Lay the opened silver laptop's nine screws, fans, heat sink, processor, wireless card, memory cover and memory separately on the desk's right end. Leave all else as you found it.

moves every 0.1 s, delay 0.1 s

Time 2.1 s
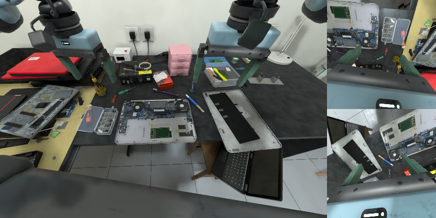C553 R537549313500600500401500512110e603507274 L445556323500600500401500511110e382515283 E508553

hold
R500497500e500507504 L500497500e500508504
R500490499e500514509 L500490500e501514508
R500482500e498513510 L500482500e502514510
R500476500e496507509 L500476500501500500500e506509509
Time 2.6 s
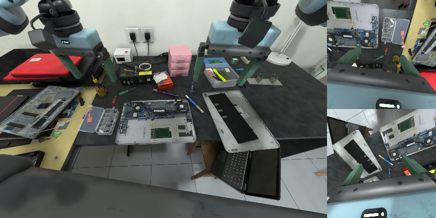C553 R538549314500600500401500512110e603515278 L445556324500600500401500511110e382523286 E508553

R500473500e494502507 L500473500e507504509
R500474500e493499506 L500474500500500500500e509502508
R500479500e493498505 L500479500e508499506
R500487501e495501504 L500487500499500500500e504494502
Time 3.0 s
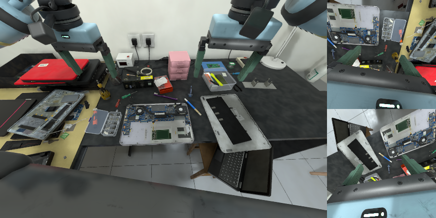C553 R538547316500600500401500512110e600524283 L446554327500600501401500511110e386533292 E508553

Re497505504 L500496500e501494499
R499500500
hold
hold
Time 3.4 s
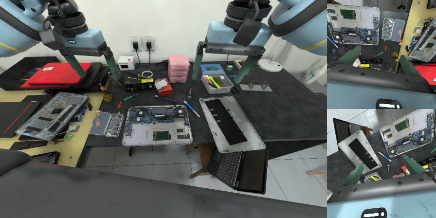C553 R538551318500600500401500512110e599530285 L446558328500600500401500511110e386536293 E508553

hold
B500500501
B503499509
B508496524
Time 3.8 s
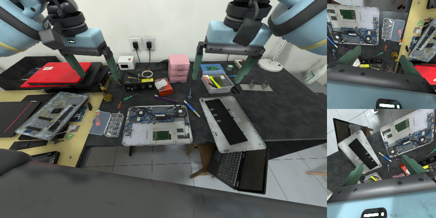C553 R538550318500600500401500512110e599529285 L446557328500600500401500511110e386536293 E508553

B514494540
B519492554
B522491563
B523490568
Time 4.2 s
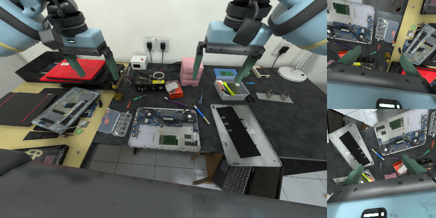C553 R538550318500600500401500512110e599529285 L446557328500600500401500511110e386536293 E508553

R500500500 B523491567
B522492562
B518493552
B513494539
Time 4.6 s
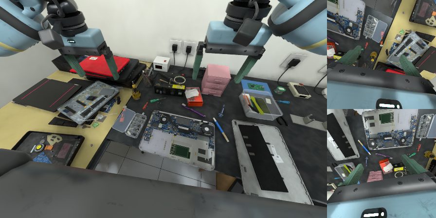C553 R538550318500600500401500512110e599529284 L446557328500600500401500511110e386536292 E508553

B507497522
hold
hold
hold
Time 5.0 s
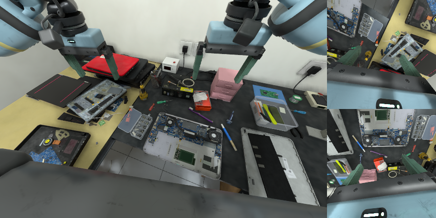C553 R538550318500600500401500512110e599529285 L446557328500600500401500511110e386536293 E508553

hold
hold
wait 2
E493499
E472495
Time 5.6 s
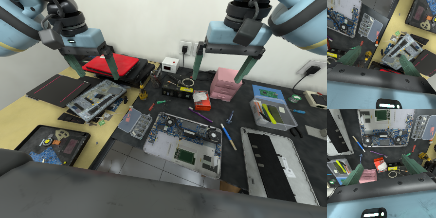C553 R538550318500600500401500512110e599529285 L446557328500600500401500511110e386536293 E508553

E439489
E406482
E381478
E372476
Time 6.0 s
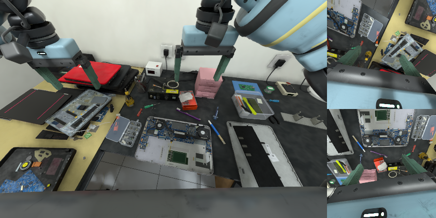C550 R514551324500600500401500485110e582530308 L423558309500600500401500484110e374536260 E492550

E379477
E403482
E438488
hold
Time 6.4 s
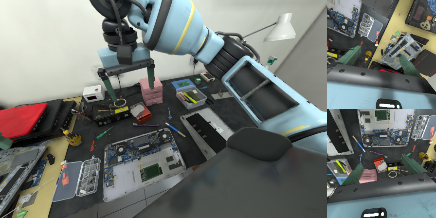C545 R469553318500600500420500440110e536532337 L395560262500600500420500439110e377538195 E464545

hold
hold
hold
hold
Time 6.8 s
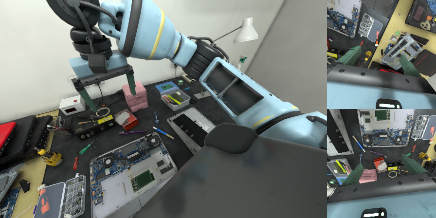C544 R463553316500600500425500434110e529532339 L394560254500600500425500434110e379538187 E460544

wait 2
L501500500
L503501501501500499500
L505502503501501497500
L508503504501502496500e500500500
L512504505502502494500e500499499
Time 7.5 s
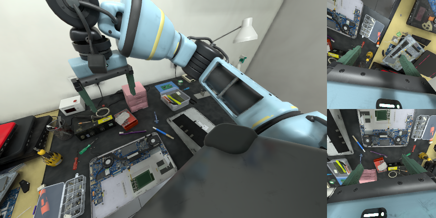C544 R463553316500600500425500434110e529532339 L396561255503600501424503435110e380539187 E460544

L515505505503502493500e500499498
L518505506504502491500e500500498
L521504507504502490500e500501498
L525505508504502488500e499502496
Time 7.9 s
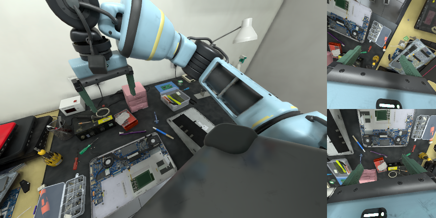C544 R463554316500600500425500434110e529532339 L403563258516599506423516438110e379540186 E460544

L528504508505502486500e500502498
L530502508505501485500e499503495
L532498508505500483500e500499497
L535499508504500481500e499505495
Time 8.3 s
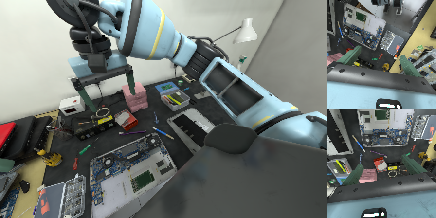C544 R464553316500600500424500434110e529532339 L416564262537592512428537441110e379539185 E460544

L537493509505498479500e500502497
L537493509504497478500e499503494
L536486510504495477500e500501496
L534482512504493475500e500502496
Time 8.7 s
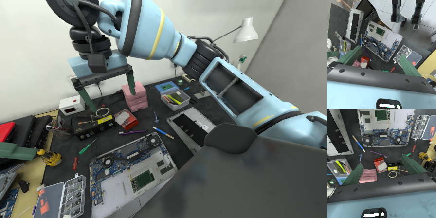C544 R464553316500600500424500434110e529532339 L432560266564574521447562442110e379540183 E460544

L531478514503492474500e500502496
L527475515501490473500e500502497
L523470518500487472500e500500497
L517469521499485471500e500502498
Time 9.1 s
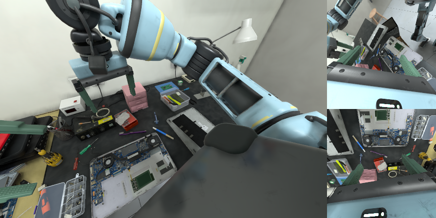C544 R463554316500600500425500434110e529532339 L444550273583544534485577438110e379541182 E460544

L509466524498484471500e500502499
L500466527496482471500e500500498
L492468530493480471500e500501499
L485471532492479471500e500500500
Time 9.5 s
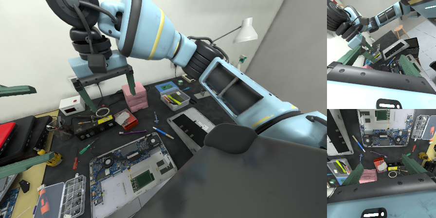C544 R463553316500600500425500434110e529532339 L445535285583510556534569437110e379541181 E460544

L478476533490478471500
L471482533488477472500e500500500
L465490532486476472500e500499500
L461500531485476473500e500498501
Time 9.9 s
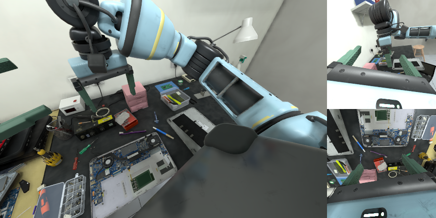C544 R463553316500600500425500434110e529532339 L433527299559491580578535447110e379541182 E460544

L459509528483476473500
L458518523481476475500
L458526518479476476500e500497501
L460531512478477477500e500499502
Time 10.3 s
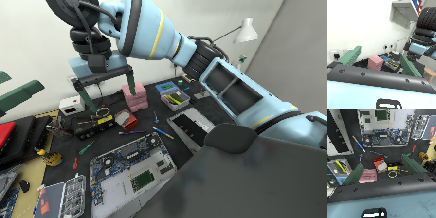C544 R463553316500600500425500434110e529532339 L415534309524499597596489476110e379540182 E460544

L463536507477477478500
L467539501477478479500
L471539495477479480500e501497506
L475539490476479481500e500498504
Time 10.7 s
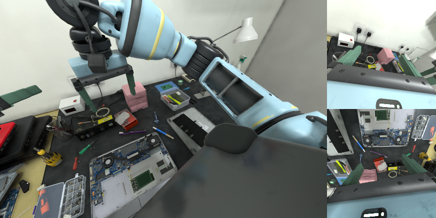C544 R463553316500600500425500434110e529532339 L400550309496529596589457517110e379538184 E460544

L480537485476480482500e501494507
L485533482477482484500e501493507
L490529479477483484500e501493507
L495524477478484485500e501494507
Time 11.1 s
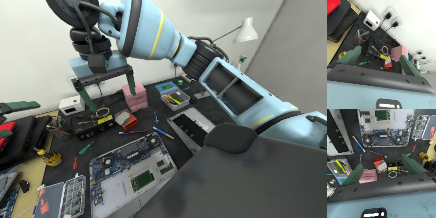C544 R464553316500600500425500434110e529532339 L394565302484562577565449556110e380536186 E460544

L498520475479485487500
L502516474479486488500
L504512474480487489500
L507508474481489490500
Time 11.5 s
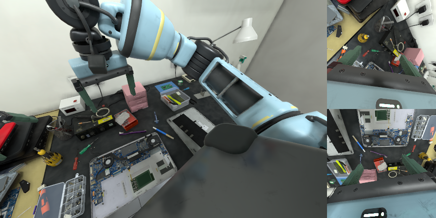C544 R463553316500600500425500434110e529532339 L394571292484583554544457579110e380534189 E460544

L508505475483491491500
L508502475484492492500
L509500476484493493500
L509497478485494494500
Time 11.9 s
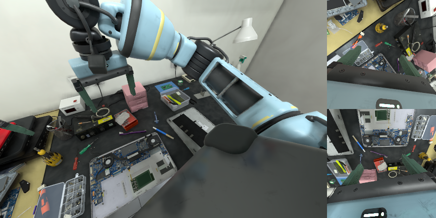C544 R463553316500600500425500434110e529532339 L398573280491596526526477594110e381530192 E460544

L508496481487495495500
L508496482489496495500
L507496484490497496500
L506496487491497497500
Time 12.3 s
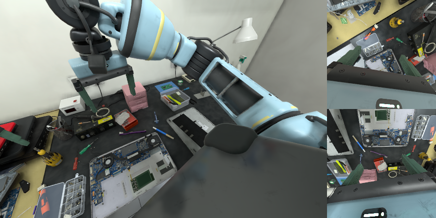C544 R463553316500600500425500434110e529532339 L401571272497600509519491598110e382528194 E460544

L505496490493498498500e501500505
L503497492495499498500e500502502
L502498494496499499500
L501499496
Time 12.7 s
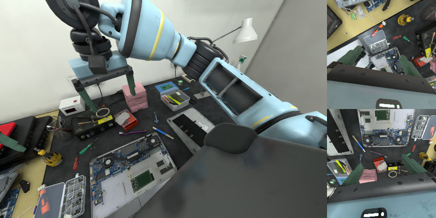C544 R463553316500600500425500434110e529532339 L403570268500600501516499599110e382529195 E460544

hold
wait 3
R499500499
R499500497498500501500
R498501496497501502500
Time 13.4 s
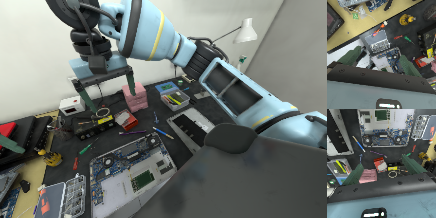C544 R463553315500600500425500434110e529533339 L403570268499600500516500599110e382529195 E460544

R497501494496502503500e502501501
R495500492495502504500e503498501
R494500490494502505500e506499502
R494500488493502505500e506500502
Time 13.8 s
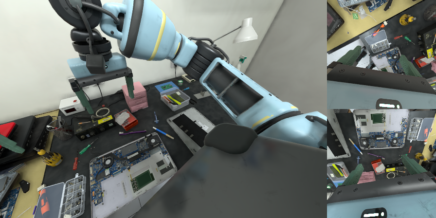C544 R462553312495600493423491437110e530532339 L403570268500600500516500599110e382528195 E460544

R493499486491503506500e506499502
R492498484490503506500e506501502
R492497482489504507500e505503502
R491495480487505507500e506500502
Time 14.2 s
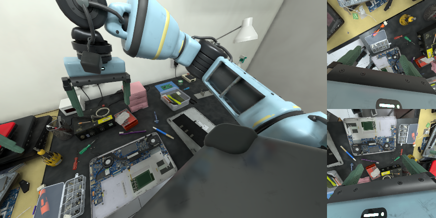C544 R459553306486597480422477442110e533533340 L403570268499600500516500599110e382528195 E460544

R491494479485506507500e510500503
R491490479484506507500e510501503
R490487478483507507500e510502503
R490485477481508507500e510503503
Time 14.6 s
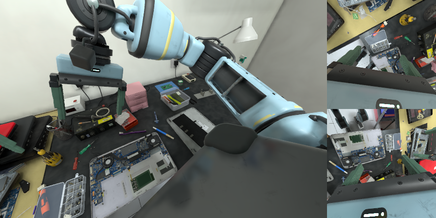C544 R455549297473588461421457457110e536533341 L403570268499600500516500599110e382528195 E460544

R490483477479509507500e511502503
R491479478478509507500e512502503
R491475480477510506500e513501503
R491472482475511505500e513502503
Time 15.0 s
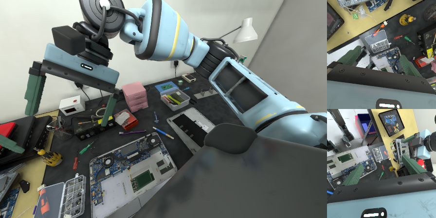C544 R451543288461572443421442480110e540533342 L403570268500600500516500599110e382528195 E460544

R491469485474512505500e514503503
R491466489473512504500e512501502
R491464494471513503500e514500502
R491464499470513502500e514501502
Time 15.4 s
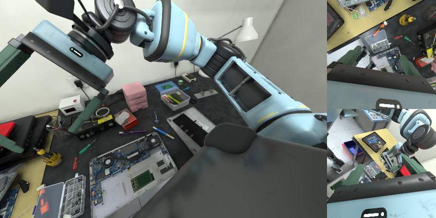C544 R447527281444540428426437523110e547533343 L403570268499600500516500599110e382528195 E460544

R492463506469514502500e515503502
R492462511468515501500e515504502
R492464518467515500500e513502501
R493467524467515500500e515501501
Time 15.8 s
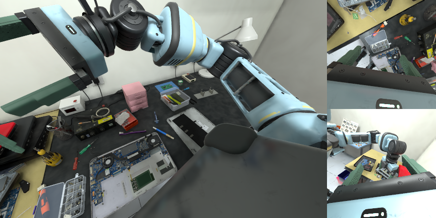C544 R443511284428506431436458564110e553534344 L403570268500600500516500599110e382528195 E460544

R494469531466516499500
R496475537466516498500
R498479543466517498500
R500486547465517498500
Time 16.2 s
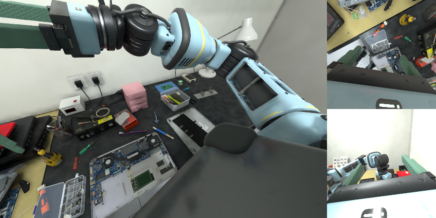C544 R441500296415481450451493587110e558534344 L403570268500600500516500599110e382528195 E460544

R501490551461516497500
R501497554456515495500e511504500
R501504556453514494500e507505500
R503515556452513493500
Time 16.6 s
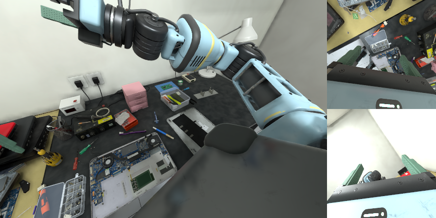C544 R441496320405469493476555580110e564536344 L403570268500600500516500599110e382528195 E460544

R507524553452514493500
R510533548454515492500
R513540542456515491500
R516545536458516491500
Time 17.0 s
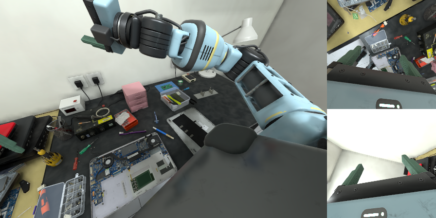C544 R443505340405485525494594534110e567537344 L403570268499600500516500599110e382528195 E460544

R519549528459516490500
R523551520461516489500
R526551512464516488500
R529551506466516487500
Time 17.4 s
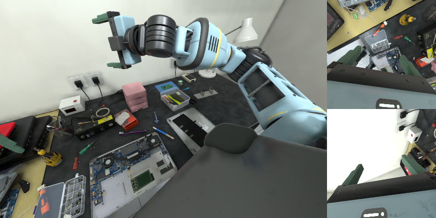C544 R453529354416527546511593466110e571538344 L403570268500600500516500599110e382528195 E460544

R531548500469515486500
R533545494471515486500
R534540489474514486500
R534536486476514485500
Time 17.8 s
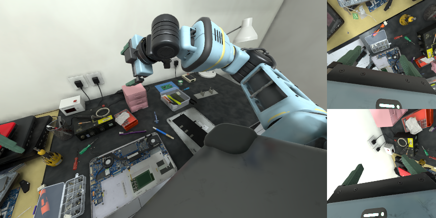C544 R467549353435563543515566426110e574539343 L403570268500600500516500599110e382528195 E460544

R535532484478513485500
R535527483480511485500
R534522482482510485500
R532518481484509486500
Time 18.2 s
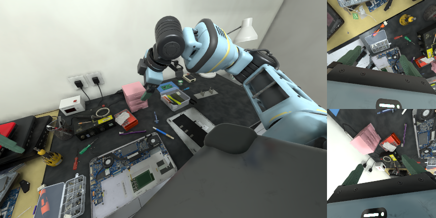C544 R482562346459587528511536407110e576539343 L403570268500600500516500599110e382528195 E460544

R530514482486508486500
R528510483488507487500
R526508485489506488500e502504500
R524506486491505489500
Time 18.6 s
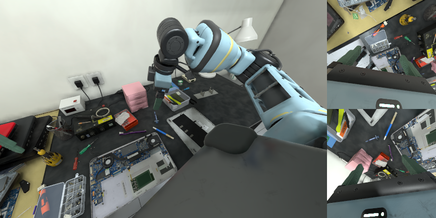C544 R495568338480597514505515401110e578540342 L403570268500600500516500599110e382528195 E460544

R521504488492504490500
R517501490494504492500
R515501492495503493500
R512501493496502494500
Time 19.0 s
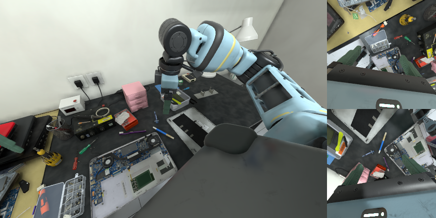C544 R504569333494600504500504400110e579540342 L403569268499600500516500599110e382528195 E460544

R509501495497501496500
R505500497498501497500
hold
R500500500
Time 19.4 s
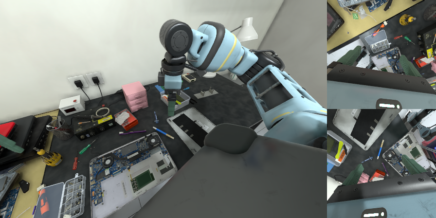C544 R507569331500600500498500400110e579540342 L403569268499600500516500599110e382528195 E460544

hold
hold
R499502497500500503500 L497506501499504498500
R498505492500500506500 L492513501499509497500
R497508487500500511500 L485524501499516495500
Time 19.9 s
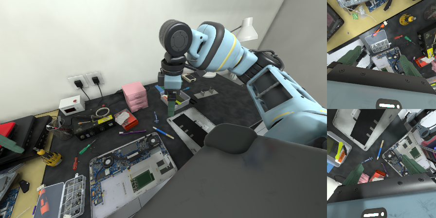C544 R507570330497600500498500400110e581540342 L402571268501600499520500598110e382530195 E460544

R496511482501500515500 L479533502498522494500e498517499
R496512480501500517500 L474543502496527493500e499519504
R495511480500500517500 L474549502496528493500
R496508485500500513500 L479552502496523494500
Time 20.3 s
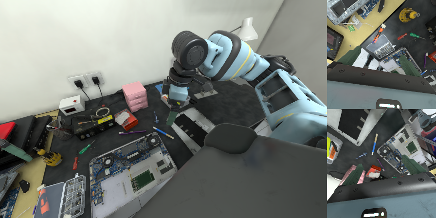C544 R505574324479598501498501400110e589543339 L394584269509599495547501588110e381536196 E460544

R498505490500500508500 L485551501497516496500
R499502495 L492542501499509499500
L497533500
L499520500e500505499
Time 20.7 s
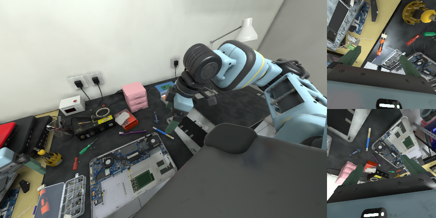C544 R504577319466594501498500400110e596544336 L387607269513598487569501573110e382549199 E460544

L500512500
L500505500
L500502500
L500501500
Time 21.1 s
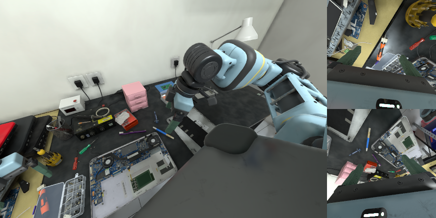C544 R504577319466594501498500400110e596544336 L387612269513598487568501573110e382549199 E460544

hold
hold
L500501501500501499460
L500502501499501499460
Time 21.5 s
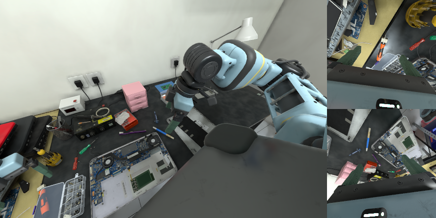C544 R504577319466594501498500400110e596544336 L387612269513598487569500573107e382549200 E460544

L499504502498501498460
L499506503498501498460
L499507503498501498460
L499507503498501498464
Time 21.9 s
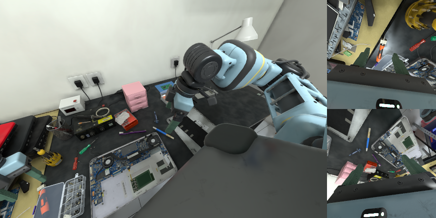C544 R504577319466594501498500400110e596544336 L387614270515598484570500572050e383550202 E460544

L499505502498501498500
L499504501
L499505500
L501508500
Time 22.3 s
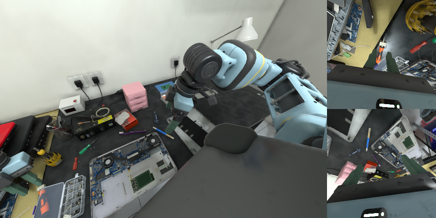C544 R504577319466594501498500400110e596544336 L386616271517597483570500571028e383552204 E460544

L502510499
L503513497
L503514496
L504514496
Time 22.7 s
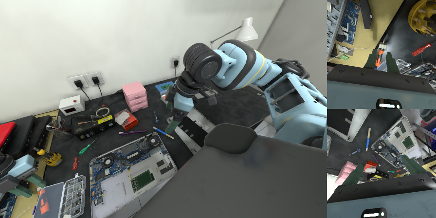C544 R504577319466594501498500400110e596544336 L388622270517597483571500571028e384554204 E460544

L504513496
L503512496
L502509497
L502506499
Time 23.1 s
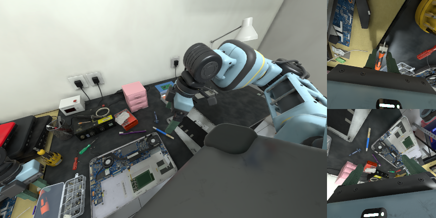C544 R504577319466594501498500400110e596544336 L389627268517597483571500571028e384557203 E460544

L501504500
L501504499
hold
hold
L501503499499500499472
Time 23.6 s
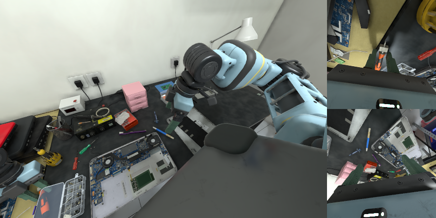C544 R504577319466594501498500400110e595544336 L389627268517597483570500571028e383557202 E460544

L501501499
L501501499499500500500
hold
hold
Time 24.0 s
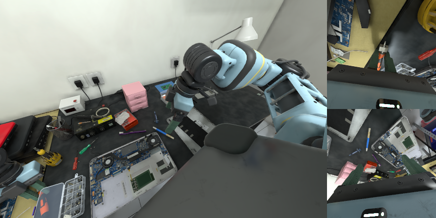C544 R504577319466594501498500400110e596544336 L389627268517597482570500571017e384557203 E460544

hold
L499500500
L498499500500501500500
L495497499500504500500
L491495497500506500500
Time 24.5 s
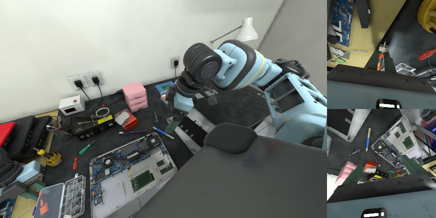C544 R504577319466594501498500400110e596544336 L389627268517597482571501570017e384557203 E460544

L488490496500508500500e498490498
L489485495500508500500
L492479496500506500500
L496478497
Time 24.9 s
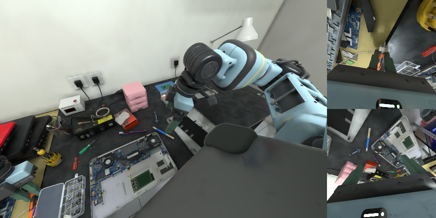C544 R504577319466594501498500400110e596544336 L384621266515597480579500562017e383553201 E460544

L498481499
L500488499
L500494500
L500498500
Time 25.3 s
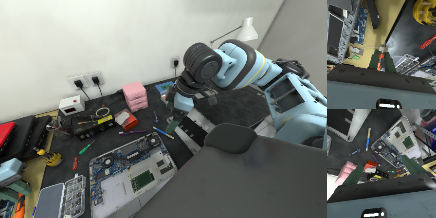C544 R504577319466594501498500400110e596544336 L383615265515597480579500561017e382550200 E460544

hold
hold
L505495499499498499500
L511489499497495498500
L521480499495489496500
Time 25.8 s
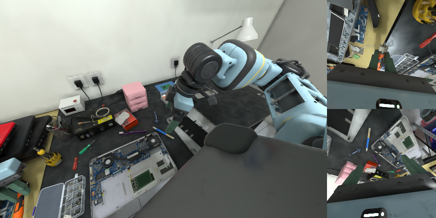C544 R504577319466594501498500400110e596544336 L384614265516597480579500562017e382550200 E460544

L532475500493484494500
L543475505492479491500e502493508
R499500500500499501460 L552479512491475488500
R494501497500496504460 L560485520491471486500
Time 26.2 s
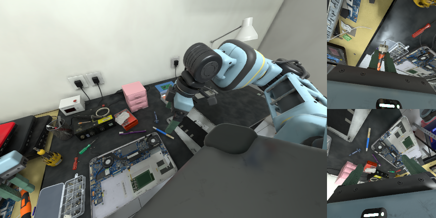C544 R504577319466594501498500400109e596544336 L400603267532592477559500581017e383548204 E460544

R487502494500492507460 L565492525492469484500e505511512
R476502489499485512460 L566495529495468483500e504513507
R467503483498479518466 L566495531496468482500e504517504
R463504479496476521500 L565494532498468481500e503520500
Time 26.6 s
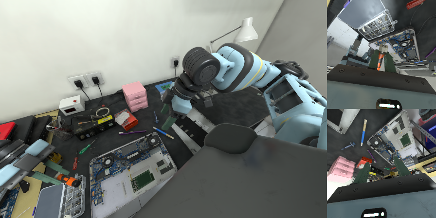C544 R498577316456590495511500401060e595546336 L424600276557581487522500597017e384552207 E460544

R463504478494475520500 L565494533501468481500e502521497
R469504482494480516500 L561495533503468483500e502520496
R479503488496487511500 L555495531504471485500e504517500
R488503493498494505500 L544497524505477487500e504513501
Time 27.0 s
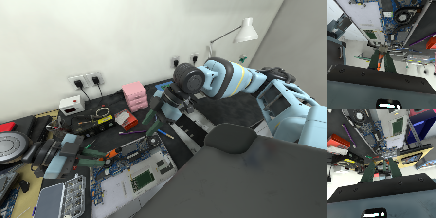C544 R483579307439573469545500411040e591553337 L454597292576561522471501596017e386561208 E460544

R495503496499498502500 L530500517504483491500
R498503498 L515503509503491495500
R499502499 L506504503502497498500
L501504501501499500500
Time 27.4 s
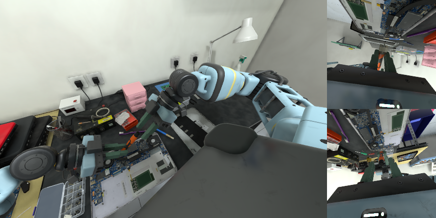C544 R480580306438570466548500412040e589554338 L466598298576551541452501588017e387565209 E460544

hold
L500501500
hold
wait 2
R498502499500500500488
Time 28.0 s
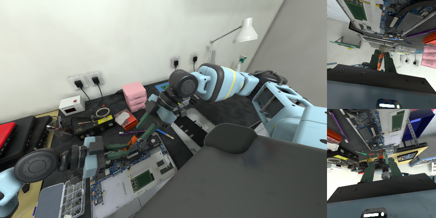C544 R480581305438570466548500412040e589554338 L466599299576551541452500588017e387565209 E460544

R495504498
R491508496
R488511494500500499500
R485514493
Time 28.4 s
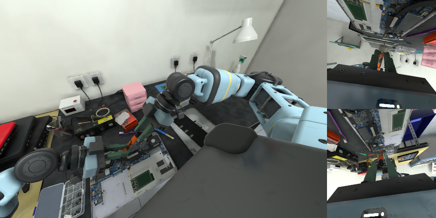C544 R477584304438571466548500413028e585556339 L466599299576551541452500588017e387565209 E460544

R485515493
R487514493
R489512495
R492509496
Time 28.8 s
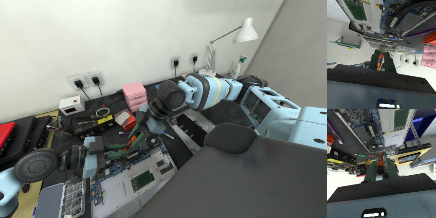C544 R471590301438571466548500412028e578560340 L466599299576551541452500588017e387565209 E460544

R496506497
hold
hold
R500500500500500500472
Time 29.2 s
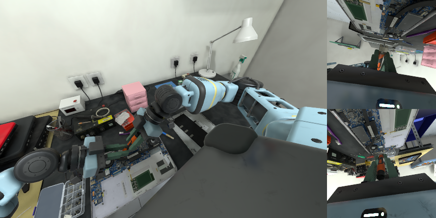C544 R470591300438571466548500412028e577561341 L466599299576551541452500588017e387565209 E460544

hold
hold
hold
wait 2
L500500501500500500523
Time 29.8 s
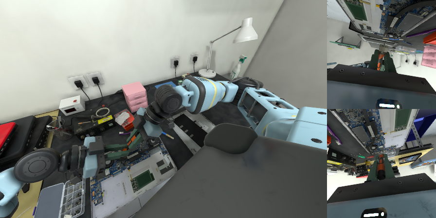C544 R470591300438571466548500412017e577561341 L466599299576551541452500588017e387565209 E460544

hold
L500500500
hold
hold
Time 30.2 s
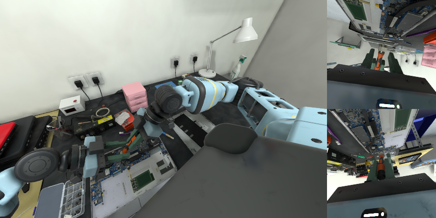C544 R470591300438571466548500412017e577561341 L466599299576551541452500588040e388565209 E460544

hold
L496498498
L492495495
L484492489499500502500
R499499500500501500500 L475491483498500504500
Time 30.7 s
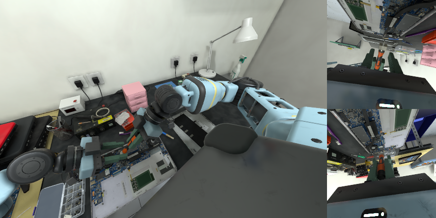C544 R470591300438571466548500412017e577561340 L462597296575552541452500588040e386563205 E460544

R499500501501506499500 L465493475495500508500e487478474
R498501502502512497500 L459497467493500513500e486471469
R496502504502521494500e487504502 L455500463492500516500e488471467
R495502506502530491500 L455503461490500518500e492475469
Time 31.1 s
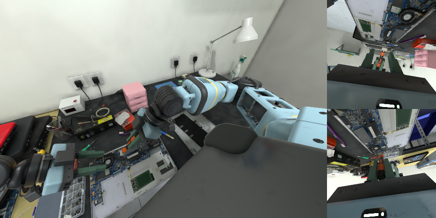C544 R469592301437574475537500407017e576561341 L448595285567565537451500587040e382556196 E460544

R495503506501536490500 L455504461490501518500e494477469
R495503506500540489500 L456504461490501518500e496478471
R496504506498544487500 L457504463490501517500e498481475
R497504505495547486500 L459503465491500517500
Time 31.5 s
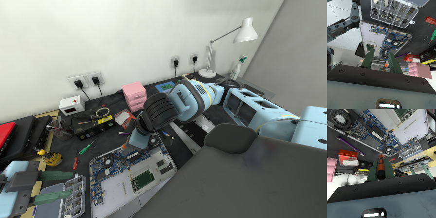C544 R467593304448585513475500403017e555563342 L427596266545586525452500588040e379544180 E460544

R498504504493549487500e440499493 L465503470492500515500
R498504502491550488500e448481494 L475502479494500510500
R498504501489550490500e460462497 L486501488496500506500
R498504500487550492500e471454498
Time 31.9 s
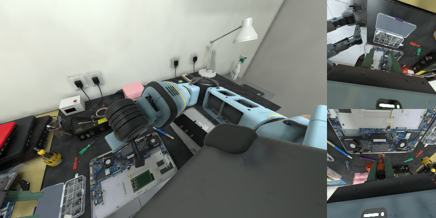C544 R466595305477593528422500438017e537561340 L416597257532593517451500587040e379541174 E460544

R497504499486550495500e481465498 L499500499
R496503498485550498500e489488497
R494503496485549501500e494506497
R493504496487544502500e500514499
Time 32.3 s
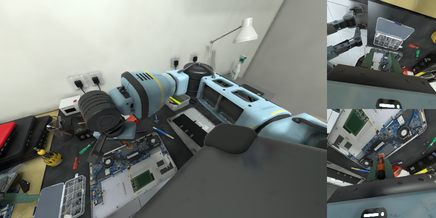C544 R464597304502599513401500517017e527549339 L415597256530594516452500587040e379541173 E460544

R492506496490536503500e500511499
R491507496493527503500e500509499
R492508496496516503500
R494508497498507502500
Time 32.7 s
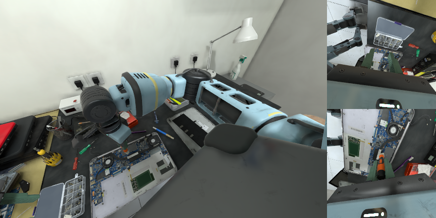C544 R461599303501600501416501554017e527552338 L415597256530594516452500587040e379541173 E460544

R496506498
R498504499
R500502500
hold
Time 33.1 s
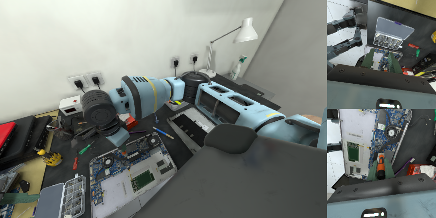C544 R459601302500600500418500557017e527554338 L415597256530594516452500587040e379541173 E460544

hold
hold
R501505502500508500500
R502509503500515500500
R502509502500514500500
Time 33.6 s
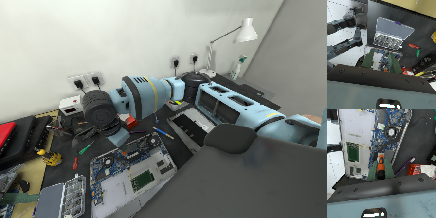C544 R460603303500600500422500563017e528556338 L415597256530594516452500587040e379541173 E460544

R501507501501509500500
R500505500
R500504500500498500500
R500504501500480500500
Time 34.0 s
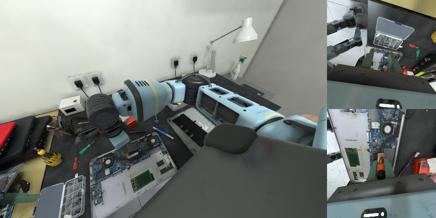C544 R460605303500600501429500571017e528557338 L415597256530594516452500587040e379541173 E460544

R500504501500461500500
R500504500500450500500e501496501
R500505500500444500500e500494501
R500504500500442499500
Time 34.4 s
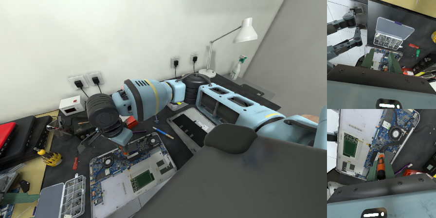C544 R460605303499600501402499521017e528555338 L415597256530594516452500587040e379541173 E460544

R500504500500441499500
R501505500500442499500
R501505500500442499500e501497501
R501504500500441499500e501495501
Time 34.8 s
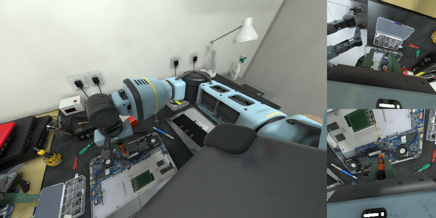C544 R460604303499600501420500440017e528553339 L415597256530594516452500587040e379541173 E460544

R501505500500441499500e500497500
R501505500500441499500e500499500
R502505500500442499500e499498500 L500501500
R502505500501442499500
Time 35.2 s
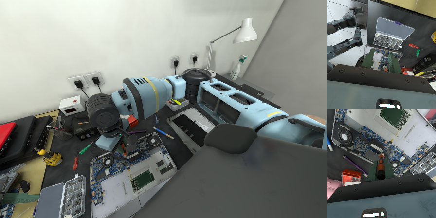C544 R459605303498600500493500400017e528552339 L415597256530594516452500587040e379541173 E460544

R502505500501441499500
R502505500501442498500
R502505501501442498500e497496499
R502505501501441498500
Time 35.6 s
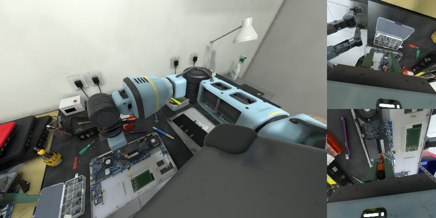C544 R459604303499600499570501429017e528550339 L415597256530594516452500587040e379541173 E460544

R502505501501441499500
R502505501501442499500
R502505502501442499500
R502505502501442499500e499496500
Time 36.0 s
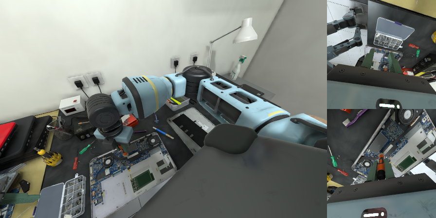C544 R460605302499600499600501507017e528550339 L415597256530594516452500587040e379541173 E460544

R501505502501441499500e499495500
R501505502501441500500e500499500
R501505502501442500500e500499500
R501505502501442500500
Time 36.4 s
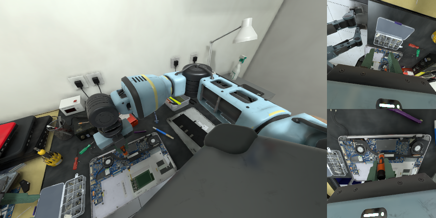C544 R460605303500600499560501580017e528548339 L415597256530594516452500587040e379541173 E460544

R500505502501442500500
R500505502501444500500
R500505501501460500500
R500505501501482500500
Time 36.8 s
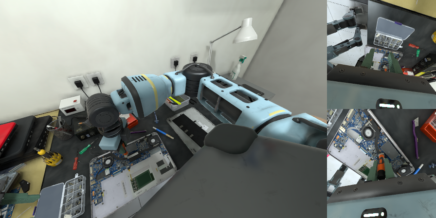C544 R460605303500600500484501599017e528548339 L415597256530594516452500587040e379541173 E460544

hold
hold
R500502501500500500500
R500499501500504500500
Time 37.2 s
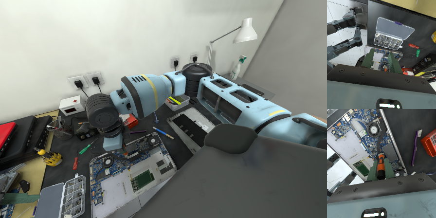C544 R460605303500600500477500597017e528548339 L415597256530594516452500587040e379541173 E460544

R500498501500524500500e500496500
R500498500500545500500
R500499500500554500500
R500500500500556500500e500501500
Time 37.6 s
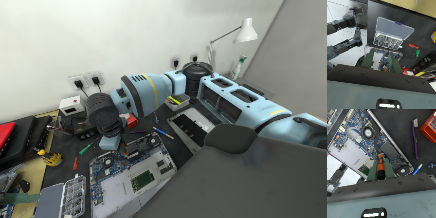C544 R460604303500600500511500599017e528547339 L415597256530594516452500587040e379541173 E460544

R500500499500557500500
R500500499500557500500
R500500500500558500500e500501500
R500500500500557500500
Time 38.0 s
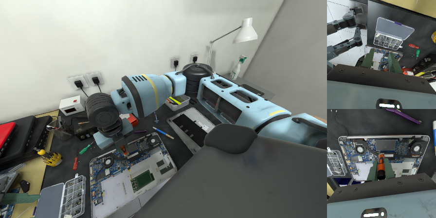C544 R460604303500600500588500548017e528548339 L415597256530594516452500587040e379541173 E460544

R500500500500557500500
R500500500500557500500e500501500
R500500500500557500500
R499500500500557500500e500501500
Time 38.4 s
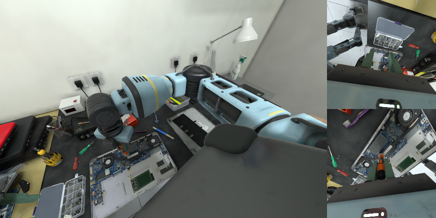C544 R460604303500600500594500466017e528549339 L415597256530594516452500587040e379541173 E460544

R499500500500558500500
R500499500500557500500e500501500
R500500500499557500500
R500500501499558500500e500500500
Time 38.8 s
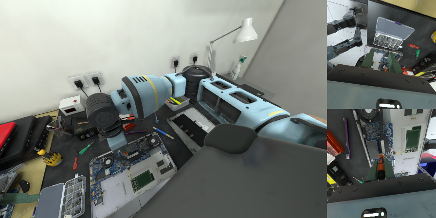C544 R460604303500600500536500407017e528550339 L415597256530594516452500587040e379541173 E460544

R500500501500558500500
R500500500500557500500
R500500500500557500500
R500500500500557500500e501503500
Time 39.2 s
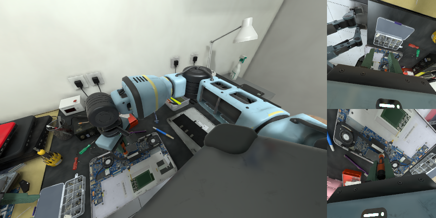C544 R460604303500600500453500412017e528551339 L416597256530594516452500587040e379541173 E460544

R500500500500558500500
R500500500500557500500e500501500
R501501500500555500500
R501502500500536500500
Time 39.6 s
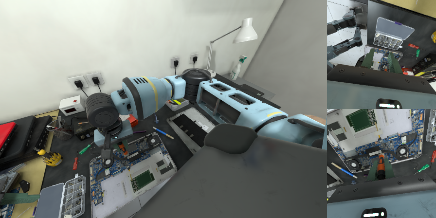C544 R460604303500600500403500477017e528552339 L415597256530594516452501587040e379541173 E460544

R500505500500511500500
R500504500500481500500
R500504500500457500500e500497500
R500504500500445500500e501495501
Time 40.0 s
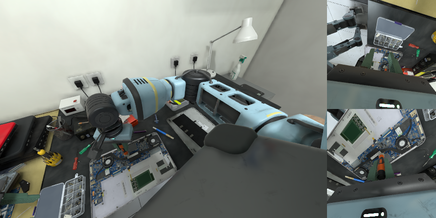C544 R460604303500600501403500478017e528552339 L415597256530594516452500587040e379541173 E460544

R500504500500442500500
R500504500500441500500
R500504499500441499500
R500504499500441499500e499497500
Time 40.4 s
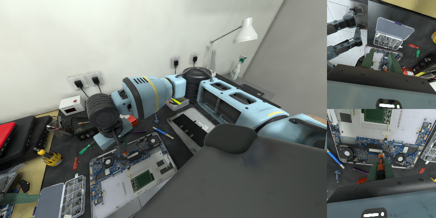C544 R460604303499600501451500413017e528551339 L415597256530594516452500587040e379541173 E460544

R501504499500441499500e499495500
R501504499499441499500
R502504499500441499500
R502504500500442499500
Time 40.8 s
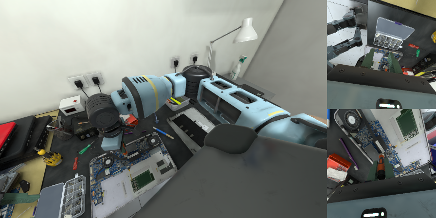C544 R459604303499600500535501406017e528550339 L415597256530594516452500587040e379541173 E460544

R502504500500442498500
R502504500500441498500e499497500
R502504500501441499500e499495500
R502504500501441499500
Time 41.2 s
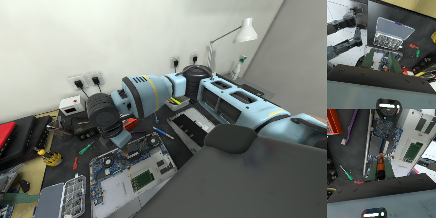C544 R459604303499600499593501464017e528548339 L415597256530594516452500587040e379541173 E460544

R502504501501441499500
R502504501501441498500
R502504501501441498500e499498500
R502504501501441499500e499496500
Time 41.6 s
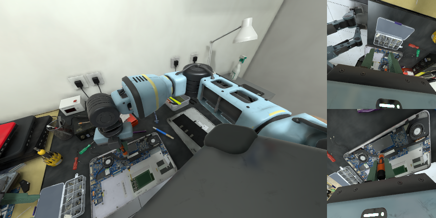C544 R460604303499600500588501547017e528548339 L415597256530594516452500587040e379541173 E460544

R502504501500441499500e500498500
R502504501501442499500e500499500
R501504501501441499500e500500500
R501504502501443499500e500500500
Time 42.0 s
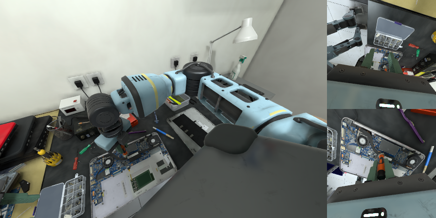C544 R460604303499600500523501597017e528547339 L415597256530594516452500587040e379541173 E460544

R501504502501461499500e500501500
R501504502501483499500e499499500
Re499499500
hold
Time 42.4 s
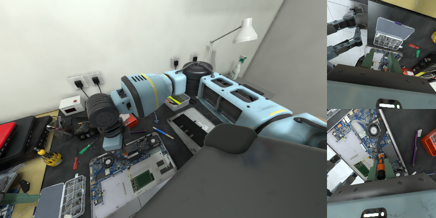C544 R460604303500600499477500597017e528546339 L416597256530594516452500587040e379541173 E460544

hold
R501501501
R501499501501503499500
R500498500500523500500
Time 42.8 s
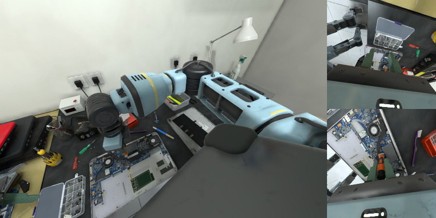C544 R460604303500600500477500597017e528546339 L416597256530594516452500587040e379541173 E460544

R500498500500545500500
R501499500500555500500e501501500
R500500500500557500500
R500500500500557500500e500500500
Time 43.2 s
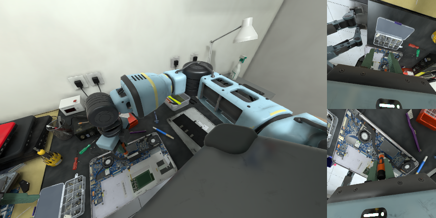C544 R460604303500600500541500591017e528547339 L415597256530594516452500587040e379541173 E460544

R500501500500557500500
R499499500500558500500
R499499500500558500500e500500500
R500500499500557500500
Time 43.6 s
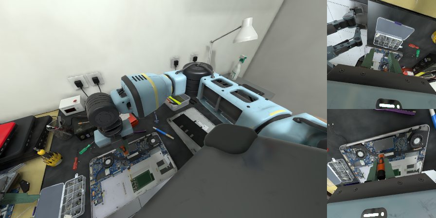C544 R460604303500600500596500529017e528547339 L415597256530594516452500587040e379541173 E460544

R500500499500557500500
R500500500500557500500e500500500
R500500501500557500500
R500500500500558500500
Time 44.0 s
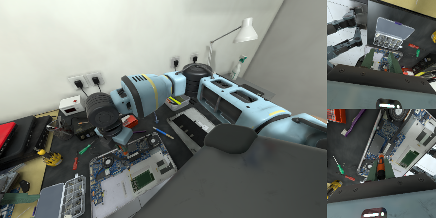C544 R460604303500600500585500447017e528548339 L415597256530594516452500587040e379541173 E460544

R500501500500557500500e500502500
R500500500500558500500
R500499500500558500500
R500500500500557500500e500501500
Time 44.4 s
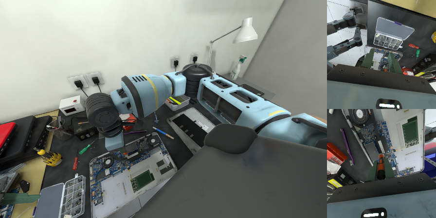C544 R460604303500600500515500401017e528549339 L415597256530594516452501587040e379541173 E460544

R499500501500557501500
R500500501500557501500e501501500
R500500500500558500500
R500500500499558500500e500501500
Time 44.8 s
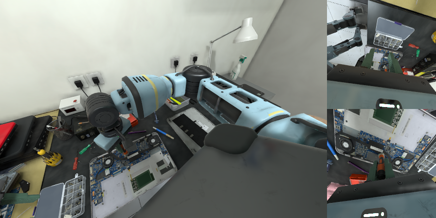C544 R460604303499600501445500417017e528550339 L415597256530594516452500587040e379541173 E460544

R500500500499557500500
R501500500500556500500
R501503500500536500500
R500505500500512500500
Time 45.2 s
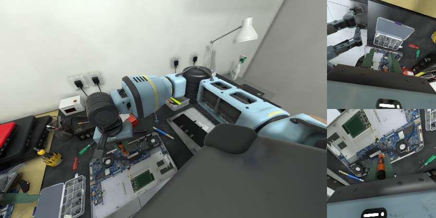C544 R460604303500600500400500493017e528551339 L415597256530594516452500587040e379541173 E460544

R500503500500481500500
R500503500501456500500e499496500
R500503500500444500500
R500503500500442500500
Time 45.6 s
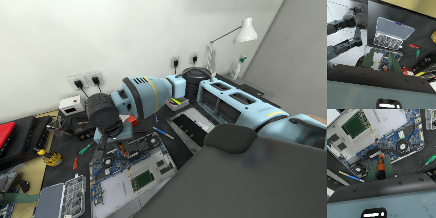C544 R460604303500600501409500458017e528550339 L415597256530594516452500587040e379541173 E460544

R500503500500442500500e500497500
R500503499500441499500
R500503499500441499500
R501503499500441499500
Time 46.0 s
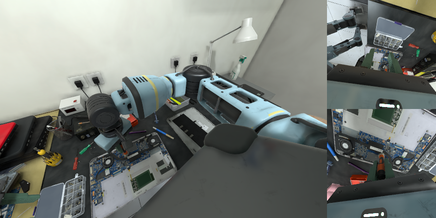C544 R460605303499600500461500408017e528549339 L415597256530594516452500587040e379541173 E460544

R501503499500441499500e499497500
R502503499500441499500
R502503500500441499500
R502504500500441499500
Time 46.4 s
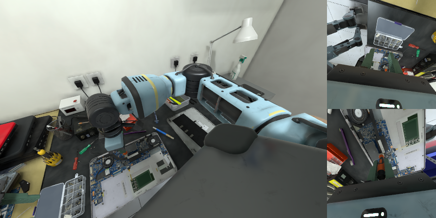C544 R460604303499600500554501416017e528548339 L415597256530594516452500587040e379541173 E460544

R501504500500441499500e499497500
R502504500500440499500
R502504500501441499500
R502504500501441499500
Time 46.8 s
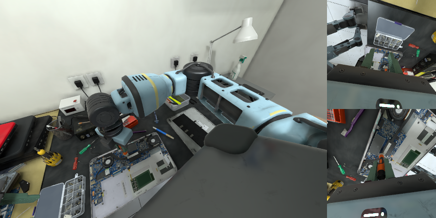C544 R460604303499600499599501485017e528547339 L416597256530594516452500587040e379541173 E460544

R502504501501441498500e498498499
R502504501501441498500e498498499
R501504501501442499500e499498500
R501504501500441499500e499499500
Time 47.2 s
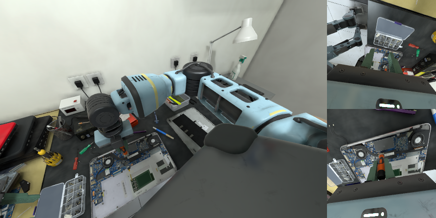C544 R460605303500600500576501565017e528547339 L415597256530594516452500587040e379541173 E460544

R501504501500441499500e500499500
R502504501501441499500e500499500
R502504501501444499500
R501504501500460499500
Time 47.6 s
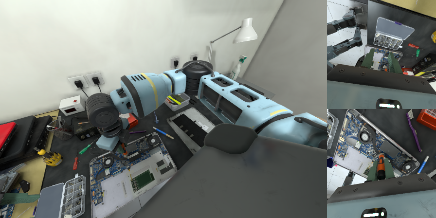C544 R460604303499600500502500600017e528546339 L415597256530594516452500587040e379541173 E460544

R501504501500483499500
hold
hold
R501503501
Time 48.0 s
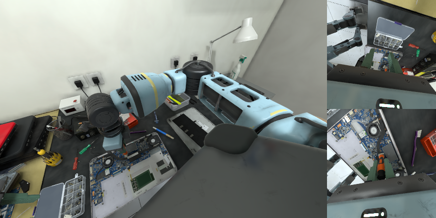C544 R460604303500600500477500597017e528546339 L415597256530594516452500587040e379541173 E460544

R501501501
R501498501500503499500
R501498500500523499500
R500498499500544500500e500498500
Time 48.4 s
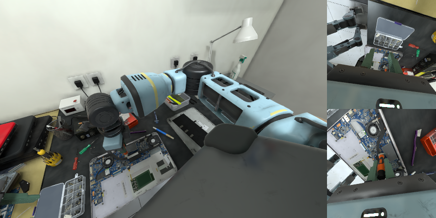C544 R460604303500600500483500599017e528546339 L416597256530594516452501587040e379541173 E460544

R500500499500555500500
R500500500500557500500
R500500500500557500500e500500500
R500500500500557500500
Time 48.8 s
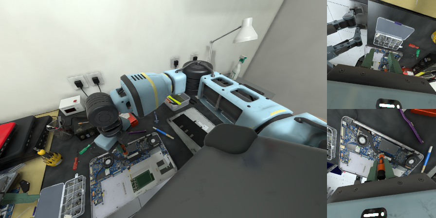C544 R460604303500600499559500581017e528546339 L415597256530594516452500587040e379541173 E460544

R500500500500558500500
R500500500500558500500e500500500
R500500500500557500500
R499500500500558500500
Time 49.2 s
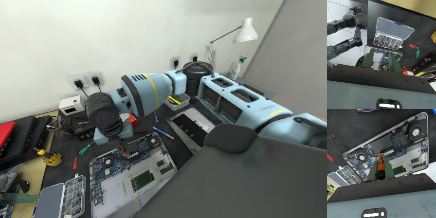C544 R460604303500600500600500508017e528546339 L415597256530594516452501587040e379541173 E460544

R500500500500557500500e500500500
R500499500500557500500
R500500500500558500500
R500501500500557500500e500501500
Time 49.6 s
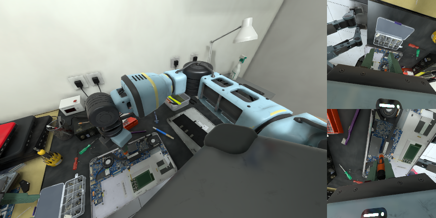C544 R460604303500600500571500430017e528547339 L415597256530594516452500587040e379541173 E460544

R499500500500557500500
R499499500499558500500
R500500500499558500500e500501500
R501500501500558500500
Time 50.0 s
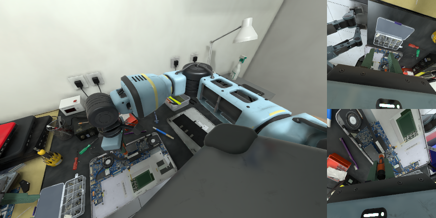C544 R460604303500600500494500400017e528548339 L415597256530594516452500587040e379541173 E460544

R500500501500558500500
R500500500500557500500e500501500
R500500500500557500500
R500500500500557500500
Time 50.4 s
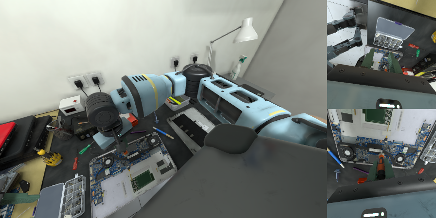C544 R460604303500600500421500439017e528548339 L416597256530594516452500587040e379541173 E460544

R501501500500555500500e500501500
R500502500500536500500
R500504500500513500500
hold
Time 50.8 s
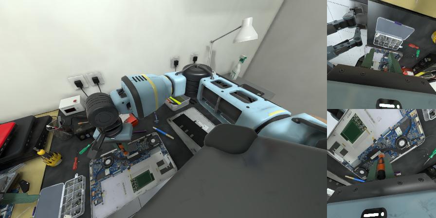C544 R460604303500600500400500496017e528549339 L416597256530594516452500587040e379541173 E460544

hold
R500503500500496500500
R500503500500476500500
R500503500500454500500
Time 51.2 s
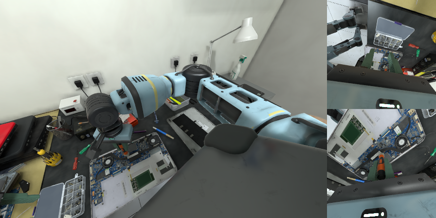C544 R460604303500600501400500497017e528549339 L415597256530594516452500587040e379541173 E460544

R500503500500444500500e500498500
R500503500500442500500
R500503500500442499500
R501503499500441499500
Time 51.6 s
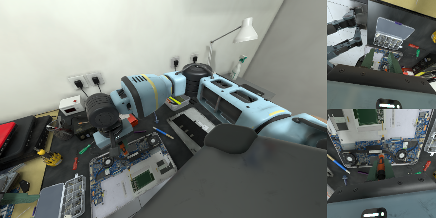C544 R460604303499600501436500424017e528548339 L415597256530594516452500587040e379541173 E460544

R501503499500440499500e500498500
R501503499500441499500
R501503500500442499500
R502504500500442499500e500499500
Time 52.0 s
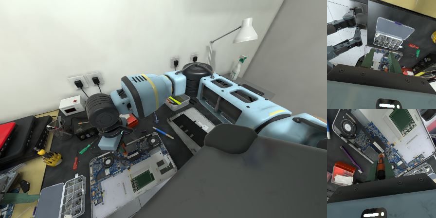C544 R459604303499600501516501401017e528548339 L415597256530594516452500587040e379541173 E460544

R502504500500442499500e500497500
R502504500500441498500e499498500
R502504500501441498500e499499500
R502504500501441499500e500501500
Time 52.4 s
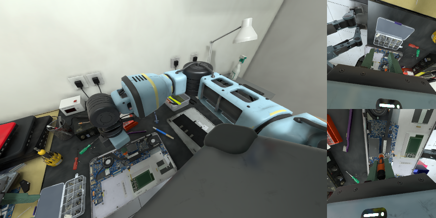C544 R459604303499600499585501447017e528546339 L415597256530594516452501587040e379541173 E460544

R502504501500441499500e500499500
R502504501500442499500
R501504501501442499500
R501504500501442499500
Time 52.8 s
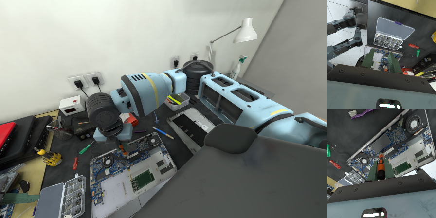C544 R460604303499600499598501520017e528546339 L415597256530594516452500587040e379541173 E460544

R501504501501441499500
R502504501500442499500e500498500
R502504501500441500500e500497500
R501503501501441500500e500498500
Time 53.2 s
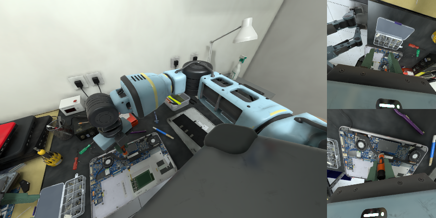C544 R460604303500600499541501591017e528545339 L415597256530594516452500587040e379541173 E460544

R501502501501443499500
R501500501501455499500
R501498501500470499500
R500495501500483500500
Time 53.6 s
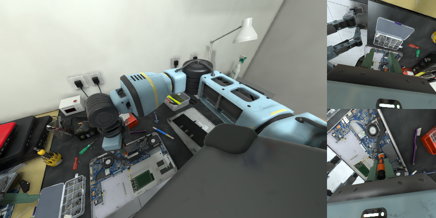C544 R460604303500600500470500595017e528545339 L415597256530594516452500587040e379541173 E460544

R500493500500493500500
R500492500
R500492500
R500494500
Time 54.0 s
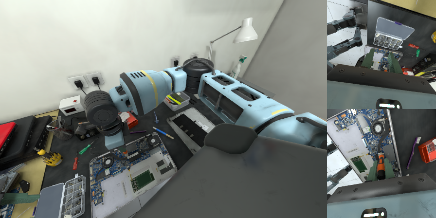C544 R460601303500600500460500592017e528543339 L415597256530594516452500587040e379541173 E460544

R500496500
hold
hold
hold
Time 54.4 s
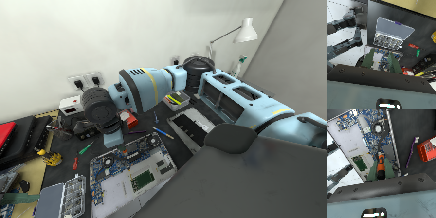C544 R460600303501600500460500592017e528543339 L415597256530594516452500587040e379541173 E460544

R500503499500509500500
R499505499500522500500e500499500
R499504499500537500500e500499500
R499501500500550500500
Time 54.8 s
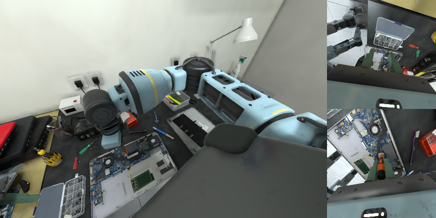C544 R460601303501600500491500600017e527543339 L415597256530594516452500587040e379541173 E460544

R500501499500555500500
R500501500500557500500e500499500
R500501500500558500500
R500500500500557500500
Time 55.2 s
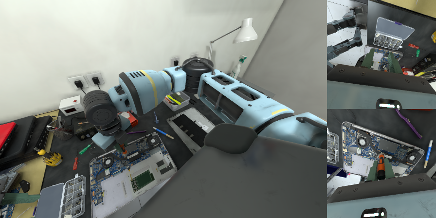C544 R460602303500600500567500574017e527544339 L415597256530594516452501587040e379541173 E460544

R500501499500558500500e500499500
R500501500500558500500
R500501500500557500500
R500501500500557500500e500501500
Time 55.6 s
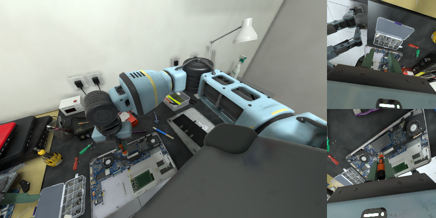C544 R460602302500600499600500497017e527544339 L415597256530594516452500587040e379541173 E460544

R499501500500557500500
R499501500500558500500e499499500
R500501500500558500500
R500500500500557500500
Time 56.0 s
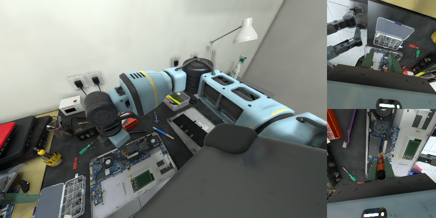C544 R460602302500600500563500423017e527544339 L416597256530594516452501587040e379541173 E460544

R500501500500557500500e500500500
R500501501500557500500
R500501500500558500500
R500502500499558500500e500501500
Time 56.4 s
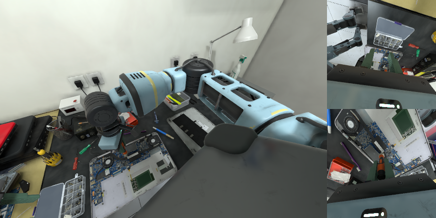C544 R460603303500600500484500401017e527545339 L415597256530594516452500587040e379541173 E460544

R500501500500558500500
R500500501500557500500
R500501500500556500500e500501500
R501501500500557500500
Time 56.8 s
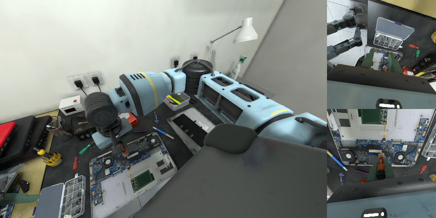C544 R460603303500600500415500447017e527545339 L416597256530594516452500587040e379541173 E460544

R501501500500556500500
R500503500500536500500e500501500
R500505500500514500500
R500504500
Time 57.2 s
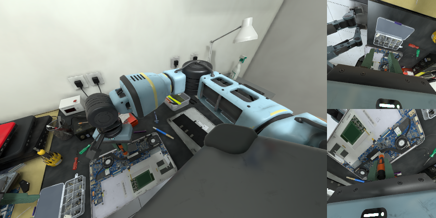C544 R460604303500600500400500499017e527545339 L415597256530594516452500587040e379541173 E460544

hold
hold
R500504500500476500500
R500504500500452500500
R500504500500442500500e500499500
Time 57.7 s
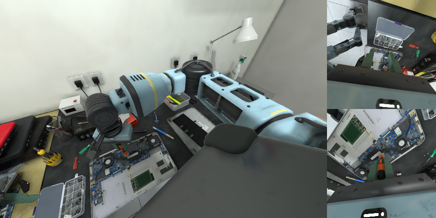C544 R460604303500600501403500476017e527546339 L415597256530594516452500587040e379541173 E460544

R500504500500441500500e500498500
R500504500500441500500
R500504500500441500500
R500504500500441500500
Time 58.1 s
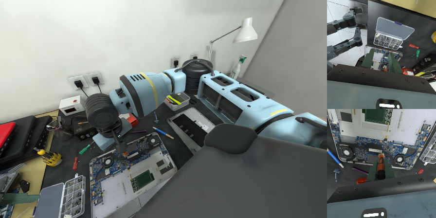C544 R459604303499600500454500411017e527545339 L415597256530594516452500587040e379541173 E460544

R500504500500441499500e500499500
R500504499500441499500e500497500
R501504499500442500500e500499500
R501504499500441500500e500501500
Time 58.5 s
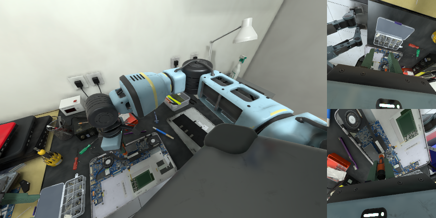C544 R459604303500600500536500407017e527545339 L415597256530594516452500587040e379541173 E460544

R501504500500441500500e500501500
R501504500500441499500e500501500
R501504500500441499500e500501500
R501504500500441499500e500501500
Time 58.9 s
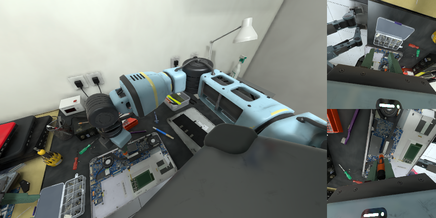C544 R460604303500600500594500467017e527544339 L415597256530594516452500587040e379541173 E460544

R501504500500442500500e500501500
R501504500500441500500e500501500
R501504500500441499500e500501500
R501504500500441499500e500501500
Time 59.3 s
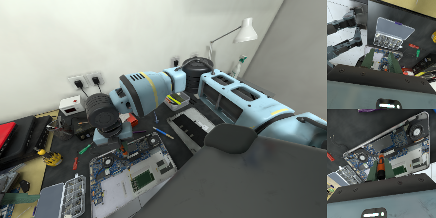C544 R460604303500600500587500549017e527544339 L415597256530594516452500587040e379541173 E460544

R501504501500442500500e500501500
R501503501500441500500e500501500
R501503501500441500500
R500502500500443500500
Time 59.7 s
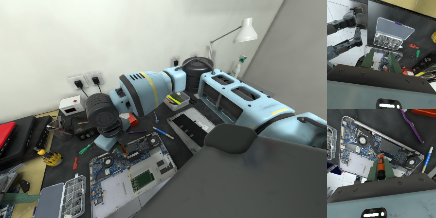C544 R460604303500600500531500595017e527543339 L415597256530594516452500587040e379541173 E460544

R500500500500454500500
R500498500500469500500
R500495500500482500500e500494500
R500493500500492500500
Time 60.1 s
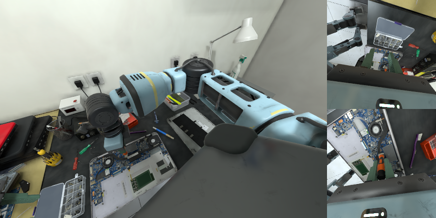C544 R460604303500600500463500593017e527543339 L415597256530594516452500587040e379541173 E460544

R500492500
R500492500
R500494500
R500496500
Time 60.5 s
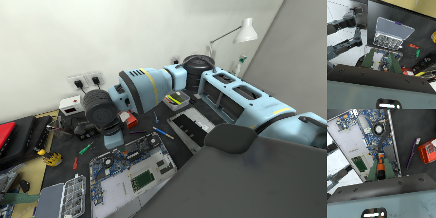C544 R460601303500600500459500591017e527541339 L415597256530594516452500587040e379541173 E460544

hold
hold
hold
R503496502500506500500
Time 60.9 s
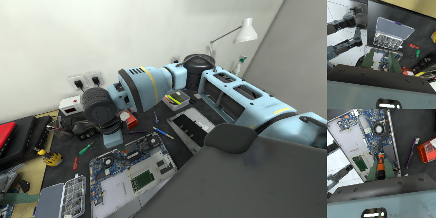C544 R460600303500600500459500591017e527541339 L415597256530594516452500587040e379541173 E460544

R508492505500514500500
R519489513500525500500
R530489521500536499500e535490510
R542491530500545499500
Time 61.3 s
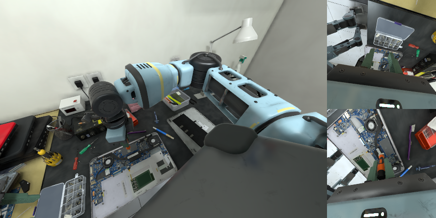C544 R468596308500600500494500600017e537539342 L415597256530594516452500587040e379541173 E460544

R550494535500550500500
R555497538500552500500
R557498540500553499500e569499500
R556498540500552499500e565499493
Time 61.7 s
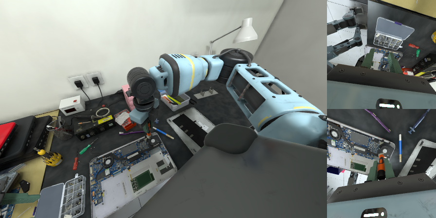C544 R490593324500600499564501576017e564537344 L416596256530594516452500587040e379540173 E460544

R556498540500552499500e564500488
R556498540501552499500e560501484
R557501537500552499500e557507480
R559498533501551500500e553506476
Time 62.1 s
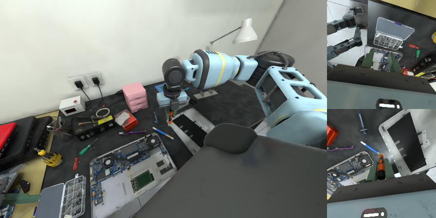C544 R514593341500600499600500508017e591539338 L416597256531594516452501587040e379541173 E460544

R561498527501549499500
R564501518500547499500
R566502512500546500500
R567503509501545500500
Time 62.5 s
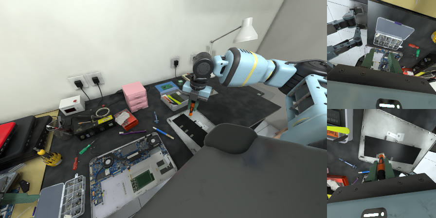C544 R542594350499600500580500440017e614542323 L416597256530594516452500587040e379541173 E460544

R568503508500545499500
R568503507500545499500
R567502507500545499500e529509457 Le500500499
R569503506500545499500e524510458
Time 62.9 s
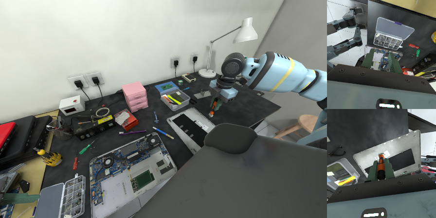C544 R571595354499600500525500403017e630545304 L415597256530594516452500587040e379541173 E460544

R568503506501545500500e519508462
R569503507501545499500e515504466
R568502507500545499500e511503472
R566503507500544499500e508503478
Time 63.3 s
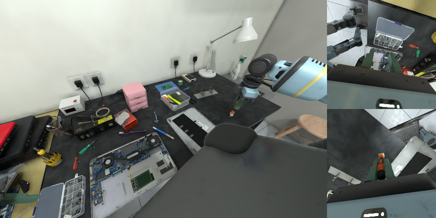C544 R600596357499600500459500409017e637548289 L415597256530594516452500587040e379541173 E460544

R562504506501540499500e506502483
R552505505501533499500e504501489
R542506504500526500500e502501494
R530507504500517500500e502501498
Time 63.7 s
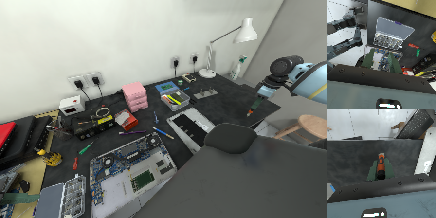C544 R623599359499600500419499441017e638549284 L415597256530594516452500587040e379541173 E460544

R521507503500511499500e501500499
R512505502500506499500e499500499
R507503501500503500500e500501498
R503501501501502500500e500501499
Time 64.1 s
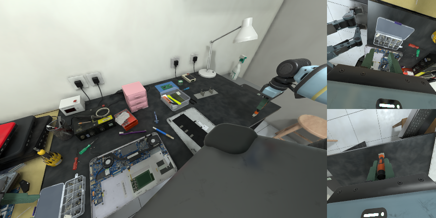C544 R630601360500600500413500451017e638549284 L415597256530594516452500587040e379541173 E460544

Re500501499
hold
hold
R499502500
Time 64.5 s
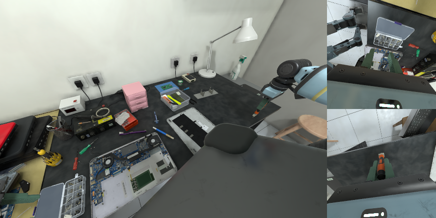C544 R630601360500600501412500452017e638550284 L415597256530594516452500587040e379541173 E460544

R498505501
R498508503
R499510503
R499510502
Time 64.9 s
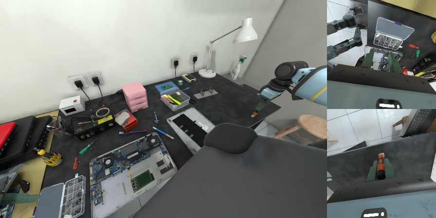C544 R629605361500600501412500452017e638550285 L415597256530594516452501587040e379541173 E460544

R500509501
R500507500
R500506500
hold
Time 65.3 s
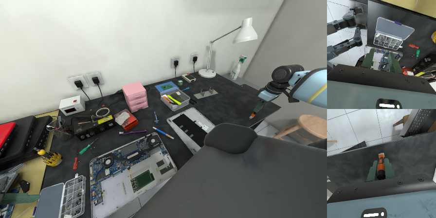C544 R629608362500600501412500452017e638550285 L415597256530594516452500587040e379541173 E460544

R500501500
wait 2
R500501500
R500503500
R500504500
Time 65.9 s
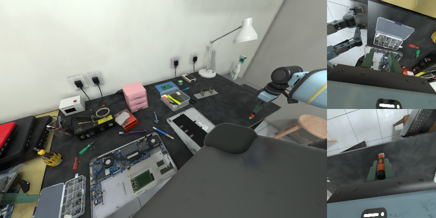C544 R629609362500600501412500452017e638550285 L415597256530594516452500587040e379541173 E460544

R500500500
hold
hold
hold
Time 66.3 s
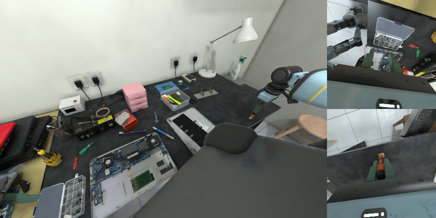C544 R629609362500600501412500452017e638550285 L415597256530594516452500587040e379541173 E460544

hold
hold
hold
R500502500499499500500
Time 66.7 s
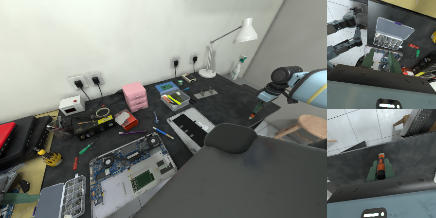C544 R629609362500600501412500452017e638550285 L415597256530594516452500587040e379541173 E460544

R500503500
R501503500499500499500
R503503501
R505503502
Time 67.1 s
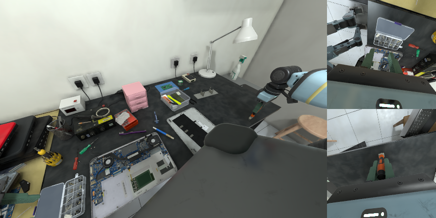C544 R629609362500600500413500451017e638550286 L415597256530594516452500587040e379541173 E460544

R507503502
R506502503
R505500503
R505496503
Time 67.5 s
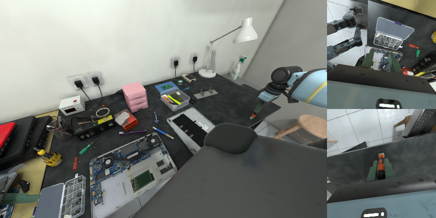C544 R631609363500600499412500452017e637549287 L415597256530594516452500587040e379541173 E460544

R504492502
R502489501
R500489500
R500491500
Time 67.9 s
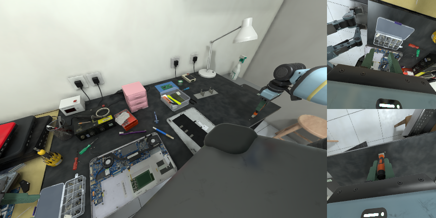C544 R633605364500600500412500452017e637548287 L415597256530594516452500587040e379541173 E460544

R500494500
hold
R500499500
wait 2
R495496501
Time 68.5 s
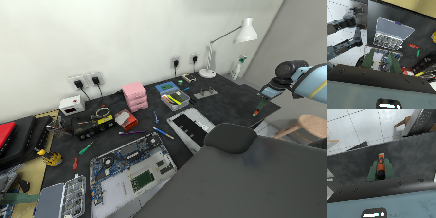C544 R633604363501600500412500452017e637548287 L415597256530594516452500587040e379541173 E460544

R488492502500501500500
R474489501500503500500
R461489500500505500500e499502505
R449490497500507501500e498503507
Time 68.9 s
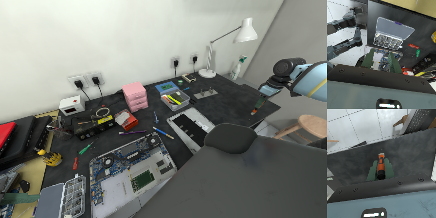C544 R625600364501600500411500454017e637548288 L415597256530594516452500587040e379541173 E460544

R440493494500510501500e497501509
R436495492500511500500e495499513
R434497491500512500500e493498518
R434497491500512501500e490497524
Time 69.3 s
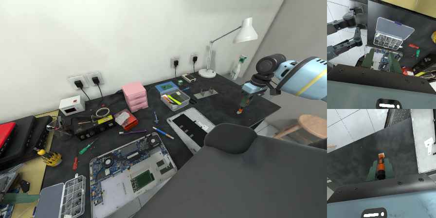C544 R599597361501600500405501468017e635548294 L415597256530594516452500587040e379541173 E460544

R433497490500512501500e487497527
R434497490500512501500e484496531
R433497491500512501500e479494536
R434497491500512501500
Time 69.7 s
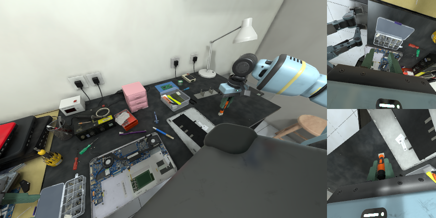C544 R571596356501600500401501485017e627546308 L415597256530594516452500587040e379541173 E460544

R433497490500512501500
R435497490500512501500
R435497490500512501500
R436497487500512501500
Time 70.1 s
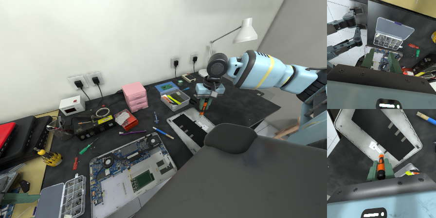C544 R543595351500600499400500502017e612542325 L415597256530594516452500587040e379541173 E460544

R438498481500512501500
R442500472500512501500e455492528
R446502464500512500500e455492524
R449503460501511500500e453493521
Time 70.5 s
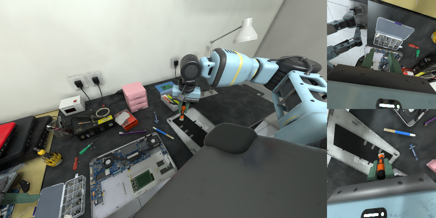C544 R517594341500600499402500520017e591539338 L415597256530594516452501587040e379541173 E460544

R451504456500511501500e449496518
R452504454500511501500e445497515
R453504455500511501500e439497510
R453503457500511501500e439495506
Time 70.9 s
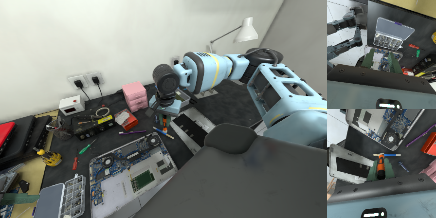C544 R497595322500600500406500535017e567536344 L416596256530594516452501588040e379540173 E460544

R457505460499510501500
R466508468499507500500
R474508478500505501500
R485509488
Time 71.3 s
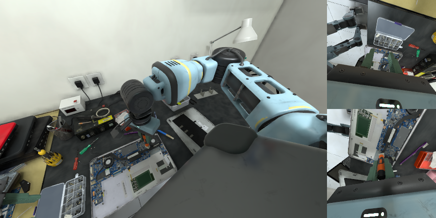C544 R480599307500600500412500547017e545538344 L415598256530594516452501587040e379541173 E460544

R493507495
R498505499499500500500
R500503500
R500502500
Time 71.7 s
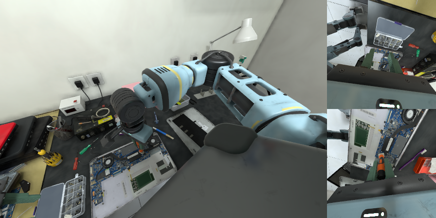C544 R477602305500600499412500548017e543540343 L415598256530594516452500587040e379541173 E460544

hold
hold
hold
R500503500500511500500
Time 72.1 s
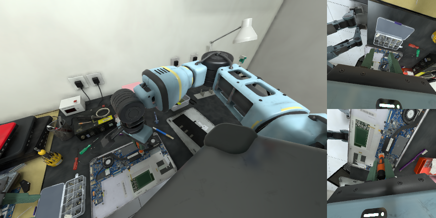C544 R477602304500600499412500548017e543540343 L415598256530594516452500587040e379541173 E460544

R500507500500521500500e497501499
R500508500500518500500
R500507500500511500500
R500504500
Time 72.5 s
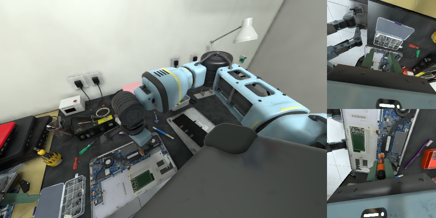C544 R477605304500600499426500568017e543541343 L415597256530594516452500587040e379541173 E460544

R500503500500498500500
R500503500501480500500
R500503500500461500500
R500503500500450500500e500499500
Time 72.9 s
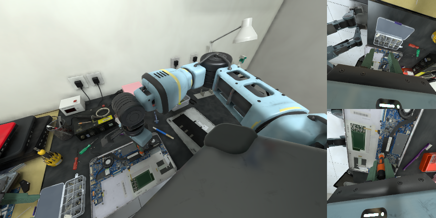C544 R477605304500600500411500545017e542541343 L415597256530594516452500587040e379541173 E460544

R500503500500444500500
R500503499500441500500
R500503499500442499500
R500503499500441499500e498499500
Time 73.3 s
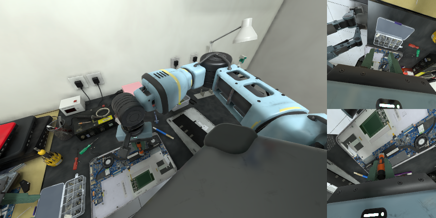C544 R476605304500600501406500465017e542541343 L415597256530594516452500587040e379541173 E460544

R501503499499442499500
R501503499499441499500
R501503499500442499500e500500500
R501503499500442499500
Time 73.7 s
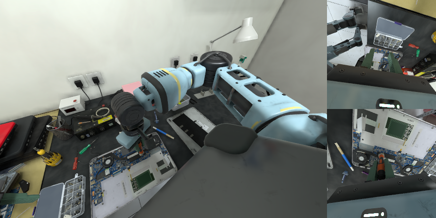C544 R476605304499600500465500406017e542540343 L415597256530594516452500587040e379541173 E460544

R501503500500442499500
R502503500500441499500e500499500
R502503500500442499500
R502503500501442499500
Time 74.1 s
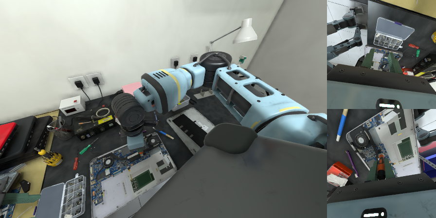C544 R476605304499600500548500412017e542540343 L415598256530594516452500587040e379541173 E460544

R501503500501442499500
R501503500501441499500e498499500
R502503501500442499500
R502503501501442499500
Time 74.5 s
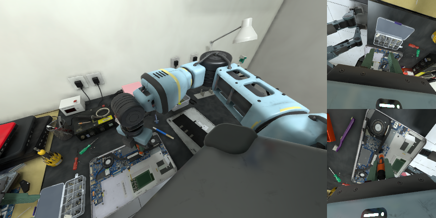C544 R476604304499600500598501479017e542539343 L416597256530594516452501588040e379541173 E460544

R501503501501442499500e500499500
R501503501501441499500
R501503501501442499500
R501503500500442500500e500499500
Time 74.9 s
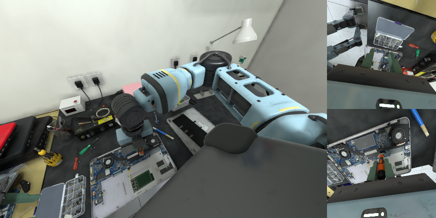C544 R476605304499600500580500560017e542540343 L415598256530594516452501587040e379541173 E460544

R501503500500442500500
R501503500500443499500
R501503500500442499500
R501503501500443499500e500499500
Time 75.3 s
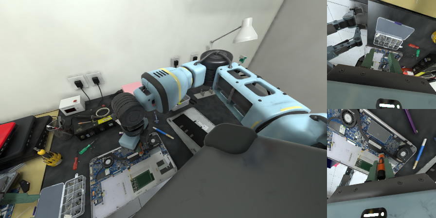C544 R476605304499600500507500600017e542540343 L415597256530594516452500587040e379541173 E460544

R502503501500462500500
R501503500500484500500
R501503500500496499500
hold
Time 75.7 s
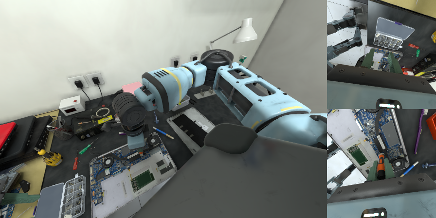C544 R476605304499600500473500596017e542539343 L415597256530594516452500587040e379541173 E460544

hold
R501500500
R501498500500504499500
R500497500500524500500
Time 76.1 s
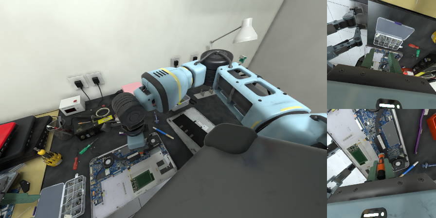C544 R477604304500600500475500597017e542539343 L415597256530594516452501587040e379541173 E460544

R500498500500545500500e500497500
R501500500500555500500
R500500500500556500500
R500499500500557500500e500501500
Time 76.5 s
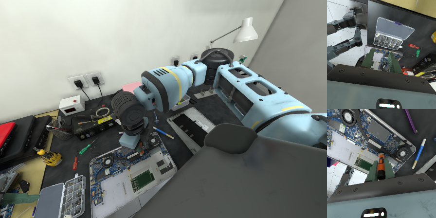C544 R477604304500600500547500588017e542539343 L416597256530594516452500587040e379541173 E460544

R500500500500557500500
R500500500500557500500e498498499
R500500500500558500500
R499500500500558500500
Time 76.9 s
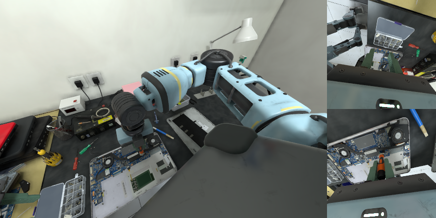C544 R477604304500600500594500533017e542539343 L415597256530594516452500587040e379541173 E460544

R500500500500558500500e499499500
R500500500500557500500
R500500500500558500500e500498500
R499500500500557500500
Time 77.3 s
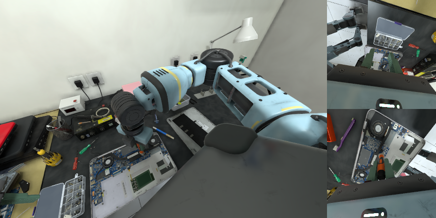C544 R477604304500600501581500441017e542539343 L415597256530594516452500587040e379541173 E460544

R500500500500557500500e500499500
R500500500499557500500
R500499500499557500500e500500500
R500500500500558500500
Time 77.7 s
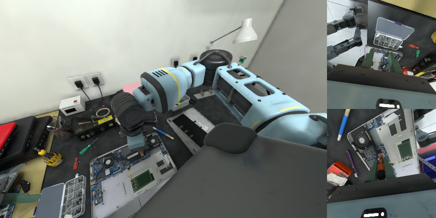C544 R476604304500600500519500402017e542539343 L415598256530594516452500587040e379541173 E460544

R500500500500557500500e500498500
R500499500500558500500
R500500500500558500500
R500501500500558500500e500501500
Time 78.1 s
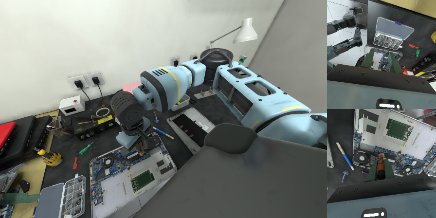C544 R477604304500600500430500428017e542539343 L415597256530594516452500587040e379541173 E460544

R500500501500557500500
R500500500500555500500e500498500
R500502500500536500500
R500504500500512501500
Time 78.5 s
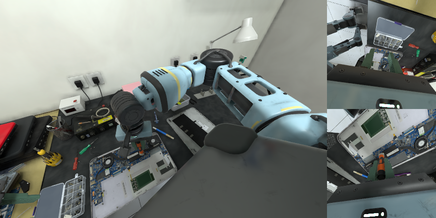C544 R477604304501600500401500489017e542538343 L415597256530594516452501587040e379541173 E460544

R500504500500481501500
R500503500500457500500
R500503500500444499500e499500500
R500503500500442499500
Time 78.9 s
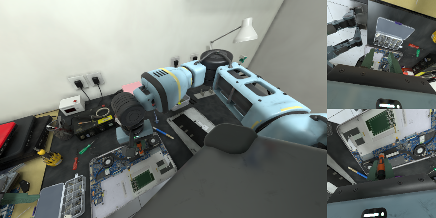C544 R476605304500600500416500446017e542539343 L415597256530594516452500587040e379541173 E460544

R501503499500441500500
R501503499500441500500e500500500
R501503499500441499500
R501503500500442499500
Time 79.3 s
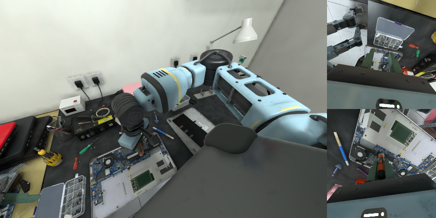C544 R476605304499600500486500401017e542539343 L415597256530594516452500587040e379541173 E460544

R501503500500442499500e499499500
R501503500500441499500
R502503500501441499500
R502503500501442499500
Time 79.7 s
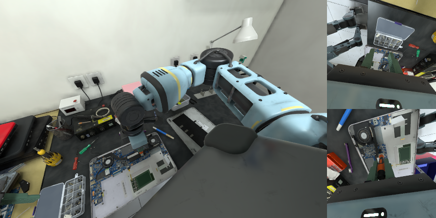C544 R476604304499600500566501425017e542538343 L416597256530594516452500587040e379541173 E460544

R502503500501442499500e500500500
R501503500501441499500
R501503500500441499500
R501503501500441499500e500500500
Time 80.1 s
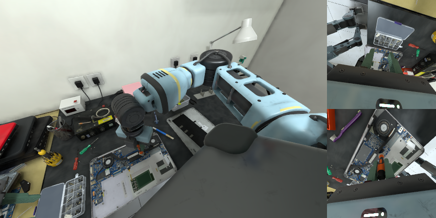C544 R476605304499600500599501489017e542539343 L415598256530594516452500587040e379541173 E460544

R501503501500442499500
R501503500501442500500
R501503500501442500500e499501500
R501503501500442500500
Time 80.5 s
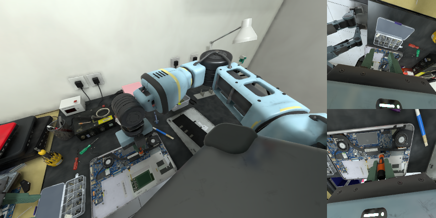C544 R476605304499600500566501575017e542539343 L415597256530594516452500587040e379541173 E460544

R501503501500441499500e500499500
R501503501501441500500
R501503501501443500500
R501503501500461500500
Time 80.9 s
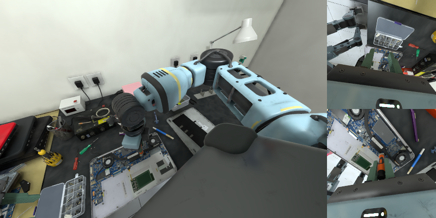C544 R476605304499600500487500599017e542539343 L415598256530594516452500587040e379541173 E460544

R501503501500483499500
hold
hold
R501500500
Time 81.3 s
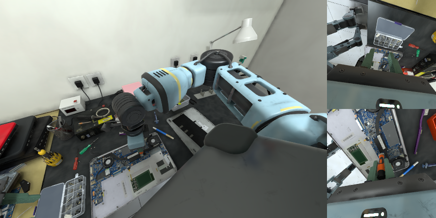C544 R476605304499600499473500596017e542539343 L415597256530594516452500587040e379541173 E460544

R501498501501504500500
R500497500500523500500e498495499
R500498500500545500500
R500499500500555500500
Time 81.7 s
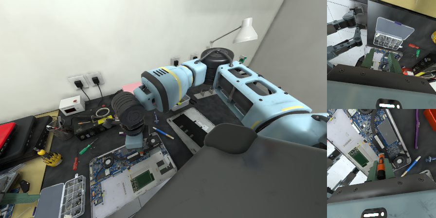C544 R477604304500600500507500600017e542537343 L416597256530594516452501587040e379541173 E460544

R500500500500557500500e500498500
R500501500500558500500
R500500499500558500500
R500500499500557500500e499500500
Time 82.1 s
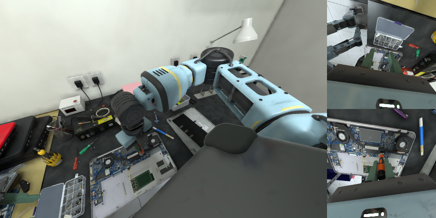C544 R477604304500600500579500561017e542538343 L415597256530594516452500587040e379541173 E460544

R500500500500558500500
R500500500500558500500e500497500
R500500500500557500500
R499500500500557500500
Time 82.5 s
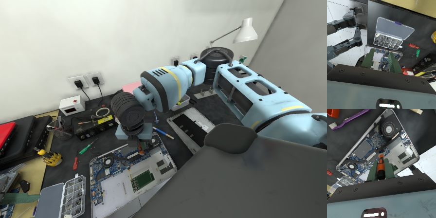C544 R477604304500600501598500480017e541538343 L415597256530594516452500587040e379541173 E460544

R500500500500557500500e499501500
R500499500500557500500
R500500500500557500500e500497500
R500500500500557500500
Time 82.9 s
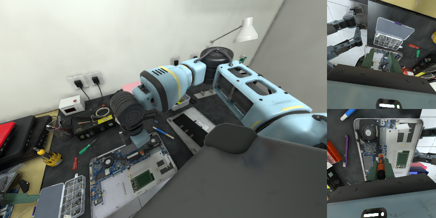C544 R477603304501600500559500419017e542537343 L416597256530594516452500587040e379541173 E460544

R500500500500558500500
R500500500500558500500e500499500
R500500501500558501500
R500500500500557501500e501499500
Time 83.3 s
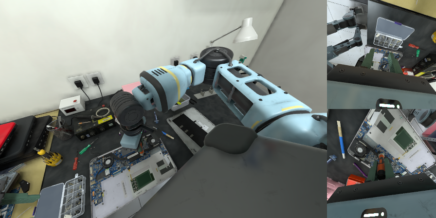C544 R477604304500600500466500406017e542537343 L415597256530594516452501587040e379541173 E460544

R500500500499557500500
R500500500499558500500e499498499
R500500500500557500500
R500500500500554500500
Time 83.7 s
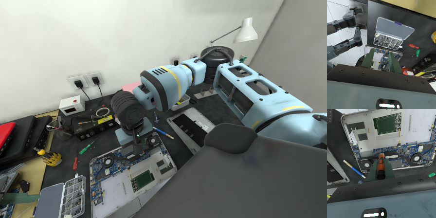C544 R477604304500600499407500463017e542537343 L415597256530594516452500587040e379541173 E460544

R500502500500536500500
R500504501500512500500
R500504500500481500500e499500500
R500503500500457500500e499499500
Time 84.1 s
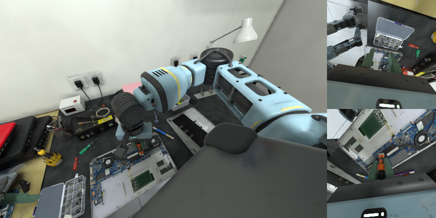C544 R476604304500600499402500482017e542537343 L415597256530594516452500587040e379541173 E460544

R500503500500445500500
R500503500500442500500e500499500
R501503499500441500500
R501503499500441500500
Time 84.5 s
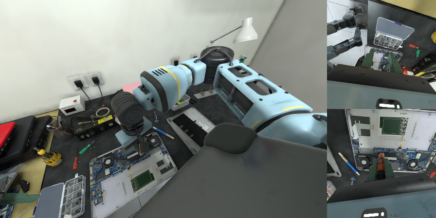C544 R476605304500600500438500422017e542537343 L415597256530594516452500587040e379541173 E460544

R501503499500442499500
R501503500500441499500e497500499
R501503500500441499500
R501503500500441499500
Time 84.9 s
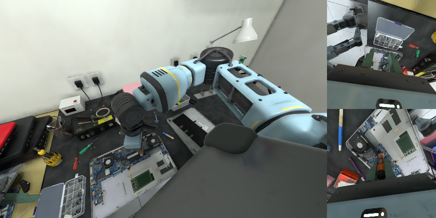C544 R476605304500600500529500404017e542537343 L415597256530594516452500587040e379541173 E460544

R501503500501442499500e499499500
R502503500501442499500
R502503500501442499500
R501503500500441499500
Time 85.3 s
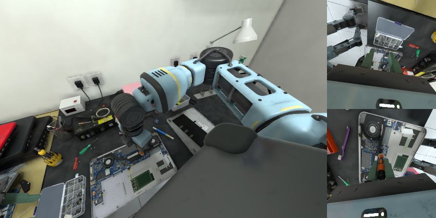C544 R476605304499600500586501449017e541537343 L415598256530594516452500587040e379541173 E460544

R501503500500441499500e499500500
R502503500500442499500
R502503500501442499500
R502503501501441499500e500500500
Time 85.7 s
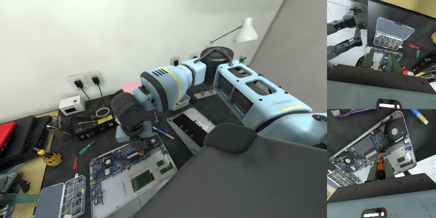C544 R476604304499600500591501541017e542537343 L415597256530594516452500587040e379541173 E460544

R501503501500441499500
R501503501500442499500
R501503500500441500500e500501500
R501503500500441500500
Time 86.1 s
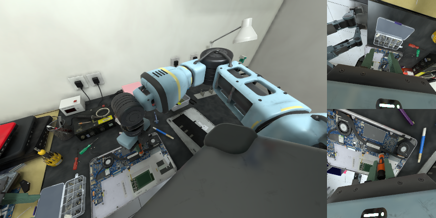C544 R476604304499600500529500596017e542537343 L415597256530594516452500587040e379541173 E460544

R501503500500443500500
R501503500500460499500e499501500
R501503500500483499500
hold
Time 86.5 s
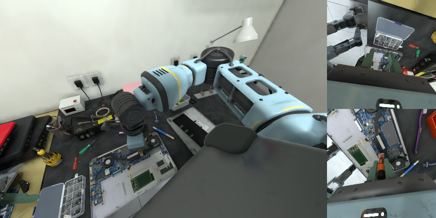C544 R477604304499600500474500596017e542537343 L416597256530594516452500587040e379541173 E460544

hold
R501500500
R501498500500503500500
R500497500500523500500
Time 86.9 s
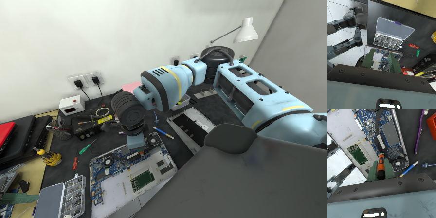C544 R477604304500600500475500597017e542537343 L416597256530594516452500587040e379540173 E460544

R500498500500545500500e501496500
R500500500500555500500
R500500500500557500500
R500501500500558500500e499499500
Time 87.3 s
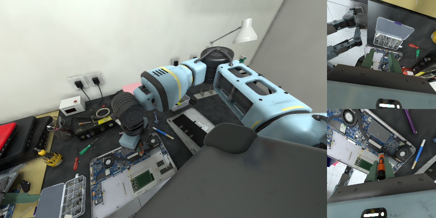C544 R477604304500600500537500593017e542537343 L415598256530594516452501587040e379541173 E460544

R500500500500558500500
R500499499500557500500
R500499500500557500500e500497500
R500500500500557500500
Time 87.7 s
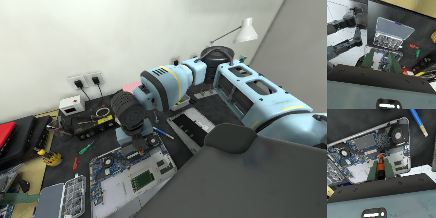C544 R477604304500600500597500523017e542536343 L415597256530594516452500587040e379541173 E460544

R500500500500558500500
R500500500500558500500e500498500
R500500500500557500500
R499500500500557500500
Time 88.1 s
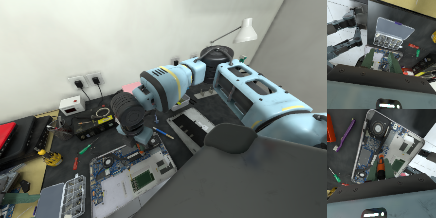C544 R477604304500600501581500442017e541536343 L415598256530594516452500587040e379541173 E460544

R500501500499558500500e500500500
R500499500500558500500
R500499500500558500500
R500500500500557500500e500499500
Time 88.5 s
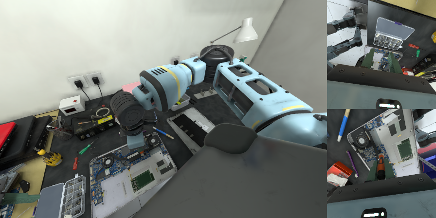C544 R477604304501600500519500402017e541536343 L415597256530594516452500587040e379541173 E460544

R500501501500557500500
R500500501500557500500e501497500
R500500500500557500500
R500499500500558501500
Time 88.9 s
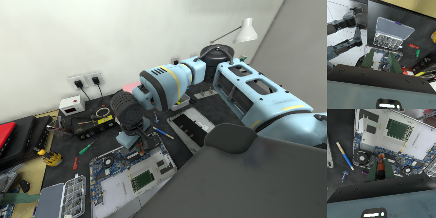C544 R477604304501600500431500428017e541536343 L415597256530594516452500587040e379541173 E460544

R500500500500557501500e501499500
R500500500500555500500
R500502500500536500500
R500504500500514500500
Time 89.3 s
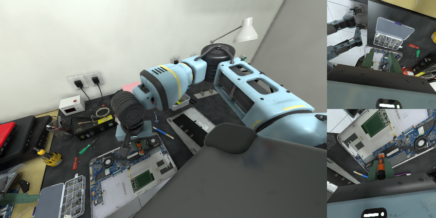C544 R477604304500600500400500492017e542535343 L416597256530594516452500587040e379541173 E460544

R500504500
hold
hold
R500503500500476500500e500499500
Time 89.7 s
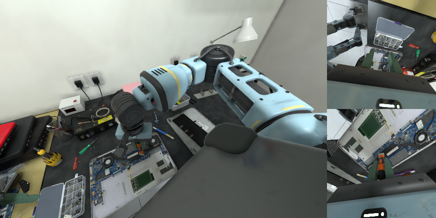C544 R477604304500600500400500495017e541536343 L415597256530594516452500587040e379541173 E460544

R500503500500452500500
R500503500500442500500
R500503500500442500500e500501500
R501503499500442499500
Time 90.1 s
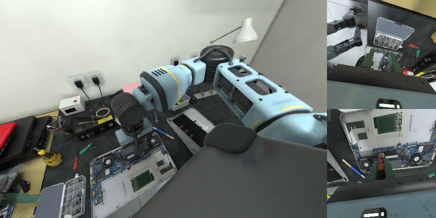C544 R476605304500600500431500428017e541536343 L415598256530594516452501587040e379541173 E460544

R501503499500441499500
R501503499500441499500e499500500
R501503500500441499500
R501503500500441499500
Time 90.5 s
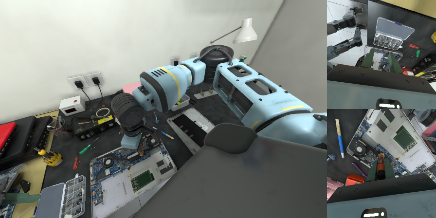C544 R476605304499600500509500400017e541536343 L415598256530594516452501587040e379541173 E460544

R502503500500441499500
R502503500500442499500e500499500
R502503500501442499500
R502503500501442499500
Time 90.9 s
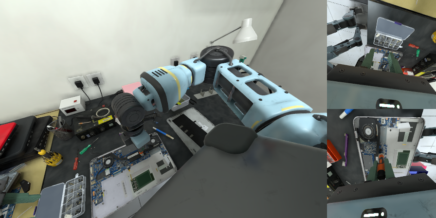C544 R476605304499600500581501441017e541536343 L415598256530594516452500587040e379541173 E460544

R502503501501441499500
R502503501501441499500e499501500
R501503501501442499500
R501503500501441499500e499501500
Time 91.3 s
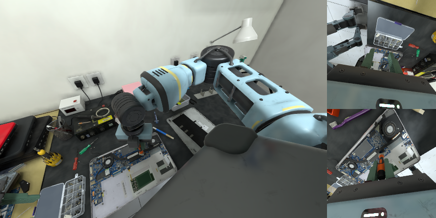C544 R477604304499600500599501512017e542536343 L416597256530594516452501588040e379540173 E460544

R501503500500441499500
R501503501500442499500e500500500
R501503501500442500500
R501503501500442500500e501499500
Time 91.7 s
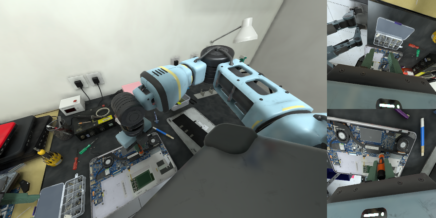C544 R477604304499600500547501588017e542536343 L415597256530594516452500587040e379541173 E460544

R501502500501441500500
R501501500501443499500
R501500500500454499500
R500497501500469500500
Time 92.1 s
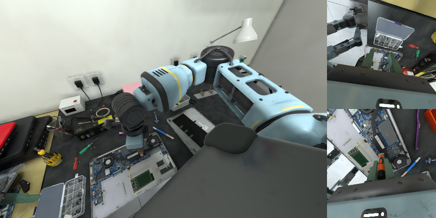C544 R477605304500600500471500596017e542537343 L415597256530594516452501587040e379541173 E460544

R500494500500483500500
R500492500500493500500
R500492500
R500492500e500491499
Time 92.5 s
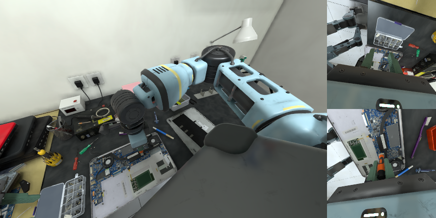C544 R477602304499600500456500590017e542536343 L415597256530594516452500587040e379541173 E460544

R500494500e499494499
R500497500e501497500
hold
hold
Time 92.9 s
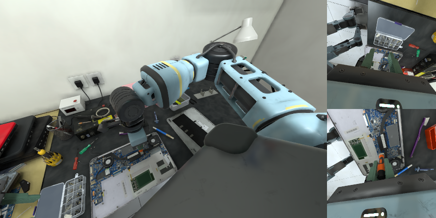C544 R477600304499600500456500590017e542534343 L415598257530594517452500587040e379541173 E460544

hold
hold
R503495502500506500500
R507491505500514500500
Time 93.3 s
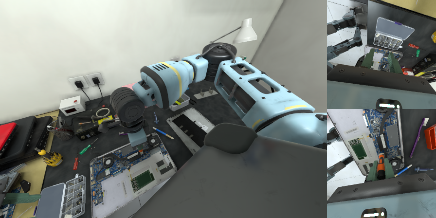C544 R477600305500600500459500591017e543534343 L415598256530594516452501587040e379541173 E460544

R515489513500526500500
R524489521500538500500
R534491530500547500500e546495502 Le500500501
R540494536500552499500e553497499
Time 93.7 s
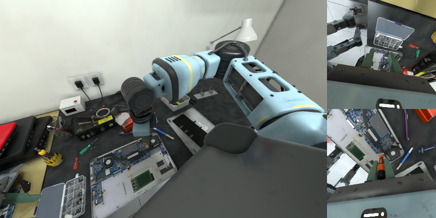C544 R487596313499600500510500599017e557532344 L415598256530594516452500587040e379541173 E460544

R542497539500555499500e557501496
R542498540500556500500e556505492
R543498540501556500500e553507489
R543498539501555499500e547506486
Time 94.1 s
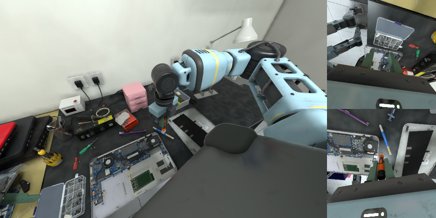C544 R505594330499600500580501560017e581534341 L415598256530594516452500587040e379541173 E460544

R544499539500555499500e544507484
R546499537500554499500e544509481
R551499531501552500500e544510477
R557501524501550499500
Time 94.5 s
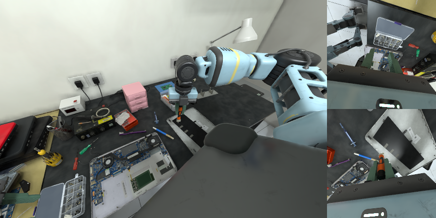C544 R525593346500600500599500483017e601537333 L415597256530594516452501587040e379541173 E460544

R562501517501547499500
R566502513500545499500
R567503510500544500500
R568503510501543500500e536520456
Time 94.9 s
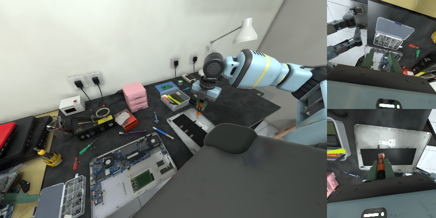C544 R552595352500600500565500424017e621545317 L415597256530594516452500587040e379541173 E460544

R568503509501543499500
R568503509500543499500
R569503509500543499500e519513464
R568503510501543499500e514512469
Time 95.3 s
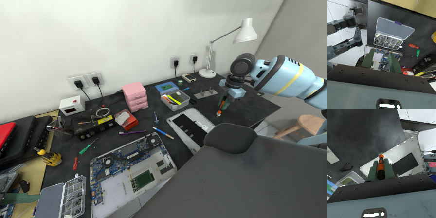C544 R582596356500600500506500400017e632552299 L415597256530594516452500587040e379541173 E460544

R567503510501543499500e511509473
R568502510501544500500e508506478
R567503509500542500500e505505485
R563505509500539499500e503503490
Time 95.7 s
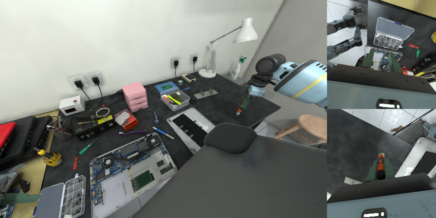C544 R611598361499600500444499417017e636555289 L415597256530594516452500587040e379541173 E460544

R555509508500534499500e501503496
R545511507501527499500
R532514505501518499500
R521516503501511499500
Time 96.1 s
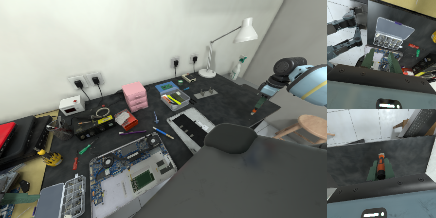C544 R631602364500600499415499447017e636556288 L415597256530594516452500587040e379541173 E460544

R511515502500506499500
R505512501
R501509501
R500506500500500500500
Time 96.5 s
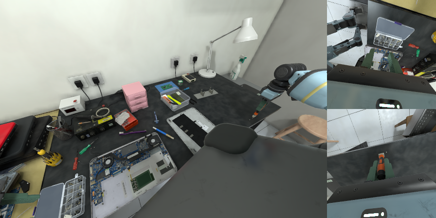C544 R634608364500600499412500452017e636556288 L415597256530594516452500587040e379540173 E460544

R500504500
hold
hold
R501503501
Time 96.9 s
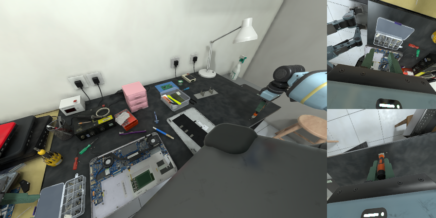C544 R634609364500600499412500452017e636556288 L415597256530594516452500587040e379541173 E460544

R502504502
R504504503
R506504504
R507504503
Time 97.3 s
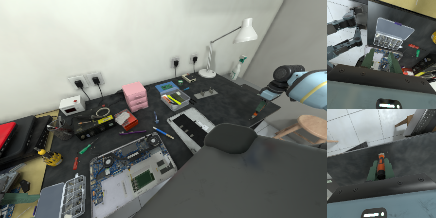C544 R636609365500600499412500452017e636556289 L415597256530594516452500587040e379541173 E460544

R506500503
R505497502
R504492502e499502501
R502489501
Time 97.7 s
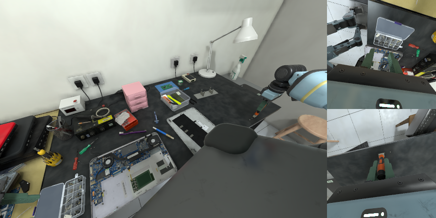C544 R638608366500600499412500452017e636556290 L415597256530594516452500587040e379540173 E460544

R500489501
R499491500
R500494500
R500497500
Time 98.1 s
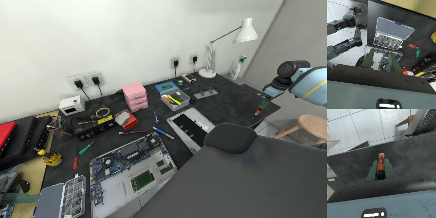C544 R638604366500600499412500452017e636555290 L415597256530594516452500587040e379541173 E460544

hold
hold
hold
R495496501
R487492502500501500500
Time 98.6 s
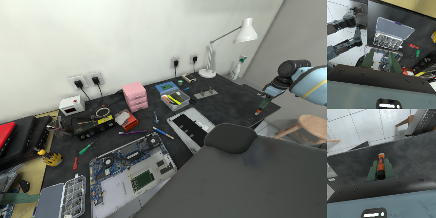C544 R637604366500600499412500452017e635555290 L415597256530594516452500587040e379541173 E460544

R473489501500503500500
R460488499501505500500
R448490495501507500500e499502502
R439493492500509501500e497505506
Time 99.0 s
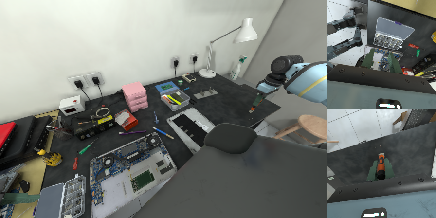C544 R621599365501600500409501458017e635555291 L415597256530594516452500587040e379541173 E460544

R433496490500511501500
R432497489500511501500
R432497489500511501500e493496518
R432497489500511501500e489494525
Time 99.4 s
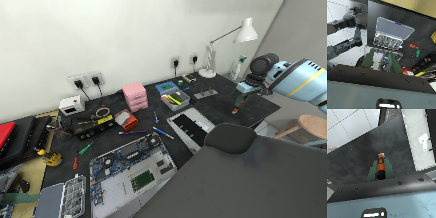C544 R593597361501600500404501473017e633554296 L415597256530594516452500587040e379541173 E460544

R432497489500511501500e486491529
R432497489500511501500
R431496489500512501500
R431497488500512501500
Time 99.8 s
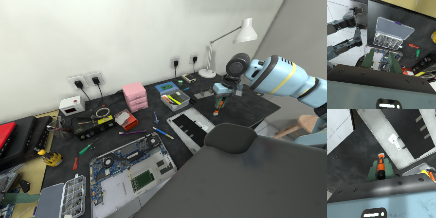C544 R567596356501600500401501487017e628551306 L415597256530594516452500587040e379541173 E460544

R433497489500511501500
R432497488500511501500
R432497486500511501500
R434498483500510501500e453479534
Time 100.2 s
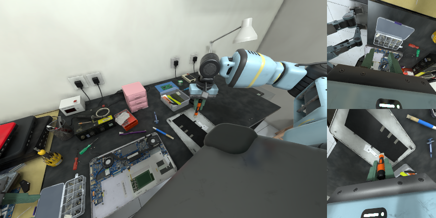C544 R535594349501600500400501506017e608540328 L415597256530594516452501587040e379541173 E460544

R438499476500510501500e451480530
R442500469500510501500e450483525
R445502462500509501500e448485521
R447503458500509501500e445488518
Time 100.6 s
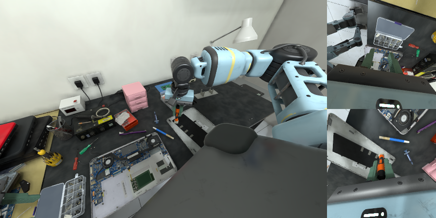C544 R510594336501600500402501520017e586531339 L415597256530594516452501587040e379541173 E460544

R448503456500509501500e441489514
R447504456500509501500e436490510
R447504456500509501500e434492505
R447502456500508501500e433492499
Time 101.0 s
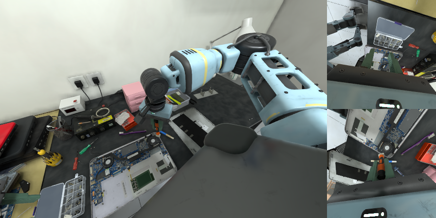C544 R488596317501600500406500533017e558527343 L415597256530594516452501587040e379541173 E460544

R449503457499508501500e433496493
R452504460499508501500e438500489
R461506469500506501500e451501488
R471508478500504501500e464502489
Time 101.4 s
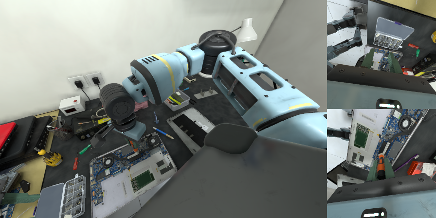C544 R468598300501600500410501543017e532527339 L415597256530594516452501587040e379541173 E460544

R482508488e479503493
R492508495e490505497
R498506499
R499503500
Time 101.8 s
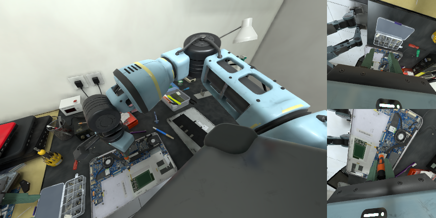C544 R463601297500600500411500545017e526528337 L415597256530594516452501587040e379541173 E460544

hold
hold
hold
R501504501500511500500
R500507501500521500500
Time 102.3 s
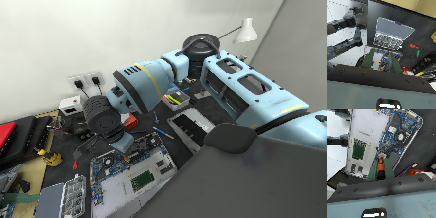C544 R463602297500600500411500546017e526529337 L415597256530594516452500587040e379541173 E460544

R500508501500519500500
R500506500500511500500
R500505500
R500503500500497500500
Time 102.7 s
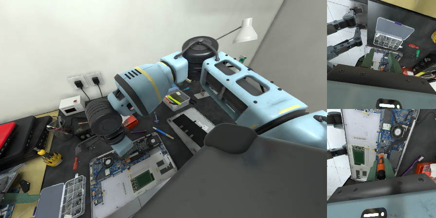C544 R463605297500600500425500566017e526530337 L415597256530594516452500587040e379541173 E460544

R500503500500480500500
R500503500500461500500e500502501
R500503500500449500500
R500503500500444500500
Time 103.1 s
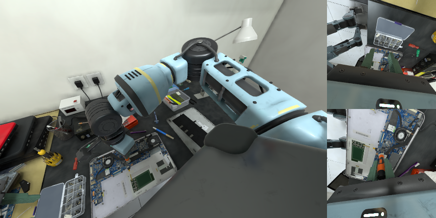C544 R463605297500600500409500541017e525530337 L415597256530594516452500587040e379541173 E460544

R500503500500442500500e499504500
R501503500500442499500
R501503500500442499500
R501503500500441499500e499503500
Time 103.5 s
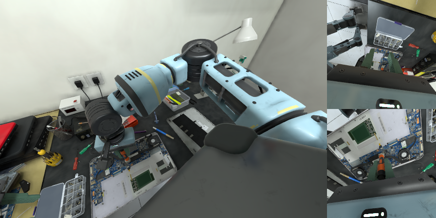C544 R463605297500600500412500452017e526532338 L415597256530594516452500587040e379541173 E460544

R501503500500441499500
R501503500500442499500
R501503500501441499500e500504501
R502503500501439499500
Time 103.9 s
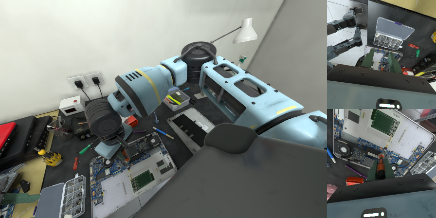C544 R463605297500600500479499402017e526534338 L415597256530594516452500587040e379541173 E460544

R502503500501439499500e501502501
R502503501500440499500
R501503501500441499500e498502499
R501503501501442499500
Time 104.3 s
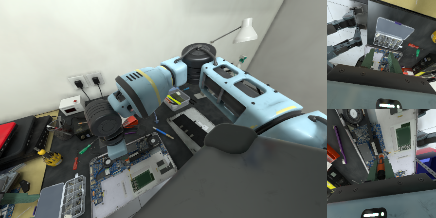C544 R463605297500600499562500422017e526534338 L415597256530594516452500587040e379541173 E460544

R501503501501441500500
R501503501501442500500e501502501
R501503501501442500500
R501503501501442500500
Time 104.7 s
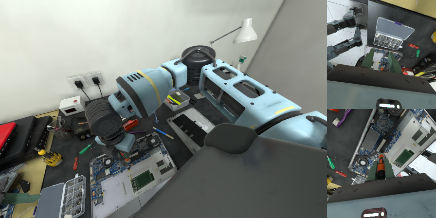C544 R463604297500600500600500496017e526535338 L416597256530594516452501587040e379541173 E460544

R501503501501442500500e500502500
R501503501501441500500
R500503501501441500500e500500500
R500503501501442499500
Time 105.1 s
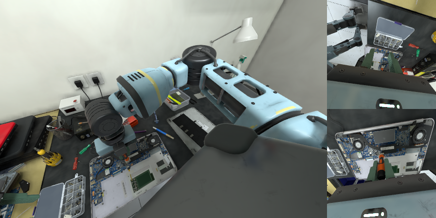C544 R463604297499600500569501573017e526535338 L415597256530594516452500587040e379540173 E460544

R500503501501442499500
R501503501500442500500e500503500
R501503501500444500500
R501503501500463500500
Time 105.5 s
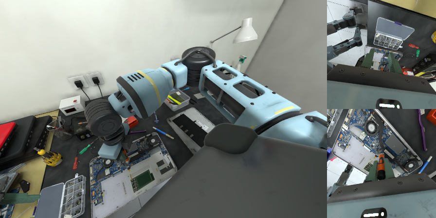C544 R463605297499600500492500600017e527536338 L415597256530594516452500587040e379541173 E460544

hold
hold
R500503501501499500500
hold
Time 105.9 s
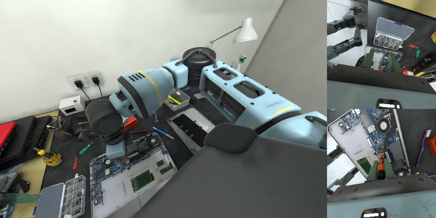C544 R463605297499600499470500595017e527537339 L415597256530594516452500587040e379541173 E460544

hold
R500500501
R500498501500503500500
R500497500500523500500e499495499
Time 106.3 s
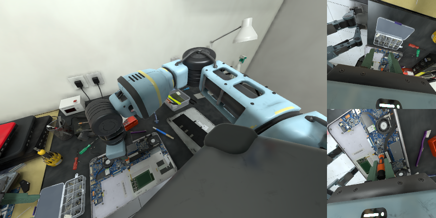C544 R463604297499600500470500595017e527536338 L415597256530594516452500587040e379541173 E460544

R500498500500545500500
R500499499500555500500e500497500
R500500500500557500500
R500500500500556500500e500497500
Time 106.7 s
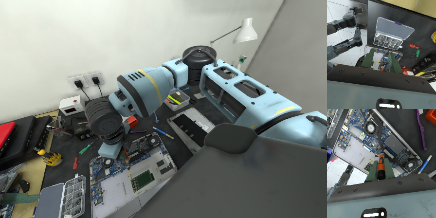C544 R463604297499600500534500594017e527535338 L415597256530594516452501587040e379540173 E460544

R500500500499558500500
R500500499500557500500e500497500
R500500500500557500500
R500500500500557500500e499495499
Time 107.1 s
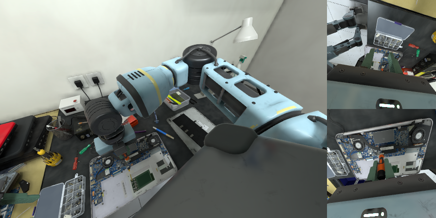C544 R463604297500600501593500537017e526534338 L415597256530594516452500587040e379540173 E460544

R500500500499558500500
R499500500500558500500e500496500
R500500500500557500500
R500499500500558500500e499495499
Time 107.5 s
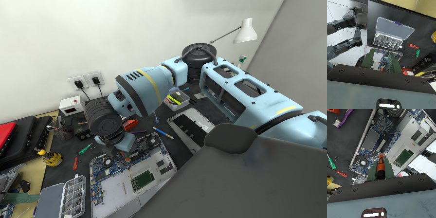C544 R463604297500600501589500454017e526533338 L415597256530594516452501587040e379541173 E460544

R500499500500560500500
R500500500499560500500
R500501500499560500500e500499500
R500500501500560500500
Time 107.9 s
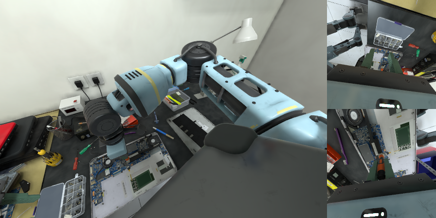C544 R463604297500600500521500402017e526532338 L415597256530594516452500587040e379541173 E460544

R500500500500561500500e499494499
R500499500500559500500
R500500500500559500500e500495499
R500501500500557500500
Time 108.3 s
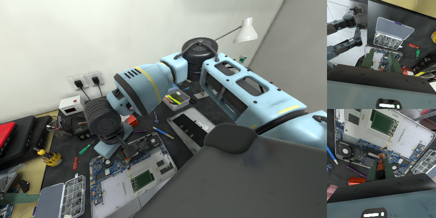C544 R463604297500600500437500422017e525530337 L415597256530594516452500587040e379540173 E460544

R500500500500557500500e500494499
R500500500500550500500
R500502500500529501500
R501505500500502500500
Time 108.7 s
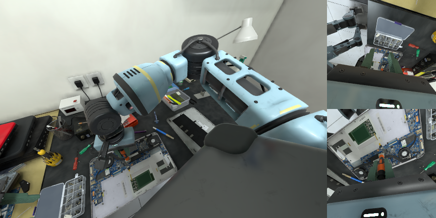C544 R463604297500600500401500487017e525529337 L415597256530594516452500587040e379541173 E460544

R500504500500473500500
R500503500500452500500e499504500
R500503500500443500500
R500503500500441499500
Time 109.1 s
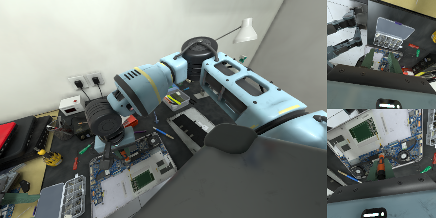C544 R463605297500600500416500446017e525531337 L415597256530594516452500587040e379541173 E460544

R501503500500441499500e500504501
R501503500500441499500
R501503500500440500500
R501503500500440499500e499503500
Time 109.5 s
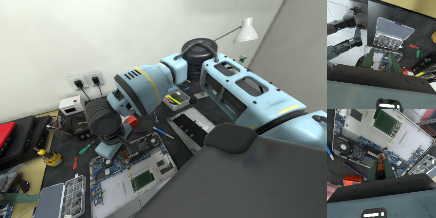C544 R463604297500600500486500401017e526532337 L416597256530594516452500587040e379540173 E460544

R501503500500439499500
R501503500501439499500
R502503500501440500500e501504501
R502503501500440500500
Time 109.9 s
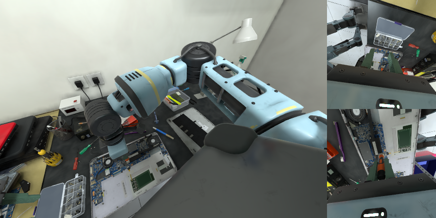C544 R463605297500600500569500427017e526533338 L415597256530594516452500587040e379541173 E460544

R501503501500442499500e501502501
R501503501501441499500
R501503501501442499500
R501503501501442500500e500501500
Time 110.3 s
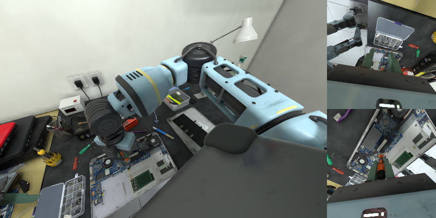C544 R463604297500600500600501504017e526534338 L416597256530594516452500587040e379540173 E460544

R501503501501442500500
R501503501501441500500
R501503502501442500500
R500503502501442500500e500501500
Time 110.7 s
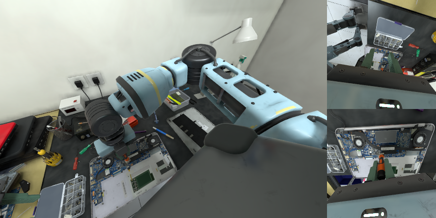C544 R463605297499600500570501571017e526535338 L415597256530594516452500587040e379541173 E460544

R500503502501441500500
R500503501501441500500
R500503501500450500500
R500503501500472499500
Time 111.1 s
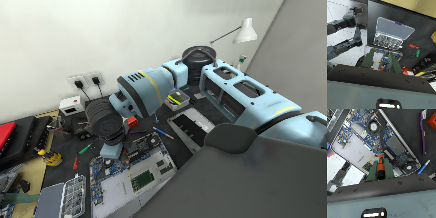C544 R463605297499600500484500599017e527536338 L415597256530594516452500587040e379541173 E460544

hold
R501503500501498500500
hold
hold
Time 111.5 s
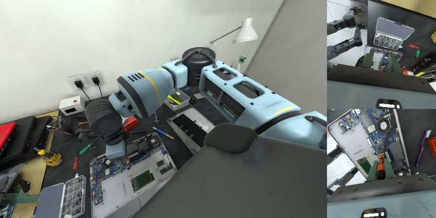C544 R463605297499600500469500595017e527537338 L415597256530594516452500587040e379541173 E460544

R500500501e500496500
R500498501500503499500
R500497500500523500500
R500498500500545500500e499497499
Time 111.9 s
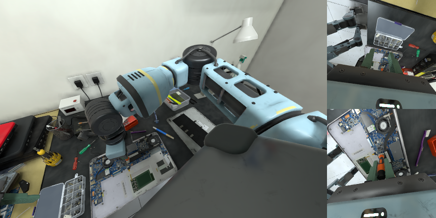C544 R463604297500600500471500596017e527535338 L416597256530594516452501588040e379540173 E460544

R500500500500556500500
R500500500500557500500e499496499
R500501500500558500500
R500500500500557500500e500497500
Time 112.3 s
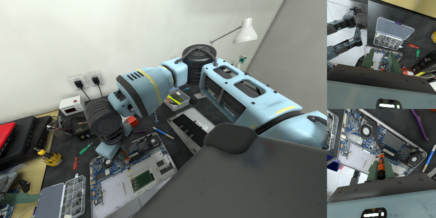C544 R463604297500600500553500585017e526534338 L415598256530594516452500587040e379541173 E460544

R500500499500557500500
R500499499500557500500e499495499
R499499500500558500500
R499500501500558500500
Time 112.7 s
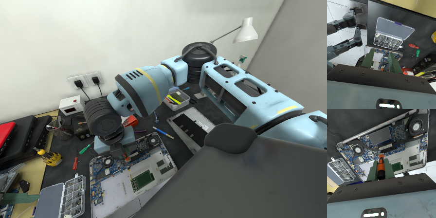C544 R463604297500600501599500516017e526533338 L415597256530594516452500587040e379540173 E460544

R500501500500557500500e500497500
R500499500500557500500
R500499500500558500500e499496499
R500500500500559500500
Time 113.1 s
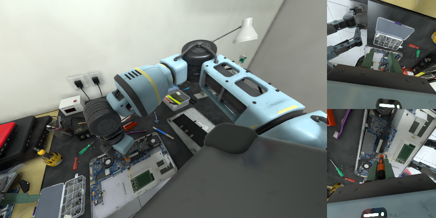C544 R463604297501600500577500436017e525531337 L415597256530594516452500587040e379540173 E460544

R500501500500559500500e500496500
R500500500500561500500
R500499500500560500500e500495499
R500500500500561500500
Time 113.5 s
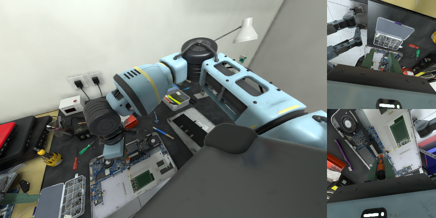C544 R463604297501600500498500400017e525530337 L415597256530594516452501587040e379540173 E460544

R500500501500559500500e500495499
R500500500500559500500
R500499500500558501500e501493499
R500500500500558501500
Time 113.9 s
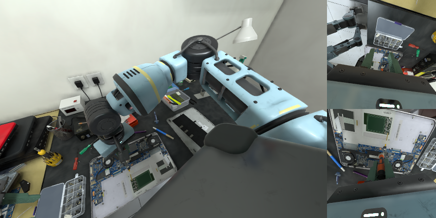C544 R463604297501600500422500437017e525528337 L415597256530594516452500587040e379541173 E460544

R501501500500551500500
R500503500500529500500
R500505500500502500500
R500503500500473500500e498501499
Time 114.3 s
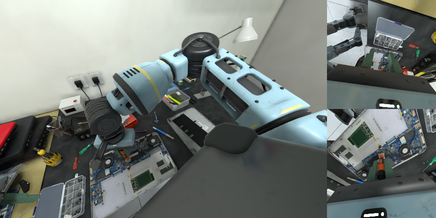C544 R463604297500600500401500489017e525528336 L415597256530594516452500587040e379540173 E460544

R500503500500452500500
R500503500500443500500
R500503500500441500500e500505501
R500503499500440499500
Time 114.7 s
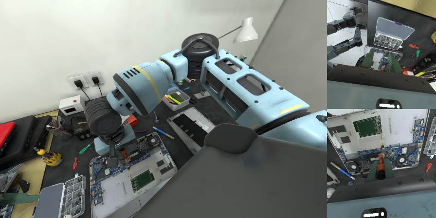C544 R463604297500600500430500429017e525529337 L416597256530594516452500587040e379540173 E460544

R501503499500439499500
R501503500500439499500e500505501
R501503500500438499500
R501503500500438499500
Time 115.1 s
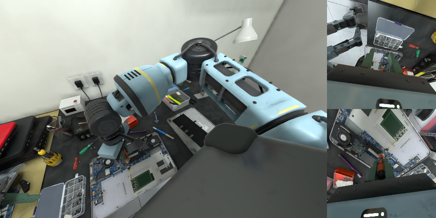C544 R463605297500600500510500401017e525531337 L415597256530594516452501587040e379541173 E460544

R502503500500439499500e499504500
R502503500500440499500
R502503500501440499500
R502503501501440499500e501503501
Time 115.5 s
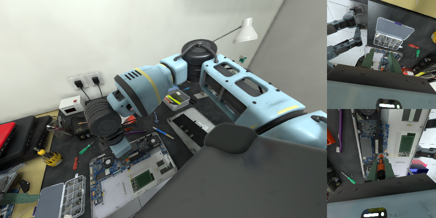C544 R463604297499600500577501436017e526532337 L415597256530594516452500587040e379541173 E460544

R502503501500442499500
R501503501500442499500e501502501
R501503501501442499500
R501503501501441500500
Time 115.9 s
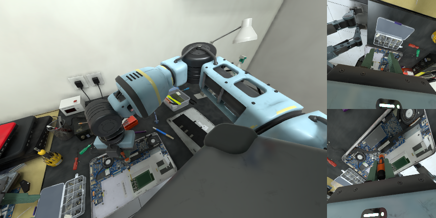C544 R463604297499600500599501516017e526533338 L415597256530594516452500587040e379541173 E460544

R501503501501442500500e500502500
R501503502500441500500
R501503502500441499500
R501503501501441500500e500502500
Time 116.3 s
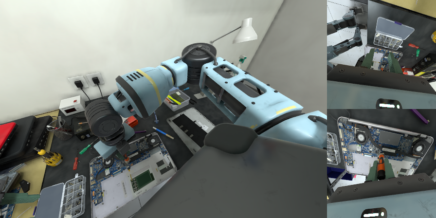C544 R463605297499600499543501590017e526535338 L415597256530594516452500587040e379541173 E460544

R501503501501441500500
R500503501501452500500
R500503501500474500500
hold
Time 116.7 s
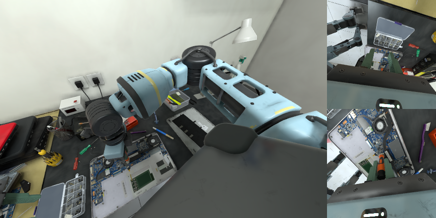C544 R463605297499600500471500596017e526536338 L415598256530594516452500587040e379541174 E460544

hold
hold
R500500501
R500498501501503500500
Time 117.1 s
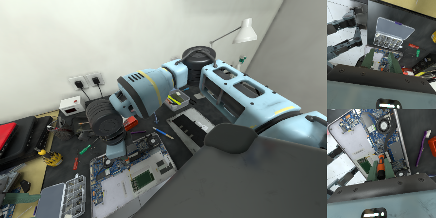C544 R463605297499600499469500595017e527536338 L415598256530594516452500587040e379541174 E460544

R500497500501523500500e500495500
R500498500500545500500
R500500500499555499500e499495499
R500499500500557500500
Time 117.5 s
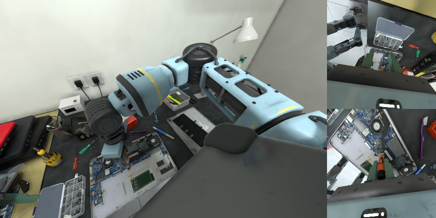C544 R463603297499600500514500599017e526533338 L416597256530594516452500588040e379540173 E460544

R500500500500556500500
R500501499500557500500e498499499
R499500500500558500500
R500500500500558500500e499494499
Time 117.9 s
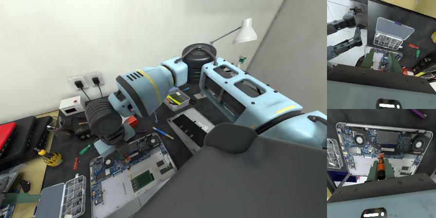C544 R463604297500600500583500556017e526533338 L415598256530594516452501587040e379541173 E460544

R500500500500558500500
R500499500500557500500
R500499500500557500500e500498500
R500500500500558500500e499495499
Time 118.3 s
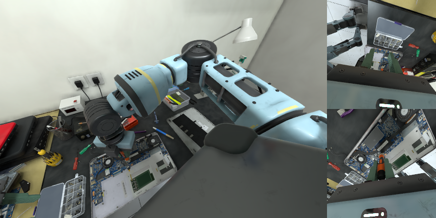C544 R463604297500600501597500474017e526532337 L415597256530594516452500587040e379541173 E460544

R500500500500559500500
R500500500500559500500e500496500
R500501500499560500500
R500500500500560500500e499494498
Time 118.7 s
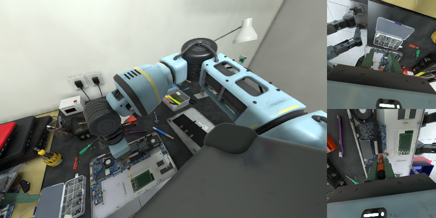C544 R463604297500600500542500409017e525530337 L415597256530594516452500587040e379541173 E460544

R500500500500560500500
R500499500500561500500e500495499
R500499500500560500500
R500500500500560500500e499493498
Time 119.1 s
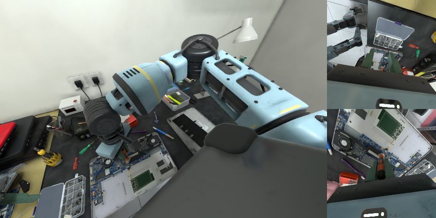C544 R463603297501600500455500411017e525528336 L415597256530594516452500587040e379540173 E460544

R500500500500559500500
R500500500500559501500e501493499
R500501500500550501500
R501503500500527500500
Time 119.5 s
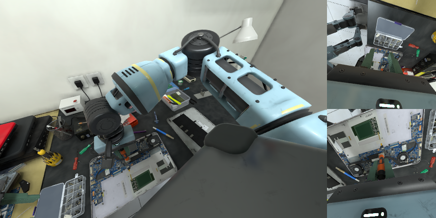C544 R463604297500600500403500476017e525525336 L415597256530594516452500587040e379540173 E460544

R500505500
hold
hold
R500503500500476500500
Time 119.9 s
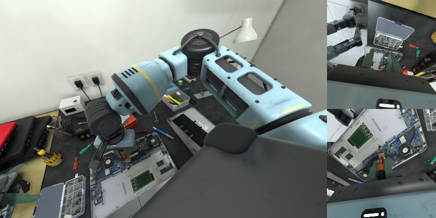C544 R463605297500600500400500491017e524526336 L415597256530594516452500587040e379541173 E460544

R500503500500452500500e500505501
R500503500500442500500
R500503500500439500500e500505501
R500503500499438500500
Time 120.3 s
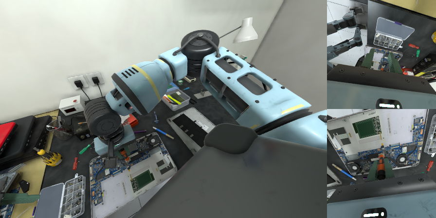C544 R463604297500600500427500432017e525527336 L416597256530594516452500587040e379540173 E460544

R500503500499438500500
R501503500500438500500e500506501
R501503499500438500500
R501503499500439499500e499505501
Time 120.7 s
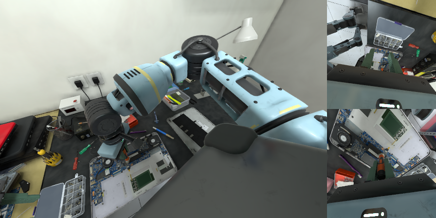C544 R463605297499600500508500400017e525530337 L415597256530594516452500587040e379541173 E460544

R501503500500439499500
R501503500500440499500e498503500
R502503500501440499500
R501503500501441499500
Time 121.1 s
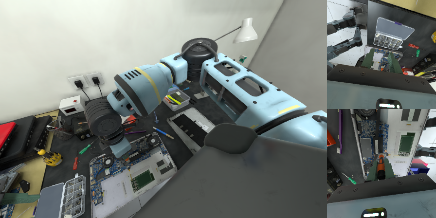C544 R463604297500600500582500443017e525531337 L415597256530594516452500587040e379541173 E460544

R501503501500442499500e502505502
R501503501500441499500
R501503501500441500500e501504501
R501503501501441500500
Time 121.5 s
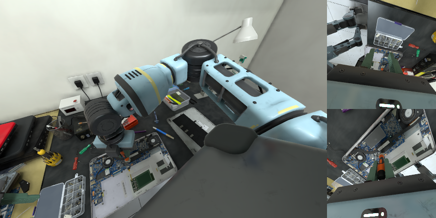C544 R463604297500600500597500525017e526532337 L416597256530594516452500587040e379541173 E460544

R501503501501442500500e500502500
R501503501501441500500
R501503501500441500500
R501503501500442500500e501505501
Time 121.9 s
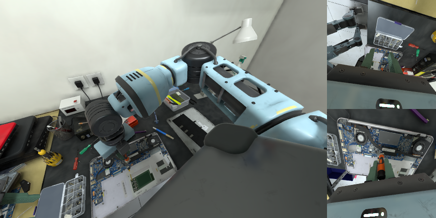C544 R463605297499600500544500590017e526534338 L415598256530594516452500587040e379541173 E460544

R501502501501442500500
R500501501501448499500e499502500
R500499501500461499500
R500496501500477500500
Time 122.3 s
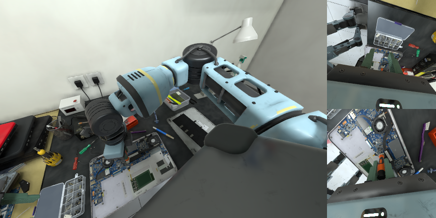C544 R463604297500600500468500595017e526534338 L415597256530594516452500587040e379540173 E460544

R500493501500488500500
R500492500500495500500
R500492500
R500493500
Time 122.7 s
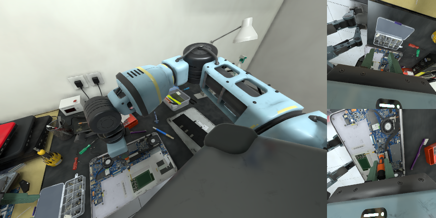C544 R463602297500600500453500588017e527533338 L415597256530594516452500587040e379540173 E460544

R500495500
R500497500
hold
hold
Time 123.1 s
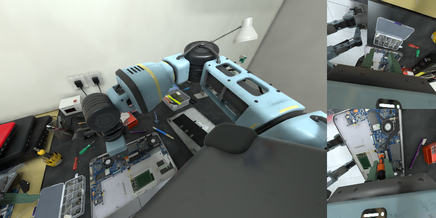C544 R463600297500600500453500588017e527532338 L415597256530594516452500587040e379540173 E460544

R503496502500506500500e502493500
R507492505500514500500
R517489513500525500500
R528489522500535500500
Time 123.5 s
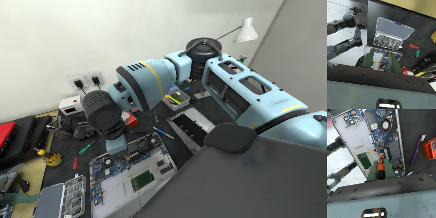C544 R466597299500600500467500594017e532530339 L416597256530594516452500587040e379540173 E460544

R538491532500544500500e550493511
R547494539500550500500e561494509
R551497542500551499500e564499505
R552498544500552499500e565502500
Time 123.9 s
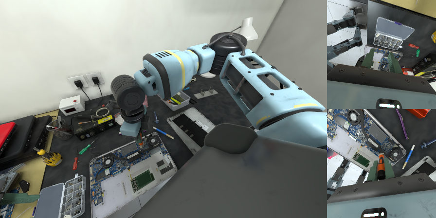C544 R483594313499600500533500594017e557528343 L416597256530594516452500587040e379540173 E460544

R552499543500552499500e565505495
R553498544501552499500e563507490
R552499543501552499500e560509486
R552498542501551499500
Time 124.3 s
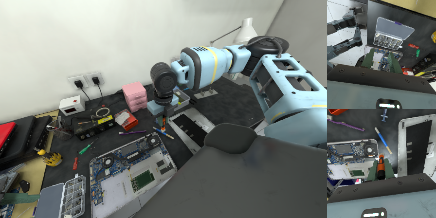C544 R505593332500600500590500544017e584531340 L415597256530594516452500587040e379541173 E460544

R555499539500550500500
R557500533500548500500
R561501525501546499500
R564501518501544499500
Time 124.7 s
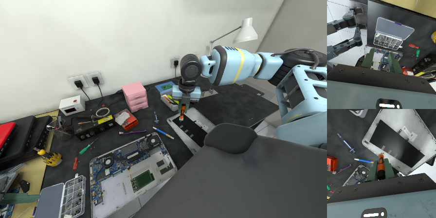C544 R526593346499600500598501480017e601537332 L415597256530594516452500587040e379541173 E460544

R566502513501542499500
R567503511500541499500
R567503511500541499500e533522459
R566503510500540499500e527523461
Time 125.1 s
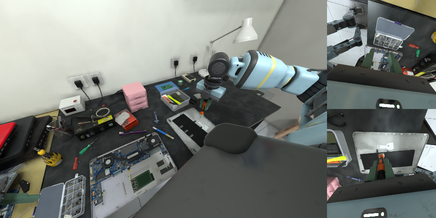C544 R557595353500600500561500420017e624548312 L415597256530594516452500587040e379541173 E460544

R567503511501541499500
R567503511501540499500
R567503510500540499500e515505470
R567503510500541500500
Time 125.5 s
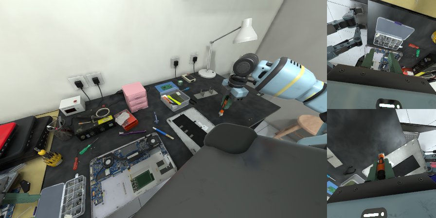C544 R586597358500600500504500400017e633554297 L415598256530594516452500587040e379541173 E460544

R566502511501541499500
R566502511501540499500
R563504511501538499500e503502491
R560505510501536499500e501503496
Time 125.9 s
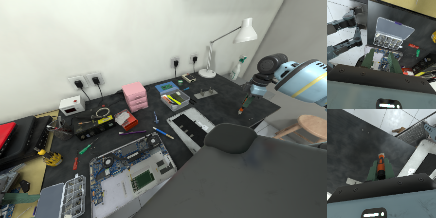C544 R614598363500600499446499416017e636555290 L415597256530594516452500587040e379541173 E460544

R552508509500531499500e499504500
R542512507500524499500
R529515505501516499500
R519516504501510499500
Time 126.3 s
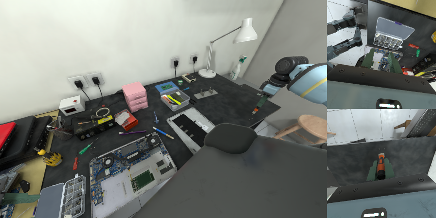C544 R633602366500600499418499443017e635555290 L415597256530594516452500587040e379541173 E460544

R510514502501505499500
R504511501
R501508501500500500500
R500506501
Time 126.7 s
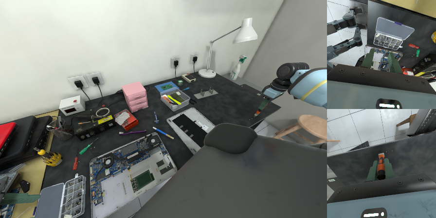C544 R639608367501600500412500452017e635556290 L415597256530594516452500587040e379541173 E460544

R499504501
hold
hold
R500503500
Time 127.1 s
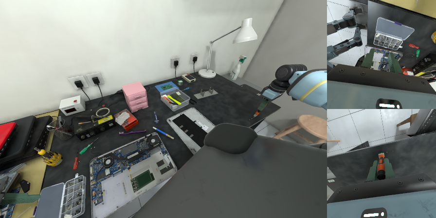C544 R639609367501600500412501452017e635556291 L415597256530594516452500587040e379541173 E460544

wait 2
R501504500
R503504501
R504504502
R506504503
R507504504
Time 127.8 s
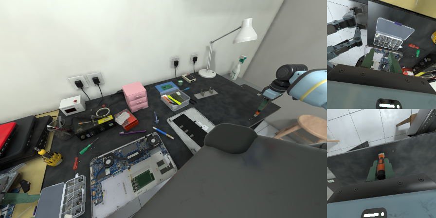C544 R640609368500600500412500452017e635556292 L416597256530594516452500587040e379541174 E460544

R507504503
R505497503
R503493502
R501489501
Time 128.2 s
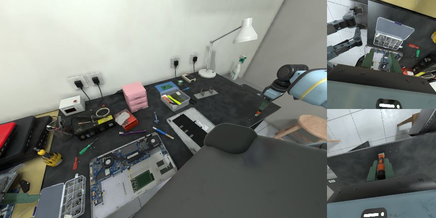C544 R643609369500600500412500452017e635555293 L415597256530594516452500587040e379541173 E460544

R500489500
R500491500
R500494501
R500497500
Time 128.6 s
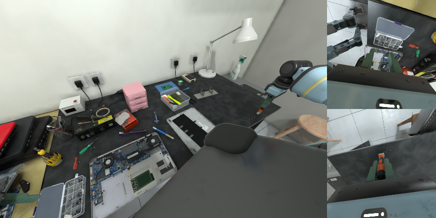C544 R643605369500600500412500452017e635554293 L415597256530594516452500587040e379541173 E460544

hold
hold
hold
R495496501500501500500
R487492502e499503501
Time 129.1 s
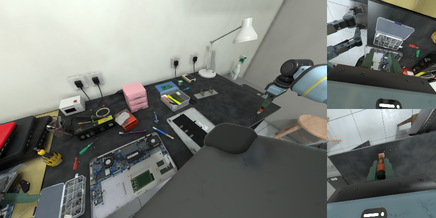C544 R643604369500600500412500452017e635554293 L415597256530594516452500587040e379541173 E460544

R472488501500503500500
R458487499500506500500
R446490494500508500500
R437494490500510501500e499504501
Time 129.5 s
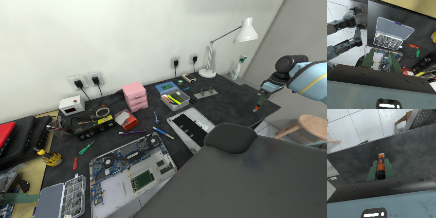C544 R629599369501600500409501458017e635554293 L415597256530594516452500587040e379540173 E460544

R434496488500511501500e498505503
R432497488500512501500e496502509
R431498488500513501500
R430497488500512501500
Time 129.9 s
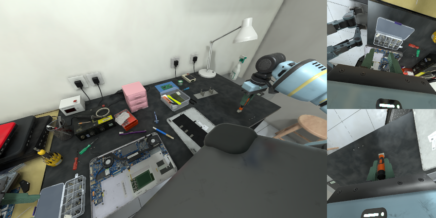C544 R601597363501600500404501474017e633555296 L415597256530594516452501587040e379541173 E460544

R430497488500512501500
R431497488500512501500e485489530
R430497487500512501500e480488534
R431497488500512501500
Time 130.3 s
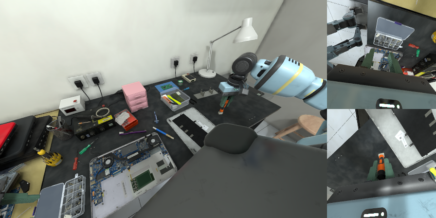C544 R575596358501600500401501489017e629550305 L416597256530594516452500587040e379540173 E460544

R431496488500512501500
R431498487500512501500
R431497486500513501500
R432498484500513501500
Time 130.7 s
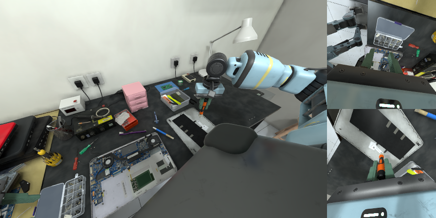C544 R542595351501600500400501509017e611540326 L415597256530594516452501587040e379541173 E460544

R434499478500512501500e449479533
R438501473500512501500e448480528
R440502466500513501500e445482524
R442504461500513501500e442485520
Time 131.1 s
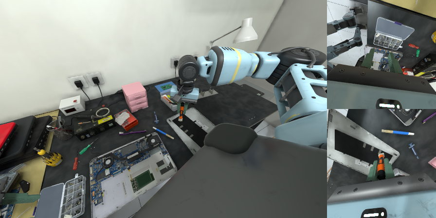C544 R515594341501600500404501528017e588532338 L415597256530594516452501587040e379541173 E460544

R443504459500513501500e439488516
R444504458500512501500e435490511
R445504459500512501500e434491506
R448506462500512501500
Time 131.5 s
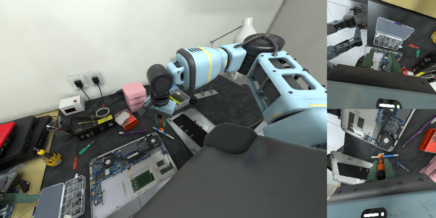C544 R492595323501600500411501545017e560527343 L416597256530594516452501587040e379540173 E460544

R456507469500509501500
R468509478499506501500
R481508487
R491508494500501501500
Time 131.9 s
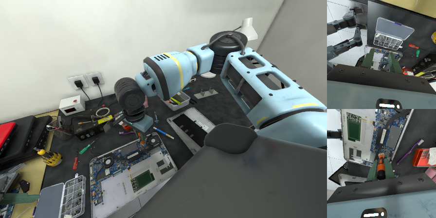C544 R475599311500600499417501556017e543528342 L416597256530594516452501587040e379540173 E460544

R496506499
R499504500
hold
hold
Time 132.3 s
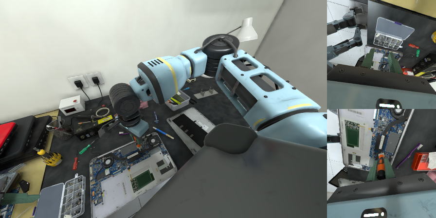C544 R473601310500600500417500556017e541529342 L416597256530594516452500587040e379540173 E460544

hold
R500504500500511500500e498497499
R501508500500521500500
R501508500500518500500
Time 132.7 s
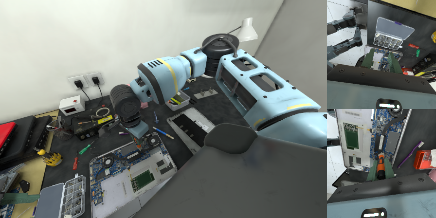C544 R474603310500600500426500568017e541529342 L415597256530594516452500587040e379541173 E460544

R500507500500511500500
R500504500
R500503500500498500500
R500503500500480500500
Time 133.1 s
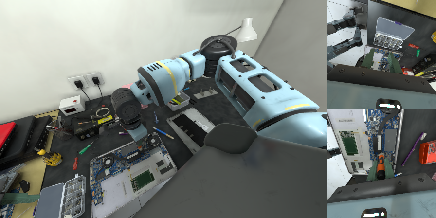C544 R474605310500600500432500574017e540530342 L415597256530594516452500587040e379541173 E460544

R500503500500462500500
R500503500500449500500e499504500
R500503500500443500500
R500503500500441500500e500502501
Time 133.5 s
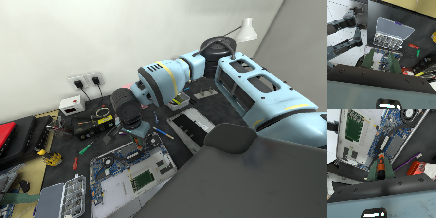C544 R473605310500600500401500516017e541531342 L415597256530594516452500587040e379541173 E460544

R500503500499441499500
R500503500499442499500
R501503499500442499500e498503500
R501503499500442500500
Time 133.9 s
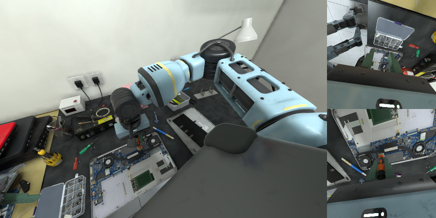C544 R473605310500600500423500436017e541532342 L415597256530594516452501587040e379541173 E460544

R501503499500441499500e499501500
R501503499500440499500
R502503499500440499500
R502503500500439498500e501504501
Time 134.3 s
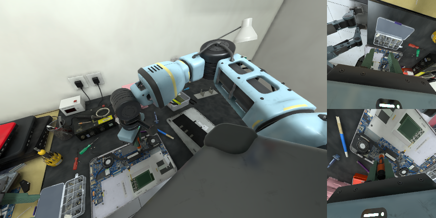C544 R473605310499600501499501400017e541533342 L415597256530594516452500587040e379541173 E460544

R502503500500440498500
R501504500500441499500e499501500
R501503500500442499500e499501500
R502503500500442499500
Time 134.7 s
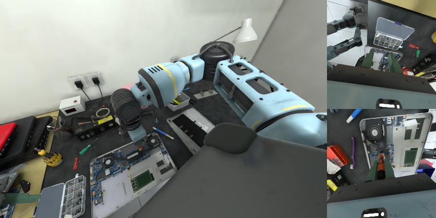C544 R473605310499600500575501434017e541533342 L415597256530594516452501587040e379541173 E460544

R502504500500441499500
R502504500500441499500e500502500
R502504500501441499500e497500499
R502504500501442499500e499502500
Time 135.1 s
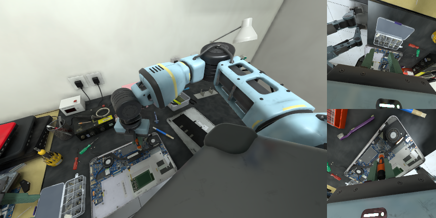C544 R473605310499600500599501514017e541534343 L415597256530594516452500587040e379541173 E460544

R502504500500441499500e500502500
R502504501500442499500
R501504501500441499500
R501504501501442499500
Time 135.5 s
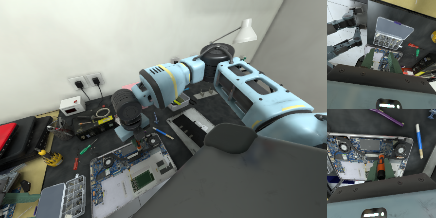C544 R473606310499600500555501584017e541536343 L415598256530594516452501587040e379541174 E460544

R501504500501441499500e498503500
R501504501500443499500e499500500
R501504501500463499500
R501504501500485500500
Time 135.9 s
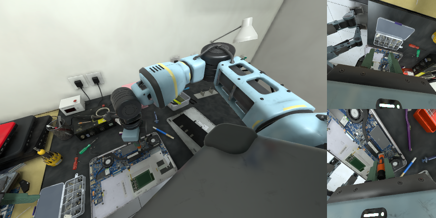C544 R473604310499600500488500599017e542535343 L416597256530594516452500587040e379541173 E460544

hold
hold
R501503500
R501501500
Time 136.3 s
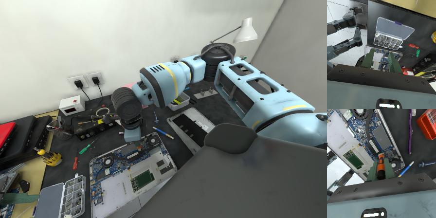C544 R473604310499600500482500598017e542535343 L415597256530594516452500587040e379540173 E460544

R501498500500503499500
R501498500500523499500
R500498500500545500500e498498499
R500500500500555500500
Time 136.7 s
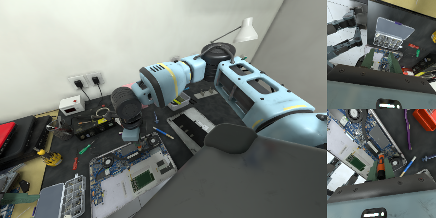C544 R474604310500600500516500599017e542534343 L415597256530594516452500587040e379540173 E460544

R500500500500557500500e498497499
R500500500500557500500
R499499500500557500500e500497500
R500500500500558500500
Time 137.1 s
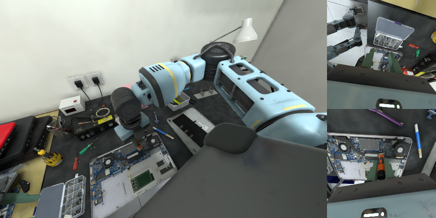C544 R474604310500600500584500554017e541534343 L415597256530594516452500587040e379541173 E460544

R500500500500558500500e498496499
R500500499500557500500
R499500500500557500500
R500500500500558500500e500497500
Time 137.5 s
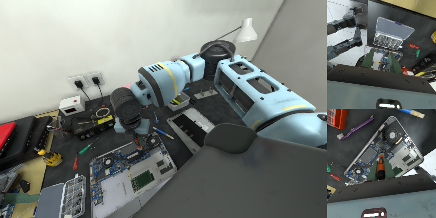C544 R473604310500600500596500471017e541533342 L415597256530594516452500587040e379541173 E460544

R500500500500557500500
R500500500500557500500
R500500500500558500500e499497500
R500500501500558500500
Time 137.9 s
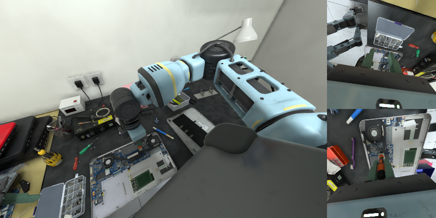C544 R473604310500600500541500409017e541532342 L415597256530594516452500587040e379541173 E460544

R500499500500558500500e500497500
R500500500500559500500
R500500500500558500500e500497500
R500500500500558500500
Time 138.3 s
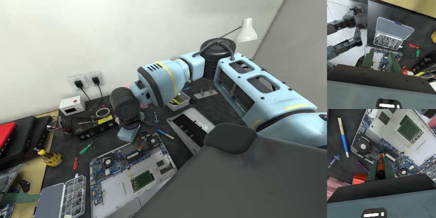C544 R473605310501600500457500410017e540532342 L415597256530594516452501587040e379541173 E460544

R500499500500558501500e501495499
R500501500500557501500
R500500500500557500500e500495499
R500500500500553500500
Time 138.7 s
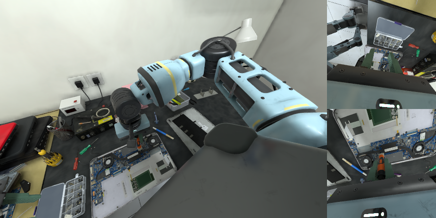C544 R473604310500600500404500473017e540530342 L415597256530594516452500587040e379541173 E460544

R500502500500535500500
R500503500500508500500
R501504500500478500500
R500503500500455500500e501502501
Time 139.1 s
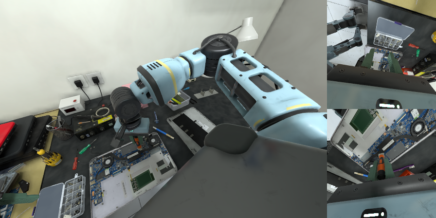C544 R474604310500600500401500490017e540529342 L416596256530594516452500587040e379540173 E460544

R500503500500444500500
R500503500500442499500e498504500
R500503500500441499500
R501503500500441499500e500503501
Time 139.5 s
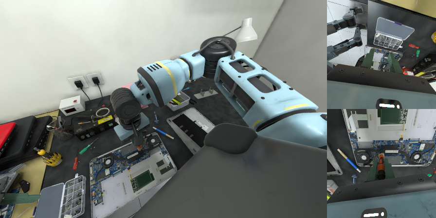C544 R473605310500600500441500419017e540531342 L415597256530594516452501587040e379541173 E460544

R501503499499442500500
R501503499499441499500e500501501
R501503499500441499500
R501503499500441499500
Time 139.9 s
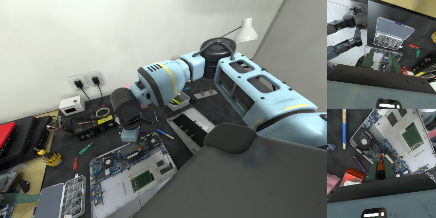C544 R473605310500600500511500401017e540531342 L415597256530594516452500587040e379541173 E460544

R502503500500441499500e499503500
R502503500500442499500
R502503500500442499500
R501503500500441499500e499502500
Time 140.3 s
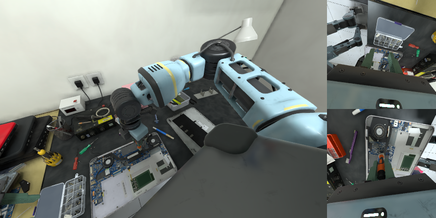C544 R473605310499600500588501452017e541533342 L415597256530594516452500587040e379541173 E460544

R502503500500441499500
R502503500500441499500
R502503500500442499500e499504500
R502503500501441499500
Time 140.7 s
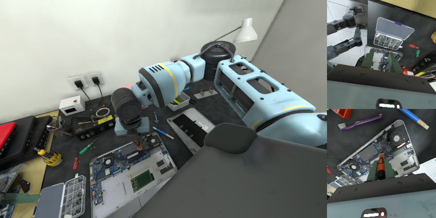C544 R473605310499600500594501535017e541533343 L415597256530594516452500587040e379541173 E460544

R502503500501442499500e499502500
R501503501500442499500
R501503501500441499500e500501500
R501503501500441499500
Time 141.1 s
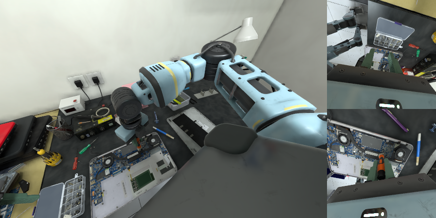C544 R473604310499600500536501593017e542534343 L416597256530594516452500587040e379540173 E460544

R501503500501444499500
R501503500501462499500
hold
hold
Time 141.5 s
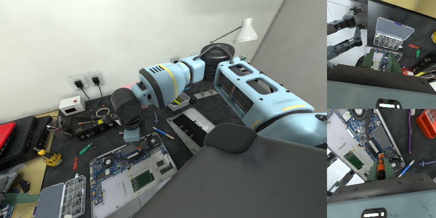C544 R473605310499600500482500598017e541535343 L415597256530594516452500587040e379541173 E460544

hold
R501501500
R501498500500503499500
R501498500500523500500e499494499
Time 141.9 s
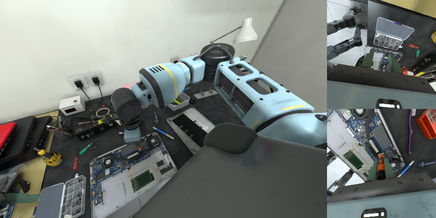C544 R474604310500600500484500599017e541535343 L415597256530594516452500587040e379541173 E460544

R500498500500544500500
R500500500500555500500
R500500500500557500500e500497500
R500500500500557500500
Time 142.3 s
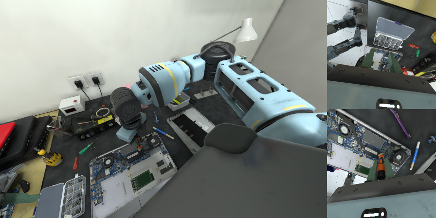C544 R474604310500600500555500583017e541533342 L415597256530594516452500587040e379541173 E460544

R500499500500557500500
R500500500500557500500e500497500
R499500500500557501500
R499500500500557500500e499496500
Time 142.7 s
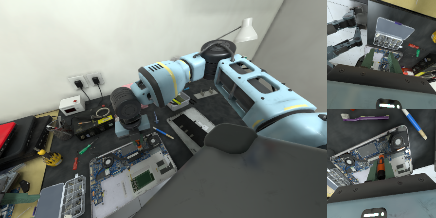C544 R474604310500600500599500514017e541532342 L415597256530594516452500587040e379541173 E460544

R500500500500558500500
R500500500500557500500
R500500500500558500500e499498500
R500500500500558500500
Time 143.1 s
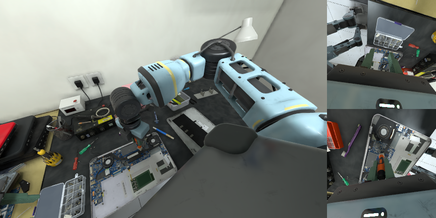C544 R474604310500600500576500434017e541532342 L415597256530594516452500587040e379540173 E460544

R500500500500559500500e499494498
R500500500500560500500
R500499500500561500500
R500500500500560500500e499496499
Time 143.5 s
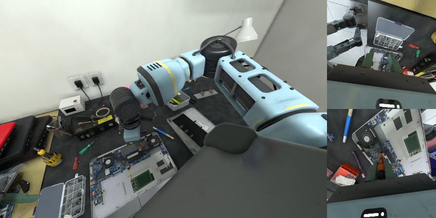C544 R473604310500600500508500400017e540530342 L415597256530594516452500587040e379541173 E460544

R500500501500561500500
R500499500500560500500
R500500500500559501500e502496500
R500500500500558501500
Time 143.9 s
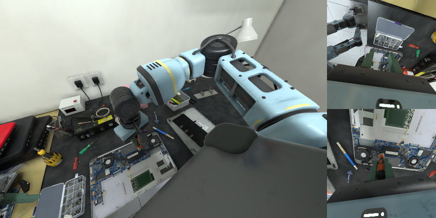C544 R474604310500600500421500439017e540529342 L415597256530594516452501587040e379541173 E460544

R500500500500558500500e499496499
R501501500500550500500
R500503500500529500500
R500504500500503500500
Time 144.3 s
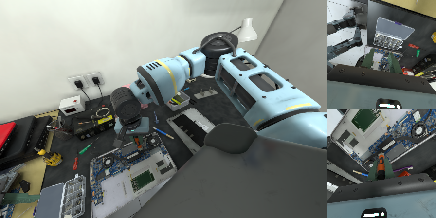C544 R474604310500600500400500500017e540528341 L415597256530594516452501587040e379541173 E460544

R500503500500473500500e499502500
R500503500500452500500
R500503500500443500500e499503500
R500503500499441500500
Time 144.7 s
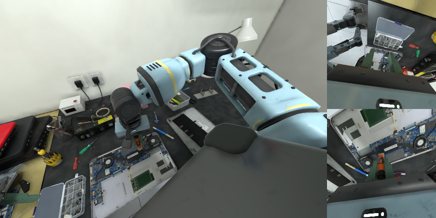C544 R473604310500600500415500448017e540529342 L415597256530594516452500587040e379540173 E460544

R500503499499441500500
R500503499500441499500e498503500
R501503499500440499500
R501503499499440499500
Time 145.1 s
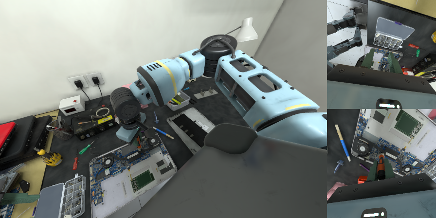C544 R473604310500600501484501401017e540530342 L416597256530594516452500587040e379540173 E460544

R502503499499439499500e501505501
R502503499500438499500
R502503499500439499500e499502500
R502503499500441499500
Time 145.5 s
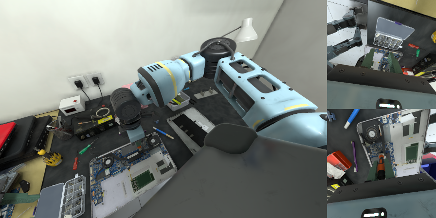C544 R473605310499600501566501425017e541531342 L415597256530594516452500587040e379541173 E460544

R502503500500441499500e499502500
R502503500500442499500
R502503500500441499500
R502503500500442499500e499502500
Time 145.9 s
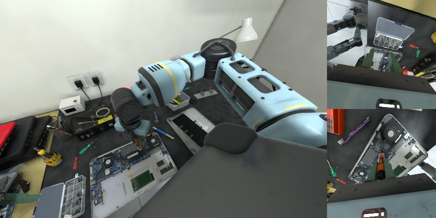C544 R473604310499600500600501501017e541532342 L415597256530594516452500587040e379541173 E460544

R502503500500441499500
R501503500501441499500
R501503500501442499500e499502500
R501504501500442499500
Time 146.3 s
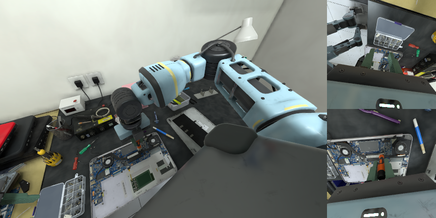C544 R473604310499600500565500576017e541533342 L415597256530594516452500587040e379540173 E460544

R501504501500442499500
R501504501500441499500e499502500
R501504501501450499500
R501504501500472499500
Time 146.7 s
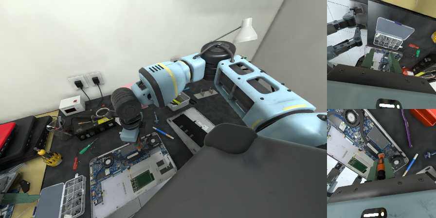C544 R473604310499600500490500599017e541533343 L415597256530594516452500587040e379541173 E460544

hold
R502504501500498500500
hold
hold
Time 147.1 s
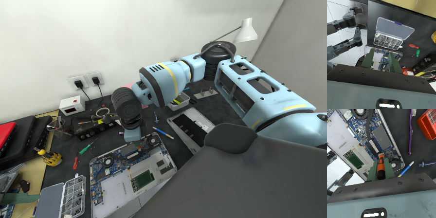C544 R473604310499600499482500598017e542534343 L415597256530594516452500587040e379541173 E460544

R501501500
R501498500501503499500
R500498500500523499500
R500498500500545500500e498497499
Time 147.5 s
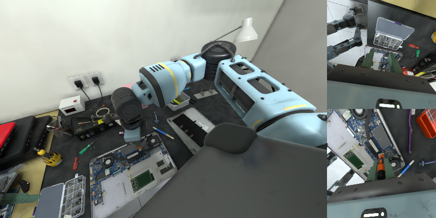C544 R474604310499600500496500600017e542533342 L415597256530594516452500587040e379541173 E460544

R500500500500555500500
R500500500500557500500e498496499
R500500500500557500500
R500499500500557500500e499496500
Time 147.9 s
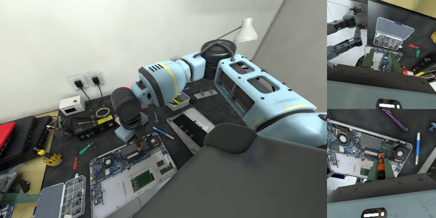C544 R474604310500600500564500577017e541533342 L415597256530594516452500587040e379541173 E460544

R500500500500558500500
R499500500500558500500e499498500
R499500500500557500500
R500500500500557500500e498496498
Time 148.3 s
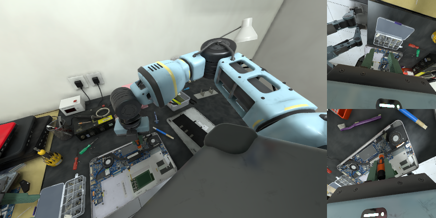C544 R473604310500600500600500493017e541532342 L415597256530594516452500587040e379541173 E460544

R500500500500558500500
R500500500500558500500e499497499
R500500500500558500500
R500499500500558500500e499496499
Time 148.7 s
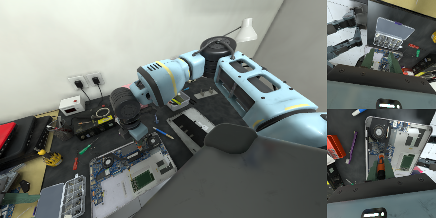C544 R473604310501600500560500420017e540530342 L416597256530594516452501587040e379541173 E460544

R500499500500560500500
R500500500500561500500e499496499
R500501500500560500500
R500500500500560500500e500494499
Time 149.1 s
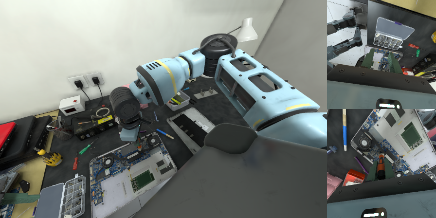C544 R473604310501600500475500403017e540529341 L415597256530594516452501587040e379540173 E460544

R500500500500560501500
R500499500500559501500
R501500500500558500500e499497499
R501500500500557500500
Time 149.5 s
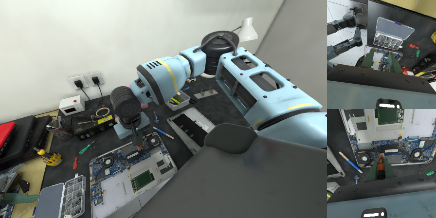C544 R474604310500600500409500458017e540527341 L415597256530594516452500587040e379540173 E460544

R500501500500550500500e499496499
R500504500500529500500
R500504500500510500500
R500503500
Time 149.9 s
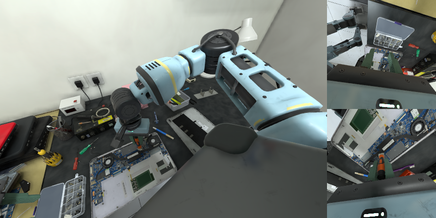C544 R473605310500600500400500504017e539526341 L415597256530594516452500587040e379541173 E460544

hold
hold
R500503500500476500500
R500503500500452500500e501503501
R500503500499442500500
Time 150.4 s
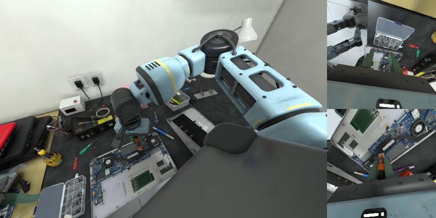C544 R473605310500600500400500491017e539527341 L415597256530594516452500587040e379541173 E460544

R500503500499442500500
R500503499500442500500e500506501
R500503499500442500500
R500503499499440499500e498503500
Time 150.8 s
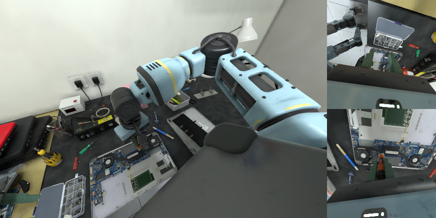C544 R473604310500600501449501414017e540528341 L415597256530594516452500587040e379541173 E460544

R501503499499439499500
R501503499500438499500
R501503499500438499500e501504501
R502503499499439499500
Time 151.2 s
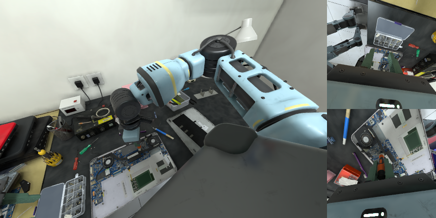C544 R473605310500600501535501406017e540530342 L415597256530594516452500587040e379541173 E460544

R502503499499441499500e501504501
R502503500500442499500
R501503500500441499500e499503501
R501503500500441499500
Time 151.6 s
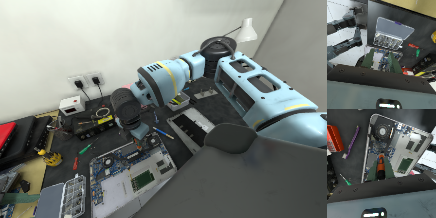C544 R473605310499600500594501465017e540531342 L415597256530594516452500587040e379541173 E460544

R502503500500441499500e500502501
R502503500500441499500
R502503500500441499500
R502503500500441499500e499503500
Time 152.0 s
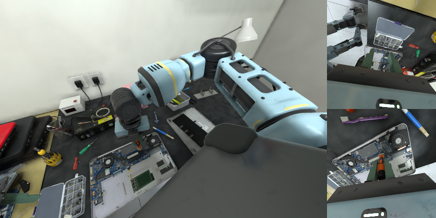C544 R473604310499600500592501538017e541531342 L415597256530594516452500587040e379541173 E460544

R501503501500441500500
R501503501500441500500e500502500
R501503501500441500500
R501502501501445499500
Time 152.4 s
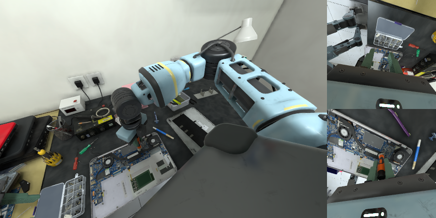C544 R473604310499600500521500598017e541532342 L415597256530594516452500587040e379541173 E460544

R501500501500458499500e500499500
R501497500500472499500
R500494500500485500500
R500493500500494500500
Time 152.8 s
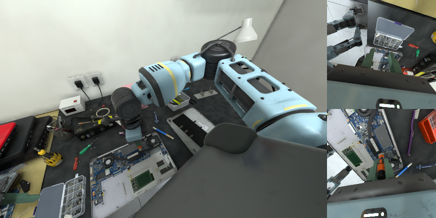C544 R474604310500600500467500595017e541532342 L415597256530594516452500587040e379541173 E460544

R500492501500498500500
R500492500
R499494500
R499497500
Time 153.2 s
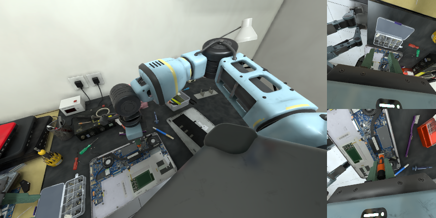C544 R474601310500600500464500593017e542531342 L415598256530594516452501587040e379541173 E460544

R500499500
hold
hold
R500500500500502500500
R500502499500510500500
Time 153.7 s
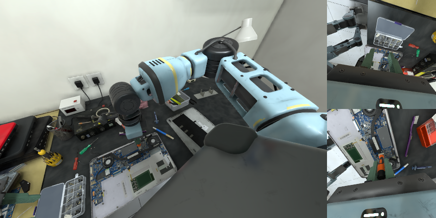C544 R474600310500600500465500594017e542531342 L415597256530594516452500587040e379541173 E460544

R500504499500521500500
R500504499500537500500e499499499
R500502500500550500500e498497499
R500501500500556500500
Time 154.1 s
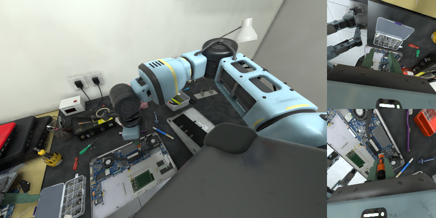C544 R474601310500600500506500600017e541530342 L415597256530594516452501587040e379540173 E460544

R500501500500557500500e499496499
R500501500500557500500
R500500500501557500500
R500501500500557500500e499495499
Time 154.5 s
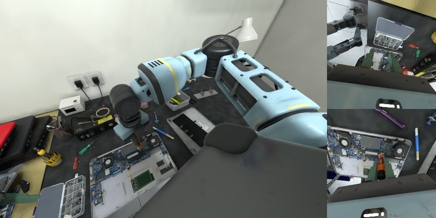C544 R474602310500600500579500562017e541530342 L415597256530594516452501587040e379540173 E460544

R500501500500557500500
R499501500500557500500
R500501500500558500500e498498499
R500501500500558500500
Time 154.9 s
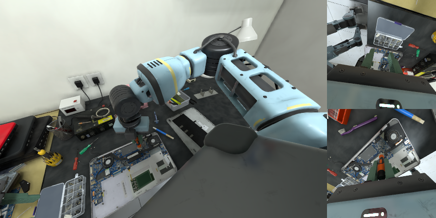C544 R474602310500600500598500481017e540528342 L415597256530594516452500587040e379541173 E460544

R500501500500559500500e497495498
R500501500500559500500
R500501500500560500500e499496499
R500501500500561500500
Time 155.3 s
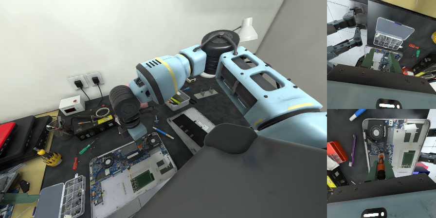C544 R474602310500600500549500413017e540526341 L416597256530594516452501587040e379540173 E460544

R500501500500561500500e499496499
R500501500500560500500
R500501500500560500500e500494499
R500501500500560501500
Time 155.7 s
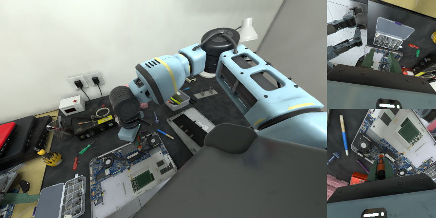C544 R474603310501600500462500408017e539525341 L415597256530594516452500587040e379540173 E460544

R500501500500561500500e498494498
R501501500500559500500
R500500500500558500500
R500502500500547500500e499497499
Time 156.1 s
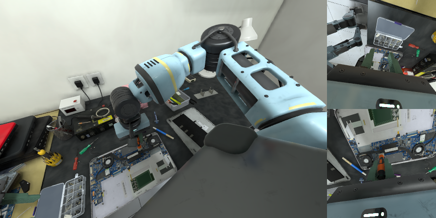C544 R474604310500600500404500471017e539523340 L415597256530594516452501587040e379541173 E460544

R500505500500525500500
R500504500
R500503500
hold
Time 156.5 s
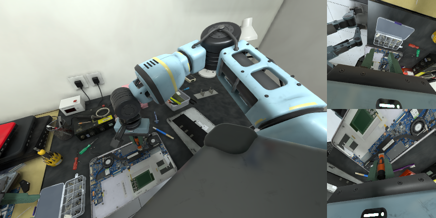C544 R474604310500600500400500504017e539523340 L415597256530594516452500587040e379541173 E460544

hold
R500503500500476500500
R500503500500452500500e500504501
R500503500500442500500
R500503500500440500500
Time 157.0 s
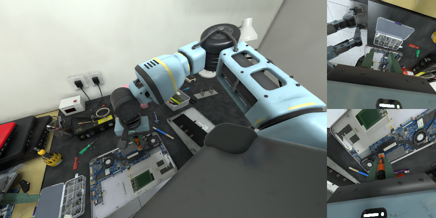C544 R473605310500600500408500461017e539524340 L415597256530594516452500587040e379541173 E460544

R500503500499438500500e502506502
R500503499499438500500
R500503499500438500500
R501503499500439499500e500504501
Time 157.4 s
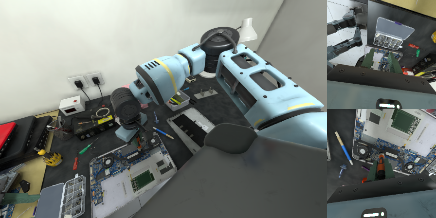C544 R473605310500600500473500404017e539526341 L415597256530594516452500587040e379541173 E460544

R501503499499438499500
R501503499499439499500
R501503499500438499500e500505501
R501503499500439499500
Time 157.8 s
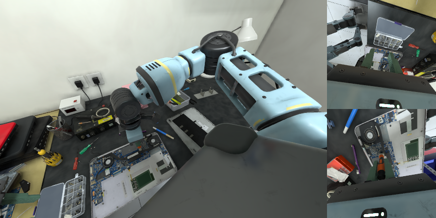C544 R473605310500600500558501419017e540528341 L415597256530594516452500587040e379541173 E460544

R502503499500439499500e501505501
R502503499499440499500
R502503499500441499500e501504501
R501503500500442499500
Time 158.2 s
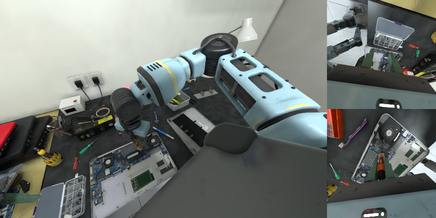C544 R473604310499600501600501493017e540529342 L415597256530594516452500587040e379540173 E460544

R501503500500442499500e499503500
R501503500500442499500
R502503500500441499500e500502500
R502503500500441499500
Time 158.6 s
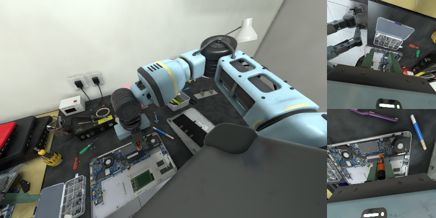C544 R473605310499600501571500570017e540530342 L415597256530594516452500587040e379541173 E460544

R501503500500441499500
R501502500500441499500e501504501
R501501501500449499500
R501499501500463499500
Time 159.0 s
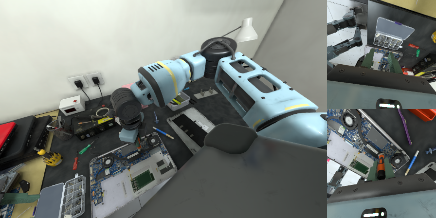C544 R473604310499600500494500600017e541531342 L415597256530594516452500587040e379541173 E460544

R501496500500477499500
R500493500500489500500
R500492500
R500492500e501493499
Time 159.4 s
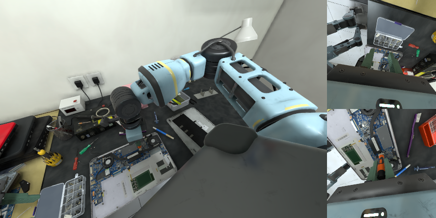C544 R474603310500600500466500594017e541531342 L415597256530594516452500587040e379541173 E460544

R500493500
R499495500
R500497500
hold
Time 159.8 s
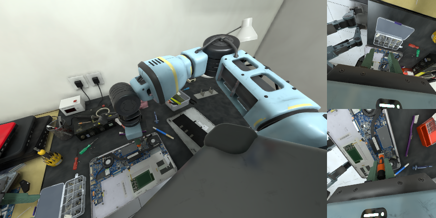C544 R474600310500600500466500594017e542529342 L415597256530594516452500587040e379541173 E460544

hold
hold
R500502500500523500500
R500503500500547500500e498497499
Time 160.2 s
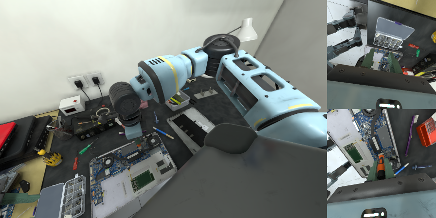C544 R474600310500600500479500598017e542529342 L415597256530594516452500587040e379541173 E460544

R499502500500557500500
R499501500500559500500e498497499
R500502500500559500500e499495499
R500501501500559501500
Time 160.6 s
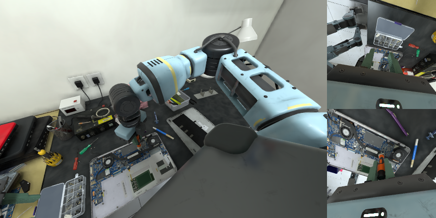C544 R474601310500600500560500580017e541528341 L415597256530594516452501587040e379541173 E460544

R500500500500559500500e499496499
R501501500500559500500
R500501500500559500500e499496499
R500502500500559500500
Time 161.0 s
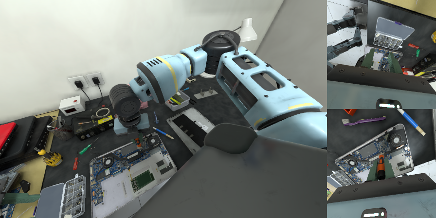C544 R474602310500600500600500503017e541526341 L415597256530594516452501587040e379541173 E460544

R500501500500559500500e498493498
R500501500500559500500
R500500500500560500500
R500501500500560500500e500494499
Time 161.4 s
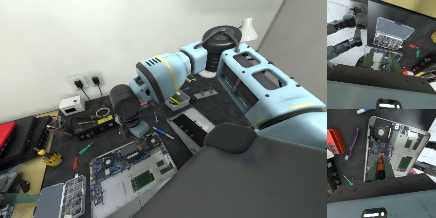C544 R474602310500600500566500425017e540525341 L415597256530594516452500587040e379541173 E460544

R500501499500560500500
R500501499500559500500
R500501500500560500500e500495499
R501501500500559500500
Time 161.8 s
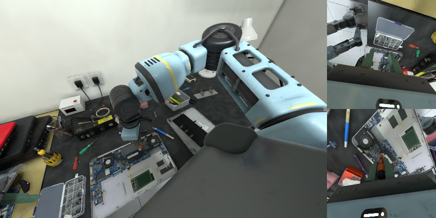C544 R474602310500600500484500401017e539522340 L415597256530594516452500587040e379541173 E460544

R500501500500559500500e499493498
R500501500500559500500
R499501500500560500500e497492497
R500501500500560500500
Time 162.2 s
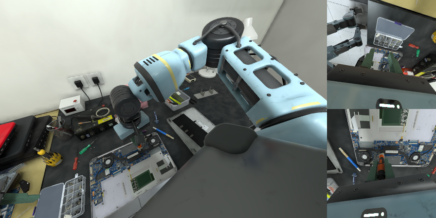C544 R474603310501600500413500450017e538519339 L415597256530594516452500587040e379540173 E460544

R500500500500559501500e499492497
R500501500500560501500
R500503500500560500500e497493497
R500505500500556500500
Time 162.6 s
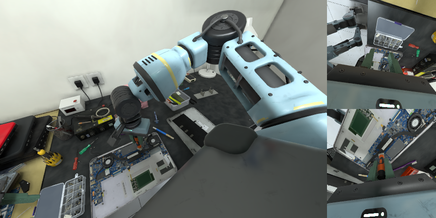C544 R474604310500600499407500536017e537517338 L415597256530594516452500587040e379540173 E460544

R499503500500537500500
R500502500500515500500
hold
hold
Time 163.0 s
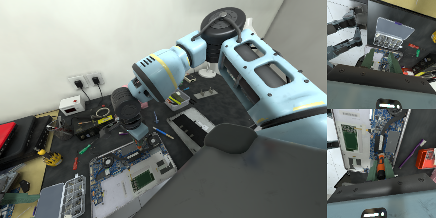C544 R473604310500600500424500565017e537516337 L415597256530594516452500587040e379541173 E460544

R501501500500475500500
R501501500500450500500e501506502
R501501500500441500500
R500501499500440499500
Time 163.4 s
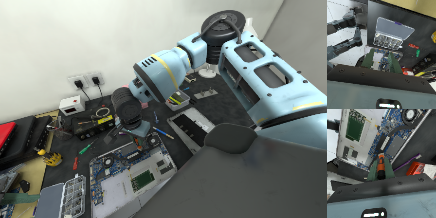C544 R474604310499600500401499513017e538518338 L415597256530594516452500587040e379541173 E460544

R500501499500440499500e500506502
R500501500500441500500
R501501500500441500500
R501501500500441499500e501506502
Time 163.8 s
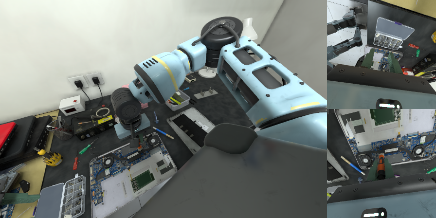C544 R474604310500600500428500431017e539521340 L415597256530594516452500587040e379541173 E460544

R500501500500440499500
R500501500500440499500e499506501
R500501500500441499500
R500501500500440500500e500505501
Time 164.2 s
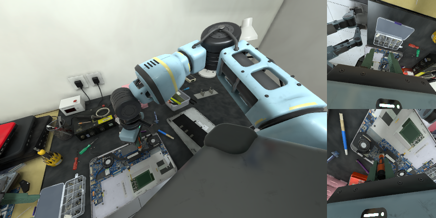C544 R474604310500600501508501400017e539523340 L415597256530594516452500587040e379540173 E460544

R500501500499441500500
R500501500500441499500e500504501
R500501500500441499500
R501501500500441500500e502503501
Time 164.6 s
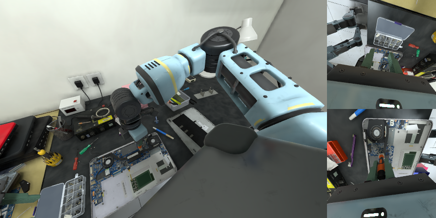C544 R474604310500600501582500443017e539526341 L415597256530594516452501587040e379541173 E460544

R501501500500440500500
R500501500500440500500
R500501500500442499500e500505501
R500501500500442499500
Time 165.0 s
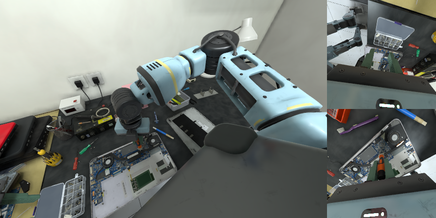C544 R474604310500600501596500527017e540527341 L415597256530594516452500587040e379541173 E460544

R500501499500442500500e500501500
R500500499500442500500
R500500499500441499500
R499499500500442499500e500505501
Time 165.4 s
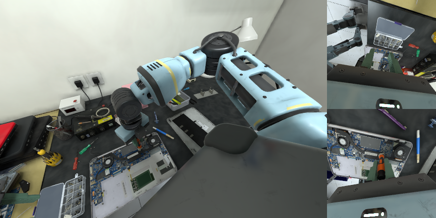C544 R474604310500600501541500591017e540529342 L415597256530594516452500587040e379540173 E460544

R499498500499446500500
R500496500499450500500e502498500
R501494500500464500500
R500492500500479500500
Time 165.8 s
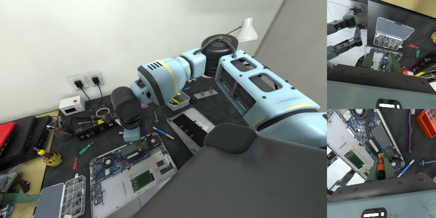C544 R474603310500600500473500596017e541529342 L415597256530594516452500587040e379541173 E460544

R500492500500491500500
R499492501
R500494500
R500496500
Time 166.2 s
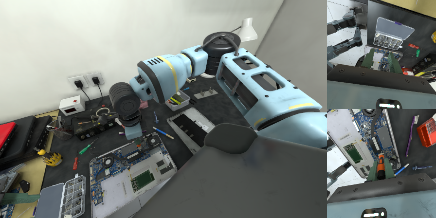C544 R474600310500600500465500594017e541528342 L415597256530594516452500587040e379541173 E460544

hold
hold
hold
R500503500500525500500
R499505500500549500500e497498499
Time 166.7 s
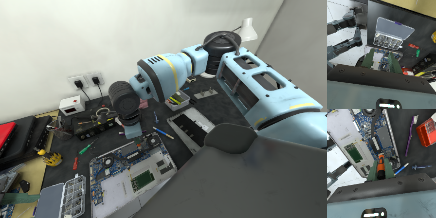C544 R474599310500600500470500595017e541528342 L415597256530594516452500587040e379541173 E460544

R499504500500558500500e498496499
R500501500500559500500e500494499
R501501500500559500500
R500501500501559500500e499495499
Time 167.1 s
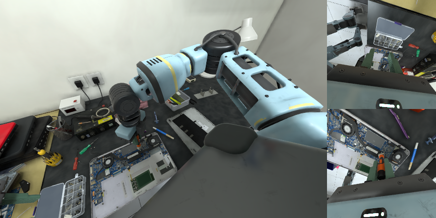C544 R474601310500600500553500585017e541526341 L415597256530594516452501587040e379541173 E460544

R500501500500560500500
R500501500500560500500e497495498
R500501500500559500500
R500501500500559500500e498494498
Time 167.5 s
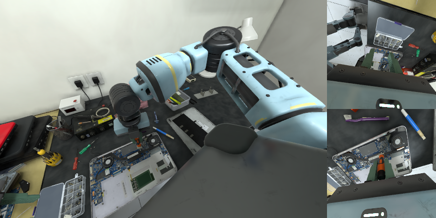C544 R474601310500600500597500524017e540524341 L415597256530594516452500587040e379540173 E460544

R500501500500560500500
R500501500500560500500e498494498
R501501500500560500500
R500501500500560500500e498494498
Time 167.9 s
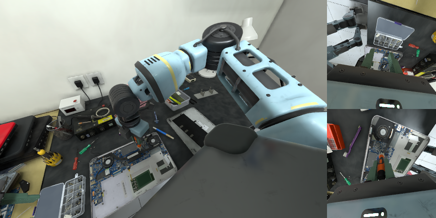C544 R474602310500600500573500431017e539522340 L415597256530594516452500587040e379540173 E460544

R500501500500560500500
R500501500500559500500e497493497
R500501499500560500500
R500501500500560500500e498492497
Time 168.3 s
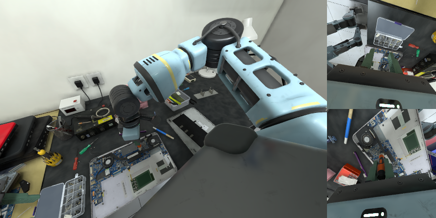C544 R474603310501600500493500400017e538519339 L415597256530594516452501587040e379541173 E460544

R500501500500560501500
R500501500500559500500e498492497
R500501499500559500500
R500501500500560500500e497491496
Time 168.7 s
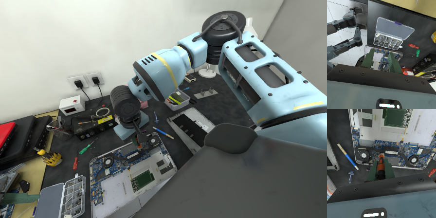C544 R473603310500600500418500442017e537516337 L415597256530594516452500587040e379540173 E460544

R500501500500560500500
R500501500500559500500
R500503500500559500500e495492495
R500505500500555500500
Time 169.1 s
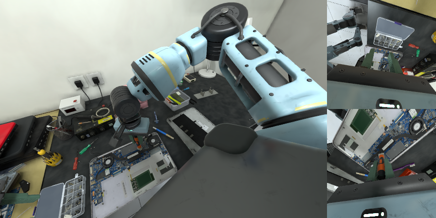C544 R474604310500600499404500528017e536513336 L415597256530594516452500587040e379541173 E460544

R499503500501534501500
R500502500500513500500
R500502500500502500500
hold
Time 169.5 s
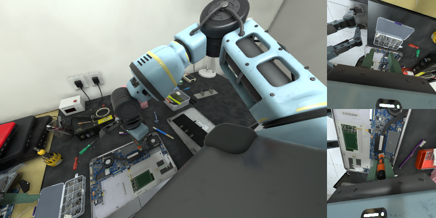C544 R473604310500600500424500565017e535511335 L415597256530594516452500587040e379540173 E460544

hold
R501503500500475500500
R501503500500450500500e506519509
R501503500500441500500
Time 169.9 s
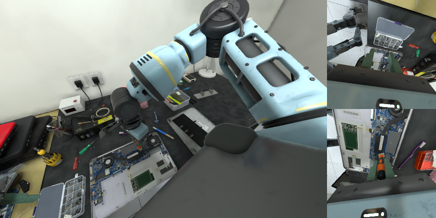C544 R473604310500600500411500545017e536514337 L415597256530594516452500587040e379540173 E460544

R501503500499439499500
R501503500499439499500e502510504
R501503500500439499500
R501503500500439499500
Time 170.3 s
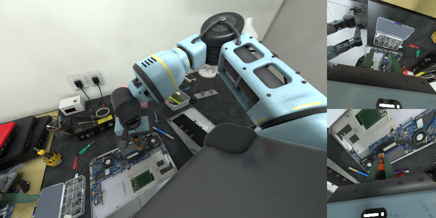C544 R473604310500600500408500460017e538519339 L415597256530594516452500587040e379540173 E460544

R501503500500439499500e501510503
R501503500499439499500
R501503500499439499500e501507502
R501503500500440499500
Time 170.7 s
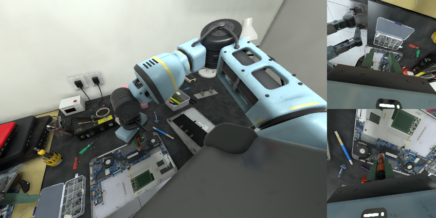C544 R473604310500600500474500404017e539522340 L415597256530594516452500587040e379541173 E460544

R502503500500439499500e499506501
R502503500500439499500
R501503500500439499500e499506501
R501503500500439499500
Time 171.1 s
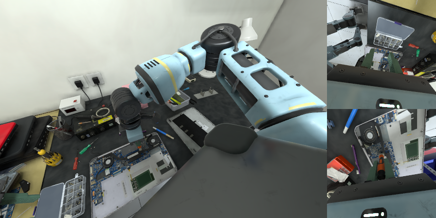C544 R473604310500600500559500419017e539524340 L415597256530594516452500587040e379541173 E460544

R501503500500440499500e500504501
R501503500500440499500
R501503500500443499500
R502503500500463500500
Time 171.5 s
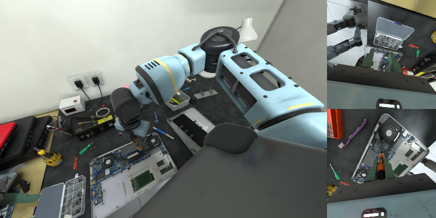C544 R473604310500600500600500493017e539526341 L415597256530594516452500587040e379541173 E460544

R502503500500486500500
hold
hold
R501503501500474499500e497501499
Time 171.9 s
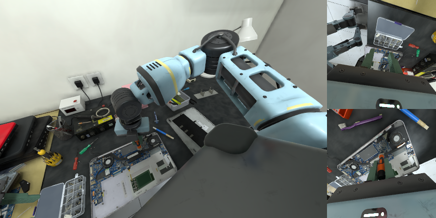C544 R473604310499600501599501514017e540527341 L415597256530594516452500587040e379541173 E460544

R501503501500450499500
R501503500500441499500e500505501
R501503500500440499500
R501503500500440499500e500505501
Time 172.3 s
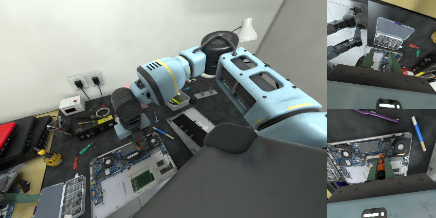C544 R473605310499600500576501565017e540528341 L415597256530594516452500587040e379541173 E460544

R501501500500440499500
R501499500500443500500e501500500
R501497501500450500500
R500494500500465500500
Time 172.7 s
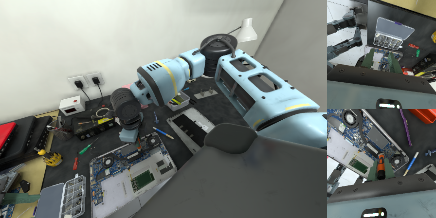C544 R474604310500600500491500600017e541528341 L415597256530594516452501587040e379541173 E460544

R500492500500482500500
R500491500500493500500
R500491500500498500500
R500493500
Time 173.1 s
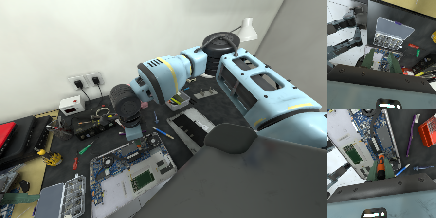C544 R474601310500600500466500594017e541527341 L415597256530594516452500587040e379540173 E460544

hold
R500499500
hold
hold
R502496502500505500500
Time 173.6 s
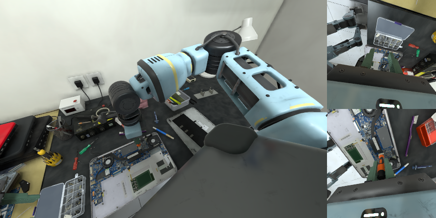C544 R474599310500600500466500594017e541527341 L415597256530594516452500587040e379540173 E460544

R506492505500513500500
R516489511500525500500e520490501
R525489517500535500500
R534491525500545500500
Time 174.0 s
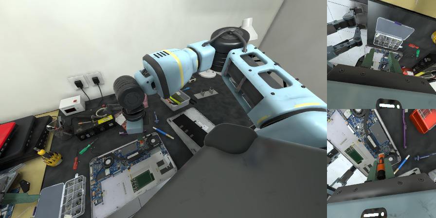C544 R478596313500600500493500600017e546525342 L415597256530594516452500587040e379541173 E460544

R541494530500550500500e550499500
R545496533500553499500e553500497
R546497534500554499500e554503494
R545498534501554499500
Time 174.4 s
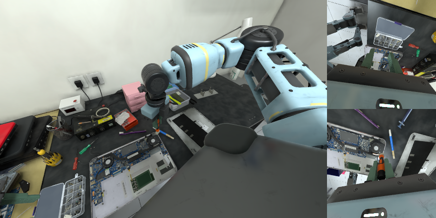C544 R498593328499600500570501571017e573525341 L415597256530594516452500587040e379541173 E460544

R546498534501553499500
R546498533501552500500
R548499532501553500500e548513482
R551500528500551499500e546519480
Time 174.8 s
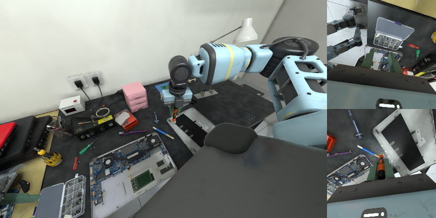C544 R515593341499600500600501509017e589529337 L415597256530594516452500587040e379541173 E460544

R555500524500549499500
R560502519500548499500
R564503515501546500500
R564503512501544500500
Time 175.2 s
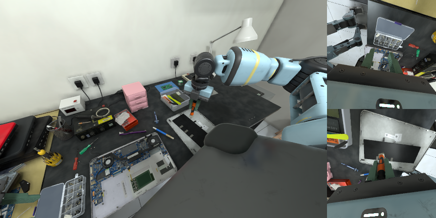C544 R543594351500600500575500434017e614542323 L415597256530594516452500587040e379541173 E460544

R566504511500545499500
R566504512500545499500
R566504512501544499500
R566504511501544499500
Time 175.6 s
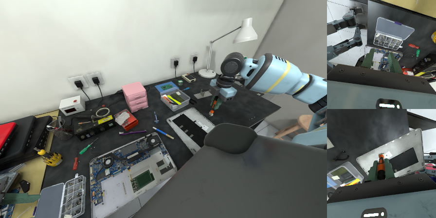C544 R571596357500600500518500402017e628551306 L415597256530594516452500587040e379541173 E460544

R565504511500544499500
R565504512500544499500
R564503512501543499500
R562504511501541499500
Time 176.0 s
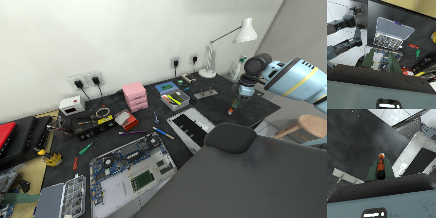C544 R599598362500600499454500411017e634554294 L415597256530594516452500587040e379541173 E460544

R559506511501539499500e504503489
R550510509501532500500e502505493
R539513507501524500500e501504496
R528515504500516499500
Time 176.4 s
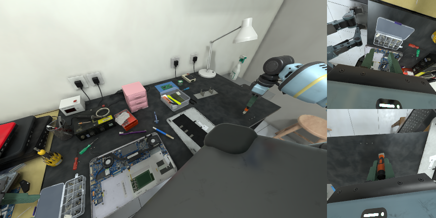C544 R619601365500600500420499441017e635555291 L415597256530594516452500587040e379541173 E460544

R518516503500510499500
R509514502
R504511501501502500500
R501508500
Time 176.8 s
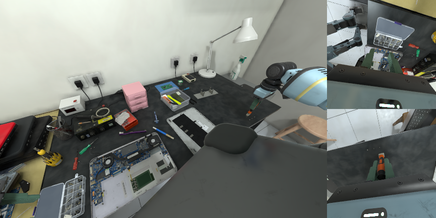C544 R626608366500600500412500452017e635555290 L415597256530594516452500587040e379540173 E460544

R500506500500500500500
hold
R500503500
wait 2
R501504501
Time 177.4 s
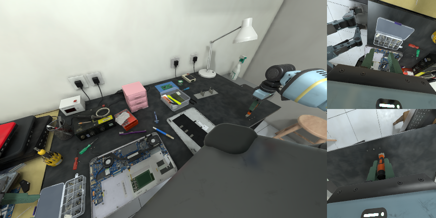C544 R627609367500600500412500453017e636555290 L415597256530594516452500587040e379541173 E460544

R502504502
R504504503
R506504503
R507504503
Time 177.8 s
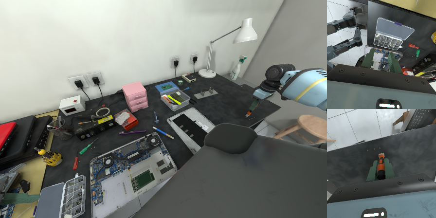C544 R628609367500600499412500452017e635555291 L416597256530594516452500587040e379541173 E460544

R506501503
R505497503
R504493502
R501489502e499501502
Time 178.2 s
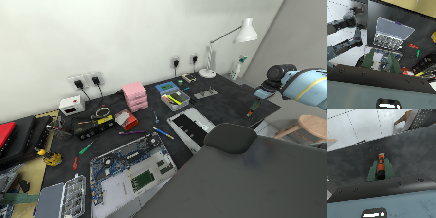C544 R630609368500600500412500453017e635555292 L415597256530594516452501587040e379540173 E460544

R500488501e499502502
R499491500
R500494500
R500497500
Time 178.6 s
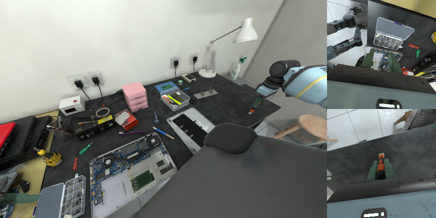C544 R630605368500600500412500452017e635555292 L415597256530594516452501587040e379540173 E460544

hold
hold
R495496501
R488492501500501500500
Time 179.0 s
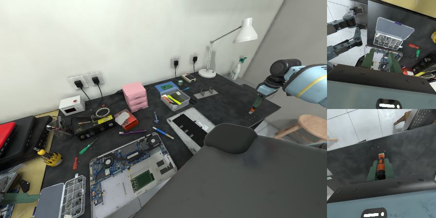C544 R630604368500600500412500452017e635555292 L415597256530594516452500587040e379540173 E460544

R475489500500503500500
R462488498500506500500
R450490494500510500500e497501507
R441492491500512500500e497500507
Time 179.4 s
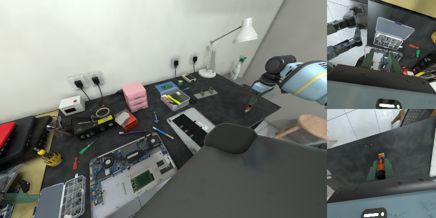C544 R617599368501600500409501458017e634554294 L415597256530594516452500587040e379540173 E460544

R437495488500513501500e496498510
R435496487500514501500e494498514
R434496487500515501500e491494520
R435496487500514501500e489491523
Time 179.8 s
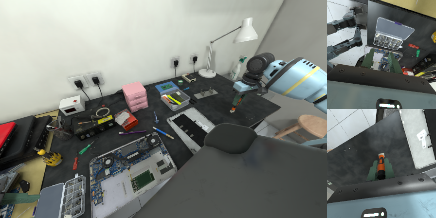C544 R594597363501600500403501475017e632554298 L415597256530594516452501587040e379541173 E460544

R435497486500514501500e485489528
R434496487500515501500e481486532
R434497486500515501500e476483536
R434496487501514501500
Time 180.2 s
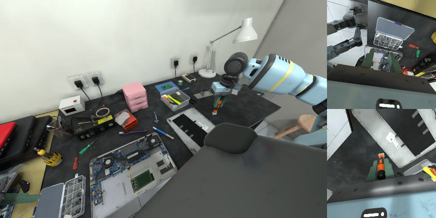C544 R563595356501600500400501499017e623547314 L415597256530594516452501587040e379540173 E460544

R433497486500514501500
R435496486500514501500
R435497484500515501500e455479535
R437499480500515501500e453479531
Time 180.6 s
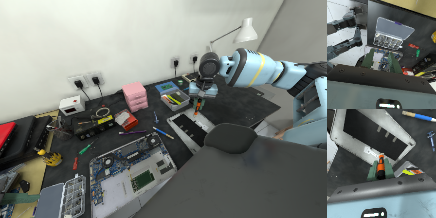C544 R535594349501600500402501520017e605538330 L415597256530594516452501587040e379540173 E460544

R440501475500516501500e452482527
R442503469500516501500e446486524
R443503467500516501500e445486520
R444505465500517501500e440488516
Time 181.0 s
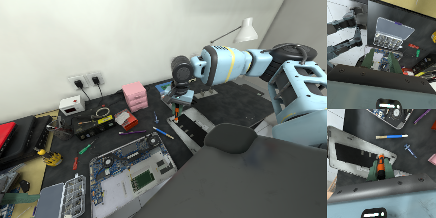C544 R509595338501600500409501542017e582531340 L415597256530594516452500587040e379541173 E460544

R446506465500516501500e441493512
R450506468500514501500e444494507
R459507475500511501500
R472509482500508501500
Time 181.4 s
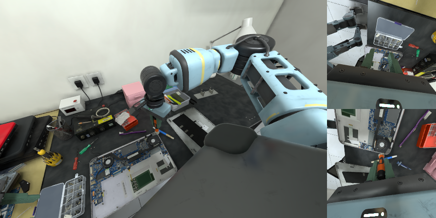C544 R488597323500600500421500561017e558528343 L416597256530594516452501587040e379540173 E460544

R484508490
R492507496
R497505499
R499503500
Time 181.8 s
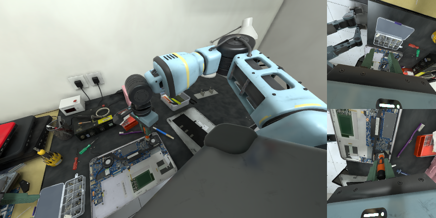C544 R481600319500600500424500565017e552530343 L416597256530594516452500587040e379540173 E460544

hold
R501501500
hold
hold
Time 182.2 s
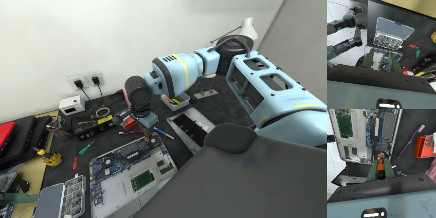C544 R481601319500600500424500565017e552530343 L416597256530594516452500587040e379540173 E460544

R500504501500511500500
R501509501500521500500
R501509500500518500500
R500507500500511500500e499499500
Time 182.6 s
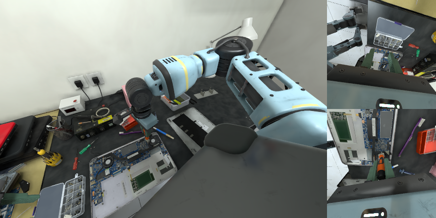C544 R481603319500600500437500578017e552531344 L416597256530594516452500587040e379540173 E460544

R499504500
R500502500500498500500
R501502500500480500500
R501502500500461500500
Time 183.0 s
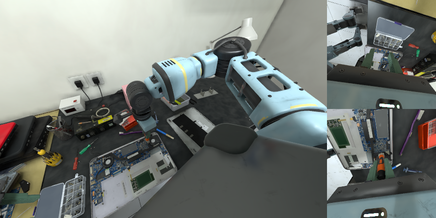C544 R481605320499600500438500579017e552531344 L415597256530594516452500587040e379541173 E460544

R500502500500449499500
R500502500500444499500e499502501
R500502500500442499500
R501502500500442500500e500501500
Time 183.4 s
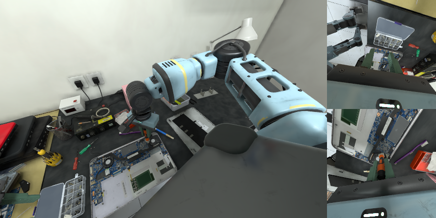C544 R481605320500600500401500516017e552533344 L415597256530594516452500587040e379541173 E460544

R501502500499442500500
R501502499499442499500
R501502499500442499500e498501500
R501502499500441499500
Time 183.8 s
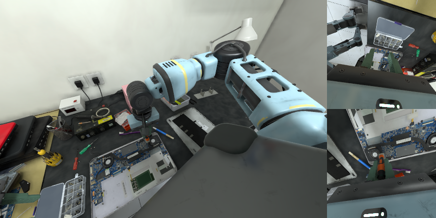C544 R481605320500600500417500445017e552533344 L415597256530594516452500587040e379541173 E460544

R501502499500442499500
R501502500499442499500e499501500
R501502500499442499500
R501502500500441499500
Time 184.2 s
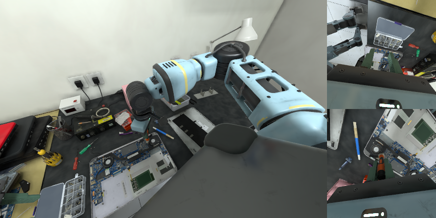C544 R481605320500600500498500400017e552534344 L415597256530594516452500587040e379541173 E460544

R501502499500441499500e498503500
R501502499500441499500
R501502500500441499500e500499500
R501502500500441499500
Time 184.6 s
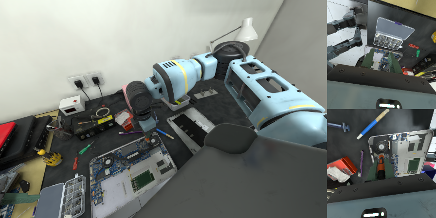C544 R481605320500600501574501433017e552534344 L416597256530594516452501587040e379540173 E460544

R501502500500442499500
R501502499500442499500e499501500
R501502499499442499500
R501502499499442499500
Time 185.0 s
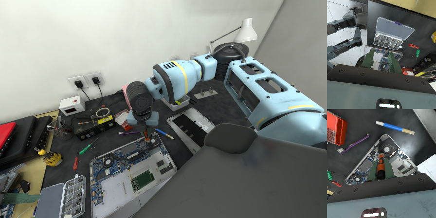C544 R481605320499600501599501511017e552534344 L415597256530594516452501587040e379541173 E460544

R501502500500441499500e499503500
R501502500500442499500
R501502499500442499500e500499500
R501502499500442499500
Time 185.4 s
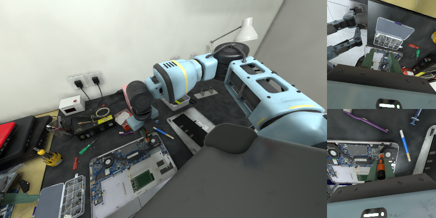C544 R481604320499600501557500582017e553534344 L416597256530594516452500587040e379540173 E460544

R501502499500442499500
R500502500499461500500
R501502500499484500500
hold
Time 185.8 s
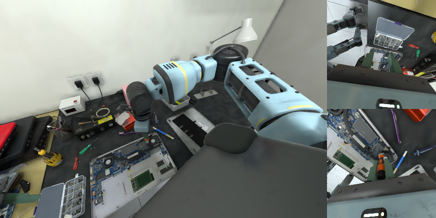C544 R481605320499600500494499600017e553536344 L415598256530594516452501587040e379541173 E460544

hold
hold
R500500499
R500497499499504499500
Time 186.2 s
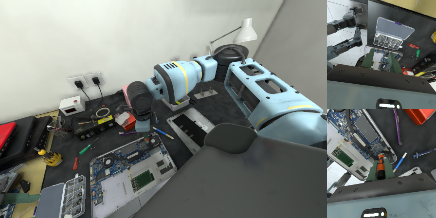C544 R481605320499600501492499600017e553536344 L415598256530594516452500587040e379541173 E460544

R500497500499524500500e498495499
R500498501500545500500
R500499500500555500500
R500500500500557500500e500497500
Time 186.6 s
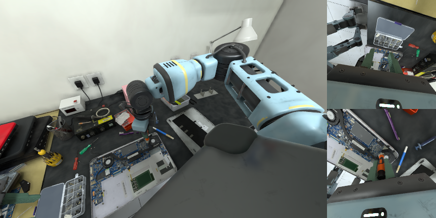C544 R481604320500600500536500593017e553535344 L415597256530594516452500587040e379541173 E460544

R501500500500557500500
R500499500500558500500
R500500500500557500500e499498500
R500500500500558500500
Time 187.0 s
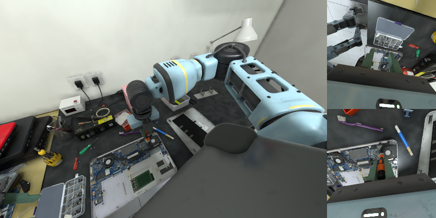C544 R481604320500600500594500534017e552534344 L415597256530594516452500587040e379541173 E460544

R500500500500558500500
R500500500500558500500e499496500
R501500500500557500500
R500499500500557500500
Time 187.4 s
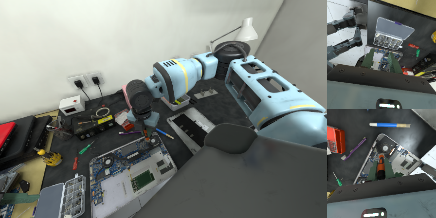C544 R481604320500600500587500451017e552533344 L415597256530594516452500587040e379540173 E460544

R500500500500557500500e499499500
R500500500500557500500
R500500500500558500500e499498501
R500501500500558500500
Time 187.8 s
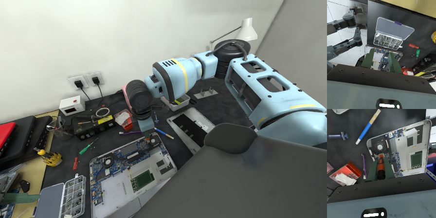C544 R481604320500600500521500402017e552533344 L415597256530594516452500587040e379541173 E460544

R500500500500558500500e499497500
R500500499500557500500
R500499500500557500500e500496499 Le500498500
R500500500500558500500
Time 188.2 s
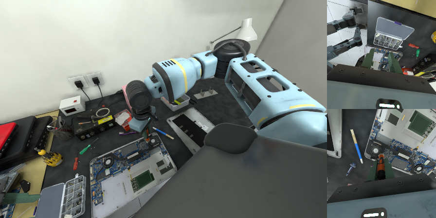C544 R481604319501600500440500420017e552532344 L415598256530594516452501587040e379540173 E460544

R500499500500558501500e500496499
R500500500500557501500
R500500500500555500500
R500503500500536500500
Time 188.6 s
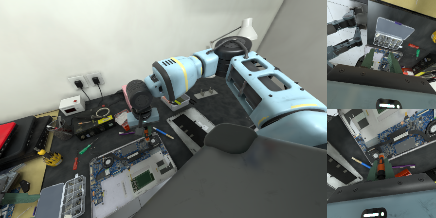C544 R481604319500600500402500482017e552531344 L415597256530594516452500587040e379540173 E460544

R500505500500511500500
R500504500500481500500e500500500
R500502500500457500500e499500500
R500502500500445500500
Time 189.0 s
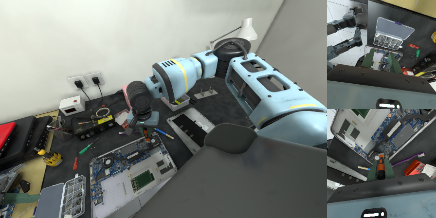C544 R481605320500600500400500493017e552531344 L415597256530594516452500587040e379540173 E460544

R500502500500442500500e501501500
R501502500500441499500
R501502499500441499500
R501502499500441499500e499503500
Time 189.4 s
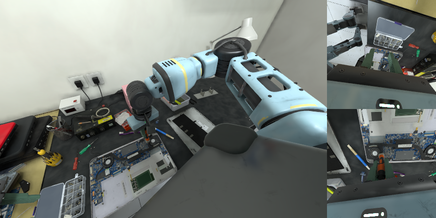C544 R481605320500600500439500421017e552532344 L415597256530594516452500587040e379540173 E460544

R501502500499441499500 Le500503500
R501502500499441499500
R500502499500441499500e501502501
R500501500500442500500
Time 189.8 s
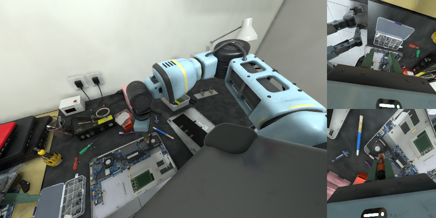C544 R481605320500600500519500402017e552533344 L415597256530594516452501587040e379541173 E460544

R500501500500442500500e499499500
R500501500500442500500
R500500500500442500500
R500501500500443500500e500502500
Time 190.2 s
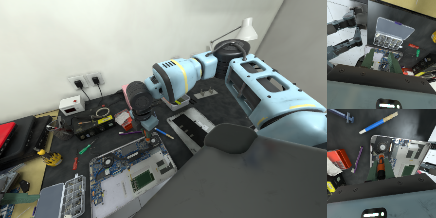C544 R481605320500600500587500451017e552533344 L415597256530594516452500587040e379541173 E460544

R500501500500442500500
R499501500500442500500
R499500499500442500500e499502500
R499500500500443500500
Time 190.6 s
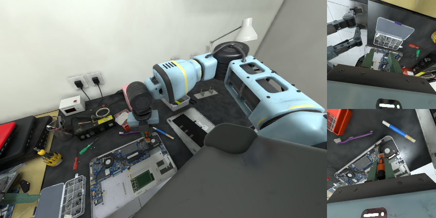C544 R481605320500600501594500533017e552534344 L415597256530594516452500587040e379541173 E460544

R499500500499442500500e500501500
R500500500499443500500
R500501499499442501500e502500500
R500501499499444501500
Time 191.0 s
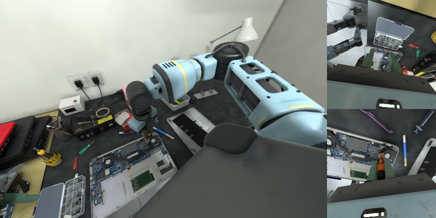C544 R481605320500600501537499593017e552534344 L415597256530594516452500587040e379541173 E460544

R499500499499462500500
R499501498499484500500
hold
hold
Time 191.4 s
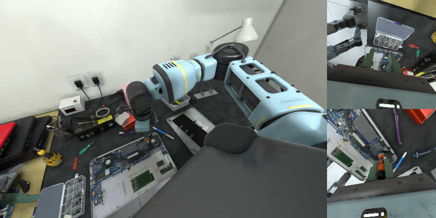C544 R481605320500600501492499600017e552535344 L415597256530594516452501587040e379541173 E460544

R500498498
R500497498499505501500
R499497499499524501500e502496500
R500499500499546500500
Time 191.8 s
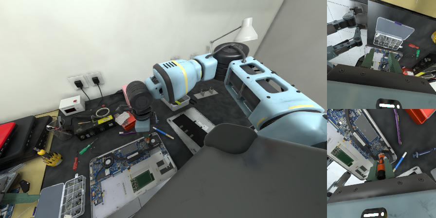C544 R481604319499600500499500600017e553534344 L415597256530594516452501587040e379541173 E460544

R500499500500555500500
R500500500500557500500e500497500
R500500500500558500500
R500500500500558500500
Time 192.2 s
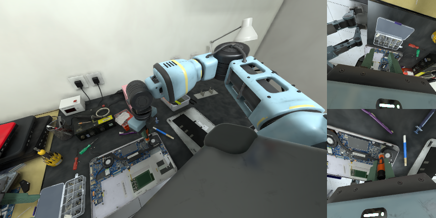C544 R481604319500600500572500570017e552534344 L415597256530594516452500587040e379541173 E460544

R500500500500557500500e499498500
R500500501500558500500
R500499500500558500500e499496500
R501499500500557500500
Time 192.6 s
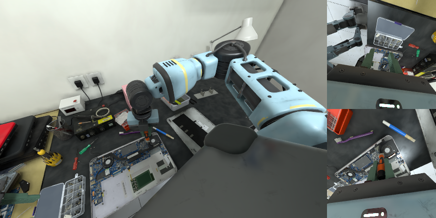C544 R481604320500600500600500492017e552533344 L416597256530594516452501587040e379541173 E460544

R501500500500557500500
R500501500500558500500e499499501
R500500500500558500500
R500499500500557500500e498497500
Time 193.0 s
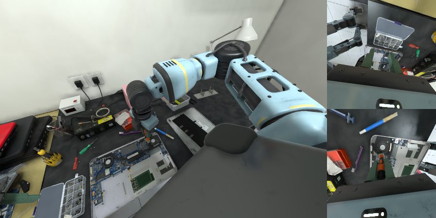C544 R481604319500600500559500420017e552533344 L415597256530594516452500587040e379541173 E460544

R500500500500558500500
R500500500500557500500e499496499 Le500499500
R500501500500557500500
R500499500500557500500e499496499
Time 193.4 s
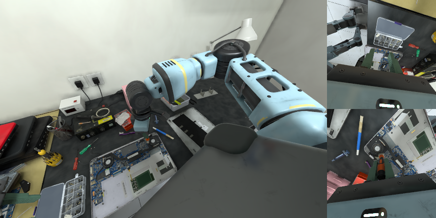C544 R482604320501600500479500402017e552532344 L415597256530594516452500587040e379540173 E460544

R500499500500558500500
R500500500500558501500
R500500500500558501500e499497499
R500500499500557500500
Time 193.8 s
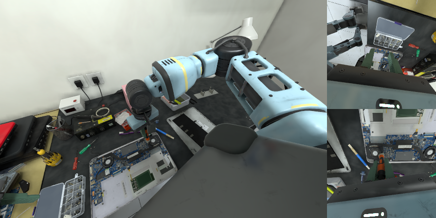C544 R481604319500600500412500452017e552530343 L416597256530594516452500587040e379540173 E460544

R499500500500555500500
R500503500500536500500
R500504500500511500500
R500504500500481500500e500499500
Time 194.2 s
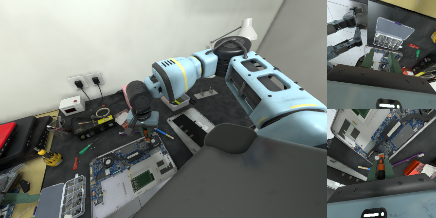C544 R481605319500600500401500513017e551531344 L415597256530594516452500587040e379540173 E460544

R500503500500457500500
R501503500500444500500
R501503500499442500500e500502500
R501503499499441499500
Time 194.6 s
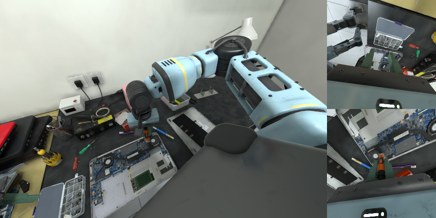C544 R481604320500600500411500454017e552530344 L416597256530594516452500587040e379540173 E460544

R501503499500441499500
R501503499500441499500e499503500
R501503499499441499500
R501503499499441499500
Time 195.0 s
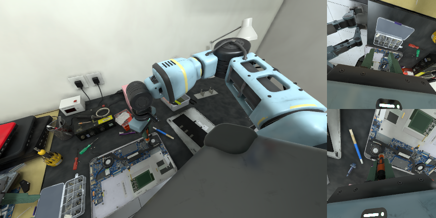C544 R481605320499600501466501406017e552531344 L415597256530594516452500587040e379540173 E460544

R501503500499441499500e499503501
R501503500500441499500
R502503499500442499500e499501500
R502503499500442499500
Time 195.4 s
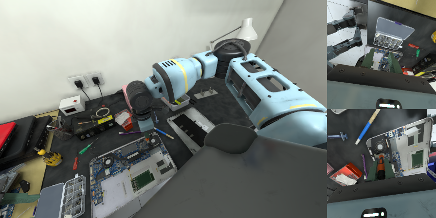C544 R481605320499600501558501419017e552532344 L415597256530594516452500587040e379540173 E460544

R501503499500441499500e498502500
R501503500500441499500
R501503499500441499500e499501500
R501503499500441499500
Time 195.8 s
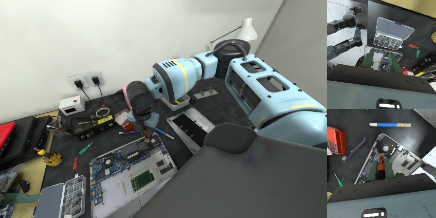C544 R481605320499600501599501490017e552533344 L415597256530594516452500587040e379540173 E460544

R501503499500441498500
R501503499500441498500e500502501
R502503500500441499500
R502503500499442499500e500502500
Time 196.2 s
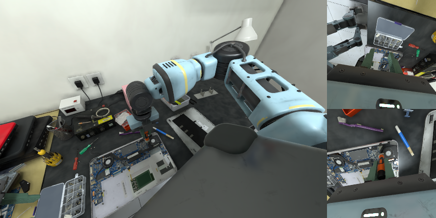C544 R481604320499600501572500569017e552533344 L416597256530594516452501587040e379540173 E460544

R502504500500442499500
R501504499500443499500
R501504499500460499500e498502500
Re499499500
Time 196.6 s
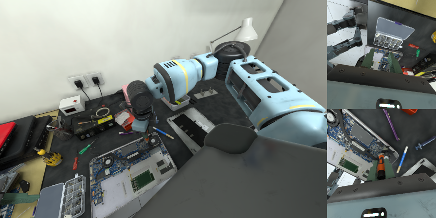C544 R481604320498600500500500600017e553534344 L415597256530594516452500587040e379540173 E460544

R502504499500496499500
hold
hold
R501501500
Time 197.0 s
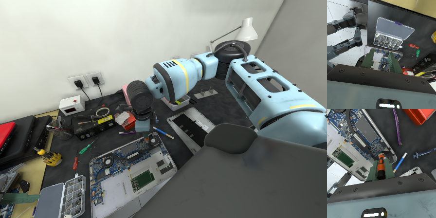C544 R481604320498600501493499600017e553533344 L416597256530594516452500587040e379540173 E460544

R501499500499501498500
R501498500499518499500
R500498500500541500500e500497500
R500499500500553500500
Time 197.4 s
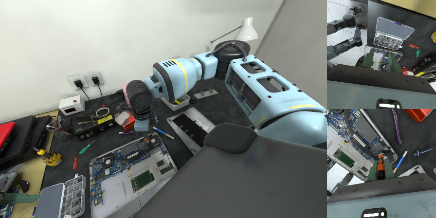C544 R481604319500600500513500599017e552533344 L416597256530594516452500587040e379540173 E460544

R500499500500557500500e499497500
R500500500500557500500
R500500500501557500500e499497500
R501501500500558500500
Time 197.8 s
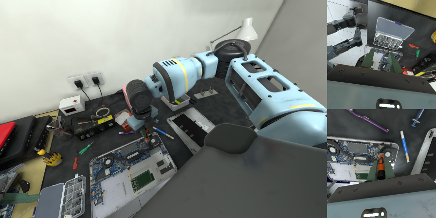C544 R481604320500600500582500557017e552532344 L415597256530594516452500587040e379540173 E460544

R500500500500557500500e500498501
R500500500500558500500
R500499500500558500500e499497500
R501500500500558500500
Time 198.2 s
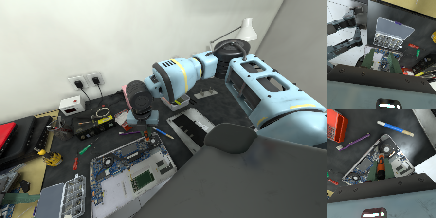C544 R481604320500600500597500476017e552532344 L415597256530594516452500587040e379540173 E460544

R500500500500558500500e499496499 Le500499500
R500501500500557500500
R500499500500557500500e498498499
R500499500500557500500
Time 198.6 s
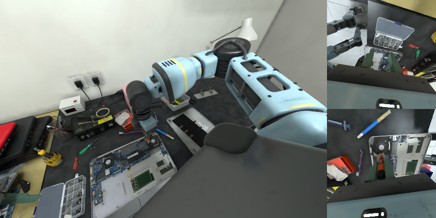C544 R481604320501600500545500411017e552531344 L415597256530594516452501587040e379540173 E460544

R500500499500558500500e498496499
R500500499500558500500
R500500500500557500500
R500500500500557500500e501499500
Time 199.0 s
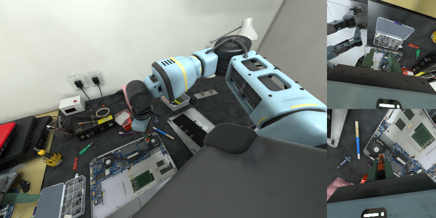C544 R481604319501600500462500408017e551530344 L415597256530594516452500587040e379540173 E460544

R500500500500557500500
R500500500501557500500e498496499
R500499500501557501500
R499500500500557501500e500495499
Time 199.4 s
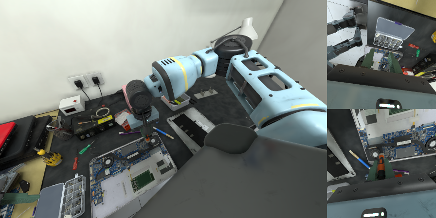C544 R481604319501600500406500467017e551529343 L415597256530594516452500587040e379540173 E460544

R500502500499541500500
R500504500500518500500
R500504500
hold
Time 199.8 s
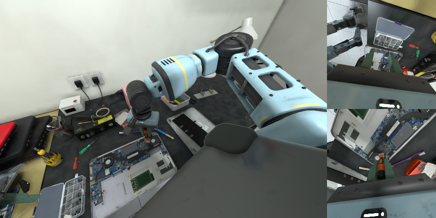C544 R481604319500600500401500515017e551528343 L415597256530594516452500587040e379540173 E460544

hold
hold
R500503500500476500500
R500503500500452500500
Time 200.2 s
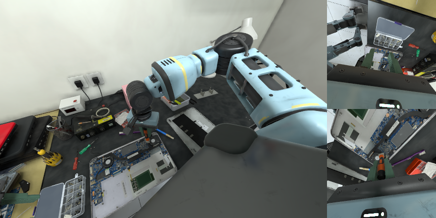C544 R481604319500600500401500511017e551529343 L415597256530594516452500587040e379540173 E460544

R500503500500443500500e499502500
R500503500499441500500
R501503499499441499500
R501503499499442499500e501504501
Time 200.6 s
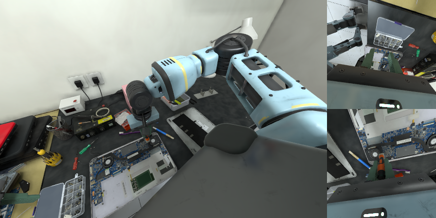C544 R481604320500600500425500434017e551530343 L416597256530594516452500587040e379540173 E460544

R501503499499441499500
R501503499499441499500e499501500
R501503499499442499500
R501503499500441499500
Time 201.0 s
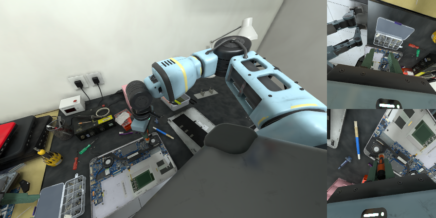C544 R481605320500600500500500400017e551531344 L415597256530594516452500587040e379540173 E460544

R501503499500441499500e501505501
R502503500499441499500
R502503500499441499500e502502500
R501503500500441499500
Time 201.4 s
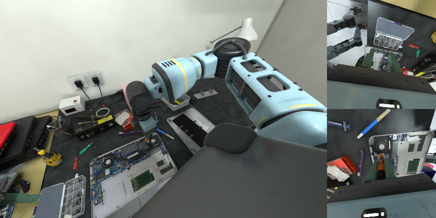C544 R481605320499600501576501435017e552532344 L415597256530594516452500587040e379540173 E460544

R501503499500441499500e497501499
R501503499500442499500
R502503499500442499500
R502503499500441498500e499502501
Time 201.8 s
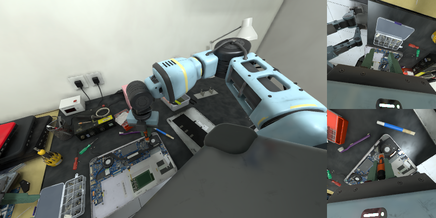C544 R481604320499600501599501513017e552532344 L416597256530594516452500587040e379540173 E460544

R501503500500441498500
R501503500500441499500e499502500
R501503499499441499500
R502503499500441499500e499501500
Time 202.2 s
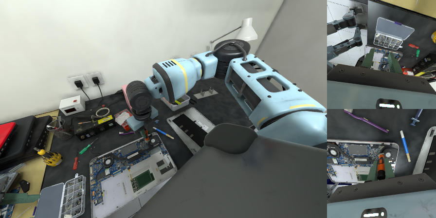C544 R481604320499600501555500584017e552533344 L415597256530594516452500587040e379540173 E460544

R502502499500443499500
R502500499500455499500
R501498500499469499500
R500495500500483499500
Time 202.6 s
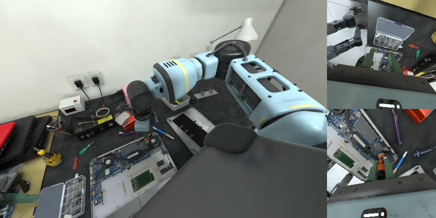C544 R481604319499600500486500599017e553533344 L415597256530594516452500587040e379540173 E460544

R500492500500493500500
R499491500500497500500
R500492500
R500495500
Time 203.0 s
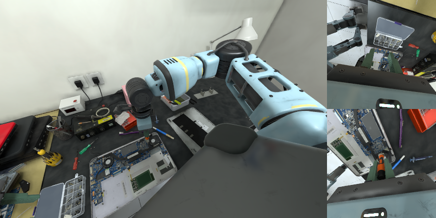C544 R481601319500600500474500597017e553532344 L415597256530594516452500587040e379540173 E460544

R500497500
R500498500
hold
hold
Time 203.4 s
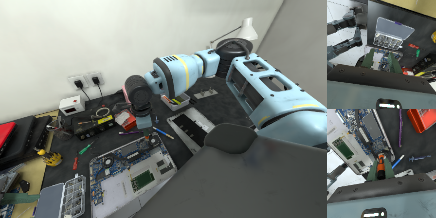C544 R481600319500600500474500597017e553532344 L415597256530594516452500587040e379540173 E460544

hold
R500502500500510500500e500498500
R499504499500523500500 Le500503500
R499504499500538500500e499499500
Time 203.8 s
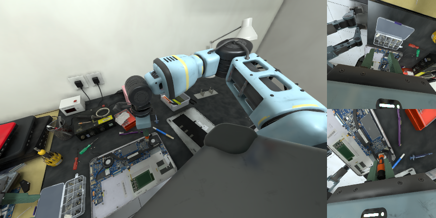C544 R481601319500600500490500600017e552532344 L415597256530594516452500588040e379541173 E460544

R500503500500550500500e500498500
R500501500500556500500
R500501500500557500500e498496499
R500502500500557500500
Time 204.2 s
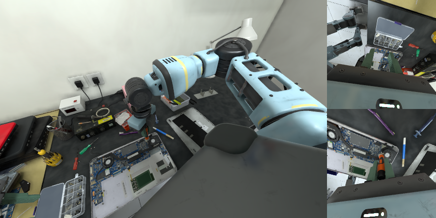C544 R481602319500600500564500577017e552531344 L415597256530594516452501587040e379541173 E460544

R500500500501557500500
R500501500501558500500e500497500
R501501500500558500500
R500501500500558500500e500498500
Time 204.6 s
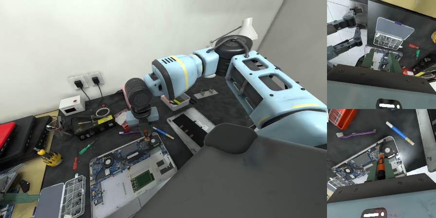C544 R481602319500600501599500514017e552530343 L415597256530594516452500587040e379541173 E460544

R500501500500558500500
R500501500500557500500e498496499
R500501500500558500500
R500501500500558501500e499496499
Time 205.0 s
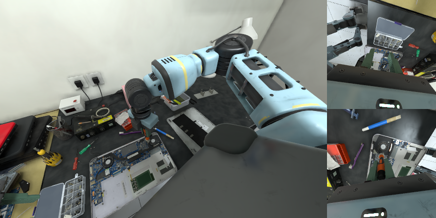C544 R481602319501600500567500426017e551529343 L416597256530594516452501587040e379541173 E460544

R500501500500557500500
R500501500500557500500
R500501499500558500500e498497499
R500501500500557500500
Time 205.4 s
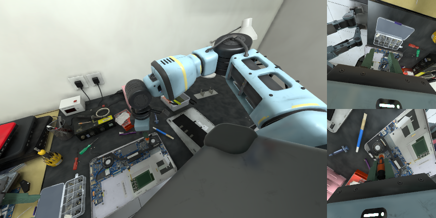C544 R481603319501600500489500401017e551528343 L415597256530594516452501587040e379541173 E460544

R500501500500557500500
R500501500500557500500e499495499
R500501500500557501500
R500500500500558501500
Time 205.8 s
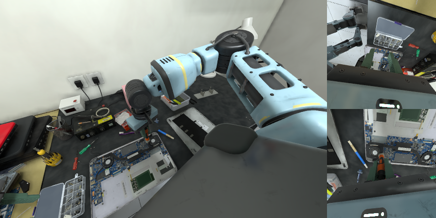C544 R481603319500600500418500443017e551526343 L415597256530594516452500587040e379541173 E460544

R500501500500557500500e498497499
R500501500500555500500
R500503500500536500500
R500505500
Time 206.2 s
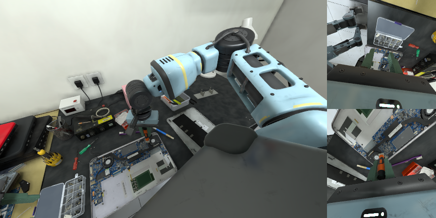C544 R481604319500600499401500513017e550526343 L415597256530594516452500587040e379541173 E460544

R500504500500502500500
hold
hold
R500503500500476500500
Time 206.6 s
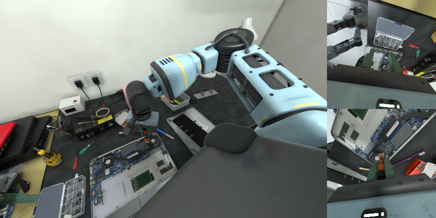C544 R481604319500600500401500515017e550526343 L415597256530594516452500587040e379541173 E460544

R500503500500452500500e499501500
R500503500500443500500
R500503500500441500500
R500503500499441500500e501505501
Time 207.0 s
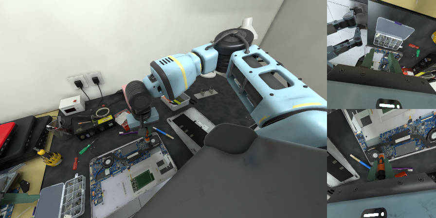C544 R481604319500600501418501442017e550527343 L416597256530594516452500587040e379541173 E460544

R500503500499442500500
R500503499499441500500
R501503499499441500500e499503500
R501503499499442499500
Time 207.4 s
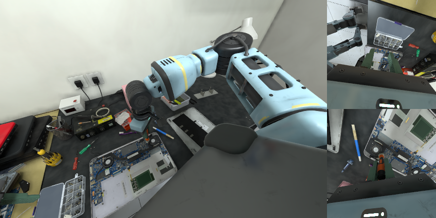C544 R481604320500600500490500401017e551528343 L415597256530594516452500587040e379541173 E460544

R501503499500442499500
R501503499500441499500e501504501
R501503499499441499500
R501503499499441499500e499502500
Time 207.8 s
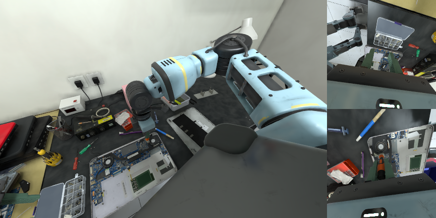C544 R481604319500600501568501426017e551529343 L416597256530594516452501587040e379541173 E460544

R501503499500441499500
R501503499500441499500
R501503499499441499500e501505501
R501503500499441499500
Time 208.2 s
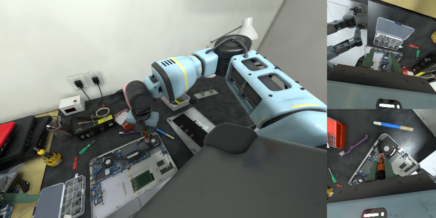C544 R481604319500600501600501493017e551530343 L416597256530594516452500587040e379541173 E460544

R501503500500442499500e499502500
R501503500500441499500
R501503500500442499500e499502500
R501503500500442499500
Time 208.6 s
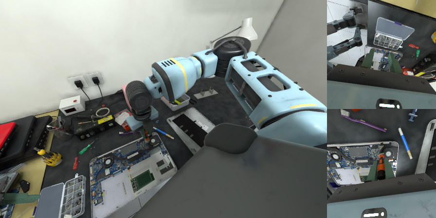C544 R481604319499600501563500577017e551531344 L415597256530594516452500587040e379541173 E460544

R501503500500441499500e502502501
R501502500499443499500
R501500500499455499500
R501498500500470500500
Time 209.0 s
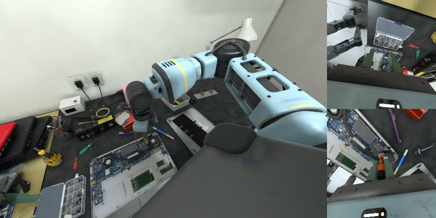C544 R481605319500600500491500600017e552532344 L415597256530594516452501587040e379541173 E460544

R501495500500483500500
R500493500500493500500e501493499
R500492500
R500492499
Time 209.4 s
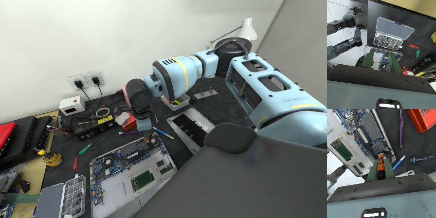C544 R481602319499600500476500597017e552530344 L415597256530594516452500587040e379541173 E460544

R500494500
R500496500
hold
hold
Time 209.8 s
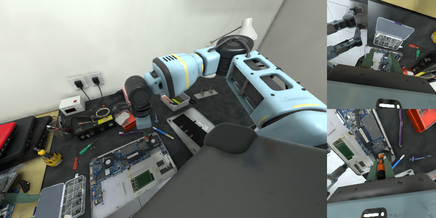C544 R481600319499600500476500597017e552530344 L415597256530594516452500587040e379541173 E460544

hold
R502496502500506500500
R506492504500513500500
R515489509500525500500
R523488514500537500500e529494499
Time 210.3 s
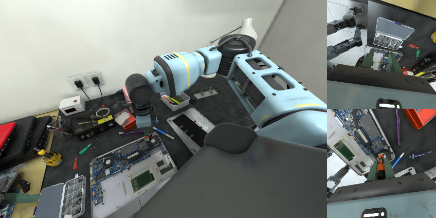C544 R483598320499600500489500599017e557529344 L415597256530594516452500587040e379541173 E460544

R531491520500546500500e536494497
R537494524500551500500e542498495
R540497526500554500500
R540498526500554499500
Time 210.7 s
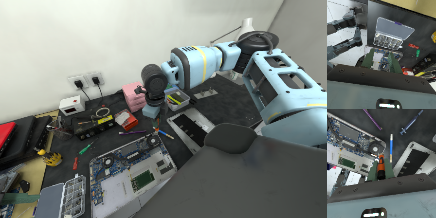C544 R497594329499600500556500583017e575528342 L415597256530594516452500587040e379541173 E460544

R540498526500554499500
R540498526501554500500e540507487
R542498526501553500500e541507484
R544499524500553500500e539509482
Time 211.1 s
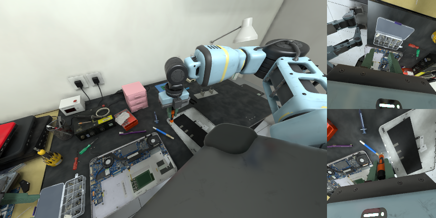C544 R514594341499600501599501517017e593532336 L415597256530594516452500587040e379541173 E460544

R549500521500551499500
R554500519501547499500
R561503516500544499500
R565503514500543500500
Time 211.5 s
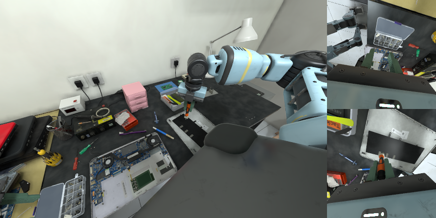C544 R536594350500600500584500446017e612540325 L415597256530594516452500587040e379541173 E460544

R566503513501541500500
R566504513501541499500
R566504513500542499500
R567503513500542499500
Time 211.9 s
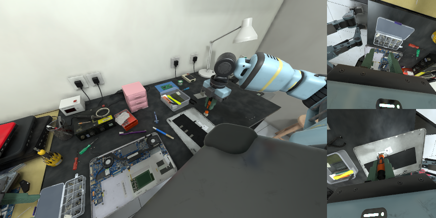C544 R564596356500600500536500407017e627550308 L415597256530594516452500587040e379541173 E460544

R566502513500541499500e517514469
R566503513500541499500e513508474
R567503513501541499500e511502477
R566503513501541499500e508501482
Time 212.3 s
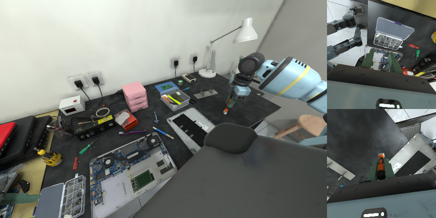C544 R592597362500600499475499403017e633554296 L415597256530594516452500587040e379541173 E460544

R564504513501540499500
R560505513501537499500
R552509510501531499500
R541512507501524499500e500504499
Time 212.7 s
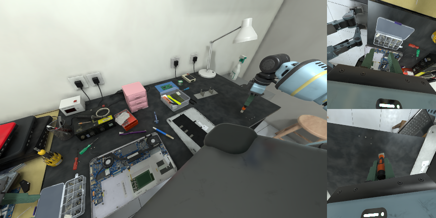C544 R619600367500600499426499433017e635554292 L415597256530594516452500587040e379541173 E460544

R529515505501517499500
R518516504500510500500
R510514502500504500500
R504511501500502500500
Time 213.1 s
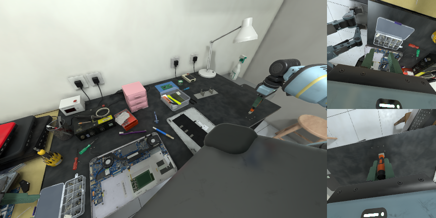C544 R631606369500600499413499451017e635555293 L415597256530594516452500587040e379541173 E460544

R501508500
R500506500
R500504501
R500504501
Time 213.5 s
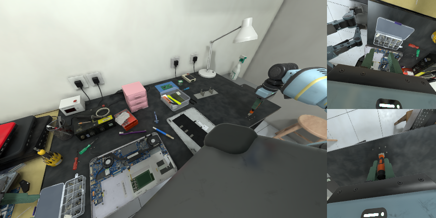C544 R632609369500600499412500452017e635555293 L415597256530594516452500587040e379541173 E460544

hold
hold
R501504501
R503504502
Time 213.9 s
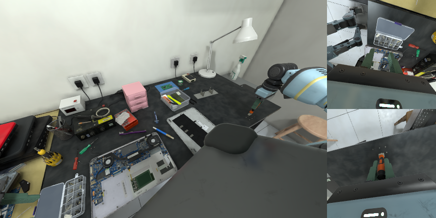C544 R632609369500600499412499452017e635555293 L416597256530594516452500587040e379541173 E460544

R505504503
R506504503
R506502503
R506501503
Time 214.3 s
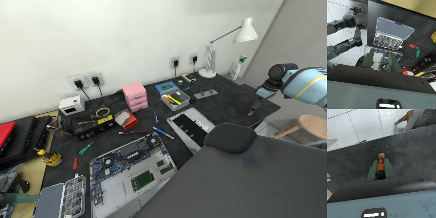C544 R634609370500600499412499452017e634554294 L416597256530594516452500587040e379541173 E460544

R505497502
R504493502
R502489501
R500488501
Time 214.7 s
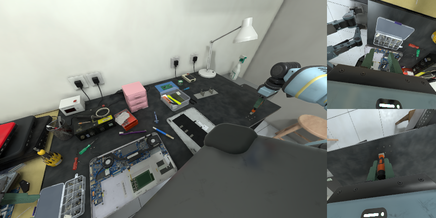C544 R635608371500600499412500452017e634554294 L415597256530594516452500587040e379541173 E460544

R499491501
R499494500
R500497500
hold
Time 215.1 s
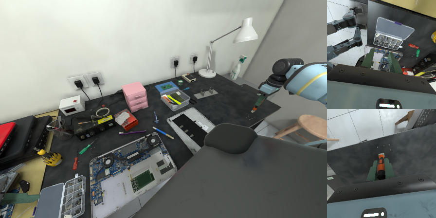C544 R635604371500600499412500452017e634553295 L415597256530594516452500587040e379541173 E460544

hold
hold
R494496501
R487492501500501500500
R473489500500503500500e499503500
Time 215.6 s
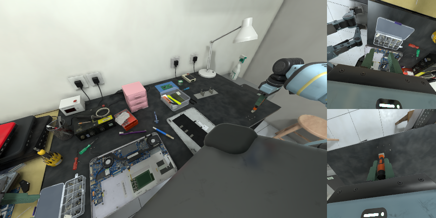C544 R633603372500600500412500452017e634553295 L415597256530594516452500587040e379541173 E460544

R459488497500506500500e499503501
R447490493500510500500e499503501
R439493489500512500500
R434495486500513500500
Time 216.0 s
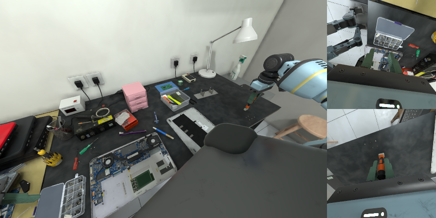C544 R615599369501600500407500463017e633554296 L415597256530594516452501587040e379541173 E460544

R432497485500514501500e495499511
R432497485501515501500
R432497485500514501500
R432497485500514501500
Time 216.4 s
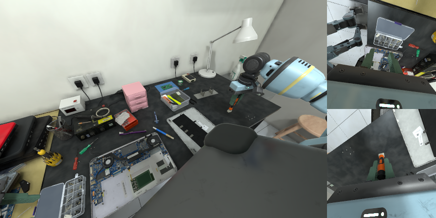C544 R586597362501600500402501483017e630552302 L415597256530594516452501587040e379541173 E460544

R431497485500514501500
R432497485500514501500
R433497485500514501500
R432497485500514501500
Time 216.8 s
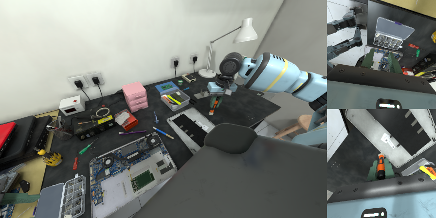C544 R558595355501600500400501503017e620545317 L415597256530594516452500587040e379541173 E460544

R431497484500515501500
R435498480500516501500e457480535 Le500500501
R438499475500516501500e455479531
R443501467500518502500e454482526
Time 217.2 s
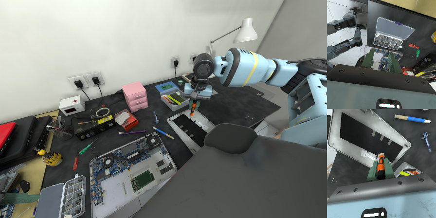C544 R530595347501600500403501526017e602537332 L415597256530594516452501587040e379541173 E460544

R448505459500521501500e455488523
R454506455500521501500e454490519
R457508455500520501500e451489516
R466509463500516501500
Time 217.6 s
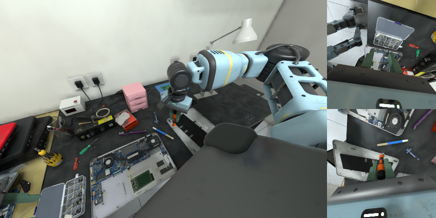C544 R508596329501600500415500553017e581531341 L415597256530594516452501587040e379541173 E460544

R474508473500512501500
R483509484
R491509493499502501500
R497506498
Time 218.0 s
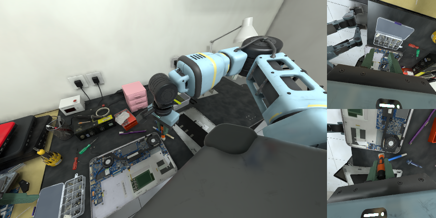C544 R499600319500600500423500564017e570531343 L416596256530594516452500587040e379541173 E460544

R500503500
hold
hold
hold
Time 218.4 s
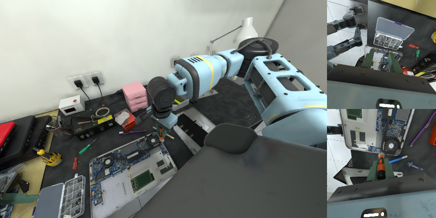C544 R498601319499600499424500564017e570531343 L416596256530594516452500587040e379541173 E460544

R499504501500512500500
R499508501500522500500
R500509500500518500500
R500507500500510500500
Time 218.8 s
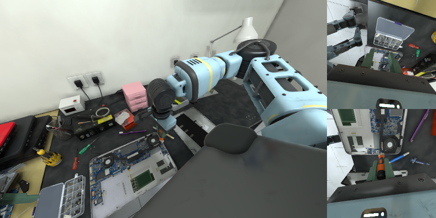C544 R498604319499600499439500579017e569533343 L416596256530594516452501587040e379541173 E460544

R500504500
R500503500500498500500
R500503500500481500500e499498500
R500503500500462500500
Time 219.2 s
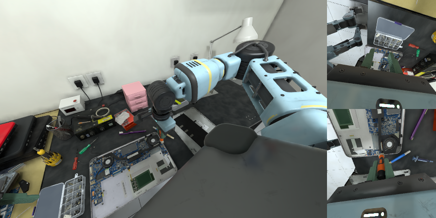C544 R498605319500600500434500575017e569533344 L415597256530594516452500587040e379541173 E460544

R500503500500449500500
R500503500500443500500e500501500
R501503500500441499500
R501503499500441499500e498499500
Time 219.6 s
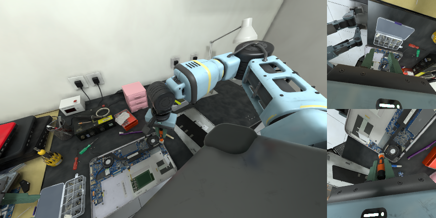C544 R498605319500600500400500505017e569533344 L415597256530594516452500587040e379541173 E460544

R501503500500442499500
R501503500500441499500
R501503500500441499500e499499500
R502503500500442499500
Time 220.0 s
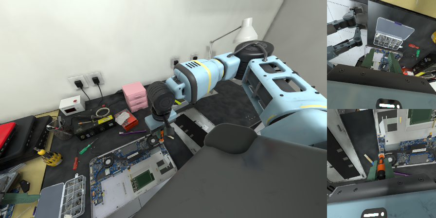C544 R498605319499600500430500429017e569533344 L415597256530594516452500587040e379541173 E460544

R502503500500441499500
R502503500500442498500
R502503500500442498500e497499500
R501503500500442498500
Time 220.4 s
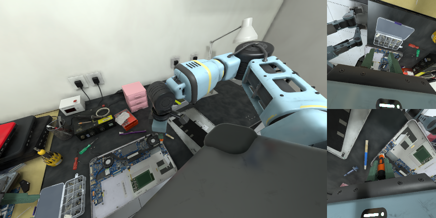C544 R498605319499600500498500400017e569533344 L415597256530594516452500587040e379541173 E460544

R502503500500442499500
R502503501500442499500e500500500
R502503501501441499500
R501503500501441499500
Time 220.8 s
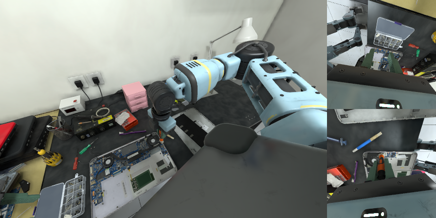C544 R498605319499600500581501441017e569533344 L415597256530594516452500587040e379541173 E460544

R501503500501442499500e499499500
R501503500500442499500
R501503501500441499500
R501503501500441499500e500500500
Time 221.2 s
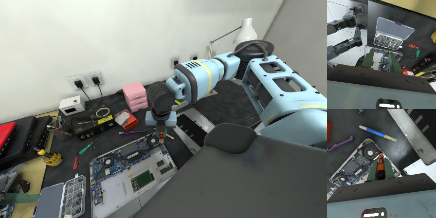C544 R498605319499600500598501522017e569533344 L415597256530594516452500587040e379541173 E460544

R501503500500442499500
R501503500501442499500
R501503500501441499500e498499500
R501503501500442499500
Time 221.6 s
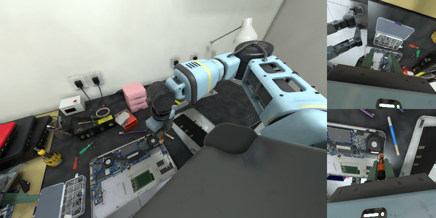C544 R498605319499600500548500588017e569533344 L415597256530594516452500587040e379541173 E460544

R501503501500443499500
R501503501500461499500
R501503501501483500500
hold
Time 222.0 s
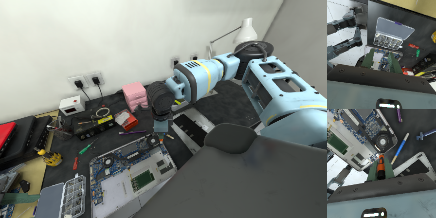C544 R498605319499600500494500600017e569533344 L415597256530594516452500587040e379541173 E460544

hold
R501500501
R501498501500503499500
R501498501500523499500e500496500
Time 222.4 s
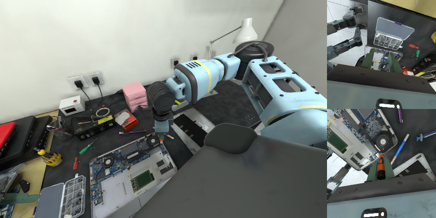C544 R498604319500600500495500600017e569533343 L415597256530594516452501587040e379541173 E460544

R500498500500545500500
R500499500500555500500e499497500 Le500499501
R500500500500557500500
R500500500500557500500
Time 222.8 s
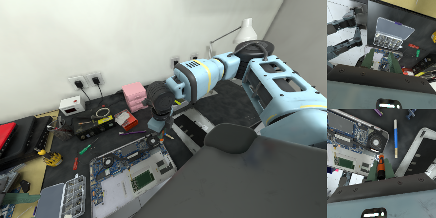C544 R498604319500600500564500577017e569533343 L415597256530594516452501587040e379541173 E460544

R500500500500557500500e500500500
R500500500500558500500
R500500500501558500500e499497500
R500500500501557500500
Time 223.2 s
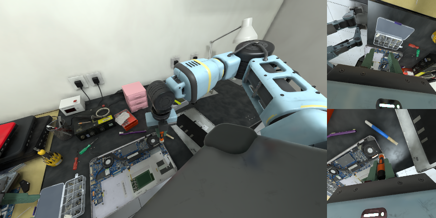C544 R498604319500600500599500513017e569533343 L415597256530594516452500587040e379541173 E460544

R500499500500557500500e500499500
R500500500500558500500
R500500500500557500500e500498500
R500500499500557500500
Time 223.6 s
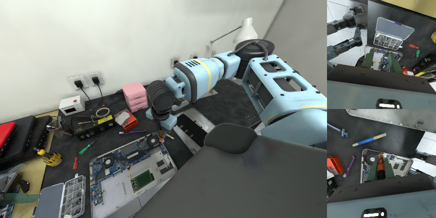C544 R498604319501600500568500426017e568532343 L415597256530594516452500587040e379541173 E460544

R500499500500558501500e499498499
R500500500500557500500
R500500500500557500500
R500501499500558500500e499501500
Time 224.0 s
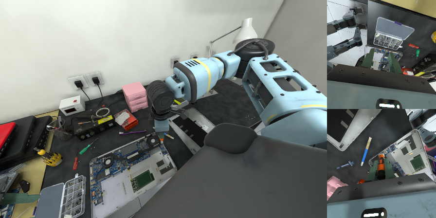C544 R498604319501600500489500401017e568532343 L415597256530594516452500587040e379541173 E460544

R500500500500558501500
R500499500500558501500e500497499
R501500500500558500500
R500500500500558500500
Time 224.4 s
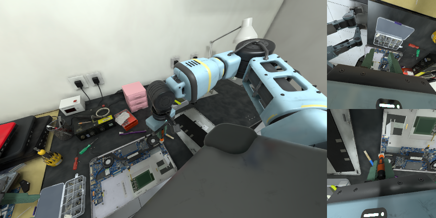C544 R498604319500600500417500444017e568532343 L415597256530594516452500587040e379541173 E460544

R500501500500557500500e501498500
R500500500500555500500
R500502499500536500500
R499504500500511500500
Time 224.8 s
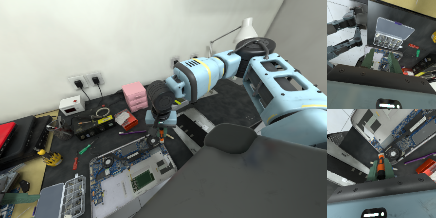C544 R498604319500600500401500513017e568532343 L415597256530594516452500587040e379541173 E460544

R500504500500481500500
R500503500500457500500e499499500
R500503500500445500500
R500503500499442500500
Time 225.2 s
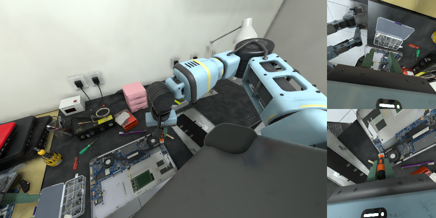C544 R498605319500600500407501464017e568532343 L415597256530594516452500587040e379541173 E460544

R500503500499441500500e500502500
R500503500499442500500
R501503499500441500500
R501503499500441500500e501501500
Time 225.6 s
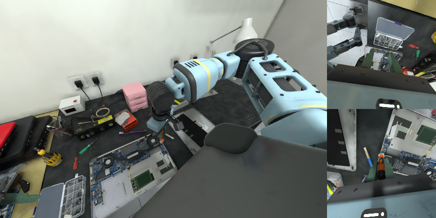C544 R498605319500600500456500410017e568532343 L415597256530594516452500587040e379541173 E460544

R501503499499442499500
R501503500499442498500
R501503500500441499500e499501500
R502503500500441499500
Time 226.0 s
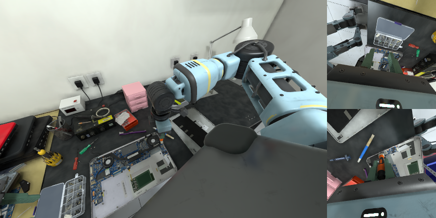C544 R498605319499600500549501413017e569532343 L415597256530594516452500587040e379541173 E460544

R502503500500441499500e499500500
R501503500500441498500
R501503500500441499500
R501503500500441499500e499500500 Le500500501
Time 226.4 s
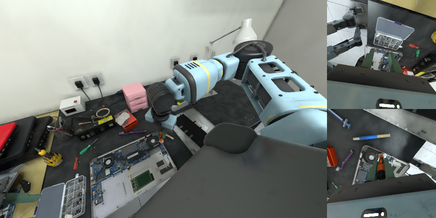C544 R497606319500600500595500469017e568533344 L415598257530594516452501587040e379541173 E460544

R501503500500442499500
R501503500500441499500
R502503500500441499500e501499500
R502503500500442499500
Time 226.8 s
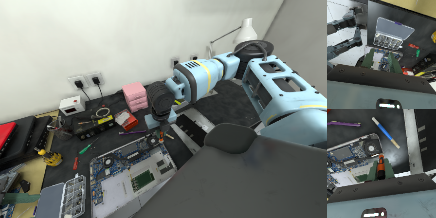C544 R497605319499600500580501560017e569532343 L415597256530594516452500587040e379540173 E460544

R502503500501442499500
R501503500500441499500e498500500
R501503500500442499500
R501503500500461499500
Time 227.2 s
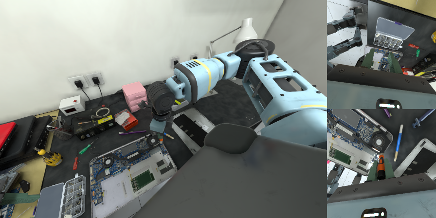C544 R497605319499600500508500600017e569532343 L415597256530594516452500587040e379540173 E460544

R502503501500483499500
hold
hold
R501503500
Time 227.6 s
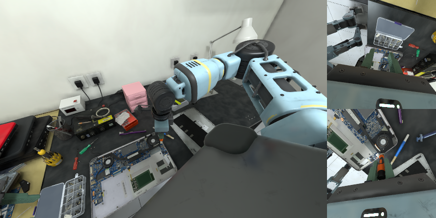C544 R498605319499600500493500600017e569532343 L415597256530594516452500587040e379540173 E460544

R501502500
R501499500
R501498500500512500500
R500498500500535500500e501497500
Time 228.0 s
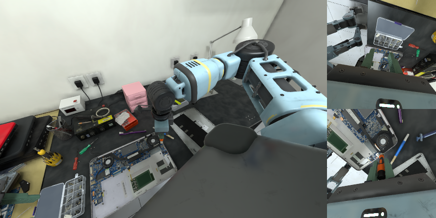C544 R498604319499600500500500600017e569532343 L415597256530594516452501587040e379540173 E460544

R500499500500551500500
R500499501500557500500e498497499
R501500500500557500500
R500500500500558500500
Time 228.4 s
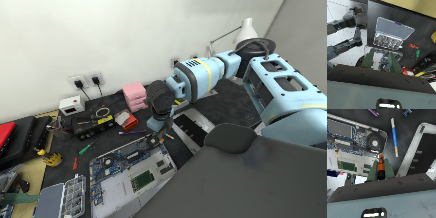C544 R498603319500600500572500569017e569531343 L416597256530594516452501587040e379540173 E460544

R500499500500557500500e500497500
R500500500500558500500
R500500500501557500500
R500501500500558500500e499499500
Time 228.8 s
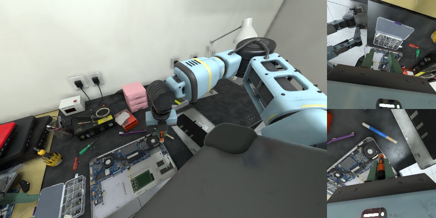C544 R498604319500600501600500492017e569532343 L415597256530594516452500587040e379540173 E460544

R500500500500558500500
R500500500500557500500
R500500500500558500500e499501500
R500500500500557500500
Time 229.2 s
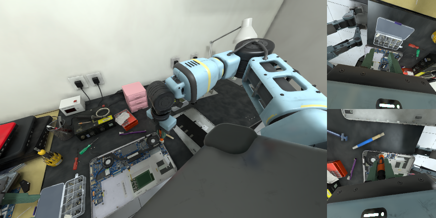C544 R498604319500600500559500419017e568532343 L415597256530594516452501587040e379540173 E460544

R500500500500557500500e501496500
R500500500500558500500
R500499500500557501500
R500500499500558501500e502500500
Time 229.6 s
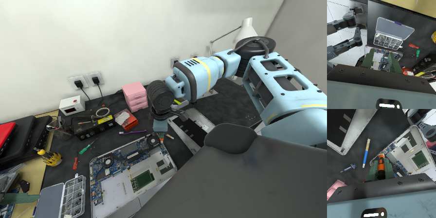C544 R498604319500600500478500402017e568531343 L416597256530594516452500587040e379540173 E460544

R500500500500558500500
R500500500500557500500e500499500
R500500500500557500500
R500500500500558500500e501498500
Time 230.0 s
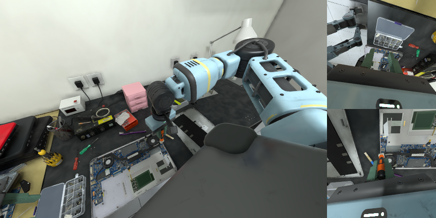C544 R498605319500600500412500452017e568532343 L415598256530594516452500587040e379540173 E460544

R500500500500558500500
R499501500500547500500e500497500
R500504500500524500500
R500504500500496500500
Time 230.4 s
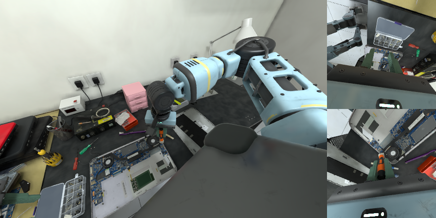C544 R498605319500600499401500514017e568530343 L416597256530594516452501587040e379540173 E460544

R500503500500467500500
R501503500500449500500
R501503500500442500500e501500500
R501503500500442500500
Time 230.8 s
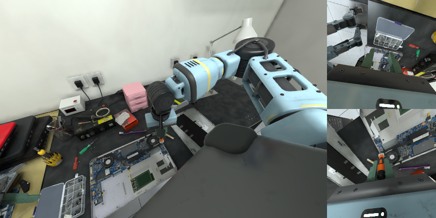C544 R498605319500600500411500454017e568531343 L415597256530594516452500587040e379540173 E460544

R501503500500442499500
R501503500500441499500e498500500
R501503500500441499500
R501503500500442499500
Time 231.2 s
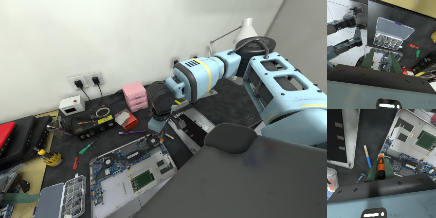C544 R498605319499600500476500403017e568531343 L415597256530594516452500587040e379540173 E460544

R502503500500441499500e499503500
R502503500500441499500
R502503500500441499500e499501500
R502503500500442498500
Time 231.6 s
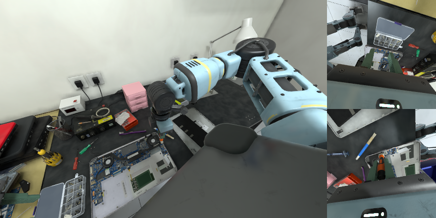C544 R498605319499600500558501418017e569531343 L415597256530594516452500587040e379540173 E460544

R502503500501441498500e496499500
R501503500501441499500
R501503501500441499500
R502503501500441499500e500501500
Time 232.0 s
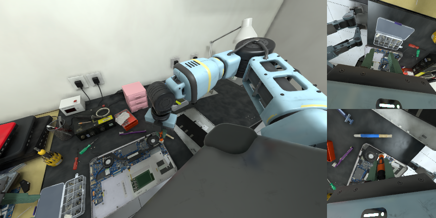C544 R498605319499600500599501490017e568532344 L415597256530594516452500587040e379540173 E460544

R502503501501441499500
R501503500501441499500
R501503500500441499500e499500500
R501503500500441499500
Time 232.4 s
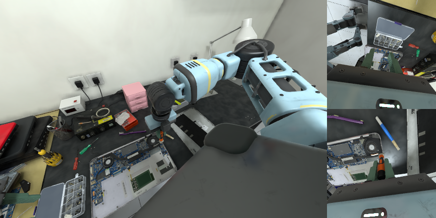C544 R498605319499600500573501569017e568532343 L415597256530594516452500587040e379540173 E460544

R501503500500442499500
R501503500500441499500e498499500
R502503500500450499500
R502503500500472499500
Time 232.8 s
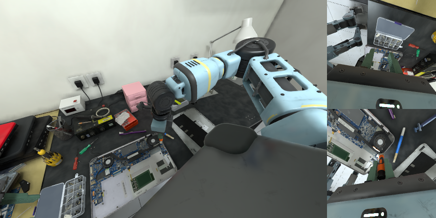C544 R497605319499600500501500600017e568531343 L415597256530594516452500587040e379540173 E460544

hold
hold
hold
R502500500
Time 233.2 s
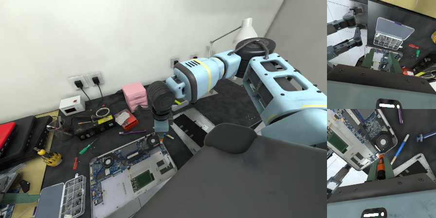C544 R497605319499600500493500600017e569531343 L415597256530594516452500587040e379540173 E460544

R502498500500503499500
R500498501501523500500
R500498500501545500500e500498500
R500499500500555500500
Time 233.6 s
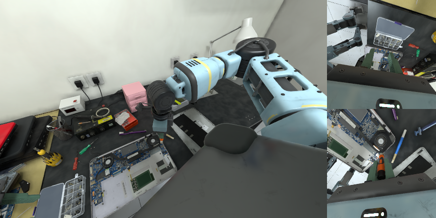C544 R498604319500600500527500596017e569531343 L415597256530594516452500587040e379540173 E460544

R500500500500556500500e499499500
R500501500500557500500
R500500500500558501500e499498499
R500500500500558501500
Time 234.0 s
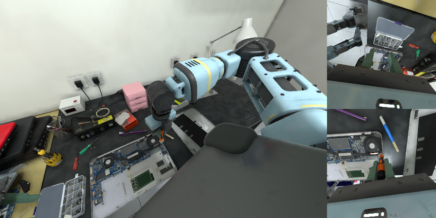C544 R498604319500600500590500543017e568531343 L415597256530594516452501587040e379540173 E460544

R500499500500557500500
R500500500500557500500e498499500
R500500500500558500500
R500500500500558500500e500497500
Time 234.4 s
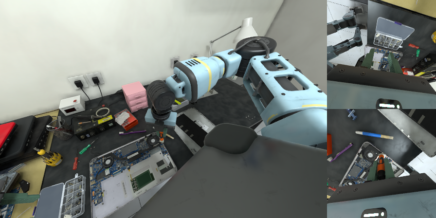C544 R498604319500600501592500460017e568531343 L415597256530594516452500587040e379540173 E460544

R501500500500557500500
R500499500500557500500e500499500
R500500500500557500500
R500501500500558500500e500497500
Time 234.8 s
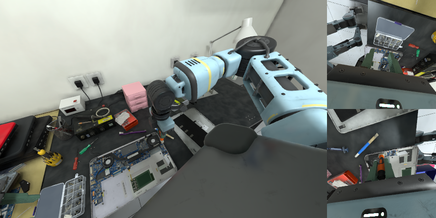C544 R498604319500600500531500405017e568530343 L415597256530594516452500587040e379540173 E460544

R500500500500558500500
R500499499500558500500
R500500499500557500500e500499500
R500501500500557501500
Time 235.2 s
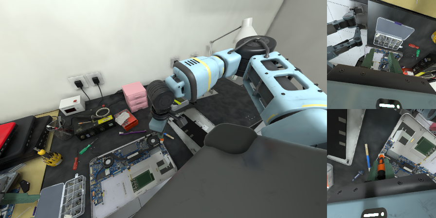C544 R498604319501600500449500414017e568530343 L415597256530594516452500587040e379540173 E460544

R500500500500558501500e500498499
R500499500500558500500
R500499500500557500500
R500501500500555500500e500499500
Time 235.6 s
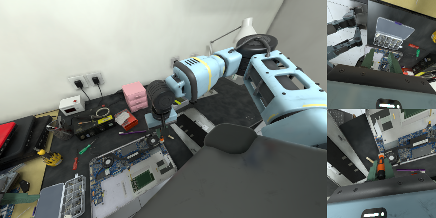C544 R498604319500600500404500472017e568529343 L415597256530594516452500587040e379540173 E460544

R500503500500535500500
R500504500500514500500
R500504500
hold
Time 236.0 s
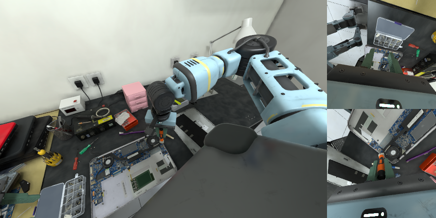C544 R498605319500600500401500515017e568530343 L415597256530594516452500587040e379540173 E460544

hold
R500503500500476500500
R500503500500452500500e499500500
R500503500500442500500
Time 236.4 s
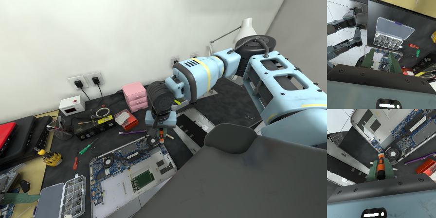C544 R498605319500600500400500492017e568530343 L415597256530594516452500587040e379540173 E460544

R500503500499442500500
R501503500499441500500e501502500
R501503500499442500500
R501503499500441499500
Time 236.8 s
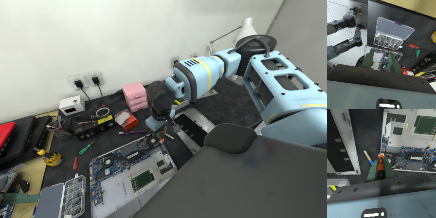C544 R498604319500600500449500414017e568530343 L415597256530594516452500587040e379540173 E460544

R501503499500441499500e497500500
R501503499500441499500
R502503500499442499500
R502503500499441499500e500502500
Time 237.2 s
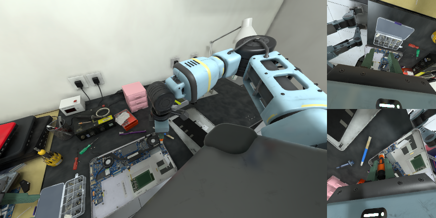C544 R498605319499600500531501405017e568530343 L415597256530594516452500587040e379540173 E460544

R502503500500441498500
R501503500501442498500
R501503500500442499500e498500500
R501503500500441499500
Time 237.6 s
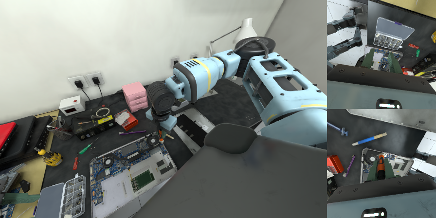C544 R498605319499600500592501460017e568530343 L415597256530594516452500587040e379540173 E460544

R502503500500441499500
R501503500500442499500e499500500
R501503500500441499500
R501503500500441499500
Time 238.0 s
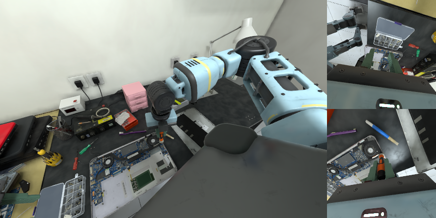C544 R498604319499600500594501534017e568530343 L416597256530594516452501587040e379540173 E460544

R501503501500441500500e501501500
R501503501500441500500
R501502500501442499500
R501502500501443499500e497500500
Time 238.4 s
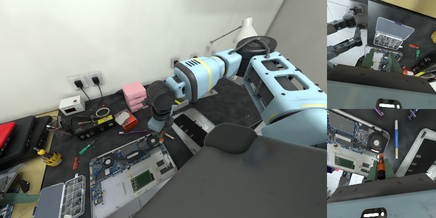C544 R498604319499600500526500597017e568531343 L415597256530594516452500587040e379540173 E460544

R501500500500454499500
R501497501500469500500
R500494500500483500500
R500493500500492500500
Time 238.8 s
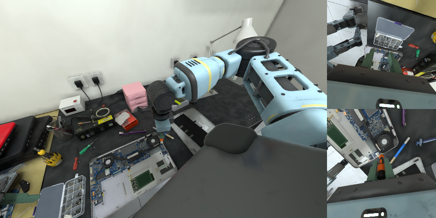C544 R498603319499600500477500597017e569530343 L415597256530594516452500587040e379540173 E460544

R500492500
R500492500
R500494500
R500496500
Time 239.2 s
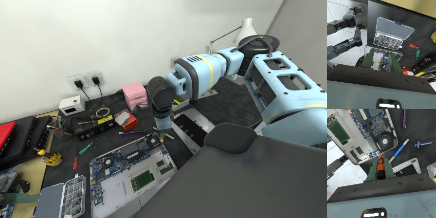C544 R498600319499600500475500597017e569529343 L415597256530594516452500587040e379540173 E460544

hold
hold
hold
R502496502500506500500
R505492504500514500500
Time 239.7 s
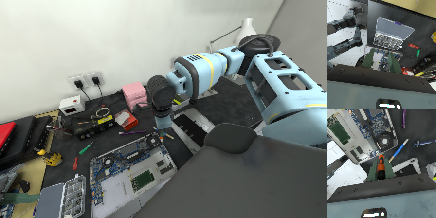C544 R498600319500600500476500597017e570529343 L415597256530594516452500587040e379540173 E460544

R511489509500527500500e515494496
R516489515500538500500e522494494
R520491521500547500500e526499493
R523494525500552499500e530503493
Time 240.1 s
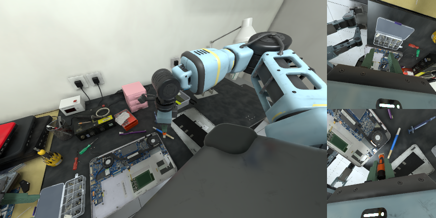C544 R502595323499600500512500599017e576527341 L416597256530594516452500587040e379540173 E460544

R524496528501556500500e529507492
R524498528501556500500e528506491
R524499527500556500500e524507491
R525498527500556500500e524507490
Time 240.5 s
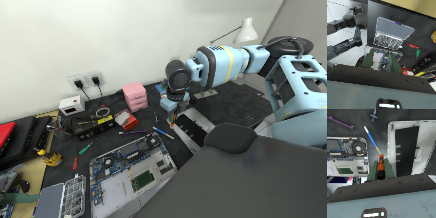C544 R513594336499600500586500551017e591530337 L416597256530594516452501587040e379540173 E460544

R528499526501554499500e525507489
R532499525501553499500e528510487
R541499522500549500500e533515482
R551501519500545500500
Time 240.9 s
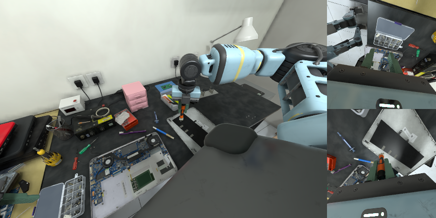C544 R526593347500600500596500474017e604535331 L416597256530594516452500587040e379540173 E460544

R560503516500543500500
R565503514501541499500
R567503514501540499500
R568503514500540499500
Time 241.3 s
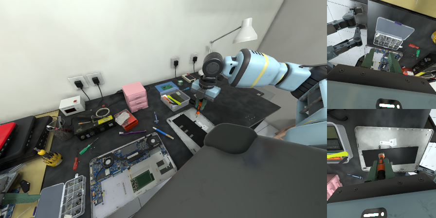C544 R552595354500600500562500421017e621547316 L415597256530594516452500587040e379540173 E460544

R568503514500540499500
R568503514500540499500
R568503514501540499500
R568503514501540499500
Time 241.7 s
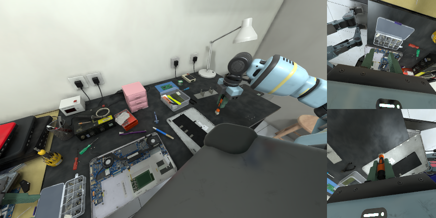C544 R581596360500600499506499400017e631553301 L415597256530594516452500587040e379540173 E460544

R568502515501540499500
R567502515501539499500e505505488
R566503515501539499500e503504492
R562505513501537499500e501501498
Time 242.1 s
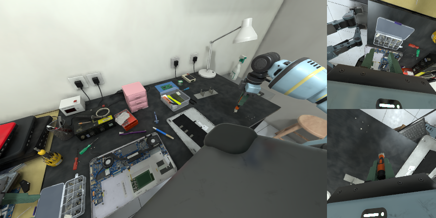C544 R610598367500600499448500414017e634555294 L415597256530594516452501587040e379540173 E460544

R553508511501531499500e499502502
R545511509501525499500
R533514507501518500500
R521516505500511499500
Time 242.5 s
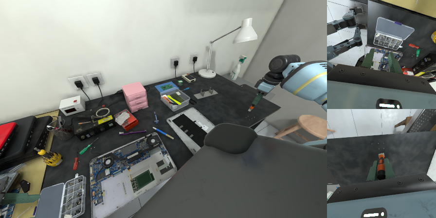C544 R632602371500600500416500445017e633556295 L415597256530594516452500587040e379540173 E460544

R510515503500505499500
R504512502501502500500
R502509501
R500506500500500500500
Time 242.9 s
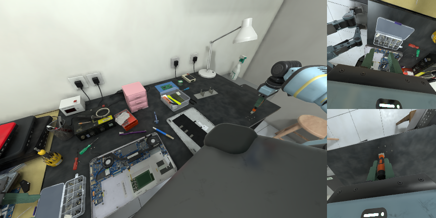C544 R636608372500600500412500452017e633556295 L415597256530594516452500587040e379540173 E460544

R499503500
R499502500
hold
hold
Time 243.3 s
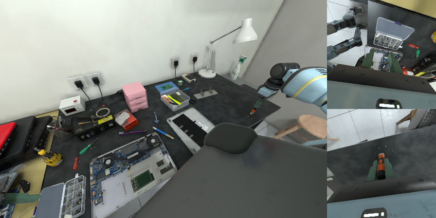C544 R636609372501600500412500452017e633556296 L415597256530594516452500587040e379540173 E460544

R501503501
R503504502
R504504503
R506504503
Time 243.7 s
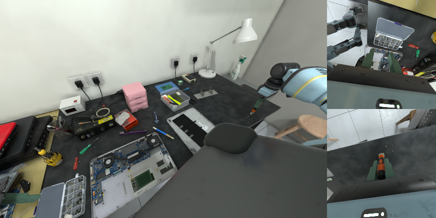C544 R637609373500600500412500452017e633555296 L415598256530594516452500587040e379540174 E460544

R506503503
R506500503
R505497503
R504492502
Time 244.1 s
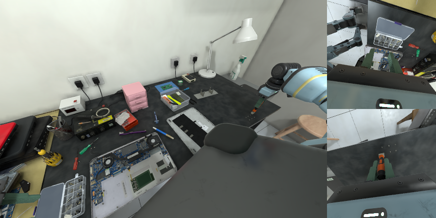C544 R640610374500600500412500452017e633555297 L415597256530594516452500587040e379540173 E460544

R502489501
R500489500
R499491500
R500494501
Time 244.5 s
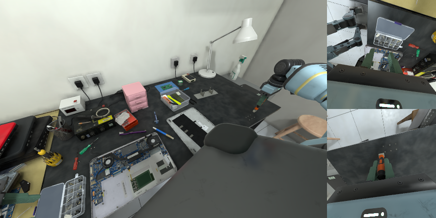C544 R640605374500600500412500452017e632554298 L415597256530594516452500587040e379540173 E460544

R500497501
hold
hold
R495496500
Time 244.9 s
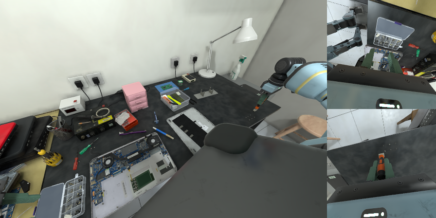C544 R640604374500600500413500452017e632554298 L415597256530594516452500587040e379540173 E460544

R487492501500501500500e499504500
R474489500500503500500
R461488497500506500500
R447490492500509500500
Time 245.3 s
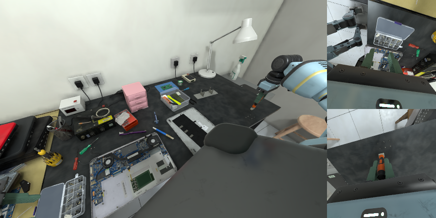C544 R629600374501600500410500456017e632555298 L415598256530594516452500587040e379540173 E460544

R439493488500511500500
R435496486500513501500
R433497485500514501500
R433498484500513501500
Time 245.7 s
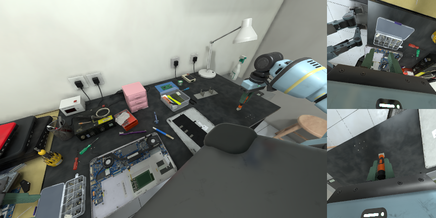C544 R603598368501600500404501473017e632554298 L415598256530594516452501587040e379540173 E460544

R432497484500513501500
R433497484500513501500
R433498485500513501500
R432498485500514501500e481489531
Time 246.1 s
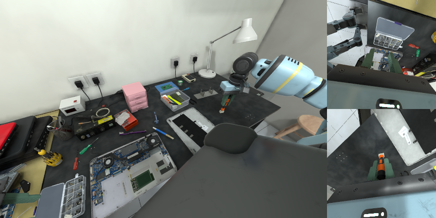C544 R574597360501600500400501492017e628549307 L415598256530594516452500587040e379540173 E460544

R433497484500514501500e476488534
R432496485500513501500
R433497485500513501500
R433498484500513501500
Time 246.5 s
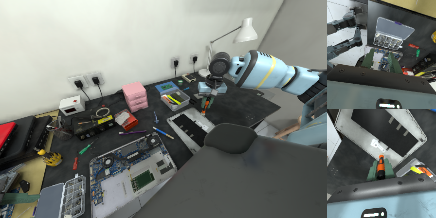C544 R546595353501600500401501512017e616543322 L415597256530594516452500587040e379540173 E460544

R433498482500513501500e454481535
R435498480500512501500e452480532
R436499477500511501500e447481529
R437501472500510501500e445484525
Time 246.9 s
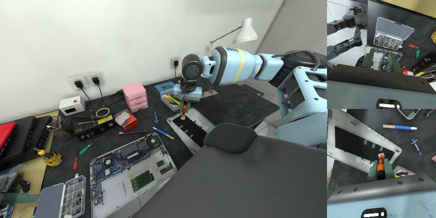C544 R521594346501600500404501528017e600536333 L415597256530594516452501587040e379540173 E460544

R439502470500509501500
R439503469500508501500
R439502469500508501500
R440502469500508501500e433492505
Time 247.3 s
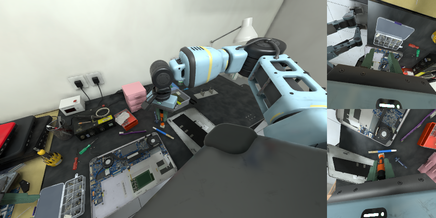C544 R492595331501600500409501541017e567530343 L416597256530594516452501587040e379540173 E460544

R440502469500508501500e434493500
R439502468500508501500e434497495
R439502468500508501500e434498489
R439504468500508501500e436500484
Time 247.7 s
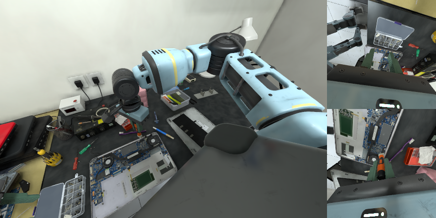C544 R466596317500600500415500552017e538528341 L415597256530594516452500587040e379540173 E460544

R441503469500508501500e439502479
R442502470500508501500e443503475
R446504472500507500500
R456505478500506500500
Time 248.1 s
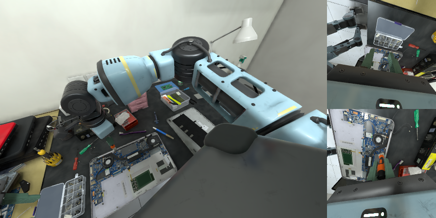C544 R442597303500600499421501562017e512530330 L415597256530594516452501587040e379540173 E460544

R467507484500504501500
R480508491
R491508496
R497506500
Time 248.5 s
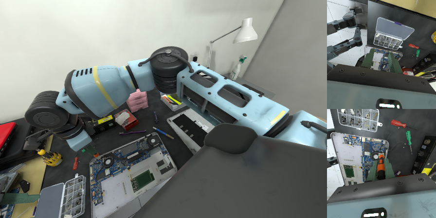C544 R432601298500600499424500564017e503534324 L415597256530594516452500587040e379540173 E460544

R500504501
hold
hold
hold
R500504502500511500500
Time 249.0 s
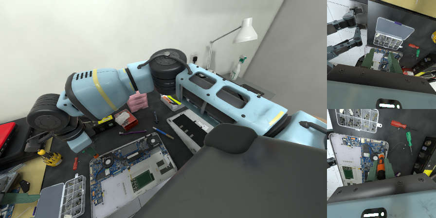C544 R432602298500600499423500564017e503534324 L415597256530594516452500587040e379540173 E460544

R500508504500520500500e498500499
R500509503500518500500
R500506501500511500500
R500504499
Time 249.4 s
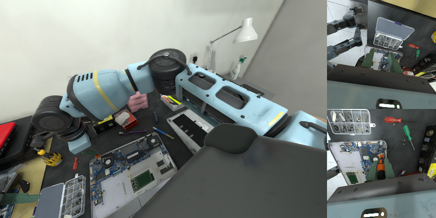C544 R432604299500600500438500579017e503534323 L415597256530594516452501587040e379540173 E460544

R500504500500498500500
R500504500500480500500
R500504500500461500500
R501504499500449500500e500505501
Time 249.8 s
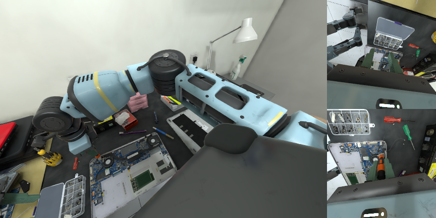C544 R431605299500600500433500574017e503535324 L415597256530594516452500587040e379540173 E460544

R501504499500444500500e500505501
R501504499500442499500e499506500
R501504499500441498500e500507500
R502504499499441498500e500505500
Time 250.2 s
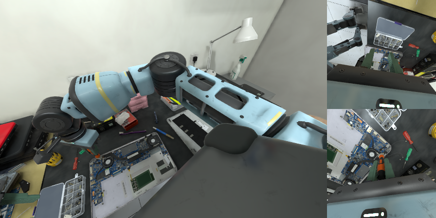C544 R431605299499600501400499494017e503537324 L415597256530594516452500587040e379540173 E460544

R502504500499441498500e501507501
R502504500500441499500e500507501
R502504500500442499500e499505500
R502504500500441498500e498505499
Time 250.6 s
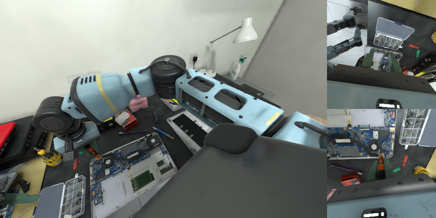C544 R431604299499600500440499420017e504538324 L415597256530594516452500587040e379540173 E460544

R502504500500442498500e498505499
R502504500500442499500e499505500
R502504500500442499500e499505500
R502504500501442498500e499504499
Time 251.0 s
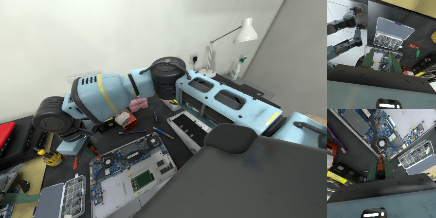C544 R431604299499600500520500402017e504540325 L415597256530594516452500587040e379540173 E460544

R502504500501442498500e499504499
R501504500500441498500e499504499
R501504500500441499500e500503500
R502504500500441499500e499505500
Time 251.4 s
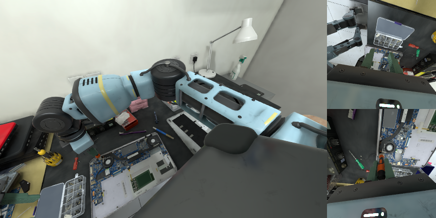C544 R431605299499600500581501442017e503541325 L415597256530594516452500587040e379540173 E460544

R502504500500442499500e499505500
R501504500500442498500e499504499
R501504500501441498500e499504499
R502505500501441499500e500503500
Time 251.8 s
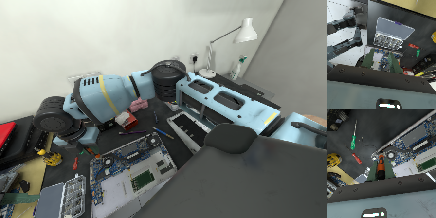C544 R431605299499600500594501533017e504542325 L415597256530594516452500587040e379540173 E460544

R502505500500441499500e500503500
R502505500500441498500e501502500
R502505500500441498500
R502505500501443498500
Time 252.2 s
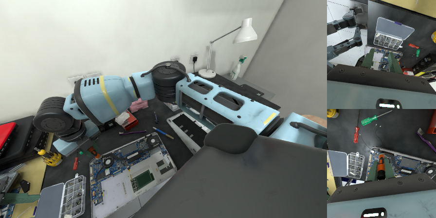C544 R431605299498600500537501593017e504542325 L415597256530594516452500587040e379540173 E460544

R502505500500460498500
R502505501500483499500
hold
hold
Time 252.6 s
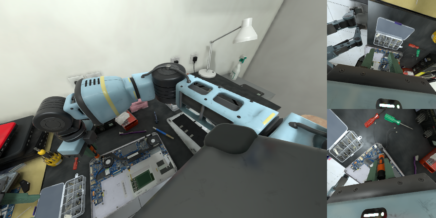C544 R431605299498600500492500600017e504543325 L415597256530594516452500587040e379540173 E460544

R502502500
R502499500500504498500
R501499501500523498500e498495498
R500499500500544500500
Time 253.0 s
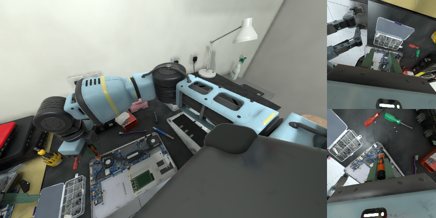C544 R432604299500600500499500600017e504542325 L415597256530594516452501587040e379540173 E460544

R500499500500554500500
R500500500500557500500e498497499
R500500500500558500500
R500499500500557500500
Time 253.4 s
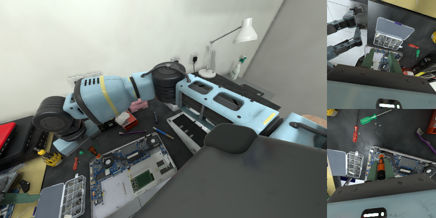C544 R432604299500600500571500570017e504541325 L415597256530594516452501587040e379540173 E460544

R500500500500557500500e501497500
R500500500500557500500
R500500500500557500500
R501500500500558500500e498497499
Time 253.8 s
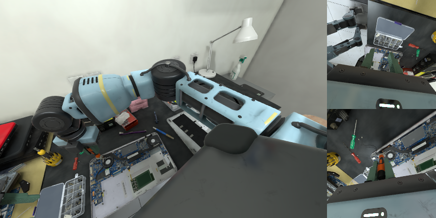C544 R432604299500600500600500493017e504541325 L415597256530594516452500587040e379540173 E460544

R501500500500557500500
R500499499500558500500e499496499
R500500500500557500500
R500500500500557500500e499496499
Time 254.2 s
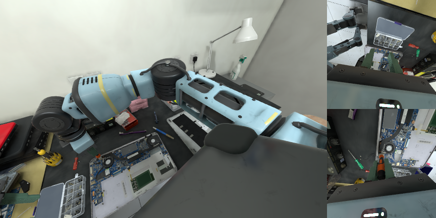C544 R432604299500600500560500420017e503540324 L415597256530594516452500587040e379540173 E460544

R500500500500557500500
R500499500500557500500
R500500500500557500500e501496500
R500500500500557500500
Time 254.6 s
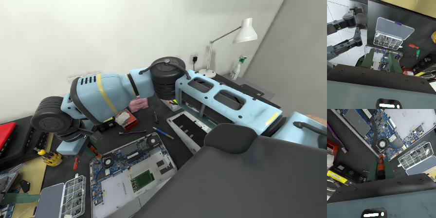C544 R432604299501600500479500402017e503539324 L415597256530594516452500587040e379540173 E460544

R499500499500557500500e500495499
R500500500500558500500
R500500500500558501500
R500500500500557501500e500496500
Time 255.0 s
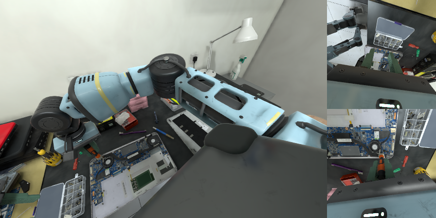C544 R432604299501600500413500451017e503537324 L415597256530594516452500587040e379540173 E460544

R500500500500555500500
R500502500500536500500
R500505500500511500500
R500504500500481500500e500502500
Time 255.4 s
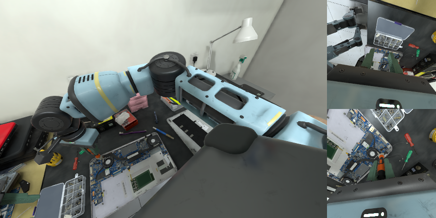C544 R432604299500600500401500513017e503536324 L415597256530594516452500587040e379540173 E460544

R500504500500457500500e500502500
R500504500500444500500e501504501
R501504500500442500500e500505501
R501504500500442499500e501506501
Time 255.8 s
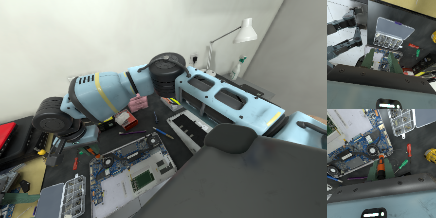C544 R431605299500600500412500453017e503537324 L415597256530594516452500587040e379540173 E460544

R501504500499441499500e500508501
R501504499499441499500e499505500
R502504499500441499500
R502504499500441499500
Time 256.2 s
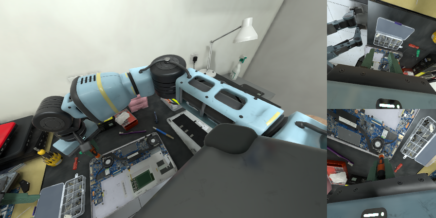C544 R431604299499600500478500402017e503538324 L415597256530594516452500587040e379540173 E460544

R501504500500442498500
R501504500500441498500e499504499
R501504500500441499500e498502499
R502504500500441499500e499504500
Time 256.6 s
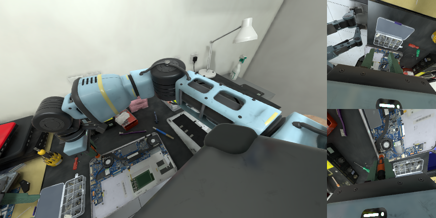C544 R431605299499600500559501419017e503540325 L415597256530594516452500587040e379540173 E460544

R502504500500442499500e499505500
R502504500500441499500e499504500
R501504500501441499500e498504499
R501504500501441499500e498504499
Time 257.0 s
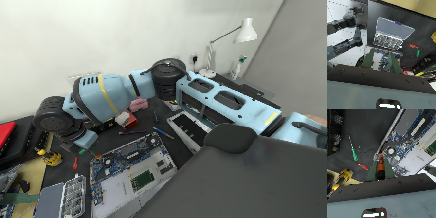C544 R431604299499600500600501491017e504541325 L415597256530594516452500587040e379540173 E460544

R502504500500441498500e499503499
R502504500500441498500e498504499
R501504500500441499500e500504500
R501504500500441499500e500504500
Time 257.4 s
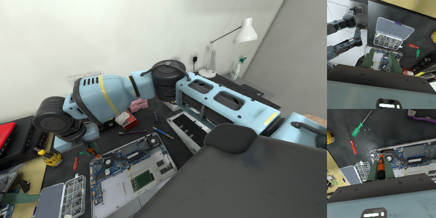C544 R431604299499600500579501561017e504541325 L415597256530594516452500587040e379540173 E460544

R501504500500441499500e500504500
R501504500500443499500e500505500
R502504500500460499500e500503500
R502504500500482499500
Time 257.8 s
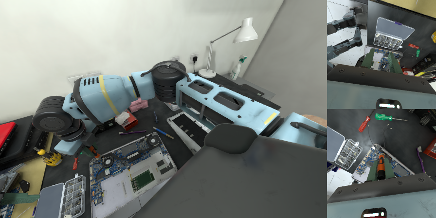C544 R431604299499600500499500600017e504542325 L416597256530594516452500587040e379540173 E460544

hold
hold
R501502500
R501499500500503499500
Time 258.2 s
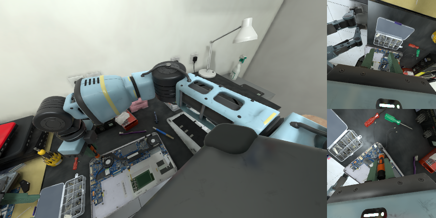C544 R431604299499600500492500600017e504542325 L415597256530594516452500587040e379540173 E460544

R501499500500523499500
R500499500500545500500e498498499
R500500500500555500500
R500499500500557500500e501497500
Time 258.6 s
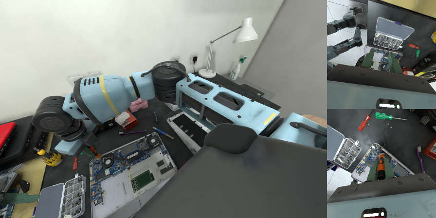C544 R432604299500600500536500593017e504542325 L415597256530594516452501587040e379540173 E460544

R500500500500557500500
R500500500500557500500e499495499
R501501500500557500500
R500499500500557500500
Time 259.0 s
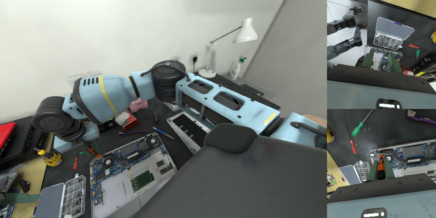C544 R432604299500600500594500534017e504541325 L415597256530594516452500587040e379540173 E460544

R500499500500557500500e498499499
R500500500500558500500
R500500500500557500500e499496499
R500500500500557500500
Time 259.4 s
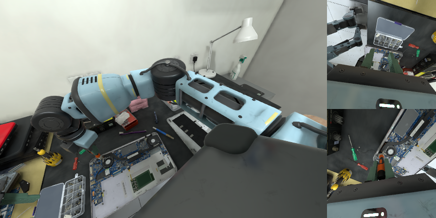C544 R432604299500600500588500452017e504540324 L416597256530594516452501587040e379540173 E460544

R500500500500557500500e499496499
R501500500500557500500
R500499500500557500500e501496500
R500500499500558500500
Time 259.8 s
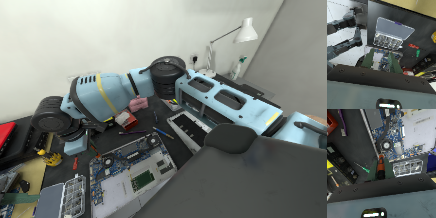C544 R432604299500600500522500402017e503538324 L415597256530594516452501587040e379540173 E460544

R500500500500557500500e499496499
R500500500500557500500
R500500500500557501500e500496500
R500500499500557501500
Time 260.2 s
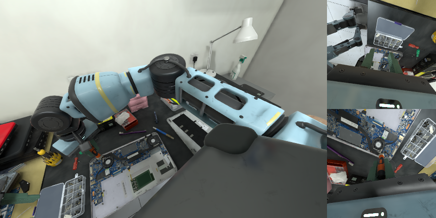C544 R432604299501600500441500419017e503537324 L416597256530594516452500587040e379540173 E460544

R500499500500558500500e500494499
R500500500500557500500
R500500500500554500500e500494499
R500503500500536500500
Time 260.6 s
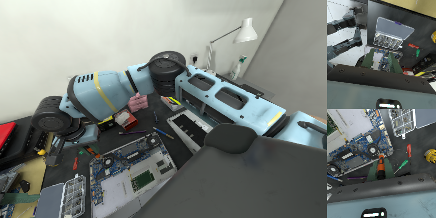C544 R432604299500600500402500482017e503536324 L415597256530594516452500587040e379540173 E460544

R499504500500512501500
R500504500500481500500
R500504500500456500500
R500504500499444500500e500505501
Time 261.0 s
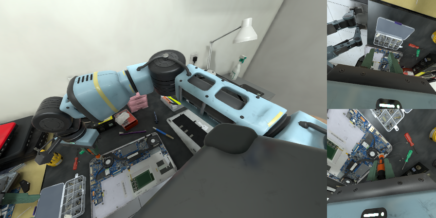C544 R431605299500600500400500493017e503536324 L415597256530594516452500587040e379540173 E460544

R500504500499442500500
R501504499500441500500
R501504499500441499500
R501504499499441499500e499505500
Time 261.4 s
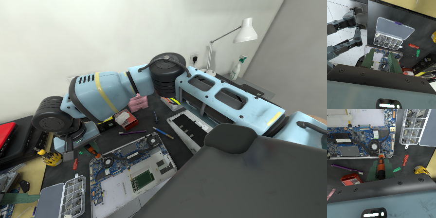C544 R431604299499600501440500420017e503538324 L415597256530594516452500587040e379540173 E460544

R501504500499442499500e500502500
R502504499500441499500
R502504499500442498500
R502504500500441498500
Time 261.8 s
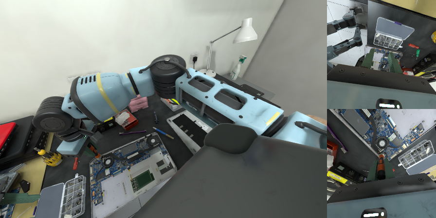C544 R431605299499600501520501402017e503539324 L415597256530594516452500587040e379540173 E460544

R501504500500441499500e499505500
R501504500500441499500e500502500
R502504500500441499500e499504500
R502504500500441498500e498504499
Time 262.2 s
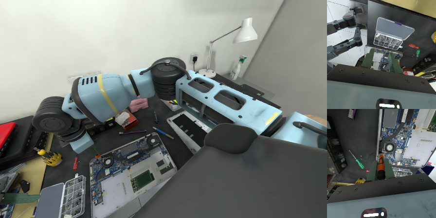C544 R431604299499600500587501450017e504540325 L415597256530594516452500587040e379540173 E460544

R502504500500441498500e498505499
R501504500500442499500e500504500
R501504500500442499500e500504500
R501504500500441499500e500504500
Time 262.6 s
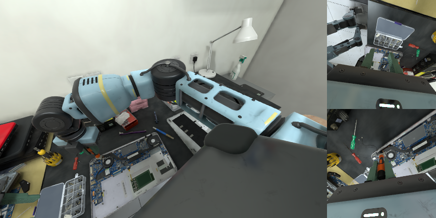C544 R431604299499600500594501533017e504541325 L415597256530594516452500587040e379540173 E460544

R502504500500441499500e499505500
R502504500500442499500e499505500
R502504500501441499500e500503500
R502504500501443499500e498503499
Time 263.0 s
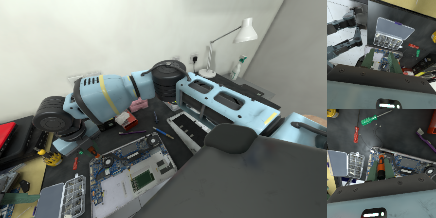C544 R431604299498600500546501589017e504541325 L415597256530594516452500587040e379540173 E460544

R502504500500460498500
R502504500500483498500
hold
hold
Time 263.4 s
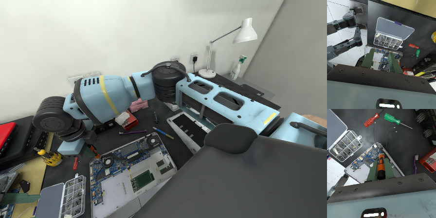C544 R431604299499600500492500600017e504542325 L415597256530594516452500587040e379540173 E460544

R501502501
R501499501500503499500
R501499500500523499500
R500499500500544500500e500498500
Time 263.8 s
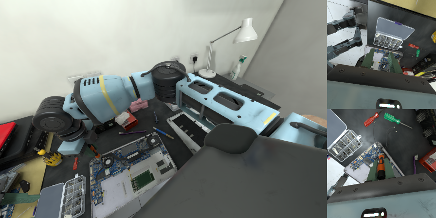C544 R432604299500600500498500600017e504542325 L415597256530594516452501587040e379540173 E460544

R500499500500555500500
R500499500500557500500e501496500
R500500500500557500500
R500500500500557500500e499496499
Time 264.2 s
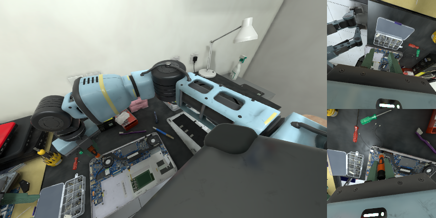C544 R432604299500600500571500571017e504541325 L415597256530594516452500587040e379540173 E460544

R500501500500558500500
R500500500500557500500
R501500500500557500500e500497500
R501499500500557500500
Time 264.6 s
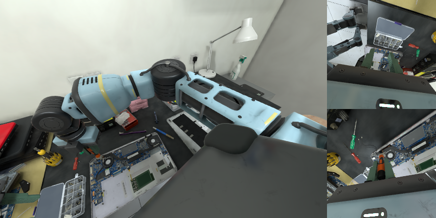C544 R432604299500600500600500493017e504540324 L415597256530594516452500587040e379540173 E460544

R500499500500558500500e499495499
R500500500500558500500
R500500500500558500500
R500500499500558500500e499496499
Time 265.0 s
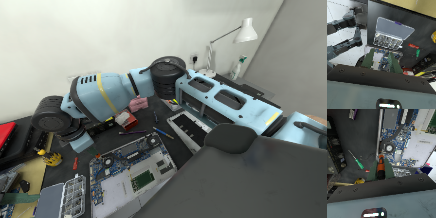C544 R432604299500600500560500420017e503539324 L415597256530594516452500587040e379540173 E460544

R500500500500558500500
R500500500500557500500e499496499
R500500500500557500500
R500500500500558500500e499496499
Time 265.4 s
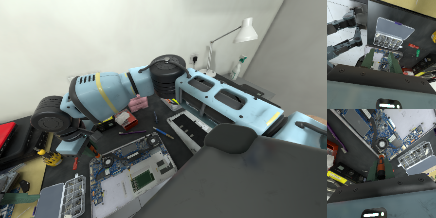C544 R432604299501600500479500402017e503537324 L415597256530594516452500587040e379540173 E460544

R500500500500559500500
R500499500500561501500e500495500
R500500500500560501500
R500500500500560500500e500494499
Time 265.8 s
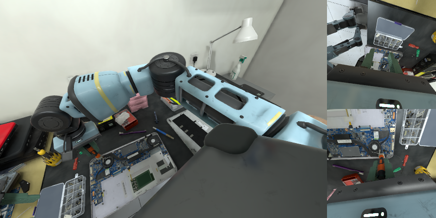C544 R432604299500600500411500454017e503535324 L415597256530594516452501587040e379540173 E460544

R500500500500554500500
R499503500500530500500
R500505500500509500500
hold
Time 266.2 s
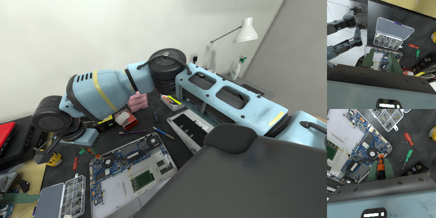C544 R432604299500600500401500513017e503534323 L415597256530594516452500587040e379540173 E460544

hold
R500504500500475500500e500501500
R500504500500450500500e501504501
R500504500500439500500e500507501
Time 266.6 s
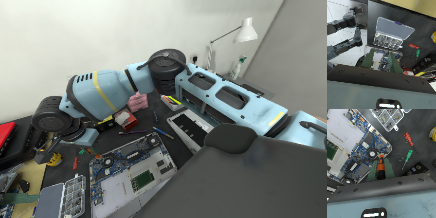C544 R431604299500600500401500490017e503535323 L415597256530594516452500587040e379540173 E460544

R501504500500439499500e500508501
R501504499500439499500e501505501
R501504499499438499500e501505501
R502504499499439499500
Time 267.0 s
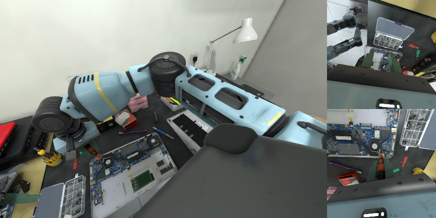C544 R431604299499600501446500416017e503536324 L415597256530594516452501587040e379540173 E460544

R502504500500441499500
R502504500500442498500
R501504500500441498500e499503499
R501504500500441498500
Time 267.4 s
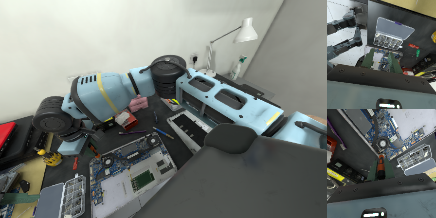C544 R431604299499600500528500404017e503538324 L415597256530594516452500587040e379540173 E460544

R502504500500441499500
R502504500500442499500e499505500
R502504500500441499500e500502500
R502504500501441499500
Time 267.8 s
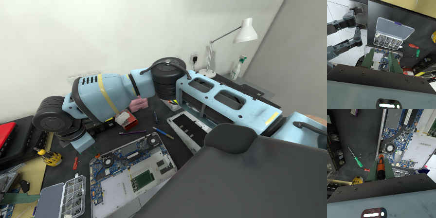C544 R431604299499600500591501458017e504539325 L415597256530594516452500587040e379540173 E460544

R502504500501441499500
R501504500501441498500
R501504500500442498500e499503499
R501504500500442499500e498501499
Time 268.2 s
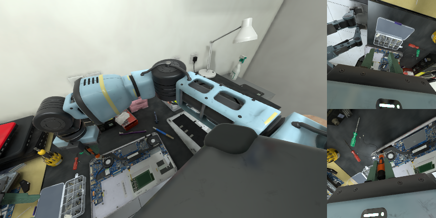C544 R431604299499600500591501541017e504541325 L415597256530594516452500587040e379540173 E460544

R502504500500441499500e500501500
R502504500501440499500
R501503500501440499500
R501502500500446499500
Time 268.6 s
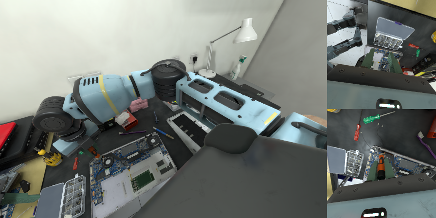C544 R431604299498600500528500596017e504542325 L415597256530594516452500587040e379540173 E460544

R501500501500460499500
R501498501500475499500e498497499
R500495500500487499500
R500492499
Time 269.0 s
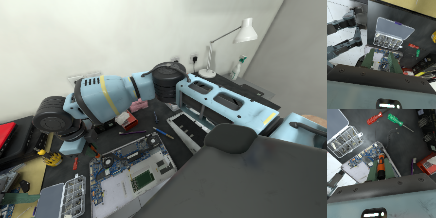C544 R432604299500600500478500598017e504541325 L415597256530594516452501587040e379540173 E460544

R500492499
R500492500
R500494500
hold
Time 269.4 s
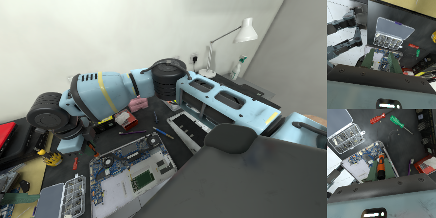C544 R432600299500600500476500597017e504540325 L415597256530594516452500587040e379540173 E460544

R500499500
hold
hold
R500503500500509500500
R499505500500520500500
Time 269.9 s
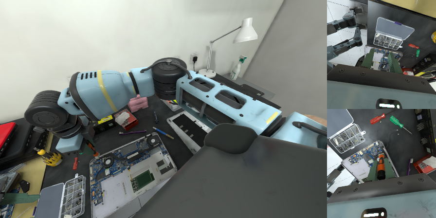C544 R432600299500600500477500597017e504540325 L415597256530594516452500587040e379540173 E460544

R499504499500536500500e499499499
R500502499500550500500e499495499
R501501500500556500500
R500501501500557500500
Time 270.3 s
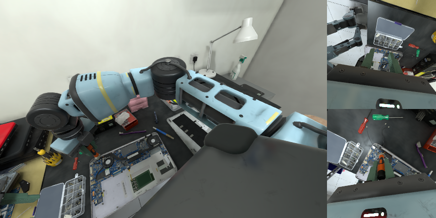C544 R431601299500600500536500593017e504539324 L415597256530594516452500587040e379540173 E460544

R500501500500557500500e501497500
R500501500501557500500
R500500500501557500500
R500501500500558500500e499498499
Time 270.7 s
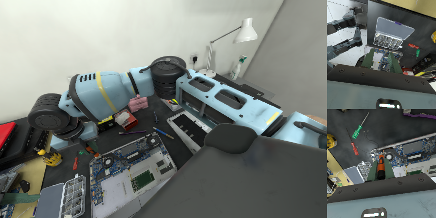C544 R431602299500600501597500525017e503539324 L415597256530594516452500587040e379540173 E460544

R500501500500558500500
R501501500500557500500e501496500
R501502500500557500500
R500501500500557500500e499497499
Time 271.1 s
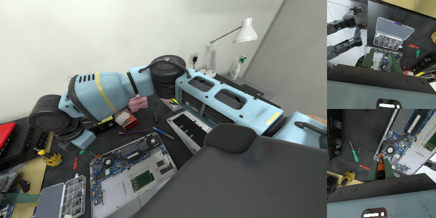C544 R432603299500600501583500444017e503538324 L415597256530594516452501587040e379540173 E460544

R500501500500558500500
R500500500500559500500e501496500
R500501500500560500500
R500501499500561500500e500495499
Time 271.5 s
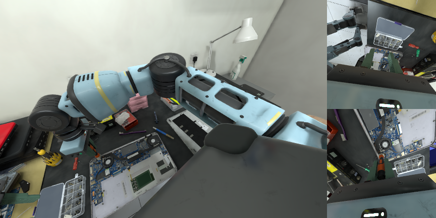C544 R432603299501600500509500400017e503536324 L416597256530594516452501587040e379540173 E460544

R500501499500560501500
R500501500500560501500e501494500
R500501500500560500500
R499500500500560500500e499494498
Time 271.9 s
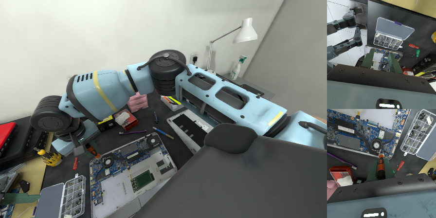C544 R432603299500600500436500423017e503535323 L415597256530594516452501587040e379540173 E460544

R500501500500560500500
R500501500500560500500e499493498
R500502500500548500500
R500504500500525501500
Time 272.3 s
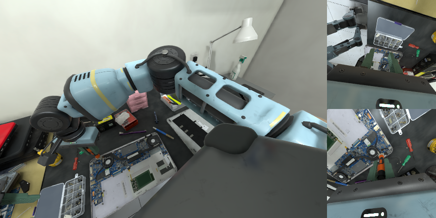C544 R432604299500600500400500507017e502532322 L416597256530594516452501587040e379540173 E460544

R500504500500508500500
R500504500
hold
hold
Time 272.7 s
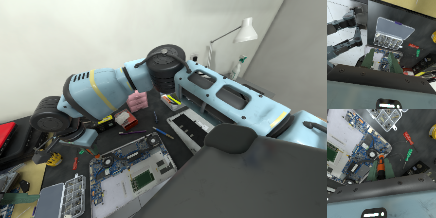C544 R431604299500600500401500514017e502532322 L415597256530594516452500587040e379540173 E460544

R501504500500474500500
R501504500500449500500e501506502
R501504500499440500500e501506502
R500504500500439499500e500509501
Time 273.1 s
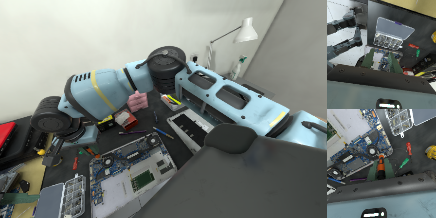C544 R431604299500600500409499458017e503533323 L415597256530594516452500587040e379540173 E460544

R501504500500439499500e500508501
R501504500500438499500e500508501
R501504500500438499500e500507501
R501504500500438499500e501506501
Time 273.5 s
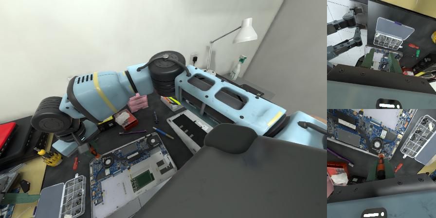C544 R431604299500600500476500403017e503536323 L415597256530594516452500587040e379540173 E460544

R501504500500438499500e500508501
R501504500500438499500e501506501
R501504500500440499500e501506501
R501504500500440499500e501506501
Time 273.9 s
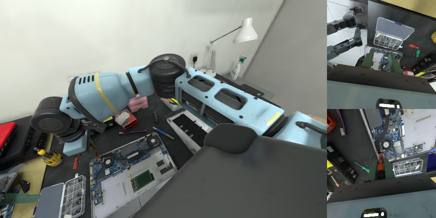C544 R431604299499600500560501420017e503538324 L415597256530594516452500587040e379540173 E460544

R501504501500440499500e499504500
R501504501500441499500
R501504501500441499500
R501504501500442499500
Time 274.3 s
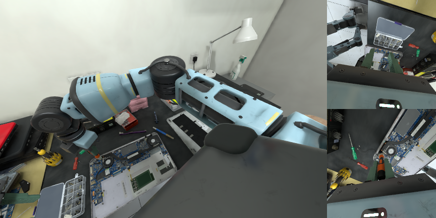C544 R431604299499600500600501494017e503539324 L415597256530594516452500587040e379540173 E460544

R501504501500442499500e500503500
R501504501501442500500e499502500
R501504500501441500500e499504500
R501504501500441499500e500504500
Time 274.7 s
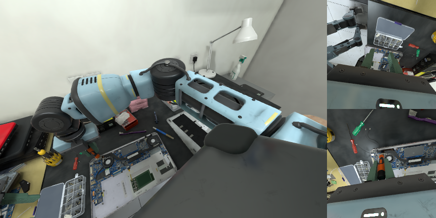C544 R431604299499600500571500571017e503540324 L415597256530594516452500587040e379540173 E460544

R501504501500441499500e500503500
R501503501500441500500e501502501
R501502500500448500500
R500500500500463500500
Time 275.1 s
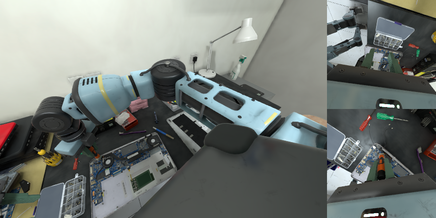C544 R431604299499600500496500600017e504541325 L415597256530594516452500587040e379540173 E460544

R500497500500478500500
R500494500500490500500
R500492500501496500500
R500492500
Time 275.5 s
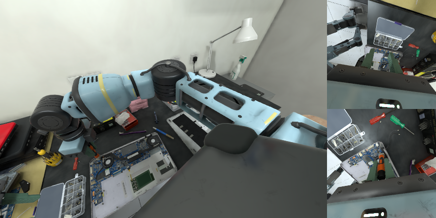C544 R431602299499600500476500597017e504540325 L415597256530594516452500587040e379540173 E460544

R500493500
R500495501
R500497501
hold
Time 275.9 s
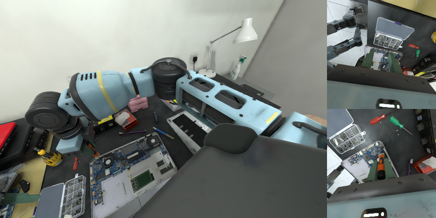C544 R431600299499600500476500597017e504539325 L415597256530594516452500587040e379540173 E460544

hold
R503496501500506500500
R508492504500512500500
R519489510499520500500e518489513
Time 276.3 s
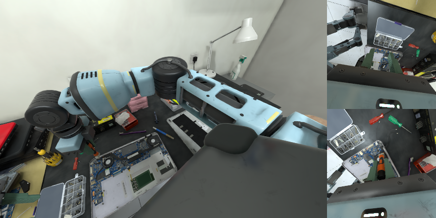C544 R432599300499600500482499598017e504539325 L415597256530594516452500587040e379540173 E460544

R530489516499528500500
R543491523500534500500
R552495527500536499500
R558497530500537499500e557493525
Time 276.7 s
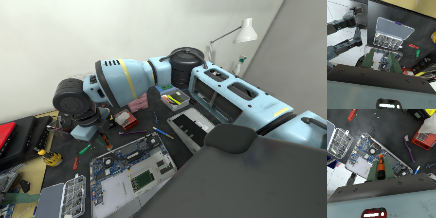C544 R450595309499600500531500595017e522535336 L415597256530594516452500587040e379540173 E460544

R559498531500536499500e561494521
R560499531500536500500e563496516
R559499531500536500500e564499511
R560499532500537499500e566500506
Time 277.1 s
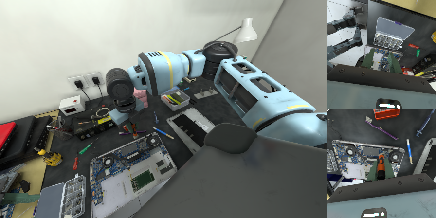C544 R475594323499600501576501565017e549533344 L415597256530594516452500587040e379540173 E460544

R560500531499536499500e564504501
R559498531500536499500e565502494
R559499531500536499500e563505490
R560498531500536499500e561507484
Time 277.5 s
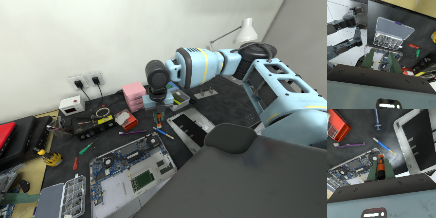C544 R501594336500600500599500516017e578535342 L415597256530594516452500587040e379540173 E460544

R560499530500536499500e558507480
R561500527501538499500
R561500524501539499500
R562501521500540500500
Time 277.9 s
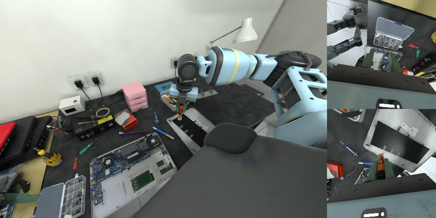C544 R524594347500600500594500467017e597538335 L415597256530594516452500587040e379540173 E460544

R564502519500542500500
R565503516501543499500
R566504515500544499500
R565503515500545499500e530514463
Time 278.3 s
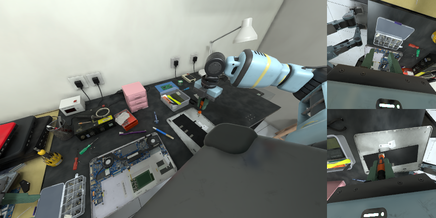C544 R555595356500600500549500413017e621544316 L415597256530594516452500587040e379540173 E460544

R564503515500544499500e525514466
R565503515501544499500e521513468
R565503515501543499500
R565504515501544499500
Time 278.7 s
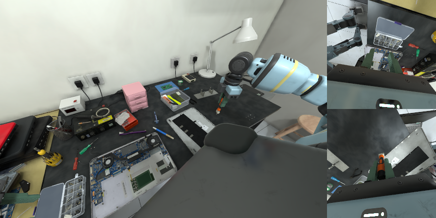C544 R579596362500600500493500400017e628549306 L415597256530594516452500587040e379540173 E460544

R565503515501544500500
R563504514501542500500e506505487
R558506513500538499500e503504493
R549510510500532499500e502502495
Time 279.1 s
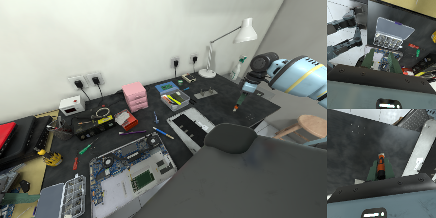C544 R610599369500600499429499429017e633551297 L415597256530594516452500587040e379540173 E460544

R539512508501524499500e501502497
R528515505501516499500
R518516503500509499500
R509514501500504500500
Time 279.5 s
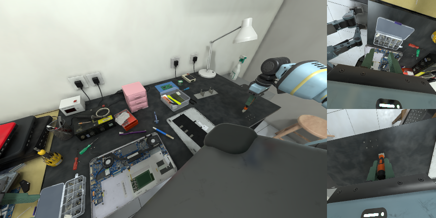C544 R623605371500600499413500450017e634552296 L415597256530594516452500587040e379540173 E460544

R504511501500502500500
R501508500
R500506500
R499504500
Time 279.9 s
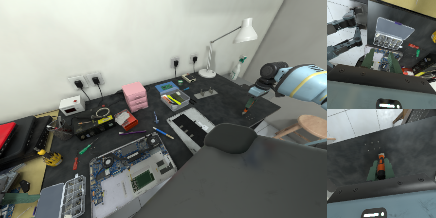C544 R624609372500600499412500452017e634552296 L415597256530594516452500587040e379540173 E460544

hold
hold
R500503500
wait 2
R501503501
R503504502
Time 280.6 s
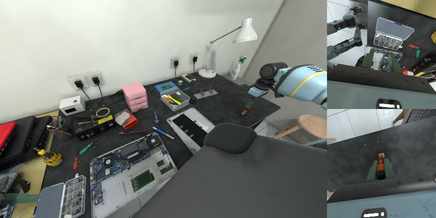C544 R624609372501600499412500452017e634552296 L415597256530594516452500587040e379540174 E460544

R505504502
R506504503
R506503503
R506500504
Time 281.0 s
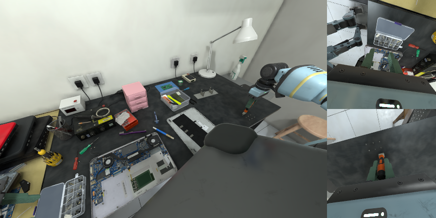C544 R625610372500600499412500452017e633551297 L415597256530594516452500587040e379540173 E460544

R505497503
R503492502
R501489501
R500489500
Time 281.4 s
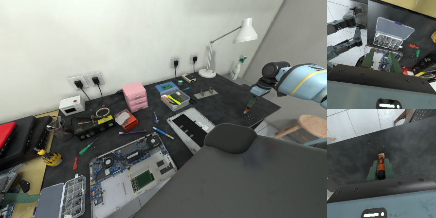C544 R627608373500600499412500452017e633551297 L415597256530594516452500587040e379540173 E460544

R500491501
R500494500
R500497500
hold
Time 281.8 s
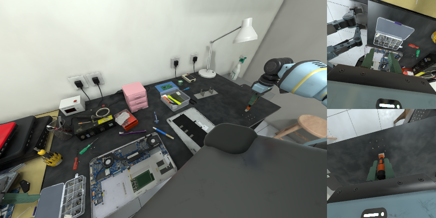C544 R627604374500600499412500452017e633550297 L415597256530594516452500587040e379540173 E460544

hold
R495496501e499504501
R488492501500501500500
R475489500500503500500
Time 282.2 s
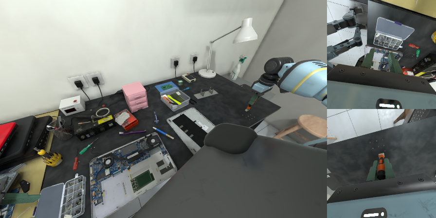C544 R627603374500600499412500452017e633551297 L415597256530594516452500587040e379540173 E460544

R462488497500505500500
R449490492500508500500
R441493487501510501500
R437495485501511501500e496502507
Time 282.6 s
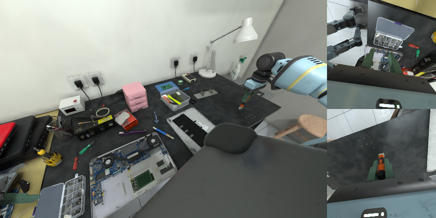C544 R608598371501600500408501461017e632550299 L415597256530594516452500587040e379540173 E460544

R436496484500512501500
R435497484500513501500
R436498483500512501500
R435497483500512501500
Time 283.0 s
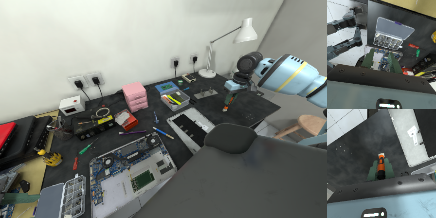C544 R581597364501600500402501478017e629548306 L415597256530594516452500587040e379540173 E460544

R434496483500512501500
R435497484500512501500
R435497484500513501500
R435497483500513501500
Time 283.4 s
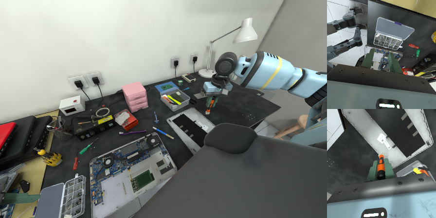C544 R553595356500600500400500495017e618543320 L415597256530594516452501587040e379540173 E460544

R436497482500512501500e459486535 Le499500500
R437498479500511501500e456484533
R439498476500511501500e453485530
R441500470499509501500e452487526
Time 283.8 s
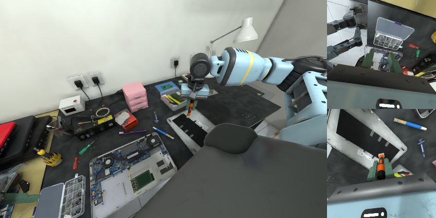C544 R526594347500600500401500513017e598537334 L415597256530594516452501587040e379540173 E460544

R444501466500508501500e448490523
R446502463500508501500e446490519 Le500503501
R445503461500508501500e442492516
R446503462500507500500e437492511
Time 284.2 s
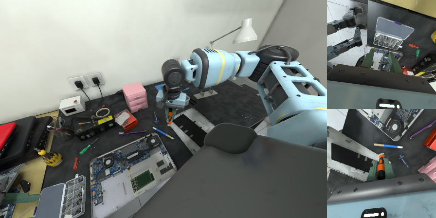C544 R502595332500600500403500525017e575533342 L415597256530594516452501587040e379541173 E460544

R445502461500507501500e433493506
R445502461499507501500e435495501
R446502462499507501500e434497495
R446504461500508500500e434499490
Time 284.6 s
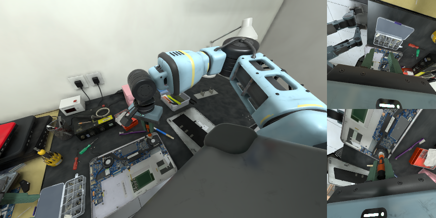C544 R479596315500600499406501535017e546530343 L415597256530594516452501587040e379541173 E460544

R446502462500507501500e438499485
R449503463500506501500e442501482
R452504466500506501500e447504478
R461506473500505501500e457505479
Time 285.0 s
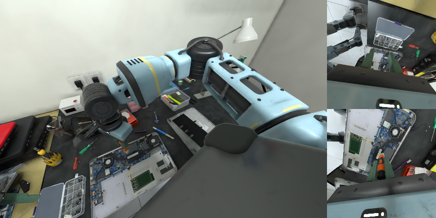C544 R459597301500600500410500544017e526530337 L415597256530594516452501587040e379541173 E460544

R472507481500503501500e471504484
R484508490
R493508496
R497505499
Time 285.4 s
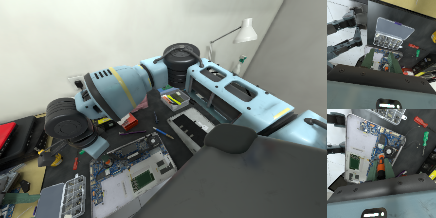C544 R446601292500600500412500548017e511533330 L415597256530594516452501587040e379541173 E460544

R499503500
hold
hold
hold
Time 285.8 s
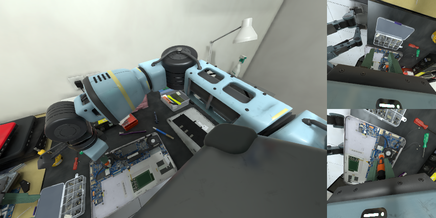C544 R445602291500600500412500548017e511534329 L415597256530594516452500587040e379541173 E460544

R500504500500512500500
R499507500500521500500
R499508500500518500500
R500507500500511500500
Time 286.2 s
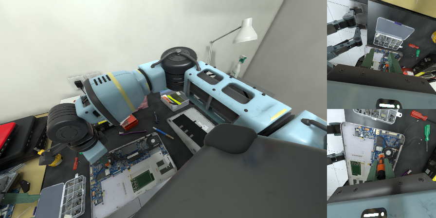C544 R445604292500600500425500566017e510535329 L415597256530594516452500587040e379541173 E460544

R500505500
R500503500500498500500
R500503500500480500500
R500503500500461500500e501502501
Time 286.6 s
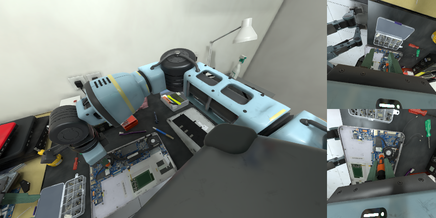C544 R445605292500600500420500560017e510536329 L415597256530594516452500587040e379541173 E460544

R501503500500449500500
R501503500500444500500
R501503500500442499500e501504501
R501503500500441499500
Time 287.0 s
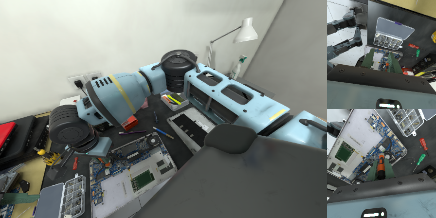C544 R445604291499600500401499486017e511536330 L415597256530594516452500587040e379541173 E460544

R501503500500441499500e500502500
R501503500500442499500
R501503500500441499500
R501503501500442499500e498504499
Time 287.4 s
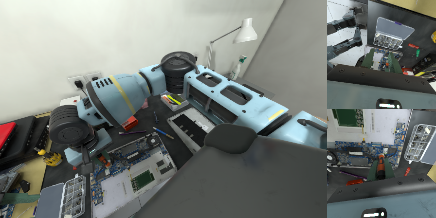C544 R445605291500600500446500416017e510538330 L415597256530594516452500587040e379541173 E460544

R501503501500441499500
R501503501501442499500
R501503501501442500500e501503501
R501503501501442500500
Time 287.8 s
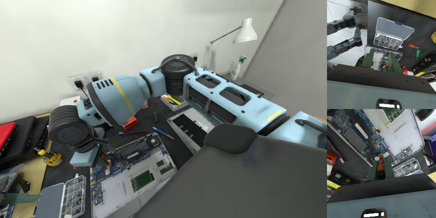C544 R445605291500600500527500404017e511539330 L415597256530594516452500587040e379541173 E460544

R501503501501441499500
R501503501501442499500e500502500
R501503502501441499500
R501503502501441500500e500501500
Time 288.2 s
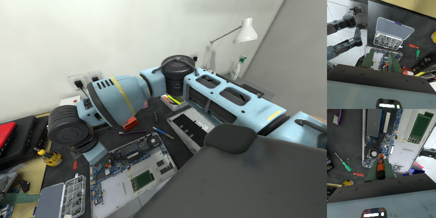C544 R445605291500600500591500458017e511540330 L415597256530594516452500587040e379541173 E460544

R500503502500441500500
R500503501501442500500
R500503501501442500500e498501499
R500503501501442500500
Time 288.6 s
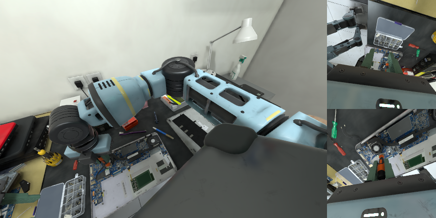C544 R445605291500600500591500541017e511540330 L415597256530594516452500587040e379541173 E460544

R500503501500441500500
R500503501500441500500e500502500
R500503501500442500500
R500503501501441500500
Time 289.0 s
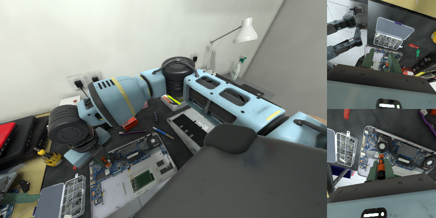C544 R445605292500600500529500596017e511541330 L415597256530594516452500587040e379541173 E460544

R500503501500443500500e500501500
R500503501500460500500
hold
R500503500500496500500
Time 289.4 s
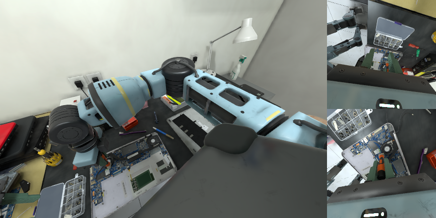C544 R445605292500600500474500597017e511541330 L415597256530594516452500587040e379541173 E460544

hold
hold
hold
R500501500
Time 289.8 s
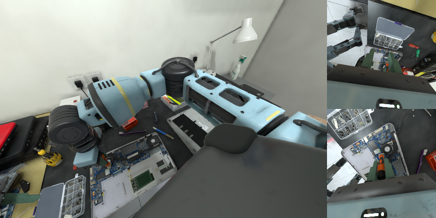C544 R445605292500600500473500596017e511541330 L415597256530594516452500587040e379541173 E460544

R500498501500504500500
R500498501500523500500
R500498500500545500500e500497500
R500499500500555500500
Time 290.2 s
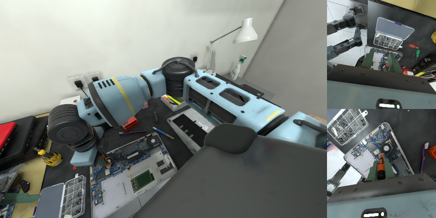C544 R445604292500600500497500600017e511541330 L415597256530594516452500587040e379541173 E460544

R500499500500557500500
R501500500500557500500e500498500
R501500500500557500500
R500500500500557500500e499495499
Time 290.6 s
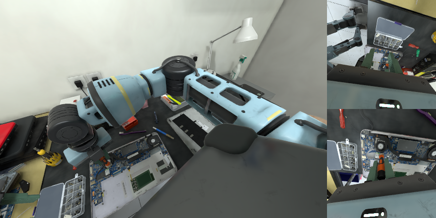C544 R445604292500600500580500560017e511540330 L416597256530594516452500587040e379541173 E460544

R500500500500557500500
R500500500500558500500
R500500500500557500500e500499500
R500500500500557500500
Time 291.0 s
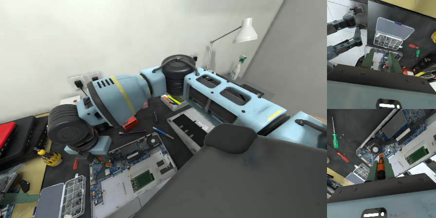C544 R445604292500600500598500479017e511539330 L415597256530594516452501587040e379541173 E460544

R500500500500557500500e499496499
R500500500500558500500
R500499500500558500500e499496499
R500500500500558500500
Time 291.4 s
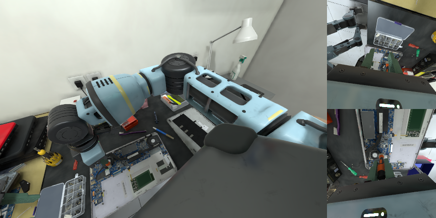C544 R445604292500600500549500413017e510538330 L415597256530594516452500587040e379541173 E460544

R500500500500558500500e499496499
R500500499499557500500
R500499500499557500500e499496499
R500500500500557500500
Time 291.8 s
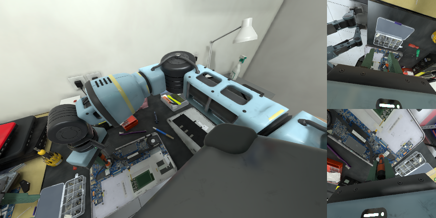C544 R445604292501600499467500406017e510537330 L415597256530594516452500587040e379541173 E460544

R500500500500558500500
R500501499500558500500e499496499
R500500500500557500500
R500500500500554500500
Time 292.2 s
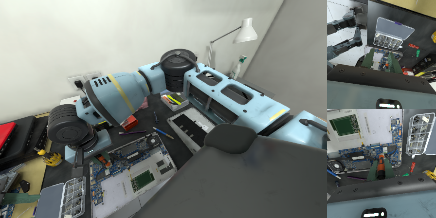C544 R445604291500600500407500463017e510535329 L415597256530594516452501587040e379541173 E460544

R500502500500536500500e499498499
R500504500500512500500
R500503500500482500500
R500503500500457500500
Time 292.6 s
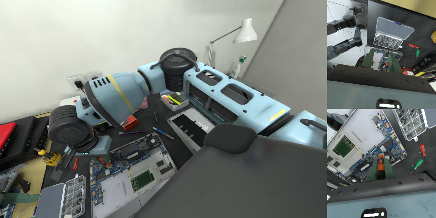C544 R445605292500600500401500483017e510535329 L415598256530594516452500587040e379541173 E460544

R500503500500444500500e501503501
R500503500500441500500
R500503500500441500500
R501503500500441500500
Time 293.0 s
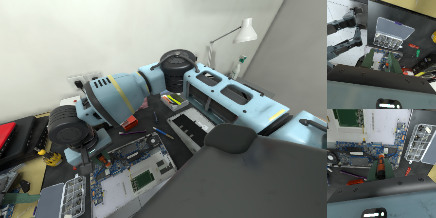C544 R445605292500600500446500416017e510537329 L415597256530594516452500587040e379541173 E460544

R501503500499441500500e501503501
R501503500500441499500
R501503500500442499500
R501503500500442499500e501504501
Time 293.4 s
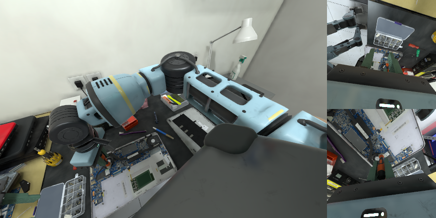C544 R445605292500600500518500402017e510537330 L415597256530594516452500587040e379541173 E460544

R501503500500442499500
R501503500500440499500
R501503500500441499500e500502500
R501503501500441499500
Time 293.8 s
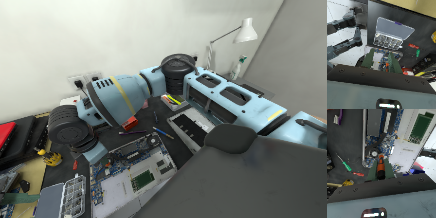C544 R445605292500600500591500458017e511539330 L415597256530594516452500587040e379541173 E460544

R501503501501442500500
R501503501501442500500e501503501
R501503501501442499500
R501503501501442499500
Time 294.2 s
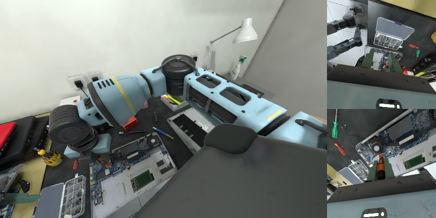C544 R445604291499600500591501541017e511539330 L415597256530594516452500587040e379541173 E460544

R501503501501442500500e500501500
R501503501500441500500
R500503501500441499500
R500503501501442499500e500502500
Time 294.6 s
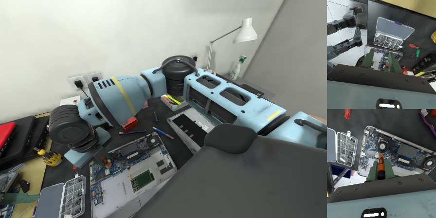C544 R445605291500600499529501596017e511541330 L415597256530594516452500587040e379541173 E460544

R501503501501443500500
R501503501500460500500
R500503501500483500500
hold
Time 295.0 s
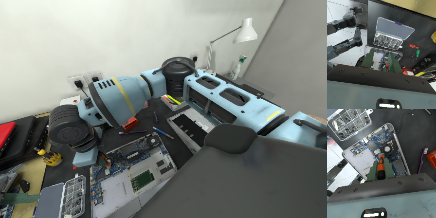C544 R445605291500600499474501596017e511541330 L415597256530594516452500587040e379541173 E460544

hold
R501501501
R501498501500503500500
R500498501500523500500e500495500
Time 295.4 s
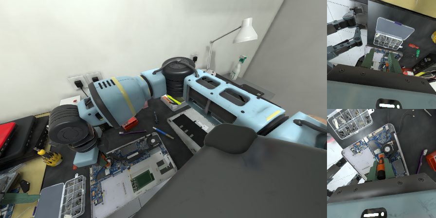C544 R445604292500600499475500597017e511541330 L415597256530594516452501587040e379541173 E460544

R500498500500545500500
R500499500500555500500
R500500500500557500500e499497499
R500501500500557500500
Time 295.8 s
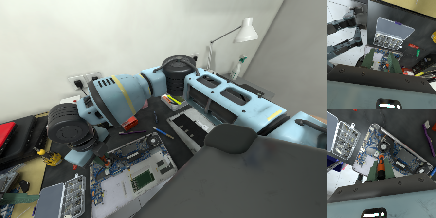C544 R445604292499600500547500588017e511539330 L416597256530594516452500587040e379541173 E460544

R500499500500557500500e499496499
R500500500500557500500
R500500500500558500500e499497499
R501500500500558500500
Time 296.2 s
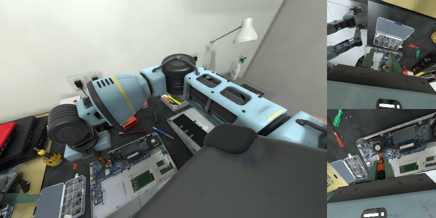C544 R445604292500600501595500532017e511539330 L415597256530594516452500587040e379541173 E460544

R500499500500557500500e499497499
R500500500499557500500
R500500500499557500500e500496500
R500501500500557500500
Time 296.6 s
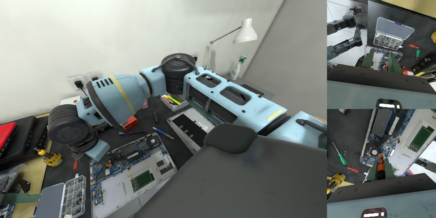C544 R445604292500600500581500441017e511538330 L415597256530594516452501587040e379541173 E460544

R500500499500557500500
R500499499500557500500e499496499
R501500500500557500500
R500500500500557500500e501495500
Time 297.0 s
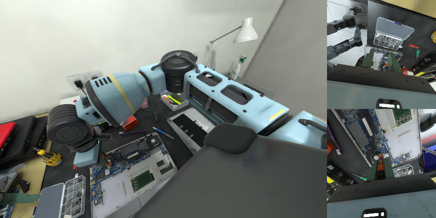C544 R445604292500600500519500402017e510537330 L415597256530594516452500587040e379541173 E460544

R500500500499558500500
R499499500500558500500e501495500
R500500500500558500500
R500500500500558500500e501495500
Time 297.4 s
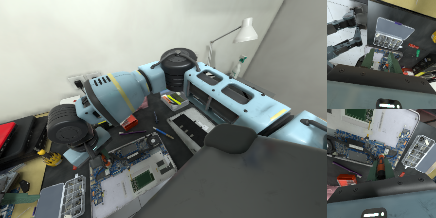C544 R445604291500600500431500428017e510535329 L416597256530594516452501587040e379541173 E460544

R500500500500558500500
R500500500500555500500e500494499
R500502500500536500500
R500504500500511500500
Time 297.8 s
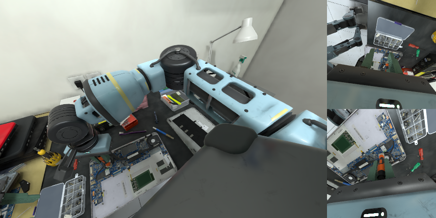C544 R445605292500600500400500492017e510533329 L415597256530594516452500587040e379541173 E460544

R500505500500481500500
R500503500500457500500
R500503500500445500500e502505502
R500503500499442500500
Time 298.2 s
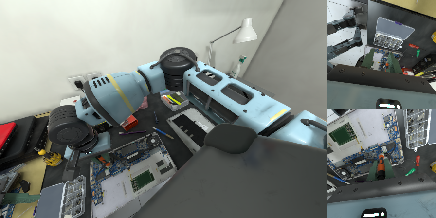C544 R445605292500600500411500455017e510535329 L415597256530594516452500587040e379541173 E460544

R500503500499442500500e499504500
R500503500500442500500
R501503500500442500500
R501503500500441500500e499505500
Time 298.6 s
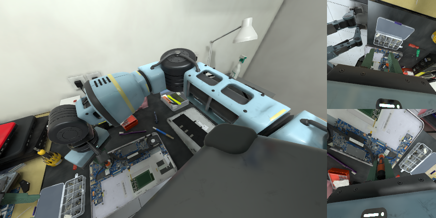C544 R445604292500600500485500401017e510536330 L415597256530594516452500587040e379541173 E460544

R501503500500441499500
R501503500500442499500
R501503500500441499500e498504499
R501503500500441499500
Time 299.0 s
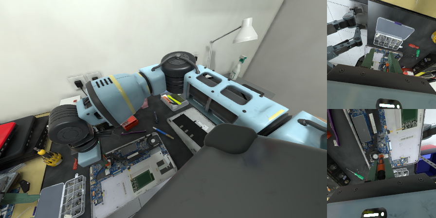C544 R445604292499600500557500418017e511537330 L415597256530594516452500587040e379541173 E460544

R501503500501442499500
R501503500501442499500e500502500
R501503501500441499500
R501503501500442499500
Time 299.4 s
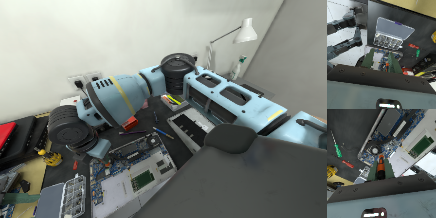C544 R445605292500600500600500500017e510539330 L415597256530594516452500587040e379541173 E460544

R501503501501442500500e501503501
R501503501501441500500
R501503501501441500500e500500500
R501503501501441500500
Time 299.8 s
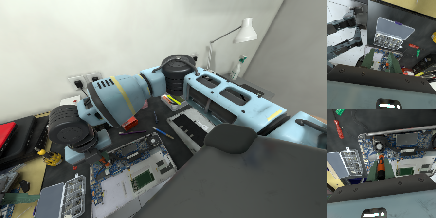C544 R445605291499600500574501567017e511539330 L415597256530594516452500587040e379541173 E460544

R501503501501441500500
R500503501501442499500
R500503501501443499500e498502499
R500503502500461500500
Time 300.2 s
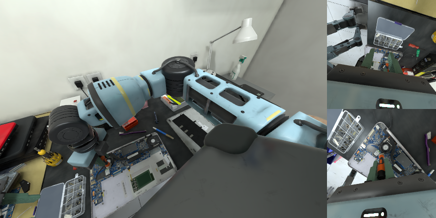C544 R445605291500600500488500599017e510540330 L415597256530594516452500587040e379541173 E460544

R500503502500483500500
hold
R500503501
hold
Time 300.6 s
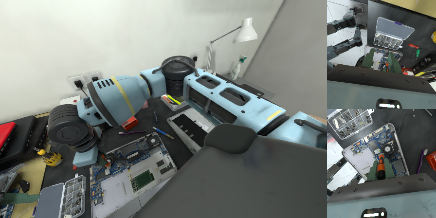C544 R445604291500600499474501596017e511540330 L415597256530594516452500587040e379541173 E460544

R500502501
R500499501
R500498501501512500500
R500498501500535500500e502496501
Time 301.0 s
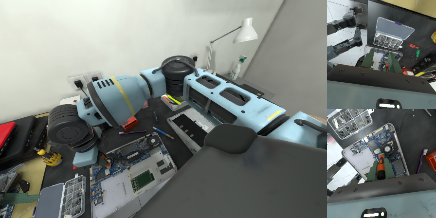C544 R445604291500600500481500598017e511540330 L416597256530594516452501587040e379541173 E460544

R500499500500551500500
R500499500500556500500e499496499
R500500500500557500500
R500500500500557500500
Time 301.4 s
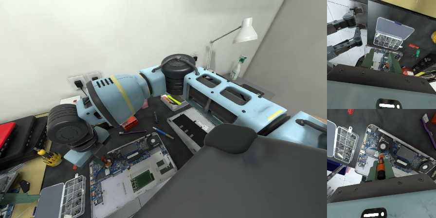C544 R445604292500600500556500583017e511539330 L415597256530594516452500587040e379541173 E460544

R501500500500557500500e500497500
R500500500500557500500
R500500500500557500500e499496499
R500500500500558500500
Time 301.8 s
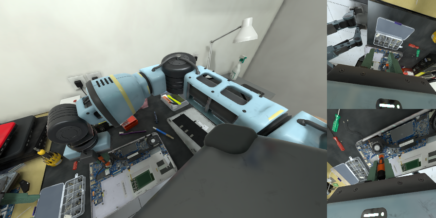C544 R445604292500600500599500512017e511538330 L415597256530594516452500587040e379541173 E460544

R500499500500558500500e499496499
R501500500500558500500
R500500500500557500500e499496499
R500500500500558500500
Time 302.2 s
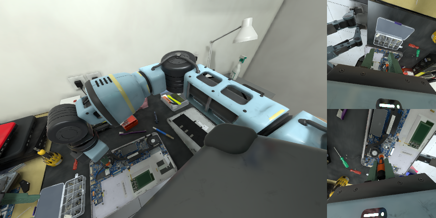C544 R445604292500600500574500432017e510536330 L415597256530594516452500587040e379541173 E460544

R500500500500557500500e499497499
R500500500500558500500
R500500500500557500500e501495500
R500500499499558500500
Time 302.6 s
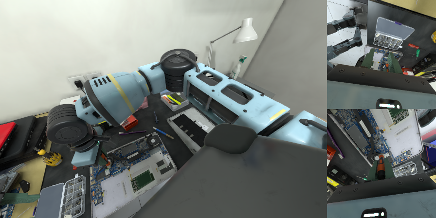C544 R445604292500600500498500400017e510535329 L415597256530594516452500587040e379541173 E460544

R500499499500557500500e500493499
R500500500500557500500
R500500500500557500500
R500500500500558500500e500494499
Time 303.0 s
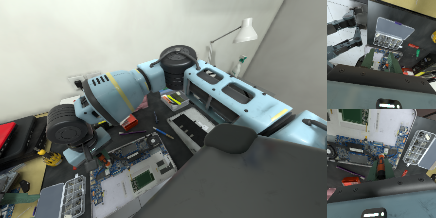C544 R445604291501600500423500436017e510534329 L415597256530594516452500587040e379541173 E460544

R500499500500558500500
R500501500500546501500
R500505500500524500500
R500504500500507500500
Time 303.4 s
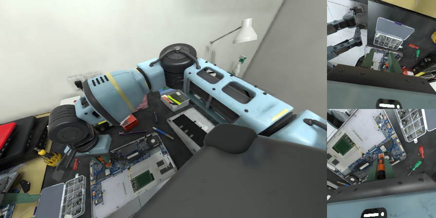C544 R445605292500600500400500494017e510533329 L415598256530594516452501587040e379541173 E460544

R500503500500501500500
hold
hold
R500503500500476500500e500500500
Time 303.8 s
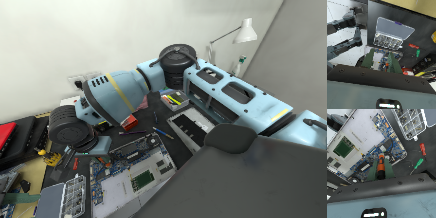C544 R445605292500600500400500495017e510533329 L415598256530594516452500587040e379541173 E460544

R500503500500452500500
R500503500500443500500
R500503500500441500500e500506501
R500503500500441500500
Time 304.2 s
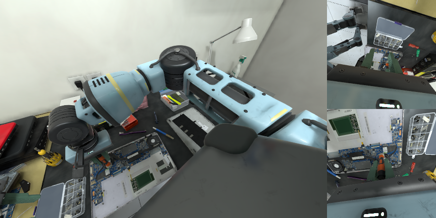C544 R445605292500600500431500428017e510534329 L415597256530594516452500587040e379541173 E460544

R500503500500442500500
R500503500500441499500e501504501
R501503500500440499500
R501503500500441500500
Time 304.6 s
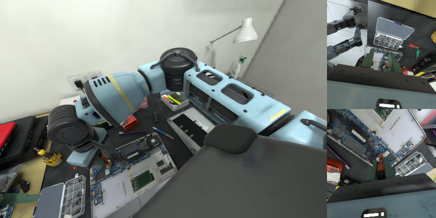C544 R445605292500600500509500400017e510535329 L415597256530594516452500587040e379541173 E460544

R501503500500441499500e499505500
R501503500500442499500
R501503500500441499500
R501503501500441499500e500502500
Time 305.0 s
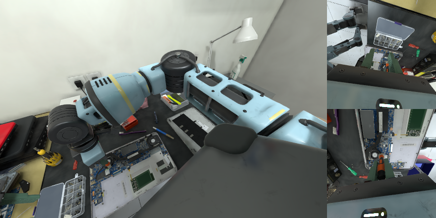C544 R445604292499600500581500441017e511537330 L415597256530594516452500587040e379541173 E460544

R501503501501441499500
R501503500501441500500
R501503500500441500500
R501503500500442499500e501503501
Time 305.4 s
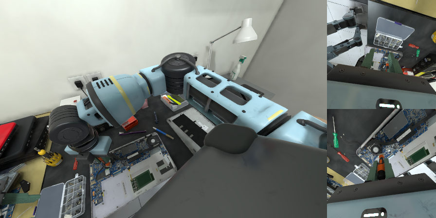C544 R445605292499600500597501522017e511539330 L415597256530594516452500587040e379541173 E460544

R501503500500441499500
R501503500501441499500e498503499
R501503500501442499500
R501503500500441499500e500502500
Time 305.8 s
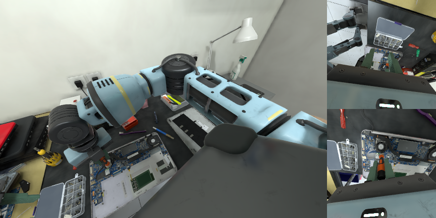C544 R445604292499600500547500588017e511539330 L415597256530594516452500587040e379541173 E460544

R501503500500441499500
R501502500500443500500
R501500500500455500500e500500500
R501498501500470499500
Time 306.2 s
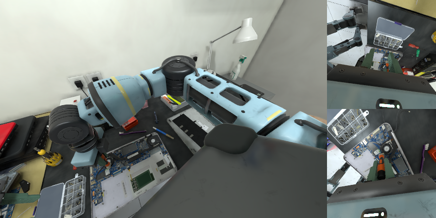C544 R445605291499600500472500596017e511540330 L415597256530594516452500587040e379541173 E460544

R500495500500483500500
R500492500500493500500
R500491500500498500500
R500492500
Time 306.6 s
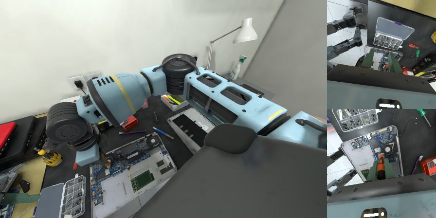C544 R445602292500600500457500590017e511538330 L415597256530594516452500587040e379541173 E460544

R500495500
R500497500
R500498500
hold
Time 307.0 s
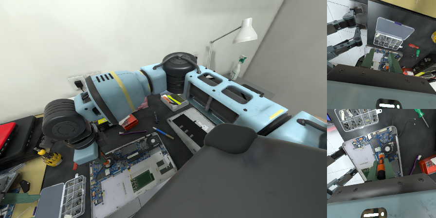C544 R445600292500600500457500590017e511538330 L415597256530594516452500587040e379541173 E460544

hold
R503496502500505500500
R507492505500512500500
R517489512500522500500
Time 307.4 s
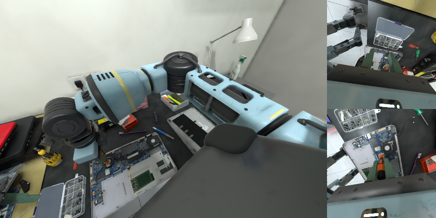C544 R447598293500600500465500594017e513537331 L415597256530594516452500587040e379541173 E460544

R527489519500530500500e529488515
R539492528500536500500
R548495534500539499500
R553498538500541499500e560496520
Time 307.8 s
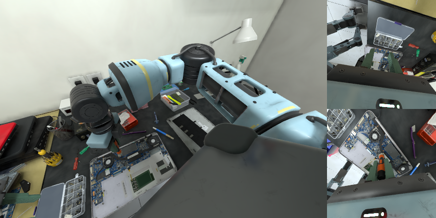C544 R462595304499600500515500599017e530534339 L415598256530594516452500587040e379541173 E460544

R554498539500542499500e563495515
R555498539500542499500e566499510
R554497539500541500500e566502504
R554500538500540499500e566503499
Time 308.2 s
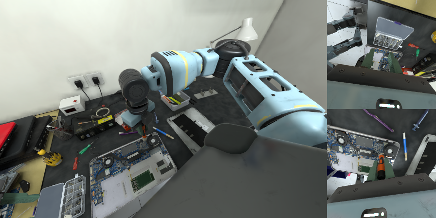C544 R485594321499600500570501571017e559533344 L415597256530594516452500587040e379541173 E460544

R554499538500540499500e562502493
R555498539501541499500
R555498538501541499500
R556499537500541499500
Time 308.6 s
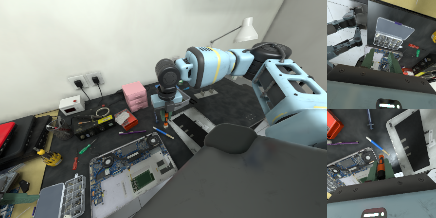C544 R509593337500600500598500518017e585535340 L416597256530594516452500587040e379540173 E460544

R556499535500541500500
R558500530501542500500
R560501525501542499500
R562502520500542499500
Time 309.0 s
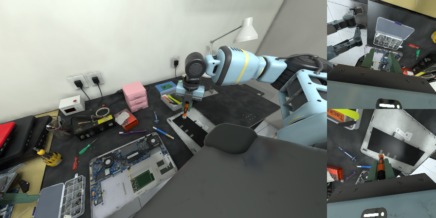C544 R534593350500600500590500457017e607540329 L416597256530594516452500587040e379540173 E460544

R563503517500542499500
R564503516501543499500
R565503516501544499500
R564503515500543500500e526512466 Le501500500
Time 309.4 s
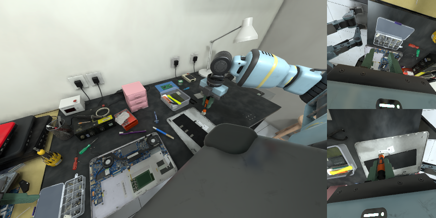C544 R558594357500600500553500415017e620544317 L416597256530594516452500587040e379540173 E460544

R565503515500543500500e521513469
R564504516501543499500e516509474
R564504515501542499500e512508478
R564502516501543499500e509507482
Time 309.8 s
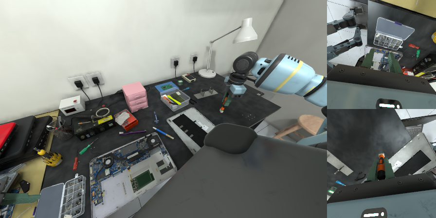C544 R588597365500600500483500402017e631550301 L415597256530594516452501587040e379541173 E460544

R564503516500543499500
R561504515500540499500
R557506513501537499500
R549509511501531499500e501502497
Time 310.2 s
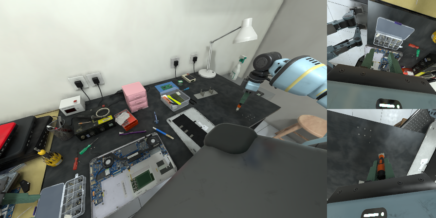C544 R615599372500600499429499429017e633551298 L415597256530594516452500587040e379541173 E460544

R539513508501524499500e500504500 Le500499499
R527515505501516500500
R516515503501509500500
R509514501500504499500
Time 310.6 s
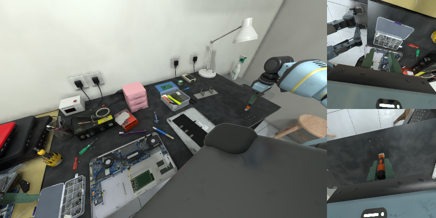C544 R628605374500600500413500451017e633551297 L415597256530594516452500587040e379541173 E460544

R504511501500501499500
R501508501500500500500
R500506500
R499503500
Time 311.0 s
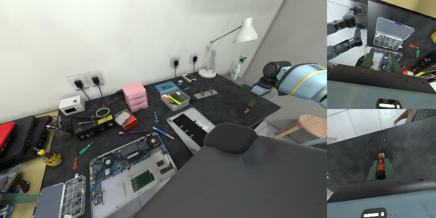C544 R629609374500600500412500452017e633551298 L415597256530594516452500587040e379541173 E460544

hold
R500502500
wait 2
R501503500
R503504501
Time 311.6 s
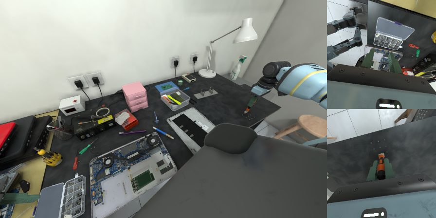C544 R629609375500600500412500452017e633551298 L416597256530594516452500587040e379541173 E460544

R504504502
R506504503
R508504504
R508503504
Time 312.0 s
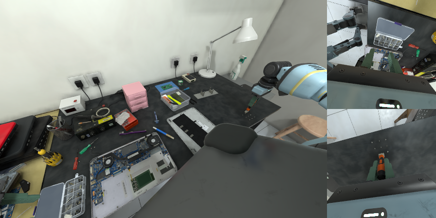C544 R631609376500600500412499452017e632551299 L416597256530594516452500587040e379541173 E460544

R506500503
R504496502
R502491501
R500488500
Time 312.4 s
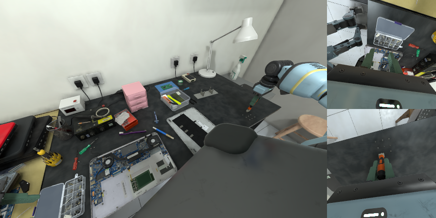C544 R632607376500600500412500452017e632550299 L415597256530594516452500587040e379541173 E460544

R500490500
R500494500
hold
R500499500
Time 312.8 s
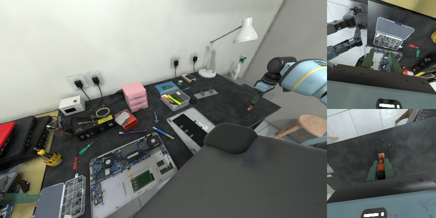C544 R632604376500600500412500452017e632550300 L415597256530594516452500587040e379541173 E460544

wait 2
R497500499
R494501497
R492504496
R492506496e501506497
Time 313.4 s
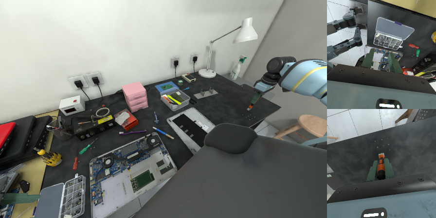C544 R631604375500600500412500452017e632550298 L415597256530594516452500587040e379541173 E460544

R494508497
R497509498
R499507499
R500505500
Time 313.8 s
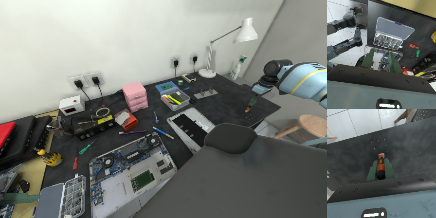C544 R629608374500600499412500452017e633552298 L415597256530594516452500587040e379541173 E460544

R500504500
hold
hold
hold
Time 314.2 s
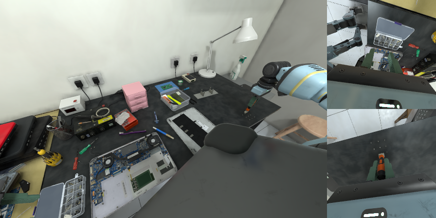C544 R629609374501600500412500452017e633552298 L416597256530594516452500587040e379541173 E460544

R501504501
R503505501
R505505502
R506505503
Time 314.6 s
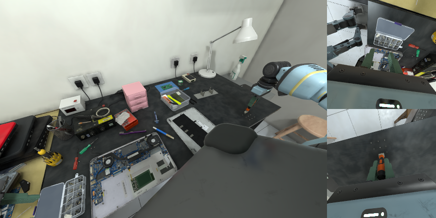C544 R629609375500600499412499452017e633552299 L416597256530594516452500587040e379541174 E460544

R508505504
R508504504
R507500503
R506496502
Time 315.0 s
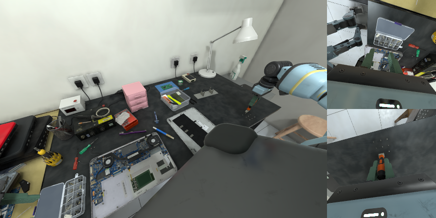C544 R632609376500600500412500452017e632551299 L416597256530594516452501587040e379541173 E460544

R503491501
R500488500
R500491500
R500494500
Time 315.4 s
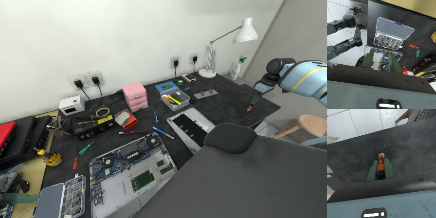C544 R632605376500600500412500452017e632550300 L416597256530594516452500587040e379541173 E460544

hold
hold
hold
R500501500499500503500
R500503500497501506500
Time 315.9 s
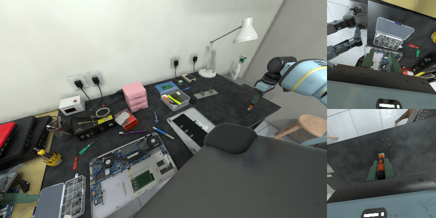C544 R632604376500600499412500452017e632550300 L415597256530594516452500587040e379541173 E460544

R500506500495501508500
R500508500494500510500
R500508500495500510500
R500508500496500509500
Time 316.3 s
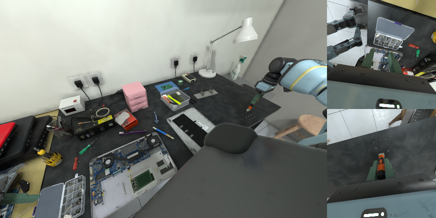C544 R632607376487599492413484453017e629550305 L415597256530594516452500587040e379541173 E460544

R500506500
R500504500499500501500
R500503499
R500503499
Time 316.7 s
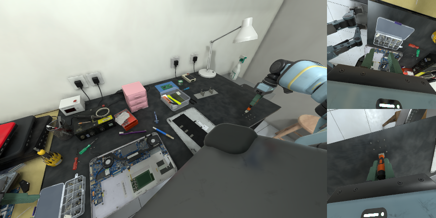C544 R632609376481598489414478453017e628549307 L415597256530594516452500587040e379541173 E460544

hold
hold
R502504500
R503504501
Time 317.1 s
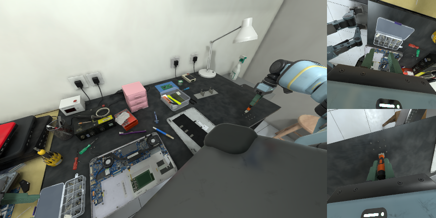C544 R632609377480597489415478453017e627549308 L416597256530594516452500587040e379541173 E460544

R505504502
R506504502
R506503503
R506501503
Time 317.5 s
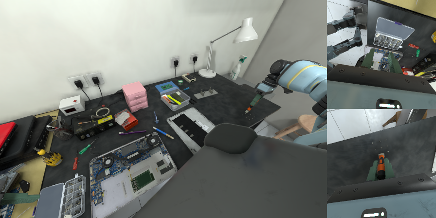C544 R634610377480597489414477453017e626549309 L415597256530594516452500587040e379541173 E460544

R506501503
R505499503
R502495501501500498500
R499491500502500497500
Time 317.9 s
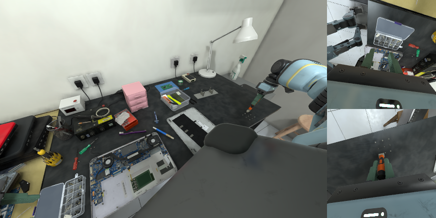C544 R636609378482598489414479453017e625548310 L415597256530594516452501587040e379541173 E460544

R497490498503500495500
R495489497504500493500e510507485
R494491497504500493500
R494494498503500494500
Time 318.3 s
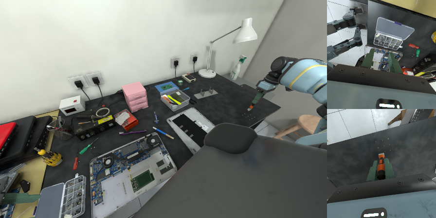C544 R634606378490599495413489452017e629551304 L415598257530594516452500587040e379541173 E460544

R497497498502500496500
hold
hold
R500500501
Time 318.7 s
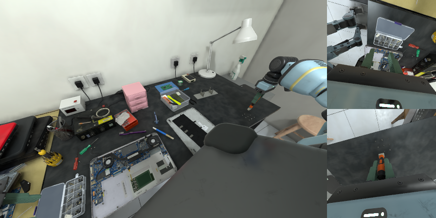C544 R633605377494600497412493452017e630552302 L415598256530594516452501587040e379541173 E460544

R499499501
R494496501500500499500
R487493500501500497500
R474490498502502496500
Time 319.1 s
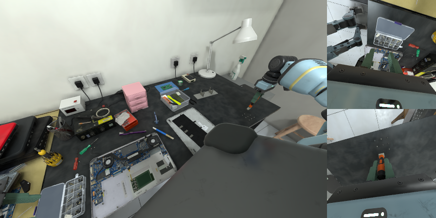C544 R630603377496600497412495452017e630551302 L415598256530594516452500587040e379541173 E460544

R460488495502505496500
R447489490501508498500
R438493486501510499500e501502498
R434496483501512500500e498502504
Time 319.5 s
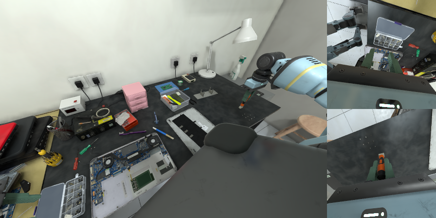C544 R613599374500600500408500460017e632551300 L415598256530594516452500587040e379541173 E460544

R433497482500513501500e496499508
R433496482500512501500e492496515
R432497482500512501500e489493520
R431497482500512501500e486491524
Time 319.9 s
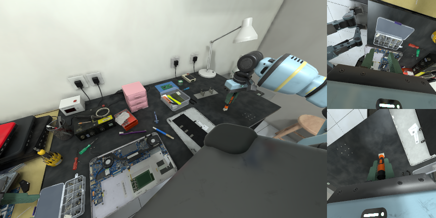C544 R581596365501600501402501480017e629549305 L415597256530594516452500587040e379541173 E460544

R433497481499512501500e481490528
R432497481499513501500
R432497483500513501500
R432497482500512501500
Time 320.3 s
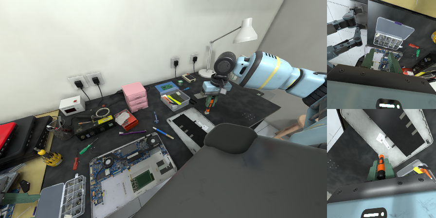C544 R552595356501600500400501498017e619544319 L415597256530594516452501587040e379541173 E460544

R432497481500512501500
R433497478500512501500
R436499475500511501500e452483531 Le500501500
R439500471500509501500e450483527
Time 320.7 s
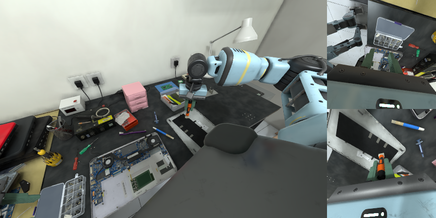C544 R524594346501600500401501515017e599537334 L415597256530594516452501587040e379541173 E460544

R440500466500509501500e446486524
R442502462500508501500e443489520
R443502461500507501500e440490516
R443502460500507501500e435490511
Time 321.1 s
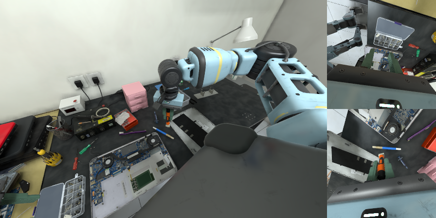C544 R499595330501600500404501527017e574531342 L415597256530594516452501587040e379541173 E460544

R443503460500508501500e434492506
R443503460499508501500e432495500
R442502460499507501500e431496494
R443502460500507501500
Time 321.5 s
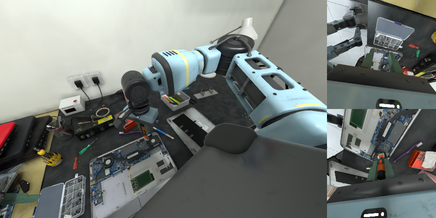C544 R475596313500600499407501538017e544529342 L415597256530594516452501587040e379541173 E460544

R444502461500507501500
R445503462500507501500
R448503464500507501500e443503475
R456505470500505501500e454502475
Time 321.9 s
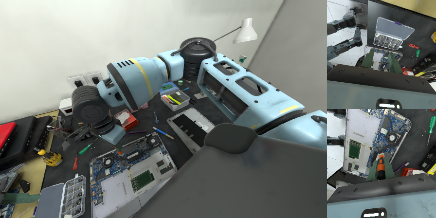C544 R451597296500600500412500547017e517530333 L415597256530594516452501587040e379541173 E460544

R467507479500504501500
R480508489
R490508495
R497506499
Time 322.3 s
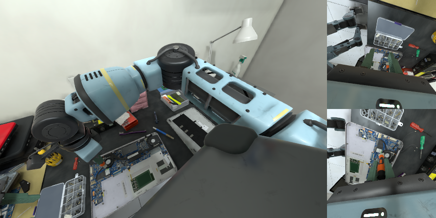C544 R441601289500600499414500550017e507532327 L415597256530594516452500587040e379541173 E460544

hold
R500501501
hold
hold
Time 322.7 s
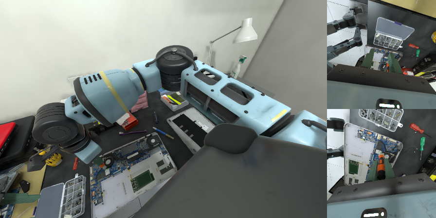C544 R441602290499600500413500550017e507533327 L415597256530594516452500587040e379541173 E460544

hold
R500503500500511500500
R500507500500520500500
R500508500500518500500
R500507500500510500500
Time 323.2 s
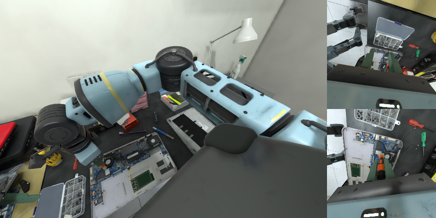C544 R441603290499600500422500562017e507534327 L415597256530594516452500587040e379541173 E460544

R500505500500504500500
R500503500500498500500
R500503500500481500500e499498499
R500503500500462500500
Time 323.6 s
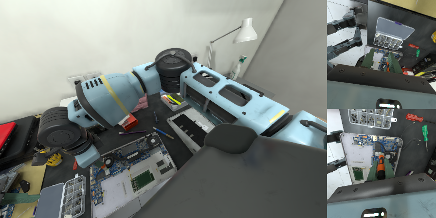C544 R441605290499600500425500566017e507534327 L415597256530594516452500587040e379541173 E460544

R500503500500449499500
R501503500500443499500
R501503500500441500500e500506501
R501503500500441500500
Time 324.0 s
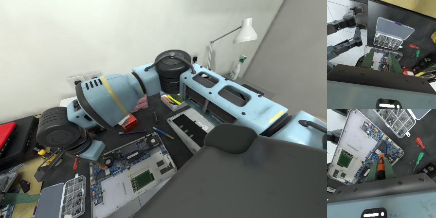C544 R441605290500600500400500497017e507536327 L415597256530594516452500587040e379541173 E460544

R501503500500442499500e500502500
R501503500501442499500
R502503501501442499500
R502503501500441499500
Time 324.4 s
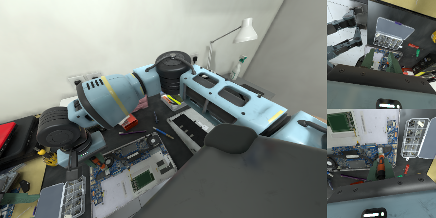C544 R441605289499600500436500423017e507537327 L415597256530594516452500587040e379541173 E460544

R501503501500441499500e500502500
R501503501501442499500
R501503501501442499500
R501503501501442499500
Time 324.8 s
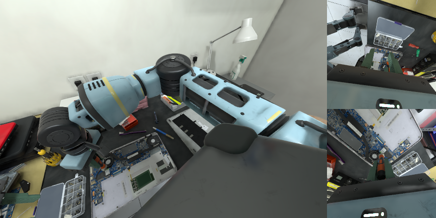C544 R441605289500600500517500401017e507539327 L415597256530594516452500587040e379541173 E460544

R501503502501442499500e500501500
R501503502501442500500
R501503502501441500500
R500503501501442499500e500503500
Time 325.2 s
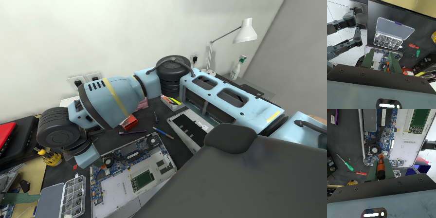C544 R441605290500600500579500439017e507539328 L415597256530594516452500587040e379541173 E460544

R500503501501442499500
R500503501501442500500e500501500
R501503501500442500500
R501503501500442500500
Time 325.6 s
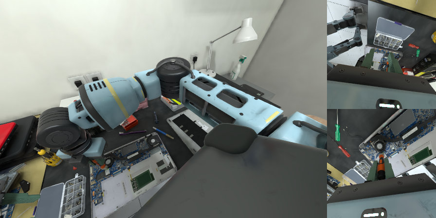C544 R441605290499600500595501530017e507540328 L415597256530594516452500587040e379541173 E460544

R500503501501442500500e500502500
R500503501501441500500
R500503501501441500500
R500503501501442500500e500500500
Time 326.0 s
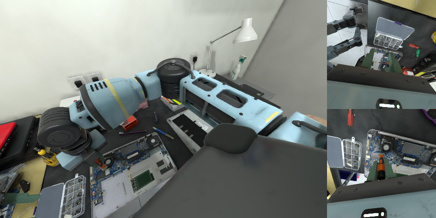C544 R441605290499600500540501592017e507542328 L415597256530594516452500587040e379541173 E460544

R500503501501443500500
R500503501501461500500
R500503501500484500500
R500503501500496500500
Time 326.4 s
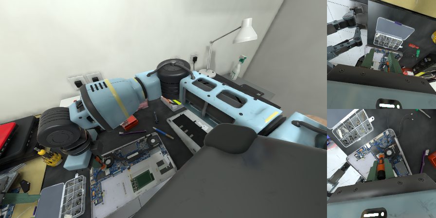C544 R441605289499600500476500597017e507542328 L415597256530594516452500587040e379541173 E460544

hold
hold
R500501501
R500498501501501500500
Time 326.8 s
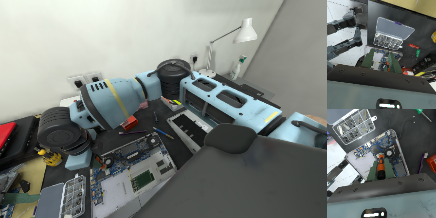C544 R441605289499600499475500597017e507542328 L415597256530594516452500587040e379541173 E460544

R500498501501519500500
R500498500500541500500e500497500
R500499500499554500500
R500499500500557500500e500498500
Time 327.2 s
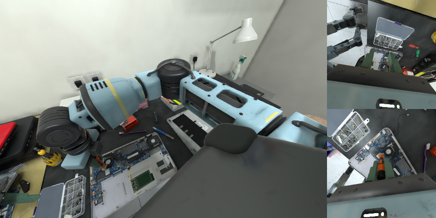C544 R441604290499600500514500599017e507541328 L415597256530594516452501587040e379541173 E460544

R500500501500558500500e499496499
R500500500500557500500
R501500500500557500500e500498500
R501500500500558500500
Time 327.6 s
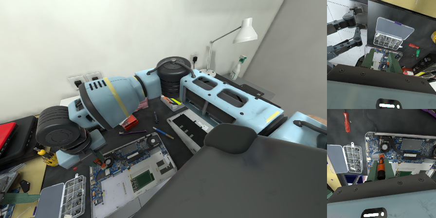C544 R441604290499600500577500563017e507540328 L415597256530594516452500587040e379541173 E460544

R500499500500558500500e499496499
R500499500500558500500
R500500500500557500500e499497499
R500501500499557500500
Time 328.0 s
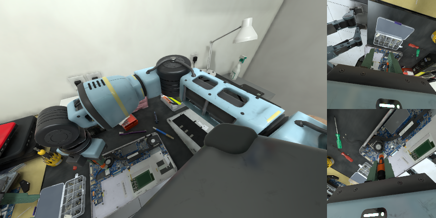C544 R441604290500600501598500482017e507539327 L415597256530594516452500587040e379541173 E460544

R500500500500558500500e499496499
R501500500500558500500
R500500500500557500500e499496499
R500500500500557500500
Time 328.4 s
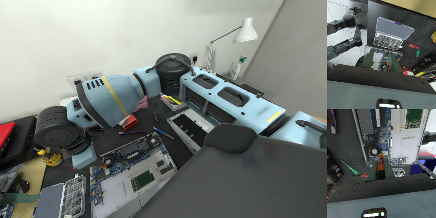C544 R441604290500600500543500410017e507537327 L415597256530594516452500587040e379541173 E460544

R500500500500558500500e501495500
R500500499500557500500
R500499499500558500500
R500500500500558500500e499496499
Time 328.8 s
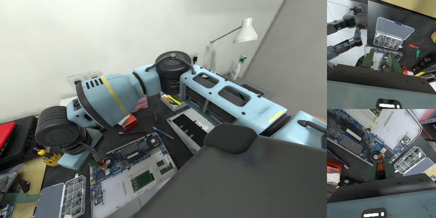C544 R441604290501600500470500405017e507536327 L415597256530594516452500587040e379541173 E460544

R500500500500557501500
R500500500500557501500e501494500
R500499500500556500500
R499502500500541500500
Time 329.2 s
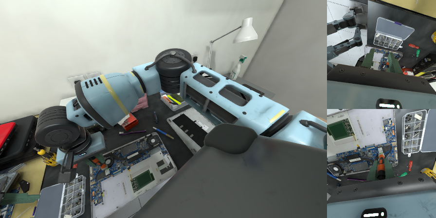C544 R441604290500600500405500470017e507534327 L415597256530594516452500587040e379541173 E460544

R500505500
R500504500500487500500
R500503500500460500500e501503501
R501503500500446500500
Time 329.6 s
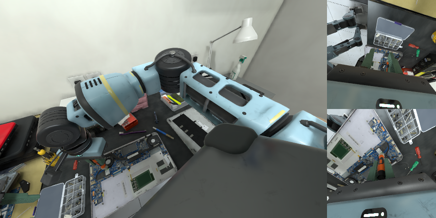C544 R441604290500600500402500479017e507535327 L415597256530594516452500587040e379541173 E460544

R501503500500442500500
R501503500500442499500e501504501
R501503500500442499500
R501503500500441499500
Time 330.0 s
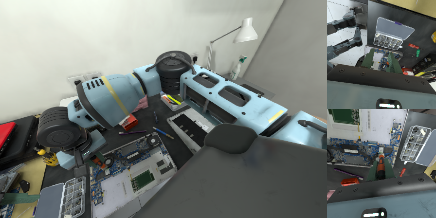C544 R441604290499600500450500413017e507536327 L415597256530594516452500587040e379541173 E460544

R501503501500441499500e498504499
R501503501500441499500
R502503501501441499500
R501503501501442499500e500502500
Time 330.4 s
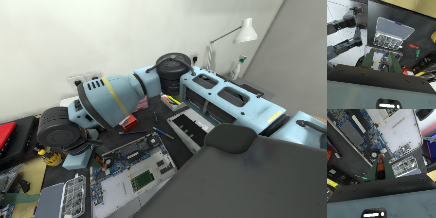C544 R441605290500600500533500406017e507539327 L415597256530594516452500587040e379541173 E460544

R501503501501441499500
R501503501501441499500
R501503501501442500500e501503501
R501503502501442500500
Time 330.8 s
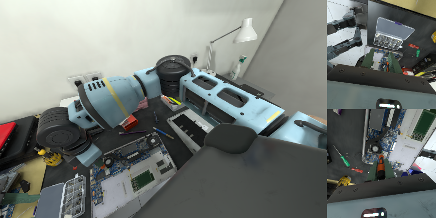C544 R441605289500600500593500463017e507539328 L415597256530594516452500587040e379541173 E460544

R501503502501441499500
R501503502501441499500e500502500
R500503501501442500500
R500503501501442500500
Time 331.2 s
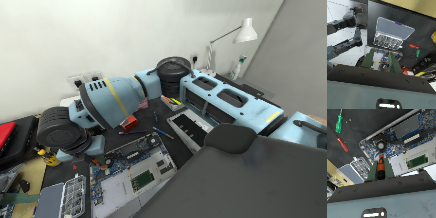C544 R441604290499600500589501546017e507540328 L415597256530594516452500587040e379541173 E460544

R500503501501441500500e500501500
R500503501501441500500
R500503501501441500500
R500503501501442500500e500502500
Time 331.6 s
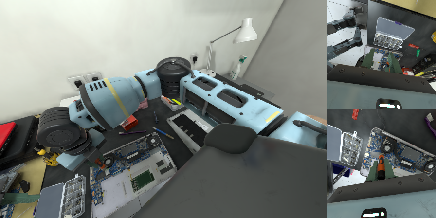C544 R441604289499600500523500597017e507541328 L415597256530594516452500587040e379541173 E460544

R500503501500457500500
R500503501500480500500
R500503501501494500500
hold
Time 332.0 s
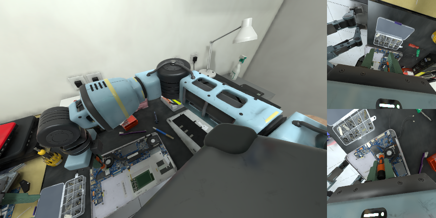C544 R441604289500600499475501597017e507541328 L415597256530594516452500587040e379541173 E460544

hold
R500500502
R500498502500503500500
R500498501500523500500
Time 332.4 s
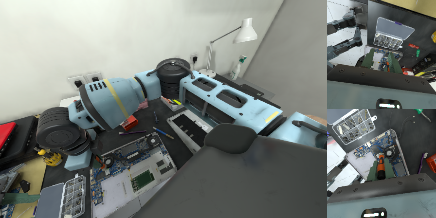C544 R441604290500600500475500597017e507541328 L415597256530594516452501587040e379541173 E460544

R500498500500545500500e500497500
R501499500500555500500
R500500500500557500500e499496499
R500500500500557500500
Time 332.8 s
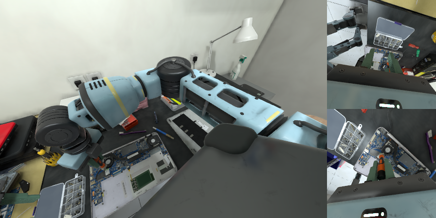C544 R441604290500600500539500592017e507540328 L416597256530594516452500587040e379541173 E460544

R500500500500557500500
R501500500500558500500e500497500
R500499500500558500500
R500499500500557500500e499496499
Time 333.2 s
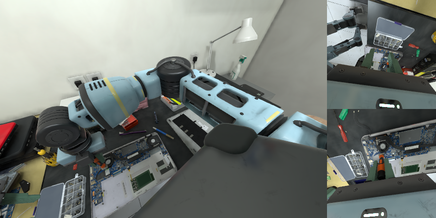C544 R441604290500600500595500531017e507539327 L415597256530594516452501587040e379541173 E460544

R500500500500557500500
R500500500500558500500e499496499
R501501500500557500500
R500500500500557500500e499496499
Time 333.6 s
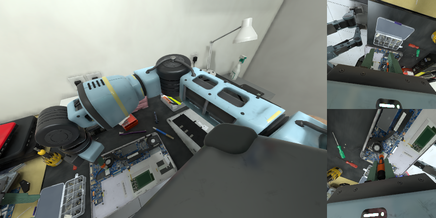C544 R441604290500600500586500449017e507538327 L415597256530594516452501587040e379541173 E460544

R500500500500558500500
R500499500500558500500e501495500
R500500500500557500500
R500500499500558500500
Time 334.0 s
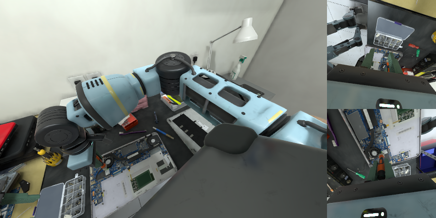C544 R441604290500600500518500402017e507536327 L415597256530594516452500587040e379541173 E460544

R500501499500558500500e501496500
R500500500500557501500
R500499500500556500500e501495500
R500499500499557500500
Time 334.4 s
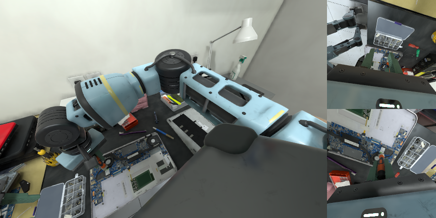C544 R441604290500600500438500422017e507535327 L415597256530594516452500587040e379541173 E460544

R499500500500559500500e500494499
R500501500500557500500
R500502500500536500500
R500504500500509500500
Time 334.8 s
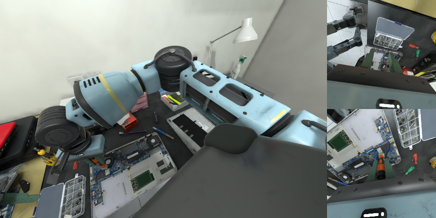C544 R441604290500600500400500491017e507533326 L415597256530594516452500587040e379541173 E460544

R500504500500478500500e500501500
R500503500500455500500e500501500
R500503500500444500500
R501503500500441500500
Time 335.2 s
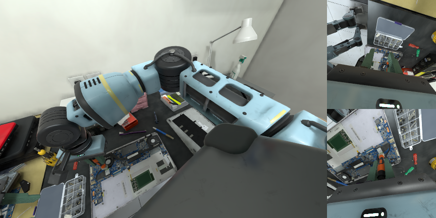C544 R441605290500600500411500455017e506534326 L415597256530594516452500587040e379541173 E460544

R501503500500441500500
R501503500500442500500e499504500
R501503500500442499500
R501503500500441499500
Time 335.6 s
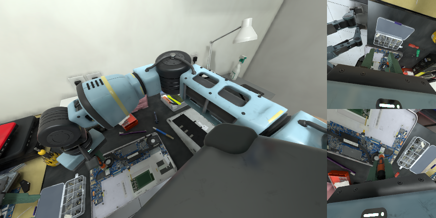C544 R441604290499600500476500403017e507536327 L415597256530594516452500587040e379541173 E460544

R501503500500441499500e498504499
R501503501501441499500
R502503501501442499500
R501503501501441499500e501504501
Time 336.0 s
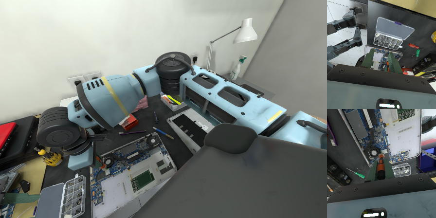C544 R441605290500600500557500418017e507538327 L415597256530594516452500587040e379541173 E460544

R501503501500441499500
R501503501501441499500
R501503501501442500500e500501500
R501503501501441500500
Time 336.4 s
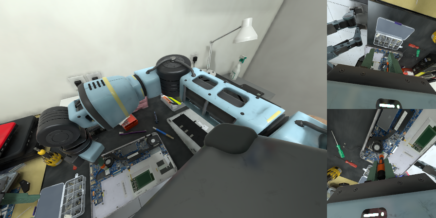C544 R441604289499600500600501490017e507539327 L415597256530594516452500587040e379541173 E460544

R501503501501442499500
R501503501501442499500
R501503501501441499500e500501500
R501503501500441500500
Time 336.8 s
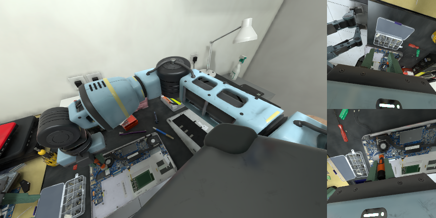C544 R441605290499600500573500568017e507540328 L415597256530594516452500587040e379541173 E460544

R500503501500441500500
R500503501501442500500e498502499
R500503501501445500500
R501503501501463500500
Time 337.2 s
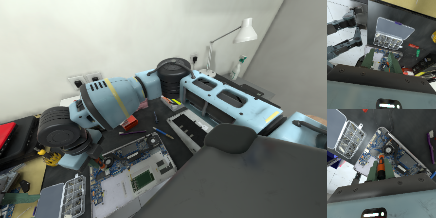C544 R441604289499600499497500600017e507540328 L415597256530594516452500587040e379541173 E460544

hold
hold
hold
R500500501501499499500
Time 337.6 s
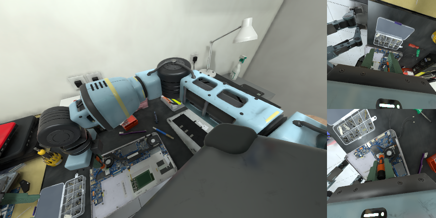C544 R441604289499600499475500597017e508541328 L415597256530594516452500587040e379541173 E460544

R500498501501503499500
R500498501500523500500
R500498500500544500500e502496501
R500500500500555500500
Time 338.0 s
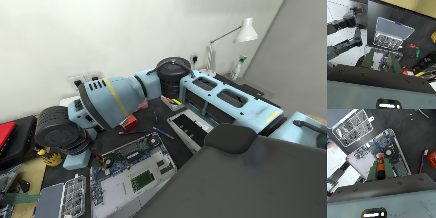C544 R441604290500600500498500600017e507540328 L415597256530594516452500587040e379541173 E460544

R500500500500558500500e499495499
R500500500500557500500
R500499500500557500500
R500500500500558500500e499497499
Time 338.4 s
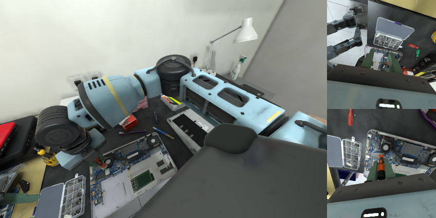C544 R441604290500600500574500568017e507539327 L415597256530594516452500587040e379541173 E460544

R500500501500557500500
R500500500500558500500e499496499
R501500500500557500500
R501499500500557500500e499496499
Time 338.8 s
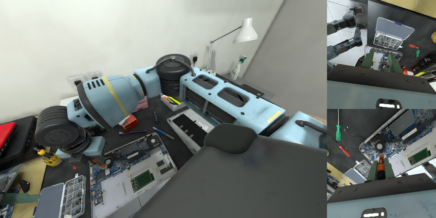C544 R441604290500600500599500489017e507538327 L415597256530594516452501587040e379541173 E460544

R500500500500558500500
R500500500500557500500e499497499
R500500500500558500500
R500499500500557500500e501494500
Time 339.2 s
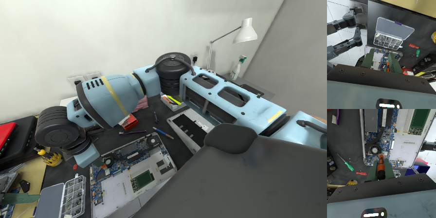C544 R441604290501600500557500418017e507536327 L415597256530594516452501587040e379541173 E460544

R500500499500557500500
R500500499500558500500e501495500
R500500500500559500500
R500500500500560500500e500494499
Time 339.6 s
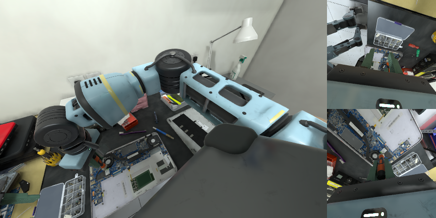C544 R441603289501600500487500401017e507535327 L416597256530594516452500587040e379541173 E460544

R500500500500560500500
R500500500500560501500e500493499
R500500499500561500500
R499500500500553500500
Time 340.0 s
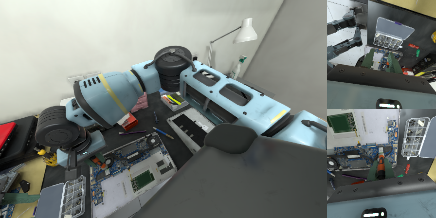C544 R441604290500600500414500449017e507533326 L415597256530594516452501587040e379541173 E460544

R500503500500531500500
R500505500
hold
R500503500
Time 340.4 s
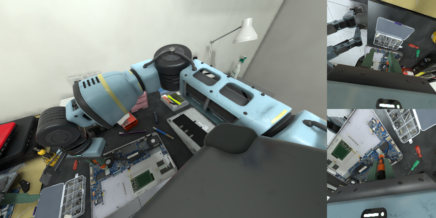C544 R441604290500600500400500496017e506532326 L415597256530594516452500587040e379541173 E460544

hold
hold
R500503500500475500500e500500500
R500503500500450500500
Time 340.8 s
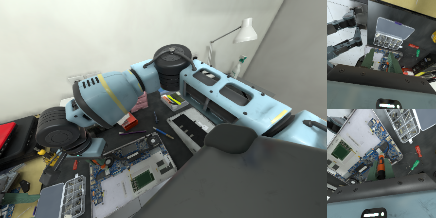C544 R441604290500600500400500492017e506532326 L415597256530594516452500587040e379541173 E460544

R500503500500440500500
R501503500500439500500e500506501
R501503500500439500500
R501503500500440499500
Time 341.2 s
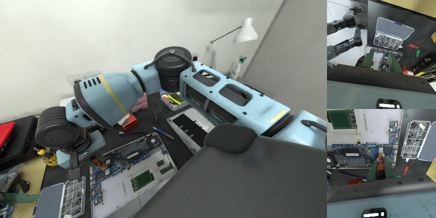C544 R441604290500600500441500419017e507534327 L415597256530594516452500587040e379541173 E460544

R501503501500441499500e500507501
R501503501500441499500
R501503501500442499500e501503501
R501503501501442499500
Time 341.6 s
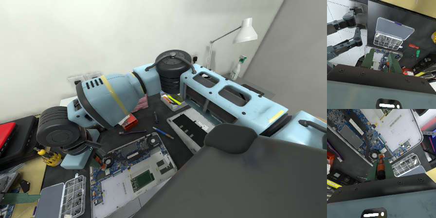C544 R441604290499600500523500403017e507536327 L415597256530594516452500587040e379541173 E460544

R501503501501441499500
R501503501501441499500e500503500
R501503501501442499500
R501503501501442500500
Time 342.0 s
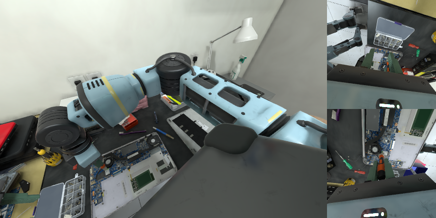C544 R441604289500600500583500445017e507537327 L415597256530594516452500587040e379541173 E460544

R501503501500442500500e501503501
R501503501500441499500
R500503501501442499500
R500503501501441500500e501503501
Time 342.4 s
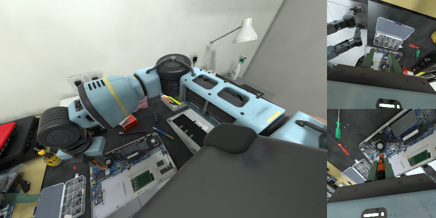C544 R441605290500600500593500536017e507539327 L415597256530594516452500587040e379541173 E460544

R501503501500441500500
R501503501500442500500
R500503501501442500500e500502500
R500502501501442500500
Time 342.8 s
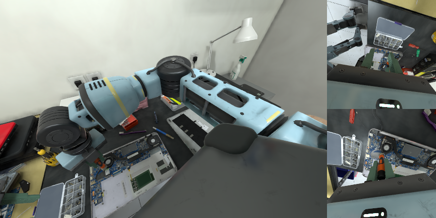C544 R441604289499600500534501594017e507540328 L415597256530594516452500587040e379541173 E460544

R500501501501445500500
R500499501500458500500
R500497501500473500500e500497500
R500494500500486500500
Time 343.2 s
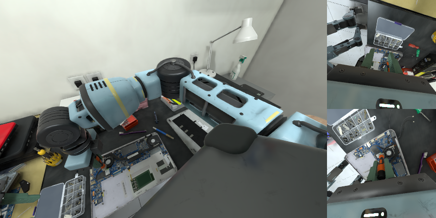C544 R441604290500600500466500594017e507540328 L415597256530594516452501587040e379541173 E460544

R500492500500494500500
R500492500
R500493500
R500494500
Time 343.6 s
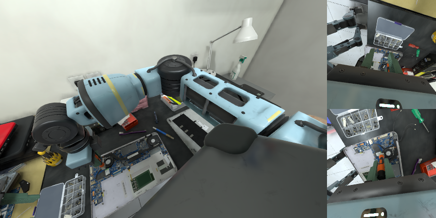C544 R441601290500600500458500591017e508539328 L415597256530594516452500587040e379541173 E460544

hold
hold
R500499500500501500500
R503496502500505500500
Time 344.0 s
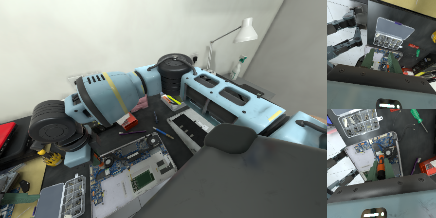C544 R441600290500600500459500591017e508538328 L415597256530594516452500587040e379541173 E460544

R507492505500511500500
R517489511500521500500
R528489519500530500500e529488517
R541492529500536500500e543490523
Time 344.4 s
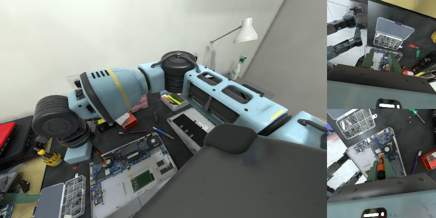C544 R446596293499600500481500598017e515535332 L416597256530594516452500587040e379541173 E460544

R550495535500539499500e552493524
R554497537500540499500e558497522
R554497538500539499500e563495518
R555499539500539499500e564497513
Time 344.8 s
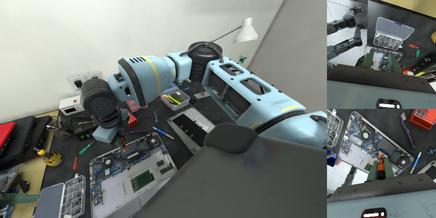C544 R467594308499600500537500593017e540532342 L415597256530594516452500587040e379541173 E460544

R555499539500539500500e566500507
R556499540500540500500e568504502
R555499539500539499500e565504496
R555499538500539499500e563505491
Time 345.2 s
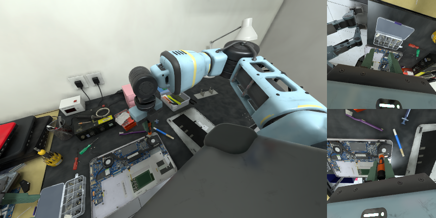C544 R491594325499600500582501557017e569534344 L415597256530594516452500587040e379541173 E460544

R555499538500540499500e559505486
R556499538501540499500
R556499537501539499500
R558499532501539500500
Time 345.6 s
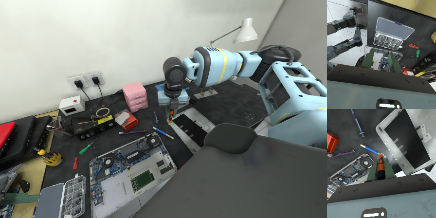C544 R514593341500600500600500500017e594537336 L415597256530594516452500587040e379541173 E460544

R560501528500540500500
R562502523500540499500
R564503519500541499500
R565503517500541499500
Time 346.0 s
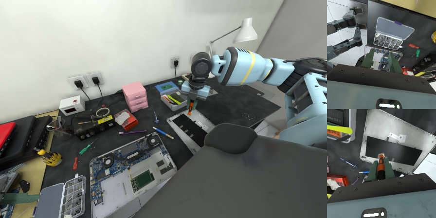C544 R540594353500600500583500444017e614542323 L415597256530594516452500587040e379541173 E460544

R565502517501541499500
R564502517501541499500e527513466 Le500500499
R565503516500541500500e523513468
R565503516500541500500e518511472
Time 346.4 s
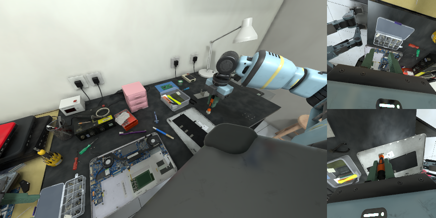C544 R568595360500600500534500406017e627547308 L415597256530594516452500587040e379541173 E460544

R565503517501541499500e514508476
R564503517501541499500e510505482
R565503517500541499500e507504486
R564503516500540499500e504502492
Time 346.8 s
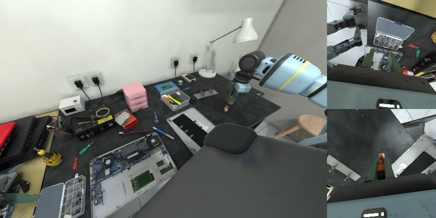C544 R596597368500600500473500404017e632550300 L415597256530594516452501587040e379541173 E460544

R562503516500539499500e502500495
R557505515500535500500e499500502
R551507513498530502500
R540510510497522504500
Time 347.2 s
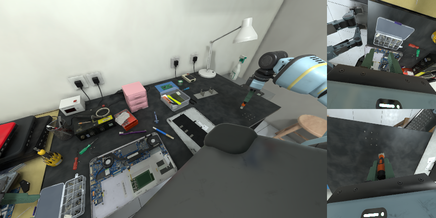C544 R622599375498600498426497433017e632550300 L415597256530594516452500587040e379541173 E460544

R531513508496516506500
R522514507496510506500
R516513505497506505500
R509512503
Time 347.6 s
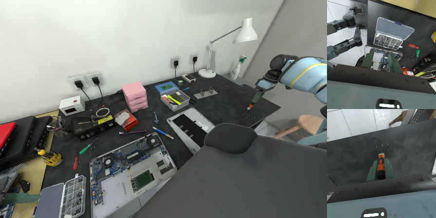C544 R634604378489599493414487450017e629549305 L415597256530594516452500587040e379541173 E460544

R504510501500501501500
R501508500
R500506500
R499503500
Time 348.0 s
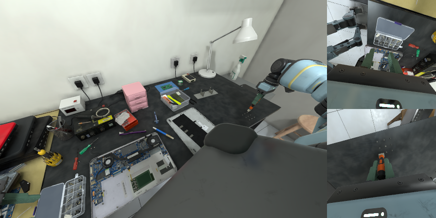C544 R636609378486599493413485453017e627549308 L415597256530594516452500587040e379541173 E460544

R499503500
hold
hold
R501503501
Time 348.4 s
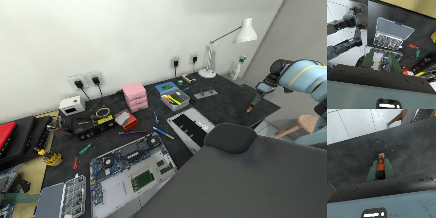C544 R636609379487599493413485453017e627549308 L415597256530594516452500587040e379541174 E460544

R503503502
R504503503
R505503503
R505501503
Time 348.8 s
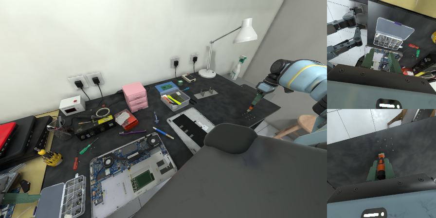C544 R637610379486599492413484453017e626548309 L415597256530594516452501587040e379541173 E460544

R506500503
R505496503
R504492502
R502489500
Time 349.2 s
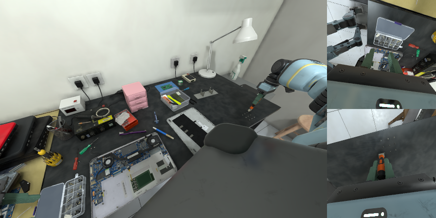C544 R640609380486599493413485453017e625548311 L415597256530594516452501587040e379541173 E460544

R500489500
R500491500
R500494500
hold
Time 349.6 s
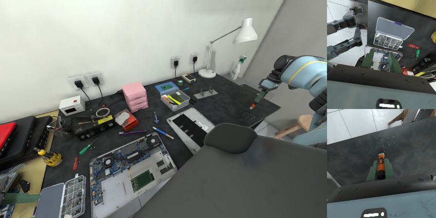C544 R640605381487599493413485453017e625547311 L415597256530594516452500587040e379541173 E460544

hold
hold
R499495500
R496490499500499500500
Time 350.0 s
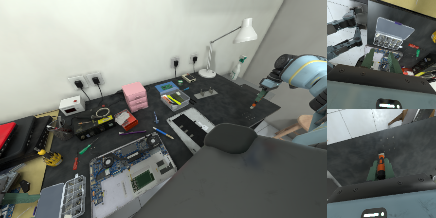C544 R640604380487599493413485453017e625547311 L415597256530594516452500587040e379541173 E460544

R486486496501496501500
R474484493503493502500e511510481
R461485489505490502500
R451489486506488503500
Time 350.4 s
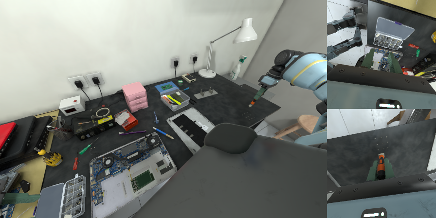C544 R629597377486599496419486444017e630551304 L415597256530594516452500587040e379541173 E460544

R443491484507485504500
R438492483507483506500
R435492481507483506500e505509487
R434492481507483507500e503510490
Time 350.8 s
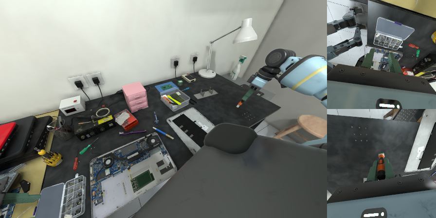C544 R604593369480598503435489425017e634554295 L415597256530594516452501587040e379541173 E460544

R434492481506483507500e500506498
R433492481506482507500e499502502
R434492480505482508500e498501505
R434492480505483509500e494500512 L500500500500500500492
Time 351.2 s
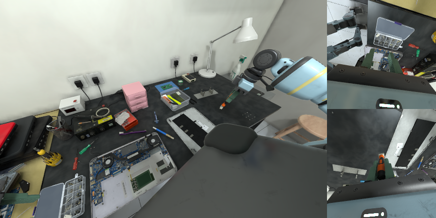C544 R580590362471596506454491412017e634555294 L416597256530594516452501587040e379541173 E460544

R433492480504482509500e493496516 L505499505501500498500
R433492479504482509500e491493520 L512498511503500495500
R434493476503483509500e489493522 L523497521506500489500
R436495473502483509500 L534495531509500484500
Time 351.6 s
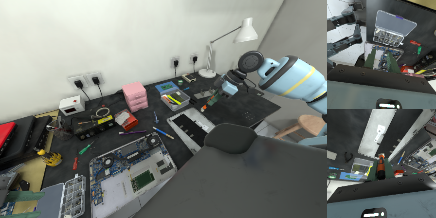C544 R548586351458591502482494402017e630553303 L421596261538590520452501588032e379542176 E460544

R438497470502484509500 L543492540511500480500e501513526
R439500466502484508500 L549491545512500478500e502518530
R440500463501485508500 L550490546513500477500e504524531
R440501462500485508500 L548491543512500478500e507529532
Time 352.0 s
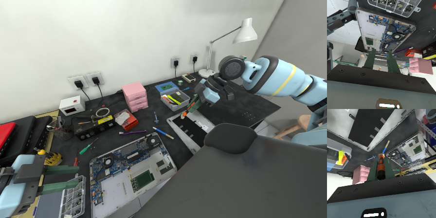C544 R523585336448585494506496400017e623547314 L440593280563570534452500588032e380550189 E460544

R440501461500484509500 L540493536510499482500e508527527
R441501461500484509500 L531497528507499487500e508522522
R442501462499485509500 L521501517505500493500
R442501462498485508500 L513504509502500497500
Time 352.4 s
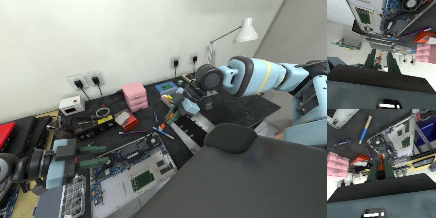C544 R498586319441579481529498404017e607538329 L454591292575552541452500588032e383559199 E460544

R443501463498486508500e442480532 L507504505
R448503466498487507500 L503503502
R457505472499490506500 L502501500
R468507480499494504500
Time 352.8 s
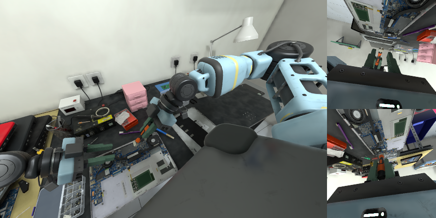C544 R477586304439573468546500411017e584531340 L456592293575551542451500587032e384560200 E460544

R479509487499497502500
R486510493
R492508496
R495505498
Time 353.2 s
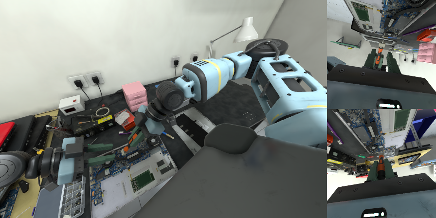C544 R471589300439571466549500413017e575532342 L456592293575551542451500587032e384560200 E460544

hold
R499501500
hold
hold
L502501501
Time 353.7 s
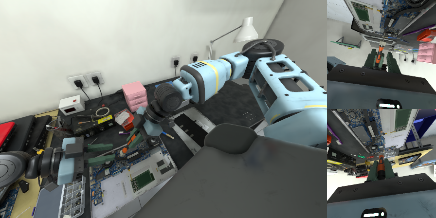C544 R470590300439571466548500412017e574532342 L456592293575551542451500587032e384560200 E460544

L505503503
L510507505
L513509507e505501511
L514509507e505501511
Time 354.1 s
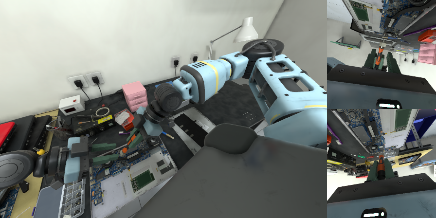C544 R470591300439572466548500412017e574532342 L460595295575551541452500587032e385561204 E460544

L513508507e505502511
L511509506e504504509
L508505505e504502509
L506504503
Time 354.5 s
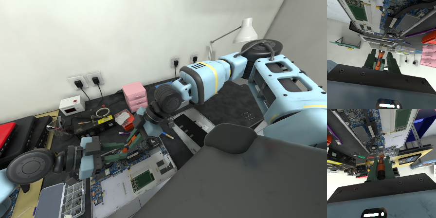C544 R470591300439572466548500412017e574532343 L465598298575551541452500587032e387563208 E460544

L504502502
hold
hold
L500500500500500500468
hold
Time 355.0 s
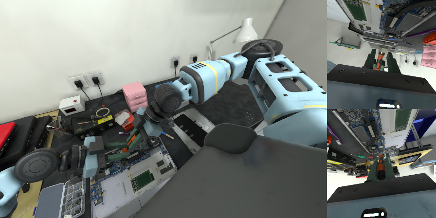C544 R470591300439572466548500412017e574532343 L466599299575551541452500587032e387563209 E460544

hold
hold
hold
hold
R500500500500500500515
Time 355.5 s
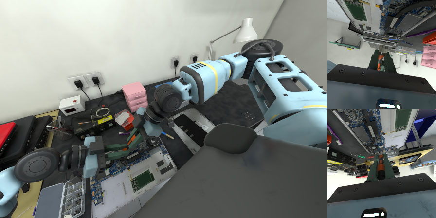C544 R470591301439571466548500412017e574532343 L466599299575552541452500588017e387563209 E460544

hold
hold
hold
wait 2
R505495502
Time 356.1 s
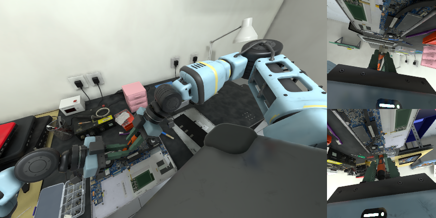C544 R470591301439572466548500412032e574532343 L466599299575552541452500587017e387563209 E460544

R510489505
R518481510
R524476514501500498500
R529479519503500494500
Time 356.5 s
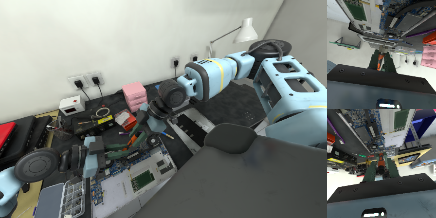C544 R474586303439571466548500412032e580532341 L466599299575551542452500587017e387563209 E460544

R532486524506500488500 L499500499500501500500
R532499528510500481500e507487495 L492501496499504502500
R531509530513500476488e494481499 L483502491498508504500
R528513530513501475500 L468502483497516508500
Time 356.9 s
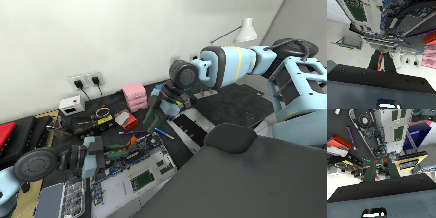C544 R489581314455586475549500413029e589527337 L463599297576554538455500589017e387563208 E460544

R526513527512501477500 L455503475496524512500e496487497
R519510520510500482500 L444502470497529516500e496480500
R512507512506500488500e489498503 L437503468498532518500e497479502
R506503506503500494500 L433504467500533518500e497479502
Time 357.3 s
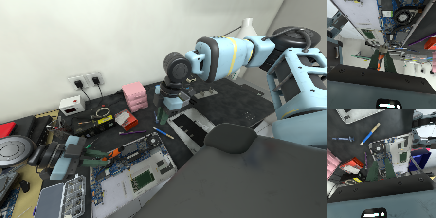C544 R498586323480597489548500412020e584524338 L447600288574566513484499599017e385559207 E460544

R502501502 L432503467502533519500e497480500
L432502469504533519500e497481496
L431504470506532518500e495484490
L434508475507531516500e495488487
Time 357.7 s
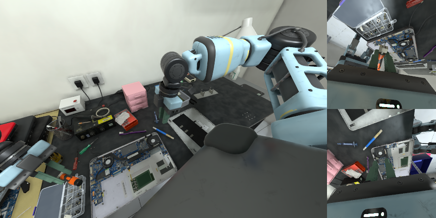C544 R499586325485599492548500412020e583524339 L414602272548586481538499593017e383549205 E460544

L441513481508529514500e496494488
L450519490508524512500e497499490
L460527496508520509500
L470530500506515506500
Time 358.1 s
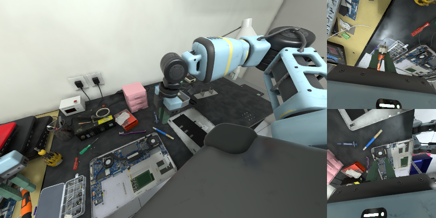C544 R499587325485599492548500412020e583524339 L391608265523595478570500571017e382549201 E460544

L479529503505510505500
L490528503503505503500
L497525502
L503520503500498500500
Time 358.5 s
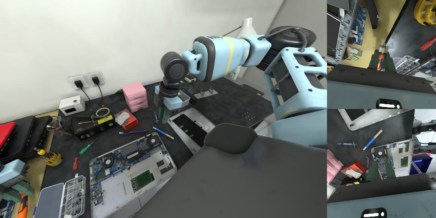C544 R499586325485599492548500412020e583524339 L384620266515597481579500561017e383554201 E460544

L506514504500496500500
L510509505500493500500
L511505505500492500500e501500503
L510503504500493500500
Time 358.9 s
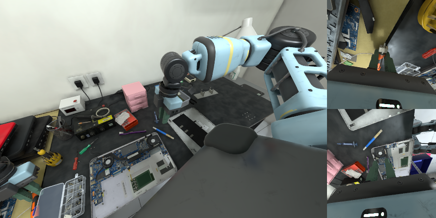C544 R499586325485599492548500412020e583524339 L387626267516597482574500567017e383556203 E460544

L507502503500496500500
L503502501500498500500
L501501500
L500501499
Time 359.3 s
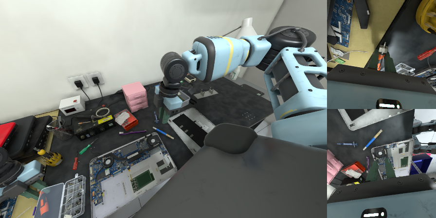C544 R499586325485599492548500412020e583524339 L389627268517597483570500571017e384556203 E460544

hold
hold
L500501500500500500511
hold
hold
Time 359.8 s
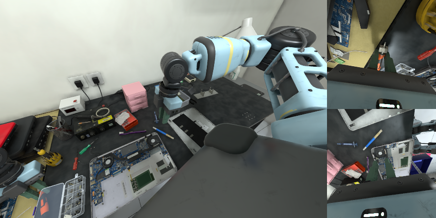C544 R499586325485599492548500412020e583524339 L389627268517597483570500571024e383556203 E460544

hold
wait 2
L500499500
L499497500
L498493502
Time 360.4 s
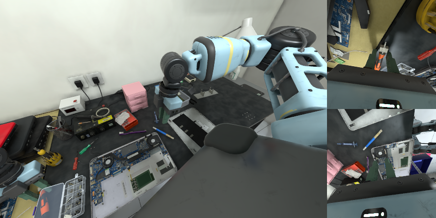C544 R499586325485599492548500412020e583524339 L389627268517597483570500571028e383556203 E460544

L497488504
L496482504
L497476503500499500500
L502471500499496499500
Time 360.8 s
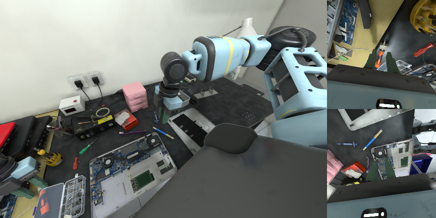C544 R499586325485599492548500412020e583524338 L387619270517597483570500571028e383553203 E460544

L510468497498492498500
L521468493497485497500e496485490
R499501499 L531471491497477495500e495487486
R495504497501500498500 L539481494496468493500e496497485
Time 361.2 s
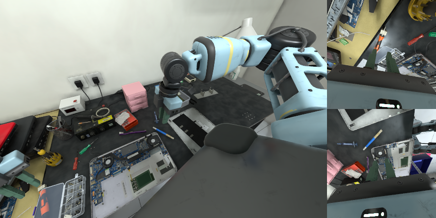C544 R499586325485599492548500412020e583524339 L396606267525596485553500585028e381547199 E460544

R490509493503500495500 L546491499496461490472e497505485
R481517488505500491500 L549502506497455488500e497510482
R473524483507500488500 L549507510499451487500e497512479
R468528480508500486500e424504506 L546509512501452487500e497511476
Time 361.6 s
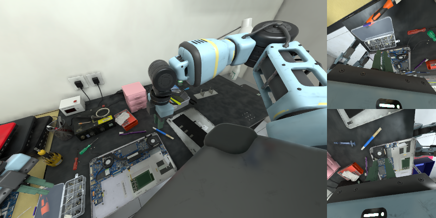C544 R492594320498600499548500412020e564520341 L416605269544590504491500600000e380551191 E460544

R468528479508500485500e422510500 L541508512503456489500e498505478
R471526480507500487500 L536508511504461491500e499503483
R475521484506500490500 L530506510505467493500e499503487
R480519486505500491500 L526506508505471494500e500507492
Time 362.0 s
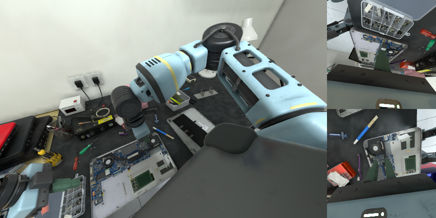C544 R480603313516598509548500412020e540523340 L430608274545583532442500581000e380552185 E460544

R481517487505500491500 L525505508505472494500e502518495
R484515489504500493500 L524505508506473495500e505531497
R487514491503500495500 L523505507506473496500e509541500
R490513494502500496500 L522504508506473497500e513546505
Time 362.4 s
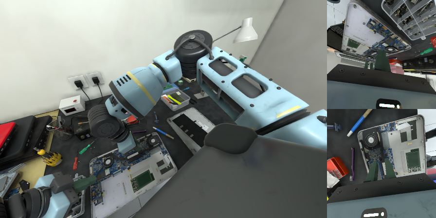C544 R473610308527595515548500412020e521527334 L441610277533577555415499552000e381559183 E460544

R490513494502500497497 L522505508507472497500e519553510
R493512496501500498500 L521507508508470498500e526557517
R496510498 L522508507508468499500
R498508499 L520511507508472499500
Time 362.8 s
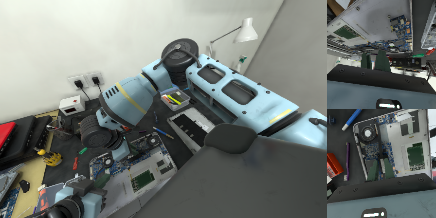C544 R469616306532593517548500412017e512531330 L452613281504569572400499506000e393587191 E460544

R499508499500500500500 L515516505506479499500
R499505500 L507519502503487500500
R500503500 L503519500
R500502500 L501516500501499501500
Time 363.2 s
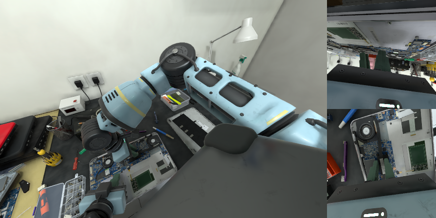C544 R469618305532593517548500412017e511533330 L456621282489565575401501485000e403600194 E460544

L500513500e500501496
L500510500
L499510500
L500512499
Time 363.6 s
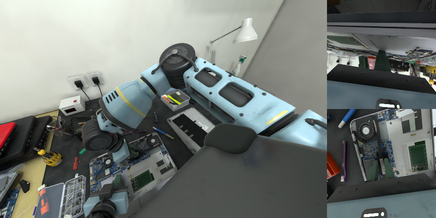C544 R469619306532593517548500412017e511533330 L456623282488562577401500485000e403601193 E460544

hold
L499513498
hold
hold
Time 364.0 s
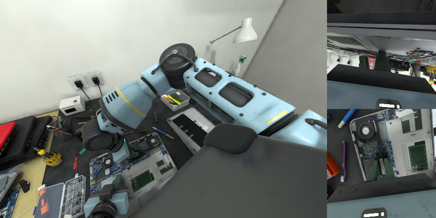C544 R469619305532593517548500412017e511533330 L456623282488561578401500485000e403601192 E460544

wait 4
R499501501
hold
hold
hold
R499501501
R499503501
R499505500
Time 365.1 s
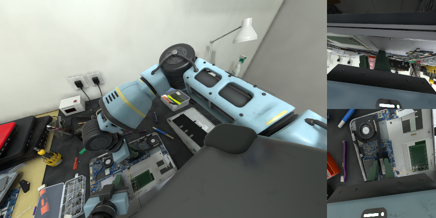C544 R469619306531593517548500412017e511534330 L456623282488561578401500485000e403601192 E460544

R499506500
R499506501
R499505501
R500504501
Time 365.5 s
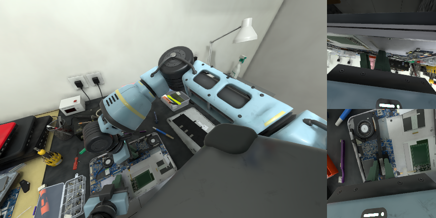C544 R468621306532593517548500412017e510535330 L456623282488561578401500485000e403601192 E460544

hold
hold
R500504501500500500490
hold
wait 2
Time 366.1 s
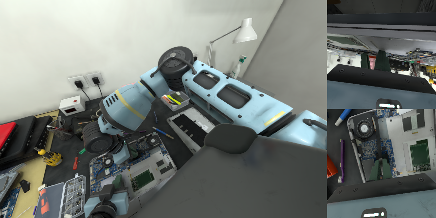C544 R468621305532593517548500412008e510535330 L456623282488561578401500485000e403601192 E460544

hold
R499504502500500500497
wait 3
R500503502
R500501502
R499500502
R499499502
R499497502
R500496501
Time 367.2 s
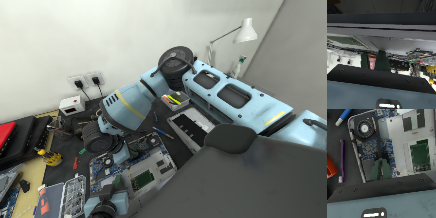C544 R468621306531593517548500412008e510535330 L456623282488561578401500485000e403601192 E460544

R500496501
R499495500
R499494500
R499494500
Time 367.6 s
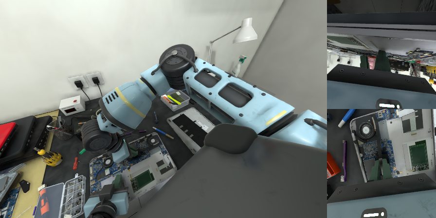C544 R468618306531593517548500412008e511533330 L456623282488561578401500485000e403601192 E460544

R500494501
R500494501
R499494501
R499496501
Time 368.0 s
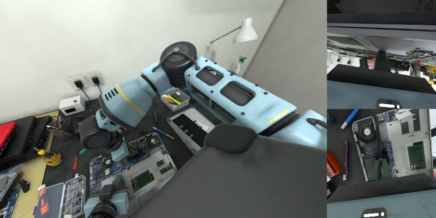C544 R468616306531593517548500412008e511532330 L456623282488561578401500485000e403601192 E460544

R499497501
hold
hold
hold
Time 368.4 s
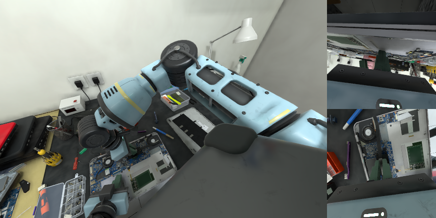C544 R468615306531593517548500412008e512531330 L456623282488561578401500485000e403601192 E460544

R502497504
R506493508e508492504
R516489517e519488509
R528488525e533485515
R541489533500500499500
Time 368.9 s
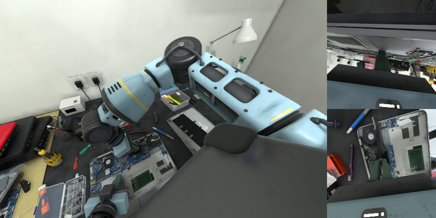C544 R473612311531593517548500412008e520527334 L456624283488561578401500485000e403601192 E460544

R550491536
R555492539e562490517
R557494538e567493513
R558494538e571502509
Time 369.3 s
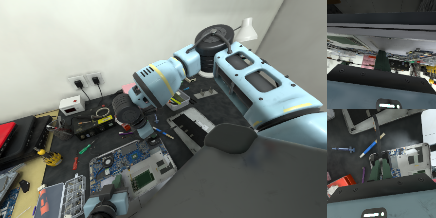C544 R495607326531593517548500412008e546523342 L456623282488561578401500485000e403601192 E460544

R558495538500499499500e574510504
R557496539e574517498
R558496538e573520491
R560498535
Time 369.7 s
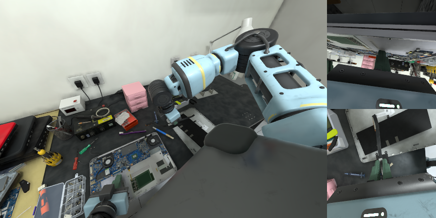C544 R517605340531593517549500413008e571527343 L456623282488561578401500485000e403601192 E460544

R560500533
R561503531
R563505529501499499500
R563505529
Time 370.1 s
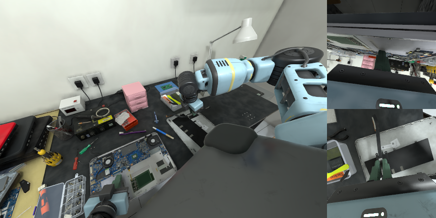C544 R546606356531594517549500413008e605539330 L456623282488561578401500485000e403601192 E460544

R563504529
R563505528500500499500
R564505528500499499500
R563505529
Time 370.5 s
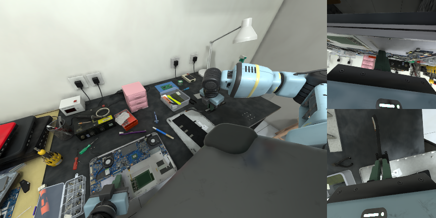C544 R573608368531594518550500414008e622548315 L456623282488561578401500485000e403601192 E460544

R563505529e516512477
R563505529500500499500e511510483
R561505530500499499500e506507490
R556505533
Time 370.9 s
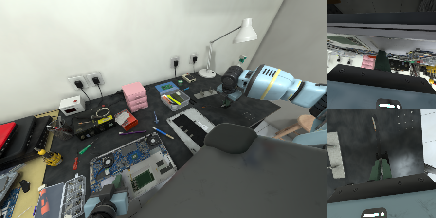C544 R600610380531594518551500414008e627552308 L456623282488561578401500485000e403601192 E460544

R549506537
R540508543
R531510547500499499500
R523509546
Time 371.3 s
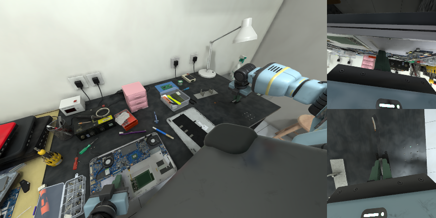C544 R621614396530594518552499414008e621548316 L456623282488561578401500485000e403601192 E460544

R517509541
R513510535
R509512528e463507529
R504514519e472513519
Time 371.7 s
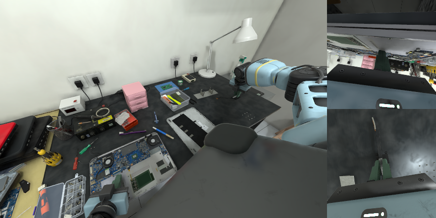C544 R629618412531593518552499415008e605546330 L456623282488561578401500485000e403601192 E460544

R500516509
R498513505
R498509502
R498506501
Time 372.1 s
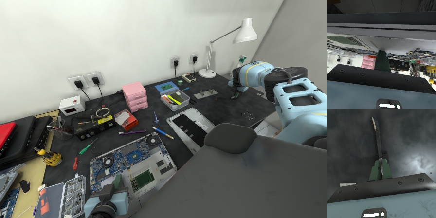C544 R630624415531593518552499415008e600550333 L456623282488561578401500485000e403601192 E460544

R498504501
hold
hold
R499502501500499500509
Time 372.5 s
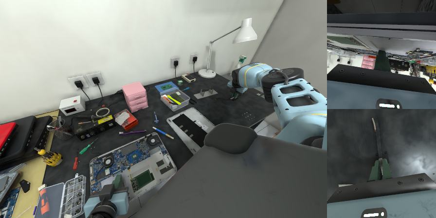C544 R630625415531593519552500414008e600550333 L456623282488561578401500485000e403601192 E460544

hold
hold
R499501501
hold
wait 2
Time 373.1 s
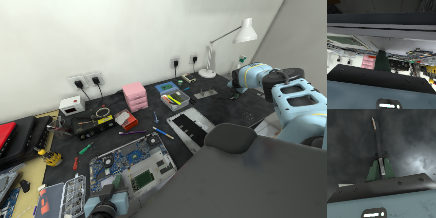C544 R630625416531593519553500415017e600550333 L456623282488561578401500485000e403601192 E460544

R499499501
R499497501
R500492501
R500486500500501500500
R498480495
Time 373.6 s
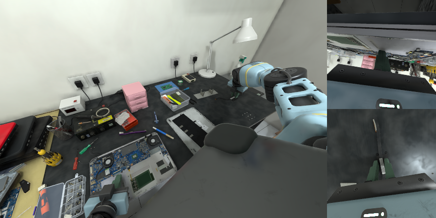C544 R630622415531593519552500415017e602548332 L456623282488561578401500485000e403601192 E460544

R497477488500502500505
R494479477500504500500
R491484468500505500500
R486488461500507501500
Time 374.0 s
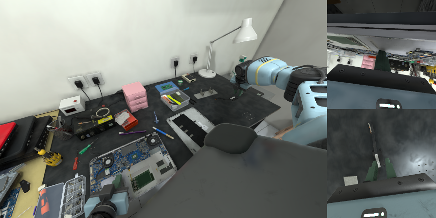C544 R628614408532593518549500413022e611545326 L456623282488561578401500485000e403601192 E460544

R477492455499510501500
R466494454499512501500e520509474
R454495459499514501500
R444495465499516501500
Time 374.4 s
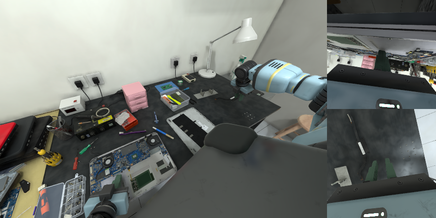C544 R614609387533594512533501406022e625548311 L456623282488561578401500485000e403601192 E460544

R438496469499517501500
R434496471499518502500
R434496472498518502500
R434496472498518502500
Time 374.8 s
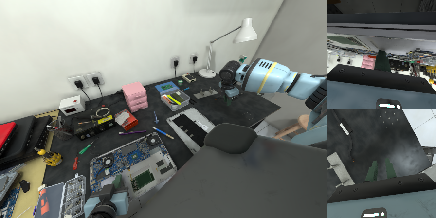C544 R588606374533594503508501400022e621546316 L456623282488561578401500485000e403601192 E460544

R434496472498517502500
R434496472499517502500
R433496472499518502500e467488529 Le502501500
R434497472499518501500
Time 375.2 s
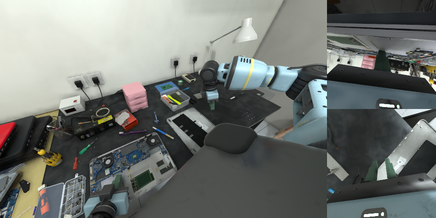C544 R560604361531595494482500402022e609542327 L456623282488561578401500485000e403601192 E460544

R433496472499517502500
R434498469498516502500
R437500468499516502500e458491523
R437503465500515502500e455491520
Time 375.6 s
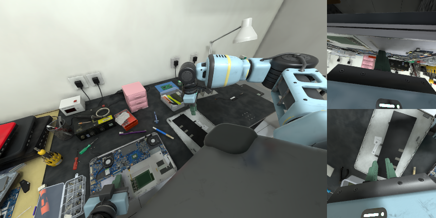C544 R536602350528595488462499408022e596539335 L456623282488561578401500485000e403601192 E460544

R439506462499513502500e451494517
R440508460499512502500
R440509460499512502500
R440509459500513501500e446501509
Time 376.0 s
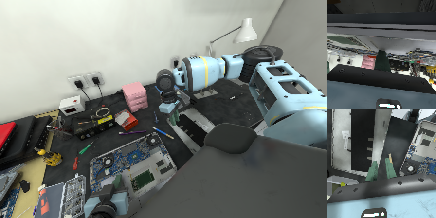C544 R508604331523596482443499418022e570536344 L456623282488561578401500485000e403601192 E460544

R441509460500513501500e444501504 Le500500501
R441508460500512502500e442502500
R441507461499512502500e443505496
R442510460499512501500e442507492
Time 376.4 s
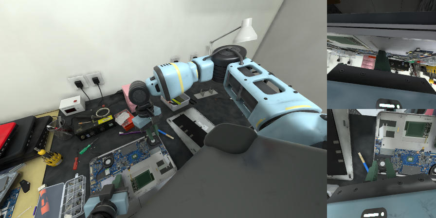C544 R484608314519596479429499430022e546537344 L456623282488561578401500485000e403601192 E460544

R441509460500512502500e442506487
R441508461500512502500e445506483
R442509461500512501500e446510479
R446510464500511501500e449510476
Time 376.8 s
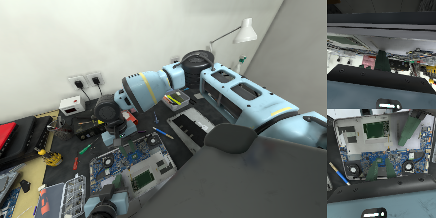C544 R460611297514596477418498443022e521540337 L456623282488561578401500485000e403601192 E460544

R454511470500509502500e458510477
R466513479500507501500e470510481
R479514488500504501500
R490514495
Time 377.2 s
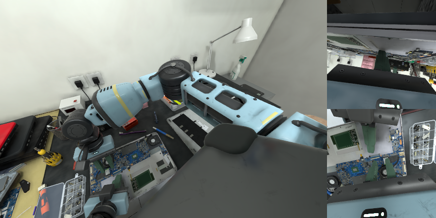C544 R445616287511596476412498452022e507544328 L456623282488561578401500485000e403601192 E460544

R496511499
R498508500
R499505500
R499503501
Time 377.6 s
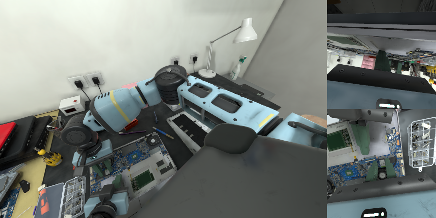C544 R444619286510596476412497452022e506546327 L456623282488561578401500485000e403601192 E460544

hold
R500501501
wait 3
R499502500
R499504500
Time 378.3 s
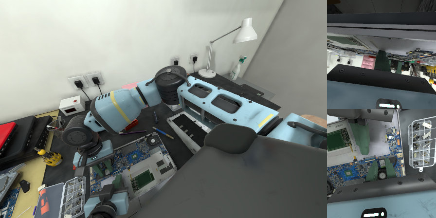C544 R444620286510597476412497452022e506547327 L456623282488561578401500485000e403601192 E460544

R500506500
R500507500
R500507500
R500506500
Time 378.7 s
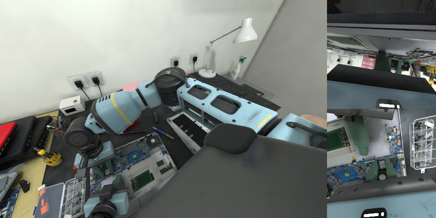C544 R444622286510596476412497452022e506548327 L456623282488561578401500485000e403601192 E460544

R500504501
R500504501
hold
R500504501500500500497
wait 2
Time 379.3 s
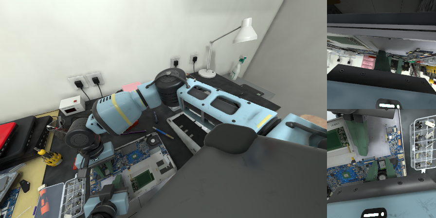C544 R444622286510597476412497452022e506548327 L456623282488561578401500485000e403601192 E460544

R500504501500500499500
hold
R500504501500500499497
hold
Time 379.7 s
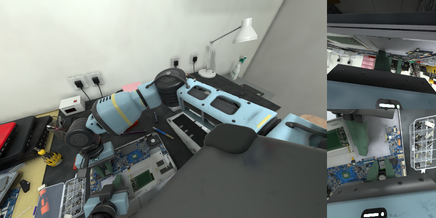C544 R444622286510596476412497452017e506549327 L456623282488561578401500485000e403601192 E460544

R501504501500500499497
hold
R500504501500500499497
hold
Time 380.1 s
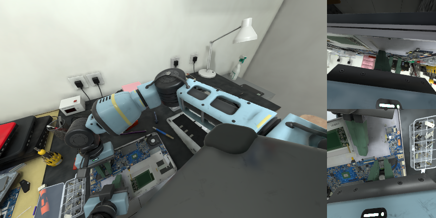C544 R444622286510596475412497452014e506549327 L456623282488561578401500485000e403601192 E460544

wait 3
R501504502
R501504503
R502503503
R502502504
R502501504
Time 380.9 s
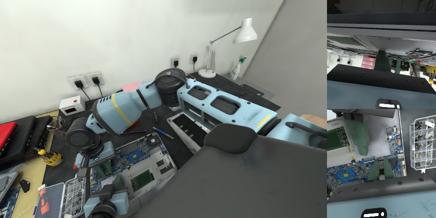C544 R444622286510596475412497452014e507549327 L456623282488561578401500485000e403601192 E460544

R502500504
R502498503
R502496503
R502494503
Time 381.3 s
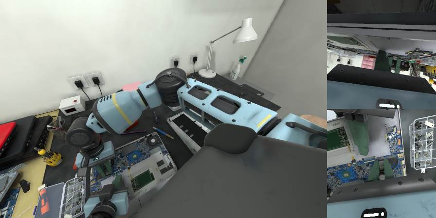C544 R444622286510596475412496452014e507549327 L456623282488561578401500485000e403601192 E460544

R502493503
R501493503
R500492502
R499492501
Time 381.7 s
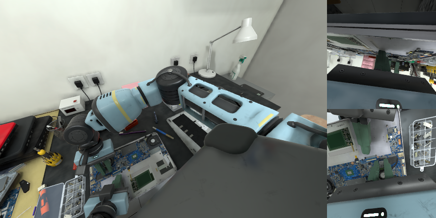C544 R444618287510596475412497452014e507547328 L456623282488561578401500485000e403601192 E460544

R499493501e500491500
R500494501e500492500
R500496500
hold
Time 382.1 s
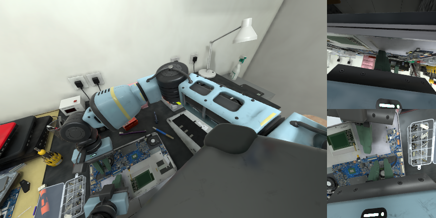C544 R444616287511596476412497452014e507544328 L456623282488561578401500485000e403601192 E460544

hold
hold
R501497504
R506493509
R516489517500499500500
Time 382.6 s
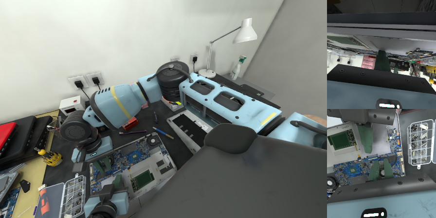C544 R445615288511596476412497452014e508544328 L456623282488561578401500485000e403601192 E460544

R527488525500497500500
R540490532500495500500
R549493536500494500500e549489523
R554495538500493500500
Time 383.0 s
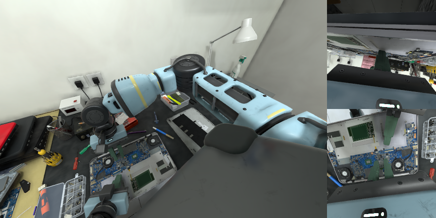C544 R462610301511597477416497446014e526539338 L456623282488561578401500485000e403601192 E460544

R556496538500493499500
R557496539500493499500
R557496539500492499500e560494508
R557496539500492499500e558495503
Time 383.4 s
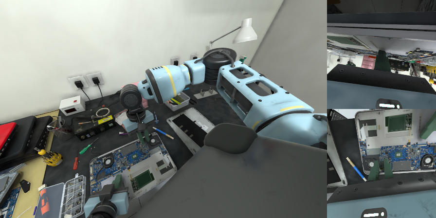C544 R486608317514597478422497437014e551538345 L456623282488561578401500485000e403601192 E460544

R557496539500493499500e560499499
R558496539500493499500e558500494 Le501501501
R557496538500492499500e556500490
R557496538500492499500e552502487
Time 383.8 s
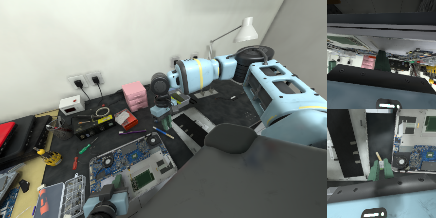C544 R510606334516597480430497429014e577537343 L456624282488561578401500485000e403601192 E460544

R559499537500492499500e550504484
R560500532500491499500e548506481
R562500528500489499500e546506478
R565502524500487499500
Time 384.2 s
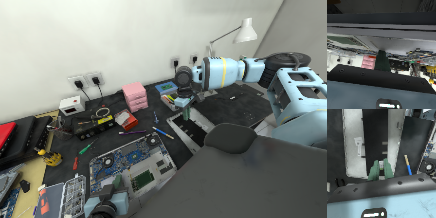C544 R533605346518596481438496421014e593539337 L456623282488561578401500485000e403601192 E460544

R565504521501486499500
R567505520501485499500
R566505520500485499500
R565505520500486499500
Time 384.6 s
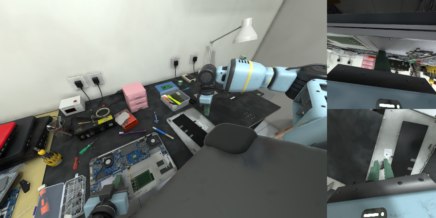C544 R565607356522597487459497409014e616544321 L456623282488561578401500485000e403601192 E460544

R565505520500486499500
R566504520500485499500e522509471
R566505519500485499500e519510473
R566505519500486499500e515508477
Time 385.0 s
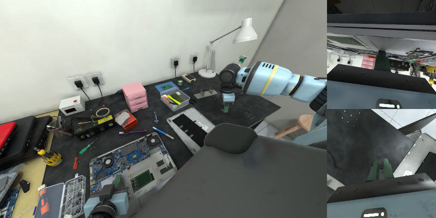C544 R594609364524597492479497402014e627548309 L456623282488561578401500485000e403601192 E460544

R566505520500486499500e511504482
R564506521500486499500e508502486
R562507521500486499500e505502490
R559509522500488500500e501502497
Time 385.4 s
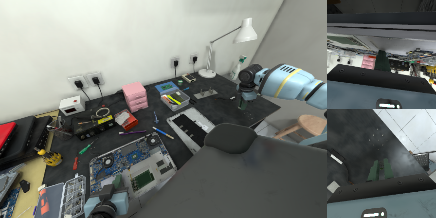C544 R621612373526597496499497400014e630549302 L456623282488561578401500485000e403601192 E460544

R555512522500489500500
R549515522501491499500
R542516521501493499500
R530516516501495500500
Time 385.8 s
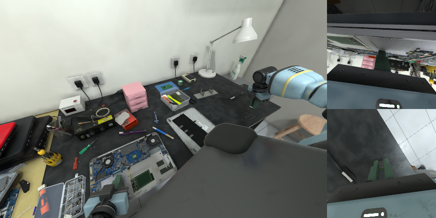C544 R641617380526597500511497401014e629549304 L456623282488561578401500485000e403601192 E460544

R519516512501496500500
R508515508
R502513504500499499500
R500510502
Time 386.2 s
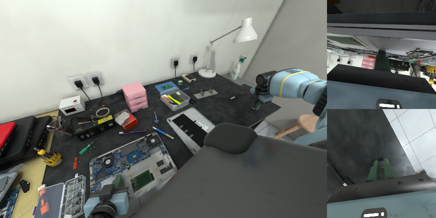C544 R649625384526597501515497401014e625548311 L456623282488561578401500485000e403601192 E460544

R499507501
R499504501
R499502501
R499501501
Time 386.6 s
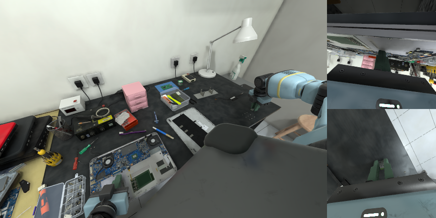C544 R649624385527596501515497401012e625548311 L456623282488561578401500485000e403601192 E460544

R501508500 L500500501500500500500
hold
hold
L500501500
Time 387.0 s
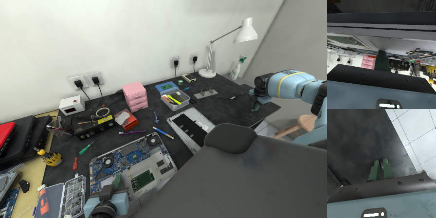C544 R649626384526596501515497401012e625548312 L456623282488561578401500485000e403601192 E460544

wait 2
R500499500 L500502500
R500496500 L500503500
R500491500 L500505500
R498485500 L500507500
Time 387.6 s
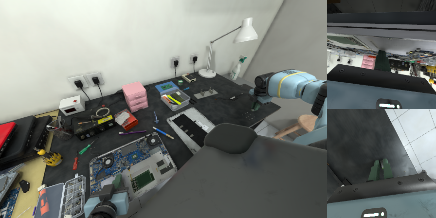C544 R649624384526596501515497401012e625548311 L456623282488561579401500485000e403601192 E460544

R494479498 L499509499
R486477496500499499540 L499511499
R472479492500499499540 L499512499
R458482489500498498540 L499513499
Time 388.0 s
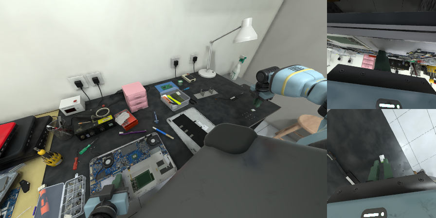C544 R642615382527596502516497401028e628548306 L456623283488559580401501485000e403601191 E460544

R445487486501497498526e507503488
R437492483501497498500e504504493 L499513498
R434494482501497498500
R434494482500497498500
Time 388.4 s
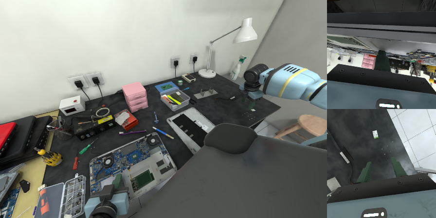C544 R618610375531595505521498402054e631548302 L456623283488559580401501485000e403601191 E460544

R433495482500497498500
R433495482500497498500
R433494482500496499500
R433495482500496499500
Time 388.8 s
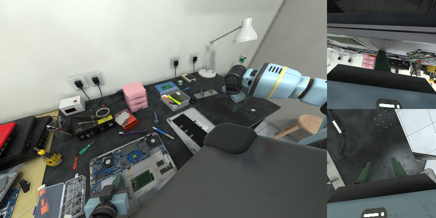C544 R590607366534594508526499403054e626546310 L456623283488559580401501485000e404601191 E460544

R433495482500497498500
R434494482500497498500
R434494482500497498500
R434494482500497499500e456492539
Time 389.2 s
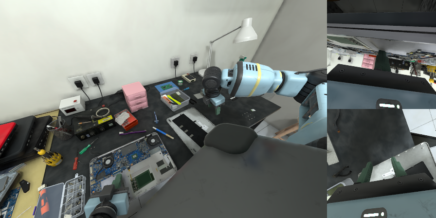C544 R562604358537593510531499405054e612544325 L456623283488559580401500485000e404601191 E460544

R434495482501497499500e449489537
R434495480501497498500e442489535
R437499477500497498500e439491530
R437501475500497499500e437495524 Le500499501
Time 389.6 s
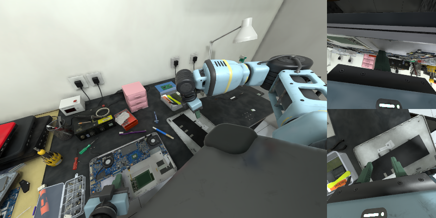C544 R534601348539591513535499406054e588539339 L457622283488558580401501485000e404601191 E460544

R439504472501497499500e437499519
R440507469500497499500e433501513 Le501498500
R441508468500497499500e428497506
R439507468501497499500e428491500
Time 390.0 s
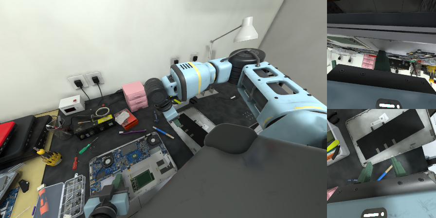C544 R512603337540590516538499408054e566539344 L456623283488559580401500485000e403602192 E460544

R440509468e427497493
R440507469500498499500e430504487
R440508468500497499500e431497480
R441507468501497499500e432497473
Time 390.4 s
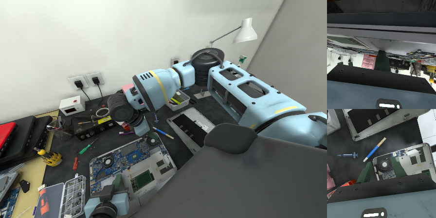C544 R483607321542589519542499409054e527537339 L457623283488559580401501485000e403601191 E460544

R440506468501497499500e436505468
R441508468501497499500e441513464
R442508469501497499500e445514459
R445509470501497499500e450513455
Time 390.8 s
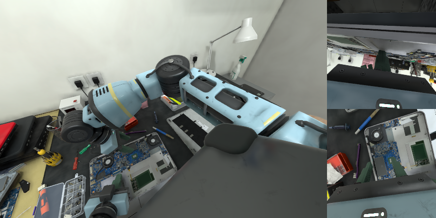C544 R458610307544587522545500411054e502541323 L456623283488559580401501485000e403601191 E460544

R453511475e459513457
R465512482500498500500
R479514490
R489514496
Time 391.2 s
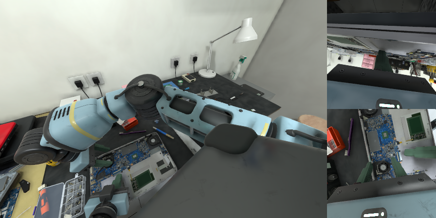C544 R442615298544587523547500412054e488547308 L456623283488559580401501485000e403601191 E460544

R495512500
R498508501
R500505501
R500503501
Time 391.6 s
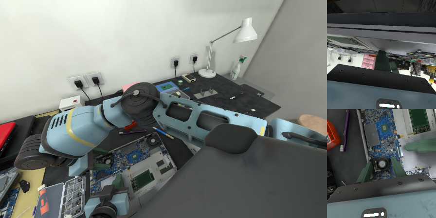C544 R441618297544587523548500412054e487549306 L456623283488559580401501485000e403601191 E460544

hold
R499502501
hold
hold
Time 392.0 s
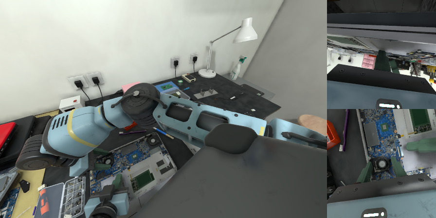C544 R441619297544587524548500412054e487550306 L456623283488559580401501485000e403601191 E460544

hold
R500502501
R499503501
R499506501
R499507501
R499508501
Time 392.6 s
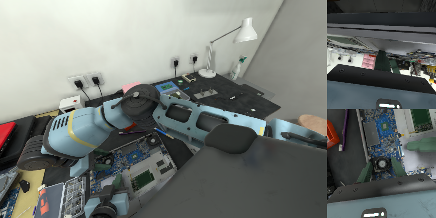C544 R441620298544587524548500412054e487551305 L456623283488559580401501485000e403601191 E460544

R499507501
hold
R499503501
hold
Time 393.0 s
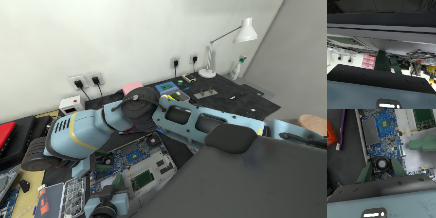C544 R441622298544587523548500412054e487552305 L456623283488559580401501485000e403601191 E460544

R499503501501500500500
hold
R499503501500500500492
hold
hold
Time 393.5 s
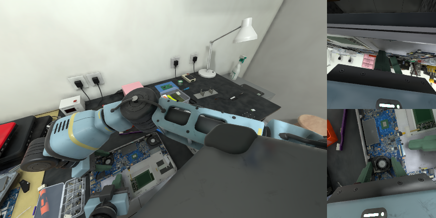C544 R440622298544586524548499412049e487552304 L456623283488559580401501485000e403601191 E460544

R500503500
hold
R500503500500500501495
hold
R500503500500500500500
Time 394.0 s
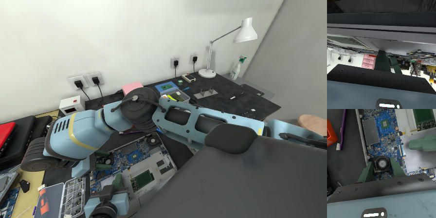C544 R441622298544587524548500412049e487552305 L456623283488559580401501485000e403601191 E460544

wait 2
R500502500
R500501500
R500500500
R500498500
R500497500
R499496501
R499496501
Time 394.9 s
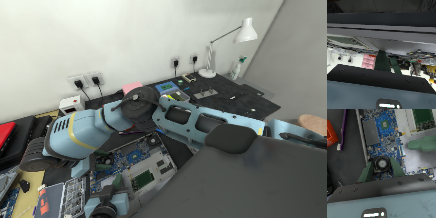C544 R441621298544587524548500412049e487551305 L456623283488559580401501485000e403601191 E460544

R499496501
R500496500
R500495500
R500494501
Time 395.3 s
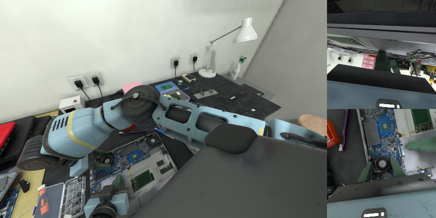C544 R441619298544587524548500412049e487550305 L456623283488559580401501485000e403601191 E460544

R499494501
R499494501
R499495500
R500496501
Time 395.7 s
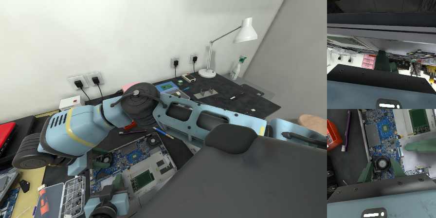C544 R441616298544587524548500412049e487549306 L456623283488559580401501485000e403601191 E460544

R500497501
hold
hold
hold
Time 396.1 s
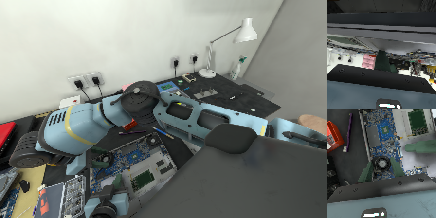C544 R441615298544587524548500412049e487548306 L456623283488559580401501485000e403601191 E460544

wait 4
R502497504e502493503
R506493508
R516490516
R528488522
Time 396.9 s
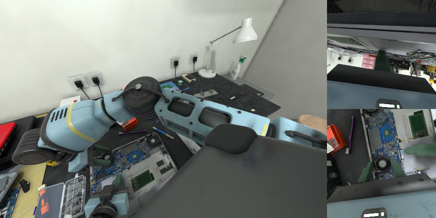C544 R444613301544587524548500412049e490545311 L456623283488558580401501485000e403601191 E460544

R542489528
R552492532e544484543
R557495533e550485541
R559496533500499499500e555486537
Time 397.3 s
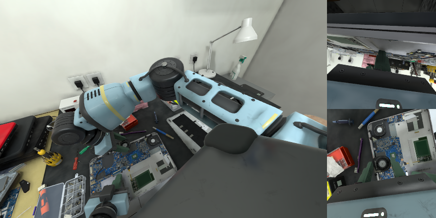C544 R465609314543587524548500412049e508539329 L456623283488558580401501485000e403601191 E460544

R561496533e557489532
R561496534e560490527
R560496534e563492522
R560496534e566492517
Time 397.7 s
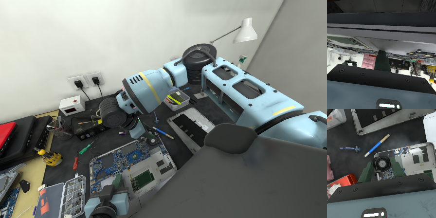C544 R491607328543587525549500413049e535534341 L456623283488558580401501485000e403601191 E460544

R560496533500499499500e567493512
R560495533e568496505
R560496532e568498499
R561497531e569501493
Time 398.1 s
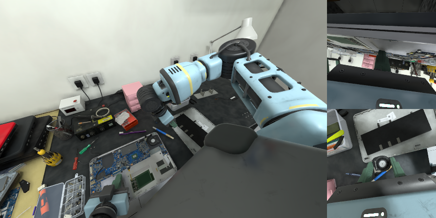C544 R517605342543587525550500413049e564532344 L457623283489558580401501485000e403601191 E460544

R562499527500499499500e569506487
R564500524e571509480
R566502521e570515474
R567504518e568520467
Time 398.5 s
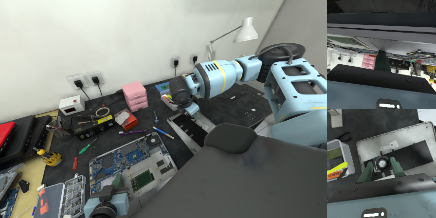C544 R545605353543587525551500414049e595536336 L457623283489559580401501485000e403601191 E460544

R567505517500499499500
R566505517
R567503518501499499500
R567503517
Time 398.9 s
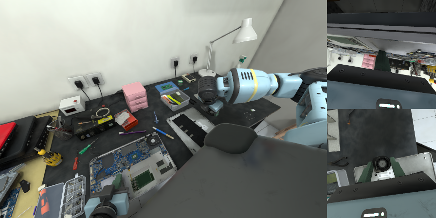C544 R573607360542587526552500415049e620547317 L456623283488559580401501485000e403601191 E460544

R567504517500499499500
R566504517e526517456
R567504518
R567504518500499499500
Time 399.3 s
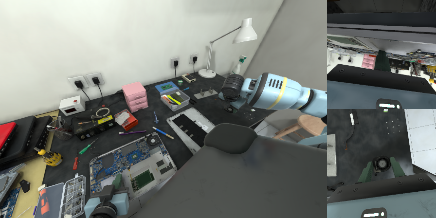C544 R602609367542587526553500415049e632554299 L456623283488559580401501485000e403601191 E460544

R567504517e511505473
R566504517e508506478
R564504518500499500500e504505487
R563505519e502500494
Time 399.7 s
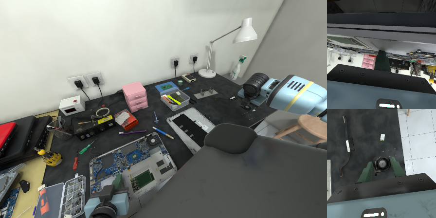C544 R631611375542587526554499416049e636556289 L456623283488559580401501485000e403601191 E460544

R558508520501499500500e499500503
R554511521e497499508
R549513521500499499500e494500516
R542514520500499499500
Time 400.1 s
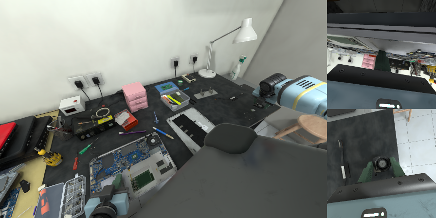C544 R655616383542587527555499416049e634556293 L456623283488558580401501485000e403601191 E460544

R530515516
R520515512
R509514508
R502512504
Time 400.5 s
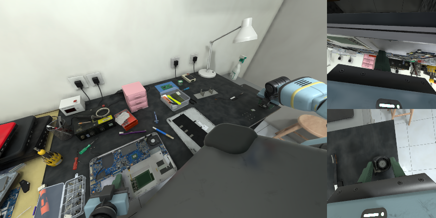C544 R666622388542587527555500416049e631555299 L456623283488559580401501485000e403601191 E460544

R499509502
R498506501
R498504501
R499503501
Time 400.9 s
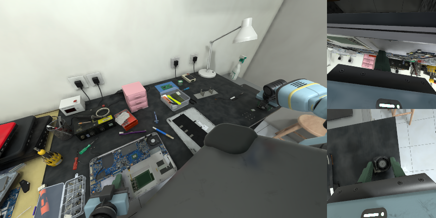C544 R665625388542586528555500416049e631555300 L456623283488559580401501485000e403601191 E460544

hold
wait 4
R499499500
hold
hold
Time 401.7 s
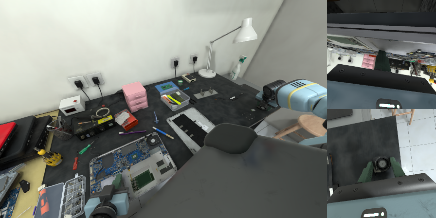C544 R665625388542587528555500416049e631555300 L456623283488559580401501485000e403601191 E460544

hold
R500501501
R500502501
hold
hold
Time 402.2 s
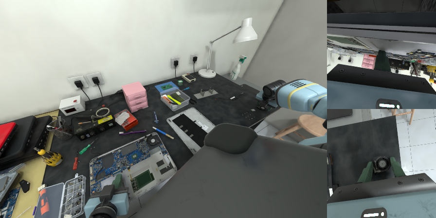C544 R665626388542587528555500416049e631555300 L456623283488559580401501485000e403601191 E460544

hold
R499501501
R499502501
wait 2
R500501500500499500510
R500501500500499500505
hold
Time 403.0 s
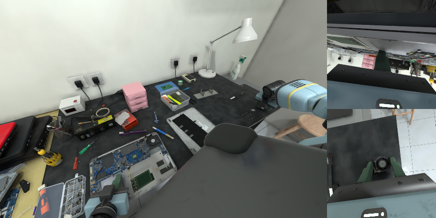C544 R665626388542586528555500417058e631555300 L456623283488559580401501485000e403601191 E460544

hold
hold
hold
R499499501
R499496501
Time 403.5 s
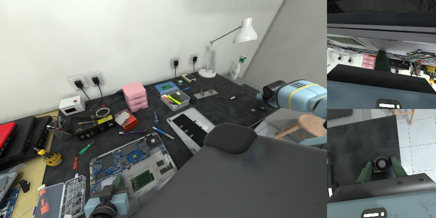C544 R665626388542586528555500417054e631555300 L456623283488559580401501485000e403601191 E460544

R499492500e502502496
R499487500e502502495
R495480500e503501494
R487477498500501500503
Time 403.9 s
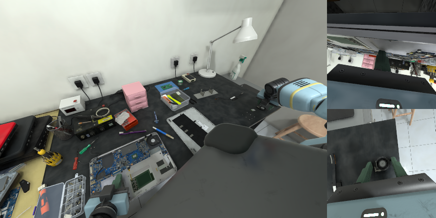C544 R664621388541587528556501417054e632556298 L456624283488559580401500485000e403601191 E460544

R473479493
R459482490
R446487486e506500486
R437492484500501500500e503503492
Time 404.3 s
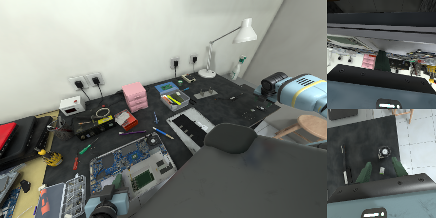C544 R648612383542586528555500416057e635555292 L456623283488558580401501485000e403601191 E460544

R433495483e501501497
R433495483e498497506
R432496482499501501500e496497511
R432496483e493497518
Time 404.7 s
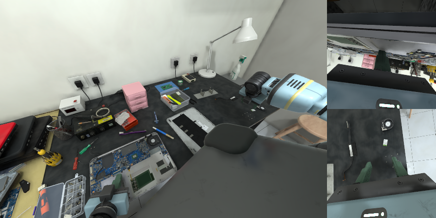C544 R620609375542586527554500416057e634554293 L456623283488559580401501485000e403601191 E460544

R431496483e490495524
R431496482499501500500e486494530
R431495483
R432495483500501501500
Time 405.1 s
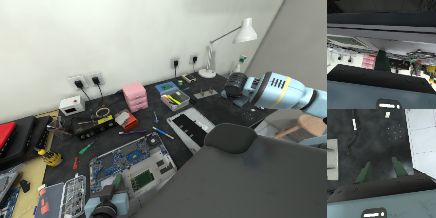C544 R592607367543586527553500415057e628552305 L456624283488559580401500485000e403601191 E460544

R432496482
R431496482499501501500
R432496482
R432496482
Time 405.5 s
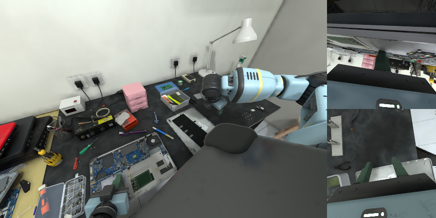C544 R563604358543586526552500415057e613543325 L456623283488559580401500485000e403601191 E460544

R432496481e440479542 Le501502500
R433497481500501501500e435481536
R434500479500502501500e432486530
R437506475e433493523
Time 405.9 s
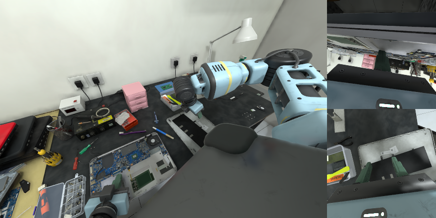C544 R535603349543586526551501414057e585536340 L456623283488559580401500485000e403601191 E460544

R438510471499501501500e428497516
R440514469e430502510
R441516469499501501500e431507504
R443517469499502500500e432509498
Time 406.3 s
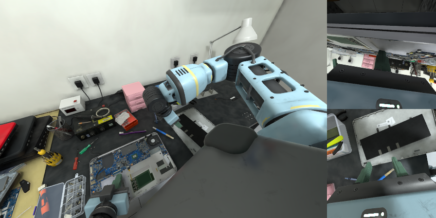C544 R510608336544586525549500413057e555536345 L456623283488559580401500485000e403601191 E460544

R451517473
R461517479500501501500
R475517487
R487515493
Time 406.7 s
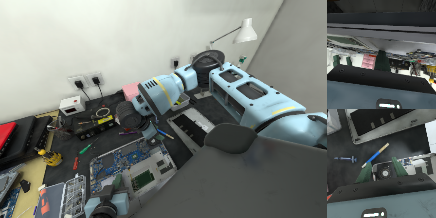C544 R493615326544586524547500412057e534541342 L456623283488559580401501485000e403601191 E460544

R495512498
R498509500
R499506501
R500504501
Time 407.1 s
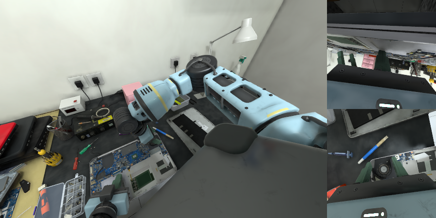C544 R491619326544587524547500412057e533544341 L456623283488559580401501485000e403601191 E460544

hold
R500501501
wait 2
R500502501
R500504500
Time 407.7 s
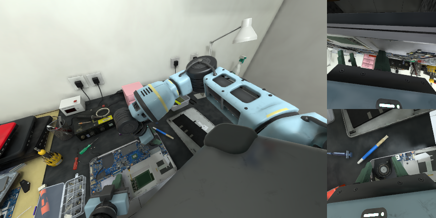C544 R492619326544587524548500412057e533544341 L456623283488559580401501485000e403601191 E460544

R501506500
R500506500
R500506500
R500506500
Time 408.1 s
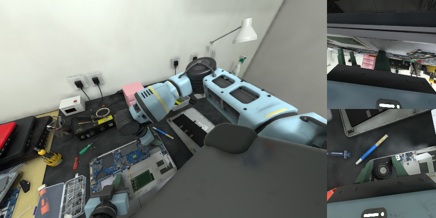C544 R492622325544587524548500412057e533546341 L456623283488559580401501485000e403601191 E460544

R500505501
hold
hold
R499502501500500500488
hold
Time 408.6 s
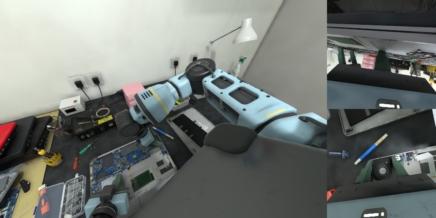C544 R492623325544587524548500412057e532546341 L456623283488559580401501485000e403601191 E460544

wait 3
R500502500500500500495
hold
hold
R500500500
R500498500
R500497500
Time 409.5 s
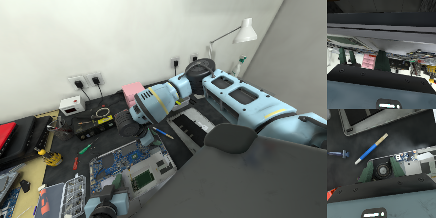C544 R492623325544587524548500412049e533546341 L456623283488559580401501485000e403601191 E460544

R500497500
R500497500
R499497501
R499496501
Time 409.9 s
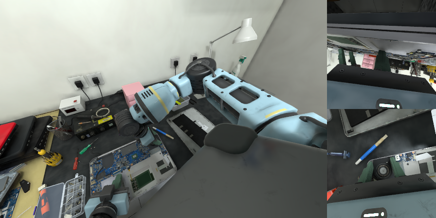C544 R492621325544587524548500412049e533545341 L456623283488559580401501485000e403601191 E460544

R499496501
R500495500
R500495500
R499494501
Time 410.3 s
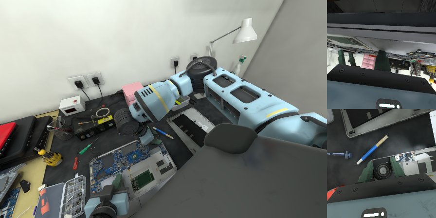C544 R492619325544587524548500412049e533544341 L456623283488559580401501485000e403601191 E460544

R499494501
R499494501
R500495501e500494500
R500496501
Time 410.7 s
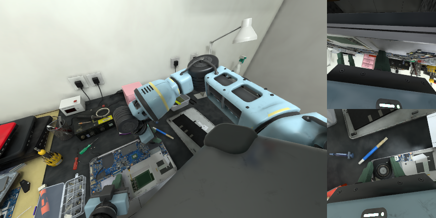C544 R492616325544587524548500412049e534542341 L456623283488559580401501485000e403601191 E460544

R499497500
hold
hold
hold
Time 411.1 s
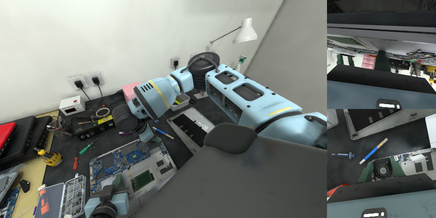C544 R492615325544587524548500412049e534541341 L456623283488559580401501485000e403601191 E460544

R502497504
R506492509
R516488515
R528485522
R542485528
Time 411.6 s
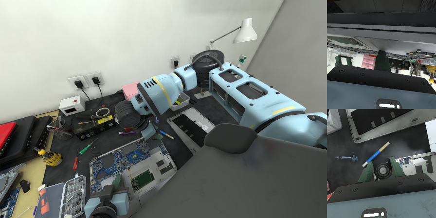C544 R497611330544587524548500412049e543538344 L456623283488558580401501485000e403601191 E460544

R552487531500499499500e560489504
R557489532e564490499
R559491531500499499500e567496494
R560494531500499499500e569501487
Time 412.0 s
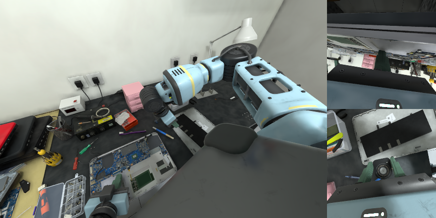C544 R519606343543587524549500413049e571535344 L456623283488559580401501485000e403601191 E460544

R561498530500499499500e567506482
R562500530e566509476
R561503528500499499500e561513472
R562504528e555515468
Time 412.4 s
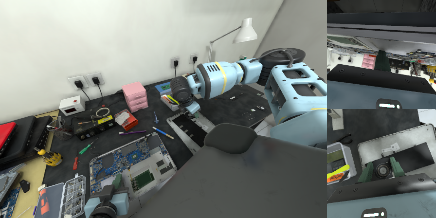C544 R542605354543587525550500413049e593537337 L456623283488559580401501485000e403601191 E460544

R562505529501499499500
R563505529
R562504528500499499500
R563504529500499499500e530515466
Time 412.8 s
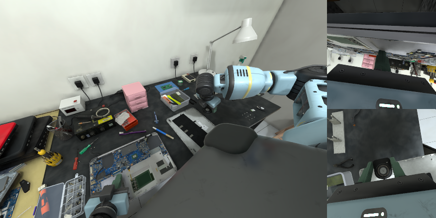C544 R573607368543587525551500414049e618546319 L456623283488559580401501485000e403601191 E460544

R562504528e524515470
R562504529500499500500e519514473
R561504529
R562504529501499499500
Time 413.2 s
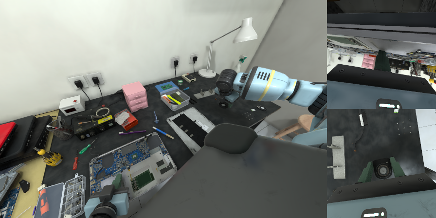C544 R596608378542587525552500415049e626550310 L456623283488559580401501485000e403601191 E460544

R562504528501498499500
R560505528e502501497
R558506528e498501503
R556509527500499500500e494500510
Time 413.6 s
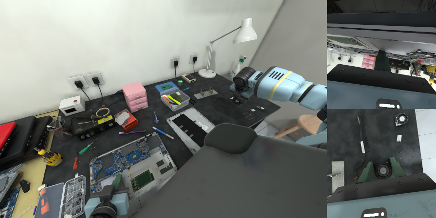C544 R626611391542587527554500416049e628551306 L456623283488558580401501485000e403601191 E460544

R552511525
R547513523
R540514520501499499500
R530516516
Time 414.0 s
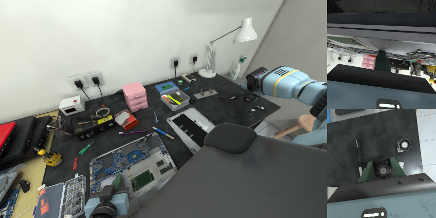C544 R648617401541587527554500416049e623549313 L456623283488559580401501485000e403601191 E460544

R519516512
R508514508
R502512505
R499509502
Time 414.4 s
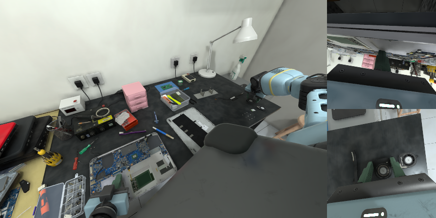C544 R656624405542587527555500416049e617547320 L456623283488559580401501485000e403601191 E460544

R498507501
R498505501
hold
hold
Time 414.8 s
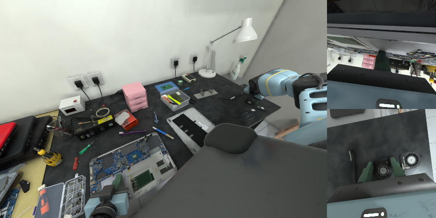C544 R656626405542586528555500416049e616548321 L456623283488559580401501485000e403601191 E460544

R499502501
hold
hold
R500502501499500500510
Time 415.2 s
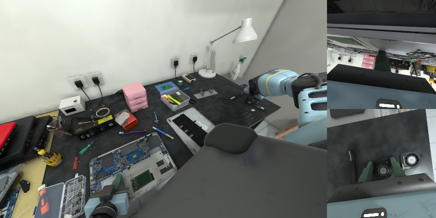C544 R656626405542587528555501416049e616548322 L456623283488558580401501485000e403601191 E460544

R500502501499500500507
hold
hold
hold
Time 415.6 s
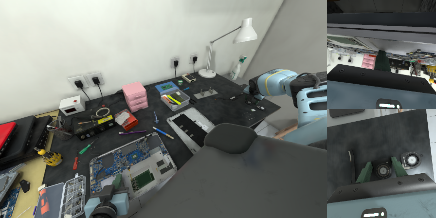C544 R656626405541587527555500416056e615548322 L456623283488558580401501485000e403601191 E460544

hold
R499500500 L499510499
R499498500 L499507499
R500492501 L499501501496502500500
R499486500 L498495503496506500500
R495481497500501500500 L496490508497515500500
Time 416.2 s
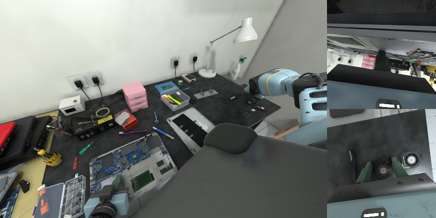C544 R656624405542587527555500416056e617547320 L456623283490561578401500488000e402599192 E460544

R490478495500502501523e514499486 L496489512497525500500
R484481493499504502500e511497489 L495492513496529500500
R479487491499505502500 L495496513496529501500
R477491489499506502500 L495499512496529501500
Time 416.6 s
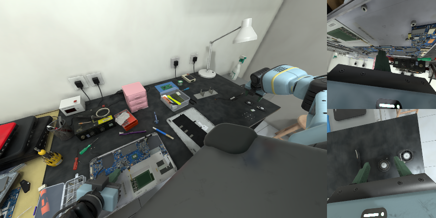C544 R651616403541588525551500414079e622548314 L454620288517565574403500522000e390583193 E460544

R476492489499506502500 L495498511497528501500
R473494488499506503500 L495499509498524501500e486453519
R471497486498507503500 L495501507498520501500e491456521
R471498486498508503500 L495502507498519501500e497469519
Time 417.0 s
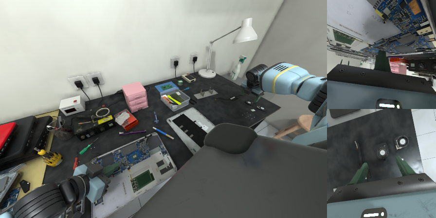C544 R640612397540590520543501410079e625548311 L452619292541568560418499557000e384563200 E460544

R467498485498508504500 L495503507498518501500e501483516
R455497479498510505500 L496507505498516501500
R442495474498513506500 L497510503499513501500
R437494472499515507500 L500511502500508500500
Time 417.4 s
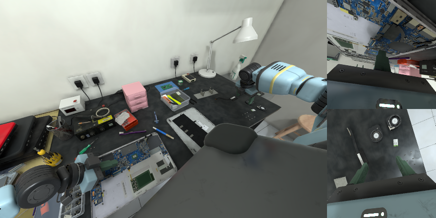C544 R622611389537592512530500405079e626547310 L450621295553571547434500575000e385560205 E460544

R435494471499515508500 L500511500
R435495471498515508500 L500509500
R436495472499515508500 L501510500
R434495473499515508500 L501512500
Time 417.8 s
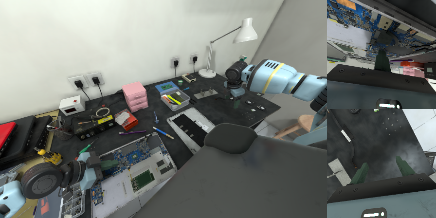C544 R595608376528596503509501400079e623546313 L449623295556570545438500578000e385563206 E460544

R434495474499515508500
R434495474500515508500
R434495474501515508500
R433495473501515508500
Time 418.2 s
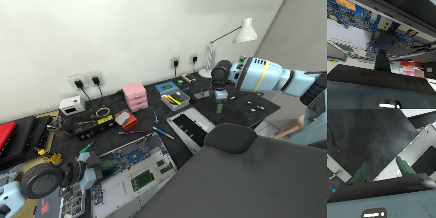C544 R568605364518598499486501401079e618544320 L449623295556569545438500578000e385563205 E460544

R434495474501515508500
R434496474501515508500e474491523 Le502504503
R434498473502515508500e470489524
R435501473503515508500e466489524
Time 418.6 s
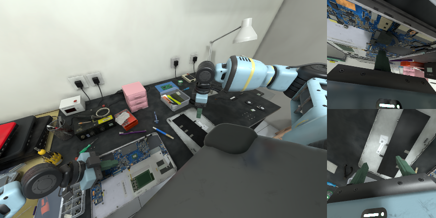C544 R540602352508600498464501407079e607541329 L449623295556569545438500578000e385563205 E460544

R435506472502516508500
R435509472503516508500
R436510471504516507500
R436510470504516507500e443496521
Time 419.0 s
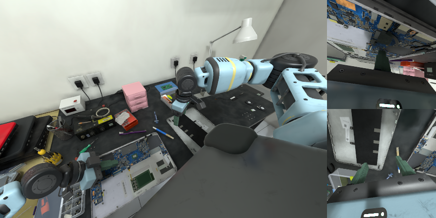C544 R517604341499600502446501416079e593539337 L449623295556569545438500578000e385563205 E460544

R436511471504515507500e437497517
R436511471505515507500e432498513
R438511472505516506500
R438511472505516505500
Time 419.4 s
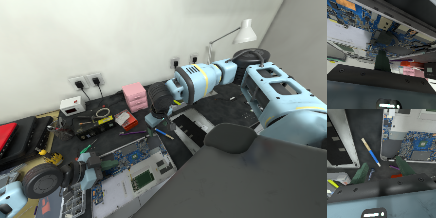C544 R490609328491599510428501431079e566538345 L449624295556569545438500578000e385563205 E460544

R441509474505515505500
R450512477505512505500e440507490
R462514482504509503500e452508488
R476515490502506502500e470509491
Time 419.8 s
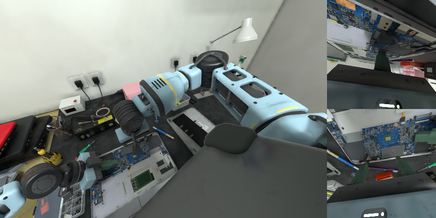C544 R466612316488597520415501448079e537540342 L450623295556569545438500578000e386563205 E460544

R487514495
R496511500
R499508500
R500506501
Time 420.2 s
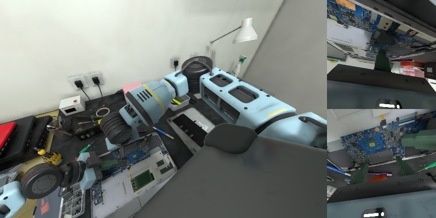C544 R459618312488597523412500452079e528544340 L449623295556569545438500578000e385563205 E460544

hold
R500502502
hold
hold
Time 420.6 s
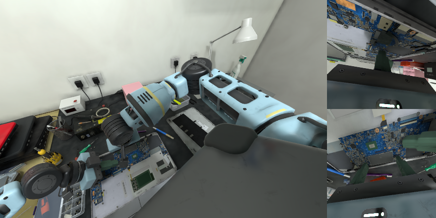C544 R459619312488597523412500452079e528545340 L449623295556569545438500578000e385563205 E460544

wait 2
R499503501
R499505501
R499506501
R499507501
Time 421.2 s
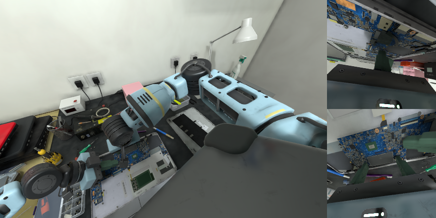C544 R459621312488597523412500452079e528546340 L449623295556569545438500578000e385563205 E460544

R500508501
R500507501
R500505501
hold
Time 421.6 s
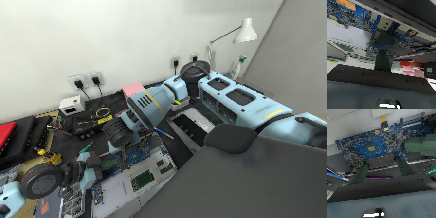C544 R459623313488597523412500452079e527547339 L449623295556569545438500578000e385563205 E460544

R499504501
R499504501500500500489
hold
hold
hold
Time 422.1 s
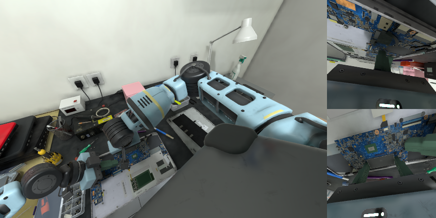C544 R459623313488596523412500452071e527547339 L449623295556569545438500578000e385563205 E460544

R500504501500500500496
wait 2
R500503501
R500501501
R500500501
R499499501
R499497501
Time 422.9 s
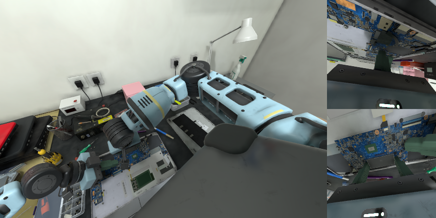C544 R459623312488596523412500452071e528547339 L449623295556569545438500578000e385563205 E460544

R500497501
R500496501
R499496501
R499496501
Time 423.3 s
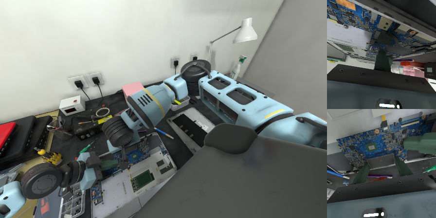C544 R459621312487596523412500452071e528546340 L449623295556569545438500578000e385563205 E460544

R499495501
R500494501
R500494501e500493500
R500495501
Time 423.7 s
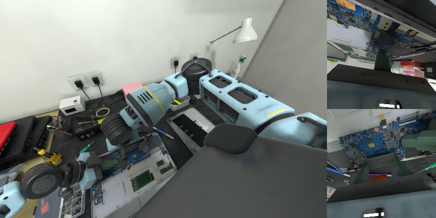C544 R459618313487596523412500452071e528544340 L449623295556569545438500578000e385563205 E460544

R499495501
R499496501
R500497501
R500499501
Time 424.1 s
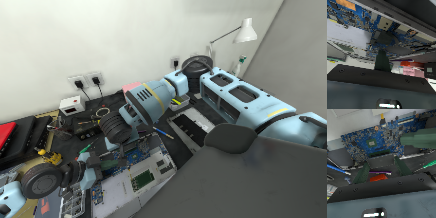C544 R459616312487596523412500452071e528543340 L449623295556569545438500578000e385563205 E460544

hold
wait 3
R500502501
hold
hold
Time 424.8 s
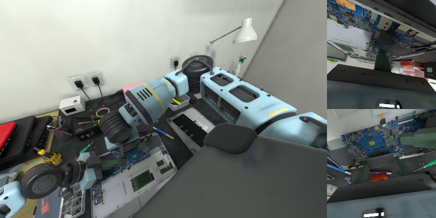C544 R459616312488596523412500452071e528543340 L449623295556569545438500578000e385563205 E460544

hold
R502497505
R506493509499501500500
R515490515499503500500
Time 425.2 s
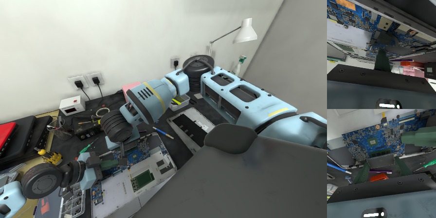C544 R460615314487597523412500453071e530542341 L449623295556569545438500578000e385563205 E460544

R527488521500505500500
R540489526500507500500e545489510
R551491530500510499500e553490508
R557493531500512499500e562496505
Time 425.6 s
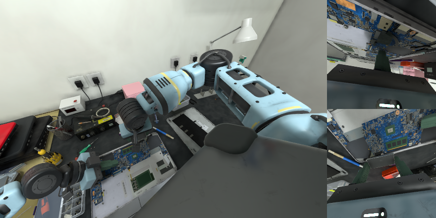C544 R477610324490597524407500462071e549538345 L449623295556569545438500578000e385563205 E460544

R558494531500512499500e564498500
R560495531500512499500e565499494
R560495531500513499500e567500489
R560495531500513500500e565503482
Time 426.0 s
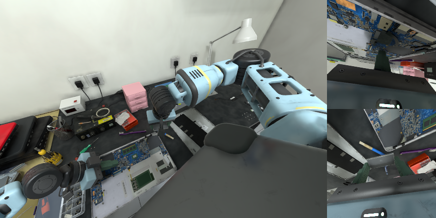C544 R502607337495597525402500480071e577538343 L449623295556569545438500578000e385563205 E460544

R561495531500513499500e565506477
R560497530500514499500e559505474
R560500529500515499500
R561501528501517499500
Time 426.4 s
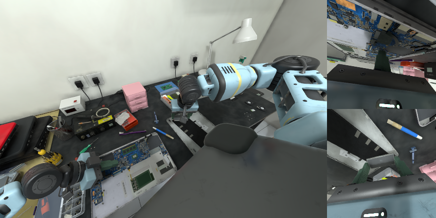C544 R525605348499597525400500498071e598540335 L449623295556569545438500578000e385563205 E460544

R562503528501519499500
R562506527500520500500
R562506526500520500500
R563506526500520499500
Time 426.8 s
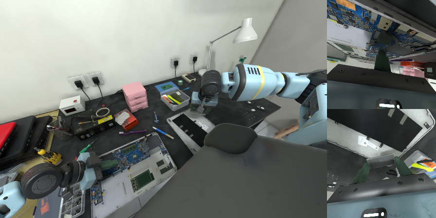C544 R555607361507597525404499529071e620545317 L449623295556569545438500578000e385563205 E460544

R562506526500520499500e519508474
R562506526500520499500e515509478
R562506526500520499500
R562506526500520499500
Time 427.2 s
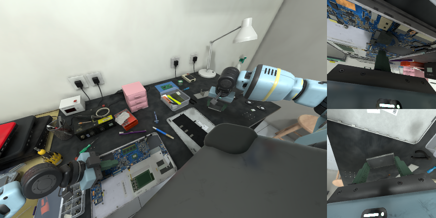C544 R578609371513597521415500553071e626548309 L449623295556569545438500578000e385563205 E460544

R561506525501520499500
R559507524501519499500
R558508524501517500500e499502501
R554511523500514500500e497502504
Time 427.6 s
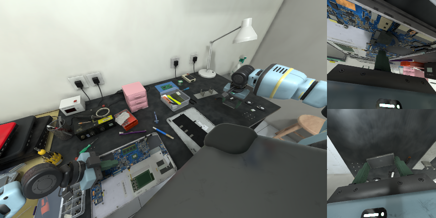C544 R608613383520597516437500577071e629549305 L449623295556569545438500578000e385563205 E460544

R551513522500512499500e494499509
R544515520500510499500e491498514
R538517517501508499500
R528517514501505499500
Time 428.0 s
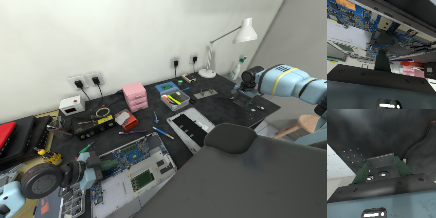C544 R628619391522597513450500587071e626548310 L449623295556569545438500578000e385563205 E460544

R517517509500503500500
R507515505500501500500
R502513502
R499510502
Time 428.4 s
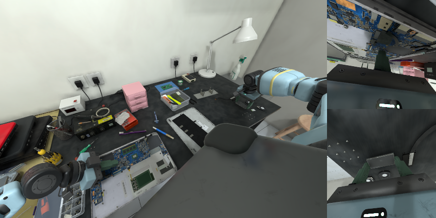C544 R633625393523597512452500588071e623548314 L449623295556569545438500578000e385563205 E460544

R499507501
R499505501
hold
R499503501
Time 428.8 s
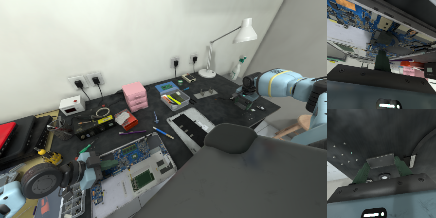C544 R633627394523597513452499588071e622548315 L449623296556569545438500578000e385563205 E460544

hold
hold
R500501501500500500500
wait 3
R499501501499500500510
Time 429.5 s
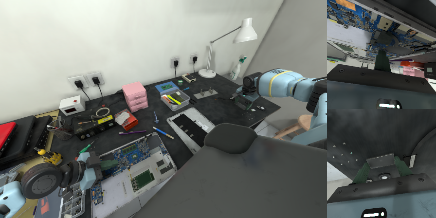C544 R633627394522597513452499588071e623548314 L449623295556569545438500578000e385563205 E460544

R499502501499500500508
hold
hold
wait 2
R499501501
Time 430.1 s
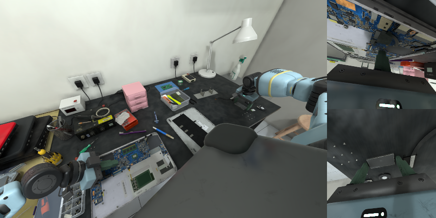C544 R633627394522597513452499588079e622547315 L449623295556569545438500578000e385563205 E460544

R499498501
R499494501
R500488501
R496481501499498500500
R490476500499495500500
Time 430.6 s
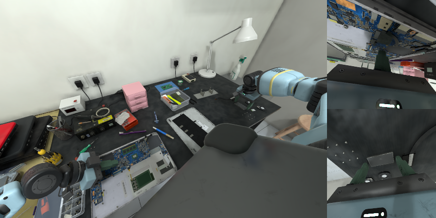C544 R633624394522597513452500588079e623547314 L449623295556569545438500578000e385563205 E460544

R478472500499488501500
R466470499498481502460
R452471498497474503460
R443474497495468504460
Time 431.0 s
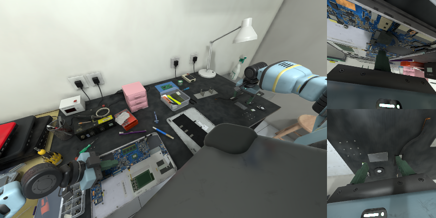C544 R624611393518597515438500578071e626547310 L449623295556569545438500578000e385563205 E460544

R438476497494466504462
R437478497494465503500
R436483496494464502500
R435489496494464502500
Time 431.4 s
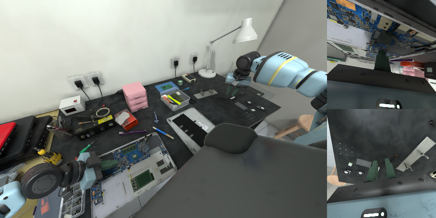C544 R595599390505599514405500532019e623545314 L449623295556569545438500578000e385563205 E460544

R434495496493464501500
R433499496493463500500
R434501496493463499500
R434502496494463498500e465489530 Le502503503
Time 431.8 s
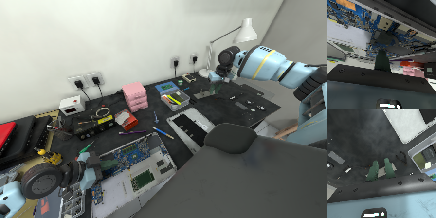C544 R567596388499600506403501477019e612543325 L449623295556569545438500578000e385563205 E460544

R434503496494463498500
R435502496495463497500
R436507494495462496500
R439508494496464496500
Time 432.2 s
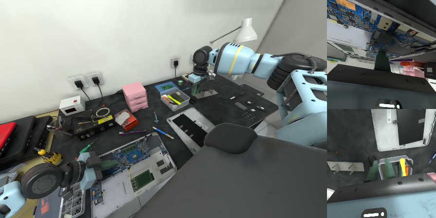C544 R539597385503600498429501429019e593539337 L449623295556569545438500578000e385563205 E460544

R447511495496469496500e453496518
R460512496497476497500
R475513498499484498500
R487514500500492499500
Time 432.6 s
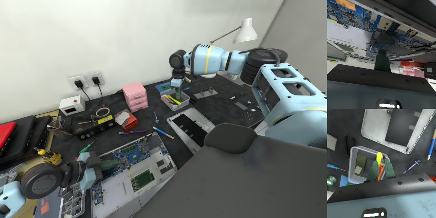C544 R519601382510599496465500406019e576538343 L450623295556569545438500578000e386563205 E460544

R495512501500497500500
R499509501
R500507501
hold
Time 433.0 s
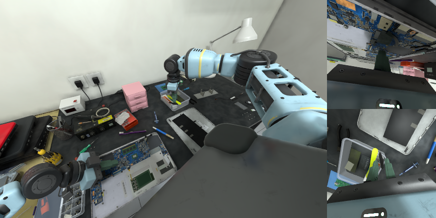C544 R517605382510599497470500405019e575540343 L449623295556569545438500578000e385563205 E460544

R499502501
R500502501
R500502501
hold
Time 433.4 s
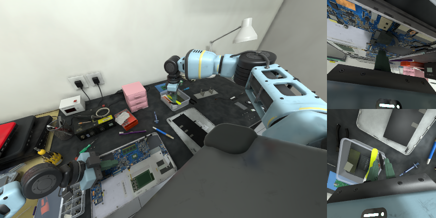C544 R516606382510599497470500405019e575540343 L449623295556569545438500578000e385563205 E460544

hold
R499503501500501500500
R499506501
R499510501500502500500
R499513502500503500500
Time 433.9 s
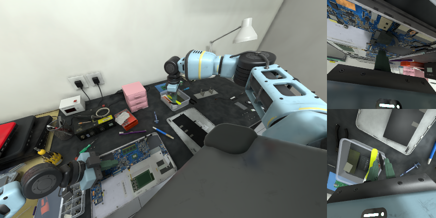C544 R516608382510599497469500405019e575541343 L449623295556569545438500578000e385563205 E460544

R499515502500503500500
R499513502500502500500
R500510501
R500507501
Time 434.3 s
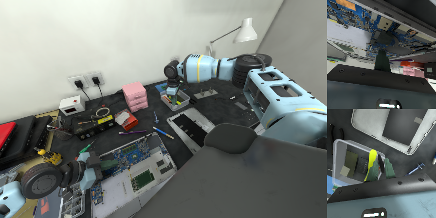C544 R516613382510599497465500406019e574543344 L449623295556569545438500578000e385563205 E460544

R500506501
hold
R500506501
hold
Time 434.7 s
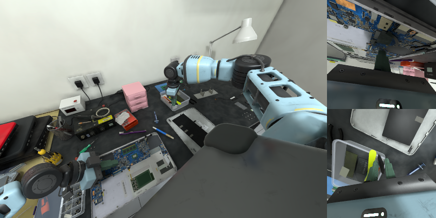C544 R516613382509600497465501406019e574543344 L449623296556569545438500578000e385563206 E460544

hold
R500506501499500500491
R500505501
hold
R500505501500500499500
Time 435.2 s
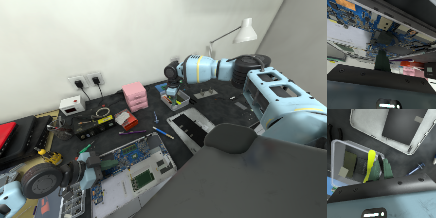C544 R516613382509600496465500406012e574543344 L449623296556569545438500578000e385563206 E460544

R500505501500500499497
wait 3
R501503501
R501500501
R500492501
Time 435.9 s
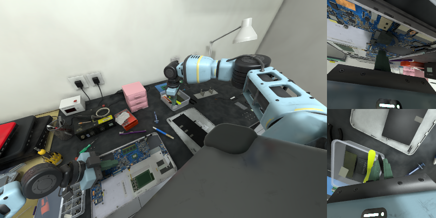C544 R516613382510599497465500406012e574543344 L449623295556569545438500578000e385563205 E460544

R499483500e502489499
R495477493498502501500 L501510500
R490478482496505503500 L501507500498499502500
R481485467493509505500 L501500500
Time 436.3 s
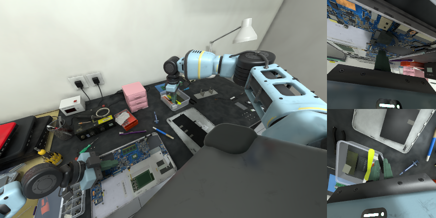C544 R514604378508600494462497408012e575539343 L449623295556570544437500578000e386563205 E460544

R474492454490513507500 L501493500497497502500
R468498443489515509500e508501498 L500486500493491501500
R466500438489516511500e509504498 L500483501487484499500
R465502437488517513500e509506498 L501484501479477497500
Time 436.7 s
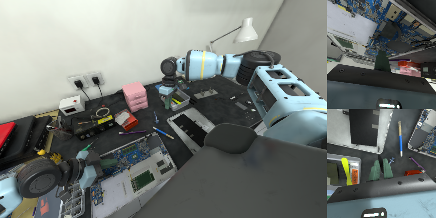C544 R502602355492597479445478419012e578540342 L450618295550575543428508569000e385556208 E460544

R464503438488518513500e508506498 L501486502474472494512e504474518
R464502440490517513500e506506499 L502486502472470490500e506479517
R465503442491516514500e503508499 L503487501473470486500e504488511
R466505446491514513500e499509500 L504485502476471482500e501497504
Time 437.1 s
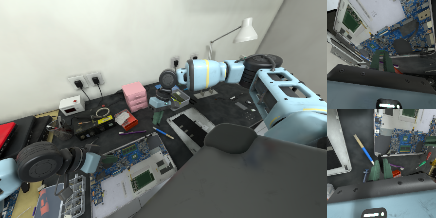C544 R487603329468590470434456440012e580542342 L450612296545583532411539523012e387548215 E460544

R468508452492512512500e493510502 L505484503480473479500e500502500
R469510458493510511500 L506486504485477479500
R471512462493509511500 L507490505490481481500
R473513465494507510500 L508498505494488486500
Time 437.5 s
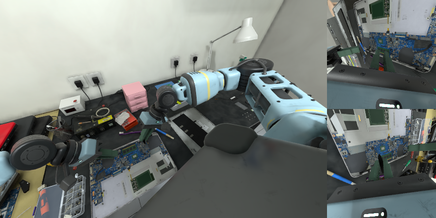C544 R474607310450580467433440456012e576547343 L453606297558575531426565482012e387550213 E460544

R475513467495506510500 L509503506497493491500
R480512474495505508500e484512502 L509507505499496496500
R486510481496504506500 L507507504
R492507490 L506506503
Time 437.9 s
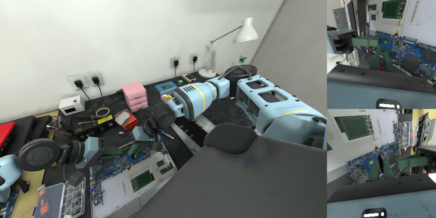C544 R466611300440572466437431465012e570551343 L456607299562571534433570475012e387553214 E460544

R498507496500501501500 L504504502
R500505500 L502503501
R500503500
hold
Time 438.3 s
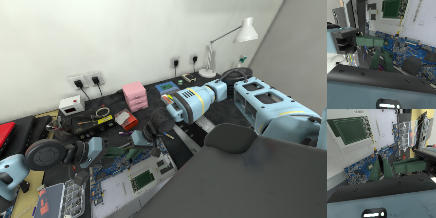C544 R465614298438571466438429466012e568554343 L458609300562571534433570475012e388554216 E460544

hold
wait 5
R501499500 L501502501
L503503502
R500500500 L505505502
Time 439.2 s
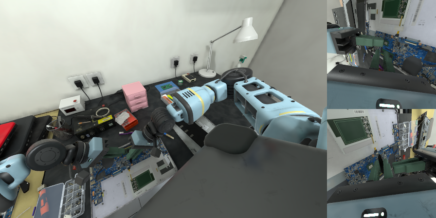C544 R465613298438571467438429466012e568554343 L458610301562571534433570475012e389554216 E460544

L506507503
L507508504
L507507504
L506506503
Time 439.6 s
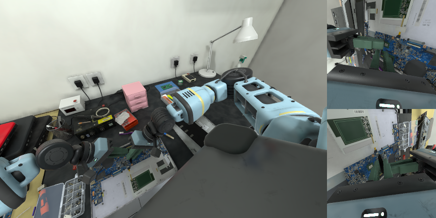C544 R465614298438571466438429466012e568554343 L461613302562571534433570475012e390556219 E460544

L505505502
L503504502e503499505
L502503501
hold
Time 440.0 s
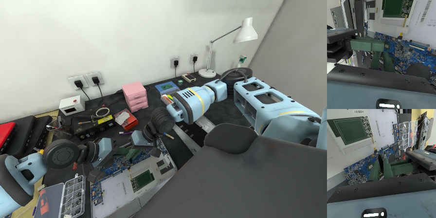C544 R465614298438571466438429466012e568554343 L462615303562571534433570475012e391556220 E460544

hold
L500500500500500500488
hold
hold
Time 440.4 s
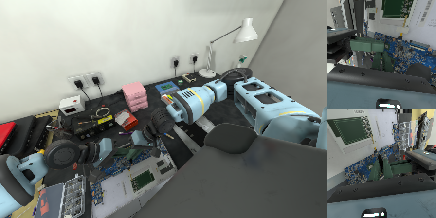C544 R465614298438571466438429466012e568554343 L462615303562571534433570475002e391556220 E460544

hold
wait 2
R500500500500500500510
hold
hold
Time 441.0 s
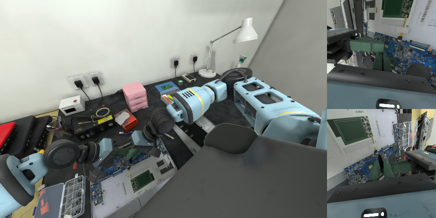C544 R465614298438571466438430466022e568554343 L462615303562571534433570475002e391556220 E460544

hold
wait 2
R502497501
R506494503
R511490506501499500500
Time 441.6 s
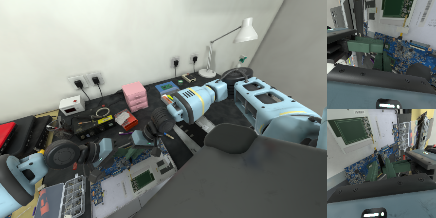C544 R466613298438571466438429466022e569554343 L463615303562571534433570475002e391556220 E460544

R515488509503496499500
R518490513508489496500
R520495515513482494478
R520501518519475495500 L501500500499505503500
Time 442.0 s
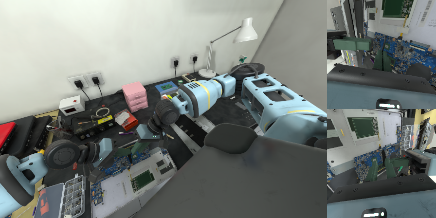C544 R474609304447577466441437449018e575548343 L462615303562571534433570475002e391556220 E460544

R520507520524469497500 L502500500498513506500
R519508522527465501500e502491500 L505500500497524512500
R518508523528463506500e509493498 L506500500497533518500
R517507522526461511500e517499495 L506498501499540523500
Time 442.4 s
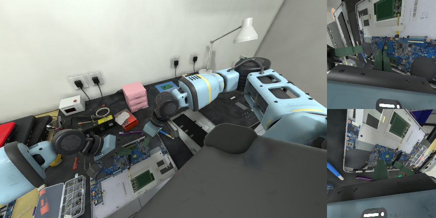C544 R482611313459588475478465409000e577544343 L464615303556582511418557497002e398553231 E460544

R515506520524461515500e526501493 L506498502502544525500
R512508517519465517500 L505499504506546525500
R510511513514470516500 L504499505510546525500e536476530
R507513509509479511500 L503499507513542521500e527477520
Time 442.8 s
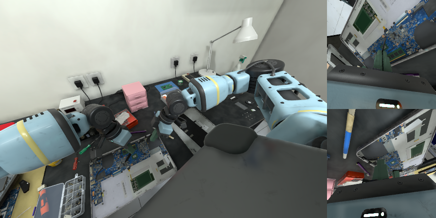C544 R487615320451584477532493406000e587546339 L466614305522597491421523557002e413544246 E460544

R504516505505487507500 L503502507513536516500e517485511
R501517501502494503500 L502506506510524509500e508495505
R500515500 L502509504506514505500e505500503
R500512500 L501511501503507502500e503502502
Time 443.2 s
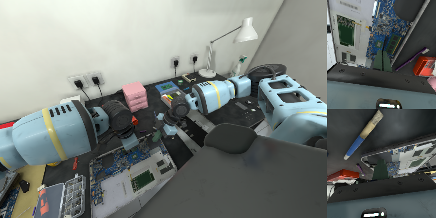C544 R488622321448582475544500410000e588549339 L467616307503600500448501585002e419540250 E460544

R500509500 L501510500e501505501
R501510500 L500507500e500504500
R501512500 L499504501
R501513500 L499502502
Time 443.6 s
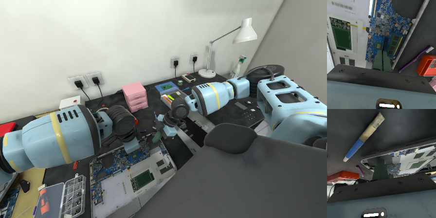C544 R488623322447581475544501410000e588550339 L467619308503600502450500586002e419542251 E460544

R501514500
hold
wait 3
L499501502
hold
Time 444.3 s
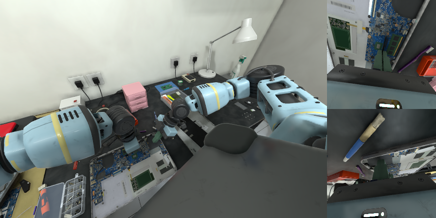C544 R488622322447581475544501410000e588550339 L467620308503600502449500586002e419542251 E460544

L499501502
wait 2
L500502501
L499503502
L499505502
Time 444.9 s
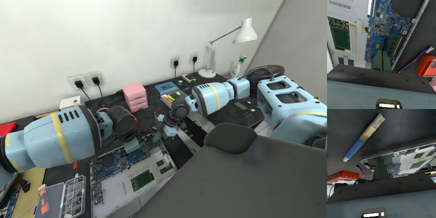C544 R488622322447581475544501410000e588550339 L467620308503600502449500586002e419542251 E460544

L499507502
L499507502500499500500
L499507502
L499506502
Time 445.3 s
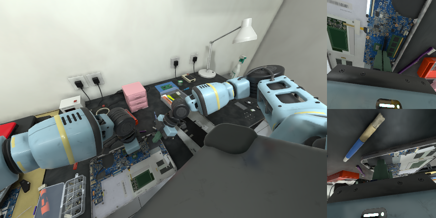C544 R488622322447581475544501410000e588550339 L467623308503600502449500586002e419544251 E460544

L500505501
hold
L499505501
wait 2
L498504501500495499500
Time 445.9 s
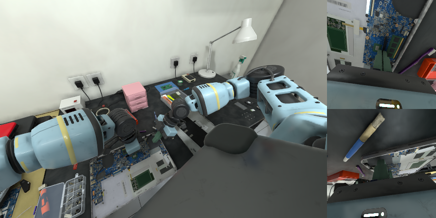C544 R488623322447581475544501410000e588550339 L467623308502600502448500586002e419544251 E460544

L497504501500489499500
L496504501500486499500
L497504501500486499500
L497504501499486500500
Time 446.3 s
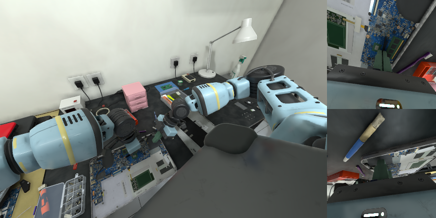C544 R488622322447581475544501410000e588550339 L466623309502600502436499577002e419544251 E460544

L497504501499487500500
L498504501500487499500e499499500
L498504501500488499500e499496499
L498504500499489498500e498500499
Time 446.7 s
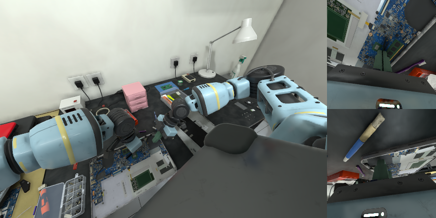C544 R488622322447581475544501410000e588550339 L466623309502600502424500565002e419543251 E460544

L498503500497487496500
L498503500495488493500
L499502499494492491500
L500502499495497492500
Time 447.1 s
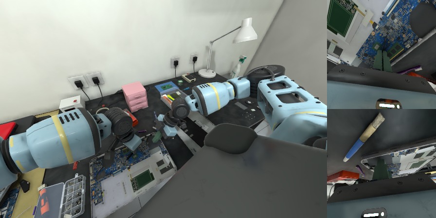C544 R488622322447581475544501410000e588550339 L465623308508600498416508554002e418546250 E460544

L501501499496498494500
L501501498499499498500
L501501498502499503500
L501502499504500506500
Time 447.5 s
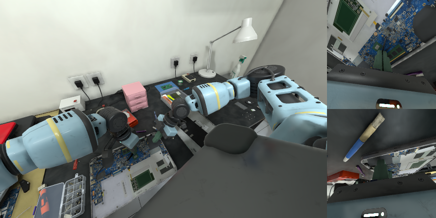C544 R488622322447581475544501410000e588550339 L466623307514599495415514551002e417547249 E460544

L501502500505500507500
L501502500504501507500
L501502499503502506500
hold
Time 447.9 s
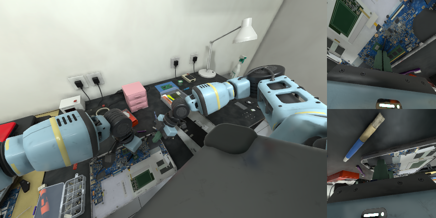C544 R488622322447581475544501410000e588550339 L466623307503600502415502552002e418543250 E460544

L500502501501501501500
hold
hold
L501502500498500501500
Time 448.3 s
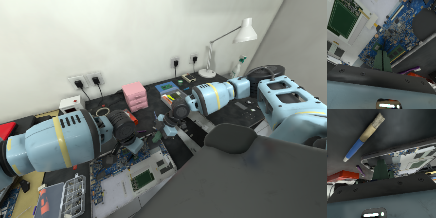C544 R488622322447581475544501410000e588550339 L466623307501600503415500553002e418543250 E460544

L502502499496500502500
L503502498
L504502497
L505502496499503500500
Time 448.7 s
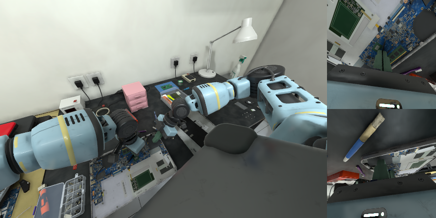C544 R488622322447581475544501410000e588550339 L467623306499600500415500553002e420543251 E460544

L505502497499506500500e504496502
L506502497500512500500e503498502
L507502498500518500500e502501501
L506502498500522500500e502501501
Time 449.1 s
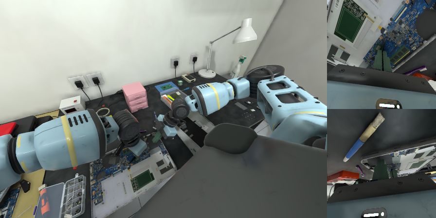C544 R488622322447581475544501410000e588550339 L470623304499600500423499564002e421542252 E460544

L505502498500523499500e500501500
L504502498499521499500e500501500
L503502499499517500500
L502502499500510500500
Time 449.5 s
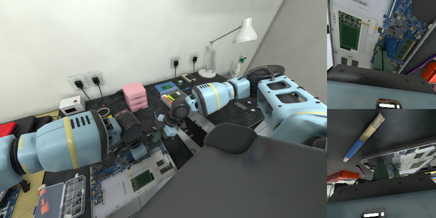C544 R488622322447581475544501410000e588550339 L472623303499600499446500584002e422542253 E460544

hold
L500502500
hold
L499501501
L499499503
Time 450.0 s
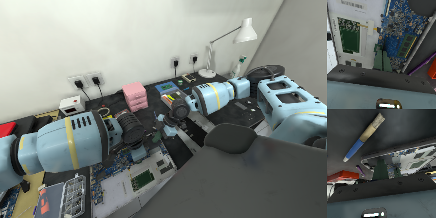C544 R488622322447581475544501410000e588550339 L473623302499600500452499588002e421542252 E460544

L497496506
L495494509500500499500
L492493513
L490494516501499498500
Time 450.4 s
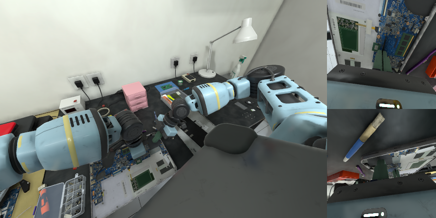C544 R488622322447581475544501410000e588550339 L471621304500600500452500588002e421542252 E460544

L490496516501499498500
L491498515501499498500
L494500511
L496502506
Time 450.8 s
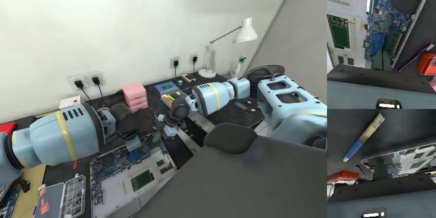C544 R488622322447581475544501410000e588550339 L467619310502600501450500587002e421543252 E460544

hold
hold
hold
L500502502
L500504502
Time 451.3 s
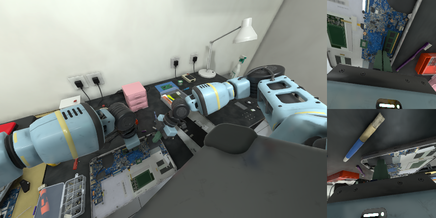C544 R488622322447581475544501410000e588550339 L467620311502600501450500587002e421543252 E460544

L499506501500500499500
L499507501
L499508502
L499508502
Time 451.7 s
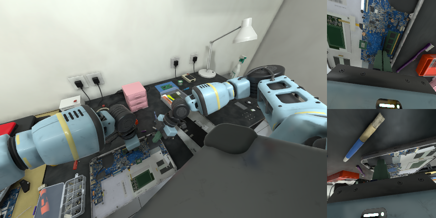C544 R488622322447581475544501410000e588550339 L467622311503600502450500587002e421545252 E460544

L499506502
L499504502
L499504502e501497500
L498504503501499500500e500498500
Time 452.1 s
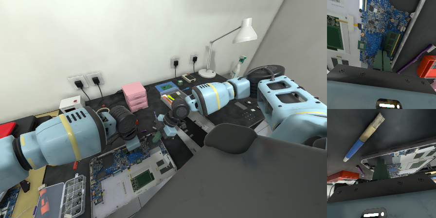C544 R488622322447581475544501410000e588550339 L467623311503600501450500587002e421545253 E460544

L498504504
hold
L498505505500498499500
hold
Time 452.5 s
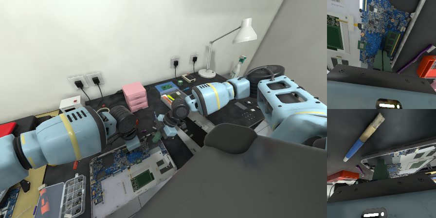C544 R488622322447581475544501410000e588550340 L467623312503600501450501586002e422545253 E460544

hold
L497504505502495500500
L497504506502492500500
L497504506502490500500
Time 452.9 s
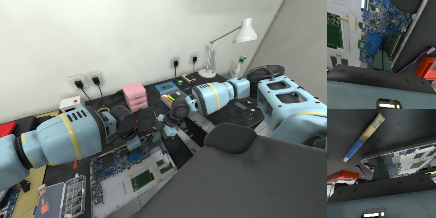C544 R488622322447581475544501410000e588550340 L467623312503600501446501584002e422545253 E460544

L497504506501489500500
L497504506501488500500
L496504506501488500500
L496503506
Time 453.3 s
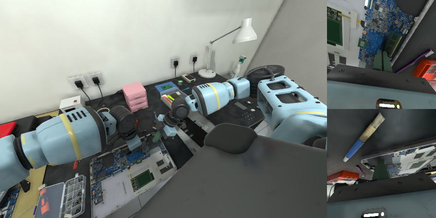C544 R488622322447581475544501410000e588550340 L467623312503600501440501580003e421546253 E460544

L496502506
L496500506
L497498506
L497496506503494501500
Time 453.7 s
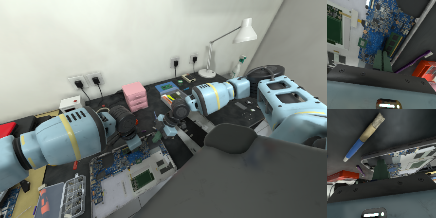C544 R488622322447581475544501410000e588550339 L467623312504600501439501579003e421546252 E460544

L497495506504494500500
L497494506
L497493506502493500500
L497493506
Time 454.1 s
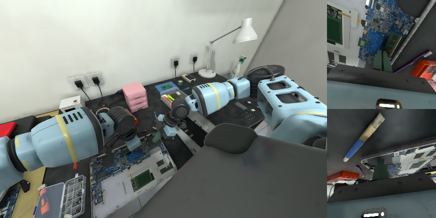C544 R488622322447581475544501410000e588550339 L467623311505600504439500579003e420545251 E460544

L497493506502494501500
L500498501501499500500
L499499501501499499500
L499499501
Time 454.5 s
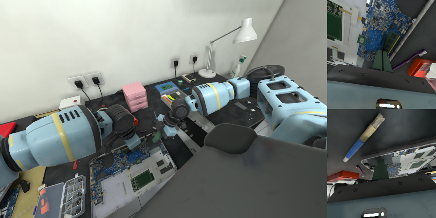C544 R488622322447581475544501410000e588550339 L466620312504600507435498576002e419544251 E460544

L499498501500500499500
L500498501e499495499
L500498500500501499500
L500500500499508500500
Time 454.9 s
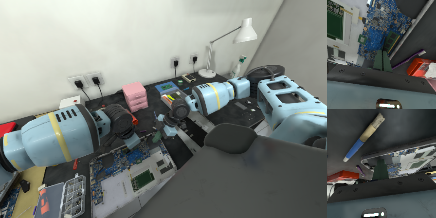C544 R488622322447581475544501410000e588550339 L466619312506600507435498576002e418542251 E460544

L500501500496514502500
L500501501496512503500
L500501502498507502500
L499501501499503501500
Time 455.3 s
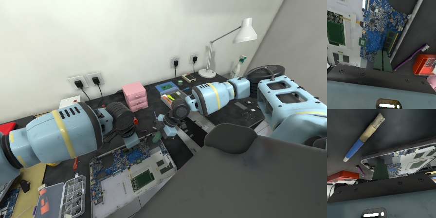C544 R488622322447581475544501410000e588550339 L466619312503600502448500585002e420543252 E460544

L499501501
hold
hold
L500502501500501500500
L500504500
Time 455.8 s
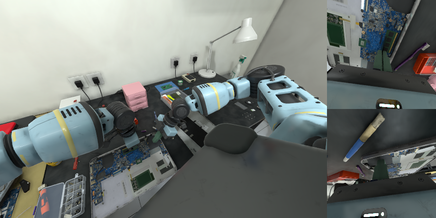C544 R488622322447581475544501410000e588550339 L466619312503600502449500586002e421543252 E460544

L500506499500501500500
L500507499500501500500
L501507499
L500507500
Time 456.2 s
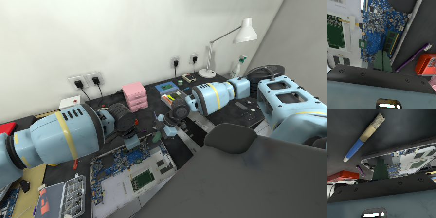C544 R488622322447581475544501410000e588550339 L467621311503600502450500587002e421544252 E460544

L500506501
L499505502
hold
L499503503
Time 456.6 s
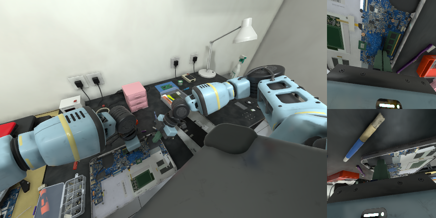C544 R488622322447581475544501410000e588550339 L467623311503600502450500587002e421545252 E460544

L498503503
L498503503500499500500
L498503503
L498503504
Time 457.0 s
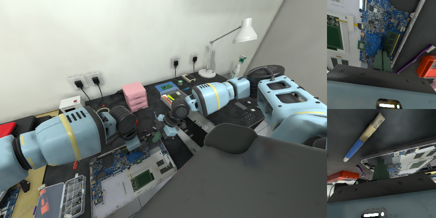C544 R488622322447581475544501410000e588550339 L467623312503600501450500586002e421545252 E460544

hold
hold
L498504504501496500500
L498504504501492500500
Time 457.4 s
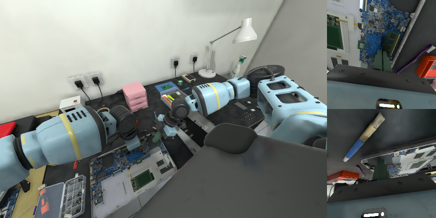C544 R488622322447581475544501410000e588550339 L467623312503600501449500586002e421546253 E460544

L497504505501490499500e500497500
L497504505501489499500e500497500
L497504505501487500500
L497504506501487500500
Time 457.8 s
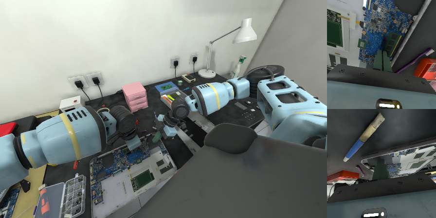C544 R488623322447581475544501410000e588550340 L467623312503600501443501582002e422545253 E460544

L497503506501489500500
L496502506
L496500506
L497498506
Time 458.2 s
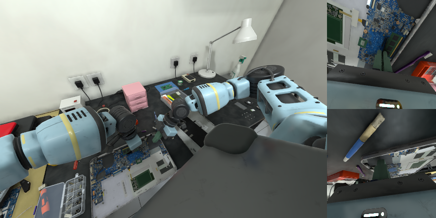C544 R488622322447581475544501410000e588550340 L467623312504600501437501578003e421545253 E460544

L497497506502493501500
L497496505504493501500
L497495505
L497494505502494500500
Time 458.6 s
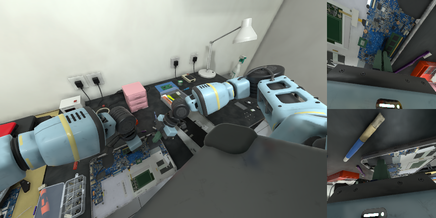C544 R488622322447581475544501410000e588550339 L467623311503600504437499578003e421544252 E460544

hold
L497493506502494500500
hold
L497493505
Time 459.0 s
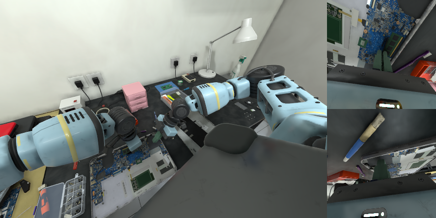C544 R488622322447581475544501410000e588550339 L467623311504600504437499578003e420544252 E460544

L497492505
L499494503501495499500
hold
L499501501500498500500
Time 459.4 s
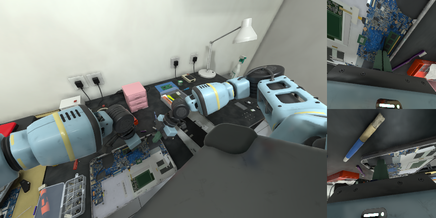C544 R488623322447581475544501410000e588550339 L466621313504600506433498575002e419543251 E460544

L499500501
L499499501500500500500
hold
L500500501500500499500
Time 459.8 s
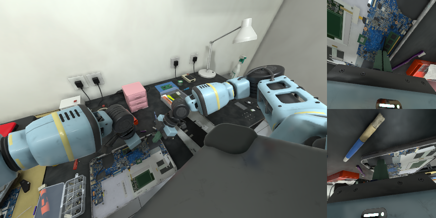C544 R488622322447581475544501410000e588550339 L466620312504600506433498574002e419543251 E460544

L500500502
L499500501
L499499501501501499500
hold
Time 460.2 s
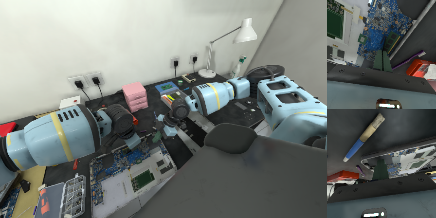C544 R488622322447581475544501410000e588550339 L466620312505600507433498574002e418543251 E460544

L500499500
L501500499500501500500
L501500500498509501500
L500501500496516502500
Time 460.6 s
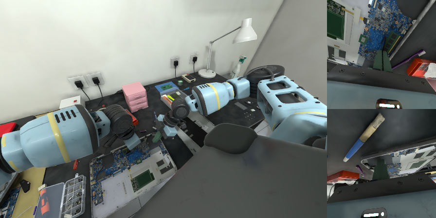C544 R488622322447581475544501410000e588550339 L466619312505600506437498578002e418543251 E460544

L500501501496514502500
L499501502498508502500
L500500501499503501500
hold
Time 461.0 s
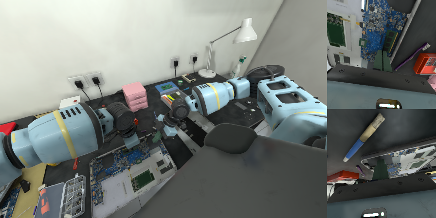C544 R488622322447581475544501410000e588550339 L466619312503600502449500586002e420543252 E460544

hold
L499501502
hold
L500503501
L500504500500501500500
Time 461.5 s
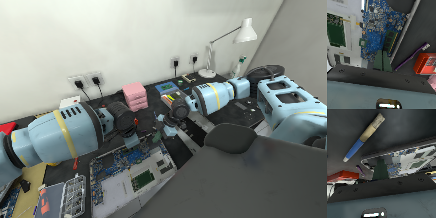C544 R488622322447581475544501410000e588550339 L466619312503600502449500586002e421543252 E460544

L500506500
L500507500
L500508500
L500508500499501500500
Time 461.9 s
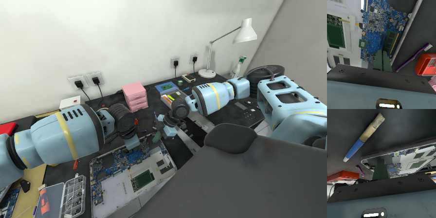C544 R488622322447581475544501410000e588550339 L467621311503600502450500586002e421545252 E460544

L500507501e502500501
L499505501500500500500
L499503502
L498502502500499500500
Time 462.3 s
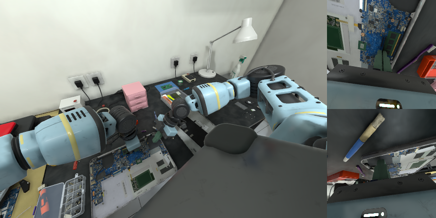C544 R488622322447581475544501410000e588550339 L467623311503600502450500587002e421544252 E460544

L498503503
L498503504
L498503504500499500500
hold
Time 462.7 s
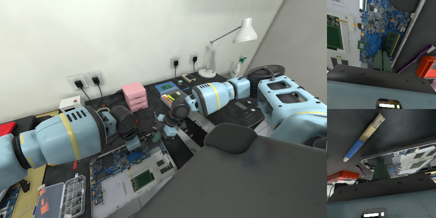C544 R488622322447581475544501410000e588550339 L467623311503600501449501586002e422545253 E460544

hold
L498504504501496500500
L498505504501492500500
L498505505501490500500
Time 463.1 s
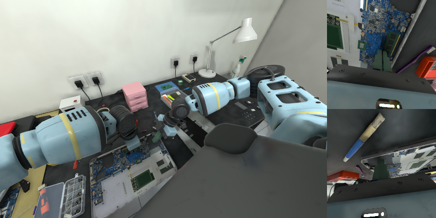C544 R488622322447581475544501410000e588550339 L467623311503600501446501584002e421545253 E460544

L497505505501489500500
L497505505501489500500
L497505505500489500500
hold
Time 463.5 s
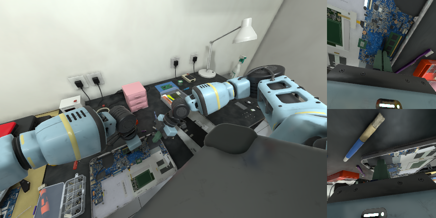C544 R488622322447581475544501410000e588550340 L467623312503600501440501580002e421545253 E460544

hold
L497503505501493501500
L497502505
L497500505
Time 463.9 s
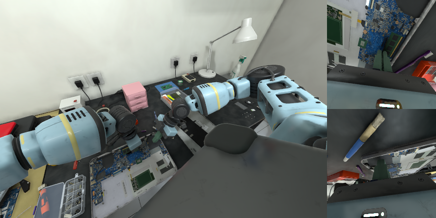C544 R488622322447581475544501410000e588550339 L467623311503600501439501579003e421545253 E460544

L497499505
L497498505
hold
hold
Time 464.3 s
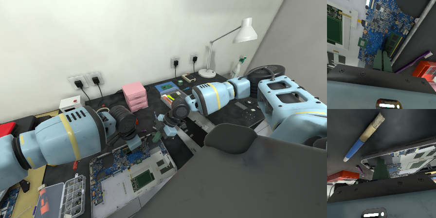C544 R488622322447581475544501410000e588550339 L467623311503600501439501579002e421545252 E460544

L497497505502494501500
L498496505503494500500
L498496505503494500500
hold
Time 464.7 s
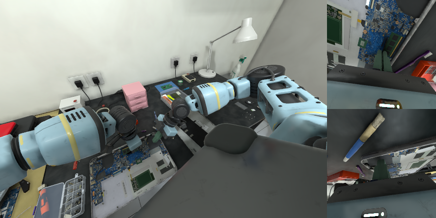C544 R488622322447581475544501410000e588550339 L467623311503600503439500579002e421545252 E460544

hold
L497495505
L497494505502494500500
hold
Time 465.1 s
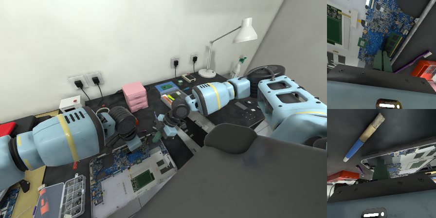C544 R488622322447581475544501410000e588550339 L467623311503600504438499579002e420545252 E460544

hold
L498493505
L498492505501494499500
hold
L498495502501496500500
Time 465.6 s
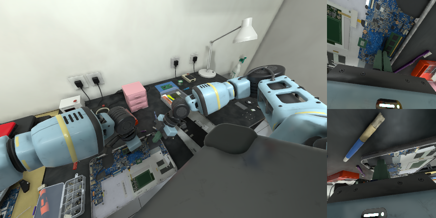C544 R488622322447581475544501410000e588550339 L466621312504600505436499577001e419544251 E460544

L499501501
hold
hold
L500501501
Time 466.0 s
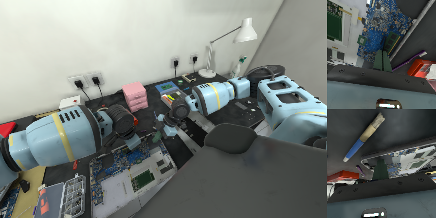C544 R488622322447581475544501410000e588550339 L466621312504600506435498576002e419543251 E460544

hold
hold
L500502501
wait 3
L500501500499504500500
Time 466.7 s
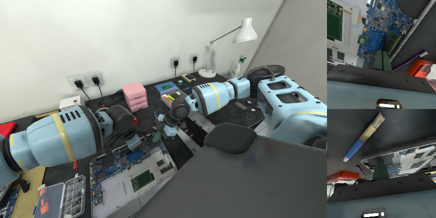C544 R488622322447581475544501410000e588550339 L466621312504600506435498576002e419544251 E460544

L501503499498508500500e503500502
L501505499498511500500
L500506499498512501500
L500506499499509500500
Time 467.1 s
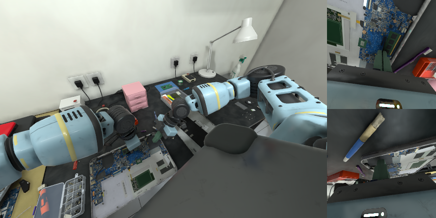C544 R488622322447581475544501410000e588550339 L467622311504600503445500583002e420544252 E460544

L500505500499504500500
L499504501
L499505502
L498505503
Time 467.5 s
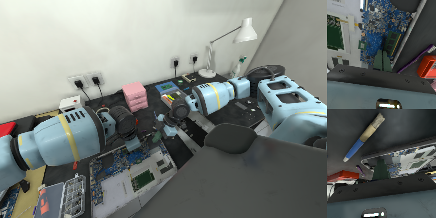C544 R488622322447581475544501410000e588550339 L467623311503600501450500586002e421545252 E460544

L498505504501499499500
L498505504501499499500
L498506504
hold
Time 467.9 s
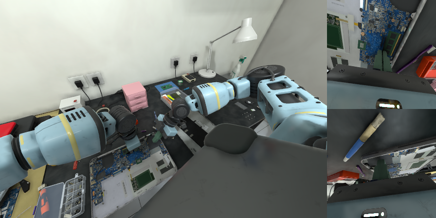C544 R488622322447581475544501410000e588550339 L467623312503600501449501586002e421545253 E460544

hold
L498506503501498499500
L498506503501496499500
L498506504501493499500
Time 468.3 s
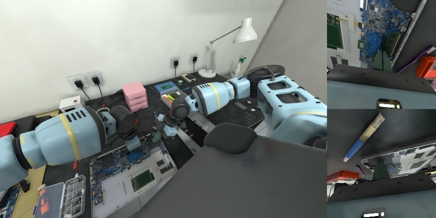C544 R488622322447581475544501410000e588550339 L467623312503600501447501585002e421545253 E460544

L498506504501492499500
L497506504501492500500
L497506504501490500500
L497506505501489500500
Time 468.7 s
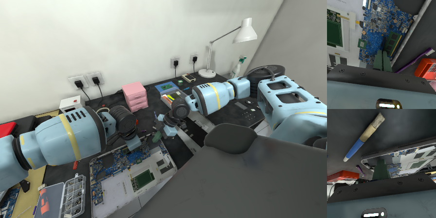C544 R488622322447581475544501410000e588550340 L467623312504600502442501582002e421545252 E460544

L497506505501489500500e501498500
hold
hold
L497506505500493500500
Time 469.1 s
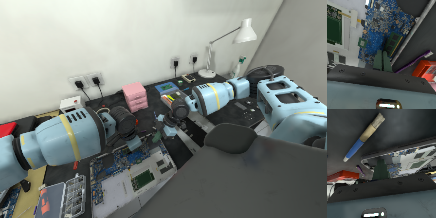C544 R488623322447581475544501410000e588550340 L467624312504600502439501579002e421545253 E460544

hold
hold
L497503505
L497500505
L497498505502493500500
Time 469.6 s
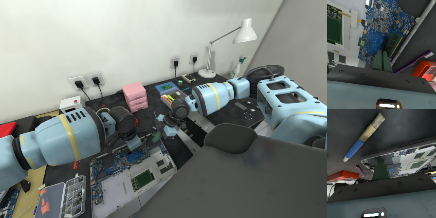C544 R488623322447581475544501410000e588550339 L467624312505600502439501579003e421545252 E460544

L497496505504493500500
L497494505504494500500
L497493505504494500500
L497492505503494499500
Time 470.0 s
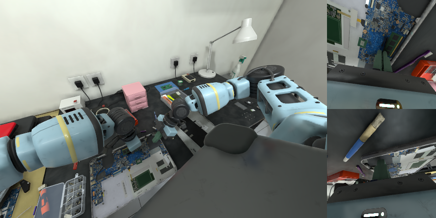C544 R488623322447581475544501410000e588550339 L467623311505600506438499579002e419545251 E460544

L497491505
L498493502501496499500
L499499501
L499500501500498500500
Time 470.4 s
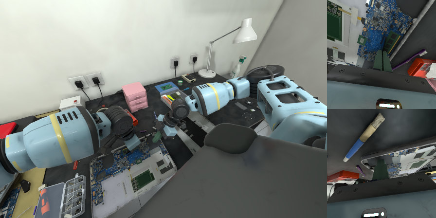C544 R488623322447581475544501410000e588550339 L466621312506599508435497576002e418543250 E460544

hold
hold
hold
L501502502499503500500
L503502502499505500500
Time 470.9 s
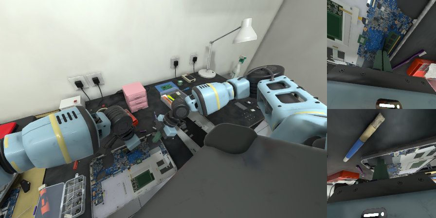C544 R488623322447581475544501410000e588550339 L466621312505600508434497575002e418543251 E460544

L506503502498508501500
L507504502497510501500
L507505502497510501500
L506506502498508501500
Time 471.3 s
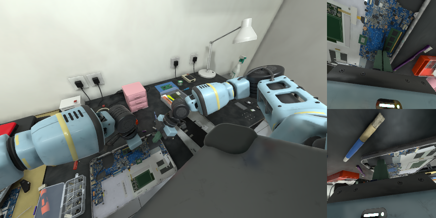C544 R488623322447581475544501410000e588550339 L469622313505600504445499583002e422545253 E460544

L503506502498505501500
L501506502
L499504502500500500500
L499503502501499500500
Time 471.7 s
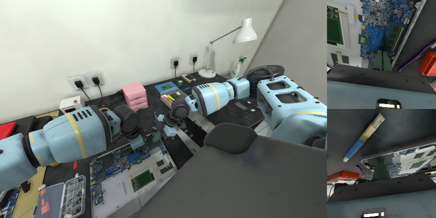C544 R488623322447581475544501410000e588550339 L470624313504600502450501586002e424547254 E460544

L498502503
L497503504501499501500
hold
hold
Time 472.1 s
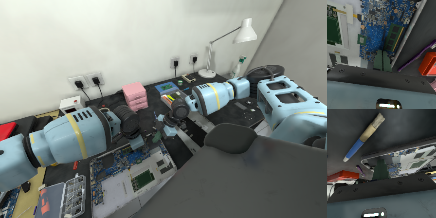C544 R488623322447581475544501410000e588550340 L470624314504600503449499586002e424546254 E460544

hold
L497505504501496501500
L497506504502493501500
L497507504503493502500e502497502
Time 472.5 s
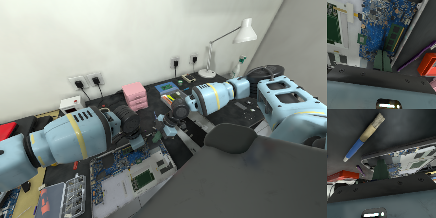C544 R488623322447581475544501410000e588550340 L470624314503600504445498583002e423546254 E460544

L497507505502493502500
L497507505501492502500
L496507505501489501500
L496507505501488501500
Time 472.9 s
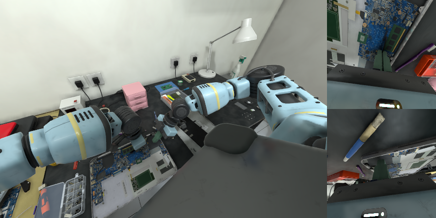C544 R488622322447581475544501410000e588550340 L470624314501600506440496580002e424545254 E460544

L496507505501488501500
L496507505501490501500
hold
hold
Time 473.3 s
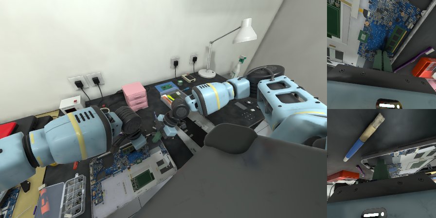C544 R488622322447581475544501410000e588550340 L470624314501600506435496576003e424545254 E460544

L496504505
L496502505501493501500
L496500505
L496498505
L496496505502494500500
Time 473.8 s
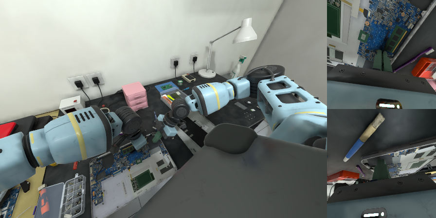C544 R488622322447581475544501410000e588550339 L470624314501600506435496576003e424545254 E460544

L496495505
hold
hold
L496493505
L496492505
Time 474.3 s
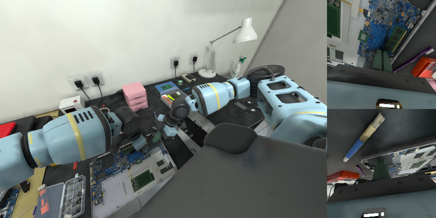C544 R488622322447581475544501410000e588550339 L470623314501600507435496576003e424544254 E460544

hold
hold
hold
L499500502500498500500
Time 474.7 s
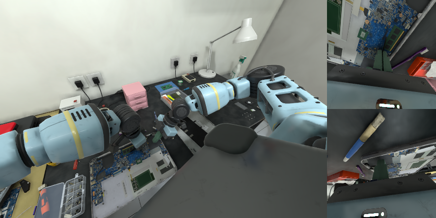C544 R488622322447581475544501410000e588550339 L469621315500600508431494572002e423543253 E460544

L499499501500495500500
L499498501499487500500
L498497500497476500500e505493502
L497497500496463500500
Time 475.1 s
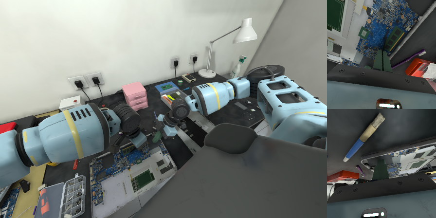C544 R488622322447581475544501410000e588550339 L469620315499600508424494565002e423543254 E460544

L497499500495453499500
L498500499494447498500e506500503
L498500499494446498500
L498500500496452498500
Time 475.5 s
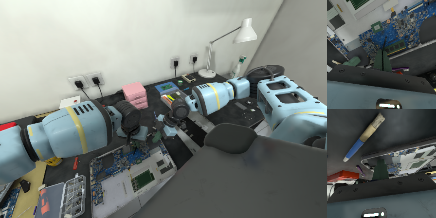C544 R488623322447581475544501410000e588550339 L468619314499600499400499496002e427541255 E460544

L499501501497462497500
L499502501498475498500
L499503501499487499500e500498500
L499503501500494500500
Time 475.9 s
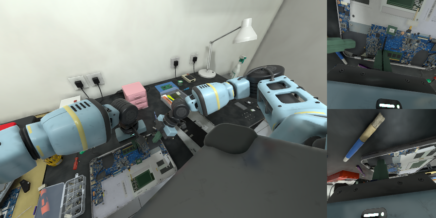C544 R488623322447581475544501410000e588550339 L468620313503600495414500449002e426542255 E460544

hold
hold
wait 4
L499501502
hold
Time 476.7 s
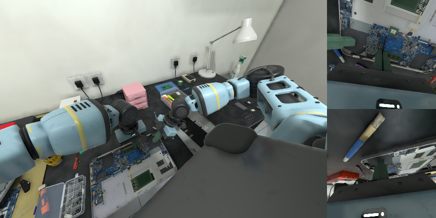C544 R488623322447581475544501410000e588550339 L468620314503600496415500447002e426542255 E460544

hold
hold
L500501501500507500500
L500501501500515500500
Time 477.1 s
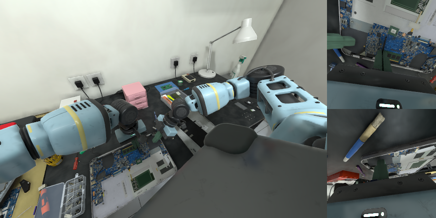C544 R488623322447581475544501410000e588550339 L468620314503600496415500448002e426542255 E460544

L500501501501527500500
L500501501503539500500
L501501500504548500500e497499499
L502501501504552500500
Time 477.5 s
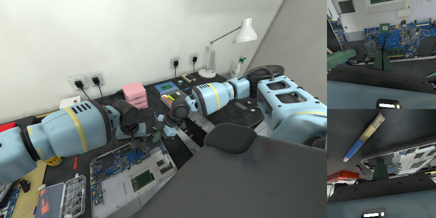C544 R488623322447581475544501410000e588550339 L468620313501600498400501501002e425543255 E460544

L502500501504555500500
L502501501503553499500e496501498
L502501501502548498500
L502501501502539498500
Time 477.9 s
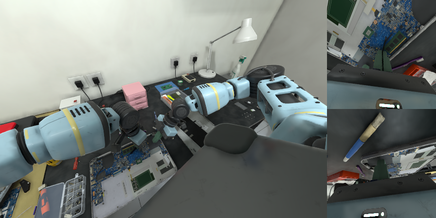C544 R488623322447581475544501410000e588550339 L469620313502600502424500565002e424543254 E460544

L501502500501526498500
L500502501500514499500
L500503501500506500500
hold
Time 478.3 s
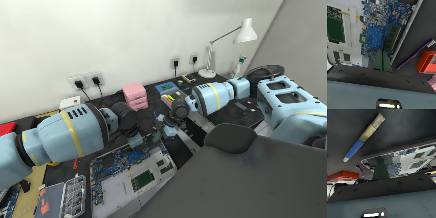C544 R488623322447581475544501410000e588550339 L470620313505600502450500587002e423545253 E460544

hold
hold
L499502501
L500504501500501500500
L500506501
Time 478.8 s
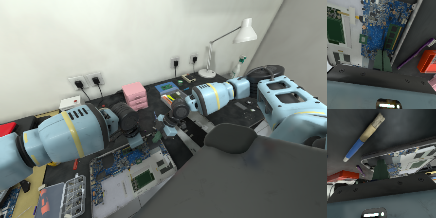C544 R488623322447581475544501410000e588550339 L470621313504600502450500587002e423545253 E460544

L501506501
L500506501
L500507501
L500506501
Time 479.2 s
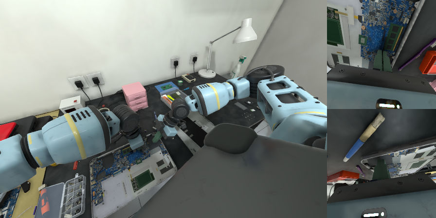C544 R488623322447581475544501410000e588550339 L470624313504600503451500587002e423547253 E460544

L500504502
L499504502500500500500
L499504503
L498505504501499500500
hold
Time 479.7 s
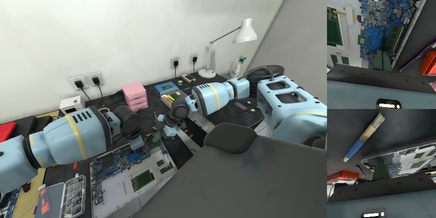C544 R488623322447581475544501410000e588550340 L470624313504600503451500587002e423548254 E460544

L498505503501499501500
Le502499502
hold
hold
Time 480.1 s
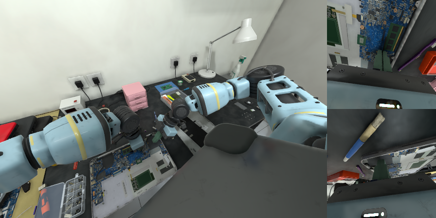C544 R488622322447581475544501410000e588550340 L470623314504600504450499587002e423546254 E460544

hold
L497505504501498500500
L497505504502496499500
hold
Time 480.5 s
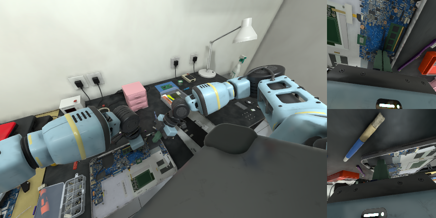C544 R488622322447581475544501410000e588550340 L470623314504600505448498585002e423546253 E460544

hold
L497505504502495500500
L497506505503491501500
L497506505503490501500
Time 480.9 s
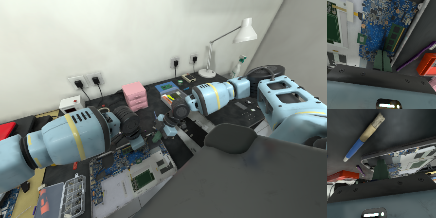C544 R488622322447581475544501410000e588550339 L470623314503600506444497583002e423546253 E460544

L496506505502490501500
L496506505501488500500
L496505505501487500500e502498501
hold
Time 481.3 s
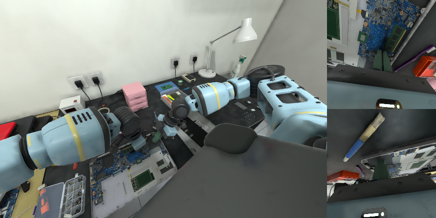C544 R488622322447581475544501410000e588550340 L470624314502600507436496577003e423546253 E460544

hold
hold
L496502505
L496500505501493501500
L496498505
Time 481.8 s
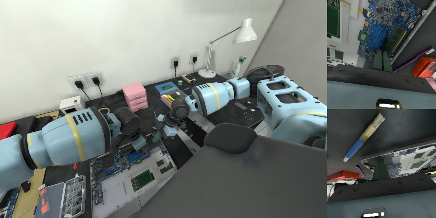C544 R488623322447581475544501410000e588550340 L470624314502600508436496576002e423545253 E460544

L496496505502494500500
hold
L496495505503494499500
L496495505503494499500
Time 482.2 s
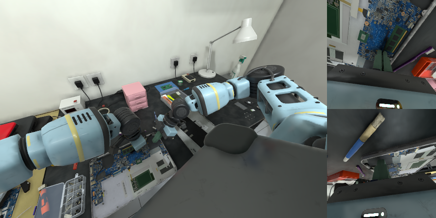C544 R488622322447581475544501410000e588550339 L470624314503600508435496576002e422545253 E460544

L496495505503494499500
L496495505503494499500
L496495505503494499500
L498500501502498498500
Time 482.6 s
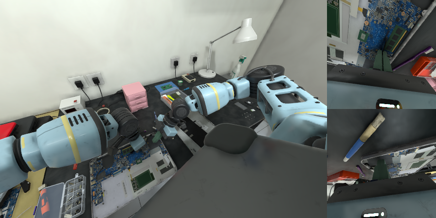C544 R488623322447581475544501410000e588550339 L469622314504599512433494574001e421545252 E460544

L499502501502499497500
L500502501502500497500
L499502501502500498500
L499502501502501498500
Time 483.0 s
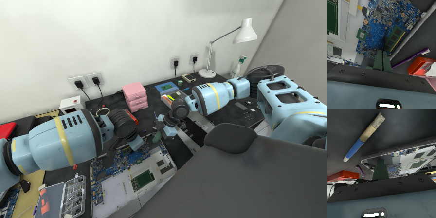C544 R488623322447581475544501410000e588550339 L469622314507599515431494572002e418545250 E460544

L500502501502501497500
L500501501
hold
hold
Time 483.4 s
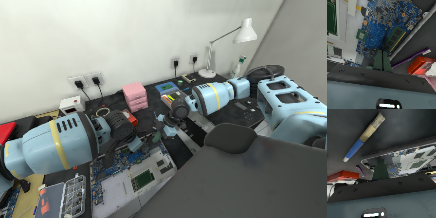C544 R488623322447581475544501410000e588550339 L469623314510598518432494573002e416546249 E460544

L500501501499501500500
L500500500498503501500
L502500500495508502500
L503500500493513503500
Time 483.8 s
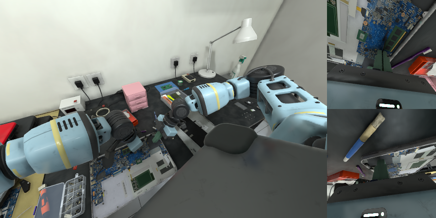C544 R488623322447581475544501410000e588550339 L469622314510598515434495575002e417546249 E460544

L504502499492515504500
L503504499493513504500
L502505500496508503500
L500505501
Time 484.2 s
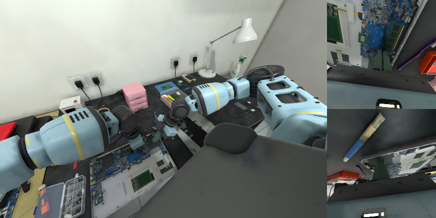C544 R488623322447581475544501410000e588550339 L471623313506600503451500587002e423547253 E460544

L498504502
L498503503501499500500e500496500
L498503503501498500500e501496501
L498504503501497501500e501500501
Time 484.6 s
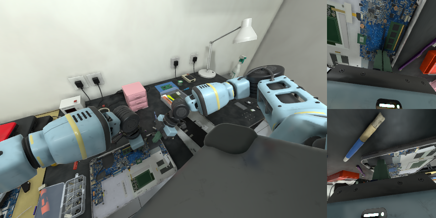C544 R488623322447581475544501410000e588550339 L471624314506600504450499587002e423546254 E460544

L498504503
L498504504
hold
hold
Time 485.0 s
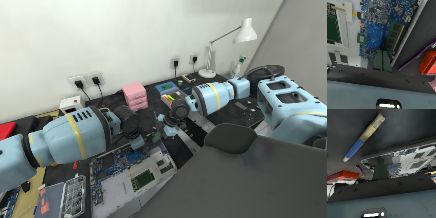C544 R488622322447581475544501410000e588550340 L471624314505600504449499586002e423546254 E460544

L497505504502496501500
L497505504503493501500
L497505504503492501500
L497506505502492501500
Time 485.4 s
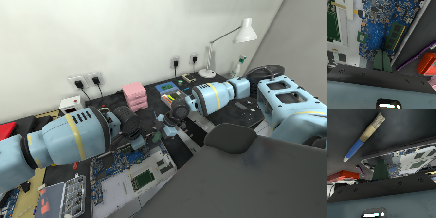C544 R488622322447581475544501410000e588550340 L471624314504600507443497582002e423546253 E460544

L496505505501492502500
L496505506501490502500
L495505507501488502500
L494505508502488502500
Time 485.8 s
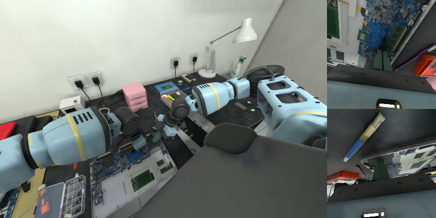C544 R488622322447581476544502410000e588550340 L471624315503600508437496578002e423546254 E460544

L494505509502490501500
L494505509502492501500
hold
hold
L494502509
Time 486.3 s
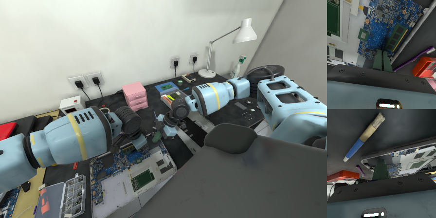C544 R488622322447581476544502410000e588550340 L471624315502600507435496576002e424546254 E460544

L494500509503493501500
L494499509
L494498509504493500500
L499499502502499498500
L499499501502500498500
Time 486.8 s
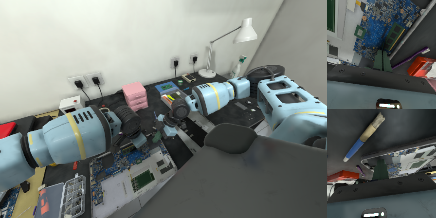C544 R488622322447581475544501410000e588550339 L469623316501599511430493571002e423545253 E460544

L499501501501500498500
L500501501501500498500
L500501500501501498500
L500501500502501498500e495497497
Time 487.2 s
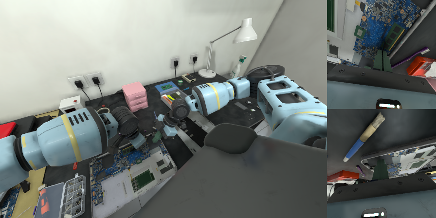C544 R488622322447581475544501410000e588550339 L469623316504599513430493571002e421545252 E460544

L500501500502500498500
L500501499502500497500
L500501499503500497500
L499501499503500497500
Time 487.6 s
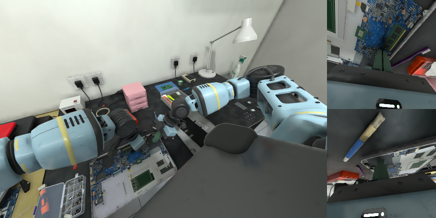C544 R488622322447581475544501410000e588550339 L470623315507598516430493572002e419545251 E460544

hold
L500501500
hold
L500501501
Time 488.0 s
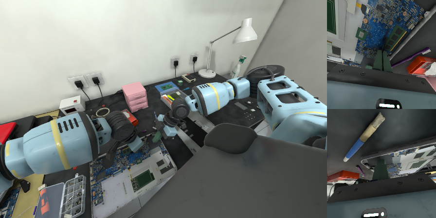C544 R488622322447581475544501410000e588550339 L470623315510598519430493571002e417545249 E460544

L501501501499498500500
L504501504495490501500
L507501506491483502500
L505502506492487504500
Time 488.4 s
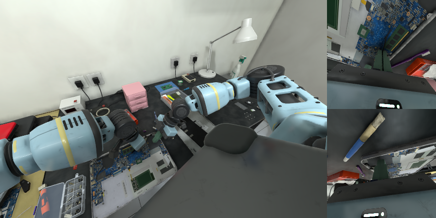C544 R488622322447581475544501410000e588550339 L471623316506599514422496562002e421545252 E460544

L500504504493495504500
L495504502496499503500
L494503501
L493502501
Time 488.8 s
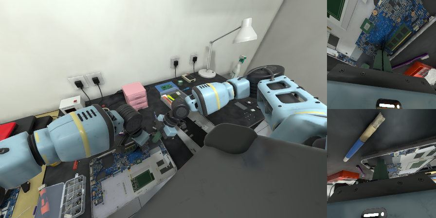C544 R488622322447581475544501410000e588550339 L470624317501600508419496558002e425546254 E460544

L495501500
hold
hold
hold
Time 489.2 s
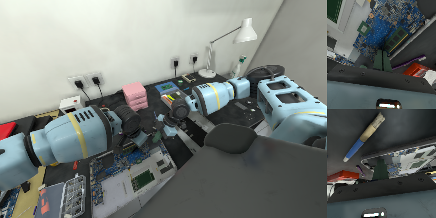C544 R488622322447581475544501410000e588550339 L469624316501600508419496558002e424546254 E460544

L505500502500500499500
L509501502501500499500
L507503502
L502505501
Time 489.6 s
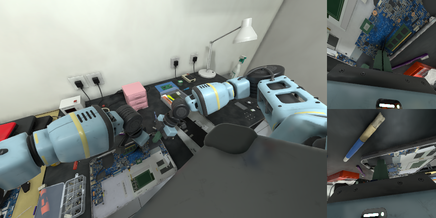C544 R488622322447581475544501410000e588550339 L471624317501600509419496558002e425546254 E460544

L500505500500501499500
L498504500e498499499
L496504500e498499499
L494504500e498500499
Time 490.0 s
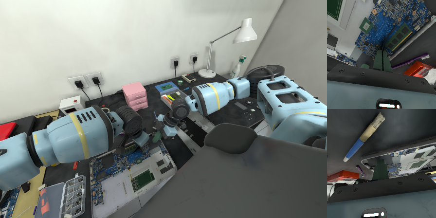C544 R488622322447581475544501410000e588550339 L471624317503599510419496559002e425546254 E460544

L492504500
L492503500
hold
hold
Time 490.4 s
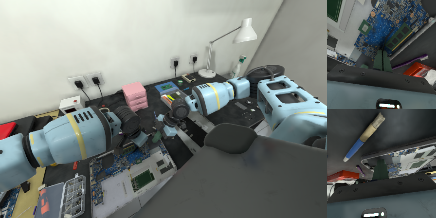C544 R488622322446581475544501410000e588550339 L470624316503599510419497559002e423546254 E460544

hold
L496503501
L497502501
L498500501
L500498502499498500500
L501496502499491500500
L501496500498482500500
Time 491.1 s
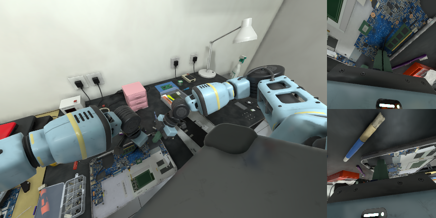C544 R488622322447581475544501410000e588550339 L470623316503600509417497556002e424545254 E460544

L499497498497470500500e504493502
L496498497496460500500
L495499497496454499500
L495500497496452498500e500498500
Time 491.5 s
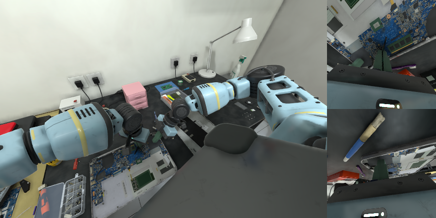C544 R488622322447581475544501410000e588550339 L470621315499600505401498511002e425543255 E460544

L496500497496457498500
L497500498497467498500
L497502499498478499500
L498503500499489499500
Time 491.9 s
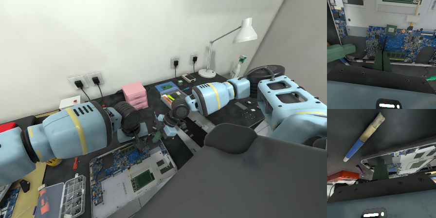C544 R488622322447581475544501410000e588550339 L468621313500600500410500456002e425543254 E460544

L500502501499496500500
L500501501
L500501501500500500500
hold
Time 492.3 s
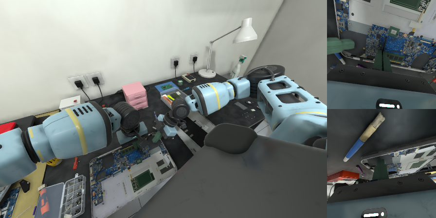C544 R488622322447581475544501410000e588550339 L468621313500600499413500450002e425543254 E460544

hold
L499502501
L499503501500499500500
L499505501
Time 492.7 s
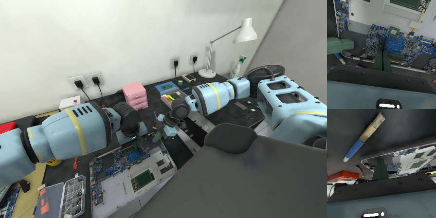C544 R488622322447581475544501410000e588550339 L468622313500600500414500450002e425543254 E460544

L500505501499499500500
L500505501
L499505501500499500500
L499504501
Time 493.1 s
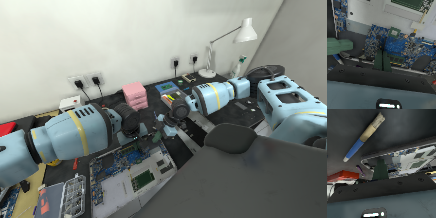C544 R488622322447581475544501410000e588550339 L468623313500600500414500448002e425545254 E460544

hold
hold
L498503500499500501500
L496502499498500501500
L495502498
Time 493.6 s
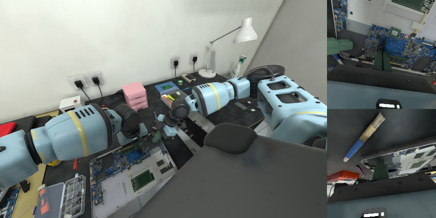C544 R488622322447581475544501410000e588550339 L468623313500600499415499448002e425544254 E460544

L495502499
L495502499
L495502499
L495502499499500501500
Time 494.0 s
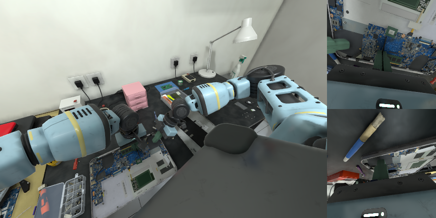C544 R488622322447581475544501410000e588550339 L466623312500600499415499448002e424544254 E460544

L495502499499500502500
L495500499
L496498499499500502500e503493502
L495497500
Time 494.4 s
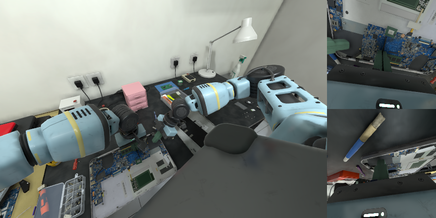C544 R488622322446581475544501410000e588550339 L466623312499600499414499448002e424544254 E460544

L496497499
L497499498
L498500496
L498501495
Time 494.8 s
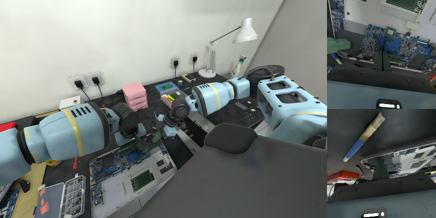C544 R488622322446581475544501410000e588550339 L467622311499600499414498449002e424542254 E460544

L498501495
L498502496
L497503496
L497504498
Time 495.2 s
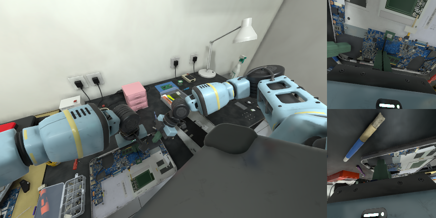C544 R488622322446581475544501410000e588550339 L468622309499600499414498449002e423542253 E460544

L496504499
L495504500
L496504500
L497503501499499501500
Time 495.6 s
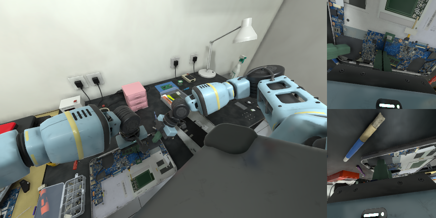C544 R488622322446581475544501410000e588550339 L468623309499600499414498449002e423542254 E460544

L499503502500499500500
L501502503500499499500
L503500504501500498500
L504497504
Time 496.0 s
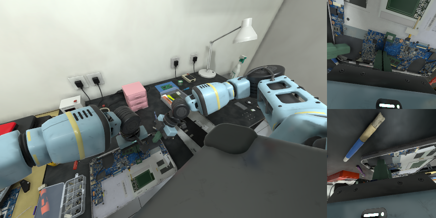C544 R488622322447581475544501410000e588550339 L469623310500600499415500448002e424543254 E460544

L502495502
L501494502
L500495502
L499497501
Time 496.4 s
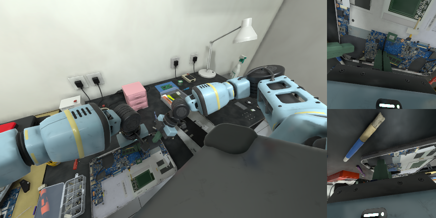C544 R488622322447581475544501410000e588550339 L470621310500600500414500448002e424542254 E460544

L499499501
hold
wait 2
L500499501
L499496501
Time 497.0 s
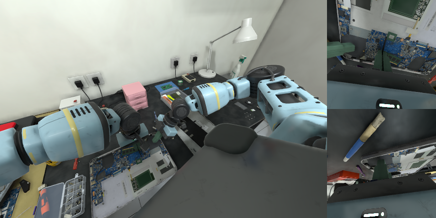C544 R488622322447581475544501410000e588550339 L470620310500600500414500448002e424541254 E460544

L495492498500501500500
L489490494501503501500
R501512500 L478489488503506502500e478483486
R501508500 L467489481505509502500
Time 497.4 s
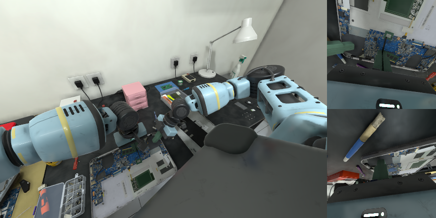C544 R488622322447581475544501410000e588550339 L468617309500600501413500450002e421539252 E460544

R499502499501502497500 L457491475507512503500
R497495499501506495500 L452493470508514503500e456484461
R493491498502512492500 L454493470508514503500e458486457
R489489497503518490500e481498507 L458493472507513502500e463489457
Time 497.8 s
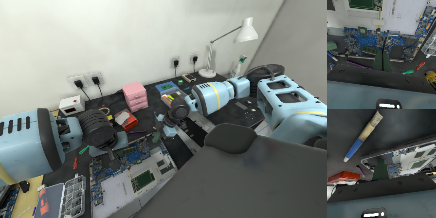C544 R487621321450584479538500407000e586548340 L448612296496599513405501468002e400530233 E460544

R486492496503523487540e472508508 L460495474507512502500e468492455
R485496495502529484540e460517509 L461495475507511502500e470496454
R483497494501533482540e448515509 L462494476507511502500e474497451
R481499491498537479540e435508507 L462495476506511501500e478500447
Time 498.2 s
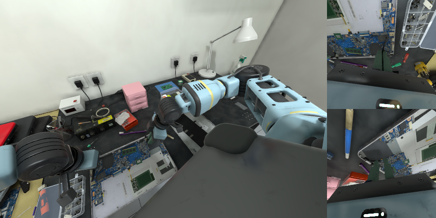C544 R482618320462592496508499400022e575552342 L434610286496597523401500483002e390528218 E460544

R479498489494542477533e427501503 L463494476506511500500e479501447
R478497486490545476500e430500497 L471496481505509500500e486502457
R478497483487545477500e440503492 L481498487504505500500
R477497482483544480500e453506490 L491499494502502501500
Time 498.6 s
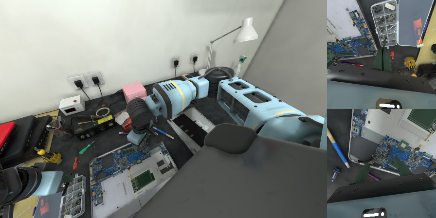C544 R473617314499600499443499418069e541554342 L418607275500594533400500500002e382528194 E460544

R477498482481542484500
R480499485484535489500
R484502488487526494500
R490505492492515497500
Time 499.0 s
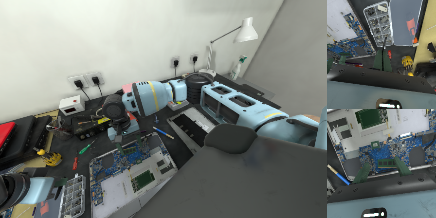C544 R464616307513596473410501457069e532557339 L417607274500594534400500501002e382528193 E460544

R496508497496507499500
R498507500 L500500500500501499500
R500505500
L500500500500500500500
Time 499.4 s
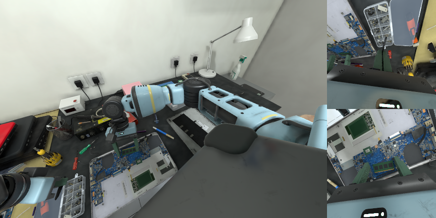C544 R461618305511593464404500471069e530561338 L417606274501594534400500502002e381528192 E460544

R500502500
hold
hold
hold
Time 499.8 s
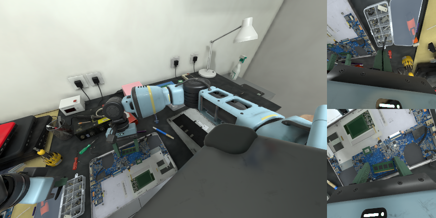C544 R461619305511593464404500471069e530561338 L417607274501594534400500501002e382528193 E460544

hold
hold
L500500499
hold
L500500499
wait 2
R500501500
R500503500
R500506500500499500500
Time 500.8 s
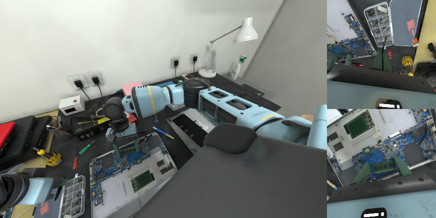C544 R461619305511593464404500471069e530561338 L417606274501594534400500501002e381528192 E460544

R500507500
R501507500
R501506500
R500504500
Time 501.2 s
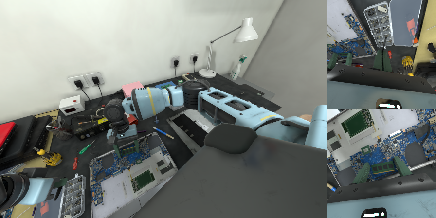C544 R461622305511593464405500470069e530563338 L417606274501594534400500501002e381528192 E460544

R500504500
hold
hold
R500504500500500500493
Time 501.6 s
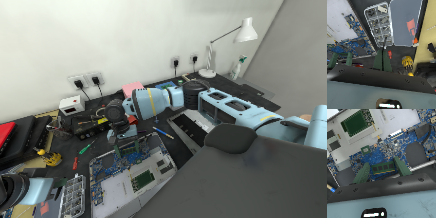C544 R461622305511593464405500470069e530563338 L417606274501594534400500501002e381528192 E460544

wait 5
R500503500
R500502500
R500500500
R500498500
R500494500
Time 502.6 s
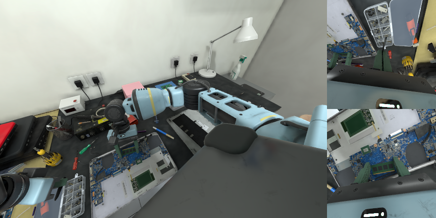C544 R461622305511593464405500470064e531563338 L417607274501594534400500501002e381528192 E460544

R500490500
R500489500
R500490500
R500492500e499492501
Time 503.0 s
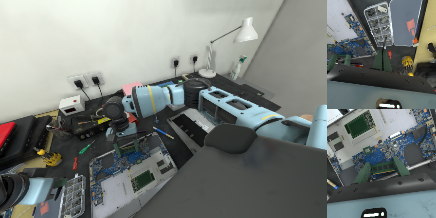C544 R461617305511593464405500470064e531561338 L417606274501594534400500501002e381528192 E460544

R500494500
hold
hold
hold
R502496503501500500500
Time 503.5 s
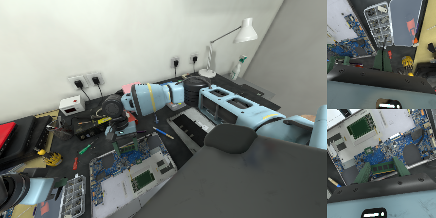C544 R461616305511593464405500470064e531559338 L417607274501594534400500501002e381528192 E460544

R506492508502499500500
R516488515503497501500
R528487522504494501500
R542488528503491501500
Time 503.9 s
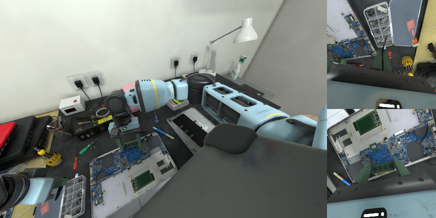C544 R468612312511594469406500466064e538556341 L417607274501594534400500501002e382528192 E460544

R552491530501489500500
R557492532501488500500e552489507
R559492533500486500500e553489503
R559493533500486499500e552491499
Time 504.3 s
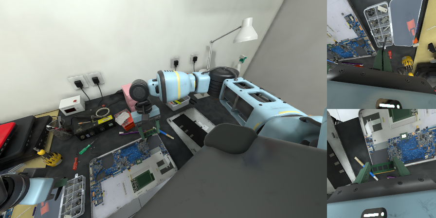C544 R492608325516595473414500449064e560552344 L417607274501594534400500501002e381528192 E460544

R560493533500486499500e552492495
R561493533500486499500e550491492
R560493532500486499500
R560496531500484499500
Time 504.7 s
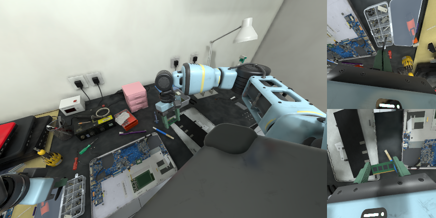C544 R518605340521595477426500432064e582548341 L417607274501594534400500501002e381528192 E460544

R560499531500481499500
R563502530500478499500
R563504528500476499500
R562505527500475500500
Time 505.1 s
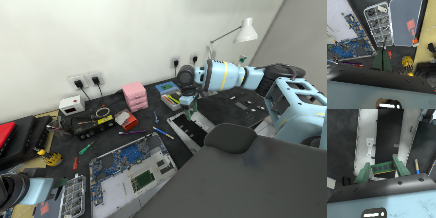C544 R544606353528595484451500413064e600547333 L417607274501594534400500501002e381528192 E460544

R563506527500474500500
R563506527500474499500
R563506528500474499500
R561506527500474500500
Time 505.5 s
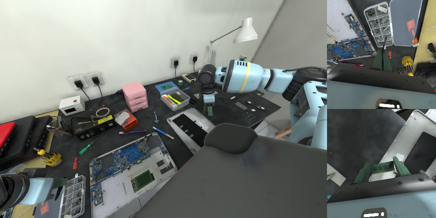C544 R571608365531595496487500401064e615545322 L417607274501594534400500501002e381528192 E460544

R562506527500474500500
R561507527500475499500e521496477
R559508527500476499500e517498480
R555510526500480500500e512500486
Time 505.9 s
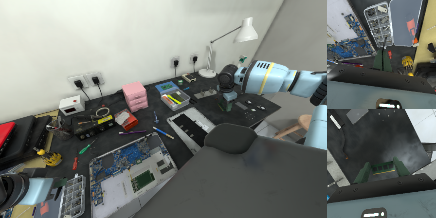C544 R594611375531595506519500402064e623542314 L417606274501594534400500501002e381528192 E460544

R552513525500484500500
R546516522500487500500
R541516519500490499500
R529516514500493499500
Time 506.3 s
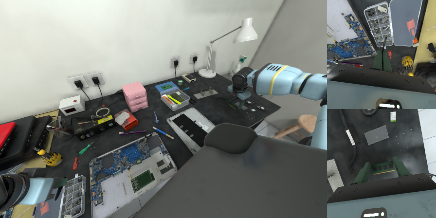C544 R618618386529595513541500409064e626542310 L417607274501594534400500501002e381528192 E460544

R517517510500495500500
R508516505
R502514502
R499510500
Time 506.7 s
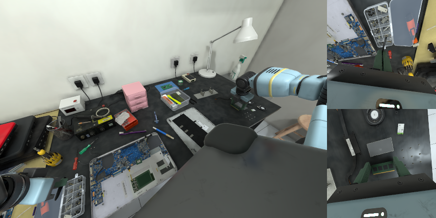C544 R623624389528595514545500411064e624543312 L417607274501594534400500501002e381528192 E460544

R499507500
hold
R500502500
hold
hold
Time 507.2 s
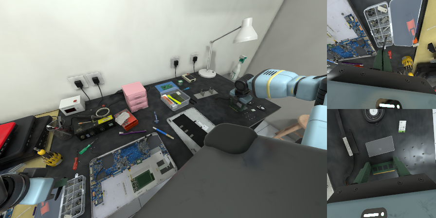C544 R623626389528595515545500411064e624544313 L417607274501594534400500501002e381528192 E460544

R500501500500500500506
hold
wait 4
R500500500
R500497500
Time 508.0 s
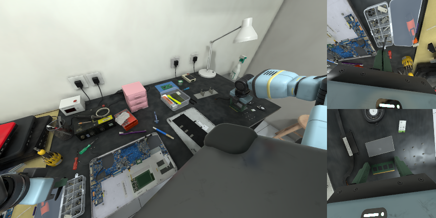C544 R623626389528595515545500411070e624543313 L417607274501594534400500501002e381528192 E460544

R500492500
R499486500
R495480498
R488475495500500501500
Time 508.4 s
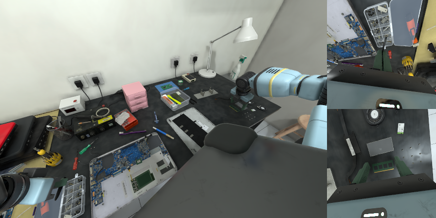C544 R622621389528595515545500411070e625542311 L417607274501594534400500501002e381528192 E460544

R474476490499500502500
R461480484499500502460e504500495
R448485479499501503460e502504498
R440489475499501504461
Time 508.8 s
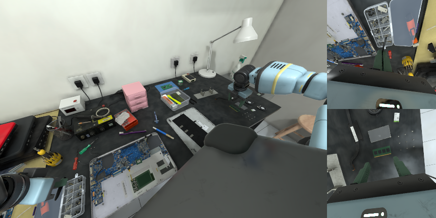C544 R606611382525596514545501411051e627542308 L417607274501594534400500501002e381528192 E460544

R437492473498500504500
R436492472498500504500
R436492473498500505500
R436492473498500505500
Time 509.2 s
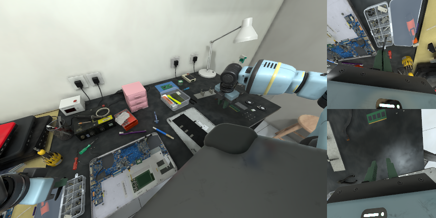C544 R579607370520597512545502411027e624542312 L417607274501594534400500501002e381528192 E460544

R435492473498500504500
R435492473498501504500
R436492473499501504500
R437492472499500504500
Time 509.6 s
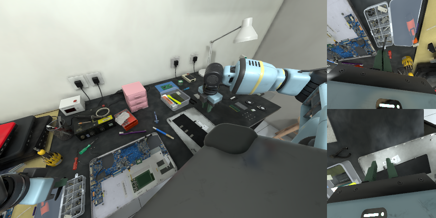C544 R552603358515598510544503410027e614544323 L417607274501594534400500501002e381528192 E460544

R439495469498500505500e466502528
R440498466498500505500e462501527
R442502463499500504500e460503526
R445507459499500503500e454506525 L500500500
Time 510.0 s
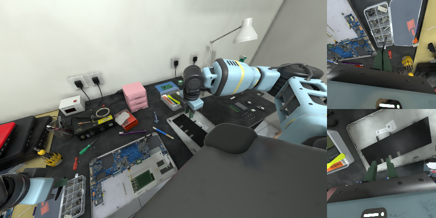C544 R526602343509599508544504410027e598546335 L417607274501594534400500501002e381528192 E460544

R447510457498500504500
R448510456498500504500
R448510456499500504500
R447510455499500504500e437511511
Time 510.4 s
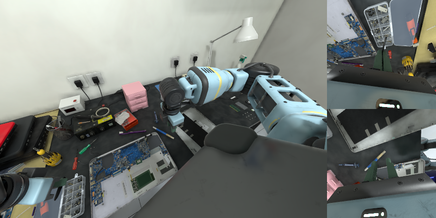C544 R507605326505600507544504410027e582548341 L417606274501594534400500501002e381528192 E460544

R447510455498500503500e434510506
R448510456498500503500e436511501
R452511459499500504500e440513495
R460511465499500503500e451512492
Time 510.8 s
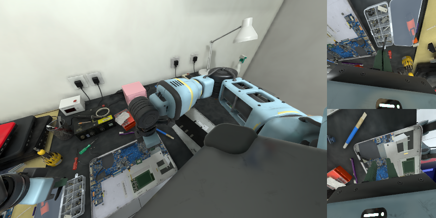C544 R482611305500600505544504410027e547555343 L417607274501594534400500501002e382528192 E460544

R472513476499500502500
R483514485
R492514494
R498511498500500501500
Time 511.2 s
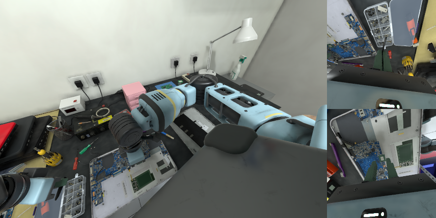C544 R474616298499600504544504410027e537559341 L417607274501594534400500501002e381528193 E460544

R500508501
R501506501
hold
R500501500
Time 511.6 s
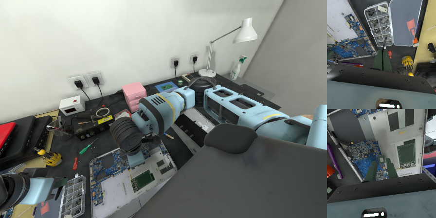C544 R473620298498600504544505410027e537561340 L417607274501594534400500501002e381528192 E460544

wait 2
R500501500
R500503500
R500505500
R500507500
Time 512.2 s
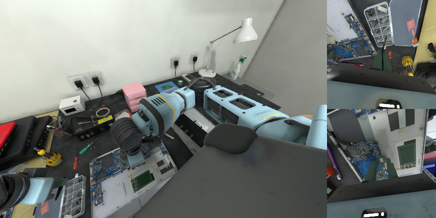C544 R473620298498600504544505410027e537562340 L417607274501594534400500501002e381528192 E460544

R500508500
R500508500500501500500
R500506500
R500504500
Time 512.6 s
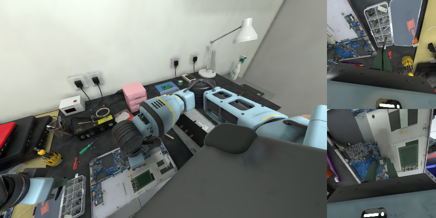C544 R473623298498600504543505410027e537563340 L417607274501594534400500501002e381528192 E460544

R500503500
hold
R501504500
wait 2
R500504500499500500492
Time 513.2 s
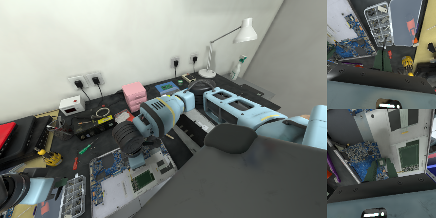C544 R473624298498600505543505410027e537563340 L417607274501594534400500501002e381528193 E460544

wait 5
R501503499
R501502499
R501500499
R501498500
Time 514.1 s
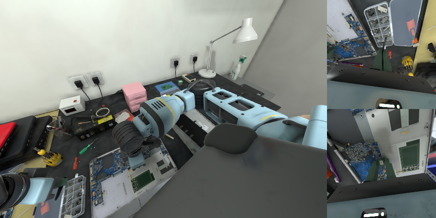C544 R473624298498600504543505410020e537563340 L417607274501594534400500501002e381528192 E460544

R501494500500500500500
R500490500
R500489500
R500489500
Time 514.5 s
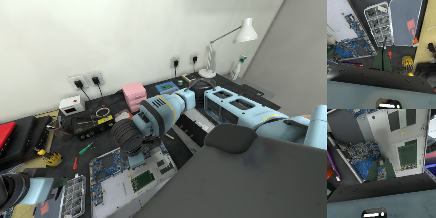C544 R473620298498600504543505410020e537562340 L417607274501594534400500501002e381528193 E460544

R500492500
R500494500
hold
hold
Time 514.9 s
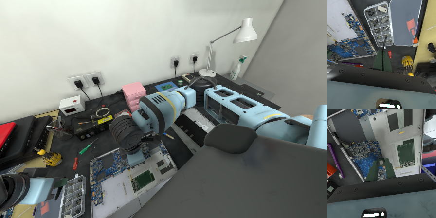C544 R473617298498600504543505410020e537561340 L417607274501594534400500501002e381528192 E460544

hold
R502497504
R506492509
R514488517499500499500e521488507
R525487526e535486509
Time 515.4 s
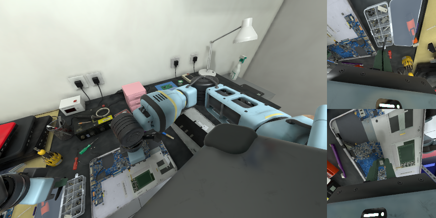C544 R475615300498600504543505410020e542558342 L417607274501594534400500501002e382528192 E460544

R536488536e551488508
R544490541e561488504
R549491544
R551492545
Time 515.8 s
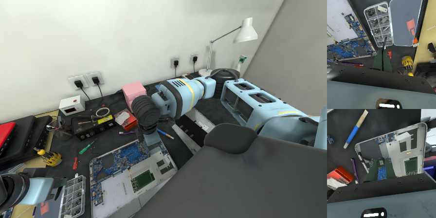C544 R491610316498600503543504410020e567552344 L417607274501594534400500501002e381528192 E460544

R552493545
R552493545500499499500
R553493543
R553494540
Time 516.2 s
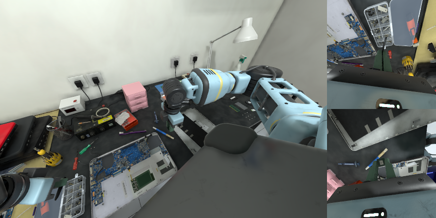C544 R513607336498600503544503410020e594549336 L417607274501594534400500501002e381528192 E460544

R556497533
R560500525
R565502518
R566503513
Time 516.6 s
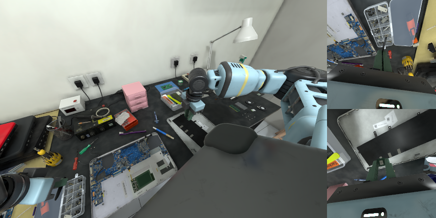C544 R538606349498600503544503410020e615544323 L417607274501594534400500501002e381528192 E460544

R568505510500499499500e539490457
R567505509e532493458
R568504509e528495458
R569504510
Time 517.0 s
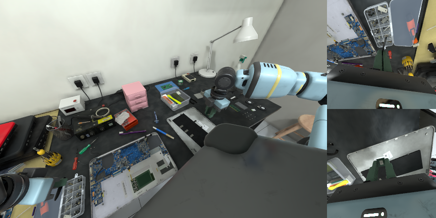C544 R567608354498600503544503410020e630540304 L417606274501594534400500501002e382528192 E460544

R567505510
R568506509
R567504509500499499500e509498477
R567504509e507500481
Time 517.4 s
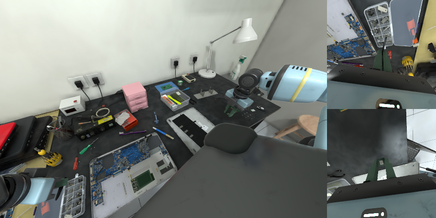C544 R596611358498600503544503410020e636539291 L417607274501594534400500501002e381529193 E460544

R565505510e504501488
R564507512e502502494
R560510514
R556512516
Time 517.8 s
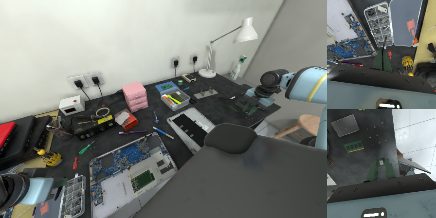C544 R624613363498600503545504411020e637539289 L417607274501594534400500501002e381528192 E460544

R549515517500499499500
R542516517
R531516514
R519516510
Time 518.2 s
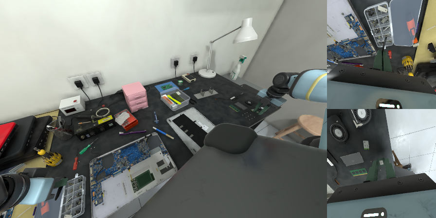C544 R643619370498600503545504411020e634542295 L417607274501594534400500501002e381528192 E460544

R509515505
R503513502
R500510501
R499507501
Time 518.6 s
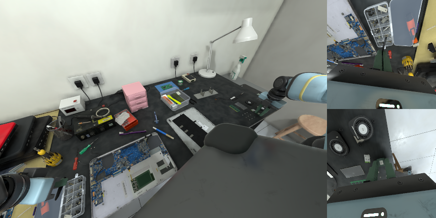C544 R648625372498600503545504411020e632544300 L417607274501594534400500501002e381528192 E460544

R500504500
R500502500
hold
hold
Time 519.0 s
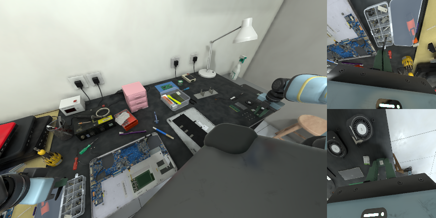C544 R648627373498600503545504411020e631544301 L417607274501594534400500501002e381528192 E460544

hold
R500501500
R500502500
hold
hold
R500500500
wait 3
R500501500500500500507
hold
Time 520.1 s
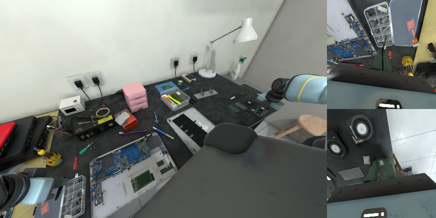C544 R648627373498600503545504411020e631544301 L417607274501594534400500501002e381528193 E460544

R500502499
hold
hold
hold
R501500499
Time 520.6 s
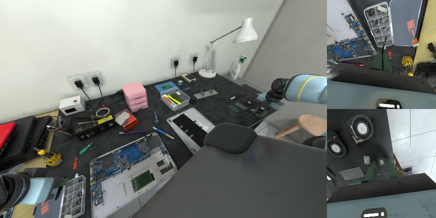C544 R648627373498600504545504411027e631544301 L417607274501594534400500501002e382528193 E460544

R501498499
R500492499
R499486500
R500480500
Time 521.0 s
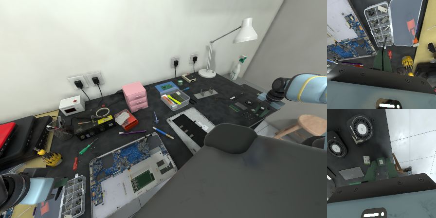C544 R648625372498600503545504411027e632543300 L417607274501594534400500501002e381528192 E460544

R500477500
R500480500
R500486500
R500493500
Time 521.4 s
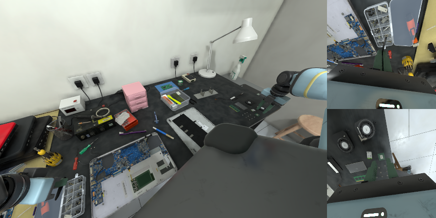C544 R648616372498600503545504411027e633541298 L417607274501594534400500501002e381528193 E460544

hold
hold
R492499499499502500496
R483498497498504499500
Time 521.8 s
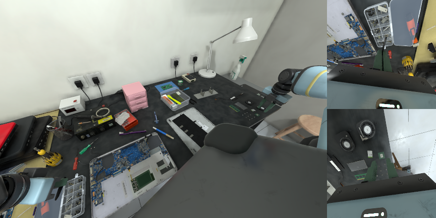C544 R648615372498600503545504411027e633541298 L417607274501594534400500501002e381528192 E460544

R468496494496508498500
R456495492495511498500
R444494490494513498500e499496502
R438494489493515498500e497500506
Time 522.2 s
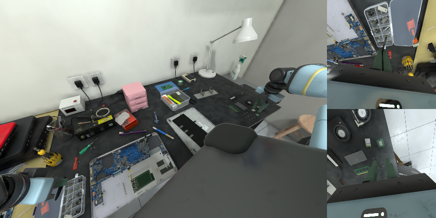C544 R632613369501600497533497406023e633539297 L417607274501594534400500501002e381528193 E460544

R436493489493515498500e494501513
R435493488492515499500e492502516 L501500501
R434493488492516500500e490503519 L507501504499499497500
R433493488492516500500e487505523 L515502508499497493500
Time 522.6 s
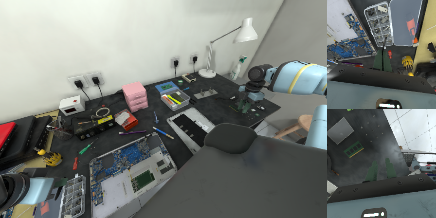C544 R605610364502599485512485402023e630539303 L417607274501594534400501501002e382528194 E460544

R433493488492516501500e484506526 L527503516498494487500
R433493488492516501500e483507526 L539504524497491480500
R434492488492516502500e481507526 L549504531497490475500
R433492488492516502500 L556504535498489472500
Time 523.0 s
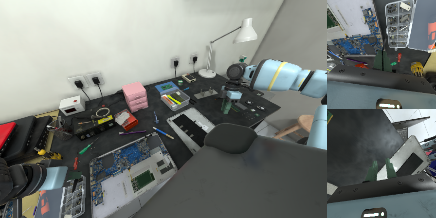C544 R576607358497596474489473404023e623542314 L431609283519593531403523491002e384534205 E460544

R433493488492516502500 L557504535500489472500
R433493488492515503500 L554503534501490473500e510533526
R433493486492515504500 L547505530502492476500e510531521
R436495482492516504500 L536507524503494481500
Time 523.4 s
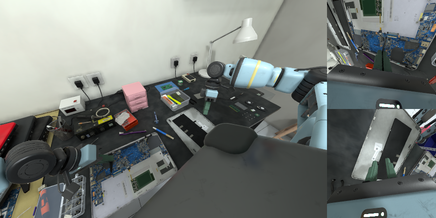C544 R551604353489593465471463412023e615544322 L451610296546581535420555478002e387544214 E460544

R439498475493516504500 L521508515503496488500
R442501468493516504500 L511510507502498494500
R444502463493516505500 L504508502
R445504460494516506500e486504509 L501505501500499500500
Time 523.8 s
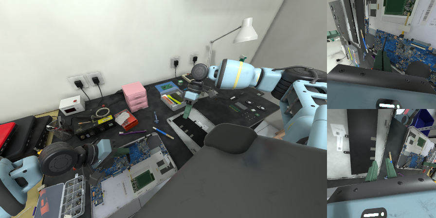C544 R525602342476588459454452425023e606547330 L462613303559570541433570475002e390554219 E460544

R447505459494515506500e486504509 L500503500
R446505458494516507500e482506510
R446505459495516507500
R446505460495516507500 L499500500
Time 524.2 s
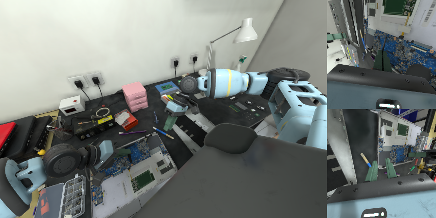C544 R498605322457580459442440445023e596551335 L462615304558570542434570475002e390555219 E460544

R448505461495515507500
R450506463496514507500e466511513
R457508469497511506500
R465510476498508505500
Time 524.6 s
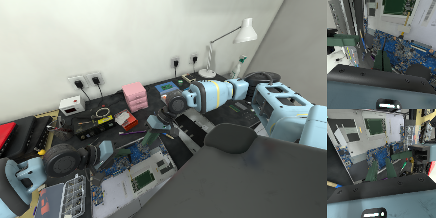C544 R477607305443573464437432462023e581556341 L462615303558570541434570475002e390555219 E460544

R475512484499505503500
R484512490
R490510495
R493508496
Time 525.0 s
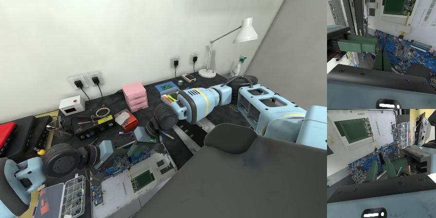C544 R467611299438571466437430467023e574560342 L462615303558570541434570475002e390554219 E460544

R496505498
R498503499
hold
hold
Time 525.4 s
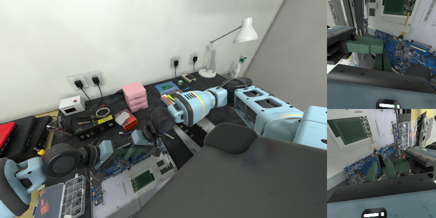C544 R465614298438571466438429466023e571562342 L462615303558570541434570475002e390554219 E460544

hold
R500500500500500500487
hold
hold
hold
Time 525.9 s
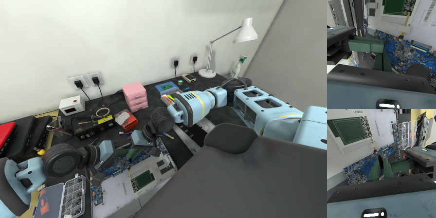C544 R465613298438571466438429466012e571562342 L462615303558570541434570475002e390555219 E460544

hold
R500501501500500500497
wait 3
L500499500500500500510
hold
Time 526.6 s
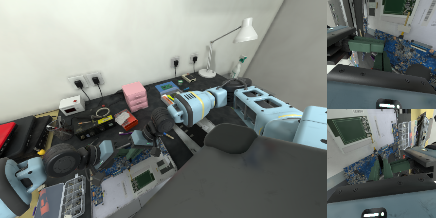C544 R465614298438571466438429466012e571562341 L462615304558570542434570475002e390555219 E460544

hold
hold
R500499499
hold
hold
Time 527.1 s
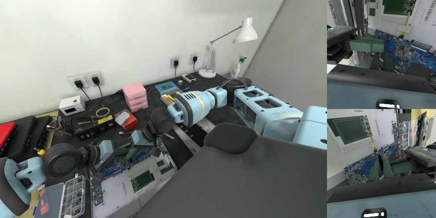C544 R465614298438571466438429466012e571562341 L462615304558570542434570475012e390554219 E460544

hold
L498498498
L495495496
L490490493499501501500
R501500501 L485486489499502502500
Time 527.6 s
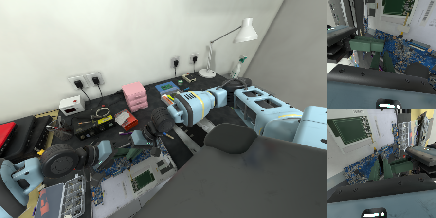C544 R465614298438571466438429466012e571562341 L461613302558570541433570475012e389553217 E460544

R504498506501499499500 L477483484496503507500e491479486
R509494512502497497500 L470483478493505512500e492470487
R518489524504495493500 L463484473490508518500e495464490
R526485534506493490500 L458487469488510523540e497463491
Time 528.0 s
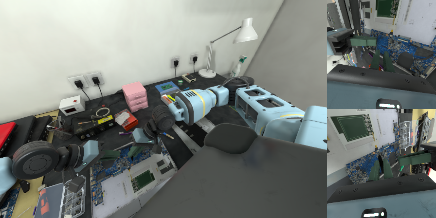C544 R468612302441574466436432463012e574558342 L450607294550580532423559474012e385542211 E460544

R532482543507490489500 L454487467487510526540e500462494
R536482549508488487500 L452486467486510527540e503462495
R536485552508487487500 L457486470488509524540e504466495
R536489556509486487500 L462487475490507522531
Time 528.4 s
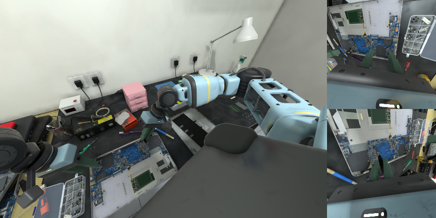C544 R482604321460586467433448446012e581549341 L431600280521597510405522479056e386527208 E460544

R536496557509484486500 L472492481492505516500
R535498559510484486500 L482494489495503510500
R534500560510484487500 L491498495498501505500
R534500561511484488500e491491503
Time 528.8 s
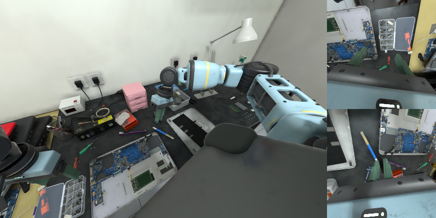C544 R497602346483595473440469426012e580547342 L420597273501600500401501484080e387522207 E460544

R534499561512484488500e490490503
R533499559512485489500e490493503
R529504552511487491500 L500500500
R523510543509489493500
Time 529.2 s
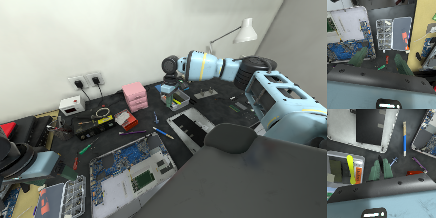C544 R511602371503599487456490411012e577544343 L420597273501600500401501484080e387522207 E460544

R516516529507492495500
R509520516505495496500
R503520507
R500517502
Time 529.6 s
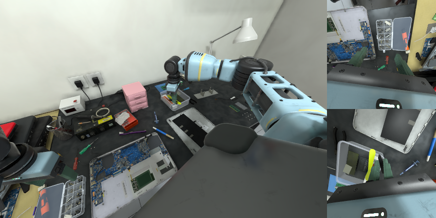C544 R516609382510599496465500406012e575546343 L420597273501600500401501484080e387522207 E460544

R500511501
R500507500
R500504500
R500503500
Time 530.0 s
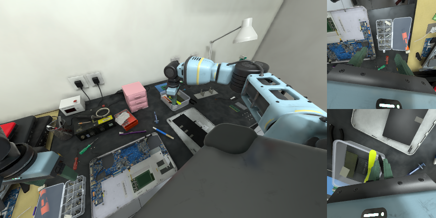C544 R516613382510599497465500406012e575547343 L420597273501600500401501484080e387522207 E460544

hold
hold
R500500500
hold
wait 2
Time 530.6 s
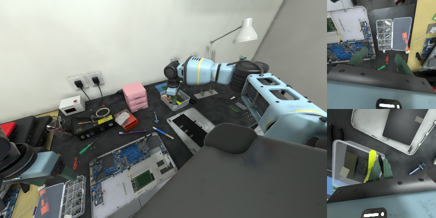C544 R516613382510599497465500406012e575547343 L420597273501600500401501484080e387522207 E460544

R500501500500500500507
hold
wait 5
R500498500
R500493500
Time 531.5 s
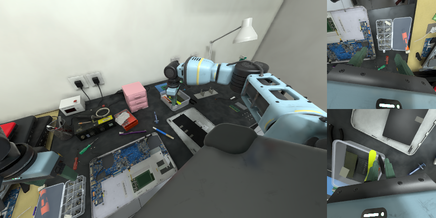C544 R516613382510599497465500406019e575547343 L420597273501600500401501484080e387522207 E460544

R500486499
R501479496500501501500
R503473492500502501500
R507469483501504502500
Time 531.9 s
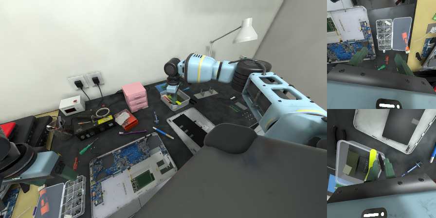C544 R517606381509600497464500407019e578545342 L420597273501600500401501484080e387522207 E460544

R511468474501505503540
R515469466501507503540
R516472462501508504540
R515475463502507504538
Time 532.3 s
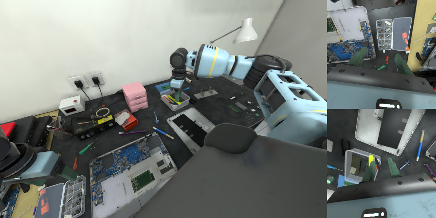C544 R521594371505600498458500409042e587542339 L420597273501600500401501484080e387522207 E460544

R513479467501506503500e527493487
R510484476500505502500
R506490485500503501500
R503496493
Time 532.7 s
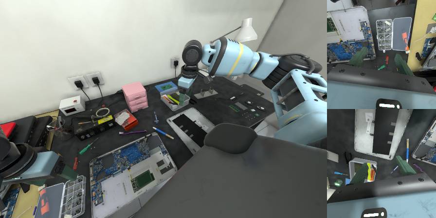C544 R527585357500600500449500414080e600540334 L420597273501600500401501484080e387522207 E460544

hold
hold
hold
hold
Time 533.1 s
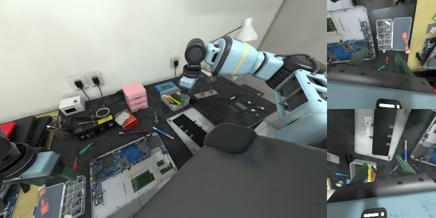C544 R528584355500600500449500414080e600540333 L420597273501600500401501484080e387522207 E460544

hold
hold
hold
hold
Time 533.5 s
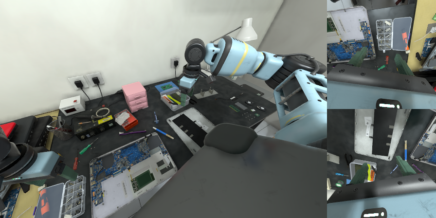C544 R528584355500600500449500414080e600540333 L420597273501600500401501484080e387522207 E460544

hold
hold
hold
hold
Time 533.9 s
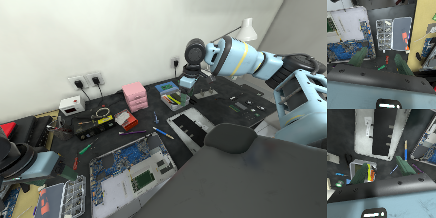C544 R528584355500600500449500414080e600540333 L420597273501600500401501484080e387522207 E460544

done
